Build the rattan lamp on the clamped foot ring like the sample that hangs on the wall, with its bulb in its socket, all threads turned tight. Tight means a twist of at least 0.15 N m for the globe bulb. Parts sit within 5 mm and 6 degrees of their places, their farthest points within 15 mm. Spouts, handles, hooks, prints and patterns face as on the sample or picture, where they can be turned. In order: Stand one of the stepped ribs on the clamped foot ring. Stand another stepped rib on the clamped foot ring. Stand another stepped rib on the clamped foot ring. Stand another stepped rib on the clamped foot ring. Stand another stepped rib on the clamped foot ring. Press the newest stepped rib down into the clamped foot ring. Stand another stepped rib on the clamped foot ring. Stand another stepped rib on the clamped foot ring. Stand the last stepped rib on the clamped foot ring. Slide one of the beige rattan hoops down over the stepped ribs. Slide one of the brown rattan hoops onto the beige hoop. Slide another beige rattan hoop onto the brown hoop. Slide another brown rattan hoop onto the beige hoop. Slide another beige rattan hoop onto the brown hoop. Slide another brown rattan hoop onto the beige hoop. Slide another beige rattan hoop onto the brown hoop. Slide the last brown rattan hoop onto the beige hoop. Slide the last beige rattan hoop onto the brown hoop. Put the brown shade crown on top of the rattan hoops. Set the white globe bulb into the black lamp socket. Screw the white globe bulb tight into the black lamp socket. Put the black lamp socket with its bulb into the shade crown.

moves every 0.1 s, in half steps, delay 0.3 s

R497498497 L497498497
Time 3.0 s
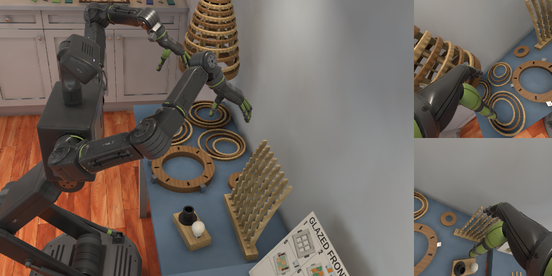C537 R533693536500600500600500507096t515488623i521606624m504606625r487607622l472604602e474676472 L482700617499600500400499493096t515512623i521394624m504394625r487393622l472396602e400671662

hold
R498500499504500501500
R497500501509502503500
R497502503514504503500
R495504507520504505500
R493506508525506509500e500510481
R492506510530508511500e499510478
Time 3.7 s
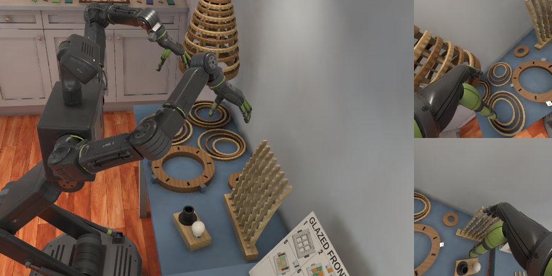C537 R533693537499600504600501506096t515488623i521606624m504606625r487607622l472604602e475676472 L482700617499600500400499493096t515512623i521394624m504394625r487393622l472396602e400671662

R491504514536510513500e500516475
R488500515541512517500e501520473
R486496514546514520500e501522468
R487494512551516524500e500528464
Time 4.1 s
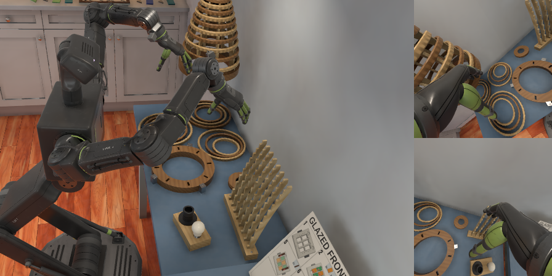C537 R532695540493597524600507502096t515488623i521606624m504606625r487607622l472604602e475678468 L482700617499600500400499493096t515512623i521394624m504394625r487393622l472396602e399671662

R485488512556518528500e497530461
R484482509558520533500e496532458
R483472505561522538500e494532458
R484466497565524544500e491536454
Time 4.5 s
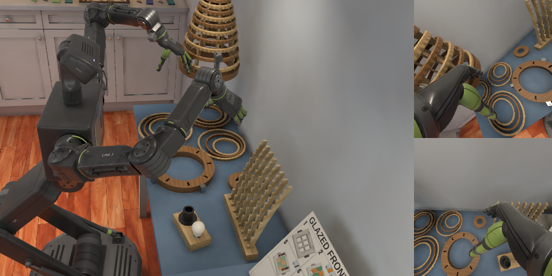C537 R529693545482580558597524496096t515488623i521606624m504606625r487607622l472604602e475683461 L482700617499600500400499493096t515512623i521394624m504394625r487393622l472396602e399671662

R487460489567526549500e488540451
R490452480569526556500e485540452
R492448468572526561500e479540450
R496446456572526568500e474542448 L498498499
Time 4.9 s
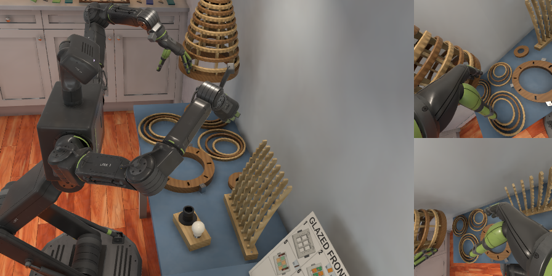C537 R526686547477537590584555499096t515488623i521606624m504606625r487607622l472604602e474691452 L482700617499600500400499493096t515512623i521394624m504394625r487393622l472396602e399671662

R500444445574524573500e471540450
R505446432576522578500
R510450419577518582500
R513458409578514585500
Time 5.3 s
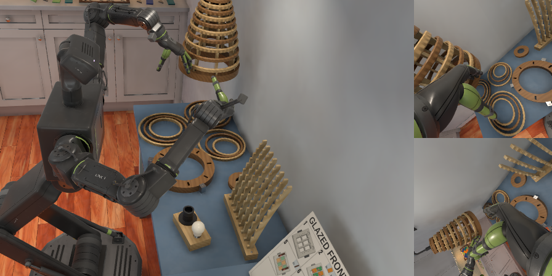C537 R525672540493477597550583523096t515488623i521606624m504606625r487607622l472604602e470699441 L482700617499600500400499493096t515512623i521394624m504394625r487393622l472396602e400671662

R516466400581512588500
R515476393583508591500
R514486388585504589500
R512498388586502588500
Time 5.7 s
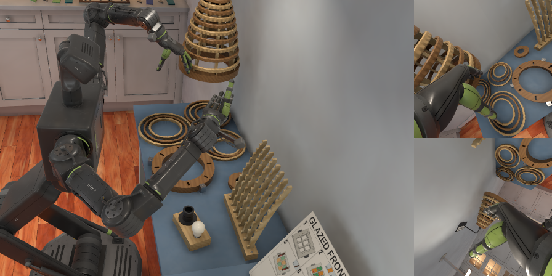C537 R530661520535435567503573568096t515488623i521606624m504606625r487607622l472604602e462708430 L482700617499600500400499493096t515512623i521394624m504394625r487393622l472396602e400671662

R508508386588500588500
R505520389591498585500
R502530392594498582500
R502540397597500579500
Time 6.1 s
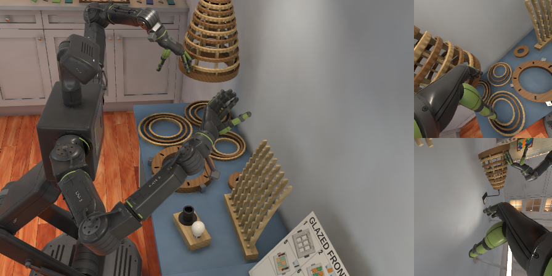C537 R535659494581447525475508597096t515488623i521606624m504606625r487607622l472604602e449714421 L482700617499600500400499493096t515512623i521394624m504394625r487393622l472396602e400671662

R503548401599502575500e438512482
R506558405600506571500
R504562404604510566500
R503572408603516562500
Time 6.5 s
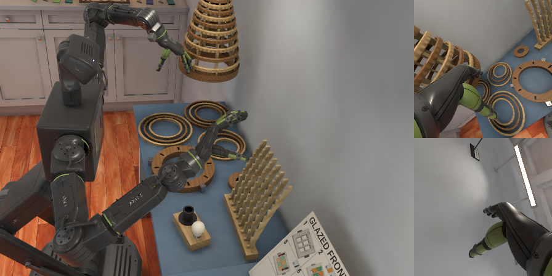C537 R537669470600497505494432573096t515488623i521606624m504606625r487607622l472604602e434718414 L481700617499600500400499493096t515512623i521394624m504394625r487393622l472396602e400671662

R500576411601522557500
R492580414600526552500
R484584418598532547500
R476582424593538543500
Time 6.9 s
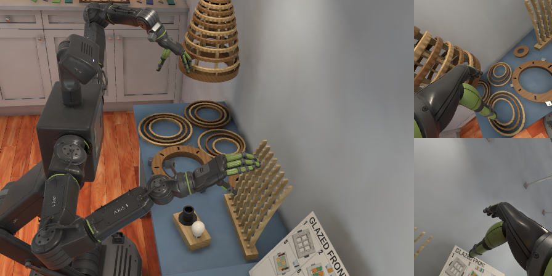C537 R538686449591540512540408505096t515488623i521606624m504606625r487607622l472604602e422717411 L481700617499600500400499493096t515512623i521394624m504394625r487393622l472396602e400671662

R468580429588542540500
R461578435583546536500
R452576438575552533500
R440574441567558532500e467476503
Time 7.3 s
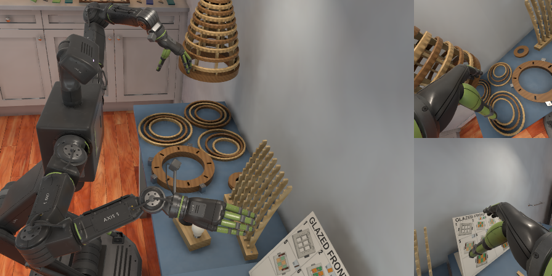C537 R534705432578556528559450436096t515488623i521606624m504606625r487607622l472604602e414715411 L481700617499600500400499493096t515512623i521394624m504394625r487393622l472396602e400671662

R427570442556560533500
R415560447541558534500
R410544449525552532500
R410530455510544531500
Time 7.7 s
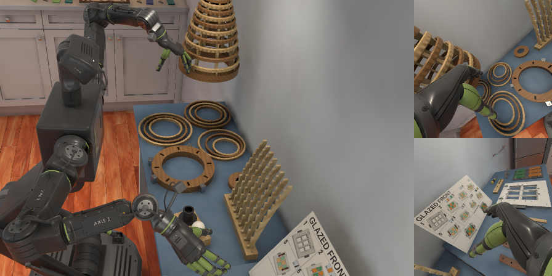C537 R522722418575559529530507405096t515488623i521606624m504606625r487607622l472604602e407711411 L481700617499600500400499493096t515512623i521394624m504394625r487393622l472396602e400671662

R410516460498536531500
R413506463491528531500
R420502469489522530500
R425498473488520528500e474486508
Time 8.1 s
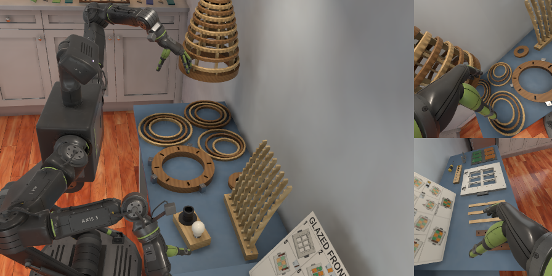C537 R502732406568573512490526404096t515488623i521606624m504606625r487607622l472604602e399706412 L481700617499600500400499493096t515512623i521394624m504394625r487393622l472396602e400671662

R431492478489516524500e478490507
R438490482490514522500e478490507
R445492487491514520500e485488507
R455494490494512517500e490494505
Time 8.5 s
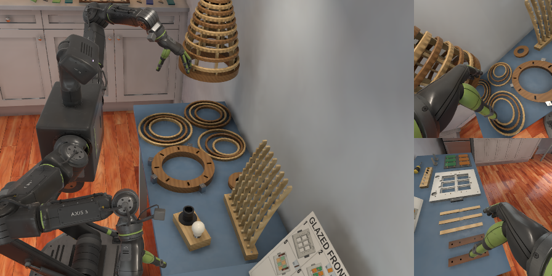C537 R483733398552585495468514406096t515488623i521606624m504606625r487607622l472604602e393701414 L481700617499600500400499493096t515512623i521394624m504394625r487393622l472396602e400671662

R464492494495508513500e488496504
R472492494497506509500
R482494498497506508500
R491496501
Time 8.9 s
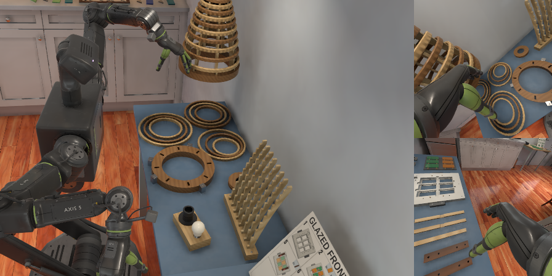C537 R471732395539591486458504409096t515488623i521606624m504606625r487607622l472604602e389699416 L481700617499600500400499493096t515512623i521394624m504394625r487393622l472396602e400671662

R497498501
hold
hold
hold
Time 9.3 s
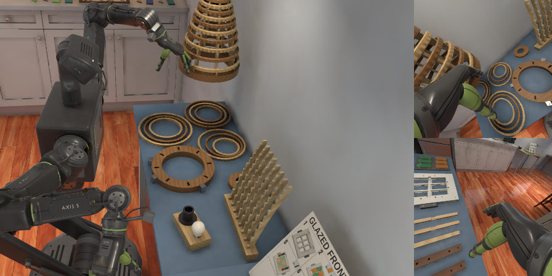C537 R467731394535592483455500410096t515488623i521606624m504606625r487607622l472604602e387698417 L481700617499600500400499493096t515512623i521394624m504394625r487393622l472396602e400671662

hold
hold
R505498504
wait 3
R507498511 L490500499
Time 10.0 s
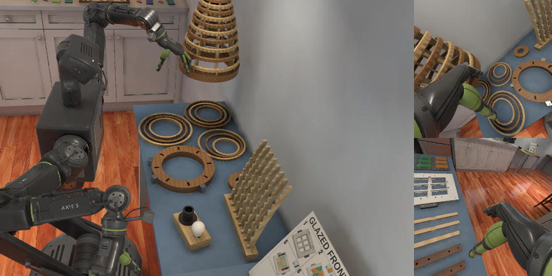C537 R467731394535592483456501410096t515488623i521606624m504606625r487607622l472604602e387698417 L481700617499600500400499493096t515512623i521394624m504394625r487393622l472396602e400671662

R514498522e513492498 L478500496
R518498528e520486498 L470500494
R519498530e523482500 L468500495
R519498530e523484500 L470498496
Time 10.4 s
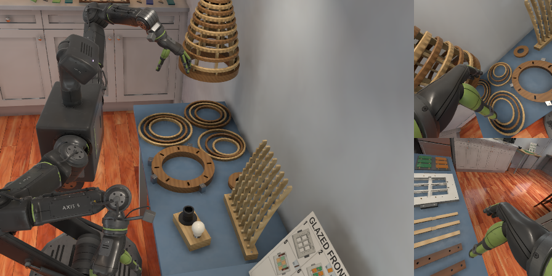C537 R468731395535592483456501410096t515488623i521606624m504606625r487607622l472604602e388698416 L480700617499600500400499493096t515512623i521394624m504394625r487393622l472396602e399671662

R516500527e520490498 L476498496
R510500514e511494500 L486500497
R505500504
R502498501
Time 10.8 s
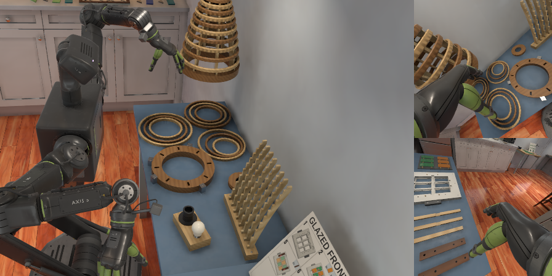C537 R472731401535592483455500411096t515488623i521606624m504606625r487607622l472604602e393695416 L473700615500600500400500493096t515512623i521394624m504394625r487393622l472396602e395673664

hold
hold
hold
L503500503
L505498504
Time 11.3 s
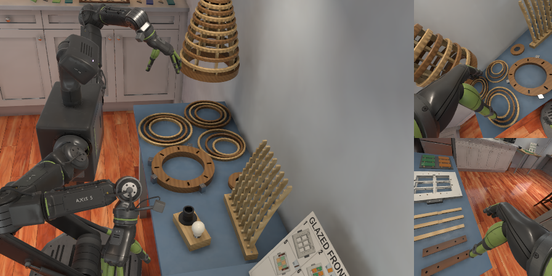C537 R473731403535592483456501410096t515488623i521606624m504606625r487607622l472604602e394694416 L471700614499600500400499493096t515512623i521394624m504394625r487393622l472396602e394674664

hold
L502500501
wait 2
B500500503
B499500511
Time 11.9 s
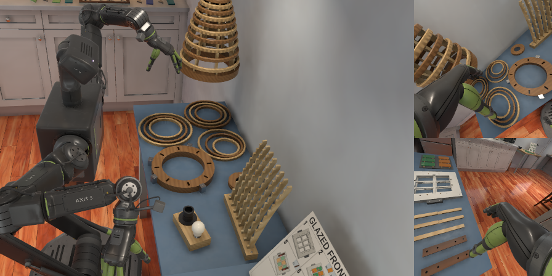C537 R473731403535592483456501410096t515488623i521606624m504606625r487607622l472604602e394694416 L472700615499600500400499493096t515512623i521394624m504394625r487393622l472396602e395674664

B499500523
B499500536
B498499547
B497499557
B497499564
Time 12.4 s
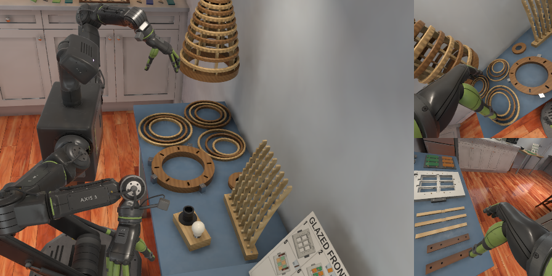C537 R477731405535592485459501409096t515488623i521606624m504606625r487607622l472604602e398694416 L469700617499600500401499490096t515512623i521394624m504394625r487393622l472396602e390674664

B497499570
B497499574
B497499576
B496499577
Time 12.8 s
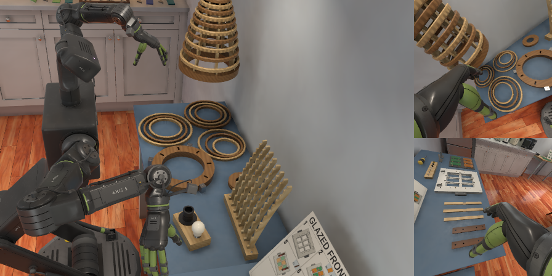C537 R498731420537592491474501403096t515488623i521606624m504606625r487607622l472604602e418694418 L455700628499600500404499474096t515512623i521394624m504394625r487393622l472396602e369674661

B496499574
B497499570
R499498502498500499500 B497499563
B498500555
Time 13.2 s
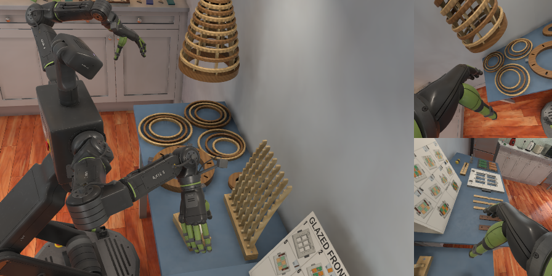C537 R522731446538592499497501400096t515488623i521606624m504606625r487607622l472604602e445694425 L433700638499600500412499452096t515512623i521394624m504394625r487393622l472396602e342674651

B498500545
B498499535
B499499523
B500500510
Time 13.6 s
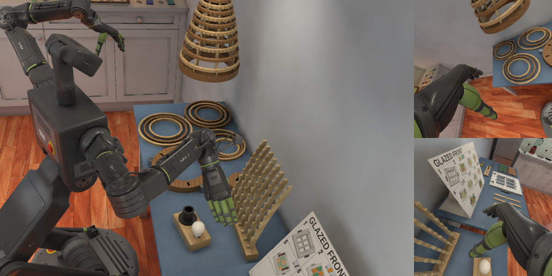C537 R538731472538592506516500401096t515488623i521606624m504606625r487607622l472604602e466694437 L412700643499600500423499436096t515512623i521394624m504394625r487393622l472396602e321674638

hold
hold
hold
hold
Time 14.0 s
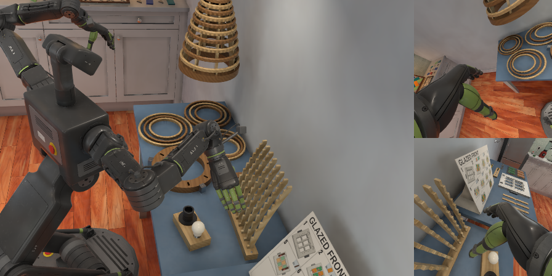C537 R542731482538592509524500403096t515488623i521606624m504606625r487607622l472604602e474694442 L404700643499600500428499430096t515512623i521394624m504394625r487393622l472396602e314674631

hold
R501492503e500492500 L501492503e500492500
R501476503e500478500 L501478503e500478500
R499460502e500464500 L501462503e500464500
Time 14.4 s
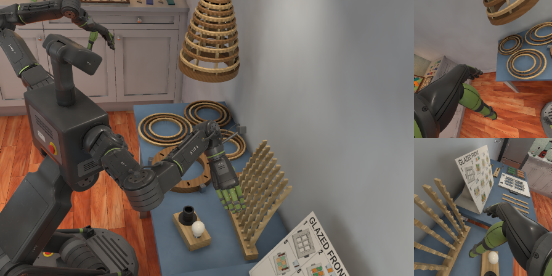C537 R542731482538592509524500403096t515488623i521606624m504606625r487607622l472604602e474694442 L405700644499600500428499430096t515512623i521394624m504394625r487393622l472396602e314674632

R499450502e500458500 L499450502e501456498
R501448503e502458501 L499448502e501454496
R501454503e502460501 L499456502e501458498
R499458502e500460500 L501460503e500460500
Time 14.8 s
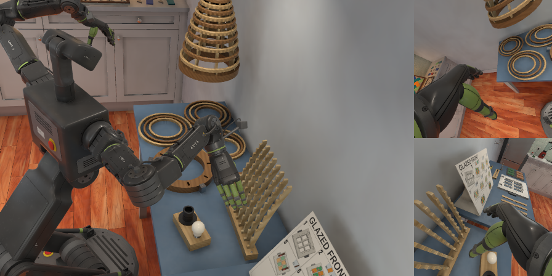C537 R542725482538592509524500403096t515488623i521606624m504606625r487607622l472604602e473690442 L405694644499600500428499430096t515512623i521394624m504394625r487393622l472396602e314669631

R499464502e500460500 L501464503e499462502
R499476502e498462499 L499476502e497468503
R501490503
hold
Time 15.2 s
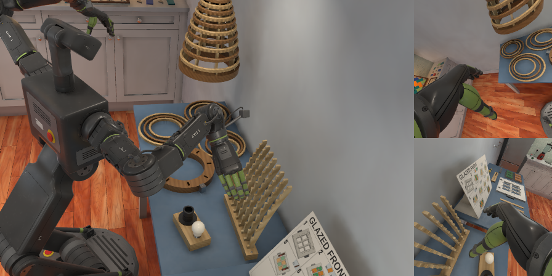C537 R542715482538592509524500403096t515488623i521606624m504606625r487607622l472604602e474681442 L405684644499600500428499430096t515512623i521394624m504394625r487393622l472396602e314660631

hold
hold
hold
hold
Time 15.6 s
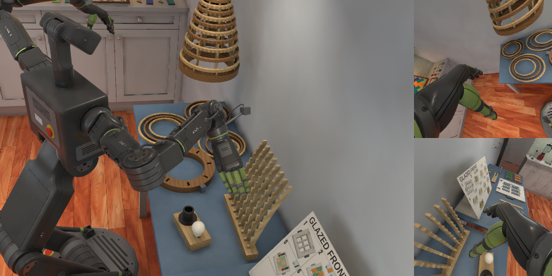C537 R542714482538592509524500403096t515488623i521606624m504606625r487607622l472604602e474676442 L405682644499600500428499430096t515512623i521394624m504394625r487393622l472396602e314656631

L498500506
L495502509498502499500
L491504514497504501500e492508499
L490508518497506501500e489508496
L486512521497510501500e484514497
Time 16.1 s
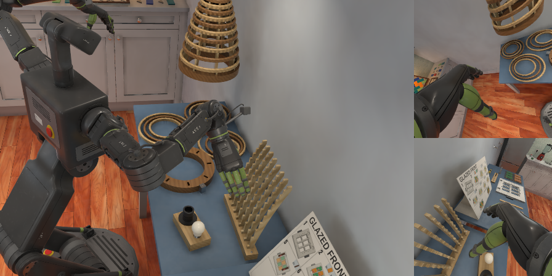C537 R542713482538592509524500403096t515488623i521606624m504606625r487607622l472604602e474676442 L404682644499600500428499431096t515512623i521394624m504394625r487393622l472396602e314656632

L482516526496512501500e481520500
L481520529494512498500e478526501
L479524531494516498500e478528501
L478530533494518498500e478532501
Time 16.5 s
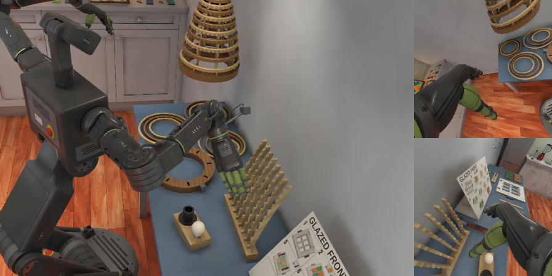C537 R542713482538592509524500403096t515488623i521606624m504606625r487607622l472604602e474676442 L402685648498600497424497435096t515512623i521394624m504394625r487393622l472396602e311658631

L480532533495520496500e480536503
R499498502 L482538534496522494500e482540504
L484542533498524495500e483540507
L487548531498526493500e487542508
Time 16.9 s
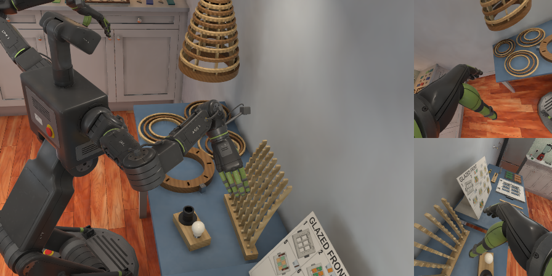C537 R542713482538592509524500403096t515488623i521606624m504606625r487607622l472604602e474676442 L397690654500600493416496445096t515512623i521394624m504394625r487393622l472396602e307665632

L492550529497528490500e488542509
L497554527500530489500e492544512
L502556524501530490500
L506558519502530488500
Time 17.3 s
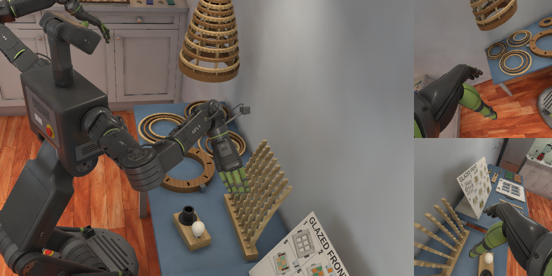C537 R542713482538592509524500403096t515488623i521606624m504606625r487607622l472604602e474676442 L394700660504599489407500463096t515512623i521394624m504394625r487393622l472396602e303674633

L511560517502528488500e501542515
L514558514504528489500e503540516
L518556509506528489500e507536517
L519554507507526487500e507532515
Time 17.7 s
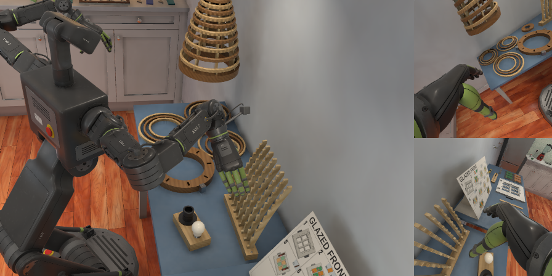C537 R542713483538592509524500403096t515488623i521606624m504606625r487607622l472604602e474676442 L395712665511599488402509485096t515512623i521394624m504394625r487393622l472396602e301684636

L522550504507524487500e509530516
L521546501508522490500e511526517
L519542500507520492500e510520514
L519536500506516494500e512516515
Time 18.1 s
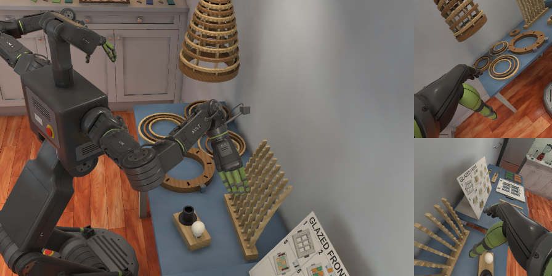C537 R542713483538592509524500403096t515488623i521606624m504606625r487607622l472604602e474676442 L399725667518598489402518505096t515512623i521394624m504394625r487393622l472396602e303692640

L518532498506514494500e511514512
L513526498506512494500e505512510
L511520500504510495500
L507514498503506497500
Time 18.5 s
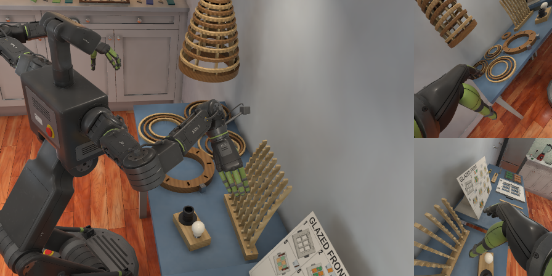C537 R542713483538592509524500403096t515488623i521606624m504606625r487607622l472604602e474676442 L404733667522597491405524520096t515512623i521394624m504394625r487393622l472396602e306696643

L504508499503504499500
hold
hold
hold
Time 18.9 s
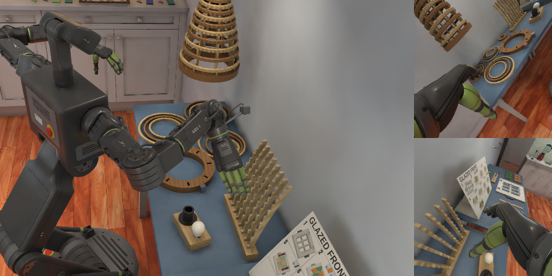C537 R542713483538592509524500403096t515488623i521606624m504606625r487607622l472604602e474676442 L406738667525597493407526527096t515512623i521394624m504394625r487393622l472396602e307698645

hold
hold
L499498497
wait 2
L500500500
hold
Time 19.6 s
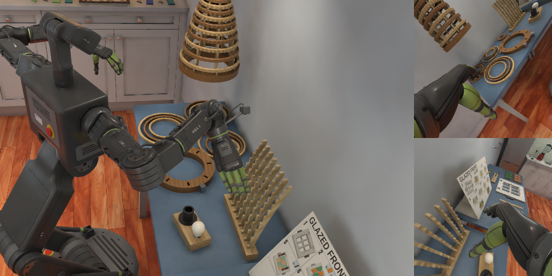C537 R542713483538592509524500403096t515488623i521606624m504606625r487607622l472604602e474676442 L406738666525597493407526528096t515512623i521394624m504394625r487393622l472396602e307698645

hold
Rr500499500
Ri501500500m501500500r500482501l500495503
Ri502500500r501452490l503467506
Rm502500500r502437461l507440489
Ri502500500r502454449l507441460
Rr502480458l502468454
Rr501497482l501494468
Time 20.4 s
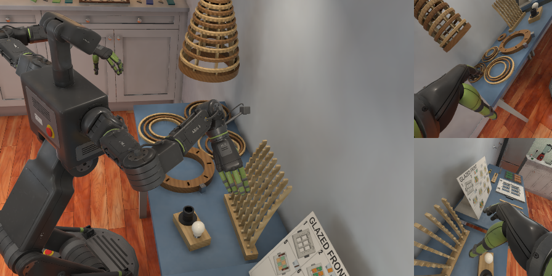C537 R542713483538592509524500403096t515488623i522605624m505606625r488586622l472595607e474676442 L406738666525597493407526528096t515512623i521394624m504394625r487393622l472396602e307698645

Rl501501491
Rt500504501i500494501m500495500r500501495l501501496
R503508497t500512501i500485501m500488500r500501496
R508518494t500511501i500486501m500488500e494490500
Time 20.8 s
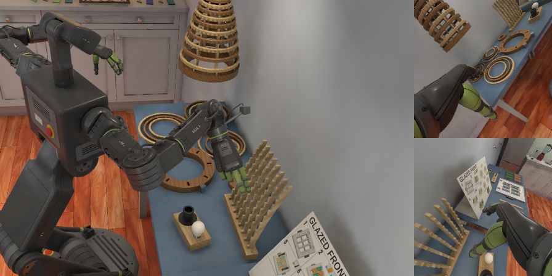C537 R542713483538592509524500403096t515488623i524605624m506606625r490540571l478538564e474676442 L406738666525597493407526528096t515512623i521394624m504394625r487393622l472396602e307698645

R517534489503498499500t500513500i500489500m500488500l500500499e492490499
R522552485t500512500i500489500m500488500
R532568482t500513500i500489500m500488500
R539582480500498500500t500514500i500489500m500488500
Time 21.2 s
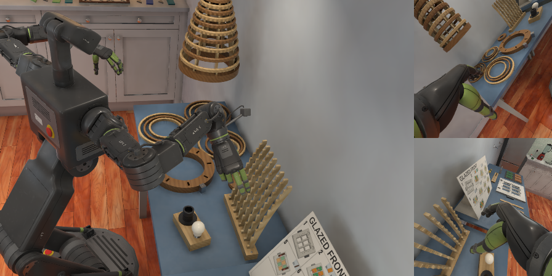C537 R543715482538592509524500403082t515498624i524592626m506596625r490540567l479539560e473675442 L406738666525597493407526528096t515512623i521394624m504394625r487393622l472396602e307698645

R543588481t500512500i500488500m500488500
R542586483500502500500t500510500i500488500m500488500
R538576488t500509500i500487500m500488500
R533562490498502499500t500509500i500494500m500489500
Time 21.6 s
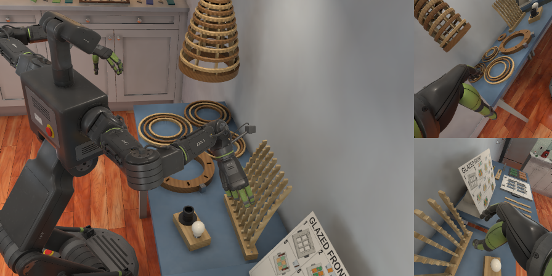C537 R550730478538592511525501403054t515512624i524580626m506582625r490540566l479539560e474676442 L406738666525597493408526528096t515512623i521394624m504394625r487393622l472396602e307698645

R522544493t500509500i500495500m500495500
R514526496498502499500t500503500m500496500
R505512498m500499500
Rt500503499i500497499m500496499r500500499l500500499
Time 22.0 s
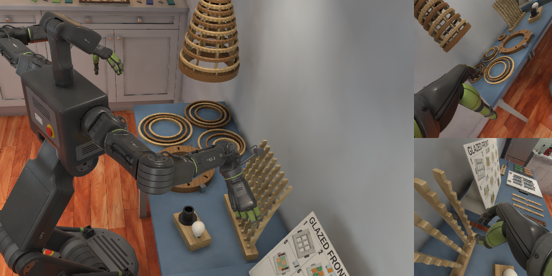C537 R558747475537592510524501403028t515524624i524566626m506568626r490540566l479539560e481682445 L406738666525597493407526528096t515512623i521394624m504394625r487393622l472396602e307698645

Rt500502500i500500499m500499500l500499500
R499496502i500501500
hold
Rr500500501
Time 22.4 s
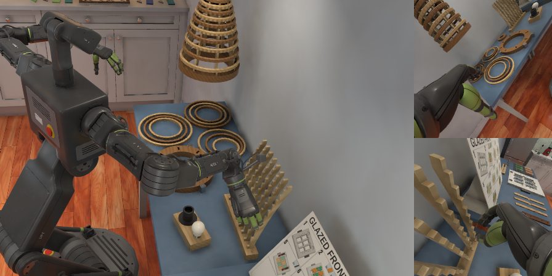C537 R560751474538592509523500403021t515528624i524563626m506564625r490540566l479539559e483684445 L406738666525597493407526528096t515512623i521394624m504394625r487393622l472396602e307698645

Rl500501500
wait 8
R499498497
hold
hold
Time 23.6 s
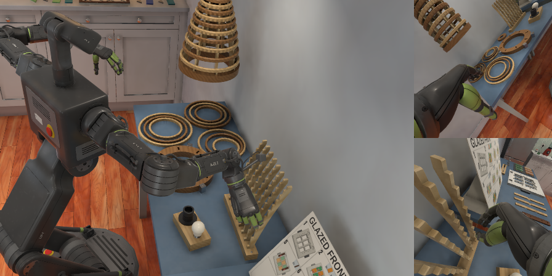C537 R560751475538592509523500403019t515530624i524564626m506563625r490540566l478539560e483684445 L406738666525597493407526528096t515512623i521394624m504394625r487393622l472396602e307698645

hold
R504502499
R509506499
R515512501502500501500
R521514501
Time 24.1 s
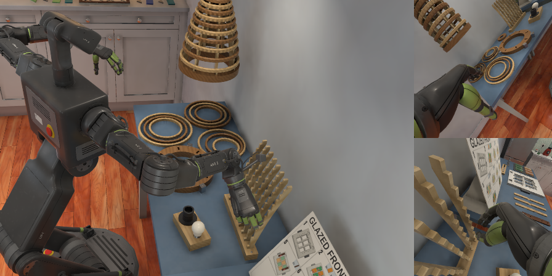C537 R560751474538592509523500403019t515530624i524564626m506563625r490540566l478539560e483683445 L406738666525597493407526528096t515512623i521394624m504394625r487393622l472396602e307698645

R523514502
R522512504
R516510503
R509506503
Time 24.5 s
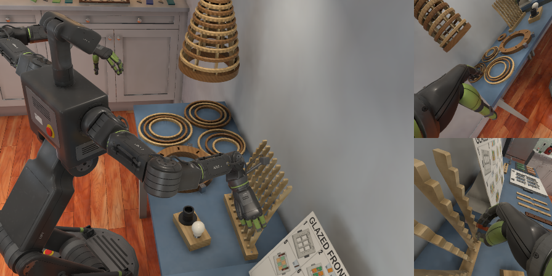C537 R564754474537592510523501403019t515530624i524564626m506563625r490540566l478539560e485686446 L406738666525597493407526528096t515512623i521394624m504394625r487393622l472396602e307698645

hold
hold
hold
Rt500505500i500494500m500495500
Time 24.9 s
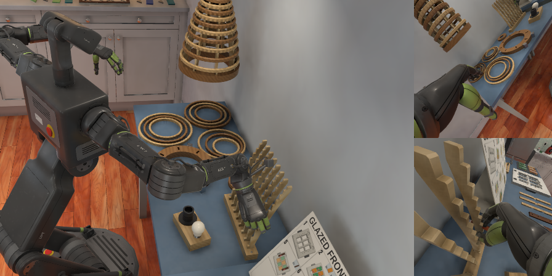C537 R567756475537592510523501403019t515530624i524564626m506563625r490540566l478539560e488689448 L406738666525597493407526528096t515512623i521394624m504394625r487393622l472396602e307698645

hold
Rt500505500i500494500m500495500
Rt500505500i500494500m500495500
Rt500505500i500494500m500495500
Rt500505500i500493500m500494500
Rt500505498i499496498m500498498r500500499
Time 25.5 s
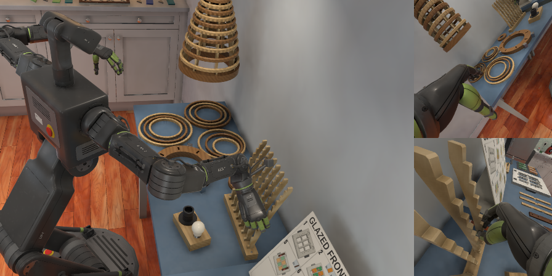C537 R567756475537592510523501403010t515534625i524559626m506559626r490540566l478539560e488689448 L406738666525597493407526528096t515512623i521394624m504394625r487393622l472396602e307698645

Rt501515494i498493496m500495496r500500497l501500498
Rt502524490i497490495m499491494
Rt503525490i497488495m499489495r500500497l501500497
R499496502m499489495r500500497
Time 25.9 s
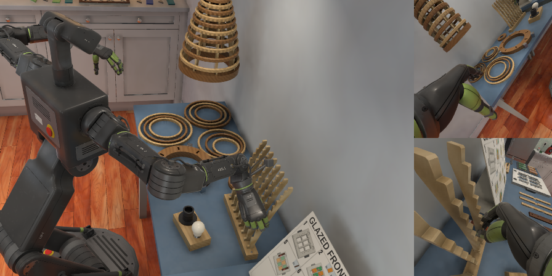C537 R567756475537592510523501403005t515535625i525554627m506555626r490540566l478539560e488689448 L406738666525597493407526528096t515512623i521394624m504394625r487393622l472396602e307698645

R499494502r500500497l501500498
R499486502r500500497l500500498
R499476502r500500497l500500498
R499468502
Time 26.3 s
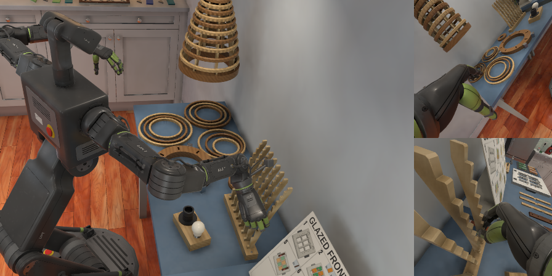C537 R567756475537592510523501403002t515537624i524555626m505555625r490540563l479539557e488689448 L406738666525597493407526528096t515512623i521394624m504394625r487393622l472396602e307698645

R499460502r500501497l500501498
R499464502
R500474500
R500484500r499501498l500501498
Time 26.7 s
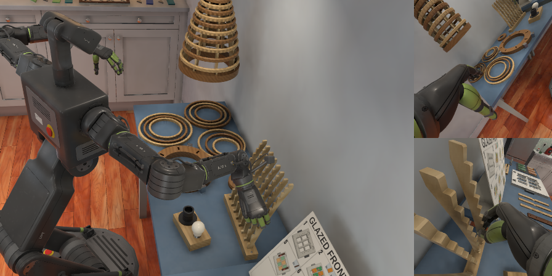C537 R567752475537592510523501403002t515537624i524555626m505555625r490540560l479540554e487688447 L406738666525597493407526528096t515512623i521394624m504394625r487393622l472396602e307698645

hold
hold
Rr500502499
hold
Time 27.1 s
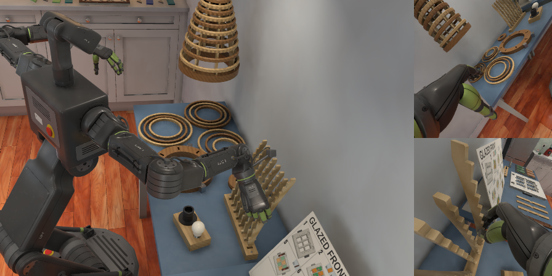C537 R567746475537592510523501403002t515537624i524555626m505555625r490541557l478541552e486687447 L406738666525597493407526528096t515512623i521394624m504394625r487393622l472396602e307698645

Rl501498502
hold
hold
Rl502499502
Rl502499502
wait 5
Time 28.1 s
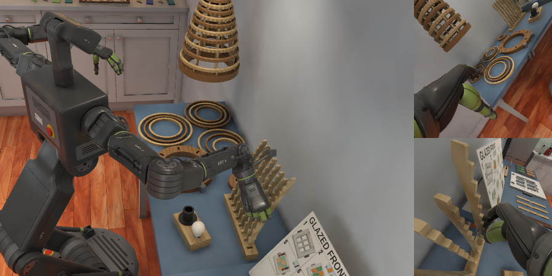C537 R567746476537592510523501403002t515537624i524555626m505555625r490543556l480538554e486687447 L406738666525597493407526528096t515512623i521394624m504394625r487393622l472396602e307698645

R494496500502494501500
R486492504501486503500
R476490508501474503500
R469488515501464503500
R466486524505452504500
R464488536506444506500
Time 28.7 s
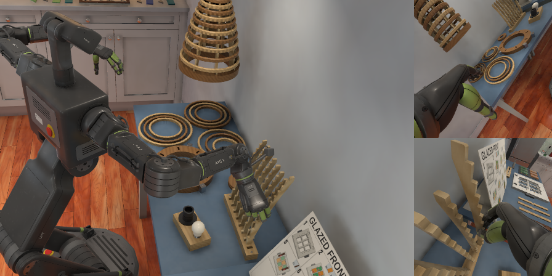C537 R565745476535593513531502405002t515537624i524555626m505555625r490543556l480538554e484685446 L406738666525597493407526528096t515512623i521394624m504394625r487393622l472396602e307698645

R469490546507440505500
R476492555510440501500
R481496561513440500500
R482498562511440498500
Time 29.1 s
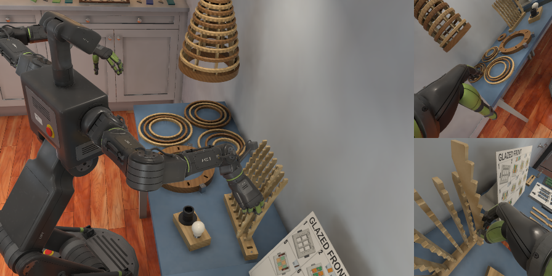C537 R558743483525593527563506423002t515537624i524555626m505555625r490543556l480538554e474677442 L406738666525597493407526528096t515512623i521394624m504394625r487393622l472396602e307698645

R482500562512440496500
R480502563512440496500e496512494
R478504562513440494500e502522494
R478502562513438492500e506530494
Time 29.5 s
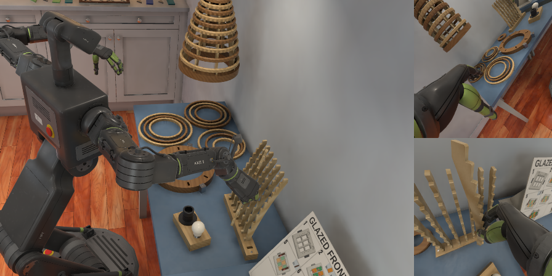C537 R552742497509590543591510459002t515537624i524555626m505555625r490543556l480538554e469675440 L406738666525597493407526528096t515512623i521394624m504394625r487393622l472396602e307698645

R475504559512438491500e510544491
R472504560512440491500
R472504562510440489500
R469504563509438486500
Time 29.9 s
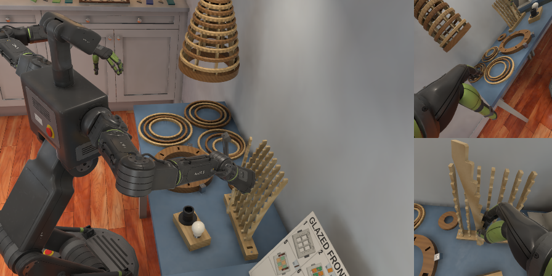C537 R547743510491585551600507505002t515537624i524555626m505555625r490543556l480538554e469679439 L406738666525597493407526528096t515512623i521394624m504394625r487393622l472396602e307698645

R467502565509440486500
R468502567507440486500
R467500569505440485500
R469500570505440487500
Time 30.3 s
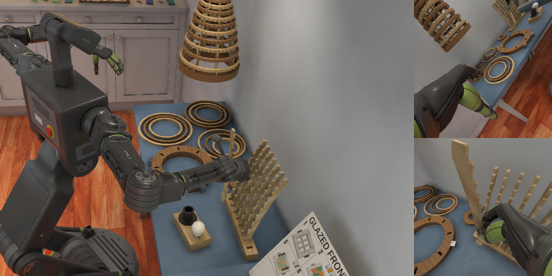C537 R540744524476583550588497548002t515537624i524555626m505555625r490543556l480538554e473691438 L406738666525597493407526528096t515512623i521394624m504394625r487393622l472396602e307698645

R471498570503440486500
R472498573500438487500
R473498575500440489500
R475498578498440489500
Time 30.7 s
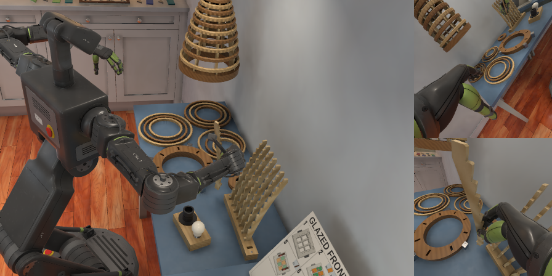C537 R532744538463584540557487581002t515537624i524555626m505555625r490543556l480538554e484698444 L406738666525597493407526528096t515512623i521394624m504394625r487393622l472396602e307698645

R475496578497440490500
R474496580494440492500
R472496579494440492500
R472496579494440492500e555498621
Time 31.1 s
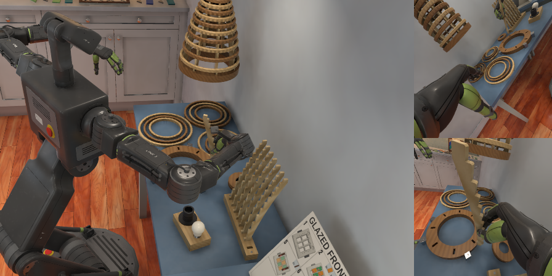C537 R526744554457588520513484598002t515537624i524555626m505555625r490543556l480538554e500702458 L406738666525597493407526528096t515512623i521394624m504394625r487393622l472396602e307698645

R470496579496440494500
R468494578496440494500
R466496577494440494500
R467496575496442494500
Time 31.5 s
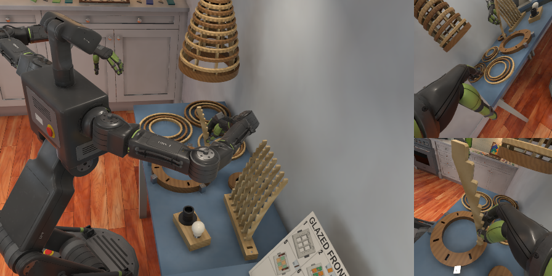C537 R520744571459591496467489594002t515537624i524555626m505555625r490543556l480538554e513704483 L406738667525597493407526528096t515512623i521394624m504394625r487393622l472396602e307698645

R470500566496448494500
R475504553497456497500
R481508536499468497500
R488508521499480497500
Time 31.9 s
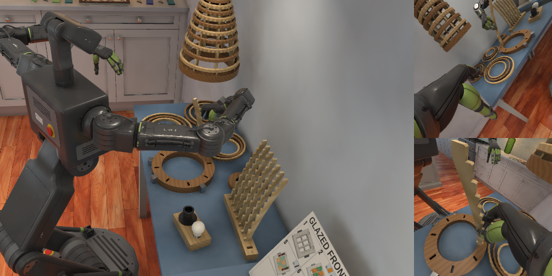C537 R514744587468592476430494571002t515537624i524555626m505555625r490543556l480538554e517704513 L406738667525597493407526528096t515512623i521394624m504394625r487393622l472396602e307698645

R495506507
R498504499500498500500
hold
R499500497
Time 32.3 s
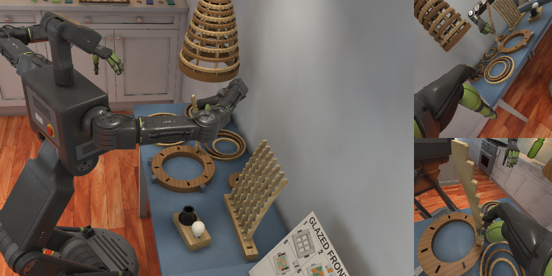C537 R511746594476592468416497554002t515537624i524555626m505555625r490543556l480538554e514704531 L406738667525597493407526528096t515512623i521394624m504394625r487393622l472396602e307698645

hold
hold
hold
hold
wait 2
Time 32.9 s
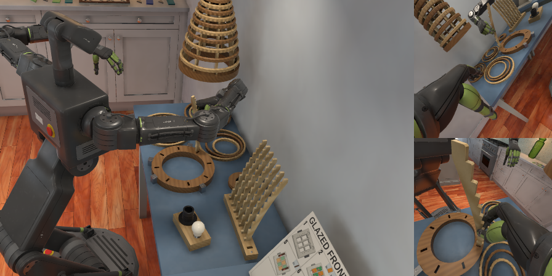C537 R511746594476592468416497554002t515537624i524555626m505555625r490543556l480538554e514704532 L406738667525597493407526528096t515512623i521394624m504394625r487393622l472396602e307698645

hold
R499498496
R500498494
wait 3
R501500498
R503500497501502503500
R506504496
R506506496502502501500
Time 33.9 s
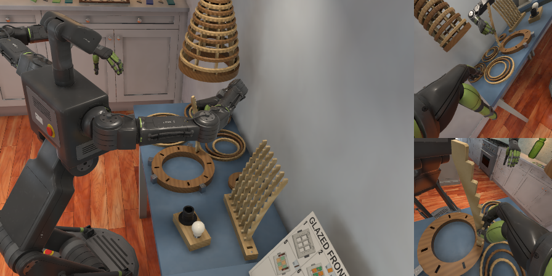C537 R511746594476592468416497554002t515537624i524555626m505555625r490543556l480538554e514704531 L406738667525597493407526528096t515512623i521394624m504394625r487393622l472396602e307698645

R503510497e501498504
R501510496
R501510496
R501512496
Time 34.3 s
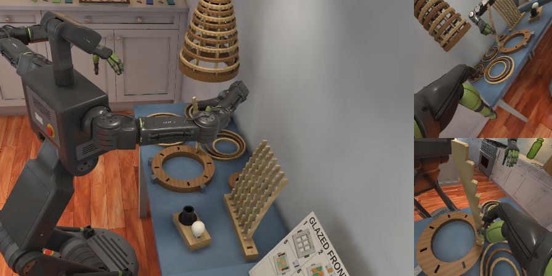C537 R512748594475592469417495555002t515537624i524555626m505555625r490543556l480538554e514705531 L406738667525597493407526528096t515512623i521394624m504394625r487393622l472396602e307698645

R501510498
R499510497
hold
R501506496
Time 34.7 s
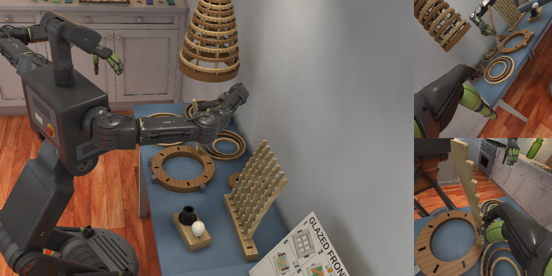C537 R512750594475592470417495555002t515538624i524555626m505555625r490543556l480538554e514706531 L406738667525597493408526528096t515512623i521394624m504394625r487393622l472396602e307698645

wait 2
R501508498
R501512498
R501516496
R501520496
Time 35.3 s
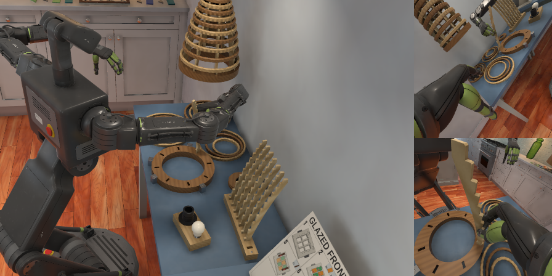C537 R512751594475592470417495555002t515538624i524555626m505555625r490543556l480538554e514706531 L406738667525597493407526528096t515512623i521394624m504394625r487393622l472396602e307698645

R501524498
R501524498
R501522498
R501522496
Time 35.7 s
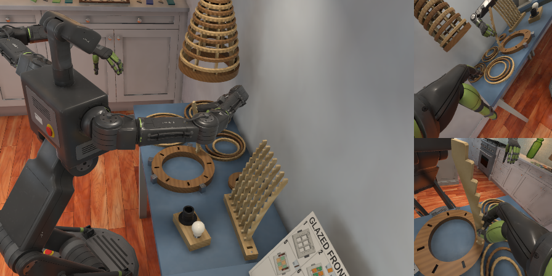C537 R512753594475592470417495555002t515538624i524555626m505555625r490543556l480538554e514707532 L406738667525597493407526528096t515512623i521394624m504394625r487393622l472396602e307698645

R501520496
R501516496
hold
hold
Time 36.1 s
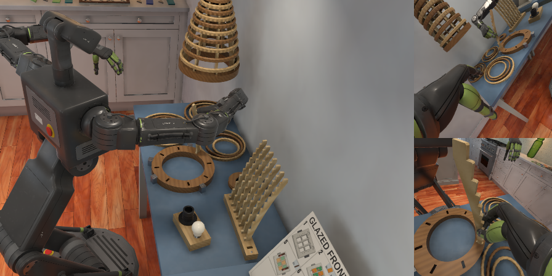C537 R512756594475592470417495555002t516538624i524555626m505555625r490543556l480538554e514709532 L406738667525597493407526528096t515512623i521394624m504394625r487393622l472396602e307698645

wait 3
Rt501512496i498494498m500495498l500499500
Rt499500500i500499500m500499500l500500501
Rt500498500i500502500m500502500l500501500
R499506496t500496500i500504500m500504500l500501500
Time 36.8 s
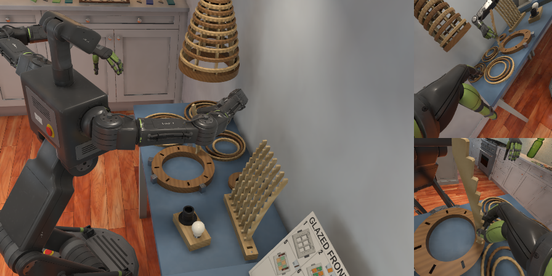C537 R512757594475592470417495555002t516538624i524555626m505555625r490543556l480538554e513709533 L406738667525597493407526528096t515512623i521394624m504394625r487393622l472396602e307698645

Rt500493499i500509499m500508499r500499502l500500501
Rt499493500i500509500m500508500r500496504
Rt499496500i500505500m500505500r500499505l500500502
Rm501501500r500499503
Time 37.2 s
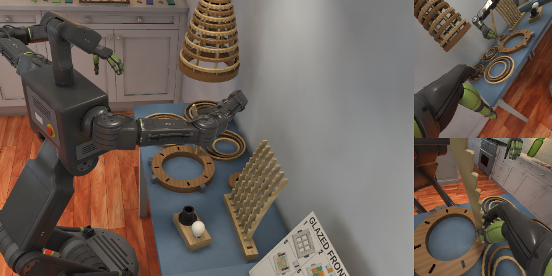C537 R512758594475592470417495555007t516535624i524557626m506557625r490543556l479539554e513710532 L406738667525597493407526528096t515512623i521394624m504394625r487393622l472396602e307698645

Rr500501505l501500502
R501494498
R504490501l501500502
R506486506r500500502
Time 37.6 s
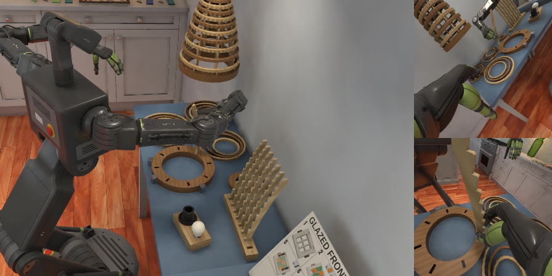C537 R512758594475592470417495555020t516529624i524565626m506564625r490541560l478539556e514710532 L406738667525597493408526528096t515512623i521394624m504394625r487393622l472396602e307698645

R509484512500502500500
R514482515r500499501l500501501
R519482511500510500500r500499501
R526482505500520500500
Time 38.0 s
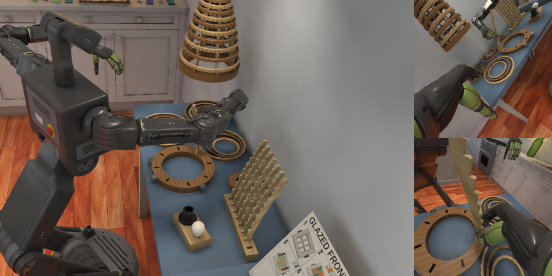C537 R513756595475592470417495555020t516529624i524564626m507564625r490541564l479538558e513709534 L406738667525597493407526528096t515512623i521394624m504394625r487393622l472396602e307698645

R533484486503532499500
R535488468503546499500e526494416
R532492446503554499500e528490378
R525494430503560499500
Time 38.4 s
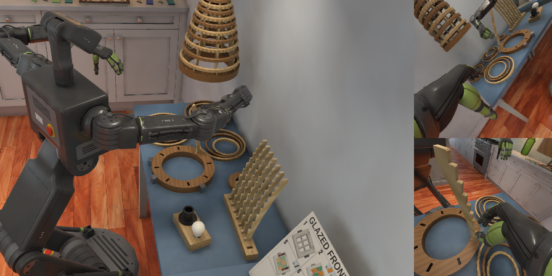C537 R517753598472592471421495562020t516529624i524564626m507564625r490540566l479539559e512707537 L406738667525597493407526528096t515512623i521394624m504394625r487393622l472396602e307698645

R520496420503562499500
R515496416503562499500
R511498415503564499500
R510498417504562499500
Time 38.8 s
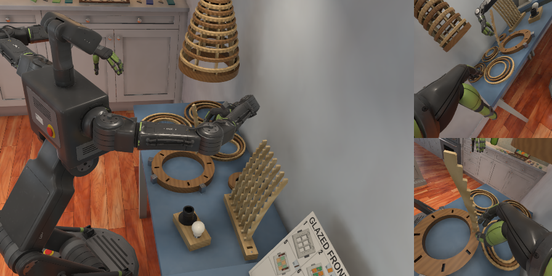C537 R524751589465592485451495587020t516529624i524564626m507564625r490540566l479539559e517706512 L406738666525597493407526528096t515512623i521394624m504394625r487393622l472396602e307699645

R513496420504562499500
R516496425504562499500
R516498429504562499500
R516498431504562499500
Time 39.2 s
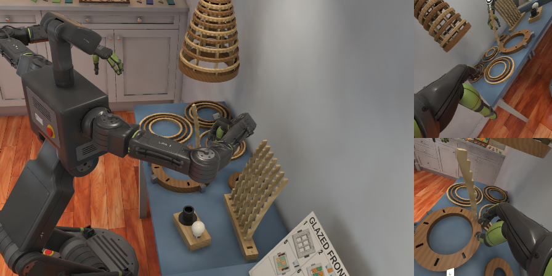C537 R527751572464593505496493600020t516529624i524564626m507564625r490540566l479539559e512705480 L406738666525597493407526528096t515512623i521394624m504394625r487393622l472396602e307699645

R518496432504562501500
R518496432504562501500
R520496433504562501500
R520496433504564499500
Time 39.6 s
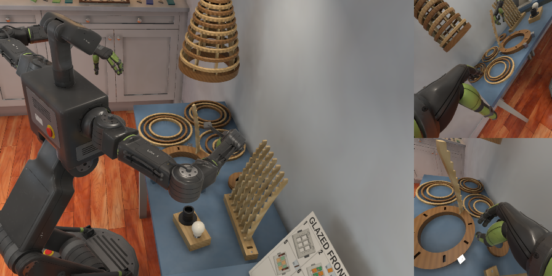C537 R531751557471593524542490590020t516529624i524564626m507564625r490540566l479539559e499702458 L406738666525597493407526528096t515512623i521394624m504394625r487393622l472396602e307699645

R520498433504564499500e443490458
R520498431506562502500e447498464
R522498431506564502500e453506471
R522498431506564502500
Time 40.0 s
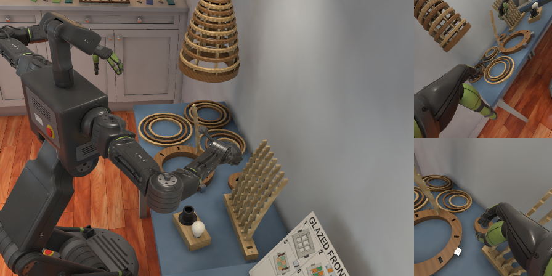C537 R536750542486591538579487560020t516529624i524564626m507564625r490540566l479539559e485698445 L406738666525597493407526528096t515512623i521394624m504394625r487393622l472396602e307699645

R520500431506564502500
R520498431506562502500
R521500433506562502500
R522502431506564502500
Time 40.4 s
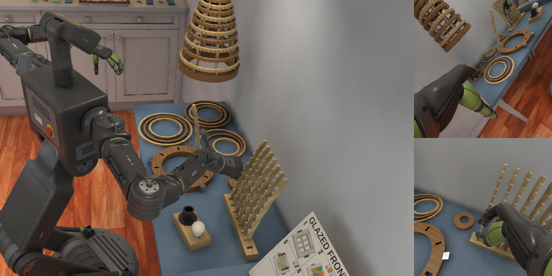C537 R541750527504590544598487517020t516529624i524564626m507564625r490540566l479539559e474699438 L406738666525597493408526528096t515512623i521394624m504394625r487393622l472396602e307698645

R521500433506564502500
R520500433506562502500
R520502433506562502500e513510507
R521502433507562505500e521512512
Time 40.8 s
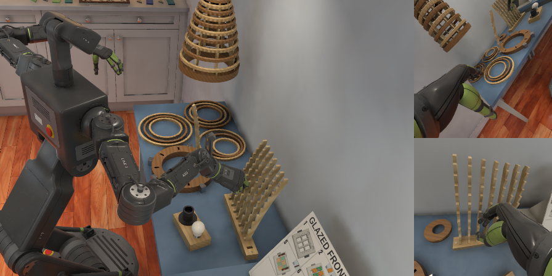C537 R546750512524588542595489470020t516529624i524564626m507564625r490540566l479539559e470701436 L406738666525597493408526528096t515512623i521394624m504394625r487393622l472396602e307698645

R522502438507562505500
R521502440506562502500
R521500446506556502500
R520498454506548502500
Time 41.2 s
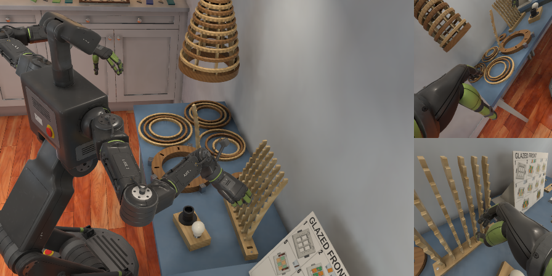C537 R552750497540586531570493429020t516529624i524564626m507564625r490540566l479539559e472703437 L406738666525597493407526528096t515512623i521394624m504394625r487393622l472396602e307698645

R516500467504538501500
R509500480502524501500
R506498489502514501500
hold
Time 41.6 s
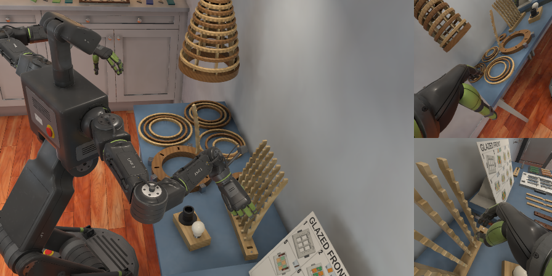C537 R557751484549586517535499406020t516529624i524564626m507564625r490540566l479539559e478703440 L406738666525597493407526528096t515512623i521394624m504394625r487393622l472396602e307698645

hold
hold
hold
hold
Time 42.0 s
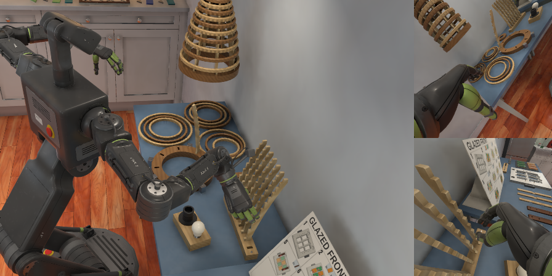C537 R558751481550586512523500403020t516529624i524564626m507564625r490540566l479539559e481703442 L406738666525597493407526528096t515512623i521394624m504394625r487393622l472396602e307698645

hold
hold
R499500502
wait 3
R503502503
R509506505
R516510508
R522512510498500499500
R523514508
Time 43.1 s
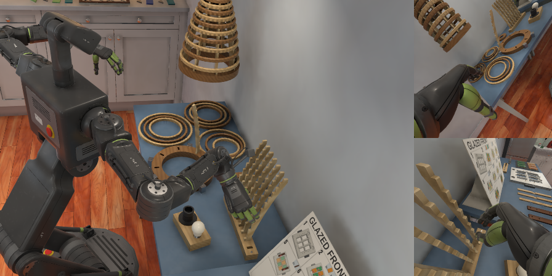C537 R558751481550586512523500403020t516529624i524564626m507564625r490540566l479539559e481703442 L406738666525597493407526528096t515512623i521394624m504394625r487393622l472396602e307698645

R521514505
R516510503
R509504503
R504502501
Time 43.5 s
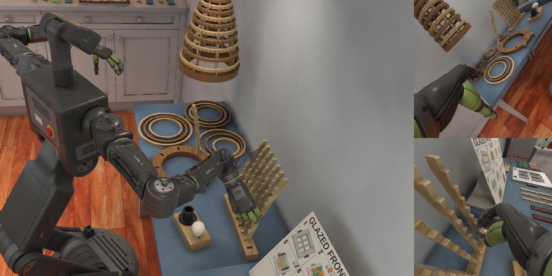C537 R563754483550586511523499403020t516529624i524564626m507564625r490540566l479539559e485702445 L406738666525597493407526528096t515512623i521394624m504394625r487393622l472396602e307698645

hold
R500498500
hold
hold
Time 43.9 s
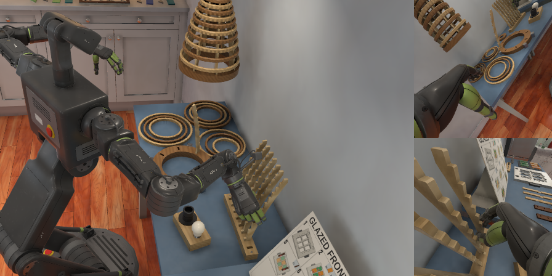C537 R565756484550586511523500403020t515529624i524564626m507564625r490540566l479539559e487702446 L406738666525597493407526528096t515512623i521394624m504394625r487393622l472396602e307698645

hold
Rt500505500i500494499m500496500
hold
Ri500494500m500496500
Rt499504500i500496500m500496500
Rt499504500i500496500m500496500
Rt500504500i500495500m500496500
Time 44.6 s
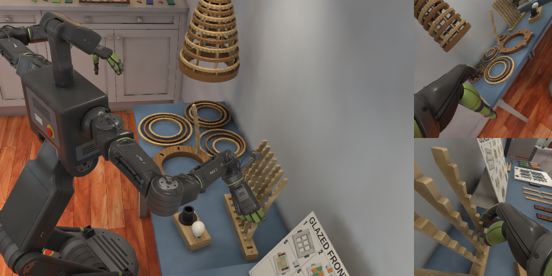C537 R565756484550586511523499403013t516532624i524560625m507561625r490540566l479539559e487702446 L406738666525597493407526528096t515512623i521394624m504394625r487393622l472396602e307698645

Rt500499500i499500500m500495500
Rt500499500m500495500
Rt501510497i499495498m499497498r500500499
Rt502521493i498491497m499495496r500500497l500500497
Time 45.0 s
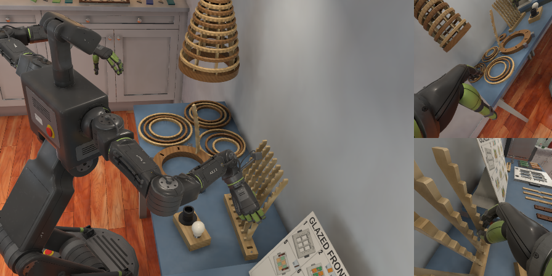C537 R565756484550586511523499403006t515536625i524556626m507557625r490540566l479539559e487702446 L406738666525597493407526528096t515512623i521394624m504394625r487393622l472396602e307698645

Rt503528488i498487495m499492494
Rt503525490m499490495r500500497
Rt503523490r500500497l501501498
R499494502l501501498
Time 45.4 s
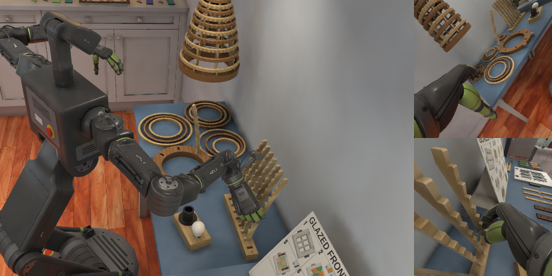C537 R565756484550586511523499403004t515536624i524555625m506555625r490540565l479539559e487702446 L406738666525597493407526528096t515512623i521394624m504394625r487393622l472396602e307698645

R499486502r500500497l501501498
R501476504r500500497l500500498
R499466502
R499460502r500501497l500500498
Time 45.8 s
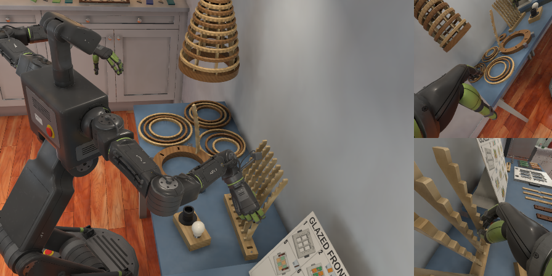C537 R565756484550586511523499403002t515538624i525555625m505556625r490540561l479540555e487702446 L406738666525597493407526528096t515512623i521394624m504394625r487393622l472396602e307698645

R500464500
R500474500
R500486500i496487495r499501499l500501499
R499494502
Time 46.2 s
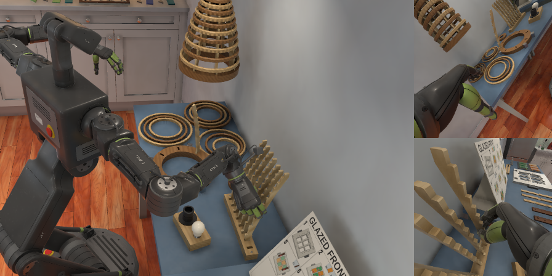C537 R565749484550586511523499403002t515538624i525555625m505556625r491540558l479540553e487702446 L406738666525597493407526528096t515512623i521394624m504394625r487393622l472396602e307698645

hold
Rr500502499l500501499
hold
Rl501498502
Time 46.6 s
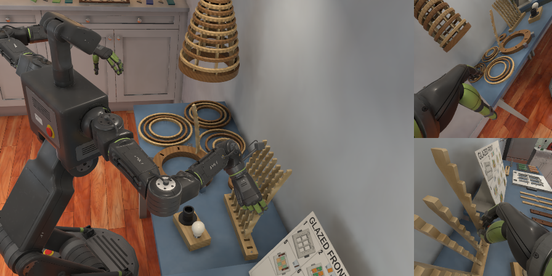C537 R566746484550586511523499403002t515538624i523555626m505556625r490542557l478541552e487702446 L406738666525597493407526528096t515512623i521394624m504394625r487393622l472396602e307698645

Rl501498502
hold
Rl501498502
hold
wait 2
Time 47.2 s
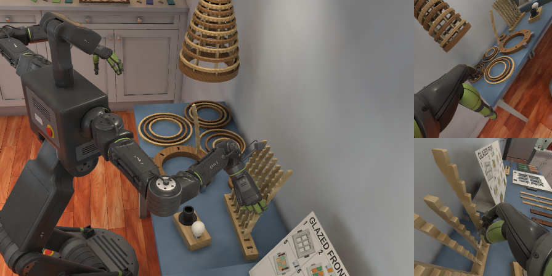C537 R565746484550586511523499403002t515538624i523555626m505556625r490543556l479539553e487702446 L406738666525597493407526528096t515512623i521394624m504394625r487393622l472396602e307698645

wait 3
R491494501500494500500
R483488507500486500500
R473484516500474500500e466510477
R465484526501462503500
R463486540501450503500
R464488553502440501500
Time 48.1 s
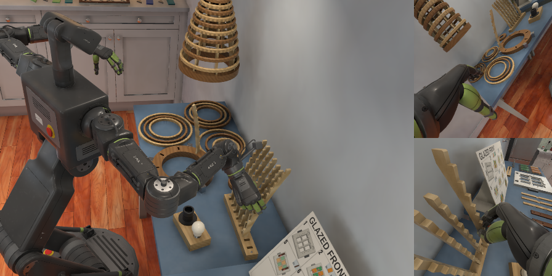C537 R564745485549586514528499404002t515538624i523555626m505556625r490543556l479538554e485702444 L406738666525597493407526528096t515512623i521394624m504394625r487393622l472396602e307698645

R468494565502436501500
R475498572502436501500
R480502576502436501500e487508495
R482506576504436501500
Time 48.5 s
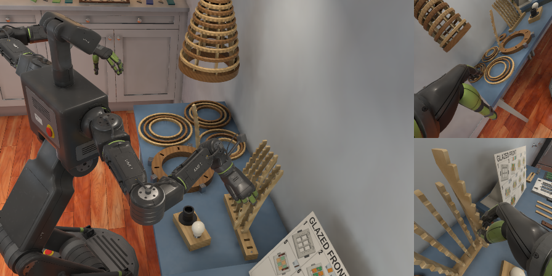C537 R556742494540586531560500420002t515538624i523555626m505556625r490543556l479538554e475704438 L406738666525597493407526528096t515512623i521394624m504394625r487393622l472396602e307698645

R482504574504436501500
R478504573502436501500
R475500572502436501500
R473498571502436501500e525498513
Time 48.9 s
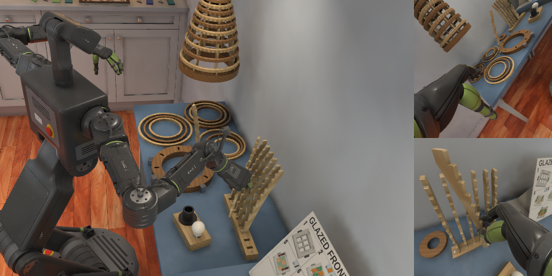C537 R550743511521586547590501457002t515538624i523555626m505556625r490543556l479538554e472705437 L406738666525597493408526528096t515512623i521394624m504394625r487393622l472396602e307698645

R473494571502436501500e534500518
R473494571500436500500e543496524
R472492573501436498500e549494530
R470494572503436499500e553496536
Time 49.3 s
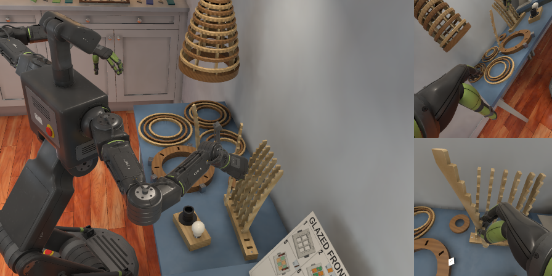C537 R543743527496586552600502505002t515538624i523555626m505556625r490543556l479538554e475703438 L406738666525597493407526528096t515512623i521394624m504394625r487393622l472396602e307698645

R473496571504436501500
R475498570504436501500
R475498570504436499500
R475500570504436501500
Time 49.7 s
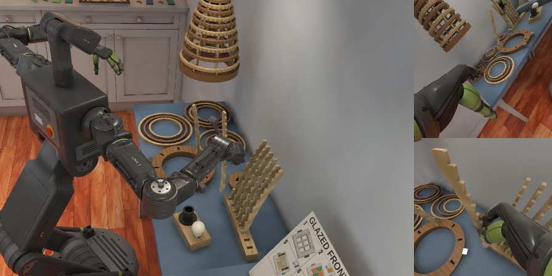C537 R536742542473585544586502550002t515538624i523555626m505556625r490543556l479538554e486703445 L406738666525597493407526528096t515512623i521394624m504394625r487393622l472396602e307698645

R475502570504436501500
R475504570504436499500
R475504570504436499500e557494603
R475504570506438502500e551494609
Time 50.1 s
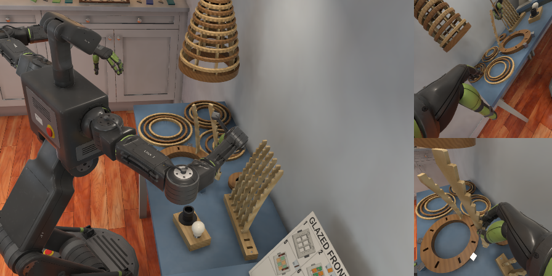C537 R530742557454584528553501585002t515538624i523555626m505556625r490543556l479538554e500701459 L406738666525597493407526528096t515512623i521394624m504394625r487393622l472396602e307698645

R476504562504446499500
R478508550503456499500
R484508533503468499500
R489510519502478501500
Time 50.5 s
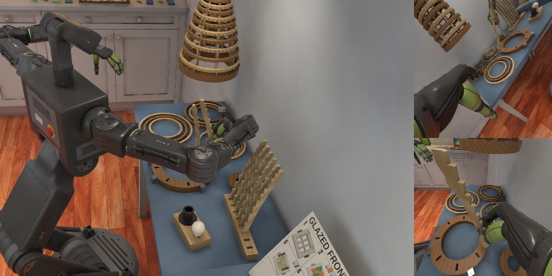C537 R525743572445583506508498600002t515538624i523555626m505556625r490543556l479538554e513699481 L406738667525597493407526528096t515512623i521394624m504394625r487393622l472396602e307698645

R495508509502490501500
R499504502
hold
hold
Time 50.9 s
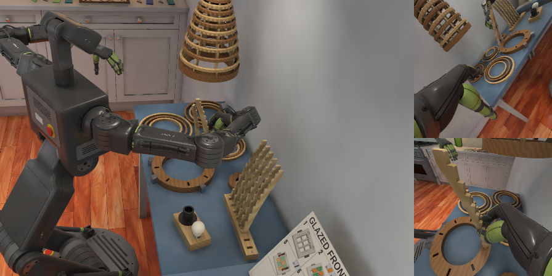C537 R521746580445583493481496598002t515538624i523555626m505556625r490543556l479538554e517701496 L406738667525597493407526528096t515512623i521394624m504394625r487393622l472396602e307698645

hold
hold
hold
hold
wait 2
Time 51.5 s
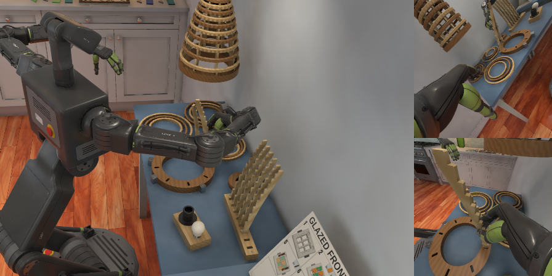C537 R521746580445583492481496598002t515538624i523555626m505556625r490543556l479538554e517701497 L406738667525597493407526528096t515512623i521394624m504394625r487393622l472396602e307698645

hold
R499498497
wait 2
R499498496
R502500494
R504504495503502499500
R503508497
R501510496
R501510498
R500510500
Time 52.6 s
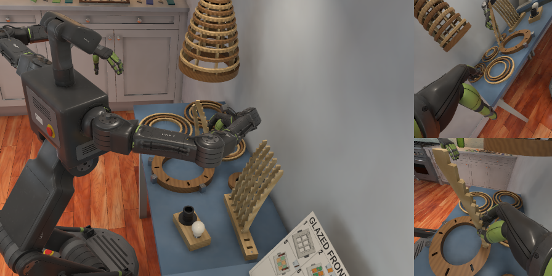C537 R522747580445583493481495598002t515538624i523555626m505556625r490543556l479538554e517702496 L406738667525597493407526528096t515512623i521394624m504394625r487393622l472396602e307698645

R498512499
R499512497
R499510496
hold
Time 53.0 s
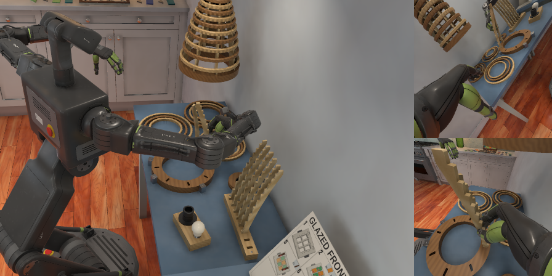C537 R522749580445583494481495598002t515538624i523555626m505556625r490543556l479538554e517703496 L406738667525597493407526528096t515512623i521394624m504394625r487393622l472396602e307698645

R501506496
hold
hold
R501508496
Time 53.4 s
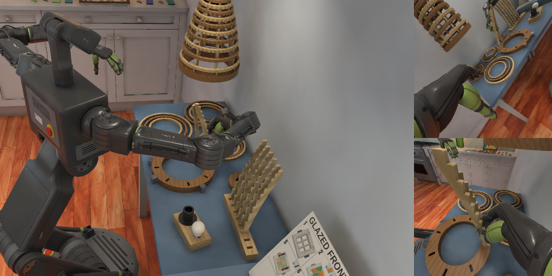C537 R522750580445583494481495598002t515538624i523555626m505556625r490543556l479538554e517703496 L406738667525597493407526528096t515512623i521394624m504394625r487393622l472396602e307698645

R501510496
R501516496
R501522496
R501524496
R499526496
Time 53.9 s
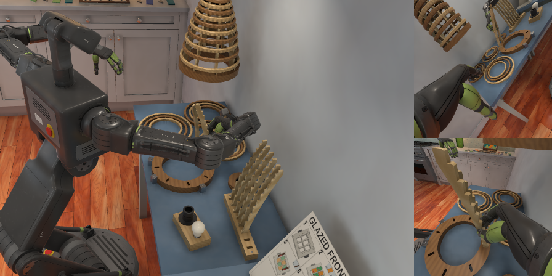C537 R522751580445583494481495598002t515538624i523555626m505556625r490543556l479538554e517704497 L406738667525597493407526528096t515512623i521394624m504394625r487393622l472396602e307698645

R499524496
R501524498
R501520498
R501516496
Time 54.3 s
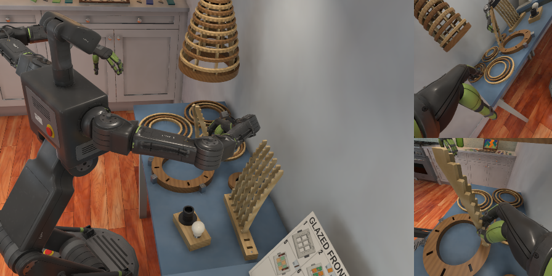C537 R522754580445583494481495598002t516538624i523555626m505556625r490543556l479538554e517705497 L406738667525597493408526528096t515512623i521394624m504394625r487393622l472396602e307698645

R499514496
R499514496
hold
hold
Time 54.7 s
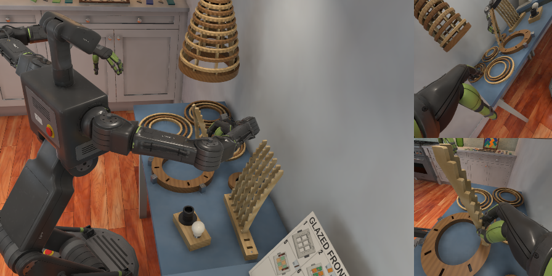C537 R522756580445583494481494598002t517538624i523555626m505556625r490543556l479538554e517706497 L406738667525597493408526528096t515512623i521394624m504394625r487393622l472396602e307698645

hold
Rt500511496i499493498m500495498
R499512496t499500500i500499500m500499500
Rt500498500i500502500m500502500
Rt500496500i500504500m500504500
Rt500493500i500509500m500508500r500499502l500500501
Rt499493500i500508499r500500504l500500503
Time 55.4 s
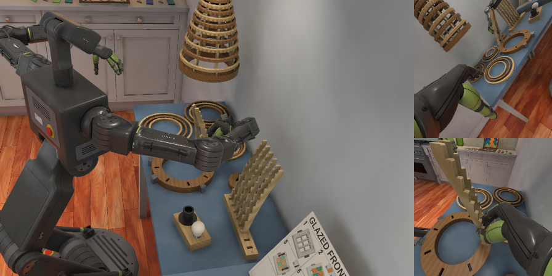C537 R522757580445583494481495598004t517537624i524556626m506556625r490543556l479538554e517706497 L406738667525597493407526528096t515512623i521394624m504394625r487393622l472396602e307698645

R499496497t499496500i500504499m501504500r500499504
Rt499499500r500498506
R500496500r500498505l500500502
R500494500r500500503
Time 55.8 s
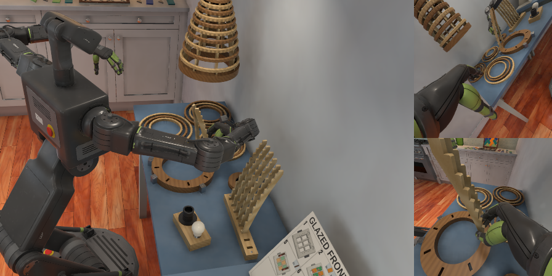C537 R522758580445583494481495598019t516530624i524564626m506564625r490543559l479538556e517707497 L406738667525597493407526528096t515512623i521394624m504394625r487393622l472396602e307698645

R504490499r500500502
R509486499r500500502l500501501
R515484501e504488514
R520480503501502498500r500499501
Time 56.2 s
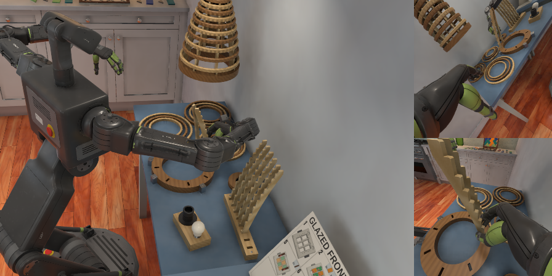C537 R522757580445583494481495598019t516530624i524564625m507564625r490541564l479538558e517707497 L406738667525597493407526528096t515512623i521394624m504394625r487393622l472396602e307698645

R524476498499510497500r500499501
R522474491497518497500
R518472479498528495500
R513472464498542493500
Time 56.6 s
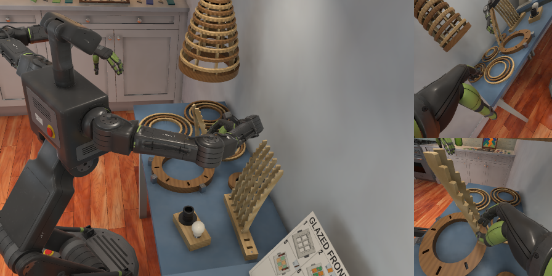C537 R526754580446584495483495598019t516530624i524564625m507564625r490541566l478539559e517705499 L406738667525597493407526528096t515512623i521394624m504394625r487393622l472396602e307699645

R510474448498552495500
R509478439499558496500
R509484433501560496500
R508490431504560499500
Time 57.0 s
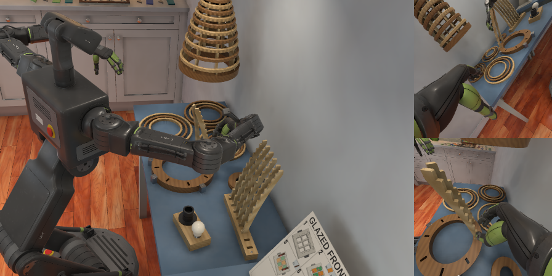C537 R530748575449586506509498600019t516530624i524564625m507564625r490540566l478539559e515701488 L406738667525597493408526528096t515512623i521394624m504394625r487393622l472396602e307699645

R508494431504562499500
R509496433505562498500
R509496433505560498500
R509498433504560499500
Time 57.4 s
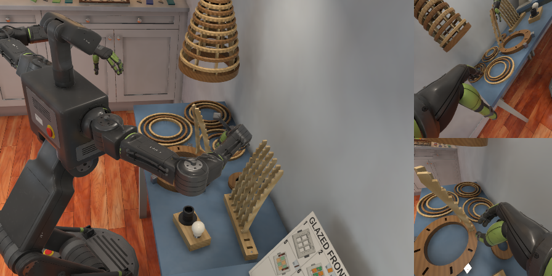C537 R533746562459586529552495586019t516530624i524564625m507564625r490540566l478539559e504700465 L406738666525597493407526528096t515512623i521394624m504394625r487393622l472396602e307699645

R510498436504562499500
R513500434504562499500e439510457 Le500498500
R517502434504562501500e446514466
R520504433503562503500e456516476
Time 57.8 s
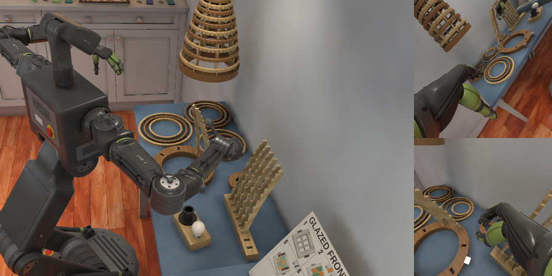C537 R536745548478585548584492553019t516530624i524564625m507564625r490540566l478539559e489702448 L406738666525597493407526528096t515512623i521394624m504394625r487393622l472396602e307699645

R520506431503562503500
R520508431503562503500
R520508431503562503500
R520506433503562503500
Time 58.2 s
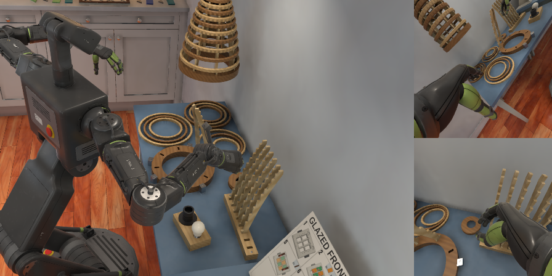C537 R540746534502584555599492509019t516530624i524564625m507564625r490540566l478539559e477705439 L406738666525597493408526528096t515512623i521394624m504394625r487393622l472396602e307698645

R520506433503562503500e497514501
R521508435503562503500
R521508435501562503500
R520506437501562503500
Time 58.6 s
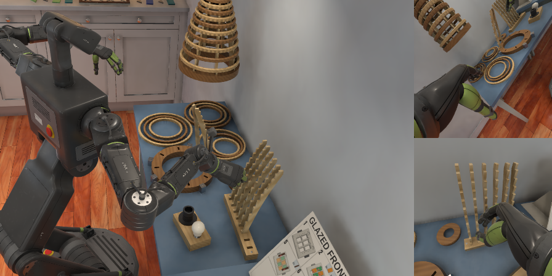C537 R545748518525582551593495463019t516530624i524564625m507564625r490540566l478539559e471707437 L406738666525597493407526528096t515512623i521394624m504394625r487393622l472396602e307698645

R519506439501562504500
R521506442501560504500
R521506446501556504500
R520504456501548504500
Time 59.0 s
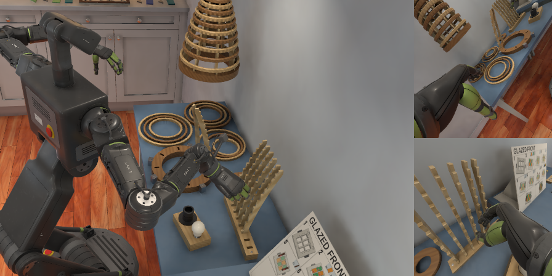C537 R551749503544582536566497425019t516530624i524564625m507564625r490540566l478539559e474708438 L406738666525597493407526528096t515512623i521394624m504394625r487393622l472396602e307698645

R516500467501538503500
R510500478499524502500
R507500487499514502500
hold
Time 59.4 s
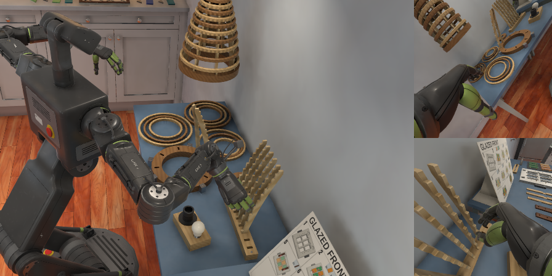C537 R555750492553583518533500405019t516530624i524564625m507564625r490540566l478539559e481706442 L406738666525597493407526528096t515512623i521394624m504394625r487393622l472396602e307698645

R500498500
hold
hold
hold
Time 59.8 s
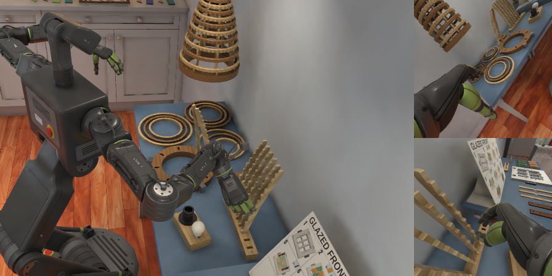C537 R557750489553583513524500403019t516530624i524564625m507564625r490540566l478539559e484706444 L406738666525597493407526528096t515512623i521394624m504394625r487393622l472396602e307698645

hold
hold
R499500502
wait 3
R505500504499500497500
R508504507
R514510509496502499500
R519514511496502499500
R522516510
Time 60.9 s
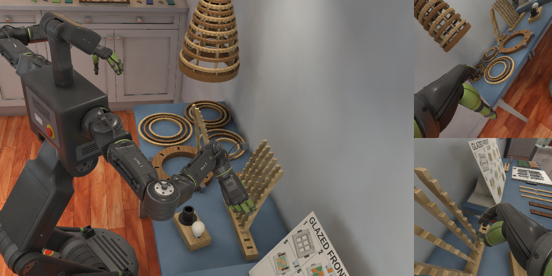C537 R557751490554583513524500403019t516530624i524564625m507564625r490540566l478539559e485705445 L406738666525597493407526528096t515512623i521394624m504394625r487393622l472396602e307698645

R521514505
R516508503
R510504501
R504502501
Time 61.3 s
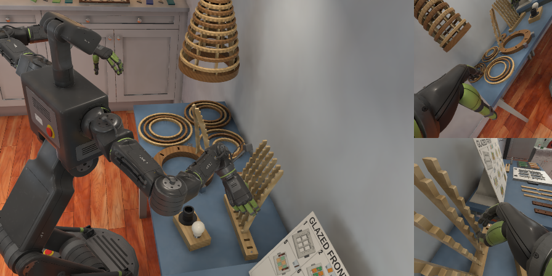C537 R561754492555583511523498403019t516530624i524564625m507564625r490540566l478539559e489704448 L406738666525597493407526528096t515512623i521394624m504394625r487393622l472396602e307698645

hold
hold
Rt500504500i500496500m500495500
hold
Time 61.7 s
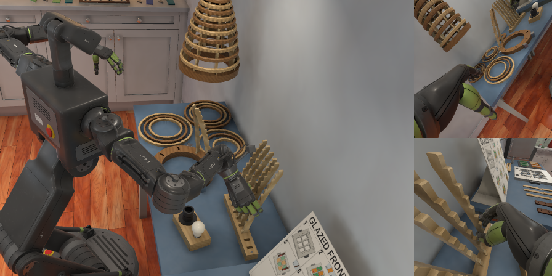C537 R564755492555583511523498403019t515530624i524564625m507564625r490540566l478539559e491704450 L406738666525597493407526528096t515512623i521394624m504394625r487393622l472396602e307698645

Ri500496500m500495500
Rt499504500i500495500m500495500
Rm500495500
Rt500503500i500495500m500495500
Rt500499500i500495500m500499500
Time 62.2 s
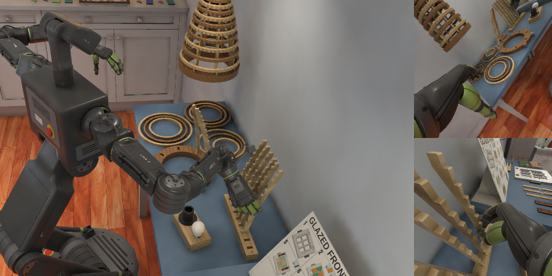C537 R563755493555583511523498403011t516534624i524560625m507559625r490540566l478539559e491703450 L406738666525597493407526528096t515512623i521394624m504394625r487393622l472396602e307698645

Ri500495500
Rt500505499i499498500m500497499
Rt501515496i498496498m499492497r500501498l501500499
Rt502524491i498492495m499489494r500500497l501500497
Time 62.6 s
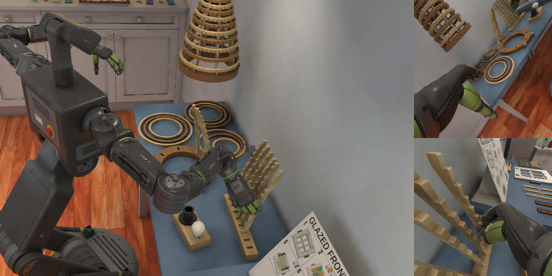C537 R563755492555583511523498403006t515534625i524555626m507556626r490540566l478539559e491704450 L406738666525597493407526528096t515512623i521394624m504394625r487393622l472396602e307698645

Rt503525490i498489495m499488494
Ri498488495m499487493r500500497
R500496500r500500497l501501498
R499492502l501501498
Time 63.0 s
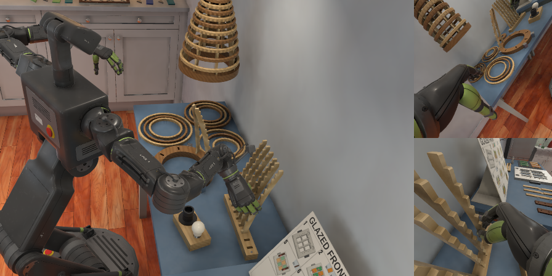C537 R563755492555583511523498403003t515537624i524555625m507554625r490540564l479539557e491704450 L406738666525597493407526528096t515512623i521394624m504394625r487393622l472396602e307698645

R499482504r500500497l500501498
R499470504
R499464502i497489496r500500497l500500498
R499462502
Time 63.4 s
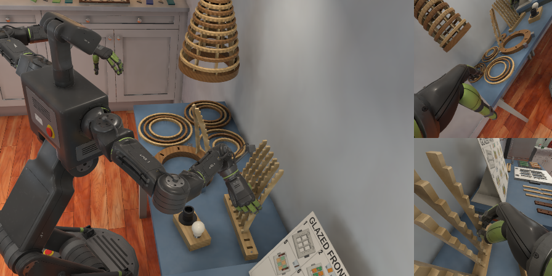C537 R563755493555583511523498403002t515537624i524554625m508554625r491540561l479540555e491703450 L406738666525597493407526528096t515512623i521394624m504394625r487393622l472396602e307698645

R499468502r499501498l500501498
R500478500
hold
R498496499r500501499l500501499
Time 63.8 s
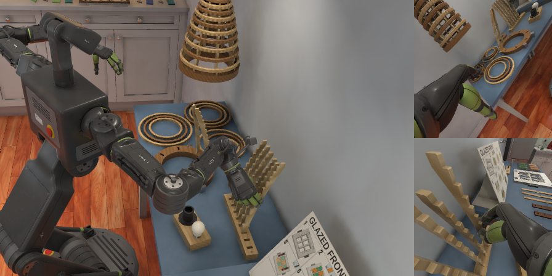C537 R563747493555583511523498403002t515537624i524554626m508554625r491540558l479540553e491703449 L406738666525597493407526528096t515512623i521394624m504394625r487393622l472396602e307698645

hold
hold
Rr500501499l501498502
hold
hold
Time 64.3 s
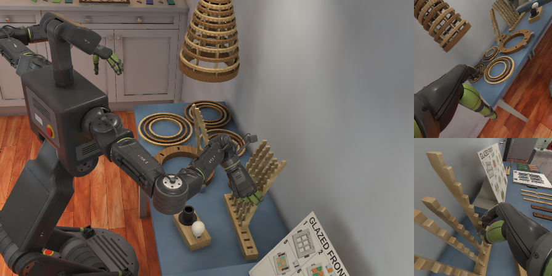C537 R563745493555583511523498403002t515537624i524554626m508554625r490542556l479541552e491703449 L406738666525597493407526528096t515512623i521394624m504394625r487393622l472396602e307698645

Rl501498501
Rl501498501
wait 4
R491496501500494500500
R482492502500486500500e476514483
R473490510502474501500
R465488520506462502500
R461488533504450501500
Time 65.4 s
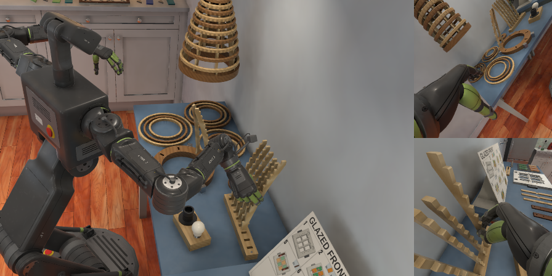C537 R563745493555583512525498403002t515537624i524554626m508554625r490542556l479538554e490704448 L406738666525597493407526528096t515512623i521394624m504394625r487393622l472396602e307698645

R462490548504442501500
R467494558504438499500
R471498564503438499500e464516483
R472502568501436498500e472514488
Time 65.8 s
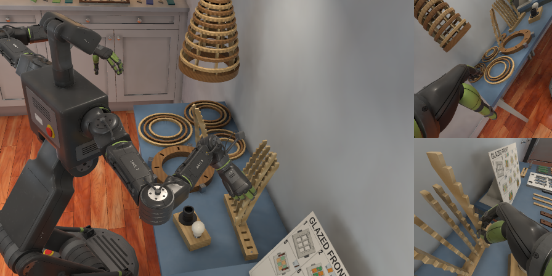C537 R556743498549583528550500413002t515537624i524554626m508554625r490542556l479538554e480708442 L406738666525597493407526528096t515512623i521394624m504394625r487393622l472396602e307698645

R472504568503436499500e478506490
R468502567503436499500e484498492
R468500567501436498500e495494496
R468500567501436498500e509494505
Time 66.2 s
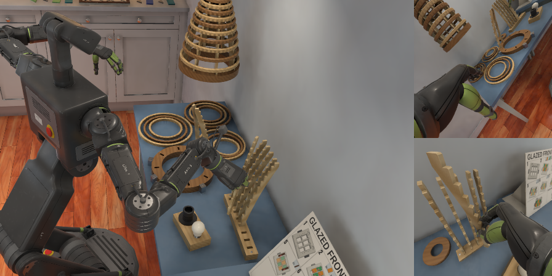C537 R548743513531582548584500446002t515537624i524554626m508554625r490542556l479538554e473711438 L406738666525597493407526528096t515512623i521394624m504394625r487393622l472396602e307698645

R467500569502438501500e520490509
R466498571502438501500e530486513
R466498571500436500500e540484518
R466500571500436500500
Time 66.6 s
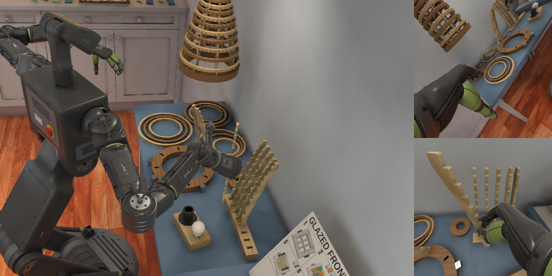C537 R540743528506582557600499491002t515537624i524554626m508554625r490542556l479538554e472710437 L406738666525597493407526528096t515512623i521394624m504394625r487393622l472396602e307698645

R466498571503436499500
R465498570503436499500
R465500570500438500500
R467502563500446500500
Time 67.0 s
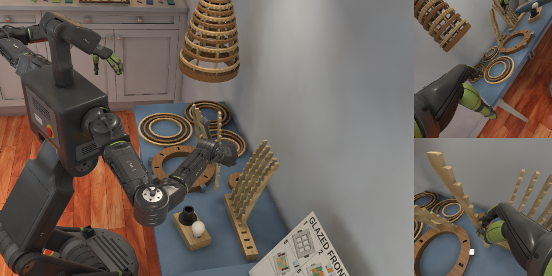C537 R531743543479582554593500538002t515537624i524554626m508554625r490542556l479538554e480706442 L406738666525597493407526528096t515512623i521394624m504394625r487393622l472396602e307698645

R473504552502454501500
R479508535502468501500
R486508523500480500500
R492508510500490500500
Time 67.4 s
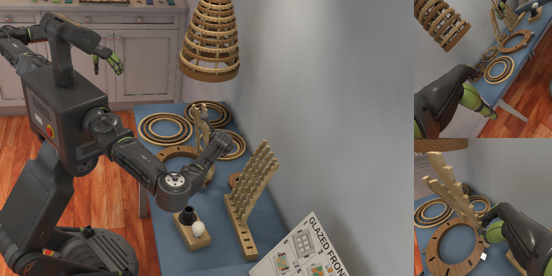C537 R523744557457581539567499574002t515537624i524554626m508554625r490542556l479538554e494702452 L406738666525597493407526528096t515512623i521394624m504394625r487393622l472396602e307698645

R497506501
hold
hold
hold
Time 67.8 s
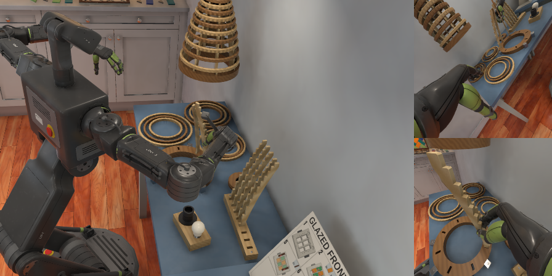C537 R519746563451581531553499585002t515537624i524554626m508554625r490542556l479538554e500700458 L406738667525597493407526528096t515512623i521394624m504394625r487393622l472396602e307698645

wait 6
R499498497
hold
hold
hold
hold
R499502497501500498500
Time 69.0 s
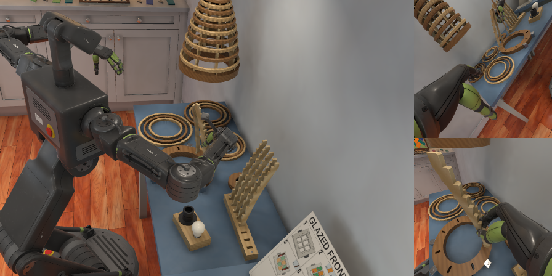C537 R519746563451581532553499585002t515537624i524554626m508554625r490542556l479538554e499701458 L406738666525597493407526528096t515512623i521394624m504394625r487393622l472396602e307698645

R499506497501502498500
R499508497501502498500
R499510497
R501512498
R501512498
R501510498
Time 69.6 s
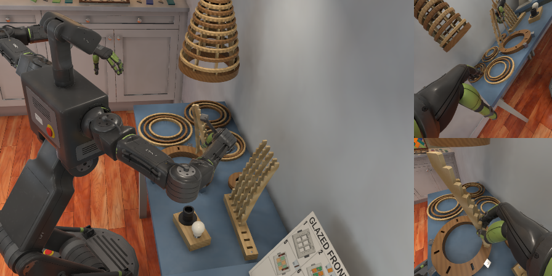C537 R519747563452582532553498584002t515537624i524554626m508554625r490542556l479538554e499701458 L406738666525597493407526528096t515512623i521394624m504394625r487393622l472396602e307698645

R499510497
R499510497500500500500
hold
hold
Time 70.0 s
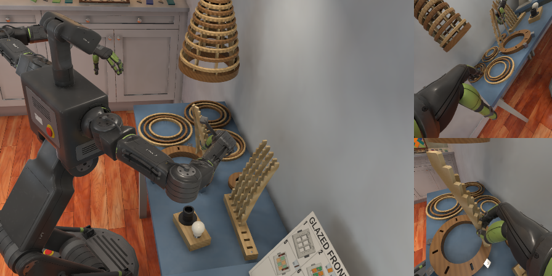C537 R519750563452582533554497584002t516537624i524554626m508554625r490542556l479538554e499701458 L406738666525597493407526528096t515512623i521394624m504394625r487393622l472396602e307698645

R501506498
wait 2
R501508498
R501512496
R501518496
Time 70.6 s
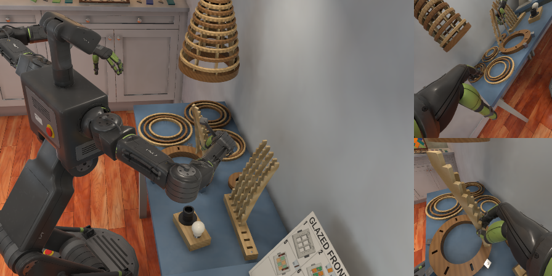C537 R519750563452581533554497584002t516537624i524554626m508554625r490542556l479538554e499701458 L406738666525597493407526528096t515512623i521394624m504394625r487393622l472396602e307698645

R501522496
R499524497
R499524497
R501524498
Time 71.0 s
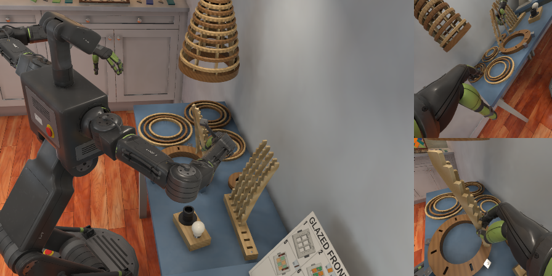C537 R520752563452581533554497584002t516537624i524554626m508554625r490542556l479538554e499701458 L406738666525597493408526528096t515512623i521394624m504394625r487393622l472396602e307698645

R501522496
R499520496
R499516497
hold
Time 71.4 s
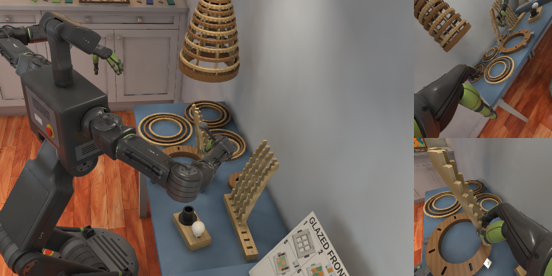C537 R520755563452581533554497584002t516537624i524554626m508554625r490542556l479538554e500701459 L406738666525597493408526528096t515512623i521394624m504394625r487393622l472396602e307698645

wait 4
Rt500512496i499494498m499493497
R499512497t499500500i500499500m500499500
R501508496t500498500i500502500m500502500
R503502497t500496500i500504500m500504500
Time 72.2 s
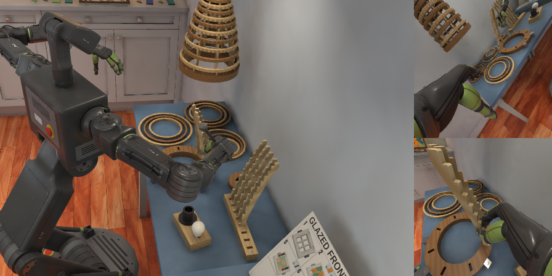C537 R520756563453581534554497584002t517537624i524554626m508554625r490542556l479538554e500702459 L406738666525597493408526528096t515512623i521394624m504394625r487393622l472396602e307698645

R506492494t499493499i500510500m500510499r500499502l500500501
R510484491t498492500i500509500m499509500r500497503l500500503
R514482484t498497500i499506500m498506500r500499506
R515480476i499501499m498501500r500499504
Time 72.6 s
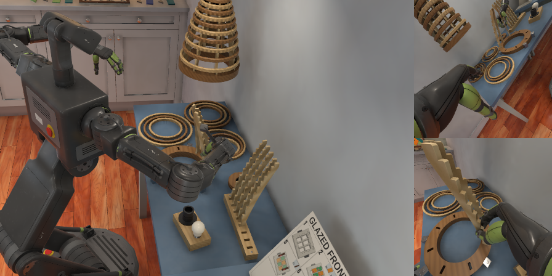C537 R520757562452581533553498584009t517533624i524557626m508557625r490542556l479538554e500702459 L406738666525597493407526528096t515512623i521394624m504394625r487393622l472396602e307698645

R506482460r500500503l500501503
R491484446r500500502
R478488437r500500502l500501503
R470492436r500500502e443516452
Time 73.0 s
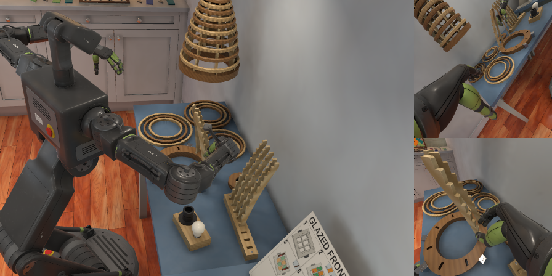C537 R523753558452582533554497584020t515529624i523564625m506564625r490540562l479538557e499702457 L406738666525597493407526528096t515512623i521394624m504394625r487393622l472396602e307698645

R470496447r500500502e449518459
R475500463r500500502
R486502480
R496500494
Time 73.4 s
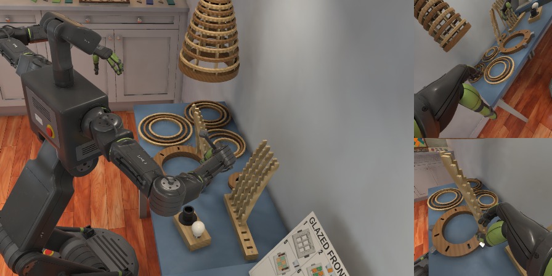C537 R519752545453582533554497584020t515529624i523564625m506564625r490540564l478539560e489704447 L406738666525597493407526528096t515512623i521394624m504394625r487393622l472396602e307698645

hold
hold
hold
hold
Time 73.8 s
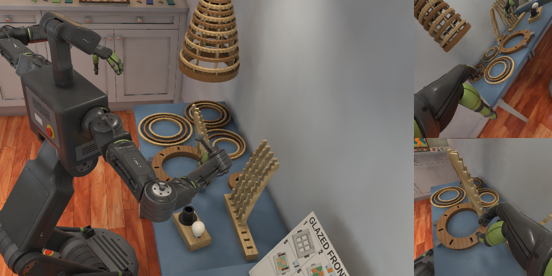C537 R516752541452582533554497584020t515529624i523564625m506564625r490540566l479539560e483705443 L406738666525597493407526528096t515512623i521394624m504394625r487393622l472396602e307698645

B499500497
B495501487
B490503472
B484504457
L495496496500500500500 B480505446
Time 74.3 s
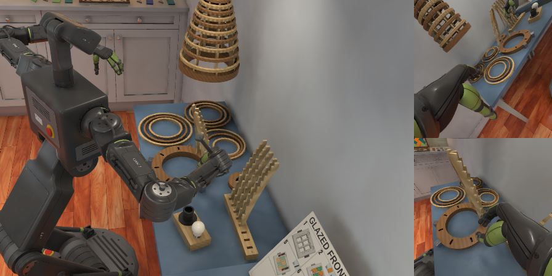C537 R516752540452582533554498584020t515529624i523564625m506564625r490540566l479539560e483705443 L407738666525597493408526528096t515512623i521394624m504394625r487393622l472396602e307698645

B477506437
B475507431
L499500502 B474507428
B474507429
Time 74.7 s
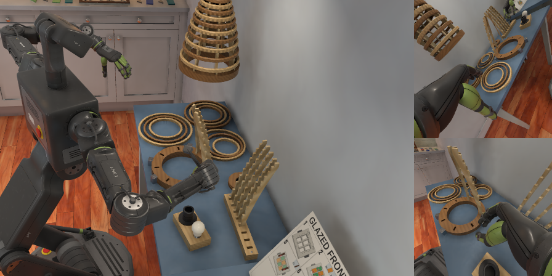C537 R508752519457582539565498576020t515529624i523564625m506564625r490540566l479539560e465705430 L417738659523597489412526541096t515512623i521394624m504394625r487393622l472396602e314698651

B475507432
B477506438
B481505446
B485504458
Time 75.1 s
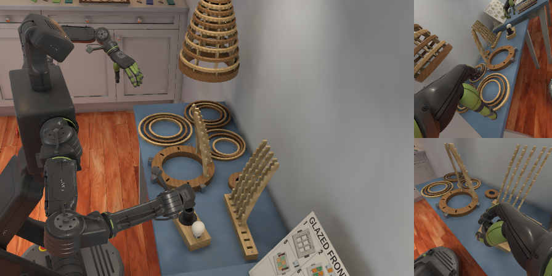C537 R490752490467582548580497560020t515529624i523564625m506564625r490540566l479539560e429705412 L432738646521597484423526559096t515512623i521394624m504394625r487393622l472396602e330698661

B490503472
B495501486
hold
hold
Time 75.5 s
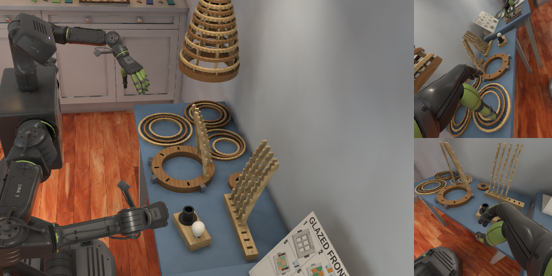C537 R473752472475582552588497547020t515529624i523564625m506564625r490540566l479539560e399705404 L439737635518597482433526570096t515512623i521394624m504394625r487393622l472396602e342698665

hold
hold
hold
R508498503500506500500
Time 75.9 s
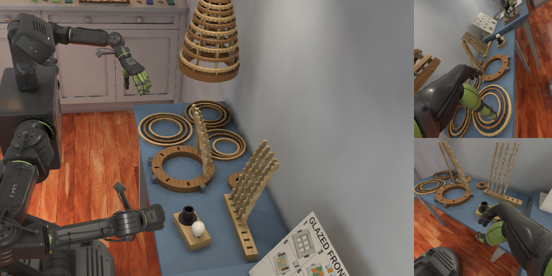C537 R473752471475582552589497546020t515529624i523564625m506564625r490540566l479539560e395705403 L441738634518597481434526570096t515512623i521394624m504394625r487393622l472396602e344698666

R521498507500514500500
R538500513500526500500
R553500517499536502500
R563498520499542502500
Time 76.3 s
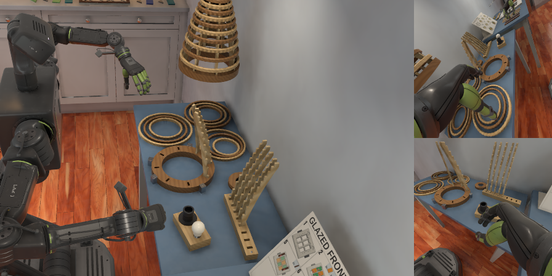C537 R474752471477582553590497543020t515529624i523564625m506564625r490540566l479539560e395705403 L440738634518597481434526570096t515512623i521394624m504394625r487393622l472396602e344698666

R567498521500546500500
R568498524500546500500
R568496524500546500500
R568496524500546500500
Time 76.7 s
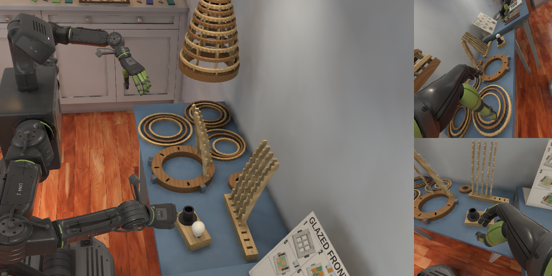C537 R486752475491582557599499517020t515529624i523564625m506564625r490540566l479539560e401703404 L441738634518597481434526570096t515512623i521394624m504394625r487393622l472396602e344698666

R574498526499552502500
R584496527497558501500
R589494529498562499500e607490552
R592496533500562500500e613488572
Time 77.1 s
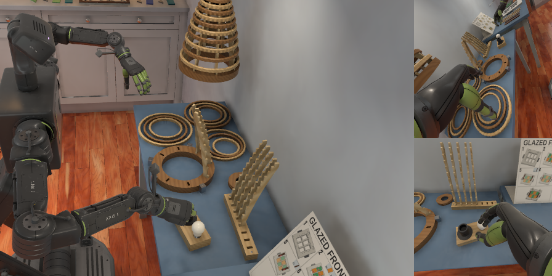C537 R502752481510581557599500483020t515529624i523564625m506564625r490540566l479539560e413702407 L441738634518597481434526570096t515512623i521394624m504394625r487393622l472396602e344698666

R594496533498564499500e614490585
R592496533497564501500e612498603
R592494533497564501500e603496617
R591496532497562501500
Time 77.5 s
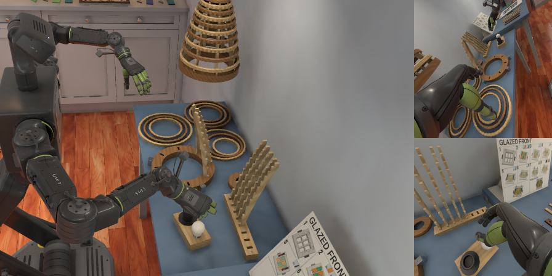C537 R522751488533582547582500442020t515529624i523564625m506564625r490540566l479539560e436700418 L441738634518597481434526570096t515512623i521394624m504394625r487393622l472396602e344698666

R582494531497558501500
R567496526499550502500
R549498517499536502500
R533498509497524501500
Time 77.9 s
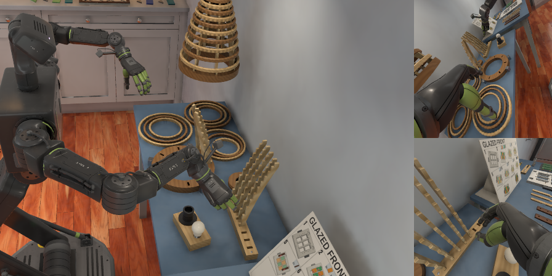C537 R544751495550583527547500412020t515529624i523564625m506564625r490540566l479539560e457700442 L441738634518597481434526570096t515512623i521394624m504394625r487393622l472396602e344698666

R516496502498514499500
hold
hold
R499500497
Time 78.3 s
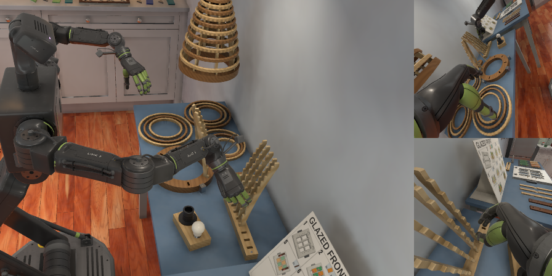C537 R554750499553583513525500403020t515529624i523564625m506564625r490540566l479539560e466701464 L441738635518597481434526570096t515512623i521394624m504394625r487393622l472396602e344698666

hold
hold
hold
R500500500
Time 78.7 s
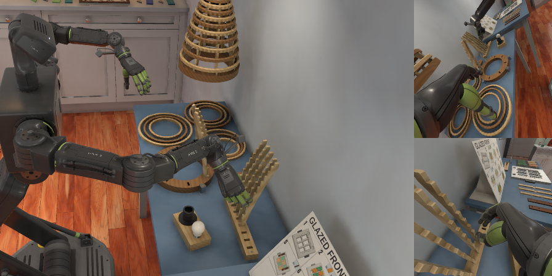C537 R554750498554583513524500403020t515529624i523564625m506564625r490540566l479539560e466702465 L441738634518597481434526570096t515512623i521394624m504394625r487393622l472396602e344698666

R506504502498502499500
R513510507496502499500
R518514509496500499500
R521516505496500499500
R521514501
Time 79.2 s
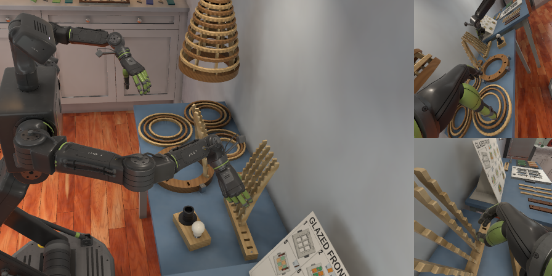C537 R555751499554583512523499403020t515529624i523564625m506564625r490540566l479539560e467702467 L441738635518597481434526570096t515512623i521394624m504394625r487393622l472396602e344698666

R515510501500500500500
R508504501
hold
R499498497
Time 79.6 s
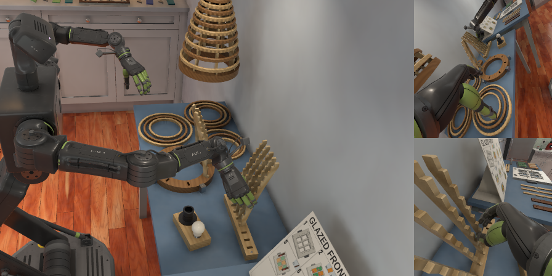C537 R560755501555583510523496403020t515529624i523564625m506564625r490540566l479539560e468705474 L441738635518597481434526570096t515512623i521394624m504394625r487393622l472396602e344698666

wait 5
R498498495
hold
R499498497
hold
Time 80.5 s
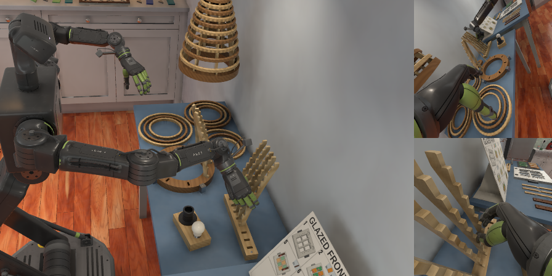C537 R561756501555583510523496403020t515529624i523564625m506564625r490540566l479539560e468706476 L441738635518597481434526570096t515512623i521394624m504394625r487393622l472396602e344698666

Rt500505500i500497500m500496500
hold
Ri500497500m500496500
Rt500504500i500496500m500495500
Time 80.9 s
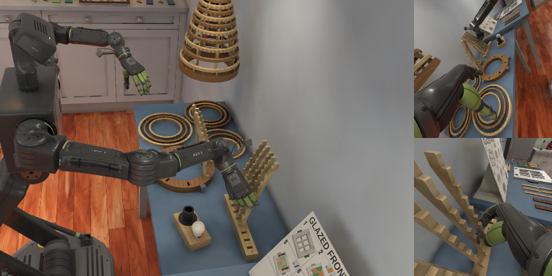C537 R561756501555583510523496403020t515529624i523564625m506564625r490540566l479539560e468706476 L441738635518597481434526570096t515512623i521394624m504394625r487393622l472396602e344698666

Rt500504500
Rt500504500i500496500m500495500
Rt500504500i500496500m500495500
Rt500499500i500496500m500500499
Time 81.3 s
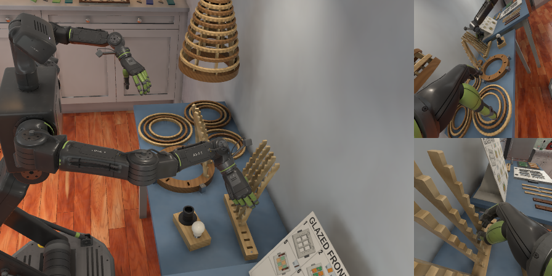C537 R561756501555583510523496403010t515534624i523560625m506559625r490540566l479539560e468706476 L441738635518597481434526570096t515512623i521394624m504394625r487393622l472396602e344698666

Ri500496500m500501499
Rt500511497i500497499m500495498r500500499l500500499
Rt502521492i499494497m499490496r500500497l501500497
Rt503527489i498491496m499488495
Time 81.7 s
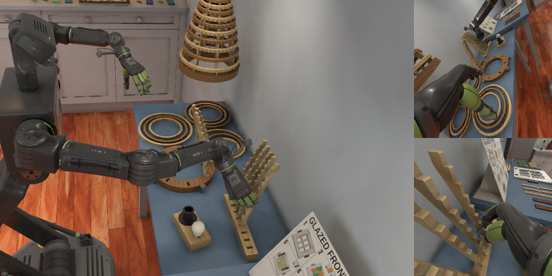C537 R561756501555583510523496403005t515536625i523556625m506556626r490540566l479539560e468706476 L441738635518597481434526570096t515512623i521394624m504394625r487393622l472396602e344698666

Ri498490495m499488494r500500497
R498496499r500500497l501500497
R498492499
R498480499i497490496r500500497e501486503
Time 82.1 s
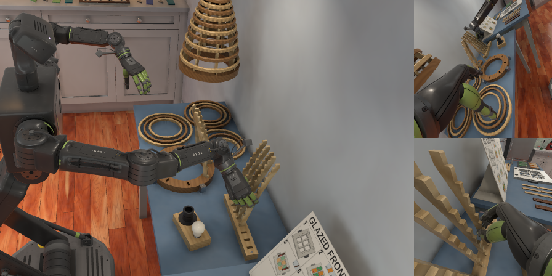C537 R561756501554583510523496403003t515538624i524556625m506555625r490540563l479539558e468706476 L441738635518597481434526570096t515512623i521394624m504394625r487393622l472396602e344698666

R497470501r500500497l500500498e501480503
R497462501e501478503
R498460499t502523490m499487494r500501498l500500498
R501468498
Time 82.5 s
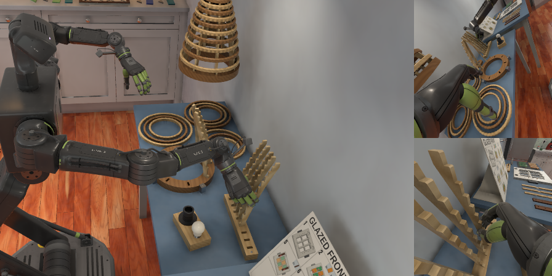C537 R561754501554583510523496403002t516538624i524556625m507555625r491540560l479539555e468705476 L441738635518597481434526570096t515512623i521394624m504394625r487393622l472396602e344698666

R498480499
Rr499501499l500501499
R499494497
hold
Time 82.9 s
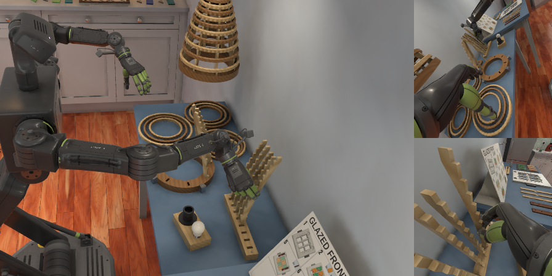C537 R561747501554583510523496403002t516538624i523556625m508555625r491540558l479539553e468700476 L441738635518597481434526570096t515512623i521394624m504394625r487393622l472396602e344698666

Rm497487493r500501499l500501499
Rl501499502
Rm497489494r500501499
hold
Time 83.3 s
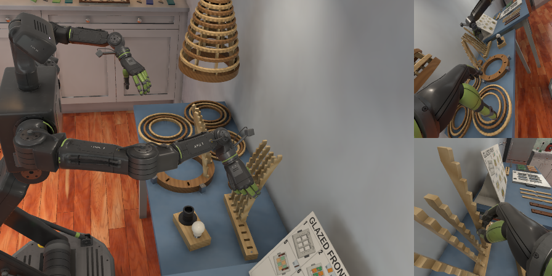C537 R561746502554583510523496403002t516538624i523556625m508555625r490541557l479540552e468700476 L441738635518597481434526570096t515512623i521394624m504394625r487393622l472396602e344698666

Rl501499501
hold
Rl501499501
hold
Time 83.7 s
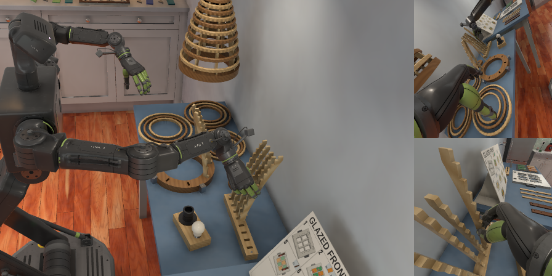C537 R561746502555583510523496403002t516538624i523556625m507555625r490542556l479539553e468700476 L441738635518597481434526570096t515512623i521394624m504394625r487393622l472396602e344698666

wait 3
R489498496500494500500
R478496496498486499500
R466494501496474501500
R452494511497462501500
R436494524497452501500
R428492540497444501500e475486426
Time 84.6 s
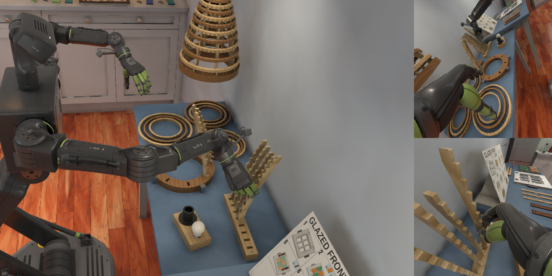C537 R559746502554583512528496404002t516538624i523556625m506555625r490542556l479538554e467699471 L441738635518597481434526570096t515512623i521394624m504394625r487393622l472396602e344698666

R428494555499438502500e473488433
R428496566501436503500e476494447
R428498572504436501500e482500462
R430494577504436501500e485494471
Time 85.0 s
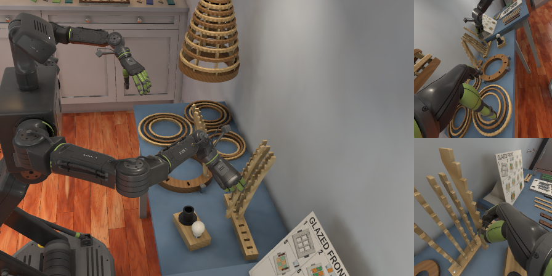C537 R546744508547584527558493419002t516538624i523556625m506555625r490542556l479538554e463697454 L441738634518597481434526570096t515512623i521394624m504394625r487393622l472396602e344698666

R430498577502436501500
R430498577503436499500
R430496577504436499500
R434498574503440499500e502492505
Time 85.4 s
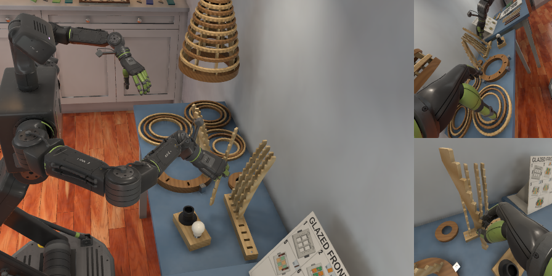C537 R530744524528584546589494455002t516538624i523556625m506555625r490542556l479538554e459696445 L441738635518597481434526570096t515512623i521394624m504394625r487393622l472396602e344699666

R440502568503446499500
R450504559503454499500
R464508540503468499500
R477508524503480499500
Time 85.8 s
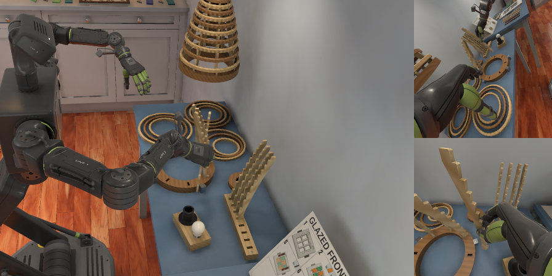C537 R514744541505583555600494501002t516538624i523556625m506555625r490542556l479538554e458695444 L441738635518597481434526570096t515512623i521394624m504394625r487393622l472396602e344699666

R488508509500490500500
R496504501500496500500
R499502497
hold
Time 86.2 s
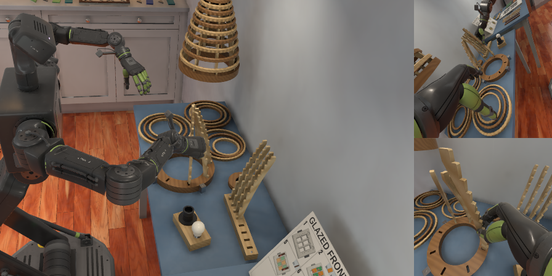C537 R505745551491583556596492527002t516538624i523556625m506555625r490542556l479538554e460696446 L441738635518597481434526570096t515512623i521394624m504394625r487393622l472396602e344698666

hold
hold
hold
hold
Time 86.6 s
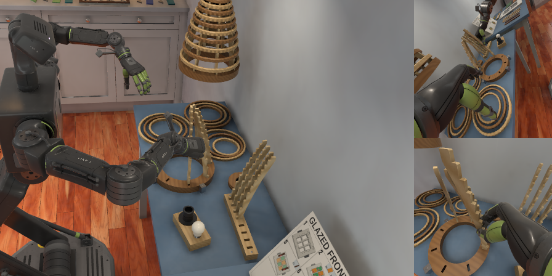C537 R505747552490583555596492528002t516538624i523556625m506555625r490542556l479538554e460696447 L441738635518597481434526570096t515512623i521394624m504394625r487393622l472396602e344698666

hold
R499500497501502498500
R498502499
R496508499501500498500
R498512499501500498500
R499514497
R499512497503500499500
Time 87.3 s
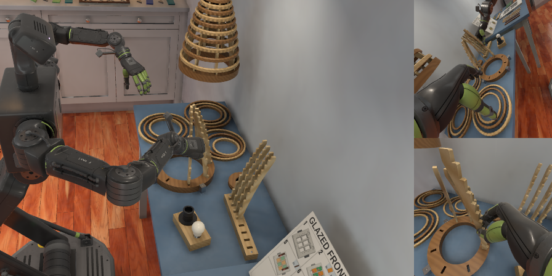C537 R505747552491583556596492527002t516538624i523556625m506555625r490542556l479538554e460697447 L441738635518597481434526570096t515512623i521394624m504394625r487393622l472396602e344698666

R499510497
R499510496
R499508496
hold
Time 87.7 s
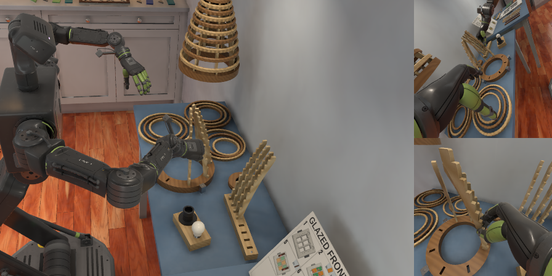C537 R505750552492582556596490527002t516538624i523556625m506555625r490542556l479538554e460699447 L441738635518597481434526570096t515512623i521394624m504394625r487393622l472396602e344698666

hold
R498510495
R498512495
R500518494
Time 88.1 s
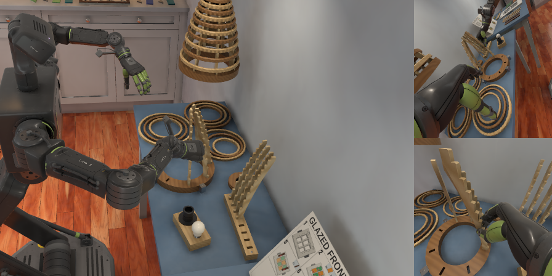C537 R505750552492582557596490527002t516538624i523556625m506555625r490542556l479538554e460700447 L441738635518597481434526570096t515512623i521394624m504394625r487393622l472396602e344699666

R500522494
R498524495
R498524495e502506505
R499526496
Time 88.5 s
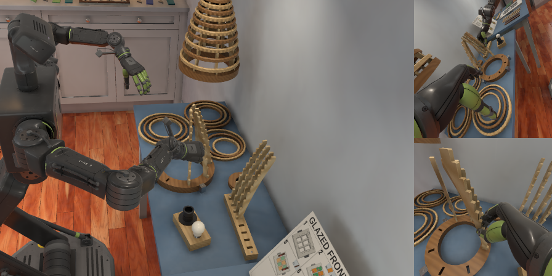C537 R505752552493582557596490527002t517539624i523557625m506555625r490542556l479538554e460701447 L441738635518597481434526570096t515512623i521394624m504394625r487393622l472396602e344699666

R499524496
R498522495
R498518495
hold
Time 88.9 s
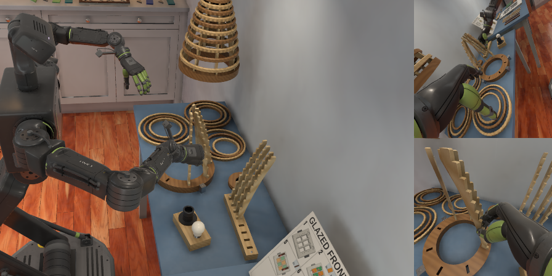C537 R505755552493582557596490527002t517539624i523557625m506555625r490542556l479538554e460702447 L441738635518597481434526570096t515512623i521394624m504394625r487393622l472396602e344699666

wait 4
Rt500511496i499494498m499494497l500500501
Rt500499500i500499500m500499500l500500501
Rt500498500i500502500m500502500l501500500
R499508497t499496500i500504500m500504500l501500500
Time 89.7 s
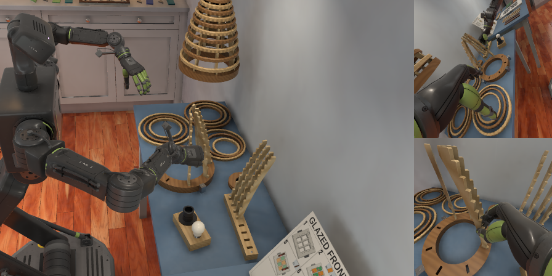C537 R505756552493582557596489527002t518539624i523557625m507555625r490542556l479538554e460703447 L440738635518597481434526570096t515512623i521394624m504394625r487393622l472396602e344699666

Rt498494500i500507500m500508500r500499502l500500501
Rt497493500m500507500r500497503l500500502
Rt498495500i500503500r500499506
Rr500499504l501500502
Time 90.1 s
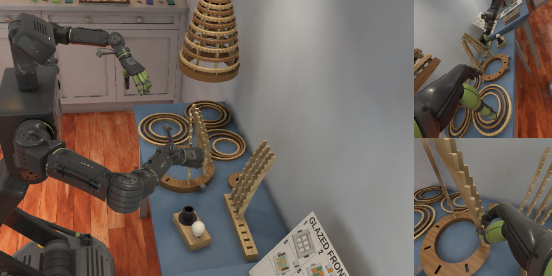C537 R505758552492582557596490527007t518536624i523559625m506557625r490542556l479538554e460704447 L441738635518597481434526570096t515512623i521394624m504394625r487393622l472396602e344699666

R499496497t499500500r500500503
R499492496i501500500r500500502
R501490492r500500502l500500501
R500488487r500500502
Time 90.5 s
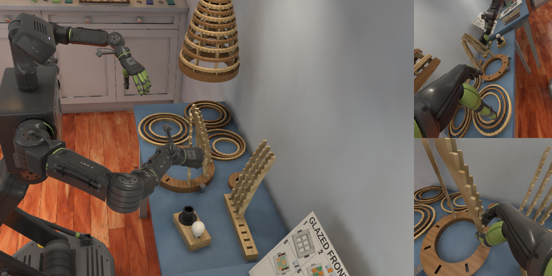C537 R505758552492582557596490527019t516530624i523564625m506564625r490540561l479538556e460704447 L441738635518597481434526570096t515512623i521394624m504394625r487393622l472396602e344698666

R502484484r500500502l500501501
R504482476501500498500r500500502
R506484470500496494500r500500502l500501501
R511486470503492486500
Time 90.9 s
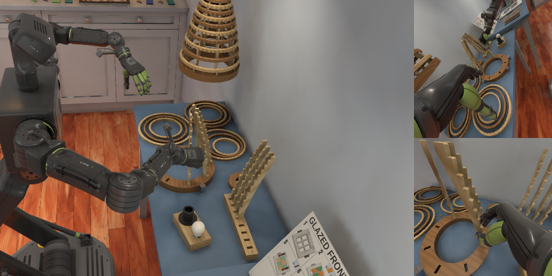C537 R505757551492582557596490527019t515530624i524564625m506564625r490540564l479538558e460703446 L441738635518597481434526570096t515512623i521394624m504394625r487393622l472396602e344698666

R516490472506484477500
R522498474508476467500l500500501
R530500476505468462500
R535502478501462460500
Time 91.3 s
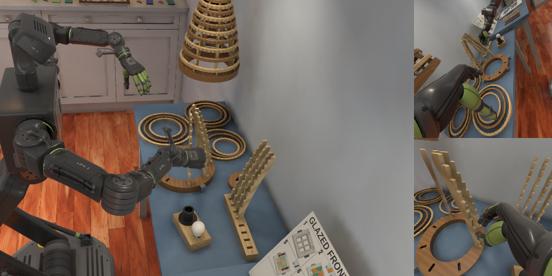C537 R507753545495582557594485530019t515530624i524564625m506564625r490540566l479539559e457701442 L441738635518597481434526570096t515512623i521394624m504394625r487393622l472396602e344698666

R538496482495458460500
R539494480488456462500e522434546
R536488481483456464500e521448550
R534488482477456464500e519470547
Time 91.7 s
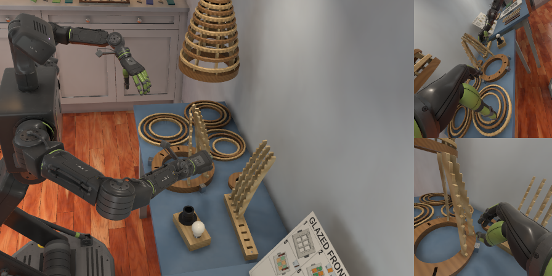C537 R514754541503580560577460549019t515530624i524564625m506564625r490540566l478539560e456700440 L441738634518597481434526570096t515512623i521394624m504394625r487393622l472396602e344698666

R533488486473460463500e516490538
R532488488471464462500e511496529
R531488490469470461500e510494527
R529490491466472458500e508492524
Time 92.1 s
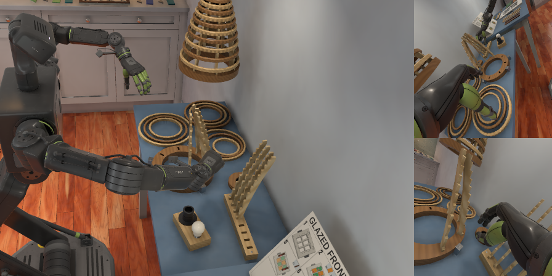C537 R523752537509586551543451575019t515530624i524564625m506564625r490540566l478539560e460689450 L441738635518597481434526570096t515512623i521394624m504394625r487393622l472396602e344698666

R528490493467474456500e506494519
R530494494467478455500
R532496494470482451500
R532500492474484448500
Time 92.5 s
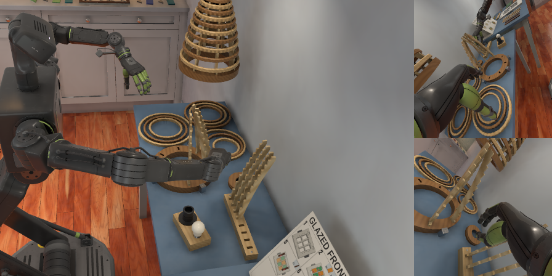C537 R531751534525591534509463593019t515530624i524564625m506564625r490540566l478539560e462688455 L441738634518597481434526570096t515512623i521394624m504394625r487393622l472396602e344698666

R530502494479486450500
R528504493485490459500
R522504493490492467500
R515502495495494477500
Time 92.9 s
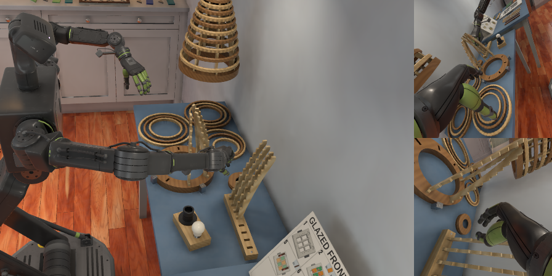C537 R539750532553582519485486598019t515530624i524564625m506564625r490540566l478539560e463686458 L441738635518597481434526570096t515512623i521394624m504394625r487393622l472396602e344698666

R508500496498498487500
R501500496
hold
hold
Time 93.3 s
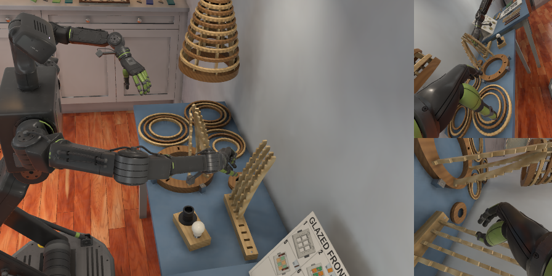C537 R545750532572568517477499597019t515530624i524564625m506564625r490540566l478539560e463689457 L441738635518597481434526570096t515512623i521394624m504394625r487393622l472396602e344698666

hold
hold
R503500497500498500500
R508506496
R515512499501496498500
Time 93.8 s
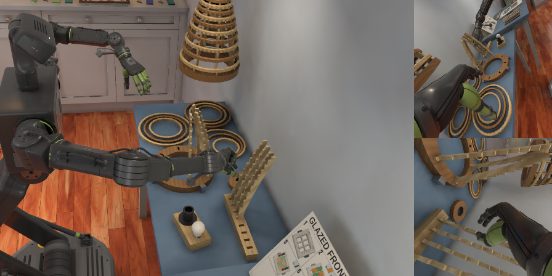C537 R546751531573566517477500597019t515530624i524564625m506564625r490540566l478539560e463690456 L441738635518597481434526570096t515512623i521394624m504394625r487393622l472396602e344698666

R521514501
R521514501501498498500
R520512505
R514508503
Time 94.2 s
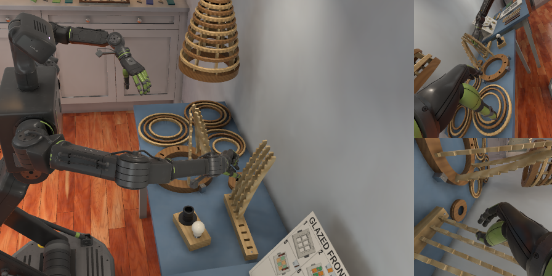C537 R549753531573566519475500597019t515530624i524564625m506564625r490540566l478539560e464693458 L441738635518597481434526570096t515512623i521394624m504394625r487393622l472396602e344698666

R508504501
R503500499
hold
hold
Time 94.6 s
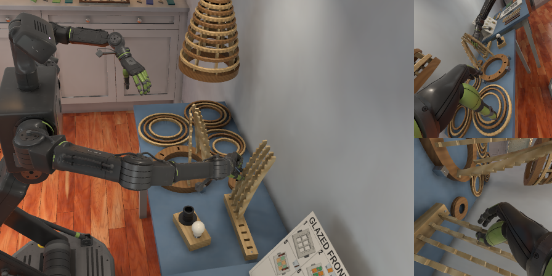C537 R553756533573565519475500597019t515530624i524564625m506564625r490540566l478539560e465698462 L441738635518597481434526570096t515512623i521394624m504394625r487393622l472396602e344698666

hold
Rt500504500i500495500m500495500
hold
Rt500504500i500495500m500495500
Rt500504500i500494500m500495500
Rt500504500m500495500
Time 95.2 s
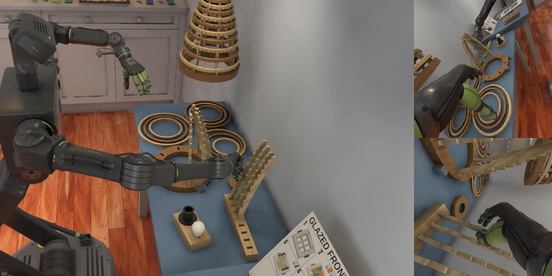C537 R553756533573565519475500597018t515531624i524563625m506563625r490540566l478539560e466699462 L441738635518597481434526570096t515512623i521394624m504394625r487393622l472396602e344698666

Rt500504500i499494500m500495500
Rt500499500i499498500m500495500
Rt501508497i499495498m500497498r500500499l500500499
Rt502518493i498492496m499494496r500500497l501500497
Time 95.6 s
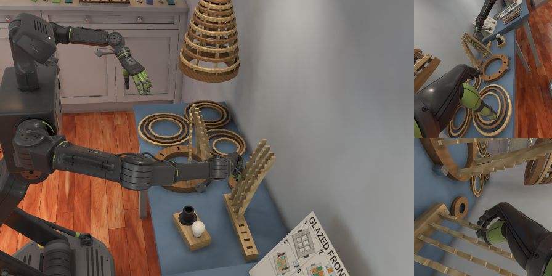C537 R553756533573565519475500597006t515535624i524557626m506557625r490540566l478539560e466698462 L441738635518597481434526570096t515512623i521394624m504394625r487393622l472396602e344698666

Rt503526489i498489495m499491494
R499496497t502524490r500500497l501501497
R499494497m499490495r500500497l501501497
R499486496r500500497
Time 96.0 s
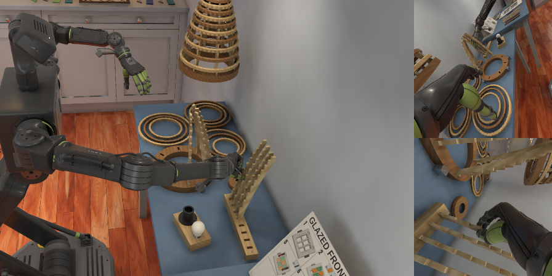C537 R553756533573565519475500597004t515536624i524554625m507555625r490540565l478539559e466698462 L441738635518597481434526570096t515512623i521394624m504394625r487393622l472396602e344698666

R500476494r500500497l500500498
R499466496r500500497l500500498
R499460497
R497464497r500501498l500501498
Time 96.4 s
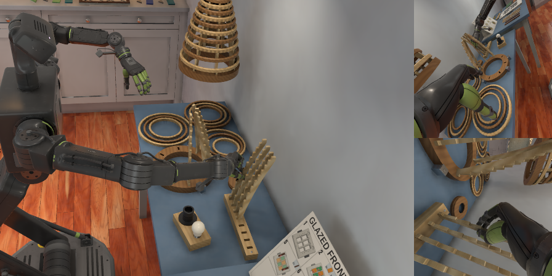C537 R553755533573565519475500597002t515537624i524554625m506555625r490540561l479540555e466698462 L441738635518597481434526570096t515512623i521394624m504394625r487393622l472396602e344698666

R499472496
R499484497
Rr499501499l500501499
hold
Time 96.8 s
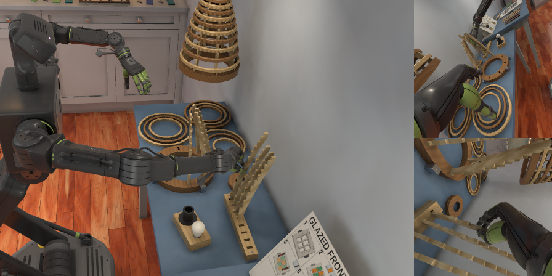C537 R553748532573565519475500597002t515537624i524554625m506555625r491540558l479540553e465693462 L441738635518597481434526570096t515512623i521394624m504394625r487393622l472396602e344698666

hold
Rr500501499l501498502
hold
hold
Rl501498502
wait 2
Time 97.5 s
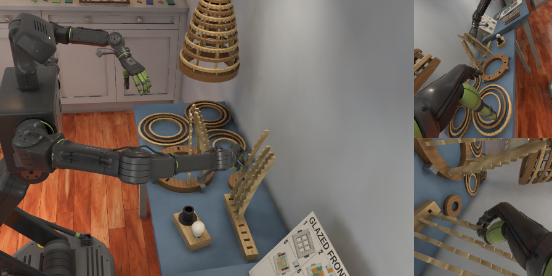C537 R553746532573565519475500597002t515537624i524554625m506555625r490542557l479539553e465692462 L441738635518597481434526570096t515512623i521394624m504394625r487393622l472396602e344698666

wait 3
R487494500502496501500
R471494503502492501500
R451492506501484498500
R433492510501478498500
R414490514503472499500
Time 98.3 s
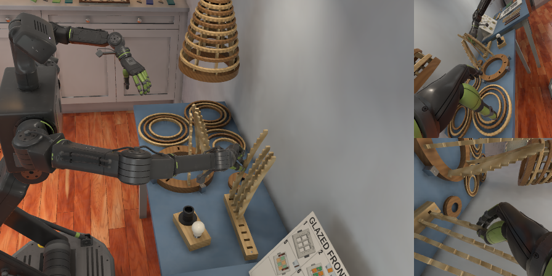C537 R552746533573565521473499596002t515537624i524554625m506555625r490542557l479538554e465692461 L441738635518597481434526570096t515512623i521394624m504394625r487393622l472396602e344698666

R398490517502468501500
R391490519503464499500
R391490521503462499500
R393492522500464500500
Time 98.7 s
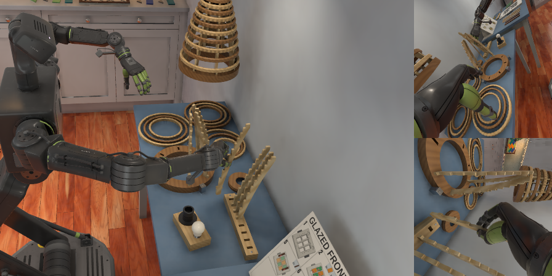C537 R535744536569564534456499590002t515537624i524554625m506555625r490542557l479538554e462690453 L441738635518597481434526570096t515512623i521394624m504394625r487393622l472396602e344698666

R394492524500464500500
R396496529502464501500
R403500536501464503500e501500503
R419508537501468503500e509502516
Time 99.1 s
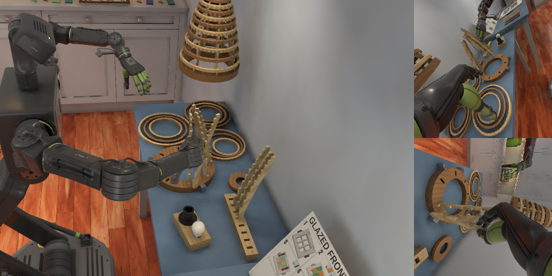C537 R512742541558563552434499575002t515537624i524554625m506555625r490542557l479538554e457689444 L441738634518597481434526570096t515512623i521394624m504394625r487393622l472396602e344698666

R434514536502474505500
R456516529502482505500
R474514520501488503500
R488510509
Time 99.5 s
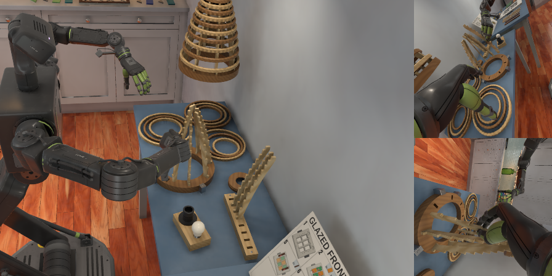C537 R492744550543563565417498556002t515537624i524554625m506555625r490542557l479538554e457689444 L441738635518597481434526570096t515512623i521394624m504394625r487393622l472396602e344698666

R494506500
R497502497
hold
hold
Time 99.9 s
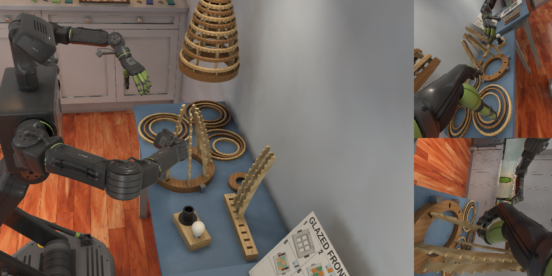C537 R486747554536564568414496550002t515537624i524554625m506555625r490542557l479538554e460692447 L441738635518597481434526570096t515512623i521394624m504394625r487393622l472396602e344698666

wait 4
R500498500
R501498503
R501500503498502499500
R501502503
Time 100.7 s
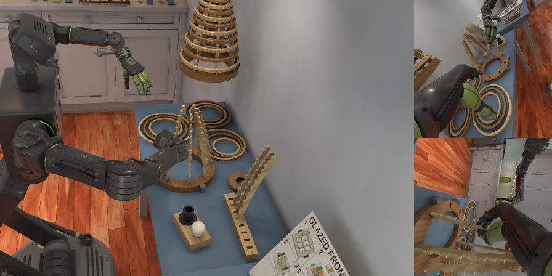C537 R486747554536564568414496550002t515537624i524554625m506555625r490542557l479538554e460692447 L441738635518597481434526570096t515512623i521394624m504394625r487393622l472396602e344698666

R500506500
R499510497
R499512497
R499512497
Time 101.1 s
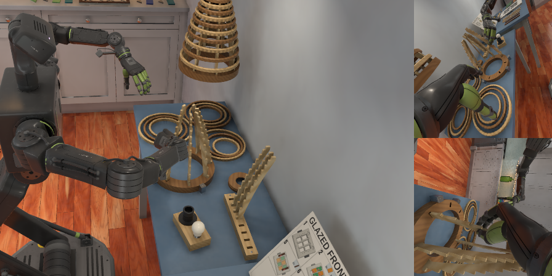C537 R487748555537564567414496551002t515537624i524554625m506555625r490542557l479538554e460692448 L441738635518597481434526570096t515512623i521394624m504394625r487393622l472396602e344698666

R497510497
R497508497
R499506497
hold
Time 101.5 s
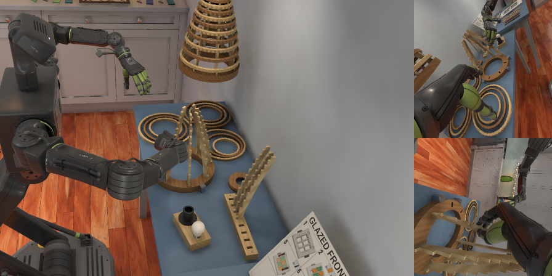C537 R487750555537564567414496551002t514537624i524554625m506555625r490542557l479538554e460694449 L441738635518597481434526570096t515512623i521394624m504394625r487393622l472396602e344698666

hold
hold
R498508495
R498512495
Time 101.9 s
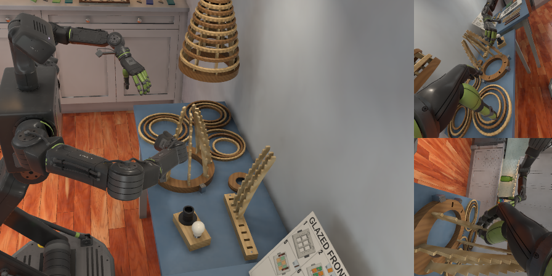C537 R487750555537564567414496551002t514537623i524554625m506555625r490542557l479538554e460694449 L441738635518597481434526570096t515512623i521394624m504394625r487393622l472396602e344698666

R498516495
R496522494
R496526494
R498526495
R499524496
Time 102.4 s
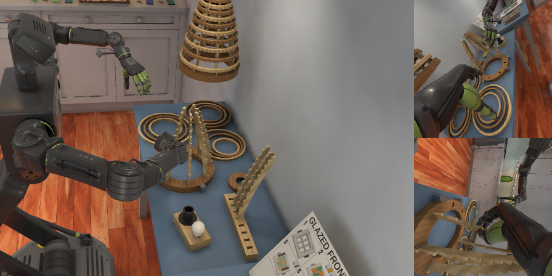C537 R487751555538563568414497551002t513537623i524554625m506555625r490542557l479538554e461695449 L441738635518597481434526570096t515512623i521394624m504394625r487393622l472396602e344698666

R498524495
R497522497
R498520495
R498518495
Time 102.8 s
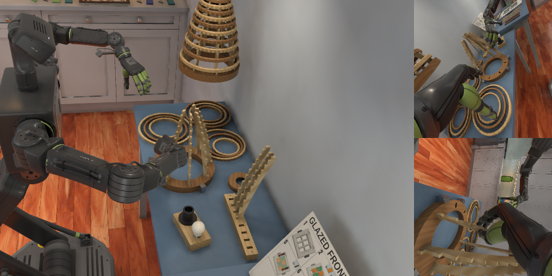C537 R487755555538563568414496551002t512537623i524554625m506555625r490542557l479538554e461697449 L441738635518597481434526570096t515512623i521394624m504394625r487393622l472396602e344698666

hold
hold
hold
hold
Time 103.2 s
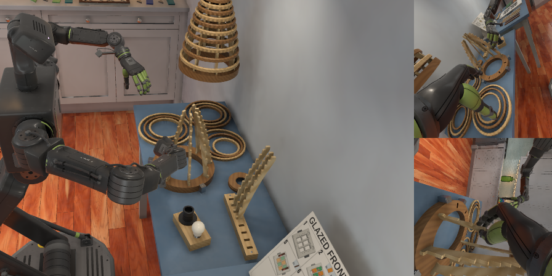C537 R487756555538563568414496551002t510538623i524554625m506555625r490542557l479538554e461698449 L440738635518597481434526570096t515512623i521394624m504394625r487393622l472396602e344698666

Rt504511496i499494498m500495497
Rt500501500i500499500m500499500
Rt500498500i500502500m500502500
R499504497t500496500i500504500m500504500
Rt502494500i500510500m500508500r500499502l500500501
Rt504493501i499509500m500508500r500500504l500500502
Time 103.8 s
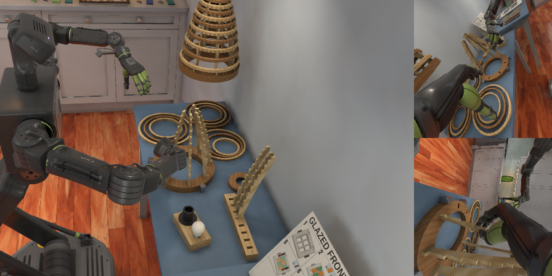C537 R487757555537564567414496551004t509536623i525555626m506556625r490542557l479538554e461698449 L441738635518597481434526570096t515512623i521394624m504394625r487393622l472396602e344698666

Rt504497501i499505500m500505500r500499503l500501504
Rt504499501r500499506
Rl500501503
R498494495r500499505
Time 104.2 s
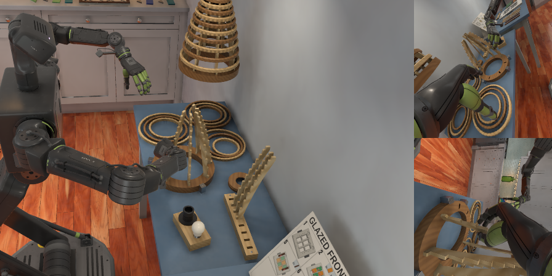C537 R487758555537564567414496551019t512530624i524564625m506564625r490542559l479538556e461699449 L441738635518597481434526570096t515512623i521394624m504394625r487393622l472396602e344698666

R494490492r500500502
R491486488r500500502
R491480484
R488474479497500501500
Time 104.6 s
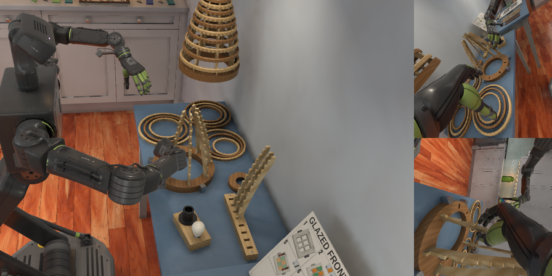C537 R487757554537564567414496551020t515530624i524564625m506564625r490540565l479539559e461698449 L441738635518597481434526570096t515512623i521394624m504394625r487393622l472396602e344698666

R487462483494502506500
R492442493487504512500
R500422506480504521500
R509404522471508528500
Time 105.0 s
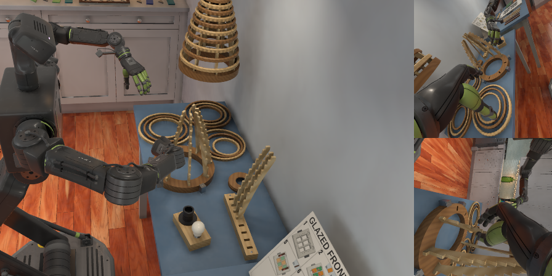C537 R485753551537565566414496551019t515530624i524564625m506564625r490540566l479539559e459695446 L441738634518597481434526570096t515512623i521394624m504394625r487393622l472396602e344698666

R513392536465512532500
R514386545461514533500e498398608
R516392550460514530500
R519404555459514526500
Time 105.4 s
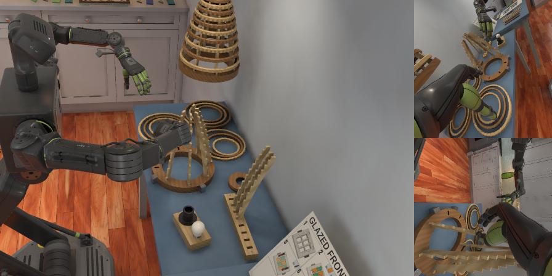C537 R485736553527581551418492557019t515530624i524564625m506564625r490540566l479539559e459680452 L441738634518597481434526570096t515512623i521394624m504394625r487393622l472396602e344698666

R519422553462514523500e498482633
R517440548468510518500e502514621
R517458542473508516500e502538620
R518472534479508512500e496544613
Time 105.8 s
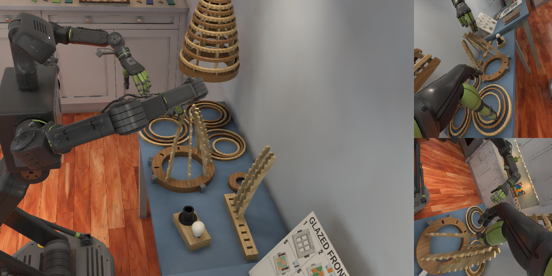C537 R488715564511597521426494567019t515530624i524564625m506564625r490540566l479539559e458663478 L441738635518597481434526570096t515512623i521394624m504394625r487393622l472396602e344698666

R512484526485506507500e489546602
R504490514492502504500
hold
hold
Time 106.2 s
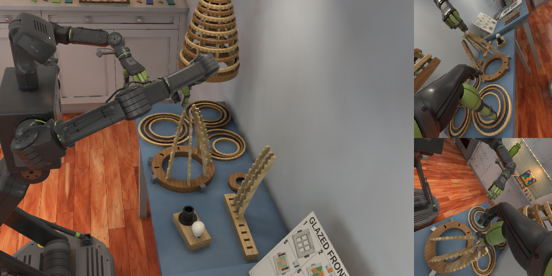C537 R492707573501600502431499572019t515530624i524564625m506564625r490540566l479539559e458668503 L441738635518597481434526570096t515512623i521394624m504394625r487393622l472396602e344698666

hold
hold
hold
hold
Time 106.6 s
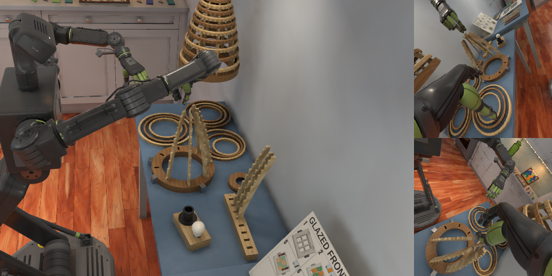C537 R492706574500600500431500572019t515530624i524564625m506564625r490540566l479539559e457672512 L441738635518597481434526570096t515512623i521394624m504394625r487393622l472396602e344698666

hold
R498502495
R498506493
R498514493
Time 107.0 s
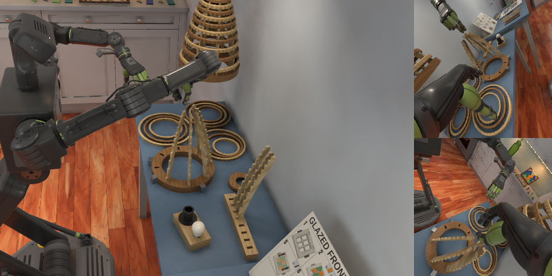C537 R492706574500600500431500572019t515530624i524564625m506564625r490540566l479539559e457672512 L441738635518597481434526570096t515512623i521394624m504394625r487393622l472396602e344698666

R498518493e510508484
R498516493e511512487
R498514493e508510490
R498514495e505510493
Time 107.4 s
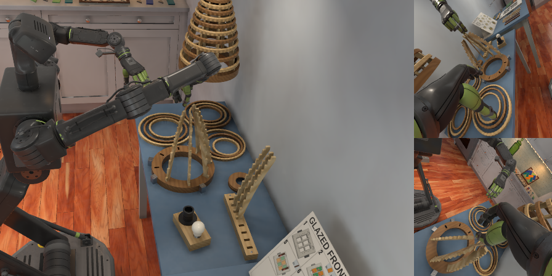C537 R492709573500600500431500572019t515530624i524564625m506564625r490540566l479539559e457672510 L441738635518597481434526570096t515512623i521394624m504394625r487393622l472396602e344698666

R497512497e504510495
R496514494
R494518492t503497501
R495522490
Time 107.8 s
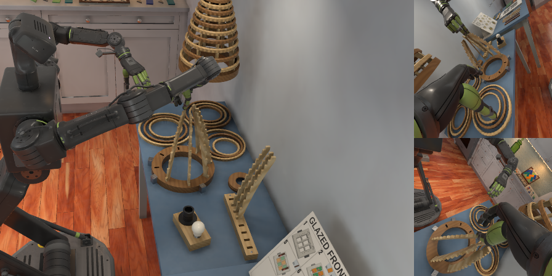C537 R493711573500600500431500572018t513531624i524564625m506564625r490540566l479539559e459674507 L441738635518597481434526570096t515512623i521394624m504394625r487393622l472396602e344698666

R498526489t506493502
R497530490t507491503
R497536490t509489504
R499540491t511487504
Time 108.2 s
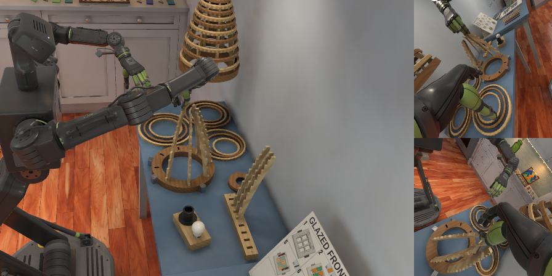C537 R492712573501600501431500572013t510536622i524564625m506564625r490540566l479539559e460673504 L440738635518597481434526570096t515512623i521394624m504394625r487393622l472396602e344698666

R499544491t513485505
R499546491496500505500t514483505
R499548491t516481505
Rt517480505
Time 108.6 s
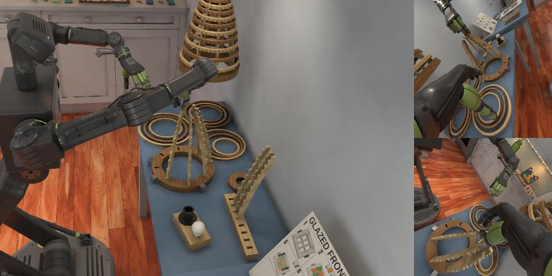C537 R491712572502600502431500573011t509538621i524564625m506564625r490540566l479539559e460673502 L440738635518597481434526570096t515512623i521394624m504394625r487393622l472396602e344698666

Rt519478505
Rt520477505
Rt522477505
Rt523476505
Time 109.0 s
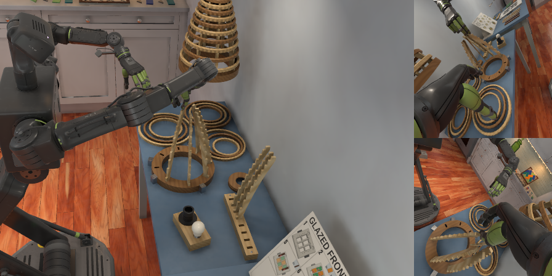C537 R491712572503600502432500573012t509537621i524564625m506564625r490540566l479539559e460673502 L440738635518597481434526570096t515512623i521394624m504394625r487393622l472396602e344698666

R501540490t520480503
R501538492
R503530492t517486501
R505520493t515491500
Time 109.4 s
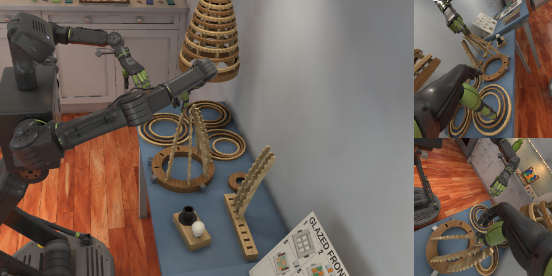C537 R491712572503600501431501573022t516528625i524564625m506564625r490540566l479539559e460673502 L440738635518597481434526570096t515512623i521394624m504394625r487393622l472396602e344698666

R507504492t515496499
R510486491503502503500t508500500
R515472482505504498500t498507500
R521468469506508489500t488512499
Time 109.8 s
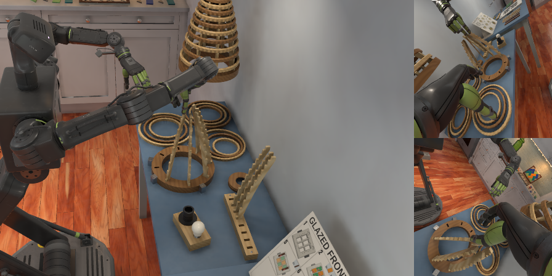C537 R492712572502600499431502572033t526516626i524564625m506564625r490540566l479539559e460673504 L441738635518597481434526570096t515512623i521394624m504394625r487393622l472396602e344698666

R536484451506512483500t487512498
R550504437506514477500t489509498
R558526431509516474500t493504499
R563544431511518470500
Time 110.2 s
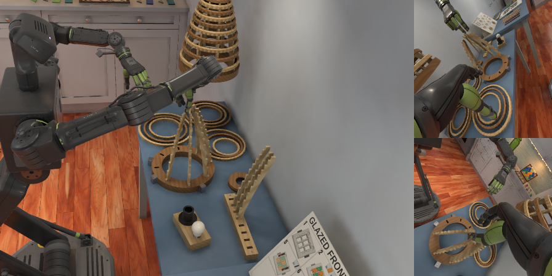C537 R497708568506600502434503575026t524523626i524564625m506564625r490540566l479539559e460671502 L441738635518597481434526570096t515512623i521394624m504394625r487393622l472396602e344698666

R563560435513518470500
R561568441514518471500
R560574443514518471500
R560574443514518471500
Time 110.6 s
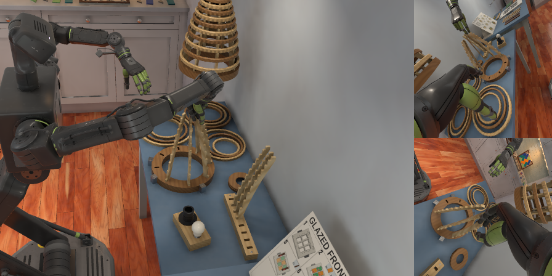C537 R511715554527596506446510583020t515529624i524564625m506564625r490540566l479539559e462670482 L441738634518597481434526570096t515512623i521394624m504394625r487393622l472396602e344698666

R561572441516518472500
R564570440516516472500
R564566438518516472500
R562562437518514472500
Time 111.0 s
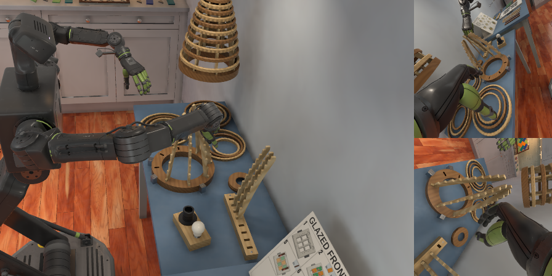C537 R526731542548587511460510591020t515529624i524564625m506564625r490540566l479539559e462676465 L441738635518597481434526570096t515512623i521394624m504394625r487393622l472396602e344698666

R556552443518512474500
R546542455514510479500
R531528466509508486500
R518516479507504492500
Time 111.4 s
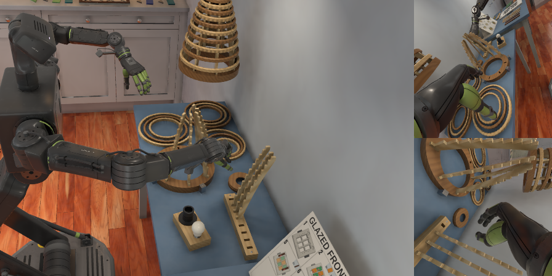C537 R541745529566574516472504596020t515529624i524564625m506564625r490540566l479539559e462689454 L441738635518597481434526570096t515512623i521394624m504394625r487393622l472396602e344698666

R508506488504502495500
hold
hold
hold
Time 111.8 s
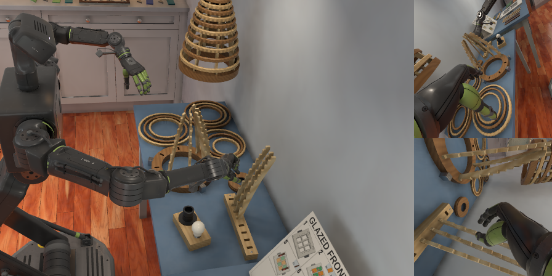C537 R548751523573567517477500597020t515529624i524564625m506564625r490540566l479539559e461700449 L441738634518597481434526570096t515512623i521394624m504394625r487393622l472396602e344698666

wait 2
R502502501
R508504501501498498500
R515510501503496499500
R519512500
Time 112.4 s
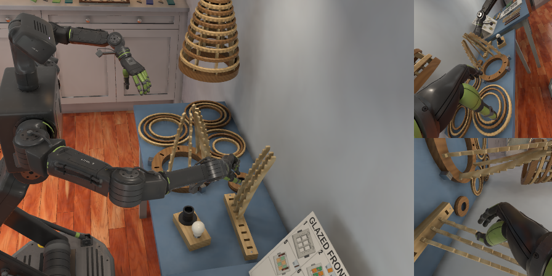C537 R548751523573566517477500597020t515529624i524564625m506564625r490540566l479539559e461700449 L441738635518597481434526570096t515512623i521394624m504394625r487393622l472396602e344698666

R520514503500498500500
R520512505
R514508503
R506504500
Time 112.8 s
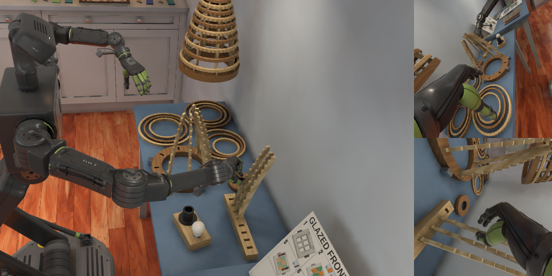C537 R552753524573566519475499597020t515529624i524564625m506564625r490540566l479539559e462704452 L441738634518597481434526570096t515512623i521394624m504394625r487393622l472396602e344698666

R503500499
hold
hold
Rt500505500i500495500m500496500
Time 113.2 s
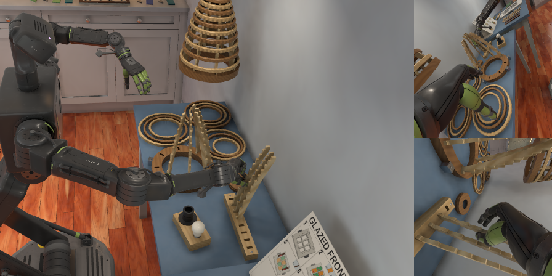C537 R555756525573566519475500597020t515529624i524564625m506564625r490540566l479539559e464707457 L441738635518597481434526570096t515512623i521394624m504394625r487393622l472396602e344698666

hold
Rt500505500i500495500m500496500
Rt500505500i500494500m500496500
Rt500504500i500495500m500496500
Rt500505500i500494500m500496500
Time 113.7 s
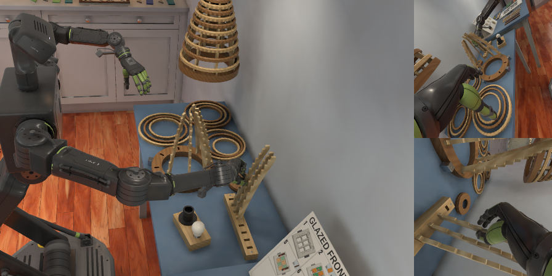C537 R555756525573566519475500597012t515533624i524560626m506561625r490540566l479539559e464707457 L441738635518597481434526570096t515512623i521394624m504394625r487393622l472396602e344698666

Rt500500499i500499499m500495500
Rt500500499m500495500
Rt500507498i499495498m500499499
Rt501518495i498491498m500496497r500500498l500500498
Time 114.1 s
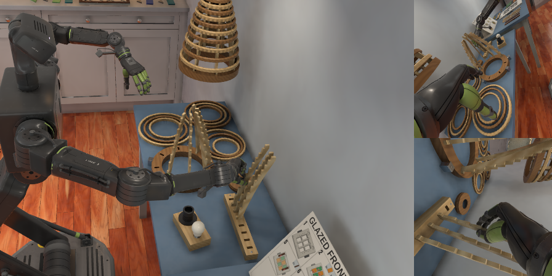C537 R555755525573566519475500597005t515536625i525556626m506557625r490540566l479539559e464707457 L441738635518597481434526570096t515512623i521394624m504394625r487393622l472396602e344698666

Rt502526490i497487496m500493495r500500497l501500497
Rt503526490i496486495m499490495
Rr500500497l501501497
R499496496i496485494m499490495r500500497
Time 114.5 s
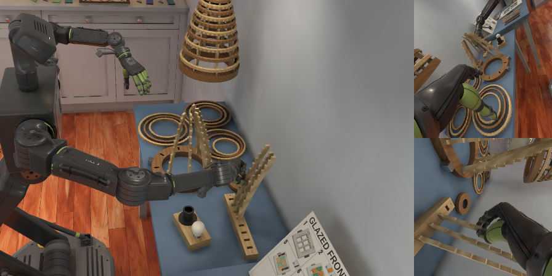C537 R555756525573566519475500597003t515537625i524555626m506556625r490540565l479539558e464707457 L441738635518597481434526570096t515512623i521394624m504394625r487393622l472396602e344698666

R499492496l500500498
R499480496r500500497l500500498
R499468496
R499462496r500500497l500501498
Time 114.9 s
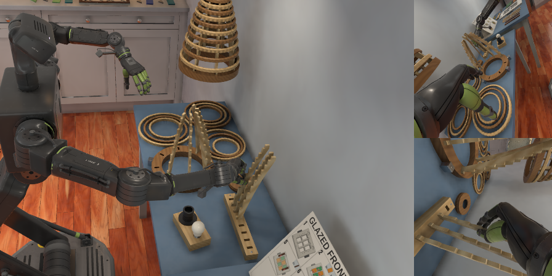C537 R555755525573566519475500597002t515538624i523555626m506556625r490540561l479540555e464707457 L441738635518597481434526570096t515512623i521394624m504394625r487393622l472396602e344698666

R499462497
R498468499
R498480499r499501499l500501499
R499488497
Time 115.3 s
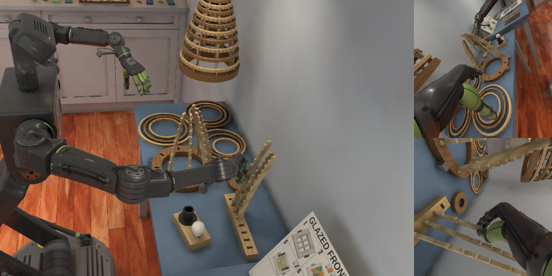C537 R555749524573566519475500597002t515538625i523555626m506555625r491540559l479540553e464704456 L441738635518597481434526570096t515512623i521394624m504394625r487393622l472396602e344698666

hold
Rr500501499l500501499
hold
Rr500501499l501498501
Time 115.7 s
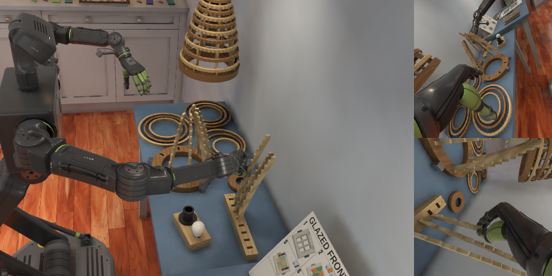C537 R555745524573566519475500597002t515538625i523555626m506556625r490541557l478541552e464701456 L441738635518597481434526570096t515512623i521394624m504394625r487393622l472396602e344698666

Rl501498502
hold
Rl501498502
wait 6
R485496499503502499500
R470496502506502496500
R449494501507506492500
R427494504510508491500
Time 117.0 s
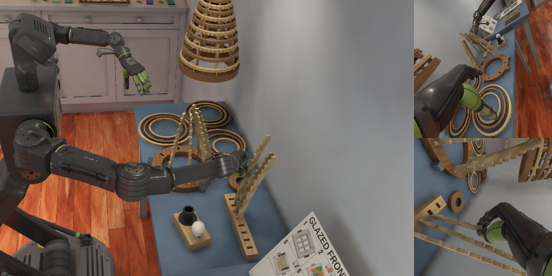C537 R555746524573566519475500597002t515538625i523555626m506556625r490542557l479538554e464701456 L441738635518597481434526570096t515512623i521394624m504394625r487393622l472396602e344698666

R406494507514510490500
R392496513516512491500
R381498518516514491500e475404487
R380500517513518492500e480428495
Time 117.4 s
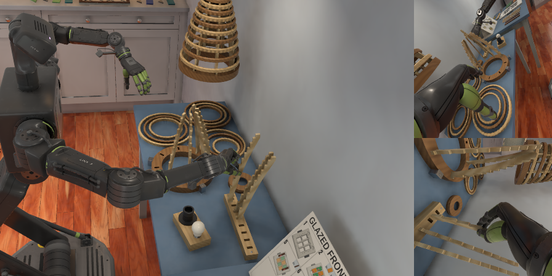C537 R545745525577561519479496598002t515538625i523555626m506556625r490542557l479538554e459698445 L441738634518597481434526570096t515512623i521394624m504394625r487393622l472396602e344698666

R381504513510520497500e486468493
R383504514506520500500e493502491
R384500523504522501500e505524498
R385496531501524503500e522540516
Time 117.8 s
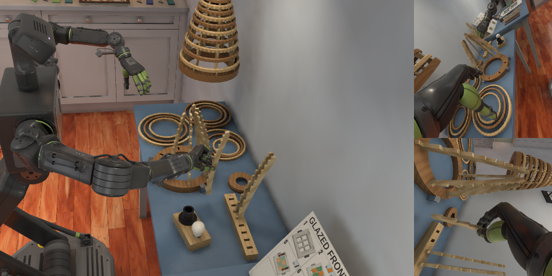C537 R521744529583553517489485598002t515538625i523555626m506556625r490542557l479538554e453682439 L441738635518597481434526570096t515512623i521394624m504394625r487393622l472396602e344698666

R392492542499526504500e543532553
R400490556499526504500e559512608
R417488573497528501500e565504652
R435488587497528501500e551506679
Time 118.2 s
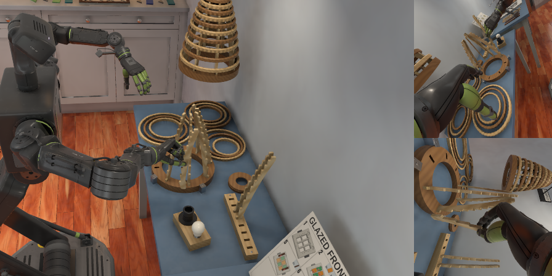C537 R495744533584553505506482598002t515538625i523555626m506556625r490542557l479538554e454685439 L441738634518597481434526570096t515512623i521394624m504394625r487393622l472396602e344698666

R456492599499528504500e530512680
R479496607500528506500e510516663
R499500612501524509500e496520637
R511502612500520513500e483518619
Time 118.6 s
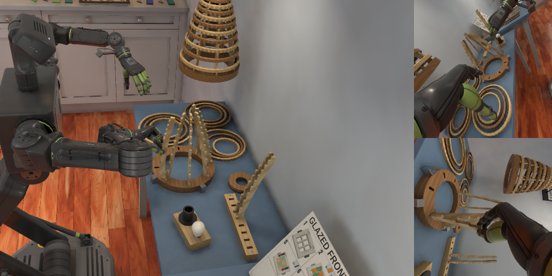C537 R477743548582556487525484595002t515538625i523555626m506556625r490542557l479538554e466688469 L441738635518597481434526570096t515512623i521394624m504394625r487393622l472396602e344699666

R518504600497516514500
R519506583497512514500e480528574
R517508561499508510500e488542547
R514508539499504508500e491544531
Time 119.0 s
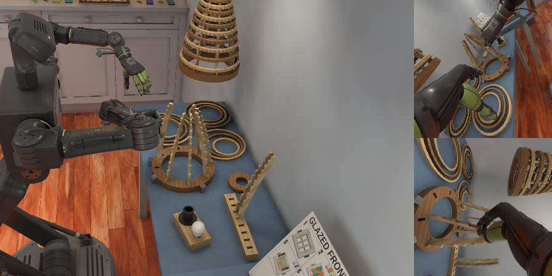C537 R475743572574561472544488589002t515538625i523555626m506556625r490542557l479538554e466691500 L441738635518597481434526570096t515512623i521394624m504394625r487393622l472396602e344698666

R509504516e497534514
R504506501e500526500
Re501514498
hold
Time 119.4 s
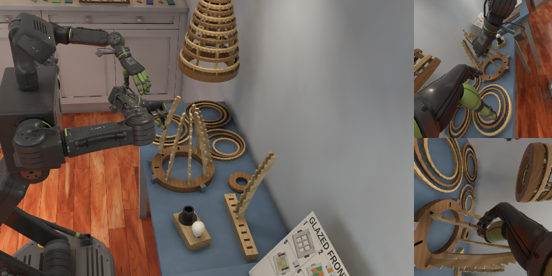C537 R478746586566567465551495586002t515538625i523555626m506556625r490542557l479538554e462699512 L441738635518597481434526570096t515512623i521394624m504394625r487393622l472396602e344698666

hold
hold
hold
hold
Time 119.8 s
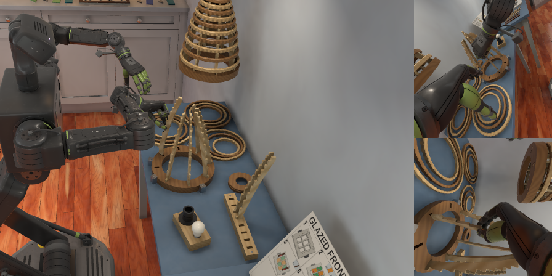C537 R478747587566567465551494586002t515538625i523555626m506556625r490542557l479538554e462702512 L441738635518597481434526570096t515512623i521394624m504394625r487393622l472396602e344699666

hold
R501498498e499510502
R503500499e499518502 Le500496500
R503504499e497524503
R503504499e498522499 Le500494500
R503510499e497526501
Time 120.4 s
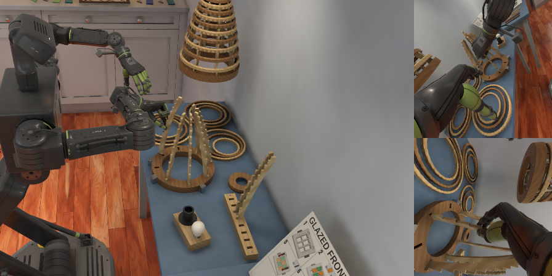C537 R479747587566567465551494586002t515538625i523555626m506556625r490542557l479538554e463703511 L441738635518597481434526570096t515512623i521394624m504394625r487393622l472396602e344699666

R501512498e497524501
R497510497e497520501
R497510497e497520501
R497510497e497516501
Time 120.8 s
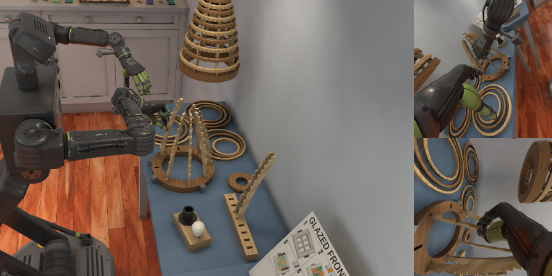C537 R480749587566567465551494586002t515538625i523555626m506556625r490542557l479538554e462708511 L441738635518597481434526570096t515512623i521394624m504394625r487393622l472396602e344698666

R499508497e497510501
hold
hold
R496506499
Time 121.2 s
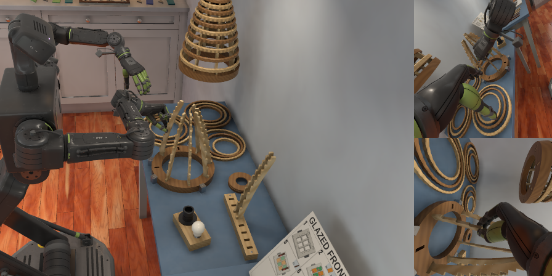C537 R480750587566567465551494586002t514538624i523555626m506556625r490542557l479538554e462712511 L441738635518597481434526570096t515512623i521394624m504394625r487393622l472396602e344699666

hold
hold
R497506497
R497510497e496522501
R494516498e494532500
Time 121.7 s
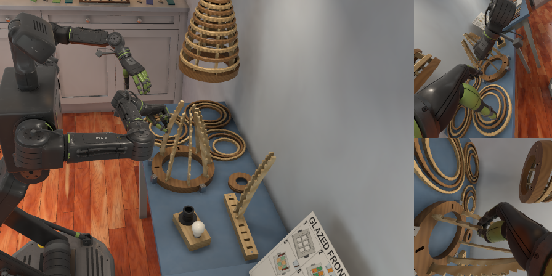C537 R480751587566567465551494586002t514538624i523554626m506556625r490542557l479538554e462713511 L441738635518597481434526570096t515512623i521394624m504394625r487393622l472396602e344698666

R494520498e496524501
R496522499e496518501
R497522497
R497522497
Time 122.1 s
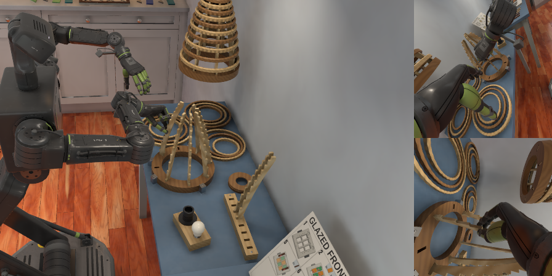C537 R480752587566567465551494586002t513538624i523554626m506556625r490542557l479538554e461716511 L441738635518597481434526570096t515512623i521394624m504394625r487393622l472396602e344698666

R497522497
R497518497
R497514497e496518501
R497514497e496518501
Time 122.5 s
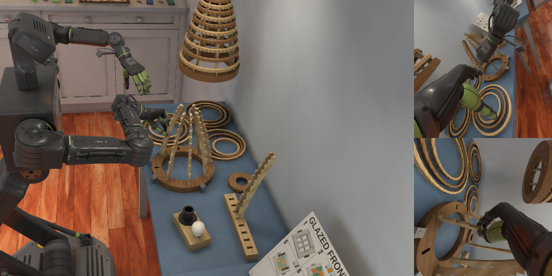C537 R480756587566567465551494586002t513538624i523554626m506556625r490542557l479538554e461719510 L441738635518597481434526570096t515512623i521394624m504394625r487393622l472396602e344698666

Re497510501
hold
hold
hold
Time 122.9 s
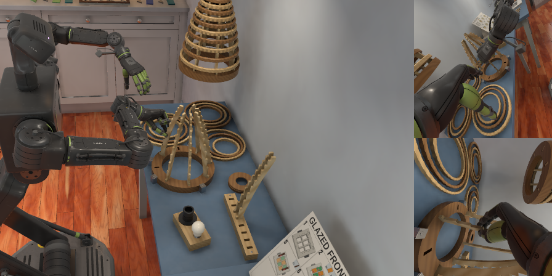C537 R479757587566566466551493586002t511538624i523555626m506556625r490542557l479538554e460721510 L440738635518597481434526570096t515512623i521394624m504394625r487393622l472396602e344699666

Rt504513496i499492497m500495497
R499510497t499500500i500499500m500499500
Rt500498500i500502500m500502500
Rt501496500i500504500m500504500
Rt502493500i500510500m500509500r500499502l500500501
R497496497t504492499i500510499r500500504l500500502
Rt503496500i500506499m500504500r500499503l500501504
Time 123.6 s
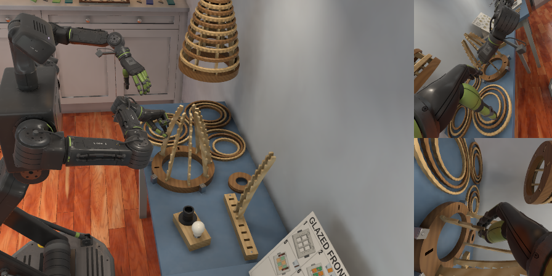C537 R479758587566567465551494586005t510536625i523556626m506557625r490542557l479538554e460721510 L441738635518597481434526570096t515512623i521394624m504394625r487393622l472396602e344699666

Ri501501499r500499506
Rt501501500m500499500l500501503
R498494499t501501500r500500504
R494490500i500499500r500500502l500500502
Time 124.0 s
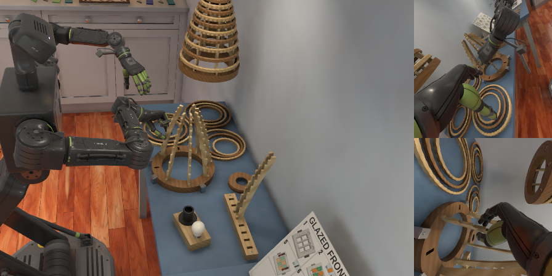C537 R479758587566567465551494586021t514529624i523565625m506565625r490541560l479538556e460721510 L441738635518597481434526570096t515512623i521394624m504394625r487393622l472396602e344699666

R489486502r500500502
R483484505
R478482507503498499500
R475482500505492498500
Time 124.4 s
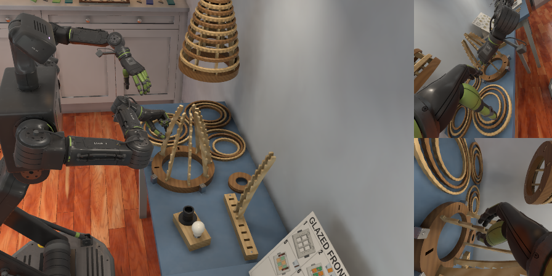C537 R479757587566567465551494586019t515530624i524564625m506564625r490540565l478539559e460721511 L441738635518597481434526570096t515512623i521394624m504394625r487393622l472396602e344699666

R471482486508486494500
R475486462512476489500
R483490439518466485500
R494492415521460484500
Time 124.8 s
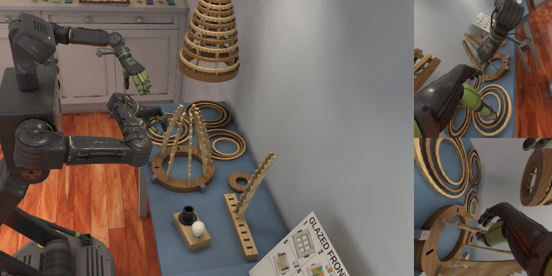C537 R475754589567567468549492587019t515530624i524564625m506564625r490540566l478539560e460720512 L441738635518597481434526570096t515512623i521394624m504394625r487393622l472396602e344699666

R506492398521454484500e516486323
R520492390519454483500e493474303
R530488390515456486500e464470296
R542488394510460489500e440464305
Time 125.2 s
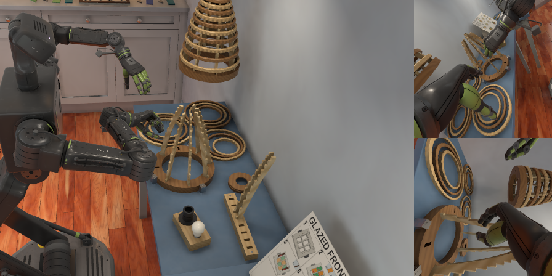C537 R472751578578562494526477594019t515530624i524564625m506564625r490540566l478539560e465721491 L441738635518597481434526570096t515512623i521394624m504394625r487393622l472396602e344699666

R555488398507462492500e421462332
R569492408502464494500
R581494416499468496500
R590500426496472499500
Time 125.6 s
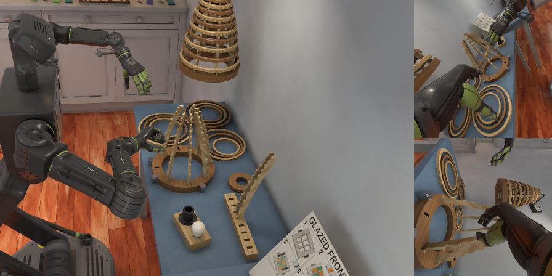C537 R478749556581552527491465593019t515530624i524564625m506564625r490540566l478539560e459714447 L441738634518597481434526570096t515512623i521394624m504394625r487393622l472396602e344698666

R595502434490478503500
R598502444486484504500
R600500451483490505500
R599502454481498506500
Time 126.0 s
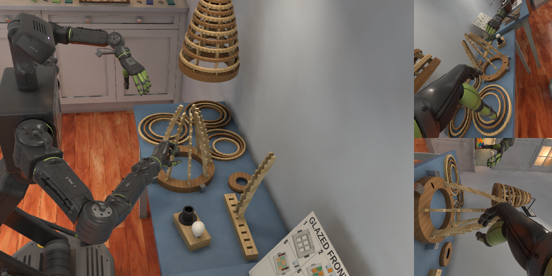C537 R495748539574549546468466588019t515530624i524564625m506564625r490540566l478539560e444712426 L441738634518597481434526570096t515512623i521394624m504394625r487393622l472396602e344698666

R600502457477506505500
R599502459476512502500
R601502459477516500500
R591502464477516500500
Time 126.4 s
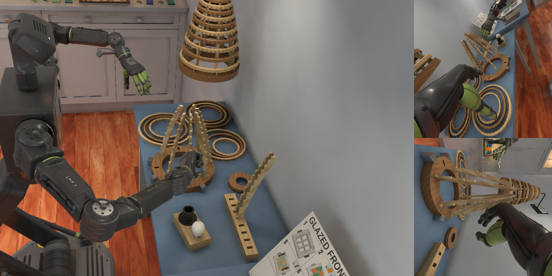C537 R518749527568557545462476589019t515530624i524564625m506564625r490540566l478539560e447710429 L441738634518597481434526570096t515512623i521394624m504394625r487393622l472396602e344698666

R578502470479514499500
R559500478485510499500
R538500484490508499500
R520500490
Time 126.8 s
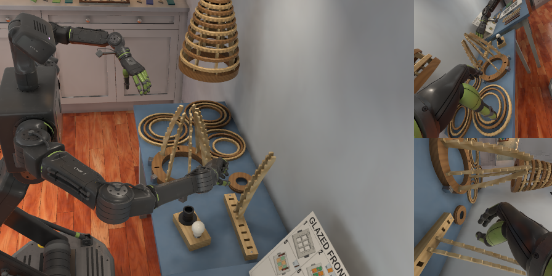C537 R540750519571565527471491595019t515530624i524564625m506564625r490540566l478539560e456703439 L441738634518597481434526570096t515512623i521394624m504394625r487393622l472396602e344698666

hold
hold
hold
hold
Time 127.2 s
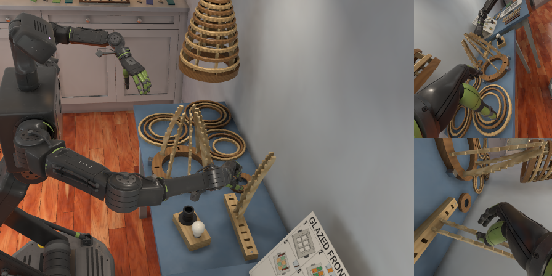C537 R550751515573566518477499597019t515530624i524564625m506564625r490540566l478539560e459702446 L441738635518597481434526570096t515512623i521394624m504394625r487393622l472396602e344698666

hold
R503500499
R509504499501498498500
R515510501
R518512502501498498500
R520512505501498498500
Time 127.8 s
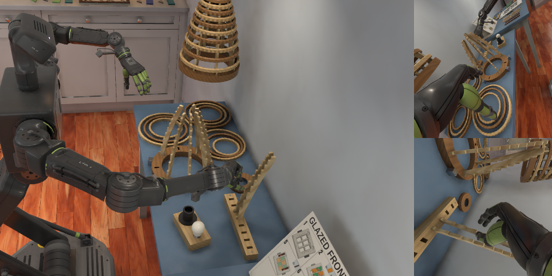C537 R550751515573566518477500597019t515530624i524564625m506564625r490540566l478539560e460702446 L441738634518597481434526570096t515512623i521394624m504394625r487393622l472396602e344698666

R520512505
R514510503
R508504501
hold
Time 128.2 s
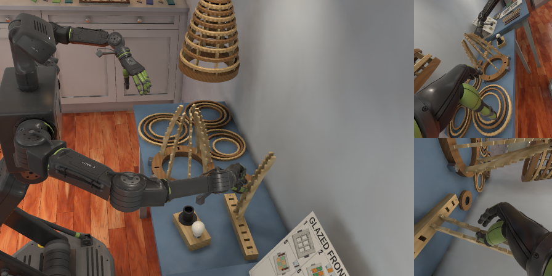C537 R554754516573565519475499597019t515530624i524564625m506564625r490540566l478539560e462706451 L441738634518597481434526570096t515512623i521394624m504394625r487393622l472396602e344698666

hold
hold
Rt500504500i500496500m500495500
hold
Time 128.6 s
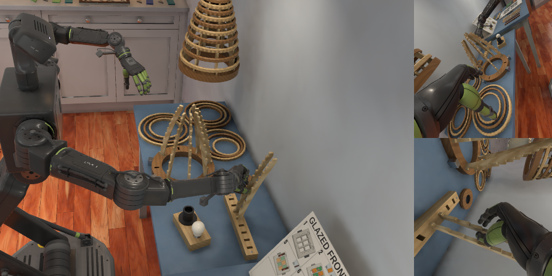C537 R557756517573565519475499597019t515530624i524564625m506564625r490540566l478539560e463708454 L441738634518597481434526570096t515512623i521394624m504394625r487393622l472396602e344698666

Rt500504500i500496500m500495500
Rt500504500i500495500m500495500
Rt500504500m500495500
Rt500504500i500495500m500495500
Rt500499500i500495500m500499500
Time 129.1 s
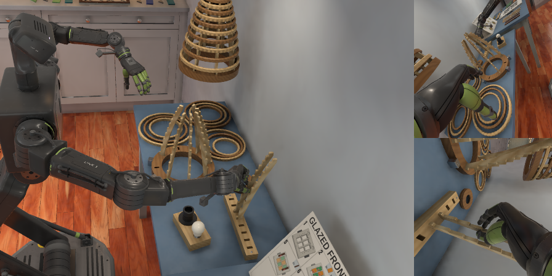C537 R557756516574565519475499597011t515533624i524560625m506559625r490540566l478539560e463708454 L441738635518597481434526570096t515512623i521394624m504394625r487393622l472396602e344698666

Ri500495500
Rt501510497i499497499m499495498r500500499l501500499
Rt502521493i498494497m499491496r500500497l501500497
Rt503528489i497491495m499489494
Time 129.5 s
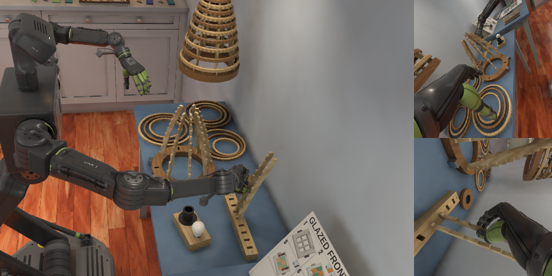C537 R557756517574565519475499597006t515535625i524556626m507556626r490540566l478539560e463708454 L441738635518597481434526570096t515512623i521394624m504394625r487393622l472396602e344698666

Rt503525490i498489495m499489494r500500497
R499496497m499488494r500500497l501500497
R499494497
R499486497i497489495r500500497
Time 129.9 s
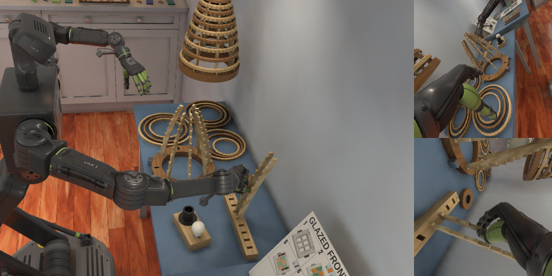C537 R557756516574565519475499597003t515537624i523555625m506555625r490540564l479539558e463708454 L441738635518597481434526570096t515512623i521394624m504394625r487393622l472396602e344698666

R499474497r500500497l500500498
R499466496
R499460496r500501498l500500498
R499464497
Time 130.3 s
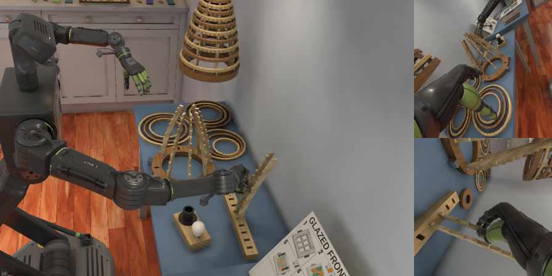C537 R557755516574565519475499597002t515537624i524555625m505554625r490540561l479539555e463707454 L441738634518597481434526570096t515512623i521394624m504394625r487393622l472396602e344698666

R498472499
R496484499t502524490r499501499l500501499
hold
R499496497
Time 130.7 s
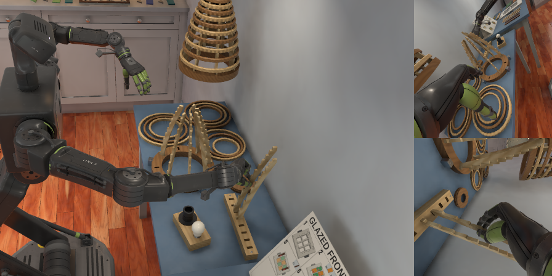C537 R557747516574565519475499597002t515537624i524555625m505554625r491540558l479539553e463703453 L441738634518597481434526570096t515512623i521394624m504394625r487393622l472396602e344698666

R499498497r500501499l500501499
hold
Rr500501499l501499502
hold
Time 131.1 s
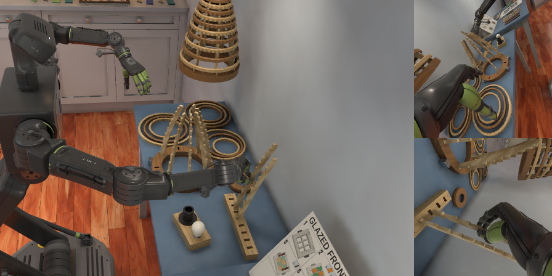C537 R557746516574565519475500597002t515537624i524555625m505554625r490541557l479540552e463702453 L441738635518597481434526570096t515512623i521394624m504394625r487393622l472396602e344698666

hold
Rl501498502
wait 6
R487496502501498498500
R473496505503498499500
R454494509507496498500
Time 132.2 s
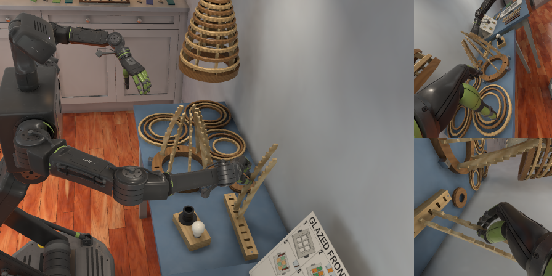C537 R557746516574565519475499597002t515537624i524555625m505554625r490542556l479538554e463702453 L441738634518597481434526570096t515512623i521394624m504394625r487393622l472396602e344698666

R433494515510494497500
R414498523512494496500
R399500528513496494500
R391502532513498494500
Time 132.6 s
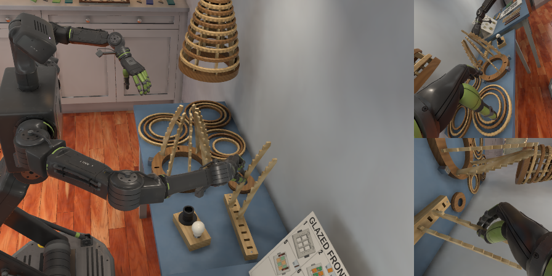C537 R550745518574563523473497596002t515537624i524555625m505554625r490542556l479538554e460701448 L441738635518597481434526570096t515512623i521394624m504394625r487393622l472396602e344698666

R391500533511500493500
R399500532506502494500
R406500531505504498500
R404496532503506499500e500404523
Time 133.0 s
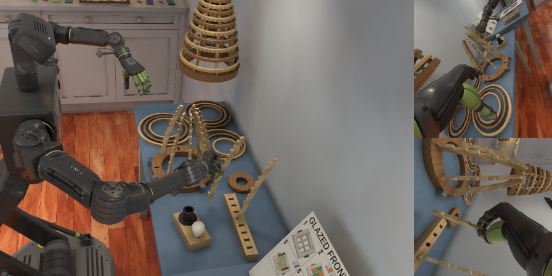C537 R528745524576558530471489595002t515537624i524555625m505554625r490542556l479538554e452700434 L441738634518597481434526570096t515512623i521394624m504394625r487393622l472396602e344698666

R398494532501510498500e504404537
R398492532496514499500e507430541
R399492541493512502500e514454543
R407490552492508504500e525472555
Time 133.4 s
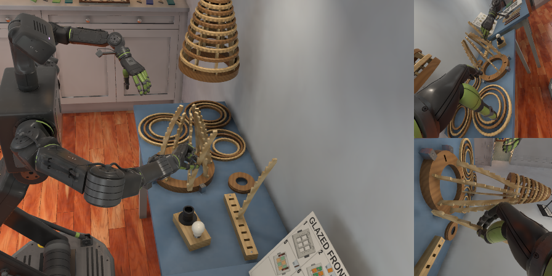C537 R507745532579554529474487596002t515537624i524555625m505554625r490542556l479538554e450685434 L441738634518597481434526570096t515512623i521394624m504394625r487393622l472396602e344698666

R418490564492504504500e534486567
R432492578492500506500e540498580
R452496589490494505500e540508591
R471500589490492503500
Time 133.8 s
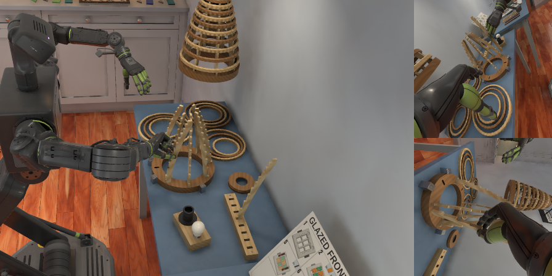C537 R486743541580556520482491598002t515537624i524555625m505554625r490542556l479538554e453674444 L441738635518597481434526570096t515512623i521394624m504394625r487393622l472396602e344698666

R482508581492490504500
R491510562495490502500
R498512542497492501500
R501510522499496502500
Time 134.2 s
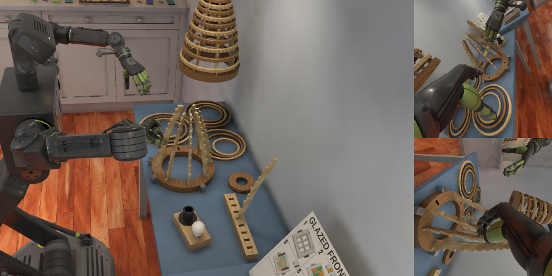C537 R477744560578560518478499598002t515537624i524555625m505554625r490542556l479538554e461673463 L441738635518597481434526570096t515512623i521394624m504394625r487393622l472396602e344698666

R501506504
R499502497
hold
hold
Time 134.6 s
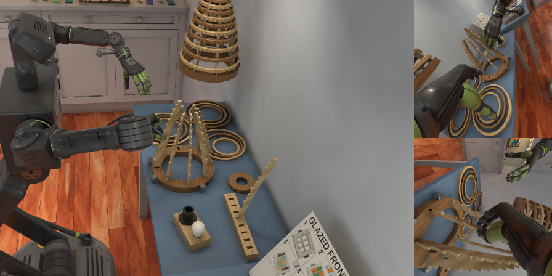C537 R476747569576562520474501597002t515537624i524555625m505554625r490542556l479538554e463674474 L441738635518597481434526570096t515512623i521394624m504394625r487393622l472396602e344698666

hold
hold
R499498497
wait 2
R499500497501500498500
R498504499
R498508499
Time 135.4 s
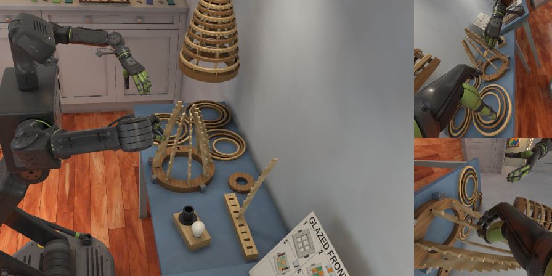C537 R476747569576562520474500597002t515537624i524555625m505554625r490542556l479538554e463674474 L441738635518597481434526570096t515512623i521394624m504394625r487393622l472396602e344698666

R498510499503498499500
R499514497
R499514497
R499510497
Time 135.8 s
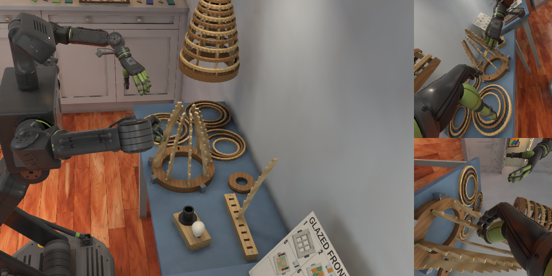C537 R476749569576561521474500596002t515537624i524555625m505554625r490542556l479538554e464676474 L441738635518597481434526570096t515512623i521394624m504394625r487393622l472396602e344698666

R497510497
hold
hold
hold
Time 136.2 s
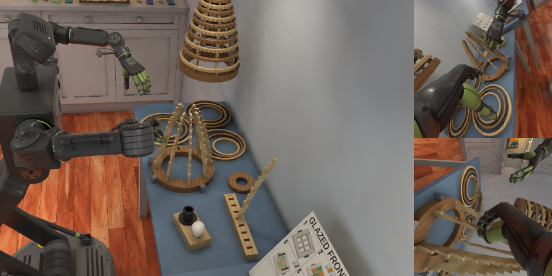C537 R476751569577560522473499596002t514537624i523555625m505554625r490542556l479538554e465679474 L441738635518597481434526570096t515512623i521394624m504394625r487393622l472396602e344698666

R498508495
R498512495e500502511
R498516495e502504507
R497520497
R496524494
R496524494
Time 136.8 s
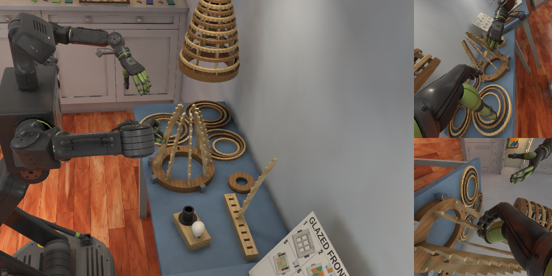C537 R476751569577560522473499596002t514537624i523554625m505554625r490542556l479538554e465680474 L441738635518597481434526570096t515512623i521394624m504394625r487393622l472396602e344698666

R498524495
R497524497
R497520497
R496516494
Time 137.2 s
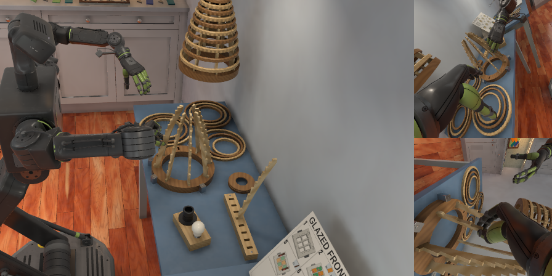C537 R476754569577560522473499596002t513537624i523554625m505554625r490542556l479538554e466682475 L441738635518597481434526570096t515512623i521394624m504394625r487393622l472396602e344698666

R496514494
hold
hold
hold
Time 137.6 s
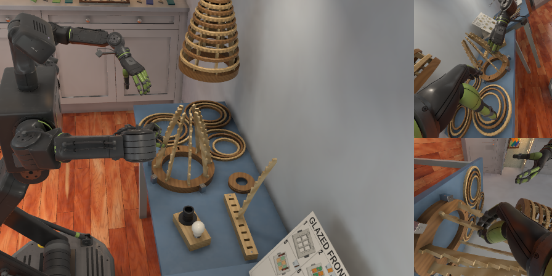C537 R476757569577560522473499596002t512537624i523554625m505554625r490542556l479538554e466685475 L441738635518597481434526570096t515512623i521394624m504394625r487393622l472396602e344698666

hold
Rt503512496i499494498m500494497
R498510495t501500500i500499500m500499500
R498506495t500498500i500502500m500502500
R495500496t501496500i500504500m500504500
R489492494t501494500i500509500m500509500r500499502l500500501
R484486492t503494500i500508500m501508500r500499504l500501503
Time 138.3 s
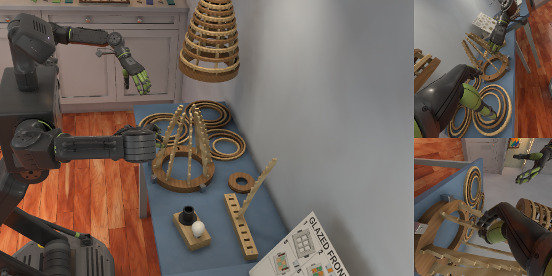C537 R476757569577560522473499596004t511536624i524555625m505555626r490542556l479538554e466685475 L441738635518597481434526570096t515512623i521394624m504394625r487393622l472396602e344698666

R481482489t503497500i500505500m501505500l500500503
R478480484r500499506
R486482467503502497500r500499505l500500502
R501486449506504494500r500499505e493504449
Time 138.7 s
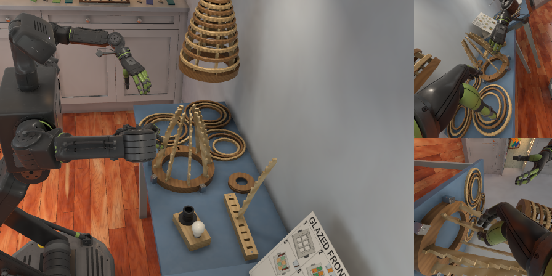C537 R474757569576561522473499596017t512530624i524563625m505563626r490541558l479538555e466684475 L441738635518597481434526570096t515512623i521394624m504394625r487393622l472396602e344698666

R520494431508504494500r500500502
R539498418511502493500r500500501l500501501e474544381
R558502414513502494500r500500501
R574502416511504493500
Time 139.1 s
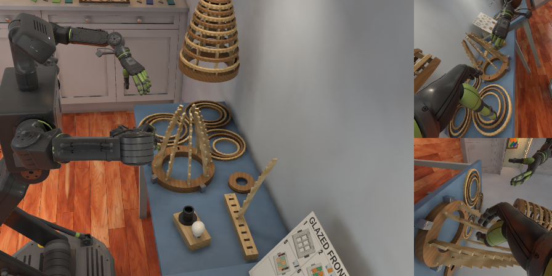C537 R472753562578559522474498597019t515530624i524564625m506564626r490540565l478538558e465683468 L441738635518597481434526570096t515512623i521394624m504394625r487393622l472396602e344698666

R585502426508502494500
R593502435508500496500
R596504438
R600502440502498501500
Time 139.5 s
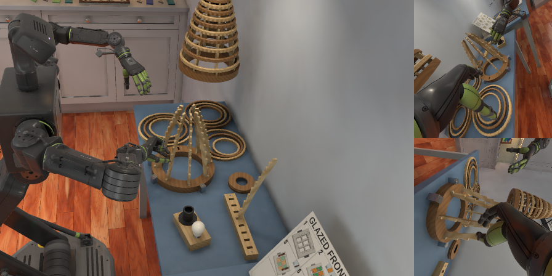C537 R485753545581553525476491597019t515530624i524564625m506564626r490540566l478539559e457692442 L441738634518597481434526570096t515512623i521394624m504394625r487393622l472396602e344698666

R601498442499496504500
R601498442495494507500
R600494444495494509500
R600492444493494508500e515516518 Le500500500
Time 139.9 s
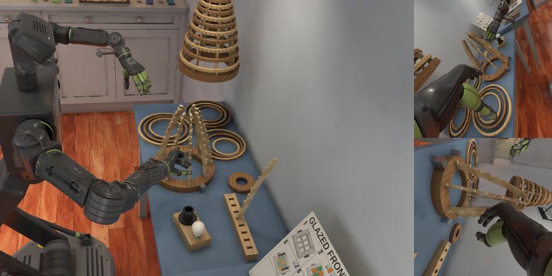C537 R506754532582551527476488596019t515530624i524564625m506564626r490540566l478539559e449699431 L441738635518597481434526570096t515512623i521394624m504394625r487393622l472396602e344698666

R600488446490498509500e527504533
R595486447488502511500e532488541
R584482455487506508500e535484546
R568488463487506508500
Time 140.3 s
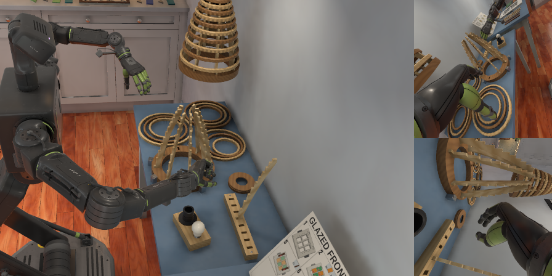C537 R529753520577557529472490595019t515530624i524564625m506564626r490540566l478539559e450702432 L441738634518597481434526570096t515512623i521394624m504394625r487393622l472396602e344698666

R550490473490506505500
R529494483493504502500
R512496491
hold
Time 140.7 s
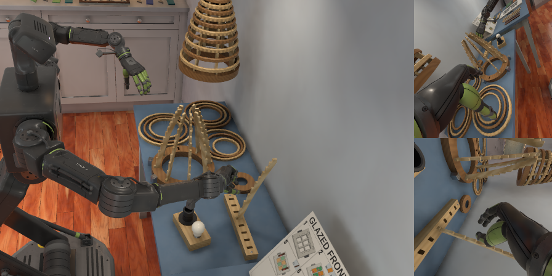C537 R547751510573565521475497597019t515530624i524564625m506564626r490540566l478539559e457700441 L441738634518597481434526570096t515512623i521394624m504394625r487393622l472396602e344698666

hold
hold
hold
R504500499500502500500
R511504500
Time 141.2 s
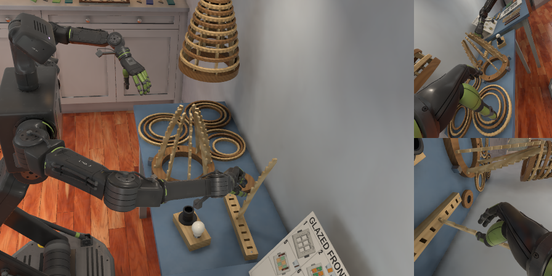C537 R551751507573566518476500597019t515530624i524564625m506564626r490540566l478539559e459700445 L441738634518597481434526570096t515512623i521394624m504394625r487393622l472396602e344698666

R516510502499502502500
R520514503
R521514505
R522512504
R516510502
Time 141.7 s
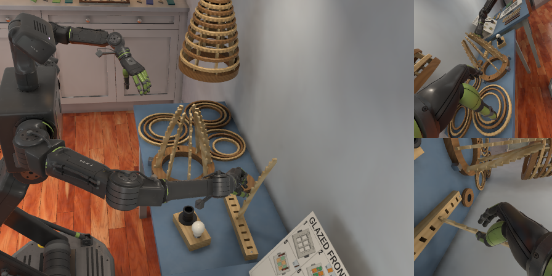C537 R554752508573567517477500597019t515530624i524564625m506564626r490540566l478539559e460701447 L441738634518597481434526570096t515512623i521394624m504394625r487393622l472396602e344698666

R508506501
hold
hold
hold
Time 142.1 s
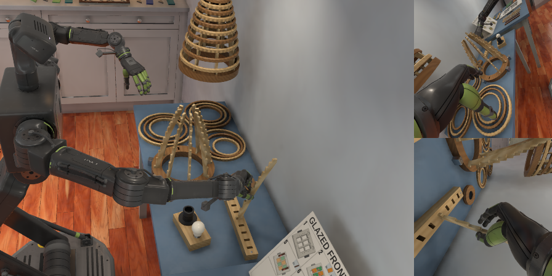C537 R559756509572567517478500597019t515530624i524564625m506564626r490540566l478539559e463704454 L441738635518597481434526570096t515512623i521394624m504394625r487393622l472396602e344698666

Rt500504500i500496500m500494499
hold
Rt500504500i500496500m500495500
Rt500504500i500495500m500496500
Rm500496500
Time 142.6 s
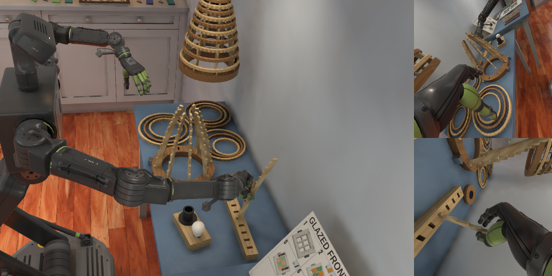C537 R559756509573567516478500597018t515530624i524563625m506563625r490540566l478539559e463705455 L441738634518597481434526570096t515512623i521394624m504394625r487393622l472396602e344698666

Rt500504500i500495500m500495500
Rt500499500i500495500m501500500
Ri500495500m500501500
Rt501505499i499498499m500497499
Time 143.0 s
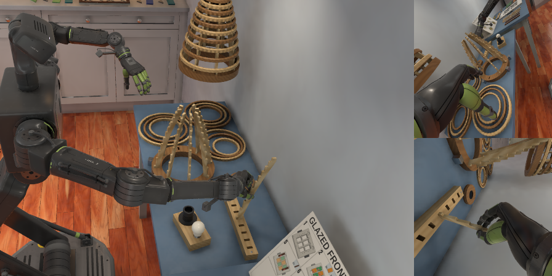C537 R559756509573567516478500597007t515535624i524558625m506557625r490540566l478539559e463705455 L441738634518597481434526570096t515512623i521394624m504394625r487393622l472396602e344698666

Rt502516495i498496497m499493497r500501498l501500498
Rt503525491i498492496m499489495r500500497
Rt503525490i498489495m499489494l501501497
R498496499m499488494r500500497
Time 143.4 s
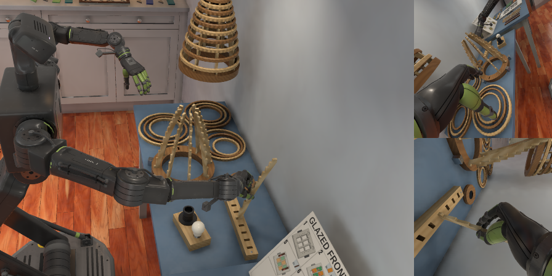C537 R559756509573567516478500597006t515533625i524554626m506556625r490540566l478539559e463705455 L441738634518597481434526570096t515512623i521394624m504394625r487393622l472396602e344698666

R499494497t502523491r500500497l501501497
R499486496r500500497
R499474496r500500497l500500498
R499466497r500500497l500500498
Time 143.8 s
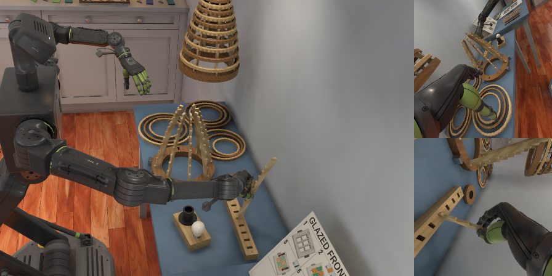C537 R559756509573567516478500597002t515537624i524555625m506555625r490540563l479540556e463705455 L441738634518597481434526570096t515512623i521394624m504394625r487393622l472396602e344698666

R498462499
R501464498r500501497l500501498
R499472497
R498484499
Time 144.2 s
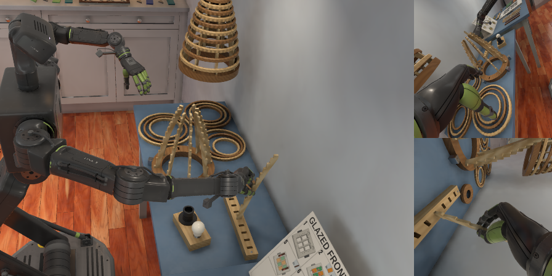C537 R560751509573567516478500597002t515537624i524555625m505555625r490540559l479540553e463703454 L441738634518597481434526570096t515512623i521394624m504394625r487393622l472396602e344698666

hold
Rr499501499l500501499
hold
hold
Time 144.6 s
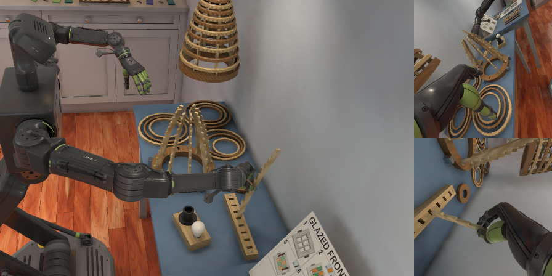C537 R560746509573567516478500597002t515537624i524555625m505555625r490541557l479541552e463699454 L441738635518597481434526570096t515512623i521394624m504394625r487393622l472396602e344698666

Rr500501500l501498502
hold
hold
R499496497l501498502
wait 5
R493492491
R486486480
R478476467
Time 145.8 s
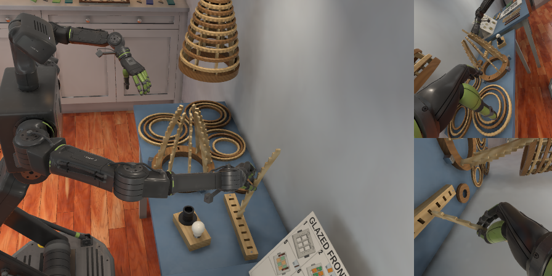C537 R560746509573567516478500597002t515537624i524555625m505555625r490542557l479538554e463699454 L441738634518597481434526570096t515512623i521394624m504394625r487393622l472396602e344698666

R471468456
R467464448
R469466451
R477472464
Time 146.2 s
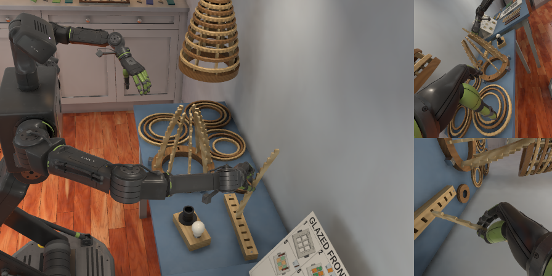C537 R558743505573567516478500597002t515537624i524555625m505555625r490542557l479538554e461697449 L441738635518597481434526570096t515512623i521394624m504394625r487393622l472396602e344698666

R485482478
R493492489
R497496497
R498496499
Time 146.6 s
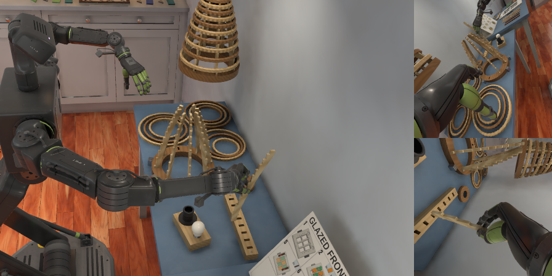C537 R552737495573566516478500597002t515537624i524555625m505555625r490542557l479538554e455693439 L441738634518597481434526570096t515512623i521394624m504394625r487393622l472396602e344698666

hold
hold
hold
B500502499
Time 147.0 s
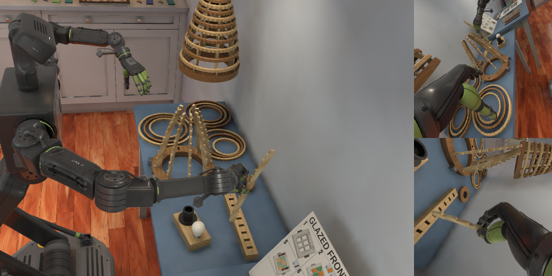C537 R551736494573567516478500597002t515537624i524555625m505555625r490542557l479538554e454693438 L441738634518597481434526570096t515512623i521394624m504394625r487393622l472396602e344698666

B499509497
B499520494
R495496507500500500500 B498531491
B497540489
B497548487
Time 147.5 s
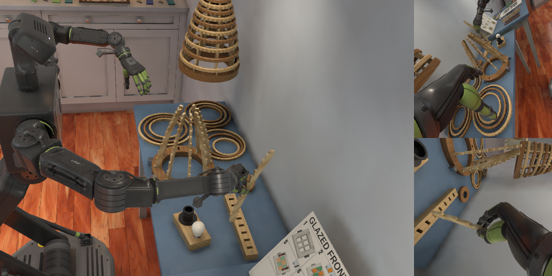C537 R551736494573567516478500598002t515537624i524555625m505555625r490542557l479538554e453693439 L441738635518597481434525571096t515512623i521394624m504394625r487393622l472396602e344698667

B497554485
B496558483
R499498497 B496560482
B497560482
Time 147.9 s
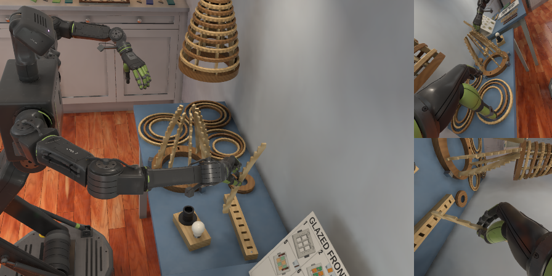C537 R544736505573567514481500598002t515537624i524555625m505555625r490542557l479538554e445693452 L439738649517597481436526573096t515512623i521394624m504394625r487393622l472396602e343698684

B497558482
B496556483
B496551485
B497544487
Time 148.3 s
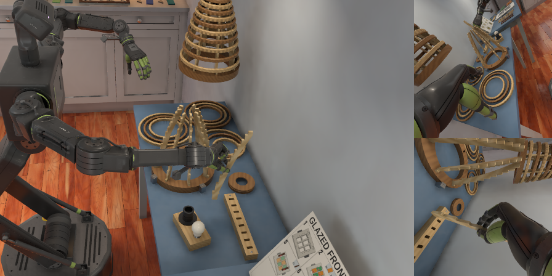C537 R535736520574567510486500599002t515537624i524555625m505555625r490542557l479538554e433693472 L438738670516597480440526576096t515512623i521394624m504394625r487393622l472396602e344698710

B498536489
B498527492
B499517496
hold
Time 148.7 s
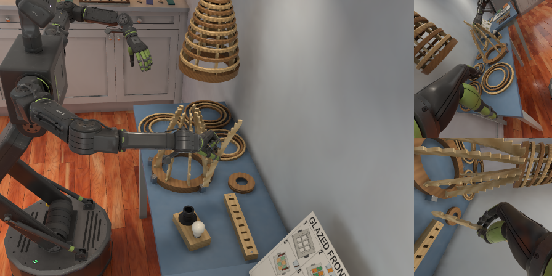C537 R527735534574567506491500600002t515537624i524555625m505555625r490542557l479538554e424693491 L437738689515597479444526579096t515512623i521394624m504394625r487393622l472396602e346698732

hold
hold
hold
hold
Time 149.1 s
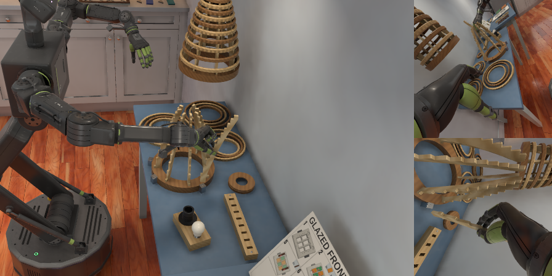C537 R525736540574567505493500600002t515537624i524555625m505555625r490542557l479538554e421693498 L438738695515597478445526580096t515512623i521394624m504394625r487393622l472396602e347698740

hold
hold
hold
hold
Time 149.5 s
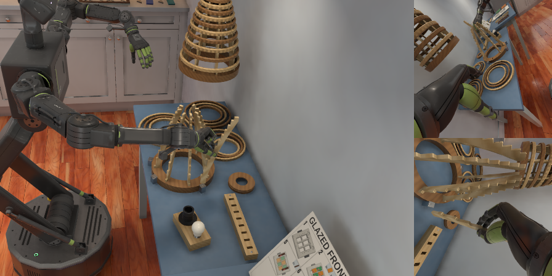C537 R525736538574567505493500600002t515537624i524555625m505555625r490542557l479538554e421693498 L438738694515597479445526580096t515512623i521394624m504394625r487393622l472396602e347698740

R496498499503504497500
R496498499505508493500
R494500498506516489500
R494502500510522484500
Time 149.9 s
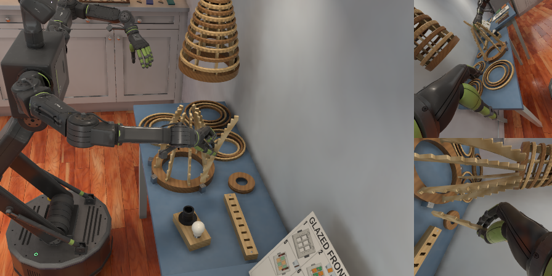C537 R525736539574567505493500600002t515537624i524555625m505555625r490542557l479538554e421693498 L438738694515597479445526580096t515512623i521394624m504394625r487393622l472396602e347698740

R492502499514530479500
R489502496517536476500
R481494489518538474500
R472490484518538474500
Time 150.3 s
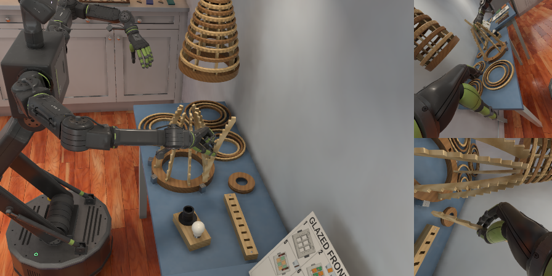C537 R525736539580561500504495600002t515537624i524555625m505555625r490542557l479538554e417694493 L438738694515597479445526580096t515512623i521394624m504394625r487393622l472396602e347698740

R460488475514540479500
R450490467511540487500e465480479
R441496462506540496500e460494475
R435506462500536506500e463500478
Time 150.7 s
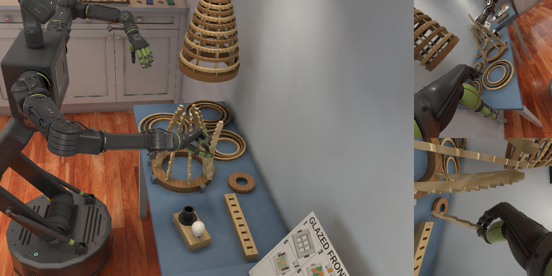C537 R521735536587547484529479594002t515537624i524555625m505555625r490542557l479538554e409693488 L438738694515597479445526580096t515512623i521394624m504394625r487393622l472396602e347698740

R431512473494530517500e466496482
R427520489491524525500e475500487
R427522508489518530500e487502493
R428518523489512532500e498502499
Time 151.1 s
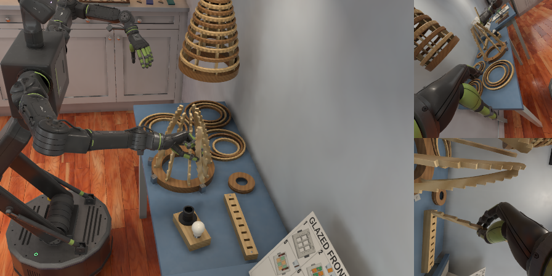C537 R509735528581545461553474581002t515537624i524555625m505555625r490542557l479538554e401690483 L438738694515597479445526580096t515512623i521394624m504394625r487393622l472396602e347698740

R430512541490508528500e511502506
R433504553492506523500e521500512
R440496562495508515500
R446492568499514508500
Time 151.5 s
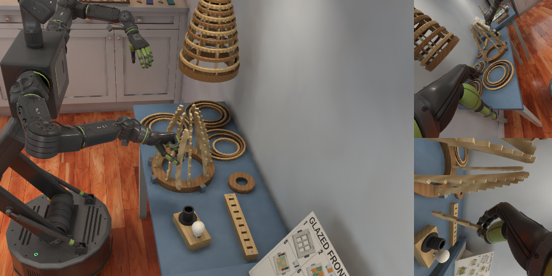C537 R493740528564556447568492573002t515537624i524555625m505555625r490542557l479538554e398691481 L438738694515597479445526580096t515512623i521394624m504394625r487393622l472396602e347698740

R449490573503520503500
R453490574506526500500
R458492576506532502500e593470590
R463494580505536504500e596462612
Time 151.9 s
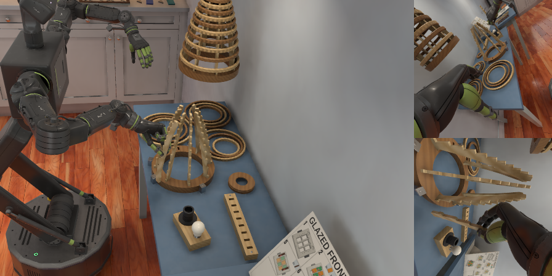C537 R479740541552561441573504569002t515537624i524555625m505555625r490542557l479538554e405689485 L438738694515597479445526580096t515512623i521394624m504394625r487393622l472396602e347698740

R473494582501534509500e585468621
R480494582500528513500e567482617
R490492583499518510500e550484605
R503488582499510508500e532470602
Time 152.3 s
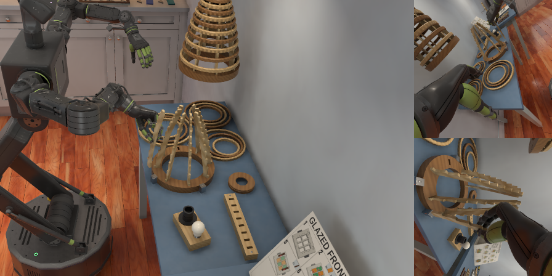C537 R469739557537565434586502551002t515537624i524555625m505555625r490542557l479538554e424683504 L438738694515597479445526580096t515512623i521394624m504394625r487393622l472396602e347698740

R516486580499502502500e521472590
R525484579500494494500e516486576
R533490573502490488500e513500564
R544498567503488486500e511506559
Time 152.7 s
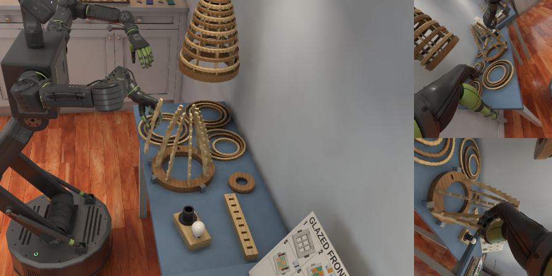C537 R466738576521567429592510537002t515537624i524555625m505555625r490542557l479538554e435678528 L438738695515597479445526580096t515512623i521394624m504394625r487393622l472396602e347698740

R553508553499490485500e512518544
R559516538497494484500e513532541
R560522521498504489500
R561524509498512493500
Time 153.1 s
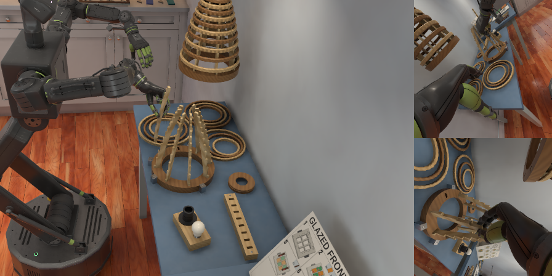C537 R474737593530565430591504542002t515537624i524555625m505555625r490542557l479538554e438676544 L438738695515597479445526580096t515512623i521394624m504394625r487393622l472396602e347698740

R552526497501520496500
R539524491502524501500
R527518490501520503500
R515512493502514501500
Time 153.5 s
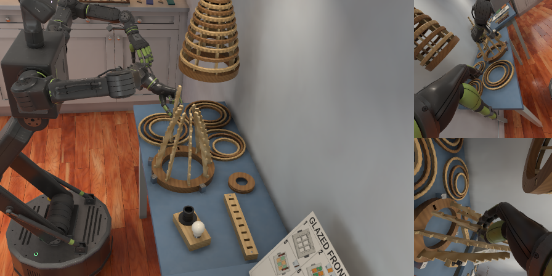C537 R487741599533561428592498540002t515537624i524555625m505555625r490542557l479538554e441683552 L438738695515597479445526580096t515512623i521394624m504394625r487393622l472396602e347698740

R506508496
R499504497
hold
R499500497
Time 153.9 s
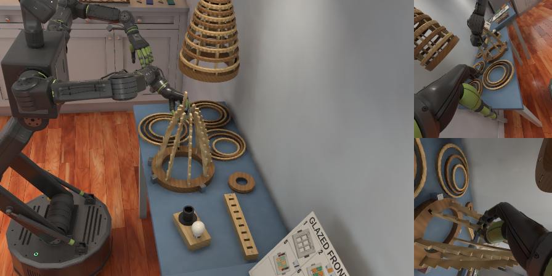C537 R494746598521563425597499525002t515537624i524555625m505555625r490542557l479538554e442689558 L438738695515597479445526580096t515512623i521394624m504394625r487393622l472396602e347698740

hold
hold
hold
hold
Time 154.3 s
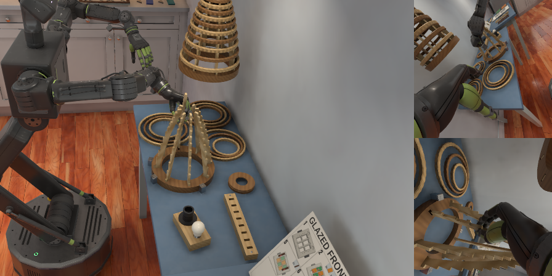C537 R494747598521563425597498525002t515537624i524555625m505555625r490542557l479538554e442690558 L438738695515597479445526580096t515512623i521394624m504394625r487393622l472396602e347698740

hold
R499498497502500501500
R499500496
R500504494504500501500
R500506494
R499508496
R497510497
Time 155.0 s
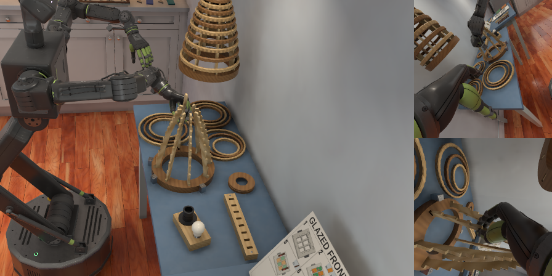C537 R494747598520563425597498525002t515537624i524555625m505555625r490542557l479538554e442690558 L438738695515597479445526580096t515512623i521394624m504394625r487393622l472396602e347698740

R496510499
R498510499
R499508497
R499508497
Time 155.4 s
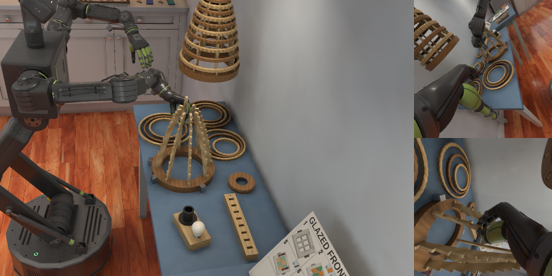C537 R495749597520564426597499525002t515537624i524555625m505555625r490542557l479538554e442691557 L438738695515597479445526580096t515512623i521394624m504394625r487393622l472396602e347698740

hold
hold
R496504499501500503500
hold
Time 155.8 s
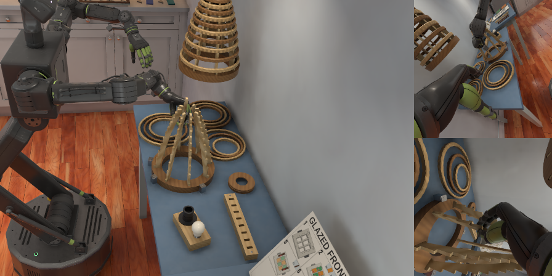C537 R495751597520564426597498525002t514537624i524554625m505555625r490542557l479538554e442692557 L438738695515597479445526580096t515512623i521394624m504394625r487393622l472396602e347698740

hold
R496506499
R496510499
R496514499
R496520501
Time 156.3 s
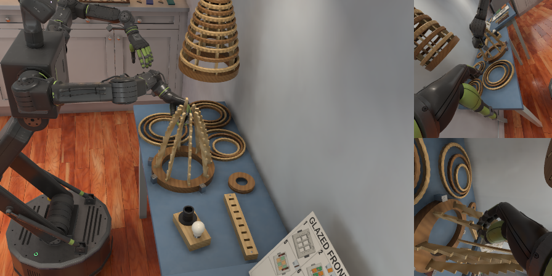C537 R495751597520564426597499525002t514537624i524554625m505555625r490542557l479538554e442692557 L438738695515597479445526580096t515512623i521394624m504394625r487393622l472396602e347698740

R496522501e500510511
R496522499e500508511
R496522499
R496522499
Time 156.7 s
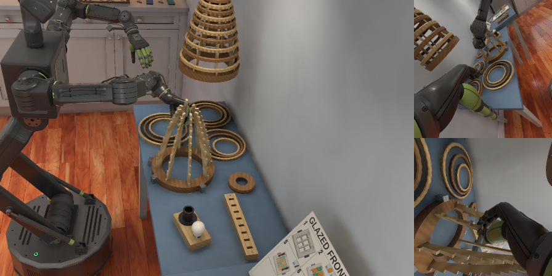C537 R495753598520564426597499525002t514537624i524554625m505555625r490542557l479538554e442694558 L438738695515597479445526580096t515512623i521394624m504394625r487393622l472396602e347698740

R496518499
R496514499
hold
hold
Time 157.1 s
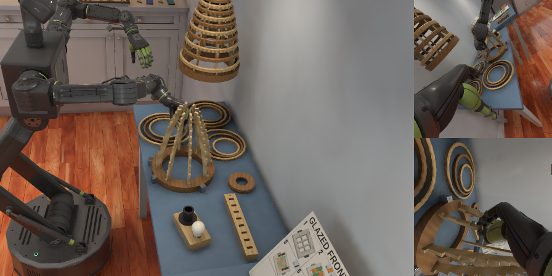C537 R495756598520564426597499525002t514537624i524554625m505555625r490542557l479538554e442695558 L438738695515597479445526580096t515512623i521394624m504394625r487393622l472396602e347698740

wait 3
Rt503512496i499495498m500494497
R496508499t501500500i500499500m500499500
Rt500498500i500502500m500502500
Rt500496500i500504500m500504500
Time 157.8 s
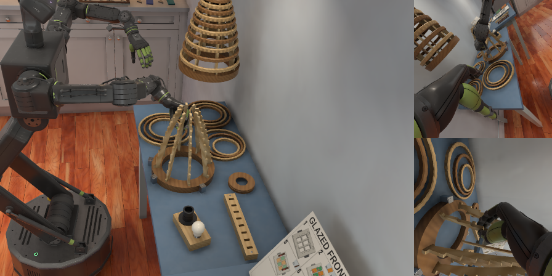C537 R495757598520564426597498525002t512537624i524554625m505555625r490542557l479538554e442695559 L438738695515597479445526580096t515512623i521394624m504394625r487393622l472396602e347698740

Rt501494500i500508500m500509500r500499502l500500501
Rt503494500i500508500r500499504l500500502
Rt503497500i500505500m501505500l500501504
Rr500497504
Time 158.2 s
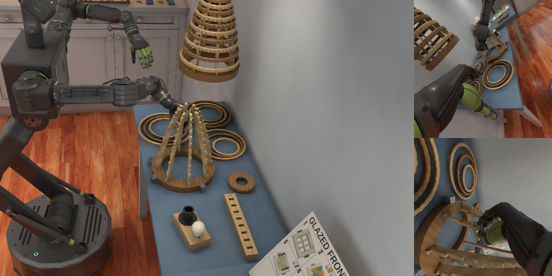C537 R495759598519565426597499525009t511534624i524557625m505558625r490542557l479538554e442696559 L438738695515597479445526580096t515512623i521394624m504394625r487393622l472396602e347698740

R498496499r500498504l500501503
R497492501l500500502
R497490503r500500502
R497486508r500500502
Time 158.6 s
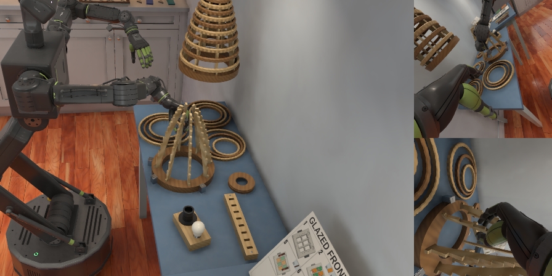C537 R494758598519565426597499525019t514530624i524564625m506564625r490540562l479539558e442696559 L438738695515597479445526580096t515512623i521394624m504394625r487393622l472396602e347698740

R493484514
R487480519r500501501
R476478515504498501500r500501501
R459476507507496505500
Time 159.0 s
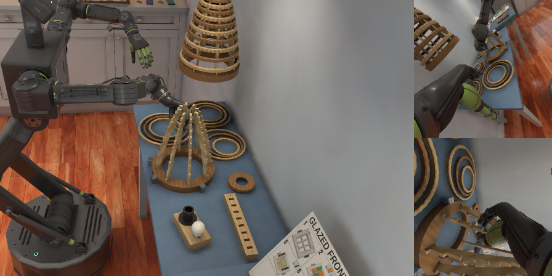C537 R494756599520565426597499525019t514530624i524564625m506564625r490539565l478539559e442695559 L438738695515597479445526580096t515512623i521394624m504394625r487393622l472396602e347698740

R443476486511496506500e500474464
R430476465516494510500e499470432
R423476441521490514500e494474398
R426476421523488514500e483480373
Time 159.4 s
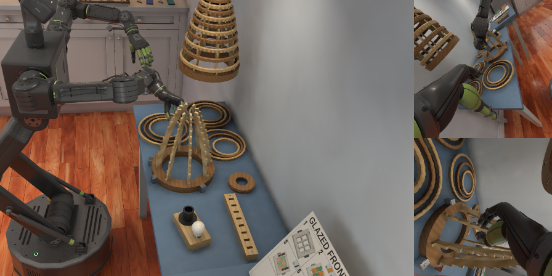C537 R488752602520568429596500527019t514530624i524564625m506564625r490540566l478539559e442693559 L438738695515597479445526580096t515512623i521394624m504394625r487393622l472396602e347698740

R440476405524490515500e468484357
R455478393528490516500e446492341
R469478385530488517500e420502330
R481478381530488517500e397512336
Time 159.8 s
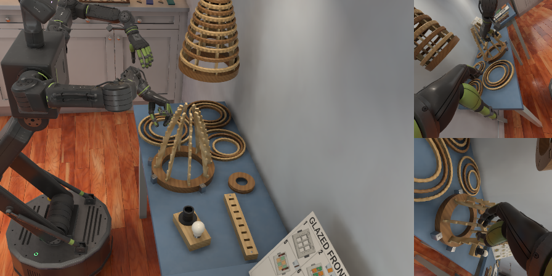C537 R472747589518579442594504535019t514530624i524564625m506564625r490540566l478539559e440687538 L438738694515597479445526580096t515512623i521394624m504394625r487393622l472396602e347698740

R491478380531490515500e378520353
R500478381533490514500
R506480381533490514500
R511482379531492513500
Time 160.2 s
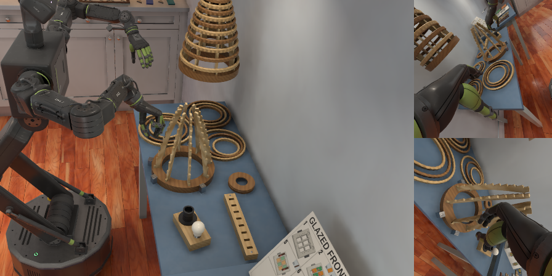C537 R467743565512592462589506544019t514530624i524564625m506564625r490540566l478539559e424687502 L438738694515597479445526580096t515512623i521394624m504394625r487393622l472396602e347698740

R511482390530494511500
R510484406526494509500
R506488430519494507500
R503492455511496504500
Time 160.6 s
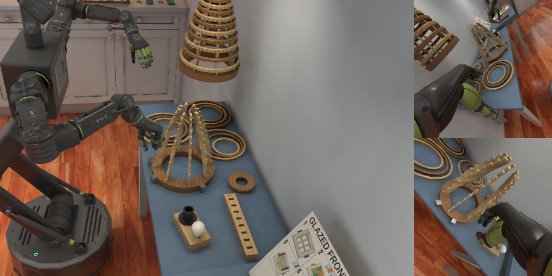C537 R468740540504599486586503551019t514530624i524564625m506564625r490540566l478539559e396694480 L438738694515597479445526580096t515512623i521394624m504394625r487393622l472396602e347698740

R500496475506498502500
hold
hold
R499498502500500500500
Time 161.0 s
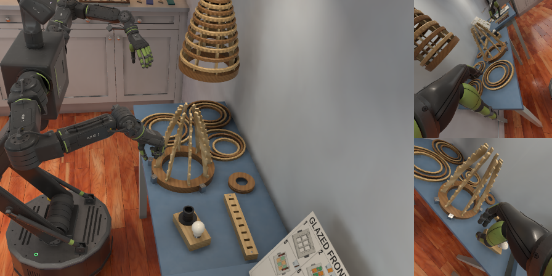C537 R470737527500600500584500555019t514530624i524564625m506564625r490540566l478539559e386697476 L438738694515597479445526580096t515512623i521394624m504394625r487393622l472396602e347698740

hold
R498494499e500490500 L498494499e500492500
R498480499e498478499 L498480499e500480500
R498464499e500464500 L498464499e500466500
R498456499e500458500 L498456499e500458500
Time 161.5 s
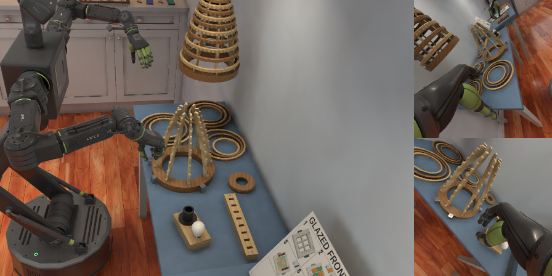C537 R470737527500600500584500555019t514530624i524564625m506564625r490540566l478539559e385698475 L438738694515597479445526580096t515512623i521394624m504394625r487393622l472396602e347698740

R498458499e500456500 L500458500e500456500
R498470499e500468500 L497470501e500466500
Re500486500 L498486499
L498496499
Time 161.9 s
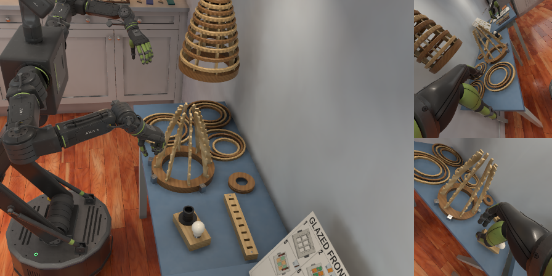C537 R470731527500600500584500555019t514530624i524564625m506564625r490540566l478539559e385691475 L438731694515597479445526580096t515512623i521394624m504394625r487393622l472396602e347692740

hold
hold
hold
B500499500
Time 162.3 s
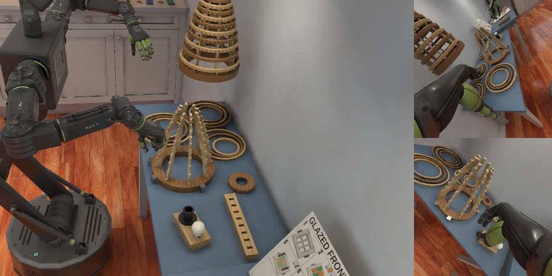C537 R470727527500600500584500555019t514530624i524564625m506564625r490540566l478539559e385687475 L438728694515597479445526580096t515512623i521394624m504394625r487393622l472396602e347688740

B502492500
R498496499 B506479500
B510465500
B513454500
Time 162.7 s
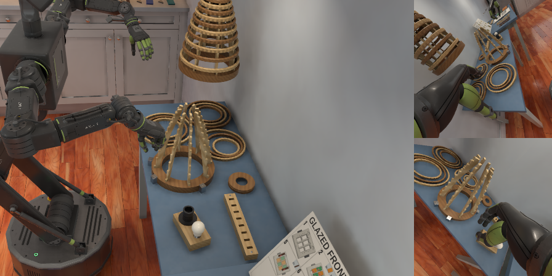C537 R470727527500600500584500555019t514530624i524564625m506564625r490540566l478539559e385687475 L438727694515597479445526580096t515512623i521394624m504394625r487393622l472396602e347688740

B514449500
B514450500
B512456500
B509466500
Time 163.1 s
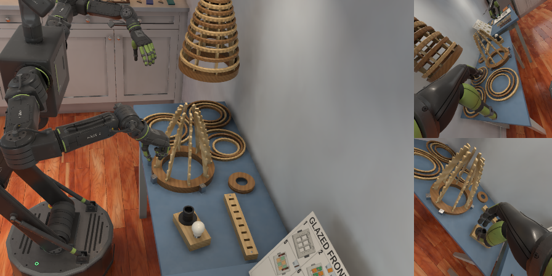C537 R476727511500600500584500555019t514530624i524564625m506564625r490540566l478539559e390687462 L443727678515597479445526580096t515512623i521394624m504394625r487393622l472396602e352688727

B506480500
hold
hold
hold
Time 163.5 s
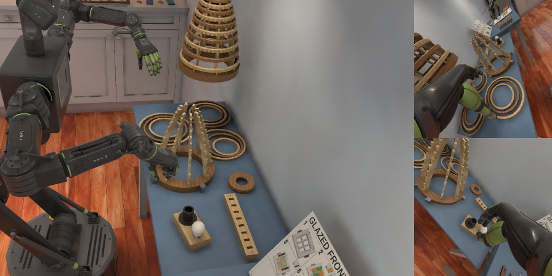C537 R483728492500600501584500555019t514530624i524564625m506564625r490540566l478539559e397687443 L451727660514597479445525580096t515512623i521394624m504394625r487393622l472396602e359688708

hold
hold
hold
hold
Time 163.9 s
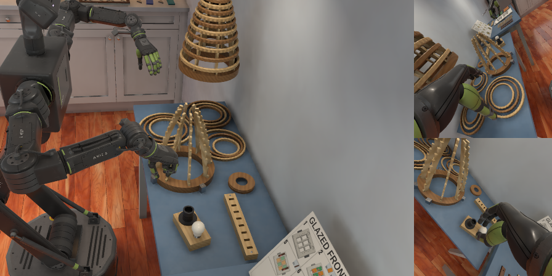C537 R482726495500600500584500555019t514530624i524564625m506564625r490540566l478539559e398687442 L450728662515597478445526579096t515512623i521394624m504394625r487393622l472396602e359687706

R497498501
hold
hold
hold
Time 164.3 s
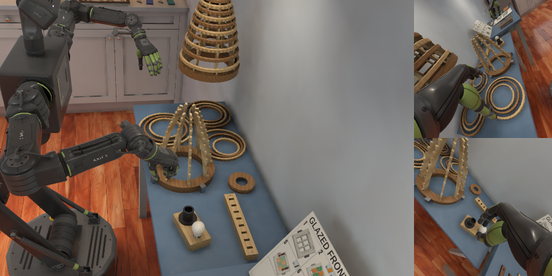C537 R483727493500600500584500554019t514530624i524564625m506564625r490540566l478539559e398687442 L451727660515597479445526580096t515512623i521394624m504394625r487393622l472396602e360688706

Li501500500r500505501
Lm501500500r500528499l501515506
Li502500500m502500500r501560478l505546502
Lr502560452l507564478
Lr504536447l506549454
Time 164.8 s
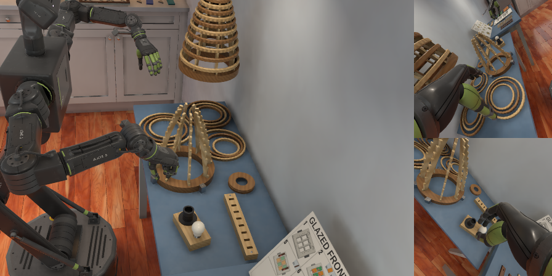C537 R482727493500600500584500555019t514530624i524564625m506564625r490540566l478539559e398687442 L450727661515597479445526580096t515512623i521394624m504394625r487394622l472396602e360688706

Ll503521458
Ll500500478
Ll500499493
L500502500t500491501i501513501m500509500r500500499l501499496
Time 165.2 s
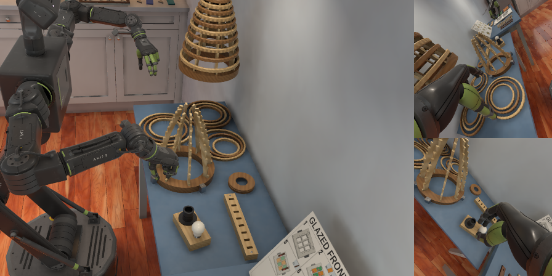C537 R482727493500600500584500555019t514530624i524564625m506564625r490540566l478539559e398687442 L450727661515597479445526580096t515512623i523394624m506394625r490460580l478460585e360688706

L503512503500502500500t500488501i501515501m500512500
L506528506500506500500t500486501i500513500m500512500
L514548509502510501500t500488500i500511500m500512500
L523568514502514501500t500487500i500512500m500512500
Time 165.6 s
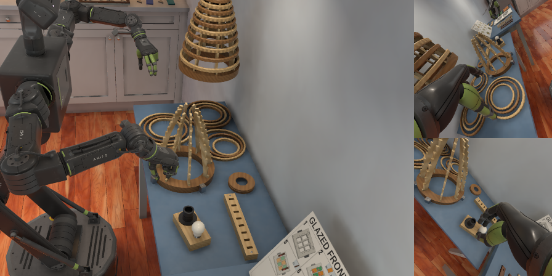C537 R482727493500600500584500555019t514530624i524564625m506564625r490540566l478539559e398687442 L451728661515597479445526580096t515511623i523397625m506395625r490460567l478461561e360688706

L529586519502518501500t500487500i500513500m500512500
L531598521502520501500t500488500i500512500m500512500
L533602520502520501500t500489500i500512500m500512500
L531602520502520501500t500491500i500512500m500512500
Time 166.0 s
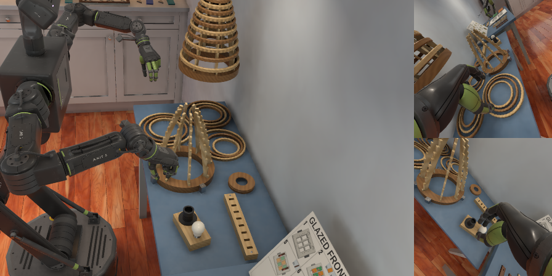C537 R482727493500600500584500555019t514530624i524564625m506564625r490540566l478539559e398687442 L454738663513597478451525584065t515494624i524415625m506412625r490460566l479461559e366691707

L531602520504520501500t500491500i500505500m500512500
L529594519504518499500t500490500i500505500m500507500e571550474
L526580518503516499500t500495500i500503500m500505500
L521560514503512499500t500496500m500503500
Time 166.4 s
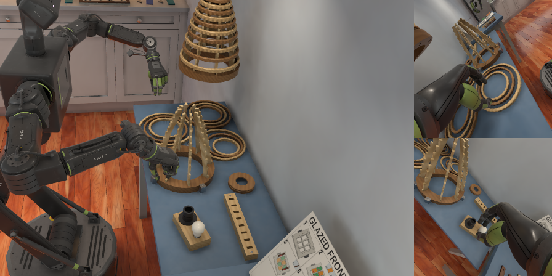C537 R483727493500600500584500555019t514530624i524564625m506564625r490540566l478539559e398687442 L462760668509597477464525590036t515480624i524431626m506427625r490460566l479461559e380702705

L512542508502508501500
L506524506502504501500t500493498i499504499m500504499r500500498l500500499
Lt500499500i500501500m500501500r500500499l500501500
L500500500t500495499i500503499m500503499l500500499
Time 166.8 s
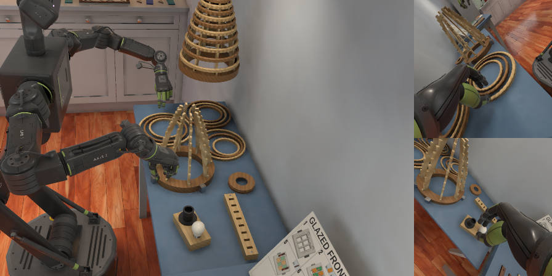C537 R483727493500600500584500555019t514530624i524564625m506564625r490540566l478539559e398687442 L468778671506597477476523594022t515472625i524436625m506435625r490460566l479461559e393712699

Lt500502501i500499501m501499501r500500501l500500501
Li500499500m501499500
hold
Lt500501500m500499500
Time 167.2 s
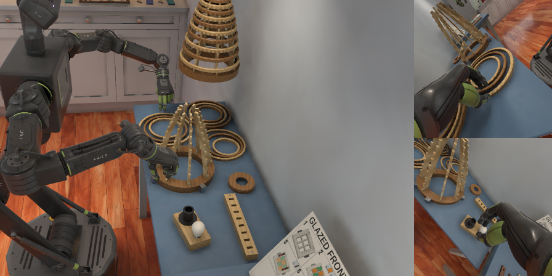C537 R482727493500600500584500555019t514530624i524564625m506564625r490540566l478539559e397687442 L469782672505597478477523595015t515468624i524439625m506438625r490460565l479461559e396714697

hold
hold
hold
hold
R498498499
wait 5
L496496499
hold
hold
hold
L498508499500502500500
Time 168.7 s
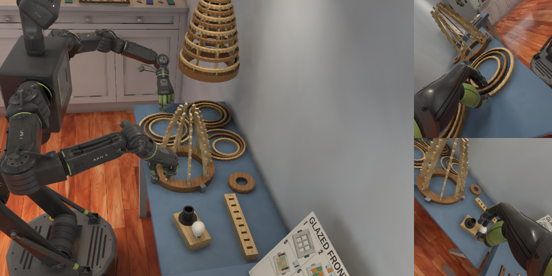C537 R483727493500600500584500555019t514530624i524564625m506564625r490540566l478539559e398687442 L469782672505597478477523595018t515470624i524437625m507437625r490460566l478461560e396714697

L499516502
L499522502
L497522501
L498520499
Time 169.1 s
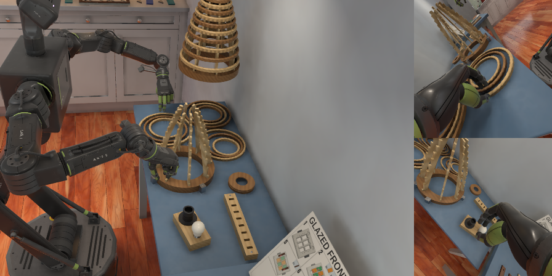C537 R482727493500600500584500555019t514530624i524564625m506564625r490540566l478539559e398687442 L469783672505597478478523595018t515470624i524437625m507437625r490460566l478461560e396715697

L498514499
L500508494
L501502490
L501502492
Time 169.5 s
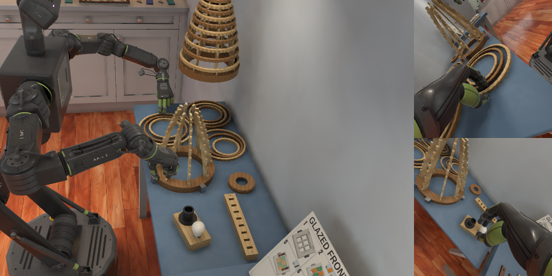C537 R483727493500600500584500555019t514530624i524564625m506564625r490540566l478539559e398687442 L469788672505597478478523595018t515470624i524437625m507437625r490460566l478461560e398717695

L499504496
L498508499
L497510501
hold
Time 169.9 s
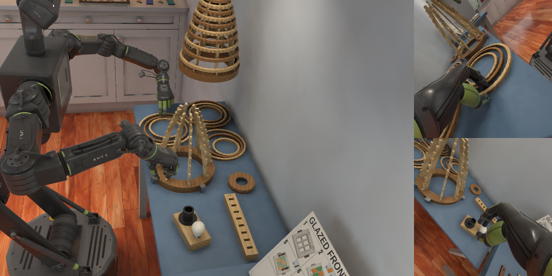C537 R482727493500600500584500555019t514530624i524564625m506564625r490540566l478539559e398687442 L469789671505597478478523595017t515470624i524437625m506438625r490460566l478461560e398718694

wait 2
Lt500497500i500504500m500505500
hold
Lt500497500i500504500m500505500
Lt500497501i500504501m500505500
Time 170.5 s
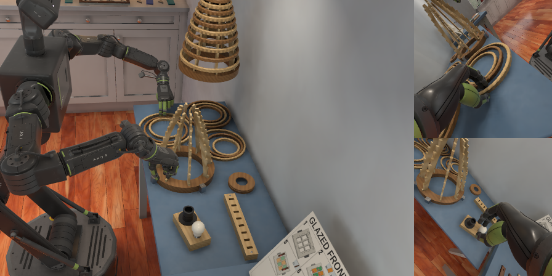C537 R482727493500600500584500555019t514530624i524564625m506564625r490540566l478539559e398687442 L469790671505597478478522595017t515469624i524437625m507437625r490460566l478461560e399719694

Li500504500m500505500
Lt499499500i500505500m500503500
Lt500498499i500502499
Lt500492497i499504498m499504497r500500499l500500499
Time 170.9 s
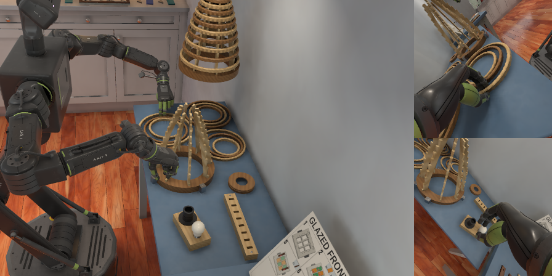C537 R483727493500600500584500555019t514530624i524564625m506564625r490540566l478539559e398687442 L469790671505597478478522595009t516466624i524442625m507442626r490460566l478461560e399719694

Lt501485495i499506497m499507496r500500497l501500497
Lt501483494i498508497m499508496
L496498501r500500497
L496496499r500500497l501500497
L498488499
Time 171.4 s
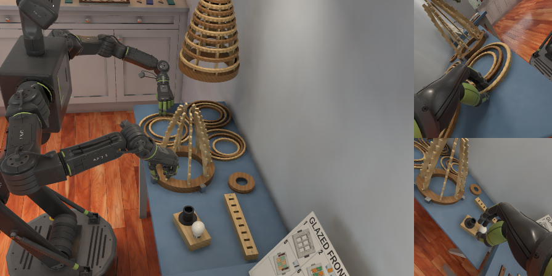C537 R483727493500600500584500555019t514530624i524564625m506564625r490540566l478539559e398687442 L469790671505597478478522595006t515465624i524444625m506444625r490460565l479461559e399719694

L498476499r500500497
L497468501r500500497l500500498
L499466502
L500470500r500499497l500500498e497482508
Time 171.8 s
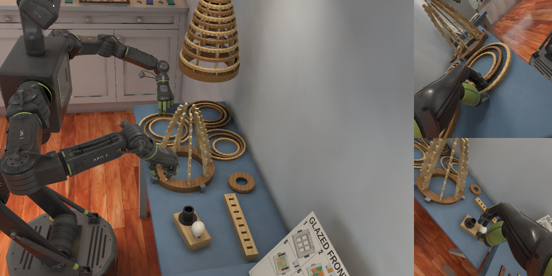C537 R483727493500600500584500555019t514530624i524564625m506564625r490540566l478539559e398687442 L469789671505597478478522595005t515464624i523444625m506444625r490460561l479461555e398718694

L498478499
L498486499
Lt502485495r499499499l500499499
hold
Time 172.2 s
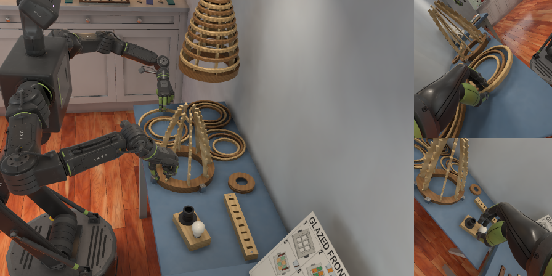C537 R482727493500600500584500555019t514530624i524564625m506564625r490540566l478539559e397687442 L469783671505597478478522595005t515464624i523444625m506444626r491460558l479461553e397715696

hold
Lr500499499l501501502
hold
hold
Ll501501501
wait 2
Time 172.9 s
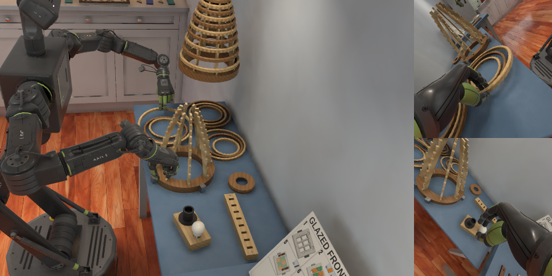C537 R483727493500600500584500555019t514530624i524564625m506564625r490540566l478539559e398687442 L469781671505597478478522595005t515464624i523444625m506444626r490458557l479461553e396714697

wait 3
L491488495499498497500
L482478490497494497500
L469462480493490495500
L458446470491486495500
L446432462489480494500
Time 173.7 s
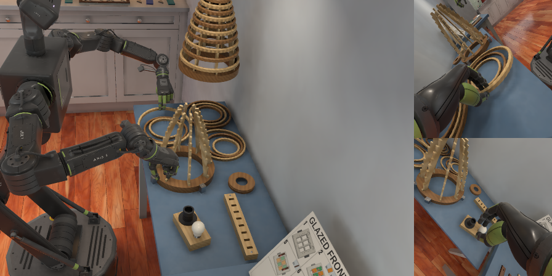C537 R483727493500600500584500555019t514530624i524564625m506564625r490540566l478539559e397687442 L468780670506597478477523595005t515464624i523444625m506444626r490458556l479461554e395714698

L439420455488478492500
L437412450488478492500
L441412445487478493500
L450408444487480493500
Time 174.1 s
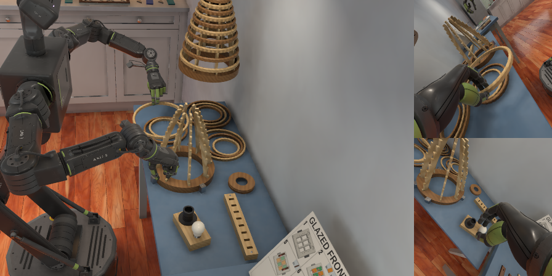C537 R482727493500600500584500555019t514530624i524564625m506564625r490540566l478539559e397687442 L459768663513596473466530589005t515464624i523444625m506444626r490458556l479461554e381706704

L457406442487484493500
L470404441489488494500
L485400442493492495500
L500400441495496496500
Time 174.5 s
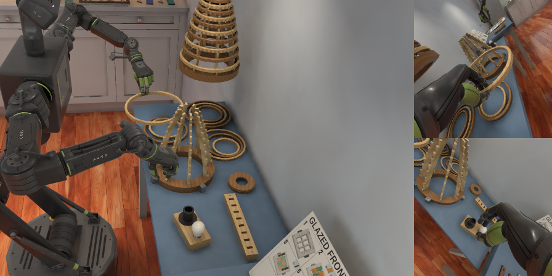C537 R482727493500600500584500555019t514530624i524564625m506564625r490540566l478539559e398687442 L447749652522592469454538580005t515464624i523444625m506444626r490458556l479462554e362690707

L513404439494498498500
L528414432
L544426429496500501500
L560442426495498502500e618580497
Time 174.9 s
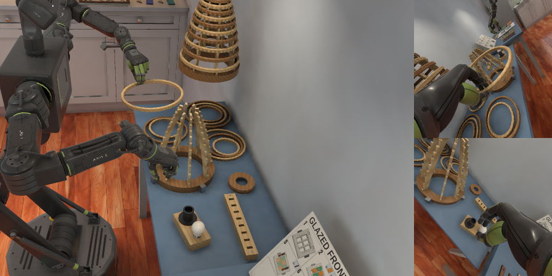C537 R482727493500600500584500555019t514530624i524564625m506564625r490540566l478539559e398687442 L445728638527590467451543576005t515464624i523444625m506444626r490458556l479462554e356683706

L573456426497494503500e636572480
L582468423499494504500e644554464
L582480423
L575490425499498502500
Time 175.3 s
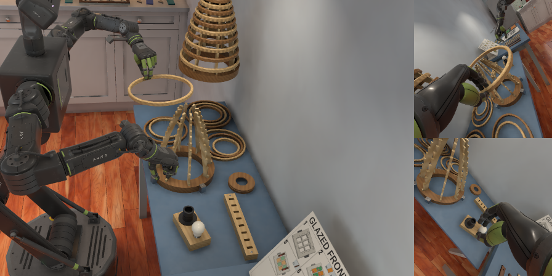C537 R482727493500600500584500555019t514530624i524564625m506564625r490540566l478539559e398687442 L456713623526590465450543575005t515464624i523444625m506444626r490458556l479462554e373696706

L564498432
L549514445
L533532461
L517550481
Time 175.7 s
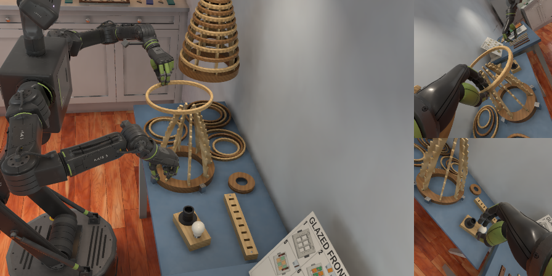C537 R483727493500600500584500555019t514530624i524564625m506564625r490540566l478539559e398687442 L474710607525591466448542574005t515464624i523444625m506444626r490458556l479462554e403705696

L506562494500500500500
L499570502
L497570501
L497570501
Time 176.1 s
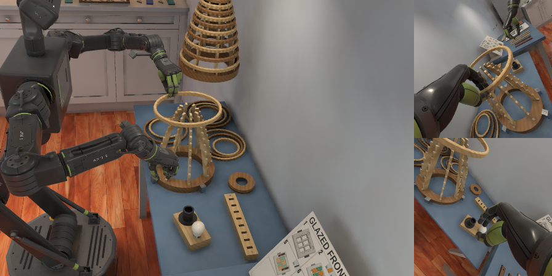C537 R483727493500600500584500555019t514530624i524564625m506564625r490540566l478539559e397687442 L481718599525591466447542574005t515464624i523444625m506444626r490458556l479462554e413709689

L497570501
L497572503
L497570503
L497566501
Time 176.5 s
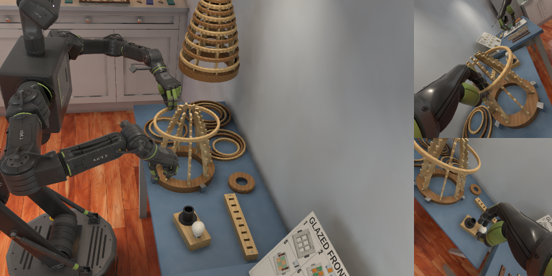C537 R483727493500600500584500555019t514530624i524564625m506564625r490540566l478539559e397687442 L481733599524591466447542574005t515464624i523444625m506444626r490458556l479462554e410716689

L497564501e491518497
L497554501
L497540503
L496526501
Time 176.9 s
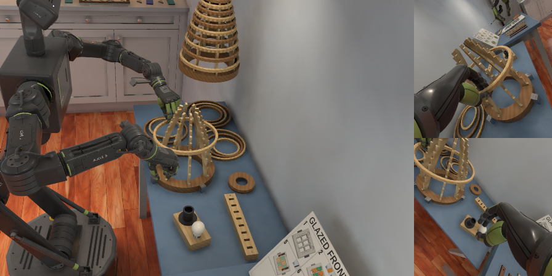C537 R483727493500600500584500555019t514530624i524564625m506564625r490540566l478539559e397687442 L481749599524591466447542574005t515464624i523444625m506444626r490458556l479462554e406722688

L497514501
L497506501
L497502501
hold
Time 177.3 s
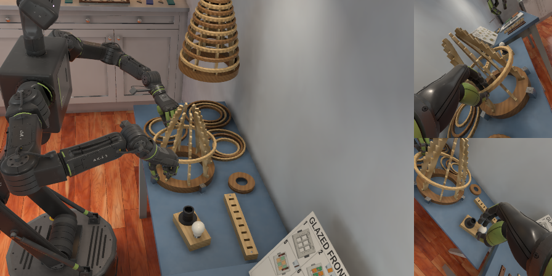C537 R483727493500600500584500555019t514530624i524564625m506564625r490540566l478539559e397687442 L481757599525591466447542574005t515464624i523444625m506444626r490458556l479462554e405725688

hold
hold
hold
hold
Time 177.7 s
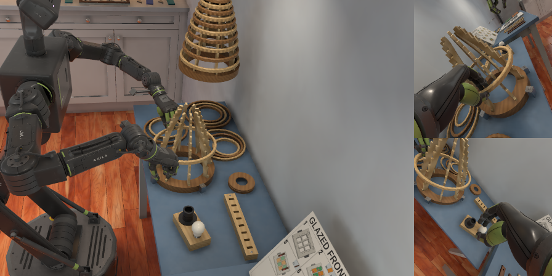C537 R483727493500600500584500555019t514530624i524564625m506564625r490540566l478539559e397687442 L481758599524591466447542574005t515464624i523444625m506444626r490458556l479462554e405725687

hold
hold
hold
hold
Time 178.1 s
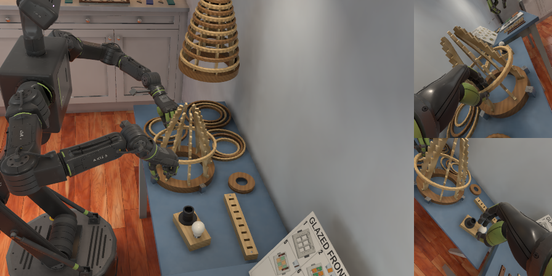C537 R483727493500600500584500555019t514530624i524564625m506564625r490540566l478539559e397687442 L481758599524591466447542574005t515464624i523444625m506444626r490458556l479462554e405725687

L499504504
L499514504
L498528506499500497500
L496536505
L496540505498500499500
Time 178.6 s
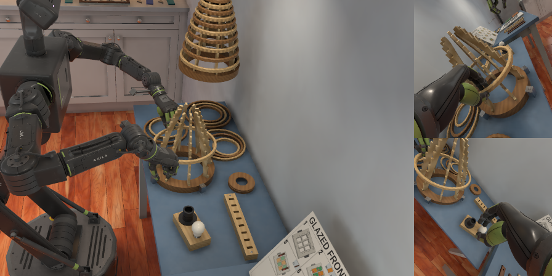C537 R483727493500600500584500555019t514530624i524564625m506564625r490540566l478539559e397687442 L481759599524591466447542574005t515464624i523444625m506444626r490458556l479462554e405725687

L499536504498500499500
L499530504
L497522501
L500514500
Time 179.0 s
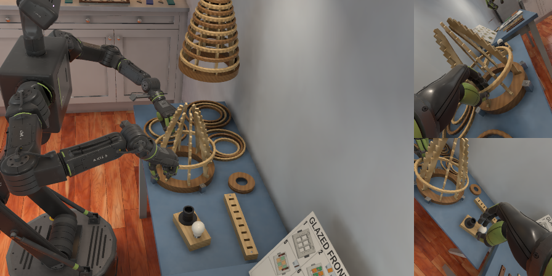C537 R483727493500600500584500555019t514530624i524564625m506564625r490540566l478539559e397687442 L481766600525590465448543574005t515464624i523444625m506444626r490458556l479462554e403728687

L501508496
L502506494504500501500
L501506496507500505500
L501510498507500505500
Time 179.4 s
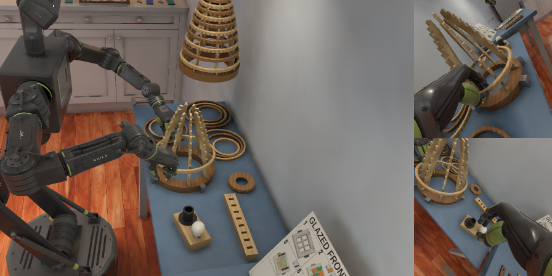C537 R483727493500600500584500555019t514530624i524564625m506564625r490540566l478539559e397687442 L481772600525590465448543573005t515464624i523444625m506444626r490458556l479462554e402730685

L498518499507500505500
L497522501
L497520503502500501500
L497516503
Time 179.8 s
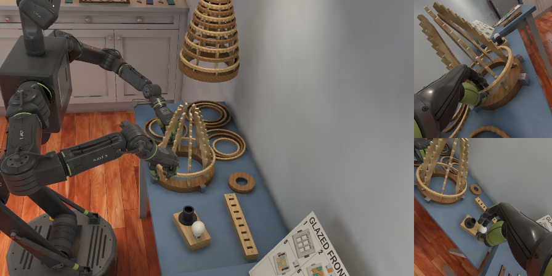C537 R483727493500600500584500555019t514530624i524564625m506564625r490540566l478539559e397687442 L482774599523592469447539575005t515464624i523444625m506444626r490458556l479462554e404731684

L497510501
L497504501500500500500
hold
hold
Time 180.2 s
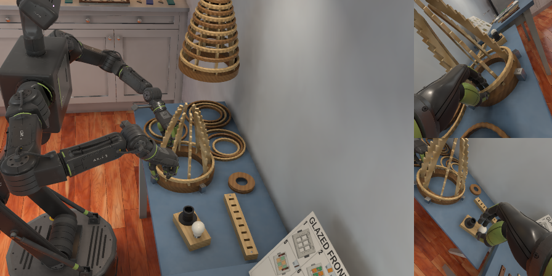C537 R483727493500600500584500555019t514530624i524564625m506564625r490540566l478539559e397687442 L482779599521593471446536576005t515464624i523444625m506444626r490458556l479462554e405732683

L497498501500500500500t501492498i499504499m500504498
Lt500501500i500501500m500501500
Lt500502500i500498500m500498500
L497500501t500504500i500496500m500496500
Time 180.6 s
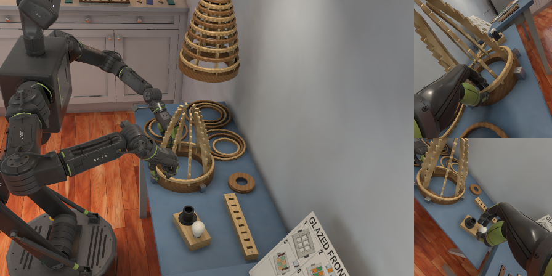C537 R483727493500600500584500555019t514530624i524564625m506564625r490540566l478539559e397687442 L482780599521593471446536576005t515464624i523444625m506444626r490458556l479462554e405732682

Lt500504500i500495500m500495500
Lm500497500
Lt500501500i500497499m500496499r500501503l500500502
Lm500498499l500500503
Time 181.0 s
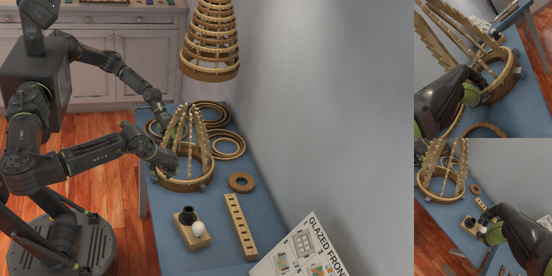C537 R483727493500600500584500555019t514530624i524564625m506564625r490540566l478539559e397687442 L482780599521593471446536576010t515466624i523441626m506441626r490458556l479462554e405732682

Lt500501500r500503504
L497496503r500501506
L497492503l500500502
L497488503
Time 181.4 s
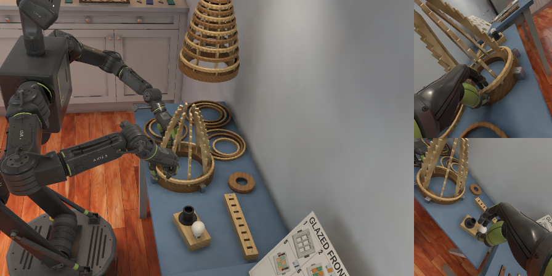C537 R483727493500600500584500555019t514530624i524564625m506564625r490540566l478539559e397687442 L482780599521593471446536576017t515469624i523437625m506437625r490459559l479462555e405732682

L495482507r500500502
L492476512r500500502l500500501
L489474524500498500500
L491474537499492502500l501499501
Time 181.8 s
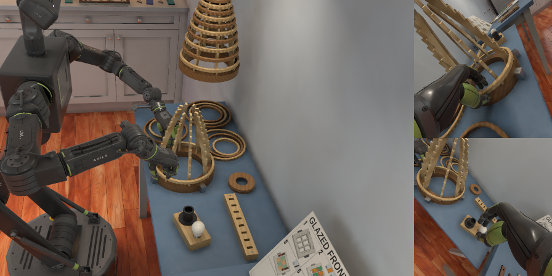C537 R483727493500600500584500555019t514530624i524564625m506564625r490540566l478539559e397687442 L481779599521593471446536576018t515470624i523437625m506436625r490460564l479462558e405732683

L497480556499484502500
L504490573499478502500
L510500591501470504500l500500501
L519508602500462506500
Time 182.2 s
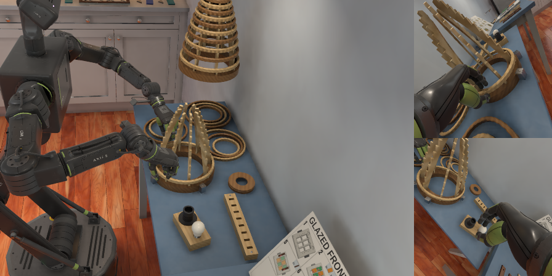C537 R483727493500600500584500555019t514530624i524564625m506564625r490540566l478539559e397687442 L480774604521594472444535575018t515470624i523437625m506436625r490460566l478462559e402729687

L525512611500456506500
L528514614502456505500
L528514614504456506500
L526512611504456506500e485496507
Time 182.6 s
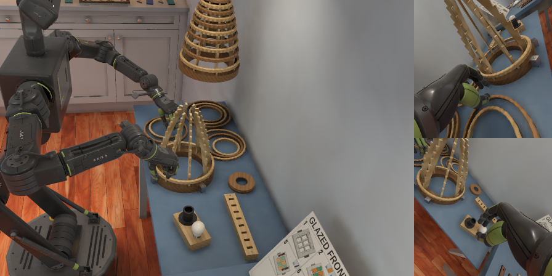C537 R482727493500600500584500555019t514530624i524564625m506564625r490540566l478539559e397687442 L483774623524594477427533560018t515470624i523437625m506436625r490460566l479461560e394725693

L526512611504456506500
L528512612504456506500
L525514604504460506500
L522512593505464504500
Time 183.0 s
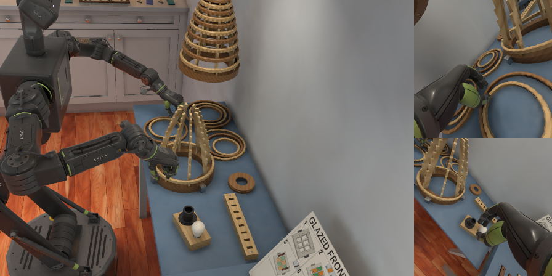C537 R483727493500600500584500555019t514530624i524564625m506564625r490540566l478539559e398687442 L489777648526596487410529533018t515470624i523437625m506436625r490460566l479461560e388724696

L518508574503470503500
L512506551503478503500
L506502530504488501500
L502498511
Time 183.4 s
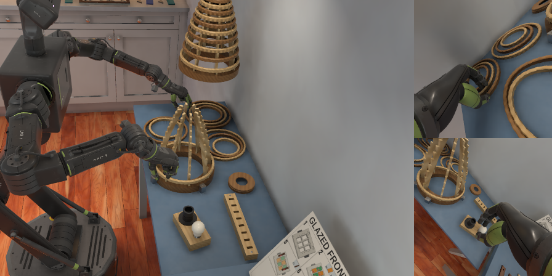C537 R483727493500600500584500555019t514530624i524564625m506564625r490540566l478539559e398687442 L495780671524597497403524505018t515470624i523437625m506436625r490460566l479461560e388726695

hold
L498498499500500500500
hold
hold
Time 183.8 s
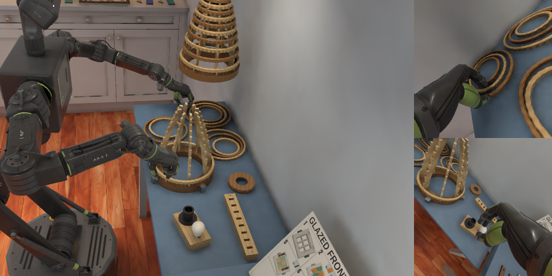C537 R483727493500600500584500555019t514530624i524564625m506564625r490540566l478539559e398687442 L497781679523597501403523495018t515470624i523437625m506436625r490460566l479461560e389727694

hold
hold
hold
L499498497
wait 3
L498508499
L496518499
L495526496500498500500
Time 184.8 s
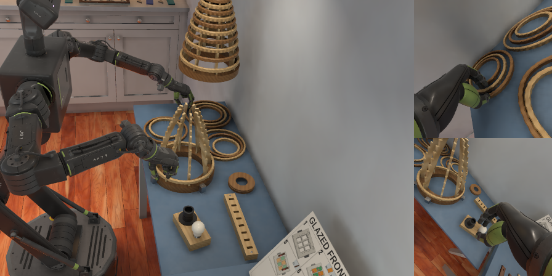C537 R483727493500600500584500555019t514530624i524564625m506564625r490540566l478539559e398687442 L497781679523597501403523495018t515470624i523437625m506436625r490460566l479461560e389727694

L497526497
L498522499
L497516501
L503510499
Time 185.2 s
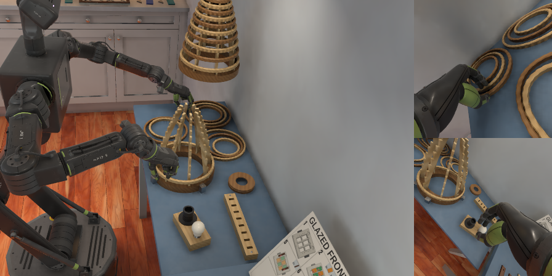C537 R483727493500600500584500555019t514530624i524564625m506564625r490540566l478539559e398687442 L497785679522597501403523495018t515470624i523437625m506436625r490460566l479461560e389729693

L509504499
L508502501
L504504501
L497504501
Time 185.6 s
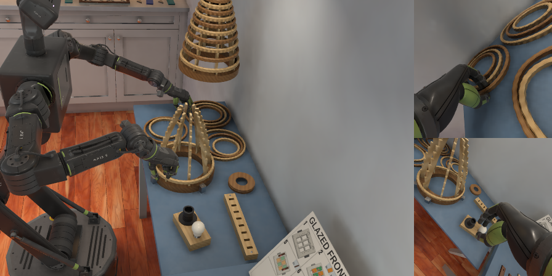C537 R483727493500600500584500555019t514530624i524564625m506564625r490540566l478539559e398687442 L497789678522597502403523494018t515470624i523437625m506436625r490460566l479461560e390731691

L494504500t500500501
hold
L497504501
hold
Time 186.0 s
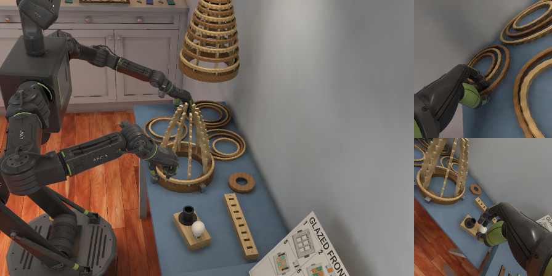C537 R482727493500600500584500555019t514530624i524564625m506564625r490540566l478539559e398687442 L498790678523597502403523494018t515469624i523437625m506436625r490460566l479461560e391731691

Lt500503501
Lt500497500i500503500m500505500
Lt500496500
Lt500495500i500503501m500505500
Lt500496500i500504500m500505500
Lt500496500i500504500m500505500
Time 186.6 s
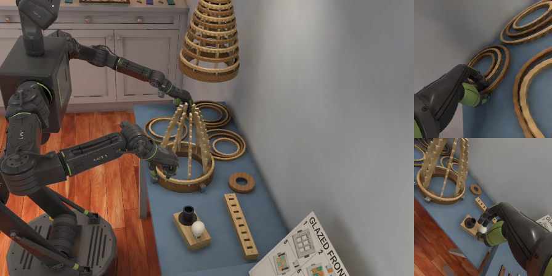C537 R483727493500600500584500555019t514530624i524564625m506564625r490540566l478539559e398687442 L498790678523597501403523494016t515468624i523437625m506437625r490460566l479461560e391731691

Lt500501500i500506500m500501500
Li500503500
Lt500494498i500502499m500504498r500499499l500500499
Lt501488496i499504498m500507497r500500497l500500497
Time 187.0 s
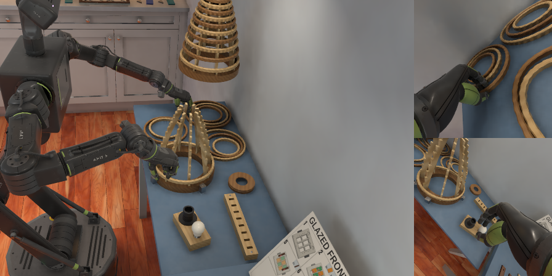C537 R483727493500600500584500555019t514530624i524564625m506564625r490540566l478539559e398687442 L498790678522597501403523494007t515464625i523441625m506443626r490460566l479461560e391731691

Lt502483494i499506497m499509496l501500497
Lr500500497
L498498499r500500497l501499497
L498494499r500500497
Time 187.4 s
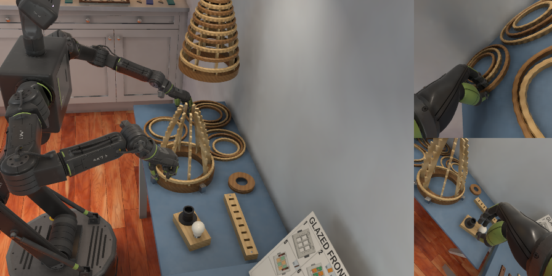C537 R482727493500600500584500555019t514530624i524564625m506564625r490540566l478539559e398687442 L498790678522597502403522494005t515463624i524443625m507443626r490460565l479461558e391731691

L497482501t502486495r500500497
L497472501r500500497l500500498
L497466501
L498466499r500499497l500500498
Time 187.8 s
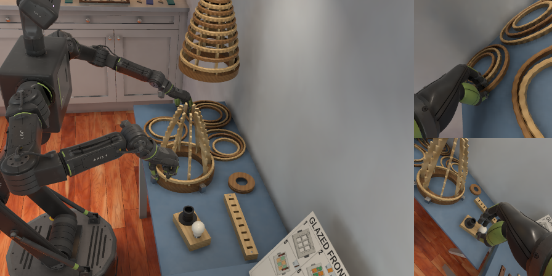C537 R483727493500600500584500555019t514530624i524564625m506564625r490540566l478539559e398687442 L498790678522597502403522494004t515462624i524443625m506443626r490460561l479460555e391731691

L500474500
L500482500
Li498508497r499499499l500499499
hold
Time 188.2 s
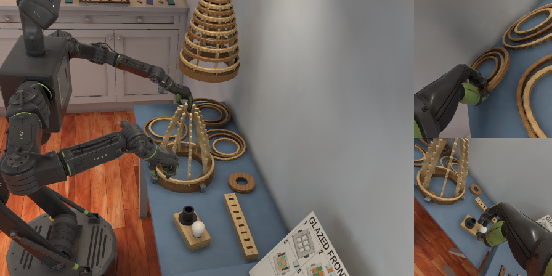C537 R482727493500600500584500555019t514530624i524564625m506564625r490540566l478539559e397687442 L498783678522597502403522494004t515462624i524442625m506443626r491460558l479460553e390729693

hold
Lr500499499l501501501
hold
hold
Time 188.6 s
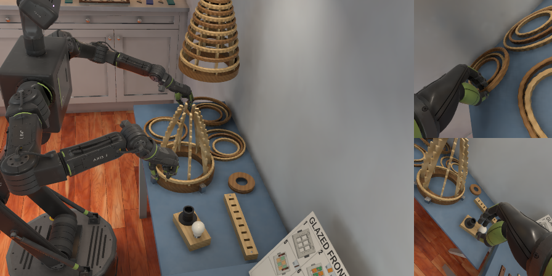C537 R483727493500600500584500555019t514530624i524564625m506564625r490540566l478539559e398687442 L498782678522597502403522494004t515462624i524442625m506443626r490459557l478459552e390728693

Ll501501501
hold
Lt501486495l501501501
hold
hold
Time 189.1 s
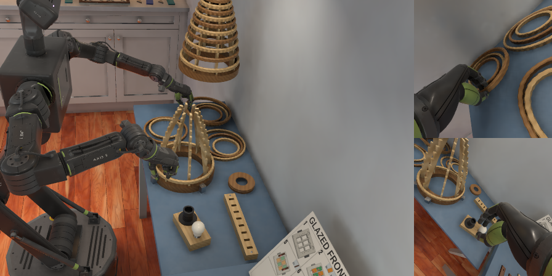C537 R483727493500600500584500555019t514530624i524564625m506564625r490540566l478539559e398687442 L498782678522597502403522494004t515462624i523442625m506443626r490458556l479461553e390728693

hold
L494488494499502497500
L489476488498504495500
L483458477494508494500
L477444464491512490500
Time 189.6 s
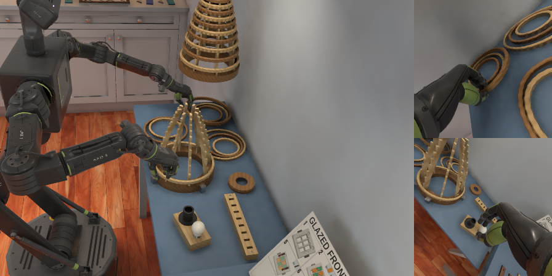C537 R483727493500600500584500555019t514530624i524564625m506564625r490540566l478539559e397687442 L498782678522597501403522494004t515462624i523442625m506443626r490458556l479461553e390728693

L469430449488516487500e472462526
L463422438486520486500
L460418433484522486500
L459420430484522486500
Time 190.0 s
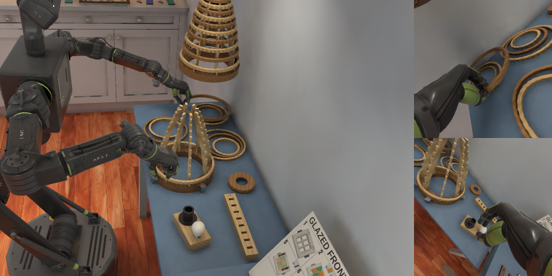C537 R483727493500600500584500555019t514530624i524564625m506564625r490540566l478539559e397687442 L494772672528596495404528500004t515462624i523442625m506443626r490458556l479461553e386725696

L460420428482522485500
L460420428483522483500
L460420427483522483500
L463422425484522484500
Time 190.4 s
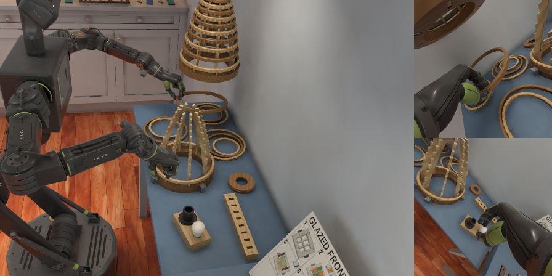C537 R482727493500600500584500555019t514530624i524564625m506564625r490540566l478539559e398687442 L486755656536591479409539511004t515462624i523442625m506443626r490458556l479461553e379716701

L466426422488524485500
L472428418493526485500
L483434411498530487500
L493438406506532489500
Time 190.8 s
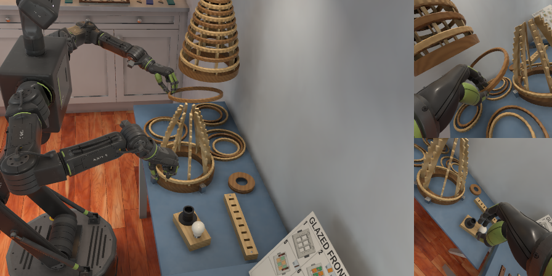C537 R482727493500600500584500555019t514530624i524564625m506564625r490540566l478539559e398687442 L478738639541583463417551521004t515462624i523442625m506443626r490458556l479461553e375709704

L506438405516536491500
L518440407524540493500
L525444411529540495500
L526454420530536498500
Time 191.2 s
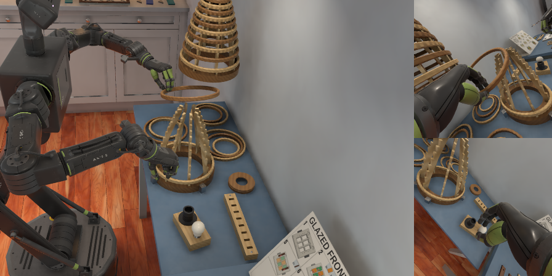C537 R483727493500600500584500555019t514530624i524564625m506564625r490540566l478539559e398687442 L475724619539580455428557540004t515462624i523442625m506443626r490458556l479461553e382711702

L521476440524530498500
L514500460518522498500
L507530481509512499500
L502552494503504499500
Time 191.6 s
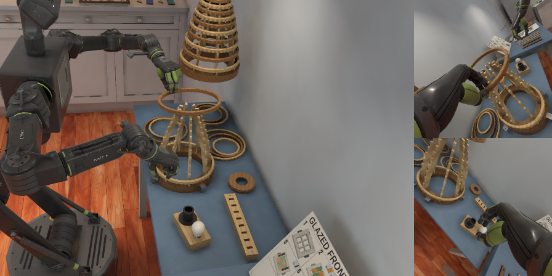C537 R483727493500600500584500555019t514530624i524564625m506564625r490540566l478539559e398687442 L481714601529589463445547570004t515462624i523442625m506443626r490458556l479461553e407712692

L499566502500500500500
L499568504
L499568502
L497568501
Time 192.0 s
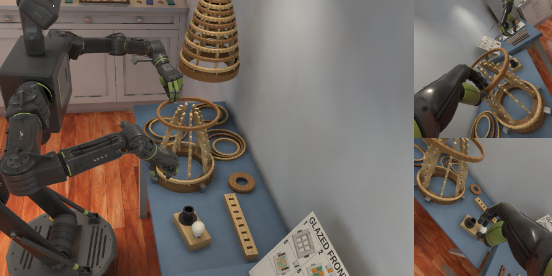C537 R482727493500600500584500555019t514530624i524564625m506564625r490540566l478539559e397687442 L483723597526591467452542577004t515462624i523442625m506443626r490458556l479461553e414713686

L497566501
L497562501
L496552501
L497540503
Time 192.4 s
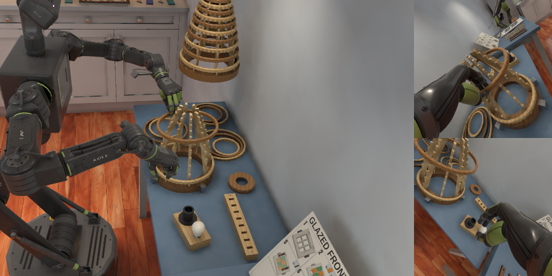C537 R483727493500600500584500555019t514530624i524564625m506564625r490540566l478539559e397687442 L483738597526591467451542577004t515462624i523442625m506443626r490458556l479461553e410720686

L499524504
L497514501
L497506501
L497502501
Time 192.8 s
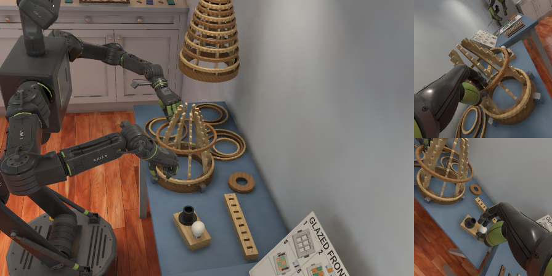C537 R483727493500600500584500555019t514530624i524564625m506564625r490540566l478539559e397687442 L483749597526591467451542577004t515462624i523442625m506443626r490458556l479461553e408725686

hold
hold
hold
hold
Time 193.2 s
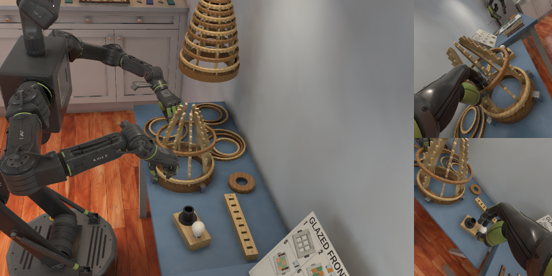C537 R483727493500600500584500555019t514530624i524564625m506564625r490540566l478539559e397687442 L483750597526591467451542577004t515462624i523442625m506443626r490458556l479461553e407726685

hold
hold
hold
L497498503
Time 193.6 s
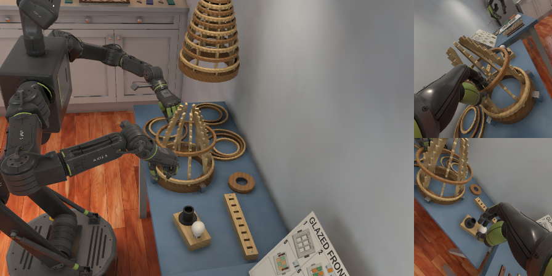C537 R483727493500600500584500555019t514530624i524564625m506564625r490540566l478539559e397687442 L483750597526591467451542577004t515462624i523442625m506443626r490458556l479461553e407726685

hold
hold
hold
L497506503
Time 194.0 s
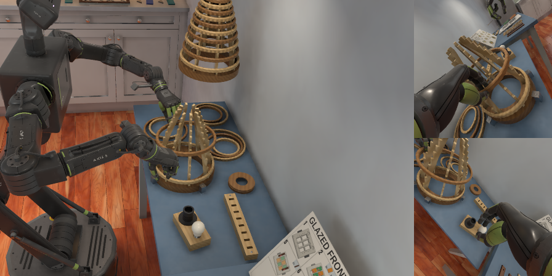C537 R483727493500600500584500555019t514530624i524564625m506564625r490540566l478539559e397687442 L483750597526591467451542577004t515462624i523442625m506443626r490458556l479461553e407726685

L496514505
L495528507
L495536507
L495538507498502499500
L497534503e496506501
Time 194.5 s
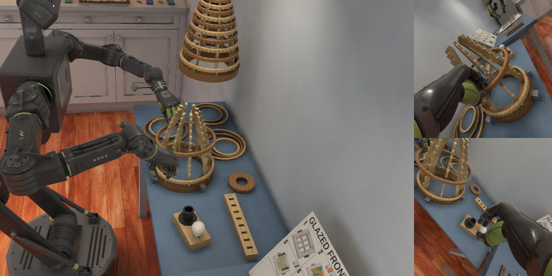C537 R483727493500600500584500555019t514530624i524564625m506564625r490540566l478539559e397687442 L482752598526591467451542577004t515462624i523442625m506443626r490458556l479461553e406726686

L497526501e498504499
L498518499
L499510496
L501504496504500501500
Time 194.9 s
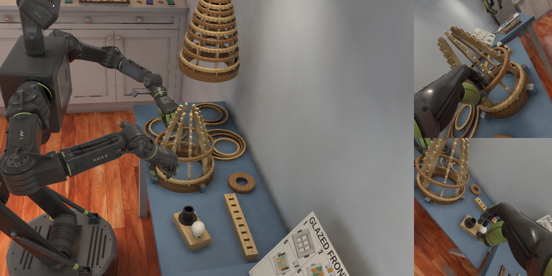C537 R483727493500600500584500555019t514530624i524564625m506564625r490540566l478539559e397687442 L482761599526591466452542577004t515462624i523442625m506443626r490458556l479461553e404729685

L501504496507500505500
L501510498509500505500
L498516499507500505500
L497520503505500504500
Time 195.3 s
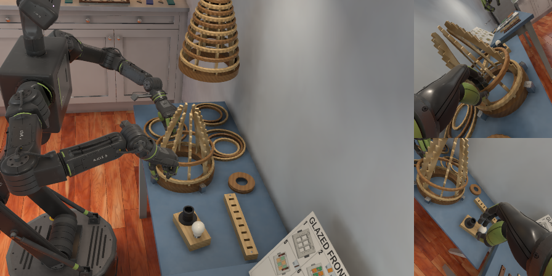C537 R483727493500600500584500555019t514530624i524564625m506564625r490540566l478539559e397687442 L483764598525591467452541577004t515462624i523442625m506443626r490458556l479461553e405730684

L497518503
L497512503502500501500
L497504501
hold
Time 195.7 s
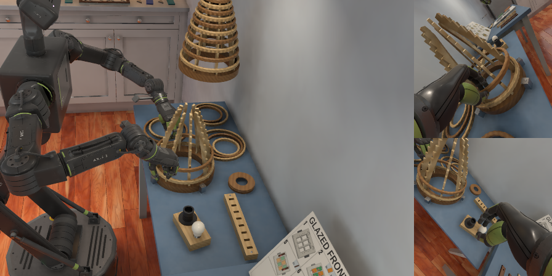C537 R483727493500600500584500555019t514530624i524564625m506564625r490540566l478539559e397687442 L483768598522594472450535579004t515462624i523442625m506443626r490458556l479461553e407730683

hold
L497500501t501493498i499504499m500504498l500501501
Lt501500500i500501500m500501500l500500501
Lt500502500i500498500m500498500l500499500
Lt500504500i500496500m500496500l500499500
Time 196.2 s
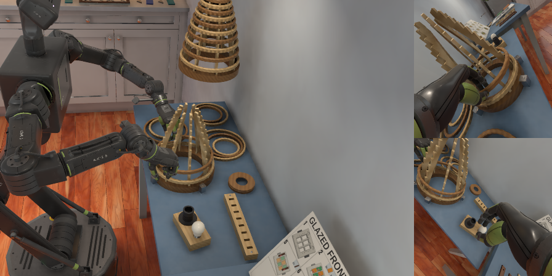C537 R483727493500600500584500555019t514530624i524564625m506564625r490540566l478539559e397687442 L483769598521594473450534580004t515462624i523442625m506443626r490458556l479461553e407730682

Lt500504500i500495500m500495500
hold
Lt500503501i500499500m500497500r500500503l501500502
Lt500502500m500499499r500501504l501500504
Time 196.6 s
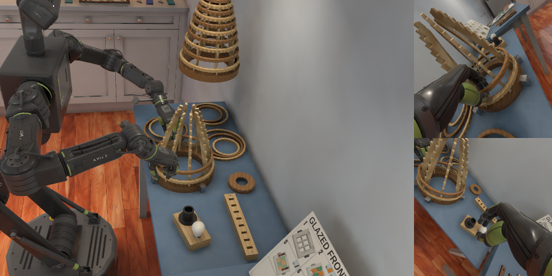C537 R483727493500600500584500555019t514530624i524564625m506564625r490540566l478539559e397687442 L482770598521594473450534580010t515465624i523439625m506440626r490458556l479461553e407730682

Lt500502500r500503505
L499496504r500501505l500500502
L499492504r500501505l500500502
L497488503r500499503
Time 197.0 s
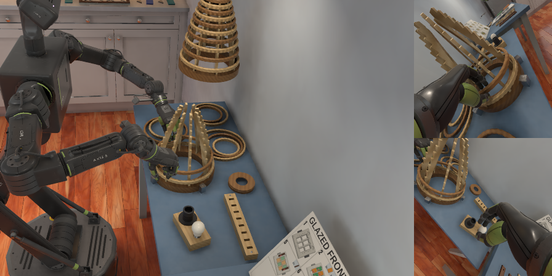C537 R483727493500600500584500555019t514530624i524564625m506564625r490540566l478539559e397687442 L482770598521594473450534580016t515468624i523437626m506437626r490458559l479461556e407731682

L494484506t500501500r500500502l500500502
L492476512r500500502
L495474521500496500500
L499476532499492502500
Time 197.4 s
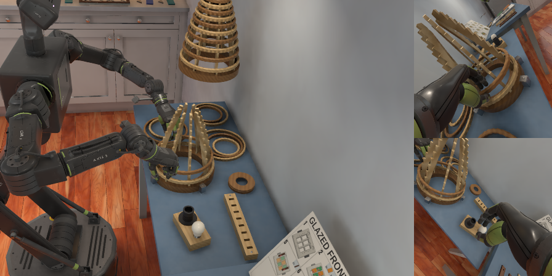C537 R483727493500600500584500555019t514530624i524564625m506564625r490540566l478539559e397687442 L482768598521594473450534580017t515469624i523437625m506437625r490460564l479461558e407730683

L515488541501484504500
L535502551501476504500
L556518558501466504500
L572532561502458507500
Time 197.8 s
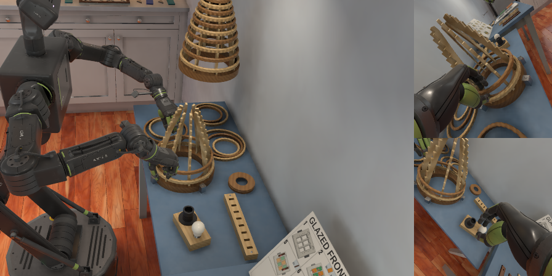C537 R482727493500600500584500555019t514530624i524564625m506564625r490540566l478539559e397687442 L482764604522594474446534577018t515470624i523437625m506437625r490460566l478461559e405727686

L581540558504456508500
L586546556504454508500
L579546551504456506500
L568542543504462506500
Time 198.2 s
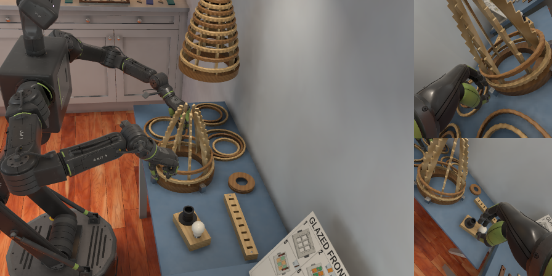C537 R483727493500600500584500555019t514530624i524564625m506564625r490540566l478539559e398687442 L496769616523596481426530560018t515470624i523437625m506437625r490460566l478461559e405728685

L554532534505470504500
L536520523504478501500
L521512514502488501500
hold
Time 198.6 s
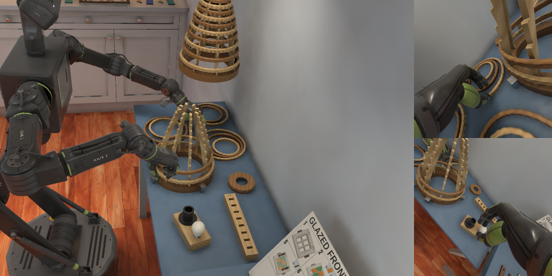C537 R483727493500600500584500555019t514530624i524564625m506564625r490540566l478539559e397687442 L512779627521597490410524536018t515470624i523437625m506437625r490460566l478461559e412733676

hold
hold
hold
hold
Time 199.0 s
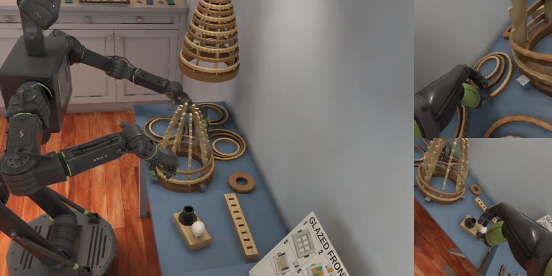C537 R483727493500600500584500555019t514530624i524564625m506564625r490540566l478539559e397687442 L517781629521597493407522529018t515470624i523437625m506437625r490460566l478461559e415734672

L498504499500498500500
L498512499
L498520499
L498526499500498500500
L496528499
L496524499
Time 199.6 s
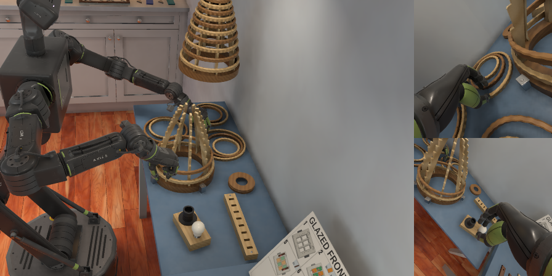C537 R483727493500600500584500555019t514530624i524564625m506564625r490540566l478539559e397687442 L517783629521597493407522528018t515470624i523437625m506437625r490460566l478461559e415735671

L497520501
L497514501
L497506501
Lt500500501
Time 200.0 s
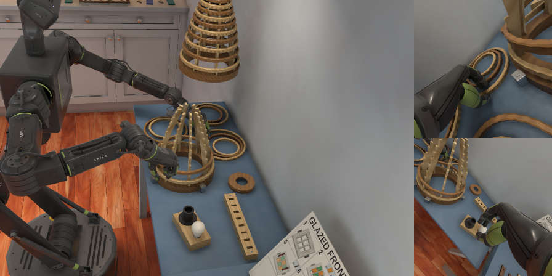C537 R483727493500600500584500555019t514530624i524564625m506564625r490540566l478539559e397687442 L517789629521597494406522527018t515470624i523437625m506437625r490460566l478461559e415737669

hold
Lt500501501
Lt500496500i500505500m500505500
Lt500495500
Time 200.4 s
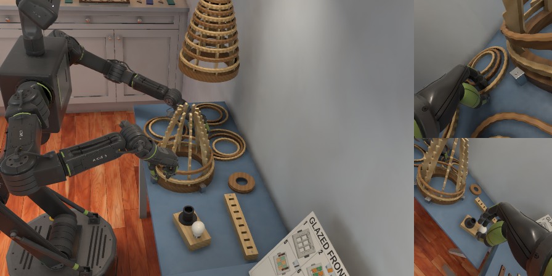C537 R482727493500600500584500555019t514530624i524564625m506564625r490540566l478539559e398687442 L517790629522597494406522527017t515469624i523437625m506437625r490460566l478461559e415738669

Li500506500m500505500
Lt500496500i500506500m500505500
Lt500496500i500506500m500505500
Lt500501500i500501499m500505500
Lt501495498i499504498m500502498r500500499
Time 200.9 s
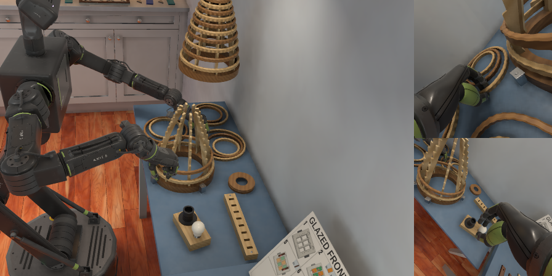C537 R483727493500600500584500555019t514530624i524564625m506564625r490540566l478539559e398687442 L517790629521597494406522527008t515465624i524442626m506442625r490460566l478461559e415738669

Lt501489496i498506497m500504497r500500497l501499498
Lt502483494i498509497m500506496
L497500501t502484495r500500497l501499497
L499494502t502485495r500500497
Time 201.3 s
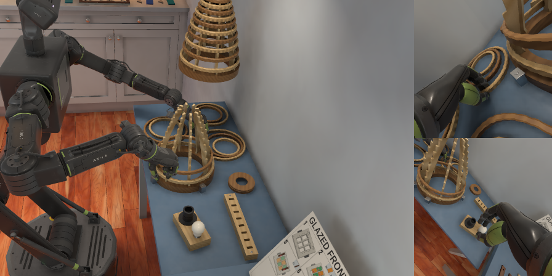C537 R483727493500600500584500555019t514530624i524564625m506564625r490540566l478539559e398687442 L517790629521597494406522527006t515465624i524443626m506444626r490460566l478461559e415738669

L499484502t502486495r500500497l500500498
L497472501r500500497l500500498
L497466501e504486512
L497466501r500500497l500499498e504484512
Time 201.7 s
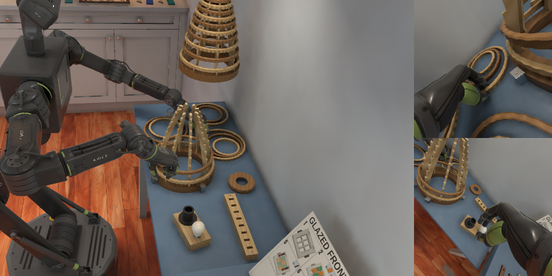C537 R483727493500600500584500555019t514530624i524564625m506564625r490540566l478539559e398687442 L517790629521598494406522527004t515463624i524444626m507444625r490460562l479460556e415738669

L497474501
L499482502
L499490502m499508496r500499498l500499498
hold
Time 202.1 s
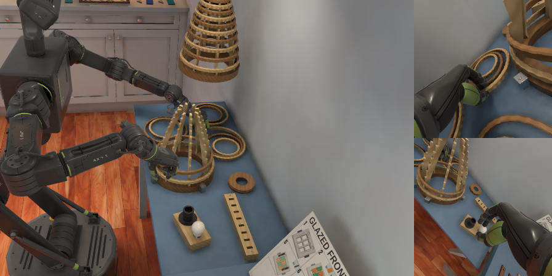C537 R482727493500600500584500555019t514530624i524564625m506564625r490540566l478539559e397687442 L517784629521598494406522527004t515463624i524444626m507443625r490460560l479460554e415735671

hold
Lr499499499l501501501
hold
hold
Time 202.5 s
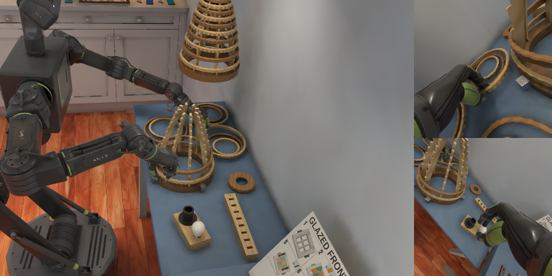C537 R483727493500600500584500555019t514530624i524564625m506564625r490540566l478539559e397687442 L517782629521598494406522527004t515463624i524444626m506444625r491459557l478458552e415734672

Ll501501501
hold
L497498501l501501501
hold
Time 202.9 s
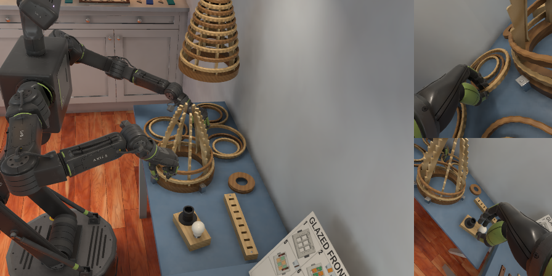C537 R483727493500600500584500555019t514530624i524564625m506564625r490540566l478539559e397687442 L517782629521598494406522527004t515463624i524444626m506444625r490459557l479459552e415734672

hold
hold
L490492509499500497500
L481484519
L466472530498500495500
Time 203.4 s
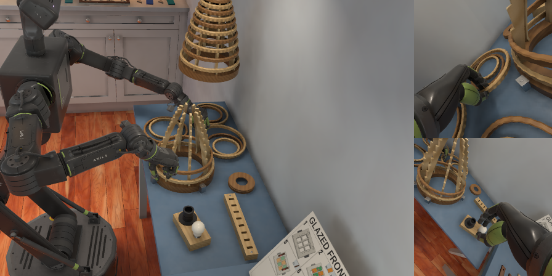C537 R483727493500600500584500555019t514530624i524564625m506564625r490540566l478539559e397687442 L517782629521598494406522527004t515463624i524444626m506444625r490459557l479460553e415734672

L451460538494502494500
L433450544492504493500
L421440544493506491500
L412436539493510489500
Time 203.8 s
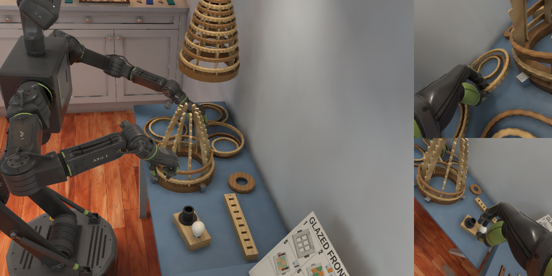C537 R483727493500600500584500555019t514530624i524564625m506564625r490540566l478539559e397687442 L513779632523597493407524527004t515463624i524444626m506443625r490459557l479460553e411734676

L407434529493514491500
L405432517493518491500
L406432509493522491500
L406430501493524491500
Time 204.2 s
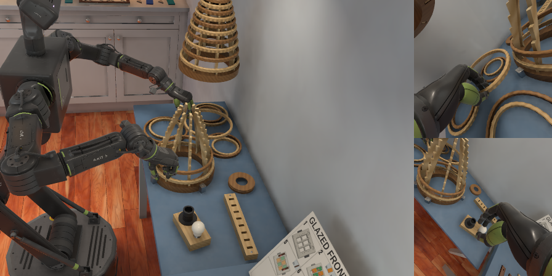C537 R482727493500600500584500555019t514530624i524564625m506564625r490540566l478539559e397687442 L497767641529595487410532530004t515463624i524444626m506444625r490459557l479460553e394727692

L408430491493526489500
L412428478493528489500
L422424468495528490500
L438418459494526492500
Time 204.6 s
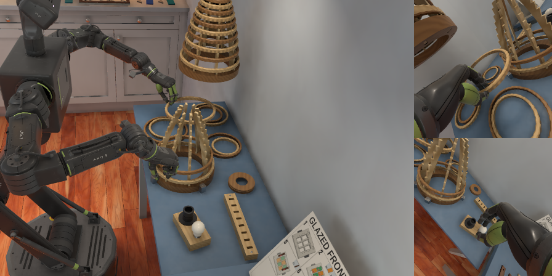C537 R482727493500600500584500555019t514530624i524564625m506564625r490540566l478539559e398687442 L476753643533592478418539542004t515463624i524444626m506444625r490459557l479460553e377710703

L457414449494524494500
L481412438497520497500
L505416432498516499500
L530428426502512501500e596570485
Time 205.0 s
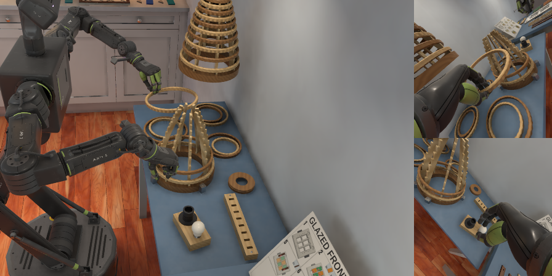C537 R482727493500600500584500555019t514530624i524564625m506564625r490540566l478539559e398687442 L460736636534588468431547555004t515463624i524444626m506444625r490459557l479460553e366693707

L548442424504510501500e631572466
L566456421503508503500e645560449
L573470420505508504500e644538434
L570480423506508502500
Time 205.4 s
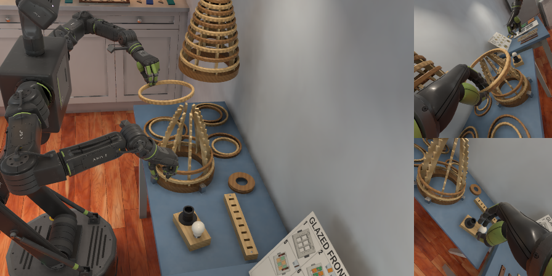C537 R482727493500600500584500555019t514530624i524564625m506564625r490540566l478539559e398687442 L460719621531588464439547564004t515463624i524444626m506444625r490459557l479460553e377701705

L562488433504508501500
L549506452502506501500
L535522468502504501500
L519544483
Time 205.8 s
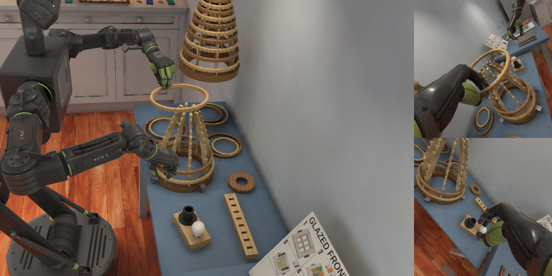C537 R483727493500600500584500555019t514530624i524564625m506564625r490540566l478539559e398687442 L475712604526590466442543569004t515463624i524444626m506444625r490459557l479460553e407710693

L506558494
L499566502499500497500
L497568503
L497568503
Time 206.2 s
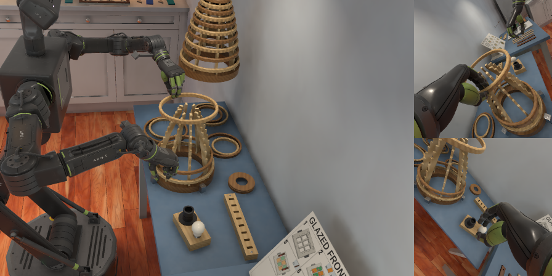C537 R483727493500600500584500555019t514530624i524564625m506564625r490540566l478539559e397687442 L484717596523591467444541572004t515463624i524444626m506444625r490459557l479460553e417713684

L497562501
L497552501
L497540501
L497526501
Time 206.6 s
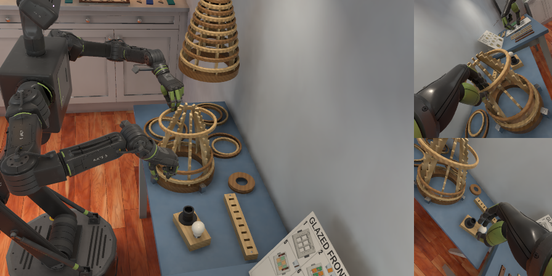C537 R483727493500600500584500555019t514530624i524564625m506564625r490540566l478539559e397687442 L484732596524591466444541572004t515463624i524444626m506444625r490459557l479460553e412720684

L497514501
L497506503
hold
hold
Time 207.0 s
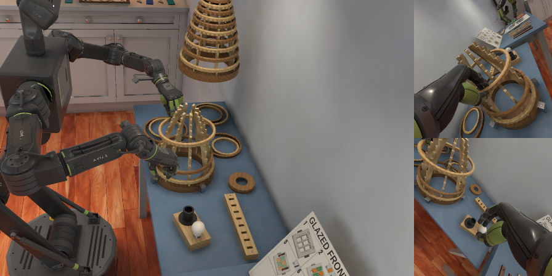C537 R483727493500600500584500555019t514530624i524564625m506564625r490540566l478539559e397687442 L484742596524591466444541572004t515463624i524444626m506444625r490459557l479460553e410724684

L497498501500500500500
hold
hold
hold
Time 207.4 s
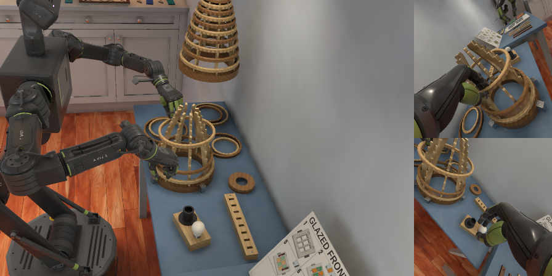C537 R483727493500600500584500555019t514530624i524564625m506564625r490540566l478539559e397687442 L484743596524591466444541572004t515463624i524444626m506444625r490459557l479460553e410725684

L497504503
L497514503
L496526505
L495532507498500499500
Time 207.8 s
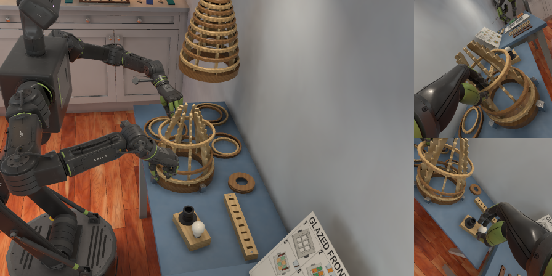C537 R483727493500600500584500555019t514530624i524564625m506564625r490540566l478539559e397687442 L484743596524591466444541572004t515463624i524444626m506444625r490459557l479460553e410725684

L494534506
L494530504
L497522501
L501516498
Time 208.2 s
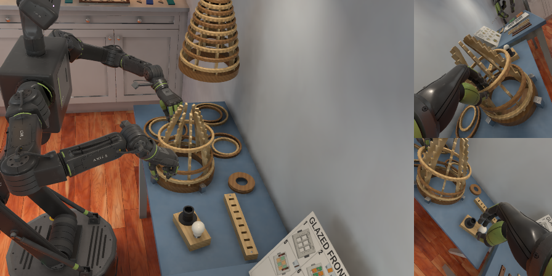C537 R483727493500600500584500555019t514530624i524564625m506564625r490540566l478539559e397687442 L484749597524591466444542572004t515463624i524444626m506444625r490459557l479460553e408727684

L501510496501500503500
L501504496503500503500
L501504496507500505500
L501508498511500506500
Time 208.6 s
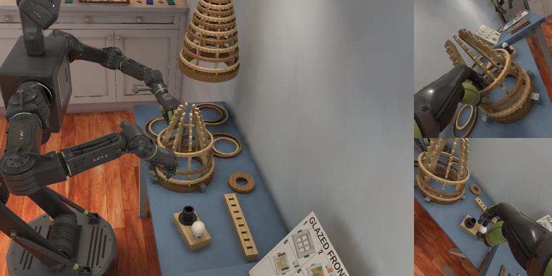C537 R483727493500600500584500555019t514530624i524564625m506564625r490540566l478539559e397687442 L484755596524591466444541572004t515463624i524444626m506444625r490459557l479460553e406729684

L498514499509500505500
L497518503505500504500
L497516503
L497510503
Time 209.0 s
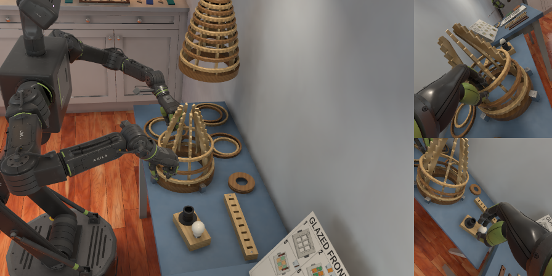C537 R483727493500600500584500555019t514530624i524564625m506564625r490540566l478539559e397687442 L484757596520594471443535574004t515463624i524444626m506444625r490459557l479460553e409729682

hold
L497500503
hold
hold
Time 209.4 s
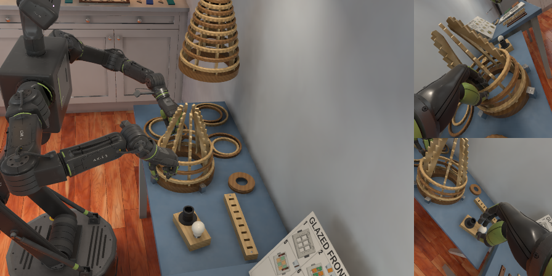C537 R483727493500600500584500555019t514530624i524564625m506564625r490540566l478539559e397687442 L484760596518594473442533575004t515462624i524444626m506443625r490459557l479460553e409730681

L497500501t501493498i499505499m500504498l500501500
Lt500501500i500501500m500501500l500500501
Lt500502500i500498500m500498500l500499500
Lt500504500i500496500m500496500l500499500
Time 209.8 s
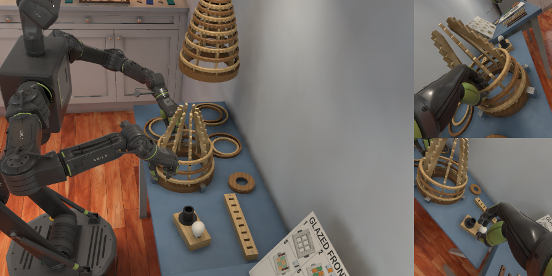C537 R483727493500600500584500555019t514530624i524564625m506564625r490540566l478539559e397687442 L484760596518594473442533575004t515462624i524444626m506443625r490459557l479460553e409730681

Lt500506500i500491500m500494499r500501502l501500501
Lt500506500i500494499l500500503
Lt500503501i500497499r500501506l500500503
Li500501499r500501504l500500503
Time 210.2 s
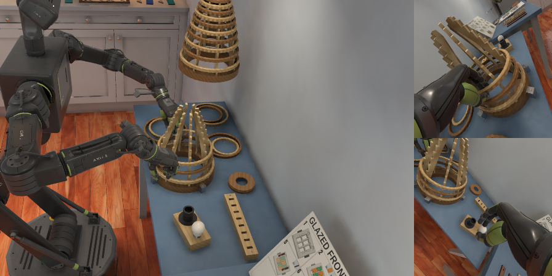C537 R483727493500600500584500555019t514530624i524564625m506564625r490540566l478539559e397687442 L484760596518594473442533575010t515465624i524440626m506440626r490458556l478460553e409730681

hold
Lr500500502l501500502
L497494503r500500502
L496490505r500500502
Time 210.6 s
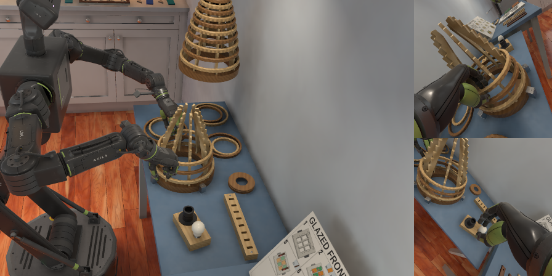C537 R483727493500600500584500555019t514530624i524564625m506564625r490540566l478539559e397687442 L484760596518594473442533575018t515470625i524436625m506436625r490460562l478460557e409730681

L495484507r500500502l500500501
L492476510r500500502e500484511
L488474517502498501500r500500502l500501501e496480518
L481476523501492503500
L475484529501484504500
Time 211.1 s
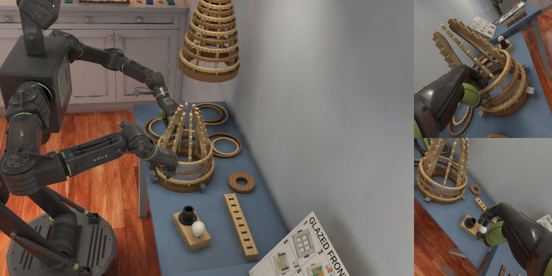C537 R483727493500600500584500555019t514530624i524564625m506564625r490540566l478539559e397687442 L483759597518594473442533575018t515470625i524437625m506436625r490460564l478460558e409729682

L469494534502472507500
L463512538504460508500
L462524542505450510500
L460534541505444510500
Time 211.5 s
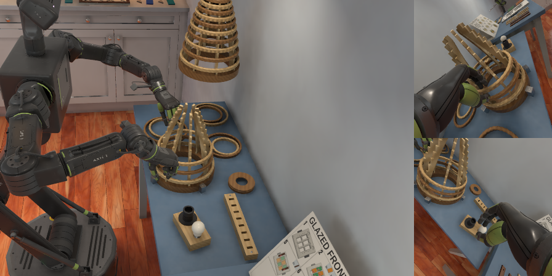C537 R483727493500600500584500555019t514530624i524564625m506564625r490540566l478539559e397687442 L480754601518595475437531571018t515470625i524437625m506436625r490460566l478461559e406726686

L459540543506440508500
L457544544506438506500
L454548545507438505500
L454550545506438500500
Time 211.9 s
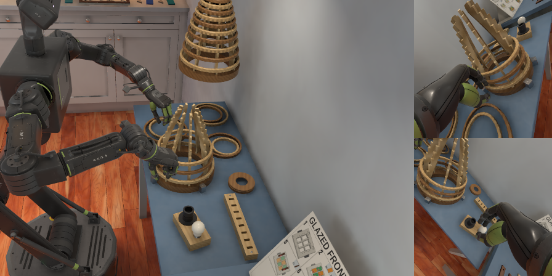C537 R482727493500600500584500555019t514530624i524564625m506564625r490540566l478539559e397687442 L472759610519597485414524545018t515469625i524437625m506436625r490460566l478461559e397730689

L452554547504438499500
L454552545503444499500
L461546539503452499500e467530480
L468538529504464499500
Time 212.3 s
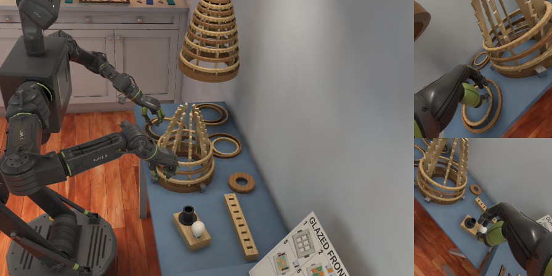C537 R483727493500600500584500555019t514530624i524564625m506564625r490540566l478539559e398687442 L463769620521598498402521502018t515469625i524437625m506436625r490460566l478461559e387739686

L478526520503476499500
L485514512503486499500
hold
hold
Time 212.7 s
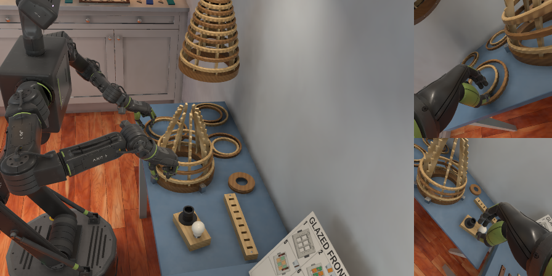C537 R483727493500600500584500555019t514530624i524564625m506564625r490540566l478539559e398686442 L455779629521598507408522468018t515469625i524437625m506436625r490460566l478461559e380746682

hold
hold
hold
hold
L497508501
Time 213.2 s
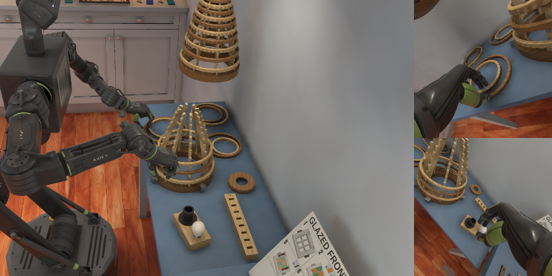C537 R483727493500600500584500555019t514530624i524564625m506564625r490540566l478539559e398687442 L453781630521597509410523462018t515469625i524437625m506436625r490460566l478461559e378747681

L497520501498498499500
L497526501
L498528499
L497524501500500500500
L497516501
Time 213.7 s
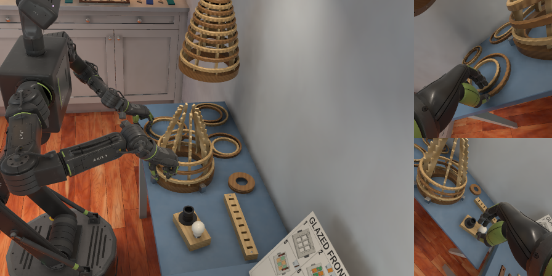C537 R483727493500600500584500555019t514530624i524564625m506564625r490540566l478539559e398687442 L453784630521597509411523461018t515469625i524437625m506436625r490460566l478461559e377748680

L501510503
L505504504
L505502504
L501504503
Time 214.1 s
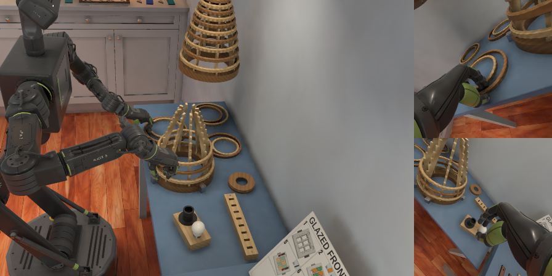C537 R483727493500600500584500555019t514530624i524564625m506564625r490540566l478539559e398687442 L453789630521597509411523461018t515469625i524437625m506436625r490460566l478461559e376749680

L497506501
L496506501m500500501
L496506501t501501500
Lt501502500
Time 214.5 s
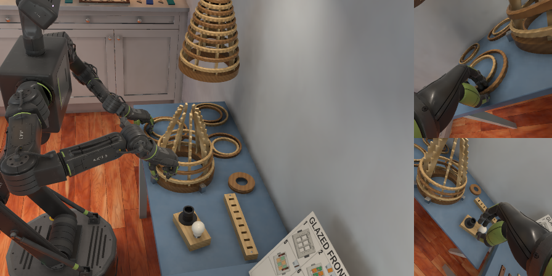C537 R483727493500600500584500555019t514530624i524564625m506564625r490540566l478539559e398687442 L454790631521597509411523461017t515469625i524437625m506437625r490460566l478461559e376749679

Lt501503500
hold
Lt501498500i500504500m500506499
Lt501498501m500506500
Li500504500
Lt500497501i500505500m500505500
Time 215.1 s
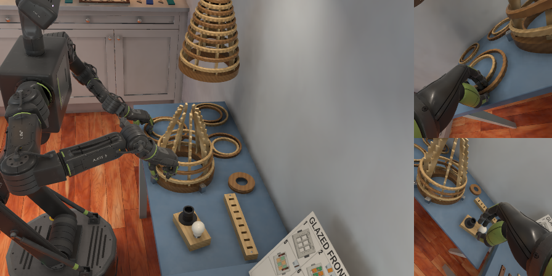C537 R482727493500600500584500555019t514530624i524564625m506564625r490540566l478539559e398687442 L454790630521597509411523461016t514468624i524437625m506437626r490460566l478461559e376749679

Lt500496500i500505500m500506499
Lt500495500i500505500m500501499
Lt501500500i500505500
Lt501493498i499502499m500504498
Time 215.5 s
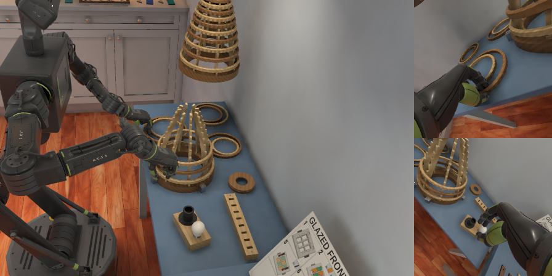C537 R482727493500600500584500555019t514530624i524564625m506564625r490540566l478539559e398687442 L454790630521597509411523461008t515465624i524441625m506443626r490460566l478461559e376749679

Lt502488496i498505497m499508497r500500497l501500498
Lt502482493i498507496m499510496
Lt502483494r500500497l501499497
L499500504r500500497l501499497
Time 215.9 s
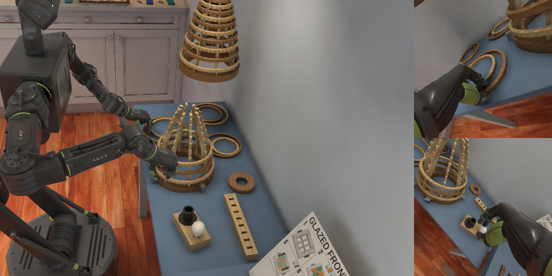C537 R482727493500600500584500555019t514530624i524564625m506564625r490540566l478539559e398687442 L454790630521597509411523461006t514465625i524444626m507443625r490460566l478461559e376749679

L499496504t502485495r500500497
L499484504r500500497l500500498
L499472502r500500497l500500498e511494506
L497468501e513492507
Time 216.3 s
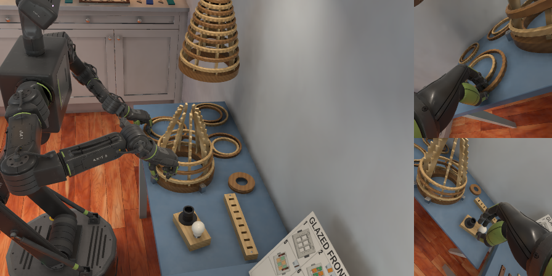C537 R483727493500600500584500555019t514530624i524564625m506564625r490540566l478539559e398687442 L454790630521597509411523461004t515463624i524444625m506444625r490460562l479460556e376749679

L497468501r500499497l500499498
L499474502
L499484502
L497490501r500499499l500499498
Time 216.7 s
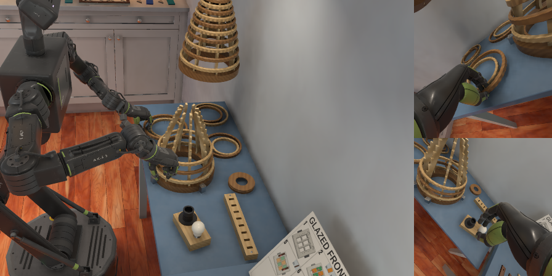C537 R483727493500600500584500555019t514530624i524564625m506564625r490540566l478539559e398687442 L454785631521597509411523461004t515463624i524444625m506444625r490460559l479460553e378748680

hold
hold
Lr499498499
Ll501501502
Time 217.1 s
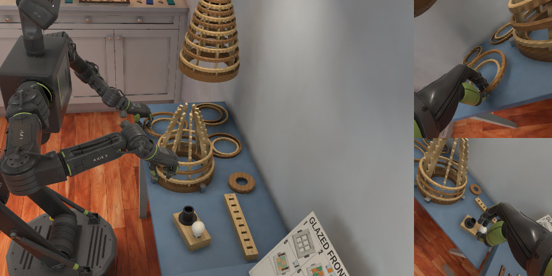C537 R483727493500600500584500555019t514530624i524564625m506564625r490540566l478539559e398687442 L454782631521597509411523461004t515463624i524444625m506444625r490459557l478459551e378748681

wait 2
Ll501501501
hold
Ll501501501
hold
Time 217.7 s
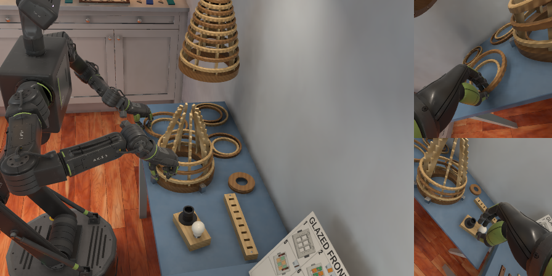C537 R483727493500600500584500555019t514530624i524564625m506564625r490540566l478539559e398687442 L454782631521597509411523461004t515463624i524444625m506444625r490457556l479459552e378748681

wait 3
L504488501498504499500
L511476500498510499500
L521456501497520497500
L530438500493528495500
L536418500492534493500
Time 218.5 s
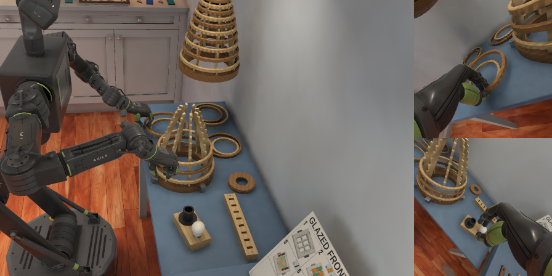C537 R483727493500600500584500555019t514530624i524564625m506564625r490540566l478539559e398687442 L455780630521597508410522463004t515463624i524444625m506444625r490457556l479460553e379747681

L542402502492540493500
L540394501491542490500e517418553
L534390501488544487500
L524388498484546486500
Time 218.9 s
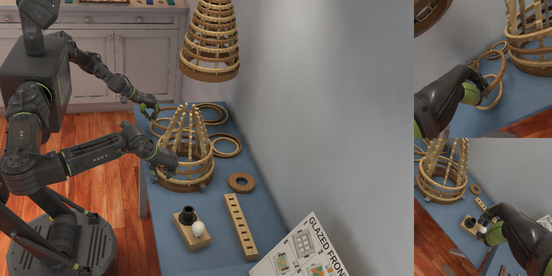C537 R483727493500600500584500555019t514530624i524564625m506564625r490540566l478539559e398687442 L462766630525597499405525483004t515463624i524444625m506444625r490457556l479460553e382739688

L517390495484546486500
L512394485484546484500
L513400470487548483500
L519412452493546485500
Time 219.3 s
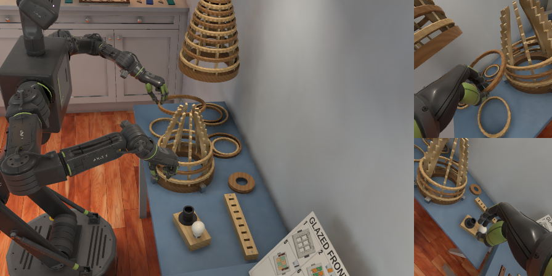C537 R483727493500600500584500555019t514530624i524564625m506564625r490540566l478539559e398687442 L469743628530593481406533513004t515463624i524444625m506445625r490457556l479460553e383721698

L528426433500544487500
L536440417510544491500
L540450410518542491500
L541464415522538491500
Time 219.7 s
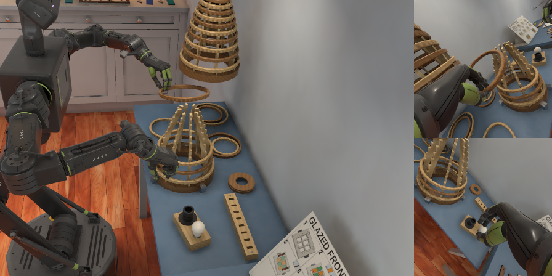C537 R482727493500600500584500555019t514530624i524564625m506564625r490540566l478539559e398687442 L473722620530588464420544541004t515463624i524444625m506445625r490457556l479460553e387712701

L534480427522532493500
L522502449517524495500
L514522467510516495500
L507544486505508498500
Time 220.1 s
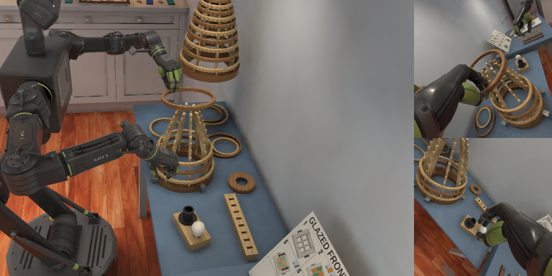C537 R483727493500600500584500555019t514530624i524564625m506564625r490540566l478539559e398687442 L482713601525592468440540569004t515463624i524444625m506445625r490457556l479460553e411713688

L501560498501502498500
L499564504
L497562503
L497550501
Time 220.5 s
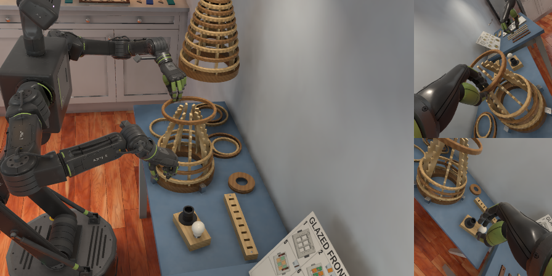C537 R482727493500600500584500555019t514530624i524564625m506564625r490540566l478539559e397687442 L485720595523593473448536578004t515463624i524444625m506445625r490457556l479460553e420714681

L497538501
L497524501
L497514501
L497508503
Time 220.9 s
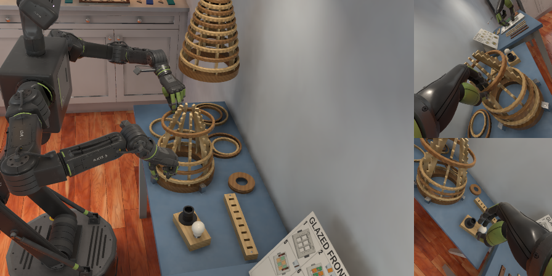C537 R483727493500600500584500555019t514530624i524564625m506564625r490540566l478539559e397687442 L485733595524593472448536577004t515463624i524444625m506445625r490457556l479460553e416721681

hold
L497498501
hold
hold
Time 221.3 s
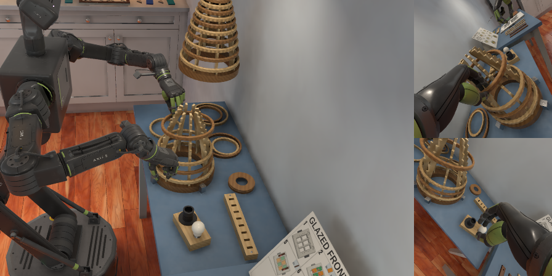C537 R483727493500600500584500555019t514530624i524564625m506564625r490540566l478539559e397687442 L485736595524593472448536577004t515463624i524444625m506445625r490457556l479460553e415723681

hold
hold
L497506503500502500500
L495514502
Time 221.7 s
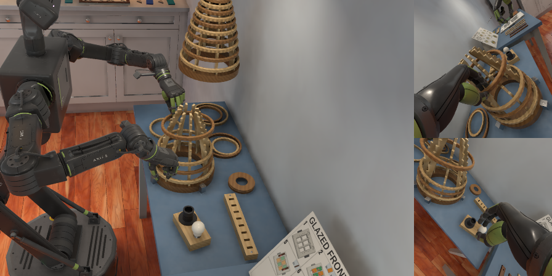C537 R483727493500600500584500555019t514530624i524564625m506564625r490540566l478539559e397687442 L485736595524593472448536577004t515463624i524444625m506445626r490457556l479460553e415723681

L492526504498502499500
L492534504499504497500
L495534502
L496528501
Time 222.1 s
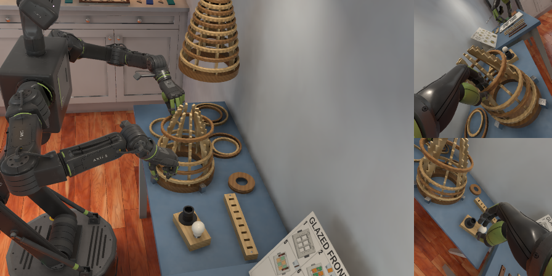C537 R483727493500600500584500555019t514530624i524564625m506564625r490540566l478539559e397687442 L485738595523593472449536578004t515463624i524444625m506445625r490457556l479460553e414723681

L498520499
L501512498
L501506496503500503500
L501504496507500505500
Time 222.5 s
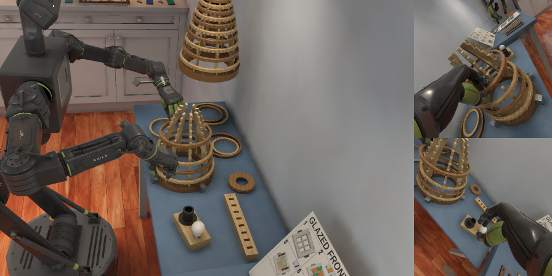C537 R483727493500600500584500555019t514530624i524564625m506564625r490540566l478539559e397687442 L484746595524593471451537579004t515463624i524444625m506445625r490457556l479460553e412727681

L501508498509500505500
L497514501510500508500
L497514501507500505500
L497510501503500503500
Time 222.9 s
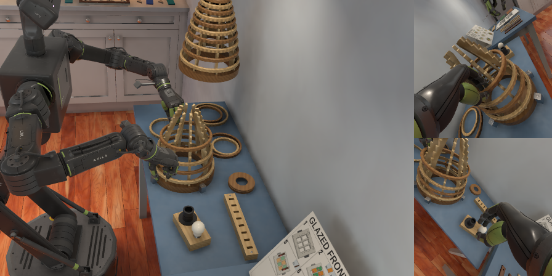C537 R483727493500600500584500555019t514530624i524564625m506564625r490540566l478539559e397687442 L485748594521594474450533580004t515463624i524444625m506445625r490457556l479460553e413727680

L497506503
hold
hold
hold
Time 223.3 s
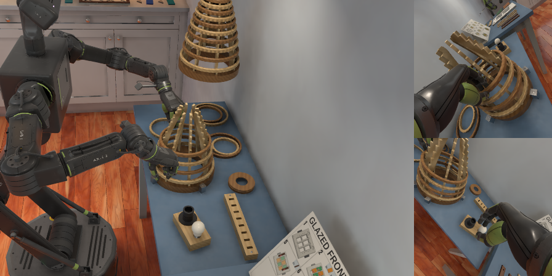C537 R483727493500600500584500555019t514530624i524564625m506564625r490540566l478539559e397687442 L485751594517596479448527581004t515463624i524444625m506445626r490457556l479460553e415727679

Lt501492498i499504499m500505498l500501501
Lt500499500i500501500m500501500l500500501
Lt500502500i500498500m500498500l500499500
Lt500504500i500496500m500496500l500499500
Lt500506499i500494499m500492499r500501502l501500501
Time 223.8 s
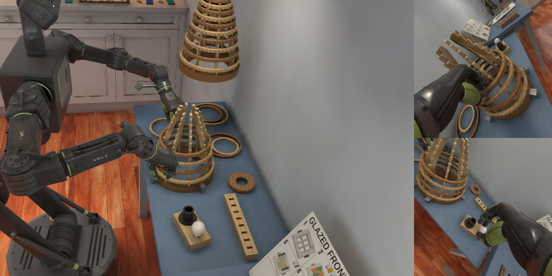C537 R483727493500600500584500555019t514530624i524564625m506564625r490540566l478539559e397687442 L485751594517596479448527581005t515464624i524444625m506444626r490457556l479461553e415727679

Lt500506500i500494500r500500504l500500503
Lt500503500i500496500m500496500r500501504
Lr501503504l500500503
Lt500499500r501503504
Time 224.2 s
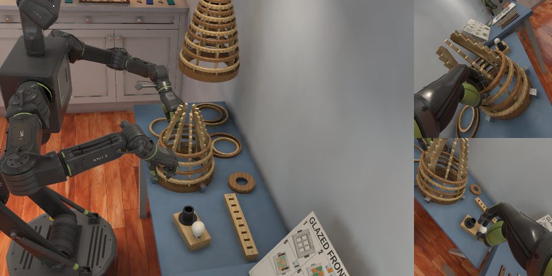C537 R483727493500600500584500555019t514530624i524564625m506564625r490540566l478539559e397687442 L485751594517596479448527581015t515469624i524439625m506439625r490458557l478460554e415727679

L497496501r500502504l501500502
L497494503r500500502l501500502
L496488505r500500502
L493482508r500500502
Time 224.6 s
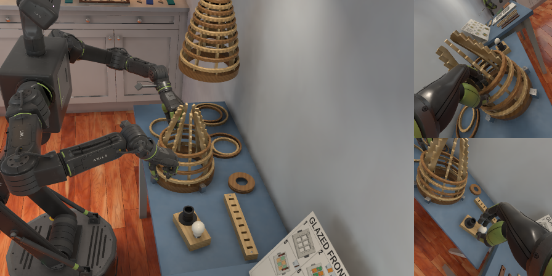C537 R483727493500600500584500555019t514530624i524564625m506564625r490540566l478539559e397687442 L485751594517596479448527581019t515470624i524436625m506436626r490460562l478460557e415727679

L490476511r500500502l500501501
L490476522r500499501
L494478536500498500500
L498488554500494500500
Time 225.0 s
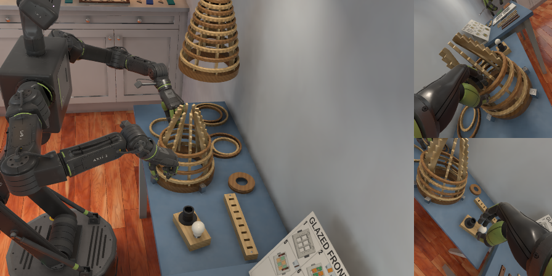C537 R483727493500600500584500555019t514530624i524564625m506564625r490540566l478539559e397687442 L484749595518596479448527581019t515470624i524436625m506436626r490461565l479460559e414726679

L504504572500490500500e466484535
L512522587499488502500
L520534598499486502500
L527540605501484503500
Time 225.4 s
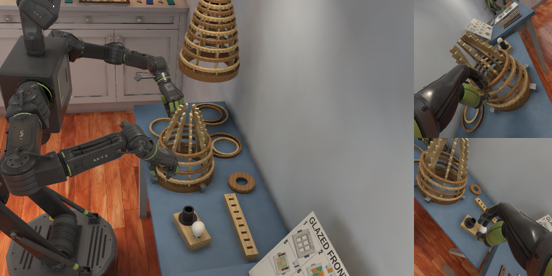C537 R483727493500600500584500555019t514530624i524564625m506564625r490540566l478539559e397687442 L483746604518596480446527580019t515470624i524436625m506436626r490460566l478461559e411723684

L528544607501482503500
L528544607499482502500
L526544607501482503500
L527542605502482501500
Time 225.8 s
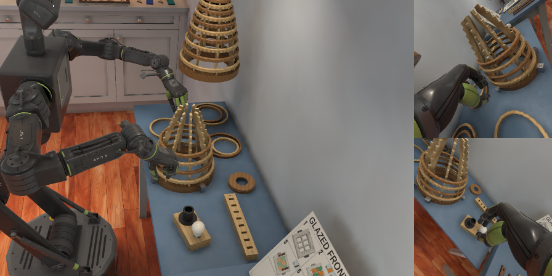C537 R483727493500600500584500555019t514530624i524564625m506564625r490540566l478539559e397687442 L489753626519596481437526573019t515470624i524436625m506436626r490460566l478461560e402722691

L527542605502482501500
L526542607501482503500
L527544605501482503500
L527544605502482501500
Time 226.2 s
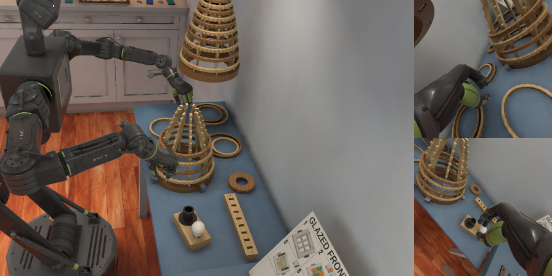C537 R483727493500600500584500555019t514530624i524564625m506564625r490540566l478539559e397687442 L495763649520597484427525564019t515470624i524436625m506436626r490460566l478461560e397722693

L527542603502484501500e527506484
L525538598501484503500
L523532586501486503500
L517526565502488501500
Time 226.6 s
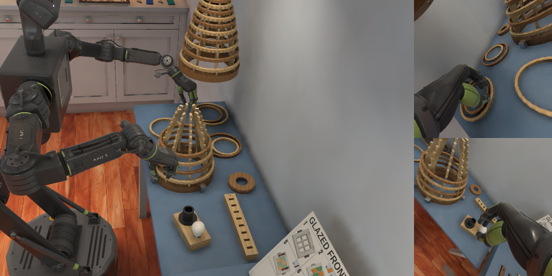C537 R483727493500600500584500555019t514530624i524564625m506564625r490540566l478539559e397687442 L501773673520597487419524554019t515470624i524436625m506436626r490460566l478461560e399725691

L510518544502492501500
L503510527502494501500
L500502513
hold
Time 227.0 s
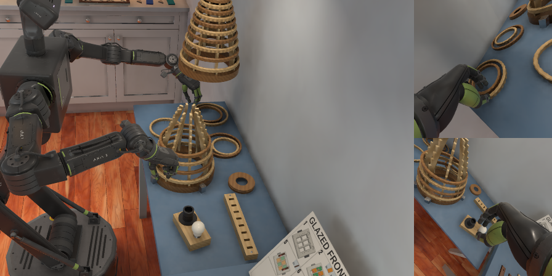C537 R483727493500600500584500555019t514530624i524564625m506564625r490540566l478539559e397687442 L506780689520597489414523546019t515470624i524436625m506436626r490460566l478461560e407725686

hold
hold
L498498499
hold
hold
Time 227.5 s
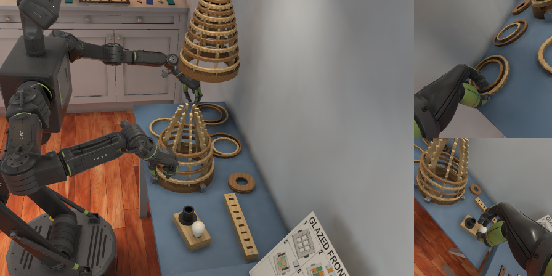C537 R483727493500600500584500555019t514530624i524564625m506564625r490540566l478539559e397687442 L507781692520597490413523544019t515470624i524436625m506436626r490460566l478461560e409725685

hold
L499506497
L499516496
L499522496
L501524498
L499522497
L498514499
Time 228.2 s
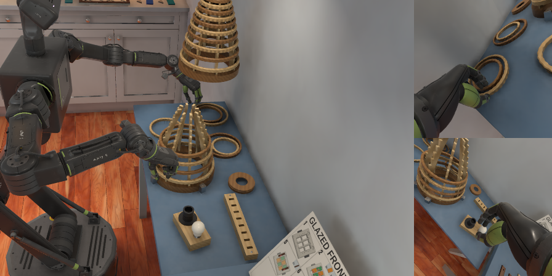C537 R482727493500600500584500555019t514530624i524564625m506564625r490540566l478539559e397687442 L507783691520597490413523544019t515470624i524436625m506436626r490460566l478461560e410726684

L498508499
L498502499
L501502496
L506500496
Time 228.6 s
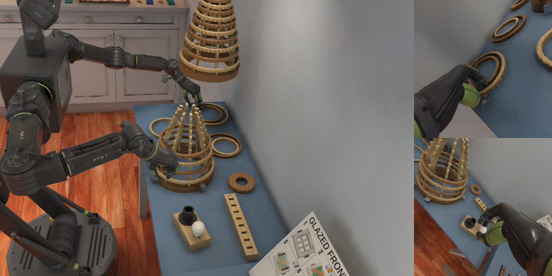C537 R483727493500600500584500555019t514530624i524564625m506564625r490540566l478539559e397687442 L507788691520597490413523544019t515470624i524436625m506436626r490460566l478461560e412727681

L508498494
L511496493
L504500495
L498504499
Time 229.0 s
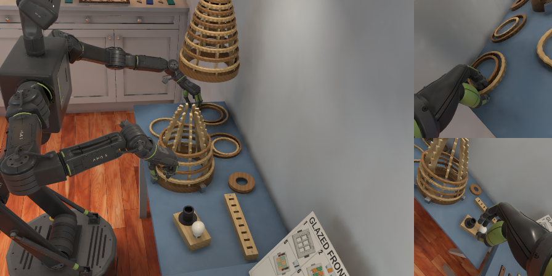C537 R482727493500600500584500555019t514530624i524564625m506564625r490540566l478539559e397687442 L508788691520597490413523544018t515470624i524436625m506437625r490460566l478461560e414727679

L493506502
L493504502
L493504502
hold
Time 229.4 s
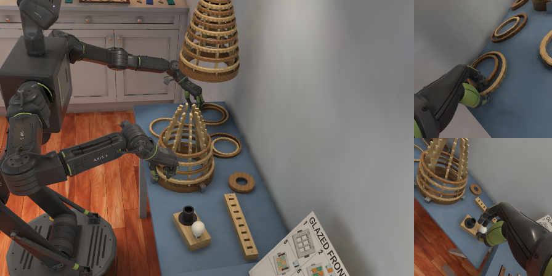C537 R483727493500600500584500555019t514530624i524564625m506564625r490540566l478539559e397687442 L510789690520597490413523544018t515470624i524436625m506437625r490460566l478461560e416727678

Lt501502501
Lt501503501
Lt501498501i500504500m500506500
Lt500497501
Li500504500
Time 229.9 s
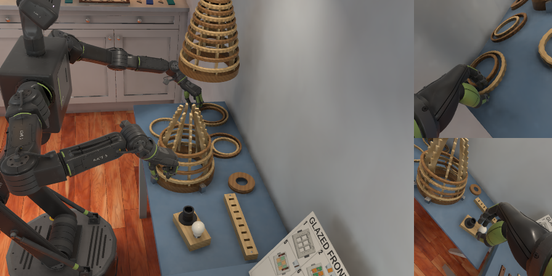C537 R483727493500600500584500555019t514530624i524564625m506564625r490540566l478539559e397687442 L509789690520597490413523544016t515468624i524436625m506436626r490460566l478461560e416727678

Lt500495500i499505500m500506499
Lt500494499m500501499
Lt500499499i500505500
Lt500498499i500502500m500502499
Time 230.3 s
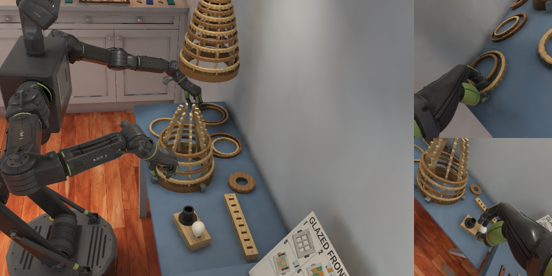C537 R482727493500600500584500555019t514530624i524564625m506564625r490540566l478539559e398687442 L509789690520597490413523544009t515465625i524440625m506442626r490460566l478461560e416727678

Lt501493498i499503499m500506498
Lt501486496i498505497m499508497r500500497l501500498
Lt502482494i498507497m499509496
Ll501499497
L496498499r500500497l501499497
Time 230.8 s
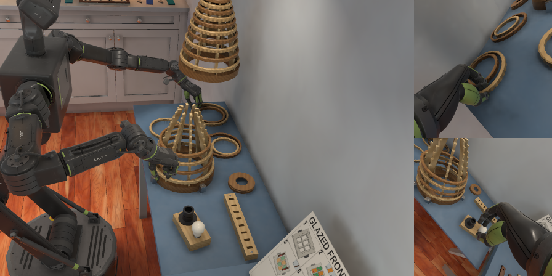C537 R483727493500600500584500555019t514530624i524564625m506564625r490540566l478539559e398687442 L509789690520597490413523544006t515464624i523444626m507443625r490460566l478461559e416727678

L496492499
L498482499r500500497l500500498
L497472501r500500497l500500498
L497466501
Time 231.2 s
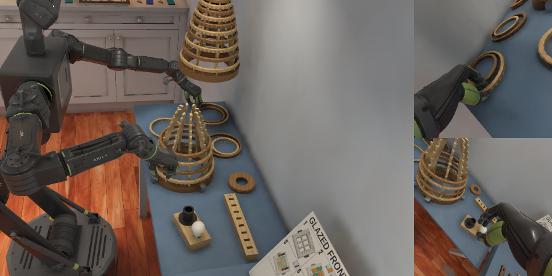C537 R483727493500600500584500555019t514530624i524564625m506564625r490540566l478539559e398687442 L509790690520597490413523544004t515463624i523443625m506443625r491460562l479460556e415727678

L498466499t501485495r499499497l500499498
L498474499
L498482499
Li499508497r500499499l500499498
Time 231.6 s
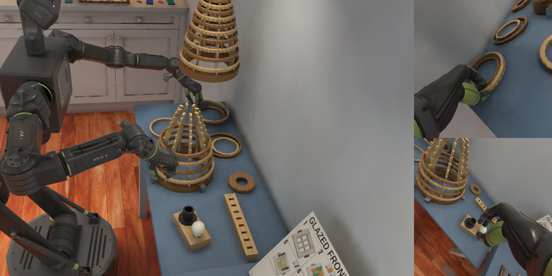C537 R482727493500600500584500555019t514530624i524564625m506564625r490540566l478539559e397687442 L509784690520597490413523544004t515462624i523443625m506443625r491460559l479460554e413726681

hold
hold
Lr500499499
hold
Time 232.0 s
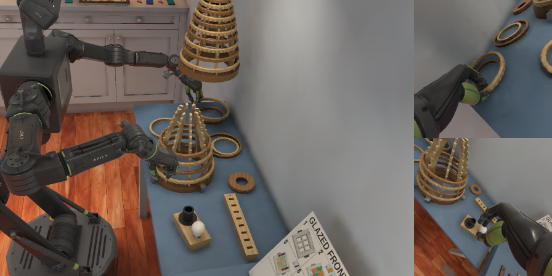C537 R483727493500600500584500555019t514530624i524564625m506564625r490540566l478539559e397687442 L509781690520597490413522544004t515463624i523443625m506443625r490459557l478459552e411725683

hold
L497498497
hold
hold
hold
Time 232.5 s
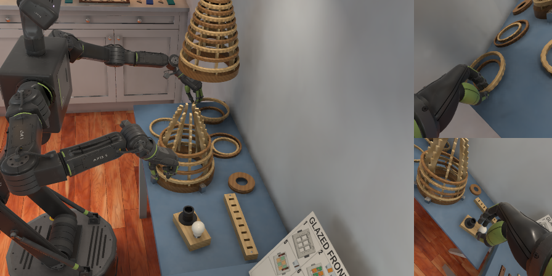C537 R483727493500600500584500555019t514530624i524564625m506564625r490540566l478539559e397687442 L509781690520597490413523544004t515463624i523443625m506443625r490458556l478458551e411725683

Lr500499500l501501502
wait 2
L498496499l501501501
Ll501501501
hold
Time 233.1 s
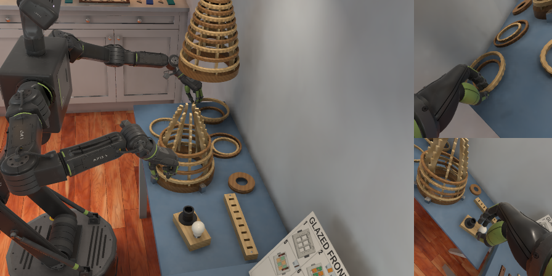C537 R483727493500600500584500555019t514530624i524564625m506564625r490540566l478539559e397687442 L509781690520597490413522544004t515463624i523443625m506443625r490457556l479459552e411726683

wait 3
L489492496500502500500
L477486488499504497500
L459480479497506497500e444498538
L441470469497508497500
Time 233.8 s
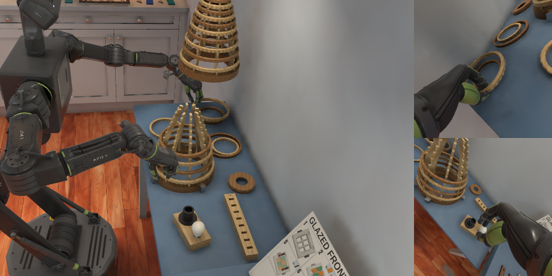C537 R483727493500600500584500555019t514530624i524564625m506564625r490540566l478539559e397687442 L509781690520597490413523544004t515463624i523443625m506443625r490457556l479460553e411726683

L424460458497512497500
L414454449496514494500
L413450440496516494500
L416450432495518496500
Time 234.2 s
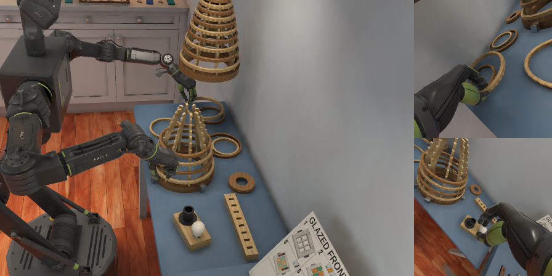C537 R483727493500600500584500555019t514530624i524564625m506564625r490540566l478539559e397687442 L499776684521597488416524549004t515463624i523443625m506443625r490457556l479460553e399725691

L422448428493518495500
L429446424493518495500
L435442420495518496500
L440438417496520494500
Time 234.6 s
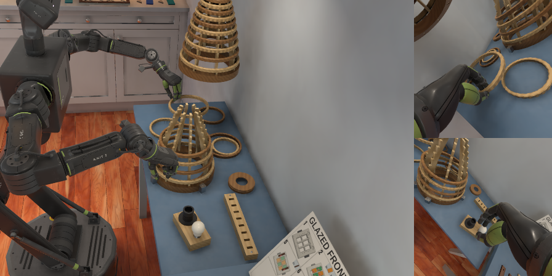C537 R482727493500600500584500555019t514530624i524564625m506564625r490540566l478539559e397687442 L480766670523596483423528558004t515463624i523443625m506443625r490457556l479460553e380718700

L448430420494520494500
L455426423493520495500
L467416427495518496500
L478410431495516496500e515486501
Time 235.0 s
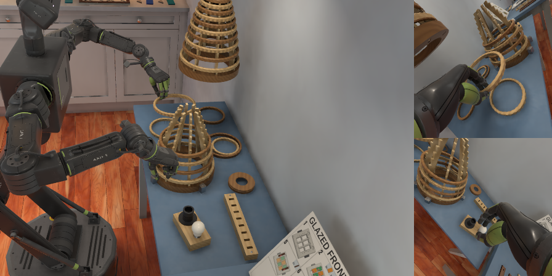C537 R483727493500600500584500555019t514530624i524564625m506564625r490540566l478539559e398687442 L466754653523594477433533567004t515463624i523443625m506443625r490457556l479460553e371707705

L494406434497512497500e531510496
L508404435497508497500e553530489
L523408434496506499500e582540478
L535414430498504499500
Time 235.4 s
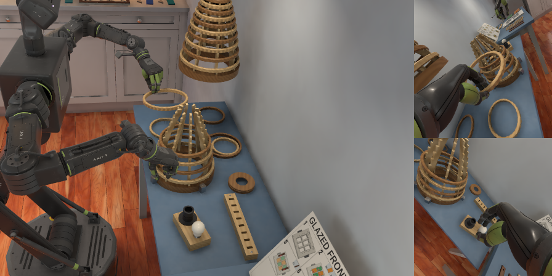C537 R483727493500600500584500555019t514530624i524564625m506564625r490540566l478539559e398687442 L460736637523593471443537574004t515463624i523443625m506443625r490457556l479460553e371702706

L544428422500504500500
L551444416
L555460411500502500500
L555474409501502498500
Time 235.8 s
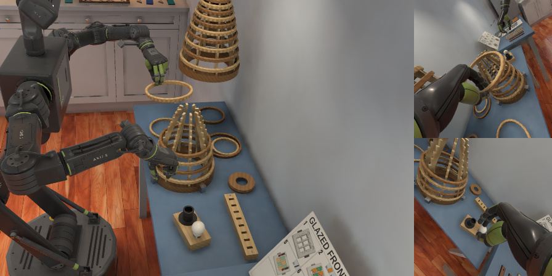C537 R483727493500600500584500555019t514530624i524564625m506564625r490540566l478539559e398687442 L466717622522593470447538576004t515463624i523443625m506443625r490457556l479460553e388709701

L551490416501502498500
L544508431501502498500
L532526452
L521542471
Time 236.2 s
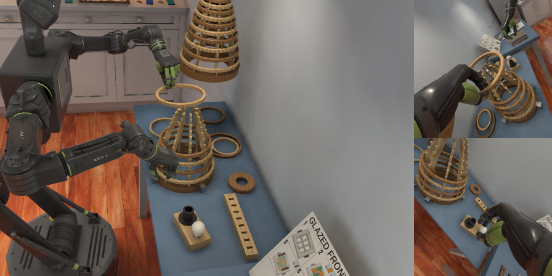C537 R483727493500600500584500555019t514530624i524564625m506564625r490540566l478539559e398687442 L479710602521593470448537577004t515463624i523443625m506443625r490457556l479460553e413712688

L510554489500500500500
L502560501
L497552503
L495542502
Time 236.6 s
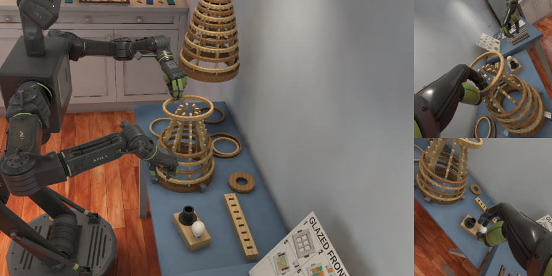C537 R483727493500600500584500555019t514530624i524564625m506564625r490540566l478539559e397687442 L486717592521593470449536578004t515463624i523443625m506443625r490457556l479460553e422715678

L497528501
L497516501
L497506501
hold
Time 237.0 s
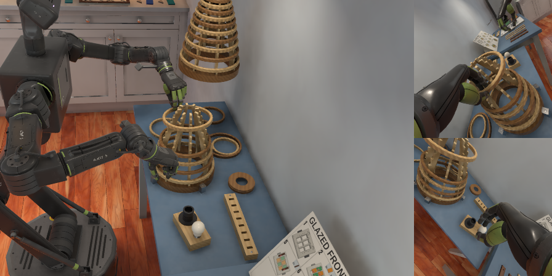C537 R483727493500600500584500555019t514530624i524564625m506564625r490540566l478539559e397687442 L486728592521593471448536578004t515463624i523443625m506443625r490457556l479460553e419720678

hold
hold
hold
hold
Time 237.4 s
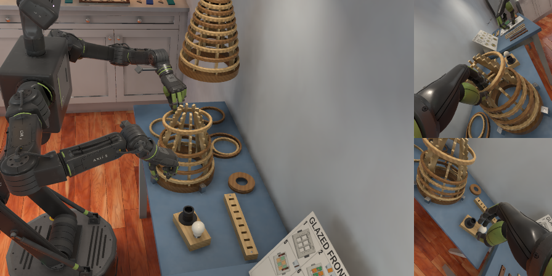C537 R483727493500600500584500555019t514530624i524564625m506564625r490540566l478539559e397687442 L486730592521593470448536578004t515463624i523443625m506443625r490457556l479460553e418722678

hold
hold
L499498504
L498498506
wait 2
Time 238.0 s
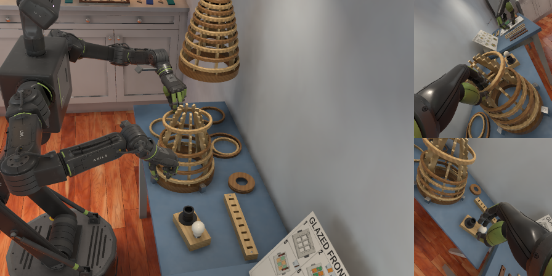C537 R483727493500600500584500555019t514530624i524564625m506564625r490540566l478539559e397687442 L486730592521593470448536578004t515463624i523443625m506443625r490457556l479460553e418722678

hold
L497506503
L496514505
L495526507
L494532506501500498500
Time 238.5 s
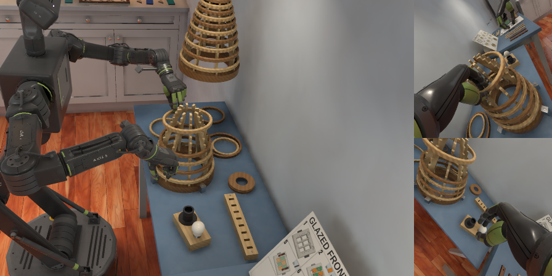C537 R483727493500600500584500555019t514530624i524564625m506564625r490540566l478539559e397687442 L486730593521593470448536578004t515463624i523443625m506443625r490457556l479460553e418722679

L496534505
L497528503
L498520499e497504501
L501510498
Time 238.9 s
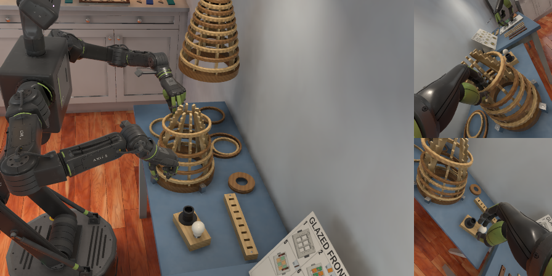C537 R483727493500600500584500555019t514530624i524564625m506564625r490540566l478539559e397687442 L486735594521593471449536578004t515463624i523443625m506443625r490457556l479460553e416724679

L501504496504500501500
L502502494507500505500
L501508498510500508500
L499514502512500508500
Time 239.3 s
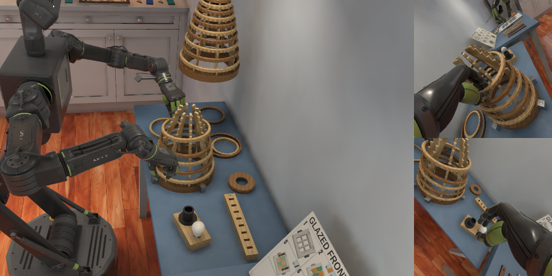C537 R483727493500600500584500555019t514530624i524564625m506564625r490540566l478539559e397687442 L486740593521593471449536578004t515463624i523443625m506443625r490457556l479460553e415725680

L497512501509500505500
L497508501
L497504503502500501500
hold
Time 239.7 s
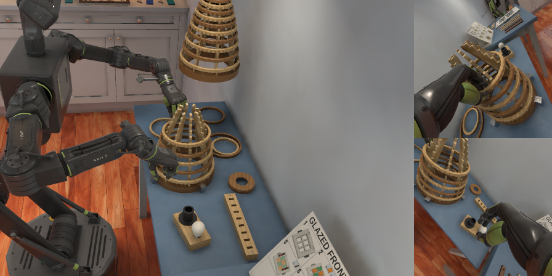C537 R483727493500600500584500555019t514530624i524564625m506564625r490540566l478539559e397687442 L486743593516596478447528580004t515463624i523443625m506443625r490457556l479460553e418724677

hold
hold
Lt500492498i499504499m500504498l500501501
Lt500499500i500500501m500501500l500500501
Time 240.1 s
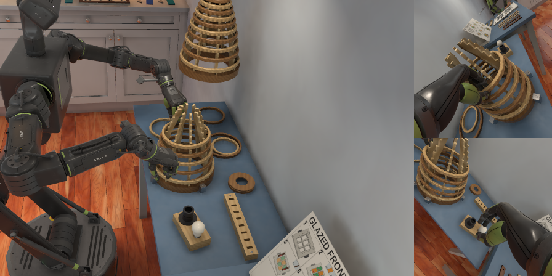C537 R482727493500600500584500555019t514530624i524564625m506564625r490540566l478539559e397687442 L486744593515597480447525581004t515462624i523443625m506443625r490457556l479460553e419724677

Lt500502500i500498500m500498500l500499500
Lt500504500i500496500m500496500l500499500
Lt500506499i500493499m500494499r500501502l500500501
Lt500506500r500502505l500501504
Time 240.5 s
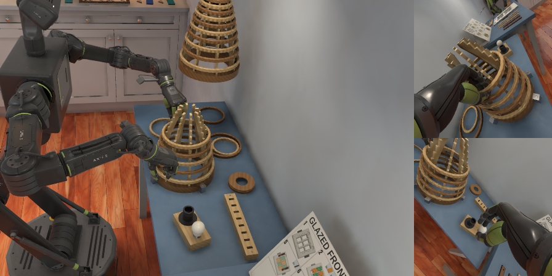C537 R483727493500600500584500555019t514530624i524564625m506564625r490540566l478539559e397687442 L486744593515597480447525581006t515463625i523442626m507442626r490457556l479461553e419724677

Lt500504500i500498500m500498500r500501504
Lt500501500r500503504l500500504
Lr500502504
L497496503
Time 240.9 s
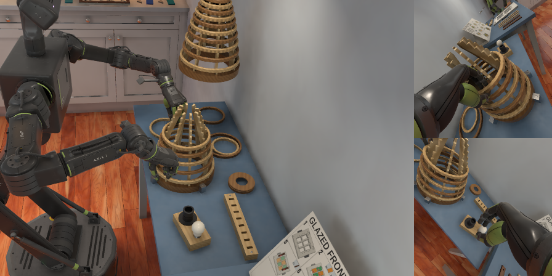C537 R483727493500600500584500555019t514530624i524564625m506564625r490540566l478539559e398687442 L486744593515597480447525581018t515469624i523436625m507436625r490458560l478461555e419724677

L497494503l501500501
L497490503r500500502l501500501
L495484507
L492478510
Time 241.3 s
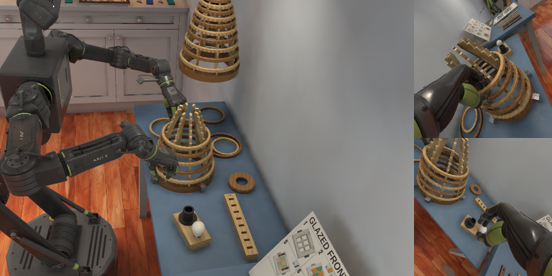C537 R483727493500600500584500555019t514530624i524564625m506564625r490540566l478539559e397687442 L486744593515597480447525581018t515469624i523437626m506437625r490461564l478461558e418724677

L490476518r500499501
L491478526498496499500
L499490538498490499500
L511508548498484499500
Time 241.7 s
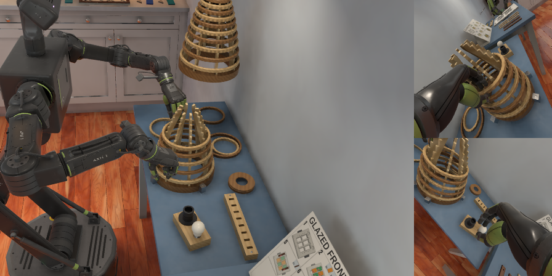C537 R483727493500600500584500555019t514530624i524564625m506564625r490540566l478539559e397687442 L485741594515597480447525581018t515469624i523437626m506437625r490461565l479461559e418723678

L525530555500478500500
L539554556499472502500
L550568550500468500500
L557576542500466500500
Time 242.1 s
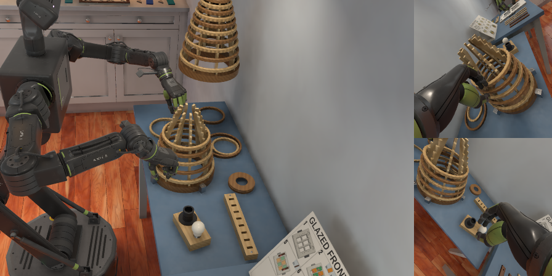C537 R482727493500600500584500555019t514530624i524564625m506564625r490540566l478539559e397687442 L487740603517596480440526575018t515469624i523437626m506437625r491460566l479461559e414722682

L563578537500466500500
L568578535500468500500
L569576533502470501500
L570574535501470503500
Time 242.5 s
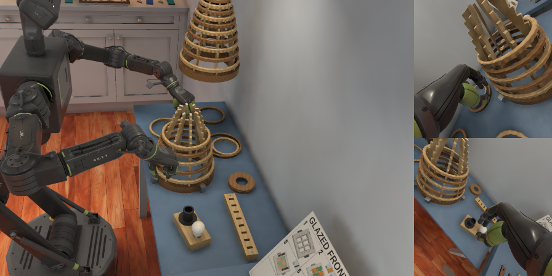C537 R483727493500600500584500555019t514530624i524564625m506564625r490540566l478539559e397687442 L499756614521597485423526559018t515469624i523437626m506437625r491460566l479461559e411727682

L564566535501472503500
L555554530502476501500
L543538524502482501500
L528524516503488499500
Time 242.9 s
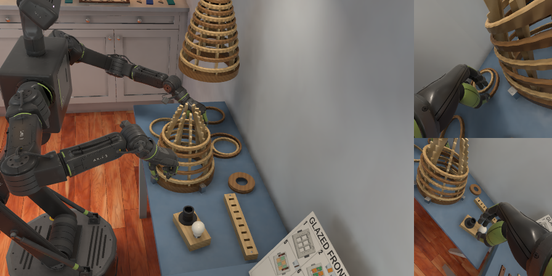C537 R483727493500600500584500555019t514530624i524564625m506564625r490540566l478539559e397687442 L514773622521597490411523540018t515469624i523437626m506437625r491460566l479461559e415733673

L516510510
L505502504500498500500
L499498502
hold
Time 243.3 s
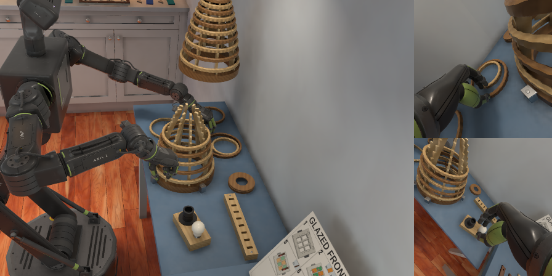C537 R483727493500600500584500555019t514530624i524564625m506564625r490540566l478539559e397687442 L523781626521597493407522529018t515469624i523437626m506437625r491460566l479461559e420735666

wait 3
L498504499
L498512499500498500500
L498520499
L501526498501498498500
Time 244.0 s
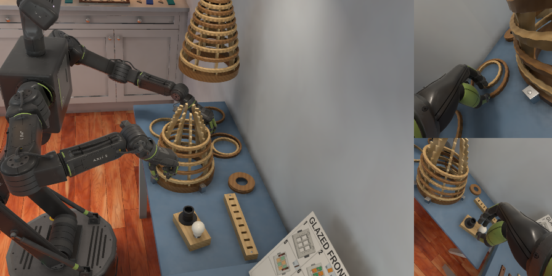C537 R483727493500600500584500555019t514530624i524564625m506564625r490540566l478539559e397687442 L523781626521598493407522529018t515469624i523437626m506437625r491460566l479461559e420735665

L500526500
L497524501
L497518501
L497514501
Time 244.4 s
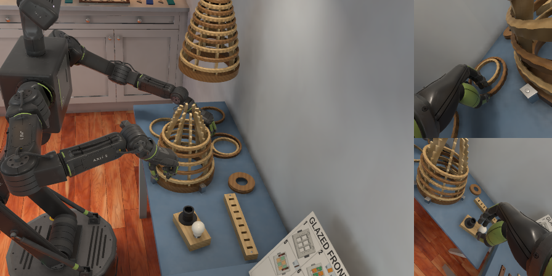C537 R483727493500600500584500555019t514530624i524564625m506564625r490540566l478539559e397687442 L524785626522597494407522528018t515469624i523437626m506437625r491460566l479461559e420737663

hold
hold
L497504501
Lt500501501
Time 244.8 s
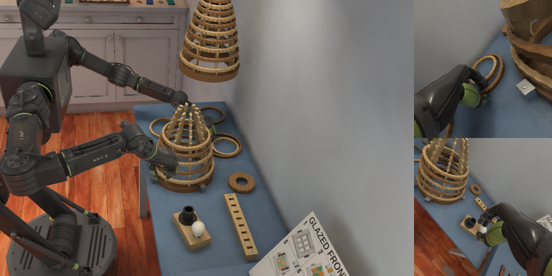C537 R482727493500600500584500555019t514530624i524564625m506564625r490540566l478539559e397687442 L524790626522597494407523527017t515469624i523437626m506437625r491460566l479461559e420738661

Lt500497501i501505500m500505500
hold
Lt501495500i500506500m500505500
Lt501494500i500506500m500505500
Lt500494500i500506500m500505500
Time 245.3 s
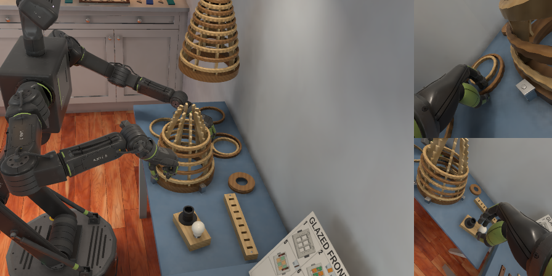C537 R482727493500600500584500555019t514530624i524564625m506564625r490540566l478539559e398687442 L524790625522597494407523528016t514469624i523438626m506438625r491460566l479461559e420738661

Lt500500499i500501500m500505500
Lt501495498i499504498m500502499
Lt501489496i498507497m499504497r500500498l500500498
Lt502482494i498509497m499506496r500500497
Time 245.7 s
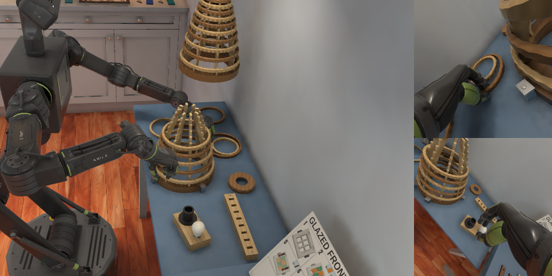C537 R482727493500600500584500555019t514530624i524564625m506564625r490540566l478539559e398687442 L524790625522597494407523528006t515465625i524443626m507444626r491460566l479461559e420738661

Lt502482494l501500497
Lm500507497r500500497
L499498504r499500497l501500498
L499494504i498509496m499507496l500500498
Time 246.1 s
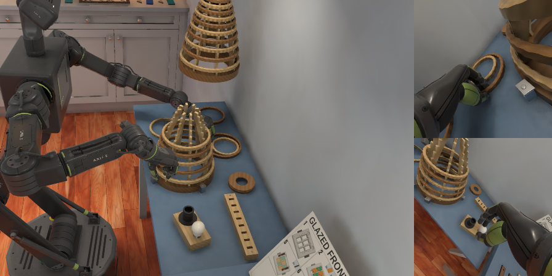C537 R483727493500600500584500555019t514530624i524564625m506564625r490540566l478539559e398687442 L524790625522597494407523528005t514464624i524444626m506444625r491460565l479461558e420738661

L499484504r500500497l500500498
L497472501e503488510
L497464501r500499497l500499498e504484512
L497466501
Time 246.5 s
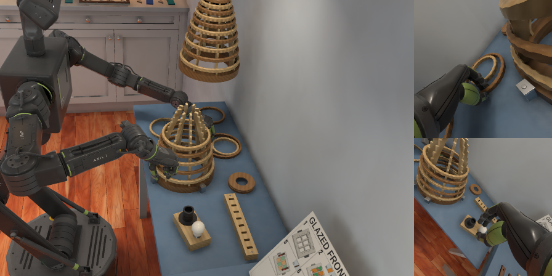C537 R483727493500600500584500555019t514530624i524564625m506564625r490540566l478539559e398687442 L524790626522597494407522528004t514463624i524445626m506444625r490460561l479461555e420738661

L497474501
L497482501t503484494r500499498l500499498
hold
hold
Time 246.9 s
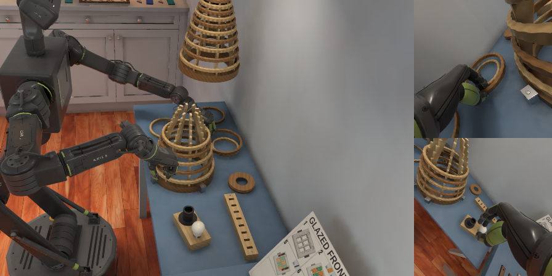C537 R482727493500600500584500555019t514530624i524564625m506564625r490540566l478539559e397687442 L524783626522597494407523528004t514463624i524445625m506444625r490459558l479460553e420735664

Lr499499499l500499499
hold
Ll501501502
Li498507498r500499500l501501502
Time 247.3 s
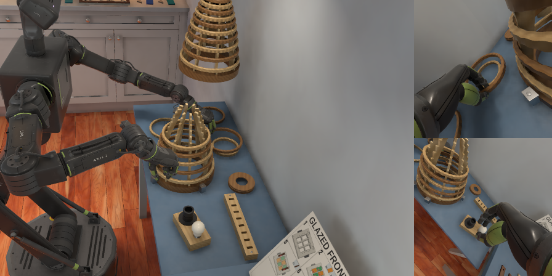C537 R483727493500600500584500555019t514530624i524564625m506564625r490540566l478539559e397687442 L524782626522597494407523528004t514463624i524445625m506444625r490459556l478459551e420735664

hold
Li498508497l501501501
Lt503485495
hold
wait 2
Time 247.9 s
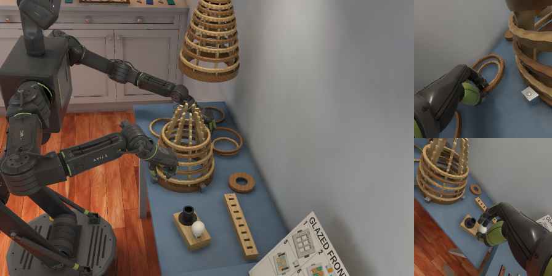C537 R483727493500600500584500555019t514530624i524564625m506564625r490540566l478539559e397687442 L524782626522597494407523528004t514463624i524444626m506444625r490457556l479459552e420735664

hold
hold
L489492507498502499500
L476486515498504499500
L457478525496508499500
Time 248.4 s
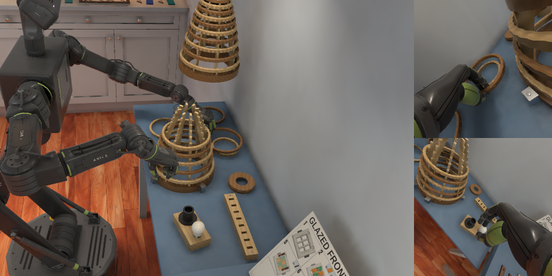C537 R483727493500600500584500555019t514530624i524564625m506564625r490540566l478539559e397687442 L524782626522597494407523528004t514463624i524444626m506444625r490457556l479460553e420735664

L442470532497514497500
L424460541497518497500
L410454545495520496500
L402450542495522496500
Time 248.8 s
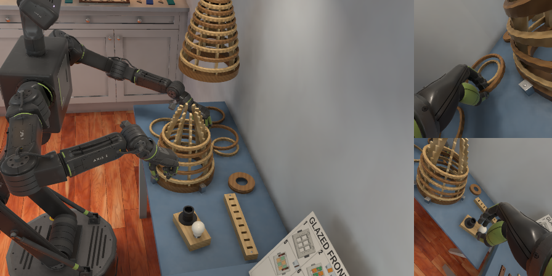C537 R483727493500600500584500555019t514530624i524564625m506564625r490540566l478539559e397687442 L517778629522597492408524531004t514463624i524444626m506444625r490457556l479460553e416735670

L401446535495524496500
L401444527495526496500
L401442516495528496500
L402438501493528495500
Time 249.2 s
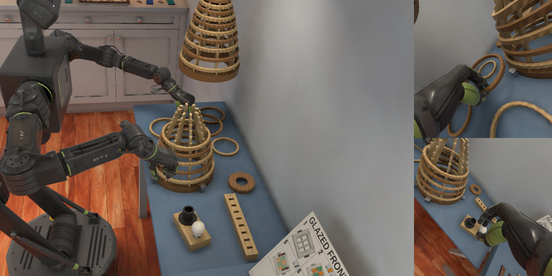C537 R482727493500600500584500555019t514530624i524564625m506564625r490540566l478539559e397687442 L498769637524596486415528545004t514463624i524444626m506444625r490457556l479460553e401729687

L407434488493528495500
L415428476496526494500
L427422466496526494500
L448416456495522496500
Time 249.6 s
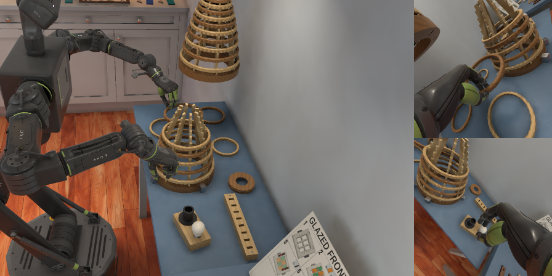C537 R483727493500600500584500555019t514530624i524564625m506564625r490540566l478539559e398687442 L477756639524595478427532560004t514463624i524444626m506444625r490457556l479460553e384717700

L467408450494518498500
L488400449496512499500
L507400450497508497500e555506488
L524406443e583514476
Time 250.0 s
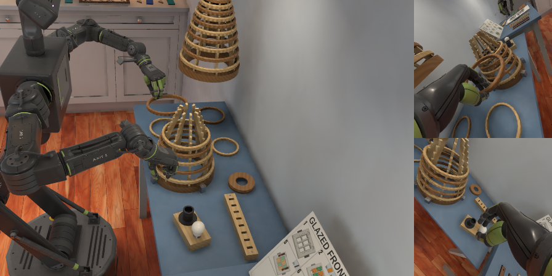C537 R482727493500600500584500555019t514530624i524564625m506564625r490540566l478539559e398687442 L463739631523593471439537570004t514463624i524444626m506444625r490457556l479460553e376707704

L539418437498502499500e602518464
L551434429498502499500e614514449
L557452423e610508441
L559470417500502500500e604504435
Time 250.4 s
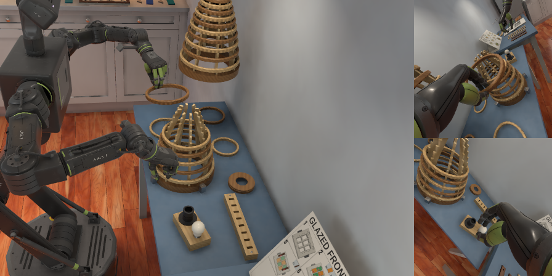C537 R483727493500600500584500555019t514530624i524564625m506564625r490540566l478539559e398687442 L466719619523592469443538573004t514463624i524444626m506444625r490457556l479460553e388708702

L558484419
L550502431501502498500
L540518448
L523536470
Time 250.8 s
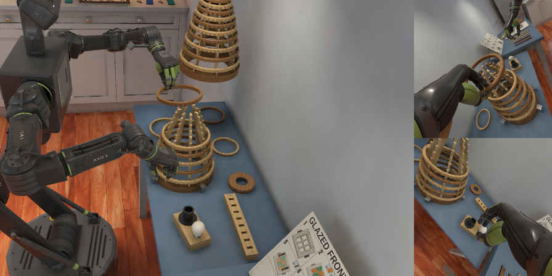C537 R483727493500600500584500555019t514530624i524564625m506564625r490540566l478539559e398687442 L479710602521593469444538574004t514463624i524444626m506444625r490457556l479460553e412710689

L511546487
L503544497
L499538502
L497528503
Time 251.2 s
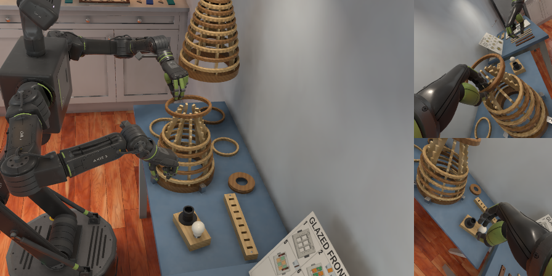C537 R483727493500600500584500555019t514530624i524564625m506564625r490540566l478539559e397687442 L487716591521593469445538575004t514463624i524444626m506444625r490457556l479460553e423712679

L497516501
L497506501
hold
hold
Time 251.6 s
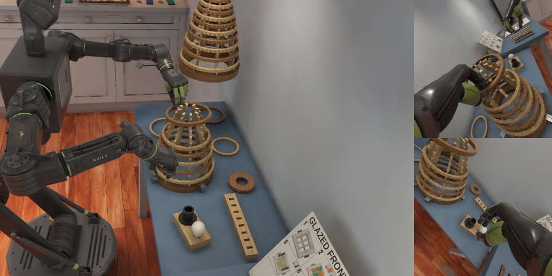C537 R483727493500600500584500555019t514530624i524564625m506564625r490540566l478539559e397687442 L488724591522592469445538574004t514463624i524444626m506444625r490457556l479460553e421717679

hold
hold
L497498501
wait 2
L497506503
L495514507
L493524508502502501500
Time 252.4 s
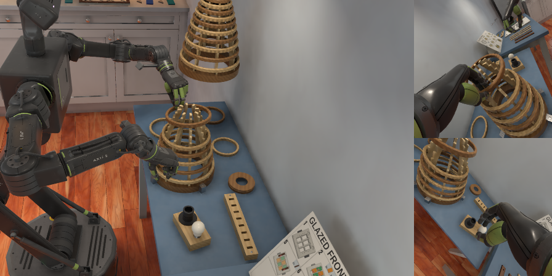C537 R483727493500600500584500555019t514530624i524564625m506564625r490540566l478539559e397687442 L488724591522592469445538574004t514463624i524444626m506444625r490457556l479460553e420717679

L493530508
L494530506
L497524503
L498518499499500502500
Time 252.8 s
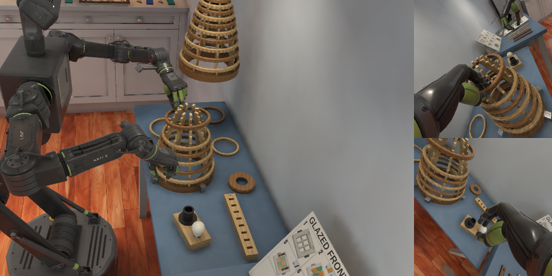C537 R483727493500600500584500555019t514530624i524564625m506564625r490540566l478539559e397687442 L487729592521593469446537575004t514463624i524444626m506444625r490457556l479460553e419719680

L501512498
L501506496502500501500
L501502496505500504500
L501504498512500508500
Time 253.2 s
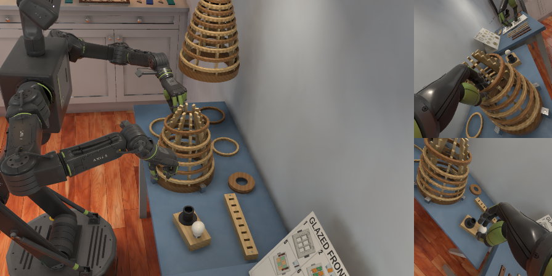C537 R483727493500600500584500555019t514530624i524564625m506564625r490540566l478539559e397687442 L487734592520593469445537575004t514463624i524444626m506444625r490457556l479460553e418721680

L500508500516500510500
L497508501510500508500
L497506503505500504500
hold
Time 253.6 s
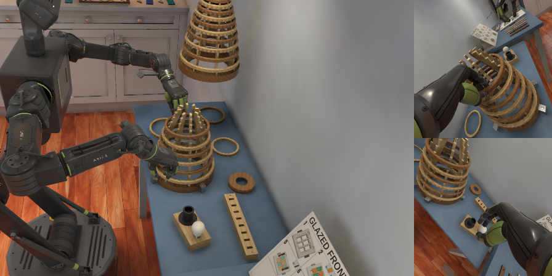C537 R483727493500600500584500555019t514530624i524564625m506564625r490540566l478539559e397687442 L487736591516595475444530577004t514463624i524444626m506444625r490457556l479460553e420720678

hold
L497498501
hold
hold
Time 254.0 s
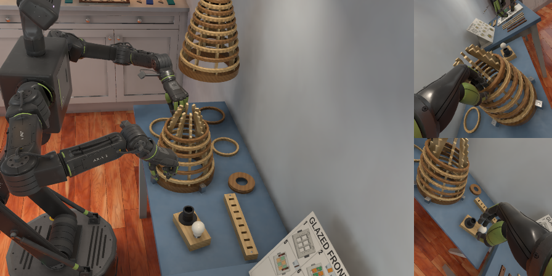C537 R483727493500600500584500555019t514530624i524564625m506564625r490540566l478539559e397687442 L487737591514597479443525578004t514463624i524444626m506444625r490457556l479460553e422719676

hold
Lt501492498i499504499m500504499
Lt500499500i500501500m500501500
Lt500502500i500498500m500498500
Lt500504500i500496500m500496500
Lt501506499i500493499m500494499r500501502l500500502
Lt501506500m500494500r500502504l500502503
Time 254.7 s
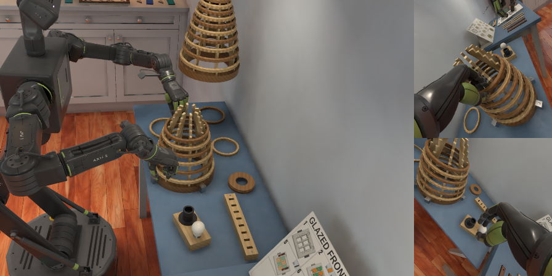C537 R483727493500600500584500555019t514530624i524564625m506564625r490540566l478539559e397687442 L487737591514597479443525578006t514464624i524443626m506443626r490457556l479460553e422719676

Lt501503500r500501503l500501505
Li500499500r500503504
Lt500499500r500501505l500499503
L497498503m501499500l501500502
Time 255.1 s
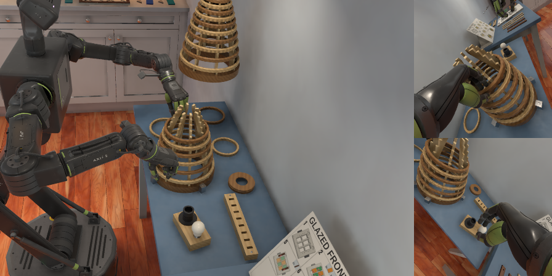C537 R483727493500600500584500555019t514530624i524564625m506564625r490540566l478539559e397687442 L487737591514597479443525578017t515469624i524437625m506438625r490458558l478460554e422719676

L497494503r500499504
L496490505r500500502
L495484507m500501500r500500501
L492478512
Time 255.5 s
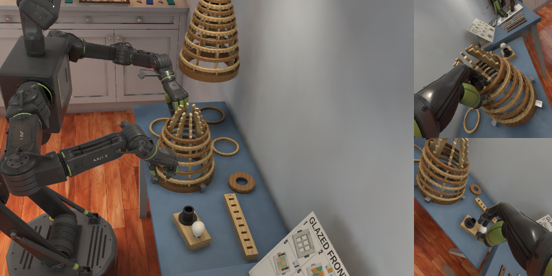C537 R483727493500600500584500555019t514530624i524564625m506564625r490540566l478539559e397687442 L487737591514597479443525578019t515470624i524436625m506436625r490460564l478461559e422719677

L487476519
L482480528
L479494541
L476512555500498500500
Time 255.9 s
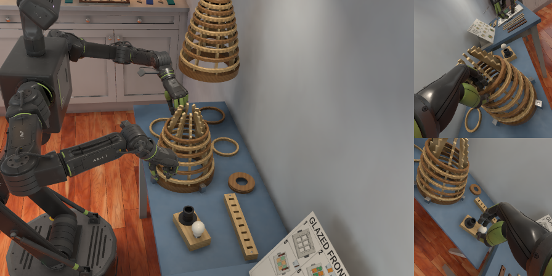C537 R483727493500600500584500555019t514530624i524564625m506564625r490540566l478539559e397687442 L486734593514597479443525578018t515470624i524436625m507436625r490460566l479461559e421718678

L472534567502496501500
L471554577502496501500e431502550
L471566583500496500500
L470570585500494500500
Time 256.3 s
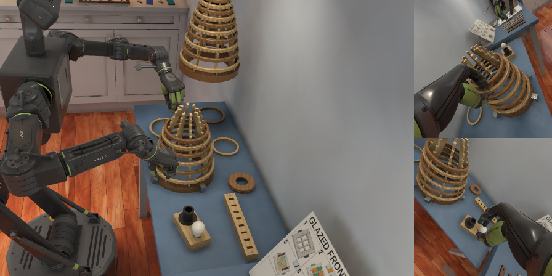C537 R483727493500600500584500555019t514530624i524564625m506564625r490540566l478539559e397687442 L483733601514597479443525578018t515470624i524436625m507437625r490460566l479461559e415717684

L472572586502494501500
L472570586502496501500
L472572586502496501500
L472572586502494501500
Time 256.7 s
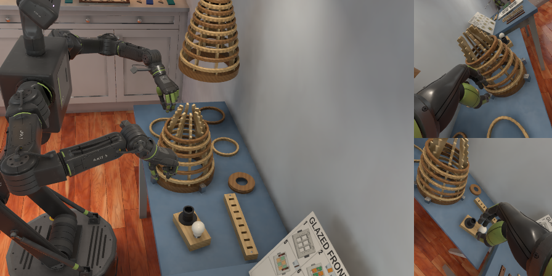C537 R483727493500600500584500555019t514530624i524564625m506564625r490540566l478539559e397687442 L476747618515597480440525576018t515470624i524436625m507437625r490460566l479461559e399718694

L470570585502494501500
L471570583502494501500
L473564575
L477554566502496501500
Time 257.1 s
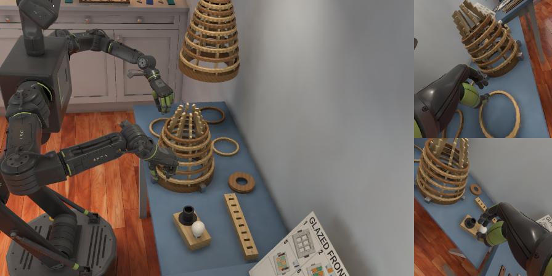C537 R483727493500600500584500555019t514530624i524564625m506564625r490540566l478539559e398687442 L471763637515597482437524574018t515470624i524436625m507437625r490460566l479461559e384716700

L483542549
L489526532503498499500
L492514516
L495504507
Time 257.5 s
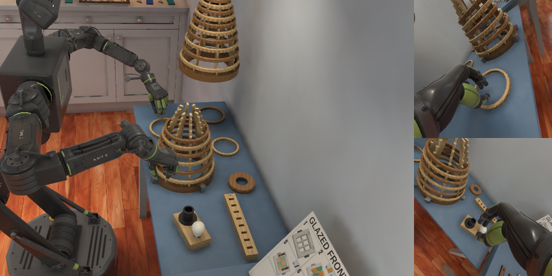C537 R482727493500600500584500555019t514530624i524564625m506564625r490540566l478539559e398687442 L465777653515597483434523571018t515470624i524436625m507437625r490460566l479461559e376714702

L497498501
hold
L498498499
hold
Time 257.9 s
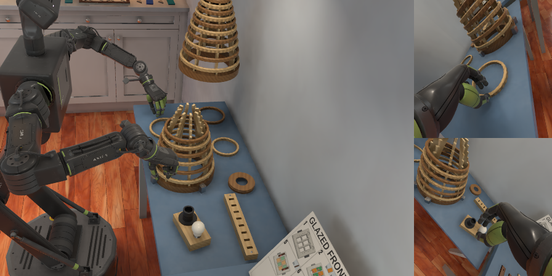C537 R483727493500600500584500555019t514530624i524564625m506564625r490540566l478539559e398687442 L464781658516597484433523571018t515470624i524436625m507437625r490460566l479461559e374715702

hold
hold
hold
L499498497
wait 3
L499504497
L502512494
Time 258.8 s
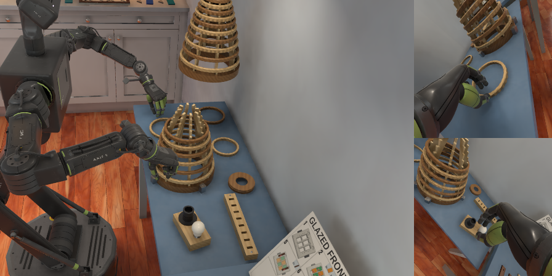C537 R483727493500600500584500555019t514530624i524564625m506564625r490540566l478539559e398687442 L464781657516597484433522571018t515470624i524436625m507437625r490460566l479461559e374715702

L502520494
L502524494
L499528496
L496526499e506510496
L496520501
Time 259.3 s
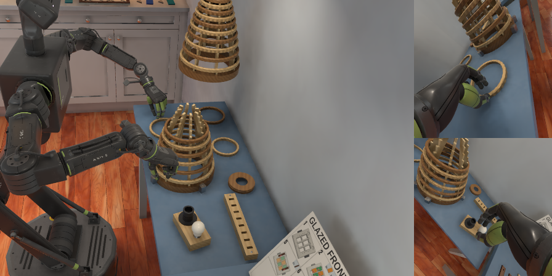C537 R483727493500600500584500555019t514530624i524564625m506564625r490540566l478539559e398687442 L464784657516597484433523571018t515470624i524436625m507437625r490460566l479461559e375717702

L497512501
hold
L498504499
Lt500501501
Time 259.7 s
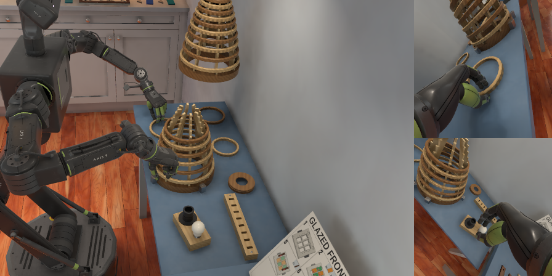C537 R483727493500600500584500555019t514530624i524564625m506564625r490540566l478539559e398687442 L464790656516597484433523571018t515470624i524436625m507437625r490460566l479461559e376719700

hold
Lt500497501i500505500m500505500
Lt500496500
Lt500495500i500505500m500505500
Lt500495500i500505500m500505500
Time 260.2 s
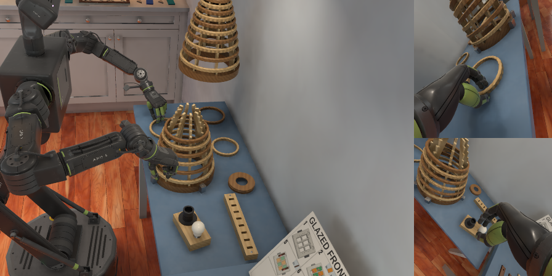C537 R482727493500600500584500555019t514530624i524564625m506564625r490540566l478539559e398687442 L464790656516597484433522571017t515469624i524436625m507437625r490460566l479461559e376720700

Lt500499500i500505500m500505500
Lt500499499i500501499m500501499
Lt500492498i499503499m499503498r500499499
Lt501486496i498505498m499505497r500500497l500500498
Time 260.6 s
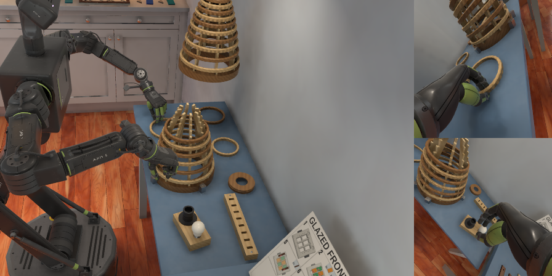C537 R482727493500600500584500555019t514530624i524564625m506564625r490540566l478539559e398687442 L464790656516597484433522571009t515465625i524442626m507442626r490460566l479461559e376720700

Lt502483494i498507497m499507496l501500497
L498500499r500500497
L498494499i499508497m500509496r500500497l501499497
L498484499t502485495i499509497r500500497
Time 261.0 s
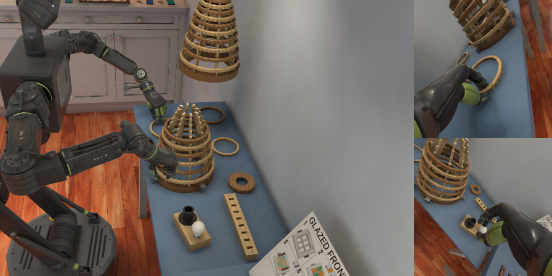C537 R482727493500600500584500555019t514530624i524564625m506564625r490540566l478539559e398687442 L464790656516597484433522571006t515464624i524443626m506442625r490460564l479461558e376720700

L500472500r500500497l500500498
L498466499r500500497l500500498
L498466499
L498474499
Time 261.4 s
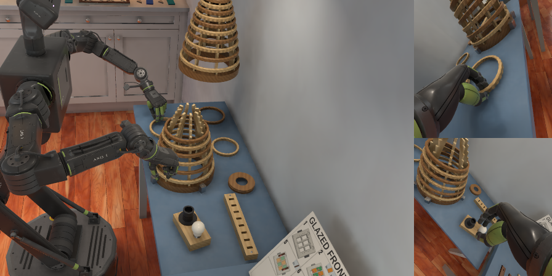C537 R483727493500600500584500555019t514530624i524564625m506564625r490540566l478539559e398687442 L464788656515597484433522571005t515463624i524443625m507443625r490460561l479460555e376719701

L500484500i498507498r500499498l500499498
L500490500
hold
L497498501r499499499l500499499
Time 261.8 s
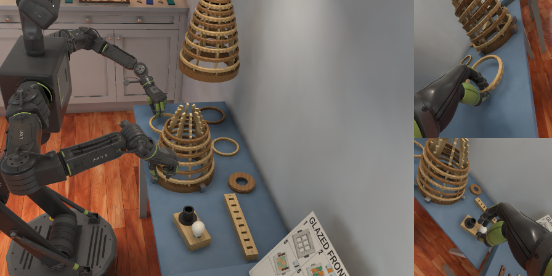C537 R482727493500600500584500555019t514530624i524564625m506564625r490540566l478539559e398687442 L464782656516597484433522571005t515464624i524443625m507443625r491460558l479460553e375716702

hold
Li499508497r499499499l501501502
Lr500499500l501501502
hold
Ll501501501
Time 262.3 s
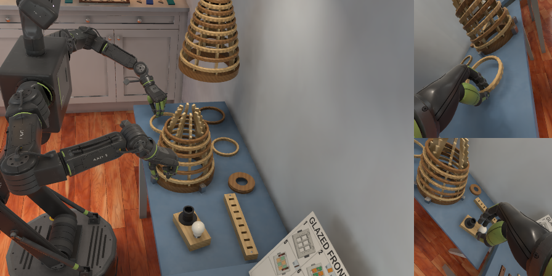C537 R483727493500600500584500555019t514530624i524564625m506564625r490540566l478539559e398687442 L464782656516597484433522571006t515464624i523443626m507443625r490459556l478459551e375715702

hold
Ll501501501
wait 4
L496488492498502499500
L493476483
L491460471497502497500
L489444458495504496500
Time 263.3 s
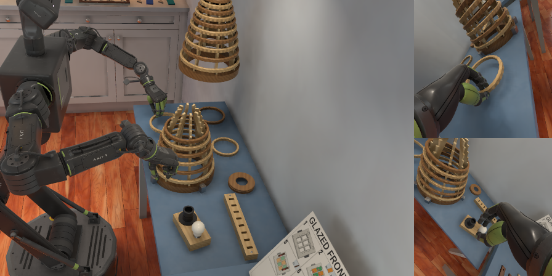C537 R483727493500600500584500555019t514530624i524564625m506564625r490540566l478539559e398687442 L464782656516597484433522571005t515464624i524443625m507443625r490458557l479461553e375715702

L485428446493506495500
L483414439493506495500
L484406437491506495500
L485404440491506495500
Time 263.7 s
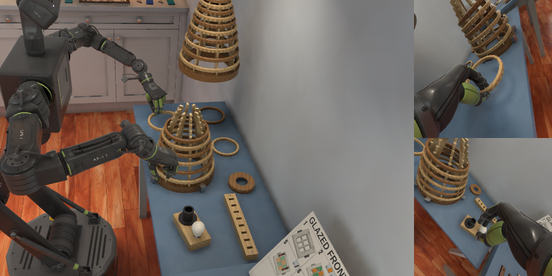C537 R483727493500600500584500555019t514530624i524564625m506564625r490540566l478539559e398687442 L463774650517597481435525572005t515464624i524443625m507443625r490458557l479461553e374712703

L490400444493506495500
L498398446492504497500
L508398448492504497500
L516398448494502498500e553506489
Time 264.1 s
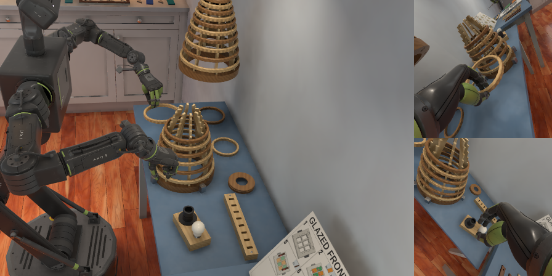C537 R482727493500600500584500555019t514530624i524564625m506564625r490540566l478539559e398687442 L460755637519595476440531573005t515464624i524443625m507443625r490458557l479461553e374706705

L523402447494502498500
L531410441
L540420436
L549430428499502497500
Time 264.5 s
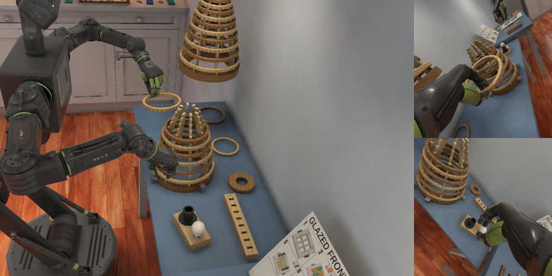C537 R483727493500600500584500555019t514530624i524564625m506564625r490540566l478539559e398687442 L461733625520594471442535574005t515464624i524443625m507443625r490458557l479461553e381706704

L555446422
L558462419
L559480423
L554494430
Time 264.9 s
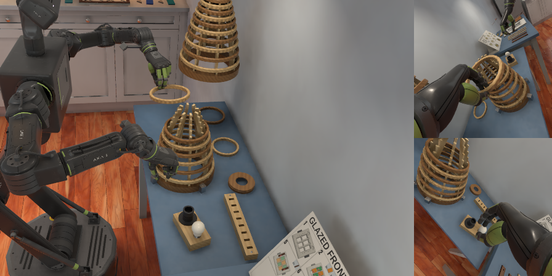C537 R483727493500600500584500555019t514530624i524564625m506564625r490540566l478539559e398687442 L471715611521593470443537574005t515464624i524443625m507443625r490458557l479461553e402709696

L543512445501502498500
L530524464
L515532482
L504532495
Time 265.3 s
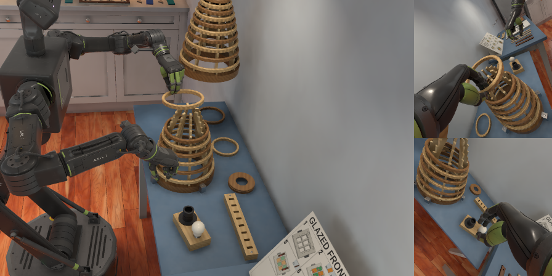C537 R483727493500600500584500555019t514530624i524564625m506564625r490540566l478539559e397687442 L484711594521593470444537574005t515464624i524444625m507443625r490458557l479461553e421710681

L499524502
L497514503
L497506501
L497502501
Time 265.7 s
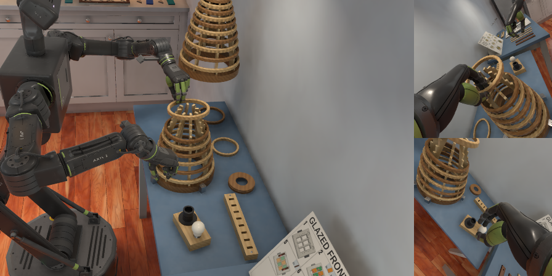C537 R483727493500600500584500555019t514530624i524564625m506564625r490540566l478539559e397687442 L489717588521593470444537575005t515464624i524443625m507443625r490458557l479461553e425713676

hold
hold
hold
hold
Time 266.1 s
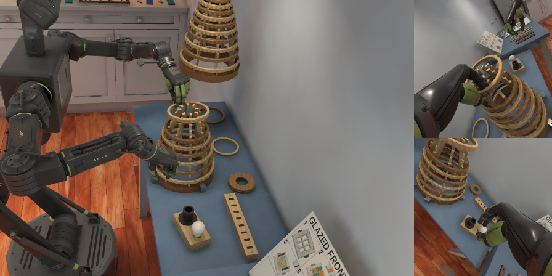C537 R483727493500600500584500555019t514530624i524564625m506564625r490540566l478539559e397687442 L489719588521593470445537575005t515464624i524443625m507443625r490458557l479461553e424714676

hold
hold
hold
L498498506
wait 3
L497504503
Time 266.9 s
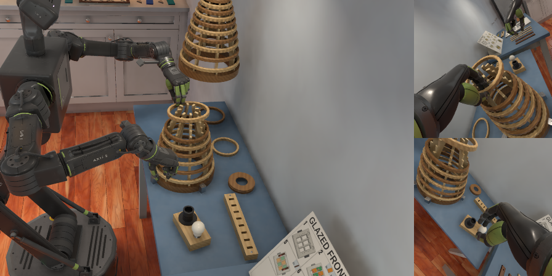C537 R483727493500600500584500555019t514530624i524564625m506564625r490540566l478539559e397687442 L489719589521593470445537575005t515464624i524443625m507443625r490458557l479461553e424714677

L495512507
L494520511500498500500e487506512
L493528513
L494528511
L496524505
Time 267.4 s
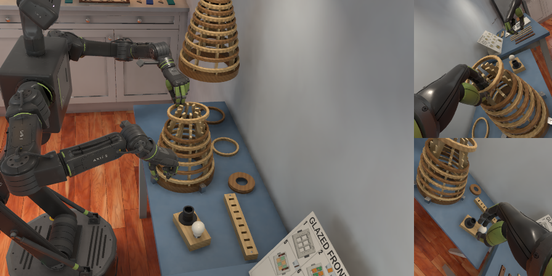C537 R483727493500600500584500555019t514530624i524564625m506564625r490540566l478539559e397687442 L488721589521593470445537575005t515464624i524444625m507443625r490458557l479461553e423715677

L497518501
L499512497
L501504496502500501500
L501502496505500504500
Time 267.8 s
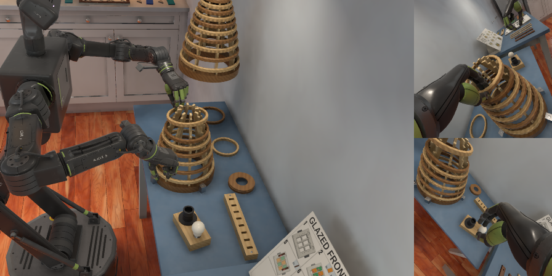C537 R483727493500600500584500555019t514530624i524564625m506564625r490540566l478539559e397687442 L488727591521593470444537574005t515464624i524443625m507443625r490458557l479461553e420717679

L501502498512500508500
L500504500518500510500
L498506499514500509500
L497506501507500505500
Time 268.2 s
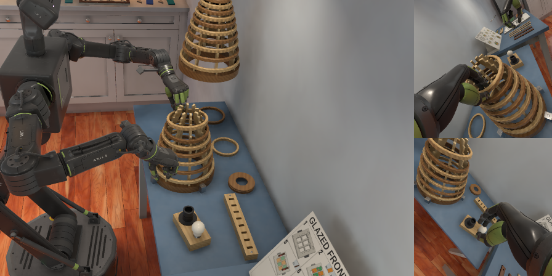C537 R483727493500600500584500555019t514530624i524564625m506564625r490540566l478539559e397687442 L488729590520594472443535575005t515464624i524443625m507443625r490458557l479461553e421717678

hold
L497498503500500500500
L497498503
hold
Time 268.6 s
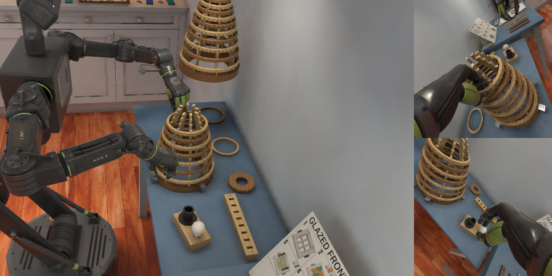C537 R483727493500600500584500555019t514530624i524564625m506564625r490540566l478539559e397687442 L488731590514597481442524578005t515464624i524444625m507443625r490458557l479461553e425715675

Lt501488496i499506498m499506497l500501501
Lt500496499i500502499m500502499
Lt500501500i500499500m500499500l500499500
Lt500503500i500497500m500497500l500499500
Lt500505500i500495500m500495500
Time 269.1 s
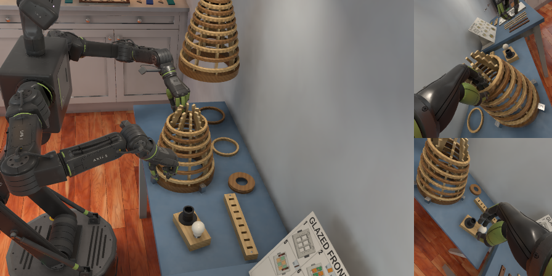C537 R483727493500600500584500555019t514530624i524564625m506564625r490540566l478539559e397687442 L488731590514597481442523578006t515464624i524444625m507443625r490458557l479461553e425715675

Lt500505500i500494500m499494500r500501502l500500502
Lt500503500i500496500m499495500r500502506
Lm499496500r500500505
Lr500501503l501500502
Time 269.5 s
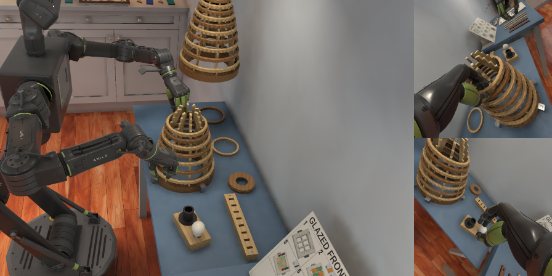C537 R483727493500600500584500555019t514530624i524564625m506564625r490540566l478539559e397687442 L488731590514597481442523578012t515467624i524441625m507440625r490458557l478461554e425715675

Lr500500502
L499496504m499499500r500500502
L499492504m499500500r500500502l500500502
L496486505r500500502
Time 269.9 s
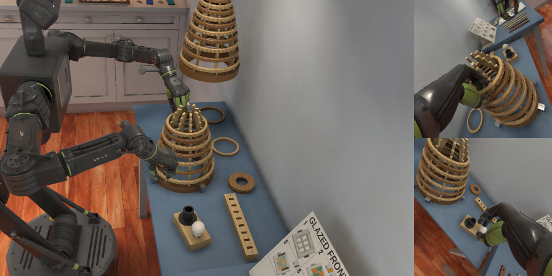C537 R483727493500600500584500555019t514530624i524564625m506564625r490540566l478539559e397687442 L488731590514597481442524578019t515470624i524437625m506435625r490459562l479461556e425715675

L495480509m500501500r500500502l500500502
L490476516r500500502
L488478523500496500500
L487486531500492500500
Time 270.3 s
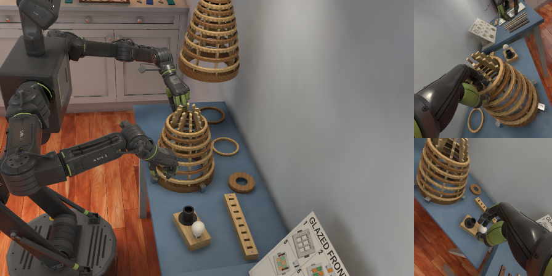C537 R483727493500600500584500555019t514530624i524564625m506564625r490540566l478539559e397687442 L488729590514597481442524578019t515470624i524437625m506435625r490459564l478461558e425714676

L490506545500488500500m500501500
L495528557502482501500
L501548568502476501500
L511562578500470500500
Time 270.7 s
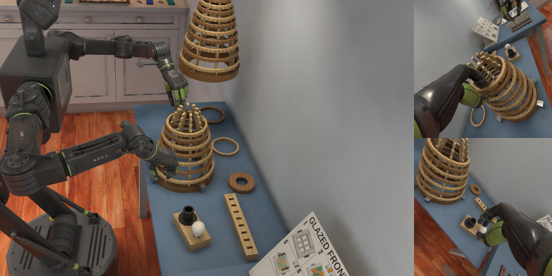C537 R483727493500600500584500555019t514530624i524564625m506564625r490540566l478539559e397687442 L486726596515597482439524575019t515470624i524437625m506436625r490459566l479461559e423712679

L519568583500468500500
L525566585502468501500
L529562587501470503500
L532556590501470503500e473504516
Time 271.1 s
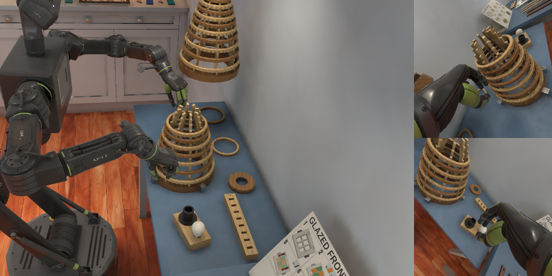C537 R483727493500600500584500555019t514530624i524564625m506564625r490540566l478539559e397687442 L488738611518597485425523562018t515470624i524437625m506437625r490459566l479461559e413715687

L535554593502470501500
L535554593500472500500
L531552592500472500500
L531554592503472499500
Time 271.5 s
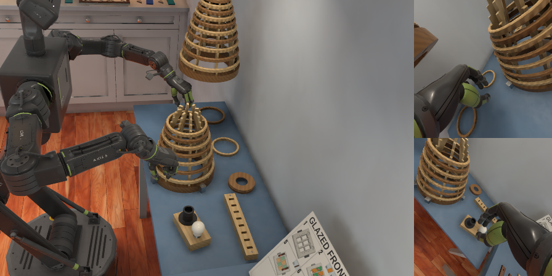C537 R483727493500600500584500555019t514530624i524564625m506564625r490540566l478539559e397687442 L495751631519598490412521543018t515470624i524437625m506437625r490459566l479461559e405718691

L532554590501472498500
L532556590501472498500
L529556591501472498500
L529552587501472498500
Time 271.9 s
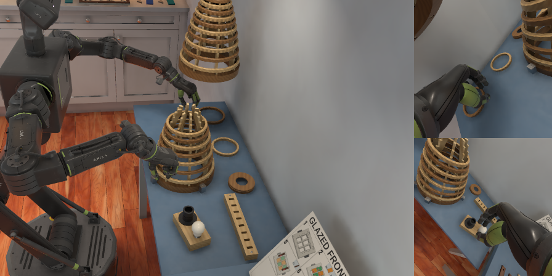C537 R483727493500600500584500555019t514530624i524564625m506564625r490540566l478539559e397687442 L503763651520598495405521524018t515470624i524437625m506437625r490459566l479461559e401721692

L525546574501476498500
L521536560501482498500
L514524543501486498500
L507514528503490499500
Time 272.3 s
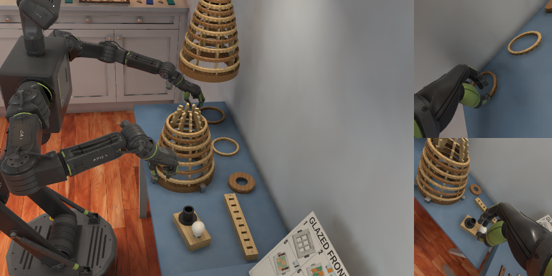C537 R483727493500600500584500555019t514530624i524564625m506564625r490540566l478539559e397687442 L510776670522598499402522503018t515470624i524437625m506437625r490459566l479461559e402725690

L502506511
hold
hold
hold
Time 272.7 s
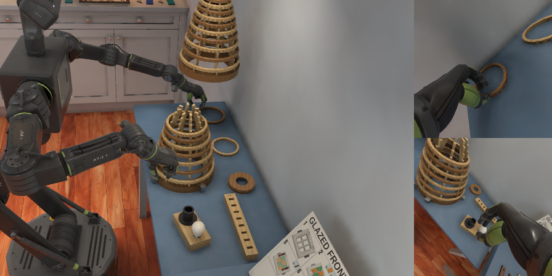C537 R483727493500600500584500555019t514530624i524564625m506564625r490540566l478539559e397687442 L513781679522597501403522495018t515470624i524437625m506437625r490459566l479461559e404727687

hold
hold
hold
L499498497
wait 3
L500502500
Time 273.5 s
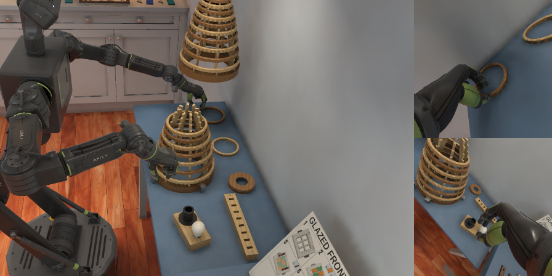C537 R483727493500600500584500555019t514530624i524564625m506564625r490540566l478539559e397687442 L513781679522597502403522495018t515470624i524437625m506437625r490459566l479461559e404727687

L501508496
L502516494
L502522494
L499522496
L499520497
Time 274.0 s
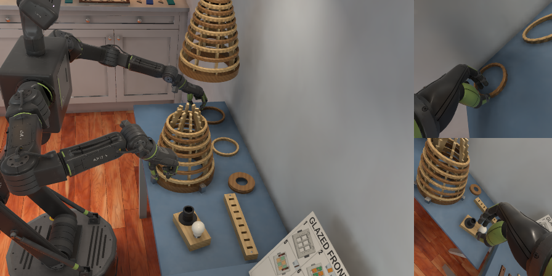C537 R483727493500600500584500555019t514530624i524564625m506564625r490540566l478539559e397687442 L513782678522597502403522495018t515470624i524437625m506437625r490459566l479461559e404728686

L498520499e506502494
L498518499
L499512502
L498508499
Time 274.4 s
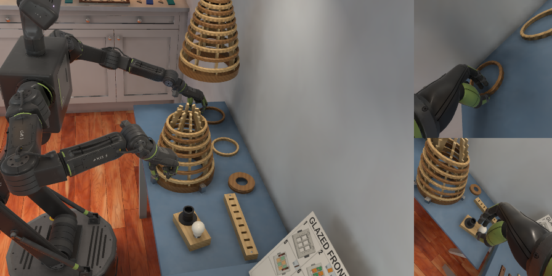C537 R483727493500600500584500555019t514530624i524564625m506564625r490540566l478539559e397687442 L514787677522597502403522494018t515470624i524437625m506437625r490459566l479461559e405730684

hold
hold
hold
Lt501496500i500505500m500505500
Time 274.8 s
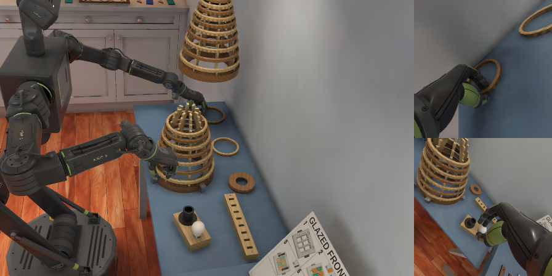C537 R482727493500600500584500555019t514530624i524564625m506564625r490540566l478539559e397687442 L514790677523597502403523495018t515470624i524437625m506437625r490459566l479461559e406730683

hold
Li499506500m500505500
Lt500497500i499506500m500505500
Lt500501500i500506500m500505500
Lt501500500i500502500m500501500
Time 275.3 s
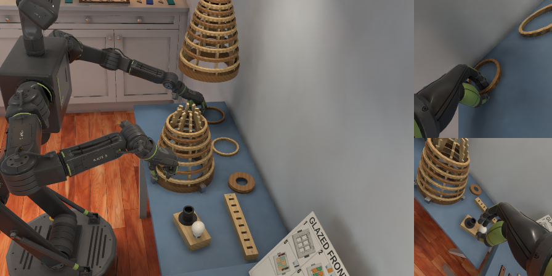C537 R482727493500600500584500555019t514530624i524564625m506564625r490540566l478539559e398687442 L514790677522597502403522495012t515467624i524440626m506440625r490459566l479461559e406730683

Lt501494498i499503498m500502498r500500499
Lt502487496i498505497m500504497r500500497l501500497
Lt502484495i498507497m500506497
Lr500500497
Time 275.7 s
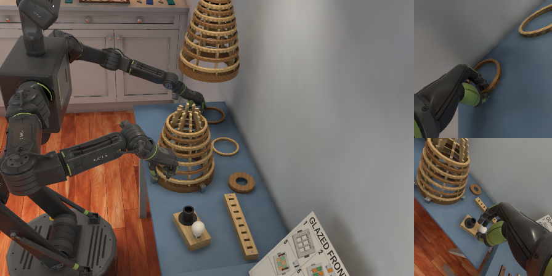C537 R483727493500600500584500555019t514530624i524564625m506564625r490540566l478539559e398687442 L514790677523597502403523495008t515467624i524444626m506444626r490459566l479461559e406730683

L497500501i499508497m499507497r500500497l501500498
L497496501l500500498
L497488501r500500497l500500498
L497476501r500500497l500500498
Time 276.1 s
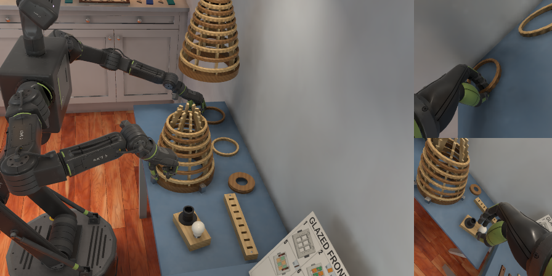C537 R482727493500600500584500555019t514530624i524564625m506564625r490540566l478539559e398687442 L514790677522597502403522495006t515464623i523443626m507443625r490460563l479461556e406730683

L497468501
L497466501r500499497l500499498
L500470500
L500478500
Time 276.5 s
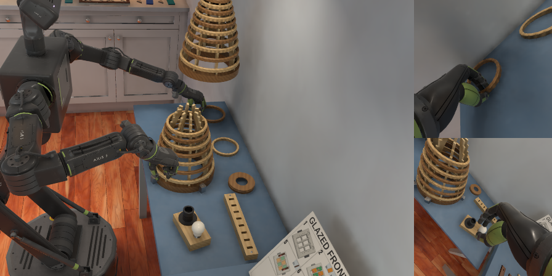C537 R483727493500600500584500555019t514530624i524564625m506564625r490540566l478539559e397687442 L514787677522597502403522494006t515464624i524444625m506443625r491460559l479461554e406729684

L498486499r499499499l500499499
hold
hold
Lr500499499l500499499
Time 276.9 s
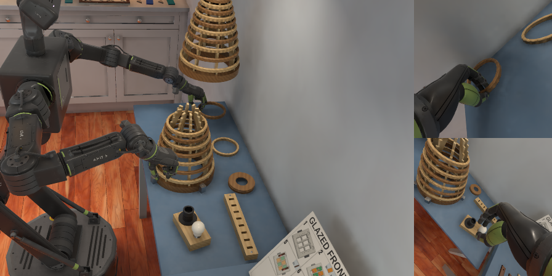C537 R483727493500600500584500555019t514530624i524564625m506564625r490540566l478539559e397687442 L514782677522597502403522495006t515464624i524444625m506443625r491459557l479460552e405727686

hold
Lr500499499l501501501
hold
hold
Ll501501502
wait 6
L491492495498504499500
L479484486499508497500
L462474476499514497500
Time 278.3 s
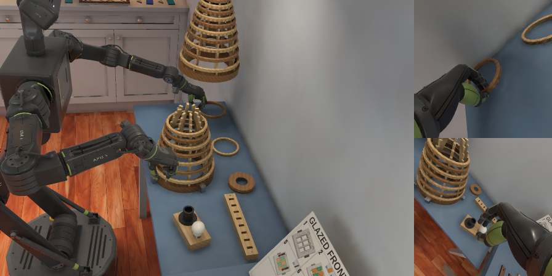C537 R483727493500600500584500555019t514530624i524564625m506564625r490540566l478539559e397687442 L514782677522597502403522495006t515464624i524444625m506443625r490457556l479460553e405727686

L448466467497520497500
L436456454496526494500
L426448444494532492500
L425442437494534492500
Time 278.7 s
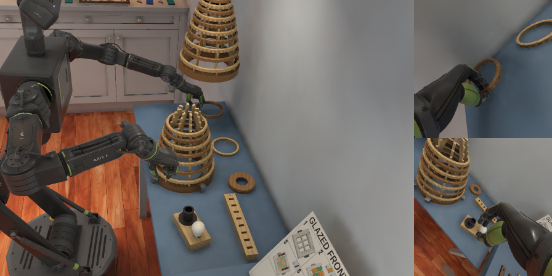C537 R483727493500600500584500555019t514530624i524564625m506564625r490540566l478539559e397687442 L510779674523597500403523500006t515464624i524444625m506443625r490457556l479460553e401726689

L428440432496536494500
L437438427496536494500
L444434425496538494500
L449430423496540492500
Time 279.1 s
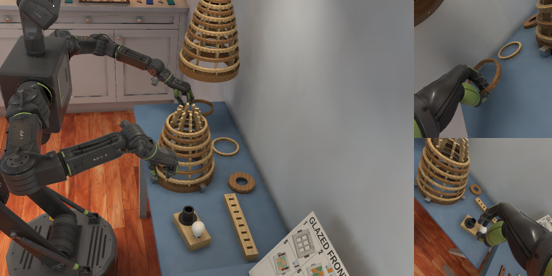C537 R482727493500600500584500555019t514530624i524564625m506564625r490540566l478539559e397687442 L495769662528596491406529521006t515464624i524444625m506443625r490457556l479460553e389719698

L453428424496538492500
L460422427496536492500
L468414427498536495500
L481408434498530495500
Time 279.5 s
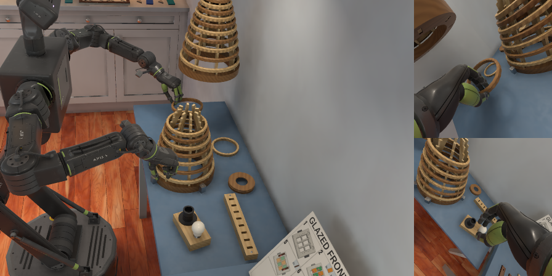C537 R483727493500600500584500555019t514530624i524564625m506564625r490540566l478539559e398687442 L483755646528594481417534545006t515464624i524444625m506443625r490457556l479460553e383711702

L490404437498524495500e542490489
L500404439499518497500
L510406436498514499500
L519418428498512499500
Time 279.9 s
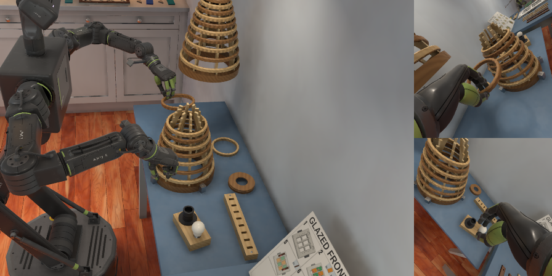C537 R482727493500600500584500555019t514530624i524564625m506564625r490540566l478539559e398687442 L476737630527593473433538564006t515464624i524444625m506443625r490457556l479460553e386708702

L528432421499510497500
L535448413501508498500
L539464408501508498500
L536484415501506498500e574492439
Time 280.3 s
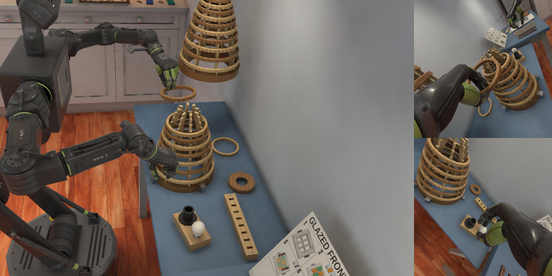C537 R483727493500600500584500555019t514530624i524564625m506564625r490540566l478539559e398687442 L478718615525592470442539571006t515464624i524444625m506443625r490457556l479460553e401707697

L532498428501504498500
L522506450499504497500
L513512470
L506512489
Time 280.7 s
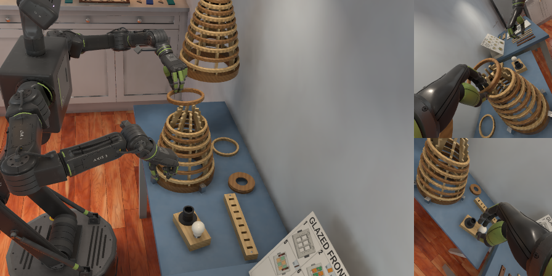C537 R483727493500600500584500555019t514530624i524564625m506564625r490540566l478539559e397687442 L487710596523592469446539575006t515464624i524444625m506443625r490457556l479460553e420706684

L501510498
L497508501
hold
hold
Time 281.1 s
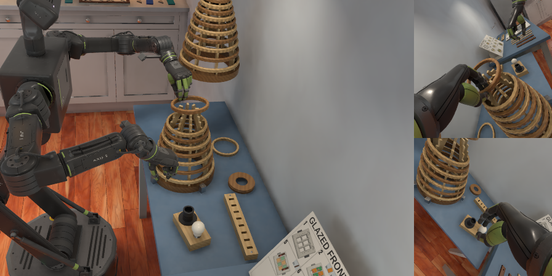C537 R483727493500600500584500555019t514530624i524564625m506564625r490540566l478539559e397687442 L491713588523592468448539576006t515464624i524444625m506443625r490457556l479460553e425707678

hold
hold
hold
hold
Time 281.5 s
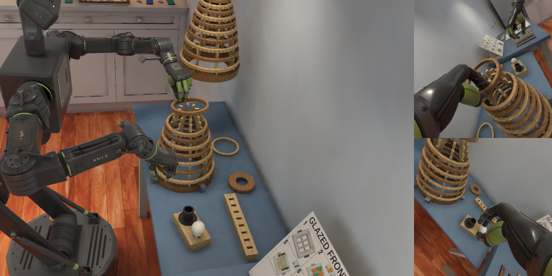C537 R483727493500600500584500555019t514530624i524564625m506564625r490540566l478539559e397687442 L491714588524592468448540576006t515464624i524444625m506443625r490457556l479460553e425708678

hold
L497498503
L496498505
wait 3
L495504502502500501500
L494512504
L492522506502500501500
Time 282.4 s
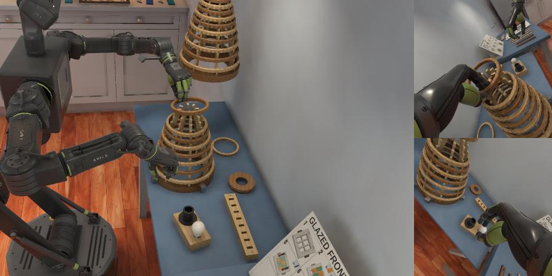C537 R483727493500600500584500555019t514530624i524564625m506564625r490540566l478539559e397687442 L491714588524592468448540576006t515464624i524444625m506443625r490457556l479460553e425708678

L489528507
L492526506502500501500
L494522504
L498516499
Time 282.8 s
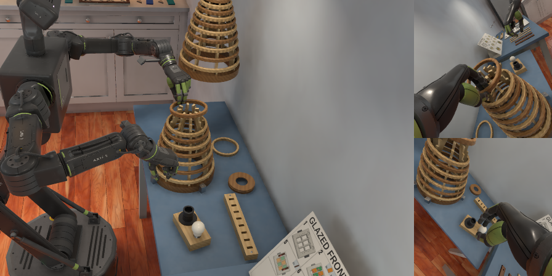C537 R483727493500600500584500555019t514530624i524564625m506564625r490540566l478539559e397687442 L490718589523592470448538576006t515464624i524444625m506443625r490457556l479460553e424709679

L501512498
L501506496502500501500
L501502496506500502500
L501500498512500508500
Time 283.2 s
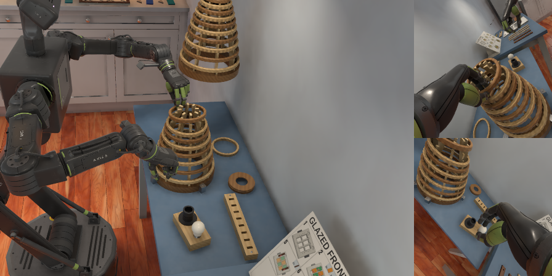C537 R483727493500600500584500555019t514530624i524564625m506564625r490540566l478539559e397687442 L489723589523593470448537577006t515464624i524444625m506443625r490457556l479460553e423711679

L498502499519500513500
L498504499516500510500
L497506501508500507500
L497504503503500503500
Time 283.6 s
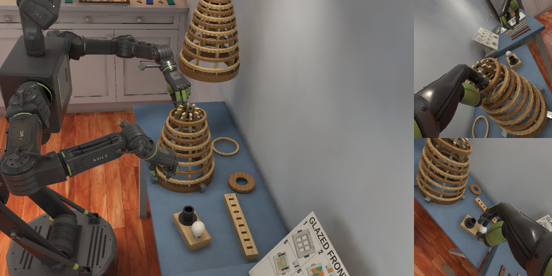C537 R483727493500600500584500555019t514530624i524564625m506564625r490540566l478539559e397687442 L490724588518595477446530579006t515464624i524444625m506443625r490457556l479460553e425710677

L499498504
hold
L499498502500500500500
Lt501490497i499506498m500505498l500501501
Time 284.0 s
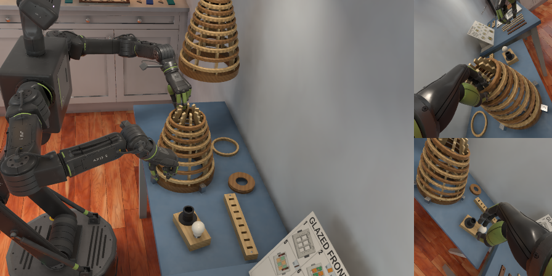C537 R483727493500600500584500555019t514530624i524564625m506564625r490540566l478539559e397687442 L489726588514597483445522581006t515464624i524444625m506443625r490457556l479460553e428708675

Lt500496499i500502499m500502499
Lt500501500i500499500m500499500l500499500
Lt500503500i500497500m500497500l500499500
Lt500504500i500496500m500496500
hold
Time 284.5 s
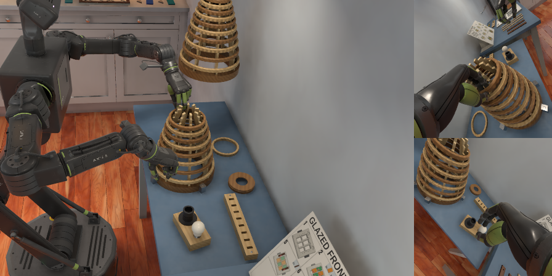C537 R483727493500600500584500555019t514530624i524564625m506564625r490540566l478539559e397687442 L490725588514597483445522581006t515465624i524444625m506443625r490457556l479461554e428708674

Lt500501500m499497500l501500500
Lt500499500m499497500
hold
L497496503
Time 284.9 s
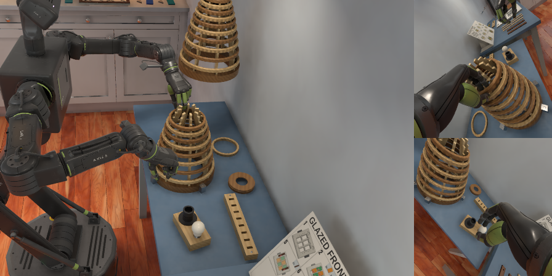C537 R483727493500600500584500555019t514530624i524564625m506564625r490540566l478539559e397687442 L490725588514597483445522581013t515469624i524440625m506440625r490457556l478460553e428708674

L499494504
L499490504m500498500
L496486505
L492480512
L490476518
L490480528500496500500
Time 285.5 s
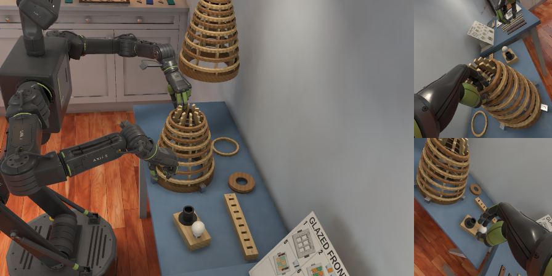C537 R483727493500600500584500555019t514530624i524564625m506564625r490540566l478539559e397687442 L489725588514597483445522581014t515468624i524439625m505438625r490457556l479460553e428707675

L493492538499490497500t500501500i500498500r500501502l500500501
L502514547499482496500r500502504l501501502
L513538553500476494500m501500500r500501503l501502503
L525564555500472494500t500501500r500501506e465524528
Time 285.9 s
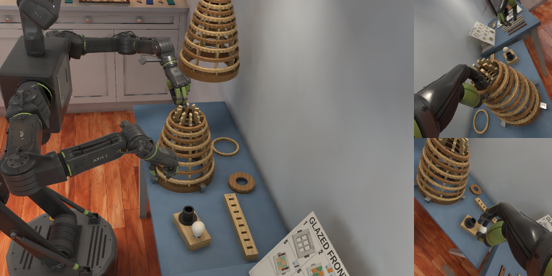C537 R483727493500600500584500555019t514530624i524564625m506564625r490540566l478539559e397687442 L488721592515597483444522580015t515468624i524439625m506437625r490457556l479460553e426705677

L533584552498468493500r500501505l500500502
L540596544500470494500r500500504
L545600535499474496500r500500502l500500501
L551600529499480497500r500500502l500500502
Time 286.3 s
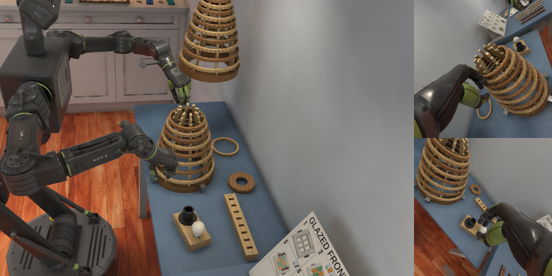C537 R482727493500600500584500555019t514530624i524564625m506564625r490540566l478539559e397687442 L492729603521597486433525569017t515469624i524437625m506437625r490459560l479462556e419709683

L556596526498484499500
L563590526497486501500r500500502
L568584530499488504500l501499501
L575578535498492506500
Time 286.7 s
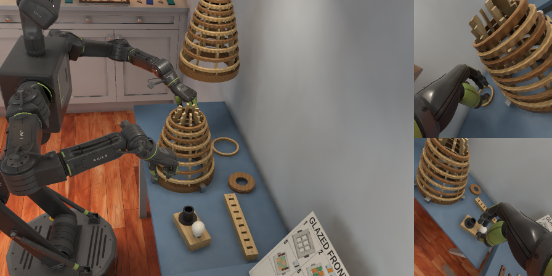C537 R483727493500600500584500555019t514530624i524564625m506564625r490540566l478539559e397687442 L502750611526596490421528554017t515469624i524437625m506437625r490459564l479462558e416719682

L578570536498494506500
L573556534499494504500
L560544530501496504500
L541526521
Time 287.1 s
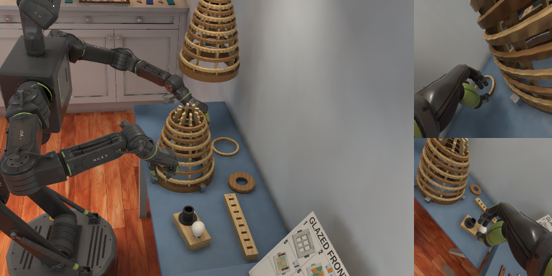C537 R483727493500600500584500555019t514530624i524564625m506564625r490540566l478539559e397687442 L517770618524597490416526547017t515469624i524437625m506437625r490459566l479461559e421725674

L525514513499498502500
L510504508
L501498503
hold
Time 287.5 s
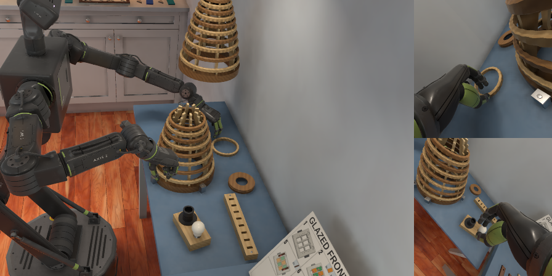C537 R483727493500600500584500555019t514530624i524564625m506564625r490540566l478539559e397687442 L531780624520597490413523545017t515469624i524437625m506437625r490459566l479461560e429725661

hold
hold
hold
hold
L498496499
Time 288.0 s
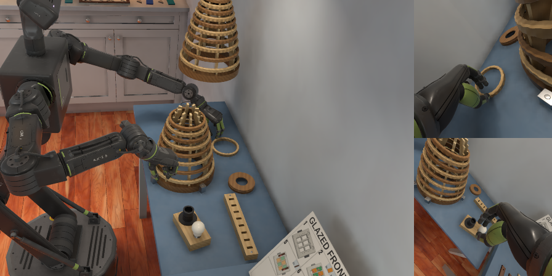C537 R483727493500600500584500555019t514530624i524564625m506564625r490540566l478539559e397687442 L532781625520597490413522544017t515469624i524437625m506437625r490459566l479461560e430725659

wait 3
L498504499
L500510500
L501518498
L501524498
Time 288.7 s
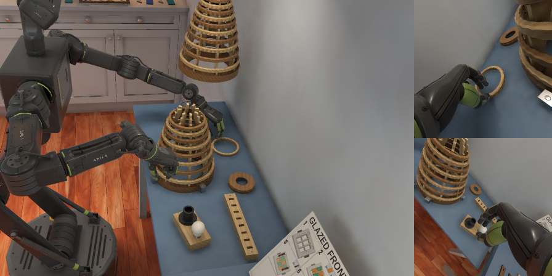C537 R483727493500600500584500555019t514530624i524564625m506564625r490540566l478539559e397687442 L532781624520597490413522544017t515469624i524437625m506437625r490459566l479461560e431725659

L498526499
L497524501
L497518503
L496512501
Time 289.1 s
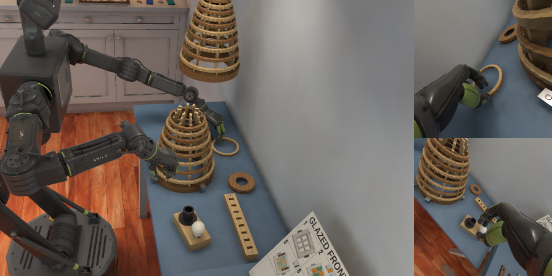C537 R483727493500600500584500555019t514530624i524564625m506564625r490540566l478539559e397687442 L533785624520597490413522544017t515469624i524437625m506437625r490459566l479461560e431726655

hold
hold
Lt501501501
hold
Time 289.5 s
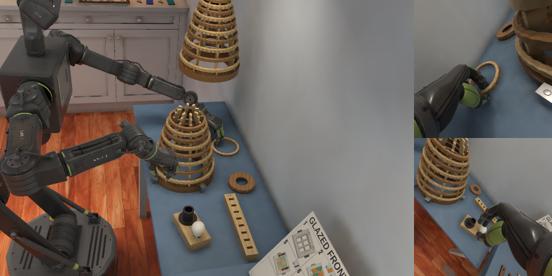C537 R483727493500600500584500555019t514530624i524564625m506564625r490540566l478539559e397687442 L533790624520597490413523544017t515469624i524437625m506437625r490459566l479461560e432728652

Lt501497501i499505500m500504500
Lt500496500
Lt500495500i500505500m500504500
L497502501t500495500i500505500m500505500
Lt500499500
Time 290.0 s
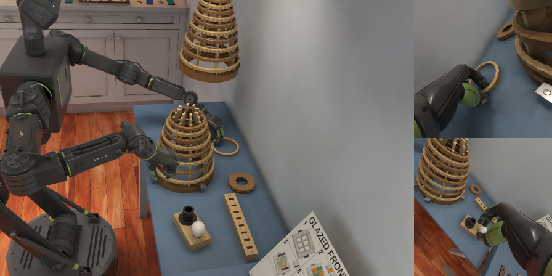C537 R482727493500600500584500555019t514530624i524564625m506564625r490540566l478539559e397687442 L533790624520597490413523544014t515468625i524439626m507439625r490459566l479461560e432728652

Li500502500m499500500
Lt501493497i499504498m499502498r500500499l500500499
Lt501487495i499506497m499504497r500500497l500500497
Lt502483494i498508497m500507497
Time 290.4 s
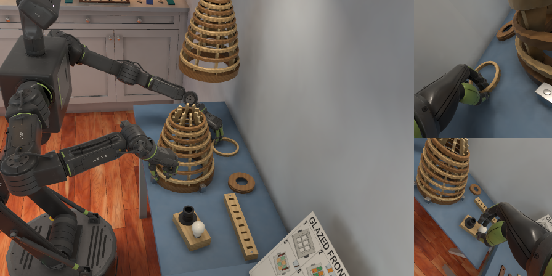C537 R482727493500600500584500555019t514530624i524564625m506564625r490540566l478539559e397687442 L533790624520597490413523544007t515465625i524443626m507442626r490459566l479461560e432728651

L496496501r500500497
L496490501t502486495i498508497r500500497l501499497
L497480501
L499470502r500500497
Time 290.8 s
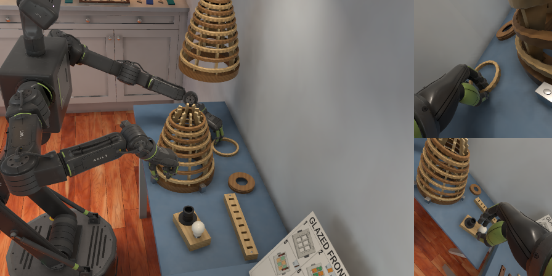C537 R483727493500600500584500555019t514530624i524564625m506564625r490540566l478539559e397687442 L533790624520597490413522544006t515463624i524443625m506442625r490459563l479461557e432728651

L497466501r500500497l500500498
L497466501e502482518
L497472501r500499497l500500498
L497480501
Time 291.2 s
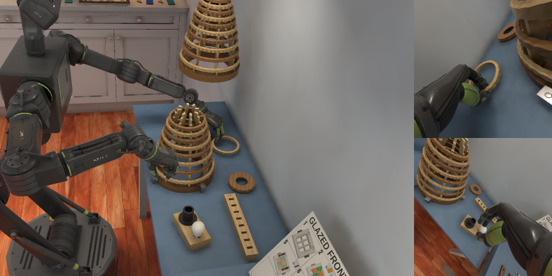C537 R483727493500600500584500555019t514530624i524564625m506564625r490540566l478539559e397687442 L533786624520597490413522544005t515463624i524443625m506442625r490459560l479460554e431727654

hold
Lt501486495r499499498l500499499
hold
hold
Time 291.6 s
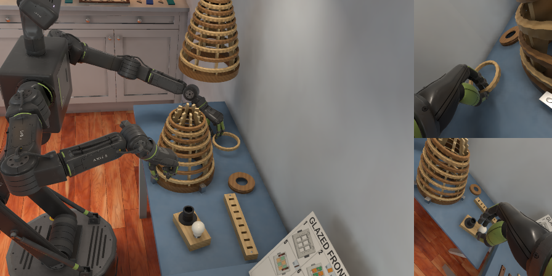C537 R483727493500600500584500555019t514530624i524564625m506564625r490540566l478539559e397687442 L533781624520597490413522544005t515463624i524443625m506442625r490459557l479460552e431724657

hold
Lr500499500l501501502
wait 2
Ll501501501
hold
Ll501501501
hold
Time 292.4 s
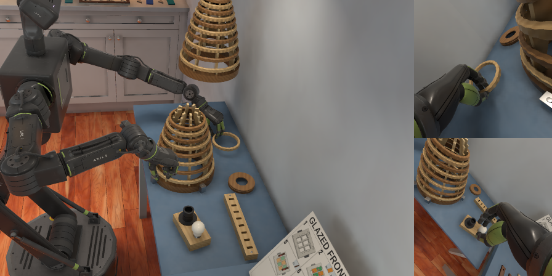C537 R483727493500600500584500555019t514530624i524564625m506564625r490540566l478539559e397687442 L533781624520597490413522544005t515463624i524443625m506442625r490457557l479461553e431724657

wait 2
L489490500
L477480500499498497500
L457468502499496497500
L440456502498494495500
L423442501496492494500
L413432499495490496500
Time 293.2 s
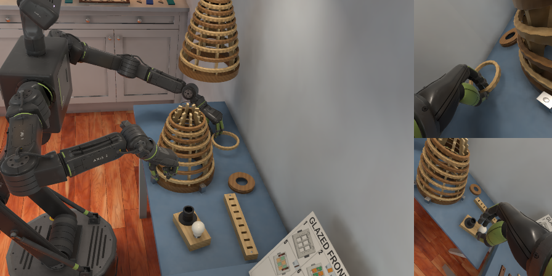C537 R483727493500600500584500555019t514530624i524564625m506564625r490540566l478539559e397687442 L531780623521597490413523543005t515463624i524443625m506442625r490457557l479461553e430724661

L411426500497486497500
L409424500497484497500
L411422498497484497500
L415420495496484499500
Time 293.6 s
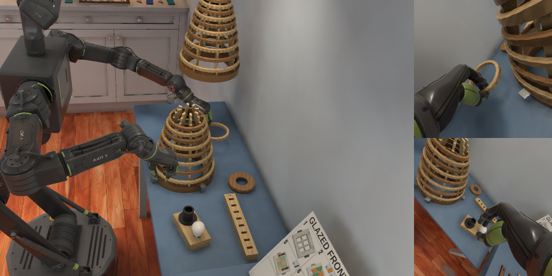C537 R482727493500600500584500555019t514530624i524564625m506564625r490540566l478539559e397687442 L516768624525596490411527538005t515463624i524443625m506442625r490457557l479461553e418723678

L417420490496482499500e475480527
L417418481496480499500e490478516
L425416471496482499500
L434412464498484499500
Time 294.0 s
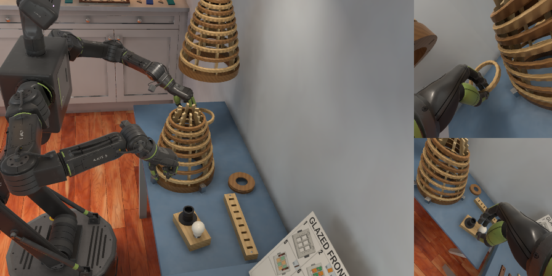C537 R482727493500600500584500555019t514530624i524564625m506564625r490540566l478539559e397687442 L497752623529595492408530526005t515463624i524443625m506442625r490457557l479461553e407721688

L448410456498486499500
L464410447499490497500
L482412436501494498500
L498420427501498496500e588466425
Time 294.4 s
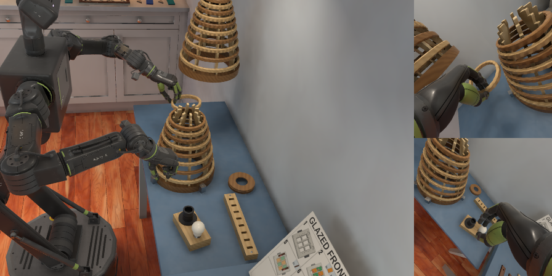C537 R482727493500600500584500555019t514530624i524564625m506564625r490540566l478539559e398686442 L481734618532594494406533512005t515463624i524443625m506442625r490457557l479461553e407717690

L510436417500502494500e580466418
L518452407500504494500e572470411
L521468405502504494500e561476411
L521484410503504492500e546484419
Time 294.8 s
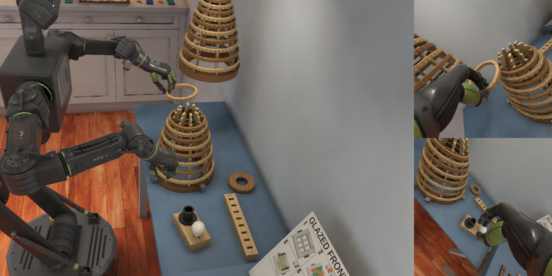C537 R483727493500600500584500555019t514530624i524564625m506564625r490540566l478539559e398687442 L477716605535593496407536507005t515463624i524443625m506442625r490457557l479461553e424712677

L517496428500504494500
L512502449499502496500
L506506470499502497500
L502506488499502497500
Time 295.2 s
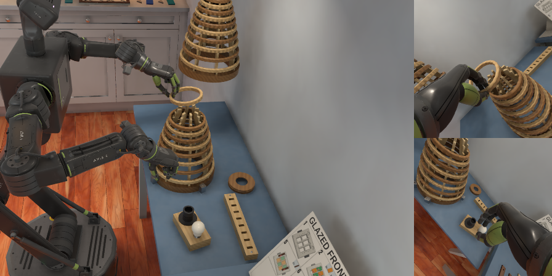C537 R483727493500600500584500555019t514530624i524564625m506564625r490540566l478539559e398687442 L482709584539592496409540510005t515463624i524443625m506442625r490457557l479461553e438707658

L499504497
L497502501
hold
hold
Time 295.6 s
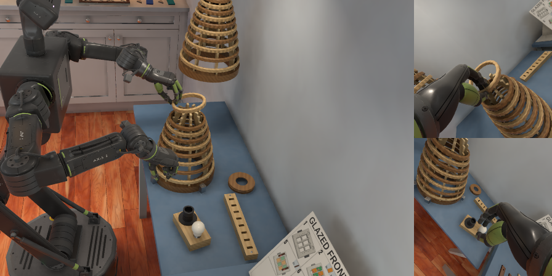C537 R483727493500600500584500555019t514530624i524564625m506564625r490540566l478539559e398687442 L485710576541591495410541511005t515463624i524443625m506442625r490457557l479461553e440707652

hold
hold
hold
hold
hold
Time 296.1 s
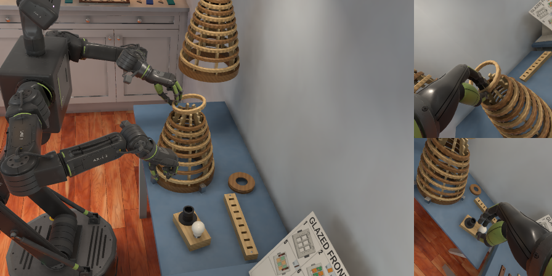C537 R483727493500600500584500555019t514530624i524564625m506564625r490540566l478539559e398687442 L485710576541591495410542511005t515463624i524443625m506442625r490457557l479461553e440708652

L497498503
hold
L497498503
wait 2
L496504505
L494514506
L493522508
L493528508503498499500
L496526505
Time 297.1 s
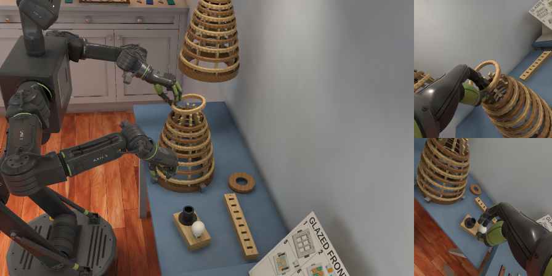C537 R483727493500600500584500555019t514530624i524564625m506564625r490540566l478539559e397687442 L485711576541591495410542511005t515463624i524443625m506442625r490457557l479461553e440708652

L499518502500500500500
L502510501499500502500
L504506499501500504500
L506504500503500516500
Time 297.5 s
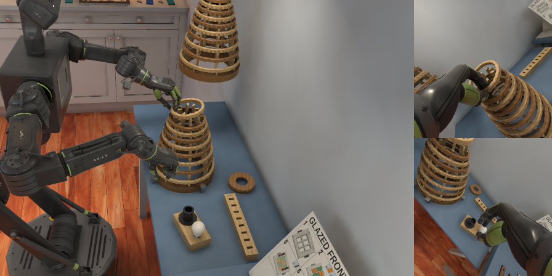C537 R483727493500600500584500555019t514530624i524564625m506564625r490540566l478539559e398687442 L484717577542591496410542511005t515463624i524443625m506442625r490457557l479461553e438711654

L506506500504500525500m500503499l500501501
L504512499504500525500e508486488
L502518501503500520500
hold
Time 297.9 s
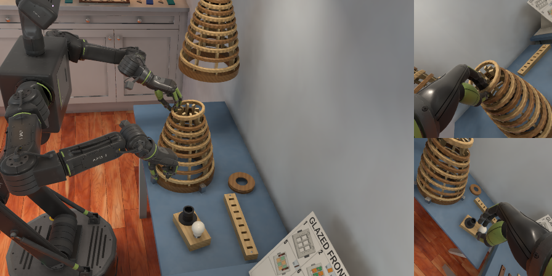C537 R482727493500600500584500555019t514530624i524564625m506564625r490540566l478539559e398687442 L485718577535594497407535511005t515464624i524444625m506443625r490457557l479461553e439712653

Lm500503499
Li499506498m500501500
hold
hold
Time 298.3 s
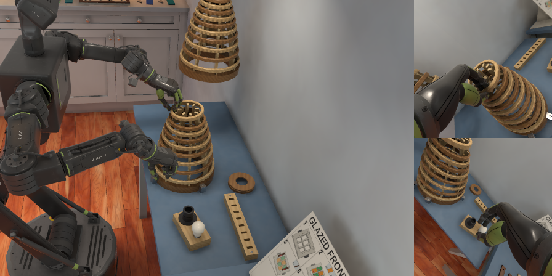C537 R482727493500600500584500555019t514530624i524564625m506564625r490540566l478539559e398687442 L484719577526596499404526511005t515465624i523445625m506445624r490457556l479462554e440709651

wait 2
L504502499
L503500499
L503496499
L501490496500498500500
L502486494501496498500
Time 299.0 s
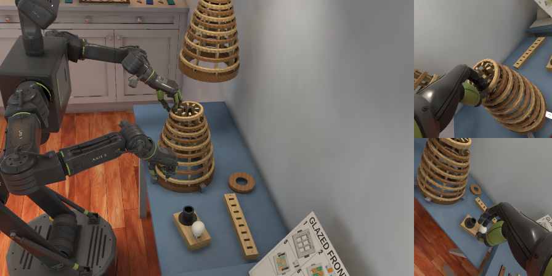C537 R482727493500600500584500555019t514530624i524564625m506564625r490540566l478539559e398687442 L484719578526597499404526511005t515465624i523445625m506445624r490457556l479462554e440709651

L501486492501494496500
L500490494499494496500
L499494496t501485495
L498496499501498498500m500504498
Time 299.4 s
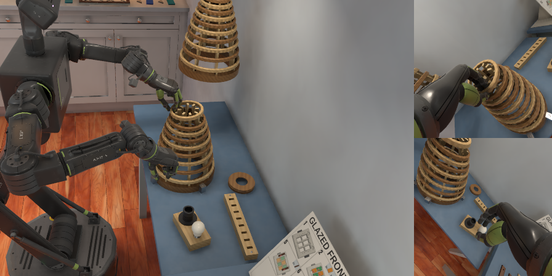C537 R482727493500600500584500555019t514530624i524564625m506564625r490540566l478539559e398687442 L484718577526597500404526509005t515465624i523445625m506445625r490457556l479462554e440708650

Lt502487495i499507497
hold
L497496503t502487496m500504499
hold
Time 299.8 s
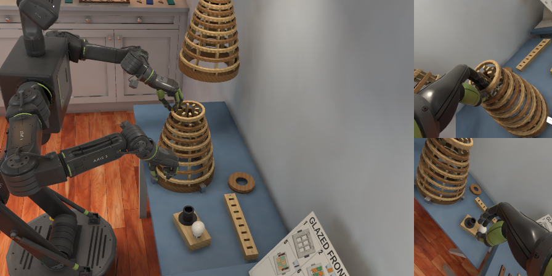C537 R483727493500600500584500555019t514530624i524564625m506564625r490540566l478539559e398687442 L485717576528596501404528506006t514463624i524444625m506442625r490457556l479462554e441708648

hold
hold
hold
L497498503500502500500
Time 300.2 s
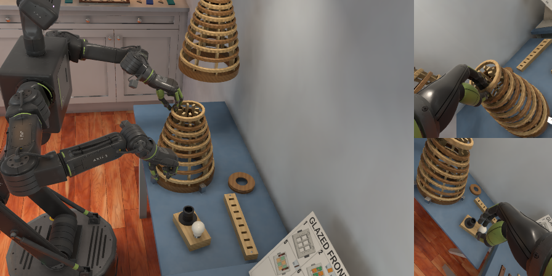C537 R483727493500600500584500555019t514530624i524564625m506564625r490540566l478539559e398687442 L484717576528596501404528506006t515463624i524444625m507442626r490457556l479462554e441707648

L498500506
L499502508499504497500
L499502508499504496500
L499502508499504497500
L500504506500504500500
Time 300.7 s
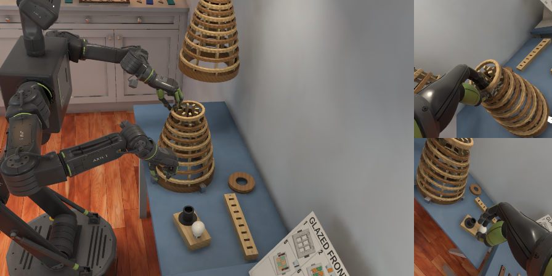C537 R483727493500600500584500555019t514530624i524564625m506564625r490540566l478539559e397687442 L484717576528596501404528507006t515463624i524444625m507442626r490457556l479462554e441708648

L500506506501502504500
L499510504500500506500
L497512503500500506500
L499494504500500500500m499504499
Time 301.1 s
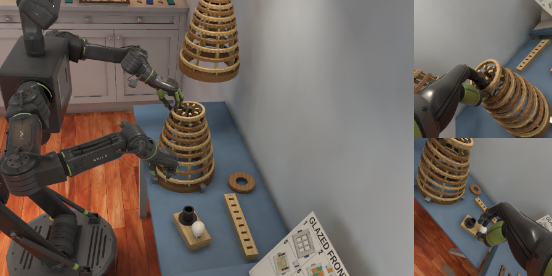C537 R483727493500600500584500555019t514530624i524564625m506564625r490540566l478539559e398687442 L485718577530595500405530510006t515463624i524444625m507441626r490457556l479462554e440709651

L501486504
hold
hold
hold
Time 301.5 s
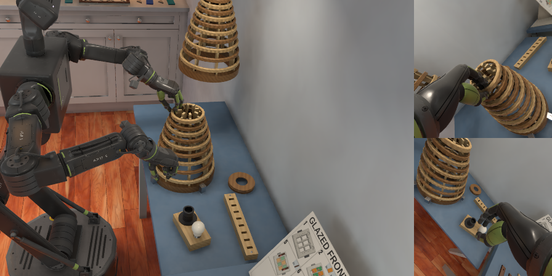C537 R483727493500600500584500555019t514530624i524564625m506564625r490540566l478539559e398687442 L485719577527596500404527511006t515463624i524444625m507442626r490457556l479462554e440709651

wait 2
L499498504500498500500
L499498502502496501500
L499498502502494501500
L499500502503494499500
L499500502503492499500
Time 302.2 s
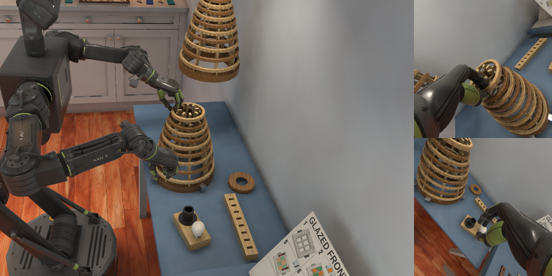C537 R483727493500600500584500555019t514530624i524564625m506564625r490540566l478539559e398687442 L485718577527596500404527511006t515463624i524444625m507442626r490457556l479462554e440709651

L497500503503492499500
L497500503502494501500
L497500501502494501500
L499502502502494501500e505488493
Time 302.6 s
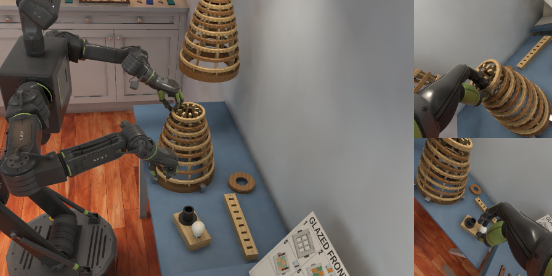C537 R482727493500600500584500555019t514530624i524564625m506564625r490540566l478539559e398687442 L485718577527596503404527507006t515463624i524444625m507442626r490457556l479462554e441708648

L497504503e504480501
L497506503499498502500e502482505
L499506504
L499504504
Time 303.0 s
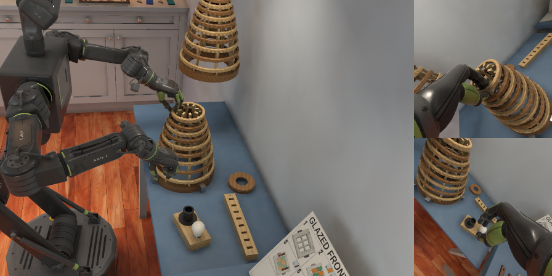C537 R483727493500600500584500555019t514530624i524564625m506564625r490540566l478539559e398687442 L485719577527596506404527503006t515463624i524444625m507442626r490457556l479462554e442707647

L499504504
hold
hold
hold
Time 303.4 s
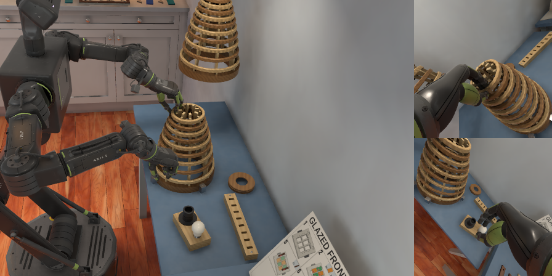C537 R483727493500600500584500555019t514530624i524564625m506564625r490540566l478539559e398687442 L485720577526596506404526503006t515463624i524444625m507442626r490457556l479462554e442705648

Lt501493498i499504499m500502499
Lt499500500i500501500m500501500
Lt500502500i500498500m500498500
Lt500504500i500496500m500495500
Lt500503500i500495500
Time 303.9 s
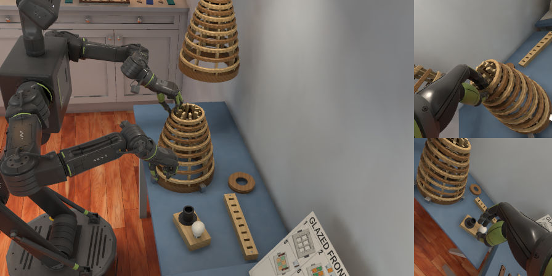C537 R483727493500600500584500555019t514530624i524564625m506564625r490540566l478539559e398687442 L485720577526596506404526503006t515464624i524443625m507442626r490457556l479462554e442705648

Lm500495500
Li500497500m500495501
Lm499494501
hold
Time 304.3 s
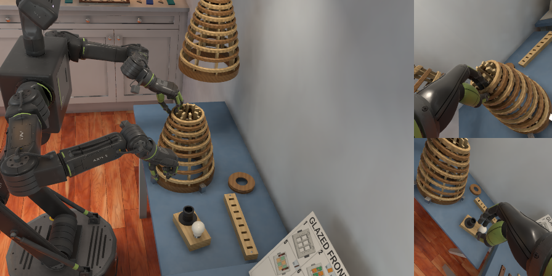C537 R482727493500600500584500555019t514530624i524564625m506564625r490540566l478539559e398687442 L484721577526596506403526503013t514468624i524440625m507440625r490457556l479462554e442705648

Li501498500m499493502
hold
L501496504m500493502
L501494504m500493502
L498490506m500492502
L496482505500498500500
L490476505
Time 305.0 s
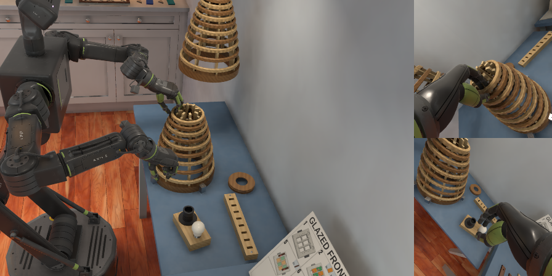C537 R482727493500600500584500555019t514530624i524564625m506564625r490540566l478539559e398687442 L484721577526596506403526503015t514468624i524438625m506438626r490457556l479462554e442705648

L485472507
L479470505500500500500i500501500m499497500e504476499
L478472503m500502499r500501502l500500501e504468499
L478476503t501501500i499501500m500505498r500502504l500500502e504470501
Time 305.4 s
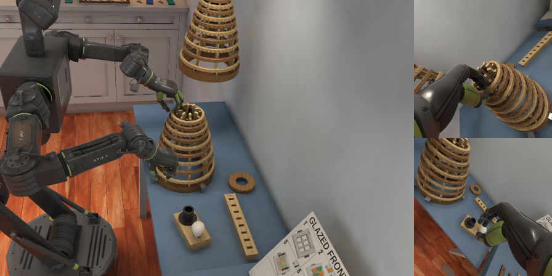C537 R483727493500600500584500555019t514530624i524564625m506564625r490540566l478539559e398687442 L483718577526596506403526502018t514468624i525437625m507433627r490457556l479462554e442704647

L482484502i499500500m500506498r500501503l500499504e502474501
L491492501r500503504e501480503
L497494503r500502504l501499503e500484500
Le500492500
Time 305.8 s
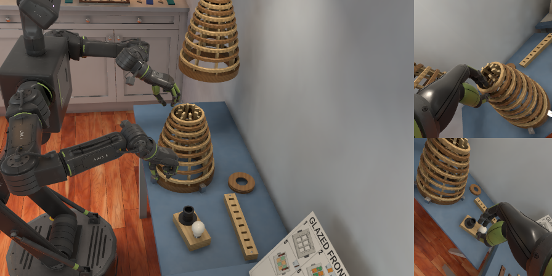C537 R483727493500600500584500555019t514530624i524564625m506564625r490540566l478539559e398687442 L479713578526596507403526502018t514468624i525438625m506433627r490458558l478462555e443698648

Lr500500502
Lr500500502l500500501
hold
hold
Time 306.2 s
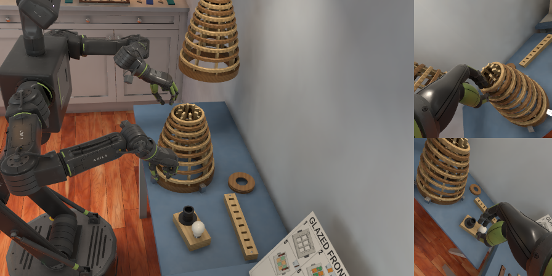C537 R483727493500600500584500555019t514530624i524564625m506564625r490540566l478539559e398686442 L479712578526596507403526502017t515469624i524438625m506437625r490461563l479461559e443695648

L487498500r500499501
L476498496r500499501e502488494
L466498494e502472494
L462496495e503466497
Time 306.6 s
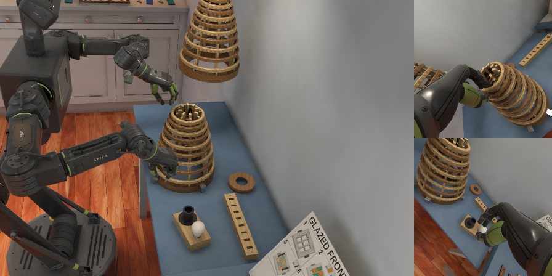C537 R483727493500600500584500555019t514530624i524564625m506564625r490540566l478539559e398687442 L479712578526596507403526502017t515469624i524438625m506437625r490461565l478461560e443695648

L463496496e501472496
L472498496e501480496
L484500498e501486498
Le501494498
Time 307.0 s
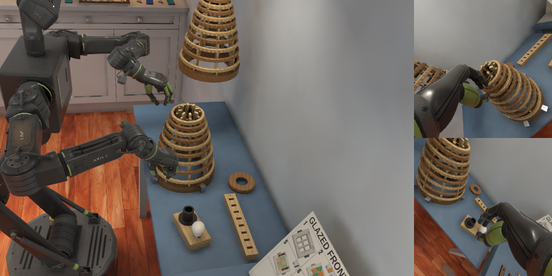C537 R483727493500600500584500555019t514530624i524564625m506564625r490540566l478539559e397686442 L472712576526596507403526502017t515469624i524438625m506437625r490460566l478461560e443690648

hold
hold
hold
hold
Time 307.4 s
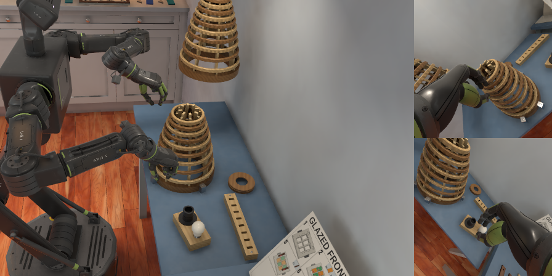C537 R483727493500600500584500555019t514530624i524564625m506564625r490540566l478539559e398687442 L469712575526596507403526502017t515469624i524438625m506437625r490460566l478461560e443687647

B501499503
B504497514
B509495529
B514492544
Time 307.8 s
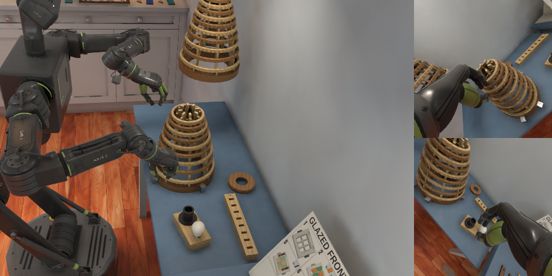C537 R483727493500600500584500555019t514530624i524564625m506564625r490540566l478539559e398686442 L469712575526596507403526502017t515469624i524438625m506437625r490460566l478461560e443687647

B518490555
B521488564
B522487569
B523487572
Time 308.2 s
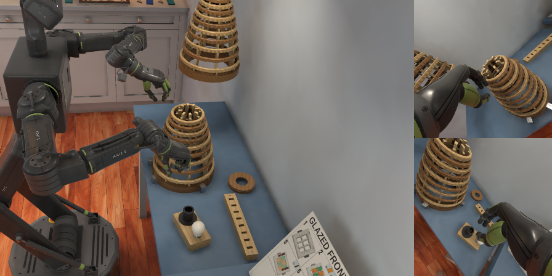C537 R494727503500600500578499563019t514530624i524564625m506564625r490540566l478539559e412686443 L472712584525596509404526493017t515469624i524438625m506437625r490460566l478461560e441687652

L493496502 B522488570
B520489565
B518490556
B515492545
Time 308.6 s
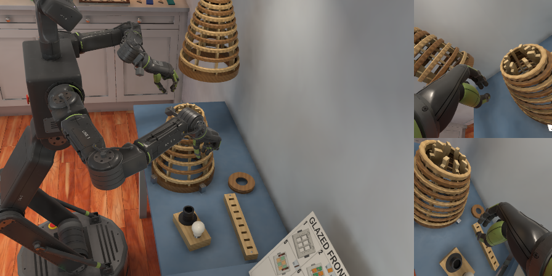C537 R517727529500600500563500578019t514530624i524564625m506564625r490540566l478539559e447686452 L478712603522596514407526472017t515469624i524438625m506437625r490460566l478461560e433687662

B510494532
B505497517
hold
hold
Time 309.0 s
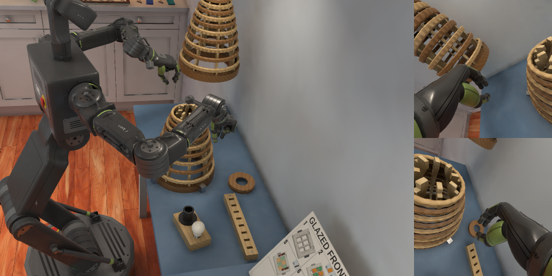C537 R529727551500600500550500587019t514530624i524564625m506564625r490540566l478539559e475686465 L480712618520596518413525458017t515469624i524438625m506437625r490460566l478461560e424687670

hold
hold
hold
hold
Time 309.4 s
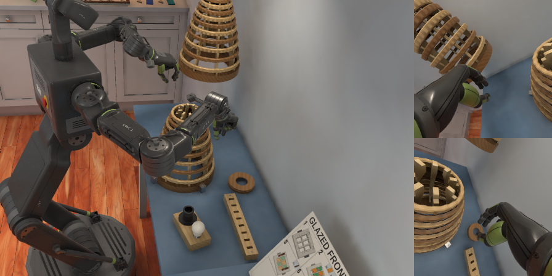C537 R530727553500600500548500588019t514530624i524564625m506564625r490540566l478539559e479687468 L479712620520596518414526456017t515469624i524438625m506437625r490460566l478461560e423687671

hold
hold
R502506501500498500500t501493500i500507500m500506500 L490500511500504500500e487492512
R511520500500494500500t501488500i500513500m500512500 L483504524499508502500e470490530
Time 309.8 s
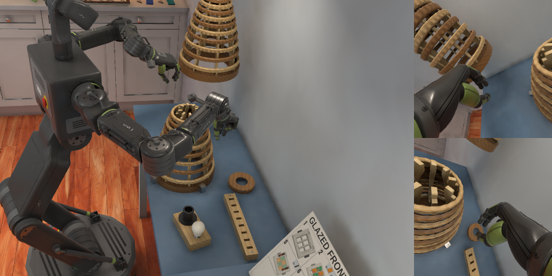C537 R530727554500600500548500588019t514530624i524564625m506564625r490540566l478539559e479686468 L479712620519596518414525456017t515469624i524438625m506437625r490460566l478461560e423687671

R523540500502486501500 L472510543498514506500
R534558499503482499500t500493500m500507500 L460516560497520509500
R545576499503476499500 L447522579496524511500
R553590495503472499500 L438526591498528512500
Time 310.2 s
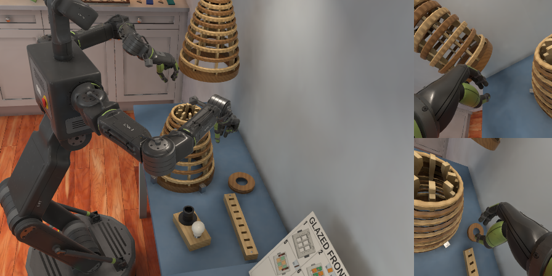C537 R532731553500600501545500589035t515522624i524572625m506572625r490540566l478539559e480687469 L477713623519597517412524460017t515469624i524438625m506437625r490460566l478461560e420686674

R556596492504470499500 L433526595498532512500
R556596492505470498500 L431526594495532513500
R556596490506468496500 L429528594493530513500e336512531
R555594490506470496500e542550579 L429530594494528511500e343502512
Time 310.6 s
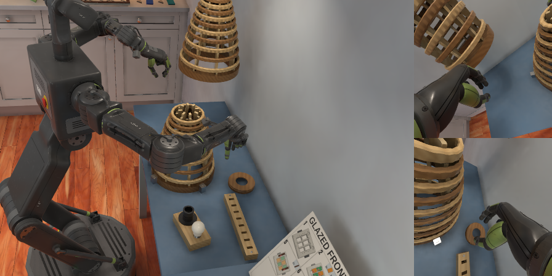C537 R543749553499600502527498596044t515518624i524577625m506576625r490540566l478539559e485689475 L465718640513598512404516478017t515469624i524438625m506437625r490460566l478461560e397691690

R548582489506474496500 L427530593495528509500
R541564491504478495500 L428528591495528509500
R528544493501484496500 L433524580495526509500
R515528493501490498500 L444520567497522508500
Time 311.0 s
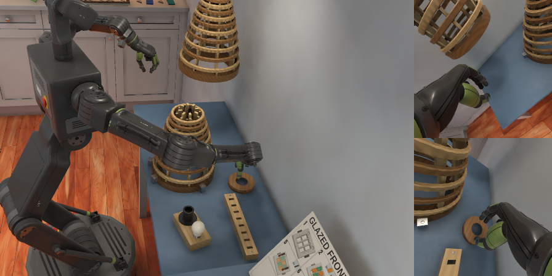C537 R556770551499600507505493600044t515517624i524577625m506576625r490540566l478539559e494699489 L450725660506600505400506500017t515469624i524438625m506437625r490460566l478461560e362694696

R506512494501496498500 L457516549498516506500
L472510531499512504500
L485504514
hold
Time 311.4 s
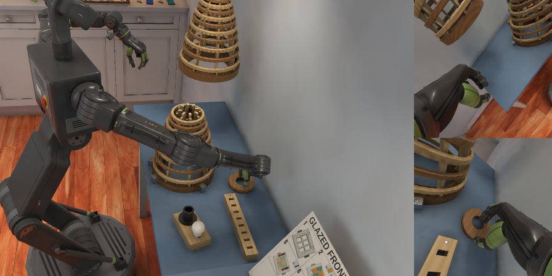C537 R561779550499600509494491599044t515517624i524577625m506576625r490540566l478539559e499708504 L437730676501600501402501517017t515469624i524438625m506437625r490460566l478461560e340693693

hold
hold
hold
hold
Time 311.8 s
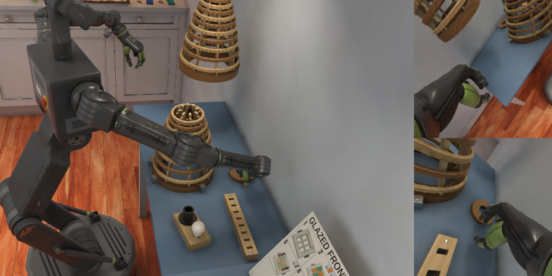C537 R561779550500600509494491599044t515517624i524577625m506576625r490540566l478539559e499709505 L434731678500600500402500521017t515469624i524438625m506437625r490460566l478461560e336693691

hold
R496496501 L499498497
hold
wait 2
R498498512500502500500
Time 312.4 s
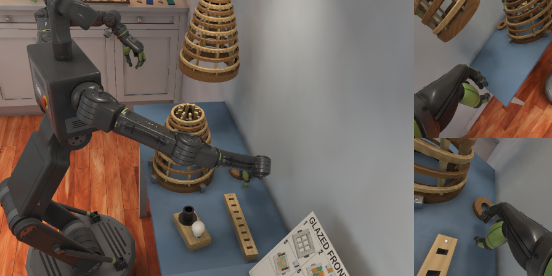C537 R561779550500600509494491599044t515517624i524577625m506576625r490540566l478539559e499708504 L434732678500600500402500521017t515469624i524438625m506437625r490460566l478461560e337693692

R498498525500506500500
R497498544500510500500
R497498556500514500500
R498498567501516498500
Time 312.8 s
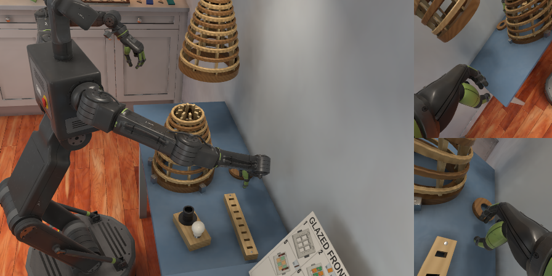C537 R561779552499600509496491600044t515517624i524577625m506576625r490540566l478539559e499708504 L434731678500600500402500521017t515469624i524438625m506437625r490460566l478461560e337693692

R499498563501516498500
R498498548500514500500
R498496531500510500500
R497496514
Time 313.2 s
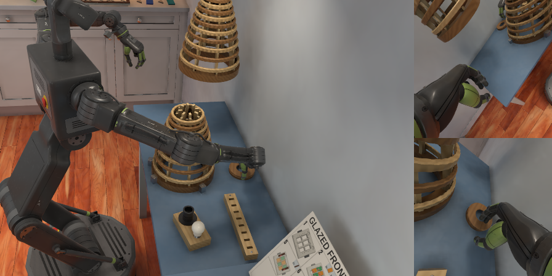C537 R561779565501600509506491599044t515517624i524577625m506576625r490540566l478539559e499708506 L434732678500600500402500521017t515469624i524438625m506437625r490460566l478461560e337693692

hold
hold
hold
hold
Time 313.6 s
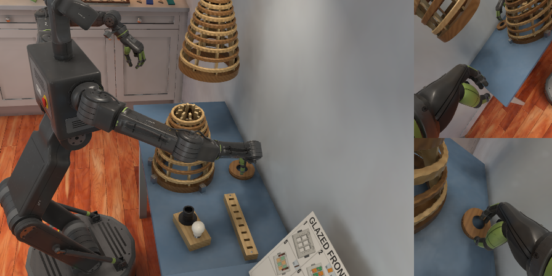C537 R561779571501600508512491599044t515517624i524577625m506576625r490540566l478539559e500708507 L434732678500600500402500521017t515469624i524438625m506437625r490460566l478461560e337693692

R501504498
R501510498
R499516497
R499522496
R499524497
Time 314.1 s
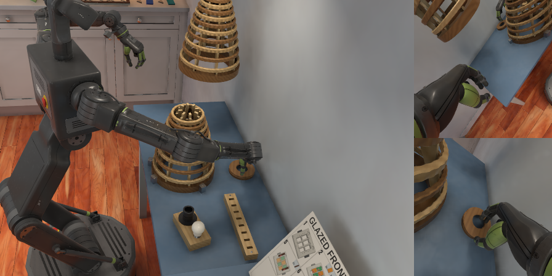C537 R561780570501600509512491599044t515517624i524577625m506576625r490540566l478539559e500708508 L434732678500600500402500521017t515469624i524438625m506437625r490460566l478461560e337693692

R498522499
R498520499
R497518497
R498512499
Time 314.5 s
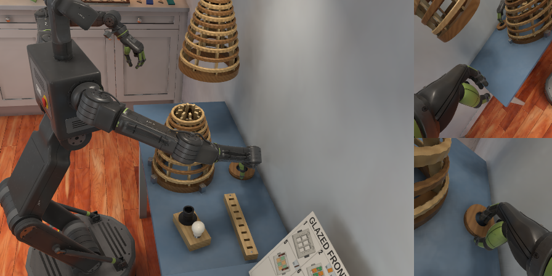C537 R561785570501600509512491599044t515517624i524577625m506576625r490540566l478539559e499711510 L434732678500600500402500521017t515469624i524438625m506437625r490460566l478461560e337693692

R498506499
hold
hold
hold
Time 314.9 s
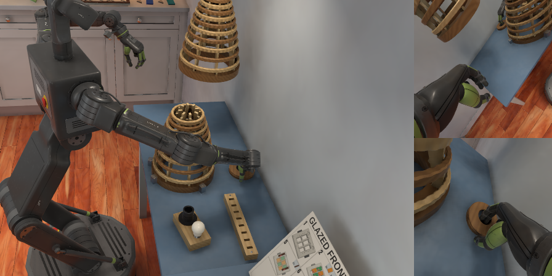C537 R561789570501600509512491599044t515517624i524577625m506576625r490540566l478539559e499714512 L434732678500600500402500521017t515469624i524438625m506437625r490460566l478461560e337693692

R498498499t500505500i500496500m500495500
hold
Rt500505500i500496500m500495500
Rt500504500i500496500m500495500
Rt500503500i500496500m500495500
Rt500503500i500496500m500495500
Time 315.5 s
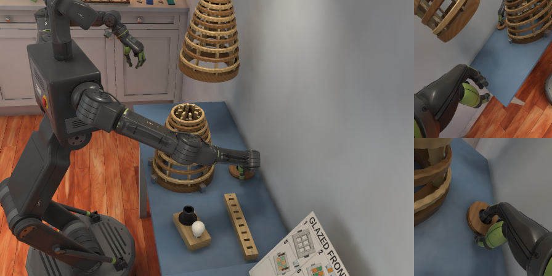C537 R561790570501600509512491599038t515521624i524574625m506573625r490540566l478539559e499715513 L434732678500600500402500521017t515469624i524438625m506437625r490460566l478461560e337693692

Rt500499500i500496500m500499500
Rt500503499i499500500m500498499
Rt500510498i499497499m500495498r500500498l501500499
Rt501517496i499495499m500492497r500500497l501500497
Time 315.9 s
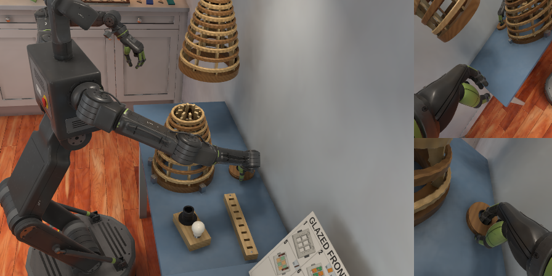C537 R561790570501600509512491599031t515523624i524569625m506568626r490540566l478539559e499715513 L434732678500600500402500521017t515469624i524438625m506437625r490460566l478461560e337693692

R499496497i499494498
R498492499t501516496i499493498m499491497r500500497
R498484499r500500497l501501497
R498474499i500493499e505480493
R499468497t501516496r500500497
R498466499t501517496m500491497r500500497l500500498
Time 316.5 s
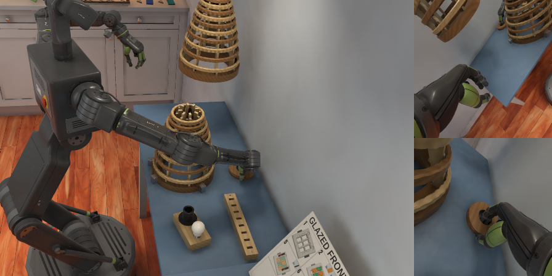C537 R561789570501600509512491599027t515526624i523568625m507567625r490540563l479539557e499714512 L434732678500600500402500521017t515469624i524438625m506437625r490460566l478461560e337693692

R496472499l500500498
R498478499i499493498r500501498
R498486499
Rt501517495m499490496r499501499l500501499
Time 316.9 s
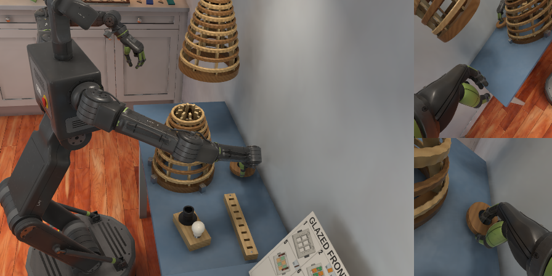C537 R561784570501600508512491599027t515525624i524568625m506567625r491540559l479540554e499710510 L434732678500600500402500521017t515469624i524438625m506437625r490460566l478461560e337693692

hold
Rr499501499
hold
Rr500501499l501499502
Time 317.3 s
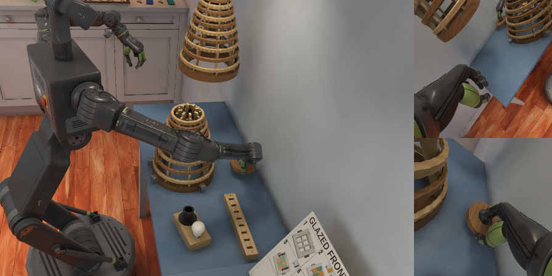C537 R561781570501600508512491599027t515526624i523568625m507567625r490541558l479540552e500708508 L434732678500600500402500521017t515469624i524438625m506437625r490460566l478461560e337693692

hold
hold
Rl501499501
hold
Rl501499501
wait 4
R492486499
R486472497501502498500
R478450496503506499500
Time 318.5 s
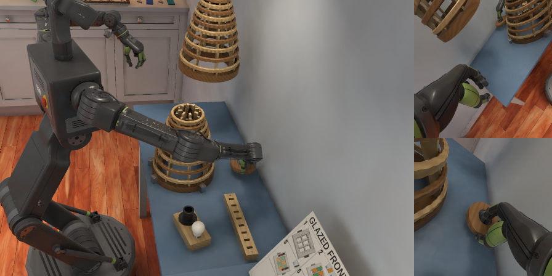C537 R561781570501600509512491599027t515526624i523568625m506567625r490542557l479539554e500708508 L434732678500600500402500521017t515469624i524438625m506437625r490460566l478461560e337693692

R470434496504508501500
R462412495504510501500e487444440
R453398494504512499500e479436433
R451390495504512499500
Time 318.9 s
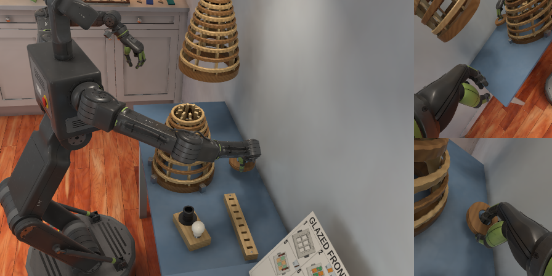C537 R559775570502600509514491599027t515526624i523568625m506567625r490542557l479539554e499705502 L434732678500600500402500521017t515469624i524438625m506437625r490460566l478461560e337693692

R448390497506512502500
R448390498506512502500
R448392497504512501500
R446392496504510501500
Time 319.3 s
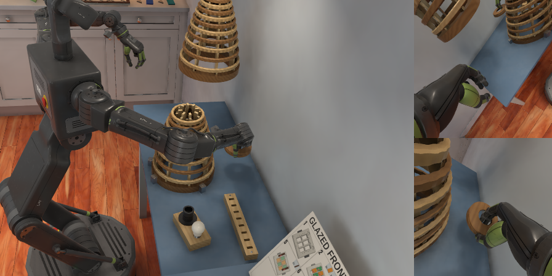C537 R550755569503599512522488597027t515526624i523568625m506567625r490542557l479539554e494692487 L434731678500600500402500521017t515469624i524438625m506437625r490460566l478461560e337693692

R443394495504508501500
R434400494504506501500
R426408493504502501500
R416424492504496501500
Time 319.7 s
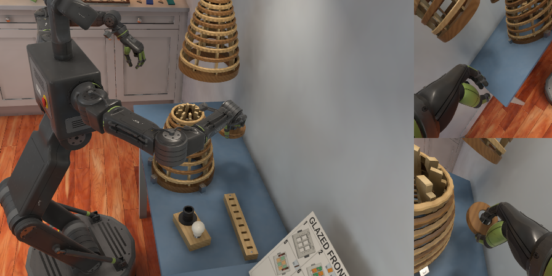C537 R539731568504599515530485594027t515526624i523568625m506567625r490542557l479539554e487686477 L434732678500600500402500521017t515469624i524438625m506437625r490460566l478461560e337693692

R406438490504490499500
R400458488503486499500
R402476489500484500500
R418492492500486500500
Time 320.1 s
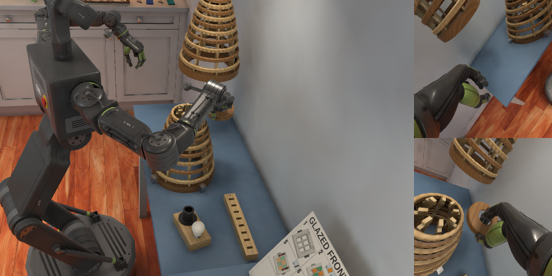C537 R523712567504598517532482593027t515526624i523568625m506567625r490542557l479539554e481684470 L434732678500600500402500521017t515469624i524438625m506437625r490460566l478461560e337693692

R439502493502488501500
R462506495502490501500
R480504497
R492504499
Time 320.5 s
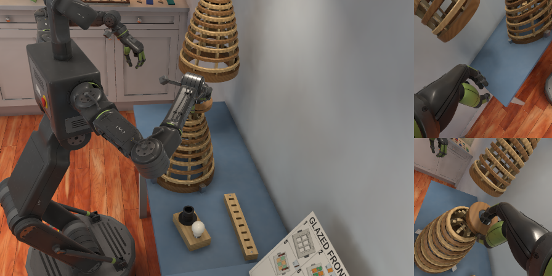C537 R503706564504598519522481596027t515526624i523568625m506567625r490542557l479539554e474686464 L434731678500600500402500521017t515469624i524438625m506437625r490460566l478461560e337693692

hold
hold
hold
hold
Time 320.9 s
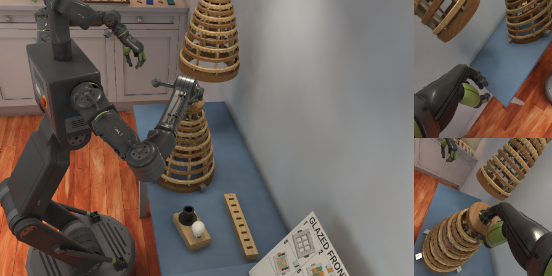C537 R498707564503598520518480596027t515526624i523568625m506567625r490542557l479539554e472687462 L434732678500600500402500521017t515469624i524438625m506437625r490460566l478461560e337693692

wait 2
R499502497
R497506497498498499500
R497512497
R496514499
R498512499
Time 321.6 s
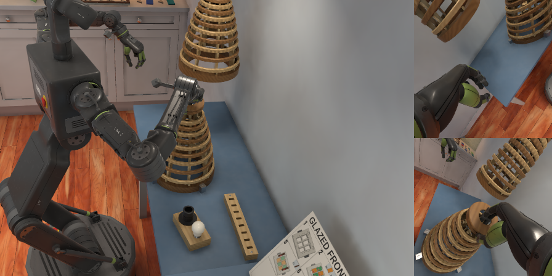C537 R498708564503598519518480596027t515526624i523568625m506567625r490542557l479539554e472688462 L434732678500600500402500521017t515469624i524438625m506437625r490460566l478461560e337693692

R499508502499500502500
R500506506495500502500
R499504508491500501500
R500504506487500502500
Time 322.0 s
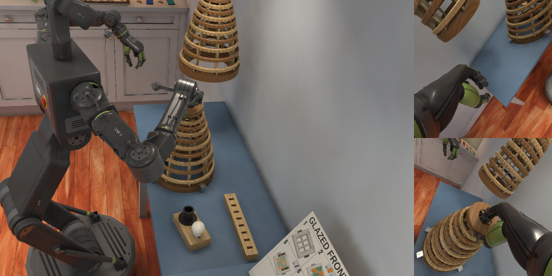C537 R498711563503598519517481597027t515526624i523568625m506567625r490542557l479539554e472688462 L434732678500600500402500521017t515469624i524438625m506437625r490460566l478461560e337693692

R499506504482500502500
R497506503487500502500
R497504501493500502500
hold
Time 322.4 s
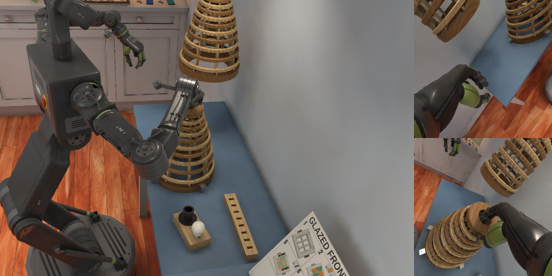C537 R498713565501599512518488598027t515526624i523568625m506567625r490542557l479539554e475686465 L434732678500600500402500521017t515469624i524438625m506437625r490460566l478461560e337693692

hold
hold
hold
hold
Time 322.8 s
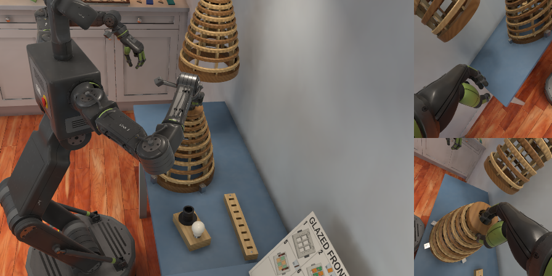C537 R498714565500600505518495598027t515526624i523568625m506567625r490542557l479539554e478685467 L434732678500600500402500521017t515469624i524438625m506437625r490460566l478461560e337693692

R499500497
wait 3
Rt500509498i500497499m500495498l500499500
Rt499500500i500499500m500499500l500500501
Rt500498500i500502500m500502500l500501500
Rt500496500i500504500m500504500l500501500
Rt500494500i500508500m500509500r500499502l501500501
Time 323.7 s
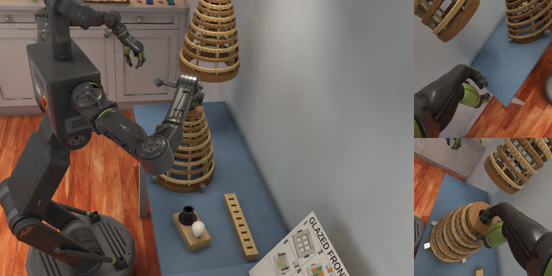C537 R498714565500600505518495598028t515525624i523568625m506567625r490542557l479538554e478685467 L434732678500600500402500521017t515469624i524438625m506437625r490460566l478461560e337693692

R498498499t500494500m500508500l500500503
Rt500496500i500504500m500505500r500499506
Rr500499504l500500503
Rl500501503
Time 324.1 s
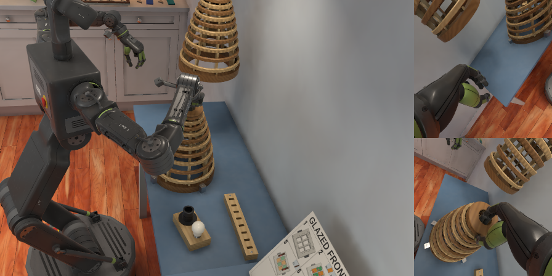C537 R498714565500600505518495598039t515520624i523574625m506573625r490541557l479539554e478685467 L434732678500600500402500521017t515469624i524438625m506437625r490460566l478461560e337693692

R499496497r500500502l501500502
R497494497r500500502l501500502
R498490495r500500502
R496484492r500500502
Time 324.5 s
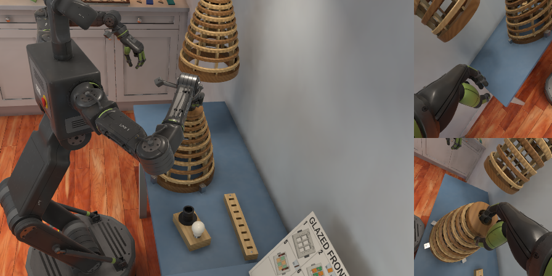C537 R498714565500600505518495598044t515517624i523576625m506576625r490540562l478539558e478685467 L434732678500600500402500521017t515469624i524438625m506437625r490460566l478461560e337693692

R496476486r500500502
R500468483
R509462482
R518462485
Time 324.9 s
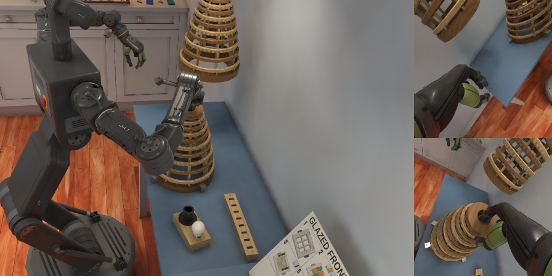C537 R498712564500600505518495598044t515517624i523576625m506576625r490540565l479539560e478685467 L434732678500600500402500521017t515469624i524438625m506437625r490460566l478461560e337693692

R525464490
R525470496
R523478502
R516486502
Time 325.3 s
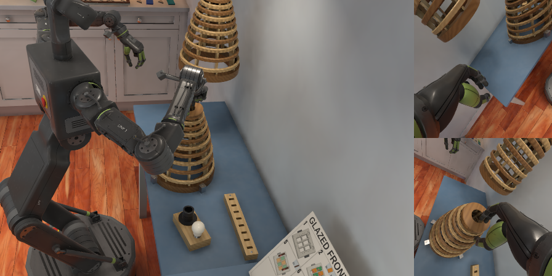C537 R501704560500600505518495598044t515517624i523576625m506576625r490540566l479539560e477684467 L434731678500600500402500521017t515469624i524438625m506437625r490460566l478461560e337693692

hold
hold
R496498499
hold
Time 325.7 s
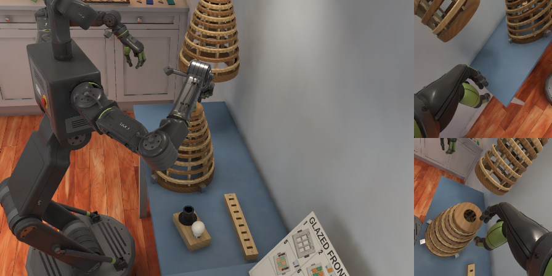C537 R506700561500600505518495598044t515517624i523576625m506576625r490540566l479539560e480683469 L434732678500600500402500521017t515469624i524438625m506437625r490460566l478461560e337693692

B498498498
B493491492
B486482484
B478473476
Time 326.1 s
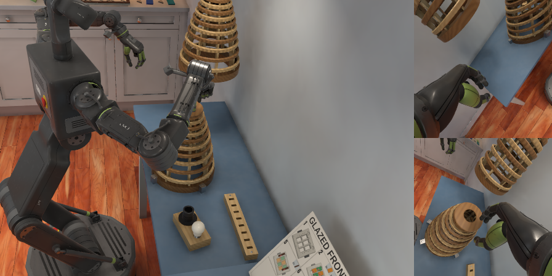C537 R505700561500600505518495598044t515517624i523576625m506576625r490540566l479539560e480683469 L434732678500600500402500521017t515469624i524438625m506437625r490460566l478461560e337693692

B471465470
B465458464
B462454459
B459452456
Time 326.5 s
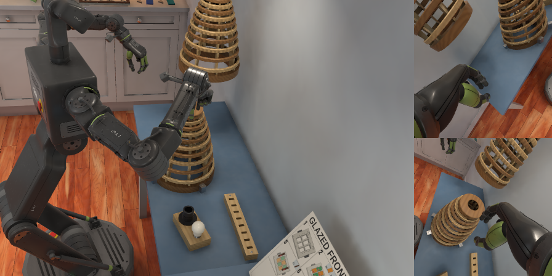C537 R504700544500600505523495597044t515517624i523576625m506576625r490540566l479539560e474683456 L439732665500600500404500527017t515469624i524438625m506437625r490460566l478461560e341693685

B459452456
B459452457
B462455459
B465459463
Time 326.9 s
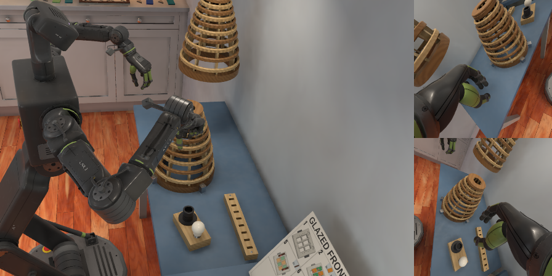C537 R496701501501600505535495593044t515517624i523576625m506576625r490540566l479539560e457683421 L447731630500600500408500538017t515469624i524438625m506437625r490460566l478461560e352693664

B471466469
R499498508498500499500 B478473476
B485481484
B492490492
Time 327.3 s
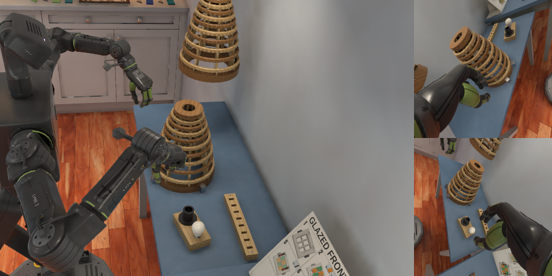C537 R484701463502600505546494588044t515517624i523576625m506576625r490540566l479539560e434683387 L451731597500600501413500549017t515469624i524438625m506437625r490460566l478461560e361693642

hold
hold
hold
hold
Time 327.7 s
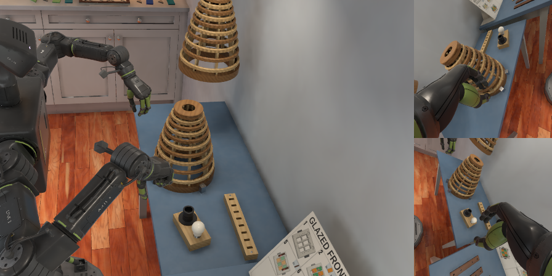C537 R478700451502600505550495586044t515517624i523576625m506576625r490540566l479539560e424682374 L450731585500600501415500553017t515469624i524438625m506437625r490460566l478461560e364693631

hold
hold
hold
hold
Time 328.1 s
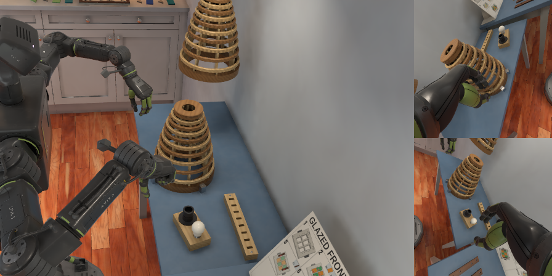C537 R479701452502600504550495587044t515517624i523576625m506576625r490540566l479539560e424683374 L451732587500600500415500553017t515469624i524438625m506437625r490460566l478461560e364693632

hold
Rt500498500i501502500m500502500 L498500499t500502500i500498500m500499500
R501506503501494498500t500494500i501507500m500506500 L501502490498494499500t500514500i500486500m500487500
R506514506499486497500m500506500 L508504477497486497500t500518500i500481501m500482500
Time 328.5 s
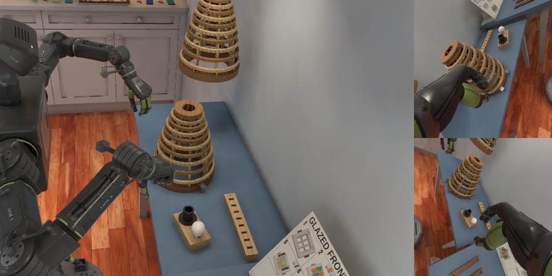C537 R478700452502600505550495587044t515517624i523576625m506576625r490540566l479539560e423683374 L451731586500600500415500553017t515469624i524438625m506437625r490460566l478461560e364693632

R516528514499474497500 L517510459493476495500
R524542521499462496500 L526518444489466494500i500492500
R532556528498450493500 L532526427486456493500t500503500
R539564533496442492500 L535530413482448491500
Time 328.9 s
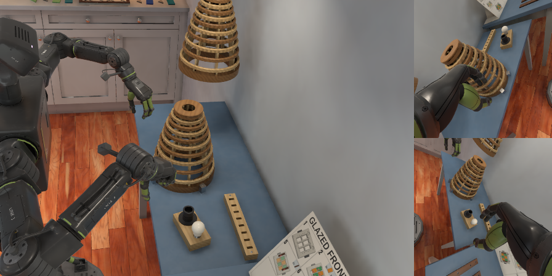C537 R480703453503600504543495590055t515512624i524582625m507582625r490540566l479539560e424683374 L453733583501600499411502546044t515482625i524423626m506423625r490460566l478461560e365693632

R540570536494438492500 L535532406480444491500
R538570537493436491500 L535532406479442488500
R538570537493436491500e570506561 L534534410476442485500
R538568537493438491500e570510571 L533534414474444482500e597580437
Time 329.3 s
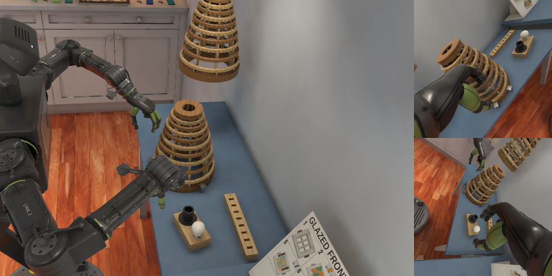C537 R488716459505600504505496600056t515511624i524583625m507583625r490540566l479539560e434683380 L460739566509599489401510513054t515488624i524419625m506419625r490460566l478461560e376699630

R540566537490436492500e571518580 L533534418473448480500e584584424
R540568537490436492500e568522590 L536536422470450477500e566590415
R540570537490438492500e561522598 L535542425466454475500e546592410
R538570537487438493500 L534544427465458473500e530590409
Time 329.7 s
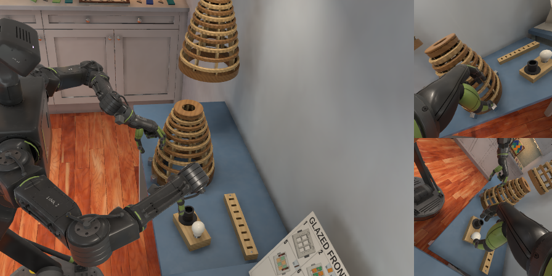C537 R497732468510600501458503591056t515511624i524583625m507583625r490540566l479539560e450686393 L469747546526594479407519469054t515488624i524419625m506419625r490460566l478461560e398714620

R538566537486438493500 L532544428461462471500e513586409
R538566537486440493500 L531546430459464471500e500578411
R533558533487448493500 L532548435456468469500e490570414
R527546526489458494500 L531548437455474471500e486558421
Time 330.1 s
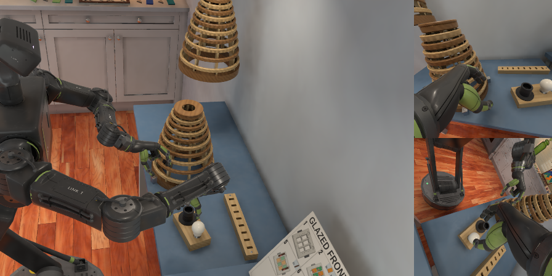C537 R507748476514599499422512561056t515511624i524583625m507583625r490540566l479539560e463691414 L479756529551580469427522435054t515488624i524419625m506419625r490460566l478461560e409734601

R517530517491470495500 L526544444460480475500e485546429
R509516512495480496500 L522534455467484480500e489532441
R502506505 L515524469476490485500
R499502502 L509514482484496492500
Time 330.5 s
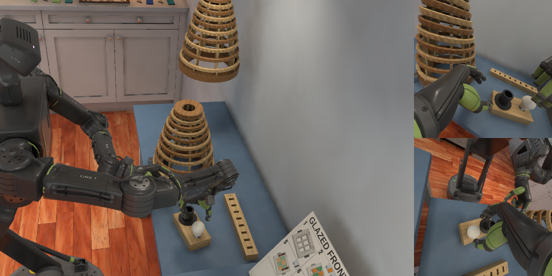C537 R514760482518598496406519528056t515511624i524583625m507583625r490540566l479539560e469696438 L487766515574555461448510415054t515488624i524419625m506419625r490460566l478461560e408750582

L505506493491498497500
hold
hold
hold
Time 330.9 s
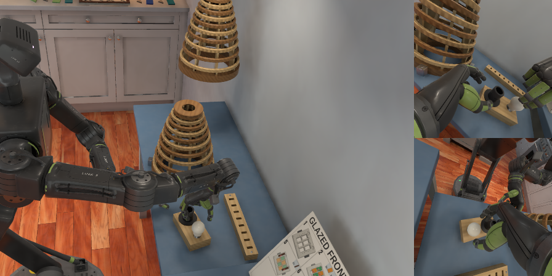C537 R515762483520598496405520522056t515511624i524583625m507583625r490540566l479539560e469697444 L491770508581541458454500411054t515488624i524419625m506419625r490460566l478461560e406755572

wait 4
R496496501 L499496502
hold
hold
hold
R497502501
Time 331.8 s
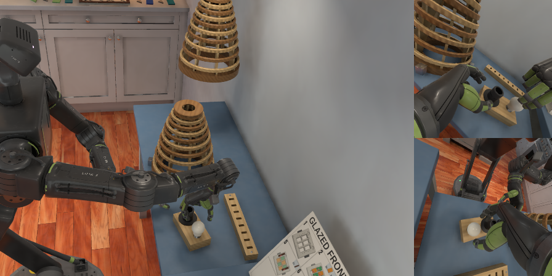C537 R515762483520598496405520522056t515511624i524583625m507583625r490540566l479539560e469697444 L491770508581541458454500411054t515488624i524419625m506419625r490460566l478461560e406755572

R497510501
R497520501
R500528500498498499500
R500530500
R498528499
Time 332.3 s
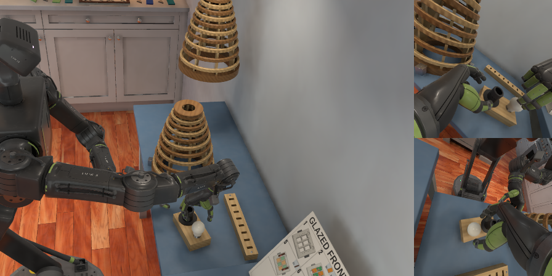C537 R515763483520598496405520522056t515511624i524583625m507583625r490540566l479539560e469698444 L491770509581541458454500411054t515488624i524419625m506419625r490460566l478461560e406755572

R496526501 L497498501
R497522501
R497516501
R496508501
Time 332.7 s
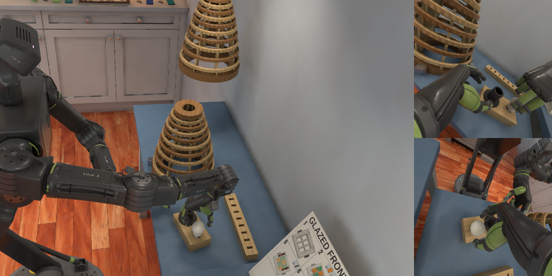C537 R516770483520598495404520521056t515511624i524583625m507583625r490540566l479539560e469701448 L491770509581541458454500411054t515488624i524419625m506419625r490460566l478461560e406755572

R496502501
hold
hold
hold
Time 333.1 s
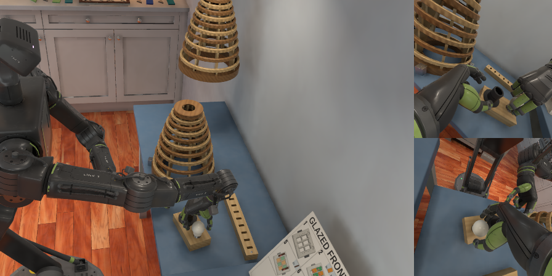C537 R516774483520598495404521521056t515511624i524583625m507583625r490540566l479539560e468704449 L491770509581541458454500411054t515488624i524419625m506419625r490460566l478461560e406755572

Rt500506500i500494500m500495500
hold
Rt500506500m500495500
Rt500504500i500495500m500495500
Rt500504500m500495500
Ri500496500m500495500
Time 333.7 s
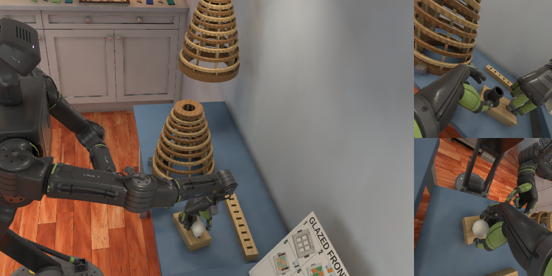C537 R516774483520598495404521521049t515515624i524579625m506579625r490540566l479539560e468704449 L491770509581541458454500411054t515488624i524419625m506419625r490460566l478461560e406755572

Rt500504500i500496500m500495500
Rt500499500i500496500m499500500
Ri500499500m500501500
Rt501505499i499500500m500498499
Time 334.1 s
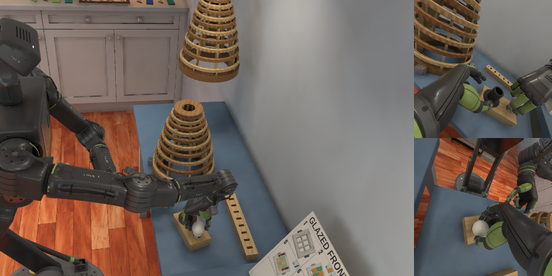C537 R516774483520598495404521521040t515519624i524574625m506574625r490540566l479539560e468704449 L491770509581541458454500411054t515488624i524419625m506419625r490460566l478461560e406755572

Rt501511499i499498500m500495499r500501498l500500498
Rt501508499i499499500m500496499r500500497
R496496499i500497499m500496499l501500497 L500500500
R496492499t500507499i500496499r500500497 L505502498
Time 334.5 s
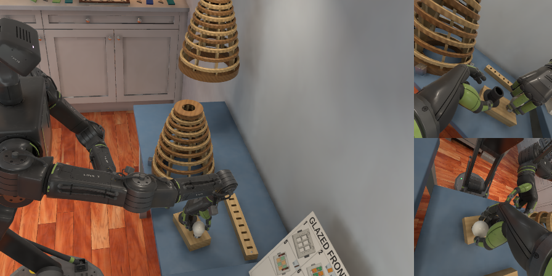C537 R516774483520598495404521521040t515518624i524573625m506573625r490540566l479539560e468704449 L491770509581541458454500411054t515488624i524419625m506419625r490460566l478461560e406755572

R497486501t500508499m500495499r500500497l501501497 L512504496
R497478501 L520506492
R496466501t500509499i499496500m500495499r500500497l500500498 L527510490
R496454501l500500498 L529512489
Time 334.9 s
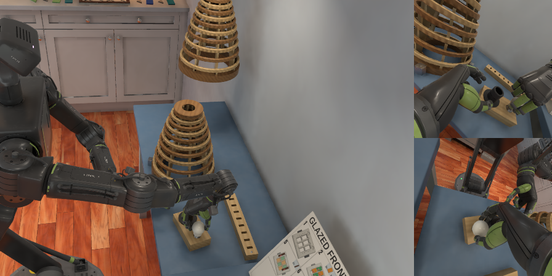C537 R516774483520598495404521521038t515520624i524573625m506573625r490540563l479539557e468704449 L492771508581541458454500411054t515488624i524419625m506419625r490460566l478461560e406755572

R495446502500498500500r500501497l500500498 L527512488
R494444506500494500500l500501498 L524510487
R489450513500484500500t501510498i500495499m500494499l500501498e502470507 L520508490e517490481
R485458524500470500500r499501499 L519508490e517490483
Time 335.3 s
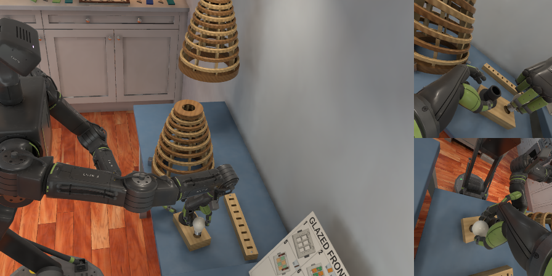C537 R516767483520598495404521521037t515520625i524573625m506573625r490540559l479540554e469701446 L498773506581541458454500411054t515488624i524419625m506419625r490460566l478461560e408754568

R479472535500454500500r499501499l500501499 L518508491
R474486544500442500500m500494498 L513506492
R473494548500438500500t501511498r500501499 L510502497
R473498548500440500500t501512498r500501499 L505500498
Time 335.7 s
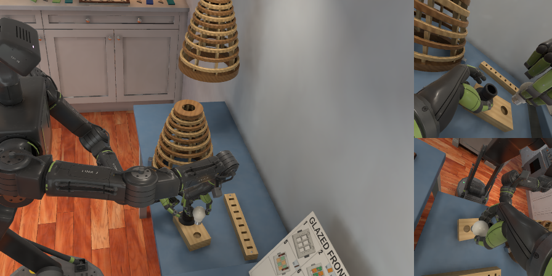C537 R514757486521598498403521509037t515520624i524572625m506572626r490541557l479541552e469694447 L503776503581541458454500411054t515488624i524419625m506419625r490460566l478461560e412753563

R476500538500450500500 L503500499
R482502528500462500500e497492527
R488504517500476500500
R493502508500488500500
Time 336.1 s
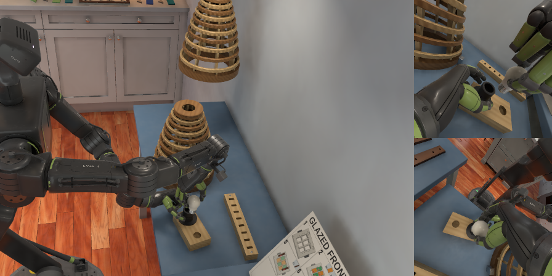C537 R509755496520598507408521466037t515520624i524572625m506572625r490542556l478541551e469693454 L506777502581541458454500411054t515488624i524419625m506419625r490460566l478461560e413752561

R497502503
hold
R497498501500500500500
hold
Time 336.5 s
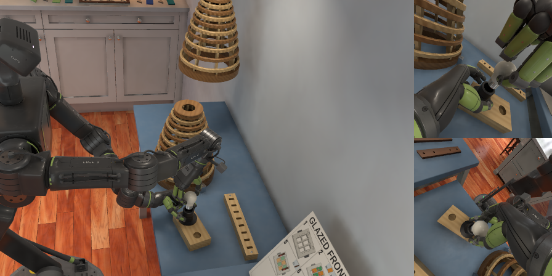C537 R507756501518598511417521448037t515520624i524572625m506572625r490543556l478541551e469692457 L506777502581541458454500411054t515488624i524419625m506419625r490460566l478461560e413752561

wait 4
R496500499
R496502499
R496506499 L496496499
R498508499 L496496499501500498500
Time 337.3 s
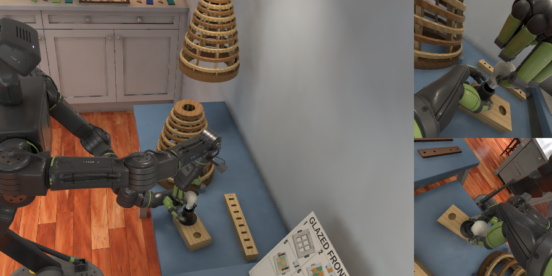C537 R507757501517598511418521447037t515520624i524572625m506572625r490543556l478541551e469692458 L506777502581541458454500411054t515488624i524419625m506419625r490460566l478461560e413752561

R498510499 L496498499
R496510501
R496508501
R497508501
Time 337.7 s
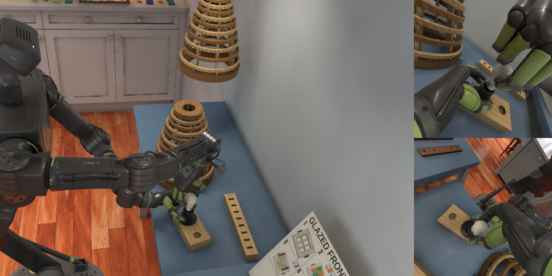C537 R507759500517598511417521447037t515520624i524572625m506572625r490543556l478541551e469693458 L506777502581540458454500411054t515488624i524419625m506419625r490460566l478461560e413753560

R497506501
hold
R496502499
R498502499
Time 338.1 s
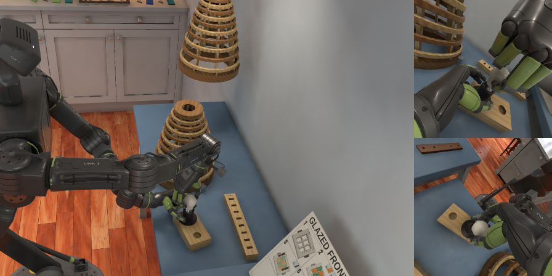C537 R507761501517598511418521447037t515520624i524572625m506572625r490543556l478541551e468695458 L506777502581540458454500411054t515488624i524419625m506419625r490460566l478461560e413753560

hold
hold
Lt500494500i500505500m500505500
hold
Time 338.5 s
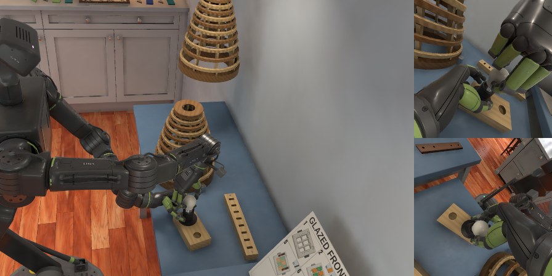C537 R507761501518598511418521447037t515520624i524572625m506572625r490543556l478541551e468695458 L506777502581540458454500411054t515488624i524419625m506419625r490460566l478461560e413753560

Li500505500m500505500
Lt500496500i500505500m500505500
Lt500496500i500505500m500505500
Lt500496500i500505500m500505500
Lt500501500i500505500m500505500
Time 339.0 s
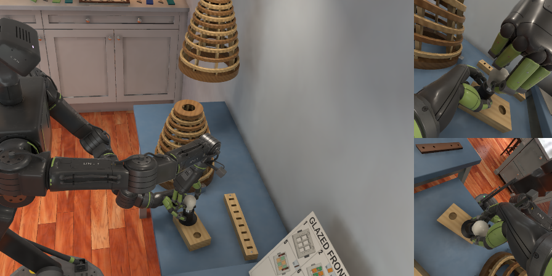C537 R507761501518598511418521447037t515520624i524572625m506572625r490543556l478541551e468695458 L506777502581540458454500411044t515482624i524423625m506423625r490460566l478461560e413753560

Li500505500m500505500
Lt501489498i499504499m500504498r500500499l500500499
Lt502477495i499508498m500508497r500500497l501500497
Lt503468490i498512496m500511495
Lt502471491r500500497l501499497
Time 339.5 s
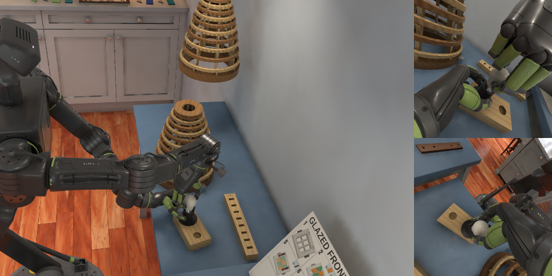C537 R507761501518598511418521447037t515520624i524572625m506572625r490543556l478541551e468695458 L506777502582540459455500411037t515482625i524430626m506430626r490460566l478461560e413753560

Lt502471491i498514496m499514495r500500497l501499497
hold
Lr500500497l500500498
Rt501514497i499494499m499493498 Lr500500497l500500498
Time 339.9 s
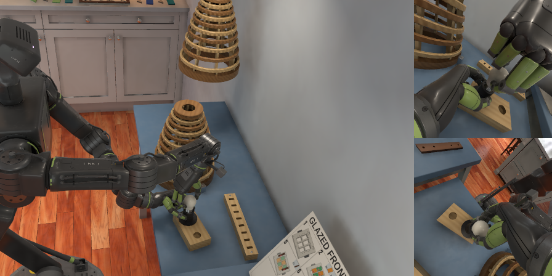C537 R507761501518598511418521447037t515520624i524572625m506572625r490543556l478541551e468695458 L506777502581540458454500411033t515478624i524429625m507429625r490460562l479461556e413753560

Rt501515497i499493499m499492498
R496500499500504500500t501516497 Lr500499498l500499498
R496500501500524500500m500492498
R496500501500548500500t502516497
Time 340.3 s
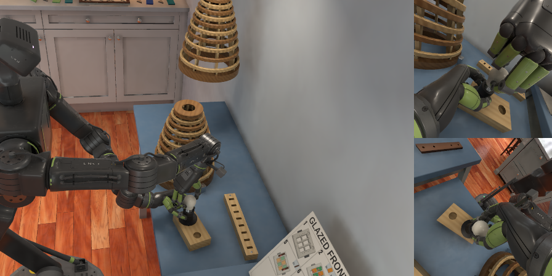C537 R507761501518598511418521447037t515521624i524572625m506572625r490543556l478541551e468695458 L506777502581540458454500411033t515478624i523429625m506429625r490460559l479460554e413753560

R497500503500576500500 Lr499499499l500499499
R497502503500598500500e501510473
R497502503500610500500
R499502502500612500500 Lr500499499
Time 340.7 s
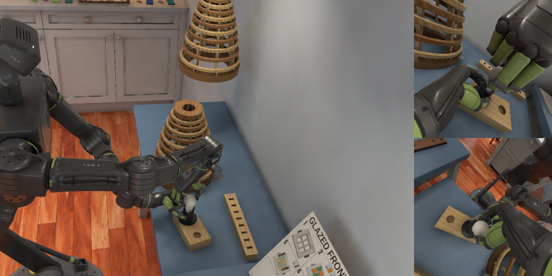C537 R507761501520598507407521470036t514521624i524572625m506572625r490543556l478541551e468696457 L506777502581540458454500411033t515478624i523429625m506429625r490459558l479459552e413753560

R499502502500612500500e501502432
R499502502500612500500
R502502501500612500500
R502502501500612500500e494488434
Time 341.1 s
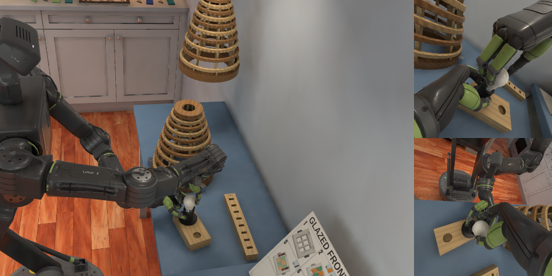C537 R507761501519598490414521546036t514521624i524572625m506572625r490543556l478541551e469698448 L506777502581540458454500411033t515478624i523429625m506429625r490458556l478458551e413752560

R503502499501608498500
R503502499501604498500e491466452
R503502499500598500500
R501502498500590500500
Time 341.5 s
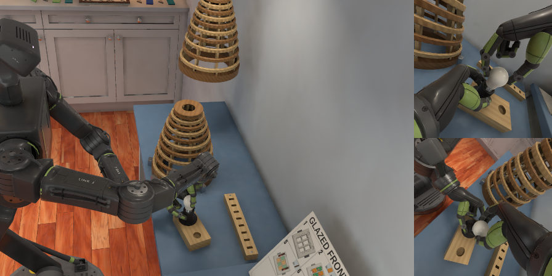C537 R507762501505598479475521595036t514521624i524572625m506572625r490543556l478541551e468696433 L506777502581540458454500411033t515478624i523429625m506429625r490458556l478458551e413753560

R501502498501586498500e498460495 L497498503
R499502496501586498500t503515497
R499502496498586499500e501490504
R499502496498590499500
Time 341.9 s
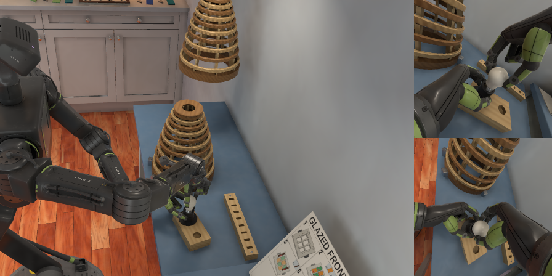C537 R507762501491598481543521588036t514521624i524572625m506572625r490543556l478541551e467689426 L506777501581540458454500411033t515478624i523429625m506429625r490458556l478458551e413752560

R499502496498596499500
R499502496498602499500
R498500495498608499500e510498550
R498500495498612499500
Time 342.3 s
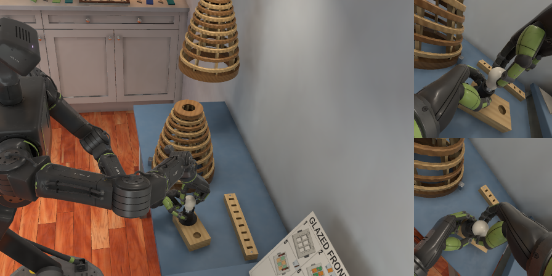C537 R507762501481598491588521543036t515521624i524572625m506572625r490543556l478541551e467684426 L506777501581540458454500411033t515478624i523430625m506430625r490458556l478458551e413752560

R495500496498612499500
R495500496498610499500e507512560
R495500496498610499500
R494500498498610499500e502518560 L497498501500500500500
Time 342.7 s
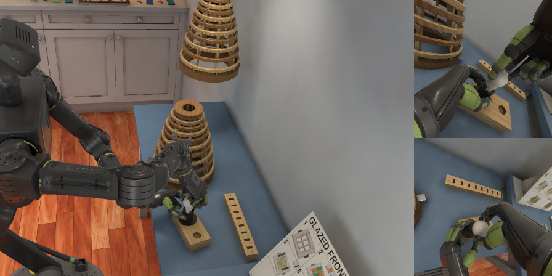C537 R507762501480598508592521467036t516521624i524572625m506572625r490543556l478541551e469684435 L506777502581540458454500411033t515478624i523429625m506430625r490458556l478458551e413753560

R494500498498610499500
R494500500498600499500
R494500500498580499500
R494500500500552500500
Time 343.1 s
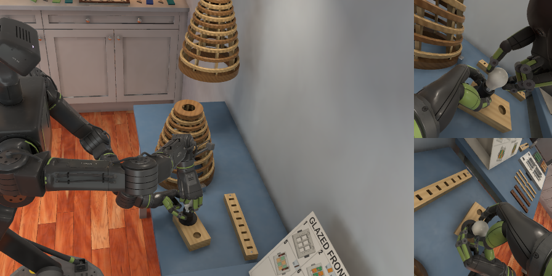C537 R507762501492598520537521410036t515520624i524572625m506572625r490543556l478541551e469686447 L506777502581541458454500411033t515478624i523429625m506429625r490458556l478458551e413752560

R496500499500524500500
Re500498511
hold
hold
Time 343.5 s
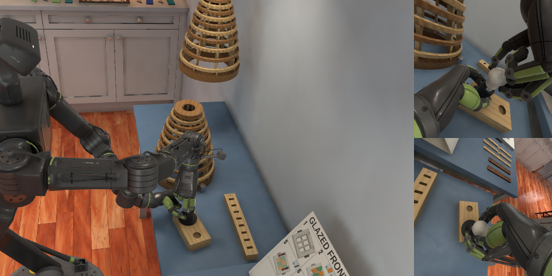C537 R507762500503598521488521403036t515520624i524572625m506572625r490543556l478541551e469691454 L506777502581541458454500411033t515478624i523429625m506429625r490458556l478458551e413752560

hold
Rt500509499i499496499m500496499
Rt500501500i500499500m500499500
Rt500498500i500502500m500502500
Rt500496500i500504500m500504500
Rt500493500i500510500m500510500r500499502l500499502
Rt500493500i500508500m500508500r500499504l500499503
Rt500496500
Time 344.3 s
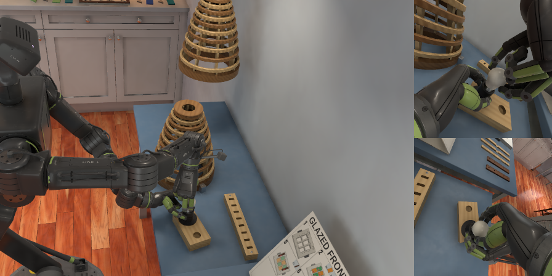C537 R507762500503598520487521403039t515518625i524572625m506572626r490543556l478541551e469690454 L506777502581541458454500411033t515478624i523429625m506429625r490458556l478458551e413752560

R497496501t500499500r500499506l501499505
R497496501500488500500t500501500
R500496500500468500500r500499505l500500503
R502498501500442500500r500500502l500500502
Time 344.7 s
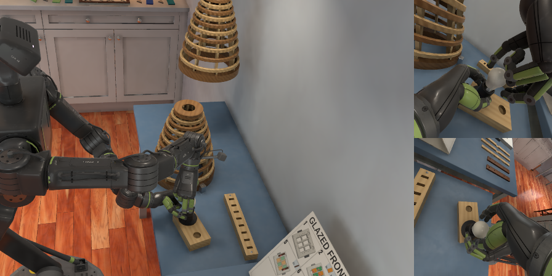C537 R507763500503598520487521403054t515511625i524581625m506581626r490541559l478540554e469691454 L506777502581541458454500411033t515478624i523429625m506429625r490458556l478458551e413752560

R504498501500414500500r500500502
R504496501500396500500e501476460
R501496503500390500500l501500501
R499498502499390502500
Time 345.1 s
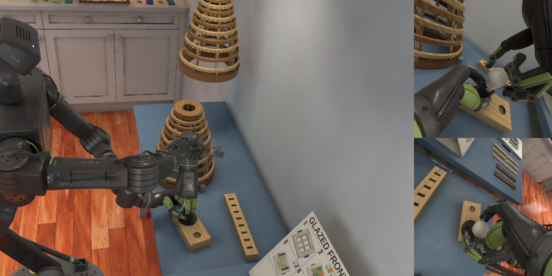C537 R507762500498598521511521403054t515512625i524581625m506581626r490540565l478540558e469689452 L506777502581541458454500411033t515478624i523429625m506429625r490458556l478458551e413752560

R499498504499390502500l500499501e495486443 Lt501472492r500499499
R499498504502390501500
R498496506502392501500e493494449
R499498504500394500500
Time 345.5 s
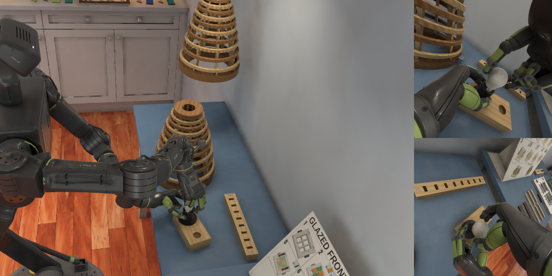C537 R507762501483598512578521441054t515512625i524581625m506581626r490541566l479540559e469685441 L506777502581541458454500411033t515478624i523429625m506429625r490458556l478458551e413753560

R497498503500396500500
R494498504500400500500e494508470
R496496505500408500500
R497496503500414500500
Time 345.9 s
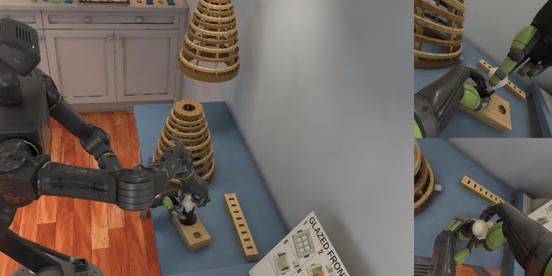C537 R507762501479598496596521517054t515512625i524581625m506581626r490540566l478539560e468684430 L506777502581541458454500411033t515478624i523429625m506429625r490457556l478458551e413753560

R495498502502414501500
R495498502502414501500
R495498502500412500500e500550511
R493498502498406499500e502560524
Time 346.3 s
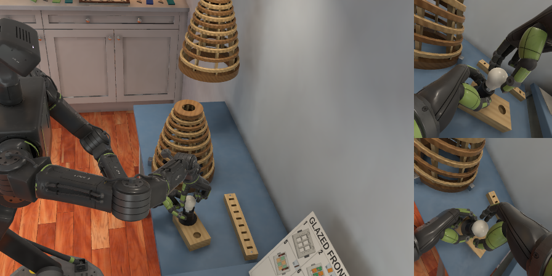C537 R507762501486598483563522575054t515512625i524581625m506581626r490540566l478539560e467686425 L506777502581541458454500411033t515478624i523429625m506429625r490457556l478458551e413753560

R494500500500398500500
R492500499500392500500
R494496500501390498500
R494498500500390500500
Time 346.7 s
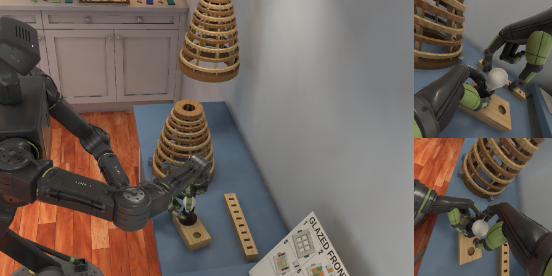C537 R507762501499598479503521598054t515512625i524581625m506581626r490540566l478539560e467696427 L506777502581541458454500411033t515478624i523429625m506429625r490457556l478458551e413752560

R494496498500390500500e507492581
R494496498500388500500
R497496497500388500500e499486576
R497498497498390499500
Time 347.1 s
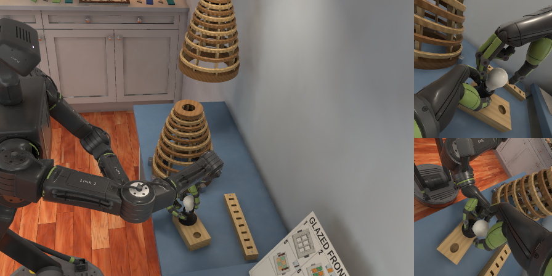C537 R507762501515598485431521569054t515512625i524581625m506581626r490540566l478539560e468701440 L506777502581541458454500411033t515478624i523429625m506429625r490457556l478458551e413753560

R499496496499392497500
R499496497500410500500
R499498497499434502500
R498498499500464500500e500492513
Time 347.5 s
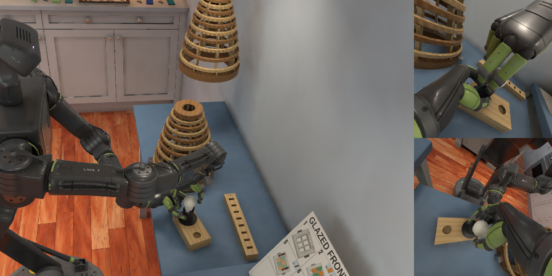C537 R506762501521598501402521495054t515512625i524581625m506581626r490540566l478539560e469698455 L506777502581541458454500411033t515478624i523429625m506429625r490457556l478458551e413753560

hold
hold
hold
Rt500505500i500495500m500495500
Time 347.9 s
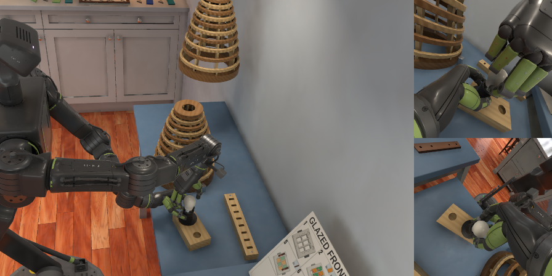C537 R507762501517598511417520448054t515512625i524581625m506581626r490540566l478539560e468697458 L506777502581541458454500411033t515478624i523429625m506429625r490457556l478458551e413753560

hold
Ri500495500m500495500
Rt500504500i500495500m500495500
Rt500504500i500495500m500495500
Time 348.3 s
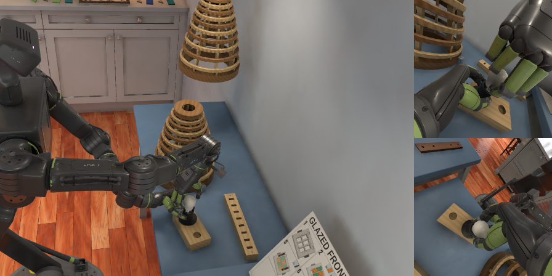C537 R507762501517598511417521448050t515514625i524579625m506579626r490540566l478539560e468696458 L506777502581541458454500411033t515478624i523429625m506429625r490457556l478458551e413753560

Rt500504500i500495500m500495500
Rt500504500i500494500m501500500
Ri499498499m500498499
Rt501510498i499496499m500495498r500500498l501501498
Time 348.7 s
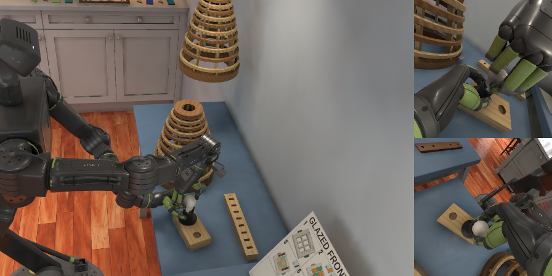C537 R507762501517598511417521448039t515519625i524573626m506574626r490540566l478539560e468696458 L506777502581541458454500411033t515478624i523429625m506429625r490457556l478458551e413753561

Rt501511498i499495499m500493498r500500497
R498498499500510500500l501501497
R497498501500530500500t501511498i499493499m500493498r500500497l501500497
R497498503500558500500r500500497
R499498504499586497500l500500498
R499500504499604497500r500500497l500500498e504508470
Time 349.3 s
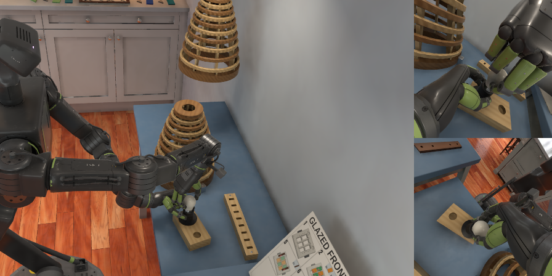C537 R507762501518598511416521450037t515521624i524572626m506573625r490541563l479540558e468697458 L506777502581541458454500411033t515478624i523429625m506429625r490457556l478458551e413753561

R499500504501610498500t502512497m500492498l500500498
R501498504501612498500t502514497i499492498m500491498r500501497l500501498
R501500503501612498500t502515497i499491498m500490498l500501498e501502430
R503500503501610498500r500501498l500501498
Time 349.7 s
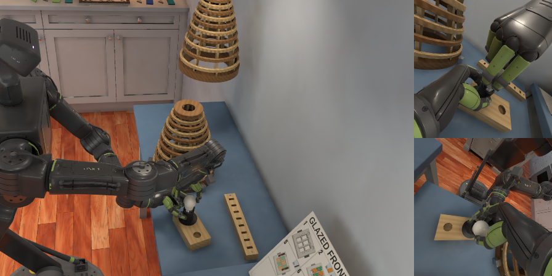C537 R507762501521598498402521505037t514521624i524572626m506573625r490540560l479540555e469699454 L506777502581541458454500411033t515478624i523429625m506429625r490457556l478458551e413753561

R504500501501610498500
R504500501501608498500r499501499l500501499e490492433
R503500499501606498500
R503500499501602498500e493474455
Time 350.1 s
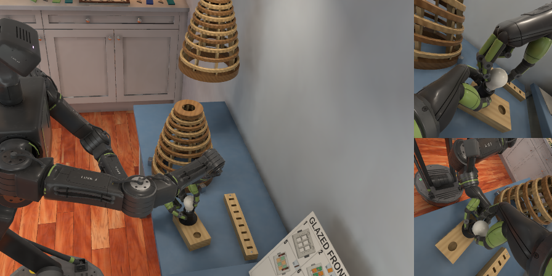C537 R507762501513598483438522576036t515521624i524572625m507573625r490541557l479541552e469699439 L506777502581541458454500411033t515478624i523429625m506429625r490457556l478458551e413753560

R503500499499594497500t500516497m499492498r500501499
R503500499499590497500
R503500499501590498500
R501500498501588498500
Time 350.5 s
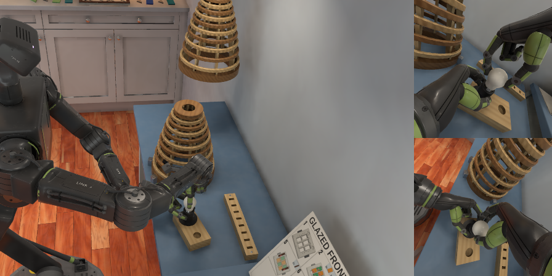C537 R507762501497598479511521597036t516521624i525571625m507572625r490542557l478542551e467696427 L506777501581541458454500411033t515478624i523429625m506429625r490457556l478458551e413752560

R501500498498590499500 L497498503
R501500498498596499500
R501500498500600500500
R499498496500606500500
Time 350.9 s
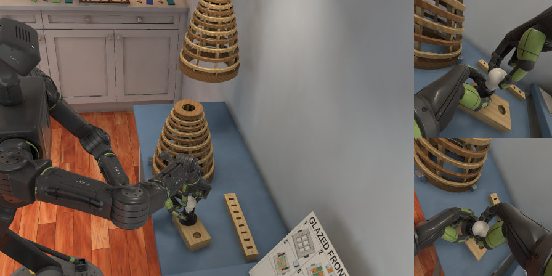C537 R507762501486598485569521570036t516520624i524571625m506572625r490543556l478542551e466690424 L506777501581541458454500411033t515478624i523429625m506429625r490457556l478458551e413752560

R499498497498610499500e510502550
R499498497499612497500
R496498499499610497500e508506562
R494498498500610500500
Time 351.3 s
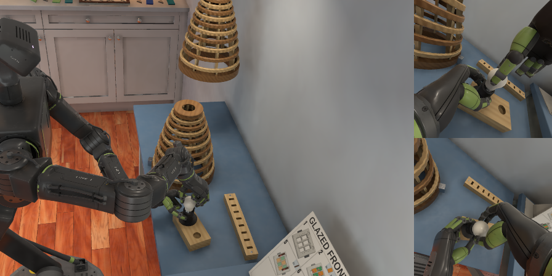C537 R507762501479598499598521505036t515520624i524571625m506572625r490543556l478542551e468690430 L506777501581541458454500411033t515478624i523430625m506429625r490457556l478458551e413752560

R494498498500610500500
R494498498498610499500e500520559
R494498500498606499500
R495498502499588497500
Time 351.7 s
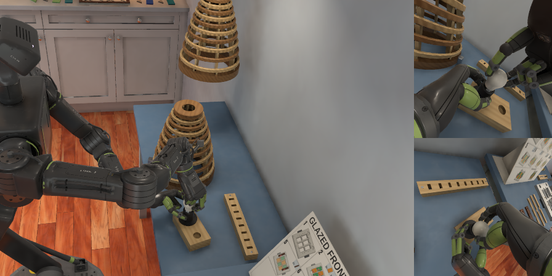C537 R508763501485598515569521431036t514520624i524570625m506572626r490543556l478542551e469691442 L506777501581541458454500411033t514478624i523430625m506429625r490457556l478458551e413752560

R496498501501562498500t504517497i499493499
R496498501500534500500
hold
hold
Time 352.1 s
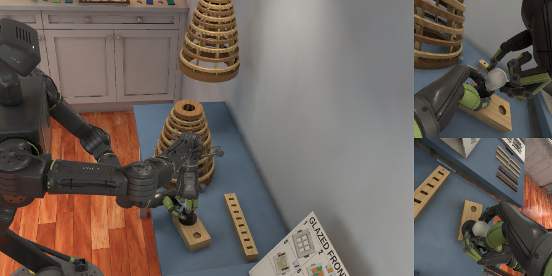C537 R507763501500598521502521402036t513520624i524570625m506572626r490543556l478542551e469696452 L506777502581541458454500411033t515478624i523429625m506429625r490457556l478458551e413753560

hold
hold
R500498500
hold
hold
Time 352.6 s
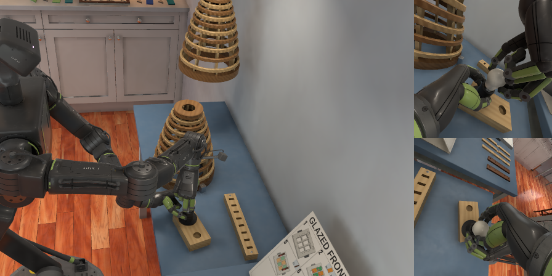C537 R507763501502598521487521403036t514521624i525571626m506572626r490543556l478542551e469697454 L506777502581541458454500411033t515478624i523429625m506429625r490457556l478458551e413753561

Rt502512498i499494499m500494498
Rt501504499i500498499m500498499
Rt500499500i500501500m500501500
Rt500497500i500503500m500503500
Rt500495500i500505500m500505500
Rt501491500i499510500m500509500r500500503l501498502
R497498501t501494500i499507500m501506500r500499504l501497503
Rt501497500r500498507l500498505
Rm501500500r500499504
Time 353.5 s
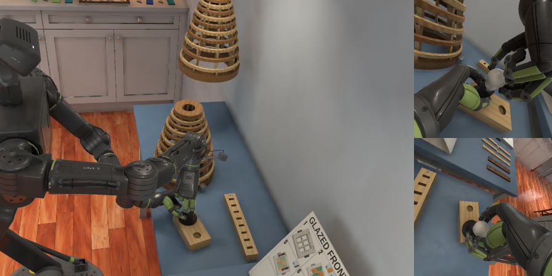C537 R508763501503598520487521403042t514518624i525574626m505576626r490543556l478542551e469697454 L506777502581541458454500411033t515478624i523429625m506429625r490457556l478458551e413753560

Rt500501500r500501504l500500502
R498498499500496500500r500500502l501500502
R498498499500478500500r500500502
R498498499500452500500e503486486
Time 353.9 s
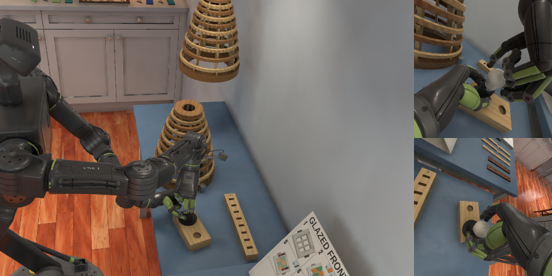C537 R508763501503598520487521403054t515512624i524581626m506582626r490541562l478539556e469697454 L506777502581541458454500411033t515478624i523429625m506429625r490457556l478458551e413753560

R498498499500424500500r500499501l500500502
R500496500500402500500r500499501
R499498502500392500500e502480452
R501496503500390500500r500500501
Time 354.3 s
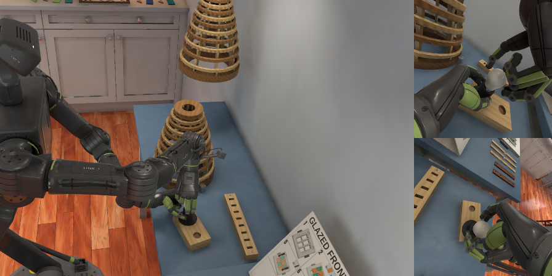C537 R507763501499598521505521402053t515513624i524581626m507581626r490541564l479539558e469696452 L506777502581541458454500411033t515478624i523429625m506429625r490457556l478458551e413752560

R501498503500390500500r500500501
R499498504502390501500e497488444
R499498504499390502500
R498498506500390500500
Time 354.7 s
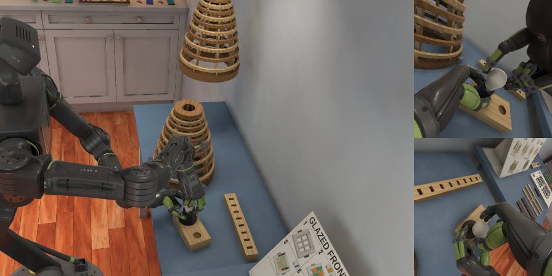C537 R508763501485598514572520434053t515513624i524581626m507581626r490540565l478539559e469691441 L506777502581541458454500411033t514478624i523429625m506429625r490457556l478458551e413752560

R496498505500392500500e492502457
R497498503500396500500e494494470
R497496503502402501500
R496496505502408501500 Lt502472491i499514497m500513496
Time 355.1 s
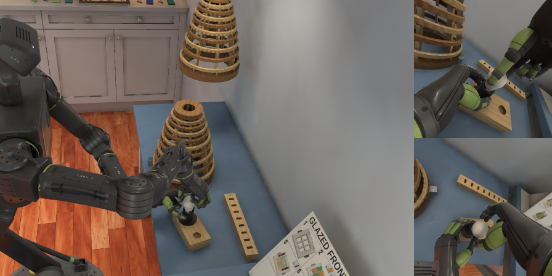C537 R508763501479598498597521509053t515513624i524581626m507581626r490540566l478539559e468690429 L506777502581541458454500411033t514478624i523429625m506429625r490457556l478458551e413753560

R495500502500412500500
R495498502500410500500
R495498502500410500500e504520518
R495498502500408500500
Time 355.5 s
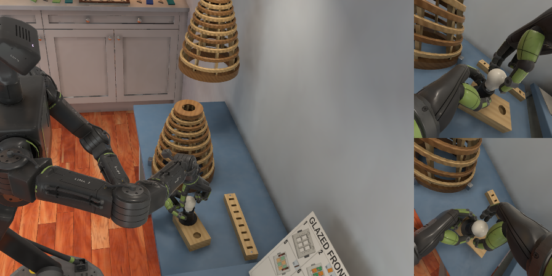C537 R507763501486598484565521573053t515513624i524581626m507581626r490540566l478539559e467690424 L506777502581541458454500411033t514478624i523429625m506429625r490457556l478458551e413752560

R493496502500406500500e508518539
R493498502500400500500
R496498501500392500500
R494498500500390500500e509512577
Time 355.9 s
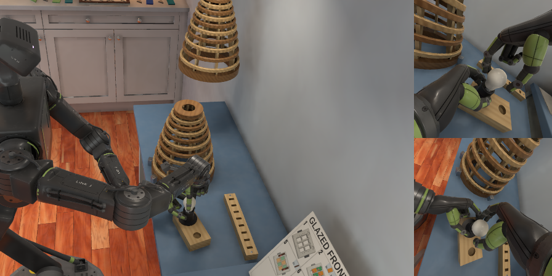C537 R507763501499598479506521598053t515513624i524581626m507581626r490540566l478539559e467695427 L506777502581541458454500411033t515477624i524429625m506429625r490457556l478458551e413753560

R494496498500390500500
R495496496500388500500
R495498496500388500500e498496578
R497498497500390500500
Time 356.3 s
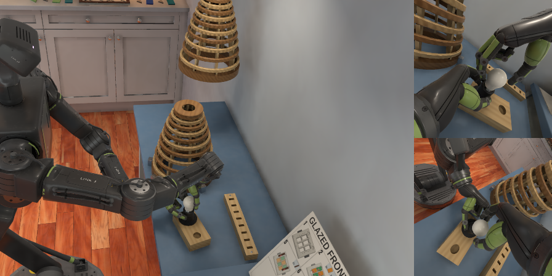C537 R507763501514598484435521573053t515513624i524581626m507581626r490540566l478539559e469699440 L506777502581541458454500411033t515477624i524429625m506429625r490457556l478458551e413753560

R499496497499390497500
R499498497498404499500
R499498497500426500500
R499498497500456500500e500492513
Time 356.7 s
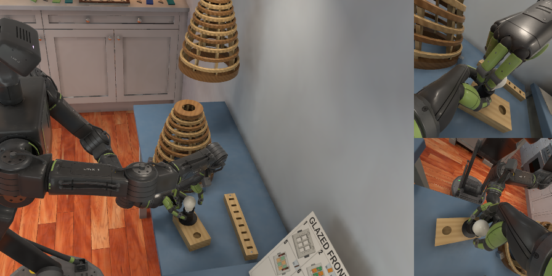C537 R507763501520598500402520501053t515513624i524581626m507581626r490540566l478539559e469698455 L506777502581541458454500411033t515477624i524429625m506429625r490457556l478458551e413753560

R496498499498482499500
hold
R497498501500500500500
hold
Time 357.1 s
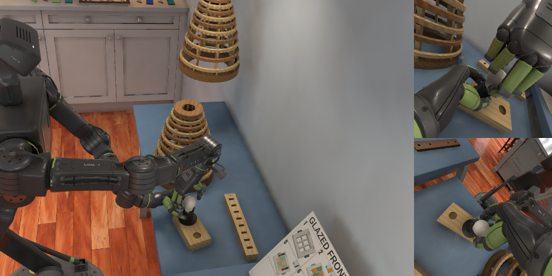C537 R507763501518598511417521449053t515513624i524581626m507581626r490540566l478539559e468697459 L506777502581541458454500411033t515477624i524429625m506429625r490457556l478458551e413753560

Rt500501500i500499500m500498500
Rt500505500i500495500m500494500
hold
Rt500505500i500495500m500494500
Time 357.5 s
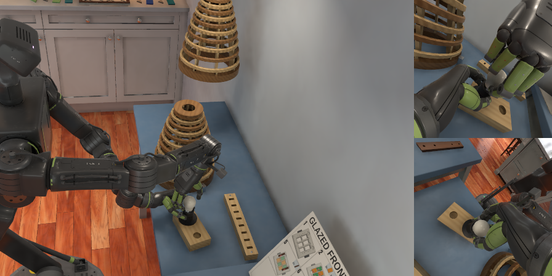C537 R507763501517598511418521447053t515513624i524581626m507581626r490540566l478539559e468696460 L506777502581541458454500411033t515477624i524429625m506429625r490457556l478458551e413753560

Rt500504500i500495500m500494500
Rt500504500i500494500m500499500
Rt500504500i500494500m500500499
Rt500500499i500499500m500498499
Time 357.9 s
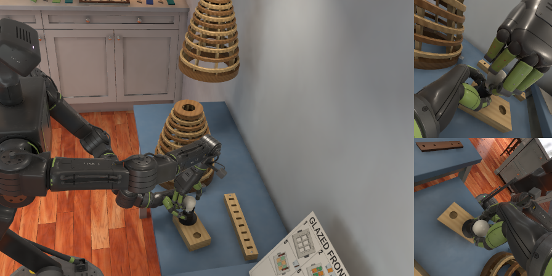C537 R507763501517598511418521447044t515517624i524576626m507576626r490540566l478539559e468696460 L506777502581541458454500411033t515477624i524429625m506429625r490457556l478458551e413753560

Rt500505499i500497499m500494499r500500499
Rt501510498i499494498m500492498r500500497l501500497
Rt501511498
R497496501500514500500t501511498i499494499r500500497
R496496501500536500500r500500497l501501497
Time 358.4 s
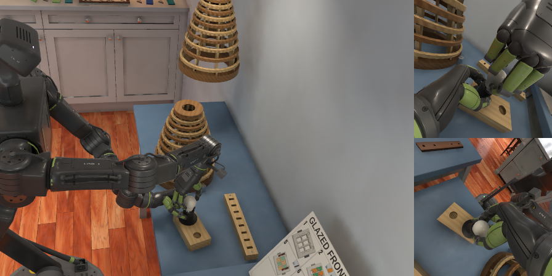C537 R507763501517598511418521447039t515520624i524573626m507574625r490540566l478539559e468696460 L506777502581541458454500411033t515477624i524429626m506429625r490457556l478458551e413753560

R495498502501566498500t501511498m499493498 Lt503473492i498516496m499514496
R494498504501592498500i499494499r500500497
R496498505500606500500t501512498r500500497l500500498e504506465
R498498506500610500500t501513498i499493499m500492498l500500498
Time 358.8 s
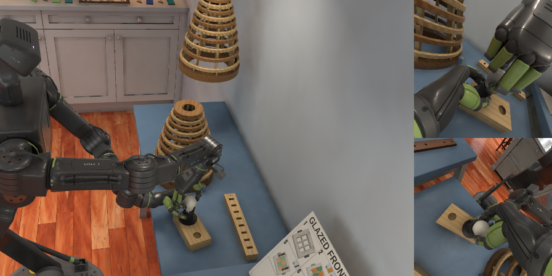C537 R507763501518598509412520458037t515521624i524572625m507573625r490540562l479539556e468697459 L506777502581541458454500411033t515477624i524429626m506429625r490457556l478458551e413753560

R499498504501610498500r500501497l500500498
R499498502501610498500t501514497i499492498m500491498l500501498e502500429
R501498503500610500500t501515497
R501498503500612500500r499501499
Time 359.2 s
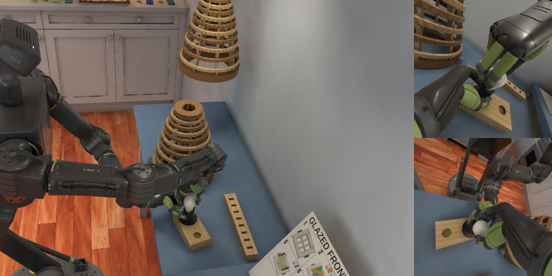C537 R507763501520598493407521530037t515521624i524572625m506573625r490540559l479540553e469699451 L506777502581541458454500411033t516477624i524429626m506429626r490457556l478458551e413753561

R501500503501610498500l500501499e491488435
R502498501501604498500
R502498501501598498500r500501499e496472464
R502500501502592501500 Le504502501
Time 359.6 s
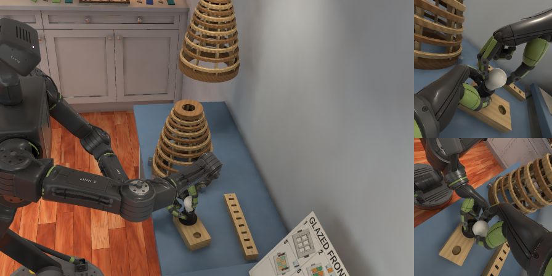C537 R507763501509598480459522589036t515521624i524572625m506573625r490541557l479541551e468698435 L506777502581541458454500411033t516477624i524429626m506429626r490457556l478458551e413752560

R500498500502588501500
R503496499501586498500
R500500500500586500500
R500498500500588500500
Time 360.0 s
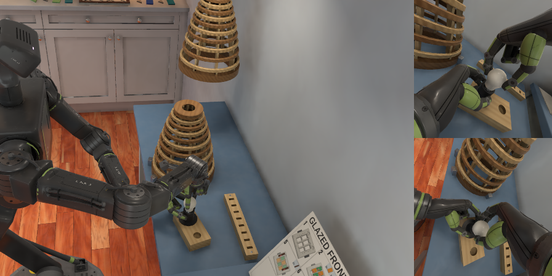C537 R507763501494598480530521593036t516521624i524571625m506572625r490542556l478542551e467692426 L506777501581541458454500411033t515477624i524429626m506429626r490457556l478458551e413753561

R501498498500594500500
R501498498500600500500
R499498497498606499500
R497498497499608497500
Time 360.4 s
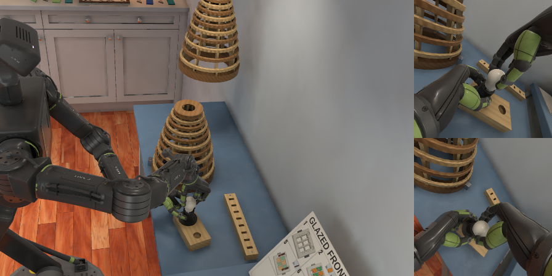C537 R507763501483598488580521557036t515521624i524571625m506573625r490542556l478542550e467686426 L506777501581541458454500411033t515477624i524429626m506429626r490457556l478458551e413752560

R497498497499610497500e508504556
R497498497500612500500
R494496498500612500500
R494498498498610499500e503518558
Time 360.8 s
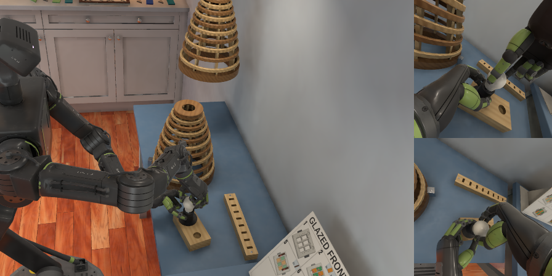C537 R507763501479598503597521484036t515521624i524571625m506573625r490542556l478542550e469687434 L506777501581541458454500411033t515478624i524430626m506429626r490457556l478458551e413752560

R494498498498610499500
R494498500498606499500
R494498500500586500500
R494496500501562498500e498510525 Lt502472491
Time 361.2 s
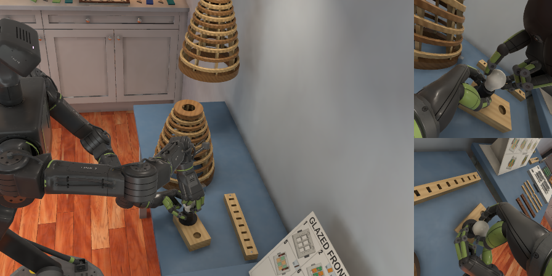C537 R507764501489598518553521418036t515521624i524571625m506572625r490542556l478542550e469690446 L506777502581541458454500411033t515478624i524430626m506429626r490457556l478458551e413753561

R496498501499534497500
hold
hold
Rt500512498i499495499m500494498
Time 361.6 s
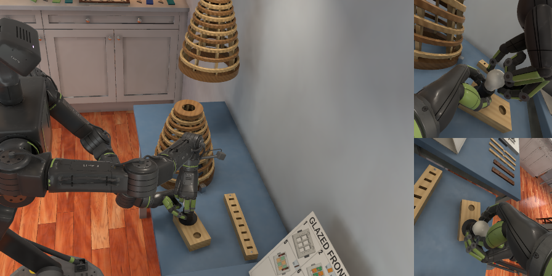C537 R507764501502598521492521403036t515521624i524571625m506573625r490542556l478542550e469694454 L506777502581541458454500411033t515478624i524430626m506430626r490457556l478458551e413752561

Rt500504500i500498500m500498500
Rt500499500i500501500m500501500
Rt500497500i500503500m500503500
Rt500495500i500505500m500505500
Rt500492500i500508500m500508500r500500503l501498502
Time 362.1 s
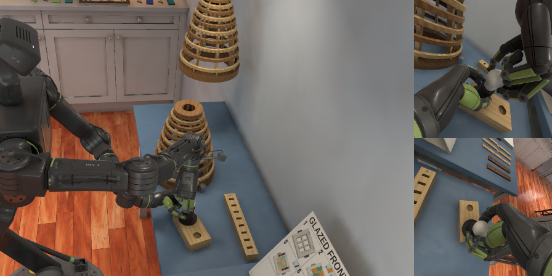C537 R507764501503598520488521403037t515520624i524572625m507573626r490542556l478542550e469694454 L506777502581541458454500411033t515478624i524430626m506429626r490457556l478458551e413752561

Rt500495500m500506500r500499504l500498505
Ri500504500m500503500r500498507l500499504
Rl500499506
Rr500500504
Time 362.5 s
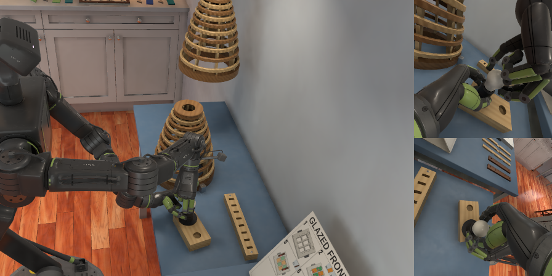C537 R507764501503598520488520403047t515515624i524577625m507578626r490542556l478541551e469694454 L506777502581541458454500411033t515478624i524430626m506429626r490457556l478458551e413752561

R498496499500496500500r500500502l501499504
R498496499500478500500r500500502
R498498499500454500500
R500498500500424500500r500500502
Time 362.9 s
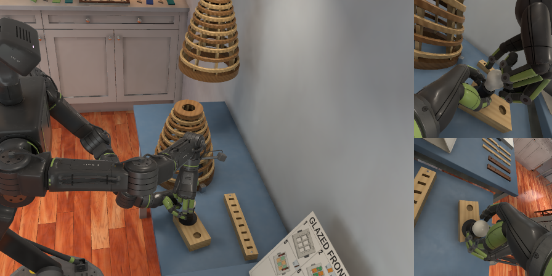C537 R507764501503598520488520403054t515512624i524581625m507581626r490540563l478539557e469694455 L506777502581541458454500411033t515478624i524430626m506429626r490457556l478458551e413752561

R502498501500402500500r500500501e503478461
R501498503500392500500
R501498503499390502500
R501498503499390502500e497484448
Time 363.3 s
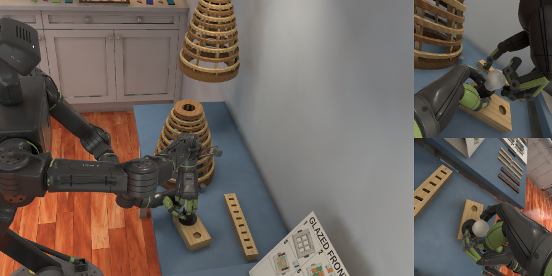C537 R507764501496598520521520404054t515512624i524581625m507581626r490540565l479539559e469692450 L506777502581541458454500411033t515478624i524430626m506429626r490457556l478458551e413752561

R499498504500390500500
R498496506502390501500e492490444
R499498504502390501500
R497498503500392500500
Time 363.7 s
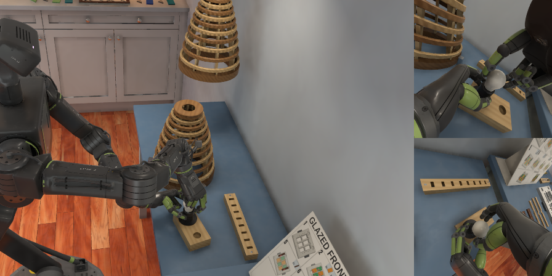C537 R507764501482598510584521451054t515512624i524581625m507581626r490540566l479539559e469688439 L506777502581541458454500411033t515478624i524430626m505429626r490457556l478458551e413752561

R496498505500396500500e494498475
R496498505500404500500
R497496503500412500500
R495496502500414500500e499518496
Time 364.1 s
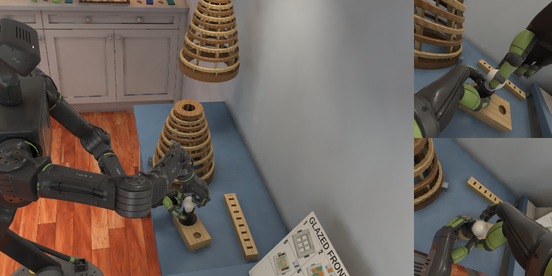C537 R507764501480598494593521529054t515512624i524581625m507581626r490540566l479539559e467687428 L506777502581541458454500411033t515478624i524430626m505429626r490457556l478458551e413752561

R495498502500414500500
R497498503502414501500
R493500502500408500500e500558517
R493498502500400500500
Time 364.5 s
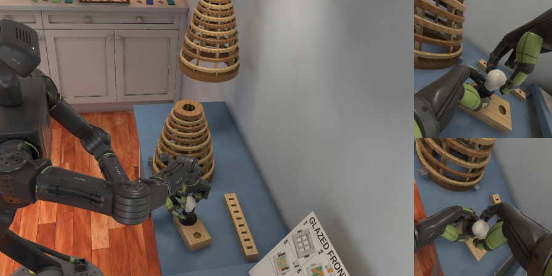C537 R507764501488598482554521582054t515512624i524581625m507581626r490540566l479539559e467689425 L506777502581541458454500411033t515478624i524430626m505429626r490457556l478458551e413753561

R494500500500394500500
R494498500500390500500
R494496500500388500500
R494496498500388500500
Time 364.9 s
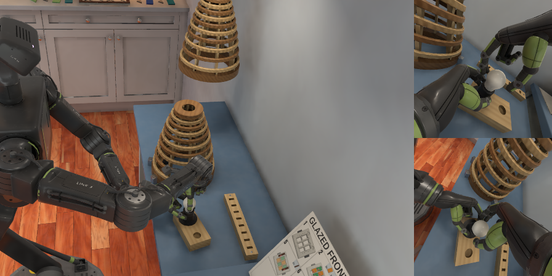C537 R507764501502598479489521597054t515512624i524581625m507581626r490540566l479539559e467698429 L506777502581541458454500411033t515478624i524430626m505429626r490457556l478458551e413752560

R494498498500390500500e503490582
R497498497501390498500
R499496497501404498500
R499496497498426499500e497490550
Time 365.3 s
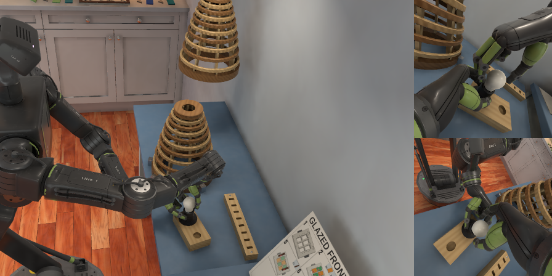C537 R507764501516598488421520558054t515512624i524581625m507581626r490540566l479539559e469701444 L506777502581541458454500411033t515478624i524430626m505429626r490457556l478458551e413752560

R499498497498454499500
R498496499
hold
Lt502473492i498516495m500514495
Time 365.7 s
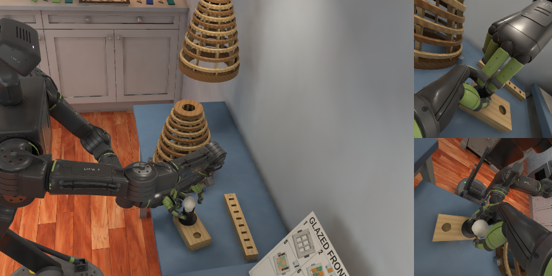C537 R507764501521598502402521493054t515512624i524581625m507581626r490540566l479539559e468699456 L506777502581541458454500411033t515478624i524430626m505429626r490457556l478458551e413752561

R496498501500500500500t500501500i500499500m500498499
Rt500505500i500495500m500494499
Rm500495500
Rt500505500i500495500m500495500
Rt500504500i500495500m500495500
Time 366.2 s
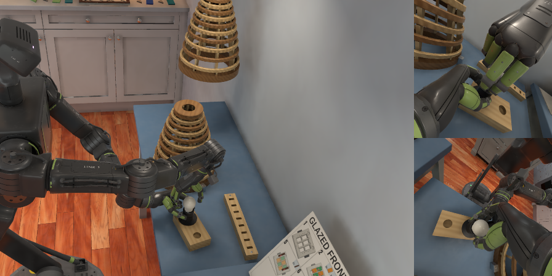C537 R507764501520598503403521485053t515513624i524580625m507580625r490540566l479539559e468698457 L506777502581541458454500411033t515478624i524430625m506430625r490457556l478458551e413752561

Rt500504500i500495500m500495500
Rt500504500i500501500m499500500
Rt500504500i500501500m500501500
Rt500506499i499496499m500496499
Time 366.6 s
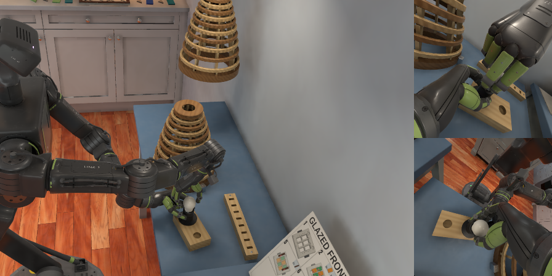C537 R507764501520598503403521485041t515519624i524575625m507574625r490540566l479539559e468698457 L506777502581541458454500411033t515478624i524430625m506430625r490457556l478458551e413752561

Rt501515496i499490498m500490497r500500497l500501498
Rt502524493i498485497m499485495l501500497
R498498499500514500500t502525493m499486495r500500497
R498498499500536500500t502525493i499485497m500486496r500500497l501500497
R496498501501562498500t503525493r500500497
R497498501499588497500m500486496l500500498
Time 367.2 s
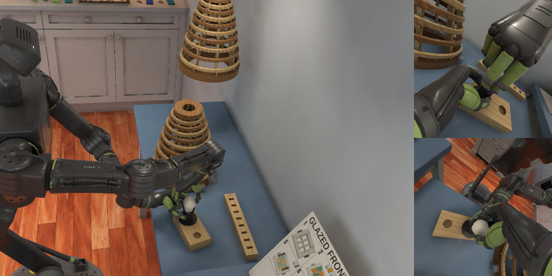C537 R507764501520598503403521485036t515522624i524574625m506573625r490540564l479539558e468698457 L506777502581541458454500411033t515478624i524430625m506430625r490457556l478458551e413752561

R497498501500602500500r500500497l500500498e500502439
R499498502500606500500
R499498502500608500500
R499500502501608498500r500501498l500501498e494494428
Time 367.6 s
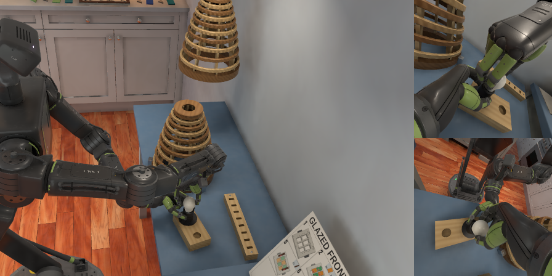C537 R507764501521598494406522528035t514522624i525572625m506572625r490540561l479539555e469700450 L506777502581541458454500411033t515478624i524430625m506430625r490457556l478458551e413752561

R502498501501606498500
R502498501501604498500
R502498501503592499500t504526492i497487497r499501499l500501499e492478457
R500498500503572499500
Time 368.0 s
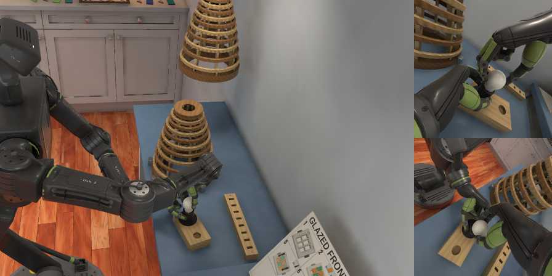C537 R507764501510598481455522587035t514522624i525572625m506572625r490540558l479539553e468699435 L506777501581541458454500411033t515478624i524430625m506430625r490457556l478458551e413752561

R499498502500554500500
R499498502498544499500r500501499l500501500
R498498499500540500500
R498498499500540500500e502484501
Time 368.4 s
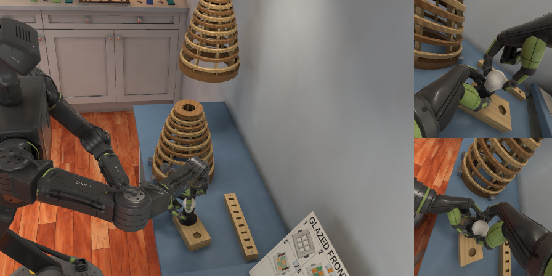C537 R507764501496598480519520596035t515522624i524572625m506572625r490542557l478541551e467695426 L506777501581541458454500411033t515478624i524430625m506430625r490457556l478458551e413752561

R498498499500540500500
R498498499498540499500
R500498500498540499500
R499498502500540500500
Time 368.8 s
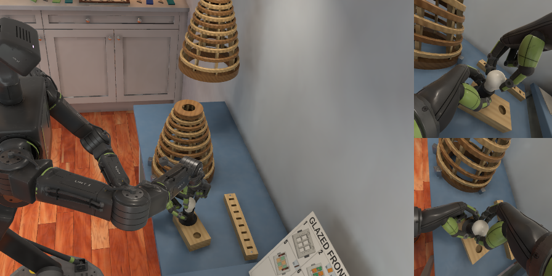C537 R507764501490598482548521585035t515522624i523573625m506572625r490542556l478542551e467691424 L506777502581541458454500411033t515478624i524430625m506430625r490457556l478458551e413752561

R498498499500540500500
R498498499498540499500
R498498499498534499500t507526493r500501499
R498498499501524498500
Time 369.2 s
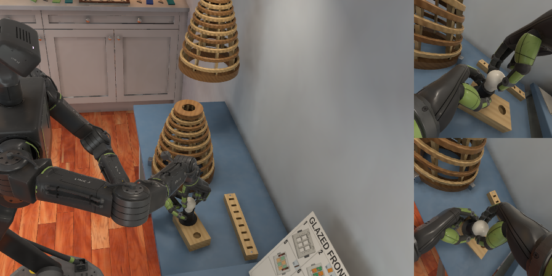C537 R507764501485598486571521568035t513522624i524572625m506572625r490542556l478542551e467689425 L506777501581541458454500411033t514478624i524430625m506430625r490457556l478458551e413753561

R498498499500518500500t509526492
R497498501500498500500 L497498501500500500500
Rt510527492
hold
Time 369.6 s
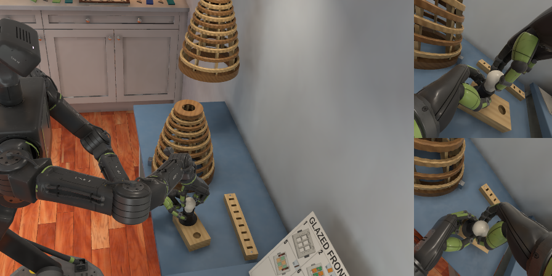C537 R507764501482598490585520549035t511522624i524571625m506572625r490543556l478542551e467688425 L506777501581541458454500411033t514478624i524430625m506430625r490457556l478458551e413753561

hold
hold
R497498501498508499500
R497498501498516499500 Lt504472492m500514495
R497498501500512500500t510527492
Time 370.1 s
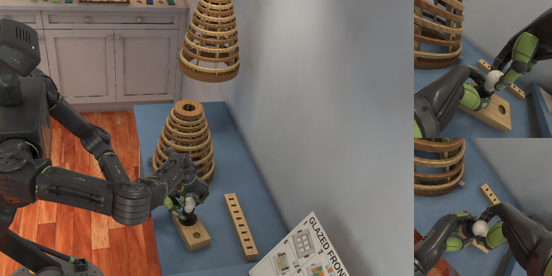C537 R507764501482598490584521551035t513522624i524572625m506572625r490543556l478542551e467689425 L506777501581541457453500412033t514478624i524430625m506430625r490457556l478458551e413753561

R497498501500506500500
hold
hold
hold
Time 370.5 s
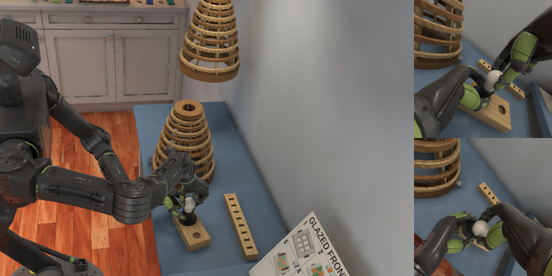C537 R507764501482598490587521545035t512522624i524572625m506572625r490543556l478542551e467689426 L506777501581541457453500412033t514478624i524430625m507430626r490457556l478458551e413753561

hold
Rt511527492
hold
R497498503
hold
Lt505473492
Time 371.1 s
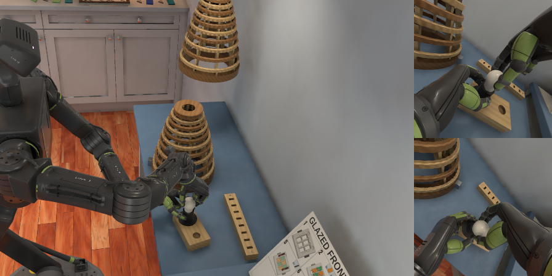C537 R507764501482598491587521545035t513522624i524572625m506572625r490543556l478542551e467689426 L506777501581541457453500412033t514478624i524430625m507429626r490457556l478458551e413753561

R497498501
Rt511527492l501498502
hold
hold
Rl502498502
hold
Rt509527492
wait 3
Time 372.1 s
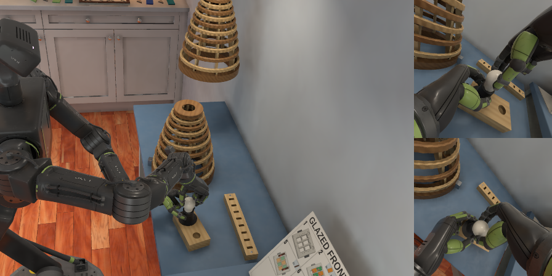C537 R507764501481598491587521545035t515521624i524572625m506572625r490543556l480538554e467689426 L506777501581541457453500412033t515478624i524430625m507429626r490457556l478458551e413753561

hold
Lt503486497i499508498m499508497
Lt499500500i500501500m500501500
Lt500502500i500498500m500498500
Lt500504500i500496500m500496500
Lt501509500i500489500m500490500r500501502l500501502
Lt501510500m500489499r500502506l500501504
Lt500506500i500494500m500493499r500501504l500501503
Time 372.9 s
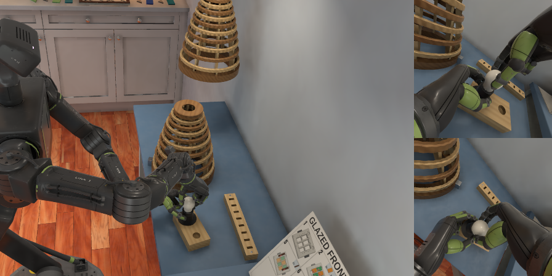C537 R507764501481598491587521544035t519521624i523572625m506570625r490543556l480538554e467689426 L506777501581541457453500412037t514480624i524428626m507427626r490457556l478458551e413753561

Lm500499500r500503504l501501505
Lt500499500m500501500r500501505
Ll501501504
L497496503
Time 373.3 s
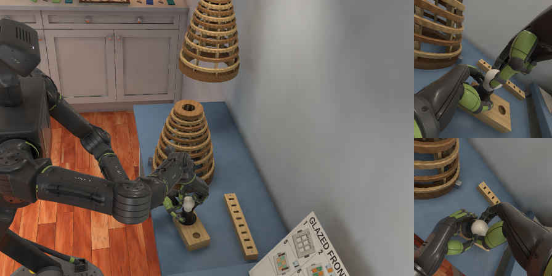C537 R507764501481598491587521544035t522521624i523572625m505570625r490543556l480538554e467689426 L506777501581541458454500411056t515489624i524419626m507417625r490459560l478460555e413753561

L492494504r500500502
L487492508r500500501l500500501
L479488512
R497496501 L471484517
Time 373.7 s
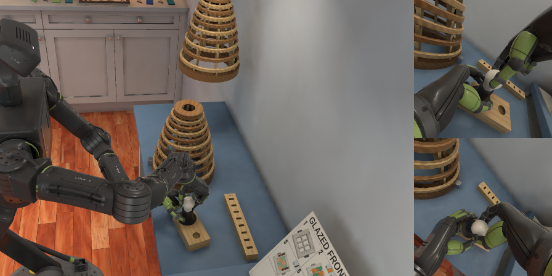C537 R507764501481598491587521544035t522521624i523572625m505570625r490543556l480538554e467689426 L506777502581541458454500411054t515488624i524419626m507418625r490460565l479461559e413753561

R497494501 L463482521
R497488501 L453484524496504501500
R497478501 L444488527491508501500
R497470501 L437496533484516503500e443514567
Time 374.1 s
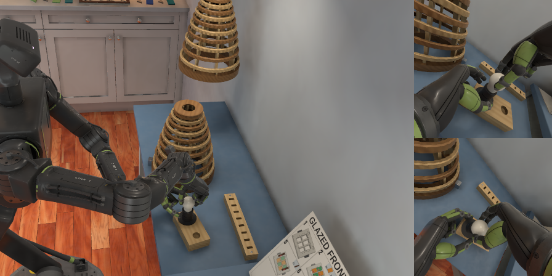C537 R507764501481598491587521544035t523521624i523572625m505569625r490543556l480538554e467689426 L501775504581541458454500411054t515488624i524419626m507418625r490460566l479461560e411754565

R498464499502498501500 L431504539477526505500e418514581
R498456495508496503500 L430504549472534507500e401504594
R496448486515494505500 L435496558468540508500e396486601
R490444480526492509500 L446486564464546504500e405466602
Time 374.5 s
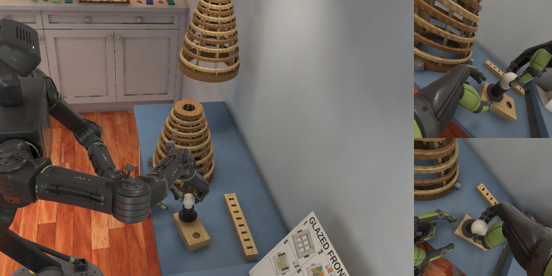C537 R507759501481598491587521544035t523521624i523573625m505569625r490543556l480538554e467687425 L488773510576538447446491416054t515488624i524419626m507418625r490460566l479461560e402756576

R481440476539488516500 L458478566464546500500e424450596
R470436483548486519500 L466470566465542492500e437448577
R458438494553486523500 L470464568464538481500e441460553
R446446509555486526500 L465464562466528471500
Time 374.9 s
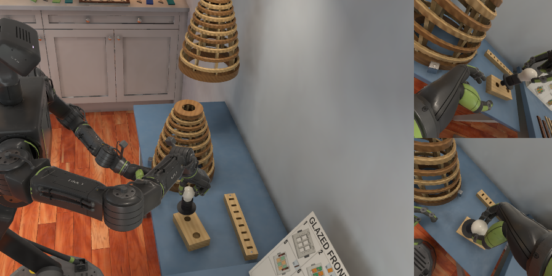C537 R505748498476597504584518552035t524521624i523573625m505569625r490543556l480538554e464685417 L474771522553525419424471442054t515488624i524419626m507418625r490460566l479461560e380754597

R434458525556486526500 L460468554469514461500
R424476535556486526500 L452474540472498458500
R416500540555488526500 L447478530475482457500
R421516538550490522500e477574488 L450482521477472462500
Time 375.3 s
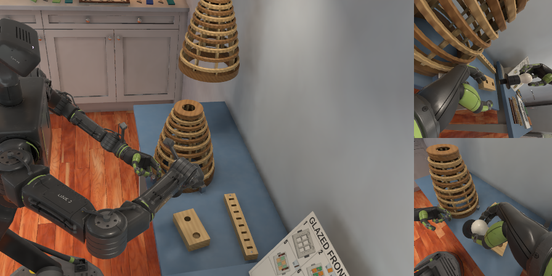C537 R495736499458583537575508566035t524521624i523573625m505569625r490543556l480538554e456690402 L467763535533496406409474469054t515488624i524419626m507418625r490460566l479461560e366746609

R431526533541492517500e480570497 L456484510479470469500
R449526524530494513500 L467488503482474479500
R462522516520496509500 L478492501488482487500
R480512510511498506500 L489494502494490494500
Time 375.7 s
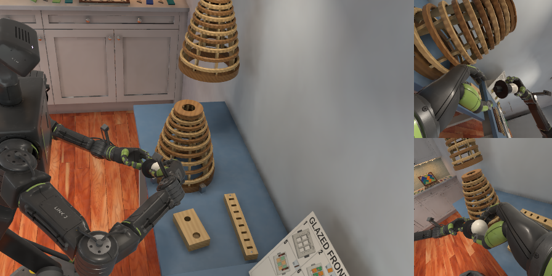C537 R477735508442555559568494573035t524521624i523573625m505569625r490543556l480538554e451705397 L456757542540469414409495460054t515488624i524419626m507418625r490460566l479461560e345757591

hold
R497500503 L498498499
hold
hold
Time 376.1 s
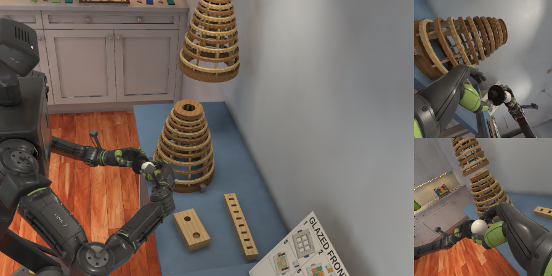C537 R471739512437544564567488573035t524521624i523573625m505569625r490543556l480538554e448715397 L453755543547460421414500449054t515488624i524419626m507418625r490460566l479461560e337761576

hold
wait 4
L499498496499500497500t500495500i500505500m500505500
L504498489495500496500
L509498480491500495500t500495500i500505500m500505500
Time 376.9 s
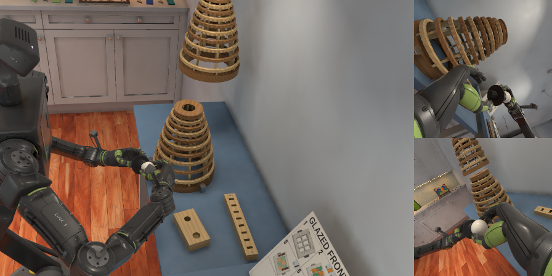C537 R471739512437544564567489573035t524521624i523573625m505569625r490543556l480538554e448715398 L453755543546460421414500449054t515488624i524419626m507418625r490460566l479461560e337761576

L511496474489500494500t500496500i500505500m500505500
L512494472489500494500t500496500m500505500
L513492475491500495500t500496500
L510490478t500495499i499503499m500502499l500500499
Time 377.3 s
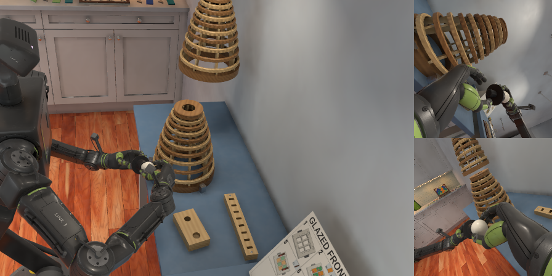C537 R471739512437544564567489573035t524521624i523573625m505569625r490543556l480538554e448715398 L455755540545455423414500449044t515483624i524424626m507423625r490460566l479461560e339763573

L509488482t500499500i500501500m500501500l501500500
L508486484
L507488486m500500501
L504490489
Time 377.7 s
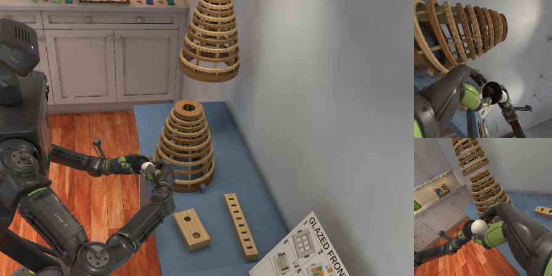C537 R471739512437544564567489573035t524521624i523573625m505569625r490543556l480538554e448715398 L458754534544450426414500449035t515478624i524428625m507428625r490460566l479461559e343765567

L500492494
L499496497
hold
hold
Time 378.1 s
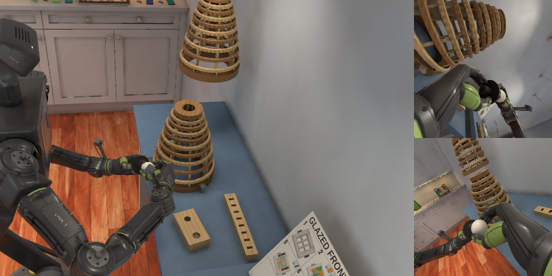C537 R471739512437544564567489573035t524521624i523573625m505569625r490543556l480538554e448715398 L459751531544450426414500449036t515479624i524428625m507428626r490460566l479461560e345766565

hold
Lt500495500i500506500m500506500
hold
Lt500495500i500506500m500506500
Lt500496500i500506500m500506500
Lt500496500i500506500m500506500
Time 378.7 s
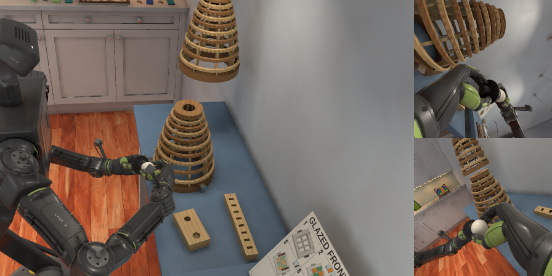C537 R471739512437544564567489573035t524521624i523573625m505569625r490543556l480538554e448715398 L459751531544450426414500449031t515477624i524431626m507431626r490460566l479461560e345766565

Lt500496500i500506500m500506500
Lt500496500i499506500m500506500
Lt500501500i499501500m500506500
Lt500494498i499504498m500503498
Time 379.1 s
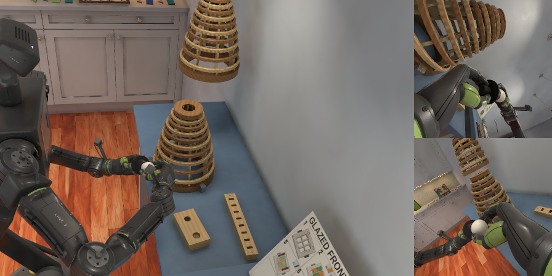C537 R471739512437544564567489573035t524521624i523573625m505569625r490543556l480538554e448715398 L459751531544450426414500449019t515472624i524438626m507438626r490460566l479461560e345766565

Lt501483495i499508497m499507496r500499498l500500498
Lt502474491i498512496m499509494r500500497
Lt502480494i498509497m499508496l500500497
Lt502481494i498511497m499509496r500500497
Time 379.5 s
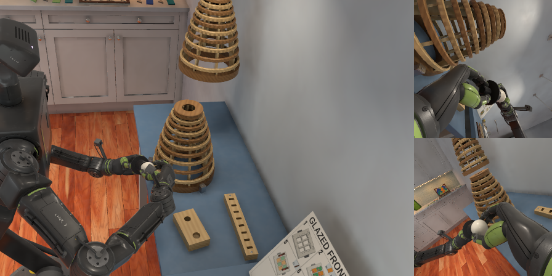C537 R471739512437544564567489574035t524521624i523573625m505569625r490543556l480538554e448715398 L459751531544450426414500449016t515472624i524440625m507441626r490460566l479461560e345766565

Lt502481494i498511496r500500497l501500497
Lt502480493r500500497
Lt502479493i498511496m500510496r500500497l501499498
Lr500500497l500500498
Lm500510495l501501500
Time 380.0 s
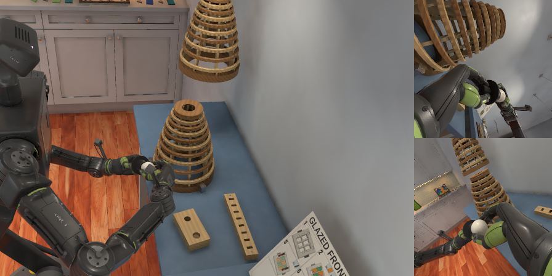C537 R471739512437544564567489574035t524521624i523573625m505569625r490543556l480538554e448715398 L459751531544450426414500449014t515469624i524440626m505442625r490460562l479461556e345766565

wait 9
Rt500514497i499493499m500495498l499500500
Rt501500500i500499500m500499500l500500501
Rt500498500i500502500m500502500l501500500
Rt500496500i500504500m500504500l501500500
Rt497491500i500511500m500512500r500499502l500500501
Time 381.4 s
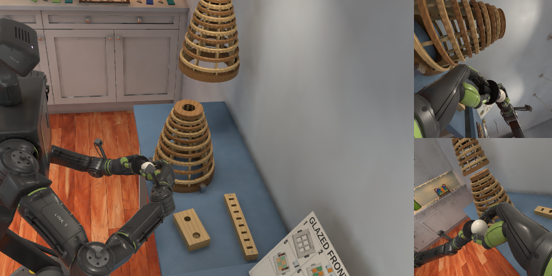C537 R471739512437544564567489574035t524521624i523573625m505569625r490543556l479538554e448715398 L459751531544450426414500449013t515470624i524441626m506442625r491460558l480461554e345766565

Rt494490500m501514500r500496504l500500503
Rt493494500i500505500m501509500r500499505
Rt494498500r500499503
Rr500500506l500500501
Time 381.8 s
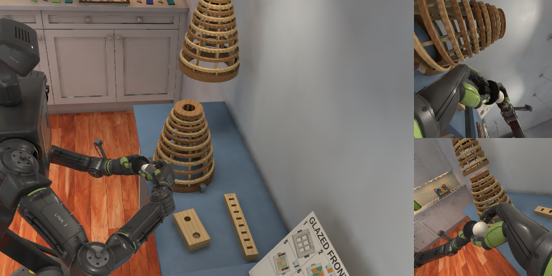C537 R471739512437544564567489573049t523514624i523580626m505577625r490543556l479538555e448715398 L459751531544450425414500449013t515470624i524441626m506442625r491460558l480461554e345766565

Rt498501500l500500501
R498496499
R499494496r500500502l500501501
R501492490t499500500
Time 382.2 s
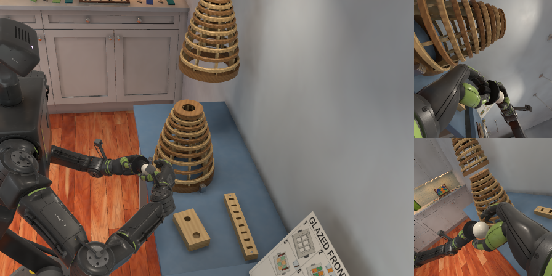C537 R471739512437544564567489573058t516510624i523583626m506583625r490540563l479538557e448715398 L459751531544450425414500449013t515470624i524441626m506442625r491460558l480461554e345766565

R505488485l500501501
R503484480
R493482476
R480484474
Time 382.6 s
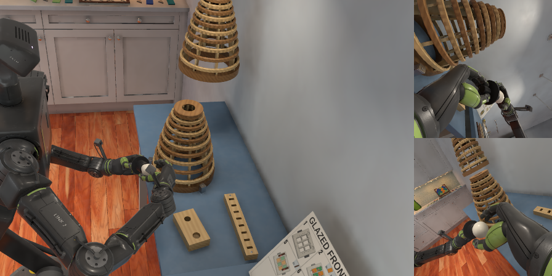C537 R471738510437544564567489573057t515511624i523583626m506583625r490540565l479539558e448715397 L459751531544450425414500449013t515470624i524441626m506442625r491460558l480461554e345766565

R467486473
R462488476
R461490480
R465494485500498500500m500498501
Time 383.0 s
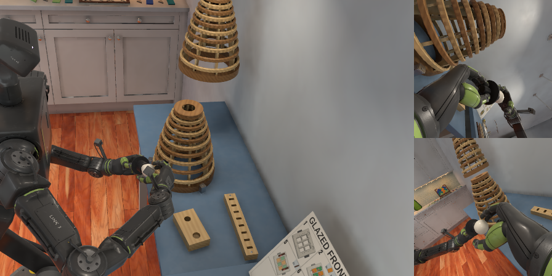C537 R469735504437544564567489573057t515511624i523583626m506583625r490540566l478539559e445713393 L459751531544450425414500449013t515470624i524441626m506442625r491460558l480461554e345766565

R475496491
R486496497
hold
R497498501
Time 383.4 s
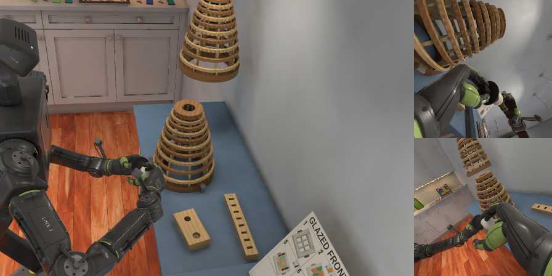C537 R462734500437544564567488574057t515511624i523583626m506583625r490540566l478539559e439711387 L459751531544450425414500450013t514469624i525440626m506441625r491460558l480461554e345766566

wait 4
L499496502501502498500
L501490509502504494500
L505480517507510487500
L508466526516516480500
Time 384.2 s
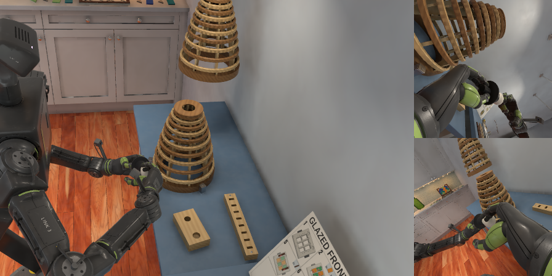C537 R461734500437544564567489574057t515511624i523583626m506583626r490540566l478539559e438710386 L459751531544450425414500449013t514469624i525440626m506441625r491460558l480461554e345766565

Rm500501499 L511452534522522474500
L513436536528528468500l499501500e570474597
L513424534534534465500e579460602
Ri501501500 L512416532540534465500e583446601
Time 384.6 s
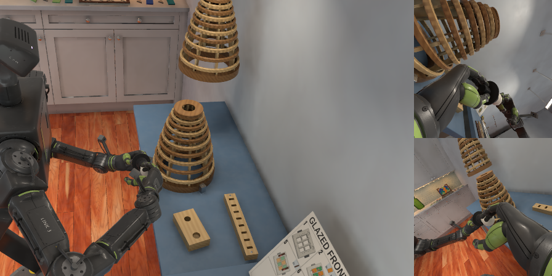C537 R461733500437544564567488574057t515511624i523583626m506582626r490540566l478539559e438710386 L460748534534451419411510456013t514469624i525440626m505441625r491460558l480461554e350765574

L511412529542532466500
L512414527545530469500
L516414527547528470500
L525416526549526470500
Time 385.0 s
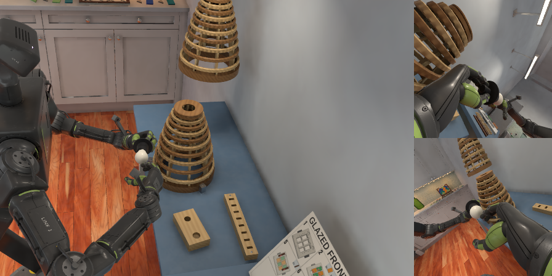C537 R461734500437544564567489574057t515511624i523583626m506583625r490540566l478539559e438710386 L462733541503470405410541484013t514469624i525440626m505441625r491460558l478462554e367757596

L537422528550526473500
L547426529554522474500
L554428532555520475500
L558430533555516475500
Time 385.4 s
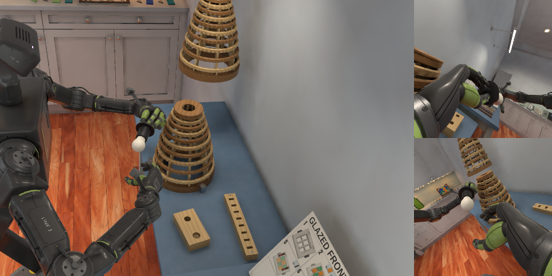C537 R461734500437544564567489574058t515511624i524583625m506583625r490540566l478539559e438710386 L465716546479506403422559521013t514469624i525440626m505441625r491460558l478462554e385739611

L560428534555514475500
L556428535557510476500
L550426533559506476500
L546428533559502476500
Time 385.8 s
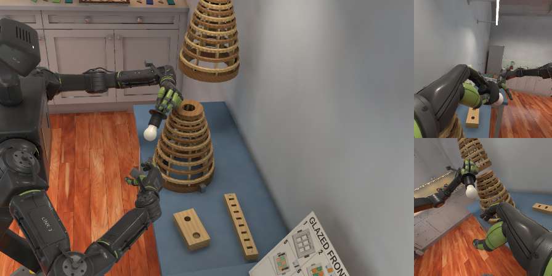C537 R461734500437544564567489574058t515511624i524583625m506583625r490540566l478539559e438710386 L477703554470549418439556556013t514469624i525440626m505441625r491460558l478462554e407717613

L542430532559498476500
L540438531557494476500
L537450528555492477500
L531464526548490479500
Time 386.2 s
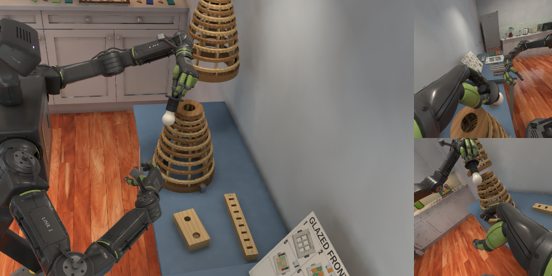C537 R461734500437544564567489574058t515511624i524583625m506583625r490540566l478539559e438710386 L489690563477583450451535580013t514469624i525440626m505441625r491460558l478462554e423691606

L524480521538492482500
L516492514526494488500
L508500507515496493500
L502504505
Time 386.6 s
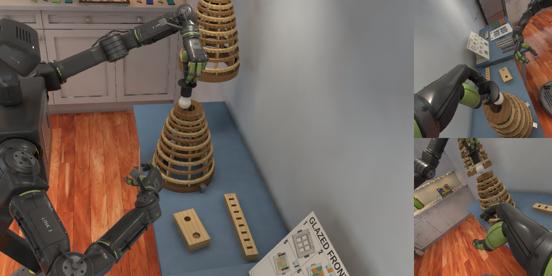C537 R461734500437544564567489574058t515511624i524583625m506583625r490540566l478539559e438710386 L498680571494599486449509586013t514469624i525440626m505441625r491460558l478462554e427671598

hold
L496502501501500498500
hold
L496498499
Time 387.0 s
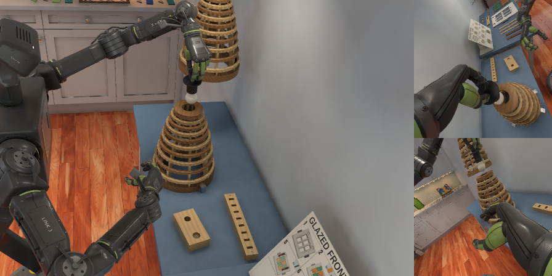C537 R461734500437544564567489574058t515511624i524583625m506583625r490540566l478539559e438710386 L501680574500600500446500584013t514469624i525440626m505441625r491460558l478462554e427669597

hold
hold
hold
hold
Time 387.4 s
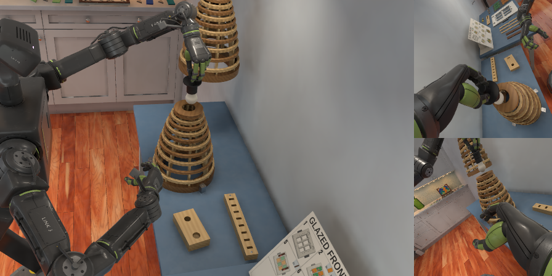C537 R461734500437544564567489574058t515511624i524583625m506583625r490540566l478539559e438710386 L501681574500600500446500584013t514469624i525440626m505441625r491460558l478462554e426669598

hold
L494498500
hold
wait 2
L497498501497500503500
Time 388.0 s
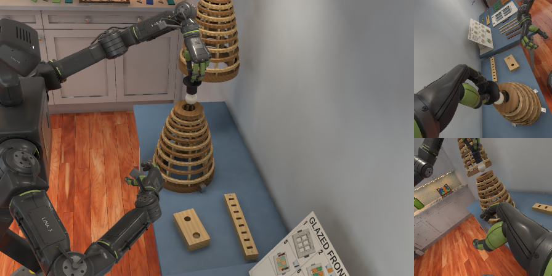C537 R461734500437544564567489574058t515511624i524583625m506583625r490540566l478539559e438710386 L501681573500600500446500584013t514469624i525440626m505441625r491460558l478462554e426669598

L497500501494500504500
L496504501491500507500
L495508502488500509500
L497510503490500505500
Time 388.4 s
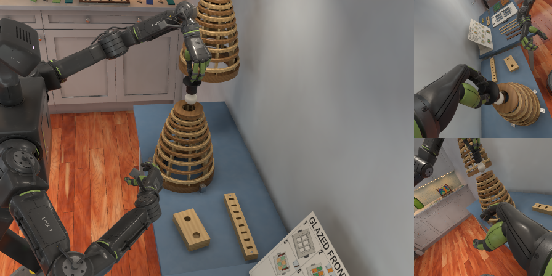C537 R461734500437544564567489574058t515511624i524583625m506583625r490540566l478539559e438710386 L501681574499600498446501584013t514469624i525440626m505441625r491460558l478462554e427669597

L497512503495500502500
L496514501497500501500
L496514501
L496510501
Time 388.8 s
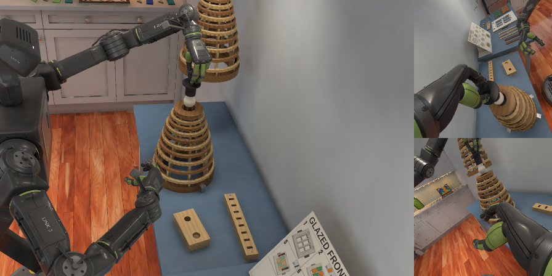C537 R461734500437544564567489574058t515511624i524583625m506583625r490540566l478539559e438710386 L501683574494599491446504584013t514469624i525440626m505441625r491460558l478462554e428671596

L496506499
hold
hold
hold
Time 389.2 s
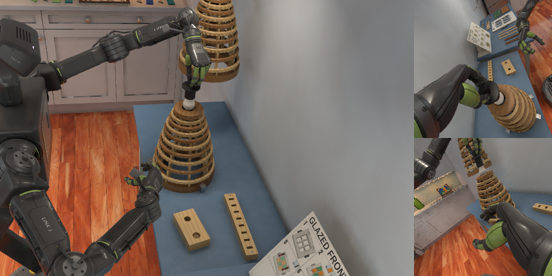C537 R461734500437544564567489574058t515511624i524583625m506583625r490540566l478539559e438710386 L501686574494599491446505584013t514469624i525440626m505441625r491460558l478462554e427673598

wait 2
L496498501
L496500501
L497504503
L497508503
L496512501
L496516501
L496516501
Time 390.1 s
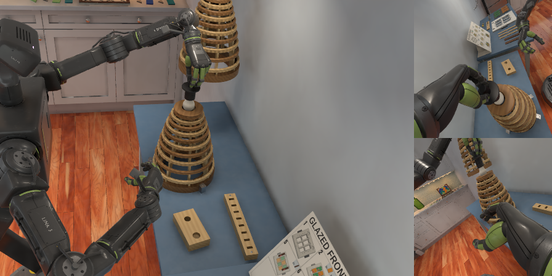C537 R461734500437544564567489574058t515511624i524583625m506583625r490540566l478539559e438710386 L501687574494599491446505584013t514469624i525440626m505441625r491460558l478462554e427674598

L496516499
L498520499
L498526499
L498532499
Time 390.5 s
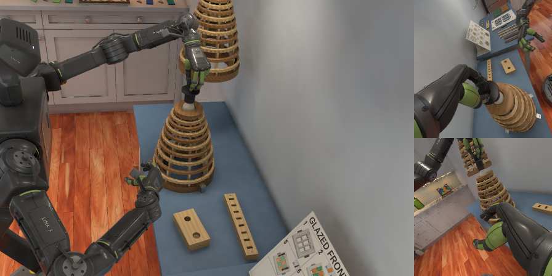C537 R461734500437544564567489574058t515511624i524583625m506583625r490540566l478539559e438710386 L501691574494599491446505584013t514469624i525440626m505441625r491460558l478462554e426676600

L498536499
L498536499
L496536499
L496528501
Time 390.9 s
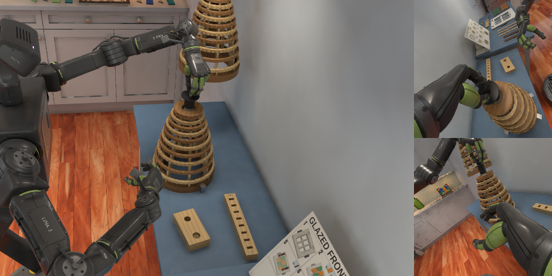C537 R461734500437544564567489574058t515511624i524583625m506583625r490540566l478539559e438710386 L501697574494599491446504584013t514469624i525440626m505441625r491460558l478462554e426680602

L497522501
L498516499
L496512499
L496506499
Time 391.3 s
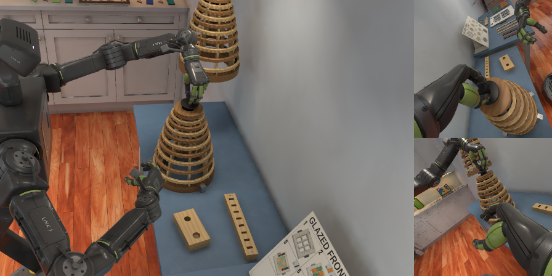C537 R461734500437544564567489574058t515511624i524583625m506583625r490540566l478539559e438710386 L501705574494599491446505584013t514469624i525440626m505441625r491460558l478462554e424685604

L497502501
L497500501
hold
hold
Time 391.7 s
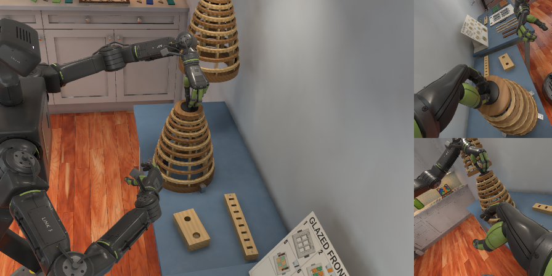C537 R461734500437544564567489574058t515511624i524583625m506583625r490540566l478539559e438710386 L501708573494599491446505584013t514469624i525440626m505441625r491460558l478462554e424687605

L496500501
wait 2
L495500502
hold
L496500501
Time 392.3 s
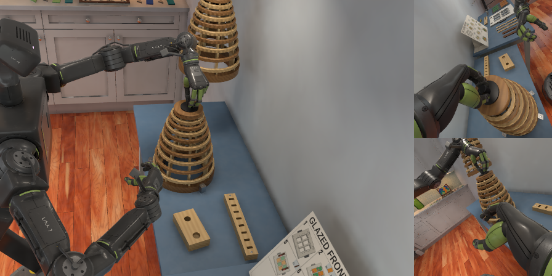C537 R461734500437544564567489574058t515511624i524583625m506583625r490540566l478539559e438710386 L501708574494599491446505584013t514469624i525440626m505441625r491460558l478462554e424687605

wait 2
Lt502484495i498508497m500508496
Lt501495499i499503499m500503499
Lt500501500i500499500m500499500
Lt500503500i500497500m500497500
Lt500505500i500495500m500495500
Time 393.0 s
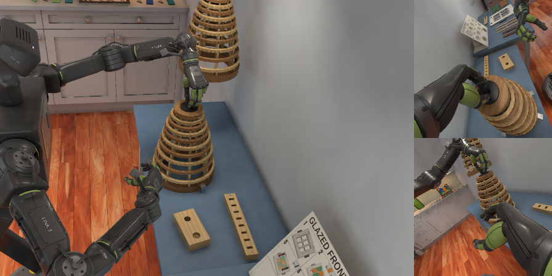C537 R461734500437544564567489574058t515511624i524583625m506583625r490540566l478539559e438710386 L501708574494599491446505584013t514469624i525440626m505441625r491460558l478462554e424687605

Lt500514500i500487500m500485500r500500502l500499503
Lt501513500i499486500m500485500r500499505
Lt501513500i499490500m501487500l501500502
Lt501508500m501496500r500501503l501500502
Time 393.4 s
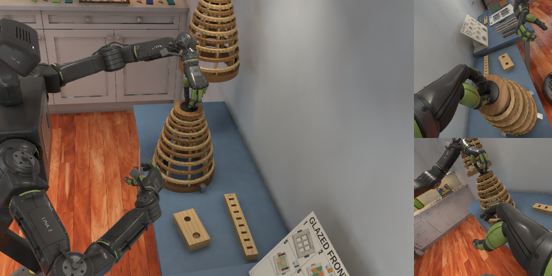C537 R461734500437544564567489574058t515511624i524583625m506583625r490540566l478539559e438710386 L501709574494599491446505584019t514472624i525437626m505439625r491460558l478462554e424687605

Lr499500502
Lt500497500r499500502l500499502
L497494501t500494500m500501500r500500502
L498490499r500500502
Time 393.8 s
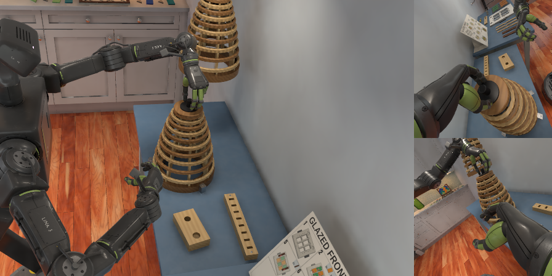C537 R461734500437544564567489574058t515511624i524583625m506583625r490540566l478539559e438710386 L501709574494599491446504584048t515486624i524424626m506423625r491460563l479462557e424687605

L496484499l500500501
L496478499
L496468501
L494462504
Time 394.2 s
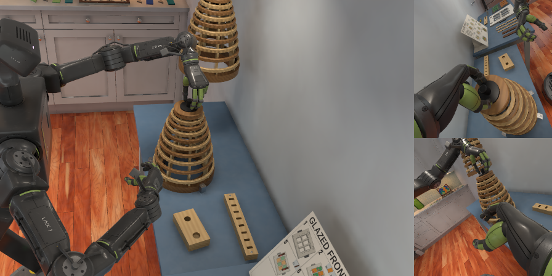C537 R461734500437544564567489574058t515511624i524583625m506583625r490540566l478539559e438710386 L501708574494599491446505584044t515483624i524424626m506425625r490460565l479461559e424687605

L486460514499500502500
L478462526
L463470544
L451476561
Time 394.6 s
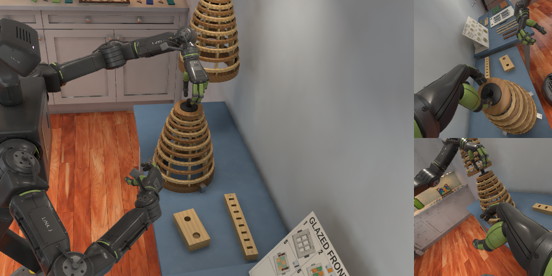C537 R461734500437544564567489574058t515511624i524583625m506583625r490540566l478539559e438710386 L500702574494599491446505584042t515482624i524424626m506425625r490460566l478461560e424684604

L439482576
L435488581
L441492572
L452494557
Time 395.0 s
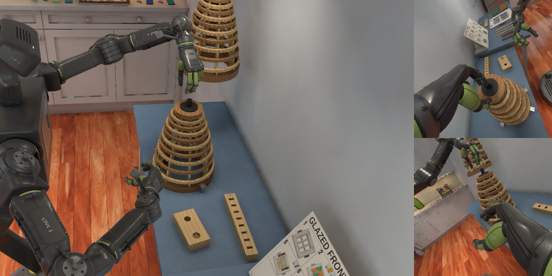C537 R461734500437544564567489574058t515511624i524583625m506583625r490540566l478539559e438710386 L494695583493599490446504584042t515482624i524424626m506425625r490460566l478461560e419681609

L465496539
L477498524500500500500
L488498509
hold
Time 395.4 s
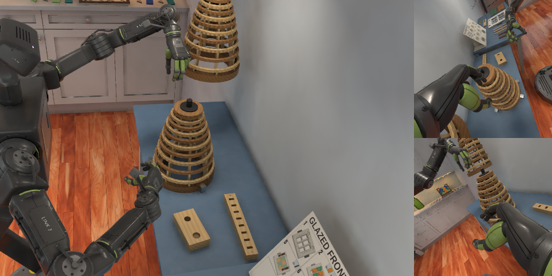C537 R461733500437544564567489574058t515511624i524583625m506583625r490540566l478539559e438710386 L481694599494599490446505584042t515482624i524424626m506425625r490460566l478461560e409682617

hold
L498496499
hold
hold
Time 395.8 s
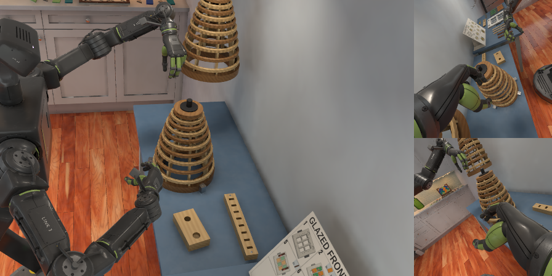C537 R461734500437544564567489574058t515511624i524583625m506583625r490540566l478539559e438710386 L479694602494599490446505584042t515482624i524424626m506425625r490460566l478461560e407682619

hold
hold
hold
hold
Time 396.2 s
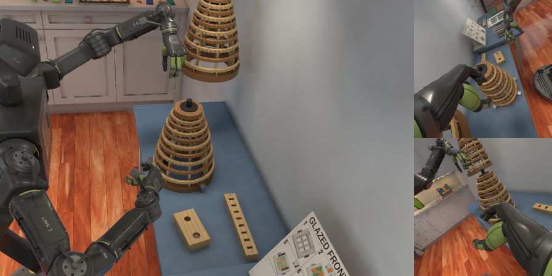C537 R461734500437544564567489574058t515511624i524583625m506583625r490540566l478539559e438710386 L479694602493599490446505584042t515482624i524424626m506425625r490460566l478461560e407682619

hold
hold
hold
hold
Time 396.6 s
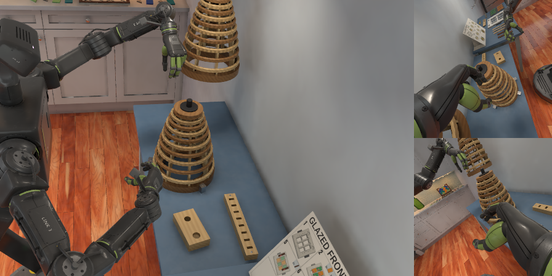C537 R461734500437544564567489574058t515511624i524583625m506583625r490540566l478539559e438710386 L479694602493599490446505584042t515482624i524424626m506425625r490460566l478461560e407682619

done
